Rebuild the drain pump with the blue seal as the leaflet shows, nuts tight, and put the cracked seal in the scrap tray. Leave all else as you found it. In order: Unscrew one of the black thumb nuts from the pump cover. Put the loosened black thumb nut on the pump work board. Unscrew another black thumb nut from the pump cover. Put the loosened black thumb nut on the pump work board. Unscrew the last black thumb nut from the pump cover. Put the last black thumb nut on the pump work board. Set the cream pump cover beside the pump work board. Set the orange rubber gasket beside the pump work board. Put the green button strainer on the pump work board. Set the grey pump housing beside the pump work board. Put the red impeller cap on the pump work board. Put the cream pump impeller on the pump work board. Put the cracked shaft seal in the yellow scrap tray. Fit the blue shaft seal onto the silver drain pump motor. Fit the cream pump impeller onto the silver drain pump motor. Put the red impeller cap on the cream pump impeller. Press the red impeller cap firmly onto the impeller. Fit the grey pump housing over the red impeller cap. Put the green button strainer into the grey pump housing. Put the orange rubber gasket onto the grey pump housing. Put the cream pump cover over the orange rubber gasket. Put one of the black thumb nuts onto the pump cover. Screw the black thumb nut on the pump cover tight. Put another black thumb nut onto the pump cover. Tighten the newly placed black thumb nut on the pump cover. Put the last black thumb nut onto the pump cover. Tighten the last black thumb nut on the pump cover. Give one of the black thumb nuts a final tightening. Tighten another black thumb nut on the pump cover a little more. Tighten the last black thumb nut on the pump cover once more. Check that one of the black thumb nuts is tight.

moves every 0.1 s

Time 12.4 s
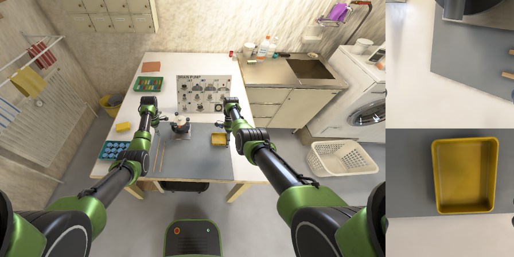C555 R557710384500600500497500600126t500425646i512574647m488574647e559624320 L446702402498588548503548412126t500575645i512426647m488426647e449639303

R500498497 L500499498
R500495497e500492503 L500496499
R500490497e500487503 L500491499e500489503
R500484497e500481503 L500485499e500483503
R500483497e500479503 L500483498e500481503
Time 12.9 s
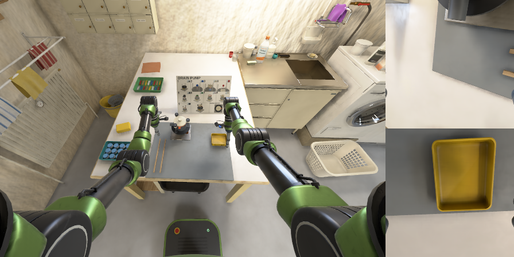C555 R557710385500600500497500600126t500425646i512574647m488574647e559624320 L446701402498588548503548412126t500575645i512426647m488426647e449639303

R500487496e500483503 L500487498e500485503
hold
hold
L500499499
R500498498
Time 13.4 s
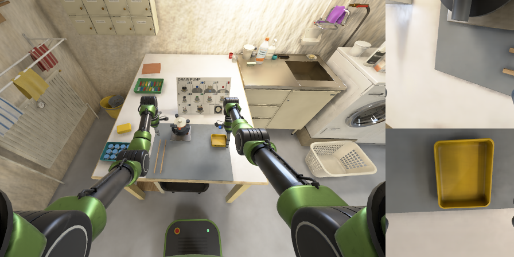C555 R557710384500600500497500600126t500425646i512574647m488574647e559624320 L446702402498588548503548412126t500575645i512426647m488426647e449639303

hold
hold
L498497495500506501500
L495495492500512502500
L492492486500522503500
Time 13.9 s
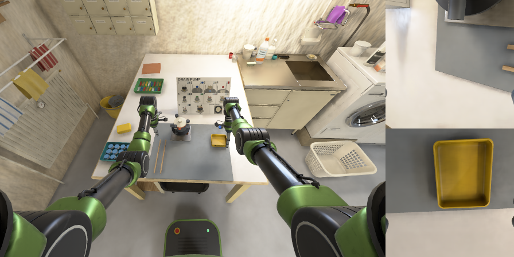C555 R557710385500600500497500600126t500425646i512574647m488574647e559623321 L445701400501588548495548412126t500575645i512426647m488426647e449640302

L490489482500529505500
L488486477500536506500
L487484474500541507500
L487481472500543507500
L488480471499544507500
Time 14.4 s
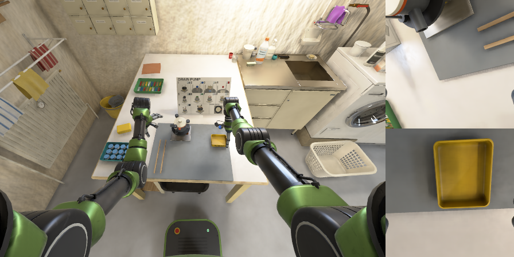C555 R557710385500600500497500600126t500425646i512574647m488574647e559623321 L441695391518589543447545428126t500575645i512426647m488426647e447646295

L489480470499544508500
L488480470499544508500
L488479469499544509500
L488478468498544509500
L488478468498543510500
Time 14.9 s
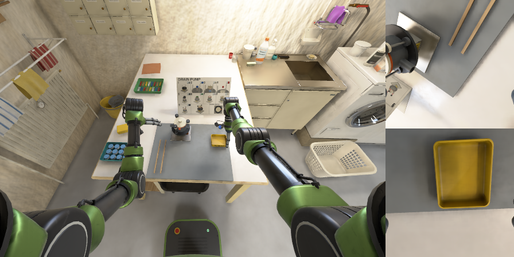C555 R557710385500600500497500600126t500425646i512574647m488574647e559623321 L437687380529592527413537468126t500575645i512426647m488426647e446651286

L487478468498543511500
L487478468498543512500
L487478467497543512500
L487478468497543513500
L488478468497543513500
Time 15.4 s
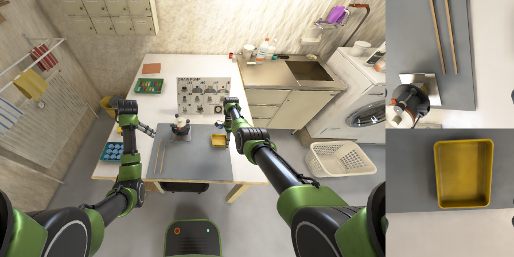C555 R557710385500600500497500600126t500425646i512574647m488574647e559623321 L431678365523597505407520531126t500575645i512426647m488426647e446655279

L489479470497541512500
L490480472498537511500
L492484477498530510500
L495488483499523508500
L497492489499514505500
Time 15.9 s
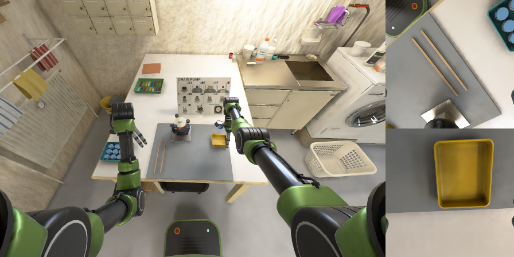C555 R557710385500600500497500600126t500425646i512574647m488574647e559623321 L427671356508600495428509569126t500575645i512426647m488426647e446658273

L499496494
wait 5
L501499498
L501498498
hold
L500499498
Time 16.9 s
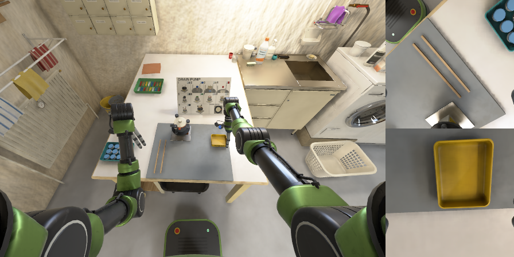C555 R557710385500600500497500600126t500425646i512574647m488574647e559623321 L427670355507600494430509571126t500575645i512426647m488426647e446658272

hold
hold
B501497500
B505490499
B511479498
B518468496
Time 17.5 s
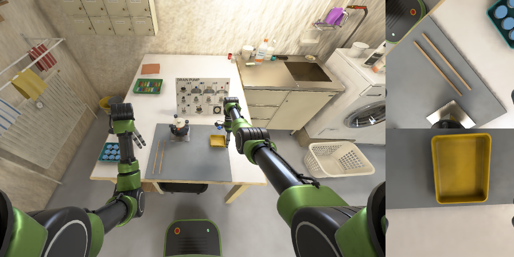C555 R559709385501600500497500600126t500425646i512574647m488574647e562623323 L428670355508600494430509571126t500575645i512426647m488426647e449658274

B523458495
B526451494
B528445494
B530443493
B531443494
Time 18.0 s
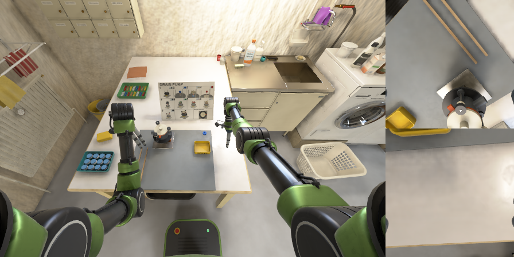C555 R557710384500600500497500600126t500425646i512574647m488574647e559623321 L427670354507600494430509571126t500575645i512426647m488426647e446658271

B529445494
B527448494
B524455494
B520463496
B514473497
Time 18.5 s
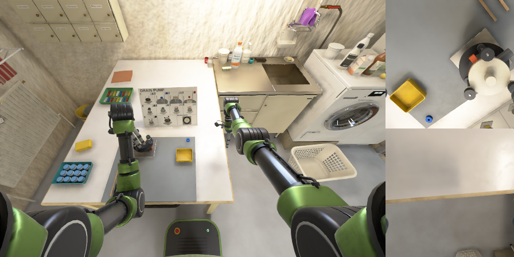C555 R557710384500600500497500600126t500425646i512574647m488574647e560623321 L427670354507600494430509571126t500575645i512426647m488426647e447658272

B508484498
hold
hold
hold
hold
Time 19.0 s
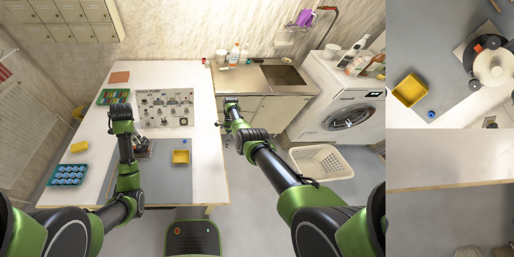C555 R557710385500600500497500600126t500425646i512574647m488574647e560624321 L427670354507600494430509571126t500575645i512426647m488426647e447658272

hold
hold
hold
hold
hold
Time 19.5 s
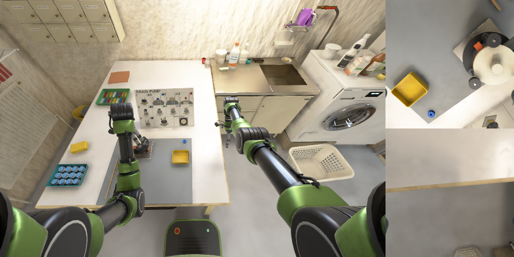C555 R557710385500600500497500600126t500425646i512574647m488574647e558623321 L427670354507600494430509571126t500575645i512426647m488426647e446658271

hold
hold
hold
hold
L495506502500502501500t500493500i500507500m500507500
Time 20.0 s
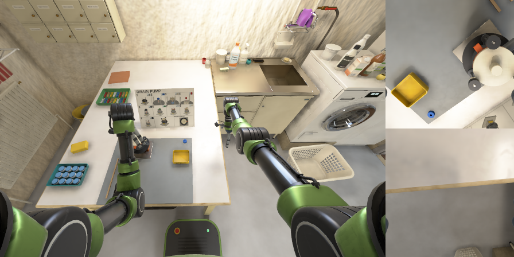C555 R557710385500600500497500600126t500425646i512574647m488574647e559623321 L427670355507600494430509571126t500575645i512426647m488426647e447658272

L486512505501504502500t500488500i500512500m500512500
L471517511504509503500t500488500i500511500m500511500
L459519516507512505500t500489500i500511500m500511500
L456527518507513505500t500489500i500511500m500511500
L460536516505512504500t500489500i500511500m500511500
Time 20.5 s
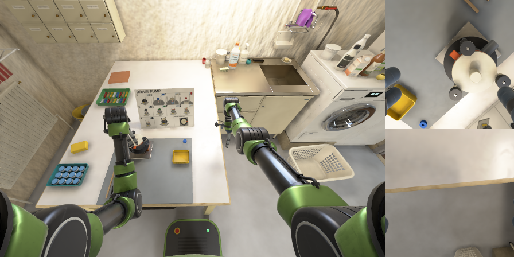C555 R557710385500600500497500600126t500425646i512574647m488574647e559623321 L416677360502600498439503579098t500558646i512443647m488443647e444658270

L471538511503509502500t500489500i500511500m500511500
L482533506501506501500t500489500i500511500m500511500
L491522502t500489500i500511500m500511500
Lt500489500i500511500m500511500
Lt500489500i500512500m500512500
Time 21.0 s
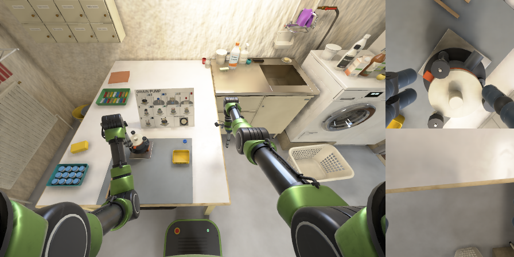C555 R557710385500600500497500600126t500425646i512574647m488574647e559623321 L408689363500600500446501584065t500541646i512459647m488459647e442659269

Lt500488500i500512500m500512500
Lt500488500i500512500m500512500
Lt500495499i500504499m500504499
Lt500480494i500516496m500516496
Lt500494498i500504499m500504499
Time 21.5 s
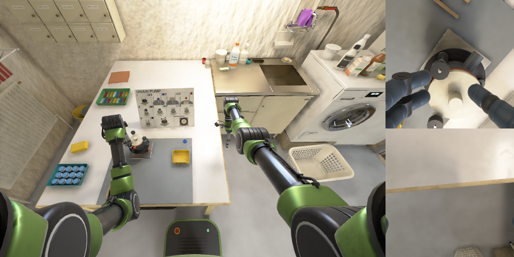C555 R557710385500600500497500600126t500425646i512574647m488574647e559623321 L408690363500600500446500584034t500525645i512474646m488474646e442659268

Lt500481493i500515496m500515496
L501502496500501500500t500506503i500497502m500497502
L502508491500503500500
L502515489500505500500
L502520490501505500500
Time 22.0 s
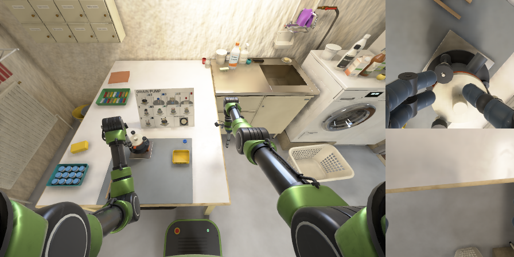C555 R557710385500600500497500600126t500425646i512574647m488574647e559623321 L408692361500600500448500586029t500523645i512477647m488477647e443659266

L501522493501504500500
L501521496
L501516498
L501510499500501500500
hold
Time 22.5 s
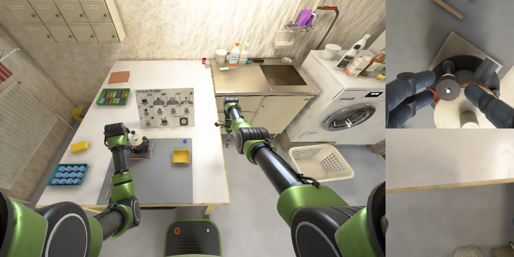C555 R557710385500600500497500600126t500425646i512574647m488574647e559623321 L408700360500600500451500587031t500524646i512477647m488477647e444660263

hold
hold
hold
L500499499500499500500t500495500i500505500m500505500
L500499499500498500500
L500499499500497500500t500494500i500505500m500505500
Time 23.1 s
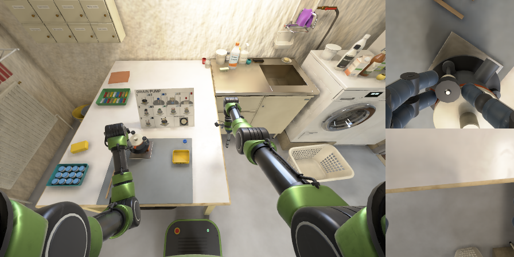C555 R557710385500600500497500600126t500425646i512574647m488574647e559623321 L408700360500600500451500587023t500520646i512480647m488480647e444660263

L500499499500497500500t500494500i500505500m500505500
L500499499500496501500t500499500i500501500m500501500
L501499499500493500500t500492497i500507498m500506498
L501499498500480500500t500485493i500512495m500511495
L500499498500465500500t500481491i500516494m500514494
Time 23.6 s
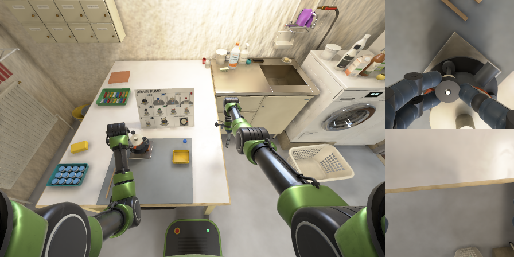C555 R557710385500600500497500600126t500425646i512574647m488574647e559623321 L408700359500600500439500579015t500516645i512483646m488485646e444660263

L500499498500454500500t500481491i500515494m500513495
L500498498500449501500t500480490i500515494m500514495
L501498498500447501500
L501498498500447501500t500481491
L501498498500446501500i500515494m500513495
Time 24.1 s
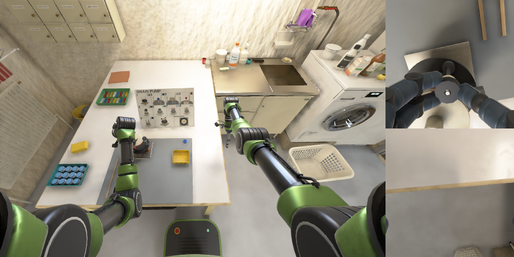C555 R558710385500600500497500600126t500425646i512574647m488574647e559623321 L408700359500600500402500520014t500516644i512484646m488485646e444658270

L501498498500446501500
L501498498500447501500
L501497498500450500500
L501497498500464500500
L501497499500479500500
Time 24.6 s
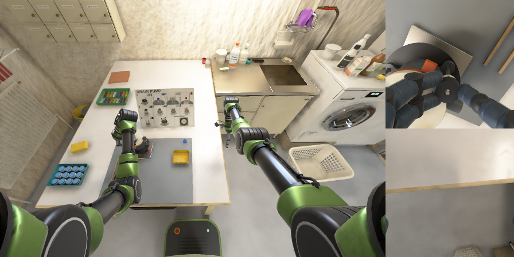C555 R558710385500600500497500600126t500425646i512574647m488574647e559623321 L408700359500600501410500455014t500516644i512484646m488485646e442654281

hold
Lt500483493i500514495m500512496
L501498499t500481491i500515494m500513495
hold
L501498499500501500500t500490496i500508497m500507497
L501498499500503500500t500501500i500501500m500501500
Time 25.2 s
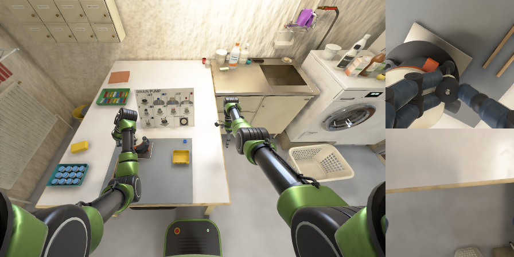C555 R558710385500600500497500600126t500425646i512574647m488574647e559623321 L408700359500600500412500452015t500516645i512484646m488485646e442653282

L501498499500515500500t500501500i500499500m500498500
L501498499500535500500t500502500i500497500m500497500
L501499499500552500500t500503500i500496500m500496500
L501499499500563501500
L500499499500566501500
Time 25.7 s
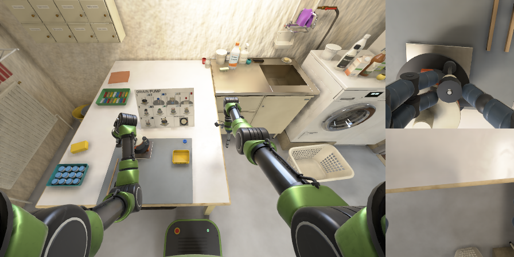C555 R557710385500600500497500600126t500425646i512574647m488574647e559623321 L408700359501600500400501509024t500521645i512479646m488481646e444656275

L500499499501567501500t500500499m500499500
L500499500501567501500
L500499500501567500500t500501500m500498500
L500499500501556501500i500499500
L499499500502535501500t500501501
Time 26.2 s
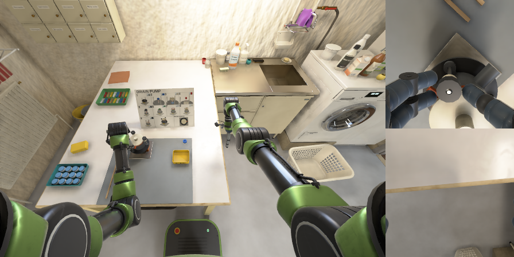C555 R557710385500600500497500600126t500425646i512574647m488574647e559623321 L408700360500600499445501583026t500522645i512478646m488479646e444660264

Lt500501501
L500499499501505500500m500499501
Lt500501500
hold
Lt500496500i500504500m500504500
L500499498500499499500i500505500m500506500
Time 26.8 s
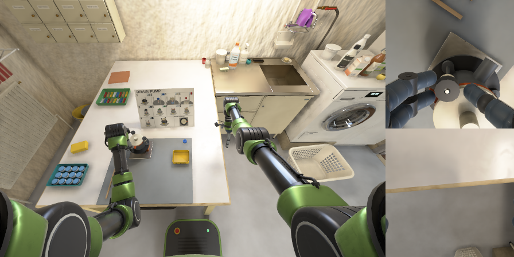C555 R557710385500600500497500600126t500425646i512574647m488574647e559623321 L408700360499600500452499588027t500523645i512479647m488479647e444660263

L500499498500498499500t500496500i500505500
L500499498500496500500t500499500i500501500m500501500
L500499499500492500500t500496499i500503499m500503499
L501500499500475500500t500491496i500507497m500507497
L501500498500457500500t500488496i500509497m500509497
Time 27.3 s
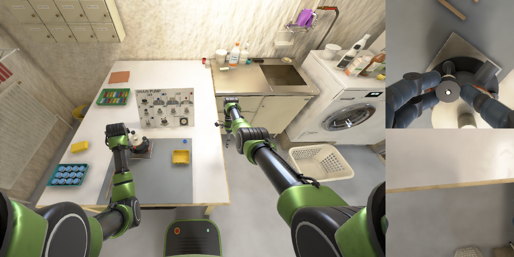C555 R557710385500600500497500600126t500425646i512574647m488574647e559623321 L408700359500600500443500582018t500518645i512483646m488484646e444660263

L500499498500442500500t500489496m500508497
L500499498500436500500t500487495i500509497m500509497
L500499498500433501500t500485494i500510496m500510496
L501498498500433501500t500484494i500511496m500511496
L501498498499433501500t500485494
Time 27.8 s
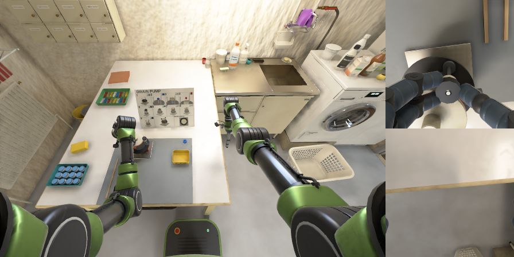C555 R557710385500600500497500600126t500425646i512574647m488574647e559623321 L408700359501600501400501509015t500517644i512484645m488485646e444657273

L501498498499436501500
L501498498499454501500
hold
hold
L500498499500497500500
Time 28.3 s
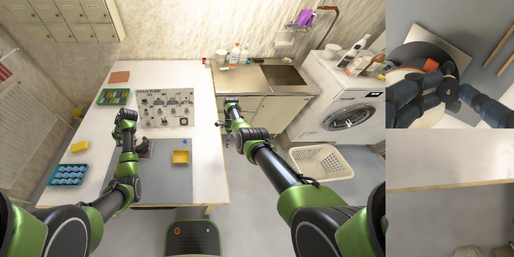C555 R557710385500600500497500600126t500425646i512574647m488574647e559623321 L408700359499600500412500453015t500517644i512484645m488485646e442653282

hold
hold
hold
L501499499500502500500t500492497i500505498m500505498
L501499499500507500500t500501500i500501500m500501500
L501499499500525499500t500502500i500499500m500498500
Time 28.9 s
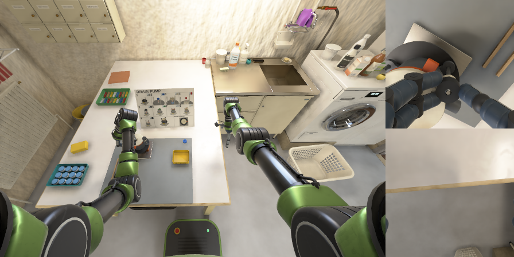C555 R557710385500600500497500600126t500425646i512574647m488574647e559623321 L408700359500600500411500454017t500518644i512484646m488485646e442653282

L501499499500544499500t500502500i500497500m500497500
L500499499500559500500t500502500i500497500m500496500
L500499499500565501500t500502500
L500499499501567501500
L500499499501567501500
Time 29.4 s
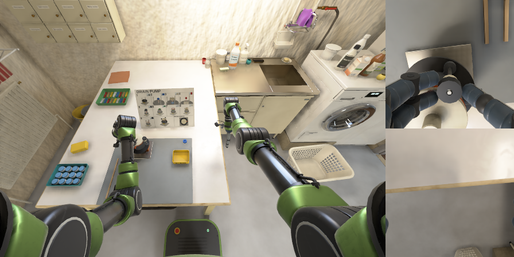C555 R557710385500600500497500600126t500425646i512574647m488574647e559623321 L408700359501600499404501528024t500521645i512480646m488481646e444658271

L500499499501567500500i500499500m500498500
L500499500501563500500t500501500i500498500m500497500
L500498500502546500500
hold
hold
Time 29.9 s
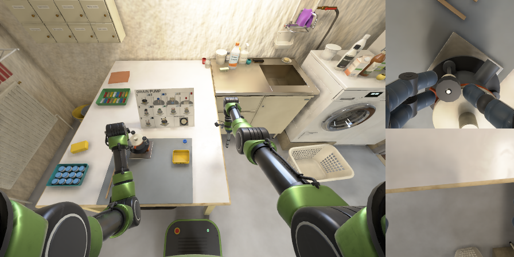C555 R557710385500600500497500600126t500425646i512574647m488574647e559623321 L408700359500600500450500587027t500522645i512479646m488478646e444660263

L500500499t500501501i500499501
hold
hold
L501499499500499500500t500495500i500505500m500504500
L501499498500498500500i500506500
L501499498500497500500t500495500
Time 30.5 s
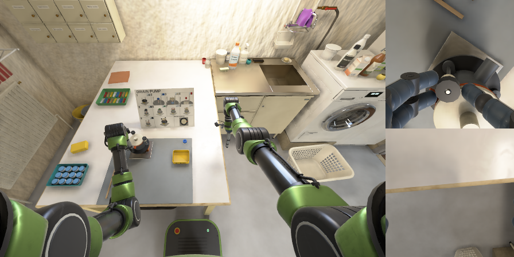C555 R557710385500600500497500600126t500425646i512574647m488574647e559623321 L408700359500600500451500587022t500520646i512481647m488480646e444660263

L500499498500492500500t500499500i500501500m500501501
L500499499500475500500t500497499i500503499m500501500
L500500499500456500500t500493497i500505498m500504499
L500500498500442500500i500505498m500504498
L500499498500436501500t500491497i500507498m500505498
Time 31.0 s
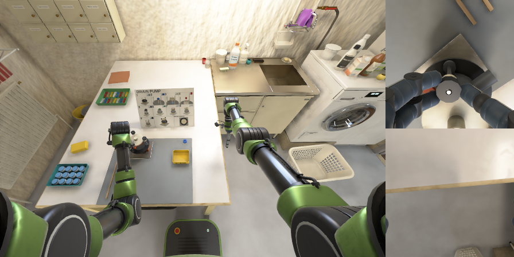C555 R557710385500600500497500600126t500425646i512574647m488574647e559623321 L408700359501600500421501561018t500518645i512483646m488484646e444660266

L500499498500434501500t500490497i500507498m500504499
L500498498499433501500t500489497i500508498m500505499
L501498498499433501500t500488496i500509497m500506498
L501498498499436501500i500510497
L501499498499454501500m500506498
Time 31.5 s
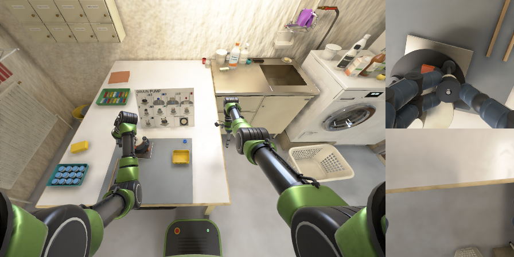C555 R557710385500600500497500600126t500425646i512574647m488574647e559623321 L408700359500600501404501473016t500517645i512483646m488485645e443655279

Lt500488495
L501499498499490500500
hold
hold
hold
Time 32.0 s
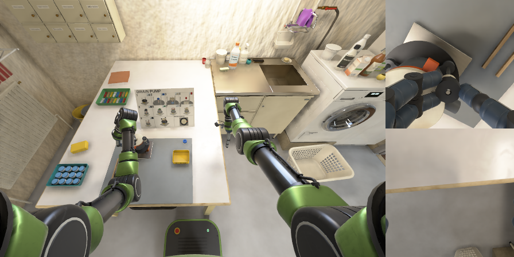C555 R558710385500600500497500600126t500425646i512574647m488574647e559623321 L408700359500600500413500451016t500517645i512483647m488485645e442653283

L501499499500502500500t500494498i500505498m500503499
L501499499500508500500t500501500i500501500m500501500
L501499499501525500500t500501500i500499500m500498500
L501499499500544500500t500502500i500497500m500497500
L501499499500559500500t500503500i500496500m500495500
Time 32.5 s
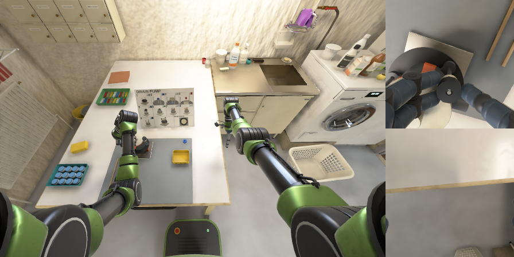C555 R557710385500600500497500600126t500425646i512574647m488574647e559623321 L408700359500600500402500481021t500520645i512481647m488483646e443655279

L500499499500565500500m500497500
L500499499501567500500
L500499499501567500500
L500499499501567500500i500499500m500499500
L500498500502563501500t500501500m500498501
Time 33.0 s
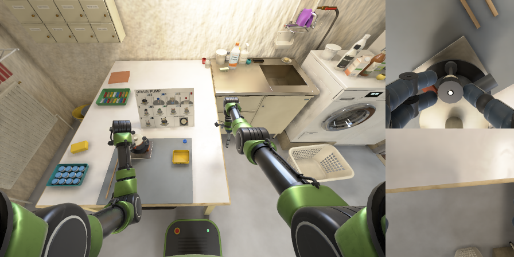C555 R557710385500600500497500600126t500425646i512574647m488574647e559623321 L409700359501600498421502562026t500522645i512478647m488480646e444660267

L499498500502546501500
hold
Lm500499500
Lt500501500
hold
hold
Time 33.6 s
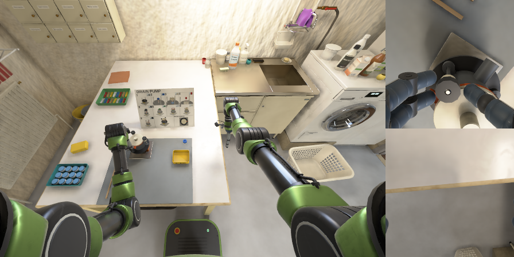C555 R557710385500600500497500600126t500425646i512574647m488574647e559623321 L408700359500600500452500588029t500524645i512478647m488478646e444660263

Lt500496500i500506500m500504500
L501499499500498499500
L501499499500496499500t500496500m500504500
L501499499500492500500t500499500i500502499m500501500
L500500499500475500500t500497499i500504498m500502499
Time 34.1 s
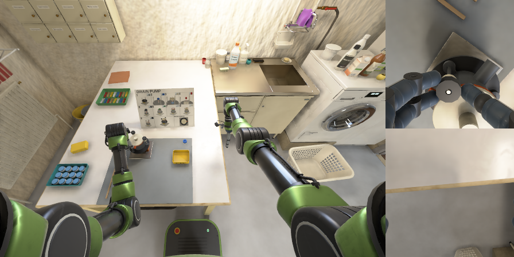C555 R557710385500600500497500600126t500425646i512574647m488574647e559623321 L408700359500600500448500586021t500520645i512482647m488482646e444660263

L500500498500457500500t500494498i500506498m500504499
L500499498500442500500t500495498i500504499m500503499
L500498499500436501500t500494498m500503499
L500498499500434501500t500493498i500503499m500503499
L500498499500433501500t500492498i500505499m500505499
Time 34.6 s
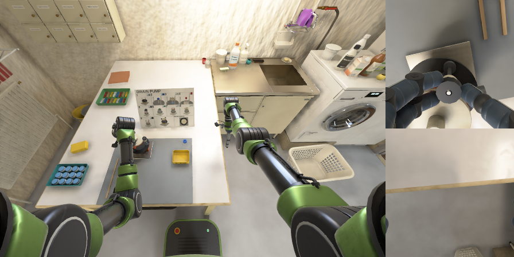C555 R557710385500600500497500600126t500425646i512574647m488574647e559623321 L408700359501600500402501519018t500519645i512484646m488483646e444658270

L501498498500433501500t500491497i500506498m500506498
L501498498499436501500t500490496i500507498m500507498
L501498498499454501500t500488495i500508497m500507497
Lt500489496
L500498499499490500500t500489496m500508497
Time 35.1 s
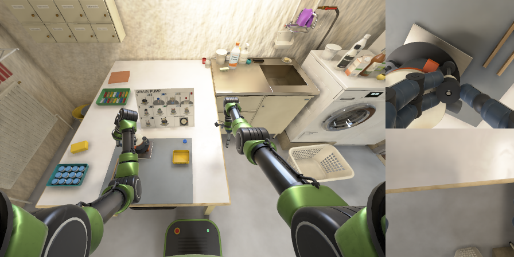C555 R558710385500600500497500600126t500425646i512574647m488574647e559623321 L408700359500600500412500453017t500518644i512485646m488484646e442653282

hold
hold
hold
L501498499500502500500t500494498i500504499m500504499
L501498499500507500500t500501500i500501500m500501500
L501499499500525500500t500502500i500499500m500499500
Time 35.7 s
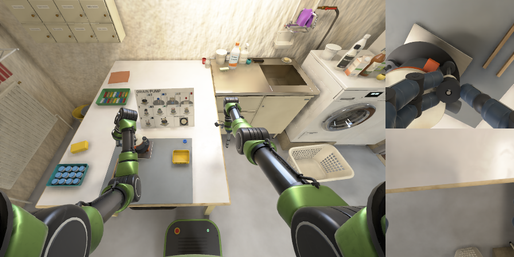C555 R557710385500600500497500600126t500425646i512574647m488574647e559623321 L408700359500600500411500454018t500519645i512484646m488483646e442653282

L501499499500544500500t500502500i500497500m500497500
L500499499501559500500t500502500m500496500
L500499499501565500500m500497500
L500499499501567500500i500499500
L500499499501567501500i500496500m500499500
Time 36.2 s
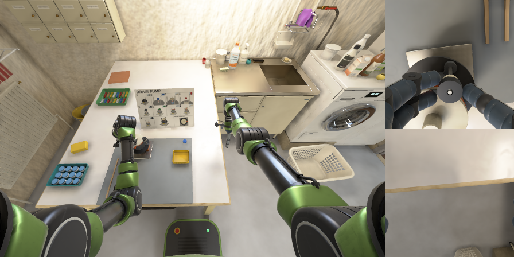C555 R557710385500600500497500600126t500425646i512574647m488574647e559623321 L408700359501600499404501528024t500522645i512482646m488480646e444658271

L500499499501567501500t500501500m500498500
L500499500502563501500
L500499500502546500500
Lm500499501
L500499499
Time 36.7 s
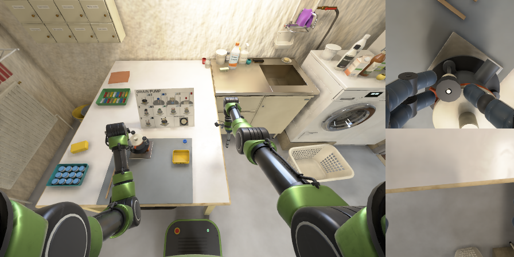C555 R557710385500600500497500600126t500425646i512574647m488574647e559623321 L408700360500600500450500587028t500523645i512478646m488478646e444660263

hold
hold
hold
L500499499500499500500t500496501i500505500m500505500
L500499498500498500500
L500499499500497500500t500496500i500505500m500506500
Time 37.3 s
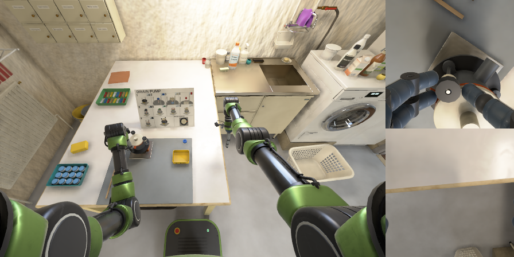C555 R557710385500600500497500600126t500425646i512574647m488574647e559623321 L408700359500600500451500587023t500520646i512481647m488480647e444660263

L500499499500492500500i500502499m500502499
L500500498500475500500t500494498i500504499m500505499
L500500498500456500500t500489496i500507498m500508497
L500499498500442500500t500487495i500509497m500510496
L500499499500436501500m500508497
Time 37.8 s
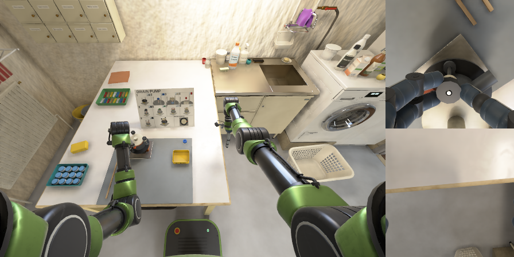C555 R557710385500600500497500600126t500425646i512574647m488574647e559623321 L408700359501600500421501561016t500518645i512485646m488485646e444660266

L500498498500434501500m500508498
L501498498500433501500
L501498498499433501500
L501498498499437501500m500508497
L501498498499454501500
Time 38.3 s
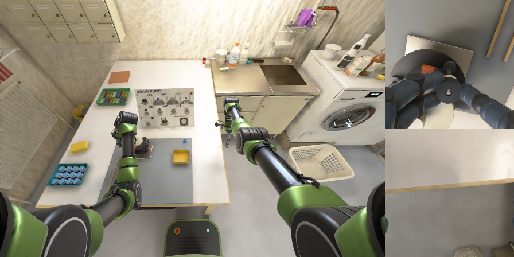C555 R557710385500600500497500600126t500425646i512574647m488574647e559623321 L408700359501600501404501473015t500517645i512485646m488485646e443655279

hold
hold
hold
hold
hold
L501498499500502500500t500494498i500504499m500504499
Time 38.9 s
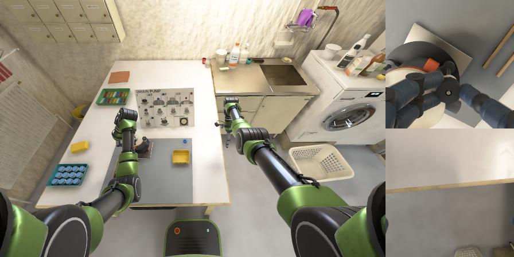C555 R558710385500600500497500600126t500425646i512574647m488574647e559623321 L408700359500600500412500452015t500517645i512485646m488485646e442653282

L501498499500507500500t500501500i500501500m500501500
L501499499500524500500t500502500i500499500m500499500
L501499499500544500500t500502500i500497500m500497500
L500499499500558500500t500503500i500496500m500496500
L500499499500565500500m500496500
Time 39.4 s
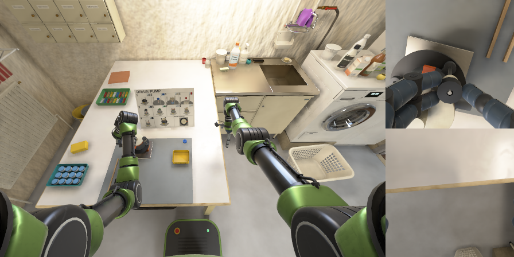C555 R557710385500600500497500600126t500425646i512574647m488574647e559623321 L408700359501600499400501490022t500521645i512482646m488482646e443656276

L500499499501567500500
L500499499501567500500i500498500m500497500
L500499499502567500500i500498500
L500499500502563501500t500501500i500498500m500498500
L499498500502546501500
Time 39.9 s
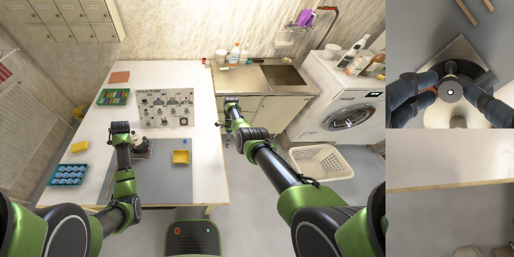C555 R557710385500600500497500600126t500425646i512574647m488574647e559623321 L409700359501600499434501575027t500523645i512479646m488478646e444660265

Li500499500
hold
Li500499500
hold
hold
Lt500496500i500504500m500505500
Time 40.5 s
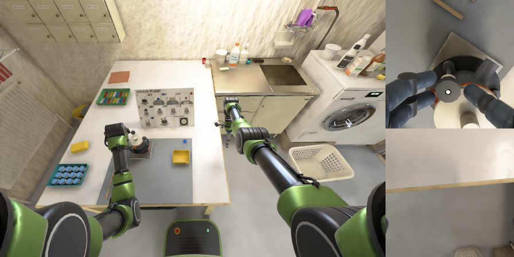C555 R557710385500600500497500600126t500425646i512574647m488574647e559623321 L408700359500600500452500588029t500523645i512478646m488478646e444660263

L501500499500498500500
L501500499500497500500t500496500
L501500499500492500500t500501500i500499500m500501500
L500499498500475500500t500497499i500502499m500503499
L500499498500456499500t500492497i500506498m500506498
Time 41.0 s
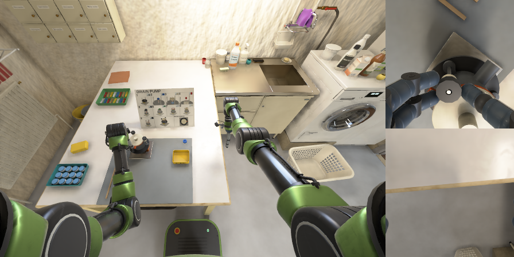C555 R557710385500600500497500600126t500425646i512574647m488574647e559623321 L408700359500600500443500582021t500520645i512481646m488483646e444660263

L500499498500442500500t500487496i500510498m500509497
L500499499500436500500t500488496i500508498
L500498498500434501500
L500498498500433501500
L501499498499433501500
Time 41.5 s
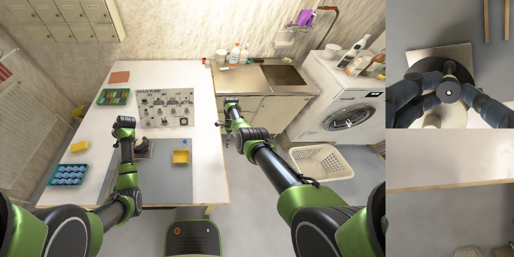C555 R557710385500600500497500600126t500425646i512574647m488574647e559623321 L408700359501600501400501510016t500518644i512484646m488486645e444657273

L501499498499436501500t500490497i500506498
L501498498499454501500t500489496i500507498
hold
Lt500491497i500506498m500505498
Lt500493498i500504499m500504499
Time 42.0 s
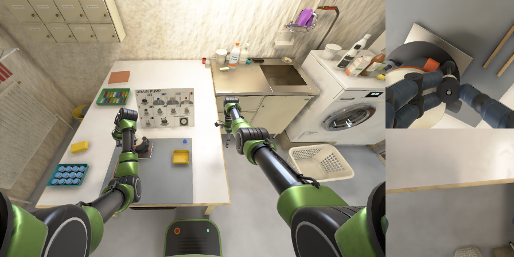C555 R558710385500600500497500600126t500425646i512574647m488574647e559623320 L408700359500600500412500452016t500518644i512484646m488485645e442653282

hold
Lt500491497i500506498
Lt500496499i500503499m500503499
L501499499500503500500t500500499i500501500m500501500
L501499499500515500500t500502500i500499500m500499500
L501499499500535500500t500503500i500497500m500497500
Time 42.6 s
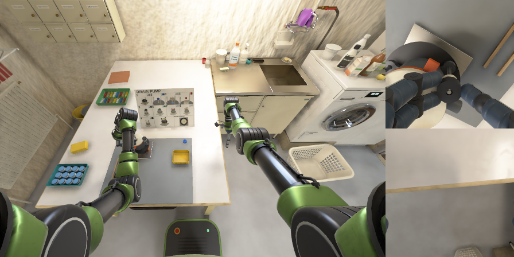C555 R557710385500600500497500600126t500425646i512574647m488574647e559623321 L408700359500600500410500456019t500520645i512483646m488485646e442653282

L500499499500552500500i500497500m500496500
L500499499501563500500t500502500i500497500
L500499499501566500500
L500499499501567500500
L500499500501567501500
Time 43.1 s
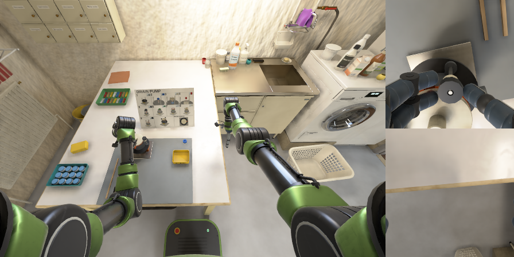C555 R557710385500600500497500600126t500425646i512574647m488574647e559623321 L408700359501600499404501528025t500522645i512480646m488481646e444659270

L500499500502567501500i500499500m500498500
L499499500502556501500m500497500
L499498500502535500500t500501500i500498500
hold
L500499499m500499501
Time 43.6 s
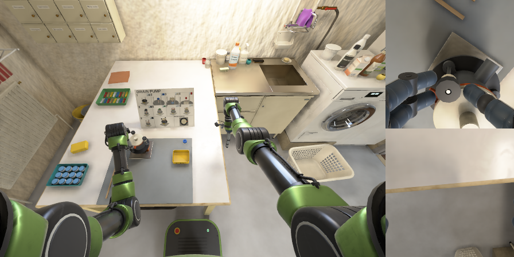C555 R557710385500600500497500600126t500425646i512574647m488574647e559623321 L408700360500600500451500587028t500523645i512478646m488478646e444660263

hold
hold
Lt500497501i500503501m500504500
L501499498500498500500t500496501i500504501m500506500
L501499498500496500500t500496500i500504500
L501499499500492500500t500499500i500502500m500501500
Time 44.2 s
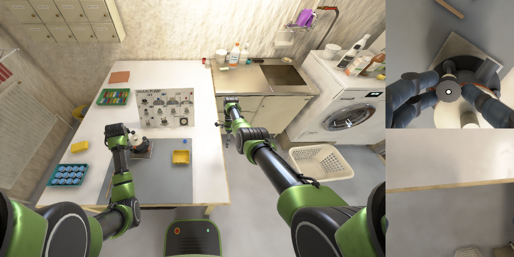C555 R557710385500600500497500600126t500425646i512574647m488574647e559623321 L408700359500600500450500587022t500520646i512481647m488482647e444660263

L500500499500475500500t500495499i500504499m500504499
L500500498500457500500t500490497i500507498m500507498
L500499498500442500500t500486494i500510496m500510496
L500499498500436501500t500487495i500509497m500508497
L500499498500433501500t500487495i500509497
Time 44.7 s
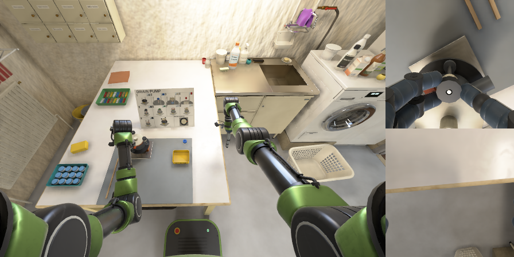C555 R557710385500600500497500600126t500425646i512574647m488574647e559623321 L408700359501600500411501546016t500518645i512484646m488486646e444659268

L500498497499433501500
L500498497499433501500
L501498497499437501500
L501498497499454501500
hold
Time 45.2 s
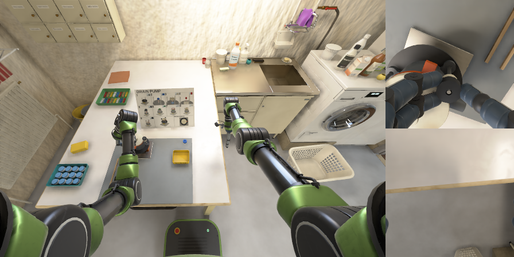C555 R558710385500600500497500600126t500425646i512574647m488574647e559623320 L408700359500600501408500460016t500518645i512484646m488486646e443654281

L501498498499490500500
hold
hold
hold
L501499498500503500500t500494498i500505499m500504499
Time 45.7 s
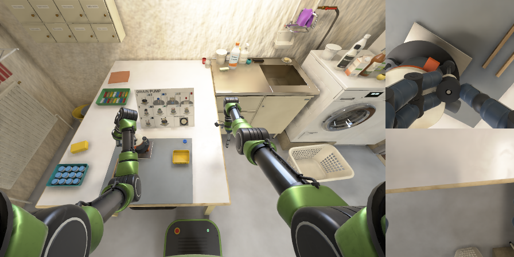C555 R558710384500600500497500600126t500425646i512574647m488574647e559623320 L408700359500600500413500451016t500518645i512483646m488485646e442653283

L501499498500508500500t500501500i500501500m500501500
L501499498500526499500t500502500i500499500m500499500
L501499498500545499500t500503500i500497500m500497500
L501499499500559499500t500503500i500496500m500496500
L500499499501565500500
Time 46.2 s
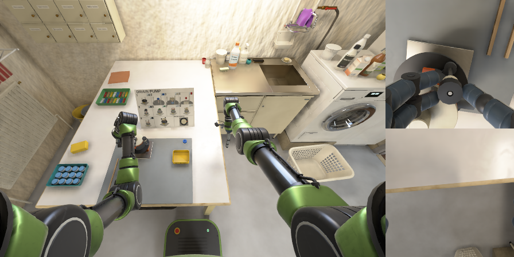C555 R557710385500600500497500600126t500425646i512574647m488574647e559623321 L408700359501600499401501490023t500521645i512481647m488483646e443656277

L500499500501567501500
L500499500502568501500
L500498500502568501500m500498500
L500498500502564500500m500497500
L499498500502546500500t500501500i500499500
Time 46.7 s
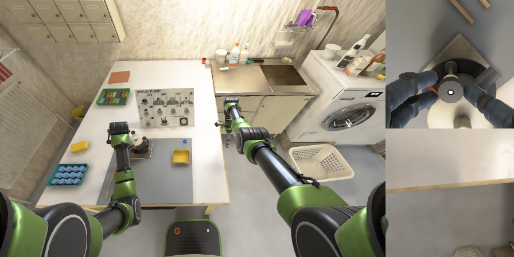C555 R557710385500600500497500600126t500425646i512574647m488574647e559623321 L409700359500600499440501580027t500523645i512479647m488479646e444660265

L499498500502525500500
hold
hold
hold
hold
L501500499500499500500t500496500i500505500m500504500
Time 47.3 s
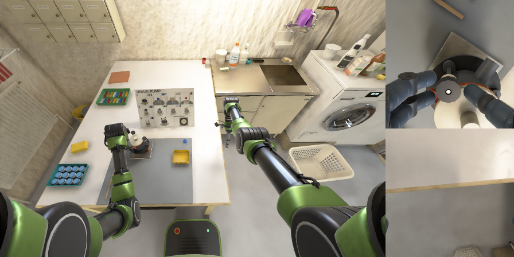C555 R557710385500600500497500600126t500425646i512574647m488574647e559623321 L408700359500600500452500588028t500523645i512478647m488478646e443660263

L501500499500498500500
L501500499500497500500t500496500i500505500m500504500
L500499499500492500500t500499500i500501500m500501500
L500499498500475500500t500496499i500504499m500503500
L500499498500456500500t500491497i500507497m500506498
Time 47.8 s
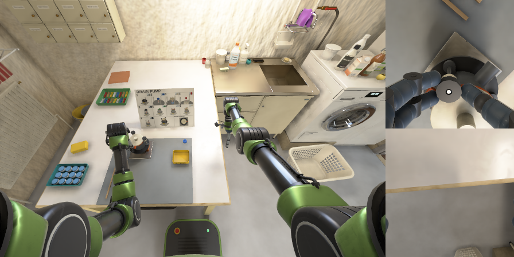C555 R557710385500600500497500600126t500425646i512574647m488574647e559623321 L408700359501600500438500579020t500520645i512483647m488483646e444660263

L500499498500442500500t500487495i500510496m500509497
L500499499500436501500i500508497m500507497
L500498498500434501500m500507498
L500498498500433501500i500508498
L501498498499433501500
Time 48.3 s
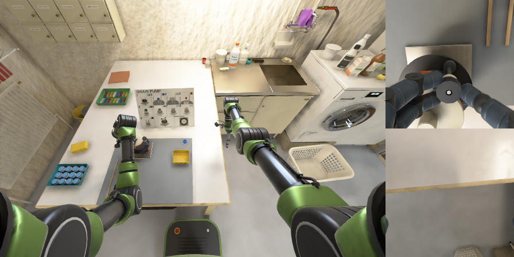C555 R557710385500600500497500600126t500425646i512574647m488574647e559623321 L408700359501600501400501500017t500518645i512485646m488485646e444657273

L501498498499436501500
L501498498499454501500
hold
hold
hold
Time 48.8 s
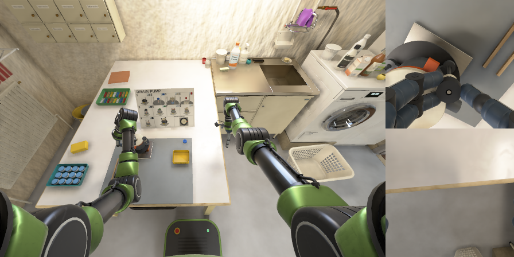C555 R558710385500600500497500600126t500425646i512574647m488574647e559623321 L408700359500600500412500452017t500518645i512485646m488485646e442653282

hold
hold
L501498498500502500500t500494498i500504499m500504499
L501498498500507500500t500501500i500501500m500501500
L501499498500524500500t500502500i500499500m500499500
L501499499500544500500t500503500i500497500m500497500
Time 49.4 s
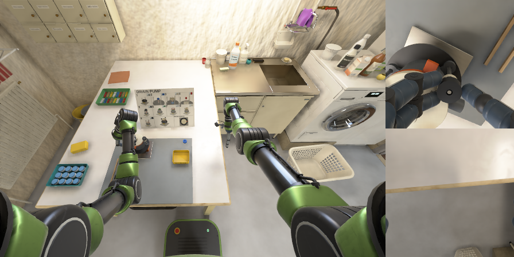C555 R557710385500600500497500600126t500425646i512574647m488574647e559623320 L408700359500600500406500465020t500521645i512483647m488484646e442654281

L501499499500559500500t500502500i500497500m500496500
L500499499500565500500
L500499499501567500500i500498500m500497500
L499499500501567500500i500497500
L500499500501567500500
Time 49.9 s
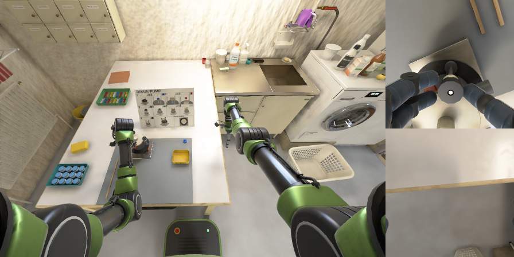C555 R557710385500600500497500600126t500425646i512574647m488574647e559623321 L409700359501600499416502554026t500523645i512479647m488479646e444659269

L500499500502563501500m500499500
L500498500502546501500m500499500
Lt500501500i500499500m500499500
hold
hold
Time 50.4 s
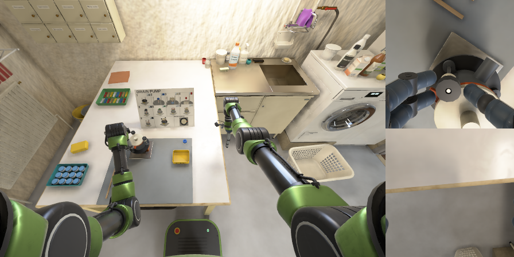C555 R557710385500600500497500600126t500425646i512574647m488574647e559623321 L408700360500600500452500588028t500523645i512478647m488478646e444660263

hold
hold
Lt500496501i500505500m500504501
L500500498500498499500
L500500498500496499500t500496500i500505500m500505500
L500499499500492500500i500502499m500502499
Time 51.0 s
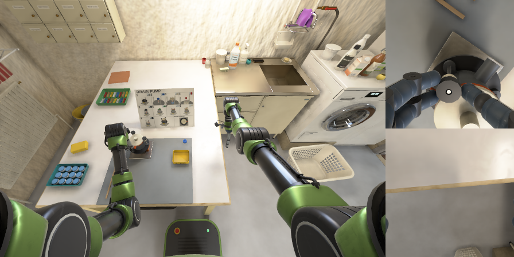C555 R557710385500600500497500600126t500425646i512574647m488574647e559623321 L408700359501600500450500586021t500520646i512482647m488482647e444660263

L500499499500475500500t500494498i500504499m500505498
L500499498500457500500t500490496i500507497m500507497
L500499498500442500500t500487495i500509497m500509497
L500499498500436501500
L500498498500433501500
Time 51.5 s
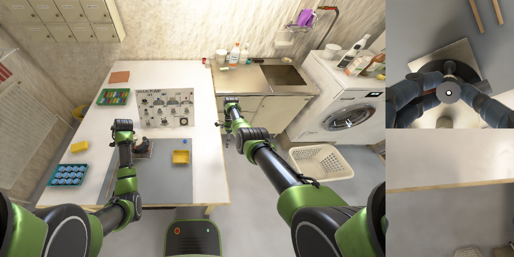C555 R557710385500600500497500600126t500425646i512574647m488574647e559623321 L408700359501600500407501537016t500518645i512485645m488485645e444659268

L501498498500433501500
L501498498499433501500
L501498498499437501500
L501498498499454501500
hold
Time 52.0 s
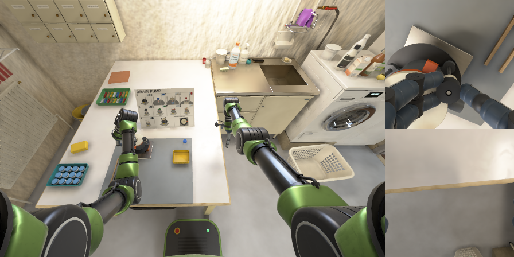C555 R558710385500600500497500600126t500425646i512574647m488574647e559623321 L408700359500600500410500456015t500517644i512485646m488485646e443654281

hold
hold
hold
hold
L501498499500502500500t500494498i500504499m500504499
L501498499500507500500t500501500i500501500m500501500
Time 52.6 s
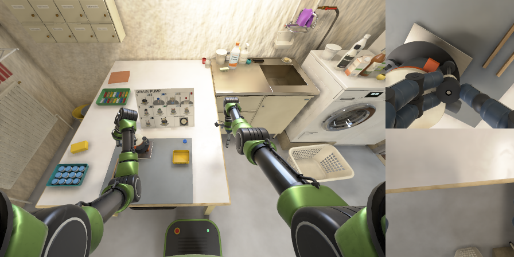C555 R558710385500600500497500600126t500425646i512574647m488574647e559623321 L408700359500600500412500453016t500518645i512485646m488485646e442653282

L501499499500525500500t500502500i500499500m500499500
L501499499500544500500t500502500i500497500m500497500
L501499499500559500500t500502500i500496500m500496500
L500499499501565500500i500497500
L500499499501566500500
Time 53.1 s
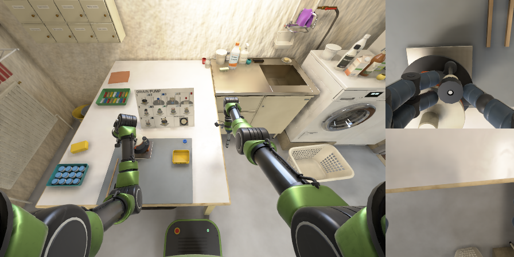C555 R557710385500600500497500600126t500425646i512574647m488574647e559623321 L408700359501600499402501519024t500522645i512481646m488481646e444657274

L500499499501567500500
L500499500501567501500i500498500m500498500
L500499500502564501500
L499498500502546501500
Lt500501500
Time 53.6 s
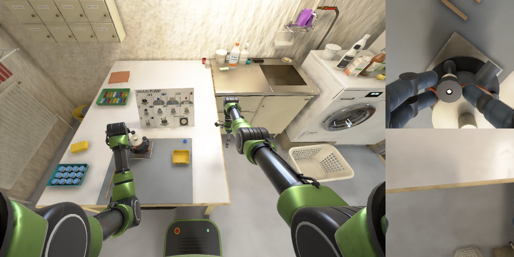C555 R557710385500600500497500600126t500425646i512574647m488574647e559623321 L408700359500600500448500586026t500522645i512479646m488479646e444660264

Li500499500m500499500
hold
hold
hold
Lt500496500i500504500m500504500
L501500499500498499500
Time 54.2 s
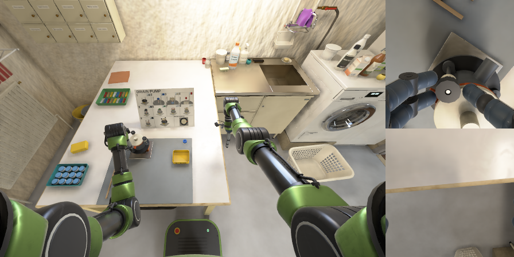C555 R557710385500600500497500600126t500425646i512574647m488574647e559623321 L408700359500600500452500588024t500521645i512480646m488480646e444660263

L501500499500496499500
L501499499500492500500t500500501i500499500m500499500
L500499498500475500500t500496499i500503500m500502500
L500499498500457500500t500492497i500506498m500506498
L500499498500442500500t500493498i500505499m500505499
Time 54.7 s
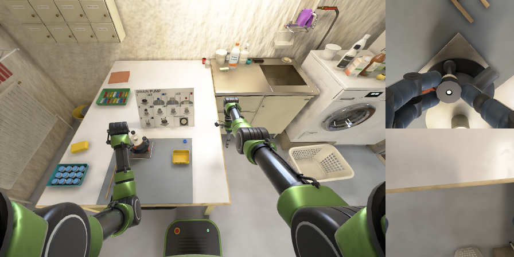C555 R557710385500600500497500600126t500425646i512574647m488574647e559623321 L408700359501600500427501568018t500518645i512483646m488484645e444660264

L500499498500436501500t500493498i500504499m500504499
L500499498500433501500t500492497i500505498
L500498498499433501500t500491497i500506498m500504499
L501498498499433501500t500490496i500507498m500505498
L501498498499437501500t500489496i500507498m500506498
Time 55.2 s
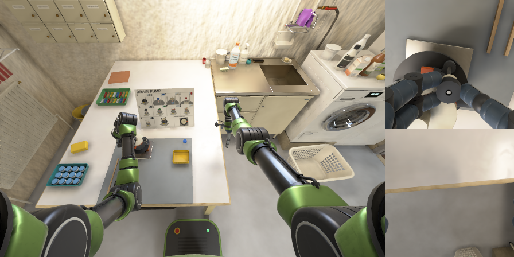C555 R557710385500600500497500600126t500425646i512574647m488574647e559623321 L408700359501600501400501491016t500518645i512484646m488485645e443656276

L501498498499454501500
hold
L501498498499490500500
hold
hold
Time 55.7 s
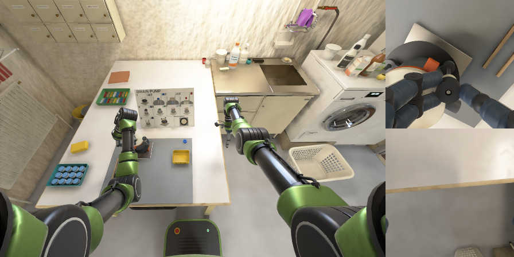C555 R558710385500600500497500600126t500425646i512574647m488574647e559623321 L408700359500600500412500452016t500517645i512484646m488485645e442653282

hold
L501499499500502500500t500495498i500504499m500503499
L501499499500507500500t500501500i500501500m500501500
L501499499500525500500t500502500i500499500m500498500
L501499499501544500500t500502500i500497500m500497500
L501499499501559500500t500502500i500496500m500496500
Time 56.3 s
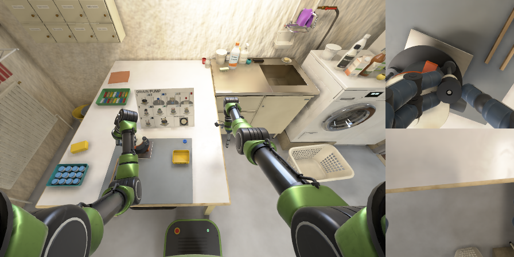C555 R557710385500600500497500600126t500425646i512574647m488574647e559623321 L408700359501600500404501472020t500520645i512482646m488484645e443654279

L500499499501565500500i500497500
L500498499501567500500
L500499499501567501500
L500499500501567501500i500499500m500499500
L500499500502564501500t500501500m500498500
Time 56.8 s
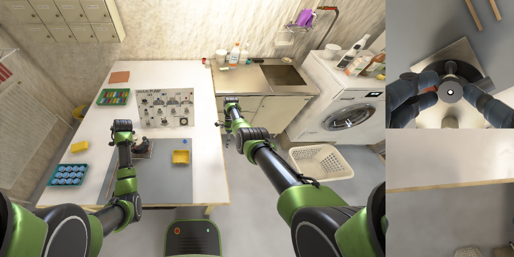C555 R557710385500600500497500600126t500425646i512574647m488574647e559623321 L409700359501600499421501562025t500522645i512479646m488481645e444660266

L500498500502546500500
hold
L500499499501509500500i500499500m500499501
Lt500501500m500499501
Lm500499501
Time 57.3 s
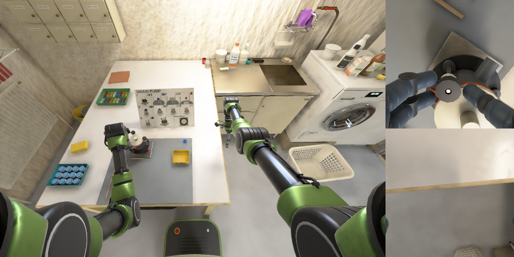C555 R557710385500600500497500600126t500425646i512574647m488574647e559623321 L408700360500600500452500588027t500523645i512478646m488478646e444660263

L500499499
Lt500496500i500504500m500505500
L500499498500499500500
L500499498500497500500i500504500m500505500
L500499499500496500500t500501500i500499500m500501500
L500499499500484500500t500497499i500503499m500503499
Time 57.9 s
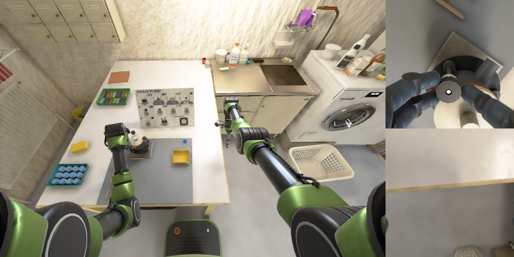C555 R557710385500600500497500600126t500425646i512574647m488574647e559623321 L408700359500600500450500587021t500520645i512481646m488483647e444660263

L500500499500466500500t500491497i500507498m500506498
L501500498500448500500t500487496i500510497m500510497
L500499498500438500500
L500499498500434501500
L500499498499433501500m500507498
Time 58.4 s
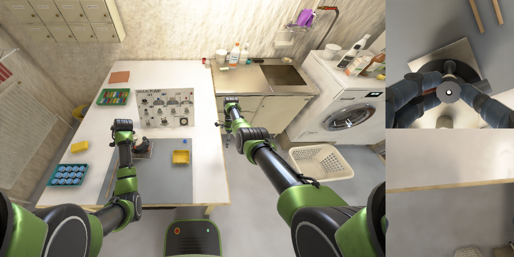C555 R557710385500600500497500600126t500425646i512574647m488574647e559623321 L408700359501600500407501537016t500518644i512484646m488486646e444659269

L501499498499433501500
L501498498499433501500
L501498498499445501500
L501498498499465501500
hold
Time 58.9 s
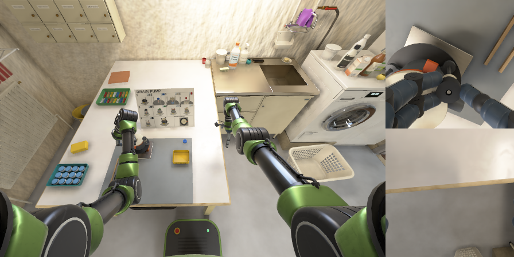C555 R558710385500600500497500600126t500425646i512574647m488574647e559623321 L408700359500600500410500456016t500518644i512484646m488485646e442653281

hold
hold
hold
L501499499500502500500t500492497i500505498m500506498
L501499499500507500500t500497499i500502499m500502499
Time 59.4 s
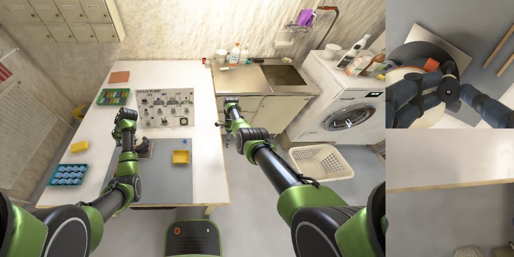C555 R558710385500600500497500600126t500425646i512574647m488574647e559623321 L408700359500600500412500453017t500518645i512483646m488485646e442653282

L501499499500525499500t500501500i500499500m500499500
L501499499500544499500t500502500i500498500m500498500
L501499499500558500500t500503500i500497500m500496500
L500499499501565500500
L500499499501567501500t500502500
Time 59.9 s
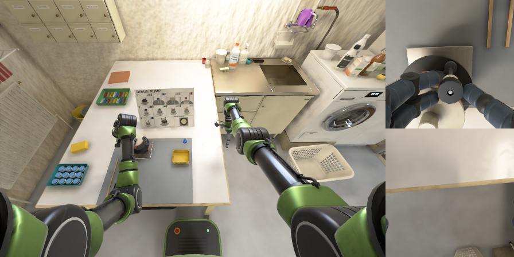C555 R557710385500600500497500600126t500425646i512574647m488574647e559623321 L408700359501600499402501518024t500522645i512480646m488482646e444657274

L500499499501567500500
L500499500501567501500m500499500
L500499500502563500500i500499500m500497500
L499498500502546500500i500498500
L499499500502525500500
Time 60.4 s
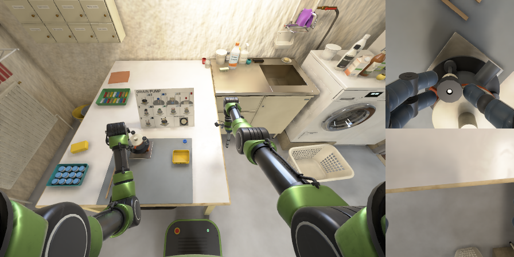C555 R557710385500600500497500600126t500425646i512574647m488574647e559623321 L409700359500600499445501583027t500523645i512479646m488479646e444660264

Li500498501
Lt500501501
hold
Lm500499500
Lt500495500i500505500m500504500
L500499498500499500500t500494500
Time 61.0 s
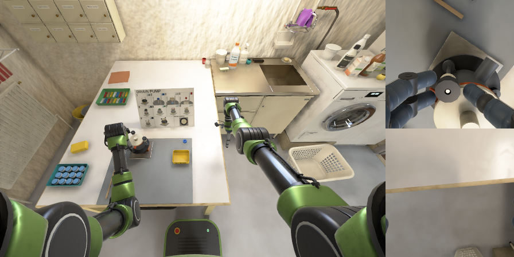C555 R557710385500600500497500600126t500425646i512574647m488574647e559623321 L408700360500600500452500588025t500521646i512479647m488480646e443660263

L500499498500497500500t500494500i500505500
L501499498500496500500t500498499i500501499m500500501
L501499498500484500500t500494497i500504498m500503499
L500499498500466500500t500490496i500508498m500507498
L500499498500448500500t500487495i500510497m500509497
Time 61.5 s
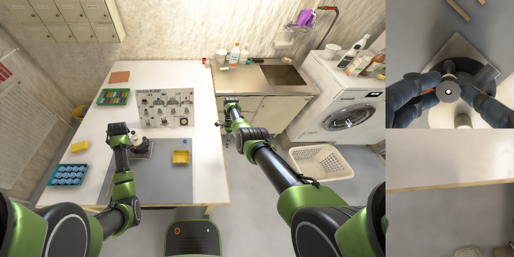C555 R557710385500600500497500600126t500425646i512574647m488574647e559623321 L408700359501600500433501574018t500518645i512483646m488484646e444660264

L500499498500438500500
L500498498500434501500t500487495
L500498497500433501500
L501498497499432501500
L501498498499432501500
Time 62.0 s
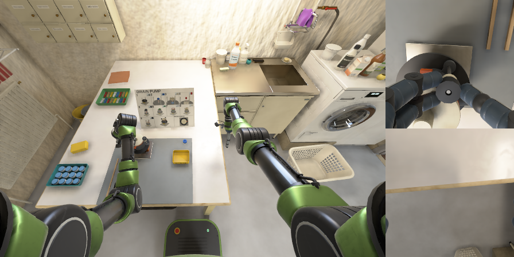C555 R558710385500600500497500600126t500425646i512574647m488574647e559623321 L408700359501600501400501491017t500518645i512484646m488485646e444657274

L501498498499444501500
L501498498499464501500
hold
hold
hold
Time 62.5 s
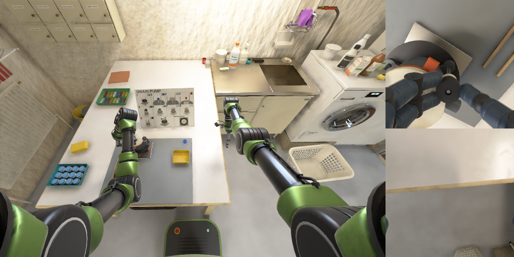C555 R558710385500600500497500600126t500425646i512574647m488574647e559623321 L408700359500600500412500452017t500518645i512484646m488484646e442653282

hold
L501498498500502500500t500490497i500506498m500504499
L501498498500507500500t500497499i500502499m500502499
L501499498500525500500t500501500i500499500m500499500
L501499499500545500500t500502500i500498500m500498500
L501499499500559500500t500503500i500497500m500496500
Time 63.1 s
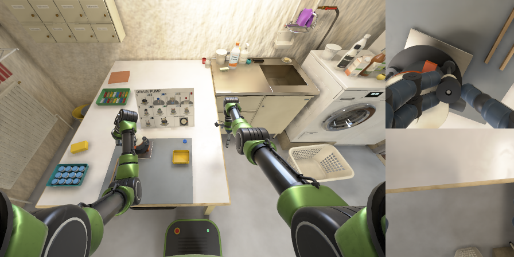C555 R557710385500600500497500600126t500425646i512574647m488574647e559623321 L408700359501600500404501472020t500520645i512482646m488483646e443655279

L501499499500565500500
L500499499501567500500t500502500
L500499500501567500500
L500499500502567500500
L500498500502564501500i500499500m500499500
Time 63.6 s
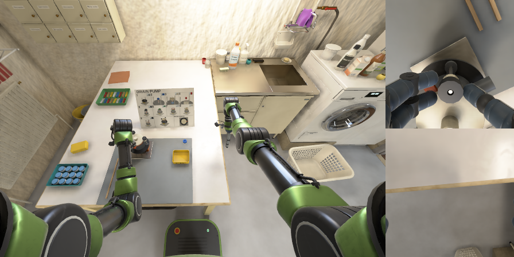C555 R557710385500600500497500600126t500425646i512574647m488574647e559623321 L409700359501600498421502562026t500522645i512480646m488480646e444659267

L499498500502546501500m500498500
L499498500502525501500t500501500i500499500
Li500499500
hold
hold
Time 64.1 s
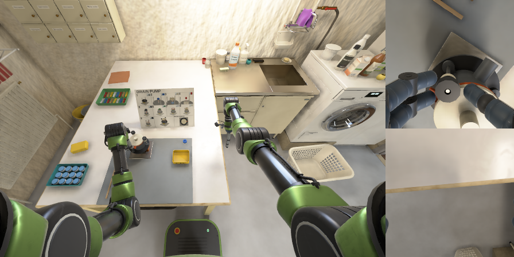C555 R557710385500600500497500600126t500425646i512574647m488574647e559623321 L408699360500600500452500588028t500523645i512478646m488478646e444660263

hold
L501500498t500496500i500504500m500503500
L501500498500498500500
L501499498500496500500t500496500i500504500m500503500
L500499499500492500500t500496500i500503500m500503500
L500499498500475500500t500499500i500499500m500499501
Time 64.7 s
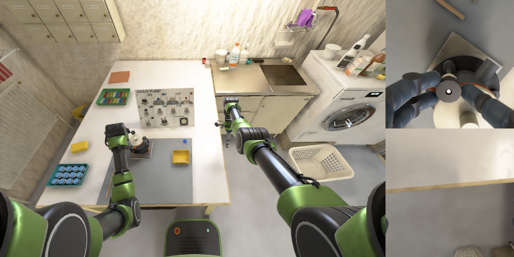C555 R557710385500600500497500600126t500425646i512574647m488574647e559623321 L408699359500600500448500586021t500520645i512482646m488481646e444660263

L500499498500457499500t500495498i500503499m500502499
L500499498500442500500t500491496i500506498m500505498
L500499499500436500500t500488495i500509497m500508497
L500499498500434501500
L501498498499433501500t500489496m500505499
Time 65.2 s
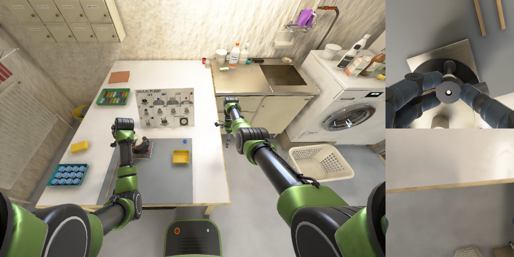C555 R557710385500600500497500600126t500425646i512574647m488574647e559623321 L408700359501600500404501528016t500517644i512485645m488485645e444658270

L501498498499433501500i500507498
L501498498499436501500
L501498498499454501500
hold
L501498498
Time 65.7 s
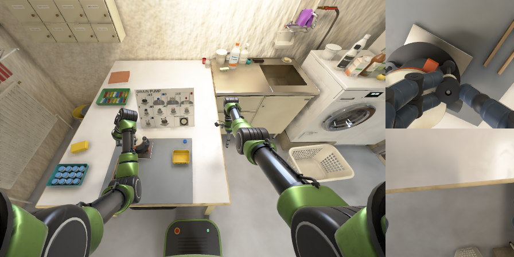C555 R558710385500600500497500600126t500425646i512574647m488574647e559623321 L408700359500600500411500454016t500517644i512484646m488485645e442653282

L501498498500497500500
hold
hold
hold
L501498499500502500500t500495499i500504499m500503499
L501498499500507500500t500501500i500501500m500501500
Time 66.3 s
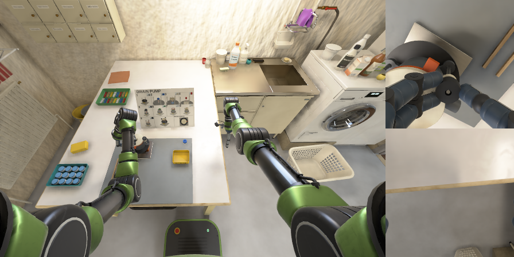C555 R558710385500600500497500600126t500425646i512574647m488574647e559623321 L408700359500600500412500452016t500517644i512484646m488485645e442653282

L501499499500525500500t500501500i500499500m500498500
L501499499500544500500t500502500i500497500m500497500
L501499499500559500500t500502500m500496500
L501499499500565500500t500501499
L500499499501567500500
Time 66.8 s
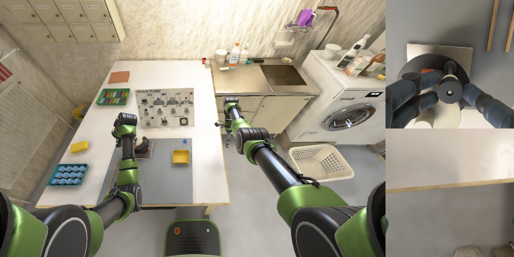C555 R557710385500600500497500600126t500425646i512574647m488574647e559623321 L408700359501600499400501509023t500521645i512481646m488481645e444657274

L500499499501567501500i500499500
L500499499502567501500
L500499500502564501500
L500498500502546500500
L499498500
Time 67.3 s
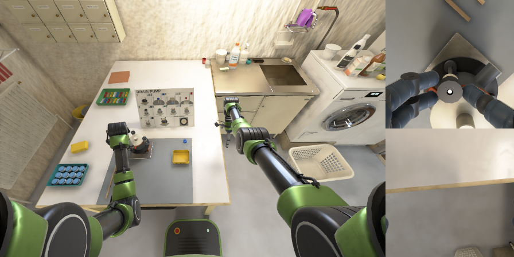C555 R557710385500600500497500600126t500425646i512574647m488574647e559623321 L409700359500600499445501584024t500521644i512481646m488481645e444660264

L499499499501509500500t500500501i500498500m500499500
Lt500501501m500498501
Lt500502501i500498500m500498501
L501499499m500498501
Lt500497501i500504501m500504501
L501499499500499500500
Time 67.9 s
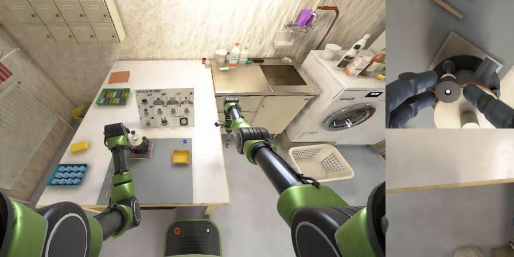C555 R557710385500600500497500600126t500425646i512574647m488574647e559623321 L408699359500600500452500588026t500522645i512479646m488479647e444660263

L501499499500497500500t500496500m500505500
L500499499500496500500t500497499i500502499m500503499
L500499498500484500500t500493498i500505498m500505498
L500500498500465500500t500493498i500506498m500505498
L500499498500448500500
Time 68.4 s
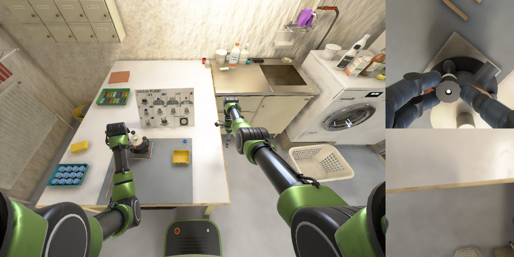C555 R557710385500600500497500600126t500425646i512574647m488574647e559623321 L408700359501600500438500579017t500518645i512483646m488485646e444660264

L500499498500438500500t500493498m500504499
L500499498500435501500t500491497i500505498m500505499
L501499498499433501500t500490496i500506498m500506498
L501499498499433501500t500489496i500507498m500506498
L501499498499433501500t500488495i500508497m500507497
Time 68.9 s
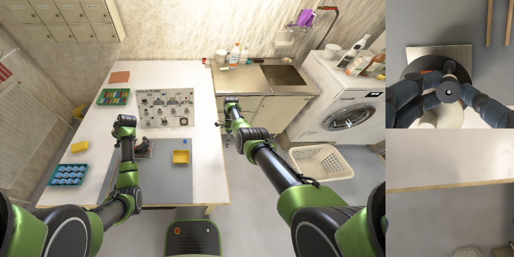C555 R557710385500600500497500600126t500425646i512574647m488574647e559623321 L408700359501600501400501500016t500517645i512484646m488485646e444657275

L500499498499445501500
L501498498499465501500
Lt500489496
hold
hold
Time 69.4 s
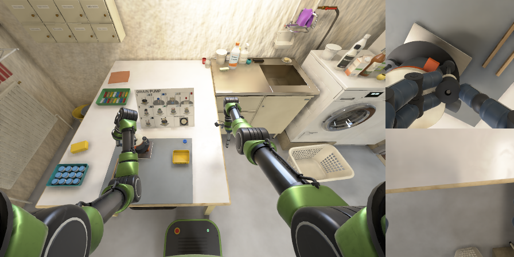C555 R557710385500600500497500600126t500425646i512574647m488574647e559623321 L408699359500600500412500452015t500517644i512484646m488485646e442653282

hold
L501499499500502499500t500492497i500506498m500506498
L501499499500507499500t500497499i500502499m500502499
L501499499500525499500t500501500i500499500m500499500
L501500499500544500500t500502500i500498500m500498500
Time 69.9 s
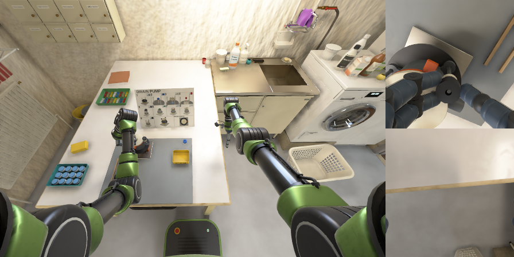C555 R557710385500600500497500600126t500425646i512574647m488574647e559623321 L408700359501600500406501466018t500518645i512483646m488484646e442653281

L501499499501558500500t500503500i500497500m500497500
L501499499501565500500i500496500m500496500
L500499499501567500500t500502500i500497500m500497500
L500499499501567501500
L500499500502567501500
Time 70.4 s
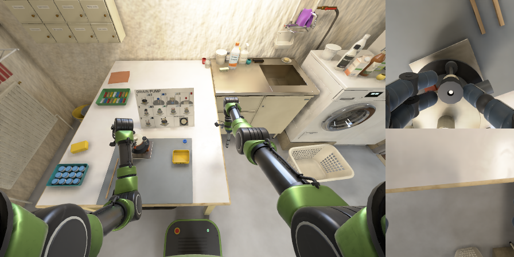C555 R557710385500600500497500600126t500425646i512574647m488574647e559623321 L409700359501600498416502554025t500522645i512479646m488480646e444659269

L499499500502564501500
L499498500502546500500
L499498500502525500500t500499500
Lm500499500
Lt500501500i500499500m500498500
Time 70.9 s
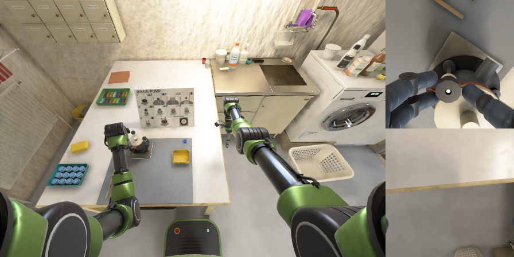C555 R557710385500600500497500600126t500425646i512574647m488574647e559623321 L408699359500600500452500588025t500521645i512479646m488480646e444660263

hold
Lm500498501
Lt500497501i500504501m500503501
L500500498500499500500
L500500498500497500500t500496500i500505500m500505500
L501499499500496500500i500502499m500502499
L501499499500484500500t500494498i500505498m500505498
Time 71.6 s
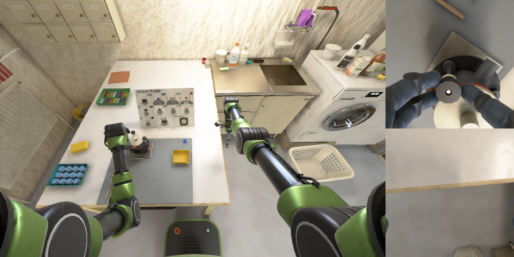C555 R557710385500600500497500600126t500425646i512574647m488574647e559623321 L408700359501600500450500586020t500520646i512482647m488482647e444660263

L500499499500466500500t500490496i500508497m500507497
L500499498500448500500t500487495i500510497m500509497
L500499498500438501500i500508497
L501498498500434501500i500506498
L501498499500433501500
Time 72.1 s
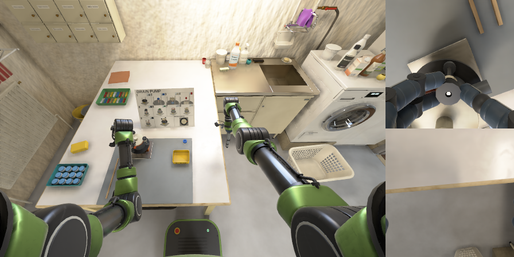C555 R558710385500600500497500600126t500425646i512574647m488574647e559623321 L408700359501600500407501537015t500518644i512487645m488484646e444659269

L501498499500433501500i500503499m500509497
L502498501500433501500i500501500m500511496
L501497502499444501500i500499501m500514496
L501495504499464501500i500496502m500516495
L500494504
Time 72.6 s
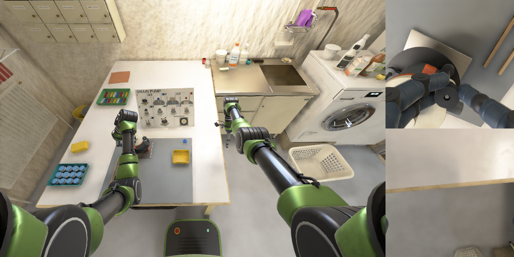C555 R557710385500600500497500600126t500425646i512574647m488574647e559623322 L408700359500600500410500457014t500517644i512490645m488481647e442654282

L500495503500494500500t500489496i500499500m500515495
hold
hold
hold
hold
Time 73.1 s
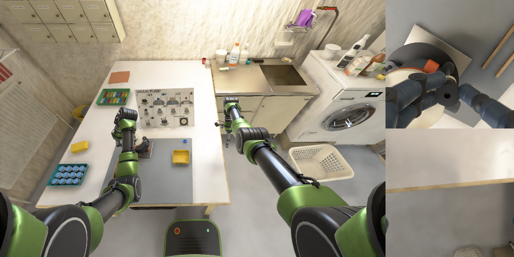C555 R557710385500600500497500600126t500425646i512574647m488574647e559623321 L408699359500600500412500452015t500517645i512488645m488482647e442653283

L500490501500502500500
L500481501500504500500
L501467499501508500500
L502461494501512499500
L507478478500516499500
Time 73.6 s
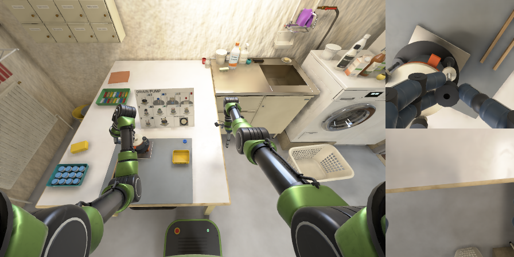C555 R557710385500600500497500600126t500425646i512574647m488574647e559623321 L408691358500600500409500458015t500517644i512488645m488482647e442653282

L510502464500519500500
L511522461500522500500
L510530466500524500500
L508531475500524500500
L506531481500524500500
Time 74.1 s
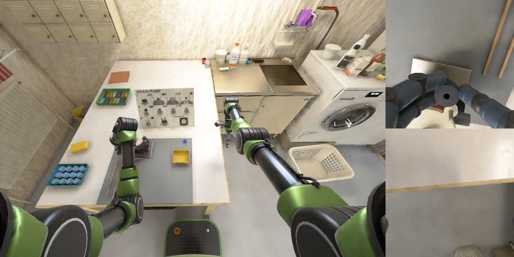C555 R557710385500600500497500600126t500425646i512574647m488574647e559623321 L412695347500600500401500484015t500517644i512488645m488482647e446660265

L505530485500524500500
L504530487500524500500
L503531488500524500500m500515494
L503532488500524500500
L503534489501524500500
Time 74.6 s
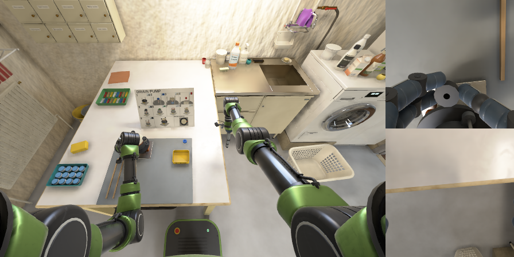C555 R557710385500600500497500600126t500425646i512574647m488574647e559623321 L414710341500600499402500522015t500517644i512488645m488482647e448663253

L503535491501524500500
L502538492501524500500
L502540494501523500500
L501540495501520500500
L501537496501515500500
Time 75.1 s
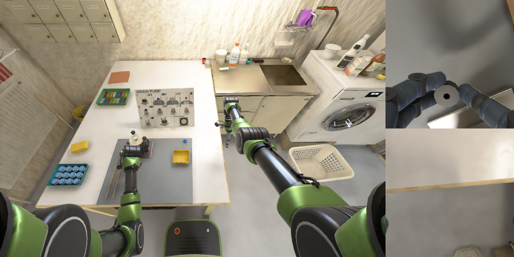C555 R557710385500600500497500600126t500425646i512574647m488574647e559623321 L415726338500600499415500552015t500517644i512488645m488482647e450663245

L501530498501509500500
L500522498t500490497i500501500m500516493
L500513499500502500500
hold
hold
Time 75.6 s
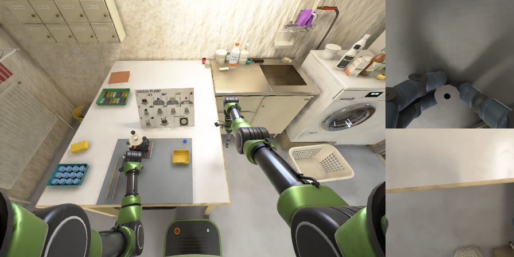C555 R557710385500600500497500600126t500425646i512574647m488574647e559623321 L415735338500600500420500559015t500517645i512488645m488482646e450663245

hold
Lt500492497m500512495
Lt500497499i500501500m500504499
Lt500501500i500499500m500499500
Lt500502500i500498500m500498500
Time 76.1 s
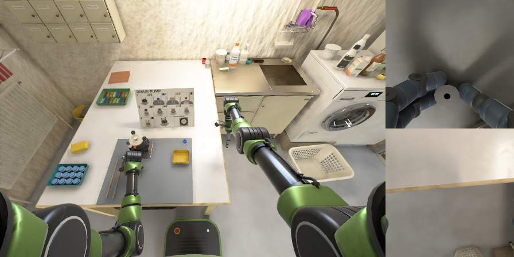C555 R557710385500600500497500600126t500425646i512574647m488574647e559623321 L415735338500600500420500560017t500518645i512487645m488481646e450663245

Lt500503500i500496500m500497500
Lt500504500i500495500m500496500
Lt500507500i500490500m500494500
Lt500508501i500491501m500493501
Lt500507501i500494501
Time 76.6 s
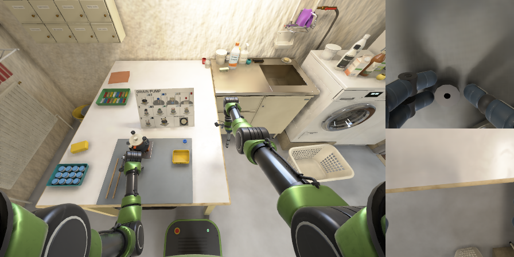C555 R557710385500600500497500600126t500425646i512574647m488574647e559623321 L415735338500600500420500560031t500524645i512477646m488476646e450663245

Lt500506501m500495501
L500498499
L500490499t500499500i500502500m500501500
L500478499t500491498i500506499m500507499
L500461500501502500500t500486496i500509497m500511497
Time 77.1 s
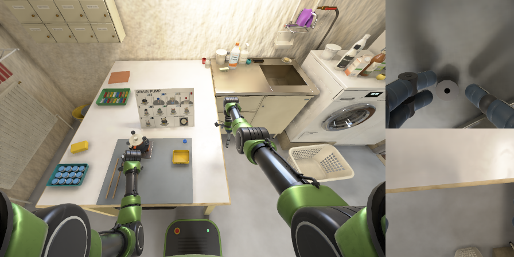C555 R557710385500600500497500600126t500425646i512574647m488574647e559623321 L415731338500600500420500560027t500523644i512480646m488477646e450664244

L500447501501505500500t500500501i500498500m500501500
L499437503500508500500t500505502
L499432507500509500500
L498431512500511500500i500497501
L498432518500512500500
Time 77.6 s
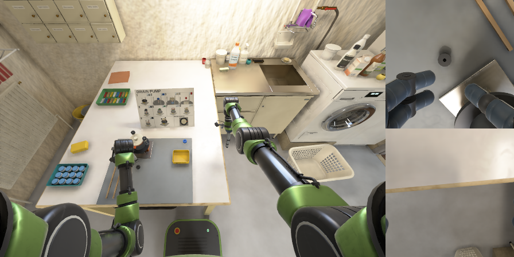C555 R557710385500600500497500600126t500425646i512574647m488574647e559623322 L414705341500600501427500568031t500525646i512476646m488477646e450663245

L497436527499513500500
L495441536499514500500
L493452546500514500500
L492465555500513500500
L491483562500512500500
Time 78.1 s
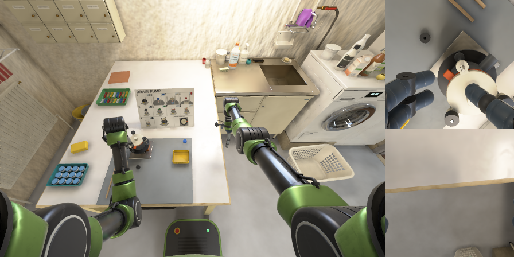C555 R557710385500600500497500600126t500425646i512574647m488574647e559623321 L412685358500600500442500581031t500525646i512476647m488477646e445660263

L491498565500512500500
L492511560501510500500
L493519551501508500500
L496521537501506500500
L497520524
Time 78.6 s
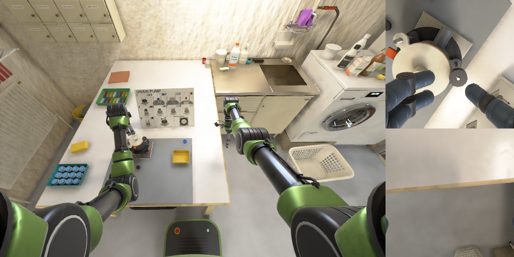C555 R557710385500600500497500600126t500425646i512574647m488574647e559623321 L408690380500600499452501588032t500525646i512476647m488477646e439653282

L499513512
L500507505
hold
hold
hold
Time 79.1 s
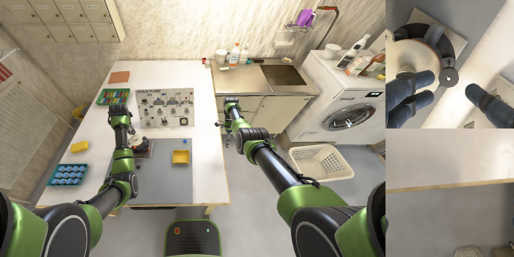C555 R557710385500600500497500600126t500425646i512574647m488574647e559623321 L408693383500600500453500588032t500525646i512476647m488477646e439651285

L500507498501502500500
L499515498501504500500
L499520498
L499520499
L500513499
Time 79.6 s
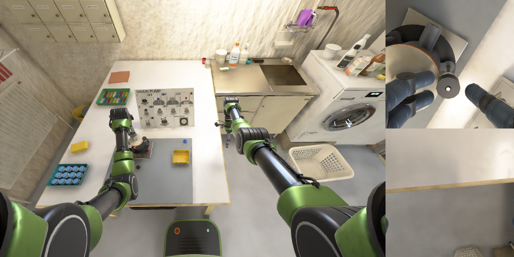C555 R557710385500600500497500600126t500425646i512574647m488574647e559623321 L408699383500600500456500590032t500525646i512476647m488477646e439652283

L500507499
hold
hold
L501500499500499500500t500496500i500504500m500504500
Lt500495500i500505500
L500500499500498500500t500495500m500505500
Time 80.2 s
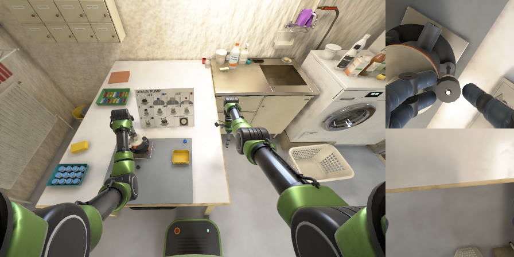C555 R557710385500600500497500600126t500425646i512574647m488574647e559623321 L408700383500600500455500590025t500521646i512479646m488480646e439652283

L500499499500497500500t500495500i500505500m500505500
L500499499500496500500t500495500i500505500m500505500
L500499499500493500500t500496500i500505500m500504500
L500500498500480500500t500496498i500503499m500502499
L500500498500467500500t500488495i500508497m500509497
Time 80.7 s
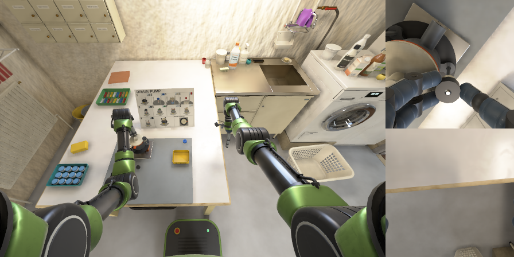C555 R557710385500600500497500600126t500425646i512574647m488574647e559623321 L407700383500600500443500582017t500518646i512483646m488483647e439652284

L500500498500456500500t500480490i500514494m500515494
L500499499500452500500t500479490i500515494m500516494
L501499498500450500500t500479490i500515494
L501498498500450501500m500516494
L501498498500450501500
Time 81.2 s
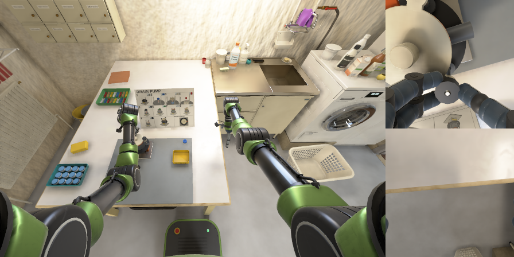C555 R557710385500600500497500600126t500425646i512574647m488574647e559623321 L407700382501600500406501535014t500516644i512484646m488485646e441648291

L501498498500450501500
L501498498500450500500
L501498498500450500500
L501498498499450500500
L501498499499451500500
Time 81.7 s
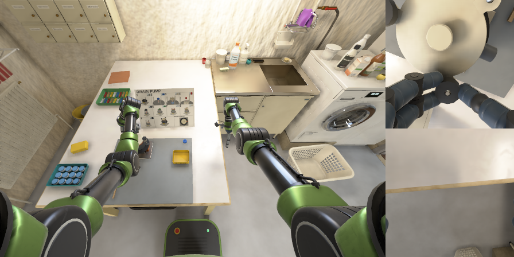C555 R557710385500600500497500600126t500425646i512574647m488574647e559623321 L407700382500600501409501459014t500516644i512484646m488485646e440639302

L502498499499451500500
L502498499499453500500
L501498499499466500500
L501498499500481500500
L501498499
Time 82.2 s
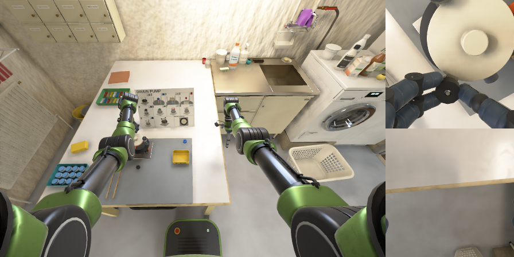C555 R557710385500600500497500600126t500425646i512574647m488574647e559623321 L407700382500600500440500420014t500516644i512485646m488485646e436628312

hold
hold
L501498499500500499500
hold
hold
L501498499500502500500t500489496i500508498m500508497
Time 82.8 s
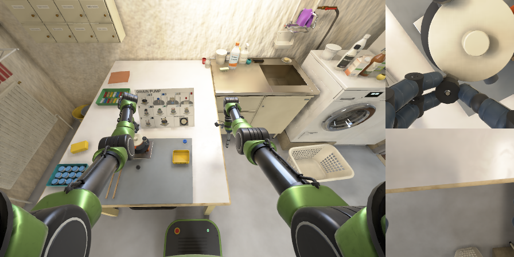C555 R557710385500600500497500600126t500425646i512574647m488574647e559623321 L407700382500600500441500419014t500516644i512484646m488485646e436628312

L501498499500508500500t500501500i500501500m500501500
L501498500500526500500t500501500i500499500m500499500
L501499500500546499500t500502500i500497500m500497500
L501499499500562500500t500502500i500496500m500496500
L500499498501569500500m500496500
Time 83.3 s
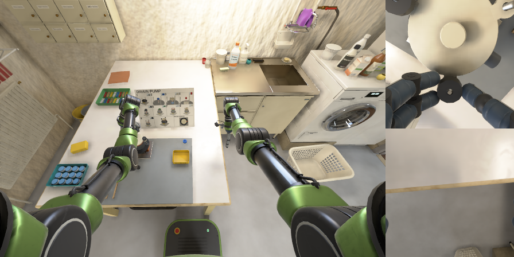C555 R557710385500600500497500600126t500425646i512574647m488574647e559623321 L408700382501600500409501459023t500521645i512481646m488482646e438635306

L500498498501571501500t500501499
L500499498501571501500
L500499498501570501500
L500499499501570501500m500498500
L500499499501570501500
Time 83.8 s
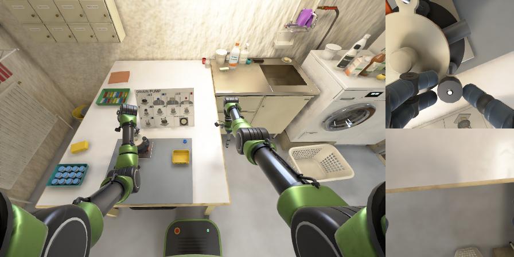C555 R557710385500600500497500600126t500425646i512574647m488574647e559623321 L408700382501600499417502556025t500522644i512480646m488480646e441649289

L500499499502567501500
L499498500502548501500t500501501i500499500
L499498500502527500500m500499500
Lt500501501i500499500
Lt500501500i500499500
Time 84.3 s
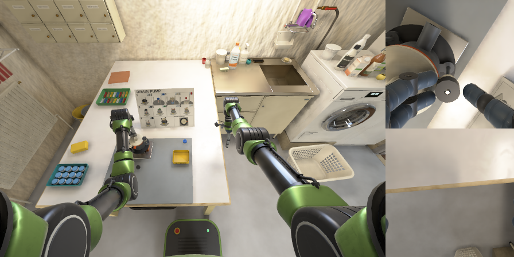C555 R557710385500600500497500600126t500425646i512574647m488574647e559623321 L408700383500600500456500590027t500523645i512479646m488478646e439652283

Lt500501500
hold
L500499498500499500500t500496500i500504500m500504500
L500499498500498500500
L501499498500497500500t500496500i500504500m500504500
L501499499500496500500t500496500i500504500m500504500
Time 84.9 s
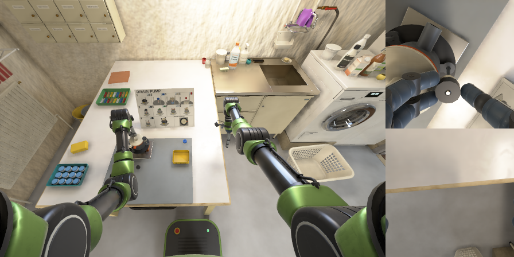C555 R557710385500600500497500600126t500425646i512574647m488574647e559623321 L407700383500600500455500589021t500520645i512482646m488481646e439652283

L501499499500484500500t500497499i500502499m500502499
L500500498500464500500t500491497i500506498m500506498
L500500498500446500500t500485494i500510496m500511496
L500499498500435500500t500485493i500510496m500512496
L500499498500431501500t500484494i500510497
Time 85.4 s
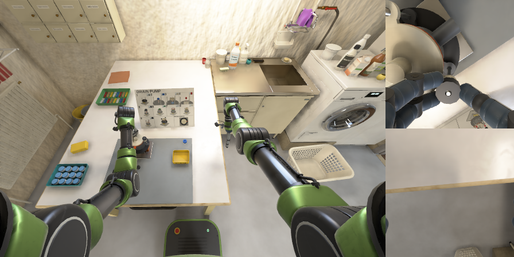C555 R557710385500600500497500600126t500425646i512574647m488574647e559623321 L407700382501600500417501556015t500517644i512485645m488484645e440650287

L501498498499429501500t500485494
L501498498499429501500
L501498498499429501500
L501498498499429501500
L501498498499429501500
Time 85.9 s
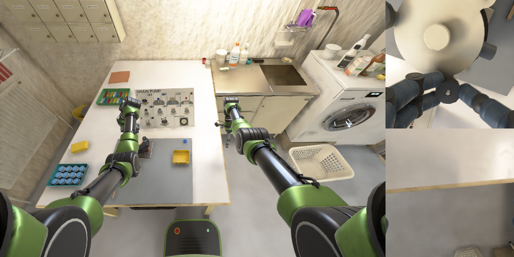C555 R557710385500600500497500600126t500425646i512574647m488574647e559623321 L407700382501600501408501461015t500517644i512485646m488485645e439638303

L501498498499441500500
L501498498499463500500
L501498498499483500500
hold
hold
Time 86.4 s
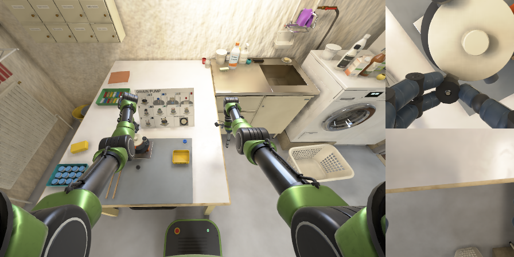C555 R557710385500600500497500600126t500425646i512574647m488574647e559623321 L407700382500600500440500420015t500517644i512485646m488485645e436628312

hold
L501498499500502500500t500489496i500508497m500508497
L501498499500507500500t500496499i500503499m500503499
L501498499500526500500t500501500i500499500m500499500
L501499499500546500500t500502500i500498500m500498500
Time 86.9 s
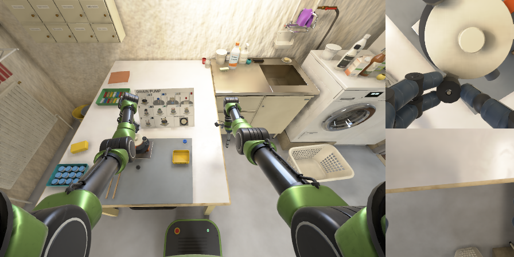C555 R557710385500600500497500600126t500425646i512574647m488574647e559623321 L407700382500600500429500430018t500519645i512484646m488484646e436629311

L501499499500562500500t500502499i500497500m500496500
L500499499500568500500i500497500
L500499499501570501500t500500499
L500499498501570501500
L500499498501571501500
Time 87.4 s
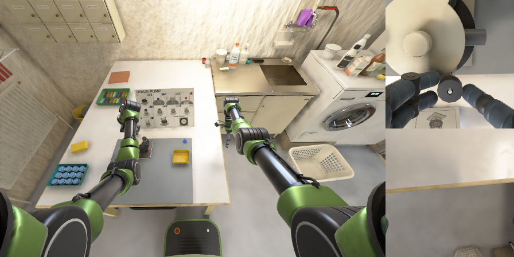C555 R557710385500600500497500600126t500425646i512574647m488574647e559623321 L408700382501600500402501518023t500521644i512481646m488480646e441645295

L500499498501571501500
L500499499501571501500
L500499499502567501500
L499498500502548500500
L499498500502526500500t500500501i500498500m500499500
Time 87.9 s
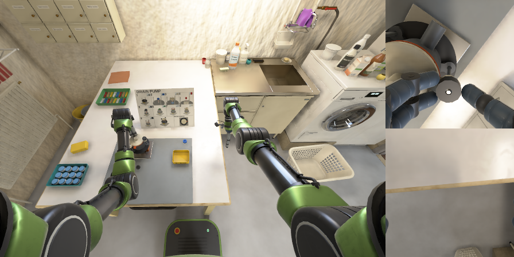C555 R557710385500600500497500600126t500425646i512574647m488574647e559623321 L408700383500600500452500588023t500521644i512481646m488480646e439652284

L500499499t500501501
Lt500502501i500498501m500498501
Li500498501
Lm500498501
Lt500496500i500505500m500504500
L500499498500499500500m500505500
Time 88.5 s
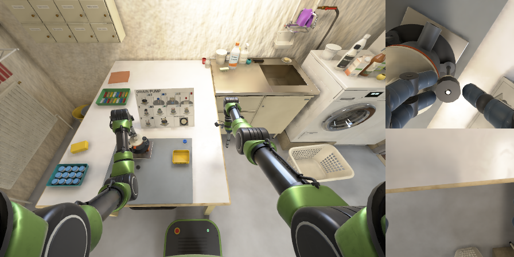C555 R557710385500600500497500600126t500425646i512574647m488574647e559623321 L408700383500600500456500590024t500521645i512480647m488480647e439652283

L500499498500497500500i500505500m500505500
L500499499500496500500t500499500i500501500m500501500
L501499499499484500500t500495498i500504498m500503498
L500499498499464500500t500490496i500507497m500507497
L500499498500445500500t500489496i500508497m500509497
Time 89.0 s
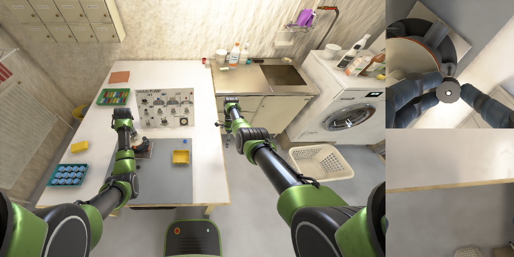C555 R557710385500600500497500600126t500425646i512574647m488574647e559623321 L408700382501600499436501577017t500518644i512485646m488483646e440652284

L500499498500435500500t500489496
L500499498500431501500
L501498498500430501500
L501498498500429501500
L501498498499429501500
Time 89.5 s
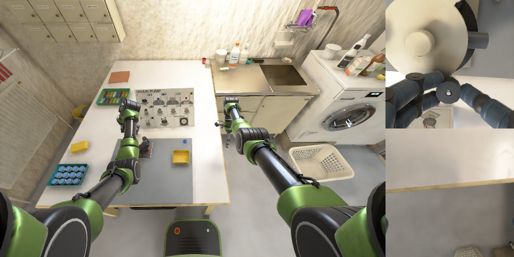C555 R557710385500600500497500600126t500425646i512574647m488574647e559623321 L407700382501600501401502489016t500518644i512485645m488484646e441644296

L501498498499429501500
L501498498498430501500
L501498498498442501500
L501498498499463500500
hold
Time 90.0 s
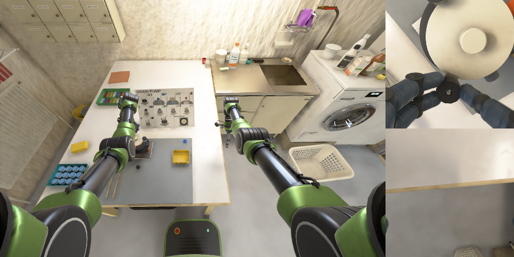C555 R557710385500600500497500600126t500425646i512574647m488574647e559623321 L407700382499600500438500421016t500518644i512485645m488485646e436629311

L501498498500494499500
hold
hold
L501498498500502500500t500492498i500505499m500505499
L501498499500507500500t500497499i500502499m500502499
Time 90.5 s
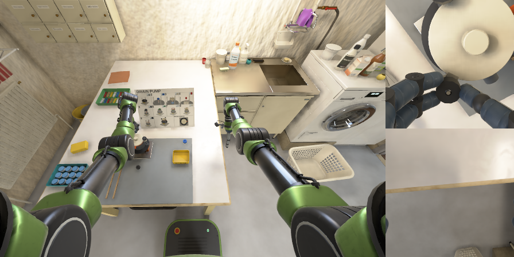C555 R558710385500600500497500600126t500425646i512574647m488574647e559623321 L407700382500600500440500420016t500518644i512485646m488484646e436628312

L501499499500526500500t500501500i500499500m500499500
L501499499500546500500t500502500i500498500m500498500
L500499499500562500500t500502500i500497500m500497500
L500499498501568500500
L500499498501570501500
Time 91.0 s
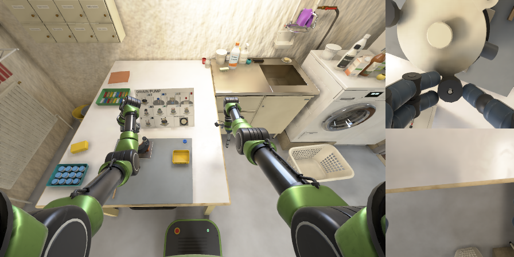C555 R557710385500600500497500600126t500425646i512574647m488574647e559623321 L407700382502600500402502478023t500521645i512482646m488481646e439639302

L500499498501571501500
L500499498501571501500i500498500m500498500
L500499499501571501500
L500499499501571501500
L500498499502567501500
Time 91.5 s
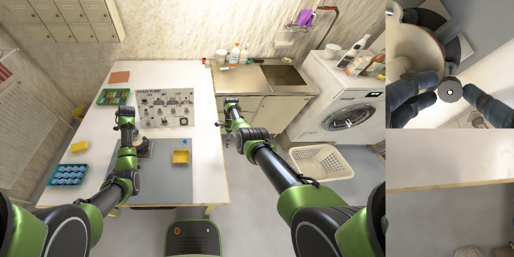C555 R557710385500600500497500600126t500425646i512574647m488574647e559623321 L408700382501600499423502564025t500521645i512480646m488480646e440650287

L499498500502548501500t500501500i500499500m500499500
L499498500502526500500
hold
Lt500501501i500499501m500499501
Li500499501
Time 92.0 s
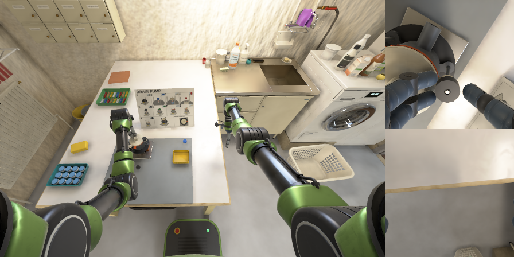C555 R557710385500600500497500600126t500425646i512574647m488574647e559623321 L408700383500600500456500590027t500522645i512479646m488479646e439652283

hold
Lt500495500i500505500m500505500
L501500498500499500500
L501500498500497500500t500497500i500502500m500502500
L501499498500496500500t500496499i500503499m500503499
L500499498500484500500t500492497i500506498m500506498
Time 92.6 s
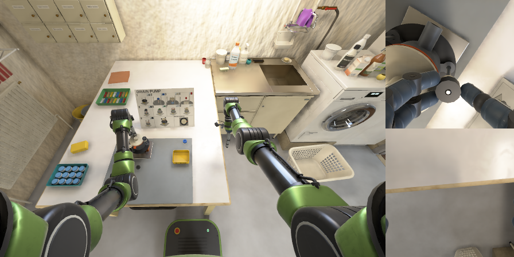C555 R557710385500600500497500600126t500425646i512574647m488574647e559623321 L408700383500600500455500589021t500519646i512482647m488482647e439652283

L500499498499464500500t500487495i500510497m500510497
L500499498499445500500
L501499498500435500500t500487495
L500499498500431501500
L501499498500430501500
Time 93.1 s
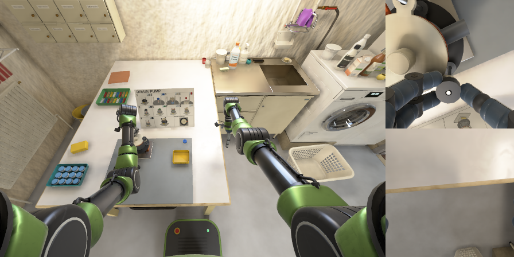C555 R557710385500600500497500600126t500425646i512574647m488574647e559623321 L408700382502600500412502548017t500518645i512484646m488484646e441648290

L501499498499429501500
L501499498499429501500
L501498498499429501500
L501498498499429501500
L501498497498441501500
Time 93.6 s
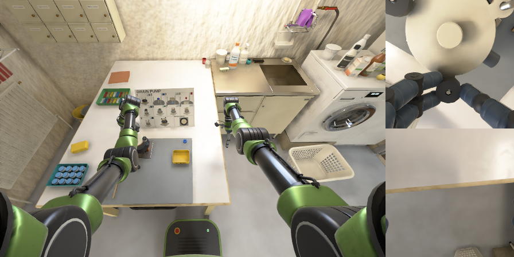C555 R557710385500600500497500600126t500425646i512574647m488574647e559623321 L407700382501600501418501443017t500518645i512484646m488485646e438635307

L501498497498463500500
L501498498499483500500
hold
hold
hold
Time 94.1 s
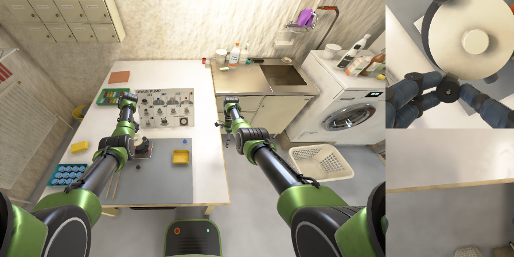C555 R557710385500600500497500600126t500425646i512574647m488574647e559623321 L407700382500600500441500420017t500518645i512484646m488484646e436628312

L501499498500502500500t500491497i500506498m500506498
L501499498500507500500t500497499i500502499m500502499
L501499499500526500500t500501500i500499500m500499500
L501499499500546500500t500502500i500498500m500498500
L501499499500562500500t500503500i500497500m500496500
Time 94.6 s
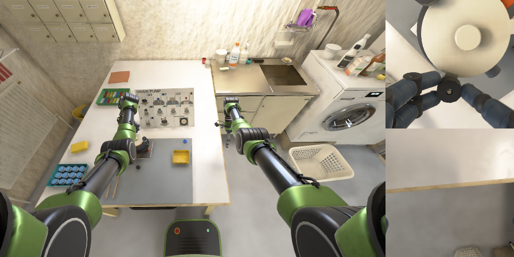C555 R557710384500600500497500600126t500425646i512574647m488574647e559623320 L407700382501600500424501436020t500520645i512482646m488484646e437632308

L500499498500568500500t500503500i500497500m500496500
L500498498500570501500
L500499498501571501500
L500499498501571501500i500498500m500498500
L499499498501571501500
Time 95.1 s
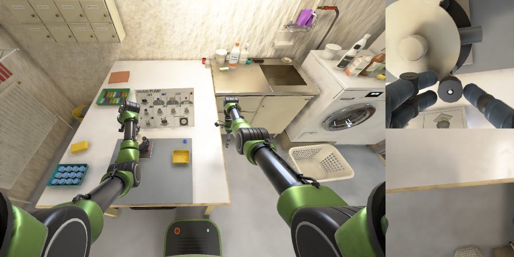C555 R557710385500600500497500600126t500425646i512574647m488574647e559623321 L408700382501600499404501529026t500523645i512479646m488480646e441647292

L500499499501570500500
L500499499502567500500t500501500m500499500
L499498500502548500500
L499498500
L500499499501510500500
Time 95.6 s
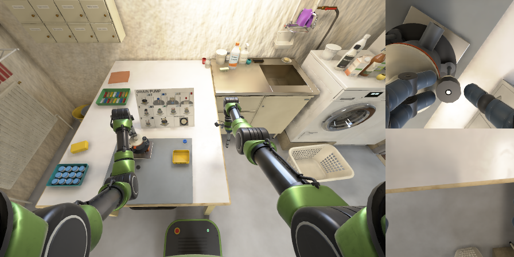C555 R557710385500600500497500600126t500425646i512574647m488574647e559623321 L408700383500600500454500589029t500524645i512478646m488478646e439652284

hold
hold
hold
L501499499500499500500t500496500i500505500m500504500
L501499499500498500500
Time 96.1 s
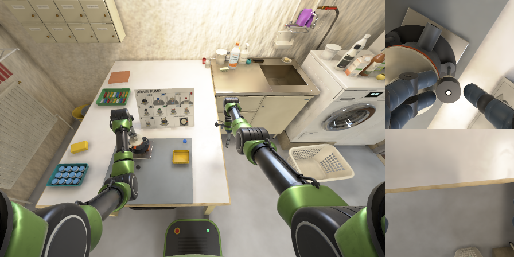C555 R557710385500600500497500600126t500425646i512574647m488574647e559623321 L408700383500600500456500590025t500522645i512480647m488480646e439652283

L501499499500496500500t500496500i500505500
L500499499500492500500t500500501i500501500m500499500
L500499498500474500500t500496499i500503499m500502500
L500499498500454500500t500491497i500506498m500506499
L501499498500439500500t500487495i500510497m500510497
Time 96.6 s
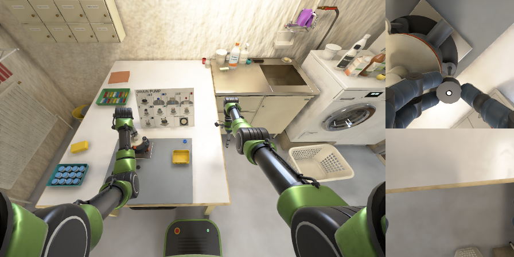C555 R557710385500600500497500600126t500425646i512574647m488574647e559623321 L408700382501600499429501571017t500518645i512485646m488484646e440651285

L500499498500432500500t500489496i500507498m500507498
L500498498500430501500t500489496i500507498m500506498
L500498498500429501500
L501498498499429501500
L501498498499429501500
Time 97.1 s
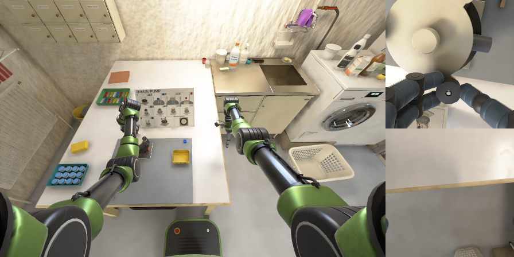C555 R557710385500600500497500600126t500425646i512574647m488574647e559623321 L407700382501600501402502480016t500517645i512485646m488485646e440643298

L501498498499430501500
L501498498499433501500
L501498498498452501500
L501498498498473500500
hold
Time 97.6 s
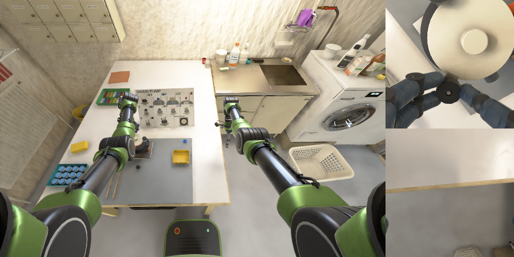C555 R557710385500600500497500600126t500425646i512574647m488574647e559623321 L407700382499600500438500421015t500518645i512485646m488485646e436628312

hold
hold
hold
L501498498500502500500t500495498i500504499m500503499
L501498498500507500500t500501500i500501500m500501500
L500498499501526500500t500502500i500499500m500498500
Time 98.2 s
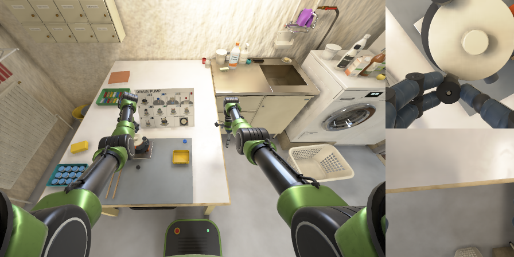C555 R557710385500600500497500600126t500425646i512574647m488574647e559623321 L408700382500600500439500421017t500518645i512485646m488485646e436628312

L500499499501546500500t500502500i500497500m500497500
L500499498501562500500t500502500i500496500m500496500
L500499498500568501500t500502500
L500499498500570501500
L500499498500570501500i500498500m500498500
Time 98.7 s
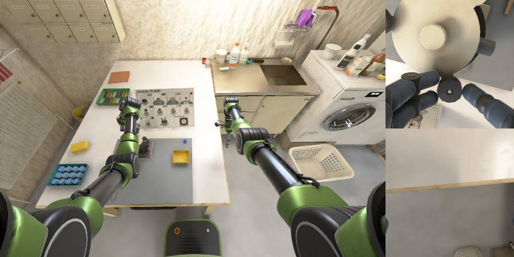C555 R557710385500600500497500600126t500425646i512574647m488574647e559623321 L408700382501600500401501488024t500522645i512481646m488481646e440642299

L500499498501571501500i500498500m500498500
L500499499501571501500t500501500i500498500
L500499499502571500500i500498500m500498500
L500498499502567500500m500498500
L499498500502548500500m500499501
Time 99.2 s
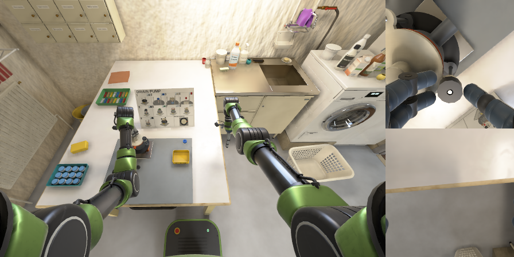C555 R557710385500600500497500600126t500425646i512574647m488574647e559623321 L408700382501600499437502578028t500523645i512478646m488478646e440651285

hold
L500500499501510500500
hold
hold
hold
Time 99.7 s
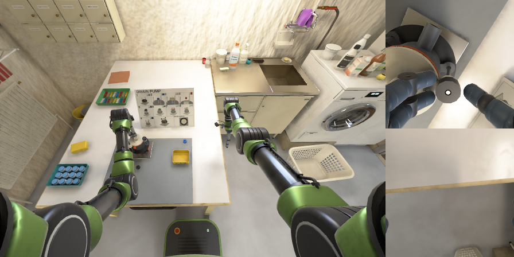C555 R557710385500600500497500600126t500425646i512574647m488574647e559623321 L407700383500600500457500590028t500523645i512478646m488478647e439652283

L501499499500499500500t500496500i500504500m500505500
L501499499500498500500
L501499499500496500500i500504501m500505500
L500499499500491500500i500501500m500501499
L500499498500474500500t500497499i500502499m500503499
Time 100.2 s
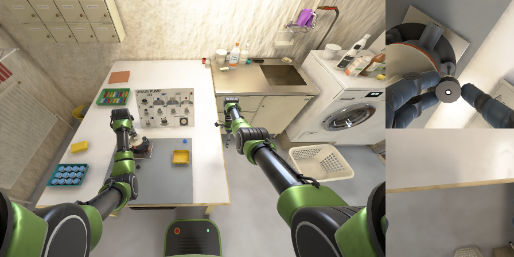C555 R557710385500600500497500600126t500425646i512574647m488574647e559623321 L408700383500600500451500587021t500520645i512482647m488482646e439652283

L500499498500454500500t500493498i500505498m500506498
L500499498500439500500t500494498m500505498
L500498498500432501500t500495499i500502500m500504499
L500498498500430501500t500494498i500502499
L500498498500430501500t500493498i500503499m500504499
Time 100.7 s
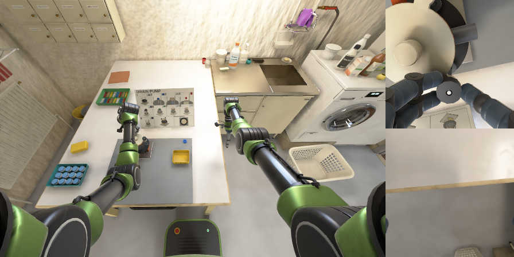C555 R557710385500600500497500600126t500425646i512574647m488574647e559623321 L407700382501600500402501519017t500518645i512484646m488485646e441647291

L500498498499430501500t500492497i500504498m500505498
L501498498499430501500t500491496i500505498m500506498
L501498498499430501500t500490496i500506498m500507498
L501498497499433500500
L501497497499452500500t500489496
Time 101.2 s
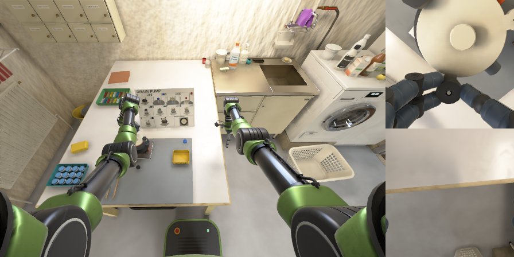C555 R557710385500600500497500600126t500425646i512574647m488574647e559623321 L408700382500600501429501429016t500518644i512485645m488485646e438633308

L501497497499473500500
Lt500490497i500507498m500507498
hold
hold
hold
L501498498500502500500t500495498i500504499m500504499
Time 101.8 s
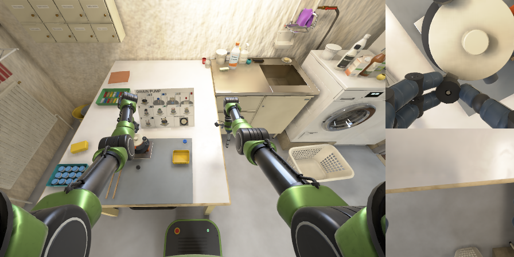C555 R558710384500600500497500600126t500425646i512574647m488574647e559624320 L408700382500600500441500419015t500517644i512485646m488485646e436628312

L501498499500508500500t500501500i500501500m500501500
L501498499501526500500t500502500i500499500m500499500
L501498499501546500500t500502500i500497500m500497500
L501499498501562500500t500502500i500496500m500496500
L500499498500568501500i500497500
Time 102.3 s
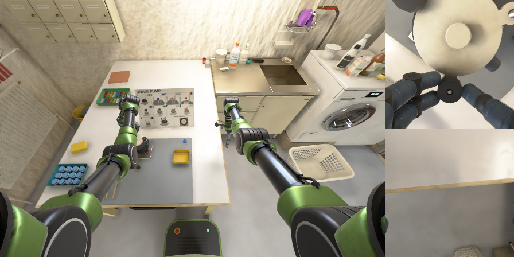C555 R557710384500600500497500600126t500425646i512574647m488574647e559623320 L408700382501600500418501442021t500521645i512483646m488483646e439636305

L500499498500570501500
L500499499500571501500
L500499499501571501500i500499500m500497500
L499499499501571501500
L500498499502570501500i500499500
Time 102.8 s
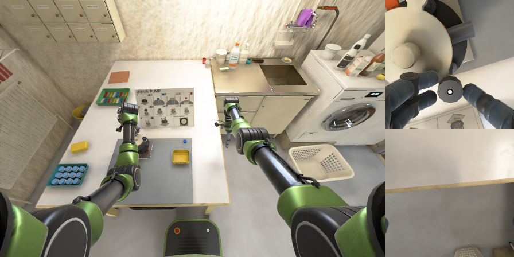C555 R557710385500600500497500600126t500425646i512574647m488574647e559623321 L408700382501600499412502547025t500522645i512480646m488479646e441649290

L500498499502567500500t500501500i500499500
L499498499502548500500i500498500
L499499500502527500500
hold
hold
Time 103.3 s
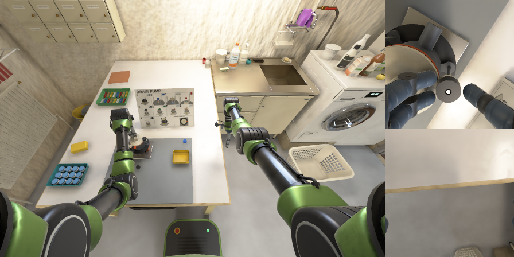C555 R557710385500600500497500600126t500425646i512574647m488574647e559623321 L408700383500600500455500590028t500523645i512478646m488478646e439652284

hold
Lt500501500m500499500
L501499498500499500500t500496501i500504501m500504501
L500499498500498500500t500496501
L501499498500497500500m500505500
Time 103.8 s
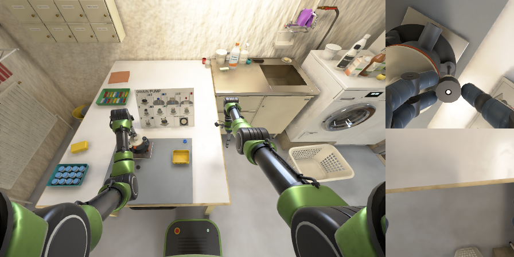C555 R557710385500600500497500600126t500425646i512574647m488574647e559623321 L408700383500600500456500590023t500520646i512480647m488480647e439652283

L500499498500496500500t500498499m500502499
L500499498500484500500t500494498i500504498m500505498
L500499498499464500500t500490496i500507497m500507497
L500499498499445500500t500489496i500508497m500508497
L501498498500435500500t500489496
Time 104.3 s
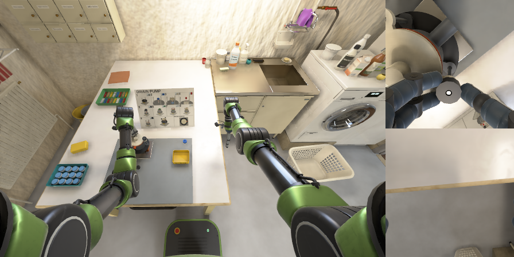C555 R557710385500600500497500600126t500425646i512574647m488574647e559623321 L408700382501600499423502564017t500518645i512484646m488484646e440651286

L501498498500431501500t500488496m500508498
L501498498500430501500t500488495i500507498
L501498498499429501500
L501498498499429501500m500508497
L501498498499429501500
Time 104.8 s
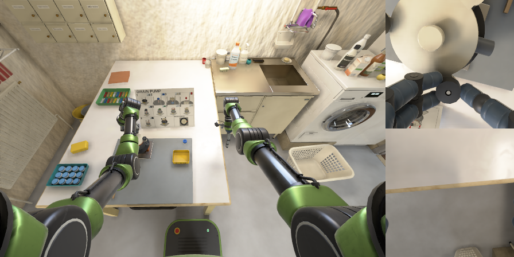C555 R557710385500600500497500600126t500425646i512574647m488574647e559623321 L408700382502600501402502480017t500518645i512484646m488484646e440641300

L501498498499429501500
L501497497498441501500
L501497497498462501500
hold
hold
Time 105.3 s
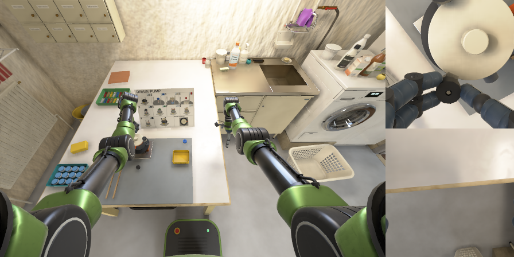C555 R557710384500600500497500600126t500425646i512574647m488574647e559623320 L407700382500600500440500420017t500518644i512484646m488484646e436628312

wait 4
L502497498
hold
hold
L502497498500502500500t500491497i500505498m500506498
L501497498500507500500t500497499i500502499m500502499
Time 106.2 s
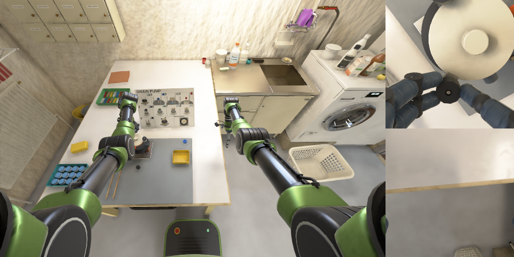C555 R558710384500600500497500600126t500425646i512574647m488574647e560623320 L408700382500600500440500420017t500518645i512484646m488484646e436628312

L501497498501526500500t500501500i500499500m500499500
L501497498501546499500t500502500i500498500m500498500
L501498498500562500500t500503500i500497500m500496500
L501498498500568501500m500497500
L500499498500570501500
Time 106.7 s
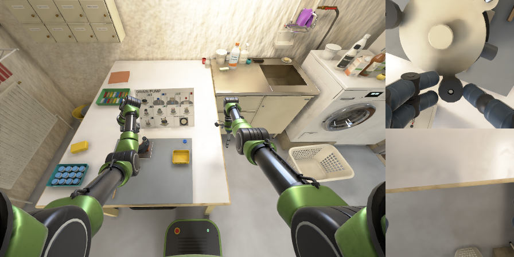C555 R557710385500600500497500600126t500425646i512574647m488574647e559624321 L408699382501600500402501478025t500522645i512480646m488481646e439639302

L500499498501571501500
L499499498501571501500
L499499498501571501500i500499500m500499500
L500499499501570501500i500498500m500498500
L500499499501567500500
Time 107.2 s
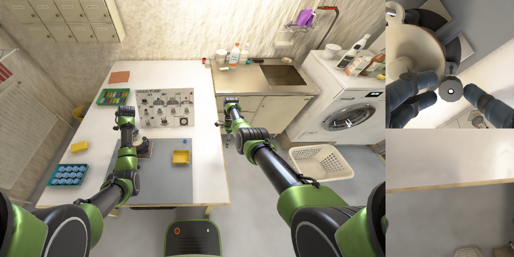C555 R557710385500600500497500600126t500425646i512574647m488574647e559623321 L408699382501600499423501564026t500523645i512479646m488480646e440650287

L500499500502548500500
hold
L500499499501510500500t500501501m500499501
L500499499
hold
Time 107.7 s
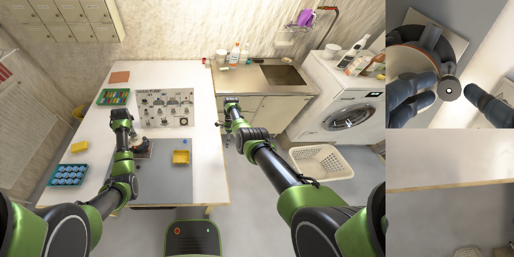C555 R557710385500600500497500600126t500425646i512574647m488574647e559623321 L408699382500600500456500590029t500524646i512478646m488478647e439652283

hold
L500499499500499500500t500494500i500504501m500505500
L500499498500498500500
L500499498500496500500i500504501m500505500
L501499498500491500500t500497499i500502499m500502499
L501499498500474500500t500494497i500504498m500504498
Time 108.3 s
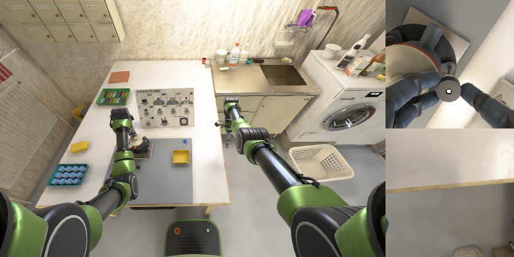C555 R557710385500600500497500600126t500425646i512574647m488574647e559623321 L408699382500600500452500588020t500519646i512482647m488483647e439652283

L501499498500454500500t500498500i500502500m500501500
L500499498500439500500t500495499i500503500m500502500
L500499498500432500500t500490497i500506499m500505499
L500499498500430501500t500485494i500509497m500509497
L500499498500429501500t500488495i500507497m500506497
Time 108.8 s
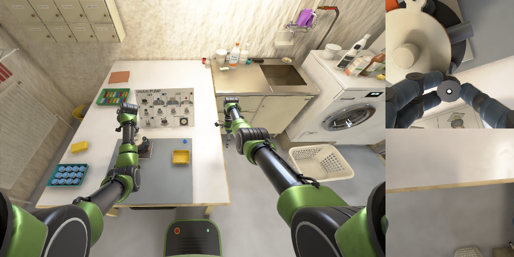C555 R557710385500600500497500600126t500425646i512574647m488574647e559623321 L408699382502600500404502529016t500518645i512485646m488485646e441647292

L501499497499429501500t500491497i500505498m500504499
L501499497499429501500t500492497i500504498m500503499
L502498497498429501500t500490497i500506498m500505499
L502498497498433501500t500489496i500507498m500506498
L501498497498451501500t500488495i500508497m500507497
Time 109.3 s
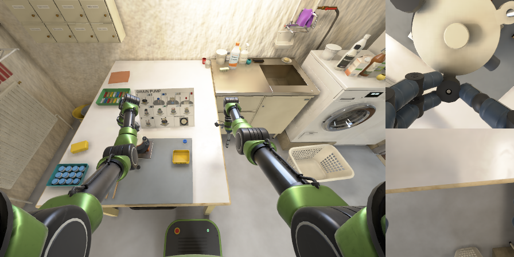C555 R557710385500600500497500600126t500425646i512574647m488574647e559623321 L408699382501600501423501436016t500517645i512485646m488485646e438633308

Lm500507498
Lt500489496i500507498m500506498
Lt500488496i500508498m500507498
Li500508497
hold
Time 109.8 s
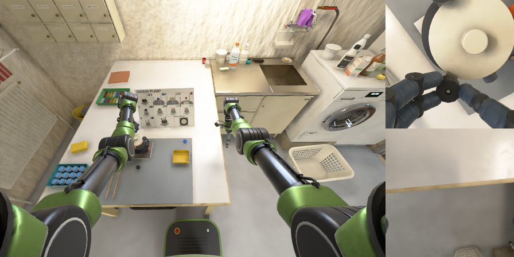C555 R558710385500600500497500600126t500425646i512574647m488574647e559623321 L407699382500600500441500420015t500517645i512484646m488485646e436628312

L502498498500501500500t500494498i500504499m500504499
L502499498500503500500t500501500i500500501m500501500
L502499498500515500500t500502500i500498500m500499500
L501499498500536500500t500502500i500497500m500497500
L501499498500555500500t500503500i500496500m500495500
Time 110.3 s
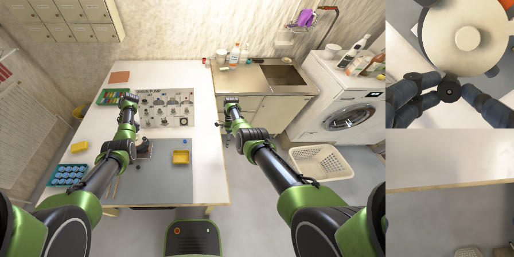C555 R557710384500600500497500600126t500425646i512574647m488574647e559623320 L408699382501600500424500435021t500520646i512482646m488483646e437631309

L500499498501566500500i500496500
L500498498501569500500t500502500m500497500
L500498498501570501500t500501499
L500499499501571501500i500499500m500498500
L499499499501571501500i500499500
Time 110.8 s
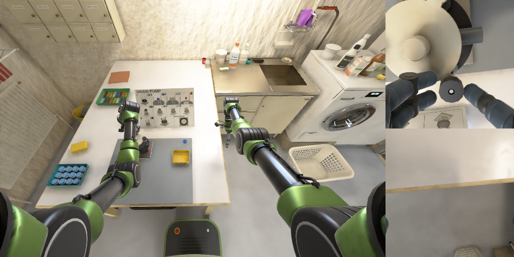C555 R557710385500600500497500600126t500425646i512574647m488574647e559623321 L408699382502600499404502528027t500523645i512479646m488479646e441646294

L499499499501571501500
L500499499501570501500
L499499499502558501500t500500501
L500498500502537500500m500499500
hold
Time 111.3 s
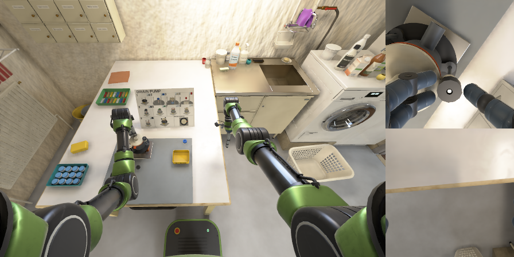C555 R557710385500600500497500600126t500425646i512574647m488574647e559623321 L408699383500600500454500589028t500523646i512478646m488478646e439652284

hold
L500499499i500499500
hold
Lt500495500i500504500m500503500
L500499498500499500500i500505500m500504500
L500499498500498500500t500495500i500505500m500504500
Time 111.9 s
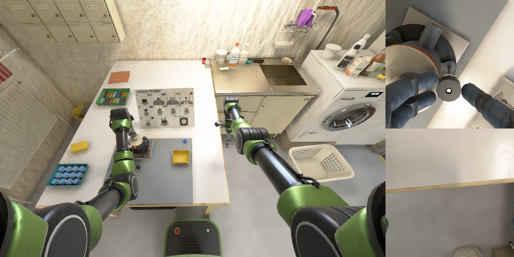C555 R557710385500600500497500600126t500425646i512574647m488574647e559623321 L408699383501600500456500590023t500520646i512480647m488479646e439652283

L500500499500496500500t500499500i500504500m500504500
L500500499500492500500t500497499i500501500m500501500
L501500498500474500500t500492497i500504498m500503499
L501499498500454500500t500487495i500508497m500506498
L501499497500439500500t500487495i500508497m500507497
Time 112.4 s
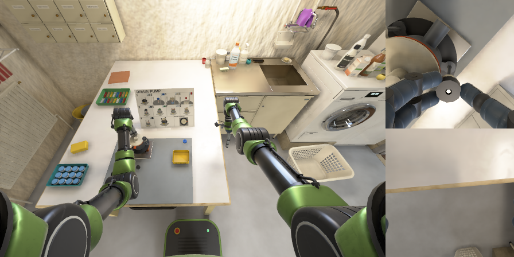C555 R557710385500600500497500600126t500425646i512574647m488574647e559623321 L408699382501600500435501576018t500518645i512484646m488483646e440651285

L501499497500432501500t500486495m500507498
L501499498499430501500i500507498m500507498
L501498498499429501500
L501498498499429501500
L502498498499429501500
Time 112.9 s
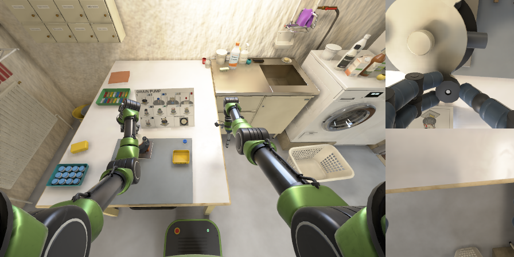C555 R557710385500600500497500600126t500425646i512574647m488574647e559623321 L407699382502600501401502489016t500517645i512484646m488483646e440643298

L502499498499429501500
L502498497499433501500
L501498497498452501500
L501498498498473500500
hold
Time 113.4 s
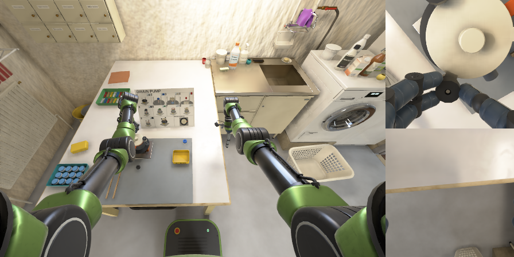C555 R557710385500600500497500600126t500425646i512574647m488574647e559623321 L407699382500600500438500421016t500517645i512484646m488483646e436628312

hold
hold
hold
L502499498500502500500t500494498i500504499m500504499
L502499498501507500500t500501500i500501500m500501500
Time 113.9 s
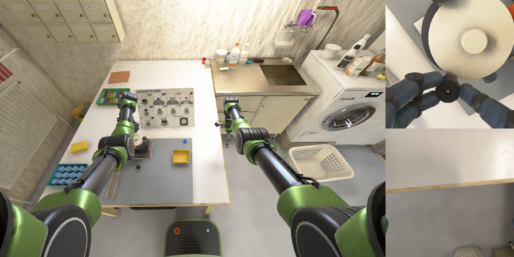C555 R558710385500600500497500600126t500425646i512574647m488574647e559623321 L407699382500600500440500420017t500518645i512484646m488483646e436627312

L502499499501526500500t500502500i500499500m500499500
L501499499501546500500t500502500i500497500m500497500
L501499498500562500500t500502500i500496500m500495500
L500499498500568501500m500497500
L500499498500570501500t500501499
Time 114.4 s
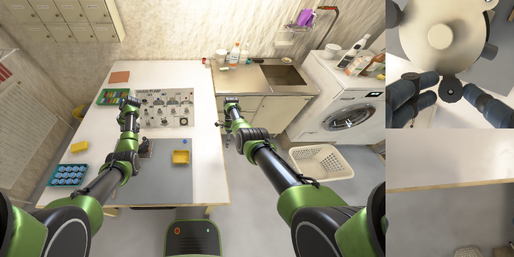C555 R557710385500600500497500600126t500425646i512574647m488574647e559623321 L408699382501600500402501478025t500522646i512480646m488479646e439639302

L499499498501571501500i500499500
L500499498501571501500
L500498499501571501500
L500498499501571501500t500501500i500499500m500499500
L499498499502567501500t500501501i500498500
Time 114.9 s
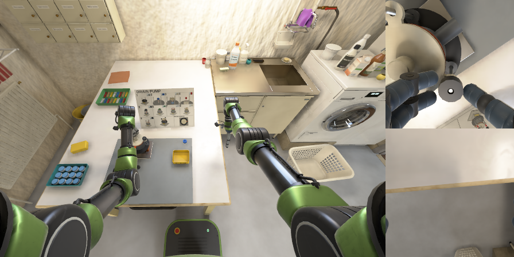C555 R557710385500600500497500600126t500425646i512574647m488574647e559623321 L408699382501600498430502571026t500523645i512479646m488479646e440650287

L499499499502548501500
L499499500502526500500m500499500
hold
hold
hold
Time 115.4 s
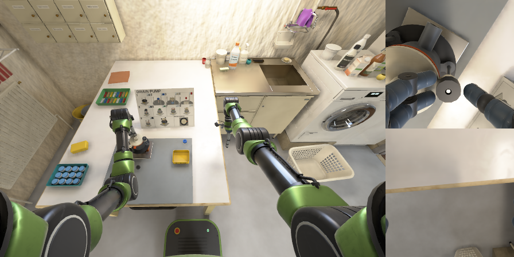C555 R557710385500600500497500600126t500425646i512574647m488574647e559623321 L408699383500600500456500590028t500523646i512478646m488478646e439652283

hold
L501499498500499500500t500495500i500504500m500504500
L501499498500498500500
L501499498500497500500t500495500i500504500
L500499499500492500500t500499500i500499500m500499500
L500499499500474500500t500496498i500501499m500501499
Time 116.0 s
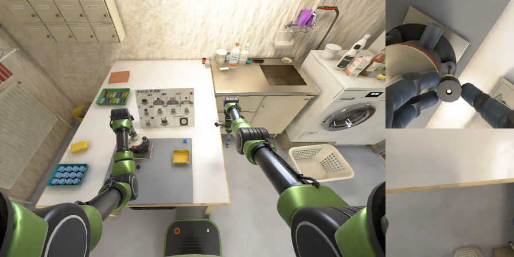C555 R557710385500600500497500600126t500425646i512574647m488574647e559623321 L408699382500600500454500589021t500519646i512482646m488482646e439652283

L500499498500454500500t500492496i500505498m500505498
L500499498500439500500t500487495i500509497m500509497
L500499497500432501500m500507498
L501498497500430501500
L501498497499429501500
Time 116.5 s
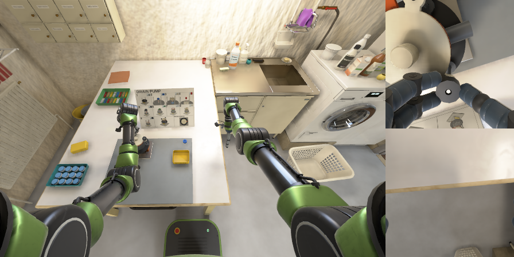C555 R557710384500600500497500600126t500425646i512574647m488574647e559623320 L408700382501600500404501529016t500517645i512483645m488485645e441647291

L501498497499429501500
L501498497499429501500
L502498497499429501500
L502498497499433500500
L501498497498452500500
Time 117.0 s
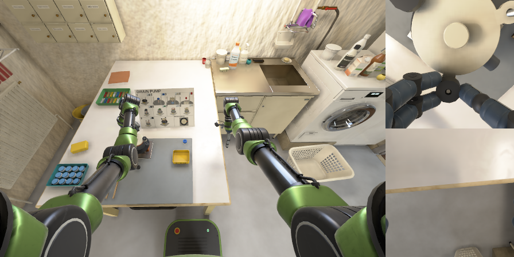C555 R557710385500600500497500600126t500425646i512574647m488574647e559623321 L407700382500600501418501443016t500517644i512483645m488485645e438633308

L501498497498473500500
hold
Lt500491497i500506498m500504499
Lt500493498i500504499m500502500
Lt500492497i500506498m500503499
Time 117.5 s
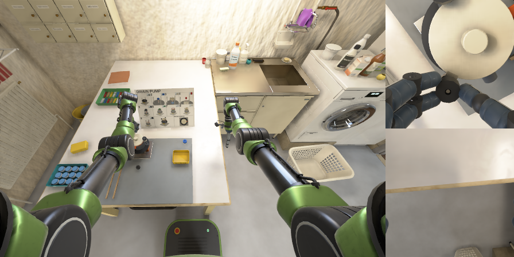C555 R557710385500600500497500600126t500425646i512574647m488574647e559623320 L407699382500600500441500419017t500517645i512483646m488484645e436628312

L502498498500501500500t500496498i500503499m500502499
L502499498500503500500t500499500i500501500m500501500
L502499499501516500500t500501500i500499500m500499500
L501499499501537500500t500502500i500497500m500497500
L501499498501555500500t500502500
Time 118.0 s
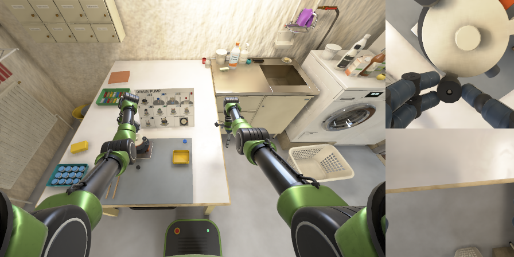C555 R557710384500600500497500600126t500425646i512574647m488574647e559623320 L408700382501600500423501436021t500520645i512481646m488483645e437631309

L500498498500566500500i500499500
L500498498500569501500
L500499499500570501500t500500499
L500499499501571501500t500499499
L499499499501571501500
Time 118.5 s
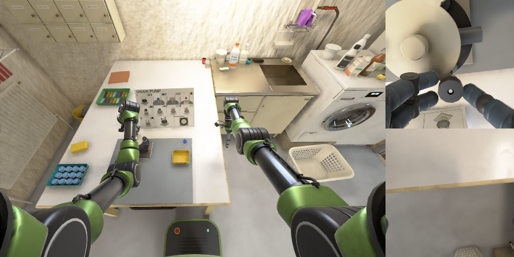C555 R557710385500600500497500600126t500425646i512574647m488574647e559623321 L408699382502600499402502518024t500521645i512480646m488481645e441646294

L499499498501571501500
L500499498501570501500
L500498499502558501500
L500498500502537500500
hold
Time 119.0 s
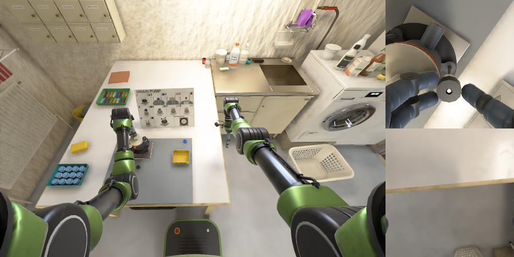C555 R557710385500600500497500600126t500425646i512574647m488574647e559623321 L408699383500600500454500589023t500521644i512480646m488481645e439652284

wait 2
Lt500501500i500499500m500499500
Lt500499501i500502501m500501501
L500499498500499500500t500498501i500503501
L500499498500498500500t500497501m500502501
L500499499500496500500t500501500i500499500m500499501
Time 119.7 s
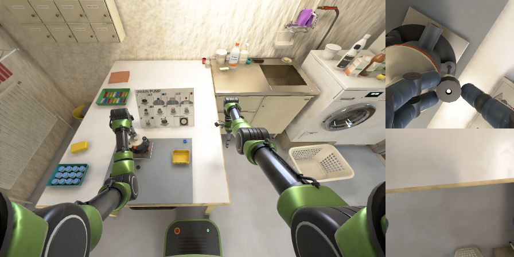C555 R557710385500600500497500600126t500425646i512574647m488574647e559623321 L408699383500600500455500589021t500520645i512482647m488482646e439652283

L500500499500492500500t500497499i500502499m500501500
L500500498500474500500t500492497i500505498m500505498
L501499498500455500500t500489496i500509497m500508497
L501499498500439500500m500508498
L501499498500432501500t500490496m500507498
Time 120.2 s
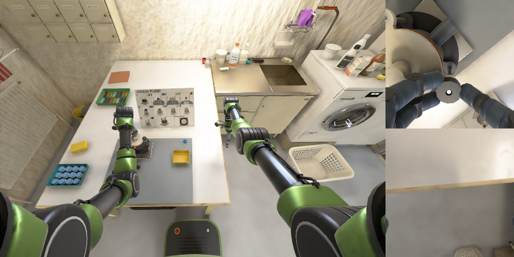C555 R557710385500600500497500600126t500425646i512574647m488574647e559623321 L408699382501600500429501571016t500518644i512485645m488484645e440650286

L501499498500430501500t500489496
L500498498499429501500i500506498
L501498498499429501500
L501498498499429501500
L501499498499429501500
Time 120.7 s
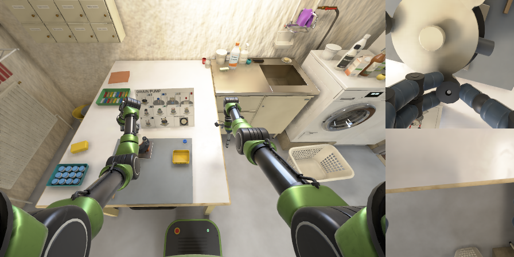C555 R557710385500600500497500600126t500425646i512574647m488574647e559623321 L408700382501600501405501470016t500517644i512485645m488484646e440640301

L501498498499433501500
L500496497498452501500
L501495497498473500500
hold
L501496498
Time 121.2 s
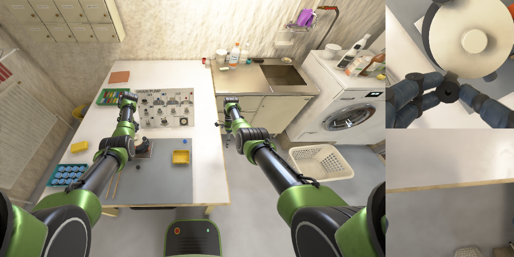C555 R557710385500600500497500600126t500425646i512574647m488574647e559623320 L408699382500600500440500420015t500517644i512485646m488484646e436628312

hold
hold
hold
L501499498
hold
hold
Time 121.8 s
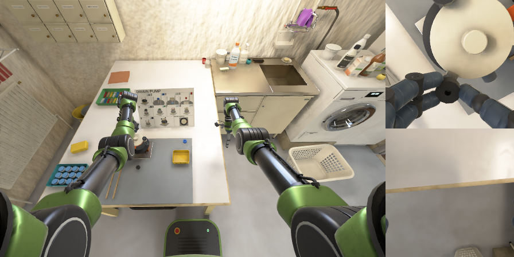C555 R557710385500600500497500600126t500425646i512574647m488574647e559623321 L408699382500600500441500419015t500517644i512485646m488484646e436628312

L500500498
hold
hold
hold
L501496498501504500500i500508498m500507498
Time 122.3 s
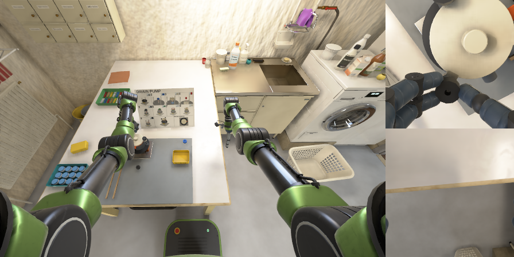C555 R557710385500600500497500600126t500425646i512574647m488574647e559623321 L407699382500600500441500419015t500517644i512485646m488484646e436627312

L501492498501508500500
L501488498500514500500
L501484498500518500500
L501476498500521500500
L501469496500523500500
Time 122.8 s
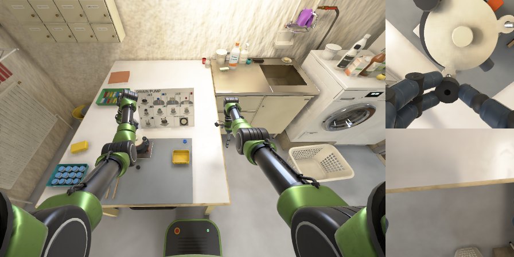C555 R557710384500600500497500600126t500425646i512574647m488574647e559623320 L407694382501600500427500432015t500516644i512484646m488484646e437632308

L505465489500524501500
L511468479500524501500
L517478468500524500500t500491497i500509496
L521490459500524500500
L524502454500524500500
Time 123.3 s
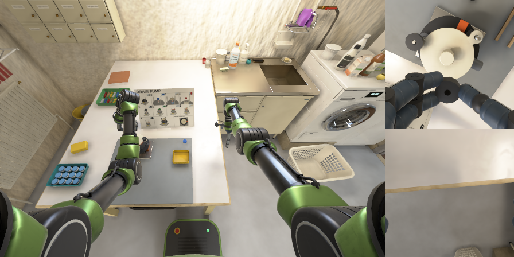C555 R557710385500600500497500600126t500425646i512574647m488574647e559623321 L413683372500600500407500464015t500517644i512485646m488484646e442644296

L525512451500523500500
L526522449500522500500
L527530448499520500500
L526537451499520500500
L524540456500520500500
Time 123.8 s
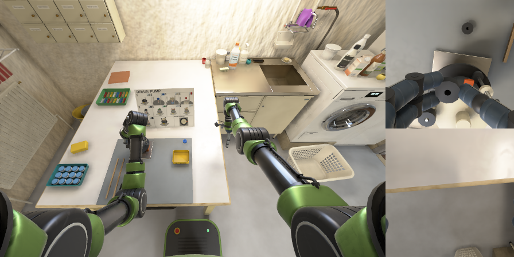C555 R557710385500600500497500600126t500425646i512574647m488574647e559623321 L424694353500600500400500494015t500517644i512485646m488484646e448658272

L519539464500522500500
L515537472500523500500
L511535478500523500500
L509535482500523500500
L508536484500524499500
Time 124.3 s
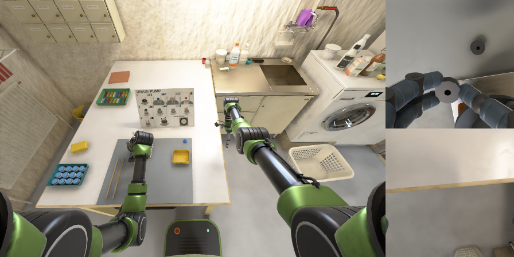C555 R557710385500600500497500600126t500425646i512574647m488574647e559623321 L430710343500600500403500526015t500517644i512485646m488484646e450663253

L507538486500524500500
L506542488501524500500
L505545490501522500500
L504544492501519499500
L502540495501514499500
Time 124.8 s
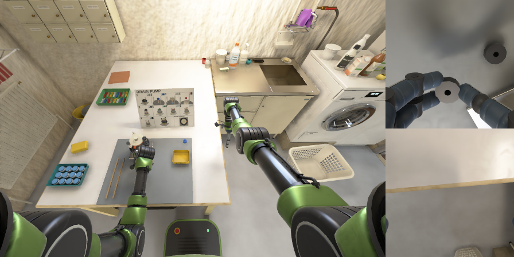C555 R557710385500600500497500600126t500425646i512574647m488574647e559623321 L432727339500600499416500555015t500517644i512485646m488484646e451664243

L501532497501509500500
L500523499
L500513499
hold
hold
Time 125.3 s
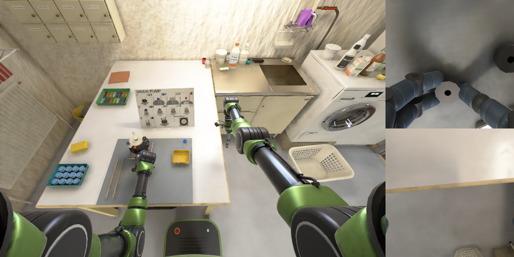C555 R557710385500600500497500600126t500425646i512574647m488574647e559623321 L432735338500600500420500560015t500517644i512485645m488484646e451664242

hold
hold
hold
Lt500495499i500504499m500504499
Lt500501500i500500501m500500501
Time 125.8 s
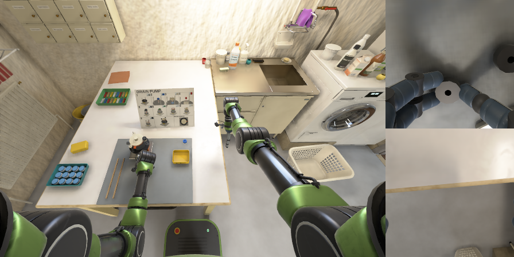C555 R557710385500600500497500600126t500425646i512574647m488574647e559623322 L432735339500600500420500560016t500517645i512485646m488484646e451664243

Lt500501500i500499500m500498500
Lt500502500i500497500m500497500
Lt500503500i500496500m500496500
Lt500504500i500496500m500495500
Li500496500m500495500
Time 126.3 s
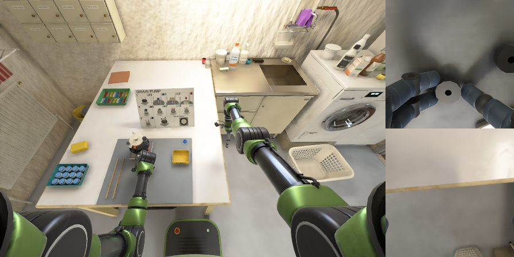C555 R557710385500600500497500600126t500425646i512574647m488574647e559623321 L432735338500600500420500559023t500521644i512481646m488480646e451664242

Lt500503500
Lt500503500i500497500m500496501
L500500499
L500495499t500501500i500499500
L500487499t500498500i500501500
L500473499500501500500t500498500i500501500
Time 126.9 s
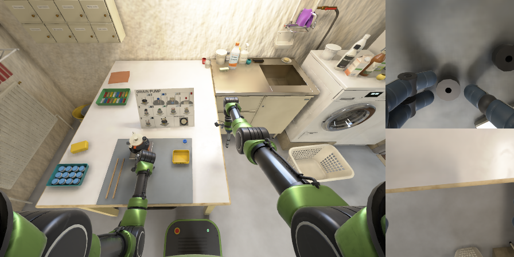C555 R557710385500600500497500600126t500425646i512574647m488574647e559623321 L432733338500600500420500559029t500523644i512478646m488476647e451664242

L500460500500504500500t500500501i500499501
L500449502500507500500t500502501i500498501
L499442505500511500500
L499439510500515500500
L498438516500518500500t500501500i500499500
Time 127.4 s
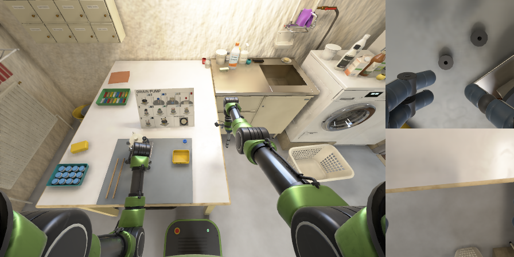C555 R557710385500600500497500600126t500425646i512574647m488574647e559623322 L432714340500600500427500568031t500524645i512477646m488476647e451664242

L498441524500520500500
L496445532500521500500
L495454541499521500500
L494464550500521500500
L495477553500519500500
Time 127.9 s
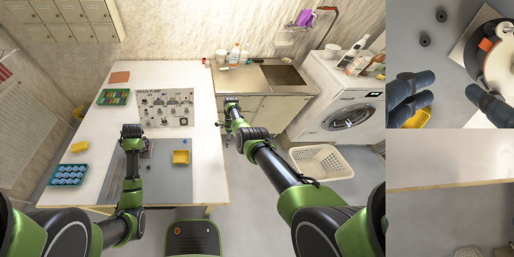C555 R557710385500600500497500600126t500425646i512574647m488574647e559623321 L430692357500600500452500588032t500525645i512476647m488476647e449662257

L495489551500515500500
L496499542500511500500
L497506530501507500500
L498508517501504500500
L499506508501502500500
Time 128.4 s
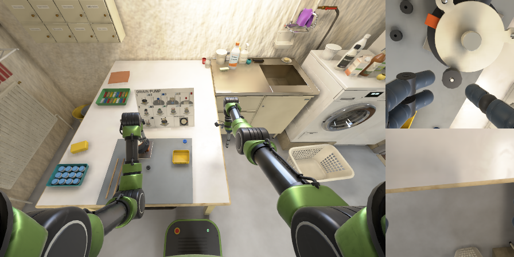C555 R557710385500600500497500600126t500425646i512574647m488574647e559623321 L428692371500600499464500593032t500525645i512476647m488476647e447658271

hold
hold
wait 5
L500499499
hold
hold
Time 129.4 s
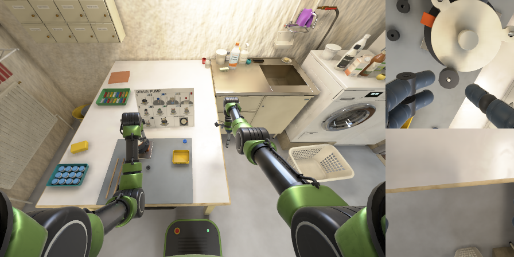C555 R557710385500600500497500600126t500425646i512574647m488574647e559623321 L428693372500600500464500593032t500525645i512476647m488476647e446658272

L500507500500502500500m500501500
L500514500500504500500
L499520499
L499519499
L500513499
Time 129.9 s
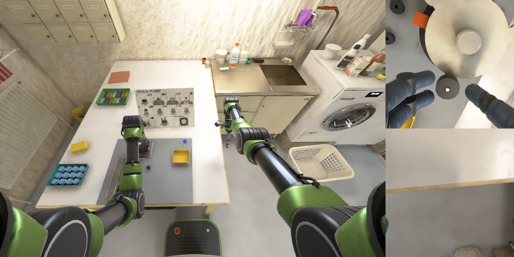C555 R557710385500600500497500600126t500425646i512574647m488574647e559623321 L428699372500600500468500595031t500525645i512476647m488477647e446658271

L500506499
hold
hold
hold
Lt500496500i500504500m500504500
L501499499501498500500t500490500i500505500m500505500
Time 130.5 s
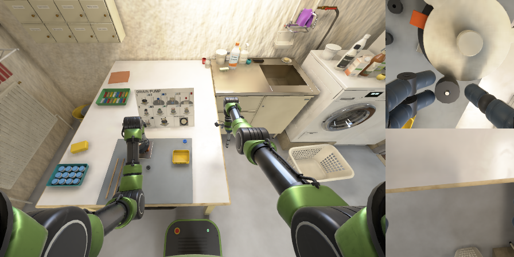C555 R557710385500600500497500600126t500425646i512574647m488574647e559623321 L428700372500600500467500595028t500523645i512478647m488479647e446658270

Lt500495500m500505500
L501499499500497500500t500495500i500505500m500505500
L500499499500496500500t500497500i500505500m500505500
L500499499500493500500t500499500i500502500m500501500
L500500499500481500500t500492497i500505498m500506498
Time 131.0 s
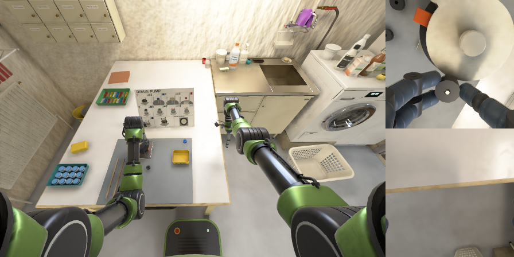C555 R557710385500600500497500600126t500425646i512574647m488574647e559623321 L428700372500600500461500592018t500518646i512482647m488482647e447658270

L500500499500469500500t500484493i500511495m500512495
L500499498500459500500t500479489i500516493m500517492
L500499498500455500500t500480490m500516493
L500498498500453500500t500480491i500515494
L500498498500453500500
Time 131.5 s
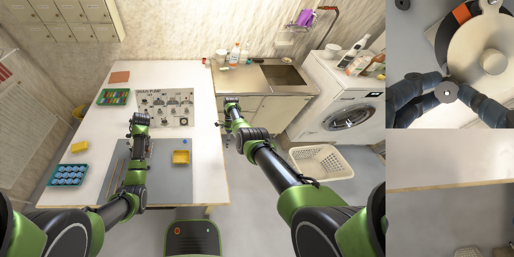C555 R557710385500600500497500600126t500425646i512574647m488574647e559623321 L428700372501600500421501561014t500515644i512484646m488485646e448657275

L500498498500453501500
L501498498500453501500
L501498498500453501500
L501498499500453500500
L501498499499454500500
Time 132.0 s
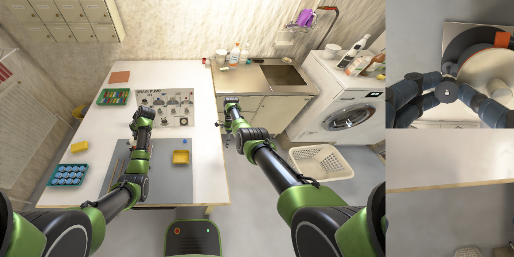C555 R557710385500600500497500600126t500425646i512574647m488574647e559623321 L428700371500600501400500492014t500515644i512484646m488485646e449652284

L501498499499456500500
L501498499499468500500
hold
hold
hold
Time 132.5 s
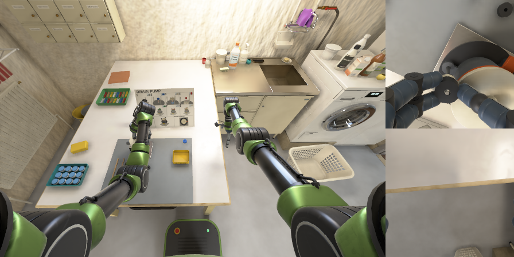C555 R557710385500600500497500600126t500425646i512574647m488574647e559623321 L428700371500600500409500459014t500515644i512484646m488485646e449648291

hold
L501498500500502500500t500485494i500512496m500512496
L501498500500507500500t500495498i500504499m500504499
L501498500501526500500t500501500i500499500m500499500
L501498500501547499500t500502500i500498500m500498500
L501499500501563499500t500502500i500497500m500496500
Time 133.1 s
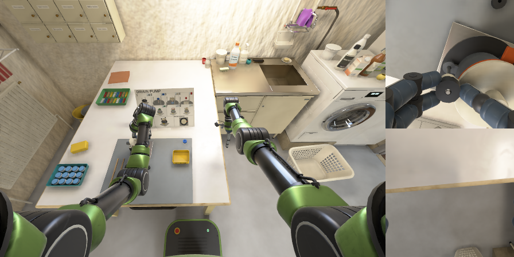C555 R557710385500600500497500600126t500425646i512574647m488574647e559623321 L428700371500600500402501481018t500518645i512482646m488484646e449650288

L501499499500570500500t500502500i500497500m500496500
L500499499501571501500
L500499499501571501500t500501499
L500499499502571501500t500500499
L500499500502568500500t500501500i500499500m500499500
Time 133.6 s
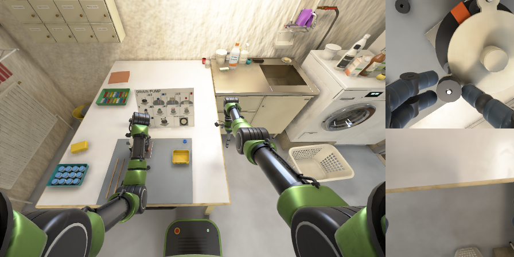C555 R557710385500600500497500600126t500425646i512574647m488574647e559623321 L428700372501600499431501572024t500521644i512480646m488480646e448657274

L499499500502549500500t500501501
L499499500502527500500m500499500
Lt500501500i500499500m500499500
Lt500501500
Lt500502500m500499500
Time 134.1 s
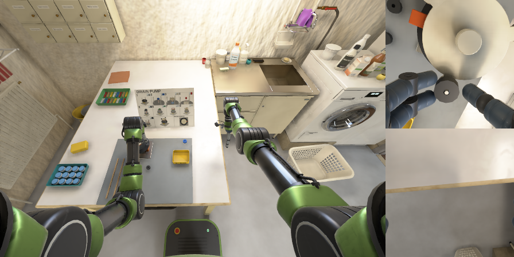C555 R557710385500600500497500600126t500425646i512574647m488574647e559623321 L428700372500600500468500595026t500522645i512479646m488479646e447658270

Li500499500
Lt500496500i500504500m500504500
L500499498500499500500t500496500
L500499498500497500500t500496500
L500499498500495500500t500496500i500504500m500504500
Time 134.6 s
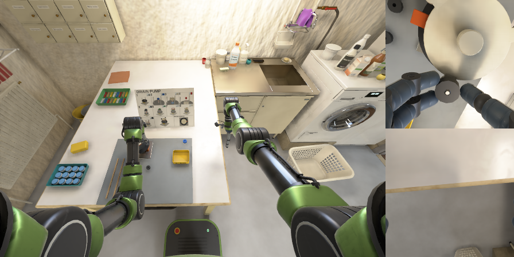C555 R557710385500600500497500600126t500425646i512574647m488574647e559623321 L428700372500600500467500594021t500519645i512481646m488482646e447659270

L500499499500483500500t500499500i500501500m500501500
L500500499499464500500t500495498i500504499m500504499
L500500499499446500500t500489495i500508497m500508497
L500499499500435500500t500487494i500510496m500510496
L500499498500430501500t500486494i500510496m500510496
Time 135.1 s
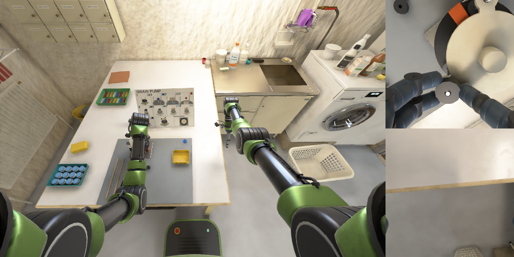C555 R557710385500600500497500600126t500425646i512574647m488574647e559623321 L428700372501600500419501558016t500517644i512484646m488484645e448657274

L501498498500429501500
L501498498500428501500t500486495i500511497m500510497
L501498499500428501500
L501498499499441501500
L501498499499462501500
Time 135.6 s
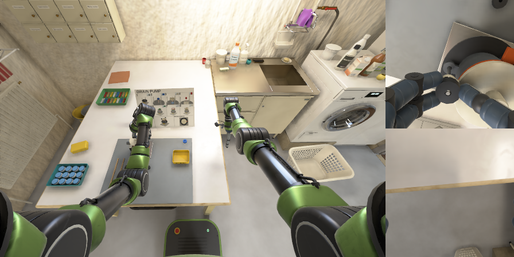C555 R557710385500600500497500600126t500425646i512574647m488574647e559623321 L428700371501600501405501468015t500517644i512484646m488485646e449650289

L500498499
hold
hold
hold
L501498500500502500500t500489496i500508497m500508497
L501498500500508500500t500496499i500503499m500503499
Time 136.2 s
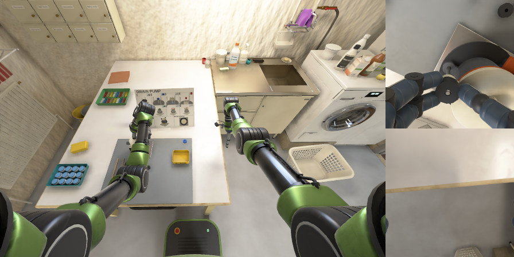C555 R557710385500600500497500600126t500425646i512574647m488574647e559623321 L428700371500600500409500459015t500517644i512484646m488485646e448648291

L501499500500526500500t500501500i500499500m500499500
L501499500500547500500t500502500i500498500m500498500
L500499500500562500500t500503500i500497500m500496500
L500499499500569500500i500497500
L500499499501571500500
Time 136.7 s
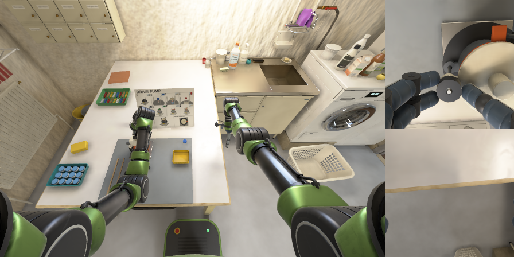C555 R557710385500600500497500600126t500425646i512574647m488574647e559623321 L428700372501600499402501520023t500521645i512481646m488481646e449654282

L500499498501571501500
L500499499502571500500t500501500i500498500m500498500
L500499499502568500500t500502500m500498500
L499499500502549500500
L499499500502527500500
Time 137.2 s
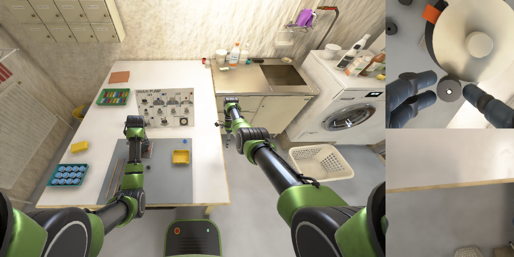C555 R557710385500600500497500600126t500425646i512574647m488574647e559623321 L428700372500600499460501591027t500523645i512478646m488479646e447658271

Lm500499500
Lt500501501m500499501
hold
hold
L500499498500499500500t500495500i500505500m500505500
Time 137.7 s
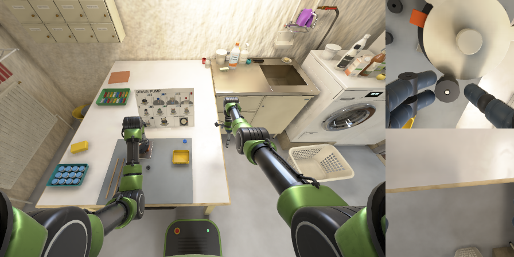C555 R557710385500600500497500600126t500425646i512574647m488574647e559623321 L428700372500600500468500595029t500524646i512478646m488478647e446658270

L500499498500498500500
L500499498500496500500t500494500m500505500
L500500499500492500500t500497499m500502499
L500500499500474500500t500494498i500504499m500504499
L500500498500454500500t500492497i500506498m500506498
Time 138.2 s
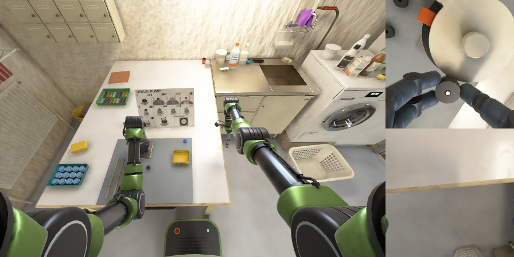C555 R557710385500600500497500600126t500425646i512574647m488574647e559623321 L428700372501600500452500588018t500518645i512483646m488483646e447658271

L500499498500439500500t500492497i500506498m500506498
L500499498500432500500t500490497i500507498m500507498
L501499499500429501500t500489496i500507498m500507498
L501499499500428501500t500488495i500508497m500508497
L501498498499428501500
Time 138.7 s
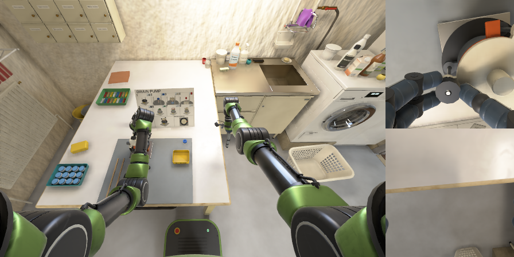C555 R557710385500600500497500600126t500425646i512574647m488574647e559623321 L428700371501600501401501511016t500517645i512484646m488485646e449654281

L500498498499432501500
L500498499499451501500
L500498499
hold
hold
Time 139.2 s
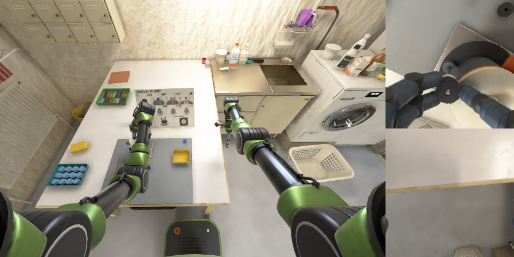C555 R557710385500600500497500600126t500425646i512574647m488574647e559623321 L428700371500600500409500459016t500517644i512484646m488485646e448648291

hold
hold
L501498499500502500500t500494498i500504499m500504499
L501498499500507500500t500501500i500501500m500501500
L501499500500526500500t500502500i500499500m500499500
L500499500500546500500t500502500i500497500m500497500
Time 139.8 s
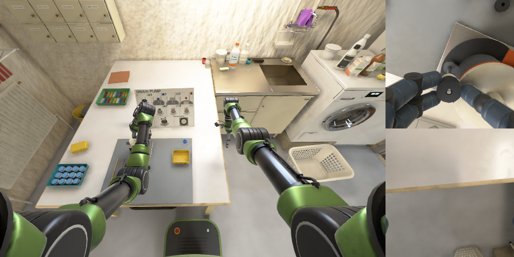C555 R557710385500600500497500600126t500425646i512574647m488574647e559623321 L428700371501600500403501474019t500519645i512483646m488484646e449649290

L500499499500562500500t500502500i500496500m500496500
L500499498501569500500
L500499498501571500500t500501500
L500499499501571501500
L500499500501571501500m500499500
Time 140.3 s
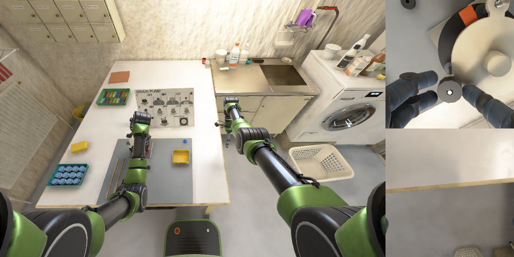C555 R557710385500600500497500600126t500425646i512574647m488574647e559623321 L428700372501600499424502565025t500521645i512479646m488480646e448656276

L500499500502568501500t500501500i500499500m500498500
L499499500502549500500
Lt500501500
Lt500501500i500499500m500499500
hold
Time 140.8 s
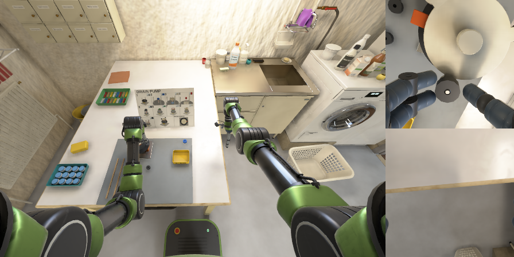C555 R557710385500600500497500600126t500425646i512574647m488574647e559623321 L428700372500600500467500594027t500523645i512478646m488479646e447658270

hold
Lt500501500
Lt500496500i500505500m500504500
L500500498500499500500
L500500498500497500500m500504500
L501499499500496500500t500500501i500501500m500500501
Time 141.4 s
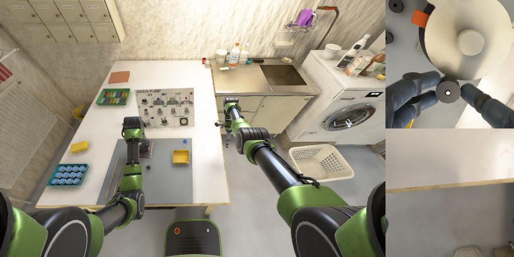C555 R557710385500600500497500600126t500425646i512574647m488574647e559623321 L428700372500600500466500594020t500519645i512482646m488482646e447658270

L501499499500484500500t500496499i500503499m500503499
L500499499500464500500t500491497i500507498m500507498
L500499498500445500500
L500499499500434500500t500494498i500505499m500504499
L500499498500430501500t500493498m500504499
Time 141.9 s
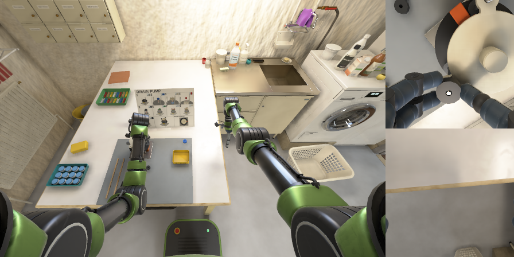C555 R557710385500600500497500600126t500425646i512574647m488574647e559623321 L428700371501600500418501558017t500518645i512484646m488484646e448657274

L500498499500429501500t500491497i500506498m500505499
L500499498500429501500t500490496i500507497m500506498
L500499499500428501500t500489496i500508497m500507498
L500498498499440501500
L500498499499462501500
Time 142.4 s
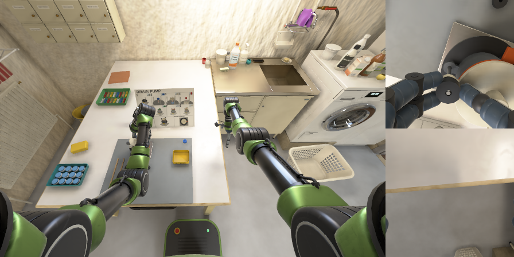C555 R557710385500600500497500600126t500425646i512574647m488574647e559623321 L428700371501600501405501467016t500517644i512485646m488485646e449650289

hold
hold
hold
hold
L500499499500502500500t500492497i500506498m500505498
L501499499500507500500t500497499i500502499m500502499
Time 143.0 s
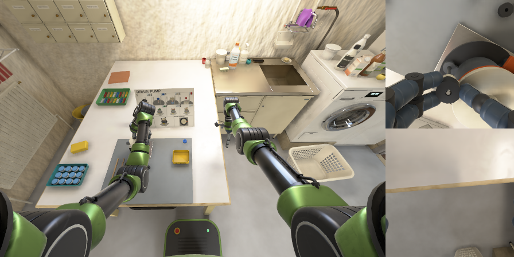C555 R557710385500600500497500600126t500425646i512574647m488574647e559623321 L428700371500600500409500460016t500517644i512484646m488485646e448648291

L501499499500526500500t500501500i500499500m500499500
L501499500500546500500t500502500i500498500m500498500
L500499499500562500500t500503500i500497500m500496500
L500499499500569500500i500497500
L500499499501571501500t500502500
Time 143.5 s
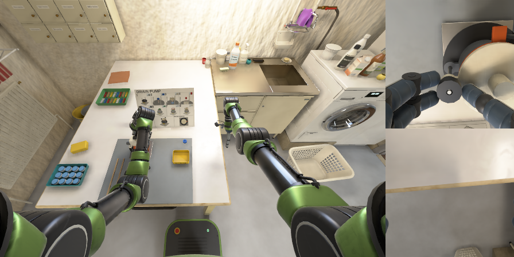C555 R557710385500600500497500600126t500425646i512574647m488574647e559623321 L428700371501600499402501520023t500521645i512481646m488482646e449654282

L500499499501571501500
L500499499502571500500i500498500m500498500
L499499499502568500500m500497500
L499499500502549500500t500501500i500498500
L499499500502527500500m500498501
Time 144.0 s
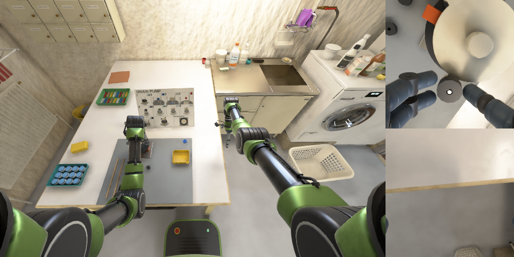C555 R557710385500600500497500600126t500425646i512574647m488574647e559623321 L428700372500600499454501589027t500522645i512479646m488479646e447658271

hold
hold
hold
hold
L500499498500499500500t500496501i500504501m500505500
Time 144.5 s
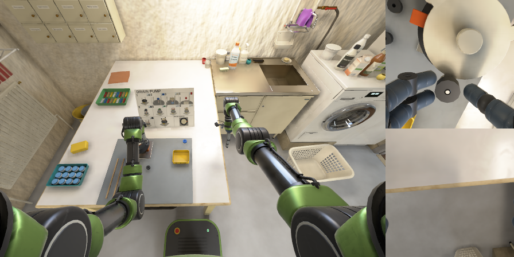C555 R557710385500600500497500600126t500425646i512574647m488574647e559623321 L428700372500600500468500595029t500523645i512478646m488477647e446658270

L500499498500498500500
L500499498500496500500t500496500i500504500m500506499
L500499499500492500500m500502499
L500500499500474500500t500494498i500505499m500505499
L500500498499454500500t500497499i500502499m500501500
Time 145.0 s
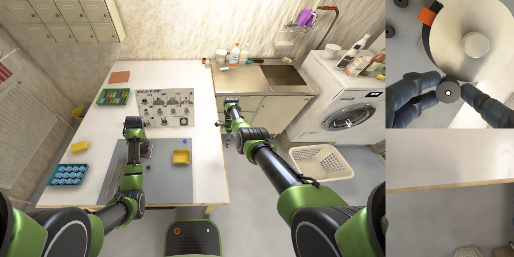C555 R557710385500600500497500600126t500425646i512574647m488574647e559623321 L428700372501600500452500588018t500518645i512483646m488483646e447658271

L501499498500438500500t500493498i500505499m500505499
L500499498500432501500t500489496i500508497m500508497
L500499499500429501500t500487495i500509497
L500499499500429501500t500487495m500508497
L500498498500428501500
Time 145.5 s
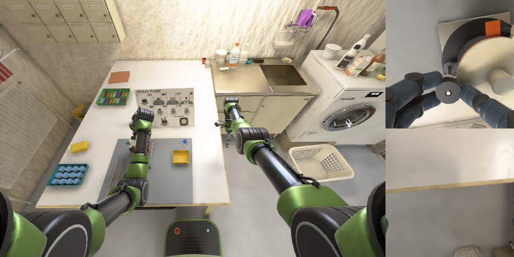C555 R557710385500600500497500600126t500425646i512574647m488574647e559623321 L428700371501600500402501521016t500517645i512484646m488485646e449654281

L501498498499432501500
L500498498499451501500
hold
L500498499499490500500
hold
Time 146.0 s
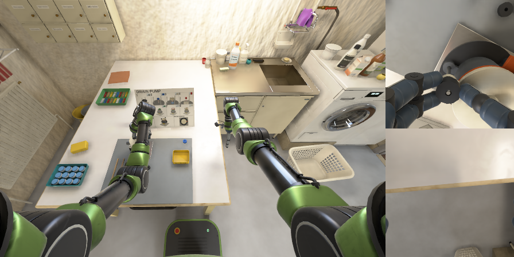C555 R557710385500600500497500600126t500425646i512574647m488574647e559623321 L428700371500600500409500460016t500517645i512484646m488485646e448648291

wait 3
L501498499
hold
L501497499
hold
hold
L501498499500502500500t500494498i500504499m500504499
L501498499500507500500t500499500i500501500m500501500
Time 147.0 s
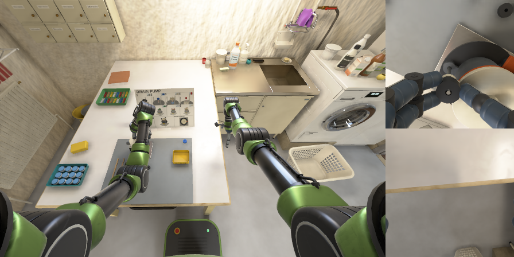C555 R557710385500600500497500600126t500425646i512574647m488574647e559623321 L428700371501600500408500460017t500518645i512484646m488485646e449648291

L501498500501526500500t500501500i500499500m500499500
L500498500501546500500t500502500i500497500m500497500
L500499499501562500500t500503500i500496500m500496500
L500499499500569501500
L500499499501571501500
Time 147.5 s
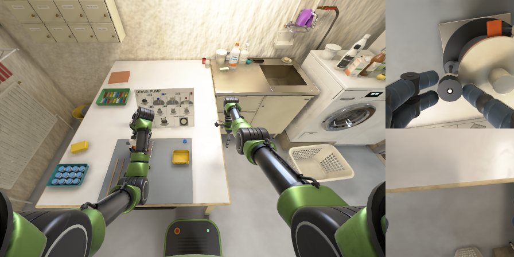C555 R557710385500600500497500600126t500425646i512574647m488574647e559623321 L428700372501600500402501520024t500522645i512480647m488481646e449654282

L500499499501571501500
L499499499501571500500i500499500m500498500
L499499499502567500500t500501500i500499500m500497500
L499499500502549500500i500499500
Lt500501500i500499500
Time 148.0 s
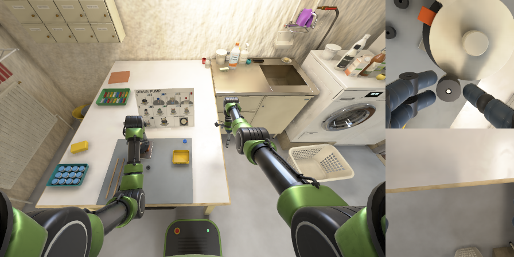C555 R557710385500600500497500600126t500425646i512574647m488574647e559623321 L428700372500600499463501593027t500523645i512478647m488478646e447658271

Lt500501500
hold
hold
hold
L500499498500499500500t500495500i500505500m500504500
L500499498500498500500
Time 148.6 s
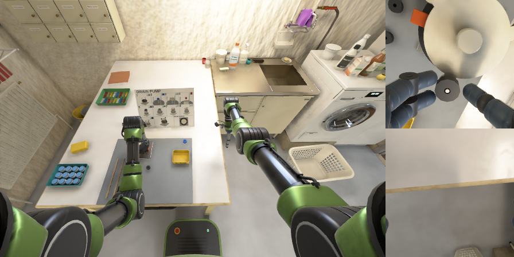C555 R557710385500600500497500600126t500425646i512574647m488574647e559623321 L428699372500600500467500594025t500521645i512480647m488479646e446658270

L500500498500497500500i500505500m500504500
L500500498500492500500t500499500i500501500m500499500
L500500498500474500500t500497499i500503499m500501500
L500499498500454500500t500494498i500505498m500504499
L500499499500438500500t500495498i500504498m500503499
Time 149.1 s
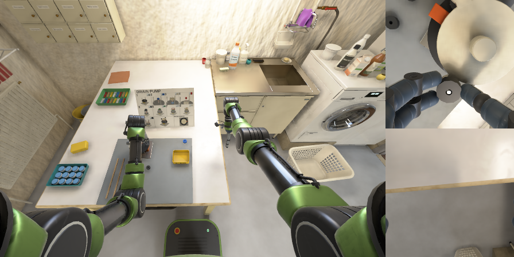C555 R557710385500600500497500600126t500425646i512574647m488574647e559623321 L428700372501600500438501579018t500519645i512483646m488483646e447658272

L500499499500432501500t500494498i500504499m500504499
L500499499500429501500t500493498i500505499m500503499
L500498498500429501500t500492497i500506498m500504499
L501498498500428501500t500491497i500507498m500505499
L501498498499432501500t500489496i500508497m500505498
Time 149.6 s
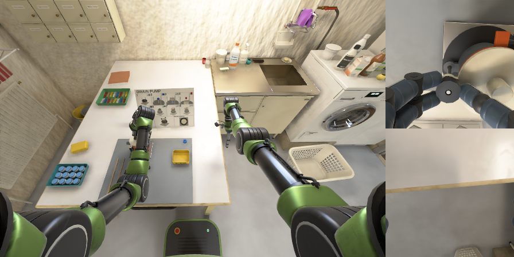C555 R557710385500600500497500600126t500425646i512574647m488574647e559623321 L428700371501600501400501491017t500518645i512484646m488485646e449653284

L501498498499451501500t500488496i500509497m500506498
L500498499499473501500
hold
Lt500489496
hold
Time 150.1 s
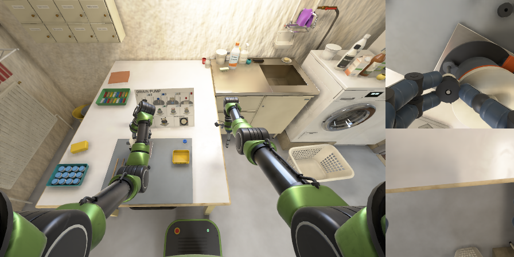C555 R557710385500600500497500600126t500425646i512574647m488574647e559623321 L428700371500600500409500459016t500517645i512484646m488485645e449648291

hold
L501499499500502500500t500494498i500504499m500503499
L501499499500507500500t500500501i500501500m500501500
L501499499500526500500t500502500i500499500m500498500
L501499499500547500500t500502500i500497500m500497500
L500499499500562500500t500503499i500496500m500496500
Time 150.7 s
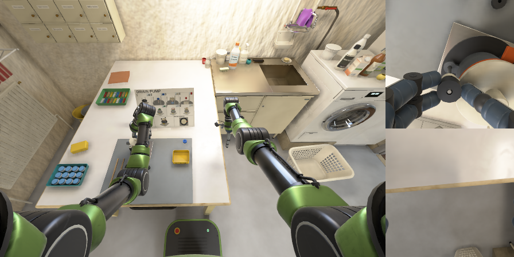C555 R557710385500600500497500600126t500425646i512574647m488574647e559623321 L428700371500600500402500481020t500520645i512482646m488483646e449650288

L500499499500569500500
L500499499501571500500
L500499499501571500500
L499499499502571500500i500499500m500498501
L499499500502567500500t500501501i500499500
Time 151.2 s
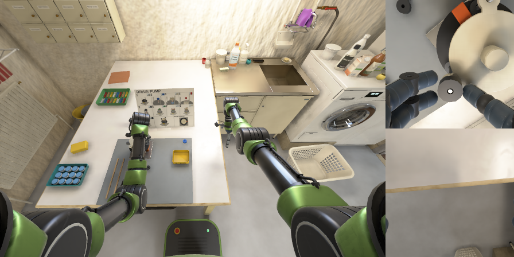C555 R557710385500600500497500600126t500425646i512574647m488574647e559623321 L428700372501600498431502573026t500522645i512479647m488480646e448657274

L499499500502549500500i500499500m500498501
L500499500502527500500
Lm500499500
Lm500499500
hold
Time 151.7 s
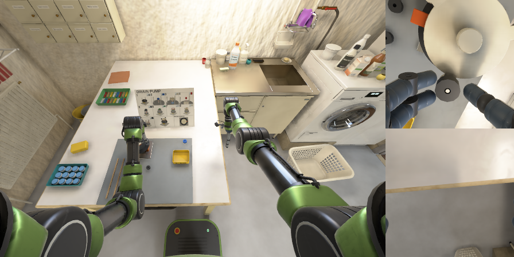C555 R557710385500600500497500600126t500425646i512574647m488574647e559623321 L428700372500600500468500595028t500523646i512478647m488478647e447658270

hold
L500499498500499500500t500495500i500505500m500505500
L499499498500498500500
L500499498500496500500t500495500i500505500m500505500
L500500499500492500500t500496499i500503499m500503499
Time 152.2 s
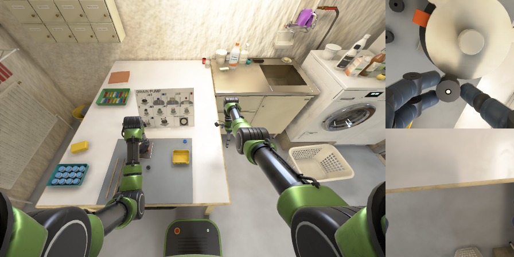C555 R557710385500600500497500600126t500425646i512574647m488574647e559623321 L428699372500600500465500594019t500519646i512482647m488483647e447658270

L500500499500474500500t500493497i500505498m500505498
L500500498500454500500i500505498
L500499498500439500500t500493497i500506498m500505498
L500499498500432501500t500491497i500506498
L500499498500429501500t500490496i500507498m500505498
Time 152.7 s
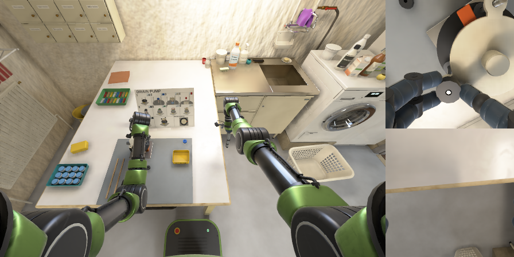C555 R557710385500600500497500600126t500425646i512574647m488574647e559623321 L428700371501600500413501550016t500518645i512484646m488485645e448657275

L500498498500428501500t500489496i500507498m500506498
L500498498499428501500t500488496i500508498m500507498
L501498498499432501500
L501498498499451501500t500489496i500508497
L501498498499473501500
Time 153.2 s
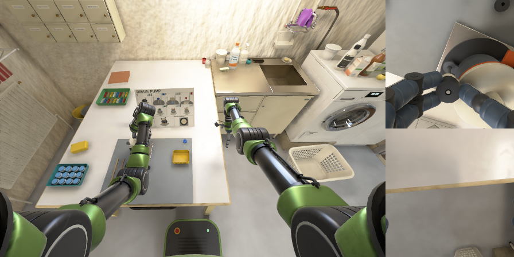C555 R557710385500600500497500600126t500425646i512574647m488574647e559623321 L428700371500600501407500464016t500517645i512484646m488485646e449649290

hold
Lt500493498i500505499m500504499
hold
hold
L500499499500502500500t500496499i500503499m500502499
L500499499500507500500t500499500i500500499m500501500
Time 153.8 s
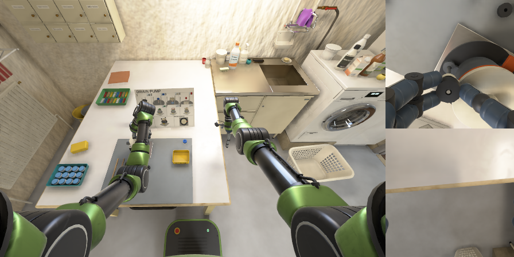C555 R557710385500600500497500600126t500425646i512574647m488574647e559623321 L428700371500600500408500460017t500518645i512483646m488484646e449648291

L501499499500526500500t500501500i500499500m500499500
L501499499500546500500t500503500i500498500m500497500
L501499499500562500500t500503500i500497500m500496500
L500499499501569500500t500502499
L500499499501571500500t500501499
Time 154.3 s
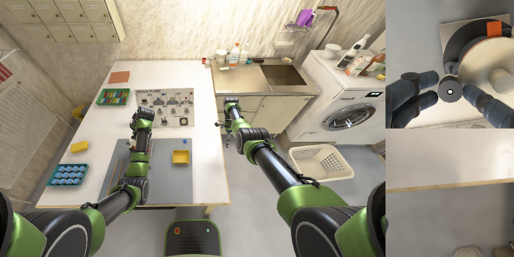C555 R557710385500600500497500600126t500425646i512574647m488574647e559623321 L428700371501600499405501530024t500522645i512480646m488481646e449654282

L499499499501571500500
L499499500502571500500i500499500m500498500
L499499500502568500500i500499500
L499499500502549500500i500499500m500499500
L500499500502527500500t500501501i500499500m500499500
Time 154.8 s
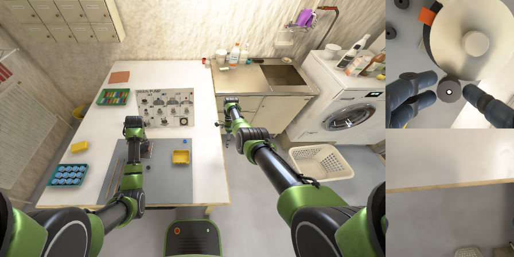C555 R557710385500600500497500600126t500425646i512574647m488574647e559623321 L428700372500600499463501593026t500522645i512479646m488479646e447658271

Li500499500
hold
Li500499500m500499500
hold
L500499498500499500500t500495500i500505500m500504500
L500499498500498500500i500505500
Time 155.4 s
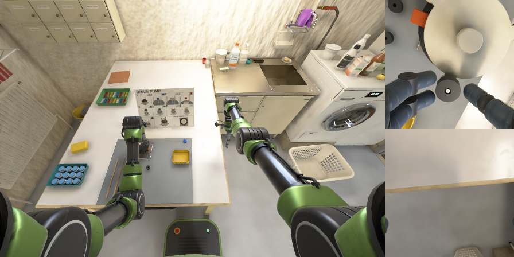C555 R557710385500600500497500600126t500425646i512574647m488574647e559623321 L428700372500600500468500595027t500522646i512478647m488479646e446658270

L500499498500497500500t500495500i500505500
L500499499500496500500t500499500i500501500m500500501
L500499499500484500500t500495498i500504499m500503499
L500500498500464500500t500493497i500505498m500504498
L500500498500445500500t500495498i500504499m500503499
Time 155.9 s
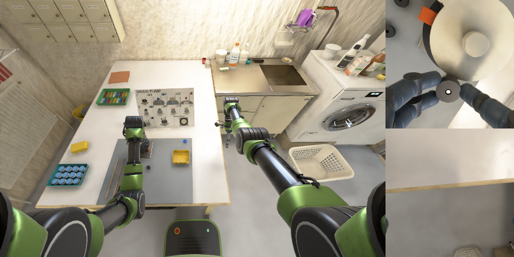C555 R557710385500600500497500600126t500425646i512574647m488574647e559623321 L428700372501600500452501588018t500518645i512483646m488483646e447658271

L500499498500434501500t500494498i500504499m500503499
L500499498500430501500t500492498i500505499m500503500
L500499498500429501500t500491497i500506498m500504499
L500499498500429501500t500490497m500505499
L500499498499428501500t500489496i500507497m500506498
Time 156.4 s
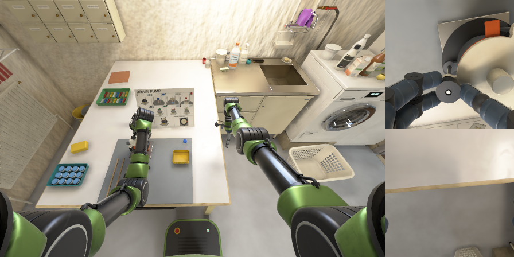C555 R557710385500600500497500600126t500425646i512574647m488574647e559623321 L428700371501600501401501512016t500517645i512484646m488484646e449653282

L500498498499440501500t500488495i500508497
L501498498499462501500m500507498
hold
Lt500491497i500507498m500505498
Lt500490497i500508498m500506498
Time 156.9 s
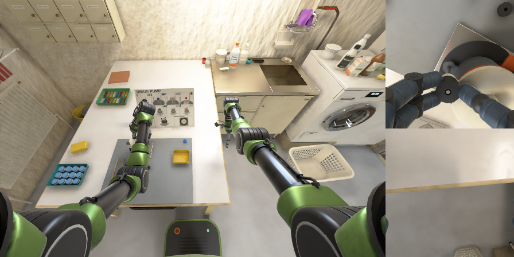C555 R557710385500600500497500600126t500425646i512574647m488574647e559623321 L428700371500600500409500460016t500517644i512484646m488485646e449648291

Lt500489496i500508497m500507497
Lt500491497i500506498m500505498
L501499499500502500500t500497499i500502499m500502499
L501499499500507500500t500501500i500499500m500499500
L501499499500526500500t500502500i500498500m500498500
L500499499500546500500t500503500i500497500m500496500
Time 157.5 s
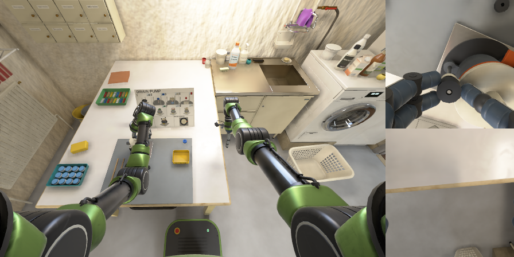C555 R557710385500600500497500600126t500425646i512574647m488574647e559623321 L428700371500600500403500474020t500520645i512482646m488483646e449649290

L500499499500562500500i500496500
L500499499500569500500i500497500
L500499499501571500500t500501499
L500499499501571501500m500499500
L499499499502571500500
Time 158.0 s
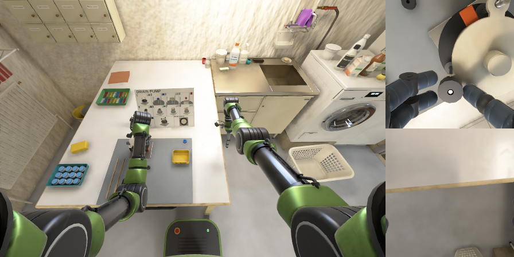C555 R557710385500600500497500600126t500425646i512574647m488574647e559623321 L428700371501600498424502565025t500522644i512479646m488480646e448656276

L499499500502567500500
L499499500502548500500t500499500
L500499500502527500500
Lt500501501i500499500m500499501
L500499499m500498501
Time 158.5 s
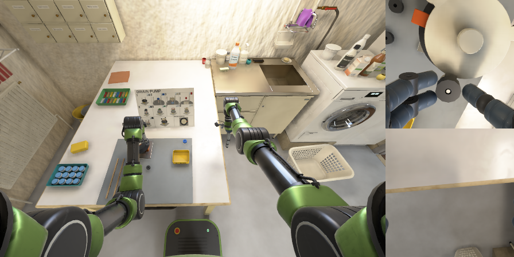C555 R557710385500600500497500600126t500425646i512574647m488574647e559623321 L428700372500600500468500595026t500522645i512479646m488479646e447658270

hold
hold
L500499499500499500500t500496500i500504500m500505500
L500499498500498500500m500505500
L500499499500496500500t500496500i500504500m500505500
L500500499500491500500t500499500i500501500m500501500
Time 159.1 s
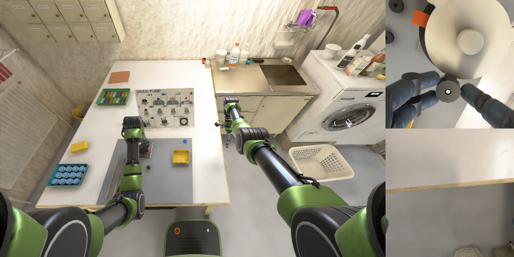C555 R557710385500600500497500600126t500425646i512574647m488574647e559623321 L428699372500600500466500594020t500519645i512482646m488482647e447658270

L500500498500474500500t500495499i500503499m500504499
L500500498500454500500t500491497i500507498m500507498
L500499498500439500500t500488495i500509497m500510496
L500499499500432501500i500507498m500508497
L500499499500429501500t500488496i500507498
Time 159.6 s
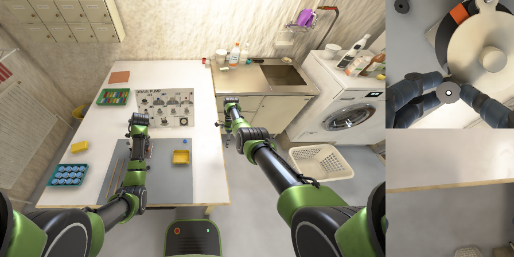C555 R557710385500600500497500600126t500425646i512574647m488574647e559623321 L428700371501600500418501558016t500517644i512484645m488485646e448657275

L500498498500429501500t500488496i500507498
L501498498500428501500m500508498
L501498498499432501500
L501498498499451501500
L500498499499473501500
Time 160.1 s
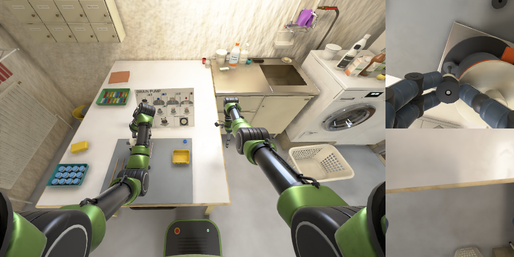C555 R557710385500600500497500600126t500425646i512574647m488574647e559623321 L428700371500600501406501467016t500517645i512484646m488485646e449649290

hold
hold
hold
hold
L501499499500502500500t500494498i500504499m500504499
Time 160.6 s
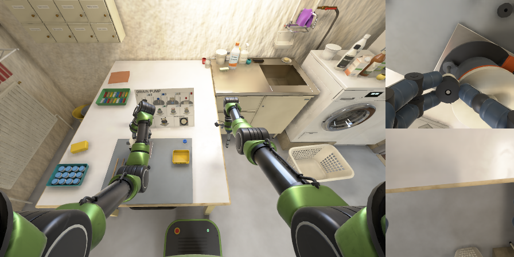C555 R557710385500600500497500600126t500425646i512574647m488574647e559623321 L428700371500600500409500459016t500517645i512484646m488485646e449648291

L501499499500507500500t500501500i500501500m500501500
L501499499500526500500t500502500i500499500m500499500
L500499499500547500500t500502500i500497500m500497500
L500499499500562500500t500503500i500496500m500495500
L500499499500569500500
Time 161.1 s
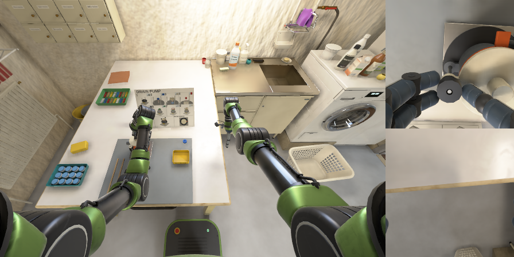C555 R557710385500600500497500600126t500425646i512574647m488574647e559623321 L428700371501600500400501510023t500521645i512481646m488481647e449652285

L500499499501571500500
L500499499501571500500m500497500
L499499499502571500500i500499500
L499499500502567500500t500501500i500498500
L499499500502549501500
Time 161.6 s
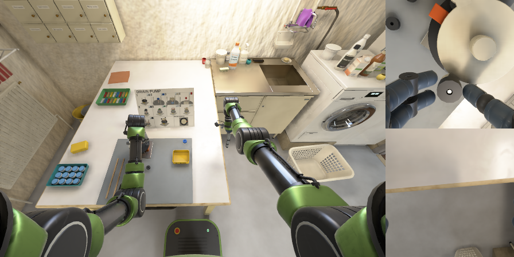C555 R557710385500600500497500600126t500425646i512574647m488574647e559623321 L428700372500600499454501589027t500523645i512478646m488478647e447658272

hold
hold
hold
hold
hold
L500499498500499499500t500496500i500504500m500505500
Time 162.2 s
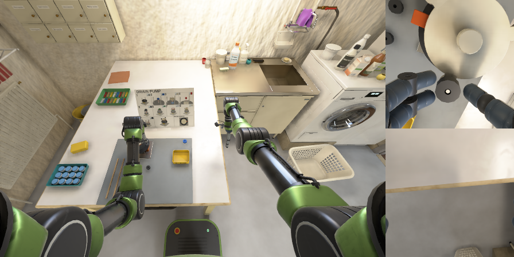C555 R557710385500600500497500600126t500425646i512574647m488574647e559623321 L428699372500600500468500595028t500523645i512478646m488478647e447658270

L500499498500498499500
L500499499500496499500t500496500i500504500m500505500
L500500499500492500500t500500501i500500501m500501500
L500500499500474500500t500496499i500503499m500503499
L500500498500454500500t500491497i500506498m500507498
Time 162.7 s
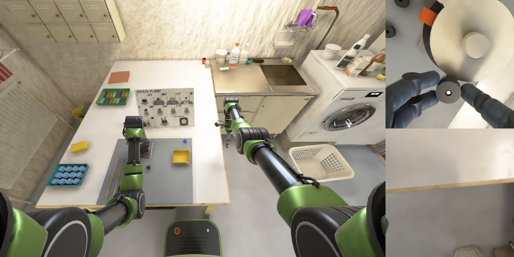C555 R557710385500600500497500600126t500425646i512574647m488574647e559623321 L428700372501600500452501588019t500519645i512482646m488483646e447658271

L500499498500439500500i500507498m500508498
L500498498500432501500t500493498i500504499m500505499
L500498498500430501500t500492497i500505499m500505498
L500498498500429501500t500490497m500506498
L500498498500429501500t500489496i500507498
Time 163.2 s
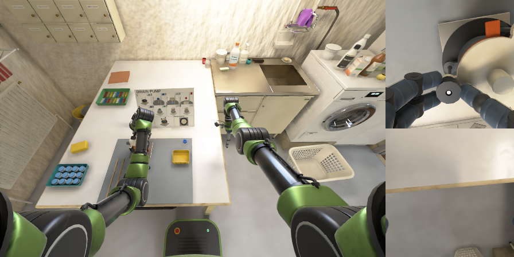C555 R557710385500600500497500600126t500425646i512574647m488574647e559623321 L428700371501600501401501511017t500518645i512484646m488485646e449654281

L500498498499432501500t500488495m500508497
L500498498499451501500i500508497
L500498499499473501500
Lt500489496
hold
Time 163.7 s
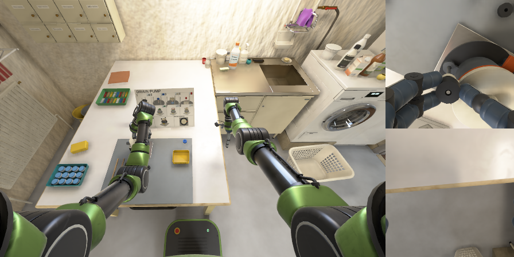C555 R557710385500600500497500600126t500425646i512574647m488574647e559623320 L428700371500600500409500459016t500517645i512484646m488485646e449648291

hold
hold
L501498499500502500500t500494498i500504499m500504499
L501498499500507500500t500500499i500501500m500501500
L501499499500526500500t500501500i500499500m500498500
L500499499500547500500t500502500i500497500m500497500
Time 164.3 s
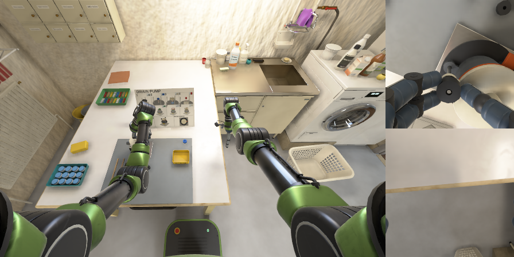C555 R557710385500600500497500600126t500425646i512574647m488574647e559623321 L428700371500600500406500467018t500519645i512483646m488485646e449649290

L500499499500562500500t500503500i500496500m500496500
L500499499501569500500
L500499499501571500500m500498500
L500499499501571500500
L499499499502571500500i500499500m500497500
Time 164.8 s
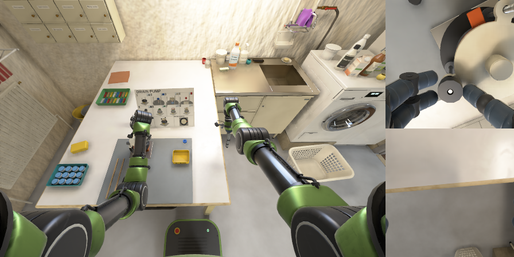C555 R557710385500600500497500600126t500425646i512574647m488574647e559623321 L428700371501600499418502557025t500522645i512479646m488481646e448656276

L499499500502568500500t500501500i500499500
L499499500503549500500
Lt500501501i500499500
L500499500502510500500
hold
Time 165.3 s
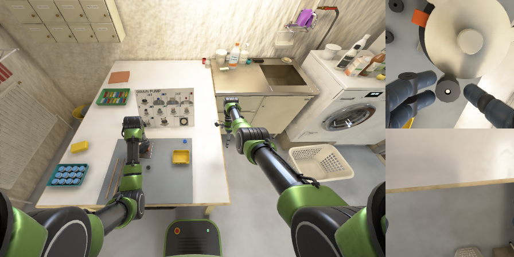C555 R557710385500600500497500600126t500425646i512574647m488574647e559623321 L428699372500600500467500594028t500523645i512478647m488478646e447658270

hold
hold
L500499498500499500500t500494500i500505500m500505500
L500499498499498500500
L500499498499496500500i500505500
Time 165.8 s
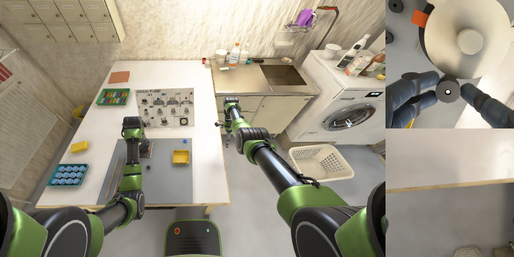C555 R557710385500600500497500600126t500425646i512574647m488574647e559623321 L428699372500600500467500594020t500519646i512481647m488482646e447659270

L500499498500491500500t500497499i500502500m500501500
L500500498500474500500t500493497i500505498m500504498
L500500498500454500500t500489495i500507497m500507497
L500499498500439500500t500489496i500507498m500507498
L500498498500431501500t500488496i500507498
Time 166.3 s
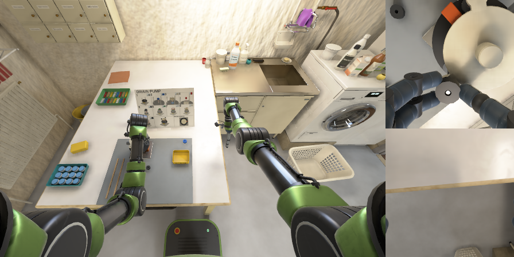C555 R557710385500600500497500600126t500425646i512574647m488574647e559623321 L428700371501600500425501566016t500517645i512484646m488484645e448657273

L501498498500429501500t500488496i500508498m500507498
L501499498500428501500
L501499498499429501500
L501498498499432501500
L501498498499451501500
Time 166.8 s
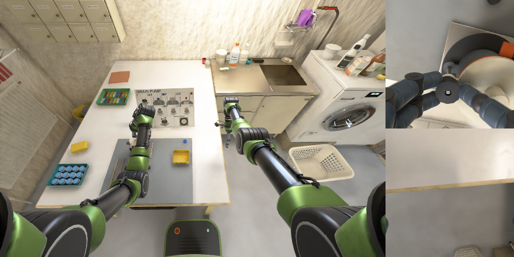C555 R557710385500600500497500600126t500425646i512574647m488574647e559623321 L428700371501600501404501473016t500517645i512484646m488484646e449651287

hold
hold
L501499499499497500500
hold
hold
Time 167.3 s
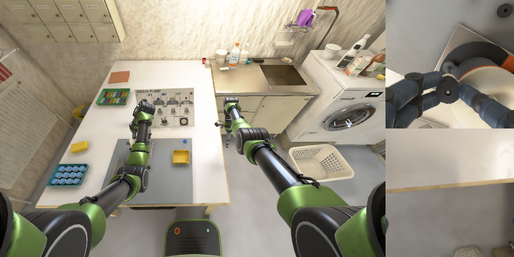C555 R557710385500600500497500600126t500425646i512574647m488574647e559623321 L428700371500600500409500459016t500517645i512484646m488484646e449648292

hold
L501499499500502500500t500494498i500504499m500503499
L501499499500507500500t500499500i500501500m500500501
L501499499501526500500t500501500i500498500m500498500
L501499499501546500500t500502500i500497500m500497500
L500499499501562500500t500503500i500496500m500496500
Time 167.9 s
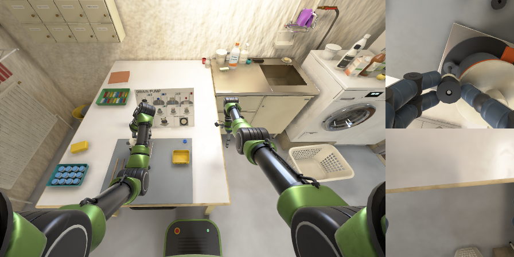C555 R557710385500600500497500600126t500425646i512574647m488574647e559623321 L428700371501600500402501481020t500519645i512482646m488483646e449650288

L500499499500569500500
L500499499501571501500t500502499m500498500
L500499499501571501500
L499499499502571500500i500499500
L499499500502567500500t500501500i500499500m500499500
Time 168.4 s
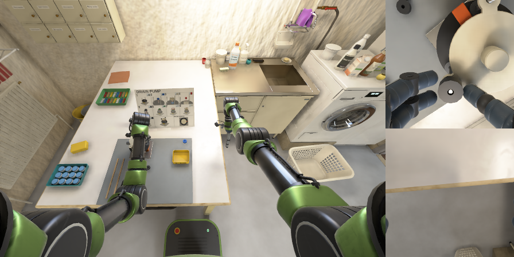C555 R557710385500600500497500600126t500425646i512574647m488574647e559623321 L428700371501600498431502572026t500523645i512479647m488480646e448657274

L499499500502549500500i500499500
Li500499500m500498501
hold
L500499499t500501501m500499500
hold
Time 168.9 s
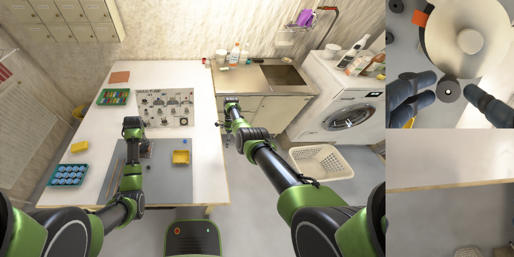C555 R557710385500600500497500600126t500425646i512574647m488574647e559623321 L428699372500600500468500595029t500524645i512478647m488478647e447658270

hold
L500499499500499500500t500495500i500505500m500505500
L500499498500498500500m500504500
L500499499500497500500t500494500i500505500m500504500
L500500499500492500500t500498500i500502500m500501500
L500500499500474500500t500494498i500505499m500505499
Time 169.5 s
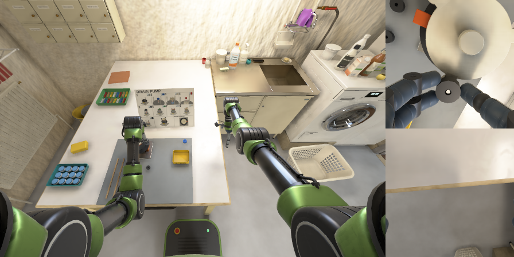C555 R557710385500600500497500600126t500425646i512574647m488574647e559623321 L428699372500600500464500593019t500519646i512482647m488482646e447658270

L501500498500454500500t500491496i500507497m500507498
L501499498500438500500t500493497i500505498m500505498
L500499498500432500500t500492497i500505498
L500498498500429501500t500491497m500504499
L500498498500429501500t500490496i500506498m500505498
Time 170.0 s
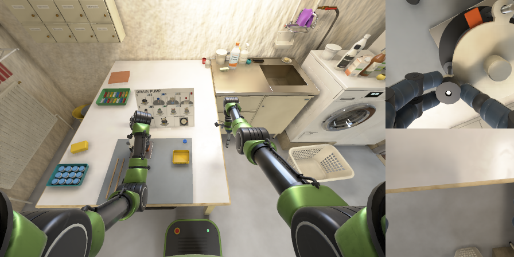C555 R557710385500600500497500600126t500425646i512574647m488574647e559623321 L428700371502600500409502540016t500518645i512484646m488484646e449655278

L501498498499428501500t500489496i500507498m500506498
L501498498499432501500t500488496m500507498
L501498499499451501500
L500498499499473501500
Li500508497
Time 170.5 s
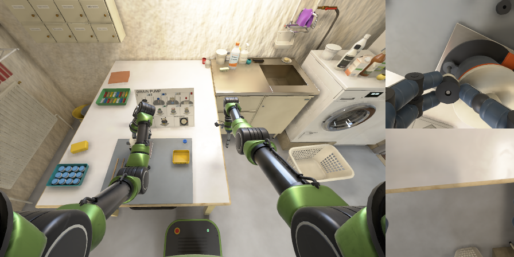C555 R557710385500600500497500600126t500425646i512574647m488574647e559623321 L428700371500600500408500461016t500517645i512484646m488484646e449649291

hold
hold
Lt500493497i500505498m500504498
L501499499500501500500t500496499i500502499m500502499
L501499499500503500500t500499500i500501500m500501500
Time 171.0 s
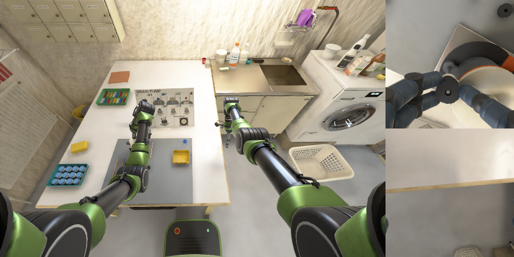C555 R557710385500600500497500600126t500425646i512574647m488574647e559623321 L428700371500600500409500460017t500518645i512484646m488484646e448648291

L501499499500516500500t500501500i500499500m500499500
L501499499500536500500t500502500i500497500m500497500
L501499499500555500500t500503500i500496500m500496500
L500499499501566500500
L500499499501570500500t500502499
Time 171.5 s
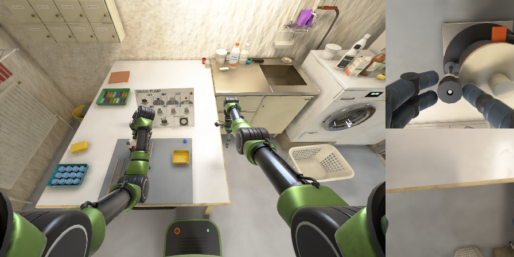C555 R557710385500600500497500600126t500425646i512574647m488574647e559623321 L428700371501600499402501520025t500522645i512480646m488480646e449653283

L500499499501571500500m500499500
L500499499501571501500i500499500m500499500
L499499499502571500500t500501500i500499500m500499500
L499499500502559500500t500501501i500499500m500498500
L499498501502538500500i500499500m500499500
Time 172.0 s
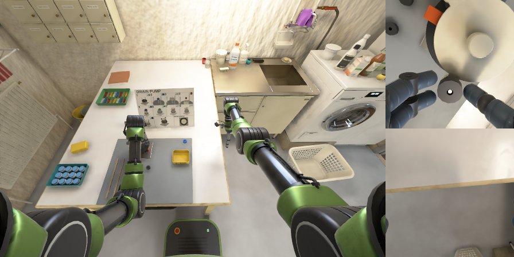C555 R557710385500600500497500600126t500425646i512574647m488574647e559623321 L428700372500600499459501591028t500523645i512479646m488479646e447658272

hold
Li500499500m500499500
hold
hold
L500500498501499500500t500496500i500504500m500503500
L500500498500498500500t500495500i500505500m500504500
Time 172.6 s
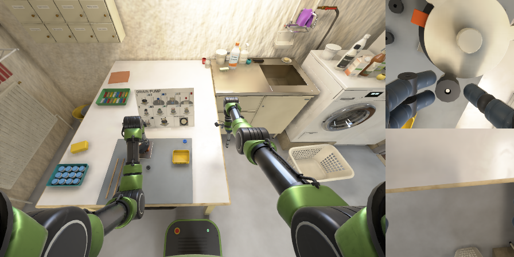C555 R557710385500600500497500600126t500425646i512574647m488574647e559623321 L428699372500600500468500595028t500523645i512478646m488478646e446658270

L500500498500496500500t500495500
L500499498500492500500i500504500m500504500
L500499498500474500500t500498499i500502499m500501500
L500499498500454500500t500493497i500505498m500504499
L500499498500438500500t500491496i500506498m500505498
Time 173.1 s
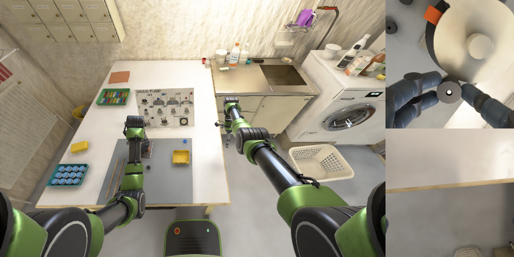C555 R557710385500600500497500600126t500425646i512574647m488574647e559623321 L428700371501600499446501584019t500519645i512484646m488483646e447658272

L500499499500431500500t500490496
L500499498500429501500i500506498m500504498
L500498498500429501500t500489497i500507498m500505499
L501498498500429501500t500489496m500506498
L501498498499433501500
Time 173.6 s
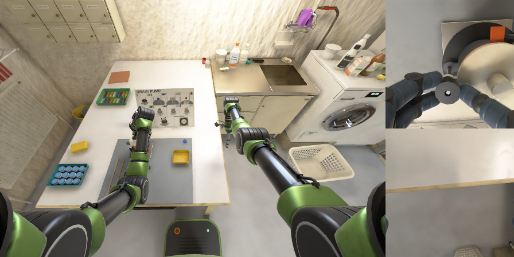C555 R557710385500600500497500600126t500425646i512574647m488574647e559623321 L428700371501600501400501501016t500517644i512484646m488484645e449653284

L501498498499451501500i500508497m500507498
hold
hold
Lt500494498i500505498m500504498
hold
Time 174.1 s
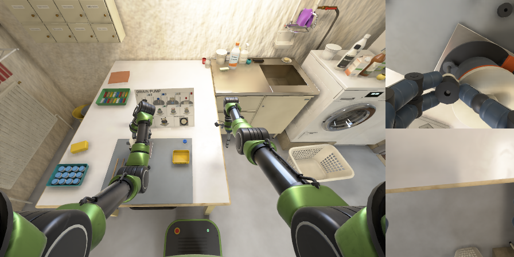C555 R557710385500600500497500600126t500425646i512574647m488574647e559623321 L428699371500600500409500459016t500517644i512484646m488484646e449648291

hold
L500500499500502500500t500497499i500503499m500502499
L500500499500507500500t500499500i500501500m500500501
L501499499500526500500t500501500i500499500m500499500
L501499499500546500500t500502500i500497500m500497500
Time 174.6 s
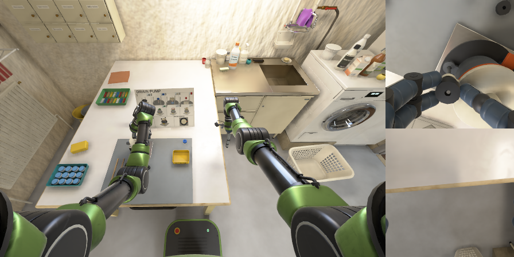C555 R557710385500600500497500600126t500425646i512574647m488574647e559623321 L428700371500600500405500468018t500518645i512483646m488483646e449649290

L501499499500562500500t500503500i500497500m500497500
L500499499501569500500i500497500
L500499499501571500500t500501499
L499499499501571501500
L499499500502571501500
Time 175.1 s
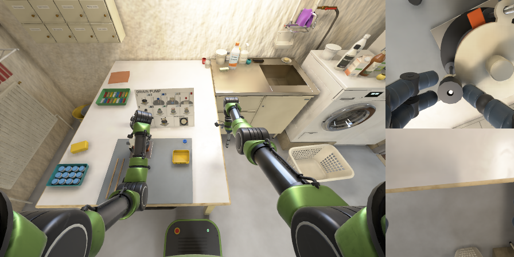C555 R557710385500600500497500600126t500425646i512574647m488574647e559623321 L428700371501600499418502557024t500521644i512480646m488480646e448656276

L500499500502567500500
L500498501502549500500
Lt500499500
hold
Lt500501501i500499500m500498500
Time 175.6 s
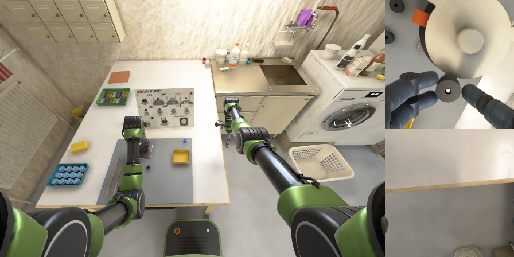C555 R557710385500600500497500600126t500425646i512574647m488574647e559623321 L428699372500600500467500594024t500521644i512480646m488480646e447658270

Lt500502501i500498500
Lt500502501m500498501
Lt500497501i500504501m500503501
L499500498500499500500i500504501
L499500498500497500500t500496500i500504500m500505500
L500500498500496500500m500502499
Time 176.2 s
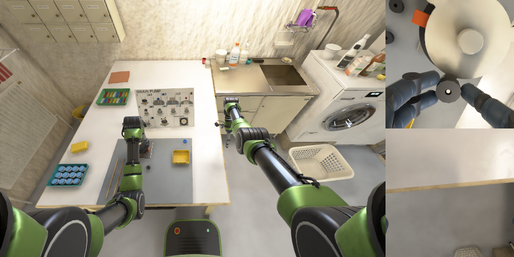C555 R557710385500600500497500600126t500425646i512574647m488574647e559623321 L428699372500600500467500594022t500520646i512481647m488481647e447658270

L500499498500484500500t500494498i500505498m500505499
L500499498500464500500t500489496i500508497m500508497
L500499498500445500500t500487495i500509497m500509497
L500499498500434500500t500487495
L500499498500430500500
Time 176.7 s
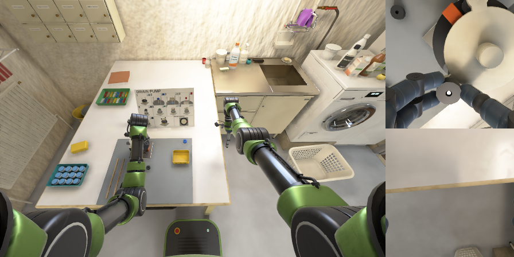C555 R557710385500600500497500600126t500425646i512574647m488574647e559623321 L428700371501600500425501566015t500518645i512486645m488484646e448657274

L500498499500428501500i500504499m500508497
L501498499500428501500m500509497
L502498501500428501500i500501500m500512496
L502497502500440502500i500498501m500514495
L501495503499461502500i500495502m500517494
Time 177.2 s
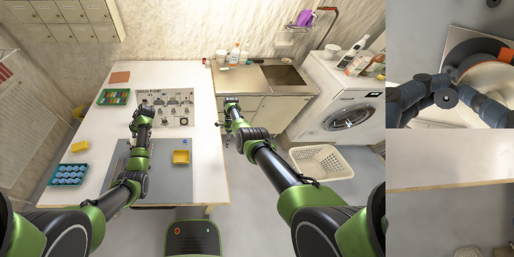C555 R557710385500600500497500600126t500425646i512574647m488574647e559623322 L428700371501600501403501474012t500515644i512493643m488479647e449650289

L500494503
hold
Li500501500
hold
hold
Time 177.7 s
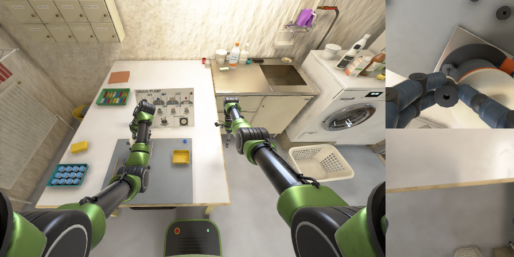C555 R557710385500600500497500600126t500425646i512574647m488574647e559623321 L428699371500600499409500459014t500516644i512488645m488481647e449648291

hold
L500492501501503500500
L499483501501506499500
L499469501501511499500
L498459497501515500500
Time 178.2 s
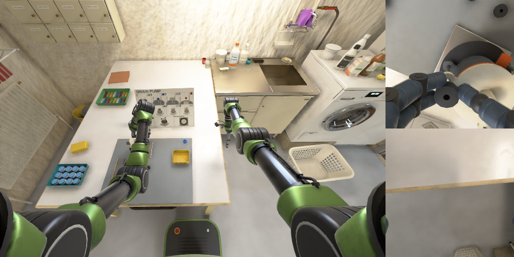C555 R557710385500600500497500600126t500425646i512574647m488574647e559623321 L428695371500600500407500463014t500516644i512488645m488481647e448648291

L494466481500517500500t500492498i500499500m500515495
L488481464500518500500t500493498i500498500m500514495
L482505451500517500500t500492498i500499500m500515495
L481523448500517500500t500490497i500501500
L482534451500518500500t500490496m500516494
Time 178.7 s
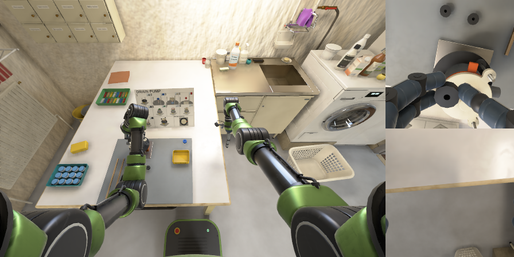C555 R557710385500600500497500600126t500425646i512574647m488574647e559623321 L423690358501600500401501487015t500516645i512487646m488481647e448656276

L485536458500521500500t500494498i500498501m500512496
L487536464500522501500t500496499i500497501m500509497
L489535468500523501500
L490535470500523501500t500498499i500500499m500508497
L490535470500524500500t500499499m500506498
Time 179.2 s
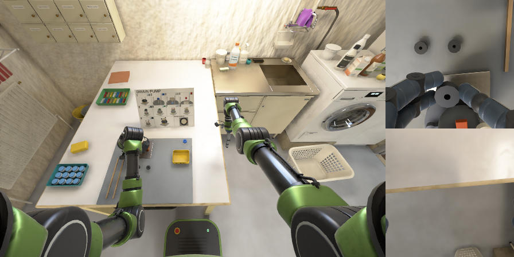C555 R557710385500600500497500600126t500425646i512574647m488574647e559623321 L418703344500600500401500515017t500517645i512485646m488481647e449662255

L490537470500524500500
L490539470501524500500t500496499i500501500m500507498
L489544471501523500500t500495499
L490547472501522500500t500494498i500502499m500508497
L492546477501517500500i500501500m500508498
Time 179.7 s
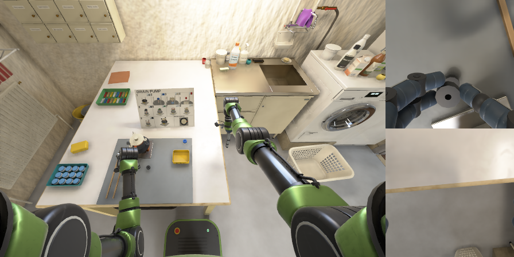C555 R557710385500600500497500600126t500425646i512574647m488574647e559623321 L414722332501600500413501550016t500518645i512487645m488482646e451664239

L495540484501512500500t500494498i500502499m500509497
L498531491500507500500t500493498i500503499m500510497
L500522496t500494499i500502500
L500513498t500496499i500500501m500509497
Lt500494498i500501500m500510497
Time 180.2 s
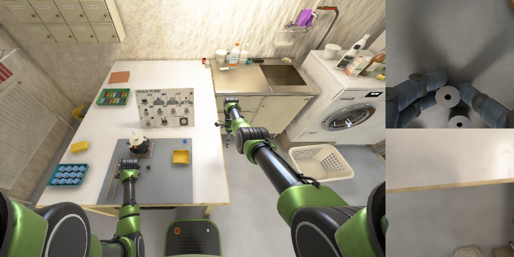C555 R557710385500600500497500600126t500425646i512574647m488574647e559623321 L413735328501600499419501559015t500517645i512488645m488482647e452664236

hold
Lt500495498m500509497
hold
Lt500494498i500501499m500511496
Lt500497499m500505498
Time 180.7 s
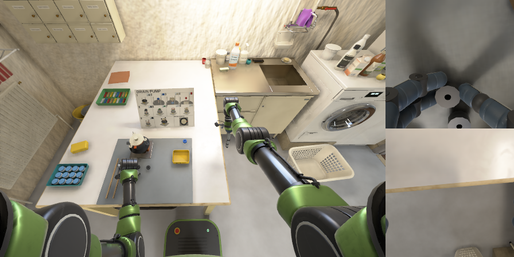C555 R557710385500600500497500600126t500425646i512574647m488574647e559623322 L413735328501600500419501559015t500517645i512489645m488482646e452664236

Lt500500501i500500501m500500501
Lt500502500i500498500m500498500
Lt500503500i500497500m500497500
Lt500504500i500496500m500496500
Lt500507500i500491501m500494500
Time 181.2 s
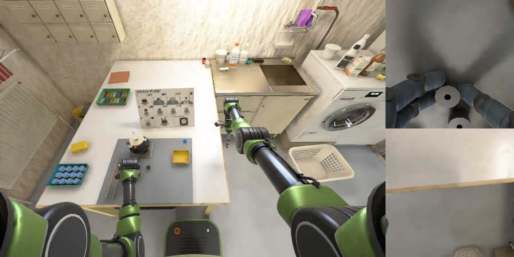C555 R557710385500600500497500600126t500425646i512574647m488574647e559623322 L413735328501600500419501559019t500519645i512486645m488480646e452664236

Lt500508500i500491501m500493500
Lt500508501m500493500
Lt500506501
Li500498500
L500495499t500500501i500501500m500501500
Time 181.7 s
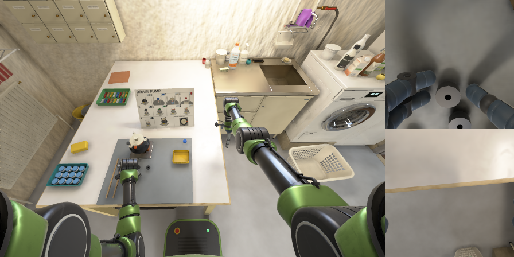C555 R557710385500600500497500600126t500425646i512574647m488574647e559623322 L413735328501600500419501559034t500526645i512477646m488472646e452664236

L500486499t500494499i500505499m500506499
L500471500t500488496i500509498m500510498
L500456502t500487496i500508498m500510498
L500445505t500504501i500495501m500499501
L500438509t500509503
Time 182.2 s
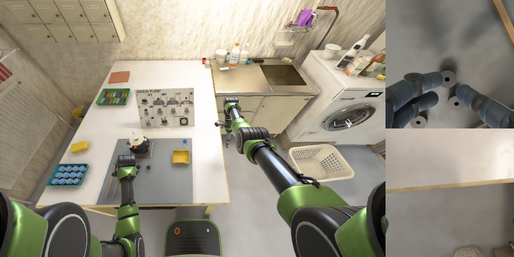C555 R557710385500600500497500600126t500425646i512574647m488574647e559623321 L413723329500600500419500559017t500516643i512484645m488481645e453663235

L500437516500500500500
L500438524
L500442534
L500448542
L500457550
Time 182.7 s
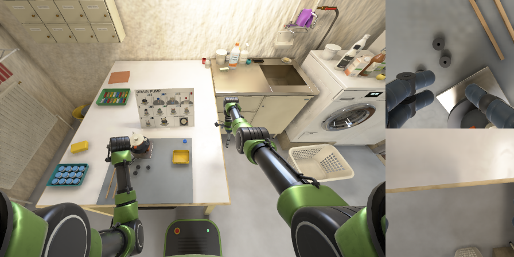C555 R557710385500600500497500600126t500425646i512574647m488574647e559623322 L412698339500600500419500559032t500525645i512476646m488477646e449663248

L500466556
L501477558
L501488555
L500497546
L500504534
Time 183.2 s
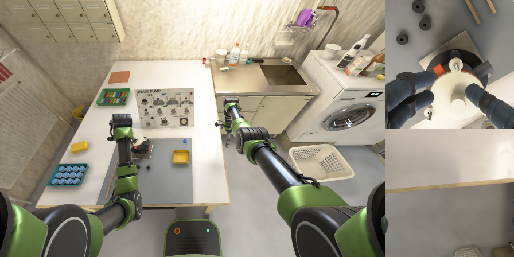C555 R557710385500600500497500600126t500425646i512574647m488574647e559623321 L412690362500600499419501559032t500525645i512476646m488477646e444658270

L500506520
L500505509
hold
hold
hold
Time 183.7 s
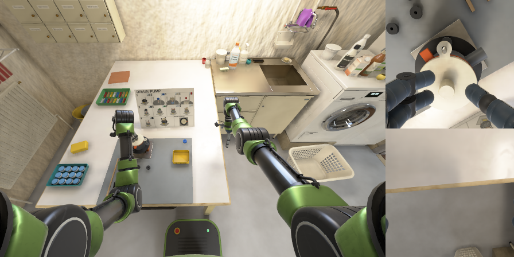C555 R557710385500600500497500600126t500425646i512574647m488574647e559623321 L412692367500600500419501559032t500525645i512476646m488477646e444657275

hold
hold
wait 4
L505502505t500499500i500501500m500501500
L510505510t500495498i500504499m500504499
L511511511501500501500t500499500i500501500m500501500
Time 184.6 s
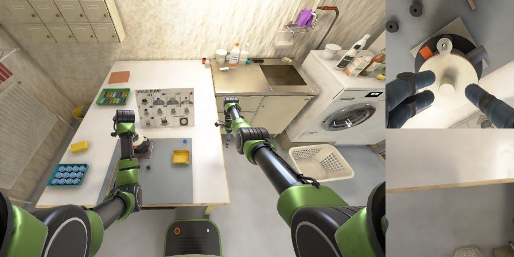C555 R557710385500600500497500600126t500425646i512574647m488574647e559623321 L413692369501600500419501559029t500524645i512477646m488478646e444656276

L508517508t500495499i500504499m500504499
L504520504t500499501i500501501m500501501
L502519501t500498500i500502500m500502500
L501513499t500494498i500505499m500505499
Lt500498500i500502500m500502500
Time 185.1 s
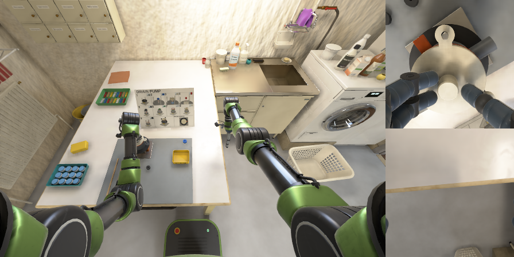C555 R557710385500600500497500600126t500425646i512574647m488574647e559623321 L415700371500600500419499559022t500520644i512481646m488481646e445656276

Lt500502501i500499501m500499501
hold
hold
Lt500497500i500504500m500504500
Lt500496500i500505500m500505500
Lt500495500i500505500m500505500
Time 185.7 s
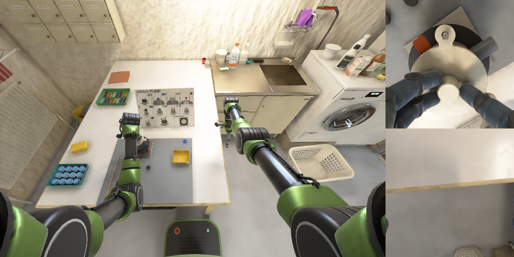C555 R557710385500600500497500600126t500425646i512574647m488574647e559623321 L415700371500600501419499559017t500518645i512484647m488484647e445656276

Lt500496500i500505500m500505500
Lt500501500i500501500m500505500
Lt500498499i500502499m500502499
Lt500493497i500505498m500504498
Lt500487495i500508497m500507497
Li500509497m500508497
L500499499
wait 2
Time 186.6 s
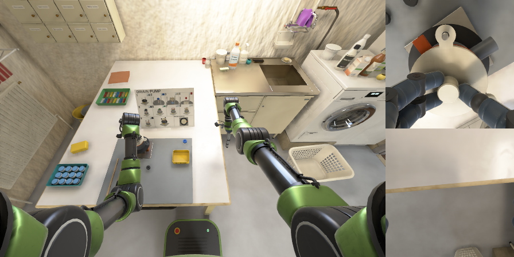C555 R557710385500600500497500600126t500425646i512574647m488574647e559623321 L415700371500600500419500559013t500516645i512486646m488487646e445656276

L500492499
L500483499
L500469499
L500460495
L497461478
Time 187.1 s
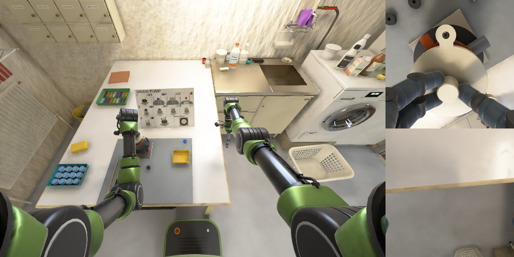C555 R557710385500600500497500600126t500425646i512574647m488574647e559623321 L415691371499600501419499559012t500516645i512486647m488487646e444656277

L494470459
L491487442
L489501435
L489513433
L489521434
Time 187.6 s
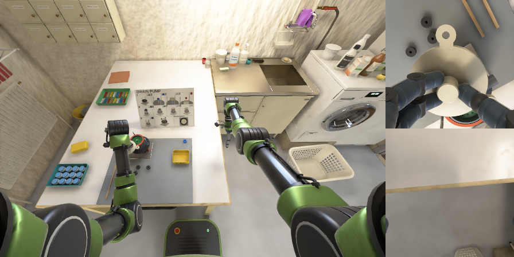C555 R557710385500600500497500600126t500425646i512574647m488574647e559623321 L411688348500600501419499559012t500516645i512486647m488487646e446661260

L490528436
L490533439
L491537442
L491541445
L492547449
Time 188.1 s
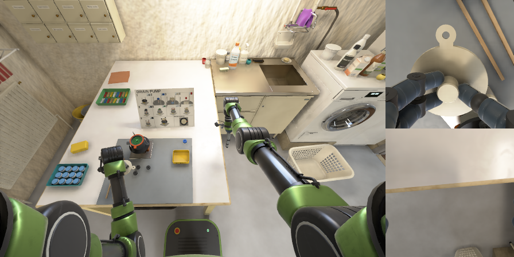C555 R557710385500600500497500600126t500425646i512574647m488574647e559623321 L408703324500600501419499559012t500516645i512486647m488487646e453663236

L493552455
L494557463
L496558471
L498553481
L499544489
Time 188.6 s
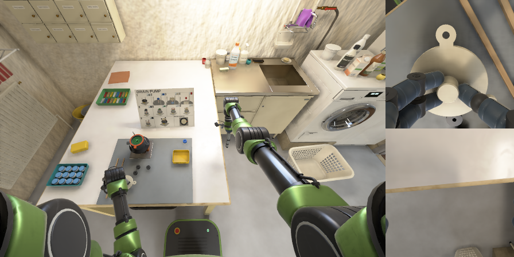C555 R557710385500600500497500600126t500425646i512574647m488574647e559623322 L406726311500600500419500559012t500516645i512486647m488487646e459662224

L499532495
L500522497
L500513499500500500500
hold
hold
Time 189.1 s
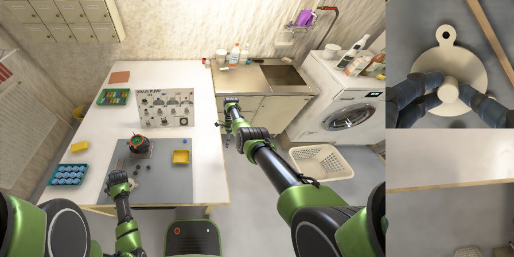C555 R557710385500600500497500600126t500425646i512574647m488574647e559623322 L405733311500600500419500559012t500516645i512486646m488487646e459662225

L500500499
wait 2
Lt500495498i500505498m500504498
Lt500501500i500501500m500501500
Lt500502500i500498500m500498500
Lt500502500i500497500m500497500
Lt500503500i500496500m500496500
Lt500508500i500490500m500489500
Lt500516500i500480500m500479500
Lt500525500i500469499m500468499
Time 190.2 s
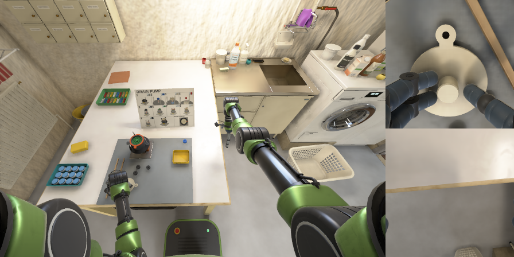C555 R557710385500600500497500600126t500425646i512574647m488574647e559623322 L405733311500600500419500559032t500526645i512476646m488477646e459662224

Lt500527500i500461497m500461497
Lt500524500i500459494m500459494
Lt500514500i500477497m500477497
Li500499501m500499501
Li500510504m500510504
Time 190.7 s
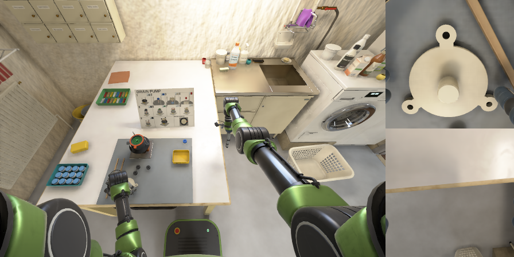C555 R557710385500600500497500600126t500425646i512574647m488574647e559623322 L405733311500600500419500559106t500556645i512433643m488433643e459662224

Lt500501500i500510503m500511503
L500494499i500506502
L500485500
L501472506
L503460515
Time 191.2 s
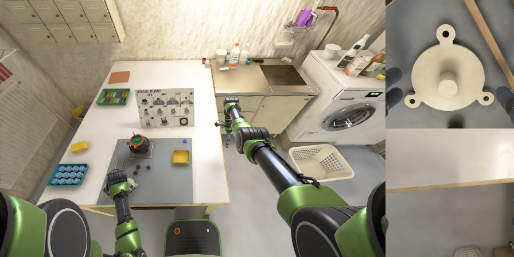C555 R557710385500600500497500600126t500425646i512574647m488574647e559623322 L406730311500600500419500559096t500557645i512444647m488444646e460662224

L505452526
L507450536
L508452543
L509454548
L510458551
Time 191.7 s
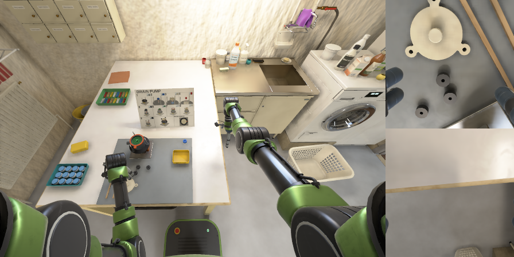C555 R557710385500600500497500600126t500425646i512574647m488574647e559623322 L408710326500600500419499559096t500557645i512444647m488444646e453663235

L510460553
L510463555
L511466556
L511469558
L511472559
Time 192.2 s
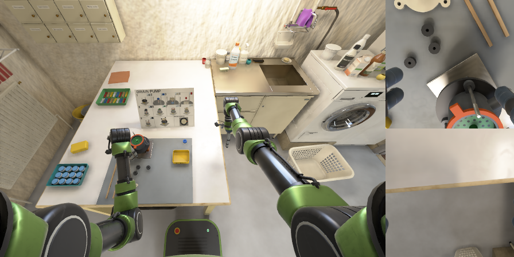C555 R557710385500600500497500600126t500425646i512574647m488574647e559623321 L411696349500600500419500559096t500557645i512444647m488444646e447662257

L511478558
L510486553
L508496542
L506505528
L504508516
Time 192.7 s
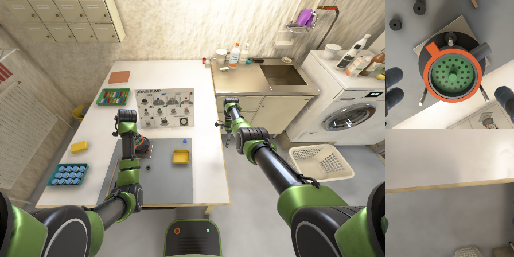C555 R557710385500600500497500600126t500425646i512574647m488574647e559623321 L415691369500600500419500559096t500557645i512444647m488444646e444656275

L502506506
hold
hold
L500500499
hold
L500501499
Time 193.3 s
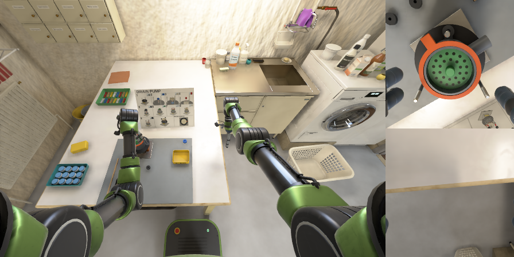C555 R557710385500600500497500600126t500425646i512574647m488574647e559623321 L415693371500600500419500559096t500557645i512444647m488444646e444656277

L499507499
L499515498500499500500
L499523498
L500526499
L500525499
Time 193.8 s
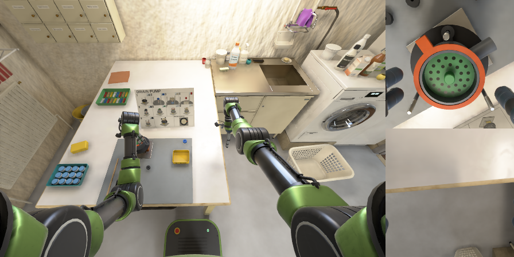C555 R557710385500600500497500600126t500425646i512574647m488574647e559623321 L415699371500600500419500558096t500557645i512444647m488444646e444656276

L500520499
L500513499
hold
hold
hold
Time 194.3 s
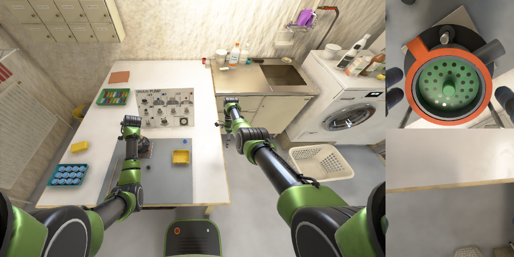C555 R557710385500600500497500600126t500425646i512574647m488574647e559623321 L415705371500600500419500558096t500557645i512444647m488444646e445656275

hold
Lt500495500i500505500m500506500
hold
Lt500495500m500506500
Lt500495500i500505500m500506500
Lt500495500i500505500m500506500
Lt500499500i500505500m500501500
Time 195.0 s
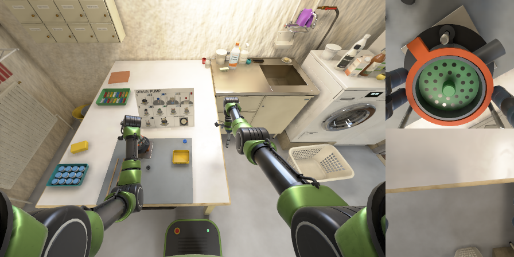C555 R557710385500600500497500600126t500425646i512574647m488574647e559623321 L415705371500600500419500558083t500551645i512451647m488451646e445656275

Lt500499500i500501500m500502500
Lt500495500i500502500m500505500
Lt500491500i500505500m500507500
Lt500489500i500507500m500509500
hold
Lt500490500i500508500m500510500
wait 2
L500492498
L500483498
L500472499
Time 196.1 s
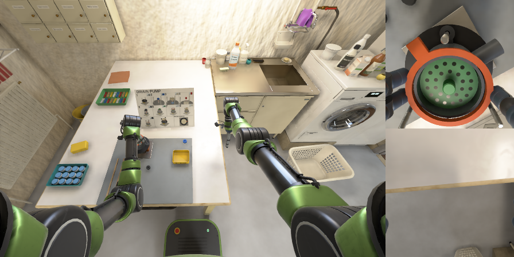C555 R557710385500600500497500600126t500425646i512574647m488574647e559623321 L415704371500600500419500558081t500549645i512451647m488451646e445656275

L500465498
L496456495500499500500
L491453490500498500500
L478460479500496500500
L466475468500494500500
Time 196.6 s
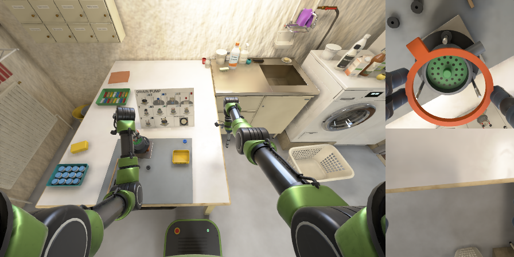C555 R557710385500600500497500600126t500425646i512574647m488574647e559623321 L413689369500600501418499557081t500549645i512451647m488451646e443656276

L458496460500493500500
L455513458500492500500
L458529459499492500500
L461539463499491500500
L467547468500491500500
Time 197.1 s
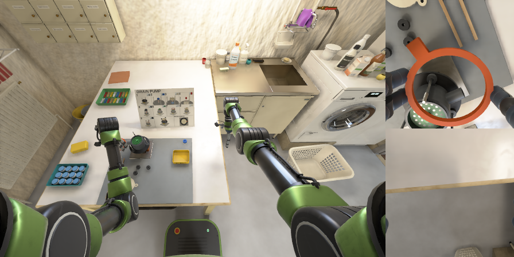C555 R557710385500600500497500600126t500425646i512574647m488574647e559623321 L395692353500600500412500547081t500549645i512451647m488451646e441659266

L471553472500490500500
L476558476500491500500
L481560481500491501500
L486562486500493501500
L490560490500494501500
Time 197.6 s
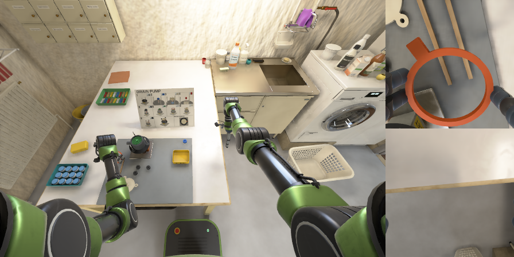C555 R557710385500600500497500600126t500425646i512574647m488574647e559623321 L385716343500600500407500536081t500550645i512451647m488451646e441661260

L495552493501495501500
L498542496
L500530498
L500521499500499500500
L500512499
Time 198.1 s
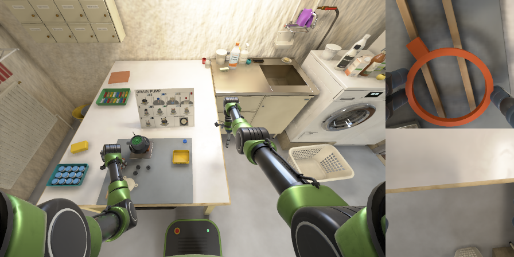C555 R557710385500600500497500600126t500425646i512574647m488574647e559623321 L384733342500600500405500531081t500549645i512451647m488451646e440661261

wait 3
Lt500492500i500506500m500507500
Lt500497500i500502500m500502500
Lt500501500i500499500m500499500
Lt500502500i500497500m500498500
Lt500503500i500496500m500497500
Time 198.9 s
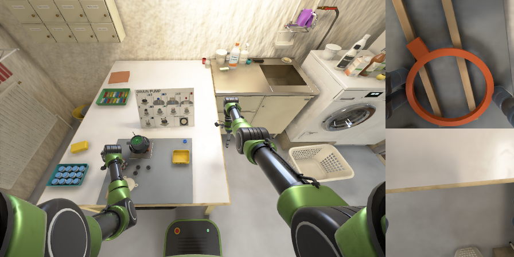C555 R557710385500600500497500600126t500425646i512574647m488574647e559623321 L383735342500600500405500531085t500552645i512450646m488450646e440660261

Lt500504500i500495500m500495500
Lt500506500i500492500m500494500
Lt500504500i500492500
Li500492500
hold
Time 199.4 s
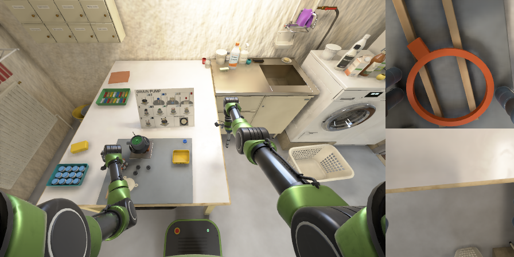C555 R557710385500600500497500600126t500425646i512574647m488574647e559623321 L383735342500600500405500531097t500557645i512443647m488444646e440660261

L501499499
L501495499
L501490499i500499500
L500487499i500503500
L500486499i500504500
L500490499
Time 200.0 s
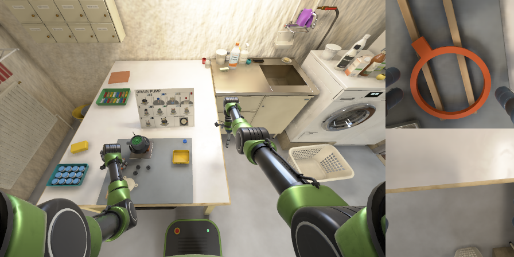C555 R557710385500600500497500600126t500425646i512574647m488574647e559623321 L384732342500600500405500531097t500557645i512442647m488444646e440661261

hold
hold
hold
L501489499500501500500t500495500i500504500m500506500
L502478499500502500500t500487500i500512500m500514500
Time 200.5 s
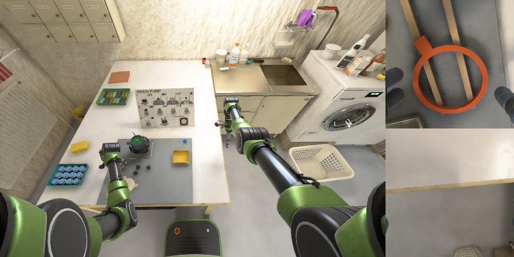C555 R557710385500600500497500600126t500425646i512574647m488574647e559623321 L384729342500600500405500532091t500555645i512445647m488447646e440661260

L503462501500504500500t500487500i500512500
L506451504500505500500t500487500i500512500m500513500
L510444508500507500500t500487500i500512500m500513500
L515441512500508500500t500488500i500512500m500512500
L521443518500509500500t500488500i500512500m500512500
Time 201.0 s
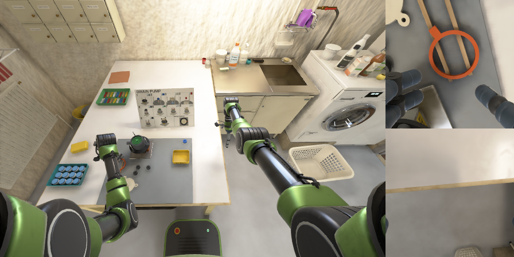C555 R557710385500600500497500600126t500425646i512574647m488574647e559623321 L387709345500600500408499540051t500534645i512464647m488467646e441661260

L527447524500510500500t500488500i500512500m500511500
L533454530500510500500t500488500i500512500m500511500
L538461535500510500500t500488500i500512500m500511500
L542471538500510499500t500495500i500511500m500509500
L544480540500509499500t500496500i500505500m500504500
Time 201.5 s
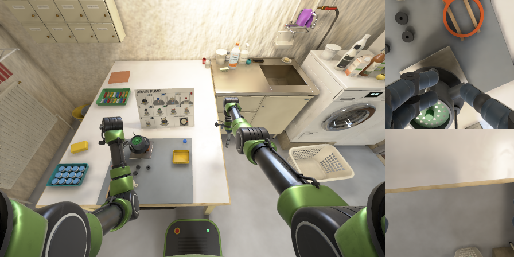C555 R557710385500600500497500600126t500425646i512574647m488574647e559623321 L401692359500600500415499552021t500519645i512481647m488482646e442659268

L542490538500508499500t500499500i500501500m500499500
L537497533500506500500t500495499i500502499m500502500
L528504524500504500500t500499500i500502500
L519508516t500498499i500503499
L511506509t500501500i500501500
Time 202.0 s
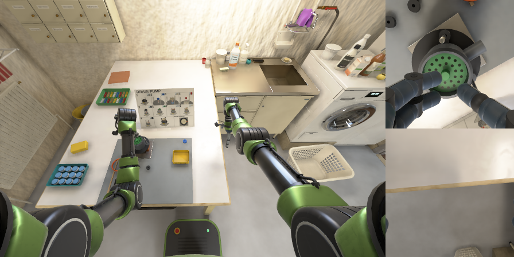C555 R557710385500600500497500600126t500425646i512574647m488574647e559623321 L413692371500600500419500558015t500516645i512484646m488484646e444656277

L505503503501501499500
Lt500501501
L500500499
hold
hold
L500507499
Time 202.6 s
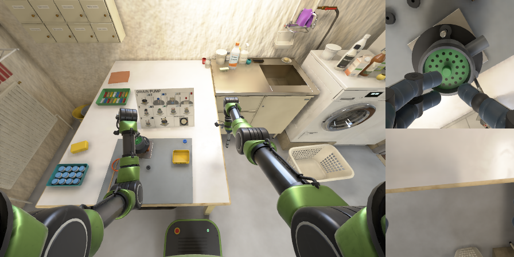C555 R557710385500600500497500600126t500425646i512574647m488574647e559623321 L414693372500600500419500559016t500517646i512484646m488484646e444655278

L500515498500500501500
L500523498
L501525498
L501523499500500500500
L500520499
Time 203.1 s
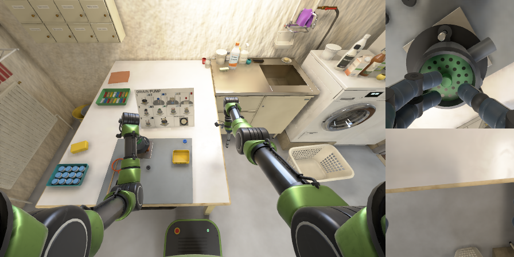C555 R557710385500600500497500600126t500425646i512574647m488574647e559623321 L414701372500600500419500559016t500517646i512484646m488484646e444656276

L500512499
hold
hold
hold
L500500499t500496500i500503500m500503500
Lt500495500i500504500m500504500
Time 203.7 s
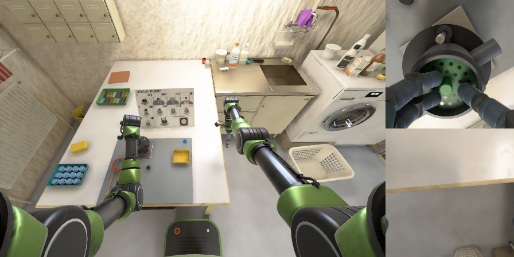C555 R557710385500600500497500600126t500425646i512574647m488574647e559623321 L414705372500600500419500559016t500517646i512484646m488484646e444656276

Lt500495500i500504500
Lt500495500i500504500m500504500
Lt500495500i500499500m500499500
Lt500495500m500499500
Lt500499500i500502500m500501500
Lt500497498i500506498m500506498
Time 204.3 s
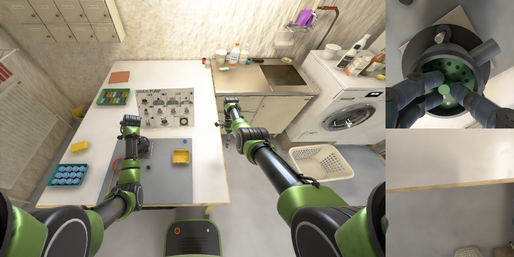C555 R557710385500600500497500600126t500425646i512574647m488574647e559623321 L414705372500600500419500559006t500509646i512485647m488486647e444656276

Lt500496497i500508497m500508497
Li500507498m500506498
Lt500494498
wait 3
L500491499
L500482499
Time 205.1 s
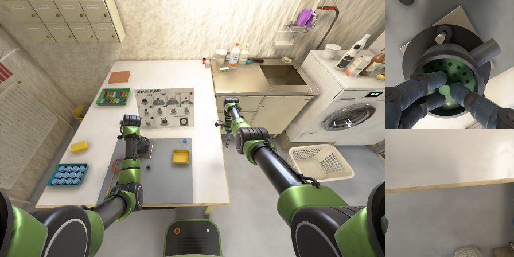C555 R557710385500600500497500600126t500425646i512574647m488574647e559623321 L414704372500600500419500559003t500509645i512488646m488489646e444656276

L500469499
L501460498
L505452495
L512450491
L528467481
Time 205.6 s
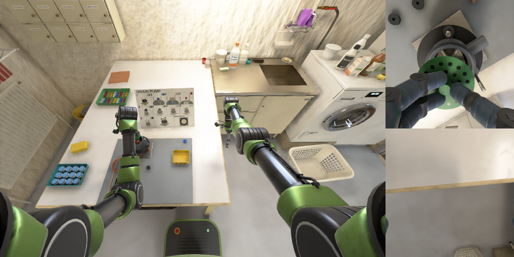C555 R557710385500600500497500600126t500425646i512574647m488574647e559623321 L416687370500600501419499559003t500509645i512488646m488489646e445656277

L542490471
L551515465
L551531464
L548543466
L543551470
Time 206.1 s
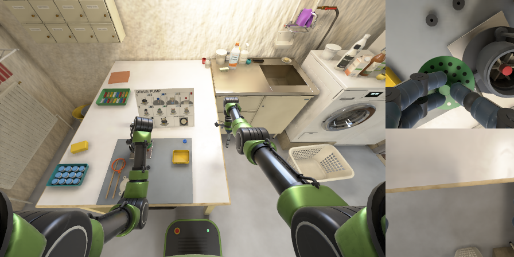C555 R557710385500600500497500600126t500425646i512574647m488574647e559623321 L436695358499600500419499559003t500509645i512488646m488489646e450660265

L537556474
L532561477500501500500
L525564481
L519565485
L512558490
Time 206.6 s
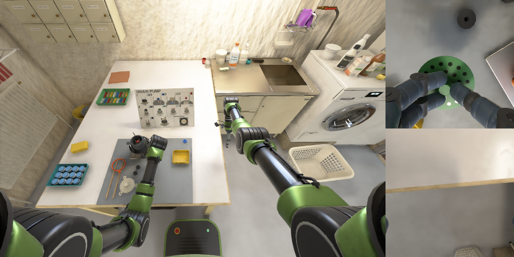C555 R557710385500600500497500600126t500425646i512574647m488574647e559623321 L447721350499600500419499559003t500509645i512488646m488489646e452663254

L507549494
L503536497
L501525498
L500514499
hold
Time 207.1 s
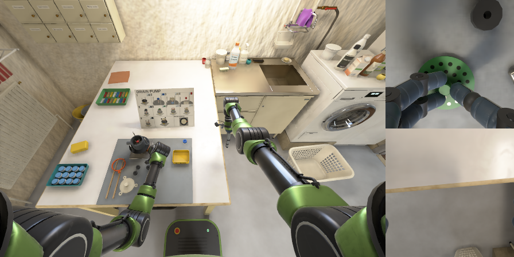C555 R557710385500600500497500600126t500425646i512574647m488574647e559623321 L449734349499600500419499559003t500509645i512488646m488489646e453663254

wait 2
Lt500495498
L500500499t500498498i500502499m500502499
Lt500504500i500499500m500498500
Lt500508500i500496500m500496500
Lt500508501m500495501
Lt500507501i500495501m500496501
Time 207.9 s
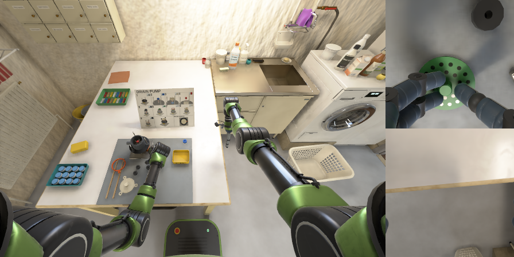C555 R557710385500600500497500600126t500425646i512574647m488574647e559623321 L449734349499600500419499559012t500515645i512486646m488486646e453663254

L500498499t500505501m500497501
L500490499i500498500
L500478499m500498500
L498461500t500499500i500501500m500500499
L496449501t500498500m500501500
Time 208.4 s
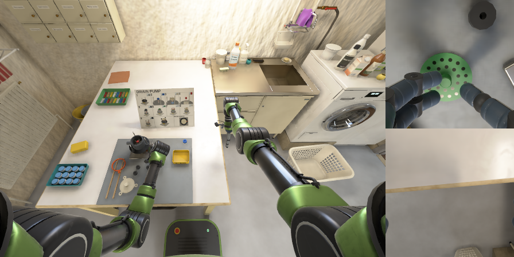C555 R557710385500600500497500600126t500425646i512574647m488574647e559623321 L449728349499600500420499559019t500519646i512483647m488483647e453663253

L492440504
L487436507
L481437512
L474440517
L466446522
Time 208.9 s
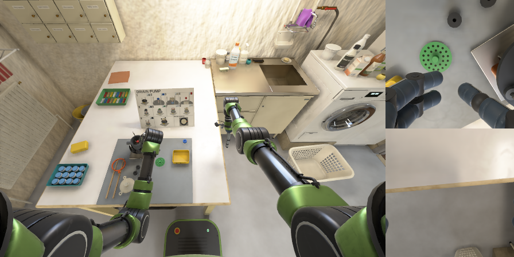C555 R557710385500600500497500600126t500425646i512574647m488574647e559623321 L443703353499600501420499559016t500517646i512484647m488484647e452662257

L459453526
L453464530
L449474533500499500500
L451487532
L456498528
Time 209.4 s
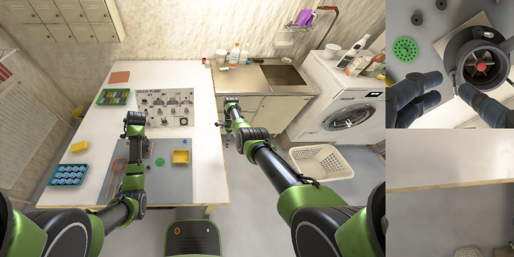C555 R557710385500600500497500600126t500425646i512574647m488574647e559623321 L424689365500600500419500559016t500517646i512484647m488484647e447658272

L468508520
L479512512
L489510505
hold
hold
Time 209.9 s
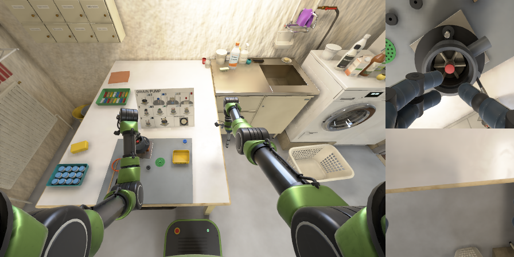C555 R557710385500600500497500600126t500425646i512574647m488574647e559623321 L415693371500600500419500559016t500517646i512484647m488484647e444656277

hold
hold
Lt500503500i500496500m500496500
Lt500512500i500488500m500488500
Lt500519500i500480500m500480500
Lt500525500i500475500m500475500
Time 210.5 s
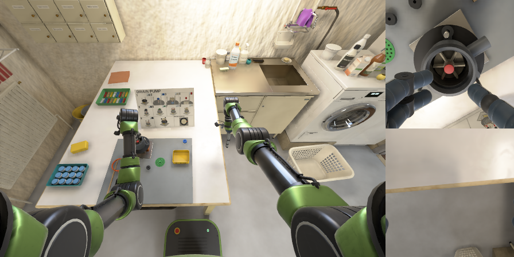C555 R557710385500600500497500600126t500425646i512574647m488574647e559623321 L415693371500600500419500559037t500528646i512474647m488474647e444656277

Lt500526499i500473499m500473499
Lt500521499i500478499m500479499
hold
Li500494500m500494500
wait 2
L500501499
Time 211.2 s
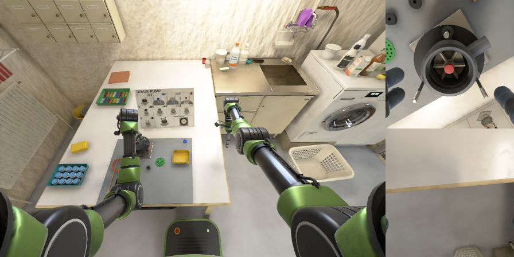C555 R557710385500600500497500600126t500425646i512574647m488574647e559623321 L415693371500600500419500559094t500556645i512445647m488445647e444656277

L500509499
L500519499
L500529499
L500533499500501500500
L501531499
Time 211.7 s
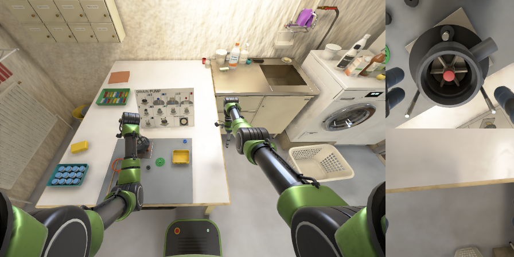C555 R557710385500600500497500600126t500425646i512574647m488574647e559623321 L415701371500600500419500559094t500556645i512445647m488445647e445656276

L501525498
L501516498
hold
L500502499
hold
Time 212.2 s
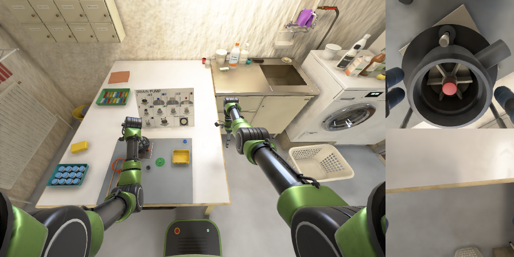C555 R557710385500600500497500600126t500425646i512574647m488574647e559623321 L415708371500600500420500559094t500556645i512445647m488445647e445657275

hold
Lt500495500i500504500m500504500
Lt500494500i500505500m500505500
Lt500494500i500505500
Lt500494500i500505500m500505500
Lt500494500i500505500m500505500
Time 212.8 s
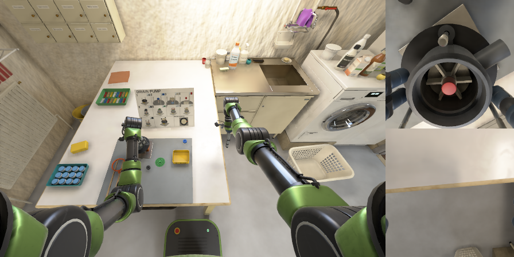C555 R557710385500600500497500600126t500425646i512574647m488574647e559623321 L415708371500600500420500559082t500549645i512450647m488450647e445656275

Lt500494500i500505500m500505500
Lt500500501i500505500m500505500
Lt500496500i500502500m500502500
Lt500489499i500507500m500507500
Lt500481498i500511500m500511500
Lt500481498i500513499m500513499
Lt500481498i500515499m500515499
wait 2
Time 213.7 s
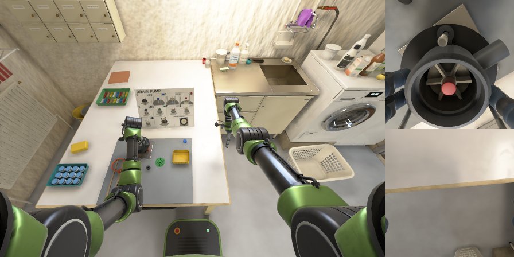C555 R557710385500600500497500600126t500425646i512574647m488574647e559623321 L415708371500600500419500559074t500545645i512454647m488453647e445656275

L500491498
L500482498
L500470499
L501462499
L501457499
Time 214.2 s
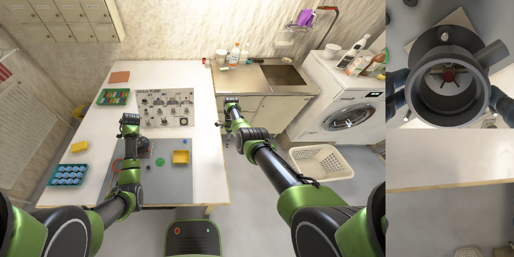C555 R557710385500600500497500600126t500425646i512574647m488574647e559623321 L415699371500600500419500559074t500545645i512454647m488453647e445656276

L501454499
L500452499
L502450496
L509450486
L518455474
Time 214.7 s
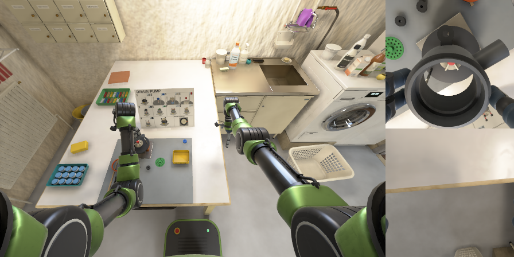C555 R557710385500600500497500600126t500425646i512574647m488574647e559623321 L416679369500600500419499559074t500545645i512454647m488453647e444655279

L528473460
L535494450
L538515446
L538527446
L536536448
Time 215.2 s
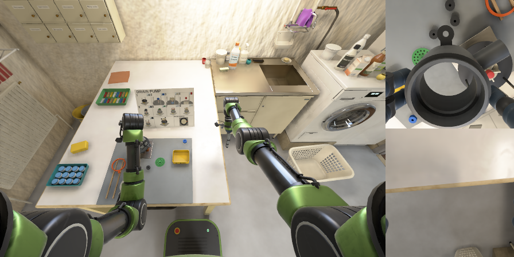C555 R557710385500600500497500600126t500425646i512574647m488574647e559623321 L431680350499600501420499559074t500545645i512454647m488453647e449661263

L534540451
L532545454
L530548457
L528551459
L525554462
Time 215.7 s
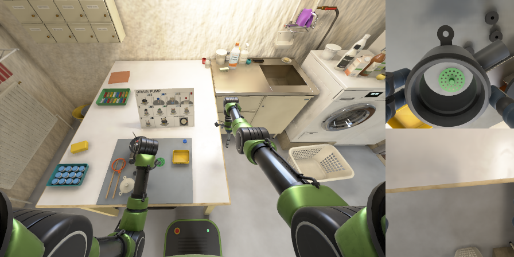C555 R557710385500600500497500600126t500425646i512574647m488574647e559623321 L444700333499600500419499559074t500545645i512454647m488453647e451664240

L522558467500500499500
L518559473
L513553481
L508545488
L503533493
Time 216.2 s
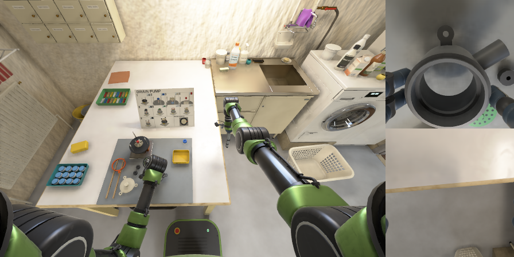C555 R557710385500600500497500600126t500425646i512574647m488574647e559623322 L450722324500600500419500559074t500545645i512454647m488453647e449663229

L501524497
L500513498
hold
hold
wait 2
Lt500491500i500508500m500508500
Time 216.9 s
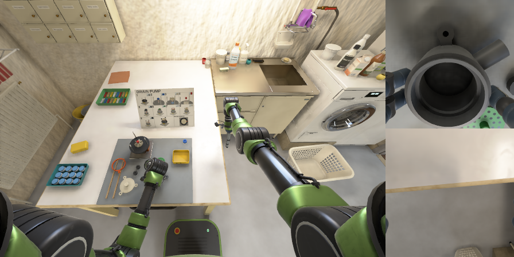C555 R557710385500600500497500600126t500425646i512574647m488574647e559623322 L450727324500600500419500559074t500545645i512454647m488453647e449663228

Lt500501500i500500501m500500501
Lt500501500i500498500m500498500
Lt500502500i500497500m500497500
Lt500503500i500497500m500497500
L500500499t500509500i500493500m500493500
Lt500509500i500494500m500495500
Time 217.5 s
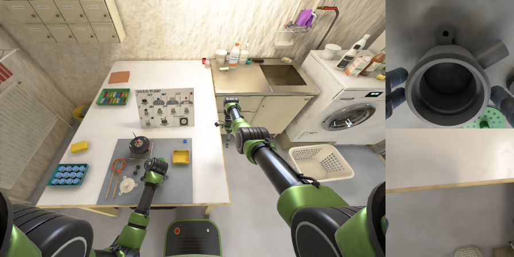C555 R557710385500600500497500600126t500425646i512574647m488574647e559623322 L450727324500600500420500559088t500552645i512447647m488447647e449663228

hold
hold
hold
L500497499
L500492499
L500490499
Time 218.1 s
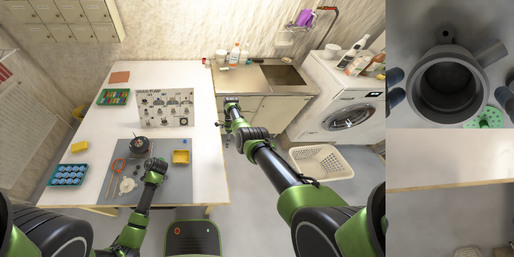C555 R557710385500600500497500600126t500425646i512574647m488574647e559623322 L450726324500600500420500559094t500556645i512445647m488446647e449663228

hold
hold
hold
hold
L500490500t500491501i500508500m500507500
L499480501t500487501i500511500m500511500
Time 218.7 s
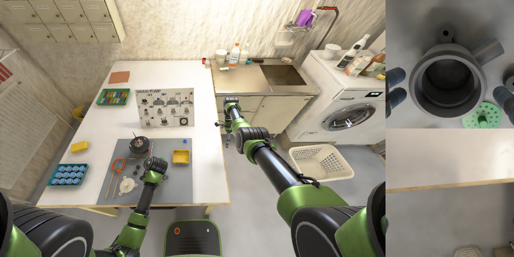C555 R557710385500600500497500600126t500425646i512574647m488574647e559623322 L450723324500600500420500559087t500552646i512449647m488449647e449663228

L496466505t500488500i500511500m500511500
L492456510t500489500i500511500m500511500
L487449518t500489500i500511500m500512500
L482448526t500488500i500512500m500512500
L476452534t500488500i500512500m500512500
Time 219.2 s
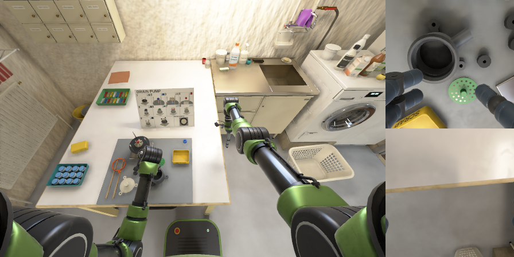C555 R557710385500600500497500600126t500425646i512574647m488574647e559623322 L445705331500600500420500559051t500534646i512466647m488466647e450663234

L472458540t500487500i500512500m500512500
L468465545t500489500i500513500m500513500
L466470547t500494500i500506500m500506500
L465476549t500496500i500506500m500505500
L464481551t500494498i500504499m500504499
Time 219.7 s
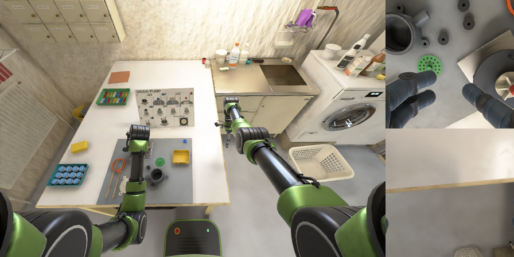C555 R557710385500600500497500600126t500425646i512574647m488574647e559623321 L432692349501600500420501559026t500521646i512479647m488479647e450663254

L464487552t500499500i500503500m500502500
L464492552
L467498546
L472503539t500501500
L480507528
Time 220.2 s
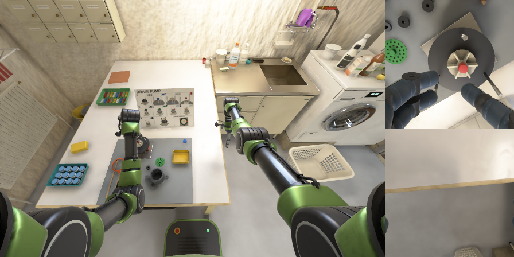C555 R557710385500600500497500600126t500425646i512574647m488574647e559623321 L418690369500600499420501559023t500521646i512481647m488480647e446657274

L487510518
L493508509
hold
hold
hold
hold
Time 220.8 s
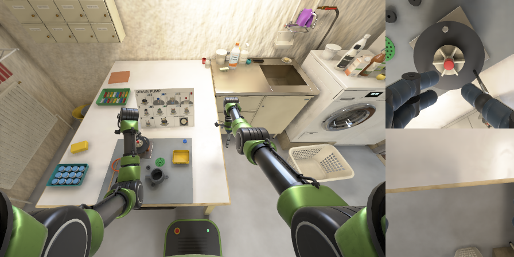C555 R557710385500600500497500600126t500425646i512574647m488574647e559623321 L415693373500600500420500559023t500521646i512481647m488480647e444655278

L501510498
L501521498500499500500
L501533498
L501538499
L501536499
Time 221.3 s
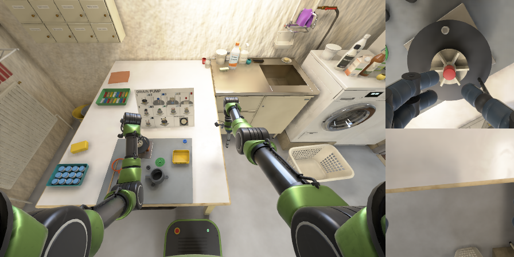C555 R557710385500600500497500600126t500425646i512574647m488574647e559623321 L416704372500600500419501559023t500521646i512481647m488480647e445656277

L500528499
L500517499
hold
hold
hold
hold
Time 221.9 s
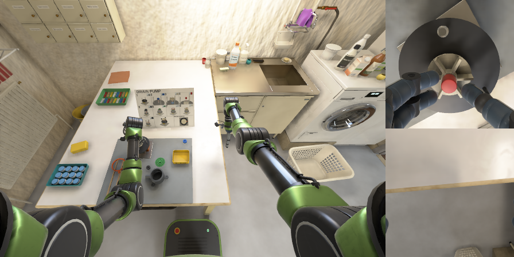C555 R557710385500600500497500600126t500425646i512574647m488574647e559623321 L416710373500600500419500559023t500521646i512481647m488480647e445656276

Lt500495500i500506500m500506500
hold
Lt500495500i500506500m500506500
Lt500495500i500506500m500506500
Lt500495500i500501500m500506500
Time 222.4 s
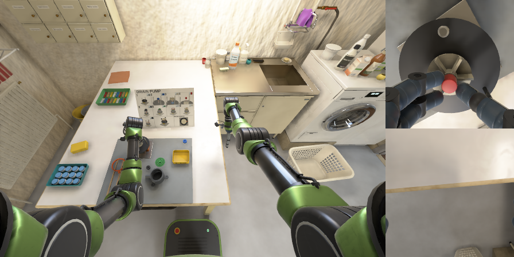C555 R557710385500600500497500600126t500425646i512574647m488574647e559623321 L416710372500600500419500559010t500514646i512486648m488488647e445656276

Lt500495500i500501499m500506500
Lt500499500m500507500
Lt500496498i500505498m500503498
Lt500491496i500510497m500506497
Lt500485493i500514495m500510494
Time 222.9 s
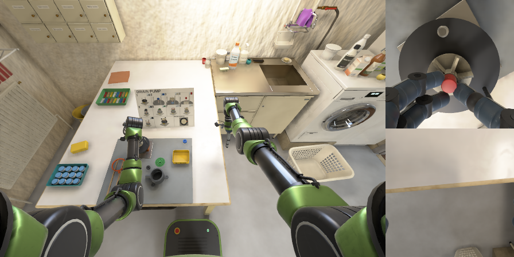C555 R557710385500600500497500600126t500425646i512574647m488574647e559623321 L416710373500600500419500559004t500512645i512486647m488495645e445656276

Lt500485493i500515495m500509496
hold
Lt500487494i500515494
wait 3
L501498498
L501497498
hold
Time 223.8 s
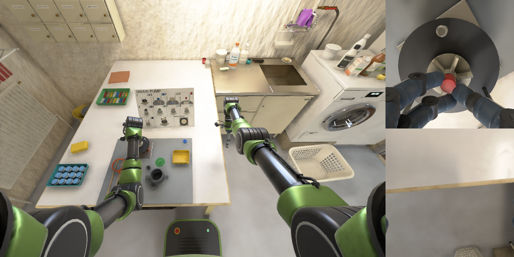C555 R557710385500600500497500600126t500425646i512574647m488574647e559623321 L416710372500600500419500559000t500511645i512486647m488501643e445656276

hold
L501496498
hold
hold
L501496498
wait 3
L501495498
hold
hold
L501495498
L501494498
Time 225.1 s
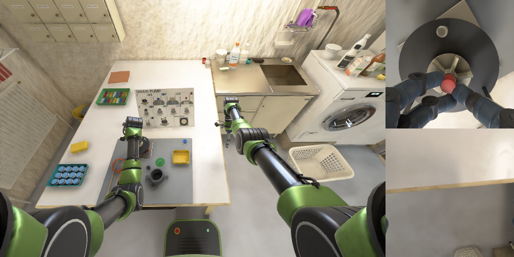C555 R558710384500600500497500600126t500425646i512574647m488574647e560623320 L416709372500600500419500559000t500510644i512486647m488501643e445656276

hold
Lt500489495i500516493
hold
hold
L500495499
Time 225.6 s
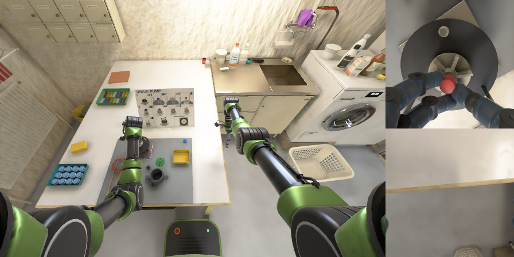C555 R557710385500600500497500600126t500425646i512574647m488574647e559623321 L416708372500600500419500559000t500510644i512486647m488501643e445656276

L500491499
L500483499
L501477499
L500468499
L501462499
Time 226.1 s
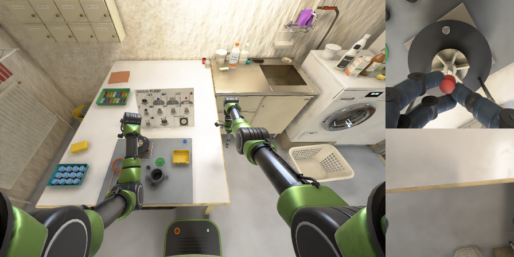C555 R557710385500600500497500600126t500425646i512574647m488574647e559623321 L416700372500600500419500559000t500510644i512486647m488501643e445656277

L505453501500501500500
L514451503500502500500
L531468508500503500500
L546492512500504500500t500490496i500517493
L554517515500506500500
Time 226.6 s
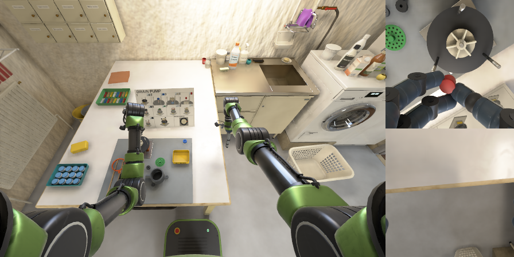C555 R557710385500600500497500600126t500425646i512574647m488574647e559623321 L426688376500600500421500561000t500510644i512486647m488501643e447654281

L555533515500507500500
L552544514500507500500
L548550513500507500500
L542555511500507500500
L538558510501508500500
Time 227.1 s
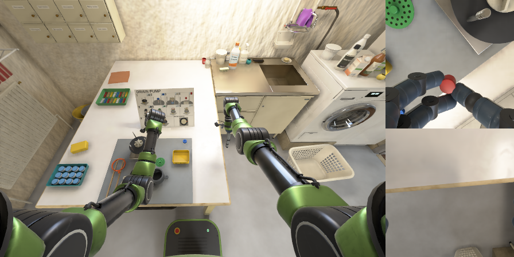C555 R557710385500600500497500600126t500425646i512574647m488574647e559623321 L446707382499600499428500569000t500510644i512486647m488501643e453653283

L531562508501507500500
L525562506501506499500
L517555504501505499500
L509546501
L504534500i500518492
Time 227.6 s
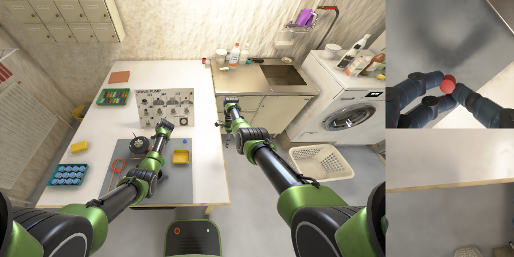C555 R557710385500600500497500600126t500425646i512574647m488574647e559623321 L454730385500600500433500574000t500510644i512486647m488501643e456650288

L501524498
L500513498
hold
hold
hold
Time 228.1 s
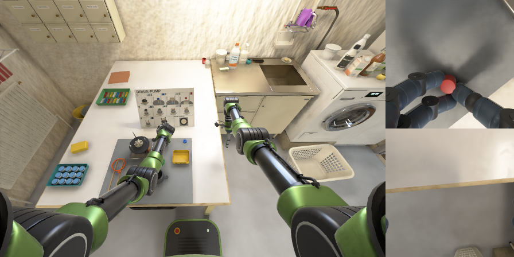C555 R557710385500600500497500600126t500425646i512574647m488574647e559623321 L454735385500600500433500574000t500510644i512486647m488501643e457649291

hold
Lt500495498i500509497m500501500
Lt500499500i500501500m500501500
Lt500501500i500499500m500498500
Lt500502500i500497500m500497500
Lt500503499i500496500m500495500
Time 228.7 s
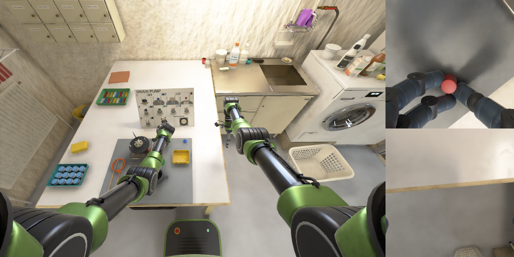C555 R557710385500600500497500600126t500425646i512574647m488574647e559623321 L454735385500600500433500574003t500513645i512486647m488500643e457648291

L500500498t500508500i500491500m500486502
Lt500518500i500481500m500477503
Lt500517501i500478500m500477503
Lt500511501i500480500m500484502
Lt500506500i500486499m500491501
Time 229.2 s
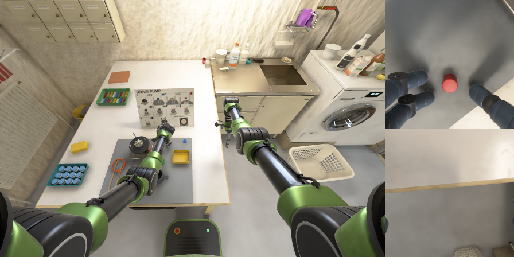C555 R557710385500600500497500600126t500425646i512574647m488574647e559623321 L454735385500600500433500574042t500530645i512466646m488475646e457649291

Lt500504500
Lt500504500i500505500
L499494499t500499500i500508501
L500485499t500496500i500502501m500501500
L499470499t500489498i500504500m500506499
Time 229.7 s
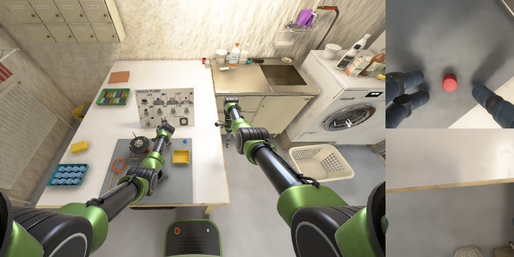C555 R557710385500600500497500600126t500425646i512574647m488574647e559623321 L454733385500600500433500574046t500531645i512465646m488472647e457649290

L498455498500499500500t500484496i500508499m500511498
L494444497500498500500t500502500i500506500m500497500
L488439495500496500500
L482438493500496500500
L474440490499495500500t500504501
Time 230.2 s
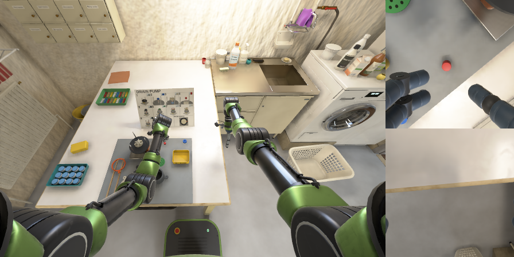C555 R557710385500600500497500600126t500425646i512574647m488574647e559623321 L451712384500600501431499572041t500529645i512471646m488472646e455652284

L466444488499495500500
L457450486499495500500
L450460483500495500500
L444469482500495500500
L443480481500496500500
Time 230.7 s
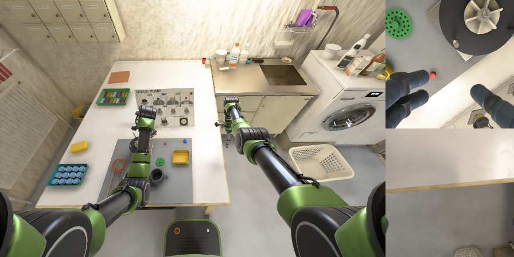C555 R557710385500600500497500600126t500425646i512574647m488574647e559623321 L436694379500600501426499568043t500530645i512471646m488471646e450654281

L446490482499496500500
L455499485
L467506489500498501500
L480508493
hold
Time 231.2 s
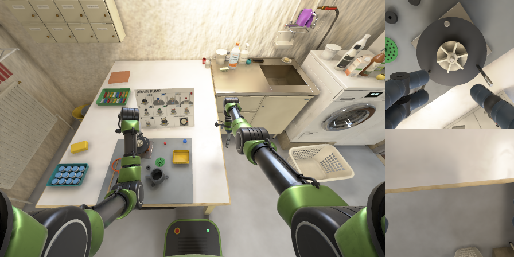C555 R557710385500600500497500600126t500425646i512574647m488574647e559623321 L417692373500600500423500564043t500530645i512471646m488471646e445656277

L497502498
hold
hold
hold
L499502499500496500500
L499507499500492500500
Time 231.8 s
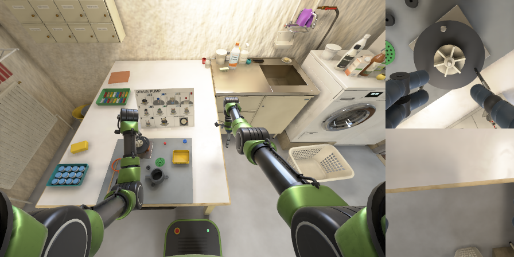C555 R557710385500600500497500600126t500425646i512574647m488574647e559623321 L416693372500600500423499564043t500530645i512471646m488471646e444656277

L499517499500490499500
L500528499500490500500
L500537499
L500541499500496500500
L500536498
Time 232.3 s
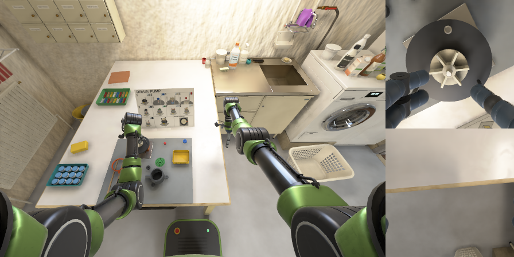C555 R557710385500600500497500600126t500425646i512574647m488574647e559623321 L415705373500600500416500554043t500530645i512471646m488471646e445656277

L500528498
L501517498
hold
L501502499
hold
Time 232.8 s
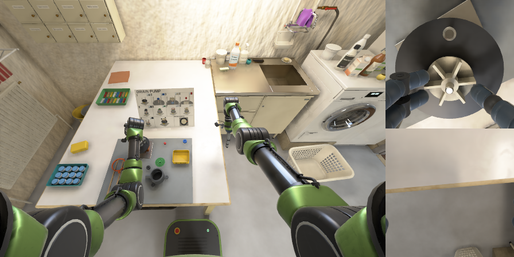C555 R557710385500600500497500600126t500425646i512574647m488574647e559623321 L416712372500600500416500554043t500530645i512471646m488471646e445656277

hold
Lt500495500i500504500m500504500
hold
Lt500495500i500504500m500504500
Lt500495500i500504500m500504500
Lt500495500i500504500m500504500
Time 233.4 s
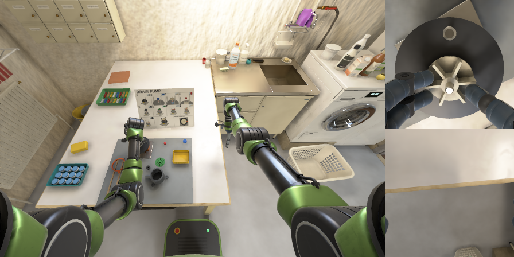C555 R557710385500600500497500600126t500425646i512574647m488574647e559623321 L416712372500600500416500554031t500524645i512476646m488476646e445656277

Lt500495500i500504500m500504500
Lt500495500i500504500m500504500
Lt500495500i500504500m500504500
Lt500495500i500504500m500504500
Lt500495500i500504500m500504500
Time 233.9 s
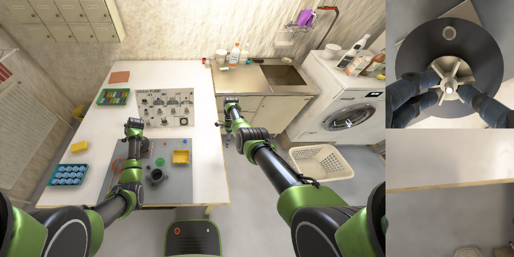C555 R557710385500600500497500600126t500425646i512574647m488574647e559623321 L416712372500600500416500554019t500517646i512481646m488482646e445656277

Lt500501500i500504500m500504500
Lt500501500i500505500m500504500
Li500499500m500504500
Li500499500m500504500
Lt500498499i500502499m500501500
Lt500494498i500506499m500502499
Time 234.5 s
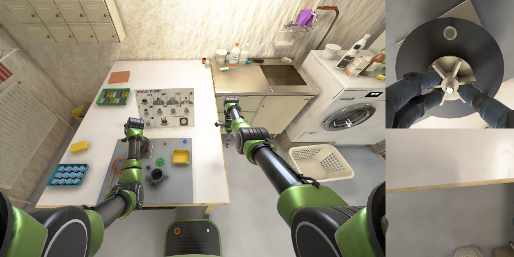C555 R557710385500600500497500600126t500425646i512574647m488574647e559623321 L416712372500600500416500554017t500518646i512482647m488486647e445656277

Lt500493497i500506498m500503498
Lt500493498i500505499m500504498
hold
Lm500505498
Li500505498
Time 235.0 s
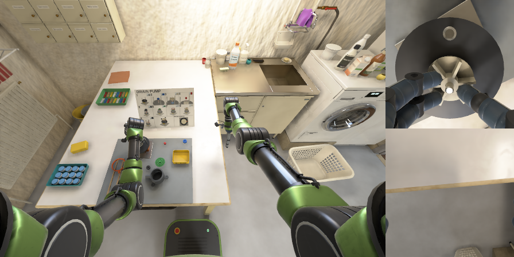C555 R557710385500600500497500600126t500425646i512574647m488574647e559623321 L416712372500600500416500554015t500516645i512484647m488485646e445656277

hold
Li500506498
Lt500494498
L500498499
L500491499
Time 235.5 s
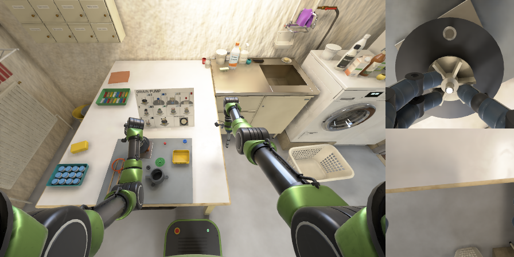C555 R557710385500600500497500600126t500425646i512574647m488574647e559623321 L416712372500600500416500554015t500516645i512484646m488486646e445656277

L500482499t500493497m500505498
L500470499
L500461499
L500456499i500506498m500506498
L501454499i500507498
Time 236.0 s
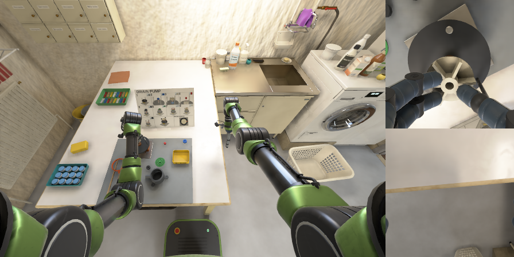C555 R557710385500600500497500600126t500425646i512574647m488574647e559623321 L415699373500600501416500554014t500516645i512484646m488485646e445656278

L506449499m500507498
L515447499499501500500
L534457498499502500500
L551476497500503500500
L560503496500504500500
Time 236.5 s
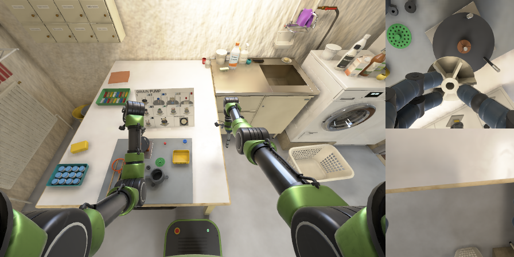C555 R557710385500600500497500600126t500425646i512574647m488574647e559623321 L427683372500600500417500556014t500516645i512484646m488486646e447654280

L560525496500504500500
L552544497500505500500
L542556498500505500500
L532564498500505499500
L523568498500504499500
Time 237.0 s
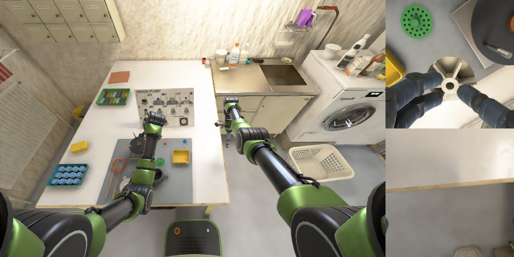C555 R557710385500600500497500600126t500425646i512574647m488574647e559623321 L446703373500600500421500561014t500516645i512484646m488486646e453656276

L516570498500504499500
L511569498500504500500
L507560498
L504550498501502500500
L501536498
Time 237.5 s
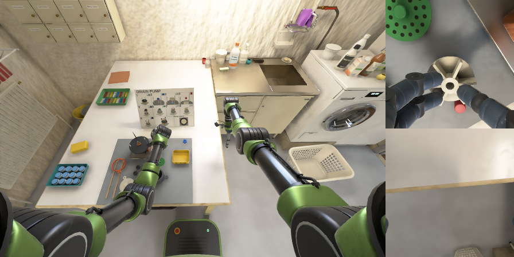C555 R557710385500600500497500600126t500425646i512574647m488574647e559623321 L450728372500600499424500564014t500516645i512484646m488486646e455656276

L500525498
L500514499
hold
hold
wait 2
Lt500497499i500503499m500503499
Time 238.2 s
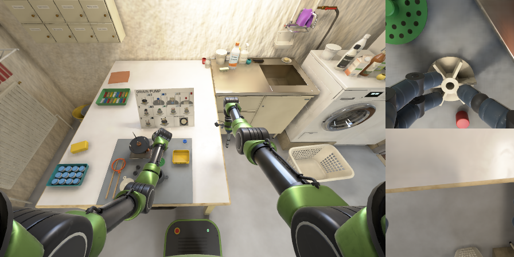C555 R557710385500600500497500600126t500425646i512574647m488574647e559623321 L450733372500600500424500565014t500516645i512485646m488486646e455656277

Lt500499500i500501500m500501500
Lt500501500i500498500m500498500
Lt500503500i500497500m500497500
Lt500504500i500496500m500496500
Lt500509500i500491500m500491500
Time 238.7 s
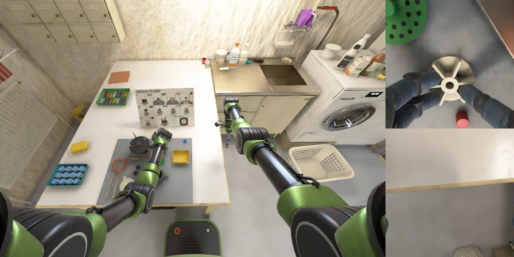C555 R557710385500600500497500600126t500425646i512574647m488574647e559623321 L450733372500600500424500565020t500519645i512482647m488483646e455656277

Lt500512500i500487500m500488500
Lt500509500i500490500
Li500495500
Lm500497500
L499494499
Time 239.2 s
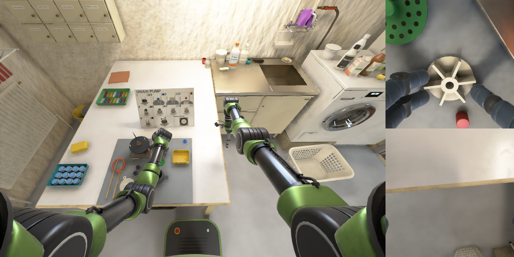C555 R557710385500600500497500600126t500425646i512574647m488574647e559623321 L450733372500600500424500565042t500530645i512470647m488471646e455656277

L499484499
L499470499
L498455499
L496444499500499500500
L493437498500498500500
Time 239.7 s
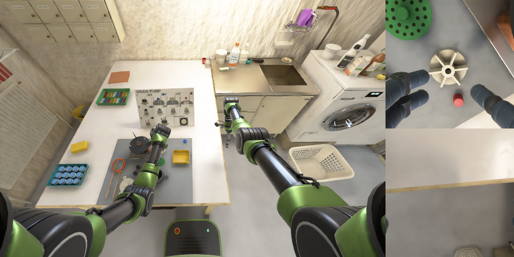C555 R557710385500600500497500600126t500425646i512574647m488574647e559623321 L449721372500600500424500564043t500531645i512470647m488471646e454657274

L488435499500497500500
L482435499
L474439499499498500500
L464444499499498500500
L454455498499497500500
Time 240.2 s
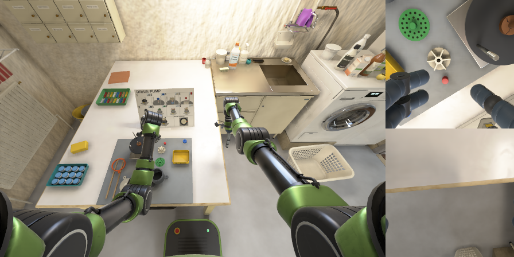C555 R557710385500600500497500600126t500425646i512574647m488574647e559623321 L441695372500600500421500562043t500531645i512470647m488471646e452657276

L444469498500497500500
L441485498
L445500498500498500500
L456510498
L469515499
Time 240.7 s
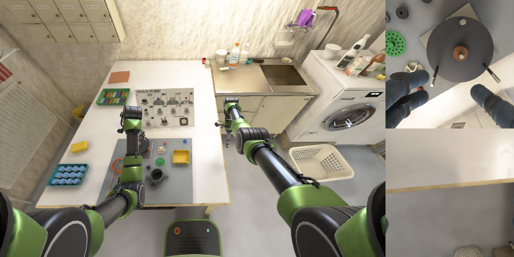C555 R557710385500600500497500600126t500425646i512574647m488574647e559623321 L419689372500600500419500559043t500531645i512470647m488471646e446655278

L482513499
hold
hold
hold
hold
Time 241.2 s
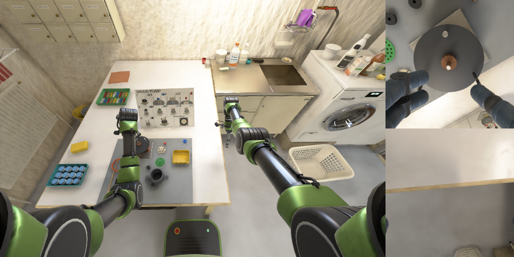C555 R557710385500600500497500600126t500425646i512574647m488574647e559623321 L415693371500600500419500559043t500531645i512470647m488471646e444656277

L500509499i500501500
L500519499t500496500i500504500m500503500
L500533499500499500500t500497500
L500541499t500498500i500502500m500501500
L500544499t500495499i500504499m500504499
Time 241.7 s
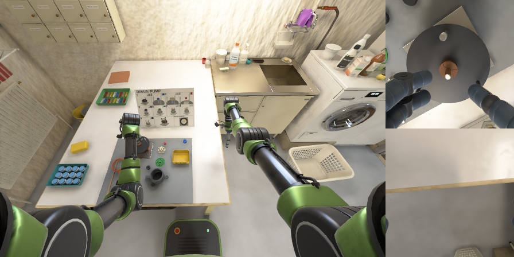C555 R557710385500600500497500600126t500425646i512574647m488574647e559623321 L415704372500600500419500558037t500528645i512474647m488473646e444656276

L500541498t500499500i500501500m500501500
L500533498t500496499i500504499m500503499
L500525499t500501501i500499501m500500501
L500515499
hold
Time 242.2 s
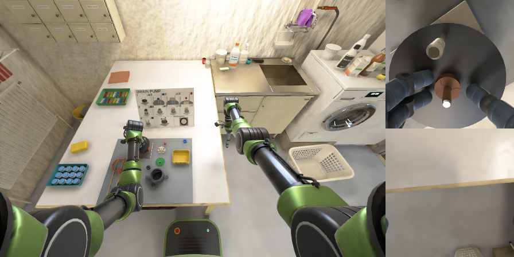C555 R557710385500600500497500600126t500425646i512574647m488574647e559623321 L414716372500600500419500558035t500526645i512475647m488474647e444656276

Li500499500
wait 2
Lt500495500i500505500m500505500
hold
Lt500495500i500505500m500505500
Lt500495500i500506500m500505500
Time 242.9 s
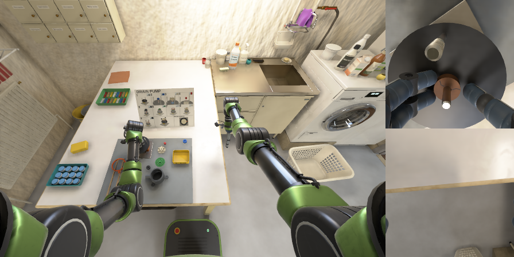C555 R557710385500600500497500600126t500425646i512574647m488574647e559623321 L414716372500600500419500558026t500522646i512479647m488479647e444656276

Lt500495500i500505500m500505500
Lt500495500i500506500m500505500
Lt500498499i500502499m500502499
Lt500495498i500504498m500504498
Lt500491496i500507497m500507497
Lt500490496i500508497m500508497
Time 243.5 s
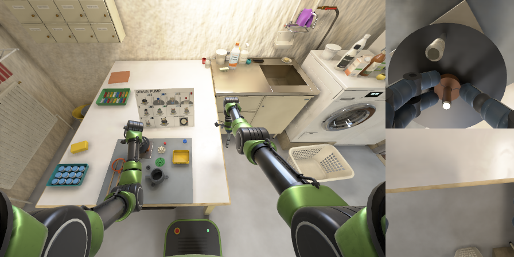C555 R557710385500600500497500600126t500425646i512574647m488574647e559623321 L414716371500600500419500558019t500518645i512482646m488482646e444656276

hold
hold
L500492499
L500483499
L500472499
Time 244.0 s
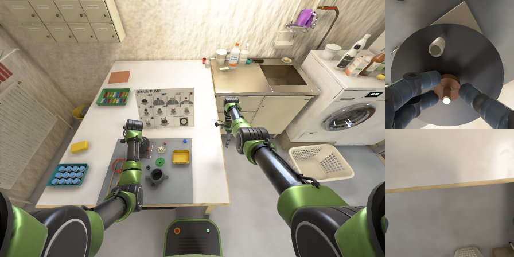C555 R557710385500600500497500600126t500425646i512574647m488574647e559623321 L414713371500600500419500558019t500518645i512482646m488482646e445656275

L500464499
L500459499
L500457499
L501456499
L505456498
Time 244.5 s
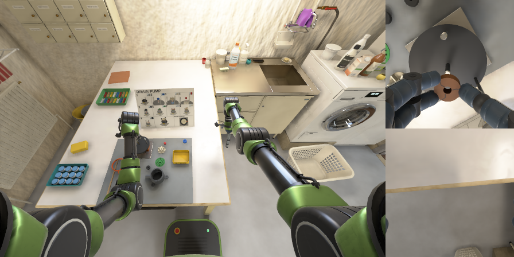C555 R557710385500600500497500600126t500425646i512574647m488574647e559623321 L414698371500600500419500558019t500518645i512482646m488482646e444656276

L521463494
L539473490
L554490486
L561505485
L563517485
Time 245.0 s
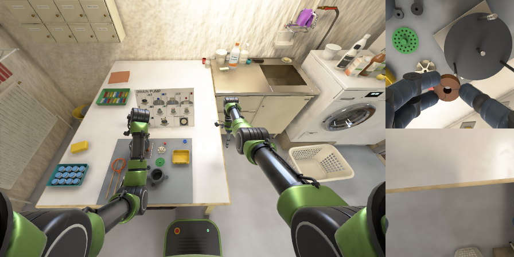C555 R557710385500600500497500600126t500425646i512574647m488574647e559623321 L432690368500600500419500558019t500518645i512482646m488482646e449657274

L563524485
L561527485
L561530485
L559531486
L559533486
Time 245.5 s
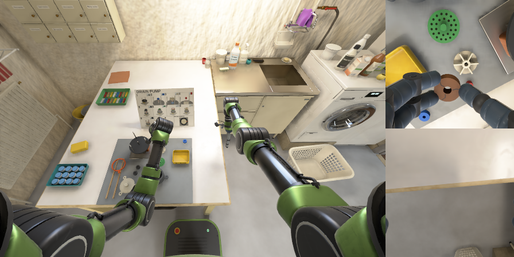C555 R557710385500600500497500600126t500425646i512574647m488574647e559623321 L457702363500600500419500558019t500518645i512482646m488482646e456659268

L558534486
L557535486
L552535487
L546533489
L535528492
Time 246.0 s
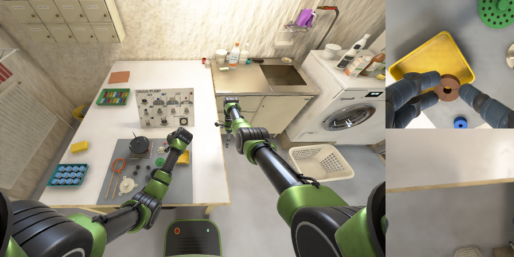C555 R557710385500600500497500600126t500425646i512574647m488574647e559623321 L479716359499600500419500558019t500518645i512482646m488482646e461659267

L524522494
L513514495
hold
hold
L500500499500499500500
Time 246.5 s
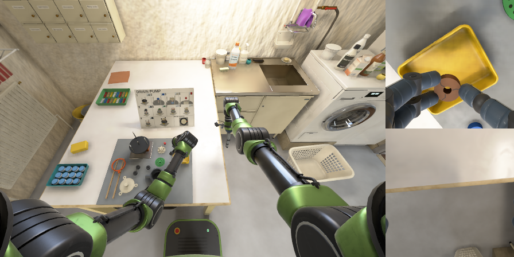C555 R557710385500600500497500600126t500425646i512574647m488574647e559623321 L484721358500600500419500558019t500518645i512482646m488482646e463658268

hold
hold
hold
L500507498
L500515498
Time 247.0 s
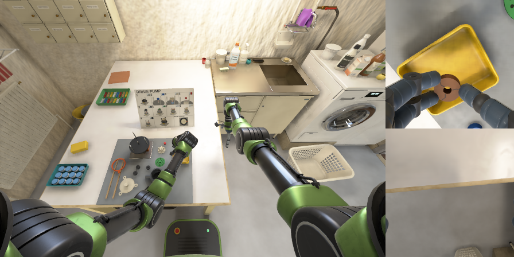C555 R557710385500600500497500600126t500425646i512574647m488574647e559623321 L484722358500600500418500558019t500518645i512482646m488482646e464658268

L500523498
L499526498
L499524499
L499520499
L500513499
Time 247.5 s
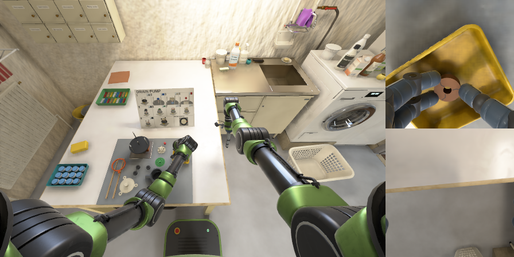C555 R557710385500600500497500600126t500425646i512574647m488574647e559623321 L484732358500600500418500558019t500518645i512482646m488482646e464658270

hold
hold
hold
hold
Lt500496499i500504499m500504499
L499499499t500501500i500501500m500501500
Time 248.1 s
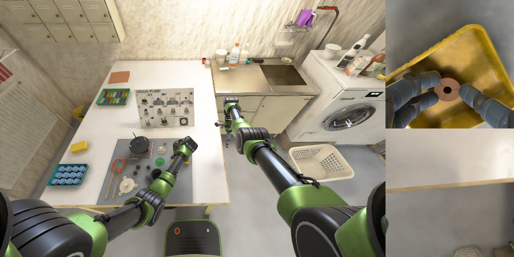C555 R557710385500600500497500600126t500425646i512574647m488574647e559623321 L484733357500600500418500558020t500519645i512482647m488482647e464658270

Lt500501500i500498500m500498500
Lt500502500i500497500m500497500
Lt500502500i500497500m500497500
hold
Li500498500
Lt500501500
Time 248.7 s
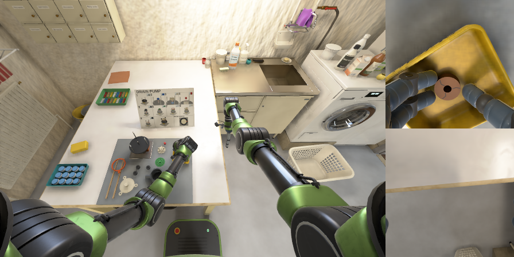C555 R557710385500600500497500600126t500425646i512574647m488574647e559623321 L484733357500600500418500558026t500522645i512479647m488478647e464658270

L500494499t500501500
L500484499t500501500
L500471499500501500500t500501500
L499460500500503500500
L500457506500508500500
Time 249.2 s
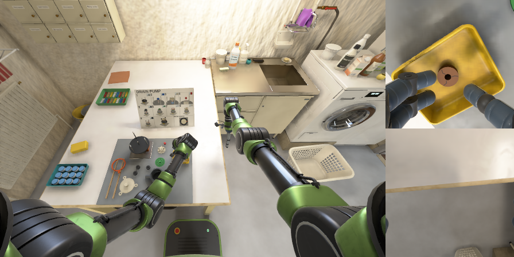C555 R557710385500600500497500600126t500425646i512574647m488574647e559623321 L484724358500600500419500559028t500523645i512478647m488478647e464658268

L502463516500514500500
L504475524500519500500
L505486530500522500500
L505495531500524500500
L505500530501524500500
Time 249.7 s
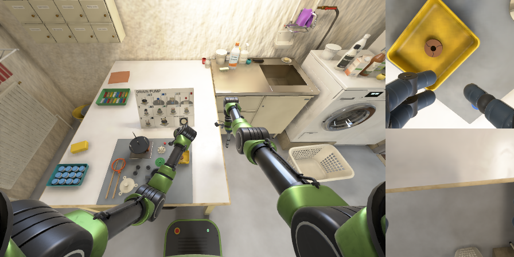C555 R557710385500600500497500600126t500425646i512574647m488574647e559623321 L486716368500600500439500579028t500523645i512478647m488478647e464657273

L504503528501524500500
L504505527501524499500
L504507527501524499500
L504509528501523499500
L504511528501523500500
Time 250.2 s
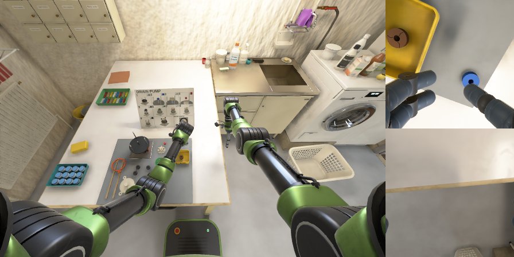C555 R557710385500600500497500600126t500425646i512574647m488574647e559623321 L487719380500600500469500595028t500523645i512478647m488478647e465653281

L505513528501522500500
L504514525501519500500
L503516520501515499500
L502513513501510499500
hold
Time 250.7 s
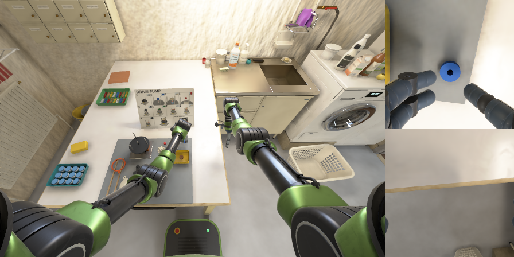C555 R557710385500600500497500600126t500425646i512574647m488574647e559623321 L489725389500600500492500600028t500523645i512478647m488478647e466647290

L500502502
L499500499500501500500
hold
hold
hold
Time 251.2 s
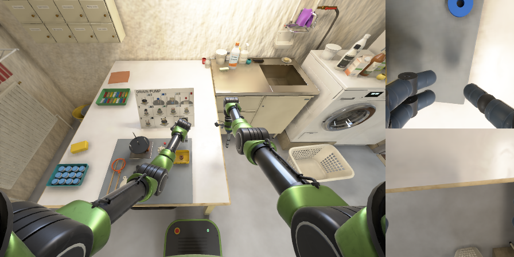C555 R557710385500600500497500600126t500425646i512574647m488574647e559623321 L489726390500600500493500600028t500523645i512478647m488478647e466647291

L500499499
hold
L496496499t500503500i500497500m500496500
L490491499
L477488499m500497500
L463489500
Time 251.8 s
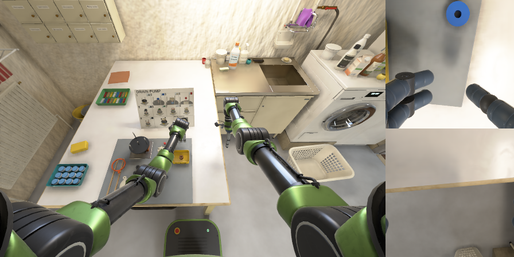C555 R557710385500600500497500600126t500425646i512574647m488574647e559623321 L485723390500600500493500600034t500526645i512475647m488475647e465648290

L454494500
L452500500
L460506500
L471510500
L483510499
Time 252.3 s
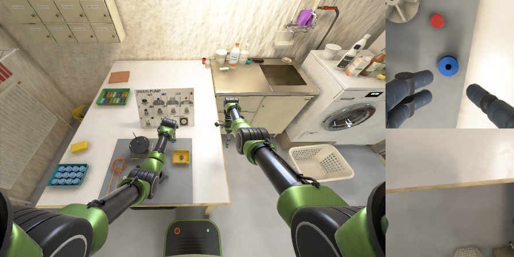C555 R557710385500600500497500600126t500425646i512574647m488574647e559623321 L470724390500600500493500600035t500526645i512475647m488475647e458650288

L491506499
hold
hold
hold
L499509498500499500500
L499518498
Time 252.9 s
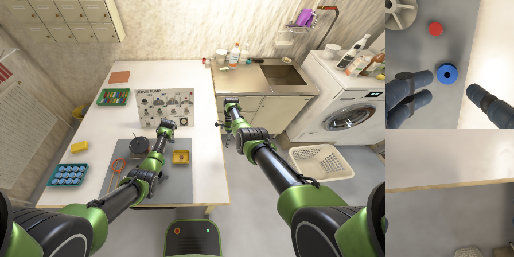C555 R557710385500600500497500600126t500425646i512574647m488574647e559623321 L467726390500600500493500600035t500526645i512475647m488475647e457650288

L499524498
L499523499
L499515499
hold
L500501498500500500500
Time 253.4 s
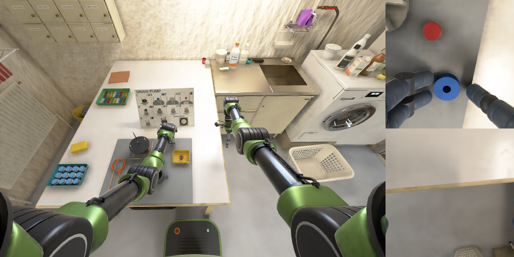C555 R557710385500600500497500600126t500425646i512574647m488574647e559623321 L467735390500600500492500600035t500526645i512475647m488474647e458648291

hold
hold
hold
Lt500496500i500505500m500505500
hold
Lt500496500i500505500m500505500
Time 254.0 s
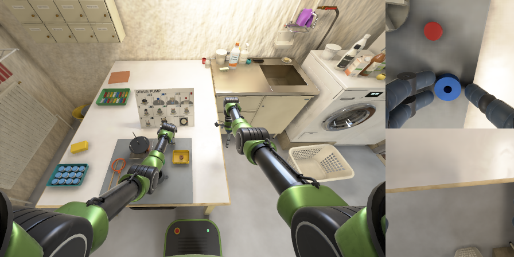C555 R557710385500600500497500600126t500425646i512574647m488574647e559623321 L467735390500600500493500600029t500524645i512478647m488477647e458648292

Lt500496500i500505500m500505500
Lt500496500i500505500m500505500
Lt500496500i500505500m500506500
Lt500501500i500501500m500506500
Lt500498499i500502499m500502499
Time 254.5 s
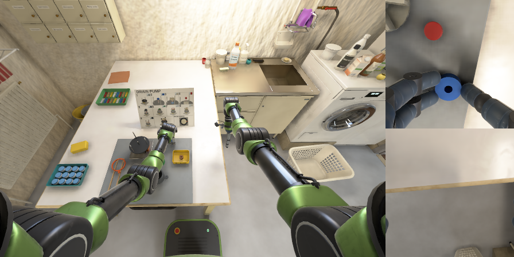C555 R557710385500600500497500600126t500425646i512574647m488574647e559623321 L467734390500600500493500600022t500520646i512482647m488482647e458648292

Lt500494498i500505498m500504498
Lt500489496i500507497m500506497
Lm500507498
Lt500491497i500507498m500507498
hold
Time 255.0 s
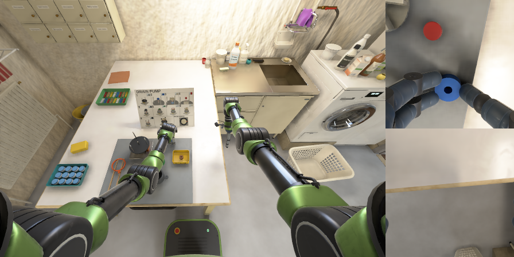C555 R557710385500600500497500600126t500425646i512574647m488574647e559623321 L467735390500600500492500600019t500519644i512483646m488482647e458648292

hold
L500489499
L499478498500499500500
L493462497500495500500
L486452494500491500500
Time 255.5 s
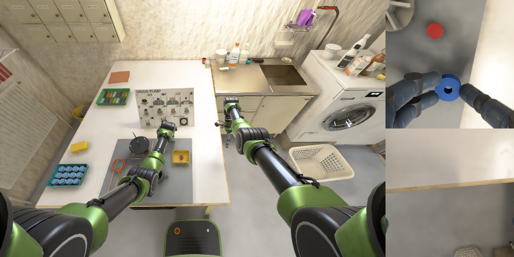C555 R557710385500600500497500600126t500425646i512574647m488574647e559623321 L467729390500600500491500600019t500519645i512483646m488482647e457649289

L475445491500486500500
L467446487500482500500
L461449485500479500500
L458454485499477500500
L457459484499476501500
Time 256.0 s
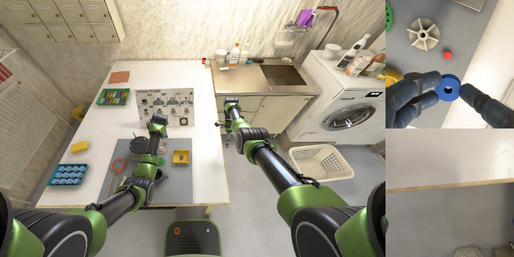C555 R557710385500600500497500600126t500425646i512574647m488574647e559623321 L454708385501600501467500594019t500518645i512483646m488482647e454654281

L456462485499476501500
L455466484499476501500
L452468483500477500500
L449470481500477500500
L445474480500477500500
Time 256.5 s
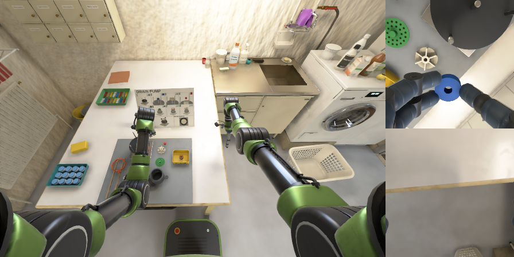C555 R557710385500600500497500600126t500425646i512574647m488574647e559623321 L435694379500600501438500578019t500518645i512483646m488482647e449655279

L443482480499478500500
L445493481499481501500
L458507485499486501500
L473516490500490501500
L487515494
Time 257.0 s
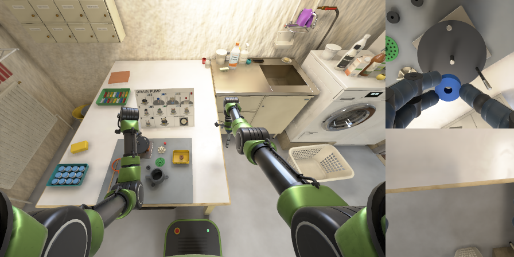C555 R557710385500600500497500600126t500425646i512574647m488574647e559623321 L416692372500600500420500560019t500518645i512483646m488482647e445655278

hold
hold
hold
hold
L501511499
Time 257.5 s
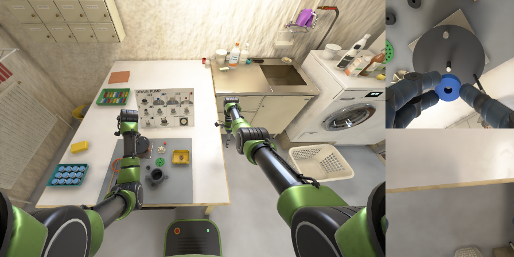C555 R557710385500600500497500600126t500425646i512574647m488574647e559623321 L415694371500600500419500559019t500518645i512483646m488482647e444656277

L501522499
L501530499
L500530499t500492498m500508497
L500521499500500500500
hold
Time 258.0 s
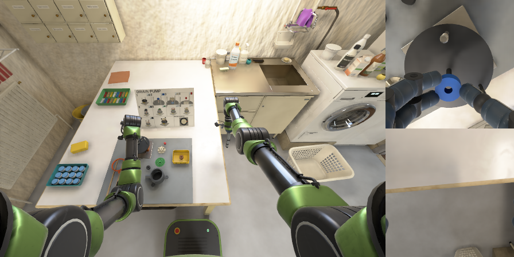C555 R557710385500600500497500600126t500425646i512574647m488574647e559623321 L415705371500600500419500559019t500519645i512483646m488482646e445656276

hold
hold
hold
L500500499
L500502499
L500504499
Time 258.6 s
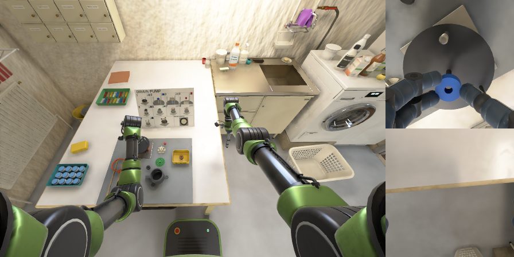C555 R557710385500600500497500600126t500425646i512574647m488574647e559623321 L415706371500600500419500559019t500519645i512483646m488483646e445656276

L500505499
L501506499
L501507499
L501507499
L500507499
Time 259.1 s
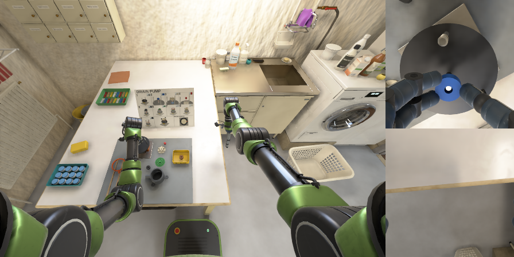C555 R557710385500600500497500600126t500425646i512574647m488574647e559623321 L415709371500600500419500559019t500519645i512483646m488483646e445656276

L500507499
L500507499
L500506499
L500506499
L500507499
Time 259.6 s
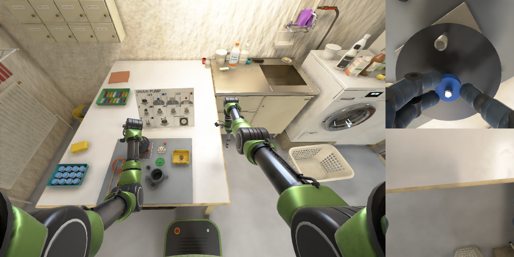C555 R557710385500600500497500600126t500425646i512574647m488574647e559623321 L415712371500600500419500559019t500519645i512483646m488483646e445656276

L501507499
L501507499
L501507499
L500507499
L500505499
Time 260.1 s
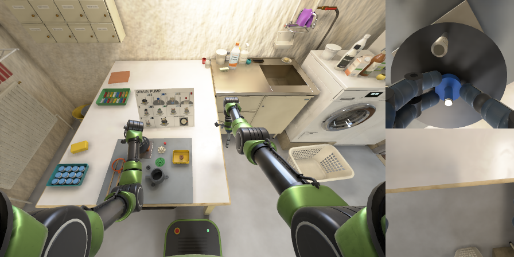C555 R557710385500600500497500600126t500425646i512574647m488574647e559623321 L415715371500600500419500558019t500519645i512483646m488483646e445656276

hold
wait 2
L500500499t500493497i500505498m500506498
Lt500497499i500502499m500502499
Lt500501500i500499500m500499500
Lt500502500i500498500m500498500
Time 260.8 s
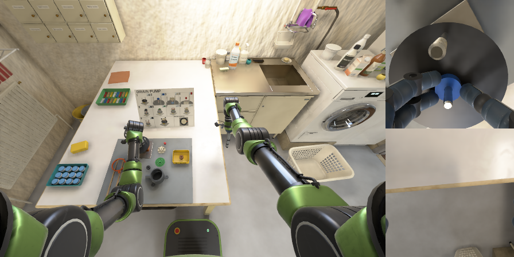C555 R557710385500600500497500600126t500425646i512574647m488574647e559623321 L415716371500600500419500559021t500520645i512482646m488481646e445656276

Lt500503500i500497500m500497500
Lt500504500i500496500m500496500
Lt500506500i500493500m500495500
Lt500504500
Li500496500m500497500
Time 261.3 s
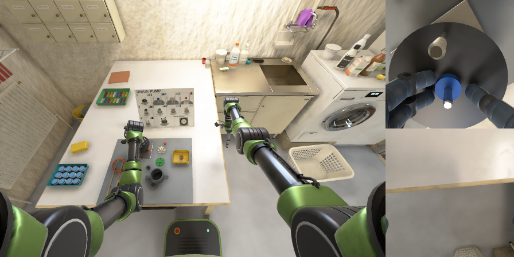C555 R557710385500600500497500600126t500425646i512574647m488574647e559623321 L415716371500600500419500559033t500526645i512476646m488476646e445656276

hold
L501498498
L501491499
L500481499
L500470499
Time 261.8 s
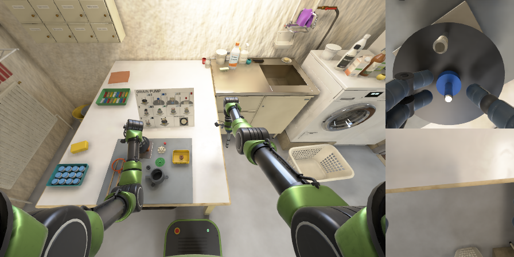C555 R557710385500600500497500600126t500425646i512574647m488574647e559623321 L415713371500600500419500559034t500526645i512475646m488475646e445656275

L500463499
L500459499
L500458499
L501456499
L503454499
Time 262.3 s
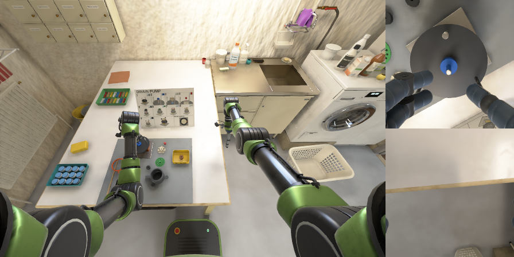C555 R557710385500600500497500600126t500425646i512574647m488574647e559623321 L415696371500600500419500559035t500526645i512475646m488475646e444656276

L515453499500501500500
L528456499500502500500
L544474499
L553496499500502500500
L556520499500503499500
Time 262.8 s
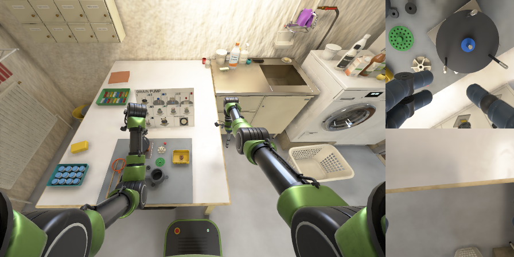C555 R557710385500600500497500600126t500425646i512574647m488574647e559623321 L429685372500600501420499560035t500526645i512475646m488475646e448655278

L552536499500503499500
L545547499500503500500
L538553500500503500500
L531558499500503500500
L524561499500503499500
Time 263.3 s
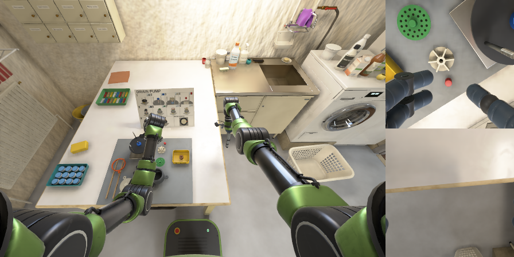C555 R557710385500600500497500600126t500425646i512574647m488574647e559623321 L446705373500600500423500564035t500526645i512475646m488475646e453657275

L517557499
L511549499
L506537499501501500500
L503527498
L501516498
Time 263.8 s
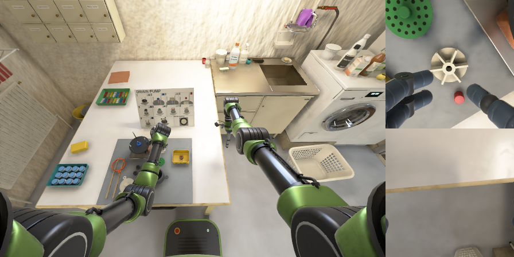C555 R557710385500600500497500600126t500425646i512574647m488574647e559623321 L450723373500600500424500565035t500526645i512475646m488475646e455657275

hold
hold
hold
hold
L499506499t500504500i500496500m500496500
L499512499500499500500
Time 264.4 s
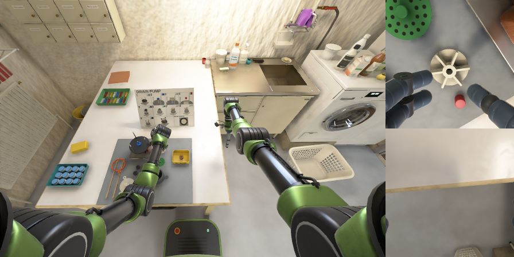C555 R557710385500600500497500600126t500425646i512574647m488574647e559623321 L450725373500600500424500565038t500528645i512473646m488473646e455657275

L499517499500498500500
L499518499m500498500
L500518499
L500515499
L500510499
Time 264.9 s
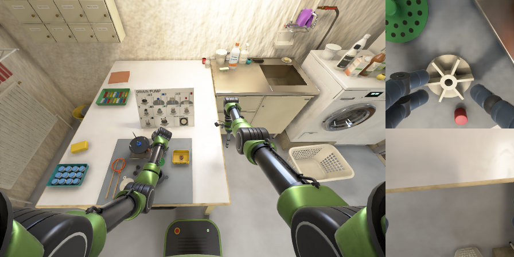C555 R557710385500600500497500600126t500425646i512574647m488574647e559623321 L450733372500600500423500564043t500530645i512471646m488471646e455656277

hold
hold
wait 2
Lt500496500i500505500m500505500
hold
Lt500496500i500505500
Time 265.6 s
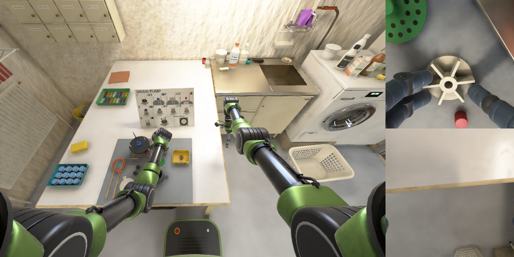C555 R557710385500600500497500600126t500425646i512574647m488574647e559623321 L450734373500600500423500564036t500527645i512475646m488474646e455656277

Lt500496500i500505500m500505500
Lt500496500i500505500m500505500
Lt500496500i500505500
Lt500496500i500505500m500505500
Lt500496500i500505500m500504500
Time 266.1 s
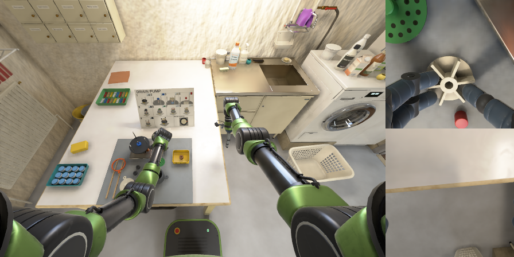C555 R557710385500600500497500600126t500425646i512574647m488574647e559623321 L450734373500600500423500564023t500521645i512481646m488481646e455656277

Lt500496500i500505500m500505500
Lt500496500i500505500m500505500
Lt500496500i500505500m500505500
Lt500501500i500500499m500505500
Lt500499500i500502499m500501500
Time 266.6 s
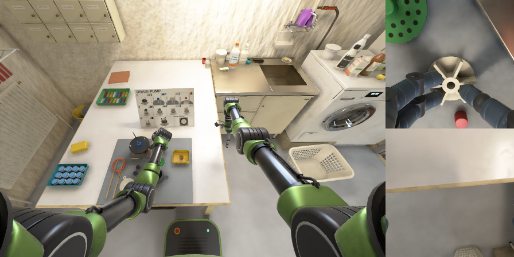C555 R557710385500600500497500600126t500425646i512574647m488574647e559623321 L450733373500600500423500564017t500519646i512484647m488486647e455656277

Lt500496499i500504499m500502499
Lt500492497i500506498m500503498
Lt500490497i500508498m500505498
Lm500506498
Lt500493498
hold
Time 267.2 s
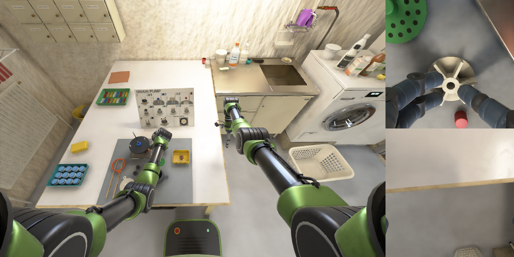C555 R557710385500600500497500600126t500425646i512574647m488574647e559623321 L450734373500600500423500564014t500517645i512485647m488486646e455656277

Lt500493497
hold
hold
L500490499
L500478499
L499462499
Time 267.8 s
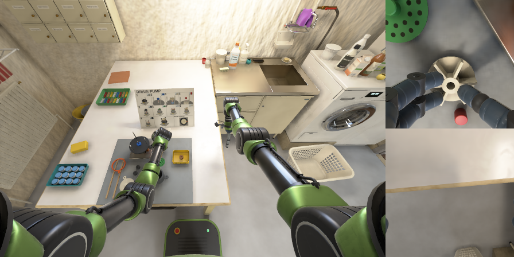C555 R557710385500600500497500600126t500425646i512574647m488574647e559623321 L450731372500600500423500564014t500517645i512485647m488486646e455656277

L498450499
L495441498
L491436498
L486435499
L481436499
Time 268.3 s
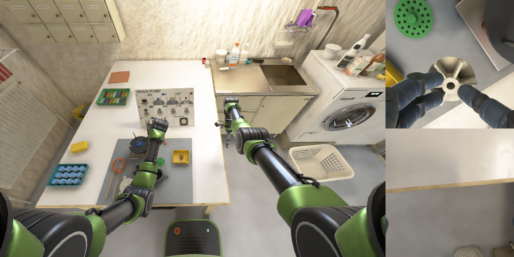C555 R557710385500600500497500600126t500425646i512574647m488574647e559623321 L447708372500600501423500564014t500517645i512485647m488486646e454657274

L474438500
L467442500
L459448500
L452456499
L446471500
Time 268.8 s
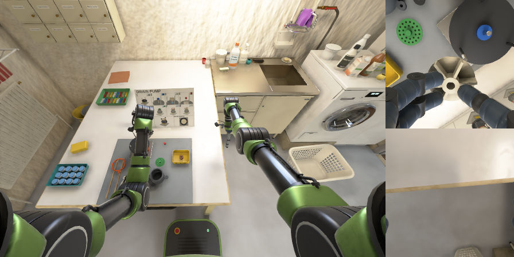C555 R557710385500600500497500600126t500425646i512574647m488574647e559623321 L433685373500600501423500564014t500517645i512485647m488486646e450655278

L443490500500501500500
L453516500
L467536499
L483546498
L493545498
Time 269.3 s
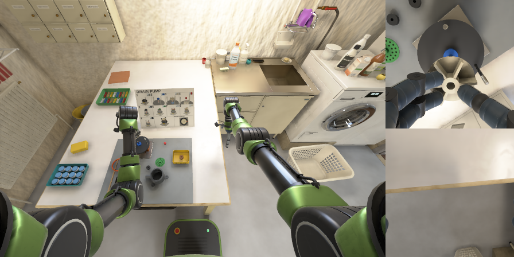C555 R558710385500600500497500600126t500425646i512574647m488574647e559623321 L416691373501600500424500565014t500517645i512485647m488486646e445655278

L498539499
L500532499
L500521499
hold
hold
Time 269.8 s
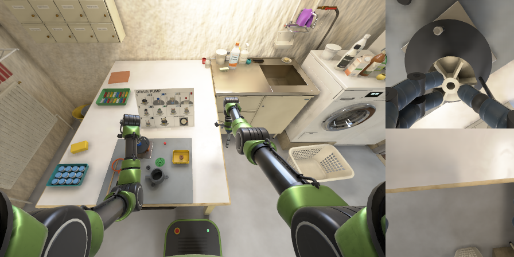C555 R557710385500600500497500600126t500425646i512574647m488574647e559623321 L415704373500600500424500565014t500517645i512485647m488486646e444656276

hold
hold
L501499499
L501501498
L502503498
L502505497
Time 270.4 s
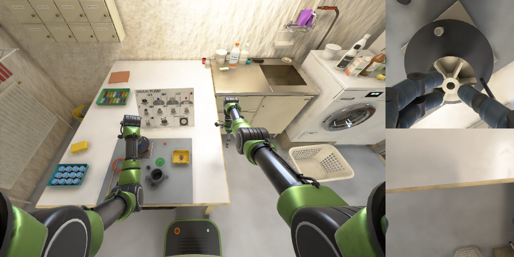C555 R557710385500600500497500600126t500425646i512574647m488574647e559623321 L416704372500600500424500565014t500517645i512485647m488486646e445656275

L502506498
L502507498
L502507498
L501507498
L501508498
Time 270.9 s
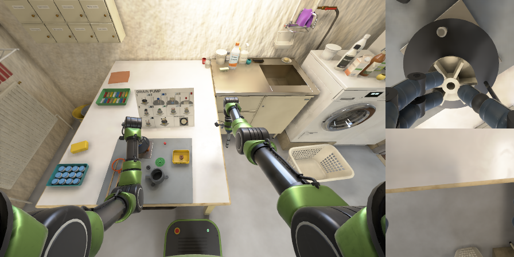C555 R557710385500600500497500600126t500425646i512574647m488574647e559623321 L416707372500600500424500565014t500517645i512486647m488486646e445657275

L500507499
L500507499
L500506499
L501507499
L501507499499500500500
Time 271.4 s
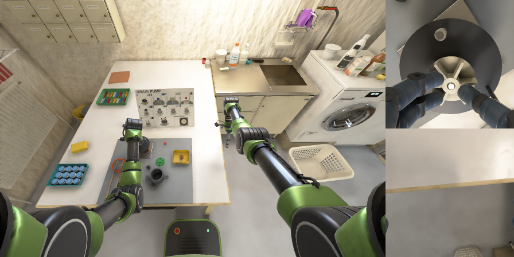C555 R557710385500600500497500600126t500425646i512574647m488574647e559623321 L416710372500600501423499564014t500517645i512486647m488487646e445657275

L501508499
hold
L500499499500500500500
hold
L500497500499501500500
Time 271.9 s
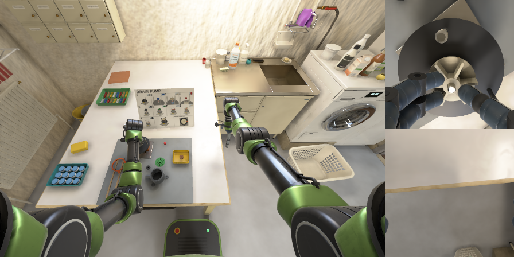C555 R557710385500600500497500600126t500425646i512574647m488574647e559623321 L416712372500600501423499564013t500517645i512486647m488487646e445657274

hold
Lt500494498i500507497m500506497
hold
L501498500
L501499500
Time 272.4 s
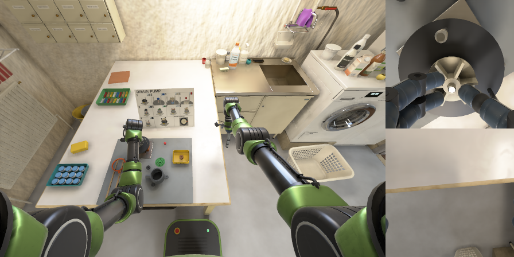C555 R557710385500600500497500600126t500425646i512574647m488574647e559623321 L416712372500600501423500564013t500517645i512487646m488487646e445657275

L501501500
hold
hold
L501501500
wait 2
L501493499
L501485499
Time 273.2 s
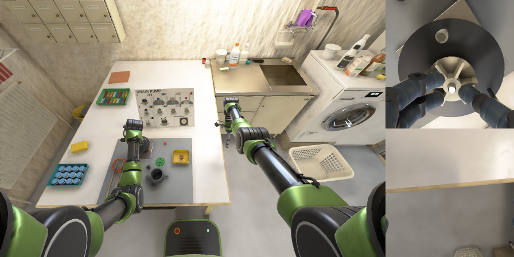C555 R557710385500600500497500600126t500425646i512574647m488574647e559623321 L416711372500600501423499564013t500518645i512487646m488487646e445657275

L501478500
L501476500499501500500
L501482499
hold
hold
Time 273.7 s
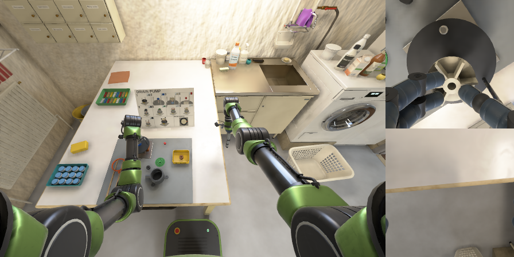C555 R557710385500600500497500600126t500425646i512574647m488574647e559623321 L416704372500600500424500564014t500518645i512487646m488487646e445656275

hold
hold
L500501498
L500503498
L500505498
L500506498
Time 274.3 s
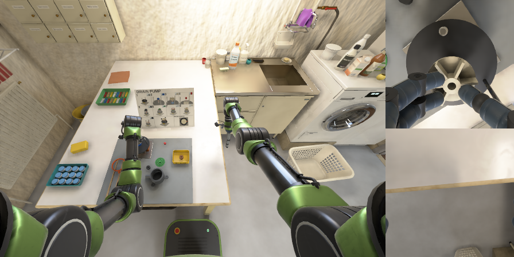C555 R557710385500600500497500600126t500425646i512574647m488574647e559623321 L416705372500600500424500564014t500518645i512487646m488487646e445656275

L499506498
L499507499
L499507499
L500507499
L500506498
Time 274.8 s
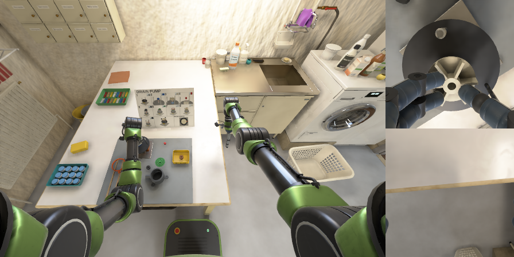C555 R557710385500600500497500600126t500425646i512574647m488574647e559623321 L416708372500600500424500565014t500518645i512487646m488487646e445657275

L500507498
L500507498
L500507499
L500507499
L500508499
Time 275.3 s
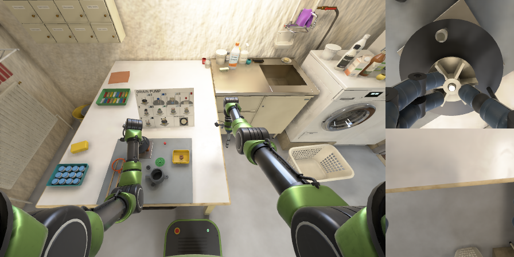C555 R557710385500600500497500600126t500425646i512574647m488574647e559623321 L416711372500600501423500564013t500518645i512487646m488487645e445657275

hold
hold
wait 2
L500499499500500500500t500493498i500506498m500505499
hold
hold
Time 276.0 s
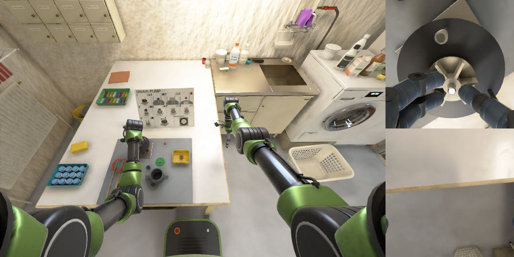C555 R557710385500600500497500600126t500425646i512574647m488574647e559623321 L416712372500600501423499564014t500517645i512487646m488487646e445657274

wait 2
Lt500496499i500503499m500503499
Lt500499500i500501500m500499500
Lt500501500i500498500m500498500
Lt500503500i500497500m500497500
Lt500504500i500496500m500496500
Lt500509500i500490500m500490500
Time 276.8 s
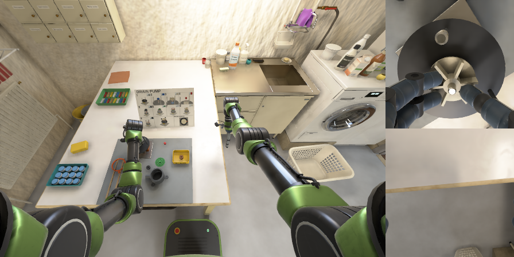C555 R557710385500600500497500600126t500425646i512574647m488574647e559623321 L416712372500600501423499564019t500520645i512483647m488484646e445657274

Lt500515500i500484500m500487501
Lt500515500i500488500
Lt500512499i500494500m500493500
Lt500508499
L501495499t500504500
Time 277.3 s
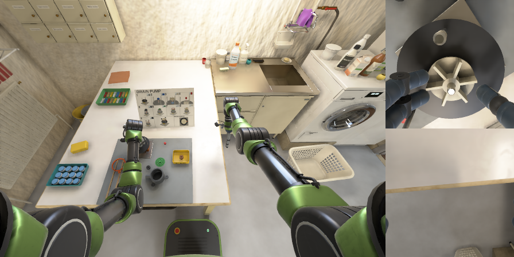C555 R557710385500600500497500600126t500425646i512574647m488574647e559623321 L416712372500600501423499564050t500538645i512470647m488471647e445657274

L501486499499501500500t500501500
L500475499t500498500
L500466499t500497500
L500461499t500496501
L501458499t500496501
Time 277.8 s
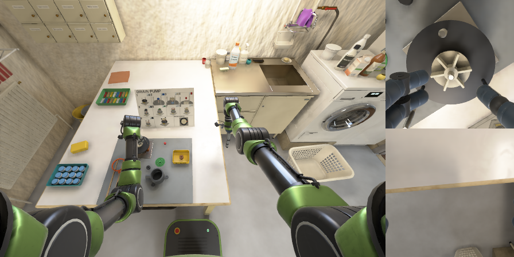C555 R557710385500600500497500600126t500425646i512574647m488574647e559623321 L416704372500600500423500564050t500537645i512470647m488471646e445657275

L503455499t500495500
L508451501t500496500
L520461505500502500500t500497500
L536483510500503500500
L548509514499504500500
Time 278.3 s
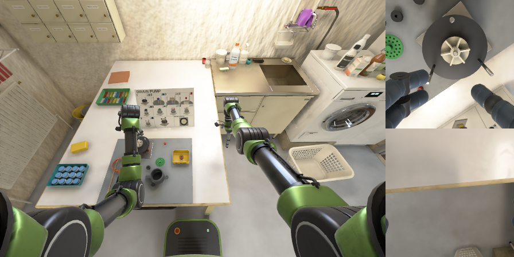C555 R557710385500600500497500600126t500425646i512574647m488574647e559623321 L421687374500600501424500566044t500531646i512470647m488471646e446655279

L553526516500504500500
L553537516500505500500
L550543514500505500500
L546547513500505500500
L542550511500505500500
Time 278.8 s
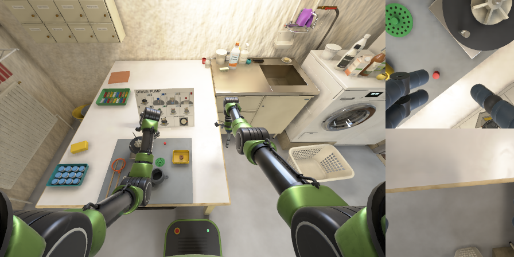C555 R557710385500600500497500600126t500425646i512574647m488574647e559623321 L442701381500600499429500570043t500531646i512470647m488471646e452654282

L537552510501505500500
L530552508501504500500
L522547505501503499500
L513538503501502499500
L506526500
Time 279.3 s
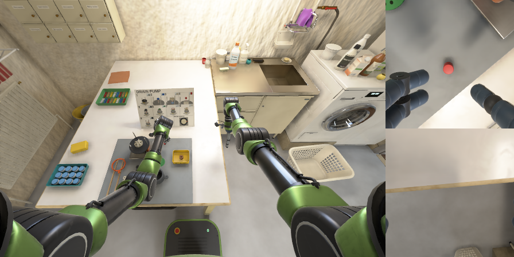C555 R557710385500600500497500600126t500425646i512574647m488574647e559623321 L454722385500600499433500574043t500531646i512470647m488471646e456651286

L502514499501501500500
hold
hold
hold
L500505500t500496500i500505500m500504500
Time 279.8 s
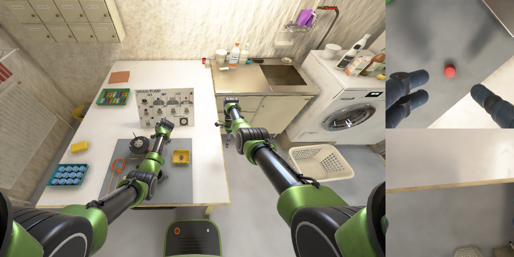C555 R557710385500600500497500600126t500425646i512574647m488574647e559623321 L454725385500600500433500575043t500531646i512470647m488471646e456651287

L500512500t500495500i500504500m500503500
L500517500t500496499i500503499
L499519499t500497500i500503500m500503500
L499518499t500495500i500505500m500505500
L500516498
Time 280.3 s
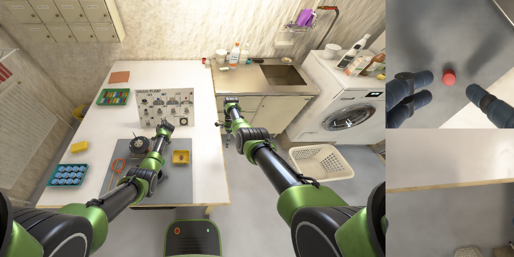C555 R557710385500600500497500600126t500425646i512574647m488574647e559623321 L454732385500600500433500575032t500525645i512476647m488475646e457649289

L500510499t500496500i500505500m500505500
Li500502500m500502500
Lt500495498i500504499m500504499
Lt500499500i500501500m500501500
L500499498t500496499i500503499m500503499
Lt500494499i500505499m500505499
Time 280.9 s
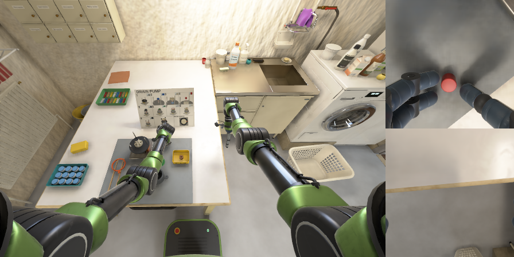C555 R557710385500600500497500600126t500425646i512574647m488574647e559623321 L454735385500600500433500575021t500519645i512481646m488481646e457648291

Lt500497501i500504501m500504501
Lt500498501i500503501m500503501
Lt500498501i500503501m500503501
Lt500496500i500505500m500505500
Lt500496500i500506500m500505500
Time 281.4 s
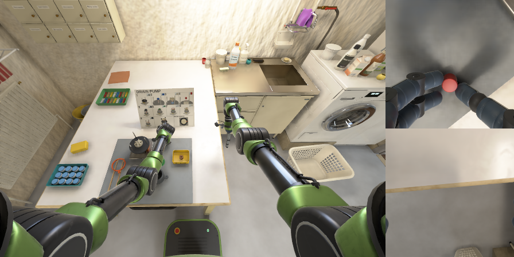C555 R557710385500600500497500600126t500425646i512574647m488574647e559623321 L454735385500600500433500575011t500514645i512485647m488486647e457648291

Lt500501500i500501499m500505500
Lm500505500
L499500499m500505500
Lm500505500
Lt500497499i500503499m500501499
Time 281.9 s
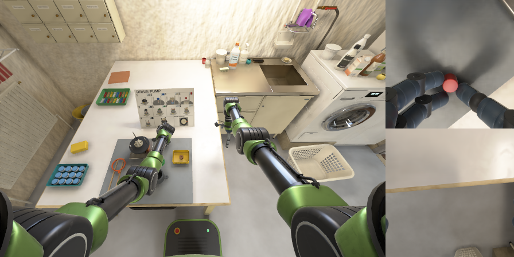C555 R557710385500600500497500600126t500425646i512574647m488574647e559623321 L454735385500600500433500575009t500515645i512486646m488493647e457648291

Lt500493498i500505499m500503498
Lt500491497i500507498m500504497
hold
Li500509497m500503499
hold
hold
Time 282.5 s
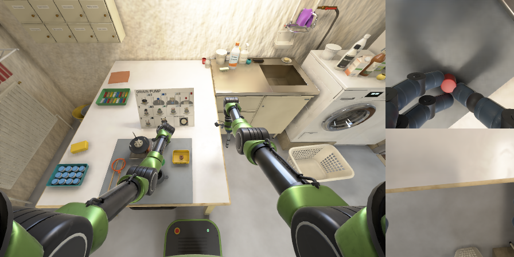C555 R557710385500600500497500600126t500425646i512574647m488574647e559623321 L454735385500600500433500575003t500511644i512486647m488498644e457648291

L500489499
L499478499
L497462498
L493451497500499500500
L486443494500497499500
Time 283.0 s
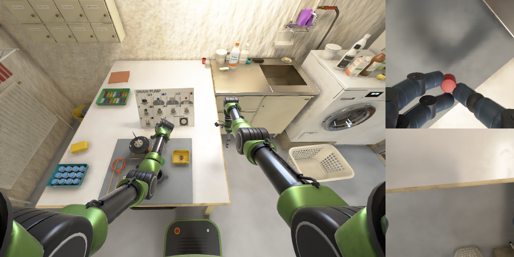C555 R557710385500600500497500600126t500425646i512574647m488574647e559623321 L453725385500600501433499574002t500511644i512486647m488498644e456651287

L479440492500495499500
L472441490499494500500
L467442489499494500500
L463445488499494500500
L460447486500493500500
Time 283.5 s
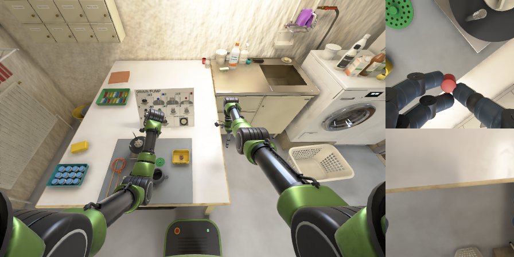C555 R557710385500600500497500600126t500425646i512574647m488574647e559623321 L443701381500600500428500569002t500511644i512486647m488498644e452653282

L456450486500493500500
L453454484499493500500
L449465483499493500500
L447480483499494500500
L457507486500495501500
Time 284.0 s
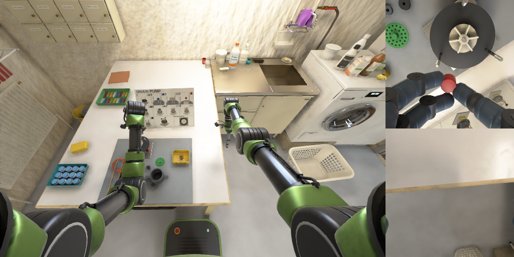C555 R557710385500600500497500600126t500425646i512574647m488574647e559623321 L425685376501600500422500562002t500511644i512486647m488498644e446654281

L471531490500496501500
L485545494
L494546497
L499539498500500500500
L501532498t500495498i500510496
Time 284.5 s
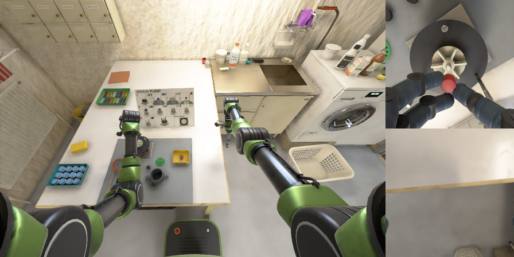C555 R557710385500600500497500600126t500425646i512574647m488574647e559623321 L416698373500600500419500559002t500511644i512486647m488498644e445655278

L500521498
hold
L500503499
hold
hold
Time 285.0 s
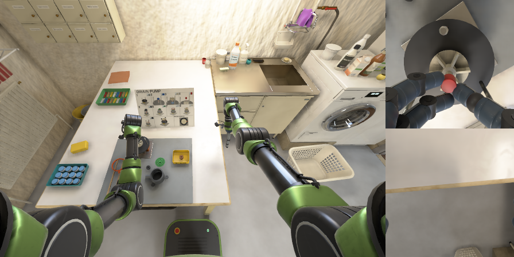C555 R557710385500600500497500600126t500425646i512574647m488574647e559623321 L416705373500600500419500559002t500512645i512486646m488498644e445656277

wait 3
L500501499
L501504499
L501506499
L501507499
L501507499
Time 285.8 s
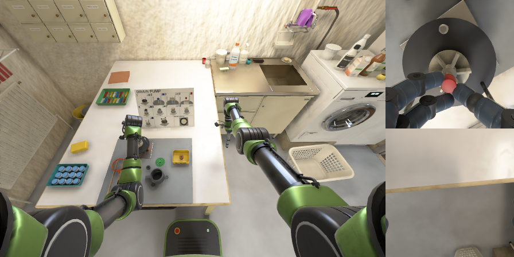C555 R557710385500600500497500600126t500425646i512574647m488574647e559623321 L416707373500600500419500559002t500512645i512486646m488498644e445656277

L500507499
L500505499
L500503499
hold
hold
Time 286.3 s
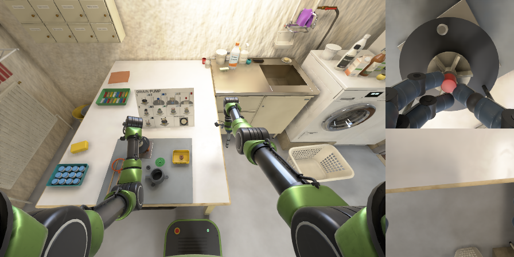C555 R557710385500600500497500600126t500425646i512574647m488574647e559623321 L416709373500600500419500559002t500512645i512486646m488498644e445656277

hold
Lt500496499i500509497
Lt500498500i500504499
Lt500501500i500499500
Lt500502500i500498500m500498500
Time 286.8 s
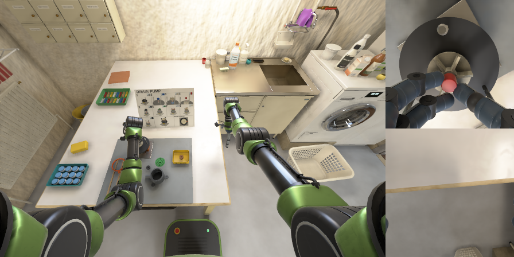C555 R557710385500600500497500600126t500425646i512574647m488574647e559623321 L416709373500600500419500559004t500513645i512485647m488498644e445656277

Lt500503499i500497499m500496500
Lt500504499i500496499m500495500
Lt500506500i500494500m500487501
Li500497501m500487502
Lt500503501i500499501m500489502
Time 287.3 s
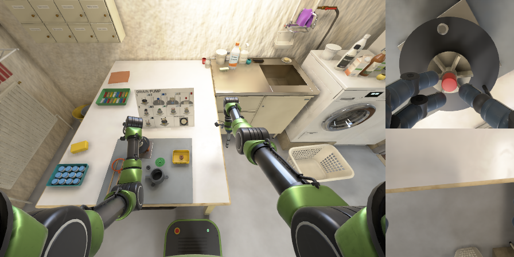C555 R557710385500600500497500600126t500425646i512574647m488574647e559623321 L416709373500600500419500559018t500519645i512480646m488487645e445656277

Lt500502501i500501500
Lm500497501
L500493499
L501486498
L504483494m500499500
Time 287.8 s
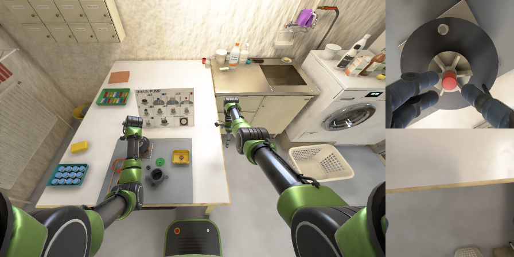C555 R557710385500600500497500600126t500425646i512574647m488574647e559623321 L416707373500600500419500559023t500521646i512480646m488481646e445656277

L508485488
L509494485
L509502486
L506507490
L503508495
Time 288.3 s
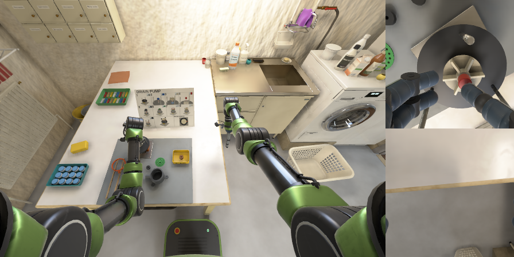C555 R557710385500600500497500600126t500425646i512574647m488574647e559623321 L419705369500600500419500559023t500521646i512480646m488481646e446658273

L501508498
L500509498500500500500
L501509498
hold
hold
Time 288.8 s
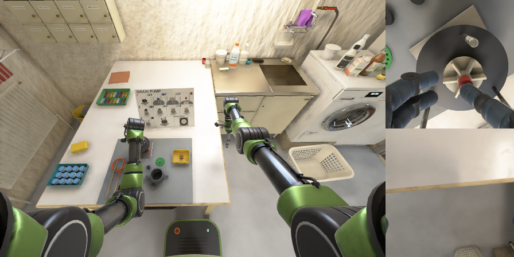C555 R557710385500600500497500600126t500425646i512574647m488574647e559623322 L419706369499600501419499559022t500519645i512480646m488481646e446658273

Lt500502501
hold
Lt500503502
L501503498t500511502i500493500m500492500
L501495498t500522501i500484500m500484500
L501484498t500535500i500477500m500477500
L499471499t500543497i500473500m500474500
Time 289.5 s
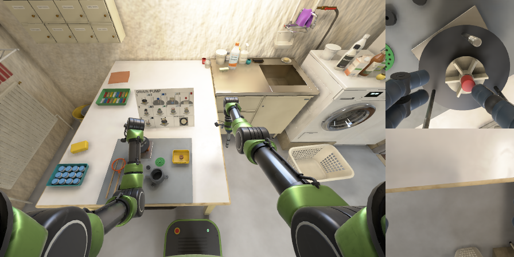C555 R557710385500600500497500600126t500425646i512574647m488574647e559623322 L419705369499600500419499559054t500538646i512467647m488467647e446658272

L500461498t500522499i500478500m500478500
L501455496t500506500
L506456488t500496501
L514463473t500496501
L522477459
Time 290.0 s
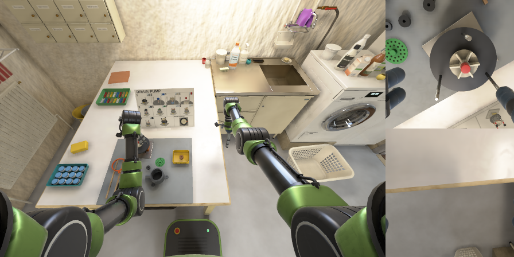C555 R557710385500600500497500600126t500425646i512574647m488574647e559623321 L420690367500600501419500559095t500558645i512446647m488446647e447658272

L528493448
L530506444t500499500
L530516443
L530523444500499500500
L529528446
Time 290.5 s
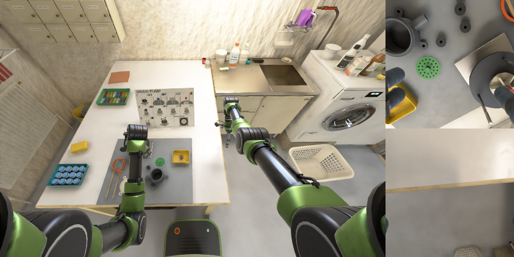C555 R557710385500600500497500600126t500425646i512574647m488574647e559623321 L433691344500600501419499559094t500556645i512445647m488445647e451663251

L528532447
L527535449
L525537453
L521538459
L516537468
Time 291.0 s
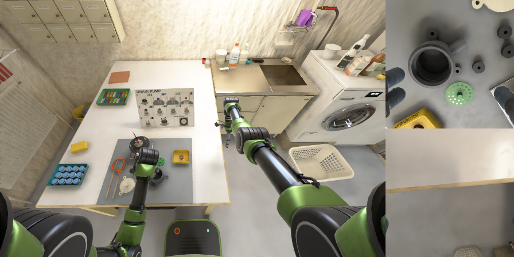C555 R557710385500600500497500600126t500425646i512574647m488574647e559623322 L444705325499600501419499558094t500556645i512445647m488445647e450663229

L510532479
L506524488
hold
L501506497
hold
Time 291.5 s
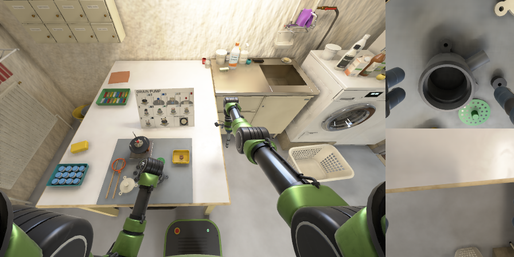C555 R557710385500600500497500600126t500425646i512574647m488574647e559623322 L447714320500600501419499558094t500556645i512445647m488445647e448662223

hold
hold
L506504506
L511509512499500500500
L511520513
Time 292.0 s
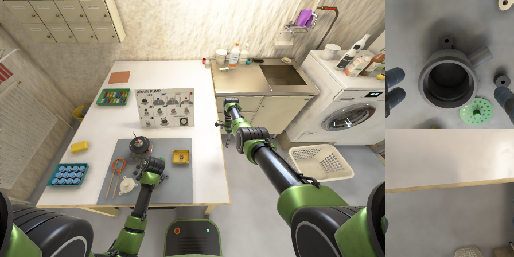C555 R557710385500600500497500600126t500425646i512574647m488574647e559623322 L449716322500600500419500558094t500556645i512445647m488445647e448662225

L508527509
L504529504
L502524501
L500515499
hold
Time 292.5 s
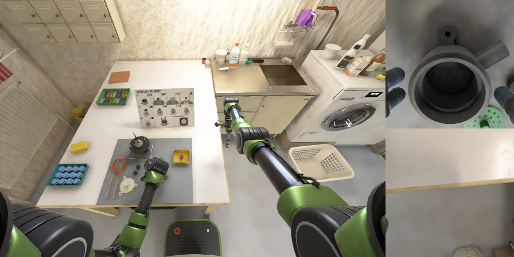C555 R557710385500600500497500600126t500425646i512574647m488574647e559623321 L451726323500600500419500558094t500556645i512445647m488445647e449663228

L500502499
hold
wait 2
Lt500495500i500505500m500505500
hold
Lt500495500
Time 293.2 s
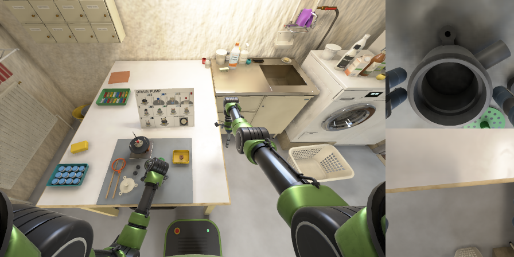C555 R557710385500600500497500600126t500425646i512574647m488574647e559623321 L451726324500600500419500558089t500554645i512448647m488448647e449663228

Lt500495500i500505500m500505500
Lt500495500i500505500m500505500
Lt500495500i500505500m500505500
Lt500499500i500505500m500505500
Lt500499500i500501500m500501500
Lt500493500i500504500m500505500
Lt500485500i500509500m500509500
Lt500480498i500513499m500513499
Lt500482498m500514499
Lt500482498i500515499m500515499
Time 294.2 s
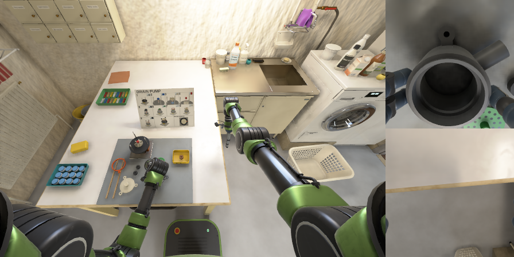C555 R557710385500600500497500600126t500425646i512574647m488574647e559623322 L451727324500600500419500558074t500545645i512454647m488454647e449663228

Lm500516499
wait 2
L500489499
L499477500
L498460502
L495448505
L491441511
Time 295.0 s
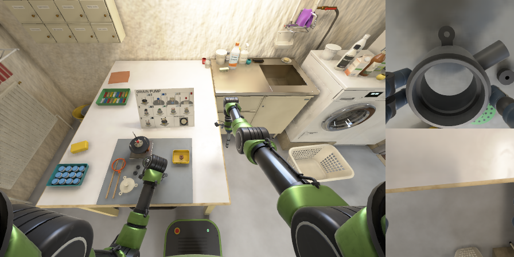C555 R557710385500600500497500600126t500425646i512574647m488574647e559623322 L450716324500600500419500558074t500545645i512454647m488454647e449663229

L487438517
L482441525
L477445532
L472452539
L468459543500500500500
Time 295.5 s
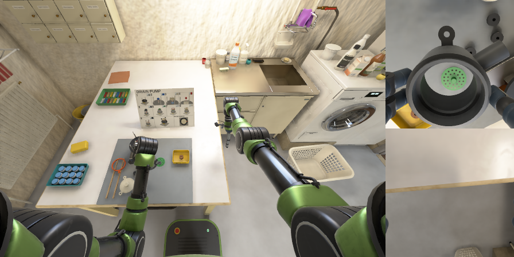C555 R557710385500600500497500600126t500425646i512574647m488574647e559623322 L442693335500600500419500558074t500545645i512454647m488454647e451664242

L465466547
L463472550
L461479552
L460485553
L461494552
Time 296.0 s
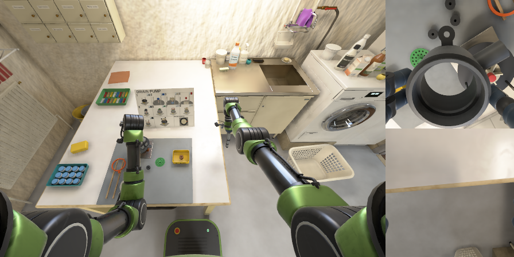C555 R557710385500600500497500600126t500425646i512574647m488574647e559623321 L427682355500600499419501559074t500545645i512454647m488454647e449660266

L464500549
L472508539
L480512527
L489511514
hold
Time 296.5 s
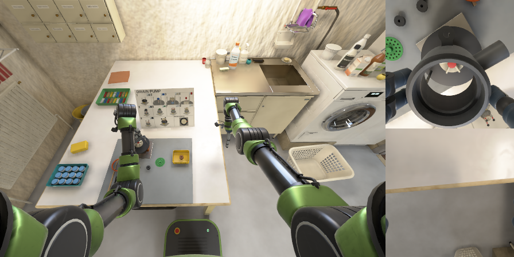C555 R557710385500600500497500600126t500425646i512574647m488574647e559623320 L415685370500600499419501559074t500545645i512454647m488454647e444655279

hold
hold
hold
hold
L501500499
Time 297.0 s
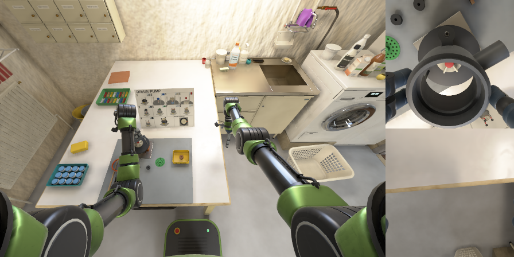C555 R557710385500600500497500600126t500425646i512574647m488574647e559623321 L415686371500600500419500558074t500545645i512454647m488454647e444655279

L501502499
L501504499
L500506499
L500506499
L500507498
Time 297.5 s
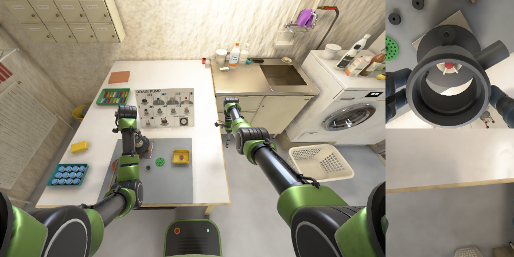C555 R557710385500600500497500600126t500425646i512574647m488574647e559623321 L415688371500600500419500559074t500545645i512454647m488454647e444655278

L501507498
L501507499
L501506499
L500506499
L500506499
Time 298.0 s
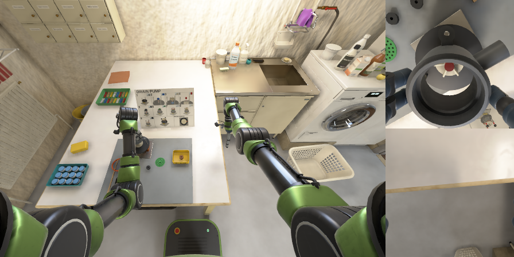C555 R557710385500600500497500600126t500425646i512574647m488574647e559623321 L415691371500600500419500558074t500545645i512454647m488454647e444655278

L500507498
L500507498
L501507498
L500506499
L501506499
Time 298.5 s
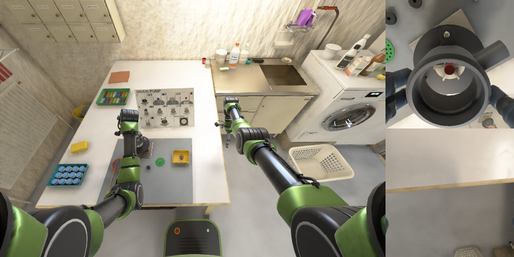C555 R557710385500600500497500600126t500425646i512574647m488574647e559623321 L415694371500600500419500558074t500545645i512454647m488454647e444656277

L500506499
L500506499
L500506499
L500506499
L501506499
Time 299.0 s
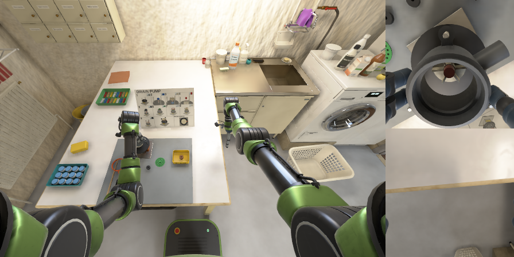C555 R557710385500600500497500600126t500425646i512574647m488574647e559623321 L415698371500600500419500558074t500545645i512454647m488454647e444656277

L501506499
L501506499
L500506499
L500507499
L500507498
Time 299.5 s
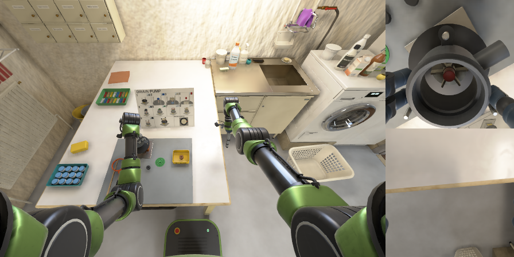C555 R557710385500600500497500600126t500425646i512574647m488574647e559623321 L415701371500600500419500558074t500545645i512454647m488454647e445656276

L500506498
L500506499
L500506499
L500506499
L500506499
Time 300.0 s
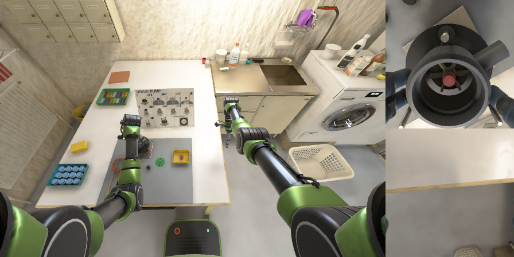C555 R557710385500600500497500600126t500425646i512574647m488574647e559623321 L415704371500600500419500558074t500545645i512454647m488454647e445656276

L501506499
L501506499
L501507499
L500507499
L500505499
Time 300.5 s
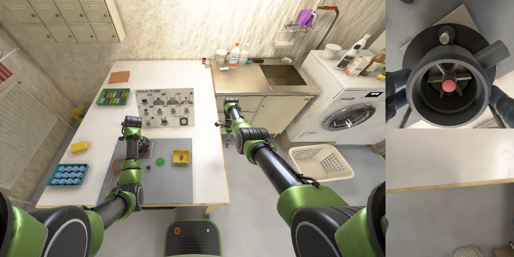C555 R557710385500600500497500600126t500425646i512574647m488574647e559623321 L415707371500600500419500558074t500545645i512454647m488454647e445656276

L500503498501500500500
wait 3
Lt500490500i500508500m500509500
Lt500499500i500501500m500501500
Lt500501500i500499500m500499500
Lt500502500i500497500m500497500
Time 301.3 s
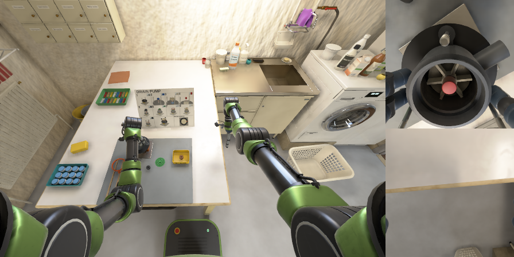C555 R557710385500600500497500600126t500425646i512574647m488574647e559623321 L415708371500600500419500558078t500548645i512453647m488452647e445656275

Lt500503500i500496500m500496500
Lt500508500i500493500m500493500
Lt500509500i500493500
Lt500506500
Li500498500
hold
L500496499
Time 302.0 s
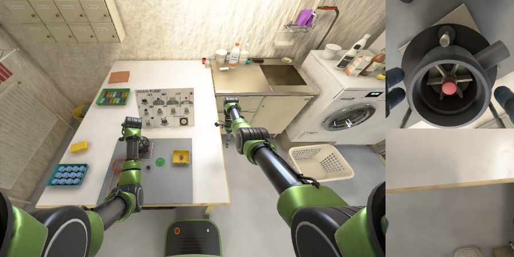C555 R557710385500600500497500600126t500425646i512574647m488574647e559623321 L415708371500600500419500558094t500556646i512445647m488445647e445657275

L500489499
L500480499
L500471499
L501468499
L501470499
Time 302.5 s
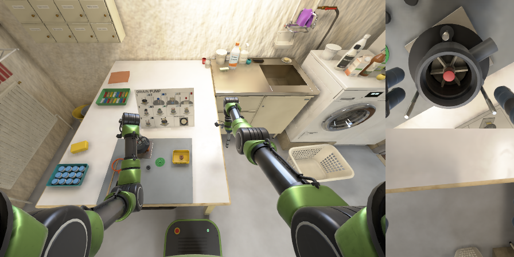C555 R557710385500600500497500600126t500425646i512574647m488574647e559623321 L415699371500600501419499558094t500556646i512445647m488445647e445656276

L501477499
L500486499
L500493499
hold
hold
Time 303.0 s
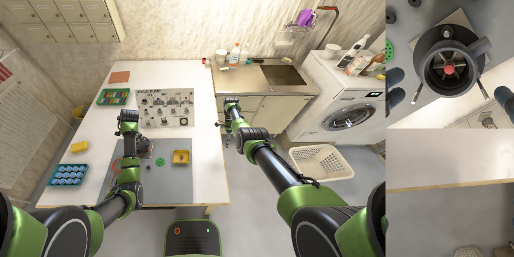C555 R557710385500600500497500600126t500425646i512574647m488574647e559623321 L415694371500600501419500558094t500556646i512445647m488445647e444656277

hold
L504491496t500497500i500503500m500503500
L509483492t500488500i500511500m500512500
L521476485t500488500i500512500
L533474477t500488500i500512500m500512500
L544480470t500488500i500512500m500512500
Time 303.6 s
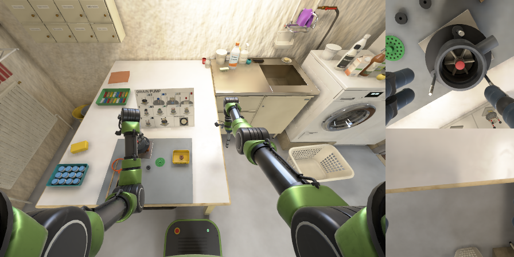C555 R557710385500600500497500600126t500425646i512574647m488574647e559623321 L421688368500600501419499558070t500544646i512457647m488457647e446657274

L549489465t500488500i500512500m500512500
L550505465499501500500t500488500i500512500m500512500
L548519466t500488500i500512500m500512500
L542535471t500488500i500512500m500512500
L534546476t500488500i500513500m500512500
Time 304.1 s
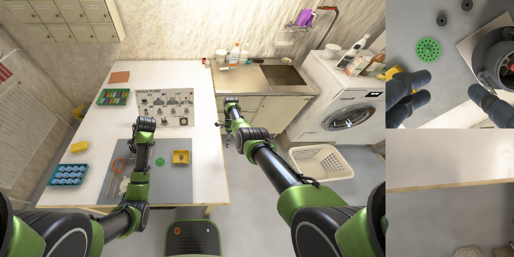C555 R557710385500600500497500600126t500425646i512574647m488574647e559623321 L440691355499600500419499559035t500526646i512474647m488475647e452661262

L526555481t500497499i500503499m500502499
L519559486t500492497i500507498m500507498
L513561490t500499500i500501500m500501500
L508558493t500493498i500506499m500506499
L505550495t500490497i500509498m500508498
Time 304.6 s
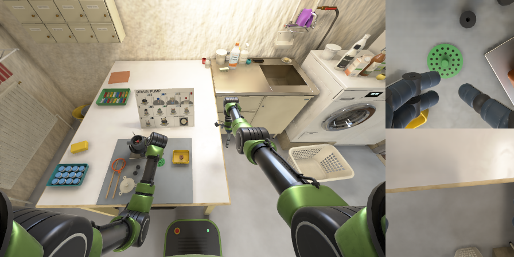C555 R557710385500600500497500600126t500425646i512574647m488574647e559623321 L448714350499600500419500559018t500517644i512482646m488482646e453663254

L503539497t500500501i500502501m500502501
L501524498t500500501i500501500m500501500
Lt500505503i500497502m500497502
Li500498501
hold
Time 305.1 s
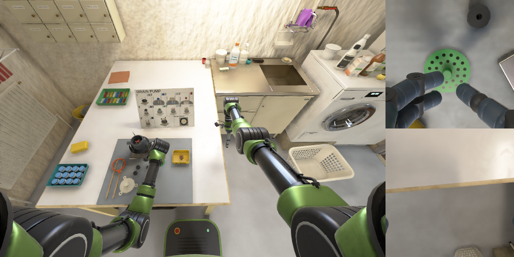C555 R557710385500600500497500600126t500425646i512574647m488574647e559623321 L449725349500600500419500559015t500516645i512485647m488484647e453663253

Li500499500
hold
L500503499
L500509499
L499515499
L499518499
L499518499501501499500
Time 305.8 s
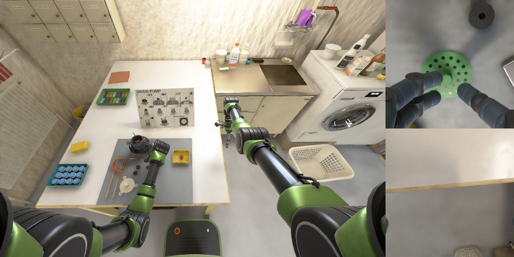C555 R557710385500600500497500600126t500425646i512574647m488574647e559623321 L449729350500600500419500559015t500517646i512484647m488484647e453663253

L500517499
L500513499
hold
hold
hold
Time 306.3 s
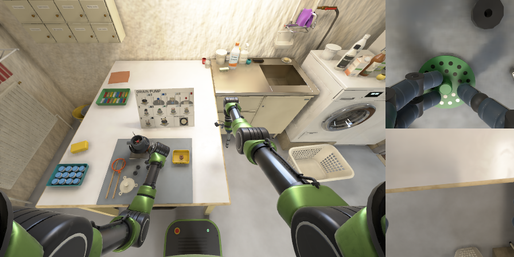C555 R557710385500600500497500600126t500425646i512574647m488574647e559623321 L449734350501600501420500560015t500516646i512484647m488484647e453663254

Lt500495500i500504500m500505500
Li500505500m500506500
Lt500494500i500505500
Lt500495500i500500499m500506500
Lt500495500i500499500m500506500
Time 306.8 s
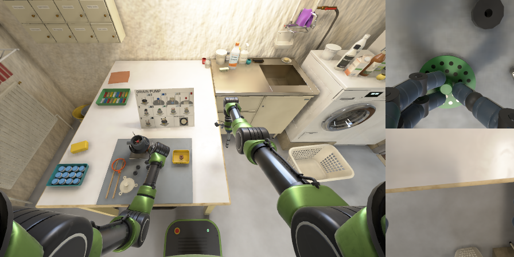C555 R557710385500600500497500600126t500425646i512574647m488574647e559623321 L449734350501600501420500560006t500511646i512487647m488490647e453663254

Lt500498499i500503499m500502499
Lt500496498i500507499m500503498
Lt500494496i500508497m500504497
Lt500495497i500506498
Lt500494498i500506498
Lm500503499
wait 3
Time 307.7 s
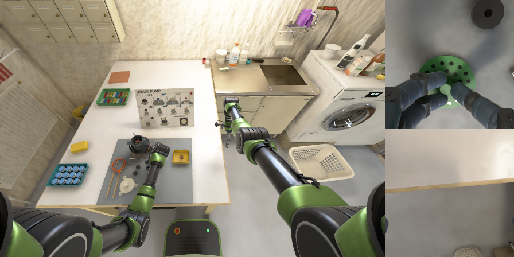C555 R557710385500600500497500600126t500425646i512574647m488574647e559623321 L449734350501600501420500560003t500510645i512488647m488491646e453663254

L500490499
L500478499
L498462500
L496450501
L490442505
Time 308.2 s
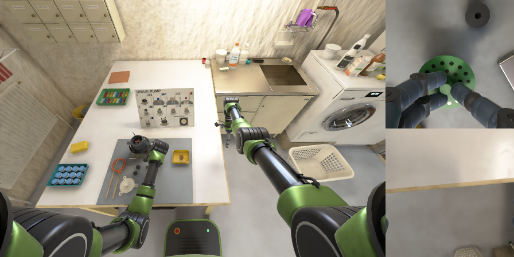C555 R557710385500600500497500600126t500425646i512574647m488574647e559623321 L448724350501600501420500560003t500510645i512488647m488491646e452663252

L484439509i500507498m500504499
L477440515499499500500
L471443518t500494497
L466446522i500506498m500503499
L463449524t500496498i500505498m500502499
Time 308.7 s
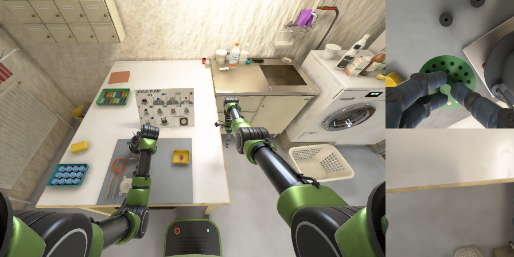C555 R557710385500600500497500600126t500425646i512574647m488574647e559623321 L439700356501600500420501559003t500509645i512488647m488491647e451661260

L459454526
L456460528
L452471530
L451485531501499501500
L461510525
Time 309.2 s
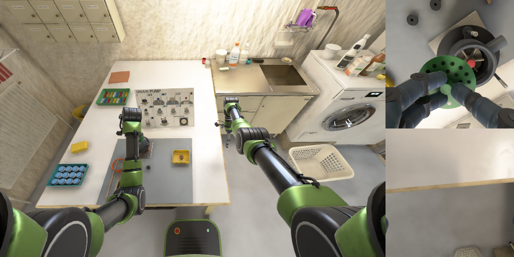C555 R557710385500600500497500600126t500425646i512574647m488574647e559623321 L421686368501600500419501559003t500510645i512488647m488491647e446657275

L475531516
L489539507t500494498i500506498m500503499
L496535501
L500523499m500504498
Lm500503499
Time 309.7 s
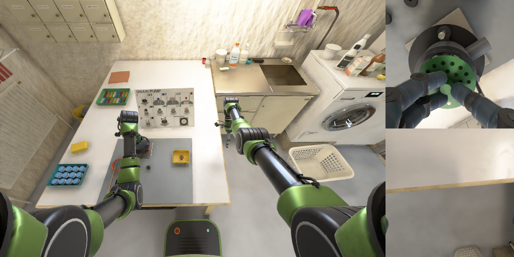C555 R557710385500600500497500600126t500425646i512574647m488574647e559623321 L414698372500600500419500559003t500510645i512488647m488491647e444656277

Lt500496498i500505498m500502499
hold
hold
hold
L500500498
L501502499
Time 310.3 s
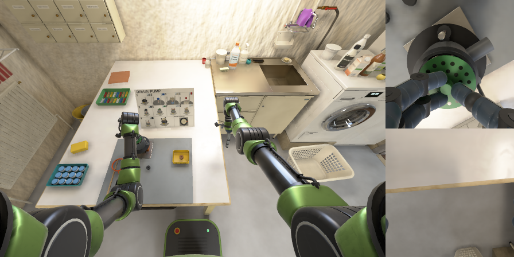C555 R557710385500600500497500600126t500425646i512574647m488574647e559623321 L414699372500600501419500559003t500510645i512488647m488491646e444656276

L501505499499500500500
L501506499
L501506499
L501506499
L500507499
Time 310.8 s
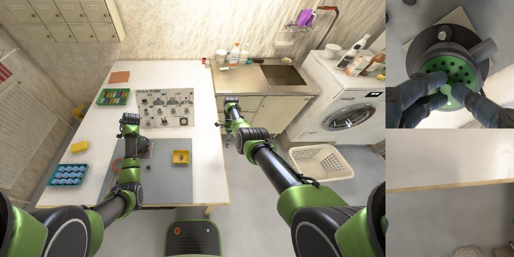C555 R557710385500600500497500600126t500425646i512574647m488574647e559623321 L414702372500600500419500559003t500510645i512488647m488491646e444656276

L500507499
L500507499
L500505499
L500503499
hold
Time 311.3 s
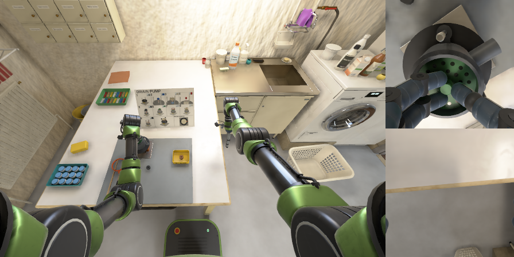C555 R557710385500600500497500600126t500425646i512574647m488574647e559623321 L414705372500600500419500559003t500510645i512489647m488491646e444656276

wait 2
Lt500497499i500503499m500501500
Lt500499500i500501500m500501500
Lt500501500i500499500m500499500
Lt500503500i500497500m500497500
Lt500504500i500496500m500496500
Lt500505500i500495500m500494500
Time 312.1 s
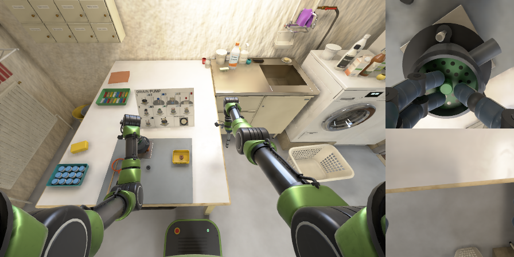C555 R557710385500600500497500600126t500425646i512574647m488574647e559623321 L414705372500600500419500559010t500514645i512485647m488488647e444656276

Lm500494500
Li500498500m500496500
hold
hold
L501496499
L501486499
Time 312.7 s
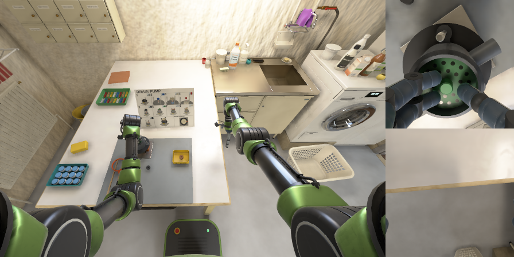C555 R557710385500600500497500600126t500425646i512574647m488574647e559623321 L414704372500600500419500559016t500517645i512483647m488484647e444656276

L500474499i500501500
L500463499
L497458496
L491455489500499500500
L481464479500497500500
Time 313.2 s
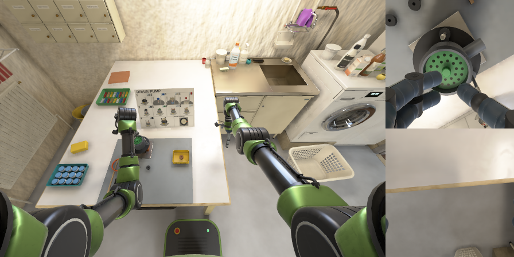C555 R557710385500600500497500600126t500425646i512574647m488574647e559623321 L413689370500600500419500558016t500517645i512484647m488484647e444655277

L470485467500494500500
L462508459499492500500
L458525455499491500500
L458534455500490500500
L460540457500489500500
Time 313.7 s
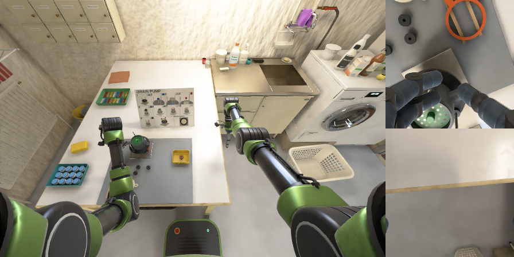C555 R557710385500600500497500600126t500425646i512574647m488574647e559623321 L398694354500600500412500548016t500517646i512484647m488484647e442659268

L463544459500489500500
L465548462500489500500
L468551465500490501500
L473553470500491501500
L480550476500493501500
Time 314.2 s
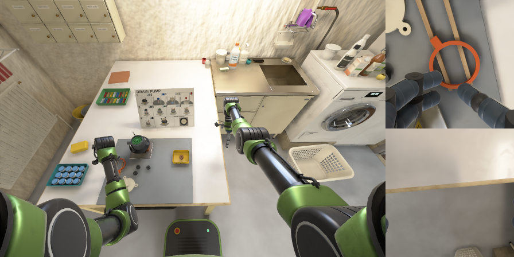C555 R557710385500600500497500600126t500425646i512574647m488574647e559623321 L384715340501600500406501535016t500517646i512484647m488484647e442661258

L487542484500495500500
L494530491
L498517496500498501500
hold
hold
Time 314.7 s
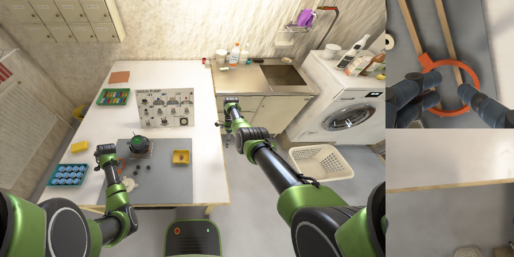C555 R557710385500600500497500600126t500425646i512574647m488574647e559623321 L382725337500600500405500531016t500517646i512484647m488484647e442662256

hold
hold
Lt500507500i500494500m500494500
Lt500515500i500485500m500486500
Lt500522500i500478500m500478500
Lt500526500i500474500m500474500
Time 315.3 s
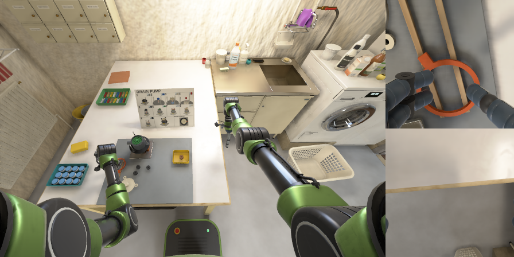C555 R557710385500600500497500600126t500425646i512574647m488574647e559623321 L382725337500600500405500531042t500530646i512471647m488472647e442662257

Lt500527500i500473500m500472500
hold
Li500489499m500489499
hold
hold
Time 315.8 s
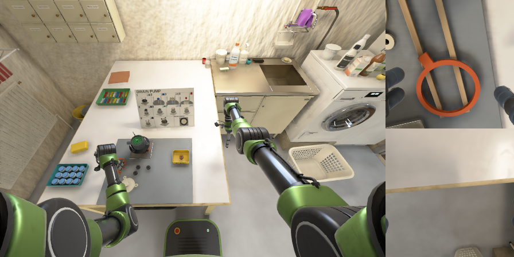C555 R557710385500600500497500600126t500425646i512574647m488574647e559623321 L382725337500600500405500531094t500556646i512445647m488445647e442662256

hold
L501500501
L504503508
L505508513501501500500
L506516514
L504521510
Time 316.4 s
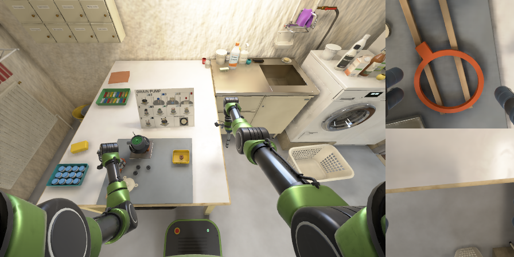C555 R557710385500600500497500600126t500425646i512574647m488574647e559623321 L383729341500600500405500532096t500557646i512444647m488444646e441661259

L503522505
L501517501
L501510500
hold
hold
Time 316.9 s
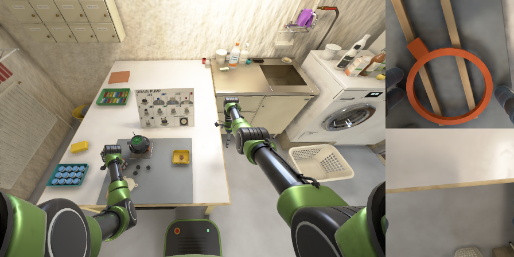C555 R557710385500600500497500600126t500425646i512574647m488574647e559623321 L383734342500600500405500532096t500557646i512444647m488444646e440661261

hold
Lt500498500i500502500m500503500
Lt500496500i500505500m500506500
Li500505500
Lt500496500i500505500m500506500
Lt500496500i500505500m500506500
Lt500496500i500505500m500506500
Lt500501500i500505500m500501500
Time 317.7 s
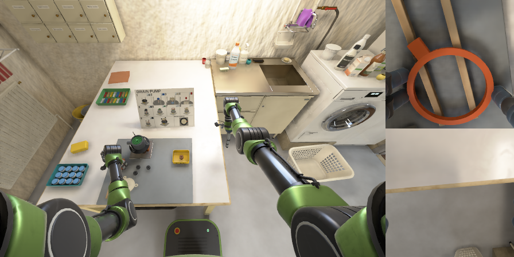C555 R557710385500600500497500600126t500425646i512574647m488574647e559623321 L383734342500600500405500532083t500552646i512452646m488452646e440661261

Lt500499500i500501500m500501500
Lt500495500i500503500m500504500
Lt500490500i500504500m500506500
Lt500489500i500506500m500508500
Lt500491500i500507500
Lt500490500i500508500m500509500
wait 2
L500488499
L500475499
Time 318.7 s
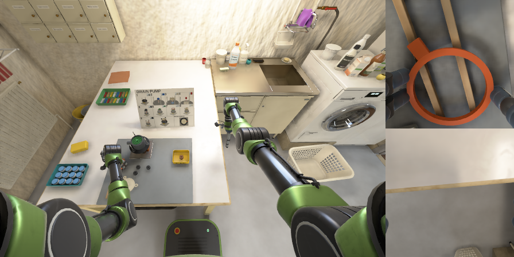C555 R557710385500600500497500600126t500425646i512574647m488574647e559623321 L383733342500600500405500532081t500550645i512452646m488452646e440661261

L501457499500502500500
L503443501500503500500
L508434505500505500500
L513431510500506500500
L520433516499508499500
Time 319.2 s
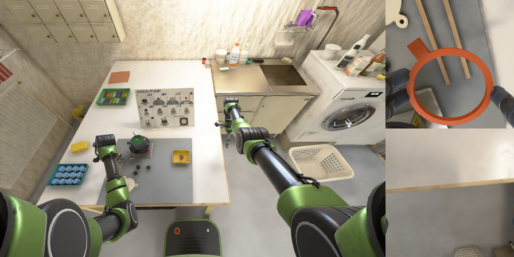C555 R557710385500600500497500600126t500425646i512574647m488574647e559623321 L386709344499600501407499537081t500550645i512452646m488452646e441661260

L526436522499509499500
L532441527500510499500
L538446532500511500500
L543455537500511500500
L548465540500510500500
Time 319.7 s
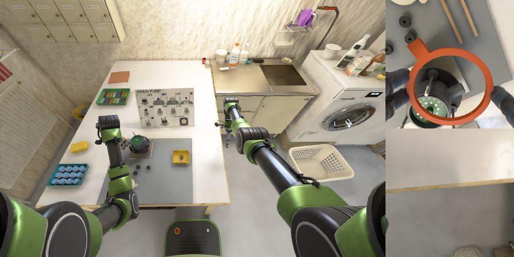C555 R557710385500600500497500600126t500425646i512574647m488574647e559623321 L400687357500600500414499550081t500550645i512452646m488452646e441659268

L549483542500509499500
L547502540500508499500
L535525530500506499500
L521541517500504500500
L509545506
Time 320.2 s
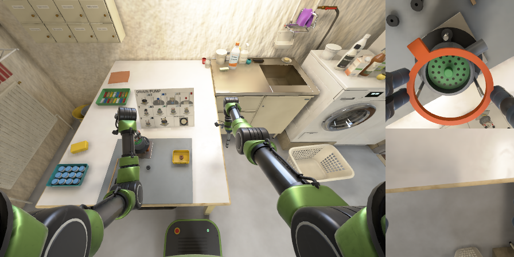C555 R557710385500600500497500600126t500425646i512574647m488574647e559623321 L414693371500600500419500558081t500550645i512452646m488452646e444656277

L503540500
L501525498
hold
hold
hold
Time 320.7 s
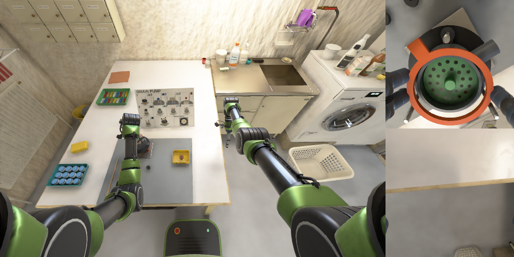C555 R557710385500600500497500600126t500425646i512574647m488574647e559623321 L415701371500600500419500559081t500550645i512452646m488452646e445656276

hold
L500500499
L500502499
L501504500501501500500
L501505500
L502506500
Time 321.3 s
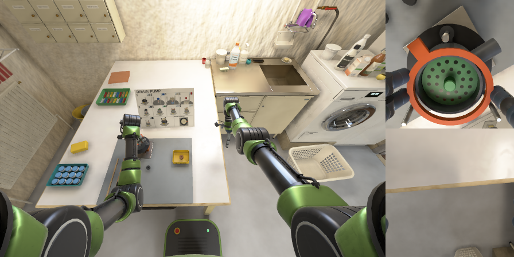C555 R557710385500600500497500600126t500425646i512574647m488574647e559623321 L415703371500600501419500559081t500550645i512452646m488452646e445656275

L501506499
L501506499
L500504499
L500502499
hold
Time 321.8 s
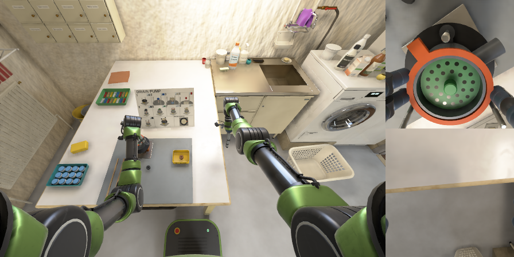C555 R557710385500600500497500600126t500425646i512574647m488574647e559623321 L415705371500600501419500559081t500550645i512452646m488452646e445657275

hold
Lt500495500i500504500m500505500
Lt500499500i500500501m500500501
Lt500502500i500498500m500498500
Lt500503500i500497500m500497500
Lt500504500i500496500m500496500
Lt500506500i500494500m500494500
Lt500504500
Lt500502500
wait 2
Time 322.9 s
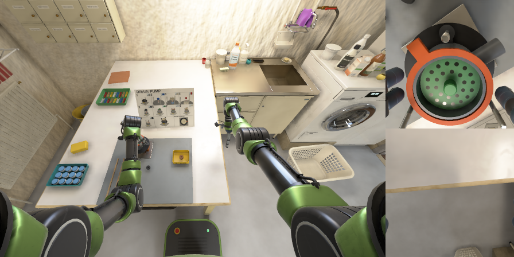C555 R557710385500600500497500600126t500425646i512574647m488574647e559623321 L415705371500600501419500559096t500557645i512445647m488444647e445657275

L500494499
L500484499
L500475499
L500470498
L500473498
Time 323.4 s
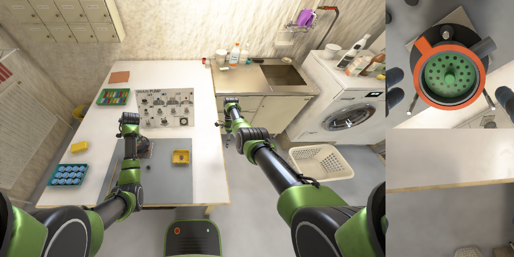C555 R557710385500600500497500600126t500425646i512574647m488574647e559623321 L415698371500600501419499559096t500557645i512445647m488444647e445656276

hold
L501492499
hold
hold
L500499499
L500497498t500495500i500504500m500504500
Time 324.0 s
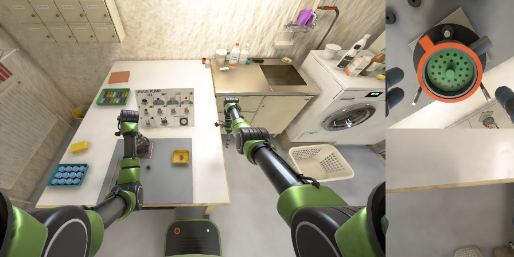C555 R557710385500600500497500600126t500425646i512574647m488574647e559623321 L415695371500600501419500559096t500557645i512445647m488444647e445656276

L499490494t500488500i500512500m500512500
L497483487t500488500m500512500
L494485470t500488500i500512500m500512500
L490493453t500488500i500512500m500512500
L487507439t500488500i500512500m500512500
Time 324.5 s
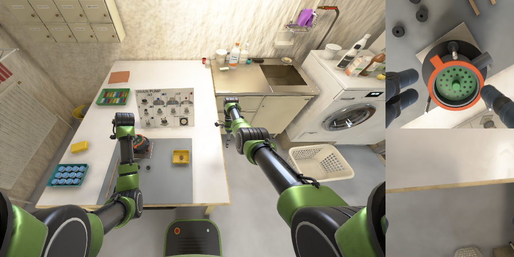C555 R557710385500600500497500600126t500425646i512574647m488574647e559623321 L413691361500600501419499559060t500539645i512462647m488462647e445658270

L486517434t500488500i500512500m500512500
L485525433499501500500t500488500i500512500m500512500
L486530434t500488500i500512500m500512500
L486533436t500498500i500502500m500502500
L487535438t500495499i500505499m500504499
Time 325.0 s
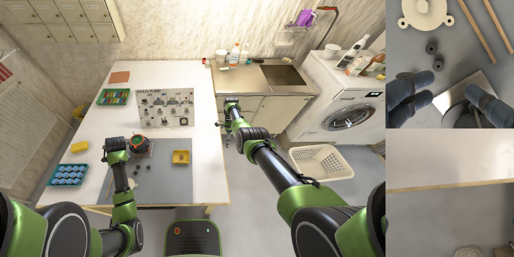C555 R557710385500600500497500600126t500425646i512574647m488574647e559623321 L408702335500600501420500560033t500525646i512475647m488475647e449663246

L487537439t500499500i500501500m500501500
L488538440t500495499i500504499m500504499
L488539443t500498500i500503500m500502500
L490537449i500502500m500501500
L492532460t500496499i500503499m500503499
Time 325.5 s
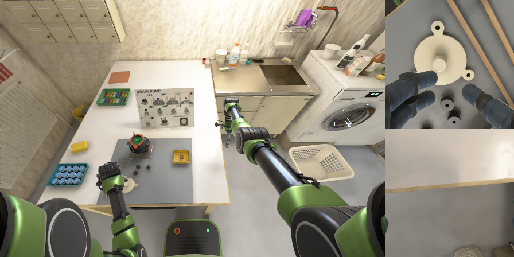C555 R557710385500600500497500600126t500425646i512574647m488574647e559623322 L403717312500600500420500560026t500521645i512479646m488478646e458662227

L495525472t500500501i500500501m500499500
L497516484t500497500i500502500m500502500
Lt500501501i500500501m500501501
Lt500501500
hold
hold
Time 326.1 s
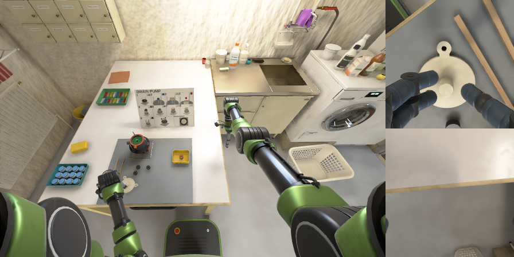C555 R557710385500600500497500600126t500425646i512574647m488574647e559623322 L402723307500600500420500560024t500520645i512480647m488480646e462661223

L505503505
L510507510500501500500
L511515512
L509522509
L505525504
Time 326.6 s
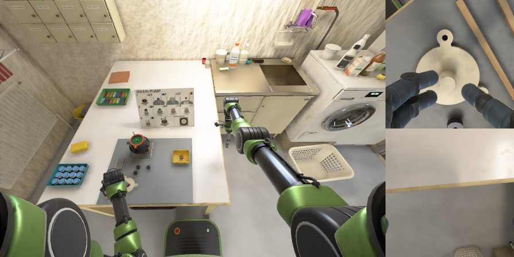C555 R557710385500600500497500600126t500425646i512574647m488574647e559623322 L405727310500600500420500561024t500521645i512480647m488480647e460662224

L502522501
L501514500
hold
hold
hold
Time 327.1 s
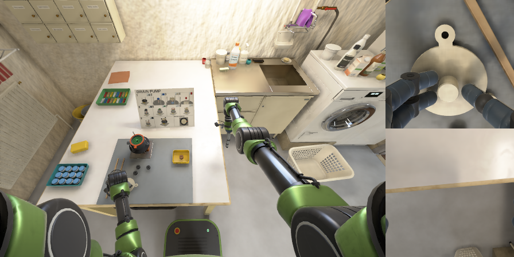C555 R557710385500600500497500600126t500425646i512574647m488574647e559623322 L406733311500600500420500561024t500521645i512480647m488480647e459662225

hold
Lt500495500i500506500m500505500
hold
Li500506499m500505500
Lt500495500m500505500
Lt500501500i500501499m500505500
Lt500499500m500501500
Lt500495498i500505499m500503499
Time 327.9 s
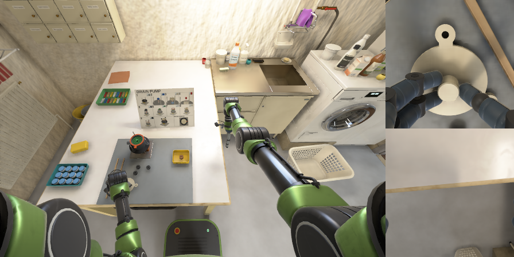C555 R557710385500600500497500600126t500425646i512574647m488574647e559623322 L405733311500600500420500561016t500518646i512484647m488486647e460662225

Lt500489496i500508497m500505497
Lt500490496
Li500507498m500506498
Lt500492497m500506498
Li500508498
hold
Lt500491497m500507498
hold
Li500509497
L500498499m500507497
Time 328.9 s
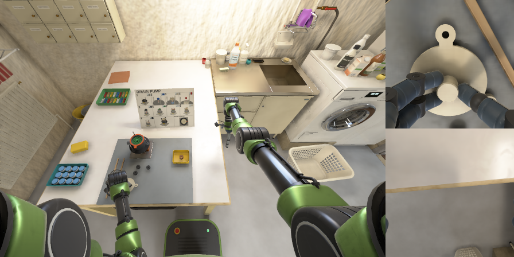C555 R557710385500600500497500600126t500425646i512574647m488574647e559623322 L405733311500600500420500561013t500515645i512485647m488487647e459662225

L500489499t500490496
L500477499
L500461502m500507497
L501448506
L503440514t500490496i500510496m500508497
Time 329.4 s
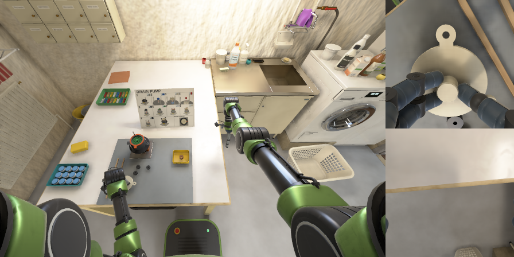C555 R557710385500600500497500600126t500425646i512574647m488574647e559623322 L405725311500600500420500561012t500515645i512485647m488487646e460662224

L504438523t500489496
L506441533500499500500
L507446540
L509452548
L510459553
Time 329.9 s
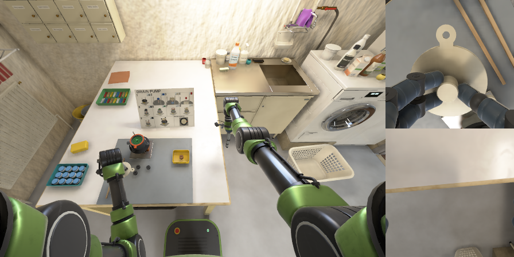C555 R557710385500600500497500600126t500425646i512574647m488574647e559623322 L407699325500600500420499560012t500515645i512485647m488487646e453663236

L511466558500499499500
L511472561
L512479564
L512485566
L512493566
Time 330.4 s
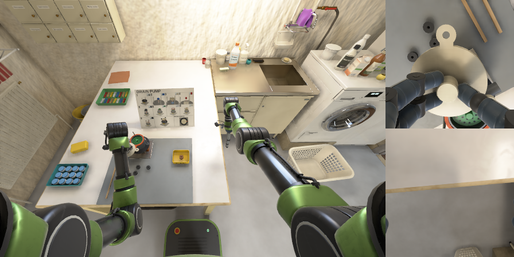C555 R557710385500600500497500600126t500425646i512574647m488574647e559623321 L411689351500600500419500559012t500515645i512485647m488487646e446661261

L511499562500499500500
L509507550
L507511536
L505510519
hold
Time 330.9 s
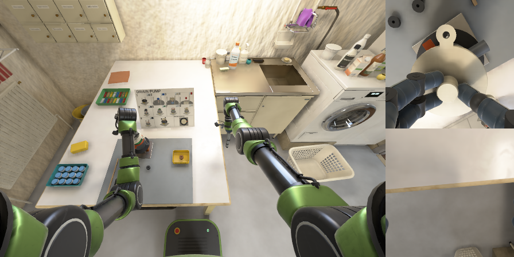C555 R557710385500600500497500600126t500425646i512574647m488574647e559623320 L414691370500600499419501558012t500515645i512485647m488487646e444656277

L501501501
L500500499501500500500
hold
hold
L500501499
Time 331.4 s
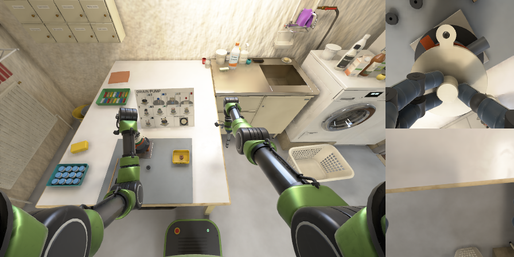C555 R557710385500600500497500600126t500425646i512574647m488574647e559623321 L415692371500600500419500558012t500515645i512485647m488487646e444655278

L500503499
L500505499
L500506499
L500506499501499501500
L500506499
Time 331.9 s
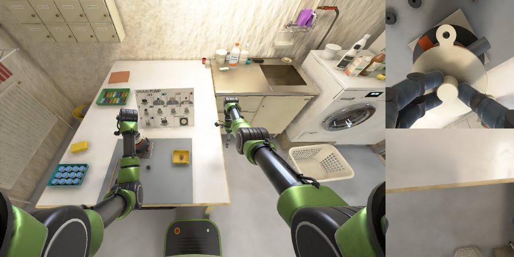C555 R557710385500600500497500600126t500425646i512574647m488574647e559623321 L414694371500600500419500558012t500515645i512485647m488487646e444656277

L500506499
L500506499
L500507499
L500507499
L500507499
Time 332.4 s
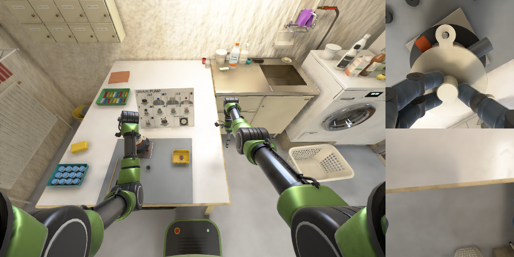C555 R557710385500600500497500600126t500425646i512574647m488574647e559623321 L414697371500600501418499558012t500515645i512485647m488487646e444656276

L500506499
L500506499
L500506499
hold
hold
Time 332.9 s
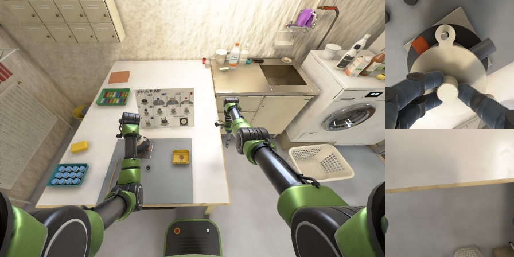C555 R557710385500600500497500600126t500425646i512574647m488574647e559623321 L414700372500600501418499558012t500515645i512485646m488487646e444656276

hold
Lt500490496
Lt500495499i500505499m500504499
Lt500501500i500499500m500499500
Lt500502500i500498500m500498500
Lt500503500i500497500m500497500
Lt500503500i500496500m500496500
Li500497500
Li500497500
hold
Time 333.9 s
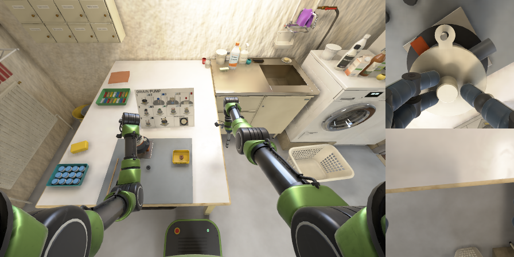C555 R557710385500600500497500600126t500425646i512574647m488574647e559623321 L414700372500600501418499558022t500520645i512481646m488482646e445656276

L501494498i500498500
L501484498
L500471496m500499500
L500459493
L499461479t500501500i500501500m500499500
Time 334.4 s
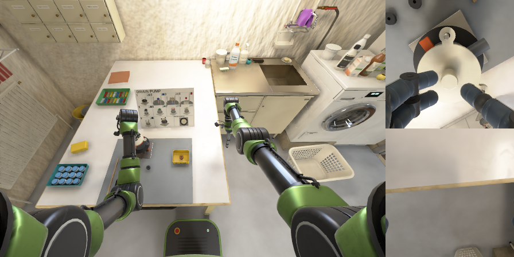C555 R557710385500600500497500600126t500425646i512574647m488574647e559623321 L414691370499600501418499558023t500520645i512479646m488481646e444656276

L499472461m500499500
L498491446
L497507439
L497521439499501500500
L497531442
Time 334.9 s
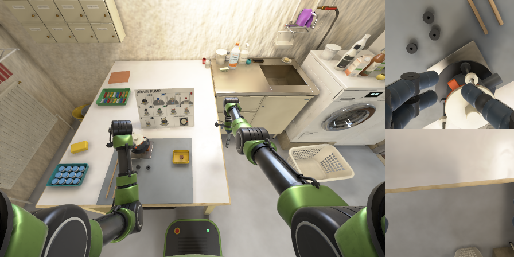C555 R557710385500600500497500600126t500425646i512574647m488574647e559623321 L414690349499600501419499558024t500521645i512480646m488480647e447661260

L498539448
L499545454
L499551461500501500500
L499556467
L499555475
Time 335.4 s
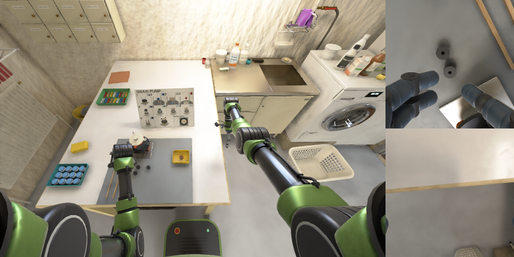C555 R557710385500600500497500600126t500425646i512574647m488574647e559623321 L413710332499600501419499559024t500521645i512480646m488480647e451664240

L499549483
L500539490
L500529495
L500519497
hold
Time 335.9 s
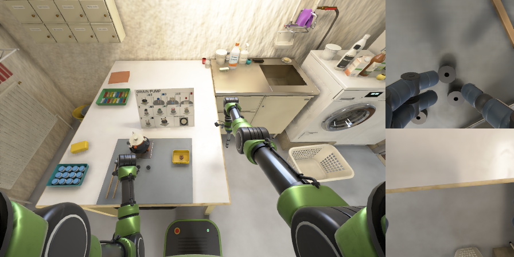C555 R557710385500600500497500600126t500425646i512574647m488574647e559623321 L413724329499600501419499559024t500521645i512480646m488480647e453663235

hold
hold
hold
L501506499t500504500i500496500m500496500
L502513499499501499500
L502519499i500496500
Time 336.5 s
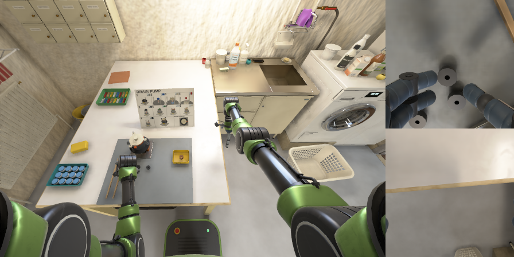C555 R557710385500600500497500600126t500425646i512574647m488574647e559623322 L413727329500600501419499559029t500524645i512478646m488478647e452663235

L501520499
L500519499
L500516498
L500510499
L500505499
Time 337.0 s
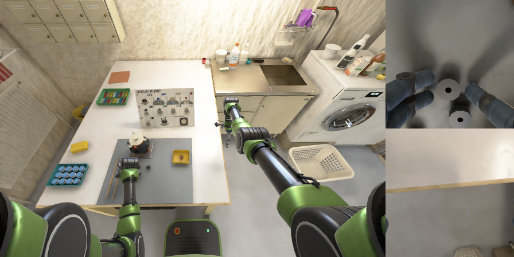C555 R557710385500600500497500600126t500425646i512574647m488574647e559623321 L414734329500600500420501560032t500525645i512476646m488476647e452664236

hold
hold
hold
Lt500495500i500505500m500505500
hold
Lt500495500m500505500
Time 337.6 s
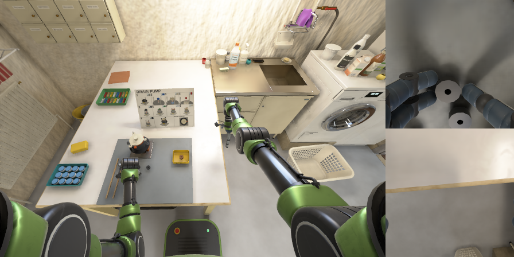C555 R557710385500600500497500600126t500425646i512574647m488574647e559623321 L414735329500600500420500560024t500521645i512480646m488480647e452664237

Lt500495500i500505500m500505500
Lt500495500i500505500m500505500
Lt500495500i500505500m500505500
Lt500497499i500502499m500502499
Lt500493497i500505498m500505498
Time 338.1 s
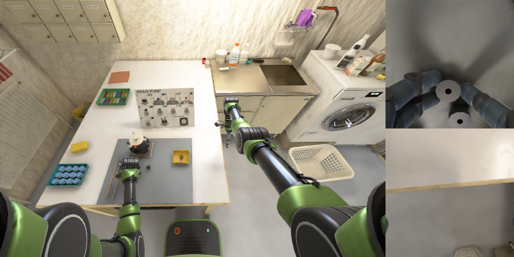C555 R557710385500600500497500600126t500425646i512574647m488574647e559623321 L414735329500600500420500560019t500519646i512482647m488483647e452664237

Lt500488495i500508497m500508497
Lt500487494i500510496m500509496
Lt500489496i500509497m500508497
Lt500492498i500508498m500507498
Li500508497
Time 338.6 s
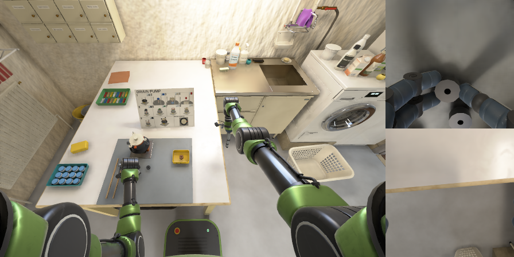C555 R557710385500600500497500600126t500425646i512574647m488574647e559623321 L414735329500600500420500560017t500517645i512483647m488484646e452664237

hold
Lm500506498
hold
L500498499
L500489499
L500478499500499500500
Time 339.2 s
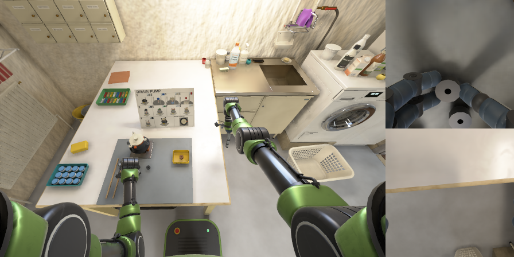C555 R557710385500600500497500600126t500425646i512574647m488574647e559623321 L414734329500600500420500560017t500517645i512483646m488484646e452664236

L500464500500494500500
L500454501500489500500
L500451504500483500500
L499453506500480500500t500490496i500509497m500507497
L498458509500478500500t500489495i500510497m500508497
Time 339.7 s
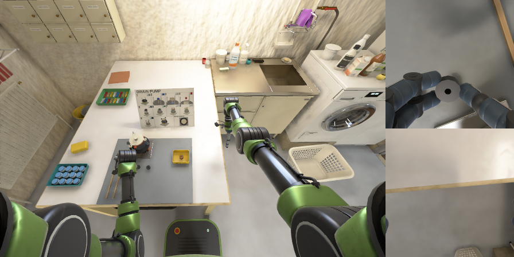C555 R557710385500600500497500600126t500425646i512574647m488574647e559623322 L413717330500600500411500546017t500517645i512483646m488484646e452664238

L498462512500477500500t500487495m500509497
L498465514499477500500t500488495i500511496
L498468516499477500500t500492497i500508497m500506498
L497471518499477500500
L497473520500477500500
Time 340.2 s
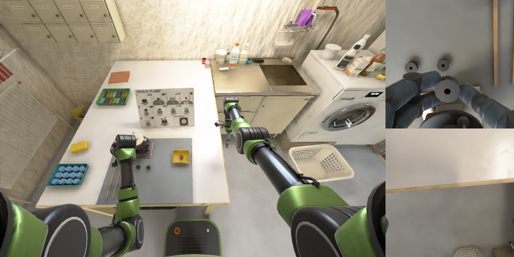C555 R557710385500600500497500600126t500425646i512574647m488574647e559623321 L412703336500600500401500515017t500517645i512482646m488484646e449663250

L496474523500477500500
L496476525500477500500
L495479528500477500500
L495481531499477500500
L494484535499478500500
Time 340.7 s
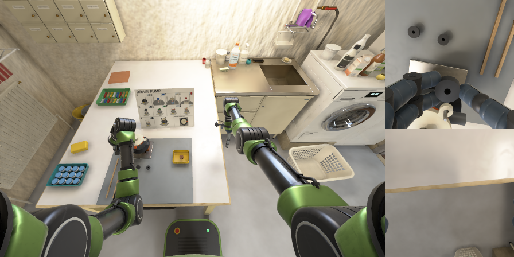C555 R557710385500600500497500600126t500425646i512574647m488574647e559623321 L410694347500600500402500482017t500517645i512482646m488484646e445659268

L494488537500479500500
L494495534500483500500
L495502528500487500500
L497503518500492500500
hold
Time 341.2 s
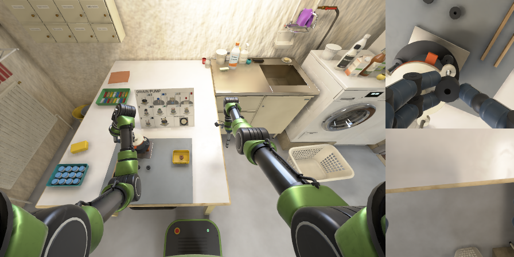C555 R557710385500600500497500600126t500425646i512574647m488574647e559623321 L408692359500600499408500461017t500517645i512482646m488484646e442652284

hold
hold
hold
hold
L500501498501499500500
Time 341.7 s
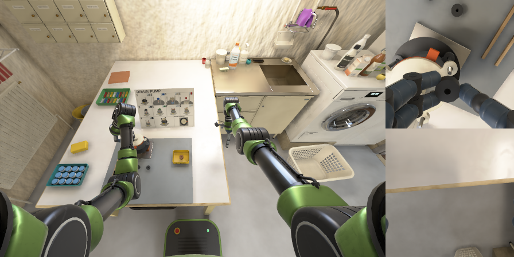C555 R557710385500600500497500600126t500425646i512574647m488574647e559623321 L408692361500600500409500459017t500517645i512482646m488484646e441652285

L501502496501498500500
L501503494501497500500
L501504493500496500500
L501505494500496500500
L501506496500497500500
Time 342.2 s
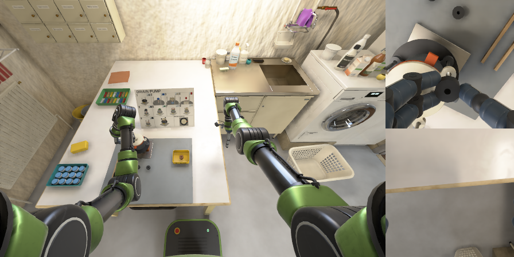C555 R557710385500600500497500600126t500425646i512574647m488574647e559623321 L408694359500600500411500454017t500517645i512482646m488484646e442652283

L501506497500498500500
L501506498500498500500
L500506498500498500500
L500507498t500493498i500509497
L500507499
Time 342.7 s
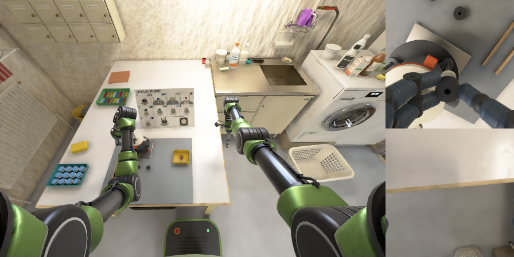C555 R557710385500600500497500600126t500425646i512574647m488574647e559623321 L408697359500600500412500452017t500517645i512482646m488484646e442653283

L500507499
L500507499
L500505498
hold
hold
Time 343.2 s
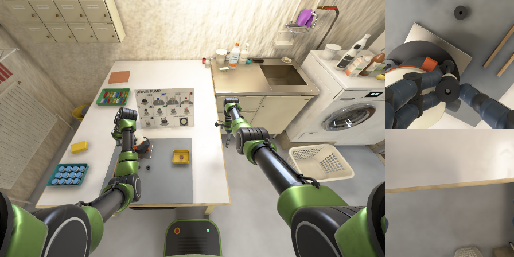C555 R557710385500600500497500600126t500425646i512574647m488574647e559623321 L408700359500600500412500452017t500517645i512483646m488484646e442653283

L500500498t500490497i500510497m500508497
L500500498500506500500t500489496i500511496m500509497
L501500498500514500500t500488496m500510497
L501500498501530500500t500489496i500512496
L501500499501546500500m500509497
L500500499500558501500
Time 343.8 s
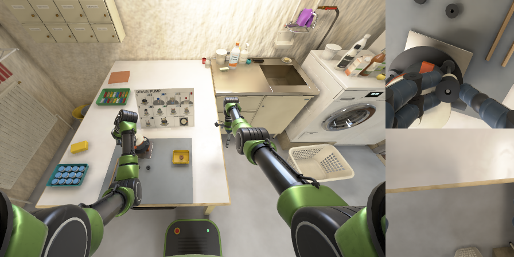C555 R557710385500600500497500600126t500425646i512574647m488574647e559623321 L408700359501600501403501478016t500517645i512483646m488485646e443655278

L500499498500563501500
L500499498500564501500
L500500498501565501500t500490496i500510496m500508497
L500500498501565501500
L500499498502562501500
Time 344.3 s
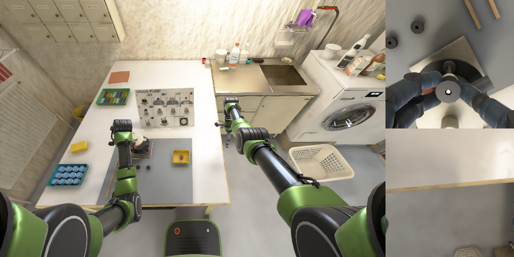C555 R557710385500600500497500600126t500425646i512574647m488574647e559623321 L408700359501600499422501563016t500518645i512483646m488485646e444660266

L499499499502544501500t500488496i500510497
L499499499502525501500
hold
hold
hold
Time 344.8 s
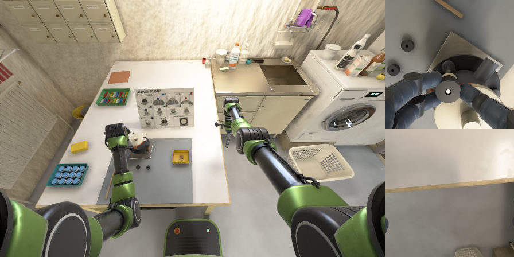C555 R557710385500600500497500600126t500425646i512574647m488574647e559623321 L408700360500600501452499588016t500517645i512483646m488485646e443661263

hold
L499499498500498500500t500494498i500506498m500504499
L499499498500493500500t500501500i500501500m500501500
L499499498500475499500t500502500i500498500m500499500
L498500498500455499500t500502500i500497500m500497500
L498500498500440500500t500503500i500496500m500496500
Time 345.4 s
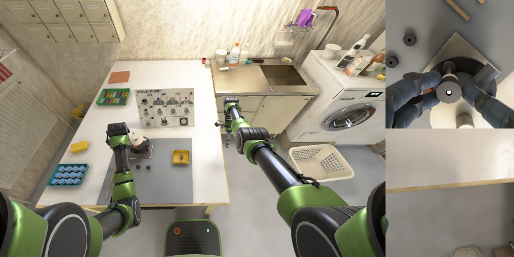C555 R557710385500600500497500600126t500425646i512574647m488574647e559623321 L408700359501600500434500575021t500520646i512482646m488483646e444660264

L499499499500434500500
L500498500500432501500m500498500
L500498500500431501500m500498500
L500498500499431501500i500499500m500498500
L500498499499434501500t500501500m500498500
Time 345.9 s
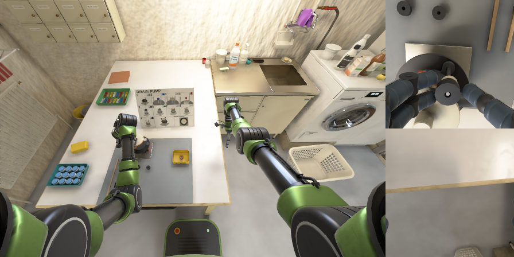C555 R557710385500600500497500600126t500425646i512574647m488574647e559623321 L408700359501600501401501489027t500523646i512479646m488479647e443656276

L500498499499453500500
L500498498499474500500i500499500
hold
L500498498500497500500
hold
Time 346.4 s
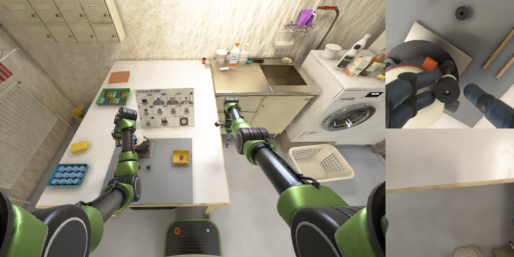C555 R557710385500600500497500600126t500425646i512574647m488574647e559623321 L408700359500600501414500449029t500523646i512478646m488478647e442653283

hold
hold
L501500500500501500500t500495500i500505500m500505500
L501500500500503500500
L501499499500504500500t500495500m500505500
L501499498500508500500i500501500m500501500
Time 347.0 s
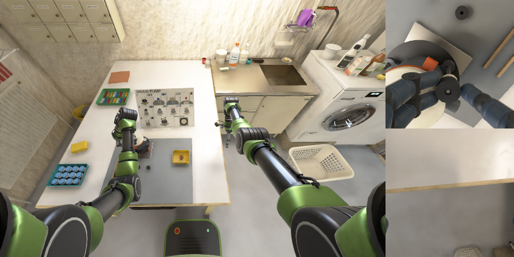C555 R557710385500600500497500600126t500425646i512574647m488574647e559623321 L408700359500600500413500451020t500519646i512481647m488482647e442653283

L501499499500525500500t500494498i500504499m500504499
L501499499500545500500t500489495i500508497m500508497
L500499499500559500500t500488495i500510497m500509497
L500499499501565501500t500488495i500510497m500508497
L501499499501567501500i500508497
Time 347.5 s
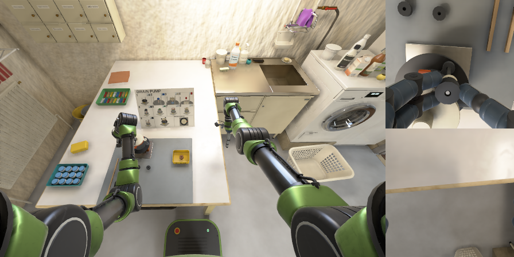C555 R558710385500600500497500600126t500425646i512574647m488574647e559623321 L408700359501600500400501508015t500517644i512484646m488485646e444657274

L501498499501568501500t500489496m500508497
L501498499501569501500
L501498499502565501500
L500498499502547501500
L500498499
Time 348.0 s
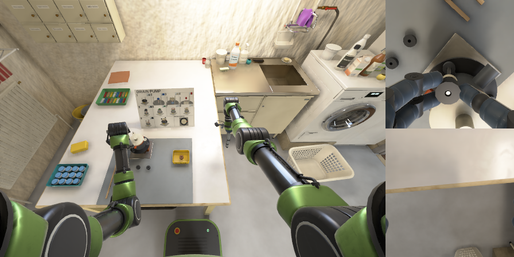C555 R558710385500600500497500600126t500425646i512574647m488574647e559623321 L409700359500600499440501580015t500517645i512484646m488485646e444660263

hold
hold
hold
hold
hold
L500498499500498500500t500492497i500506498m500506498
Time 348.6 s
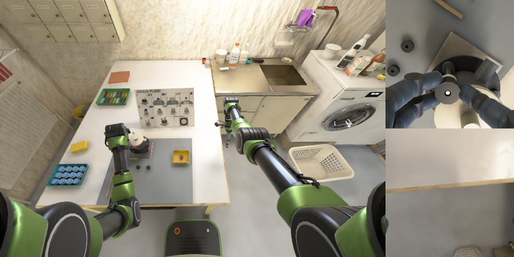C555 R557710385500600500497500600126t500425646i512574647m488574647e559623321 L408700359500600500452500588015t500517645i512484646m488485646e444661262

L500498498500493500500t500497499i500502499m500502499
L500498498500475499500t500501500i500499500m500499500
L500499498500456499500t500502500i500498500m500498500
L500499498500441500500t500503500i500497500m500497500
L500499499500434501500i500497500m500497500
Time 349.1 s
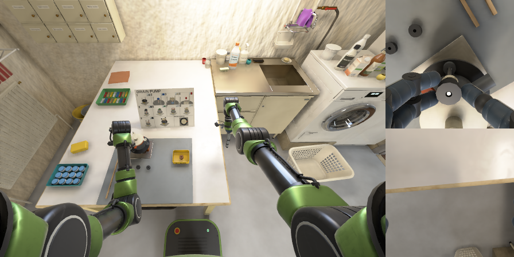C555 R557710385500600500497500600126t500425646i512574647m488574647e559623321 L408700359501600500416501554022t500521645i512481646m488482646e444660266

L500499499500432501500
L500498500500431501500t500501500m500498500
L500498499500431501500t500502500i500498500m500498500
L500498499500434501500
L500498498499453500500i500498501m500498501
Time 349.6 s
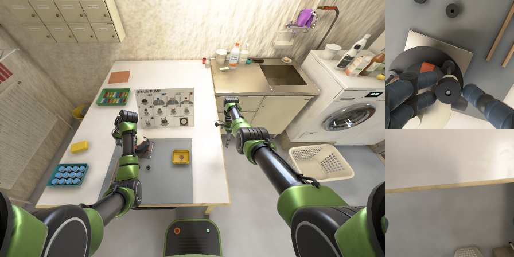C555 R557710385500600500497500600126t500425646i512574647m488574647e559623321 L408700359500600501407500462027t500522645i512479646m488479646e443655279

L500498498499474500500t500501501
L500499498
Lt500501500
hold
hold
L501499499500501500500t500495500i500505500m500506500
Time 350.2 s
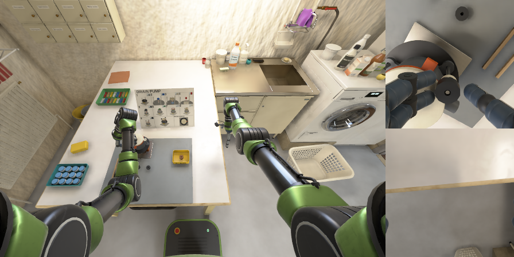C555 R557710385500600500497500600126t500425646i512574647m488574647e559623321 L408700359500600500414500449029t500524645i512478647m488477647e442653283

L501499500500502500500t500496500
L501499499500504500500t500496500i500505500m500506500
L500499499500508500500i500502499m500502499
L500500499500525500500t500494498i500505498m500505498
L500500499500544500500t500490496i500508497m500508497
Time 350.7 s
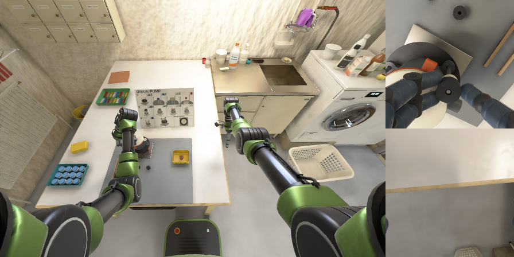C555 R557710385500600500497500600126t500425646i512574647m488574647e559623321 L408700359500600500409500459018t500519645i512483646m488484646e442653282

L500499499500559500500t500490496m500508497
L501499499501566500500t500490497i500508498
L500499499501568501500t500489496i500508497m500508497
L501499499501568501500
L501499499501568501500
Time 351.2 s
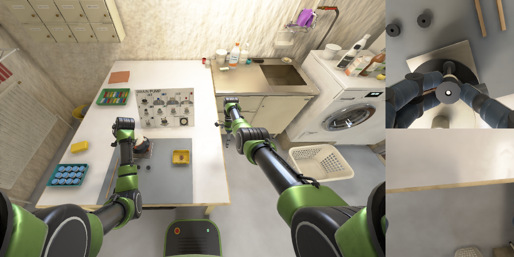C555 R557710385500600500497500600126t500425646i512574647m488574647e559623321 L409700359501600499411501545015t500517644i512485646m488485646e444659269

L500498499502564500500
L500498499502546500500
L500498499502526500500
hold
hold
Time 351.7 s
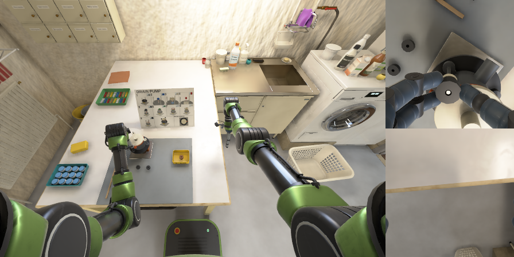C555 R557710385500600500497500600126t500425646i512574647m488574647e559623321 L409700360500600500451500587015t500517644i512485646m488485646e444660263

hold
hold
L500498499500498500500t500495498i500504499m500504499
L500498499500493500500t500501500i500501500m500501500
L500499498500475500500t500502500i500499500m500499500
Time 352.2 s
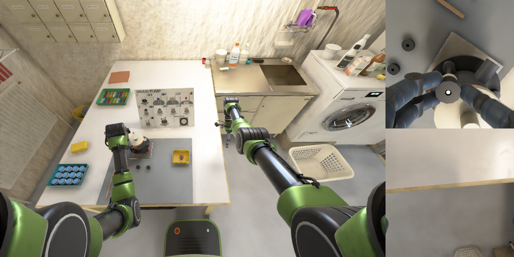C555 R557710385500600500497500600126t500425646i512574647m488574647e559623321 L409700360500600500448500586018t500518645i512484646m488484646e444660263

L500499498500455500500t500503500i500497500m500497500
L500499498500440500500t500503500i500496500m500497500
L500499499500434500500i500497500
L499499500500432501500
L499499500500431501500i500499500m500498500
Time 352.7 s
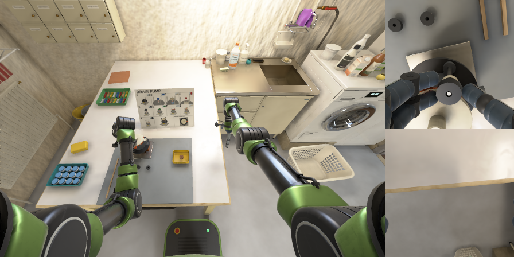C555 R557710385500600500497500600126t500425646i512574647m488574647e559623321 L408700359501600500402501518024t500522645i512480646m488481646e444658270

L500498499500431501500i500498500m500497500
L500498498499434501500t500501501
L500498498499453501500
L500498498499474500500i500499500m500499500
Lt500501500
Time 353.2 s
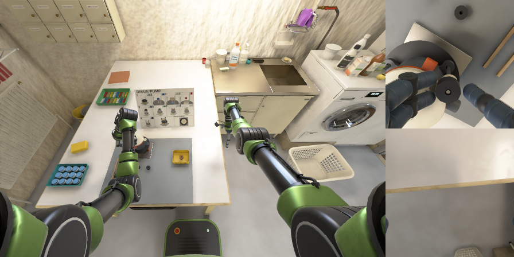C555 R557710385500600500497500600126t500425646i512574647m488574647e559623321 L408700359500600501413500450028t500523646i512478646m488478646e442653282

Li500499501
hold
hold
L500500499500501500500t500495500i500505500m500505500
L500500500500502500500i500506500
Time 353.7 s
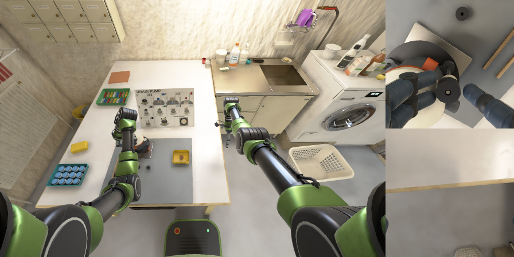C555 R557710385500600500497500600126t500425646i512574647m488574647e559623321 L408700359500600500413500450025t500521645i512480647m488480647e442653283

L500500499500504500500t500495500i500506500m500505500
L501499499500508500500t500498499i500502499m500501499
L501499499500525500500t500494498i500505498m500504499
L501499499500544500500t500490497i500508497m500507498
L501499499500559500500t500489496m500508497
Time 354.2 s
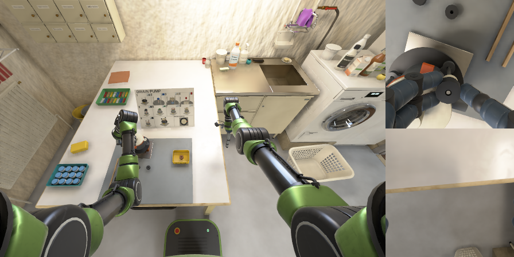C555 R557710385500600500497500600126t500425646i512574647m488574647e559623321 L409700359501600500402501480016t500518645i512484646m488484646e443654279

L501499499501566501500i500508498
L501499499501568501500t500489495i500508497m500508497
L501499499501568501500t500489496m500507498
L501499499501568501500
L501498499502564500500
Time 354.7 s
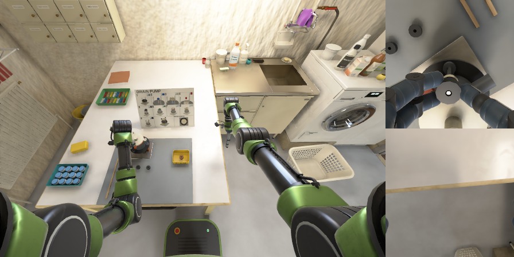C555 R557710385500600500497500600126t500425646i512574647m488574647e559623321 L409700359500600499427501569016t500517645i512485646m488485646e444659266

L500498499502546500500
L500498499502526500500
hold
hold
hold
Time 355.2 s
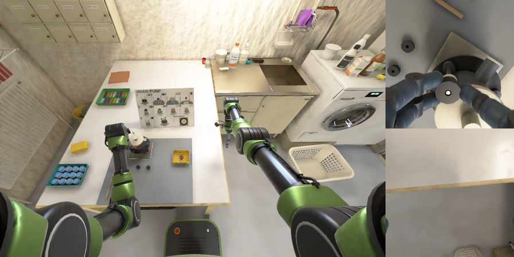C555 R557710385500600500497500600126t500425646i512574647m488574647e559623321 L409700359500600500452500588016t500517645i512485646m488484646e444660263

hold
L500499499500498500500t500494498i500504499m500504499
L500499499500493500500t500501500i500501500m500501500
L500499498500475500500t500502500i500499500m500499500
L500499498500455500500t500503500i500497500m500497500
L500499499500440500500t500503500i500496500m500496500
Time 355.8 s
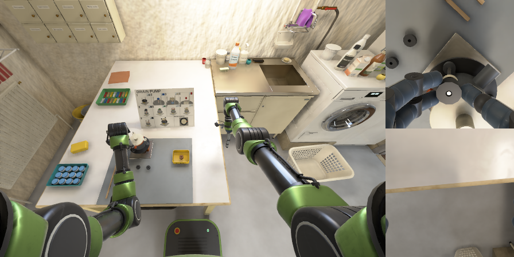C555 R557710385500600500497500600126t500425646i512574647m488574647e559623321 L408700359500600500440500580019t500519645i512484646m488483646e444660264

L500499500500434500500
L500499500500432501500
L500498499500431501500i500498500
L500498499500431501500t500501500i500498500m500499500
L500498498499434501500i500498500m500498500
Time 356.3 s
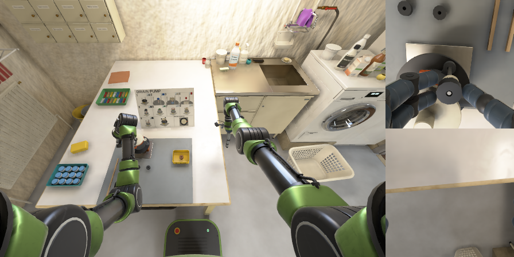C555 R557710385500600500497500600126t500425646i512574647m488574647e559623321 L409700359501600501401501489026t500522645i512479646m488479646e443656276

L500498498499453501500
L500498498499474501500t500501500i500499500
hold
L500499499
hold
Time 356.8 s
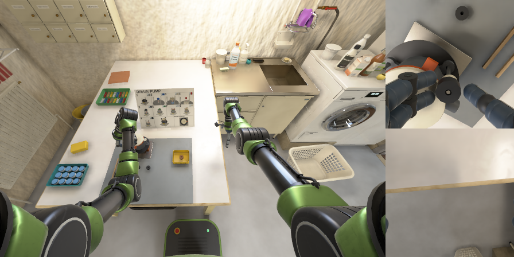C555 R557710385500600500497500600126t500425646i512574647m488574647e559623321 L408700359499600500414500449028t500523645i512478646m488478646e442653283

hold
L500500499500501499500t500496500i500504500m500505500
L500500499500502499500
L500499499500504500500i500504500
L501499499500508500500i500501500m500501500
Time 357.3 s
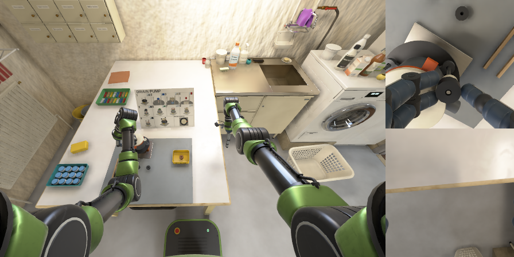C555 R557710385500600500497500600126t500425646i512574647m488574647e559623321 L408700359500600500413500451022t500520645i512481646m488481646e442653283

L501499499500525500500t500497499i500502499m500502499
L501499499500544500500t500498500i500502500m500502500
L500499499501559500500t500497499m500502499
L500499499501566500500t500493498i500505499m500506499
L500499499501567500500t500488495i500509497m500509497
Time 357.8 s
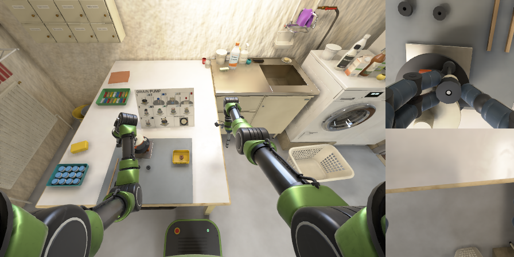C555 R557710385500600500497500600126t500425646i512574647m488574647e559623321 L409700359501600499400501508018t500519645i512483646m488484646e444657274

L501499499501568501500t500489496
L501499499501568501500t500489496i500508497m500508497
L501499499502564501500
L500498500502546500500
L500498499502525500500
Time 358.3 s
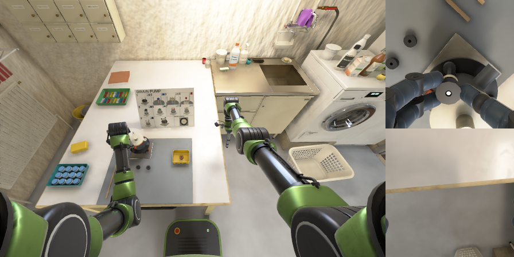C555 R557710385500600500497500600126t500425646i512574647m488574647e559623321 L409700359500600499445501583015t500517644i512485646m488485646e444660263

hold
L500498499501503500500
hold
hold
hold
L500498499500498500500t500495499i500504499m500504499
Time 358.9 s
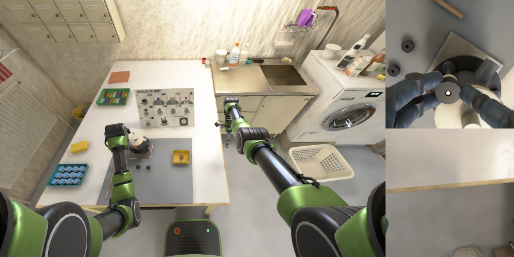C555 R557710385500600500497500600126t500425646i512574647m488574647e559623321 L409700359500600500452500588015t500517644i512485646m488485646e444661263

L500499499500493500500t500500499i500501500m500501500
L500499499500475500500t500501500i500499500m500499500
L500499498500455500500t500503500i500497500m500497500
L500499498500440500500t500503500i500496500
L500499499500434500500i500497500m500498500
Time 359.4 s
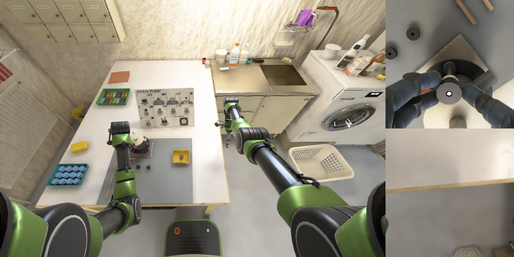C555 R557710385500600500497500600126t500425646i512574647m488574647e559623321 L409700359501600500421501562022t500521645i512482646m488482646e444660266

L500499499500432501500
L500498499500431501500i500498500m500498500
L500498499499431501500m500497500
L500498499499434501500t500501501i500498500
L500499499499453501500t500502501m500498500
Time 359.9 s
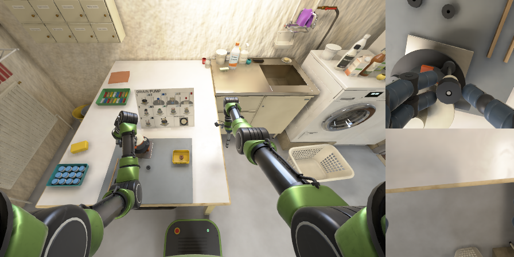C555 R557710385500600500497500600126t500425646i512574647m488574647e559623321 L408700359501600501404501470026t500522645i512479646m488479646e443655279

L500499499499474501500
L500499498m500499500
hold
hold
hold
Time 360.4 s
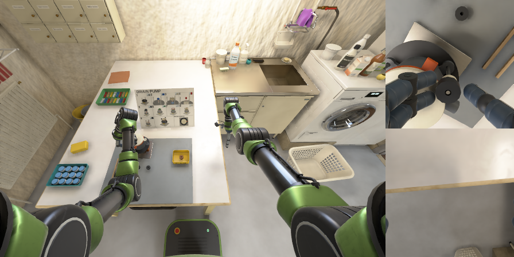C555 R557710385500600500497500600126t500425646i512574647m488574647e559623321 L408700359500600500414500449028t500523645i512478646m488478646e442653283

L501499499500501499500t500495500i500504500m500504500
L501499499500502499500
L500499499500504500500t500495500i500504500m500504500
L500499499500508500500t500499500i500500501m500500501
L500500499501525500500t500496498i500502499m500502499
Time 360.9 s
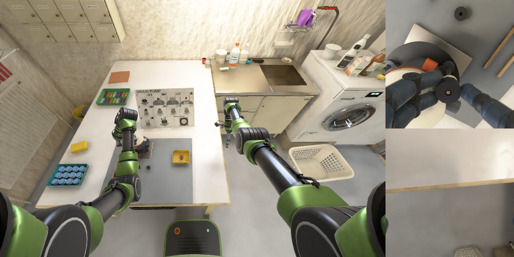C555 R557710385500600500497500600126t500425646i512574647m488574647e559623321 L408700359500600500412500453020t500519645i512482646m488481646e442653283

L501500499501544500500t500492497i500505498m500505498
L501499499501559500500t500488495i500509497m500509497
L501499500500566500500
L501499500501568501500t500489496
L501498499501568501500t500489496
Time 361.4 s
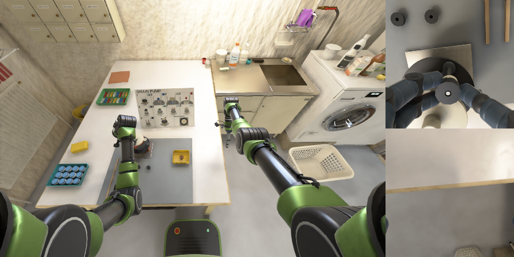C555 R558710385500600500497500600126t500425646i512574647m488574647e559623321 L409700359501600499404501527016t500517644i512484645m488484646e444658271

L501498499502568501500
L501498499502564500500
L501498499502547500500
hold
L501498499
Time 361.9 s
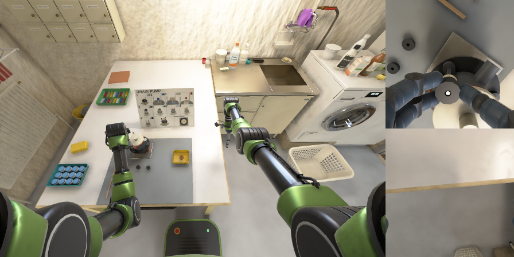C555 R558710385500600500497500600126t500425646i512574647m488574647e559623321 L409700359500600500450500587016t500517644i512484646m488483646e444660263

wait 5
L502498498
hold
hold
L502497498500498500500t500492497i500505498m500506498
L501497498500493500500t500497499i500502499m500502499
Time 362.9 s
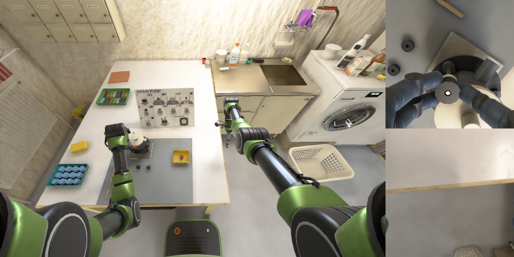C555 R558710385500600500497500600126t500425646i512574647m488574647e560623321 L409700359501600500451500587016t500517644i512484646m488483646e444660262

L501498498500475500500t500501500i500499500m500499500
L501498498500456500500t500502500i500498500m500498500
L501498498500441500500t500503500i500496500m500496500
L501498499500434501500
L500499499499431501500
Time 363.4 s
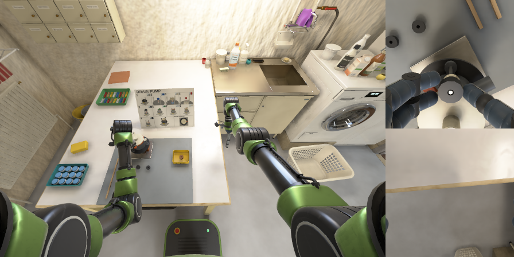C555 R557710385500600500497500600126t500425646i512574647m488574647e559623321 L409700359501600500411501546024t500522645i512481646m488480646e444659268

L499499499499431501500t500499499
L499499499499431501500
L499498499499435501500
L500498499499453501500t500499500
L500498499500474501500
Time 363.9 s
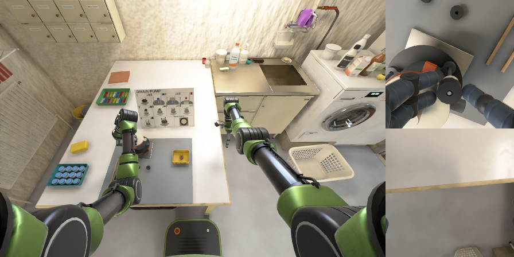C555 R557710385500600500497500600126t500425646i512574647m488574647e559623321 L409700359501600500410501457025t500521644i512480646m488479646e442653282

Lt500500501i500499500
Lt500501500m500499500
Lt500502500i500498500
Lt500502501i500498501
Lm500499501
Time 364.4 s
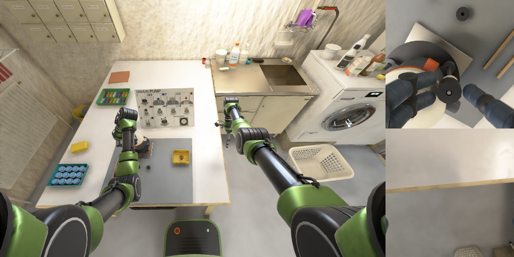C555 R557710385500600500497500600126t500425646i512574647m488574647e559623321 L409700359500600500414500449028t500523645i512478646m488478646e442653283

hold
L500500499
L500500499
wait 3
L500499499500501500500t500494500i500505500m500506500
L500499499500502500500
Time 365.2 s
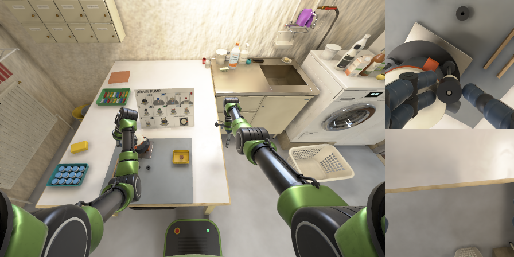C555 R557710385500600500497500600126t500425646i512574647m488574647e559623321 L409700359500600500413500450024t500521646i512480647m488480647e442653283

L500499499500504500500i500505500
L501499499500508500500t500498499i500501499m500502499
L501499499500525500500t500494497i500503498m500504498
L501500499500544500500t500489495i500507497m500507497
L501499499500559500500t500488495i500507498m500508497
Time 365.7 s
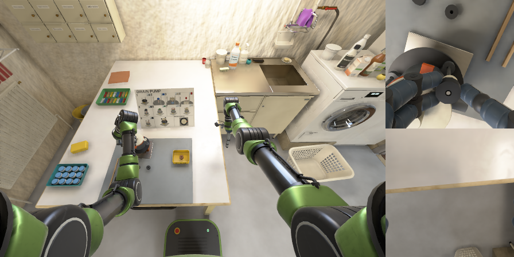C555 R558710385500600500497500600126t500425646i512574647m488574647e559623321 L409700359501600500402501480017t500518645i512484645m488484646e443654279

L501499499500566500500i500507498m500508497
L501498499501568500500t500489496
L501498499501568500500
L501498499502568500500
L501498499502564501500
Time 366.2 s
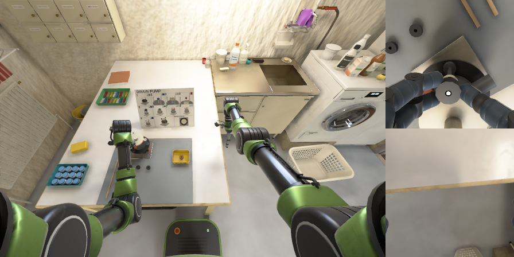C555 R558710385500600500497500600126t500425646i512574647m488574647e559623321 L409700359501600498421502561016t500517645i512485645m488484646e444659266

L501498499502547501500
hold
hold
hold
hold
hold
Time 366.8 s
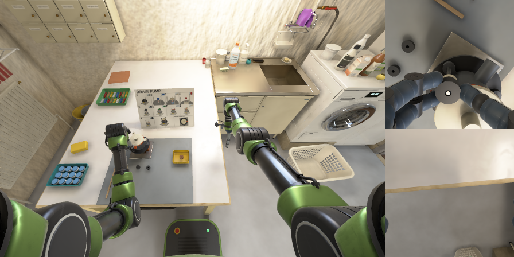C555 R557710385500600500497500600126t500425646i512574647m488574647e559623321 L409700359500600500452500588016t500517645i512484645m488484646e444660263

hold
hold
L501497498
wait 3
L501497498500499500500t500494498i500504499m500504499
L501497498500493500500t500501500i500501500m500501500
L501498498500475500500t500501500i500498500m500499500
L500498498500455500500t500502500i500497500m500497500
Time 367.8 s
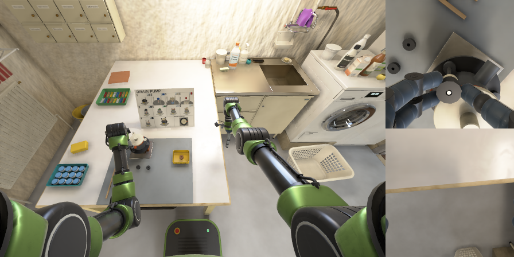C555 R557710385500600500497500600126t500425646i512574647m488574647e559623321 L409700359500600500444501583019t500519645i512484646m488483646e444660263

L500499498500441500500t500502500i500496500m500496500
L500499499500434501500m500497500
L500499499500432501500
L500498500500431501500t500500499
L500498499500431501500m500499500
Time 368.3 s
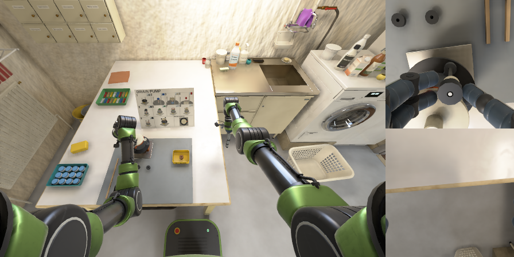C555 R557710385500600500497500600126t500425646i512574647m488574647e559623321 L409700359501600500400501509024t500522645i512480646m488480646e444657273

L500498499500434501500t500501500i500499500m500498500
L500498498499453501500i500498501
L499498499499474501500
Lt500501501
L500499499i500499500
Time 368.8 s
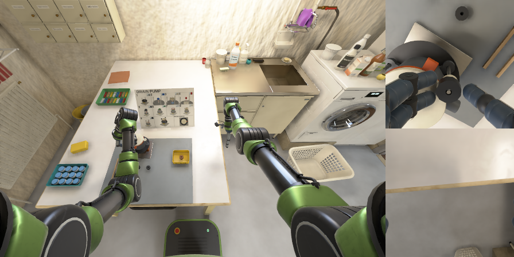C555 R557710385500600500497500600126t500425646i512574647m488574647e559623321 L409700359500600500413500450027t500523645i512479647m488478646e442653283

hold
hold
L501500499500501499500t500495500i500505500m500504500
L501500499500502499500
L500499499500504500500t500495500
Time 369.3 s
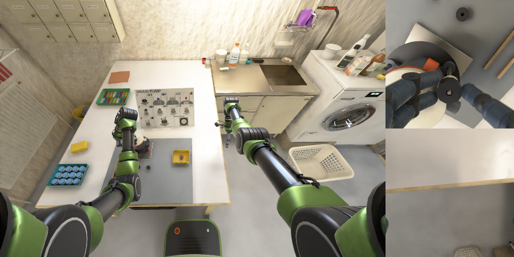C555 R557710385500600500497500600126t500425646i512574647m488574647e559623321 L409700359500600500413500450022t500520646i512481647m488481646e442653283

L500499499500508500500t500499500i500501500m500499501
L500499499500525500500t500496498i500502499m500501499
L501499499500545500500t500491496i500505498m500505498
L501499499501559500500
L501499500501566500500i500505499m500505499
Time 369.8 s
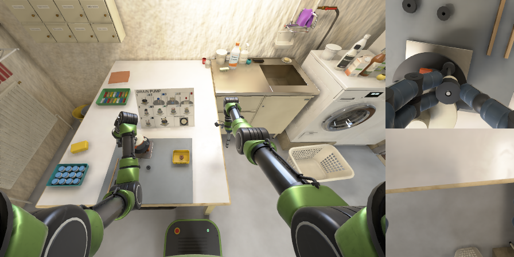C555 R558710385500600500497500600126t500425646i512574647m488574647e559623321 L409700359501600499400501498017t500518645i512484646m488482646e444656277

L501499500501567500500t500491497i500505499m500506499
L501499499501568500500t500489496i500506498m500506498
L502499499502568500500m500507498
L502499499502565500500
L502498500502547501500m500506498
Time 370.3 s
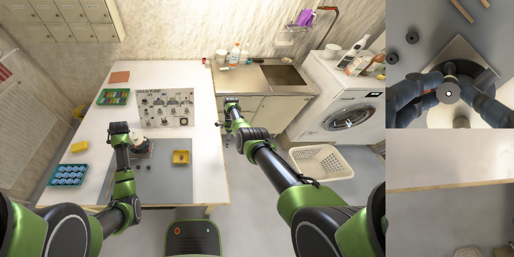C555 R558710385500600500497500600126t500425646i512574647m488574647e560623321 L409700359501600499440502580017t500518645i512485646m488483646e444660265

hold
hold
Lt500490496i500505498m500505498
Lt500489496i500506498m500506498
Lm500507498
L501499498501499499500t500495498i500503499m500504499
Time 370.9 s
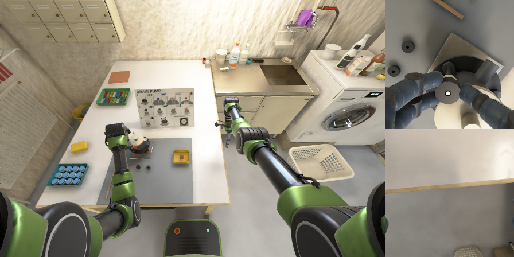C555 R558710385500600500497500600126t500425646i512574647m488574647e560623321 L409700359500600500452500588017t500517645i512485646m488483646e444660263

L502499498501497499500t500501500i500501500m500501500
L502499498500485499500t500502500i500499500m500499500
L501499498499465500500t500503500i500497500m500497500
L501499499499447500500i500496500m500496500
L500499499500436501500m500498500
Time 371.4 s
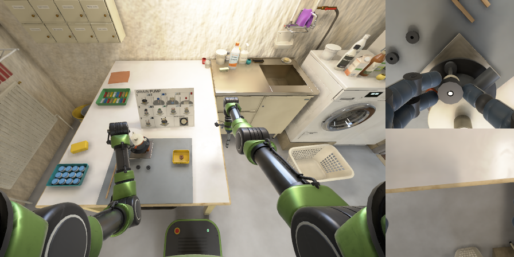C555 R557710385500600500497500600126t500425646i512574647m488574647e559623321 L409700359501600499427502569023t500521645i512482646m488480646e444660265

L500498500500432501500
L499498499500431501500
L499498499500431501500
L500498499500431501500
L500498499499443501500t500501500i500498500m500499500
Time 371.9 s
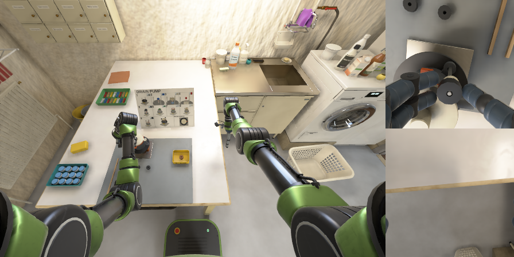C555 R557710385500600500497500600126t500425646i512574647m488574647e559623321 L409700359501600501401501489025t500522645i512480646m488480646e443655278

L500498499499464501500
hold
L500499498i500499501
Lt500501501i500499501m500499501
hold
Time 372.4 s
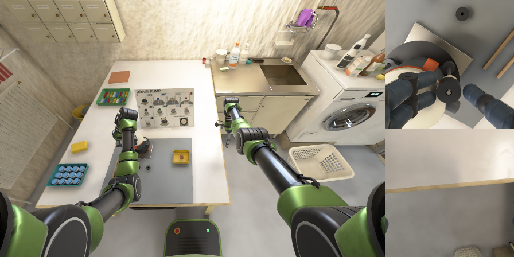C555 R557710385500600500497500600126t500425646i512574647m488574647e559623321 L409700359500600500414500450028t500523645i512478647m488478646e442653283

hold
hold
L500500500
hold
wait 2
Lt500495500i500505500m500505500
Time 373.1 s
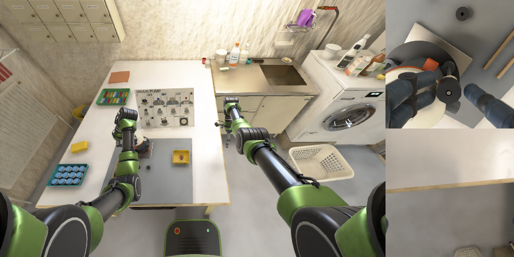C555 R557710385500600500497500600126t500425646i512574647m488574647e559623321 L409700359500600500414500450029t500524646i512478647m488478647e442653283

L501500499500502500500t500494500m500506500
L501500499500504500500i500505500
L500500499500508500500t500496499i500503499m500503499
L500500499500525500500t500492497i500505498m500505498
L501500499500544500500t500488495i500508497m500509497
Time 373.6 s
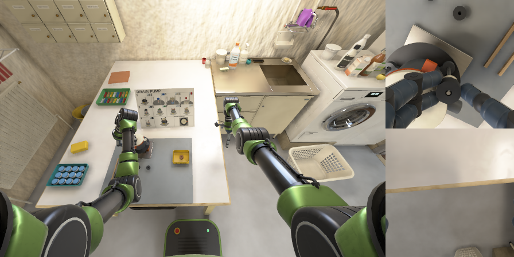C555 R557710385500600500497500600126t500425646i512574647m488574647e559623321 L409700359500600500411500455019t500519646i512483646m488483647e442653282

L501499500501559500500t500488495i500508497m500509497
L501499500501565500500t500487495i500509497m500509497
L501499499501568500500
L501499499501568501500
L501499499501568501500
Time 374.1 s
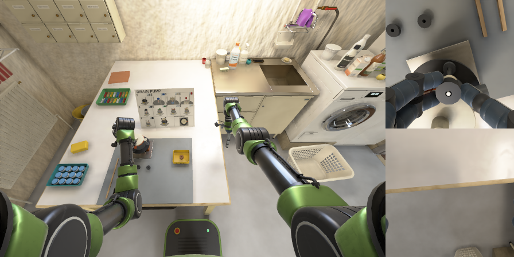C555 R558710385500600500497500600126t500425646i512574647m488574647e559623321 L409700359501600499411502545016t500518645i512485646m488484646e444659269

L501499500502564501500
L501498500502547500500
L501498500502526500500
hold
hold
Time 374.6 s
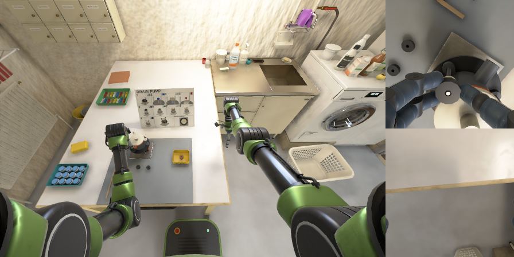C555 R558710385500600500497500600126t500425646i512574647m488574647e559623321 L409700360500600500451500587016t500517645i512485646m488484646e444660263

hold
hold
L501499499500498500500t500494498i500504499m500505499
L501499499500493500500t500501500i500501500m500501500
L501499498500475500500t500502500i500499500m500499500
L501499498500455500500t500503500i500497500m500497500
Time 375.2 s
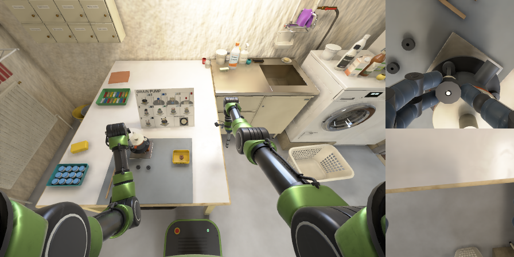C555 R557710385500600500497500600126t500425646i512574647m488574647e559623321 L409700360500600500444500583019t500519645i512484646m488483647e444660264

L500499498500440500500t500503500i500496500m500496500
L500499499500434500500
L499499499500432501500
L499498499500431501500t500501500
L500498502500431501500t500500499
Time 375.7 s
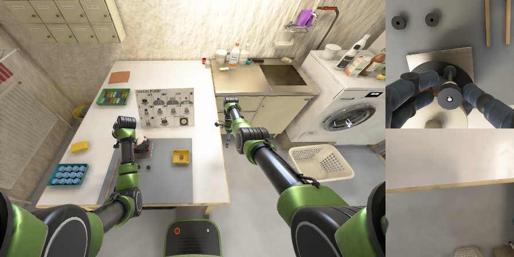C555 R557710385500600500497500600126t500425646i512574647m488574647e559623322 L409700358501600499400502509028t500522645i512480646m488475647e444657274

L500498506500434501500m500504499
L499500508500452502500t500499500
L499502505499473501500t500500501i500499500
Lt500501501i500498500m500499500
hold
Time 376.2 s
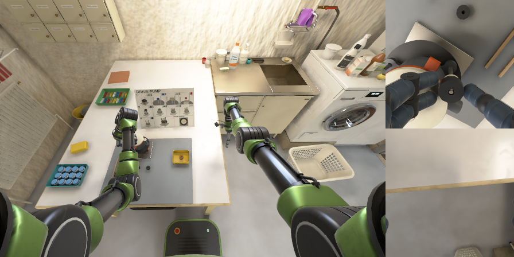C555 R557710384500600499497501600126t500425646i512574647m488574647e559623320 L409700359500600500413500450026t500523645i512480646m488480646e442652282

L500498495500499500500
hold
hold
L500500500500501500500t500495500i500504500m500504500
L501500500500502500500
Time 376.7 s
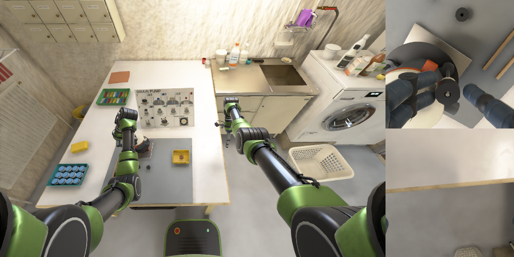C555 R557710385500600500497500600126t500425646i512574647m488574647e559623321 L408700359500600500414500449026t500522645i512479646m488478646e442652284

L501500499500504500500t500495500i500504500m500505500
L501499498500508500500t500499500i500500501m500501500
L500499498500526500500t500495498i500502499m500502499
L500499499500545499500t500491496i500506498m500506498
L501499500501559500500t500488495i500508497m500508497
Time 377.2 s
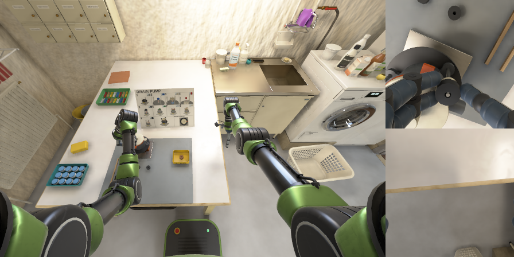C555 R557710385500600500497500600126t500425646i512574647m488574647e559623321 L409700359501600499404500472018t500518645i512483646m488482646e443654280

L501499500501565500500
L501499500501567500500t500488496i500506498m500509497
L502499500501568500500
L502498500501569500500
L502498500502565501500
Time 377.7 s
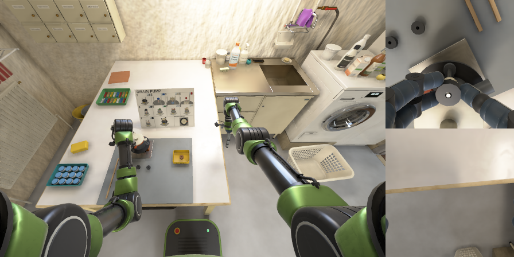C555 R558710385500600500497500600126t500425646i512574647m488574647e560623321 L409700359501600498421502561016t500518645i512485645m488484646e444659267

L502498500502547501500
hold
L502498499502510500500
hold
hold
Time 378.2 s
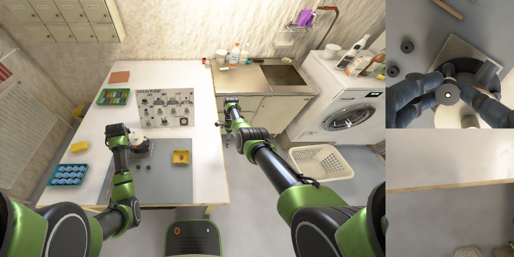C555 R558710385500600500497500600126t500425646i512574647m488574647e560623321 L408700360499600500452500588016t500517645i512485645m488483646e444660263

L503498499500500499500
hold
hold
hold
L501499499500500500500
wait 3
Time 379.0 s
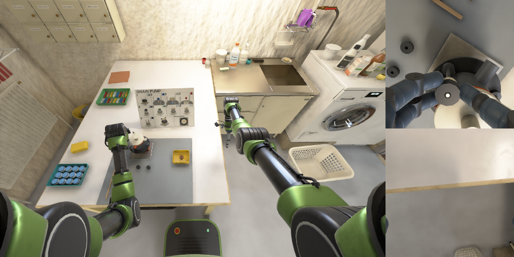C555 R557710385500600500497500600126t500425646i512574647m488574647e559623321 L408700360500600500452500588016t500517645i512485645m488483646e444660263

L501499499
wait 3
L502499498500498500500t500492497i500504498m500506498
L503498498500493500500t500498499i500501499m500502499
L503499498500475499500t500501500i500499500m500499500
L502499498500455499500t500502500i500498500m500498500
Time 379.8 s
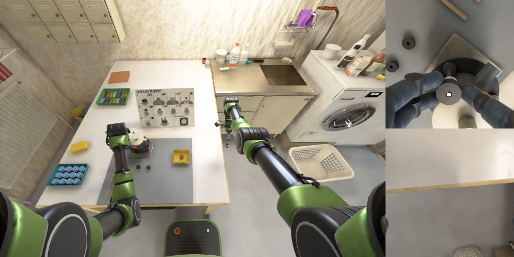C555 R558710385500600500497500600126t500425646i512574647m488574647e560623321 L409700359501600500440501580019t500519645i512484645m488482646e444660263

L501499498500440500500t500502500i500496500m500496500
L500498498500434501500m500497500
L500498499500432501500t500501499
L500498499500431501500
L500498499499431501500
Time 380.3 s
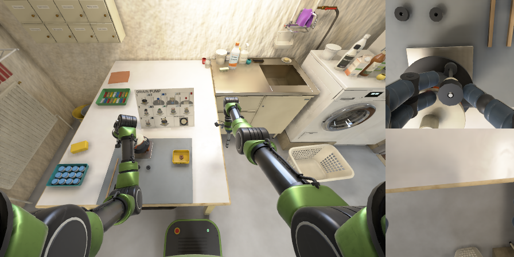C555 R557710385500600500497500600126t500425646i512574647m488574647e559623321 L409700359501600501400501499025t500522644i512481645m488479646e444657273

L499498499499434501500
L499498499499453501500i500499500
L499498499499474501500t500501501i500498501
Lm500499501
Lt500501501i500498501
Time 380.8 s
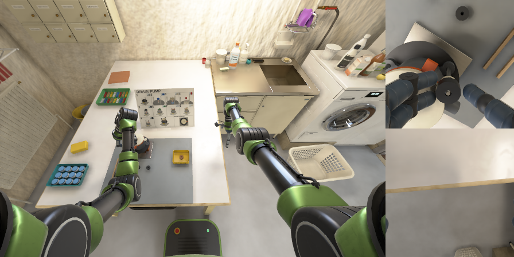C555 R557710385500600500497500600126t500425646i512574647m488574647e559623321 L408700359500600500414500450027t500523645i512479646m488478646e442653283

hold
hold
L501500499500501500500t500495500i500504500m500505500
L501500499500502500500
L501500499500504500500t500495500i500504500m500505500
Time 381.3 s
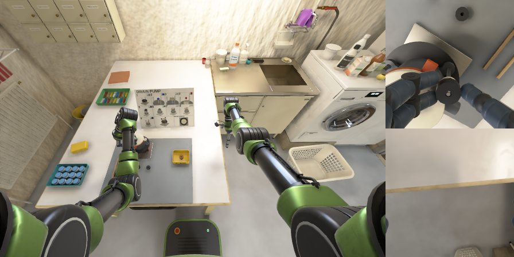C555 R557710385500600500497500600126t500425646i512574647m488574647e559623321 L409700359500600500413500451021t500520646i512481646m488481647e442653283

L500499499500508500500t500499500i500501500m500502500
L500500499500525500500t500494498i500503499m500504498
L501500499500544500500t500490496i500506498m500508497
L501500499501559500500t500488495i500508497m500509497
L501499499501566500500t500487495i500508497m500509497
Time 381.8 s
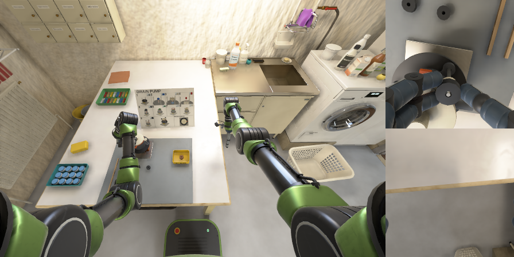C555 R558710385500600500497500600126t500425646i512574647m488574647e559623321 L409700359501600500400501498017t500518645i512484645m488484646e444656277

L501499499501568500500i500507498
L501499499501568500500i500506498
L502499499501568500500
L502499499502565501500
L502498499502547501500
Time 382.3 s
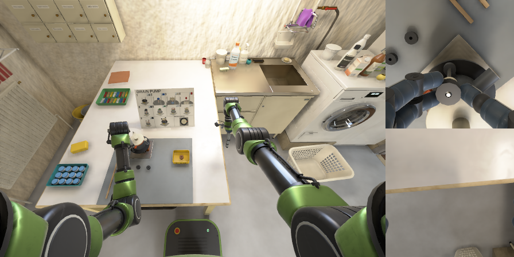C555 R558710385500600500497500600126t500425646i512574647m488574647e560623321 L409700359500600499440501580017t500518645i512485645m488484646e444660265

hold
hold
hold
hold
hold
L502499498500498499500t500494498i500503499m500504499
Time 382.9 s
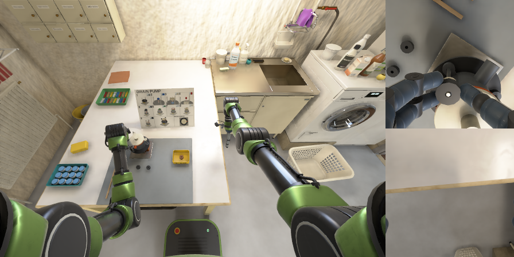C555 R558710385500600500497500600126t500425646i512574647m488574647e560623321 L409700359500600500452500588017t500518645i512485645m488484646e444661262

L502499498500493499500t500501500i500501500m500501500
L502499498500475499500t500502500i500499500m500499500
L502499498499455500500t500502500i500497500m500497500
L501499499500440500500t500502500i500496500m500496500
L500499499500434501500
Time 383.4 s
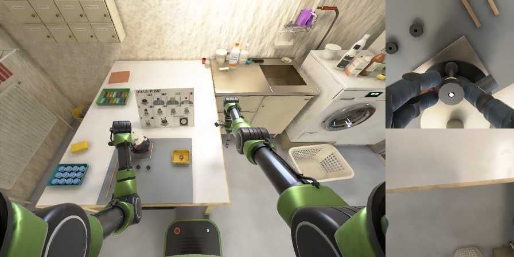C555 R557710385500600500497500600126t500425646i512574647m488574647e559623321 L409700359501600500416501554024t500522645i512482646m488481646e444660266

L499498499500432501500
L499498499500431501500t500500499
L500498501500431501500
L500498504500434501500m500504499
L499499507500452502500
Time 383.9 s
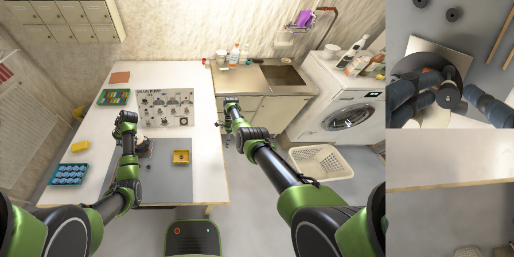C555 R557710385500600500497500600126t500425646i512574647m488574647e559623323 L409700360501600501407501463026t500522644i512480646m488479646e443655281

L499501504499473501500t500500501i500499501m500501500
Lt500501501i500498501m500499500
L500498496m500498501
Lm500497501
Li500499500
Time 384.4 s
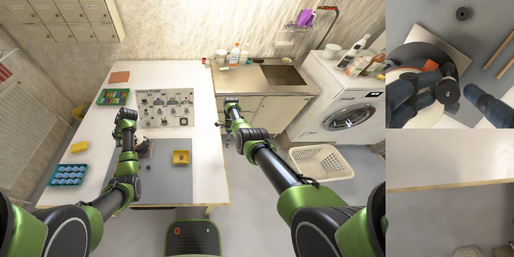C555 R557710385500600500497500600126t500425646i512574647m488574647e559624321 L408700359500600500414500449028t500523645i512479647m488478647e442653283

Lt500495500i500505500m500504500
L501500500500502500500i500505500
L501500500500503500500t500495500m500505500
L500499499500505500500t500499500i500500499m500501500
L500499498500516500500t500495498i500503499m500503499
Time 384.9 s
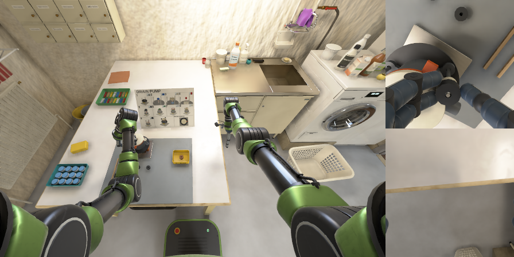C555 R557710385500600500497500600126t500425646i512574647m488574647e559623321 L409700359500600500412500453020t500519646i512483646m488481647e442653282

L500499499500535500500t500490495i500506497m500507497
L501499499500553500500t500489495i500508497m500509496
L501499500501563500500t500489496i500507498m500510497
L501499499501567500500i500505499
L502498499501568500500
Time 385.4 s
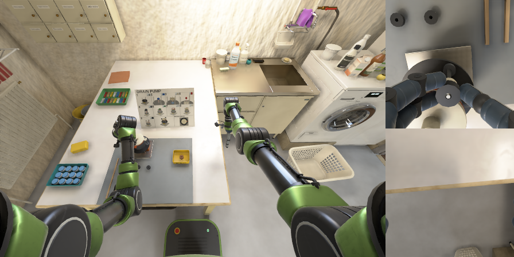C555 R558710385500600500497500600126t500425646i512574647m488574647e560623321 L409700359501600499401501517015t500518644i512488645m488483646e444658272

L502498499501568500500t500488496i500503499
L503499499501568500500m500508497
L502498499502557500500
L503498499502536501500
L503498499502517500500
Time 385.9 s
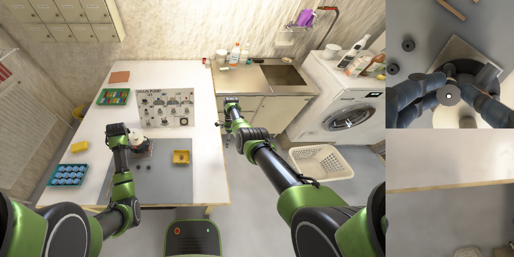C555 R558710385500600500497500600126t500425646i512574647m488574647e560623321 L409700359500600499449500586016t500518645i512488645m488484646e444660263

L503499498501506500500
hold
hold
hold
L501499499500500500500
hold
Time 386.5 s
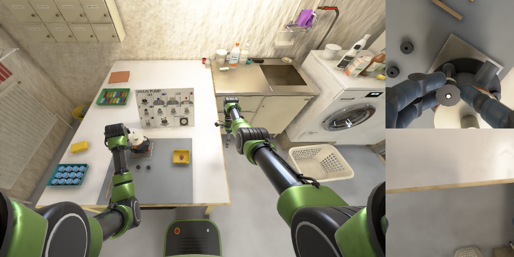C555 R558710385500600500497500600126t500425646i512574647m488574647e560623321 L408700359500600500452500588015t500518645i512488645m488483646e444660262

hold
hold
L501499499500500500500
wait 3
Lt500490496
L503499498500498499500t500495499i500502500m500504499
L504498497500493499500t500501500i500499500m500499500
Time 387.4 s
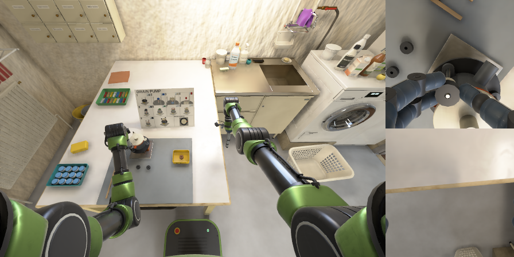C555 R558710385500600500497500600126t500425646i512574647m488574647e559623321 L408700360500600500451500587016t500518645i512487645m488482646e444660263

L504499497500475499500t500502500i500498500m500498500
L503499497500455499500t500502500i500497500m500497500
L502499498500440500500t500502499i500496500m500497500
L501498499500433501500
L500498499500432501500
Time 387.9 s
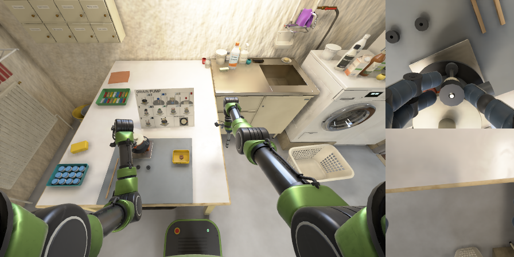C555 R557710385500600500497500600126t500425646i512574647m488574647e559623321 L409700359501600500407501537025t500523645i512483645m488479646e444659268

L499498499500431501500
L499499499499431501500t500499500
L499498499499434501500i500498500
L500498499499453501500
L500498498499474501500i500497501
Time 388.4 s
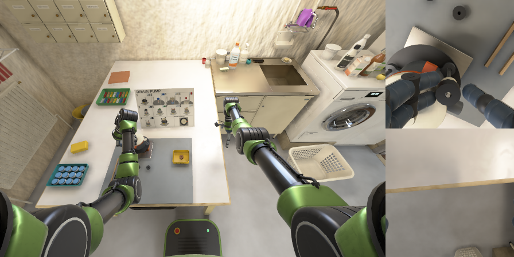C555 R557710385500600500497500600126t500425646i512574647m488574647e559623321 L409700359500600501411500453025t500522645i512481645m488479646e442653281

Lt500501500i500497501m500499500
Li500497501
Lt500501501
L500499499t500501501
Lt500497501i500504501m500504501
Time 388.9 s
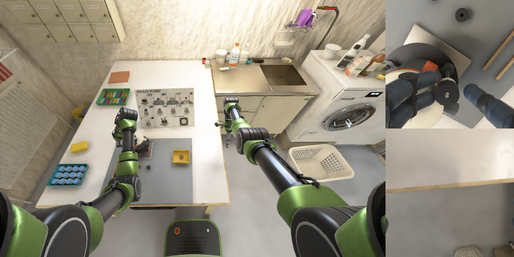C555 R557710385500600500497500600126t500425646i512574647m488574647e559623321 L409700359500600500414500449028t500523645i512478646m488478646e442653283

L500499500500502500500t500495500m500504500
L500499500500503500500t500495500i500504500m500505500
L501499499500505500500t500497499m500502499
L501500499500516500500t500495498i500504498m500504498
L501500499501535500500t500494497i500504498m500505498
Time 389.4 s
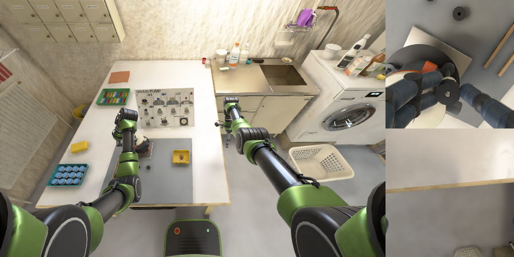C555 R557710385500600500497500600126t500425646i512574647m488574647e559623321 L409700359500600500409500459018t500518645i512484646m488482646e442653282

L500499499501553499500t500496498i500502499m500503499
L501499499501563500500t500495498i500502499m500504499
L501499499500567500500t500493498i500503499m500505499
L501499499501568501500t500491498i500504499m500506499
L502499499501568501500t500490497i500504499
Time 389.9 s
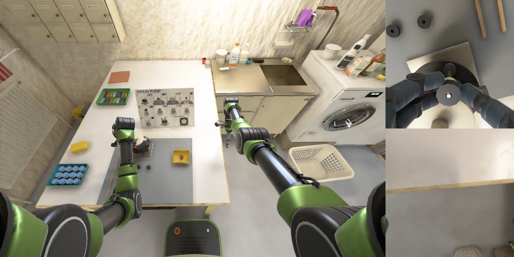C555 R558710385500600500497500600126t500425646i512574647m488574647e560623321 L409700359501600499411502545017t500519645i512486645m488484646e444658270

L502499499502568500500t500488496i500504499m500506498
L502499499502557500500t500487495i500504499m500507498
L502498499502536500500
Lm500506498
L502499498501506500500
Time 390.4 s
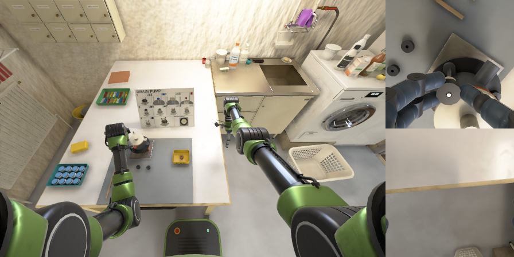C555 R558710385500600500497500600126t500425646i512574647m488574647e560623321 L409700359500600500451500587016t500518645i512487645m488484646e444660263

hold
Li500505499
hold
L501499499500500500500
hold
hold
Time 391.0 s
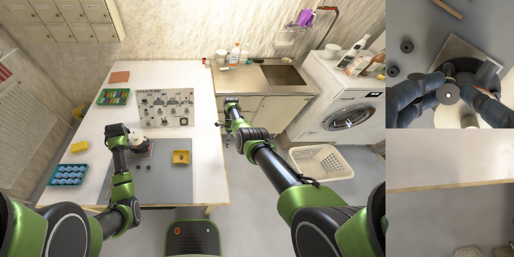C555 R558710385500600500497500600126t500425646i512574647m488574647e559623321 L408700360500600500452500588016t500518645i512487645m488484646e444660263

hold
L501499499
Lt500489496i500506497m500508497
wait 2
Li500505498m500507498
L502499498500498500500t500495498i500503499m500503499
L503499497500493500500t500501500i500500501m500499500
L503499497500475500500t500502500i500498500m500498500
L502499497500455500500t500502500i500497500m500497500
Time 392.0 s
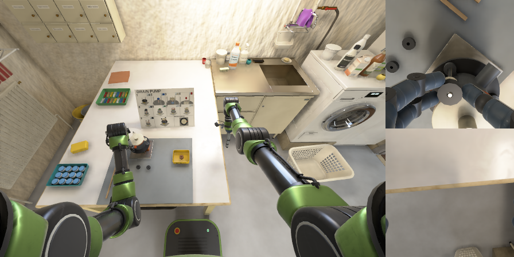C555 R558710385500600500497500600126t500425646i512574647m488574647e560623321 L409700359500600500440500580020t500521645i512486645m488482646e444660263

L502499498500440500500t500502500i500496500m500496500
L501498499500433500500
L500498499500432501500
L499498499500431501500t500499499
L499498499499431501500
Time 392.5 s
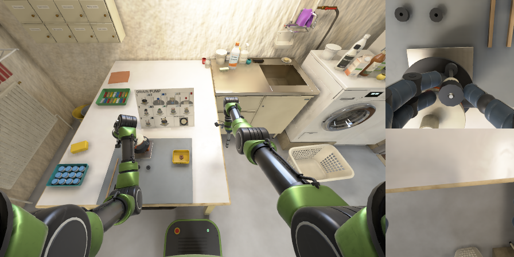C555 R557710385500600500497500600126t500425646i512574647m488574647e559623321 L409700359501600500400501509025t500523645i512483645m488479646e444657273

L499498499499435501500
L499498499499453501500i500498500
L499498499499474501500t500501501i500496501m500499500
Li500496501
Lt500501501i500497501
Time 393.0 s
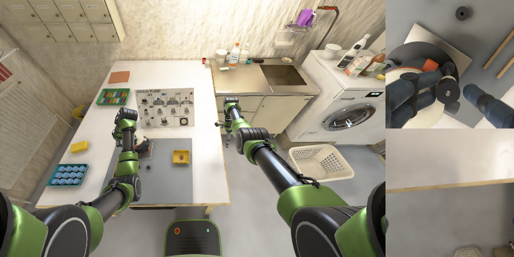C555 R557710385500600500497500600126t500425646i512574647m488574647e559623321 L408700359500600500414500450027t500523645i512479646m488478646e442653283

L501499498
Li500499500
Lt500495500i500505500m500504500
L500500499500502500500i500505500
L500499499500503500500t500495500m500504500
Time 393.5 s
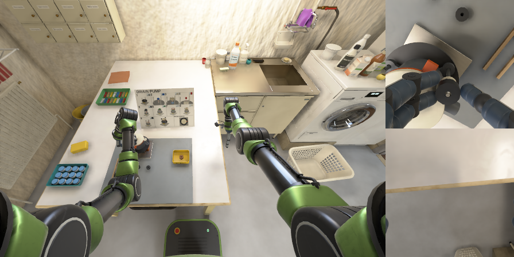C555 R557710385500600500497500600126t500425646i512574647m488574647e559623321 L409700359500600500413500450022t500520645i512482646m488480646e442653283

L500499499500504500500t500499500i500501500m500500501
L501499499500516500500t500495498i500503499m500503499
L501500499500535500500t500494497i500504498m500505498
L501500499501553500500t500495498i500503499m500504499
L501499499501563500500t500494498i500503499m500504499
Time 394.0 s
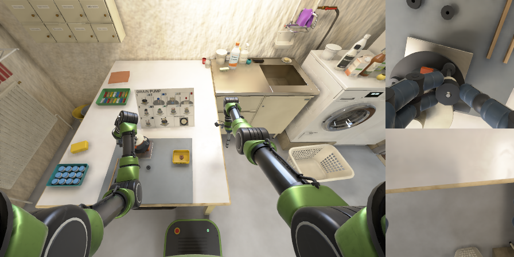C555 R557710385500600500497500600126t500425646i512574647m488574647e559623321 L409700359501600500402501480017t500518645i512485645m488482646e443655278

L501499499501567500500t500493498m500505499
L501499499501568500500t500491497i500504499
L502499499501568500500t500490497m500506498
L502499499501568500500t500488496i500504499m500506498
L502499499502557501500t500487496i500505499m500507498
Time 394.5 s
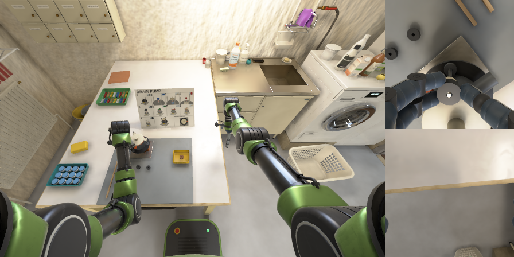C555 R558710385500600500497500600126t500425646i512574647m488574647e560623321 L409700359501600498427502568016t500518645i512487645m488484646e444660266

L502499499502537501500
Lt500487495
Li500505498
hold
hold
L501499499500500500500
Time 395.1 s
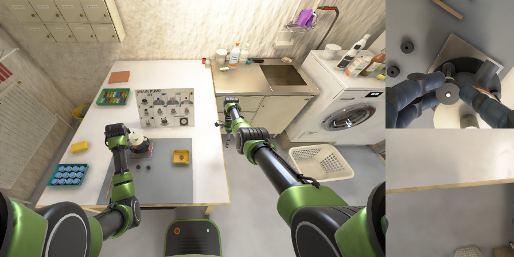C555 R558710385500600500497500600126t500425646i512574647m488574647e560623321 L408700360500600500452500588015t500517645i512487645m488483646e444660263

hold
hold
hold
L501499499
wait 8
Lt500494498i500503499m500505499
Lt500499500i500501500m500501500
Lt500501500i500499500m500499500
Lt500502500i500497500m500497500
Lt500503500i500496500m500496500
Lt500505500i500492500m500494500
Lt500505500i500492500m500496500
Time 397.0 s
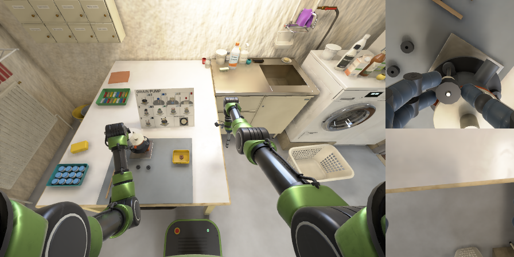C555 R557710385500600500497500600126t500425646i512574647m488574647e559623321 L408700360500600500452500588024t500521645i512482646m488478647e443660263

Li500495501
Li500497501
hold
L500495498
L501486498500500499500
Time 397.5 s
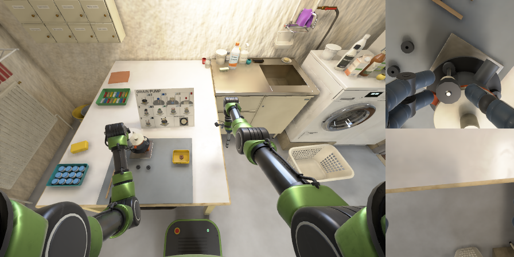C555 R557710385500600500497500600126t500425646i512574647m488574647e559623321 L408700360500600500452500588031t500525645i512476647m488476647e444660263

L503474496500499499500
L505462495500498499500
L513462488500495500500
L524474477500492500500
L534496467500489500500
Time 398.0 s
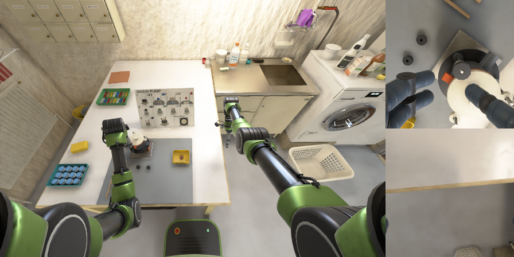C555 R557710385500600500497500600126t500425646i512574647m488574647e559623321 L412688357500600500448500586031t500525645i512476647m488476647e444661263

L539517463500486500500
L537533465500485500500
L533544468500484500500
L529551473500484500500
L524556477500484500500
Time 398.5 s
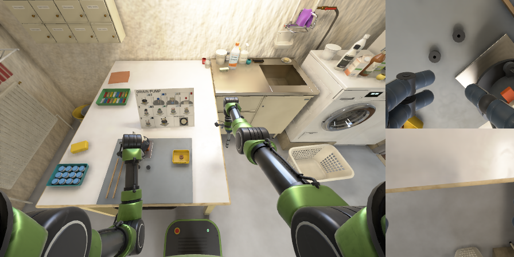C555 R557710385500600500497500600126t500425646i512574647m488574647e559623322 L428703343500600500430500571031t500525645i512476647m488476647e450663247

L519556482500486500500
L514553486500488500500
L509545490500491500500
L505535494500494500500
L503524496
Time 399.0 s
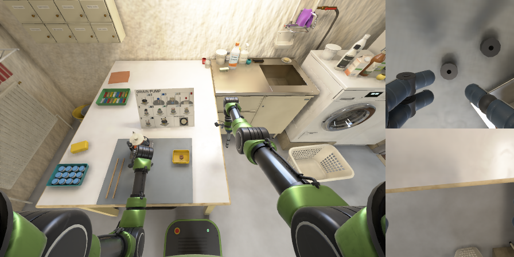C555 R557710385500600500497500600126t500425646i512574647m488574647e559623321 L432722339500600500420500560031t500525645i512476647m488476647e451664241

L501513498
hold
hold
hold
L499506499
L499513500500499500500
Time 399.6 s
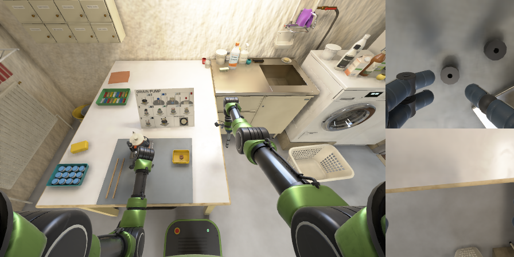C555 R557710385500600500497500600126t500425646i512574647m488574647e559623321 L433725338500600500420500560031t500525645i512476647m488476647e451664241

L499519500
L499520500
L499519499
L500517499
L500511499
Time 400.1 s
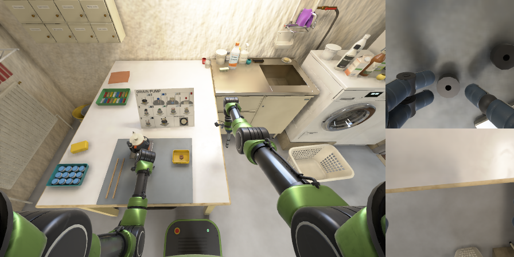C555 R557710385500600500497500600126t500425646i512574647m488574647e559623321 L432733338500600500419500559031t500525645i512476647m488476647e451664242

hold
hold
hold
Lt500497501i500504500m500504500
Lt500496501i500505500m500505500
Lt500496500i500505500m500505500
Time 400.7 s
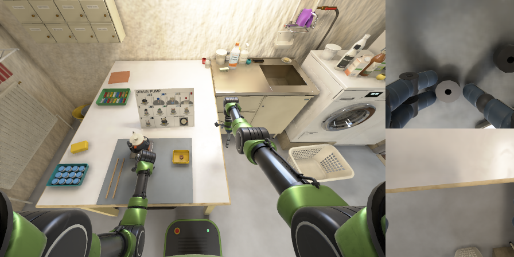C555 R557710385500600500497500600126t500425646i512574647m488574647e559623321 L432735339500600500419500559025t500522646i512480647m488480647e451664243

Lt500494500i500505500m500505500
Lt500494500i500505500m500505500
Lt500495500i500505500m500505500
Lt500499500i500501500m500501500
Lt500494497i500504498m500504498
L500500499t500489496i500508497m500507497
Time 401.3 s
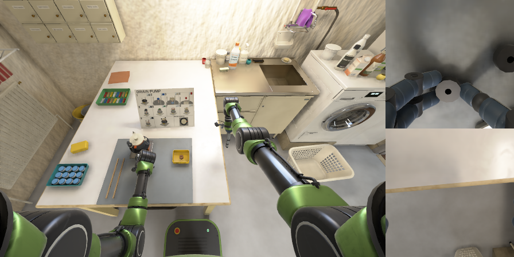C555 R557710385500600500497500600126t500425646i512574647m488574647e559623321 L432734339500600500419500559018t500518646i512483647m488483647e451664243

Lt500486494i500511496m500510496
Lt500488495
Lt500488495i500511496m500510497
hold
hold
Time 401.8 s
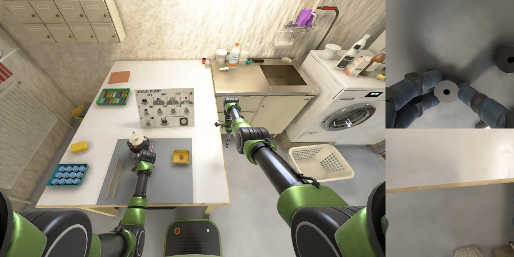C555 R557710385500600500497500600126t500425646i512574647m488574647e559623321 L432735339500600500419500559015t500515645i512483647m488484646e451664243

L500489499
L500477499
L500460500500496500500
L499449500500492500500
L498444503500486500500
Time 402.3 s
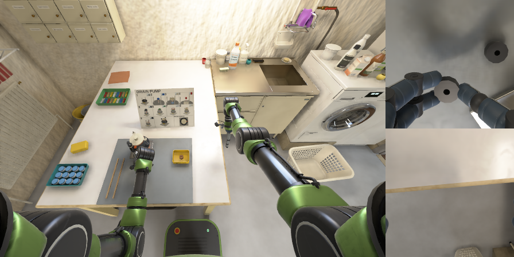C555 R557710385500600500497500600126t500425646i512574647m488574647e559623321 L432724339500600500417500556015t500515645i512483647m488484647e451664242

L496445506500481500500
L494450510500478500500
L492455513499477500500
L490461517499477500500
L489465519499476500500
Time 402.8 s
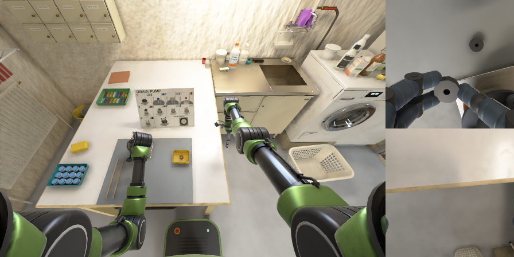C555 R557710385500600500497500600126t500425646i512574647m488574647e559623321 L429704343500600500405500530015t500515645i512483647m488484647e450663252

L488469521500476500500
L487473523500476500500
L486476525500477500500
L485479526500477500500
L483482528500477500500
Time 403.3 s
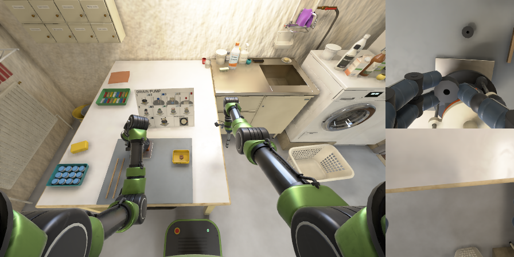C555 R557710385500600500497500600126t500425646i512574647m488574647e559623321 L424693353500600500400500497015t500515645i512483647m488484647e449659269

L482485530500477500500
L481488534500477500500
L480490536500476500500
L478493539500476500500t500490496i500512495m500511496
L477497540500476500500
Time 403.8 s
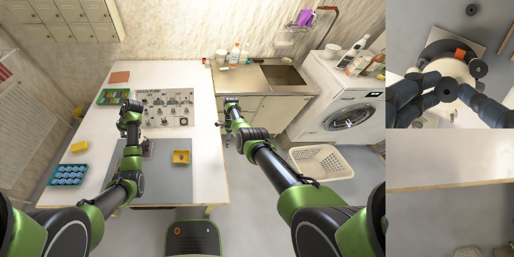C555 R557710385500600500497500600126t500425646i512574647m488574647e559623321 L416689367501600500407501464015t500516645i512484647m488484647e444650289

L477501541500477500500
L478504538500478500500
L482508532500482500500
L486509523500486501500
L492507513
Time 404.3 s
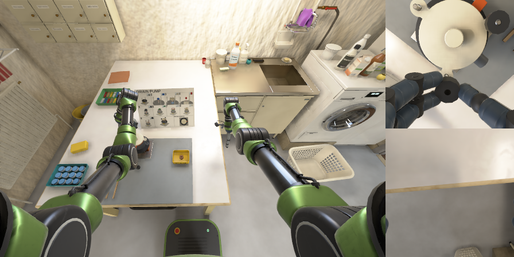C555 R557710384500600500497500600126t500425646i512574647m488574647e559623320 L407691382500600499421500438015t500516645i512484646m488485646e438633307

L496503505501496500500
hold
hold
hold
hold
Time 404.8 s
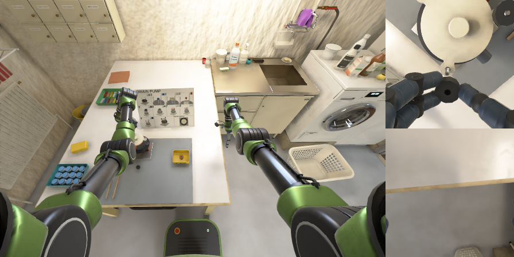C555 R557710385500600500497500600126t500425646i512574647m488574647e559624321 L406693384501600500424500436015t500516645i512484646m488485646e437631310

hold
L501499498
L502500497500498501500
L504501495500495501500
L505502495500493501500
L504504495500493500500
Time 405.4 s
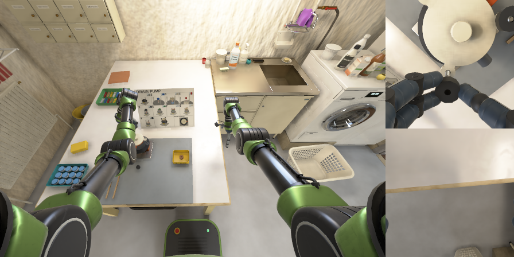C555 R557710385500600500497500600126t500425646i512574647m488574647e559623321 L407693383500600500427500432015t500516645i512484646m488485646e437631310

L503505496500493500500
L502506497500493500500
L502506497500494500500
L501506498i500510497
L501506498
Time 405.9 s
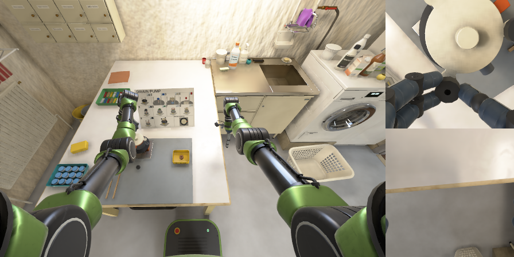C555 R557710385500600500497500600126t500425646i512574647m488574647e559623320 L407696382500600500433499426015t500516645i512484646m488485646e437630310

L501506498
L501506498
L501506498501500500500
L500505498
hold
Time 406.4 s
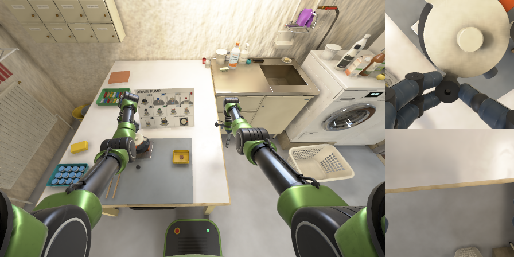C555 R557710385500600500497500600126t500425646i512574647m488574647e559623320 L407699382500600500433500426015t500516645i512484646m488485646e437629311

L500501498
hold
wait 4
L501499497
hold
hold
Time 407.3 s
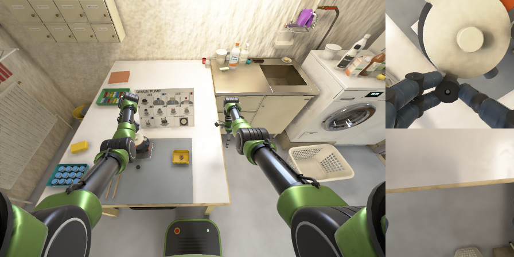C555 R557710385500600500497500600126t500425646i512574647m488574647e559623320 L407699382500600501433500426015t500516645i512484646m488485646e437630310

hold
hold
L501499497500506500500t500494498i500506498m500506498
L501499498500514500500t500499500i500501500m500501500
L501499498500531500500
L500499498500547500500t500499500i500501500m500501500
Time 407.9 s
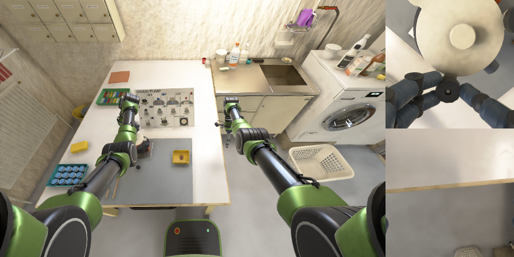C555 R557710384500600500497500600126t500425646i512574647m488574647e559623320 L407699382500600501423501436017t500518645i512483647m488484647e438632308

L500499498500558501500
L500499498500563501500
L500499498500565502500
L500499498500566501500t500497499
L500499498500566501500
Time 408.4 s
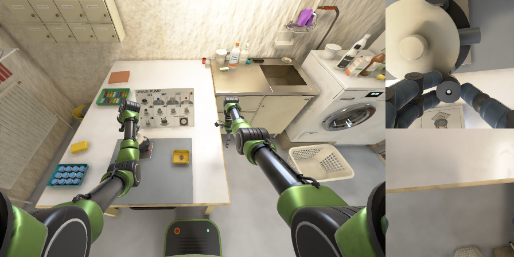C555 R557710384500600500497500600126t500425646i512574647m488574647e559623320 L408699383501600500403501526017t500518646i512484647m488484647e441645294

L500499498500565501500t500496498i500502499m500502499
L500499498501565501500
L500499498501562501500t500495498
L500499498502545501500t500494498
L499498499502525500500t500495498i500503499m500502499
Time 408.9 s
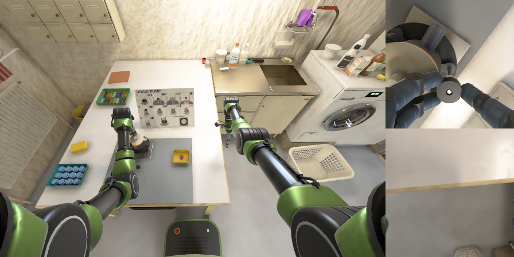C555 R557710385500600500497500600126t500425646i512574647m488574647e559623320 L408699383499600499452500588017t500519645i512484646m488485646e439652284

L500499498t500491497i500506498m500506498
Lt500487495i500510497m500510497
Li500509497
hold
L499498498500499500500t500494498i500504499m500504499
L499498498500497500500t500501500i500499500m500499500
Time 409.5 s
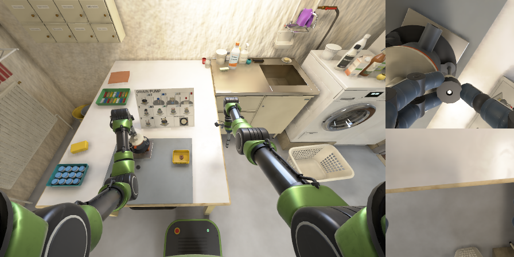C555 R557710385500600500497500600126t500425646i512574647m488574647e559623321 L408700383500600500456500590015t500518645i512486646m488486646e439652283

L499498498500486500500t500502500i500498500m500498500
L499499498500468500500t500502500i500497500m500497500
L500499498500452500500t500503500i500496500m500496500
L500499499500442500500t500503500i500496500
L500499499501439501500
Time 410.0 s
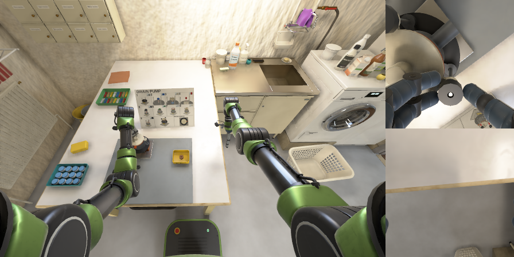C555 R557710385500600500497500600126t500425646i512574647m488574647e559623321 L408700382501600500421501562024t500523645i512482646m488482646e440650287

L500498500501438501500i500497500m500497500
L500498500500438501500i500497500m500497500
L500498499500438501500
L500498499500438501500m500498500
L500498498500438501500
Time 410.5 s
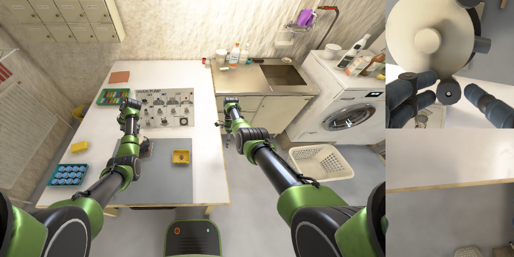C555 R557710385500600500497500600126t500425646i512574647m488574647e559623321 L408700382500600501402500478028t500524645i512478646m488478646e440641300

L500498498500438500500
L500498498500438500500
L499497497499448500500
L500497497499467500500
hold
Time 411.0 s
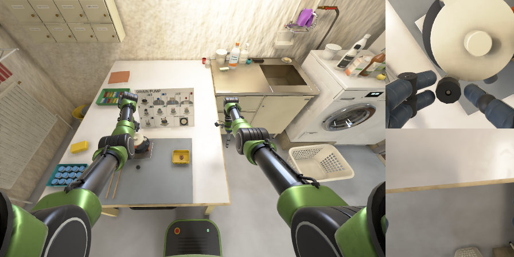C555 R557710385500600500497500600126t500425646i512574647m488574647e559623320 L408700382500600501443500418029t500524645i512478646m488478646e435626313

hold
hold
hold
L500498498500500500500
hold
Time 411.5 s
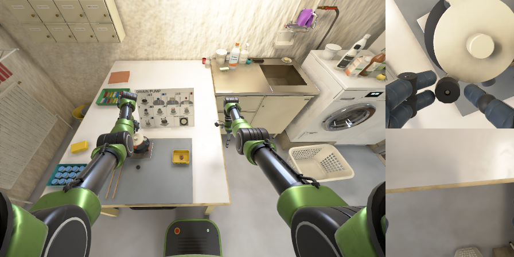C555 R557710385500600500497500600126t500425646i512574647m488574647e559623321 L408699382500600500449500414029t500524645i512478646m488478646e435625314

L500499498t500496500i500504500m500505500
L501499498500501500500
L501499498500503500500t500496500
L501498498500505500500t500499500i500499500m500501500
L501499498500515500500t500496499i500502500m500503499
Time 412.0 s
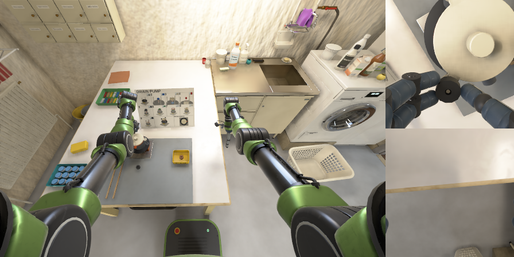C555 R557710385500600500497500600126t500425646i512574647m488574647e559623320 L408699382500600500447500415021t500520645i512481646m488482647e435625314

L501499498500532500500t500492497i500506498m500506498
L500499498500548500500t500493498i500505499
L500498498500557500500t500495498m500503499
L500498498500561501500t500494498i500504499m500504499
L501499498500562501500t500493498i500505499m500505499
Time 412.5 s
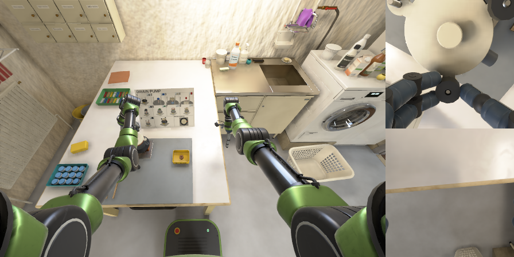C555 R557710384500600500497500600126t500425646i512574647m488574647e559623320 L407700383501600500408501461018t500518645i512483646m488483646e439637304

L501499498501562501500t500492497i500506498m500506498
L501499498501562501500t500490497i500507498m500507498
L501499498501561501500t500489496i500507497m500508497
L501499498501562501500
L501499498500562500500
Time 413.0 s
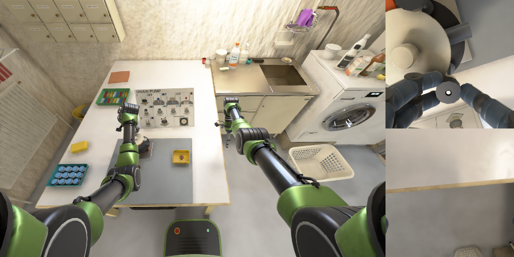C555 R558710384500600500497500600126t500425646i512574647m488574647e559623320 L408700383500600500411500546017t500518645i512484646m488484646e441649289

L501499498500562500500i500506498
L500498498501551500500
L500498498502532500500
hold
hold
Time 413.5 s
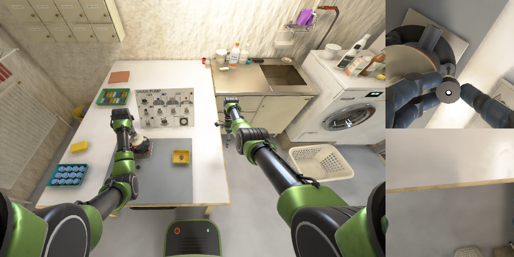C555 R557710384500600500497500600126t500425646i512574647m488574647e559623320 L408700383499600500455499590017t500518645i512484646m488484646e439652283

hold
hold
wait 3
L500498498500498500500t500490496m500506498
L500498498500493500500t500495498i500503499m500503499
L500499498499477499500t500501500i500499500m500499500
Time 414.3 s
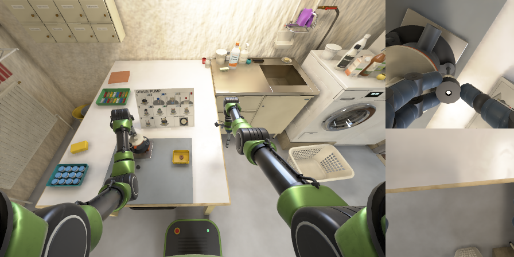C555 R557710384500600500497500600126t500425646i512574647m488574647e559623320 L408700383499600501455499589017t500518645i512484646m488484646e439652283

L500499498500459499500t500502500i500498500m500498500
L500499498500445499500t500503500i500496500m500497500
L500499498500440500500
L500498499500438501500
L500499499500438501500i500498500m500498500
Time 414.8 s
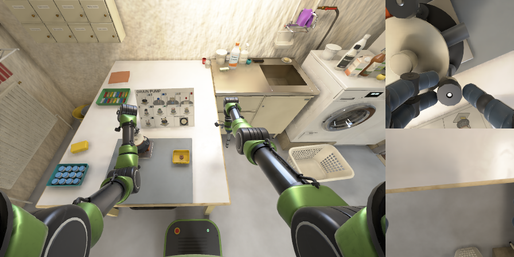C555 R557710385500600500497500600126t500425646i512574647m488574647e559623321 L408700383501600500408501539025t500522645i512480646m488481646e441648291

L500498500500437501500m500497500
L500498499500438501500t500501501i500498501
L500498499500438501500
L500498498500438501500
L500498498500438500500
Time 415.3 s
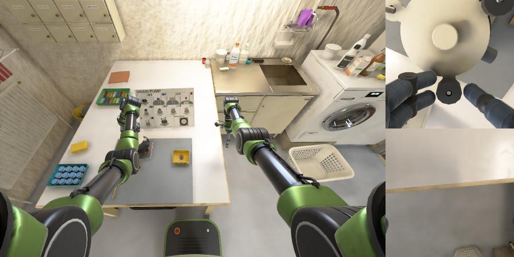C555 R557710385500600500497500600126t500425646i512574647m488574647e559623321 L408700383500600501412500453028t500523646i512478646m488478646e439636305

L500498497500441500500
L500497497499457500500
hold
hold
hold
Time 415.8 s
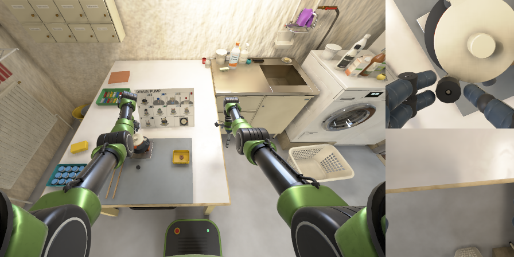C555 R557710384500600500497500600126t500425646i512574647m488574647e559623320 L408700382499600500449500414028t500523646i512478647m488478646e435625314

hold
hold
L500499498500501500500t500494500i500505500m500504501
L500499498500502500500
L501499498500504500500i500505500m500504500
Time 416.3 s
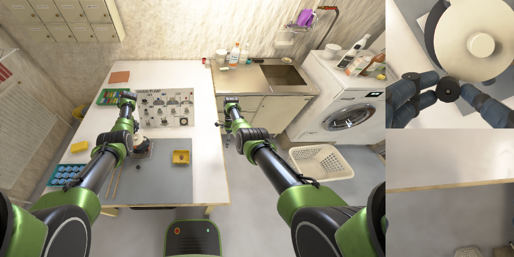C555 R557710385500600500497500600126t500425646i512574647m488574647e559623320 L407700382500600500448500414021t500519646i512481647m488481647e435624314

L501499498501508500500t500498499i500502499
L501499498501523500500t500494497i500504498m500504498
L500499498501540500500t500492497i500505498m500505498
L501499498500554500500t500494498i500504499m500503499
L501498499500560501500t500494498i500504499m500503499
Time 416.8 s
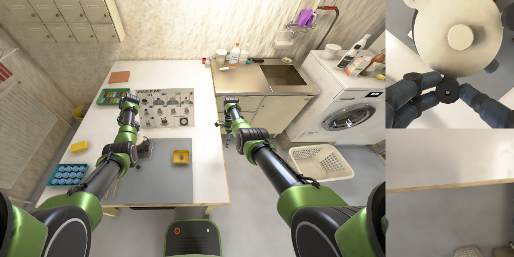C555 R557710385500600500497500600126t500425646i512574647m488574647e559623321 L408700383501600501416501446017t500517645i512483646m488483646e438633308

L501498499500561501500t500493498i500505499m500504499
L501498499500562501500t500491497m500505499
L501498498500562501500t500490496i500506498m500506498
L501498498501562501500t500489496i500507498m500507498
L501499498501561501500t500488496
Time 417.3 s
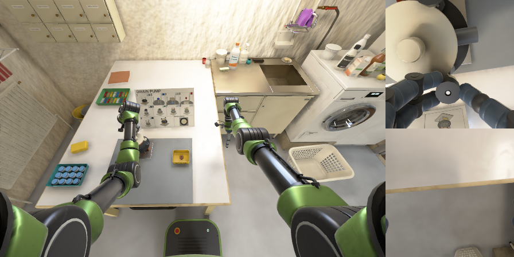C555 R558710384500600500497500600126t500425646i512574647m488574647e559623320 L408700383500600499405501530015t500517645i512485646m488484646e441646293

L501499498501561500500
L501499498501562500500
L501498498501559500500
L501498498501542500500
L501498498501523500500
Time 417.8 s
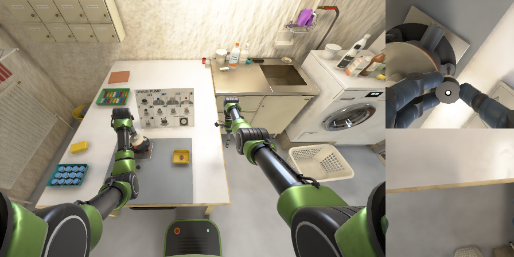C555 R558710384500600500497500600126t500425646i512574647m488574647e559623320 L408700383499600500453500588015t500517645i512485646m488484646e439652284

hold
hold
Lt500490496i500505498
hold
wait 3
L501499498500498499500m500505498
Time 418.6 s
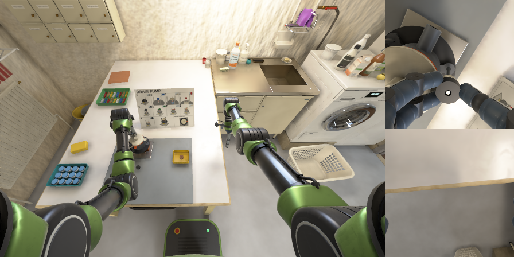C555 R557710384500600500497500600126t500425646i512574647m488574647e559623320 L408700383499600500457499590015t500517645i512485646m488484646e439652283

L501499498500493499500t500496498i500502499m500502499
L500499497500477499500t500501500i500499500m500499500
L500499497500459499500t500502500i500498500m500498500
L500499498500445500500t500503500i500496500m500497500
L501499498500439501500t500503500i500495500m500496500
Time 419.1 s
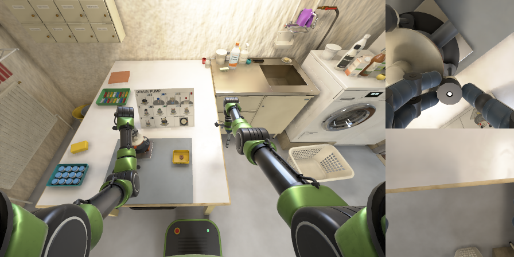C555 R557710385500600500497500600126t500425646i512574647m488574647e559623321 L407700383501600500421501562022t500521645i512482646m488482646e440651286

L500499499500438501500
L500498499500438501500
L500498500500438501500t500501500
L500498499500438501500t500501500i500499500m500499500
L500498499500438501500i500499501
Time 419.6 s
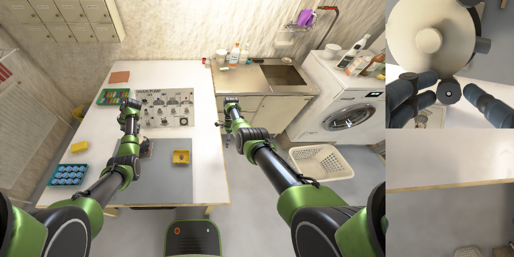C555 R557710385500600500497500600126t500425646i512574647m488574647e559623321 L408700383500600501402500478027t500523645i512479646m488479646e440642299

L500498498500438500500m500499501
L500498498500438500500
L500498497499441500500i500499500m500499500
L500498497499457500500
L500497497
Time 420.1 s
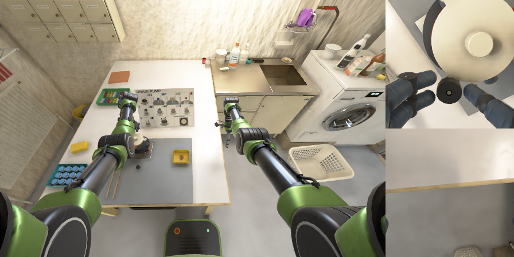C555 R557710384500600500497500600126t500425646i512574647m488574647e559623320 L408700382500600500446500416028t500523645i512478647m488478646e436626313

hold
hold
hold
L501499497500500500500
hold
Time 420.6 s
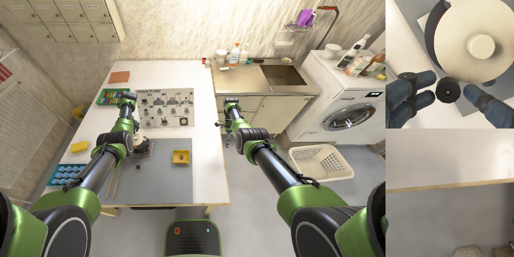C555 R557710385500600500497500600126t500425646i512574647m488574647e559624321 L408700382500600500449500414028t500523645i512478646m488478646e435625314

L500499498t500495500i500505500m500504500
L500498498500501500500
L500498498500503500500t500495500m500504500
L501498498500505500500t500499500i500501500m500499500
L501499498500515500500t500496498i500502499m500502499
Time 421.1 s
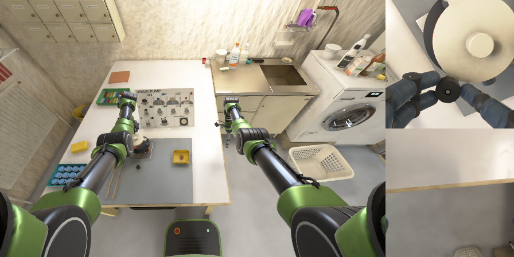C555 R557710385500600500497500600126t500425646i512574647m488574647e559623321 L408700382500600500446500416021t500519646i512482647m488481646e435625314

L501499499500532500500t500493497i500505498m500505498
L501499499501548500500t500495498i500503499m500503499
L501498499501557500500t500495498i500503499
L501498498500561501500t500494498i500504499m500502500
L501498498500562501500t500492497i500505498m500504499
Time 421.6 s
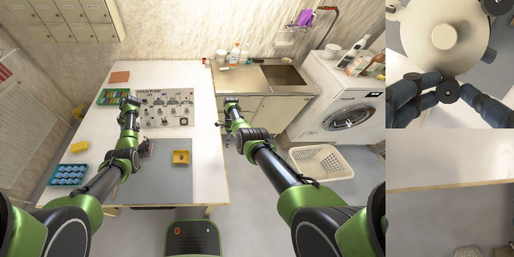C555 R558710385500600500497500600126t500425646i512574647m488574647e559623321 L408700383501600500405501469018t500518645i512483646m488483646e439637304

L501498499500562501500t500491497i500506498m500505499
L501498499501562501500t500490496i500507498m500505498
L501498499501562501500t500489496m500506498
L501498499501562501500
L501498499501562500500t500488496i500507498m500506498
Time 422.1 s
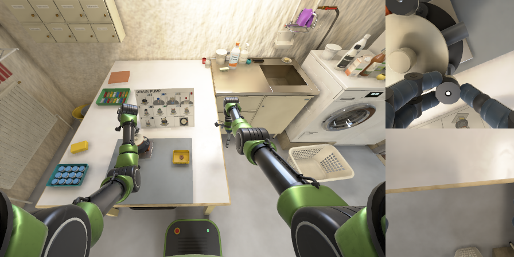C555 R558710384500600500497500600126t500425646i512574647m488574647e559623320 L408700383500600499416501554017t500518645i512484646m488484645e441648290

L501498498501562500500
L501498499502551500500
L501498499502533500500
hold
hold
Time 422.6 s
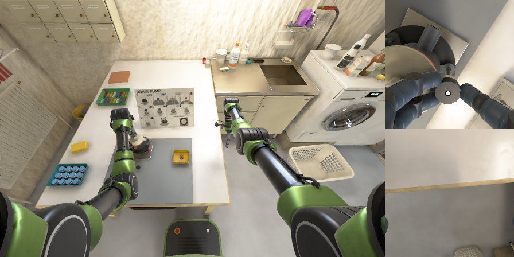C555 R557710385500600500497500600126t500425646i512574647m488574647e559623321 L408700383500600500456500590017t500518645i512484646m488484645e439652283

hold
hold
L501498498500498500500t500491497i500506498m500505498
L501498498500493500500t500497499i500502499m500502499
L501498497500477500500t500501500i500499500m500499500
L501499497500459500500t500502500i500498500m500498500
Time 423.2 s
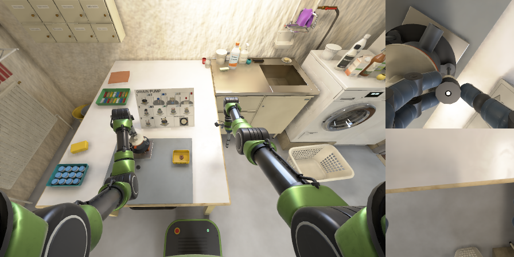C555 R557710385500600500497500600126t500425646i512574647m488574647e559623321 L408700383500600500449500586019t500519645i512483646m488483646e439652284

L501499498500446500500t500503500i500496500m500497500
L500499499500440501500
L500498500500439501500
L500498499500438501500
L500498499500438501500i500499500
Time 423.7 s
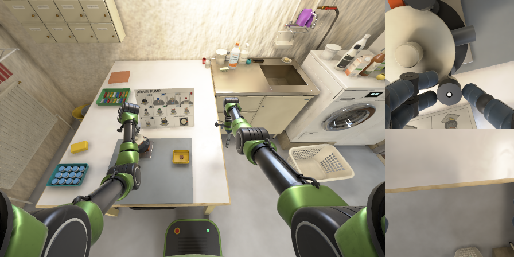C555 R557710385500600500497500600126t500425646i512574647m488574647e559623321 L408700383501600500402501522025t500522645i512480646m488480646e441646293

L500498499500438501500t500501500i500499500m500499500
L500498499500438501500i500498500m500498500
L500498498500438501500
L500498498500438500500m500499500
L500498497499441500500m500499501
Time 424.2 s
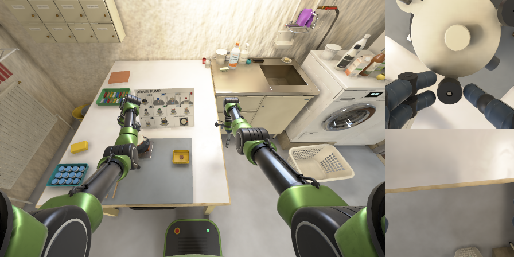C555 R557710385500600500497500600126t500425646i512574647m488574647e559623321 L408700383500600501421501438028t500523645i512478646m488478646e438633308

L499498497499457500500i500500501
hold
L500498497t500501500
hold
hold
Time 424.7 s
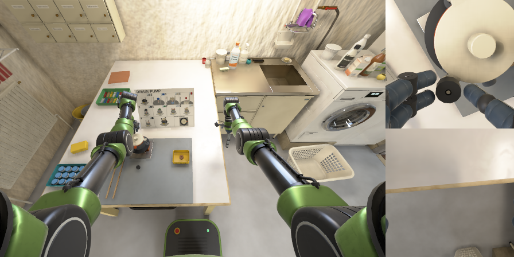C555 R557710384500600500497500600126t500425646i512574647m488574647e559624320 L408700382500600500449500414029t500523645i512478647m488477647e435624314

hold
hold
L501498498500501500500t500496500i500505500m500504500
L501498498500502500500i500506500m500505500
L501498498500504500500t500496500m500505500
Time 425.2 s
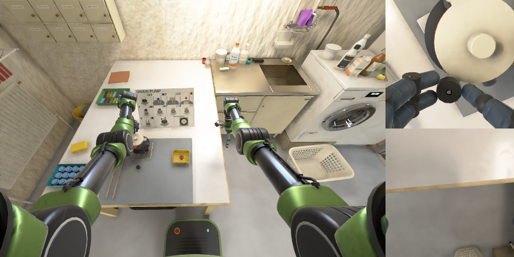C555 R557710384500600500497500600126t500425646i512574647m488574647e559623320 L408700382500600500448500414022t500521645i512482647m488481647e435624315

L501499497501508500500i500501500m500501500
L500499498501523500500t500497499i500503499m500503499
L500499498501540500500t500493498i500506498m500505498
L500499498500553500500t500495498
L500499498500559501500t500495498
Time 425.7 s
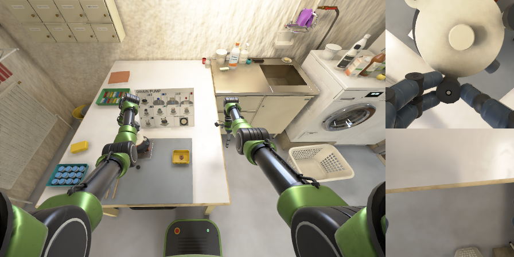C555 R557710385500600500497500600126t500425646i512574647m488574647e559623321 L408700383501600500416501446017t500518645i512484646m488484646e438633308

L500498498500561501500t500494498i500506498m500504499
L500498498500562501500t500493498m500505499
L500498498500562501500t500491497i500507497m500506498
L501498498501562501500t500490497i500508497m500507498
L501499498501562501500t500489496i500509497
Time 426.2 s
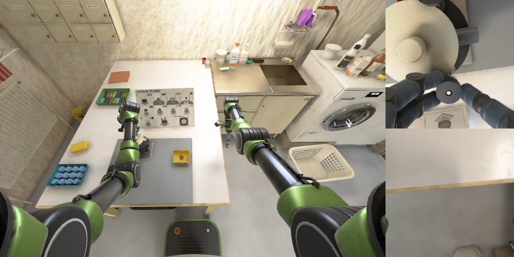C555 R557710384500600500497500600126t500425646i512574647m488574647e559623320 L408700383501600499405501530016t500518645i512485646m488485646e441646293

L501498498501562501500
L501498498501561500500m500507497
L501498499501558500500t500488496
L500498499501542500500
hold
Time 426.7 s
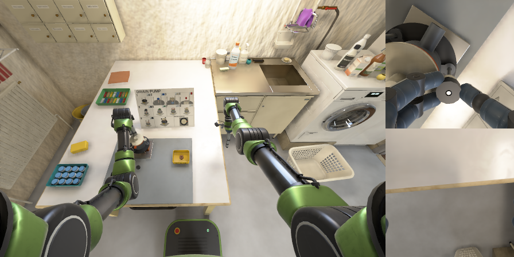C555 R558710385500600500497500600126t500425646i512574647m488574647e559623320 L408700383499600500453500588015t500517645i512486646m488485646e439652284

hold
hold
hold
hold
hold
L501498498500498500500t500492497i500506498m500506498
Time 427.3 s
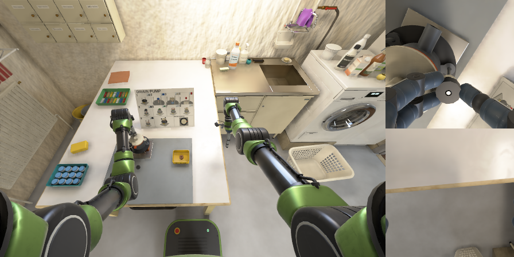C555 R557710385500600500497500600126t500425646i512574647m488574647e559623321 L408700383500600500456500590015t500517645i512485646m488485646e439652283

L501498498500494500500t500497499i500502499m500502499
L501499498500477500500t500501500i500499500m500499500
L500499498500460500500t500502500i500498500m500498500
L500499498500446500500t500503500i500496500m500497500
L500499498501440500500t500503500i500496500m500496500
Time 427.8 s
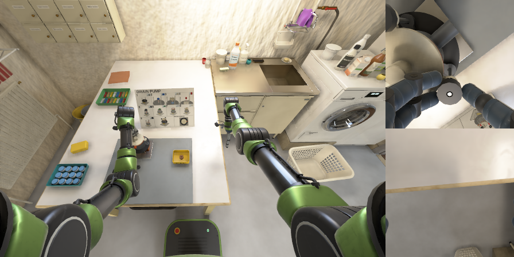C555 R557710385500600500497500600126t500425646i512574647m488574647e559623321 L408700383501600499427501568021t500521645i512483646m488483646e440651286

L500498499501438501500m500497500
L500498499500438501500
L500498499500438501500t500499500
L500499499500438501500t500500499i500497500m500499500
L500499499500438501500t500501500m500498500
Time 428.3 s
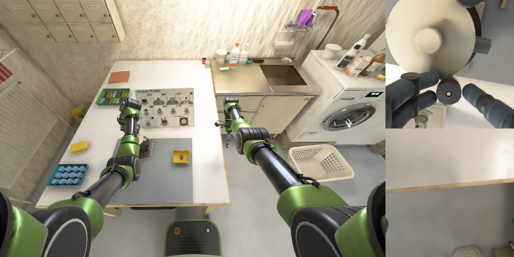C555 R557710385500600500497500600126t500425646i512574647m488574647e559623321 L408700383500600501402501478025t500522645i512480646m488479646e440642299

L500498498500438500500i500497500
L500498498499438500500i500497501
L500498498499441500500i500497501
L500497497499457500500i500499500
Lm500500501
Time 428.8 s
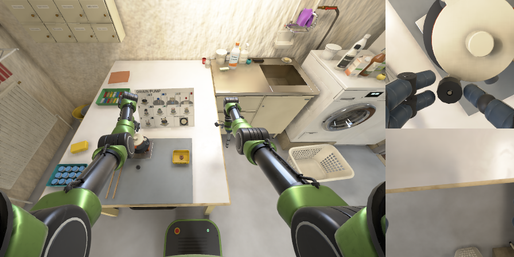C555 R557710384500600500497500600126t500425646i512574647m488574647e559623320 L408700382500600500446500416029t500523645i512477647m488478646e436626313

hold
L500498497500498500500
hold
hold
hold
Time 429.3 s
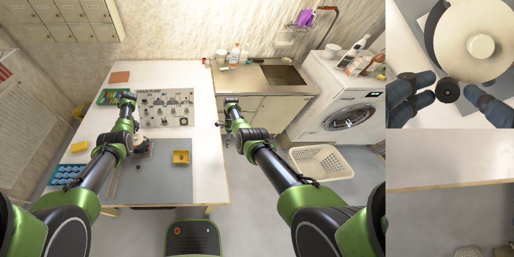C555 R557710385500600500497500600126t500425646i512574647m488574647e559623321 L407700382500600500449500414028t500523645i512477646m488478647e435624314

L501499499500501500500t500496501i500504501m500506500
L501498499500502500500
L501498498500504500500t500496500i500505500
L501498497500508500500i500502499m500502499
L501499498501523500500t500494497i500504498m500504498
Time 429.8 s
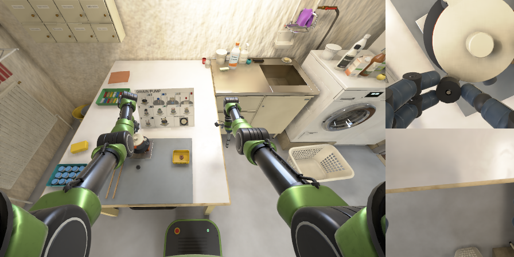C555 R557710385500600500497500600126t500425646i512574647m488574647e559623320 L408700382500600500444500417020t500520646i512482646m488483647e435625314

L501499498501540500500t500490496i500506497m500507497
L501499498500553500500t500493498i500504499m500505499
L501498498500559501500t500493498i500505499m500505499
L501498498500562501500t500492497i500506498
L501498498500562501500t500490497i500507498m500506498
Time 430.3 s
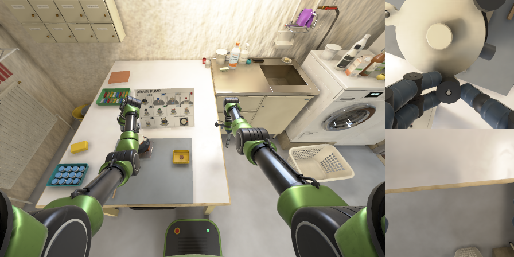C555 R557710384500600500497500600126t500425646i512574647m488574647e559623320 L408700383501600500403501478017t500518645i512483646m488485646e440639302

L501498498500562501500t500489496i500508497m500507497
L501498498500562501500
L501498498501562501500
L501498498501562500500
L501498498501562500500
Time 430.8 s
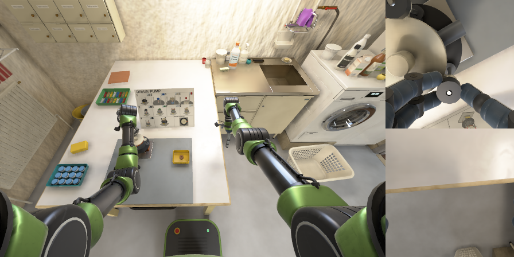C555 R558710384500600500497500600126t500425646i512574647m488574647e559623320 L408700383500600499421501561016t500518645i512484645m488486646e441649288

L501498499501559500500
L500498499502543500500
hold
hold
hold
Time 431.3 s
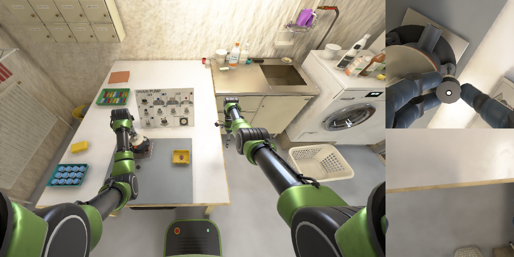C555 R557710385500600500497500600126t500425646i512574647m488574647e559623321 L408700383500600500456500590016t500518645i512484645m488485646e439652283

hold
L500498499500500500500
L500498498500499500500t500494498i500504499m500503499
L501498498500497500500t500501500i500501500m500501500
L500498498500486500500t500502500i500499500m500499500
L500499498500468500500t500503500i500497500m500497500
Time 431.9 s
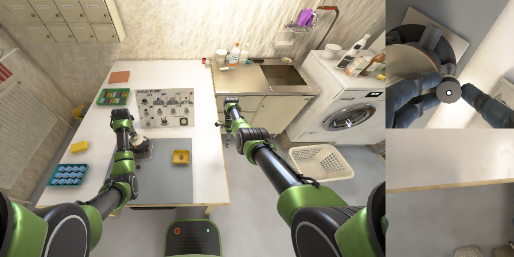C555 R557710385500600500497500600126t500425646i512574647m488574647e559623321 L408700383500600500452500588019t500520645i512483646m488484646e439652283

L500499498500452500500t500502500i500496500m500497500
L501499499500443500500i500497500
L500499499500439501500t500501500i500499500
L500498500500438501500m500498500
L500498499500437501500i500499500m500497500
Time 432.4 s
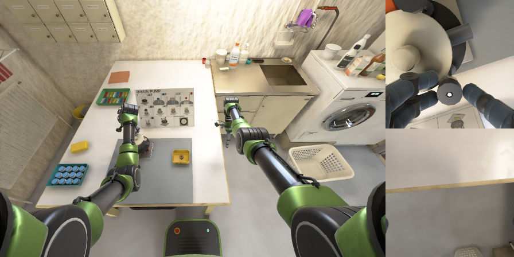C555 R557710385500600500497500600126t500425646i512574647m488574647e559623321 L408700383501600500405501531025t500522645i512480646m488481646e441647292

L500498499500438501500
L500498498500438501500t500501500i500498500m500498500
L500498498500438501500
L500498498500438500500
L500498498499438500500i500499501
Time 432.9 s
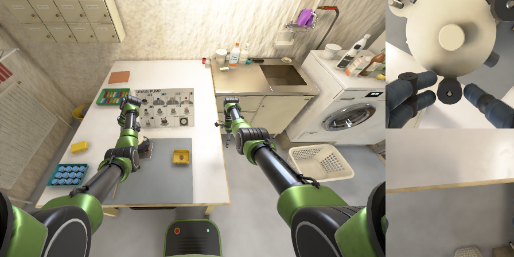C555 R557710385500600500497500600126t500425646i512574647m488574647e559623321 L408700383500600501416501446028t500523645i512479646m488478646e439635306

L500498498499448500500
L500497497499467500500m500499500
hold
hold
L501498497500499500500
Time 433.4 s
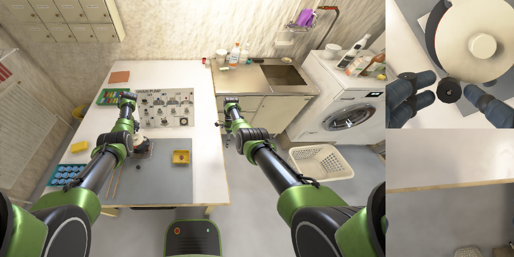C555 R557710384500600500497500600126t500425646i512574647m488574647e559624320 L408700382500600500450500414029t500523645i512478647m488478646e435625314

hold
hold
L500499498500501500500t500497500i500504500m500503500
L500499498500502500500t500496500i500505500m500504500
L500499498500504500500t500496500i500505500
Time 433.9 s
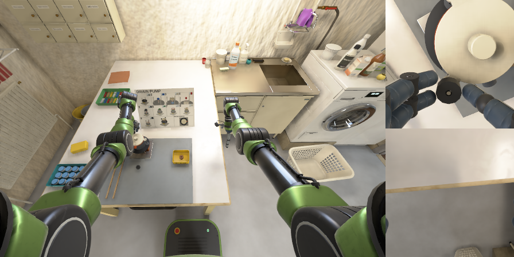C555 R557710384500600500497500600126t500425646i512574647m488574647e559623320 L408700382500600500449500414024t500521645i512480647m488480646e435624314

L501498498500508500500t500496500i500504500m500504500
L501498498500524500500t500498500m500501500
L501499498501541500500t500494498i500505498m500504499
L500499498501554500500i500505498
L500499498500559500500i500504498
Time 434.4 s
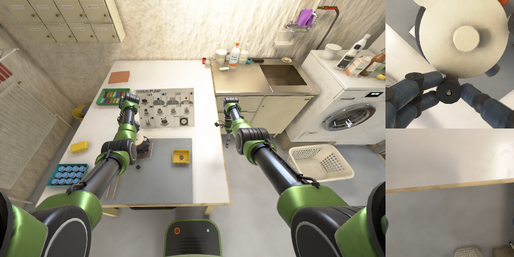C555 R557710385500600500497500600126t500425646i512574647m488574647e559623320 L408700383501600501421501439018t500518645i512484646m488483646e438633308

L500498499500561501500t500494498m500503499
L500498499500561501500t500493497i500505498m500504498
L501498499500562501500t500491497i500506498m500505498
L501498499501562501500m500505498
L501498499501562501500t500490496i500507498m500506498
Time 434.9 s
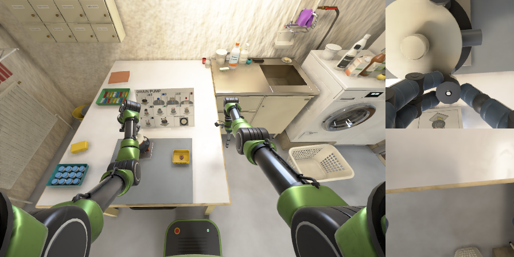C555 R558710385500600500497500600126t500425646i512574647m488574647e559623321 L408700383501600499402501522017t500518645i512485646m488484645e441646294

L501498499501561501500t500489496m500507498
L501498499501561500500i500508498
L501498499501558500500t500489496m500507498
L501498499501542500500
L501498499502523500500
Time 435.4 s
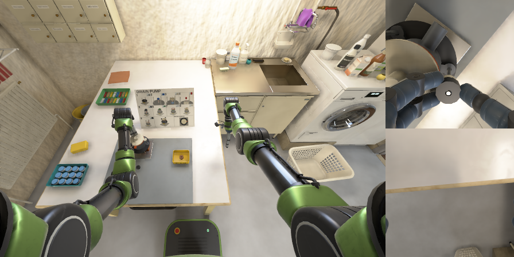C555 R558710385500600500497500600126t500425646i512574647m488574647e559623321 L408700383500600499449501586016t500517644i512485646m488484646e439652284

hold
hold
hold
hold
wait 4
L501497499500499500500t500495499i500504499m500504499
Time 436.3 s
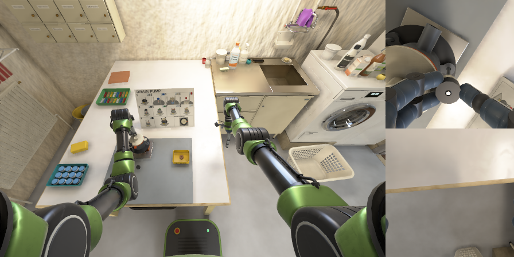C555 R558710385500600500497500600126t500425646i512574647m488574647e559623321 L408700383500600500456500590016t500517645i512485646m488484646e439652283

L501497499500494500500t500499500i500501500m500501500
L501498498500477500500t500501500i500498500m500499500
L501498498500459500500t500502500i500497500m500497500
L501499498500446500500t500503500i500496500m500496500
L501499499500440500500m500497500
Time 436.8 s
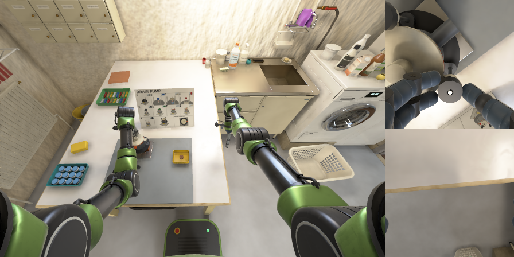C555 R557710385500600500497500600126t500425646i512574647m488574647e559623321 L408700383501600500421501562024t500522645i512481647m488480646e440651286

L500499499500438501500t500502499
L500499499500438501500
L500498499500438501500t500500499
L500498499500438501500t500499500i500498500
L500498498500438501500i500497500
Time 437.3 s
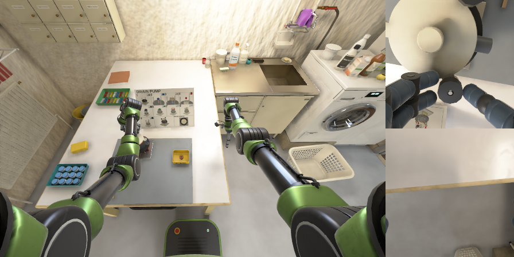C555 R557710385500600500497500600126t500425646i512574647m488574647e559623321 L408700383500600501402501478025t500522644i512480647m488480646e440642299

L500498498499438500500
L500498498499438500500
L500498498499441500500
L500498497499457500500
hold
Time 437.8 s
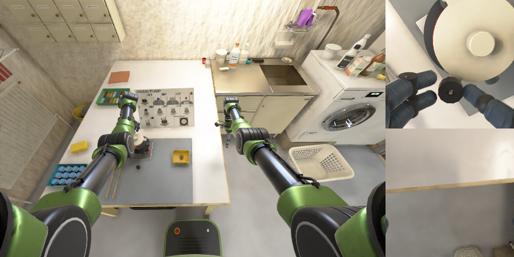C555 R557710384500600500497500600126t500425646i512574647m488574647e559623320 L408700383500600500446500416026t500522645i512478646m488480646e436626313

hold
L500497497500498500500
hold
hold
L501499498500501500500t500497501i500505500m500504501
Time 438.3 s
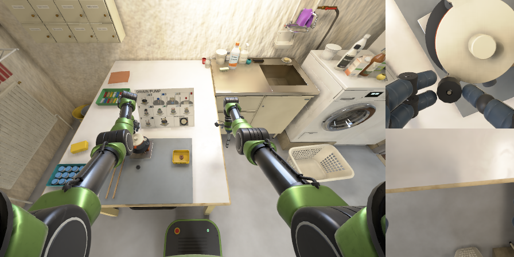C555 R557710385500600500497500600126t500425646i512574647m488574647e559623321 L408700383500600500450500414026t500522645i512478647m488480646e435624315

L501499498500502500500
L501499498500504500500t500496500i500505500
L501499498501508500500t500499499i500500499m500501499
L501499498501523500500t500495498i500502499m500503498
L500499498501541500500t500490496i500506498m500506497
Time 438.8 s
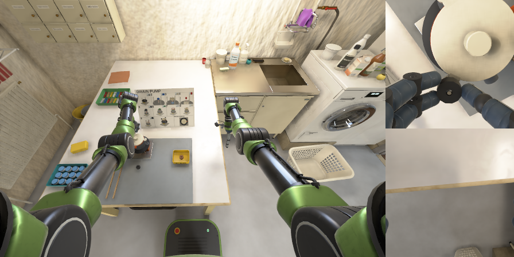C555 R557710385500600500497500600126t500425646i512574647m488574647e559623321 L408700383500600500437500423019t500520645i512483646m488484646e436626313

L500498499500554500500t500488495i500507497m500507497
L500498499500560501500t500488496i500508498m500507498
L501498499500561501500
L501498499501562501500
L501498499501562501500i500508497
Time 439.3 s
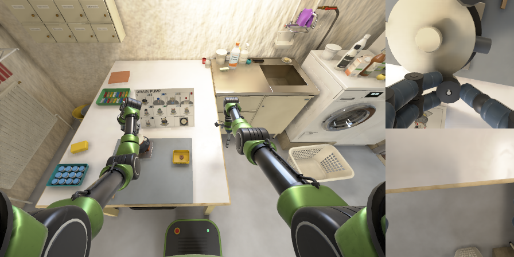C555 R558710385500600500497500600126t500425646i512574647m488574647e559623321 L408700383501600500400501495016t500518644i512484646m488485646e440641300

L501498499501562501500
L501498499501562501500
L501498499501562501500
L501498499501562500500
L501498499501558500500
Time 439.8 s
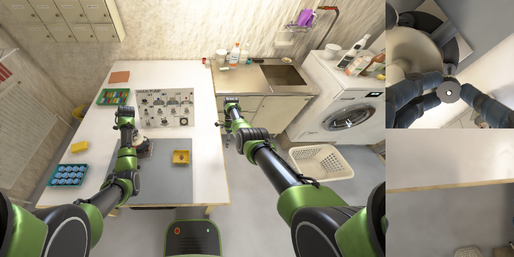C555 R558710385500600500497500600126t500425646i512574647m488574647e559623321 L408700383500600499433501574016t500518645i512485646m488486646e440650287

L501498499502542500500
L501498499502523500500
hold
hold
hold
hold
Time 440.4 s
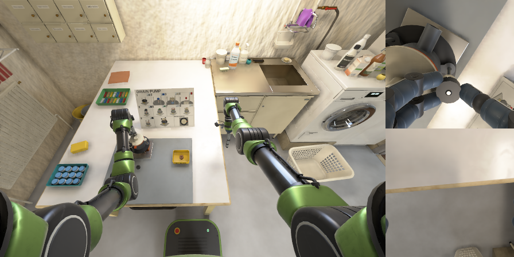C555 R558710385500600500497500600126t500425646i512574647m488574647e559623321 L408700383500600500456500590016t500518645i512484646m488485646e439652283

L501498499500498500500t500495498i500504499m500503499
L501498499500494500500t500501500i500501500m500501500
L501498498500477500500t500502500i500499500m500499500
L501499498500460500500t500502500i500497500m500497500
L501499499500446500500t500502500i500497500m500497500
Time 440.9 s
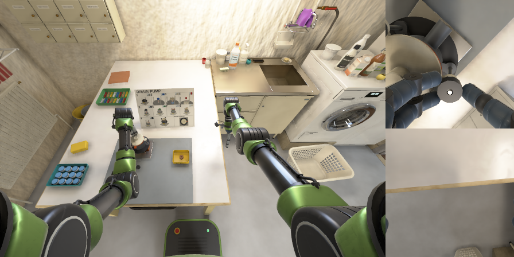C555 R557710385500600500497500600126t500425646i512574647m488574647e559623321 L408700383501600500433501574022t500521645i512482646m488483646e440651285

L500499499500440501500i500497500
L500498499500438501500
L499498499500438501500
L500498499500438501500m500498500
L500498499500438501500i500499500
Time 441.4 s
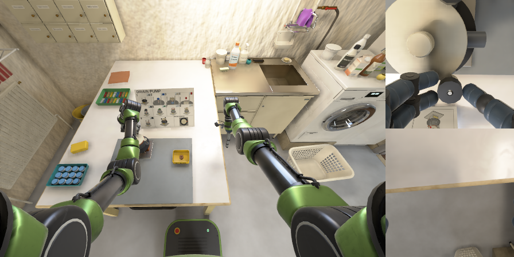C555 R557710385500600500497500600126t500425646i512574647m488574647e559623321 L408700383501600500400501505024t500522645i512480646m488481646e441644296

L500498498500438501500m500498500
L500498498500438500500
L500498498500438500500t500501500i500499500m500498500
L500498498499441500500i500499500
L500497497499457500500
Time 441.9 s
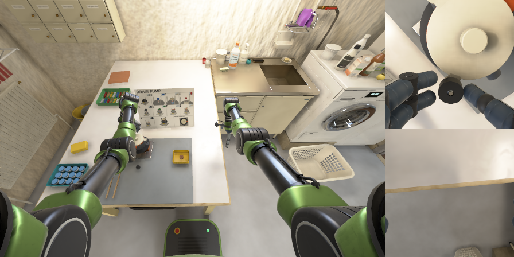C555 R557710385500600500497500600126t500425646i512574647m488574647e559623321 L408700383500600501438501421027t500523645i512479646m488478646e437629311

hold
L500498496499491500500i500499500
hold
hold
hold
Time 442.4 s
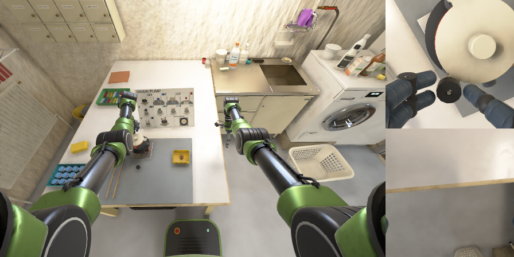C555 R557710385500600500497500600126t500425646i512574647m488574647e559624321 L408700383500600500450500414028t500523645i512478646m488478646e435624315

hold
Lt500501501
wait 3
L500499497501501500500t500494500i500504501m500504501
L500499497501502500500
L500499497501504500500t500494499i500504500m500504500
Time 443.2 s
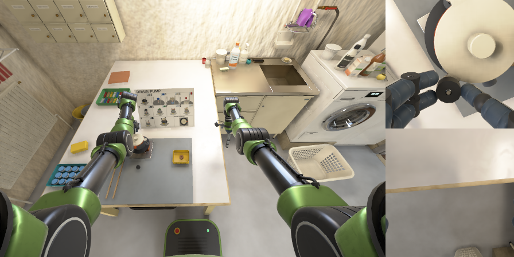C555 R557710385500600500497500600126t500425646i512574647m488574647e559623320 L408700382500600500448500414021t500519646i512481647m488481647e435624314

L501499498500508500500t500497499
L501498499500523500500t500494497i500504498m500505498
L501498499500540500500t500490496i500507497m500508497
L501498498500554500500i500506498m500506498
L501498499500560501500t500490497i500506499
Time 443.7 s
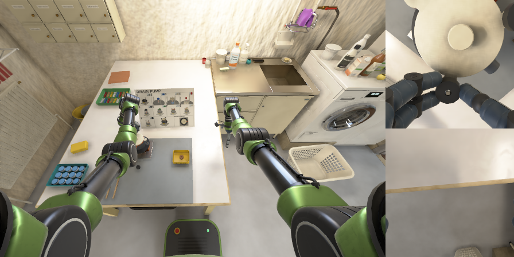C555 R558710385500600500497500600126t500425646i512574647m488574647e559623320 L408700382501600500416501446016t500517645i512484645m488484646e438633308

L501498499501562501500t500489496i500506498m500507498
L501498499501562501500t500488496i500507498m500508498
L501498498501562501500
L501498498501562501500
L501498498501562501500
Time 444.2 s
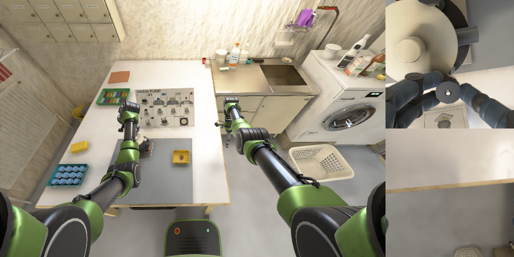C555 R558710384500600500497500600126t500425646i512574647m488574647e559623320 L408700383501600500405501530016t500517645i512484646m488484646e441646293

L501498498501562501500
L502498498501562501500
L501498498501559501500
L501498499501542500500
L501498499501523500500
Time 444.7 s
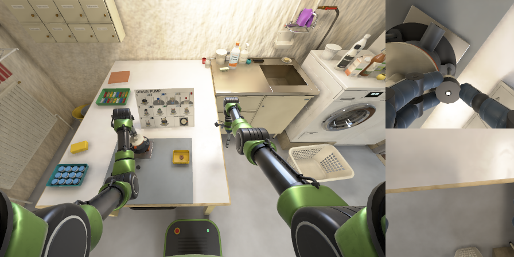C555 R558710384500600500497500600126t500425646i512574647m488574647e559623320 L408700383500600499452500588016t500517645i512485646m488484646e439652284

L501498499501509500500
hold
hold
Lt500490496i500505498m500506498
L501498498500499500500t500495498i500503499m500503499
L501498498500497500500t500500501i500501500m500501500
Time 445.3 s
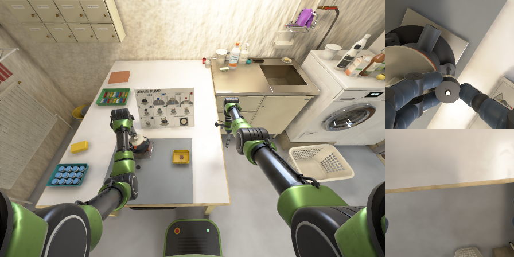C555 R557710385500600500497500600126t500425646i512574647m488574647e559623321 L408700383500600500456500590016t500517645i512484646m488484646e439652283

L501498498500486500500t500501500i500499500m500499500
L500499498500468499500t500502500i500497500m500497500
L500499498500452499500t500503499i500496500m500496500
L500499498500442500500t500503499i500496500m500496500
L500499499500439501500
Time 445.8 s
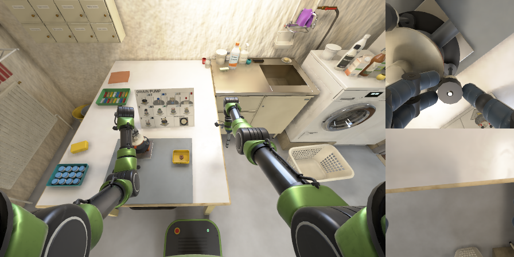C555 R557710385500600500497500600126t500425646i512574647m488574647e559623321 L408700383501600500427501568023t500521645i512481646m488481647e440650287

L500498499500438501500t500502500
L500498499500438501500t500501500m500498500
L500498499500438501500i500499500
L500498499500438501500
L500498499500438501500i500498500
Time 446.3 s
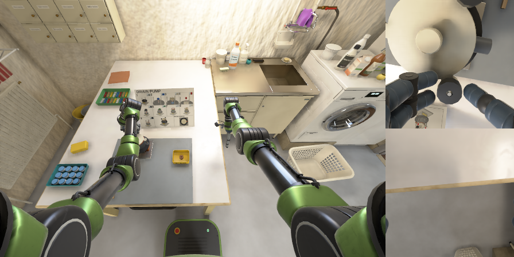C555 R557710385500600500497500600126t500425646i512574647m488574647e559623321 L408700383501600501402501478028t500523645i512479646m488478647e440641300

L500498498500438501500
L500498498499438500500
L499497497499448500500
L500497497499467500500
hold
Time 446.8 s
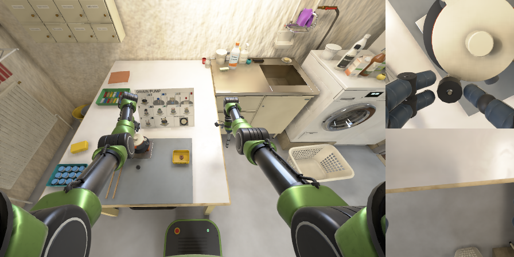C555 R557710384500600500497500600126t500425646i512574647m488574647e559623320 L408700382500600500446500416029t500523645i512477646m488478647e435625313

hold
hold
hold
L500498498500501500500t500497501i500503501m500504500
L500499498500502500500t500496501i500504501m500505500
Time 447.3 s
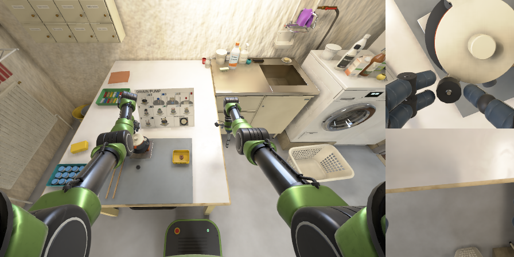C555 R557710385500600500497500600126t500425646i512574647m488574647e559623321 L408700382500600500449500414028t500523645i512478646m488478647e435624315

L500499498500504500500t500496500i500504500m500505500
L501499498500508500500t500499500i500501500m500501500
L501499498501523500500t500495498i500503499m500503499
L501498498501541500500t500491497i500506498m500506498
L500498498500554500500t500487495i500510497m500509497
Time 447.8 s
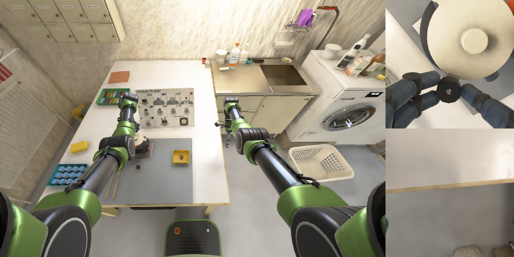C555 R557710385500600500497500600126t500425646i512574647m488574647e559623320 L408700383501600501432501427019t500519645i512482646m488484646e437630311

L500498498500560501500
L501498499500561501500t500488496i500509497m500508498
L501498499500562501500
L501498499500562501500
L501498499501562501500m500507497
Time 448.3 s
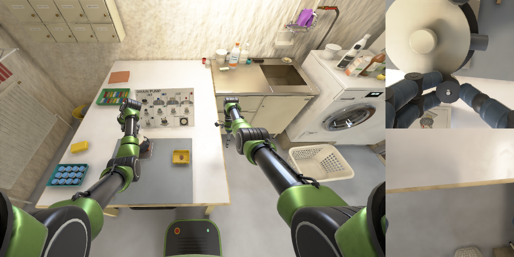C555 R557710385500600500497500600126t500425646i512574647m488574647e559623320 L408700383501600499400501495016t500517645i512484646m488485646e441644296

L501498498501562501500
L501498498501562500500
L501498499501562500500
L501498499501558500500
L501498499502542500500
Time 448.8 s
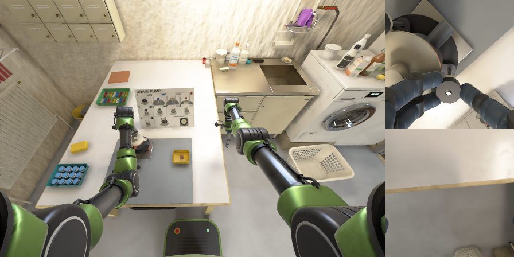C555 R558710384500600500497500600126t500425646i512574647m488574647e559623320 L408700383500600499439501579015t500517645i512485646m488485646e440651285

L501498499502523500500
hold
hold
Lt500490496i500506498m500506498
Lt500489496m500507498
Lt500488495i500507497
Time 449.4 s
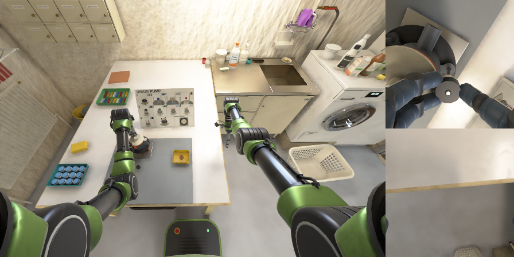C555 R557710385500600500497500600126t500425646i512574647m488574647e559623321 L408700383500600500456500590016t500517645i512484646m488485646e439652283

Lt500491497i500506498m500506498
Lt500497499i500502499m500502499
Lt500501500i500499500m500499500
Lt500502500i500498500m500498500
Lt500503500i500497500m500497500
Lt500504500i500496500m500496500
Lt500505500i500495500m500494500
hold
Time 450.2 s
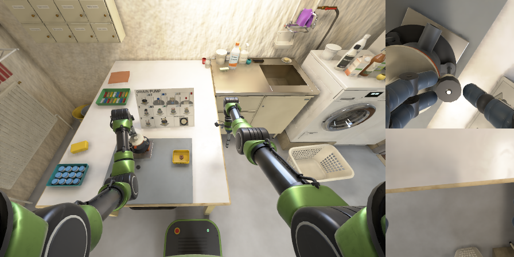C555 R557710385500600500497500600126t500425646i512574647m488574647e559623321 L408700383500600500456500590028t500523645i512478646m488479646e439652284

Lm500496500
hold
L500497498
L500488498
L500476497
L501460493500498500500
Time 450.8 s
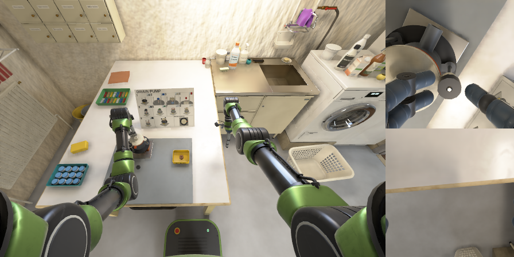C555 R557710385500600500497500600126t500425646i512574647m488574647e559623321 L408697383500600500456500590031t500525645i512477646m488476646e439652284

L503449486500496500500
L505447471500493500500
L508453456500491500500
L510471441499489500500
L511490433499487500500
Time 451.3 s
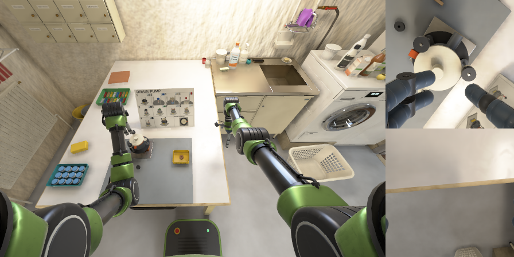C555 R557710385500600500497500600126t500425646i512574647m488574647e559623321 L410678371500600501448499585031t500525645i512477646m488476646e441655277

L511512433499486500500
L510529437499486500500
L509545445499486499500
L508555454499486499500
L506562464500487500500
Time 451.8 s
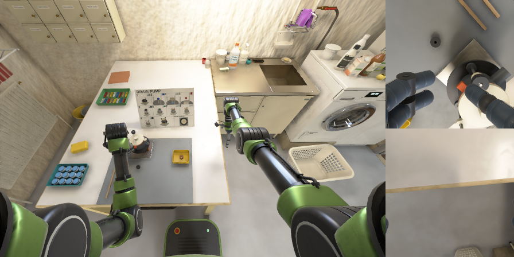C555 R557710385500600500497500600126t500425646i512574647m488574647e559623321 L414690347500600500432500573031t500525645i512477646m488476646e447662255

L505566472500487500500
L504568479500489500500
L503567485500490500500
L501558491500492501500
L501546494
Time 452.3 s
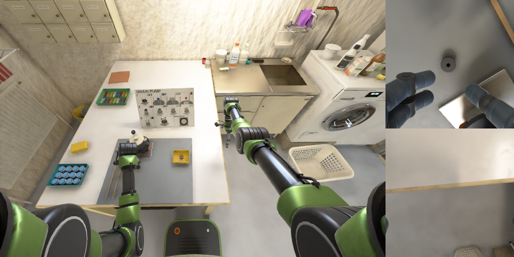C555 R557710385500600500497500600126t500425646i512574647m488574647e559623321 L416717339500600500421500562031t500525645i512477646m488476646e450664244

L501528497500497500500
L501514498
hold
hold
hold
hold
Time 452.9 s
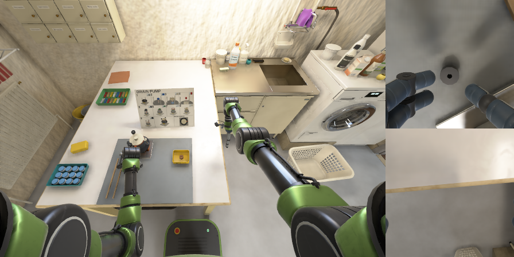C555 R557710385500600500497500600126t500425646i512574647m488574647e559623321 L416725339500600500420500559031t500525645i512477646m488476646e450664244

hold
hold
L499499500
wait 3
L500507499
L500514499
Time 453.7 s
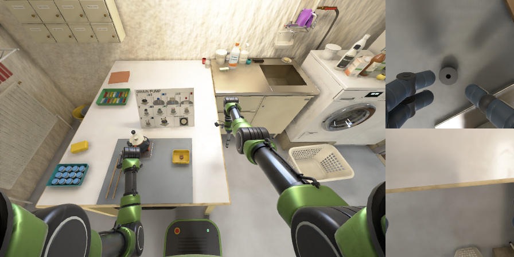C555 R557710385500600500497500600126t500425646i512574647m488574647e559623321 L416726339500600500420500559031t500525645i512477646m488476646e450664244

L500519499
L500520499
L500519500501500501500
L500517499
L501511499
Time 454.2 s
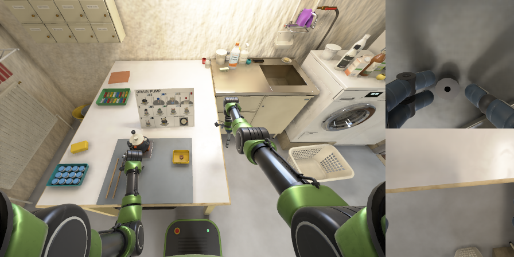C555 R557710385500600500497500600126t500425646i512574647m488574647e559623321 L416734339500600500420500559031t500525645i512477646m488476646e450663245

hold
hold
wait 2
Lt500496500i500504500m500504500
hold
Lt500496500m500504500
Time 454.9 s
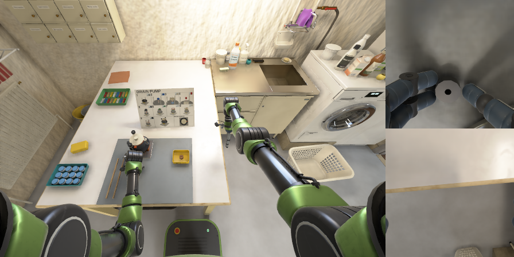C555 R557710385500600500497500600126t500425646i512574647m488574647e559623321 L416735339499600501420499559025t500522645i512480646m488479646e450663245

Lt500496500i500504500m500504500
Lt500496500m500504500
Lt500496500i500504500m500504500
Lt500501500i500499500m500504500
Lm500504500
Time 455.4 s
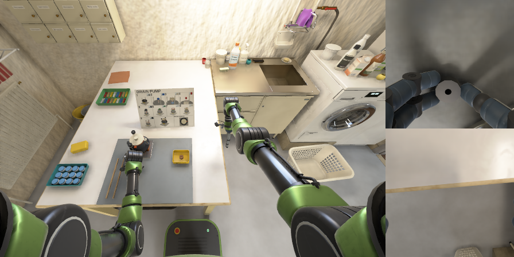C555 R557710385500600500497500600126t500425646i512574647m488574647e559623321 L416735339499600501420499559020t500519646i512481646m488484647e450663245

Lt500496499i500502500m500501500
Lt500491497i500506498m500504498
hold
Lt500494498
Lt500494498i500507498m500505498
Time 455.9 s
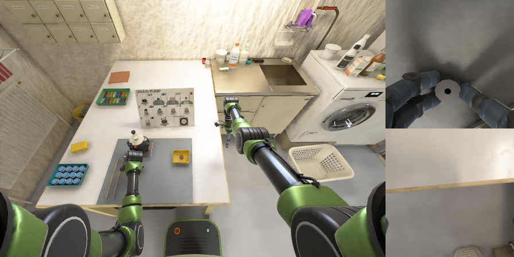C555 R557710385500600500497500600126t500425646i512574647m488574647e559623321 L416735339499600501420499559017t500517645i512482646m488485646e450663245

Lt500493498i500508498m500506498
hold
Lt500492497
hold
hold
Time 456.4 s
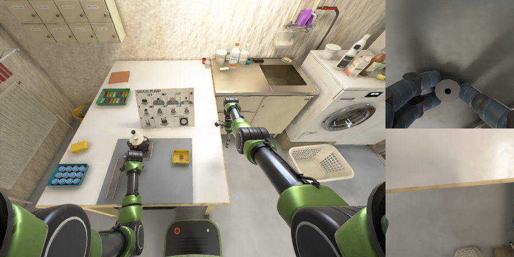C555 R557710385500600500497500600126t500425646i512574647m488574647e559623321 L416735339499600501420499559016t500517645i512482646m488485646e450663245

L500489499t500491497i500509497m500506498
L500477499500499500500
L500461500500493500500
L501450502500487500500
L502445505500482500500i500510497m500507498
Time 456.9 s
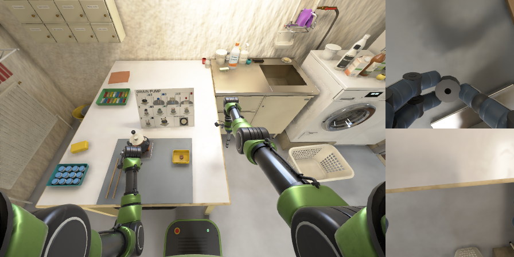C555 R557710385500600500497500600126t500425646i512574647m488574647e559623321 L416722339499600501415499552016t500517645i512482646m488485646e450663245

L504445508500479499500t500489496i500511496m500508497
L505449512500477499500
L506453515500476500500
L507457519499476500500
L508461522499476500500
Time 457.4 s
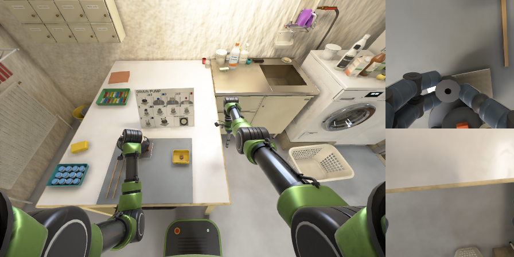C555 R557710385500600500497500600126t500425646i512574647m488574647e559623321 L418703345500600501402499522016t500517645i512482646m488486646e449662255

L510465526499477500500
L511469529500477500500
L513473534500477500500
L514478539500476500500
L516485544500477499500
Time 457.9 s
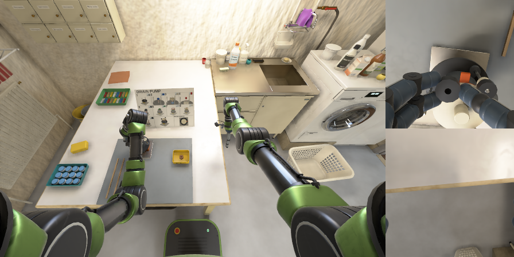C555 R557710385500600500497500600126t500425646i512574647m488574647e559623321 L422691359499600501401499489016t500517645i512482646m488486646e448657274

L517492547500478500500
L515500541500482500500
L512506532500487500500
L507507518
L504504508
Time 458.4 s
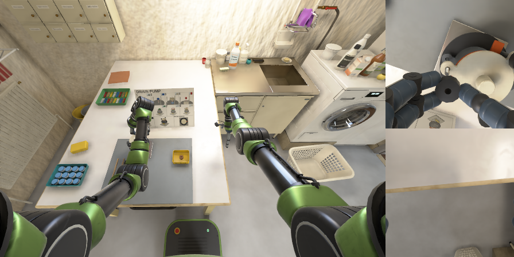C555 R557710384500600500497500600126t500425646i512574647m488574647e559623320 L427692373499600500405499468016t500517645i512482646m488486646e448648292

hold
hold
L500499499
hold
L500500498500499500500
L501502496500497500500
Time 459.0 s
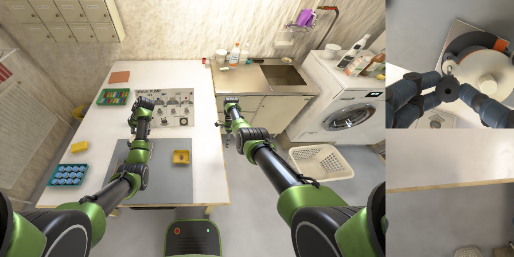C555 R557710385500600500497500600126t500425646i512574647m488574647e559623321 L427692374500600500405500468016t500517645i512482646m488486646e449647293

L501503494500495500500
L501504494500495500500
L501505495500496500500i500511496m500507498
L501506497500496499500
L501506498
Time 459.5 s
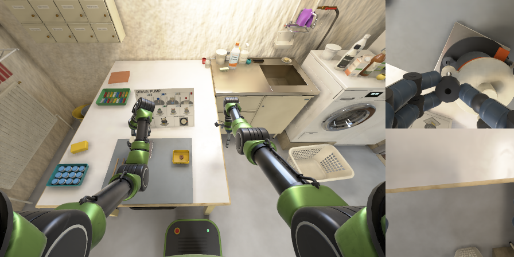C555 R557710385500600500497500600126t500425646i512574647m488574647e559623321 L428695372500600500407500462016t500517645i512482646m488485646e449648292

L500506498500497500500
L500506498500498500500
L500507498
L500507499
L500507499
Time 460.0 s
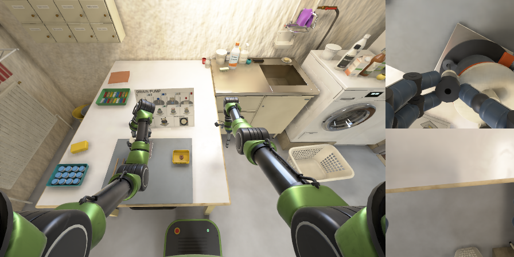C555 R557710385500600500497500600126t500425646i512574647m488574647e559623321 L428698372500600500408500460016t500517645i512482646m488486646e448647292

L500506499
hold
hold
hold
hold
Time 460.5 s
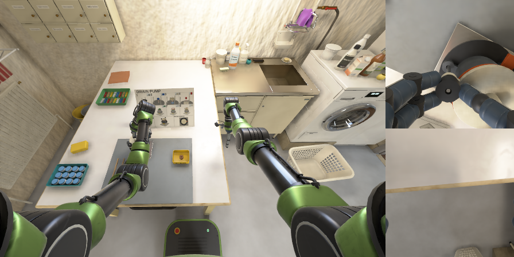C555 R557710385500600500497500600126t500425646i512574647m488574647e559623321 L428700372500600500408500460016t500517645i512483646m488486646e448647292

L500499499501501500500
L500499499501506500500
L500499498500514500500
L501499499500531500500
L501499499500548501500
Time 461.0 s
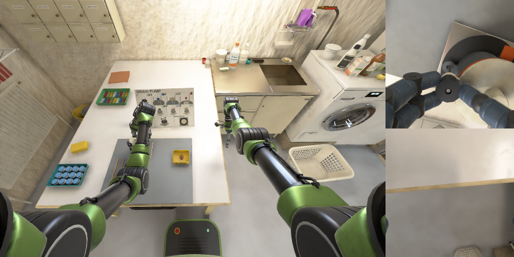C555 R557710385500600500497500600126t500425646i512574647m488574647e559623321 L428700372501600500402501480016t500517645i512483646m488486646e449649290

L500499499501561501500
L500499498501566501500
L500499498501568501500
L500499499501568501500
L500499499501568501500
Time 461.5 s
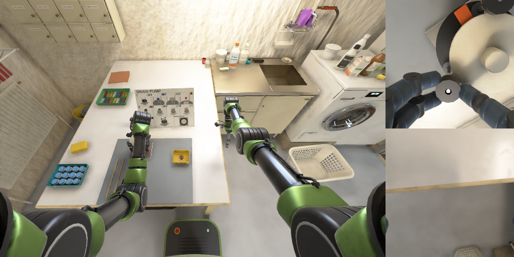C555 R557710385500600500497500600126t500425646i512574647m488574647e559623321 L428700372500600499426501567015t500517645i512483646m488486646e448656276

L500499499501564500500
L499498499502546500500
L499498499502526500500
hold
hold
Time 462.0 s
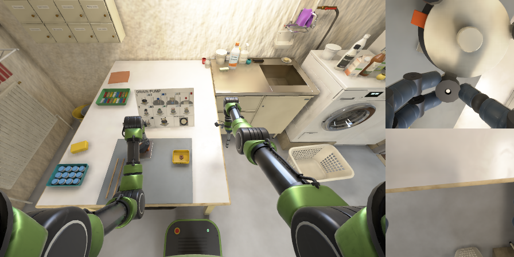C555 R557710385500600500497500600126t500425646i512574647m488574647e559623321 L428700373500600501468499595015t500517645i512483646m488486646e446658271

hold
hold
L500499499500500500500
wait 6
Lt500490497i500512496
Lt500493498i500508497m500505498
L499499499500498500500t500498499i500502499m500501499
L498499499500491500500t500501500i500499500m500499500
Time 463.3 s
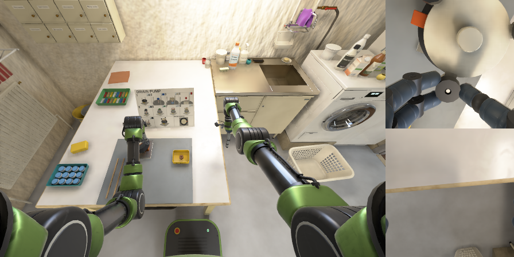C555 R557710385500600500497500600126t500425646i512574647m488574647e559623321 L428700373500600500467499594017t500517645i512482646m488485646e446658271

L498499499500471499500t500502500i500498500m500498500
L499499498500451499500t500503500i500497500m500497500
L499499498500437500500t500503500i500497500m500497500
L499499498500431501500i500498500
L500498499500429501500
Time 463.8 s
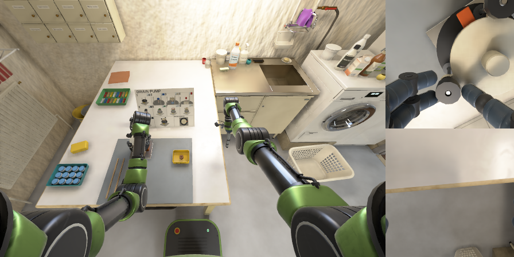C555 R557710385500600500497500600126t500425646i512574647m488574647e559623321 L428700372501600500412501548025t500521645i512479646m488481646e448656276

L500499499500428501500t500501500m500497500
L500499499500428501500t500502500
L500499499499433501500i500499500
L500498498499453501500
hold
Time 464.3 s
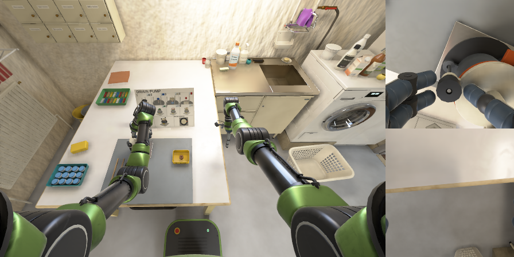C555 R557710385500600500497500600126t500425646i512574647m488574647e559623321 L428700372500600501407500463028t500523645i512478646m488478646e449649290

L500498498499491500500
hold
hold
hold
L500500499500501500500t500496500i500504500m500504500
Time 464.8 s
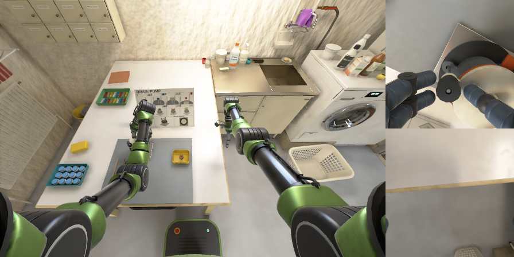C555 R557710385500600500497500600126t500425646i512574647m488574647e559623321 L428699372500600500409500459028t500523645i512478646m488478646e448648292

L500500499500502500500
L500499498500504500500t500496500i500504500m500504500
L500499498500508500500t500500501i500500501m500500501
L501499499501526500500t500496499i500503499m500503499
L501500499501546500500t500491497i500507498m500507498
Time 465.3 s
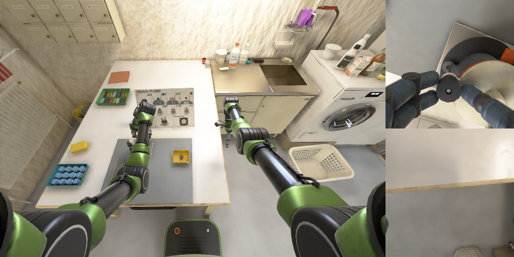C555 R557710385500600500497500600126t500425646i512574647m488574647e559623321 L428700372500600500403500475020t500519645i512482646m488483646e449649290

L500500499500562500500t500486495i500511497m500511497
L500499499500568500500m500508497
L500499499501570500500
L501499499501571500500m500508497
L501499499502571501500i500508497
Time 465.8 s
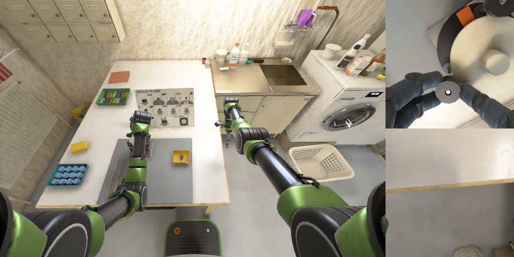C555 R557710385500600500497500600126t500425646i512574647m488574647e559623321 L428700372501600499424502565015t500517645i512484646m488485645e448656277

L501499499502568501500
L500498499502549500500
L500498499502527500500
hold
hold
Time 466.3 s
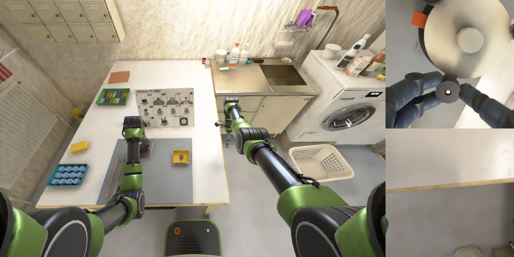C555 R557710385500600500497500600126t500425646i512574647m488574647e559623321 L428700372500600500468500595015t500517645i512484646m488485646e447658271

Lt500492498i500505499m500504499
hold
L500499499500499500500t500496499i500503499m500503499
L500499499500497500500t500500499i500501500m500501500
L500499499500484500500t500502500i500499500m500499500
L500499498500464500500t500503500i500498500m500498500
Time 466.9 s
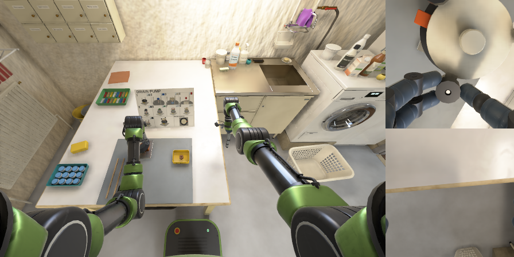C555 R557710385500600500497500600126t500425646i512574647m488574647e559623321 L428700373500600500459500591019t500519645i512483647m488483646e447658271

L500499499500445500500t500503499i500496499m500497499
L500499499500434500500m500497499
L500499499500430500500t500502500
L499499499500428501500t500501500i500499500
L500499499500428501500t500501501i500499501m500498501
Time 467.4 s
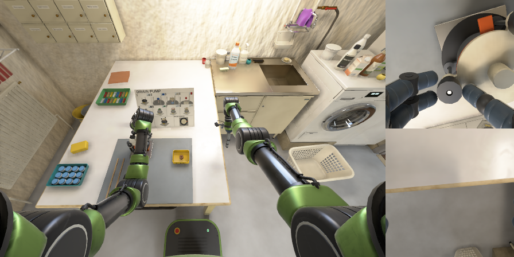C555 R557710385500600500497500600126t500425646i512574647m488574647e559623321 L428700372501600500402501522025t500522645i512479646m488480645e449655280

L499498499500428501500t500501501i500499501m500498501
L499498498499440501500i500499501m500498501
L499498498499462501500t500501500i500499500
hold
Lm500499500
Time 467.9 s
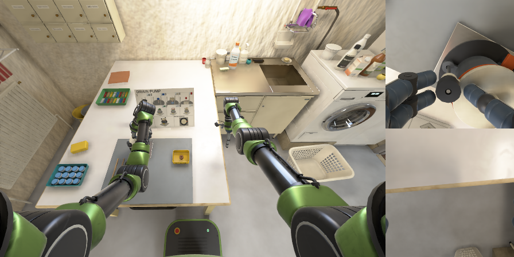C555 R557710385500600500497500600126t500425646i512574647m488574647e559623320 L428700372500600500409500459028t500523645i512478647m488478646e449648291

hold
hold
L501499499500501500500t500496500i500504500m500504500
L501499499500502500500i500505500
L501499499500504500500t500495500i500505500m500505500
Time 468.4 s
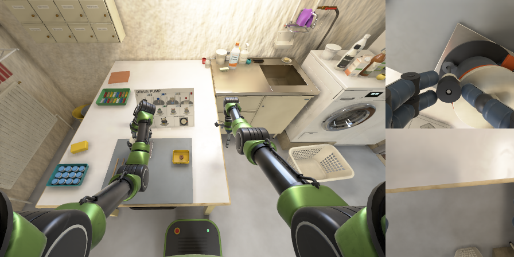C555 R557710385500600500497500600126t500425646i512574647m488574647e559623321 L428700372500600500408500460022t500520645i512481647m488481646e449648292

L500499499500508500500t500499500i500501500m500501500
L500500499500526500500t500495499i500504499m500504499
L500500499500546499500t500491497i500507498m500507498
L500500499500562500500t500490496i500508497
L501499499501568500500t500490496m500506498
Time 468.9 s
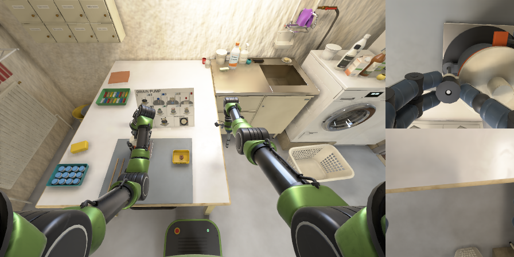C555 R557710385500600500497500600126t500425646i512574647m488574647e559623321 L428700372501600499401501511016t500517645i512484646m488484646e449652285

L501499499501570501500t500489496i500507498m500507498
L501499499501571500500i500507498
L501499499501571500500
L501499499502567500500
L500498500502548500500
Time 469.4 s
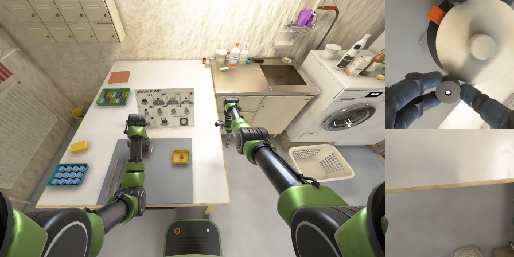C555 R557710385500600500497500600126t500425646i512574647m488574647e559623321 L429700372500600499454501589016t500517645i512484646m488485646e447658273

L500498500502527500500
hold
Lt500494498i500504498m500504498
hold
Li500505498
L500499499501499500500t500497499i500503499m500503499
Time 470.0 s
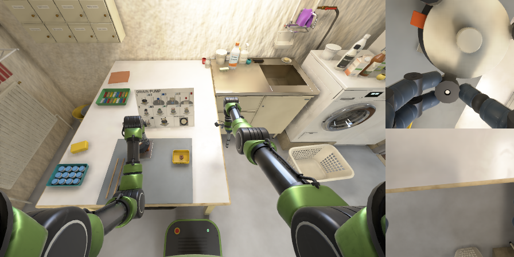C555 R557710385500600500497500600126t500425646i512574647m488574647e559623321 L428700373500600500468500595016t500517644i512483646m488484646e446658271

L500499498501497500500t500501500i500501500m500501500
L500499498500484500500t500502500i500499500m500499500
L500499498499464500500t500503500i500497500m500498500
L500499499499445500500t500503500i500496500m500496500
L500499499500434500500
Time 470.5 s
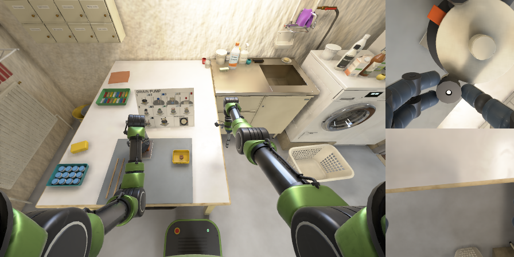C555 R557710385500600500497500600126t500425646i512574647m488574647e559623321 L428700372501600499440501580022t500520645i512481646m488481646e448657273

L500499499500429501500
L500499499500428501500
L500498499500428501500t500501500i500499500m500499500
L500498499500428501500i500499500m500499500
L499498498499441501500t500502500i500499500m500499500
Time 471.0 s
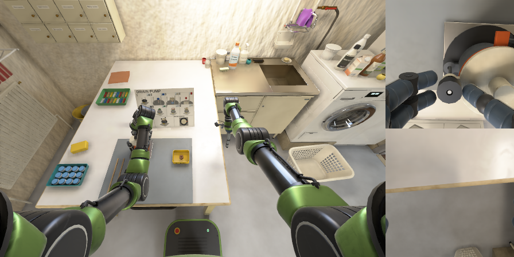C555 R557710385500600500497500600126t500425646i512574647m488574647e559623321 L428700372501600501400501491026t500522645i512479646m488479646e449651287

L499498498499462501500
Li500499500m500499500
hold
hold
hold
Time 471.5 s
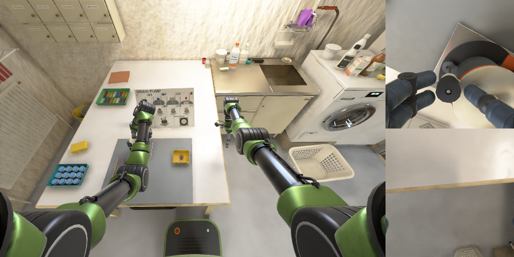C555 R557710385500600500497500600126t500425646i512574647m488574647e559623321 L428700372500600500409500459029t500524645i512478646m488478646e448648292

L501500499500501500500t500497500i500504500m500503500
L501500499500502500500m500504500
L501500499500504500500t500497500i500504500m500504500
L500499499500509500500t500497500i500504500m500504500
L500499499500526500500t500497500
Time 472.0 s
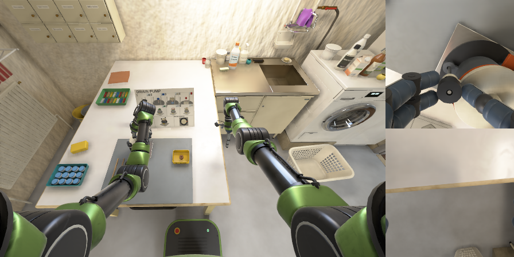C555 R557710385500600500497500600126t500425646i512574647m488574647e559623321 L428700372500600500407500463021t500520645i512482646m488482646e449648291

L500499499500546500500t500499500i500501500m500501500
L500499499500561500500t500496499i500503499m500503499
L500499499501568500500t500491497i500506498m500506498
L500499500501570500500t500488495i500508497m500508497
L500499499501571501500i500509497m500506498
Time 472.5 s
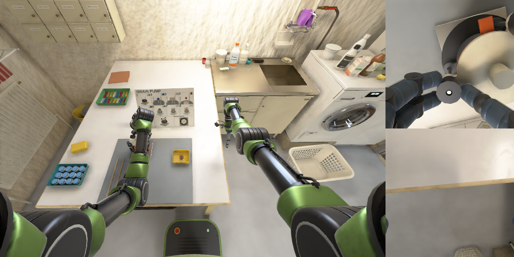C555 R557710385500600500497500600126t500425646i512574647m488574647e559623321 L428700372501600499405501530017t500518645i512484646m488485646e449655280

L501499499502571501500t500489496i500510497m500507498
L501499499502567500500
L501498500502548500500i500509497
L500498500502527500500
Lt500491497i500507497m500505498
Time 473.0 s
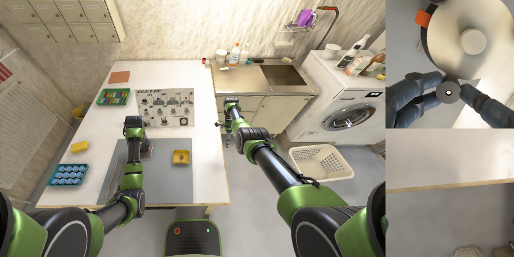C555 R557710385500600500497500600126t500425646i512574647m488574647e559623321 L429700373500600499465500594015t500518644i512484646m488486646e447658271

Lt500494498i500506498m500504499
hold
hold
L500499499500498500500t500497499i500504499m500502499
L500499499500492500500t500499500i500501500m500501500
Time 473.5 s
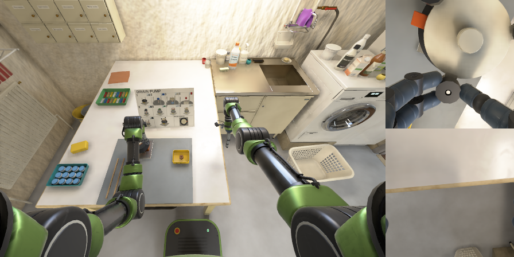C555 R557710385500600500497500600126t500425646i512574647m488574647e559623321 L428700373500600500467500594017t500518644i512483646m488485646e447658271

L500499499500474500500t500501500i500499500m500499500
L500499499500453500500t500503500i500497500m500497500
L500499499500438500500t500503500m500497500
L500499499500431500500i500498500
L500499499500429501500
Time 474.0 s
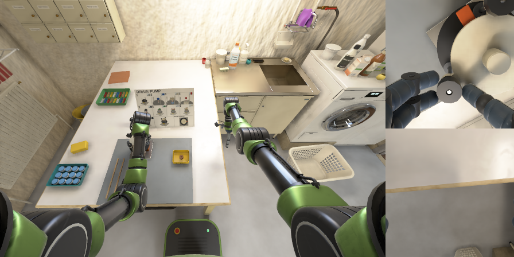C555 R557710385500600500497500600126t500425646i512574647m488574647e559623321 L428700372501600500414501550024t500521645i512480647m488481646e448656276

L500499499500428501500i500498500m500497500
L499499498500428501500t500501500i500498500
L499498498499432501500i500498500m500497500
L500498498499451501500
L500498498499473501500t500501501i500499500
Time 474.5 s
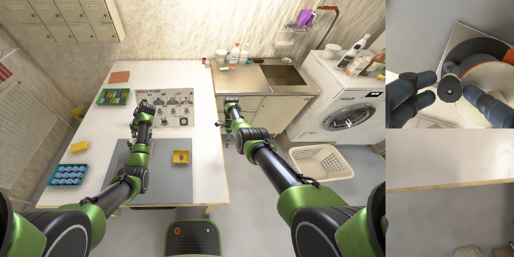C555 R557710385500600500497500600126t500425646i512574647m488574647e559623321 L428700372500600501407500464027t500522645i512478647m488478646e449649290

hold
hold
hold
hold
Lt500495500i500505500m500504500
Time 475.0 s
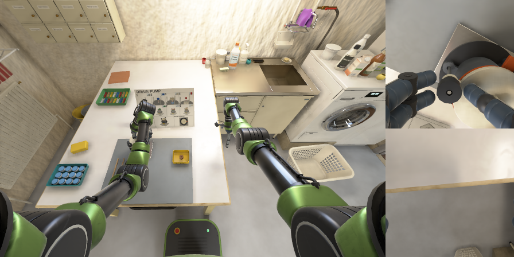C555 R557710385500600500497500600126t500425646i512574647m488574647e559623321 L428700372500600500409500459028t500523646i512478647m488478646e449648292

L500499499500502500500
L500499499500504500500t500495500i500505500m500504500
L500499499500508500500t500499499i500501499m500499500
L500500499500526500500t500495498i500502499m500502499
L500500499500546500500t500491496i500506498m500505498
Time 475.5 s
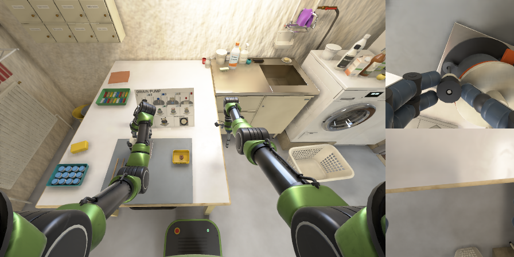C555 R557710385500600500497500600126t500425646i512574647m488574647e559623321 L428700372500600500403500475019t500519645i512483646m488482646e449649291

L500499499500562500500t500487495i500509497m500509497
L501498500501568500500m500507498
L501498500501570500500
L501498499501571500500
L501499499501571500500
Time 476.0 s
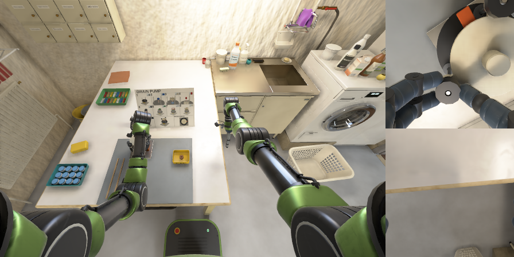C555 R558710385500600500497500600126t500425646i512574647m488574647e559623321 L428700372501600498424502565016t500517644i512485646m488484645e449656277

L501498499502568500500
L501498500503549500500
hold
L501498499502510500500
hold
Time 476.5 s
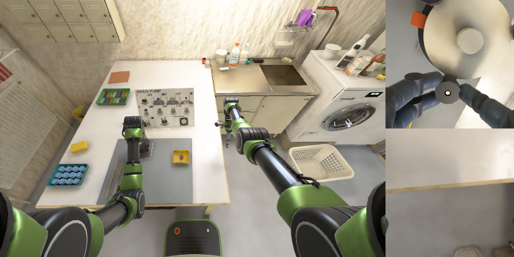C555 R557710385500600500497500600126t500425646i512574647m488574647e559623321 L428700373500600500468500595015t500517644i512484646m488484645e447658271

hold
hold
L501498499500498500500t500495498i500504499m500503499
L501498499500493500500t500501500i500501500m500501500
L501499498500474500500t500502500i500499500m500499500
L500499498500454500500t500502500i500497500m500497500
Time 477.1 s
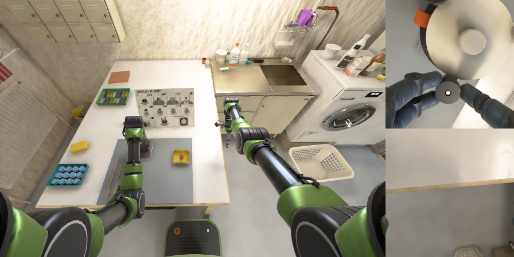C555 R557710385500600500497500600126t500425646i512574647m488574647e559623321 L428700372500600500459500591018t500519645i512484646m488483646e447658271

L500499499500438500500t500502500i500496500m500497500
L500499499500431500500
L500499499500429501500
L500499499500428501500
L499498499500428501500
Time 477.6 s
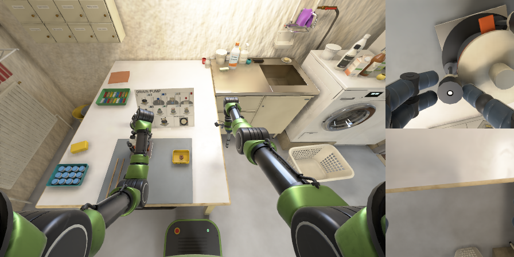C555 R557710385500600500497500600126t500425646i512574647m488574647e559623321 L428700372501600500402501522024t500521645i512480646m488480646e449654282

L499498499499432501500
L500498498499451501500t500500499
L500498498499473501500
hold
Lt500501501i500499500m500499500
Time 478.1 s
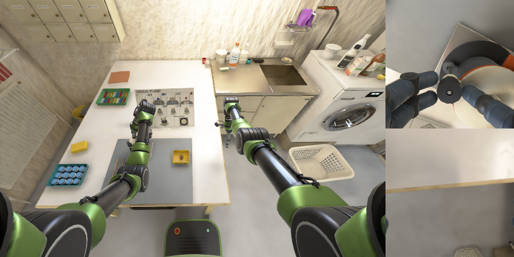C555 R557710385500600500497500600126t500425646i512574647m488574647e559623320 L428700372500600500409500460024t500521644i512480646m488480646e449648292

Lt500502501i500498500m500498500
Lt500502501
Lt500497501i500504501m500503501
L500499500500501500500i500504501m500503501
L500499499500503500500t500496500i500504500m500504500
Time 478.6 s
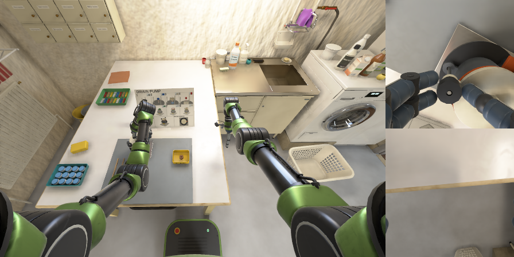C555 R557710385500600500497500600126t500425646i512574647m488574647e559623321 L428700372500600500409500459023t500520645i512481647m488481647e449648292

L500499499500504500500m500501500
L500499499500517500500t500495498i500504498m500503499
L500499499500537500500t500490497i500507498m500507498
L500499499500555500500t500488495i500509497m500509497
L501499499501565500500
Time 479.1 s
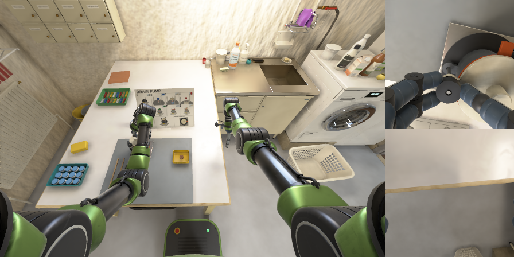C555 R557710385500600500497500600126t500425646i512574647m488574647e559623321 L428700372501600499400501492016t500518645i512484646m488484646e449651287

L501499499501569500500t500488495i500509497
L501499499501571500500m500507498
L501499499501571500500t500488496
L501499499502571500500
L501498500502559500500
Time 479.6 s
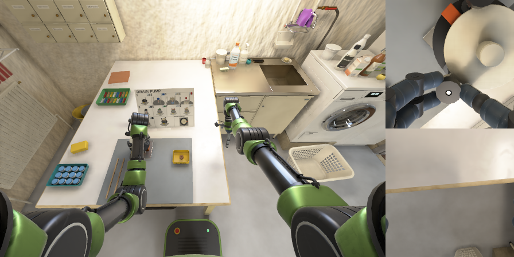C555 R557710385500600500497500600126t500425646i512574647m488574647e559623321 L429700372501600498439502579015t500517645i512485646m488485646e448657274

L500498500502537500500
L500499499502517500500
Lt500493497i500506498m500504498
Lt500493498
Lm500505498
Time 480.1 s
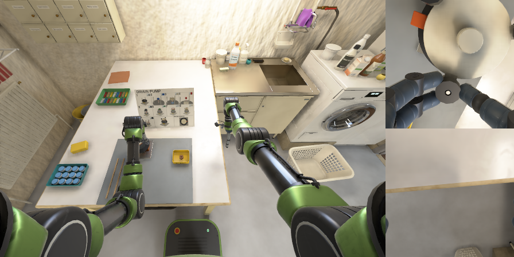C555 R557710385500600500497500600126t500425646i512574647m488574647e559623321 L428700372500600500468500595016t500517645i512484646m488484646e447658271

Lt500495498i500504499m500504499
L500499499500498500500t500498500i500502500m500501500
L500499499500493500500t500501500i500499500m500499500
L500499499500474500500t500502500i500498500m500498500
L500499499500453500500t500503500i500497500m500497500
L501499499500438500500t500503500i500497500m500497500
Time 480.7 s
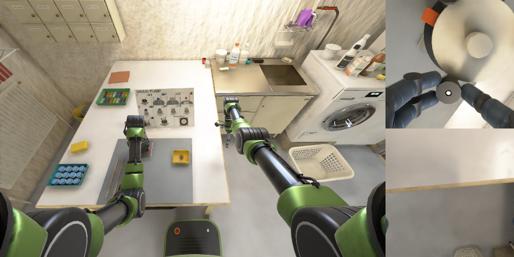C555 R557710385500600500497500600126t500425646i512574647m488574647e559623321 L428700372501600500447501585021t500520645i512482646m488482646e447658272

L500499499500431500500i500497500
L500499499500429501500
L500499499500428501500m500499500
L500499499500428501500i500499500m500499500
L499498498499432501500t500501500i500499500m500499500
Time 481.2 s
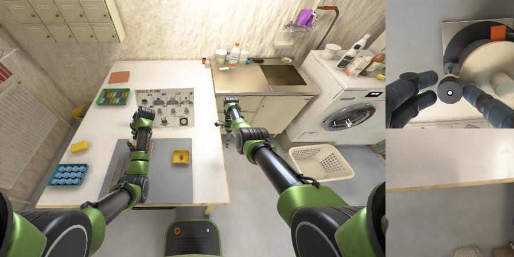C555 R557710385500600500497500600126t500425646i512574647m488574647e559623321 L428700372501600501400501501025t500522645i512479646m488479646e449652285

L499498498499451501500m500499500
L499498498499473501500
Li500499500m500499500
Lt500501500
hold
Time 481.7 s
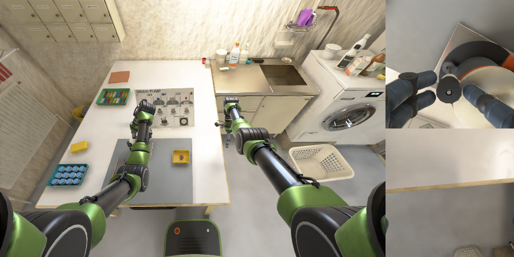C555 R557710385500600500497500600126t500425646i512574647m488574647e559623320 L428700372500600500409500459027t500523645i512478646m488478646e449648292

hold
L500499499500501500500t500496500i500505500m500504500
L500499499500502500500
L500499499500504500500t500496500m500504500
L500499499500508500500t500499500i500501500m500501500
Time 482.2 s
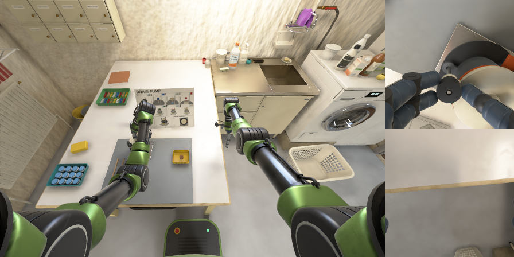C555 R557710385500600500497500600126t500425646i512574647m488574647e559623321 L428700372500600500408500461021t500520645i512482646m488482646e449648292

L501499499500526500500t500495499i500503499m500503499
L501500499500546500500t500491497i500507498m500506498
L500500499500562500500t500488495i500509497m500509497
L500499500501569500500
L501499500501571500500t500488496i500508498
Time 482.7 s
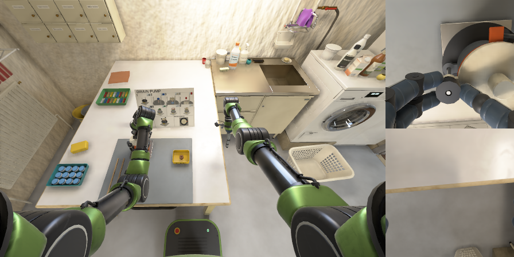C555 R557710385500600500497500600126t500425646i512574647m488574647e559623321 L428700372501600499402501521016t500517644i512485646m488484645e449653283

L501499499501571500500t500489496
L501499499501571500500i500508497
L501499499502567500500
L501499500502548500500
L501498500502527500500
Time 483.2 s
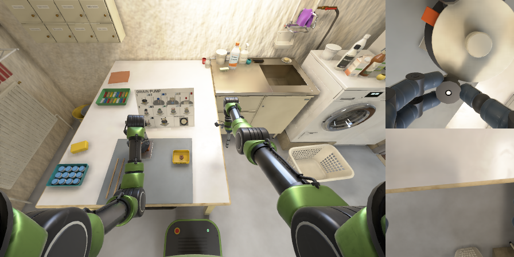C555 R557710385500600500497500600126t500425646i512574647m488574647e559623321 L429700372500600499459501591016t500517644i512485646m488485645e447658272

hold
hold
hold
hold
L500499499501498500500t500495498i500504499m500504499
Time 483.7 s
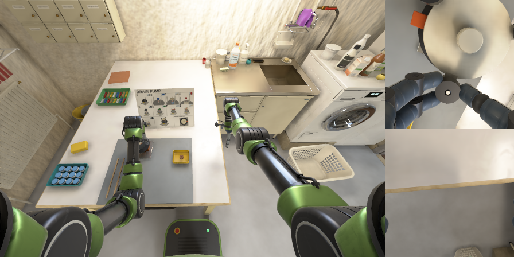C555 R557710385500600500497500600126t500425646i512574647m488574647e559623321 L429700373500600499468501595016t500517644i512484646m488484645e447658271

L500499499501493500500t500501500i500501500m500501500
L500499498500474500500t500502500i500499500m500499500
L500499498500453500500t500503500i500497500m500498500
L500499499500438500500t500503500i500496500m500497500
L500499499500431500500
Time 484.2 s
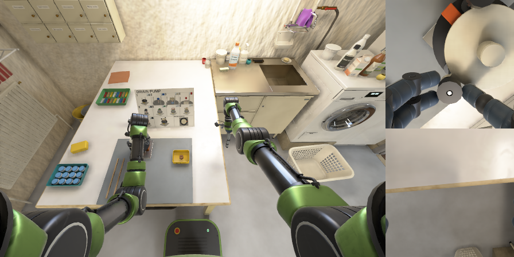C555 R557710385500600500497500600126t500425646i512574647m488574647e559623321 L428700372501600499425501567023t500521645i512481646m488481646e448657274

L500499499500429501500
L500499499500428501500
L499499499500428501500i500498500m500498500
L499498498499432501500t500501500i500498500
L499498498499451501500
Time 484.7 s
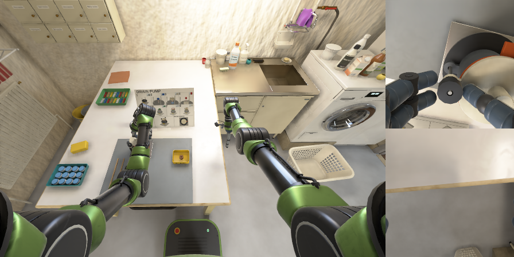C555 R557710385500600500497500600126t500425646i512574647m488574647e559623321 L428700372501600501404501474026t500522645i512479646m488479646e449650288

L499498498499473501500
Lt500501500i500499500m500499500
Lt500501501
hold
hold
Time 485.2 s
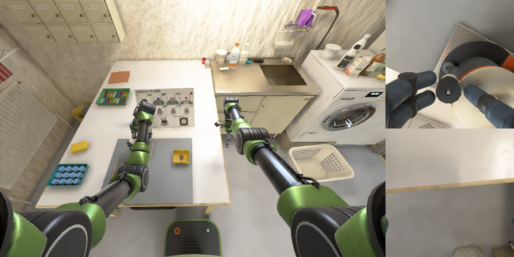C555 R557710385500600500497500600126t500425646i512574647m488574647e559623321 L428700372500600500409500459029t500524645i512478646m488478646e448648292

L501499499500501500500t500495500i500504500m500504500
L501499500500502500500
L501499499500504500500t500495500i500504500
L500499499500508500500t500499500i500501500m500501500
L500499499500526500500t500497499i500501500m500501500
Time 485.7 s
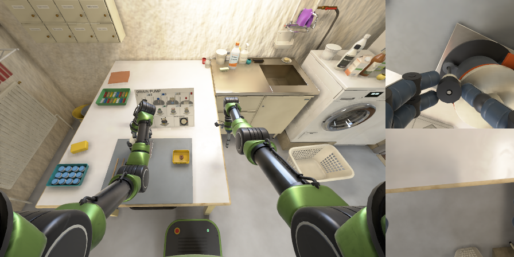C555 R557710385500600500497500600126t500425646i512574647m488574647e559623321 L428700372500600500406500465021t500520646i512482646m488482646e449648291

L500500499500546500500t500492497i500504499m500504499
L501500499500562500500t500488495i500508497m500508497
L501499499501568500500t500488495
L501499500501570500500t500488496i500507498m500508498
L501498499501571500500
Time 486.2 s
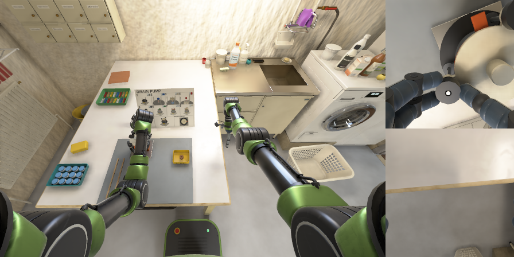C555 R558710385500600500497500600126t500425646i512574647m488574647e559623321 L429700372501600499413502549016t500517644i512484645m488484646e449655279

L501498499501571500500
L501498499502567500500
L501499500502548500500
L501498499502527500500
hold
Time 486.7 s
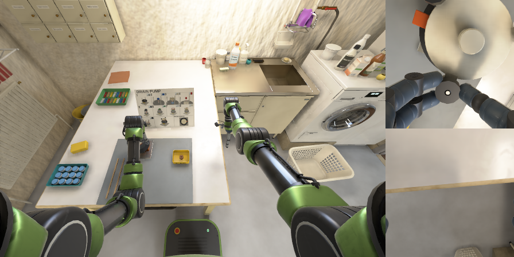C555 R557710385500600500497500600126t500425646i512574647m488574647e559623321 L429700372500600499467501594016t500517645i512484646m488484646e447658271

Lt500493497i500504498m500505498
Lt500492497
hold
L501499499501499500500t500496499i500502499m500503499
L501499499501497500500t500499500i500501500m500501500
L501499498500484500500t500502500i500499500m500499500
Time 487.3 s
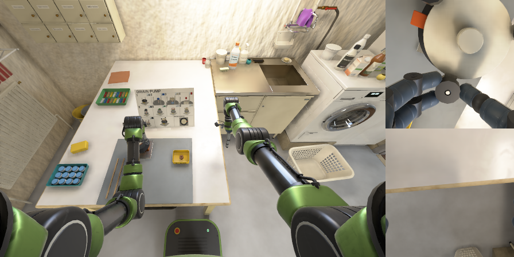C555 R557710385500600500497500600126t500425646i512574647m488574647e559623321 L429700372500600500467500595017t500517645i512483646m488483646e447658271

L500499498500464500500t500503500i500497500m500497500
L500499499499445500500t500503500i500496500m500496500
L500499499500434500500
L500499499500429501500
L499499499500428501500t500501499
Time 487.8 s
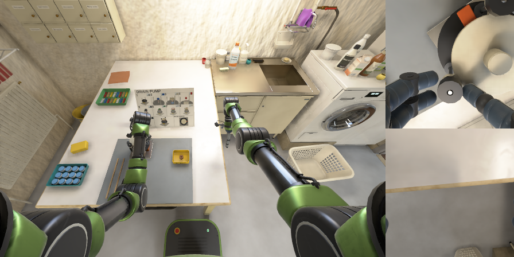C555 R557710385500600500497500600126t500425646i512574647m488574647e559623321 L428700372502600499414502550025t500522645i512480646m488479646e448656277

L499499499500428501500
L499499499500428501500
L500498499499441502500t500501500i500499500
L500498499499462501500t500501501m500499500
Li500499501
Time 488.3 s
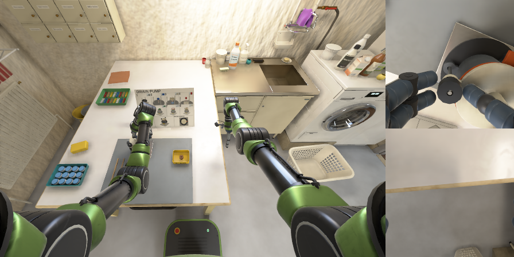C555 R557710385500600500497500600126t500425646i512574647m488574647e559623321 L428700372500600500405500467027t500522644i512479646m488479646e449648291

Li500499501
hold
hold
L500499499500501500500t500496500i500505500m500504500
L500499499500503500500
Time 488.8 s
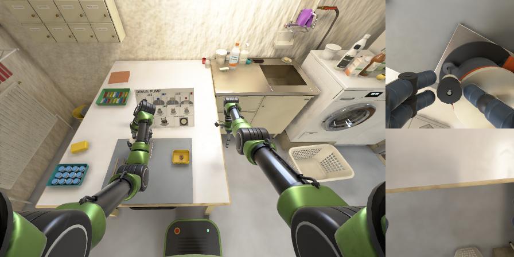C555 R557710385500600500497500600126t500425646i512574647m488574647e559623321 L428700372500600500409500459027t500523645i512478647m488478646e448648292

L500499499500504500500t500495500i500506500m500504500
L500499499500509500500t500499500i500501500m500501500
L500499499500526500500t500496499i500503499m500502500
L500499499500546500500t500492497i500505497m500505498
L501499499501561500500t500494498i500504498m500504499
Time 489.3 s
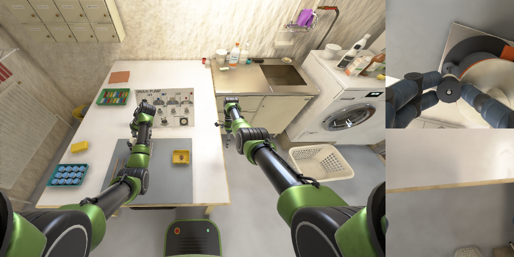C555 R557710385500600500497500600126t500425646i512574647m488574647e559623321 L428700372501600499401501483018t500519645i512484646m488483646e449650288

L501499499501568500500t500494498i500504499m500503499
L501499499501570500500t500493498i500505499m500504499
L501499499501571500500t500491497
L501499499501571500500t500490496i500506498m500505498
L501499499502567500500t500489496i500507498m500506498
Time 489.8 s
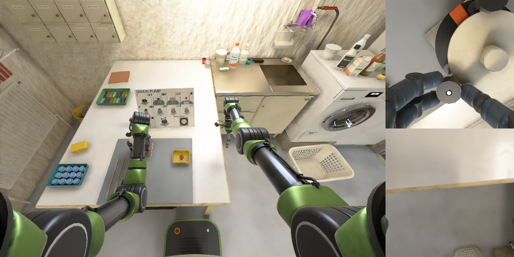C555 R557710385500600500497500600126t500425646i512574647m488574647e559623321 L429700372501600498424502565017t500518645i512485646m488484646e448657275

L501498500502548500500
L500498500502527500500i500507497
Lt500490497i500507498
Lt500493498i500506498m500505499
hold
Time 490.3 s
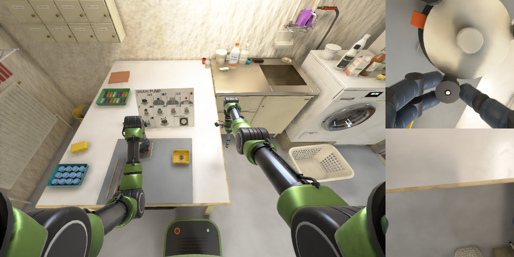C555 R557710385500600500497500600126t500425646i512574647m488574647e559623321 L428700373500600499468501595016t500517645i512484646m488484646e447658271

hold
L501499499501498500500t500496499i500503499m500503499
L501499499501493500500t500499500i500501500m500500499
L500499498500474500500t500501500i500499500m500499500
L500499498500453500500t500503500i500497500m500497500
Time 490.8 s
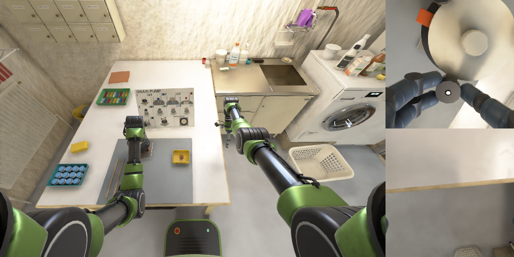C555 R557710385500600500497500600126t500425646i512574647m488574647e559623321 L428700373500600500460500592019t500518645i512483646m488482646e447658271

L500499498500438500500t500504500i500496500m500496500
L500499499500431501500m500497500
L500499499500429501500
L500499499500428501500t500501499
L499499499500428501500i500498500
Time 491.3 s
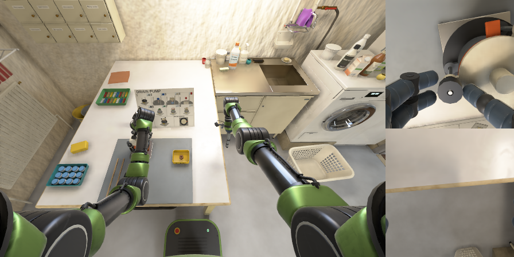C555 R557710385500600500497500600126t500425646i512574647m488574647e559623321 L428700372501600500402501522026t500522645i512480647m488479646e449654282

L499499499499432501500
L500498498499451501500t500500501m500499500
L500498498499473501500t500501501
hold
L500499498
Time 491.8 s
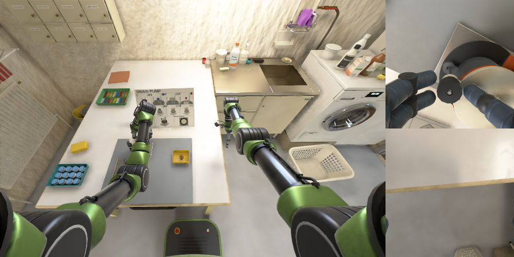C555 R557710385500600500497500600126t500425646i512574647m488574647e559623320 L428700372500600500409500459028t500523645i512478647m488478646e449648292

hold
hold
L500499499500501500500t500495500i500505500m500504500
L500499499500502500500
L500499499500504500500i500505500
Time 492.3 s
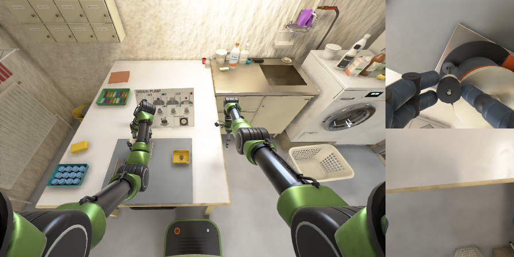C555 R557710385500600500497500600126t500425646i512574647m488574647e559623321 L428700372500600500408500460022t500520645i512481647m488481646e449648292

L500499499500508500500t500499500i500501500m500499500
L500499499500526499500t500497499i500502499m500501500
L501500499500546499500t500492497i500505498m500505499
L501500499501562500500t500494498i500504499m500504499
L501499500501568500500t500494498i500503499m500503499
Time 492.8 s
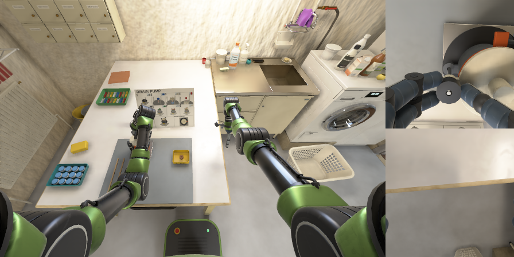C555 R557710385500600500497500600126t500425646i512574647m488574647e559623321 L428700372501600499401501511018t500519645i512484646m488483646e449652286

L501499500501570500500t500493498i500504499m500503499
L501499500501571500500t500491496i500505498m500504498
L501499499502571500500t500490496i500506498m500505498
L501499499502567500500t500489496m500506498
L501498500502548500500i500506498
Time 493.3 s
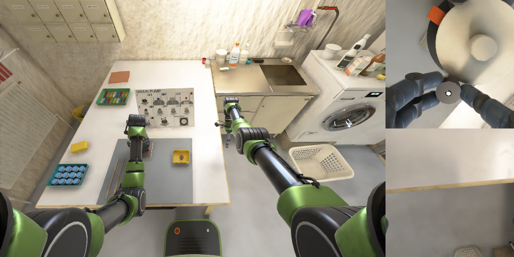C555 R558710385500600500497500600126t500425646i512574647m488574647e559623321 L429700372500600498454502589017t500518644i512485646m488484645e448658273

L501498500502527500500
Lt500489496i500508497m500507498
Lt500494498i500505498m500505499
Lt500493498
hold
L501499499501499500500t500497499i500503499m500503499
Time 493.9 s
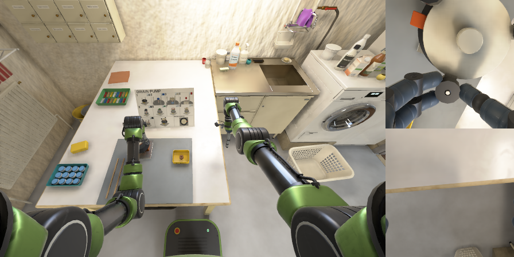C555 R557710385500600500497500600126t500425646i512574647m488574647e559623321 L429700373500600500468500595017t500517645i512484646m488483646e447658271

L501499499500497500500t500500499i500501500m500501500
L501499498500484500500t500502500i500499500m500499500
L500499498500464500500t500502500i500497500m500497500
L500499498500445500500t500502500i500497500m500497500
L500499499500434501500
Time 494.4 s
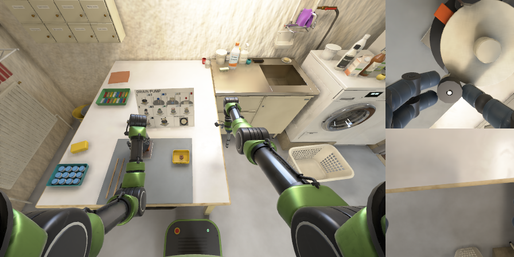C555 R557710385500600500497500600126t500425646i512574647m488574647e559623321 L429700372501600499432501574023t500521645i512481646m488480646e448658273

L500499499500429501500t500501500
L499498499500428501500
L499498499500428501500
L499498499500428501500
L500498499499441501500i500498500m500499500
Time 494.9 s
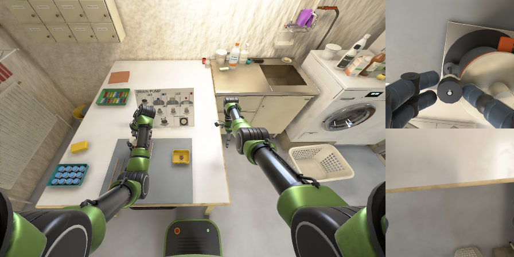C555 R557710385500600500497500600126t500425646i512574647m488574647e559623321 L428700372501600501402501481024t500522645i512481646m488479646e449651287

L500498498499462501500t500501500
hold
L500499498m500499500
Li500499500
Lt500501500
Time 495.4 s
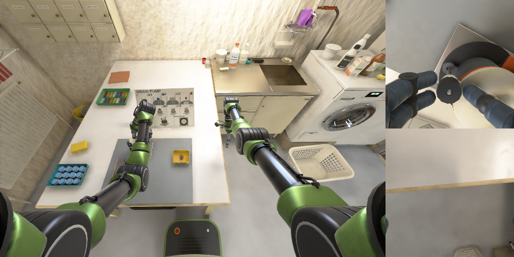C555 R557710385500600500497500600126t500425646i512574647m488574647e559623321 L428700372500600500409500459027t500522645i512478646m488478646e449648292

Lt500498501i500503501m500504501
L500499499500501500500t500497501
L500499499500502500500t500496500i500504500m500505500
L500499499500504500500t500499500i500501500m500502500
L500499499500509500500t500495499i500504499m500505499
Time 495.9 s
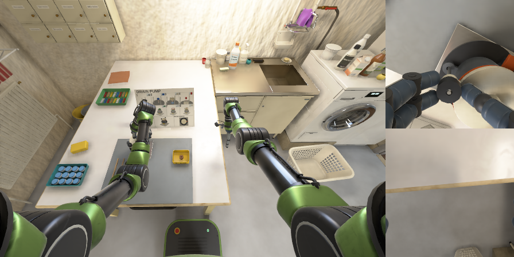C555 R557710385500600500497500600126t500425646i512574647m488574647e559623321 L428700372500600500408500461021t500520645i512482647m488482647e449648292

L500499499500526500500t500491497i500507498m500508497
L500500499500546500500t500487495i500510496m500510496
L501500499501561500500i500508497
L501499499501568500500t500488496i500508498m500509497
L501499499501570500500t500488496
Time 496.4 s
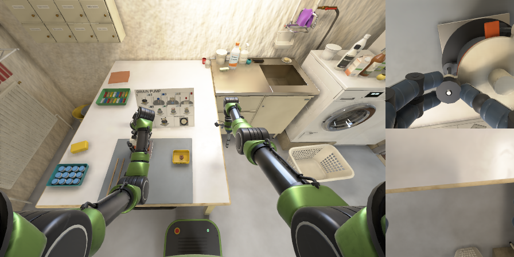C555 R557710385500600500497500600126t500425646i512574647m488574647e559623321 L428700372501600499405501530016t500518645i512485646m488485646e449653282

L501499499501571500500
L501499499501571500500
L501499499502567500500
L500499500502549500500
hold
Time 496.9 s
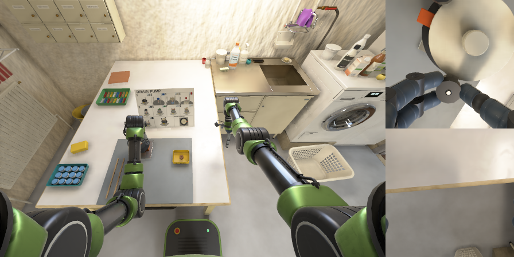C555 R557710385500600500497500600126t500425646i512574647m488574647e559623321 L429700372500600499463501593015t500517645i512485646m488485646e447658272

Lt500490497i500506498m500507498
Lt500493498i500505498m500506498
hold
Lt500494498i500505498m500506498
L500499499501499500500t500497499i500503499m500503499
L501499499500497500500t500499500i500501500m500501500
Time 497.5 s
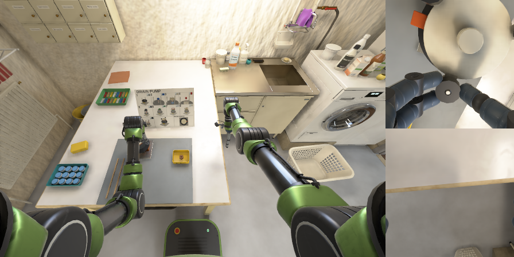C555 R557710385500600500497500600126t500425646i512574647m488574647e559623321 L428700373500600500467500595017t500518645i512484646m488484647e446658271

L501499499500485500500t500502500i500499500m500499500
L500499498500464500500t500503500i500497500m500497500
L500500498500445500500t500504500i500496500m500496500
L500499499500433500500t500504500i500496500m500496500
L500499499500429501500
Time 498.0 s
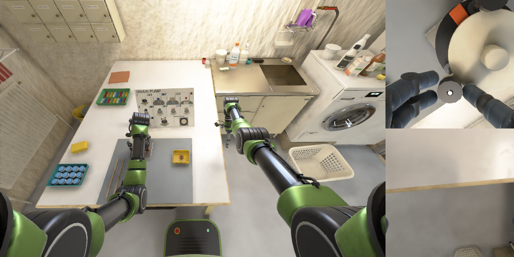C555 R557710385500600500497500600126t500425646i512574647m488574647e559623321 L428700372501600499419502559026t500522645i512480646m488480647e448657275

L499499499500428501500
L499499499500428501500
L499499499500428501500
L500498499499441501500
L500498498499463501500
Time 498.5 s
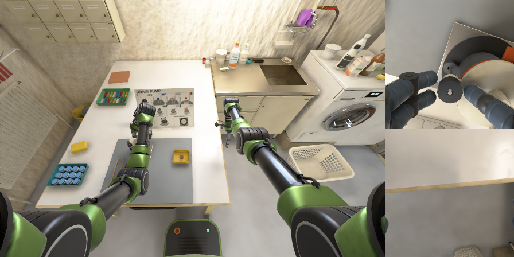C555 R557710385500600500497500600126t500425646i512574647m488574647e559623321 L428700372501600501405501467027t500523645i512479646m488479647e449649289

L499498498499483501500i500499500m500499500
L500499498
hold
hold
L500499499500501500500t500497500i500504500m500505500
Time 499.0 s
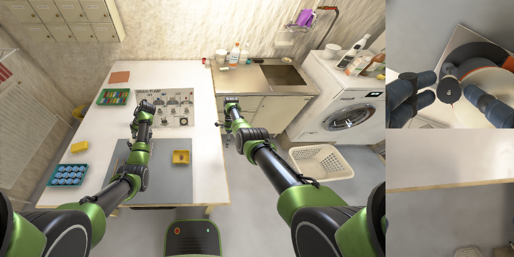C555 R557710385500600500497500600126t500425646i512574647m488574647e559623321 L428700372500600500409500459028t500523645i512478647m488478647e449648292

L500499500500502500500t500496500i500505500m500506500
L500499500500504500500t500496500i500505500
L500499499500508500500t500498500i500501500m500501499
L500499499500526499500t500497499i500502499m500503499
L500499499500546499500t500492497i500505498m500506498
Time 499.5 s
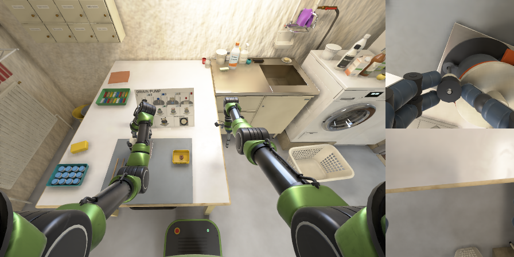C555 R557710385500600500497500600126t500425646i512574647m488574647e559623321 L428700372501600499403500475019t500520645i512483646m488484646e449649291

L500500499501562500500t500488496i500509497m500510497
L501499499501568500500t500488496
L501499499501570500500
L501499499501571500500i500508498
L501499499502571500500i500507498
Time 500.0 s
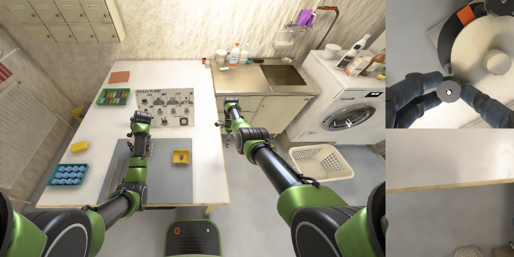C555 R557710385500600500497500600126t500425646i512574647m488574647e559623321 L429700372501600498425502566016t500518645i512485646m488486646e449656277

L501499499502567500500
L500499500502548500500
L500499500502527500500
hold
hold
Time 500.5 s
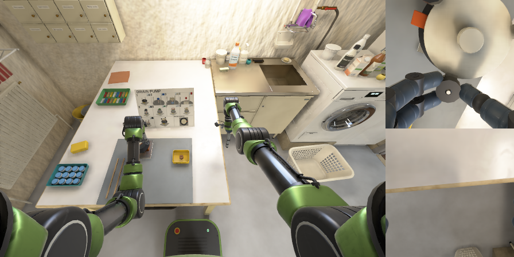C555 R557710385500600500497500600126t500425646i512574647m488574647e559623321 L429700373500600500468500595016t500517645i512485646m488485646e447658271

hold
hold
L500499499500498500500t500495498i500504498m500505498
L500499499500492500500t500501500i500501500m500501500
L500499499500474500500t500502500i500499500m500499500
L500499498500453500500t500503500i500497500m500497500
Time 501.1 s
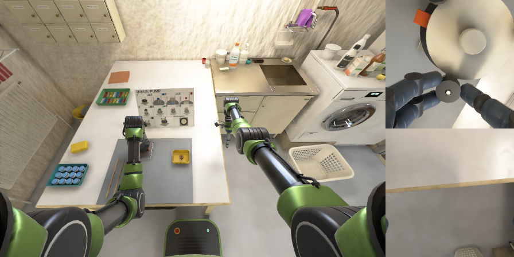C555 R557710385500600500497500600126t500425646i512574647m488574647e559623321 L428700373500600499460501591018t500519645i512484646m488484647e447658272

L500499499500438500500t500503500i500496500m500497500
L500499499500431501500t500503500m500497500
L500499499500429501500
L500499499500428502500i500498500m500497500
L499499498500428501500i500498500
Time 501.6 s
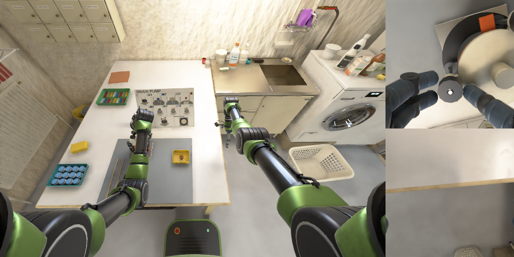C555 R557710385500600500497500600126t500425646i512574647m488574647e559623321 L429700372502600500403502522026t500523645i512480646m488480646e449654282

L499498498499432501500
L499498498499451501500
L499498498499473501500
Lt500500501m500499500
L500499498499497500500t500501501
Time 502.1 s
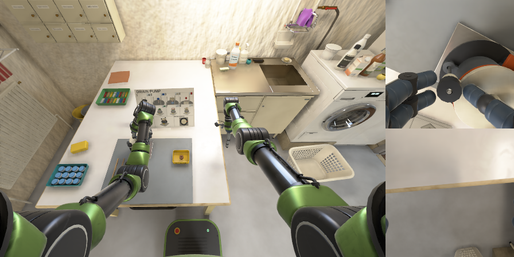C555 R557710385500600500497500600126t500425646i512574647m488574647e559623320 L428700372500600500408500460028t500523645i512478646m488478647e449648291

hold
Li500499500
hold
Lt500495500i500504500m500505500
L500499499500502500500
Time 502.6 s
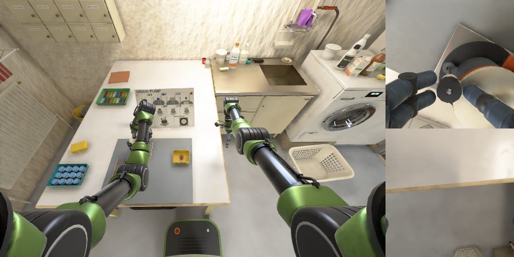C555 R557710385500600500497500600126t500425646i512574647m488574647e559623321 L428700372500600500409500459027t500523646i512478646m488478647e448647292

L500499499500503500500t500495500m500505500
L501499499501505500500t500499500i500499500m500501500
L501499499501516500500t500496498i500501499m500502499
L501499499501536500500t500492496i500505498m500505498
L501500499500555500500t500487495i500509497m500508497
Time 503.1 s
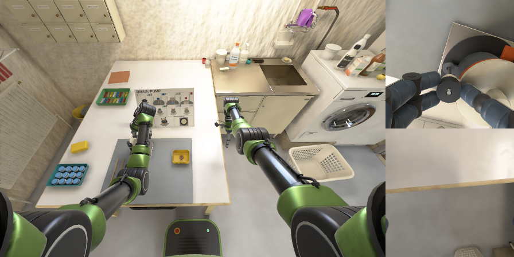C555 R557710385500600500497500600126t500425646i512574647m488574647e559623321 L428700372501600500401501483018t500518645i512483645m488484646e449649289

L501499500500566500500
L501499499500570500500m500507498
L501498499501571500500
L501499499502571500500
L501499499502571500500
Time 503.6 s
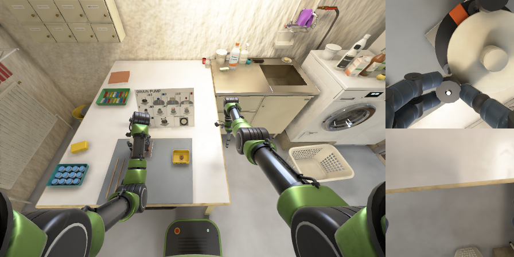C555 R557710385500600500497500600126t500425646i512574647m488574647e559623321 L429700372501600498431502573016t500517644i512484645m488485646e448656276

L501498499502559501500
L501498500502538501500
L501498499502518500500
hold
hold
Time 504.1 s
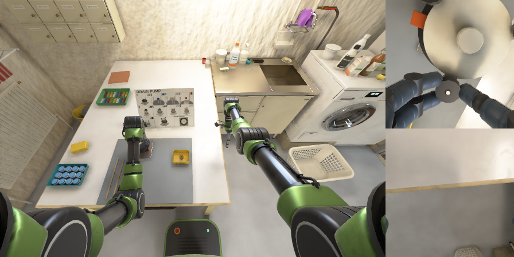C555 R557710385500600500497500600126t500425646i512574647m488574647e559623321 L429700372500600500468500595016t500517644i512484645m488484646e447658271

hold
L501499499500498500500t500492497i500505499m500505498
L501499499500493500500t500497499i500502499m500502499
L500499499500474500500t500501500i500499500m500499500
L500499498500454500500t500502500i500498500m500498500
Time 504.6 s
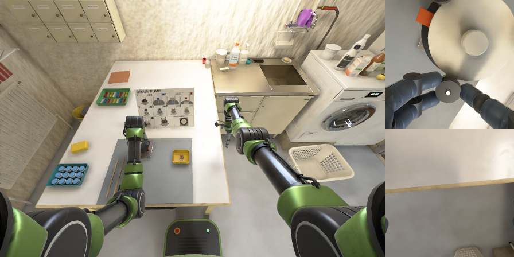C555 R557710385500600500497500600126t500425646i512574647m488574647e559623321 L429700373501600500454501589018t500518645i512483645m488483646e447658271

L500499498500438500500t500503500i500496500m500497500
L500499499500431501500i500497500
L500499499500429501500i500499500
L500499499500428501500
L499499499500428501500
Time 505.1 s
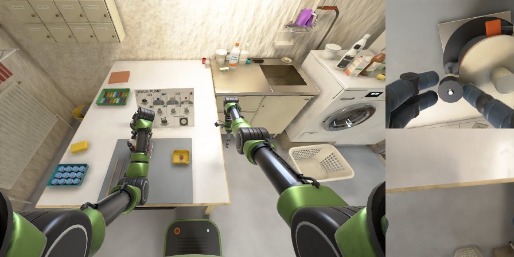C555 R557710385500600500497500600126t500425646i512574647m488574647e559623321 L429700372501600500402501522024t500521645i512480645m488481646e449654282

L499498498499432501500
L499498498499451501500
L500498498499473501500
Lm500499500
Lt500501500i500499500m500498500
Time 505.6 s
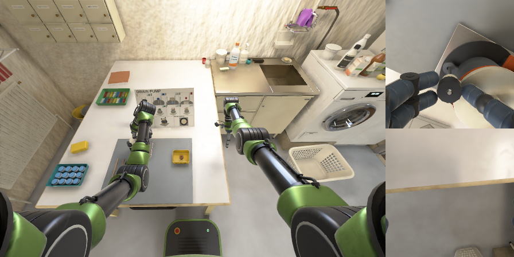C555 R557710385500600500497500600126t500425646i512574647m488574647e559623320 L428700372500600500408500460024t500521645i512481645m488480646e449648292

Lt500502500i500498501
Li500497501m500498500
Lt500497501i500502501m500504501
L499499499500501500500m500504501
L500499499500502500500i500504500
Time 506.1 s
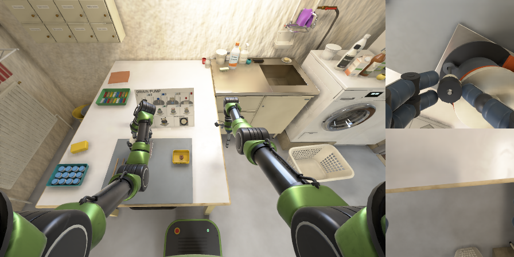C555 R557710385500600500497500600126t500425646i512574647m488574647e559623321 L428700372500600500408500460022t500520646i512481646m488482647e449648292

L500499499500503500500t500498500i500504500m500505500
L500499499500504500500t500500499i500504501
L500499499500505500500t500493498i500503499m500505498
L500499499500512500500t500485495i500508497m500510496
L500499499501525500500t500483493i500510495m500511495
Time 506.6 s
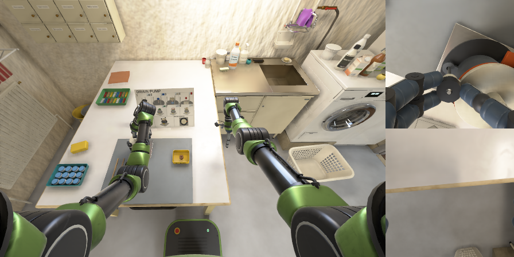C555 R557710385500600500497500600126t500425646i512574647m488574647e559623321 L428700372500600499405500469016t500518645i512485646m488485646e449648291

L500499499501537500500t500484494i500510496m500511496
L501499499501544500500t500483493i500512495m500513495
L501499499500546500500t500484494i500511496m500512496
L501499499500546500500t500485494i500510496m500511496
L501499499501547500500t500483493i500512495m500513495
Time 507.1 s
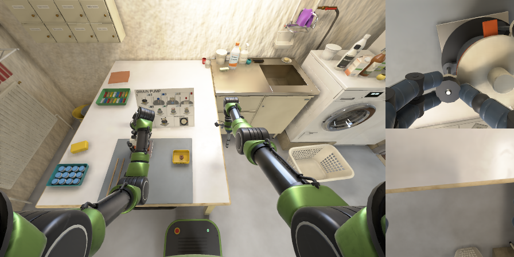C555 R557710385500600500497500600126t500425646i512574647m488574647e559623321 L428700372501600499404501529015t500517645i512485646m488485646e449654282

L501499499501547500500t500481492i500514495m500515494
L501499499501547500500t500479490i500515494m500516493
L501499499501547500500
L501499499501547500500
L501498499501547500500
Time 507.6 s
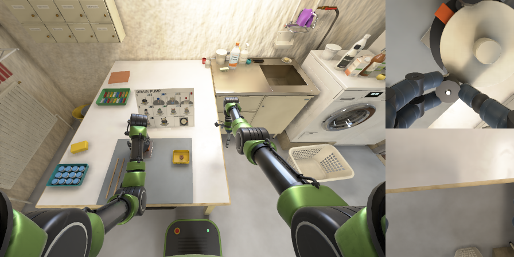C555 R557710385500600500497500600126t500425646i512574647m488574647e559623321 L429700372500600499443501582014t500517644i512485646m488486646e448657273

L501498499501539500500
L501498499501525500500
hold
hold
hold
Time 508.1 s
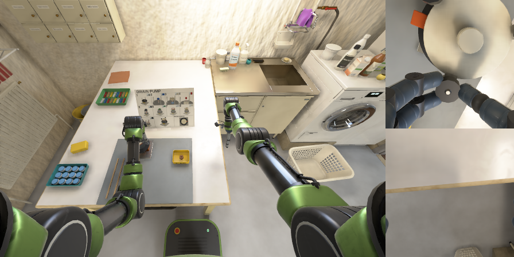C555 R557710385500600500497500600126t500425646i512574647m488574647e559623321 L429700372500600500468500595014t500517644i512485646m488486646e447658271

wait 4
L501498498
hold
hold
L501498498500499500500t500484494i500512496m500512496
L501497498500494500500t500495499i500504499m500504499
L501498498500477500500t500501500i500499500m500499500
L501498498500459500500t500502500i500498500m500498500
L500498498500446500500t500502499i500496499m500497499
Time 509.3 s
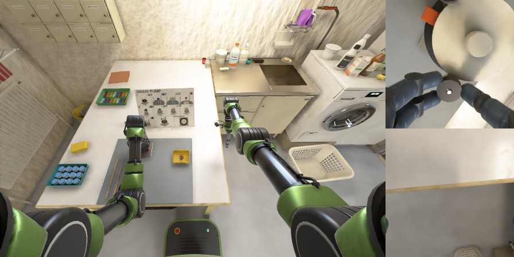C555 R557710385500600500497500600126t500425646i512574647m488574647e559623321 L429700372501600499449501586019t500520645i512483646m488484646e447658272

L500499499500439501500t500502499i500496500m500496500
L500499499500437501500t500502499
L499499499500440501500m500498500
L499498499500457501500
L499498499500476501500i500499500m500499500
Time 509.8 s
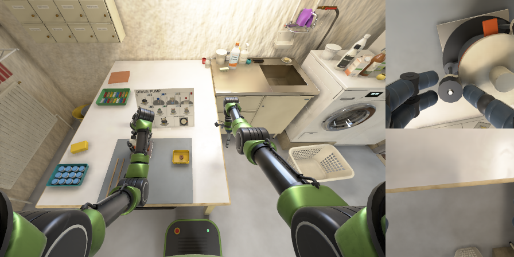C555 R557710385500600500497500600126t500425646i512574647m488574647e559623321 L428700372501600500402501521025t500522644i512480646m488481646e449654282

Lt500500501i500498500m500497500
Lt500501501
hold
hold
hold
hold
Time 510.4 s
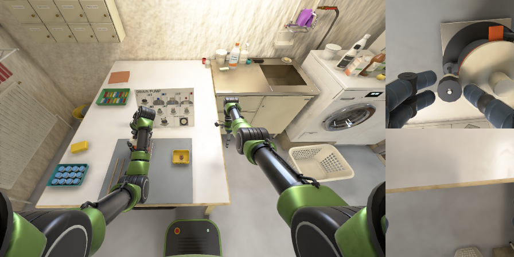C555 R557710385500600500497500600126t500425646i512574647m488574647e559623321 L428700372500600500401500513028t500523645i512478646m488478646e449653283

L500500499
L500501499
hold
L500500499
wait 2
L500499499500501500500t500496500i500504500m500504500
L500499499500502500500
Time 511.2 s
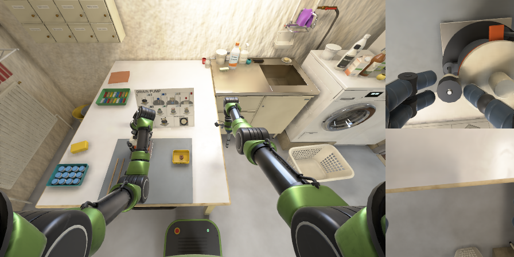C555 R557710385500600500497500600126t500425646i512574647m488574647e559623321 L428700372500600500401500513028t500523645i512478646m488478646e449653283

L500499499500503500500t500496500m500504500
L500499498500503500500t500496500i500504500m500504500
L500499498500504500500t500501500i500504500m500504500
L500499499500507500500m500504500
L500499499500518500500t500492498i500504499m500504499
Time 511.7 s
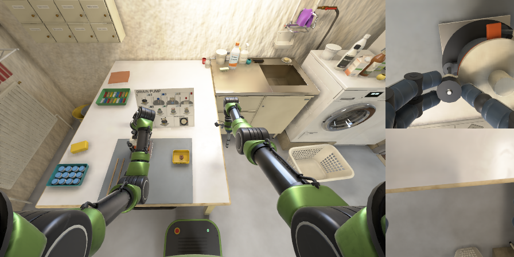C555 R557710385500600500497500600126t500425646i512574647m488574647e559623321 L428700372500600500401501517019t500520645i512483646m488484646e449653283

L500499499501531500500t500485495i500509497m500508497
L500499499501540500500t500484494i500510496m500509496
L501499499501544500500t500485494i500511496m500510496
L501499499501546500500t500483493i500512495m500511496
L501499499501547500500t500481492i500514494m500513495
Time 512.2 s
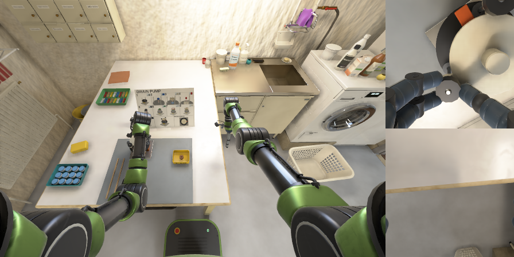C555 R558710385500600500497500600126t500425646i512574647m488574647e559623321 L429700372501600499423501564015t500517645i512484646m488486646e449657275

L501499499501547500500t500480490i500515493m500513494
L500499498501544501500t500480491i500516493m500512495
L499498498501532501500t500480491i500519492
L498498497501518500500i500521492m500508497
hold
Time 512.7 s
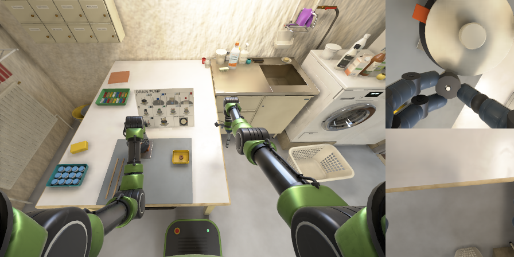C555 R557710384500600500497500600126t500425646i512574647m488574647e559623320 L429700372500600500466500594013t500516644i512481646m488491644e446658271

hold
hold
Li500523491
L499499498500500500500
hold
hold
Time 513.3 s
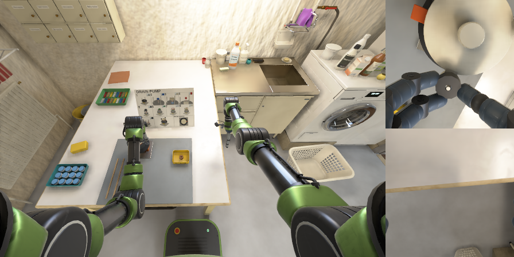C555 R557710385500600500497500600126t500425646i512574647m488574647e559623320 L429700373500600500467500594013t500516644i512481646m488491644e446658271

hold
Lt500488495i500514495m500504498
Lt500498500i500503500m500501500
Lt500501500i500499500m500499500
Lt500502500i500498500m500497500
Lt500503500i500497500m500496500
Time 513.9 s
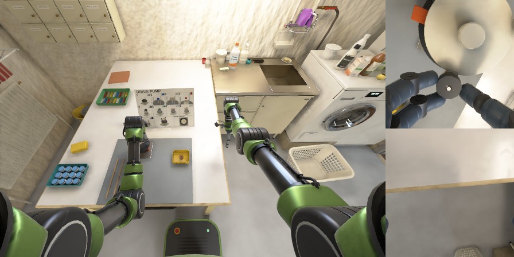C555 R557710385500600500497500600126t500425646i512574647m488574647e559623321 L429700373500600500467500594017t500518645i512479647m488489645e446658271

Lt500505500i500495500m500492500
Lt500507500i500497500m500488501
Lt500504500m500489501
Lt500502501m500494501
hold
L500495499
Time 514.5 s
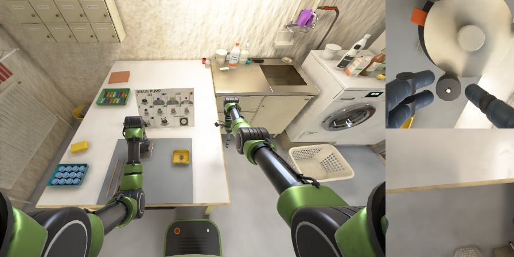C555 R557710385500600500497500600126t500425646i512574647m488574647e559623321 L429700373500600500467500594032t500525645i512476647m488476646e447658271

L499485498
L497475498500498500500
L496467497500494500500
L495467497500489500500
L493473495500483500500
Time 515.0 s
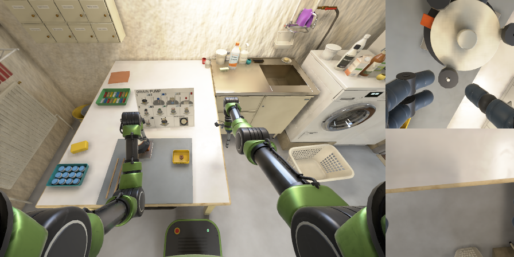C555 R557710385500600500497500600126t500425646i512574647m488574647e559623321 L428691372500600500462500593032t500525646i512476647m488476646e446658273

L491482493500479500500
L490489492500477500500
L489494492499476500500
L489496492499476501500
L489498492500476501500
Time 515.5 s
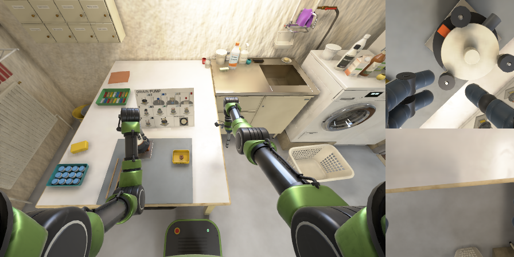C555 R557710385500600500497500600126t500425646i512574647m488574647e559623321 L424686370501600500435500576032t500525646i512476647m488476646e446657274

L490499492500476501500
L490500492500476500500
L491500493500476500500
L491500493500476500500
L491501493500476500500
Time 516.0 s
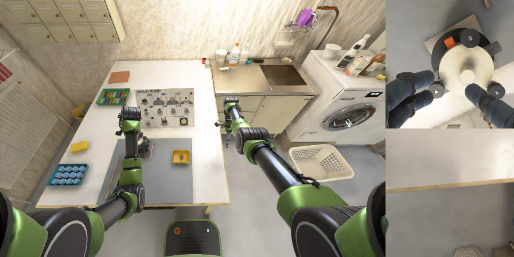C555 R557710385500600500497500600126t500425646i512574647m488574647e559623321 L420686367500600500413500550032t500525646i512476647m488476646e446656276

L490501493499476500500
L490501493499476500500
L490501493500477501500
L491502493500477501500
L491503492500476500500
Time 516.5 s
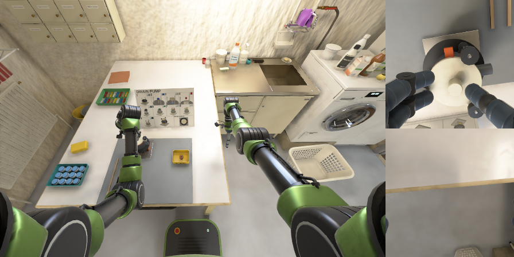C555 R557710385500600500497500600126t500425646i512574647m488574647e559623321 L416687364500600500402500518032t500525646i512476647m488476646e445655278

L490503493500476500500
L490503493500476500500
L490504493499476500500
L490505492499476500500
L489507492500477500500
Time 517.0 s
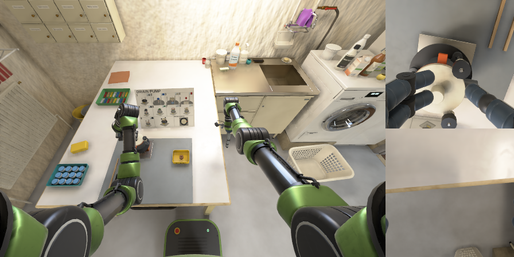C555 R557710385500600500497500600126t500425646i512574647m488574647e559623321 L412689362500600500401500483032t500525646i512476647m488476646e444654281

L490508492500479500500
L491508493500482500500
L494507495500487500500
L497505497
hold
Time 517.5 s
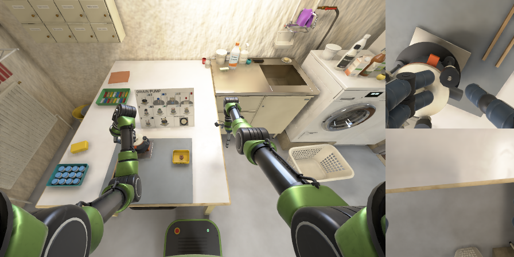C555 R557710385500600500497500600126t500425646i512574647m488574647e559623321 L409692360500600500408501461032t500525646i512476647m488476646e442653283

hold
hold
L501502498500496501500i500501500
L500505498500493501500
L500509498500490501500
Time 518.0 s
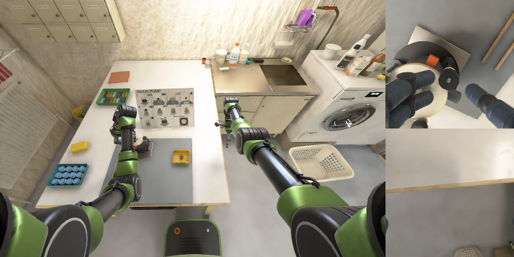C555 R557710385500600500497500600126t500425646i512574647m488574647e559623321 L409694359500600500410500457032t500525646i512476647m488476646e442653283

L500512498500490500500
L500515499500493500500
L500516499500496500500
L500512499
hold
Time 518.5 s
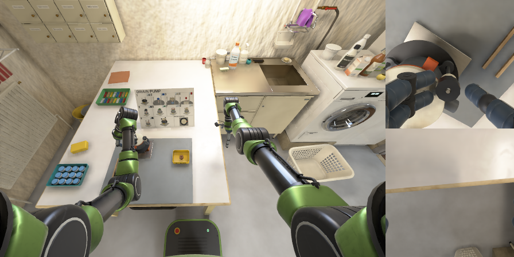C555 R557710385500600500497500600126t500425646i512574647m488574647e559623321 L408699359499600500414499449031t500525646i512477647m488476646e442652284

hold
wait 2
L501499499500501500500t500495500i500505500m500508501
L501499499500502500500m500510501
L501499499500503500500t500495500i500506500m500505500
L500499499500503500500t500495500i500506500m500505500
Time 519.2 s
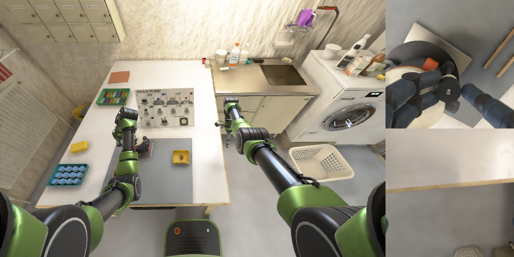C555 R557710385500600500497500600126t500425646i512574647m488574647e559623321 L409700359500600500413500450021t500520646i512481647m488483647e442652283

L500499499500504500500t500499500i500501500m500502499
L500499499500507500500t500494498i500504498m500507498
L500500499500518500500t500488495i500509496m500512496
L500500499500530500500t500482491i500514494m500516493
L500499499500539500500t500483492m500515494
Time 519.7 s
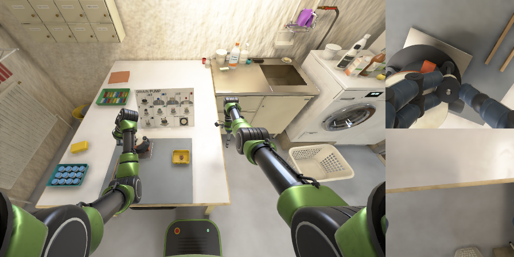C555 R557710385500600500497500600126t500425646i512574647m488574647e559623321 L408700359500600500406500467015t500517645i512484646m488486646e443654281

L501498499500543500500t500485494i500512496m500513495
L501498498500545500500t500483493i500513495m500515494
L501498498500545500500t500481492i500515495m500516494
L501498499501545500500t500480491i500515494m500517493
L501498498501545500500
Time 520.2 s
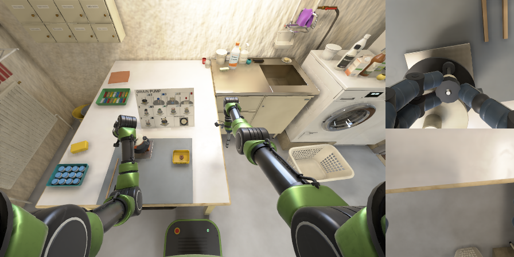C555 R558710385500600500497500600126t500425646i512574647m488574647e559623321 L409700360500600499404501527014t500517644i512485646m488486646e444658271

L501498498501546500500i500515494
L501498498501546501500
L501498498501546500500
L500498498501543500500
L500498498501532500500
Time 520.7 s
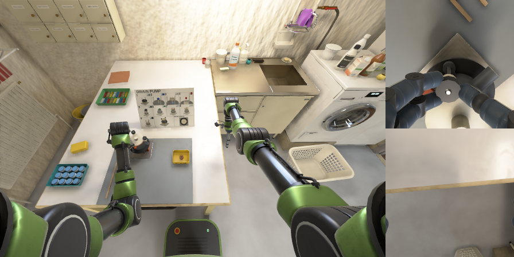C555 R557710385500600500497500600126t500425646i512574647m488574647e559623321 L409700360500600500438500579014t500517644i512485646m488487646e444660264

hold
hold
Li500518493m500514494
hold
hold
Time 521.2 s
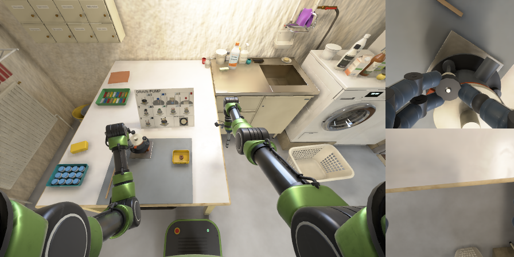C555 R557710385500600500497500600126t500425646i512574647m488574647e559623321 L409700360500600501452499588014t500517644i512483646m488488646e444660263

L500499498
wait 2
L499499498
L499499498500499500500t500488495i500511496m500508497
L498499497500497500500t500498499i500502499m500501499
L498498497499488500500t500501500i500499500m500499500
L498499496499468500500t500502500i500498500m500498500
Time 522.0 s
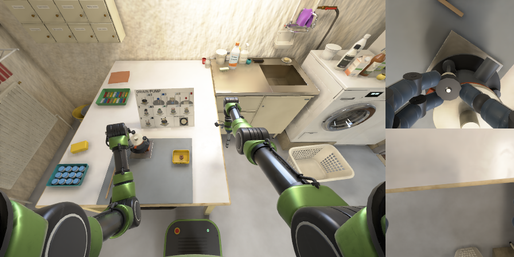C555 R557710385500600500497500600126t500425646i512574647m488574647e559623321 L409700360500600501449499586017t500519645i512482646m488487646e444660263

L498499497499449500500t500503500i500497500m500497500
L498499497500436500500t500503500i500496500m500496500
L499498498500431501500
L499498499500430501500m500498499
L500498500500437502500t500499500
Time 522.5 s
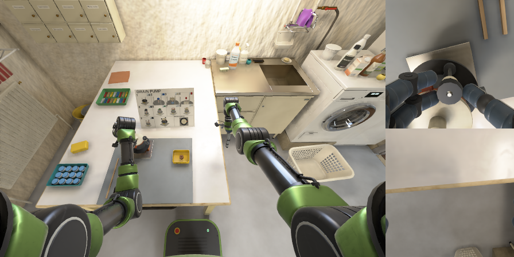C555 R557710385500600500497500600126t500425646i512574647m488574647e559623321 L409700359501600500402501520025t500522645i512478646m488482646e444658272

L499498500500458502500
L500498499500478501500m500501500
Lm500498501
Lt500501500m500496501
hold
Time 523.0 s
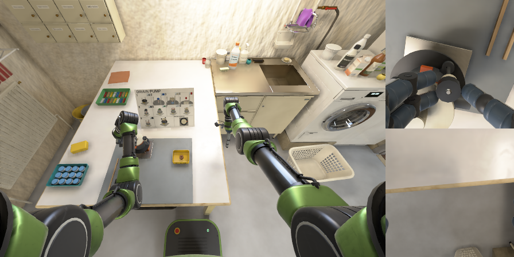C555 R557710385500600500497500600126t500425646i512574647m488574647e559623321 L408700359500600500402500483025t500521645i512478646m488481646e443655278

L500500499t500499501i500502500m500502500
L500500499500501500500t500497501i500505500m500505500
L500500500500502500500t500496500
L501499499500503500500t500495500i500505500m500505500
L501499499500503500500t500498500i500501500m500501500
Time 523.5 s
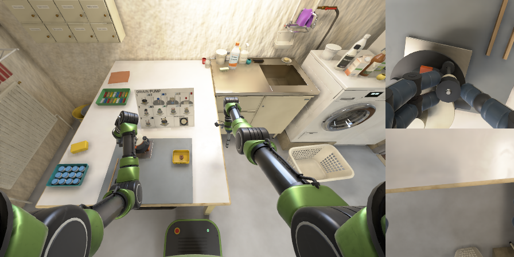C555 R557710385500600500497500600126t500425646i512574647m488574647e559623321 L408700359500600500401500484019t500519645i512482647m488483647e443655278

L501499499500504500500t500493497i500505498m500505498
L500499499500506500500t500487494i500509496m500509496
L500499499500515500500t500484493i500511496m500512495
L501499499500526500500t500484493i500511496m500512495
L501498499500535500500t500484493i500512496m500513495
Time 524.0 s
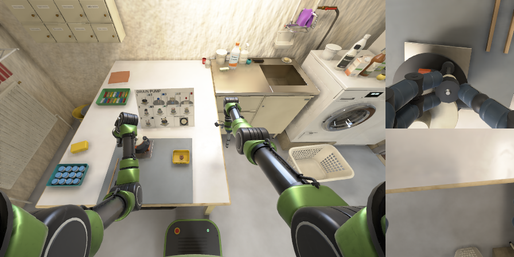C555 R558710385500600500497500600126t500425646i512574647m488574647e559623321 L409700359500600500400500495015t500516644i512484646m488485646e444656275

L501498499500539500500t500482492i500513495m500514494
L501498498500541500500t500481491i500514494
L501499498500542500500i500515494
L501499496500542500500t500481491i500518493m500511495
L500498495501542500500m500509497
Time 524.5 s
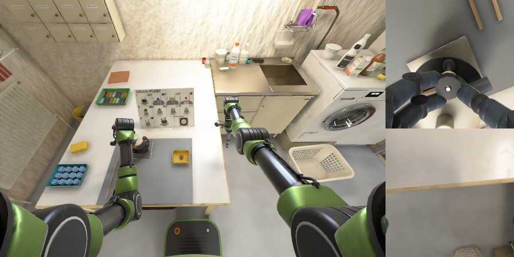C555 R557710384500600500497500600126t500425646i512574647m488574647e559623320 L409700360500600499415501553012t500516644i512482646m488491644e444659267

L499498495501542500500i500520493m500506498
L499498495501541500500
L498499495501531500500t500481492i500522492
L497499495501518501500
L497499496500508501500i500522491m500502498
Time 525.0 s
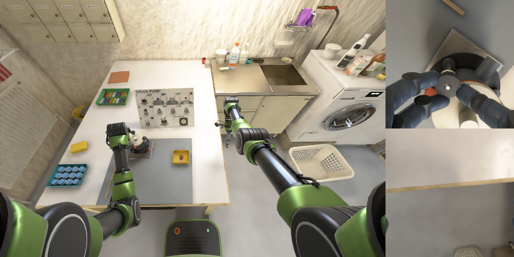C555 R557710384500600500497500600126t500425646i512574647m488574647e559624320 L409700360500600500450500587010t500515643i512481647m488494644e443660263

hold
hold
hold
L499499498500500500500
hold
hold
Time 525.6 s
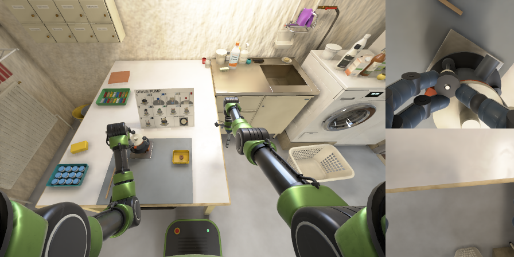C555 R557710384500600500497500600126t500425646i512574647m488574647e559623320 L409700360500600500452500588010t500514643i512481647m488493643e443660263

Lt500483493i500523490m500501500
L500499499
hold
Li500525489m500502499
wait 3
L500499499
hold
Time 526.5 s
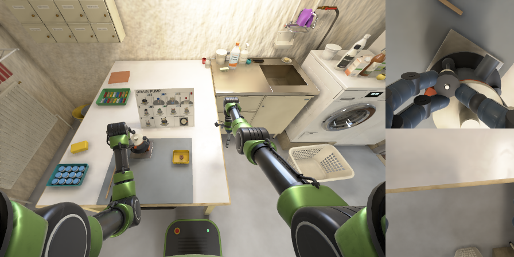C555 R557710385500600500497500600126t500425646i512574647m488574647e559623321 L410700361500600500452500588010t500514644i512480647m488493644e444660264

Lt500485494i500524490m500501500
Lt500493498i500511497
Lt500501500i500500501m500499500
Lt500502500i500498500m500498500
Lt500503500i500498500m500497500
Lt500503500i500497499m500496500
Lt500507500i500495499m500487501
Lt500506501m500484502
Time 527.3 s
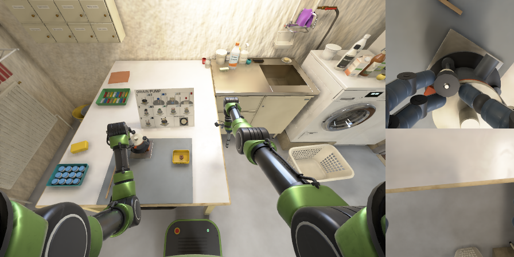C555 R557710385500600500497500600126t500425646i512574647m488574647e559623321 L410700361500600500452500588020t500519644i512476647m488488644e444660264

Lt500505501i500499500
Lt500503501i500502500m500494501
Lm500499501
L499491497
L497481495500498500500
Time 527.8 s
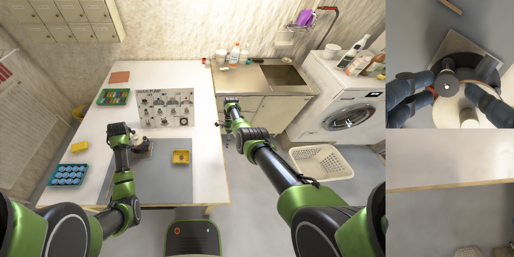C555 R557710385500600500497500600126t500425646i512574647m488574647e559623321 L410700361500600500452500588031t500524645i512476647m488476647e444660264

L497472496500494500500t500501500
L498471499500489500500
L499475504500484500500
L500481508500479500500
L500488511500477500500
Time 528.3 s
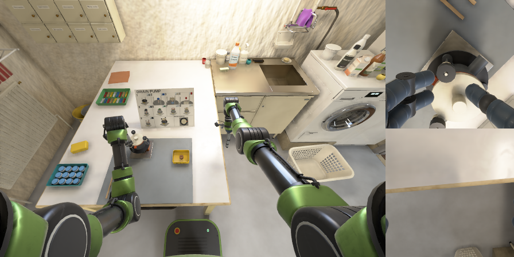C555 R557710385500600500497500600126t500425646i512574647m488574647e559623321 L409690362500600500439500579032t500525645i512476647m488476647e443659268

L500492512500476500500
L500495511500475500500
L501495510500475500500
L501497510500475500500
L500497510500475501500
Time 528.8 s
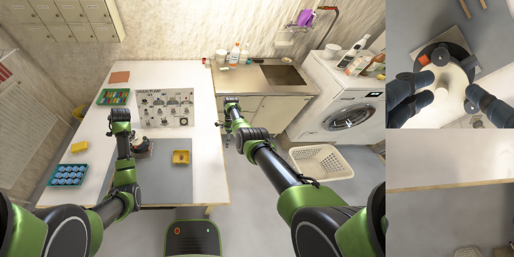C555 R557710385500600500497500600126t500425646i512574647m488574647e559623321 L409688366500600500415500553032t500525645i512476647m488476647e443656276

L500498510500476501500
L500499510500476500500
L500499510500476500500
L500500510500475500500
L500500510500475500500
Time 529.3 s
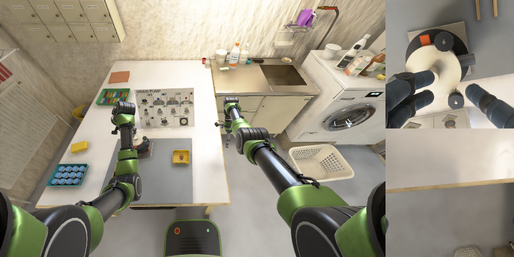C555 R557710385500600500497500600126t500425646i512574647m488574647e559623321 L408688371500600500402500520032t500525645i512476647m488476647e442652284

L500500510500475500500
L500500509500476500500
L500501509500476501500
L500501510500476500500
L500502510500475500500
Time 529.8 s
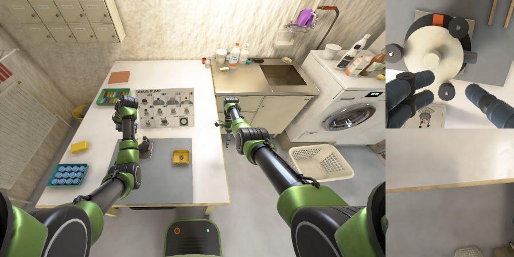C555 R557710385500600500497500600126t500425646i512574647m488574647e559623321 L408688375500600500401500489032t500525645i512476647m488476647e441646293

L500502510500475500500
L500503510500475500500
L500504511500476500500
L500506512500476500500
L500507510500479500500
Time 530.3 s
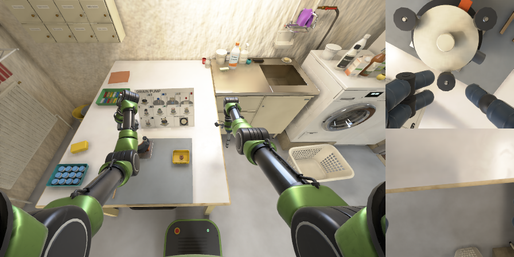C555 R557710385500600500497500600126t500425646i512574647m488574647e559623321 L408690380500600500412500452032t500525645i512476647m488476647e439638303

L500508507500483500500
L500506503500489500500
hold
hold
hold
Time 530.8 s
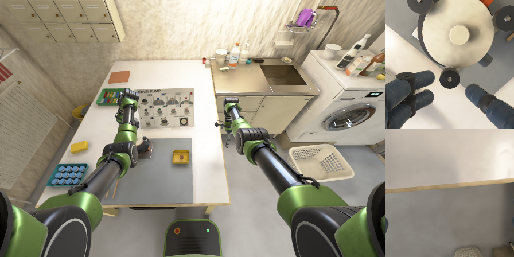C555 R557710385500600500497500600126t500425646i512574647m488574647e559623320 L408693383500600500421500438032t500525645i512476647m488476647e438633308

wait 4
L500498498
hold
hold
hold
L500501498500496500500
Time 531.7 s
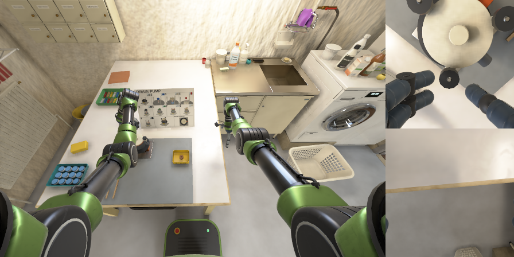C555 R557710385500600500497500600126t500425646i512574647m488574647e559623321 L408693383500600500421500438032t500525645i512476647m488476647e438633308

L500503498500493500500
L500505498500488500500
L500507497500485500500
L499507498501485500500
L500509497501487500500
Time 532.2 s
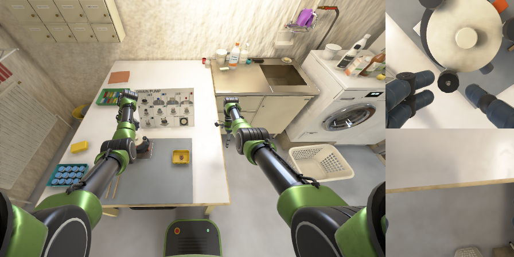C555 R557710385500600500497500600126t500425646i512574647m488574647e559623320 L407696382500600500433500426032t500525645i512476647m488476647e437630310

L500512498
L501514498500496500500
L500511498
L501506498
hold
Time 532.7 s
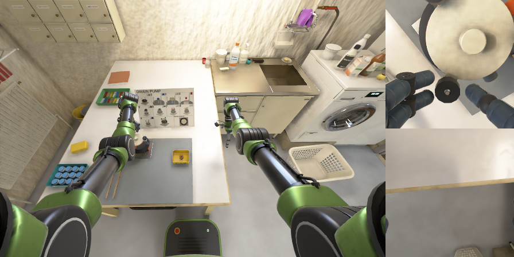C555 R557710385500600500497500600126t500425646i512574647m488574647e559623320 L407700382500600500437500422032t500525645i512476647m488476647e436628312

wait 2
L501498498500501500500t500492500i500508500m500505500
L501498498500502500500t500490500i500510500
L500499498500503500500t500496500i500505500m500505500
L500499498500503500500t500498500i500505500m500505500
L500499499500504500500t500501500i500501500m500505500
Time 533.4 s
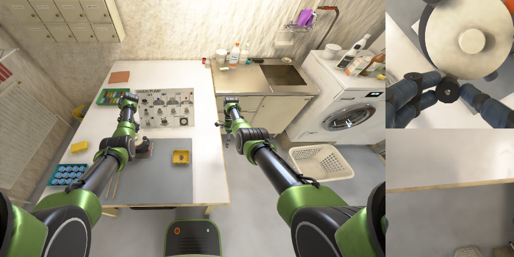C555 R557710385500600500497500600126t500425646i512574647m488574647e559623321 L408700382500600500435500424020t500519645i512483647m488481647e436628312

L500499498500507500500t500493498i500505498m500504498
L500499498500519500500t500487495i500509496m500508496
L500499498500532501500t500482493i500512495m500510496
L500498499500543501500t500484493
L501498499501547501500i500512496
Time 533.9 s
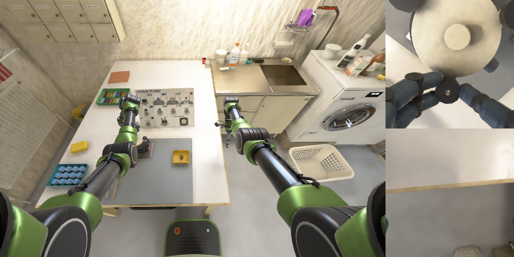C555 R557710385500600500497500600126t500425646i512574647m488574647e559623320 L408700382500600500415500447016t500517645i512484646m488483646e439634307

L501498499501548500500m500511496
L501498499500548500500t500484493i500513495m500513495
L501498499500549501500t500481492i500515494m500514495
L501498499500549501500t500480491i500516494m500515494
L501498499501549500500
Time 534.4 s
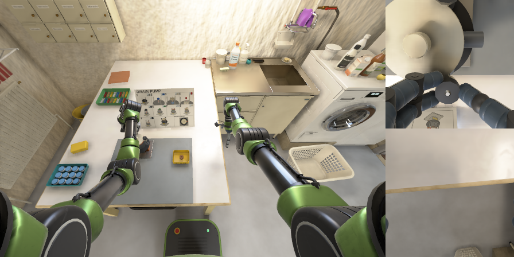C555 R558710385500600500497500600126t500425646i512574647m488574647e560623320 L408700383500600499401500513016t500517645i512485646m488483646e441645295

L501498499501548500500
L501498499501548500500
L501498499501549500500
L501498498501549500500
L502498498501547500500
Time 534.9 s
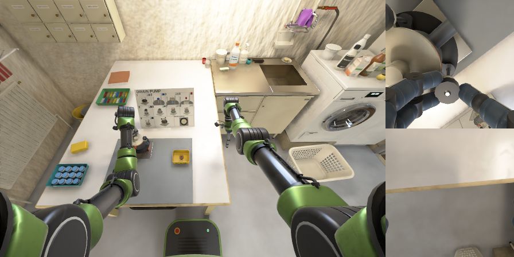C555 R558710384500600500497500600126t500425646i512574647m488574647e559623320 L408700383500600499432500573015t500517645i512485646m488484646e440651286

L502498498501533500500
L501498498501519500500t500480491i500517493m500512495
L500498498
hold
hold
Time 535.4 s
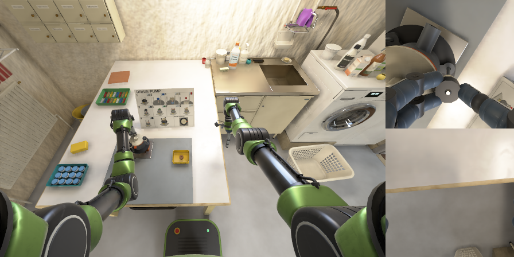C555 R557710384500600500497500600126t500425646i512574647m488574647e559623320 L408700383499600501456499590014t500516644i512485646m488486645e439652283

hold
L500498498500498500500t500490496i500509497m500506498
L500498498500493500500t500501500i500501500m500501500
L500498497499476499500t500502500i500499500m500499500
L500498497499458499500t500502500i500498500m500497500
L500499498500445500500t500502500i500496500m500496500
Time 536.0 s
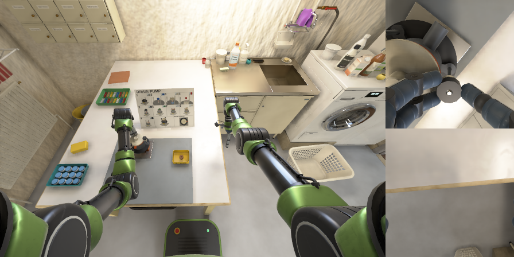C555 R557710385500600500497500600126t500425646i512574647m488574647e559623321 L408700383500600500444500583019t500520645i512483647m488484646e440651285

L500499498500439501500t500502500i500496500
L500499499500437501500
L500498499500440501500i500497500m500499500
L500498499500456501500m500498500
Lt500501500m500498500
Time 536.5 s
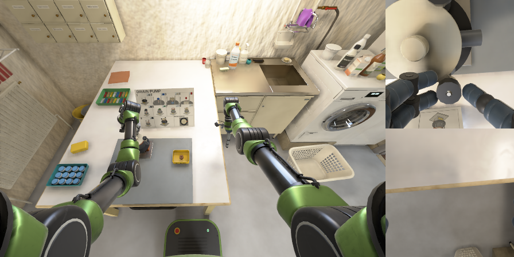C555 R557710385500600500497500600126t500425646i512574647m488574647e559623321 L408700383501600500401501514025t500522645i512479647m488481646e441645295

L500498498500491501500m500498500
L500498499m500498501
hold
hold
L501499499500501500500t500496501i500506500m500505500
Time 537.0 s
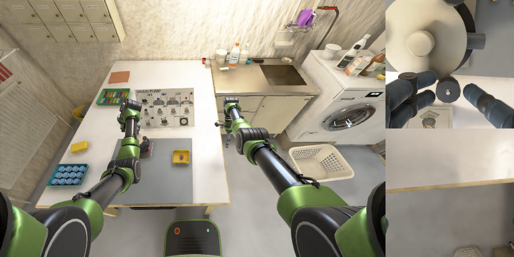C555 R557710385500600500497500600126t500425646i512574647m488574647e559623321 L407700383499600500400499500028t500523645i512478647m488478647e441644297

L501500499500502499500
L501499499500503499500t500496500m500506500
L500499498500503500500t500499500i500501500m500501500
L500499498500504500500t500493497i500505498m500504498
L500499498500507500500t500485494i500511496m500510496
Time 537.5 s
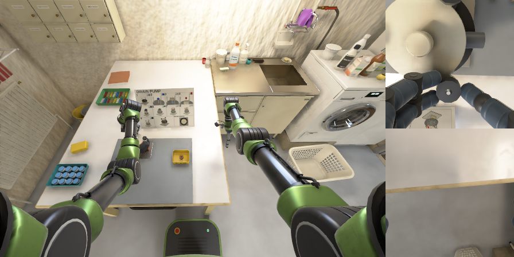C555 R557710385500600500497500600126t500425646i512574647m488574647e559623321 L408700383500600500400500504019t500519646i512483647m488483647e441644296

L500499499500518500500t500478490i500517493m500516493
L501499499500531500500
L501498499501540500500i500517493m500516494
L501498499501545500500
L501498498501546500500m500514495
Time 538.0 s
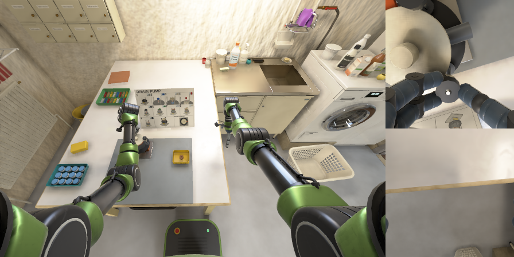C555 R558710384500600500497500600126t500425646i512574647m488574647e559623320 L408700383500600500410501543014t500516644i512485646m488486645e441648290

L501498498501546501500m500513495
L501498498501546501500
L500498497500544501500
L499498497500533500500i500519492m500509496
Li500520492m500505498
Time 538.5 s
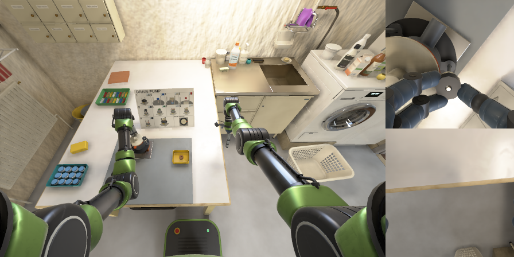C555 R557710384500600500497500600126t500425646i512574647m488574647e559624320 L408700383500600500450500587012t500516644i512483646m488492644e439652283

hold
hold
Li500522491m500503498
hold
L499499498500500500500
hold
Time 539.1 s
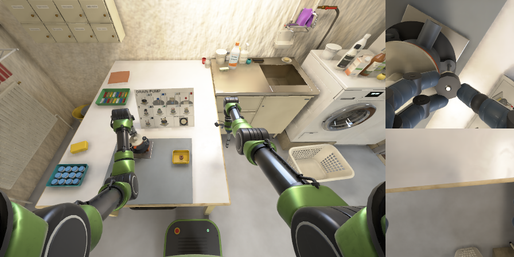C555 R557710384500600500497500600126t500425646i512574647m488574647e559624320 L408700383500600500456500590011t500515644i512482647m488492644e439652283

hold
hold
L499499498500500500500
hold
hold
L499499498
L500499498500500500500i500523490m500503499
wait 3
Lt500486494i500519492m500502499
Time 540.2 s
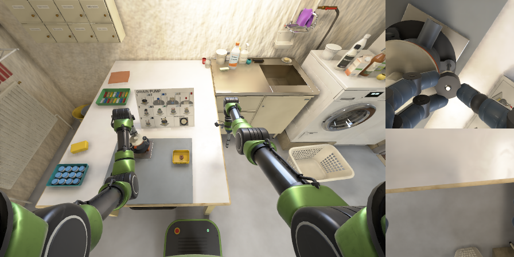C555 R557710385500600500497500600126t500425646i512574647m488574647e559623321 L409700384500600500455500589013t500516644i512481646m488492645e439652284

Lt500495498i500508497m500501499
Lt500501500i500499500m500499500
Lt500502500i500498500m500498500
Lt500503500i500497500m500496500
Lt500504500i500497500m500495500
Lt500507501i500495500m500486501
Lt500505501i500498500m500484502
L500499499m500486502
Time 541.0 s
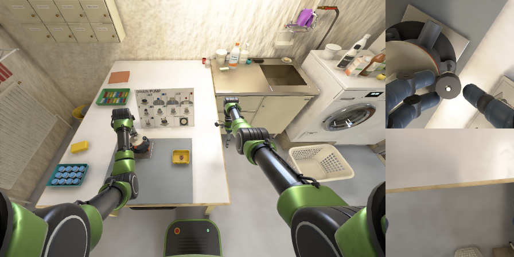C555 R557710385500600500497500600126t500425646i512574647m488574647e559623321 L409700384500600500455500589028t500523645i512476647m488480645e439652284

Lt500502501m500495501
L500498499m500500501
L499489498500501500500m500502500
L497478496
L497469495500498501500
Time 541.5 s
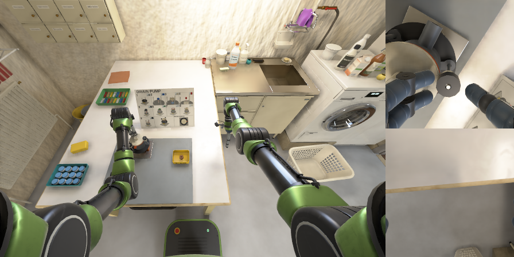C555 R557710385500600500497500600126t500425646i512574647m488574647e559623321 L408698383500600500456500590032t500525646i512476647m488475647e439652284

L498465494500493501500
L500470491500486500500
L501478488500480500500
L501487486500477500500
L501492485500476500500
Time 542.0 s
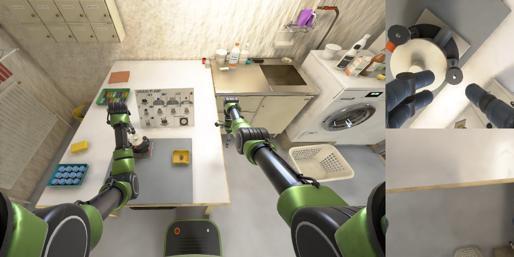C555 R557710385500600500497500600126t500425646i512574647m488574647e559623321 L408687380500600500439500579032t500525646i512476647m488476646e440652284

L501495485500476500500
L500497485500476500500
L500498485500476500500
L500500486500476500500
L501500486500476500500
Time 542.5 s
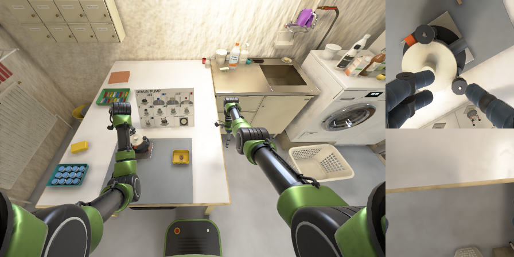C555 R557710385500600500497500600126t500425646i512574647m488574647e559623321 L408686374500600501416500554032t500525646i512476647m488476646e441653282

L501501486499476500500
L501501486499476500500
L500501487499476500500
L500502487500476500500
L501502487500476500500
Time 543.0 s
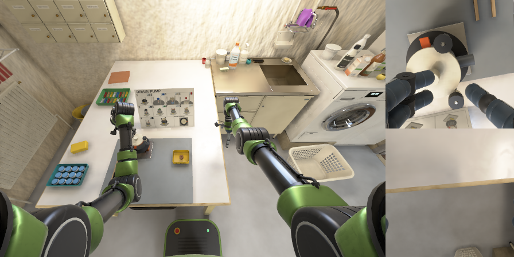C555 R557710385500600500497500600126t500425646i512574647m488574647e559623321 L408687370500600500403500526032t500525646i512476647m488476646e442653283

L501503486500476500500
L501503486500476501500
L500504485499476500500
L500505485499476500500
L500506485500477500500
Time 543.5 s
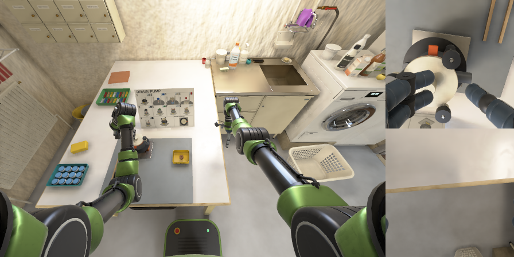C555 R557710385500600500497500600126t500425646i512574647m488574647e559623321 L408689364500600500401500488032t500525646i512476647m488476646e442653283

L501508485500478500500
L501509487500481500500
L500509490499484500500
L500507493499490500500
hold
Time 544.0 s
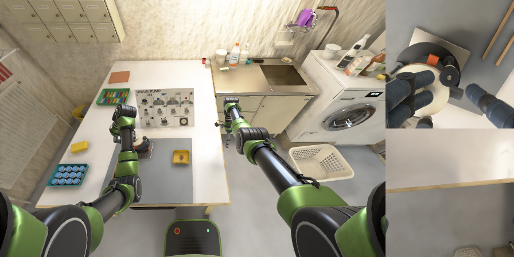C555 R557710385500600500497500600126t500425646i512574647m488574647e559623321 L408692359500600500407500463032t500525646i512476647m488476646e442653282

L500501498500498500500
hold
hold
hold
L500502499500497500500m500501500
L500505499500493500500
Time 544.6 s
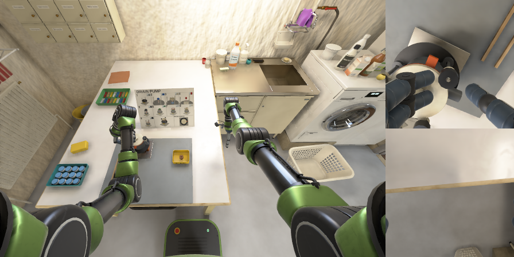C555 R557710385500600500497500600126t500425646i512574647m488574647e559623321 L408693359500600500408500461032t500525646i512476647m488476646e442653282

L500509499500490500500
L500511499501489500500
L500515499501492500500
L500516499
L501513499
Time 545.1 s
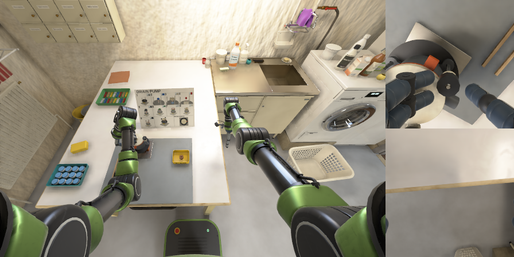C555 R557710385500600500497500600126t500425646i512574647m488574647e559623321 L408698359500600500414500450032t500525646i512476647m488476646e442652283

hold
hold
hold
hold
L500499499500501500500t500495500i500505500m500505500
hold
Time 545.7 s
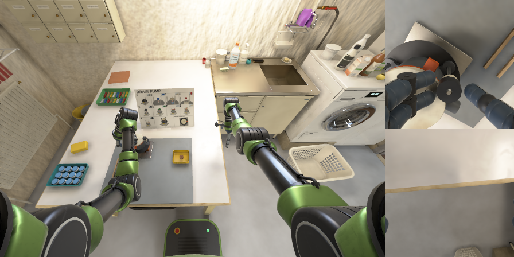C555 R557710385500600500497500600126t500425646i512574647m488574647e559623321 L408700359500600501413500450028t500523646i512478647m488479646e442653283

L500499499500502500500t500495500i500505500m500505500
L500499499500503500500t500495500i500505500m500505500
L500499499500504500500t500495500i500505500m500505500
L500499499500507500500t500497499i500502500m500501500
L501499499500518500500t500490495i500507497m500506497
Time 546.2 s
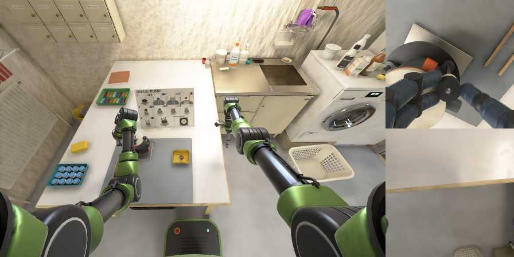C555 R557710385500600500497500600126t500425646i512574647m488574647e559623321 L408700359500600500410500455019t500519646i512482647m488483647e442653283

L501499499500530500500t500482491i500513494m500513494
L501499499500540500500t500479490i500516493m500515494
L501498499500544500500i500516493
L501498499500545501500i500517493
L501498498501545501500
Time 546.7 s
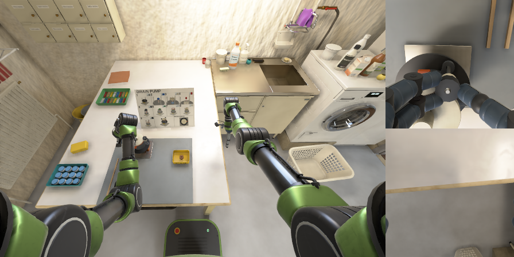C555 R558710385500600500497500600126t500425646i512574647m488574647e560623321 L409700360501600500400501503014t500516644i512483646m488487645e444656275

L501498498501545501500m500510496
L501498497501546500500
L501498495500546500500t500481492i500520492m500507497
L500498495500546500500i500521492m500504498
L499498495500546501500
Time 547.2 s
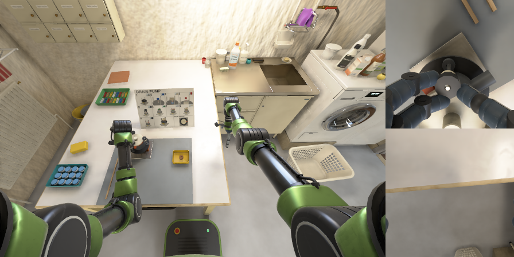C555 R557710384500600500497500600126t500425646i512574647m488574647e559624320 L409700360501600500425501566011t500515644i512480647m488494643e444659266

L499498495501544501500i500523491m500499500
L498498495501532501500
Li500526489
hold
hold
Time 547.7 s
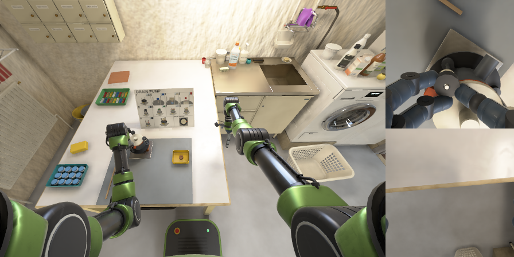C555 R557710384500600500497500600126t500425646i512574647m488574647e559624320 L409700360500600500452499588008t500513643i512480647m488497642e443660262

Lt500482492i500527488m500496502
hold
L499499498500500500500
hold
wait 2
L499499498
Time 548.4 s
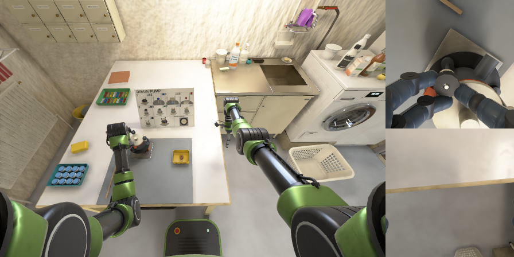C555 R557710385500600500497500600126t500425646i512574647m488574647e559623321 L410700361500600501452499588008t500513643i512480647m488497643e444660263

Li500529488m500495502
hold
L499499498
L500499499
hold
Lt500484493i500528487m500495502
hold
Lt500487495i500523491
Lt500495498i500509497m500498500
Lt500501500i500500501m500499500
Lt500502500i500499500m500498500
Lt500503500i500498500m500496501
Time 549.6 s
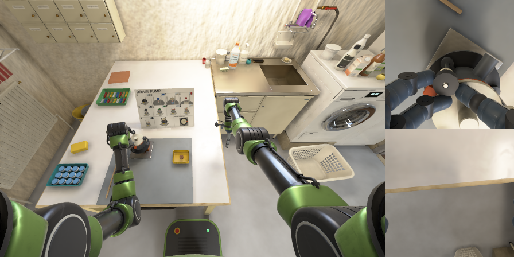C555 R557710385500600500497500600126t500425646i512574647m488574647e559623321 L410700361500600500452500588011t500514644i512477648m488496643e444660264

Lt500504500i500497500m500494501
Lt500508501i500495499m500482502
Lt500508501m500478503
Lt500506501i500499499m500481502
Li500503500m500493502
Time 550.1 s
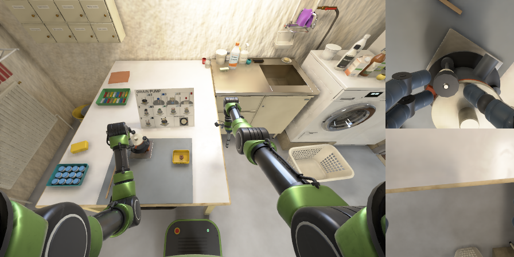C555 R557710385500600500497500600126t500425646i512574647m488574647e559623321 L410700361500600500452500588033t500523645i512472647m488474646e444660264

L500498498t500502501m500500501
L498490496i500503500
L496478494500499500500
L498463492500496500500
L503452491500493500500
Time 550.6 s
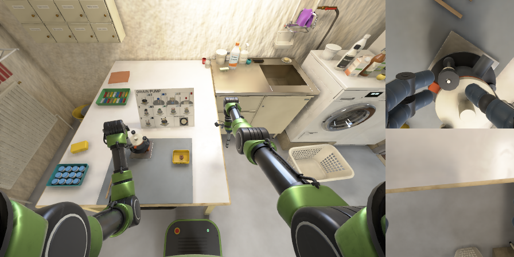C555 R557710385500600500497500600126t500425646i512574647m488574647e559623321 L409693360500600501450499586032t500525646i512476647m488476647e443660264

L510450487500488500500
L515454482500482500500
L519461478499479500500
L521467476499477500500
L522471476499478500500
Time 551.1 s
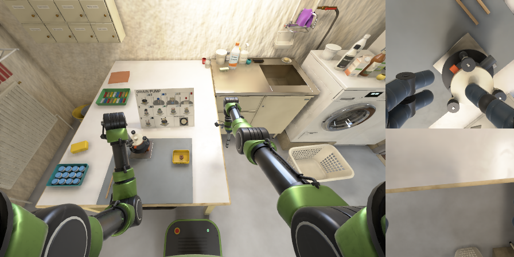C555 R557710385500600500497500600126t500425646i512574647m488574647e559623321 L415677353500600501432499573032t500525646i512476647m488476647e445660265

L521476476500480499500
L519484478500485499500
L516493481499489500500
L510498487499494500500
hold
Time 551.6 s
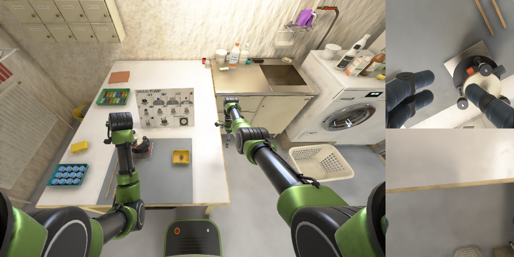C555 R557710385500600500497500600126t500425646i512574647m488574647e559623321 L422671345500600500418500557032t500525646i512476647m488476647e448661262

hold
hold
hold
hold
hold
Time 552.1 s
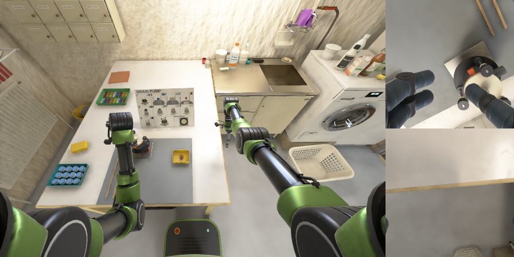C555 R557710385500600500497500600126t500425646i512574647m488574647e559623321 L422671345500600500418500557032t500525646i512476647m488476647e448661262

hold
hold
hold
hold
hold
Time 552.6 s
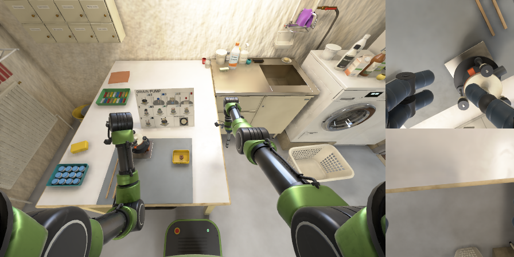C555 R557710385500600500497500600126t500425646i512574647m488574647e559623321 L422671345500600500418500557032t500525646i512476647m488476647e448661262

done
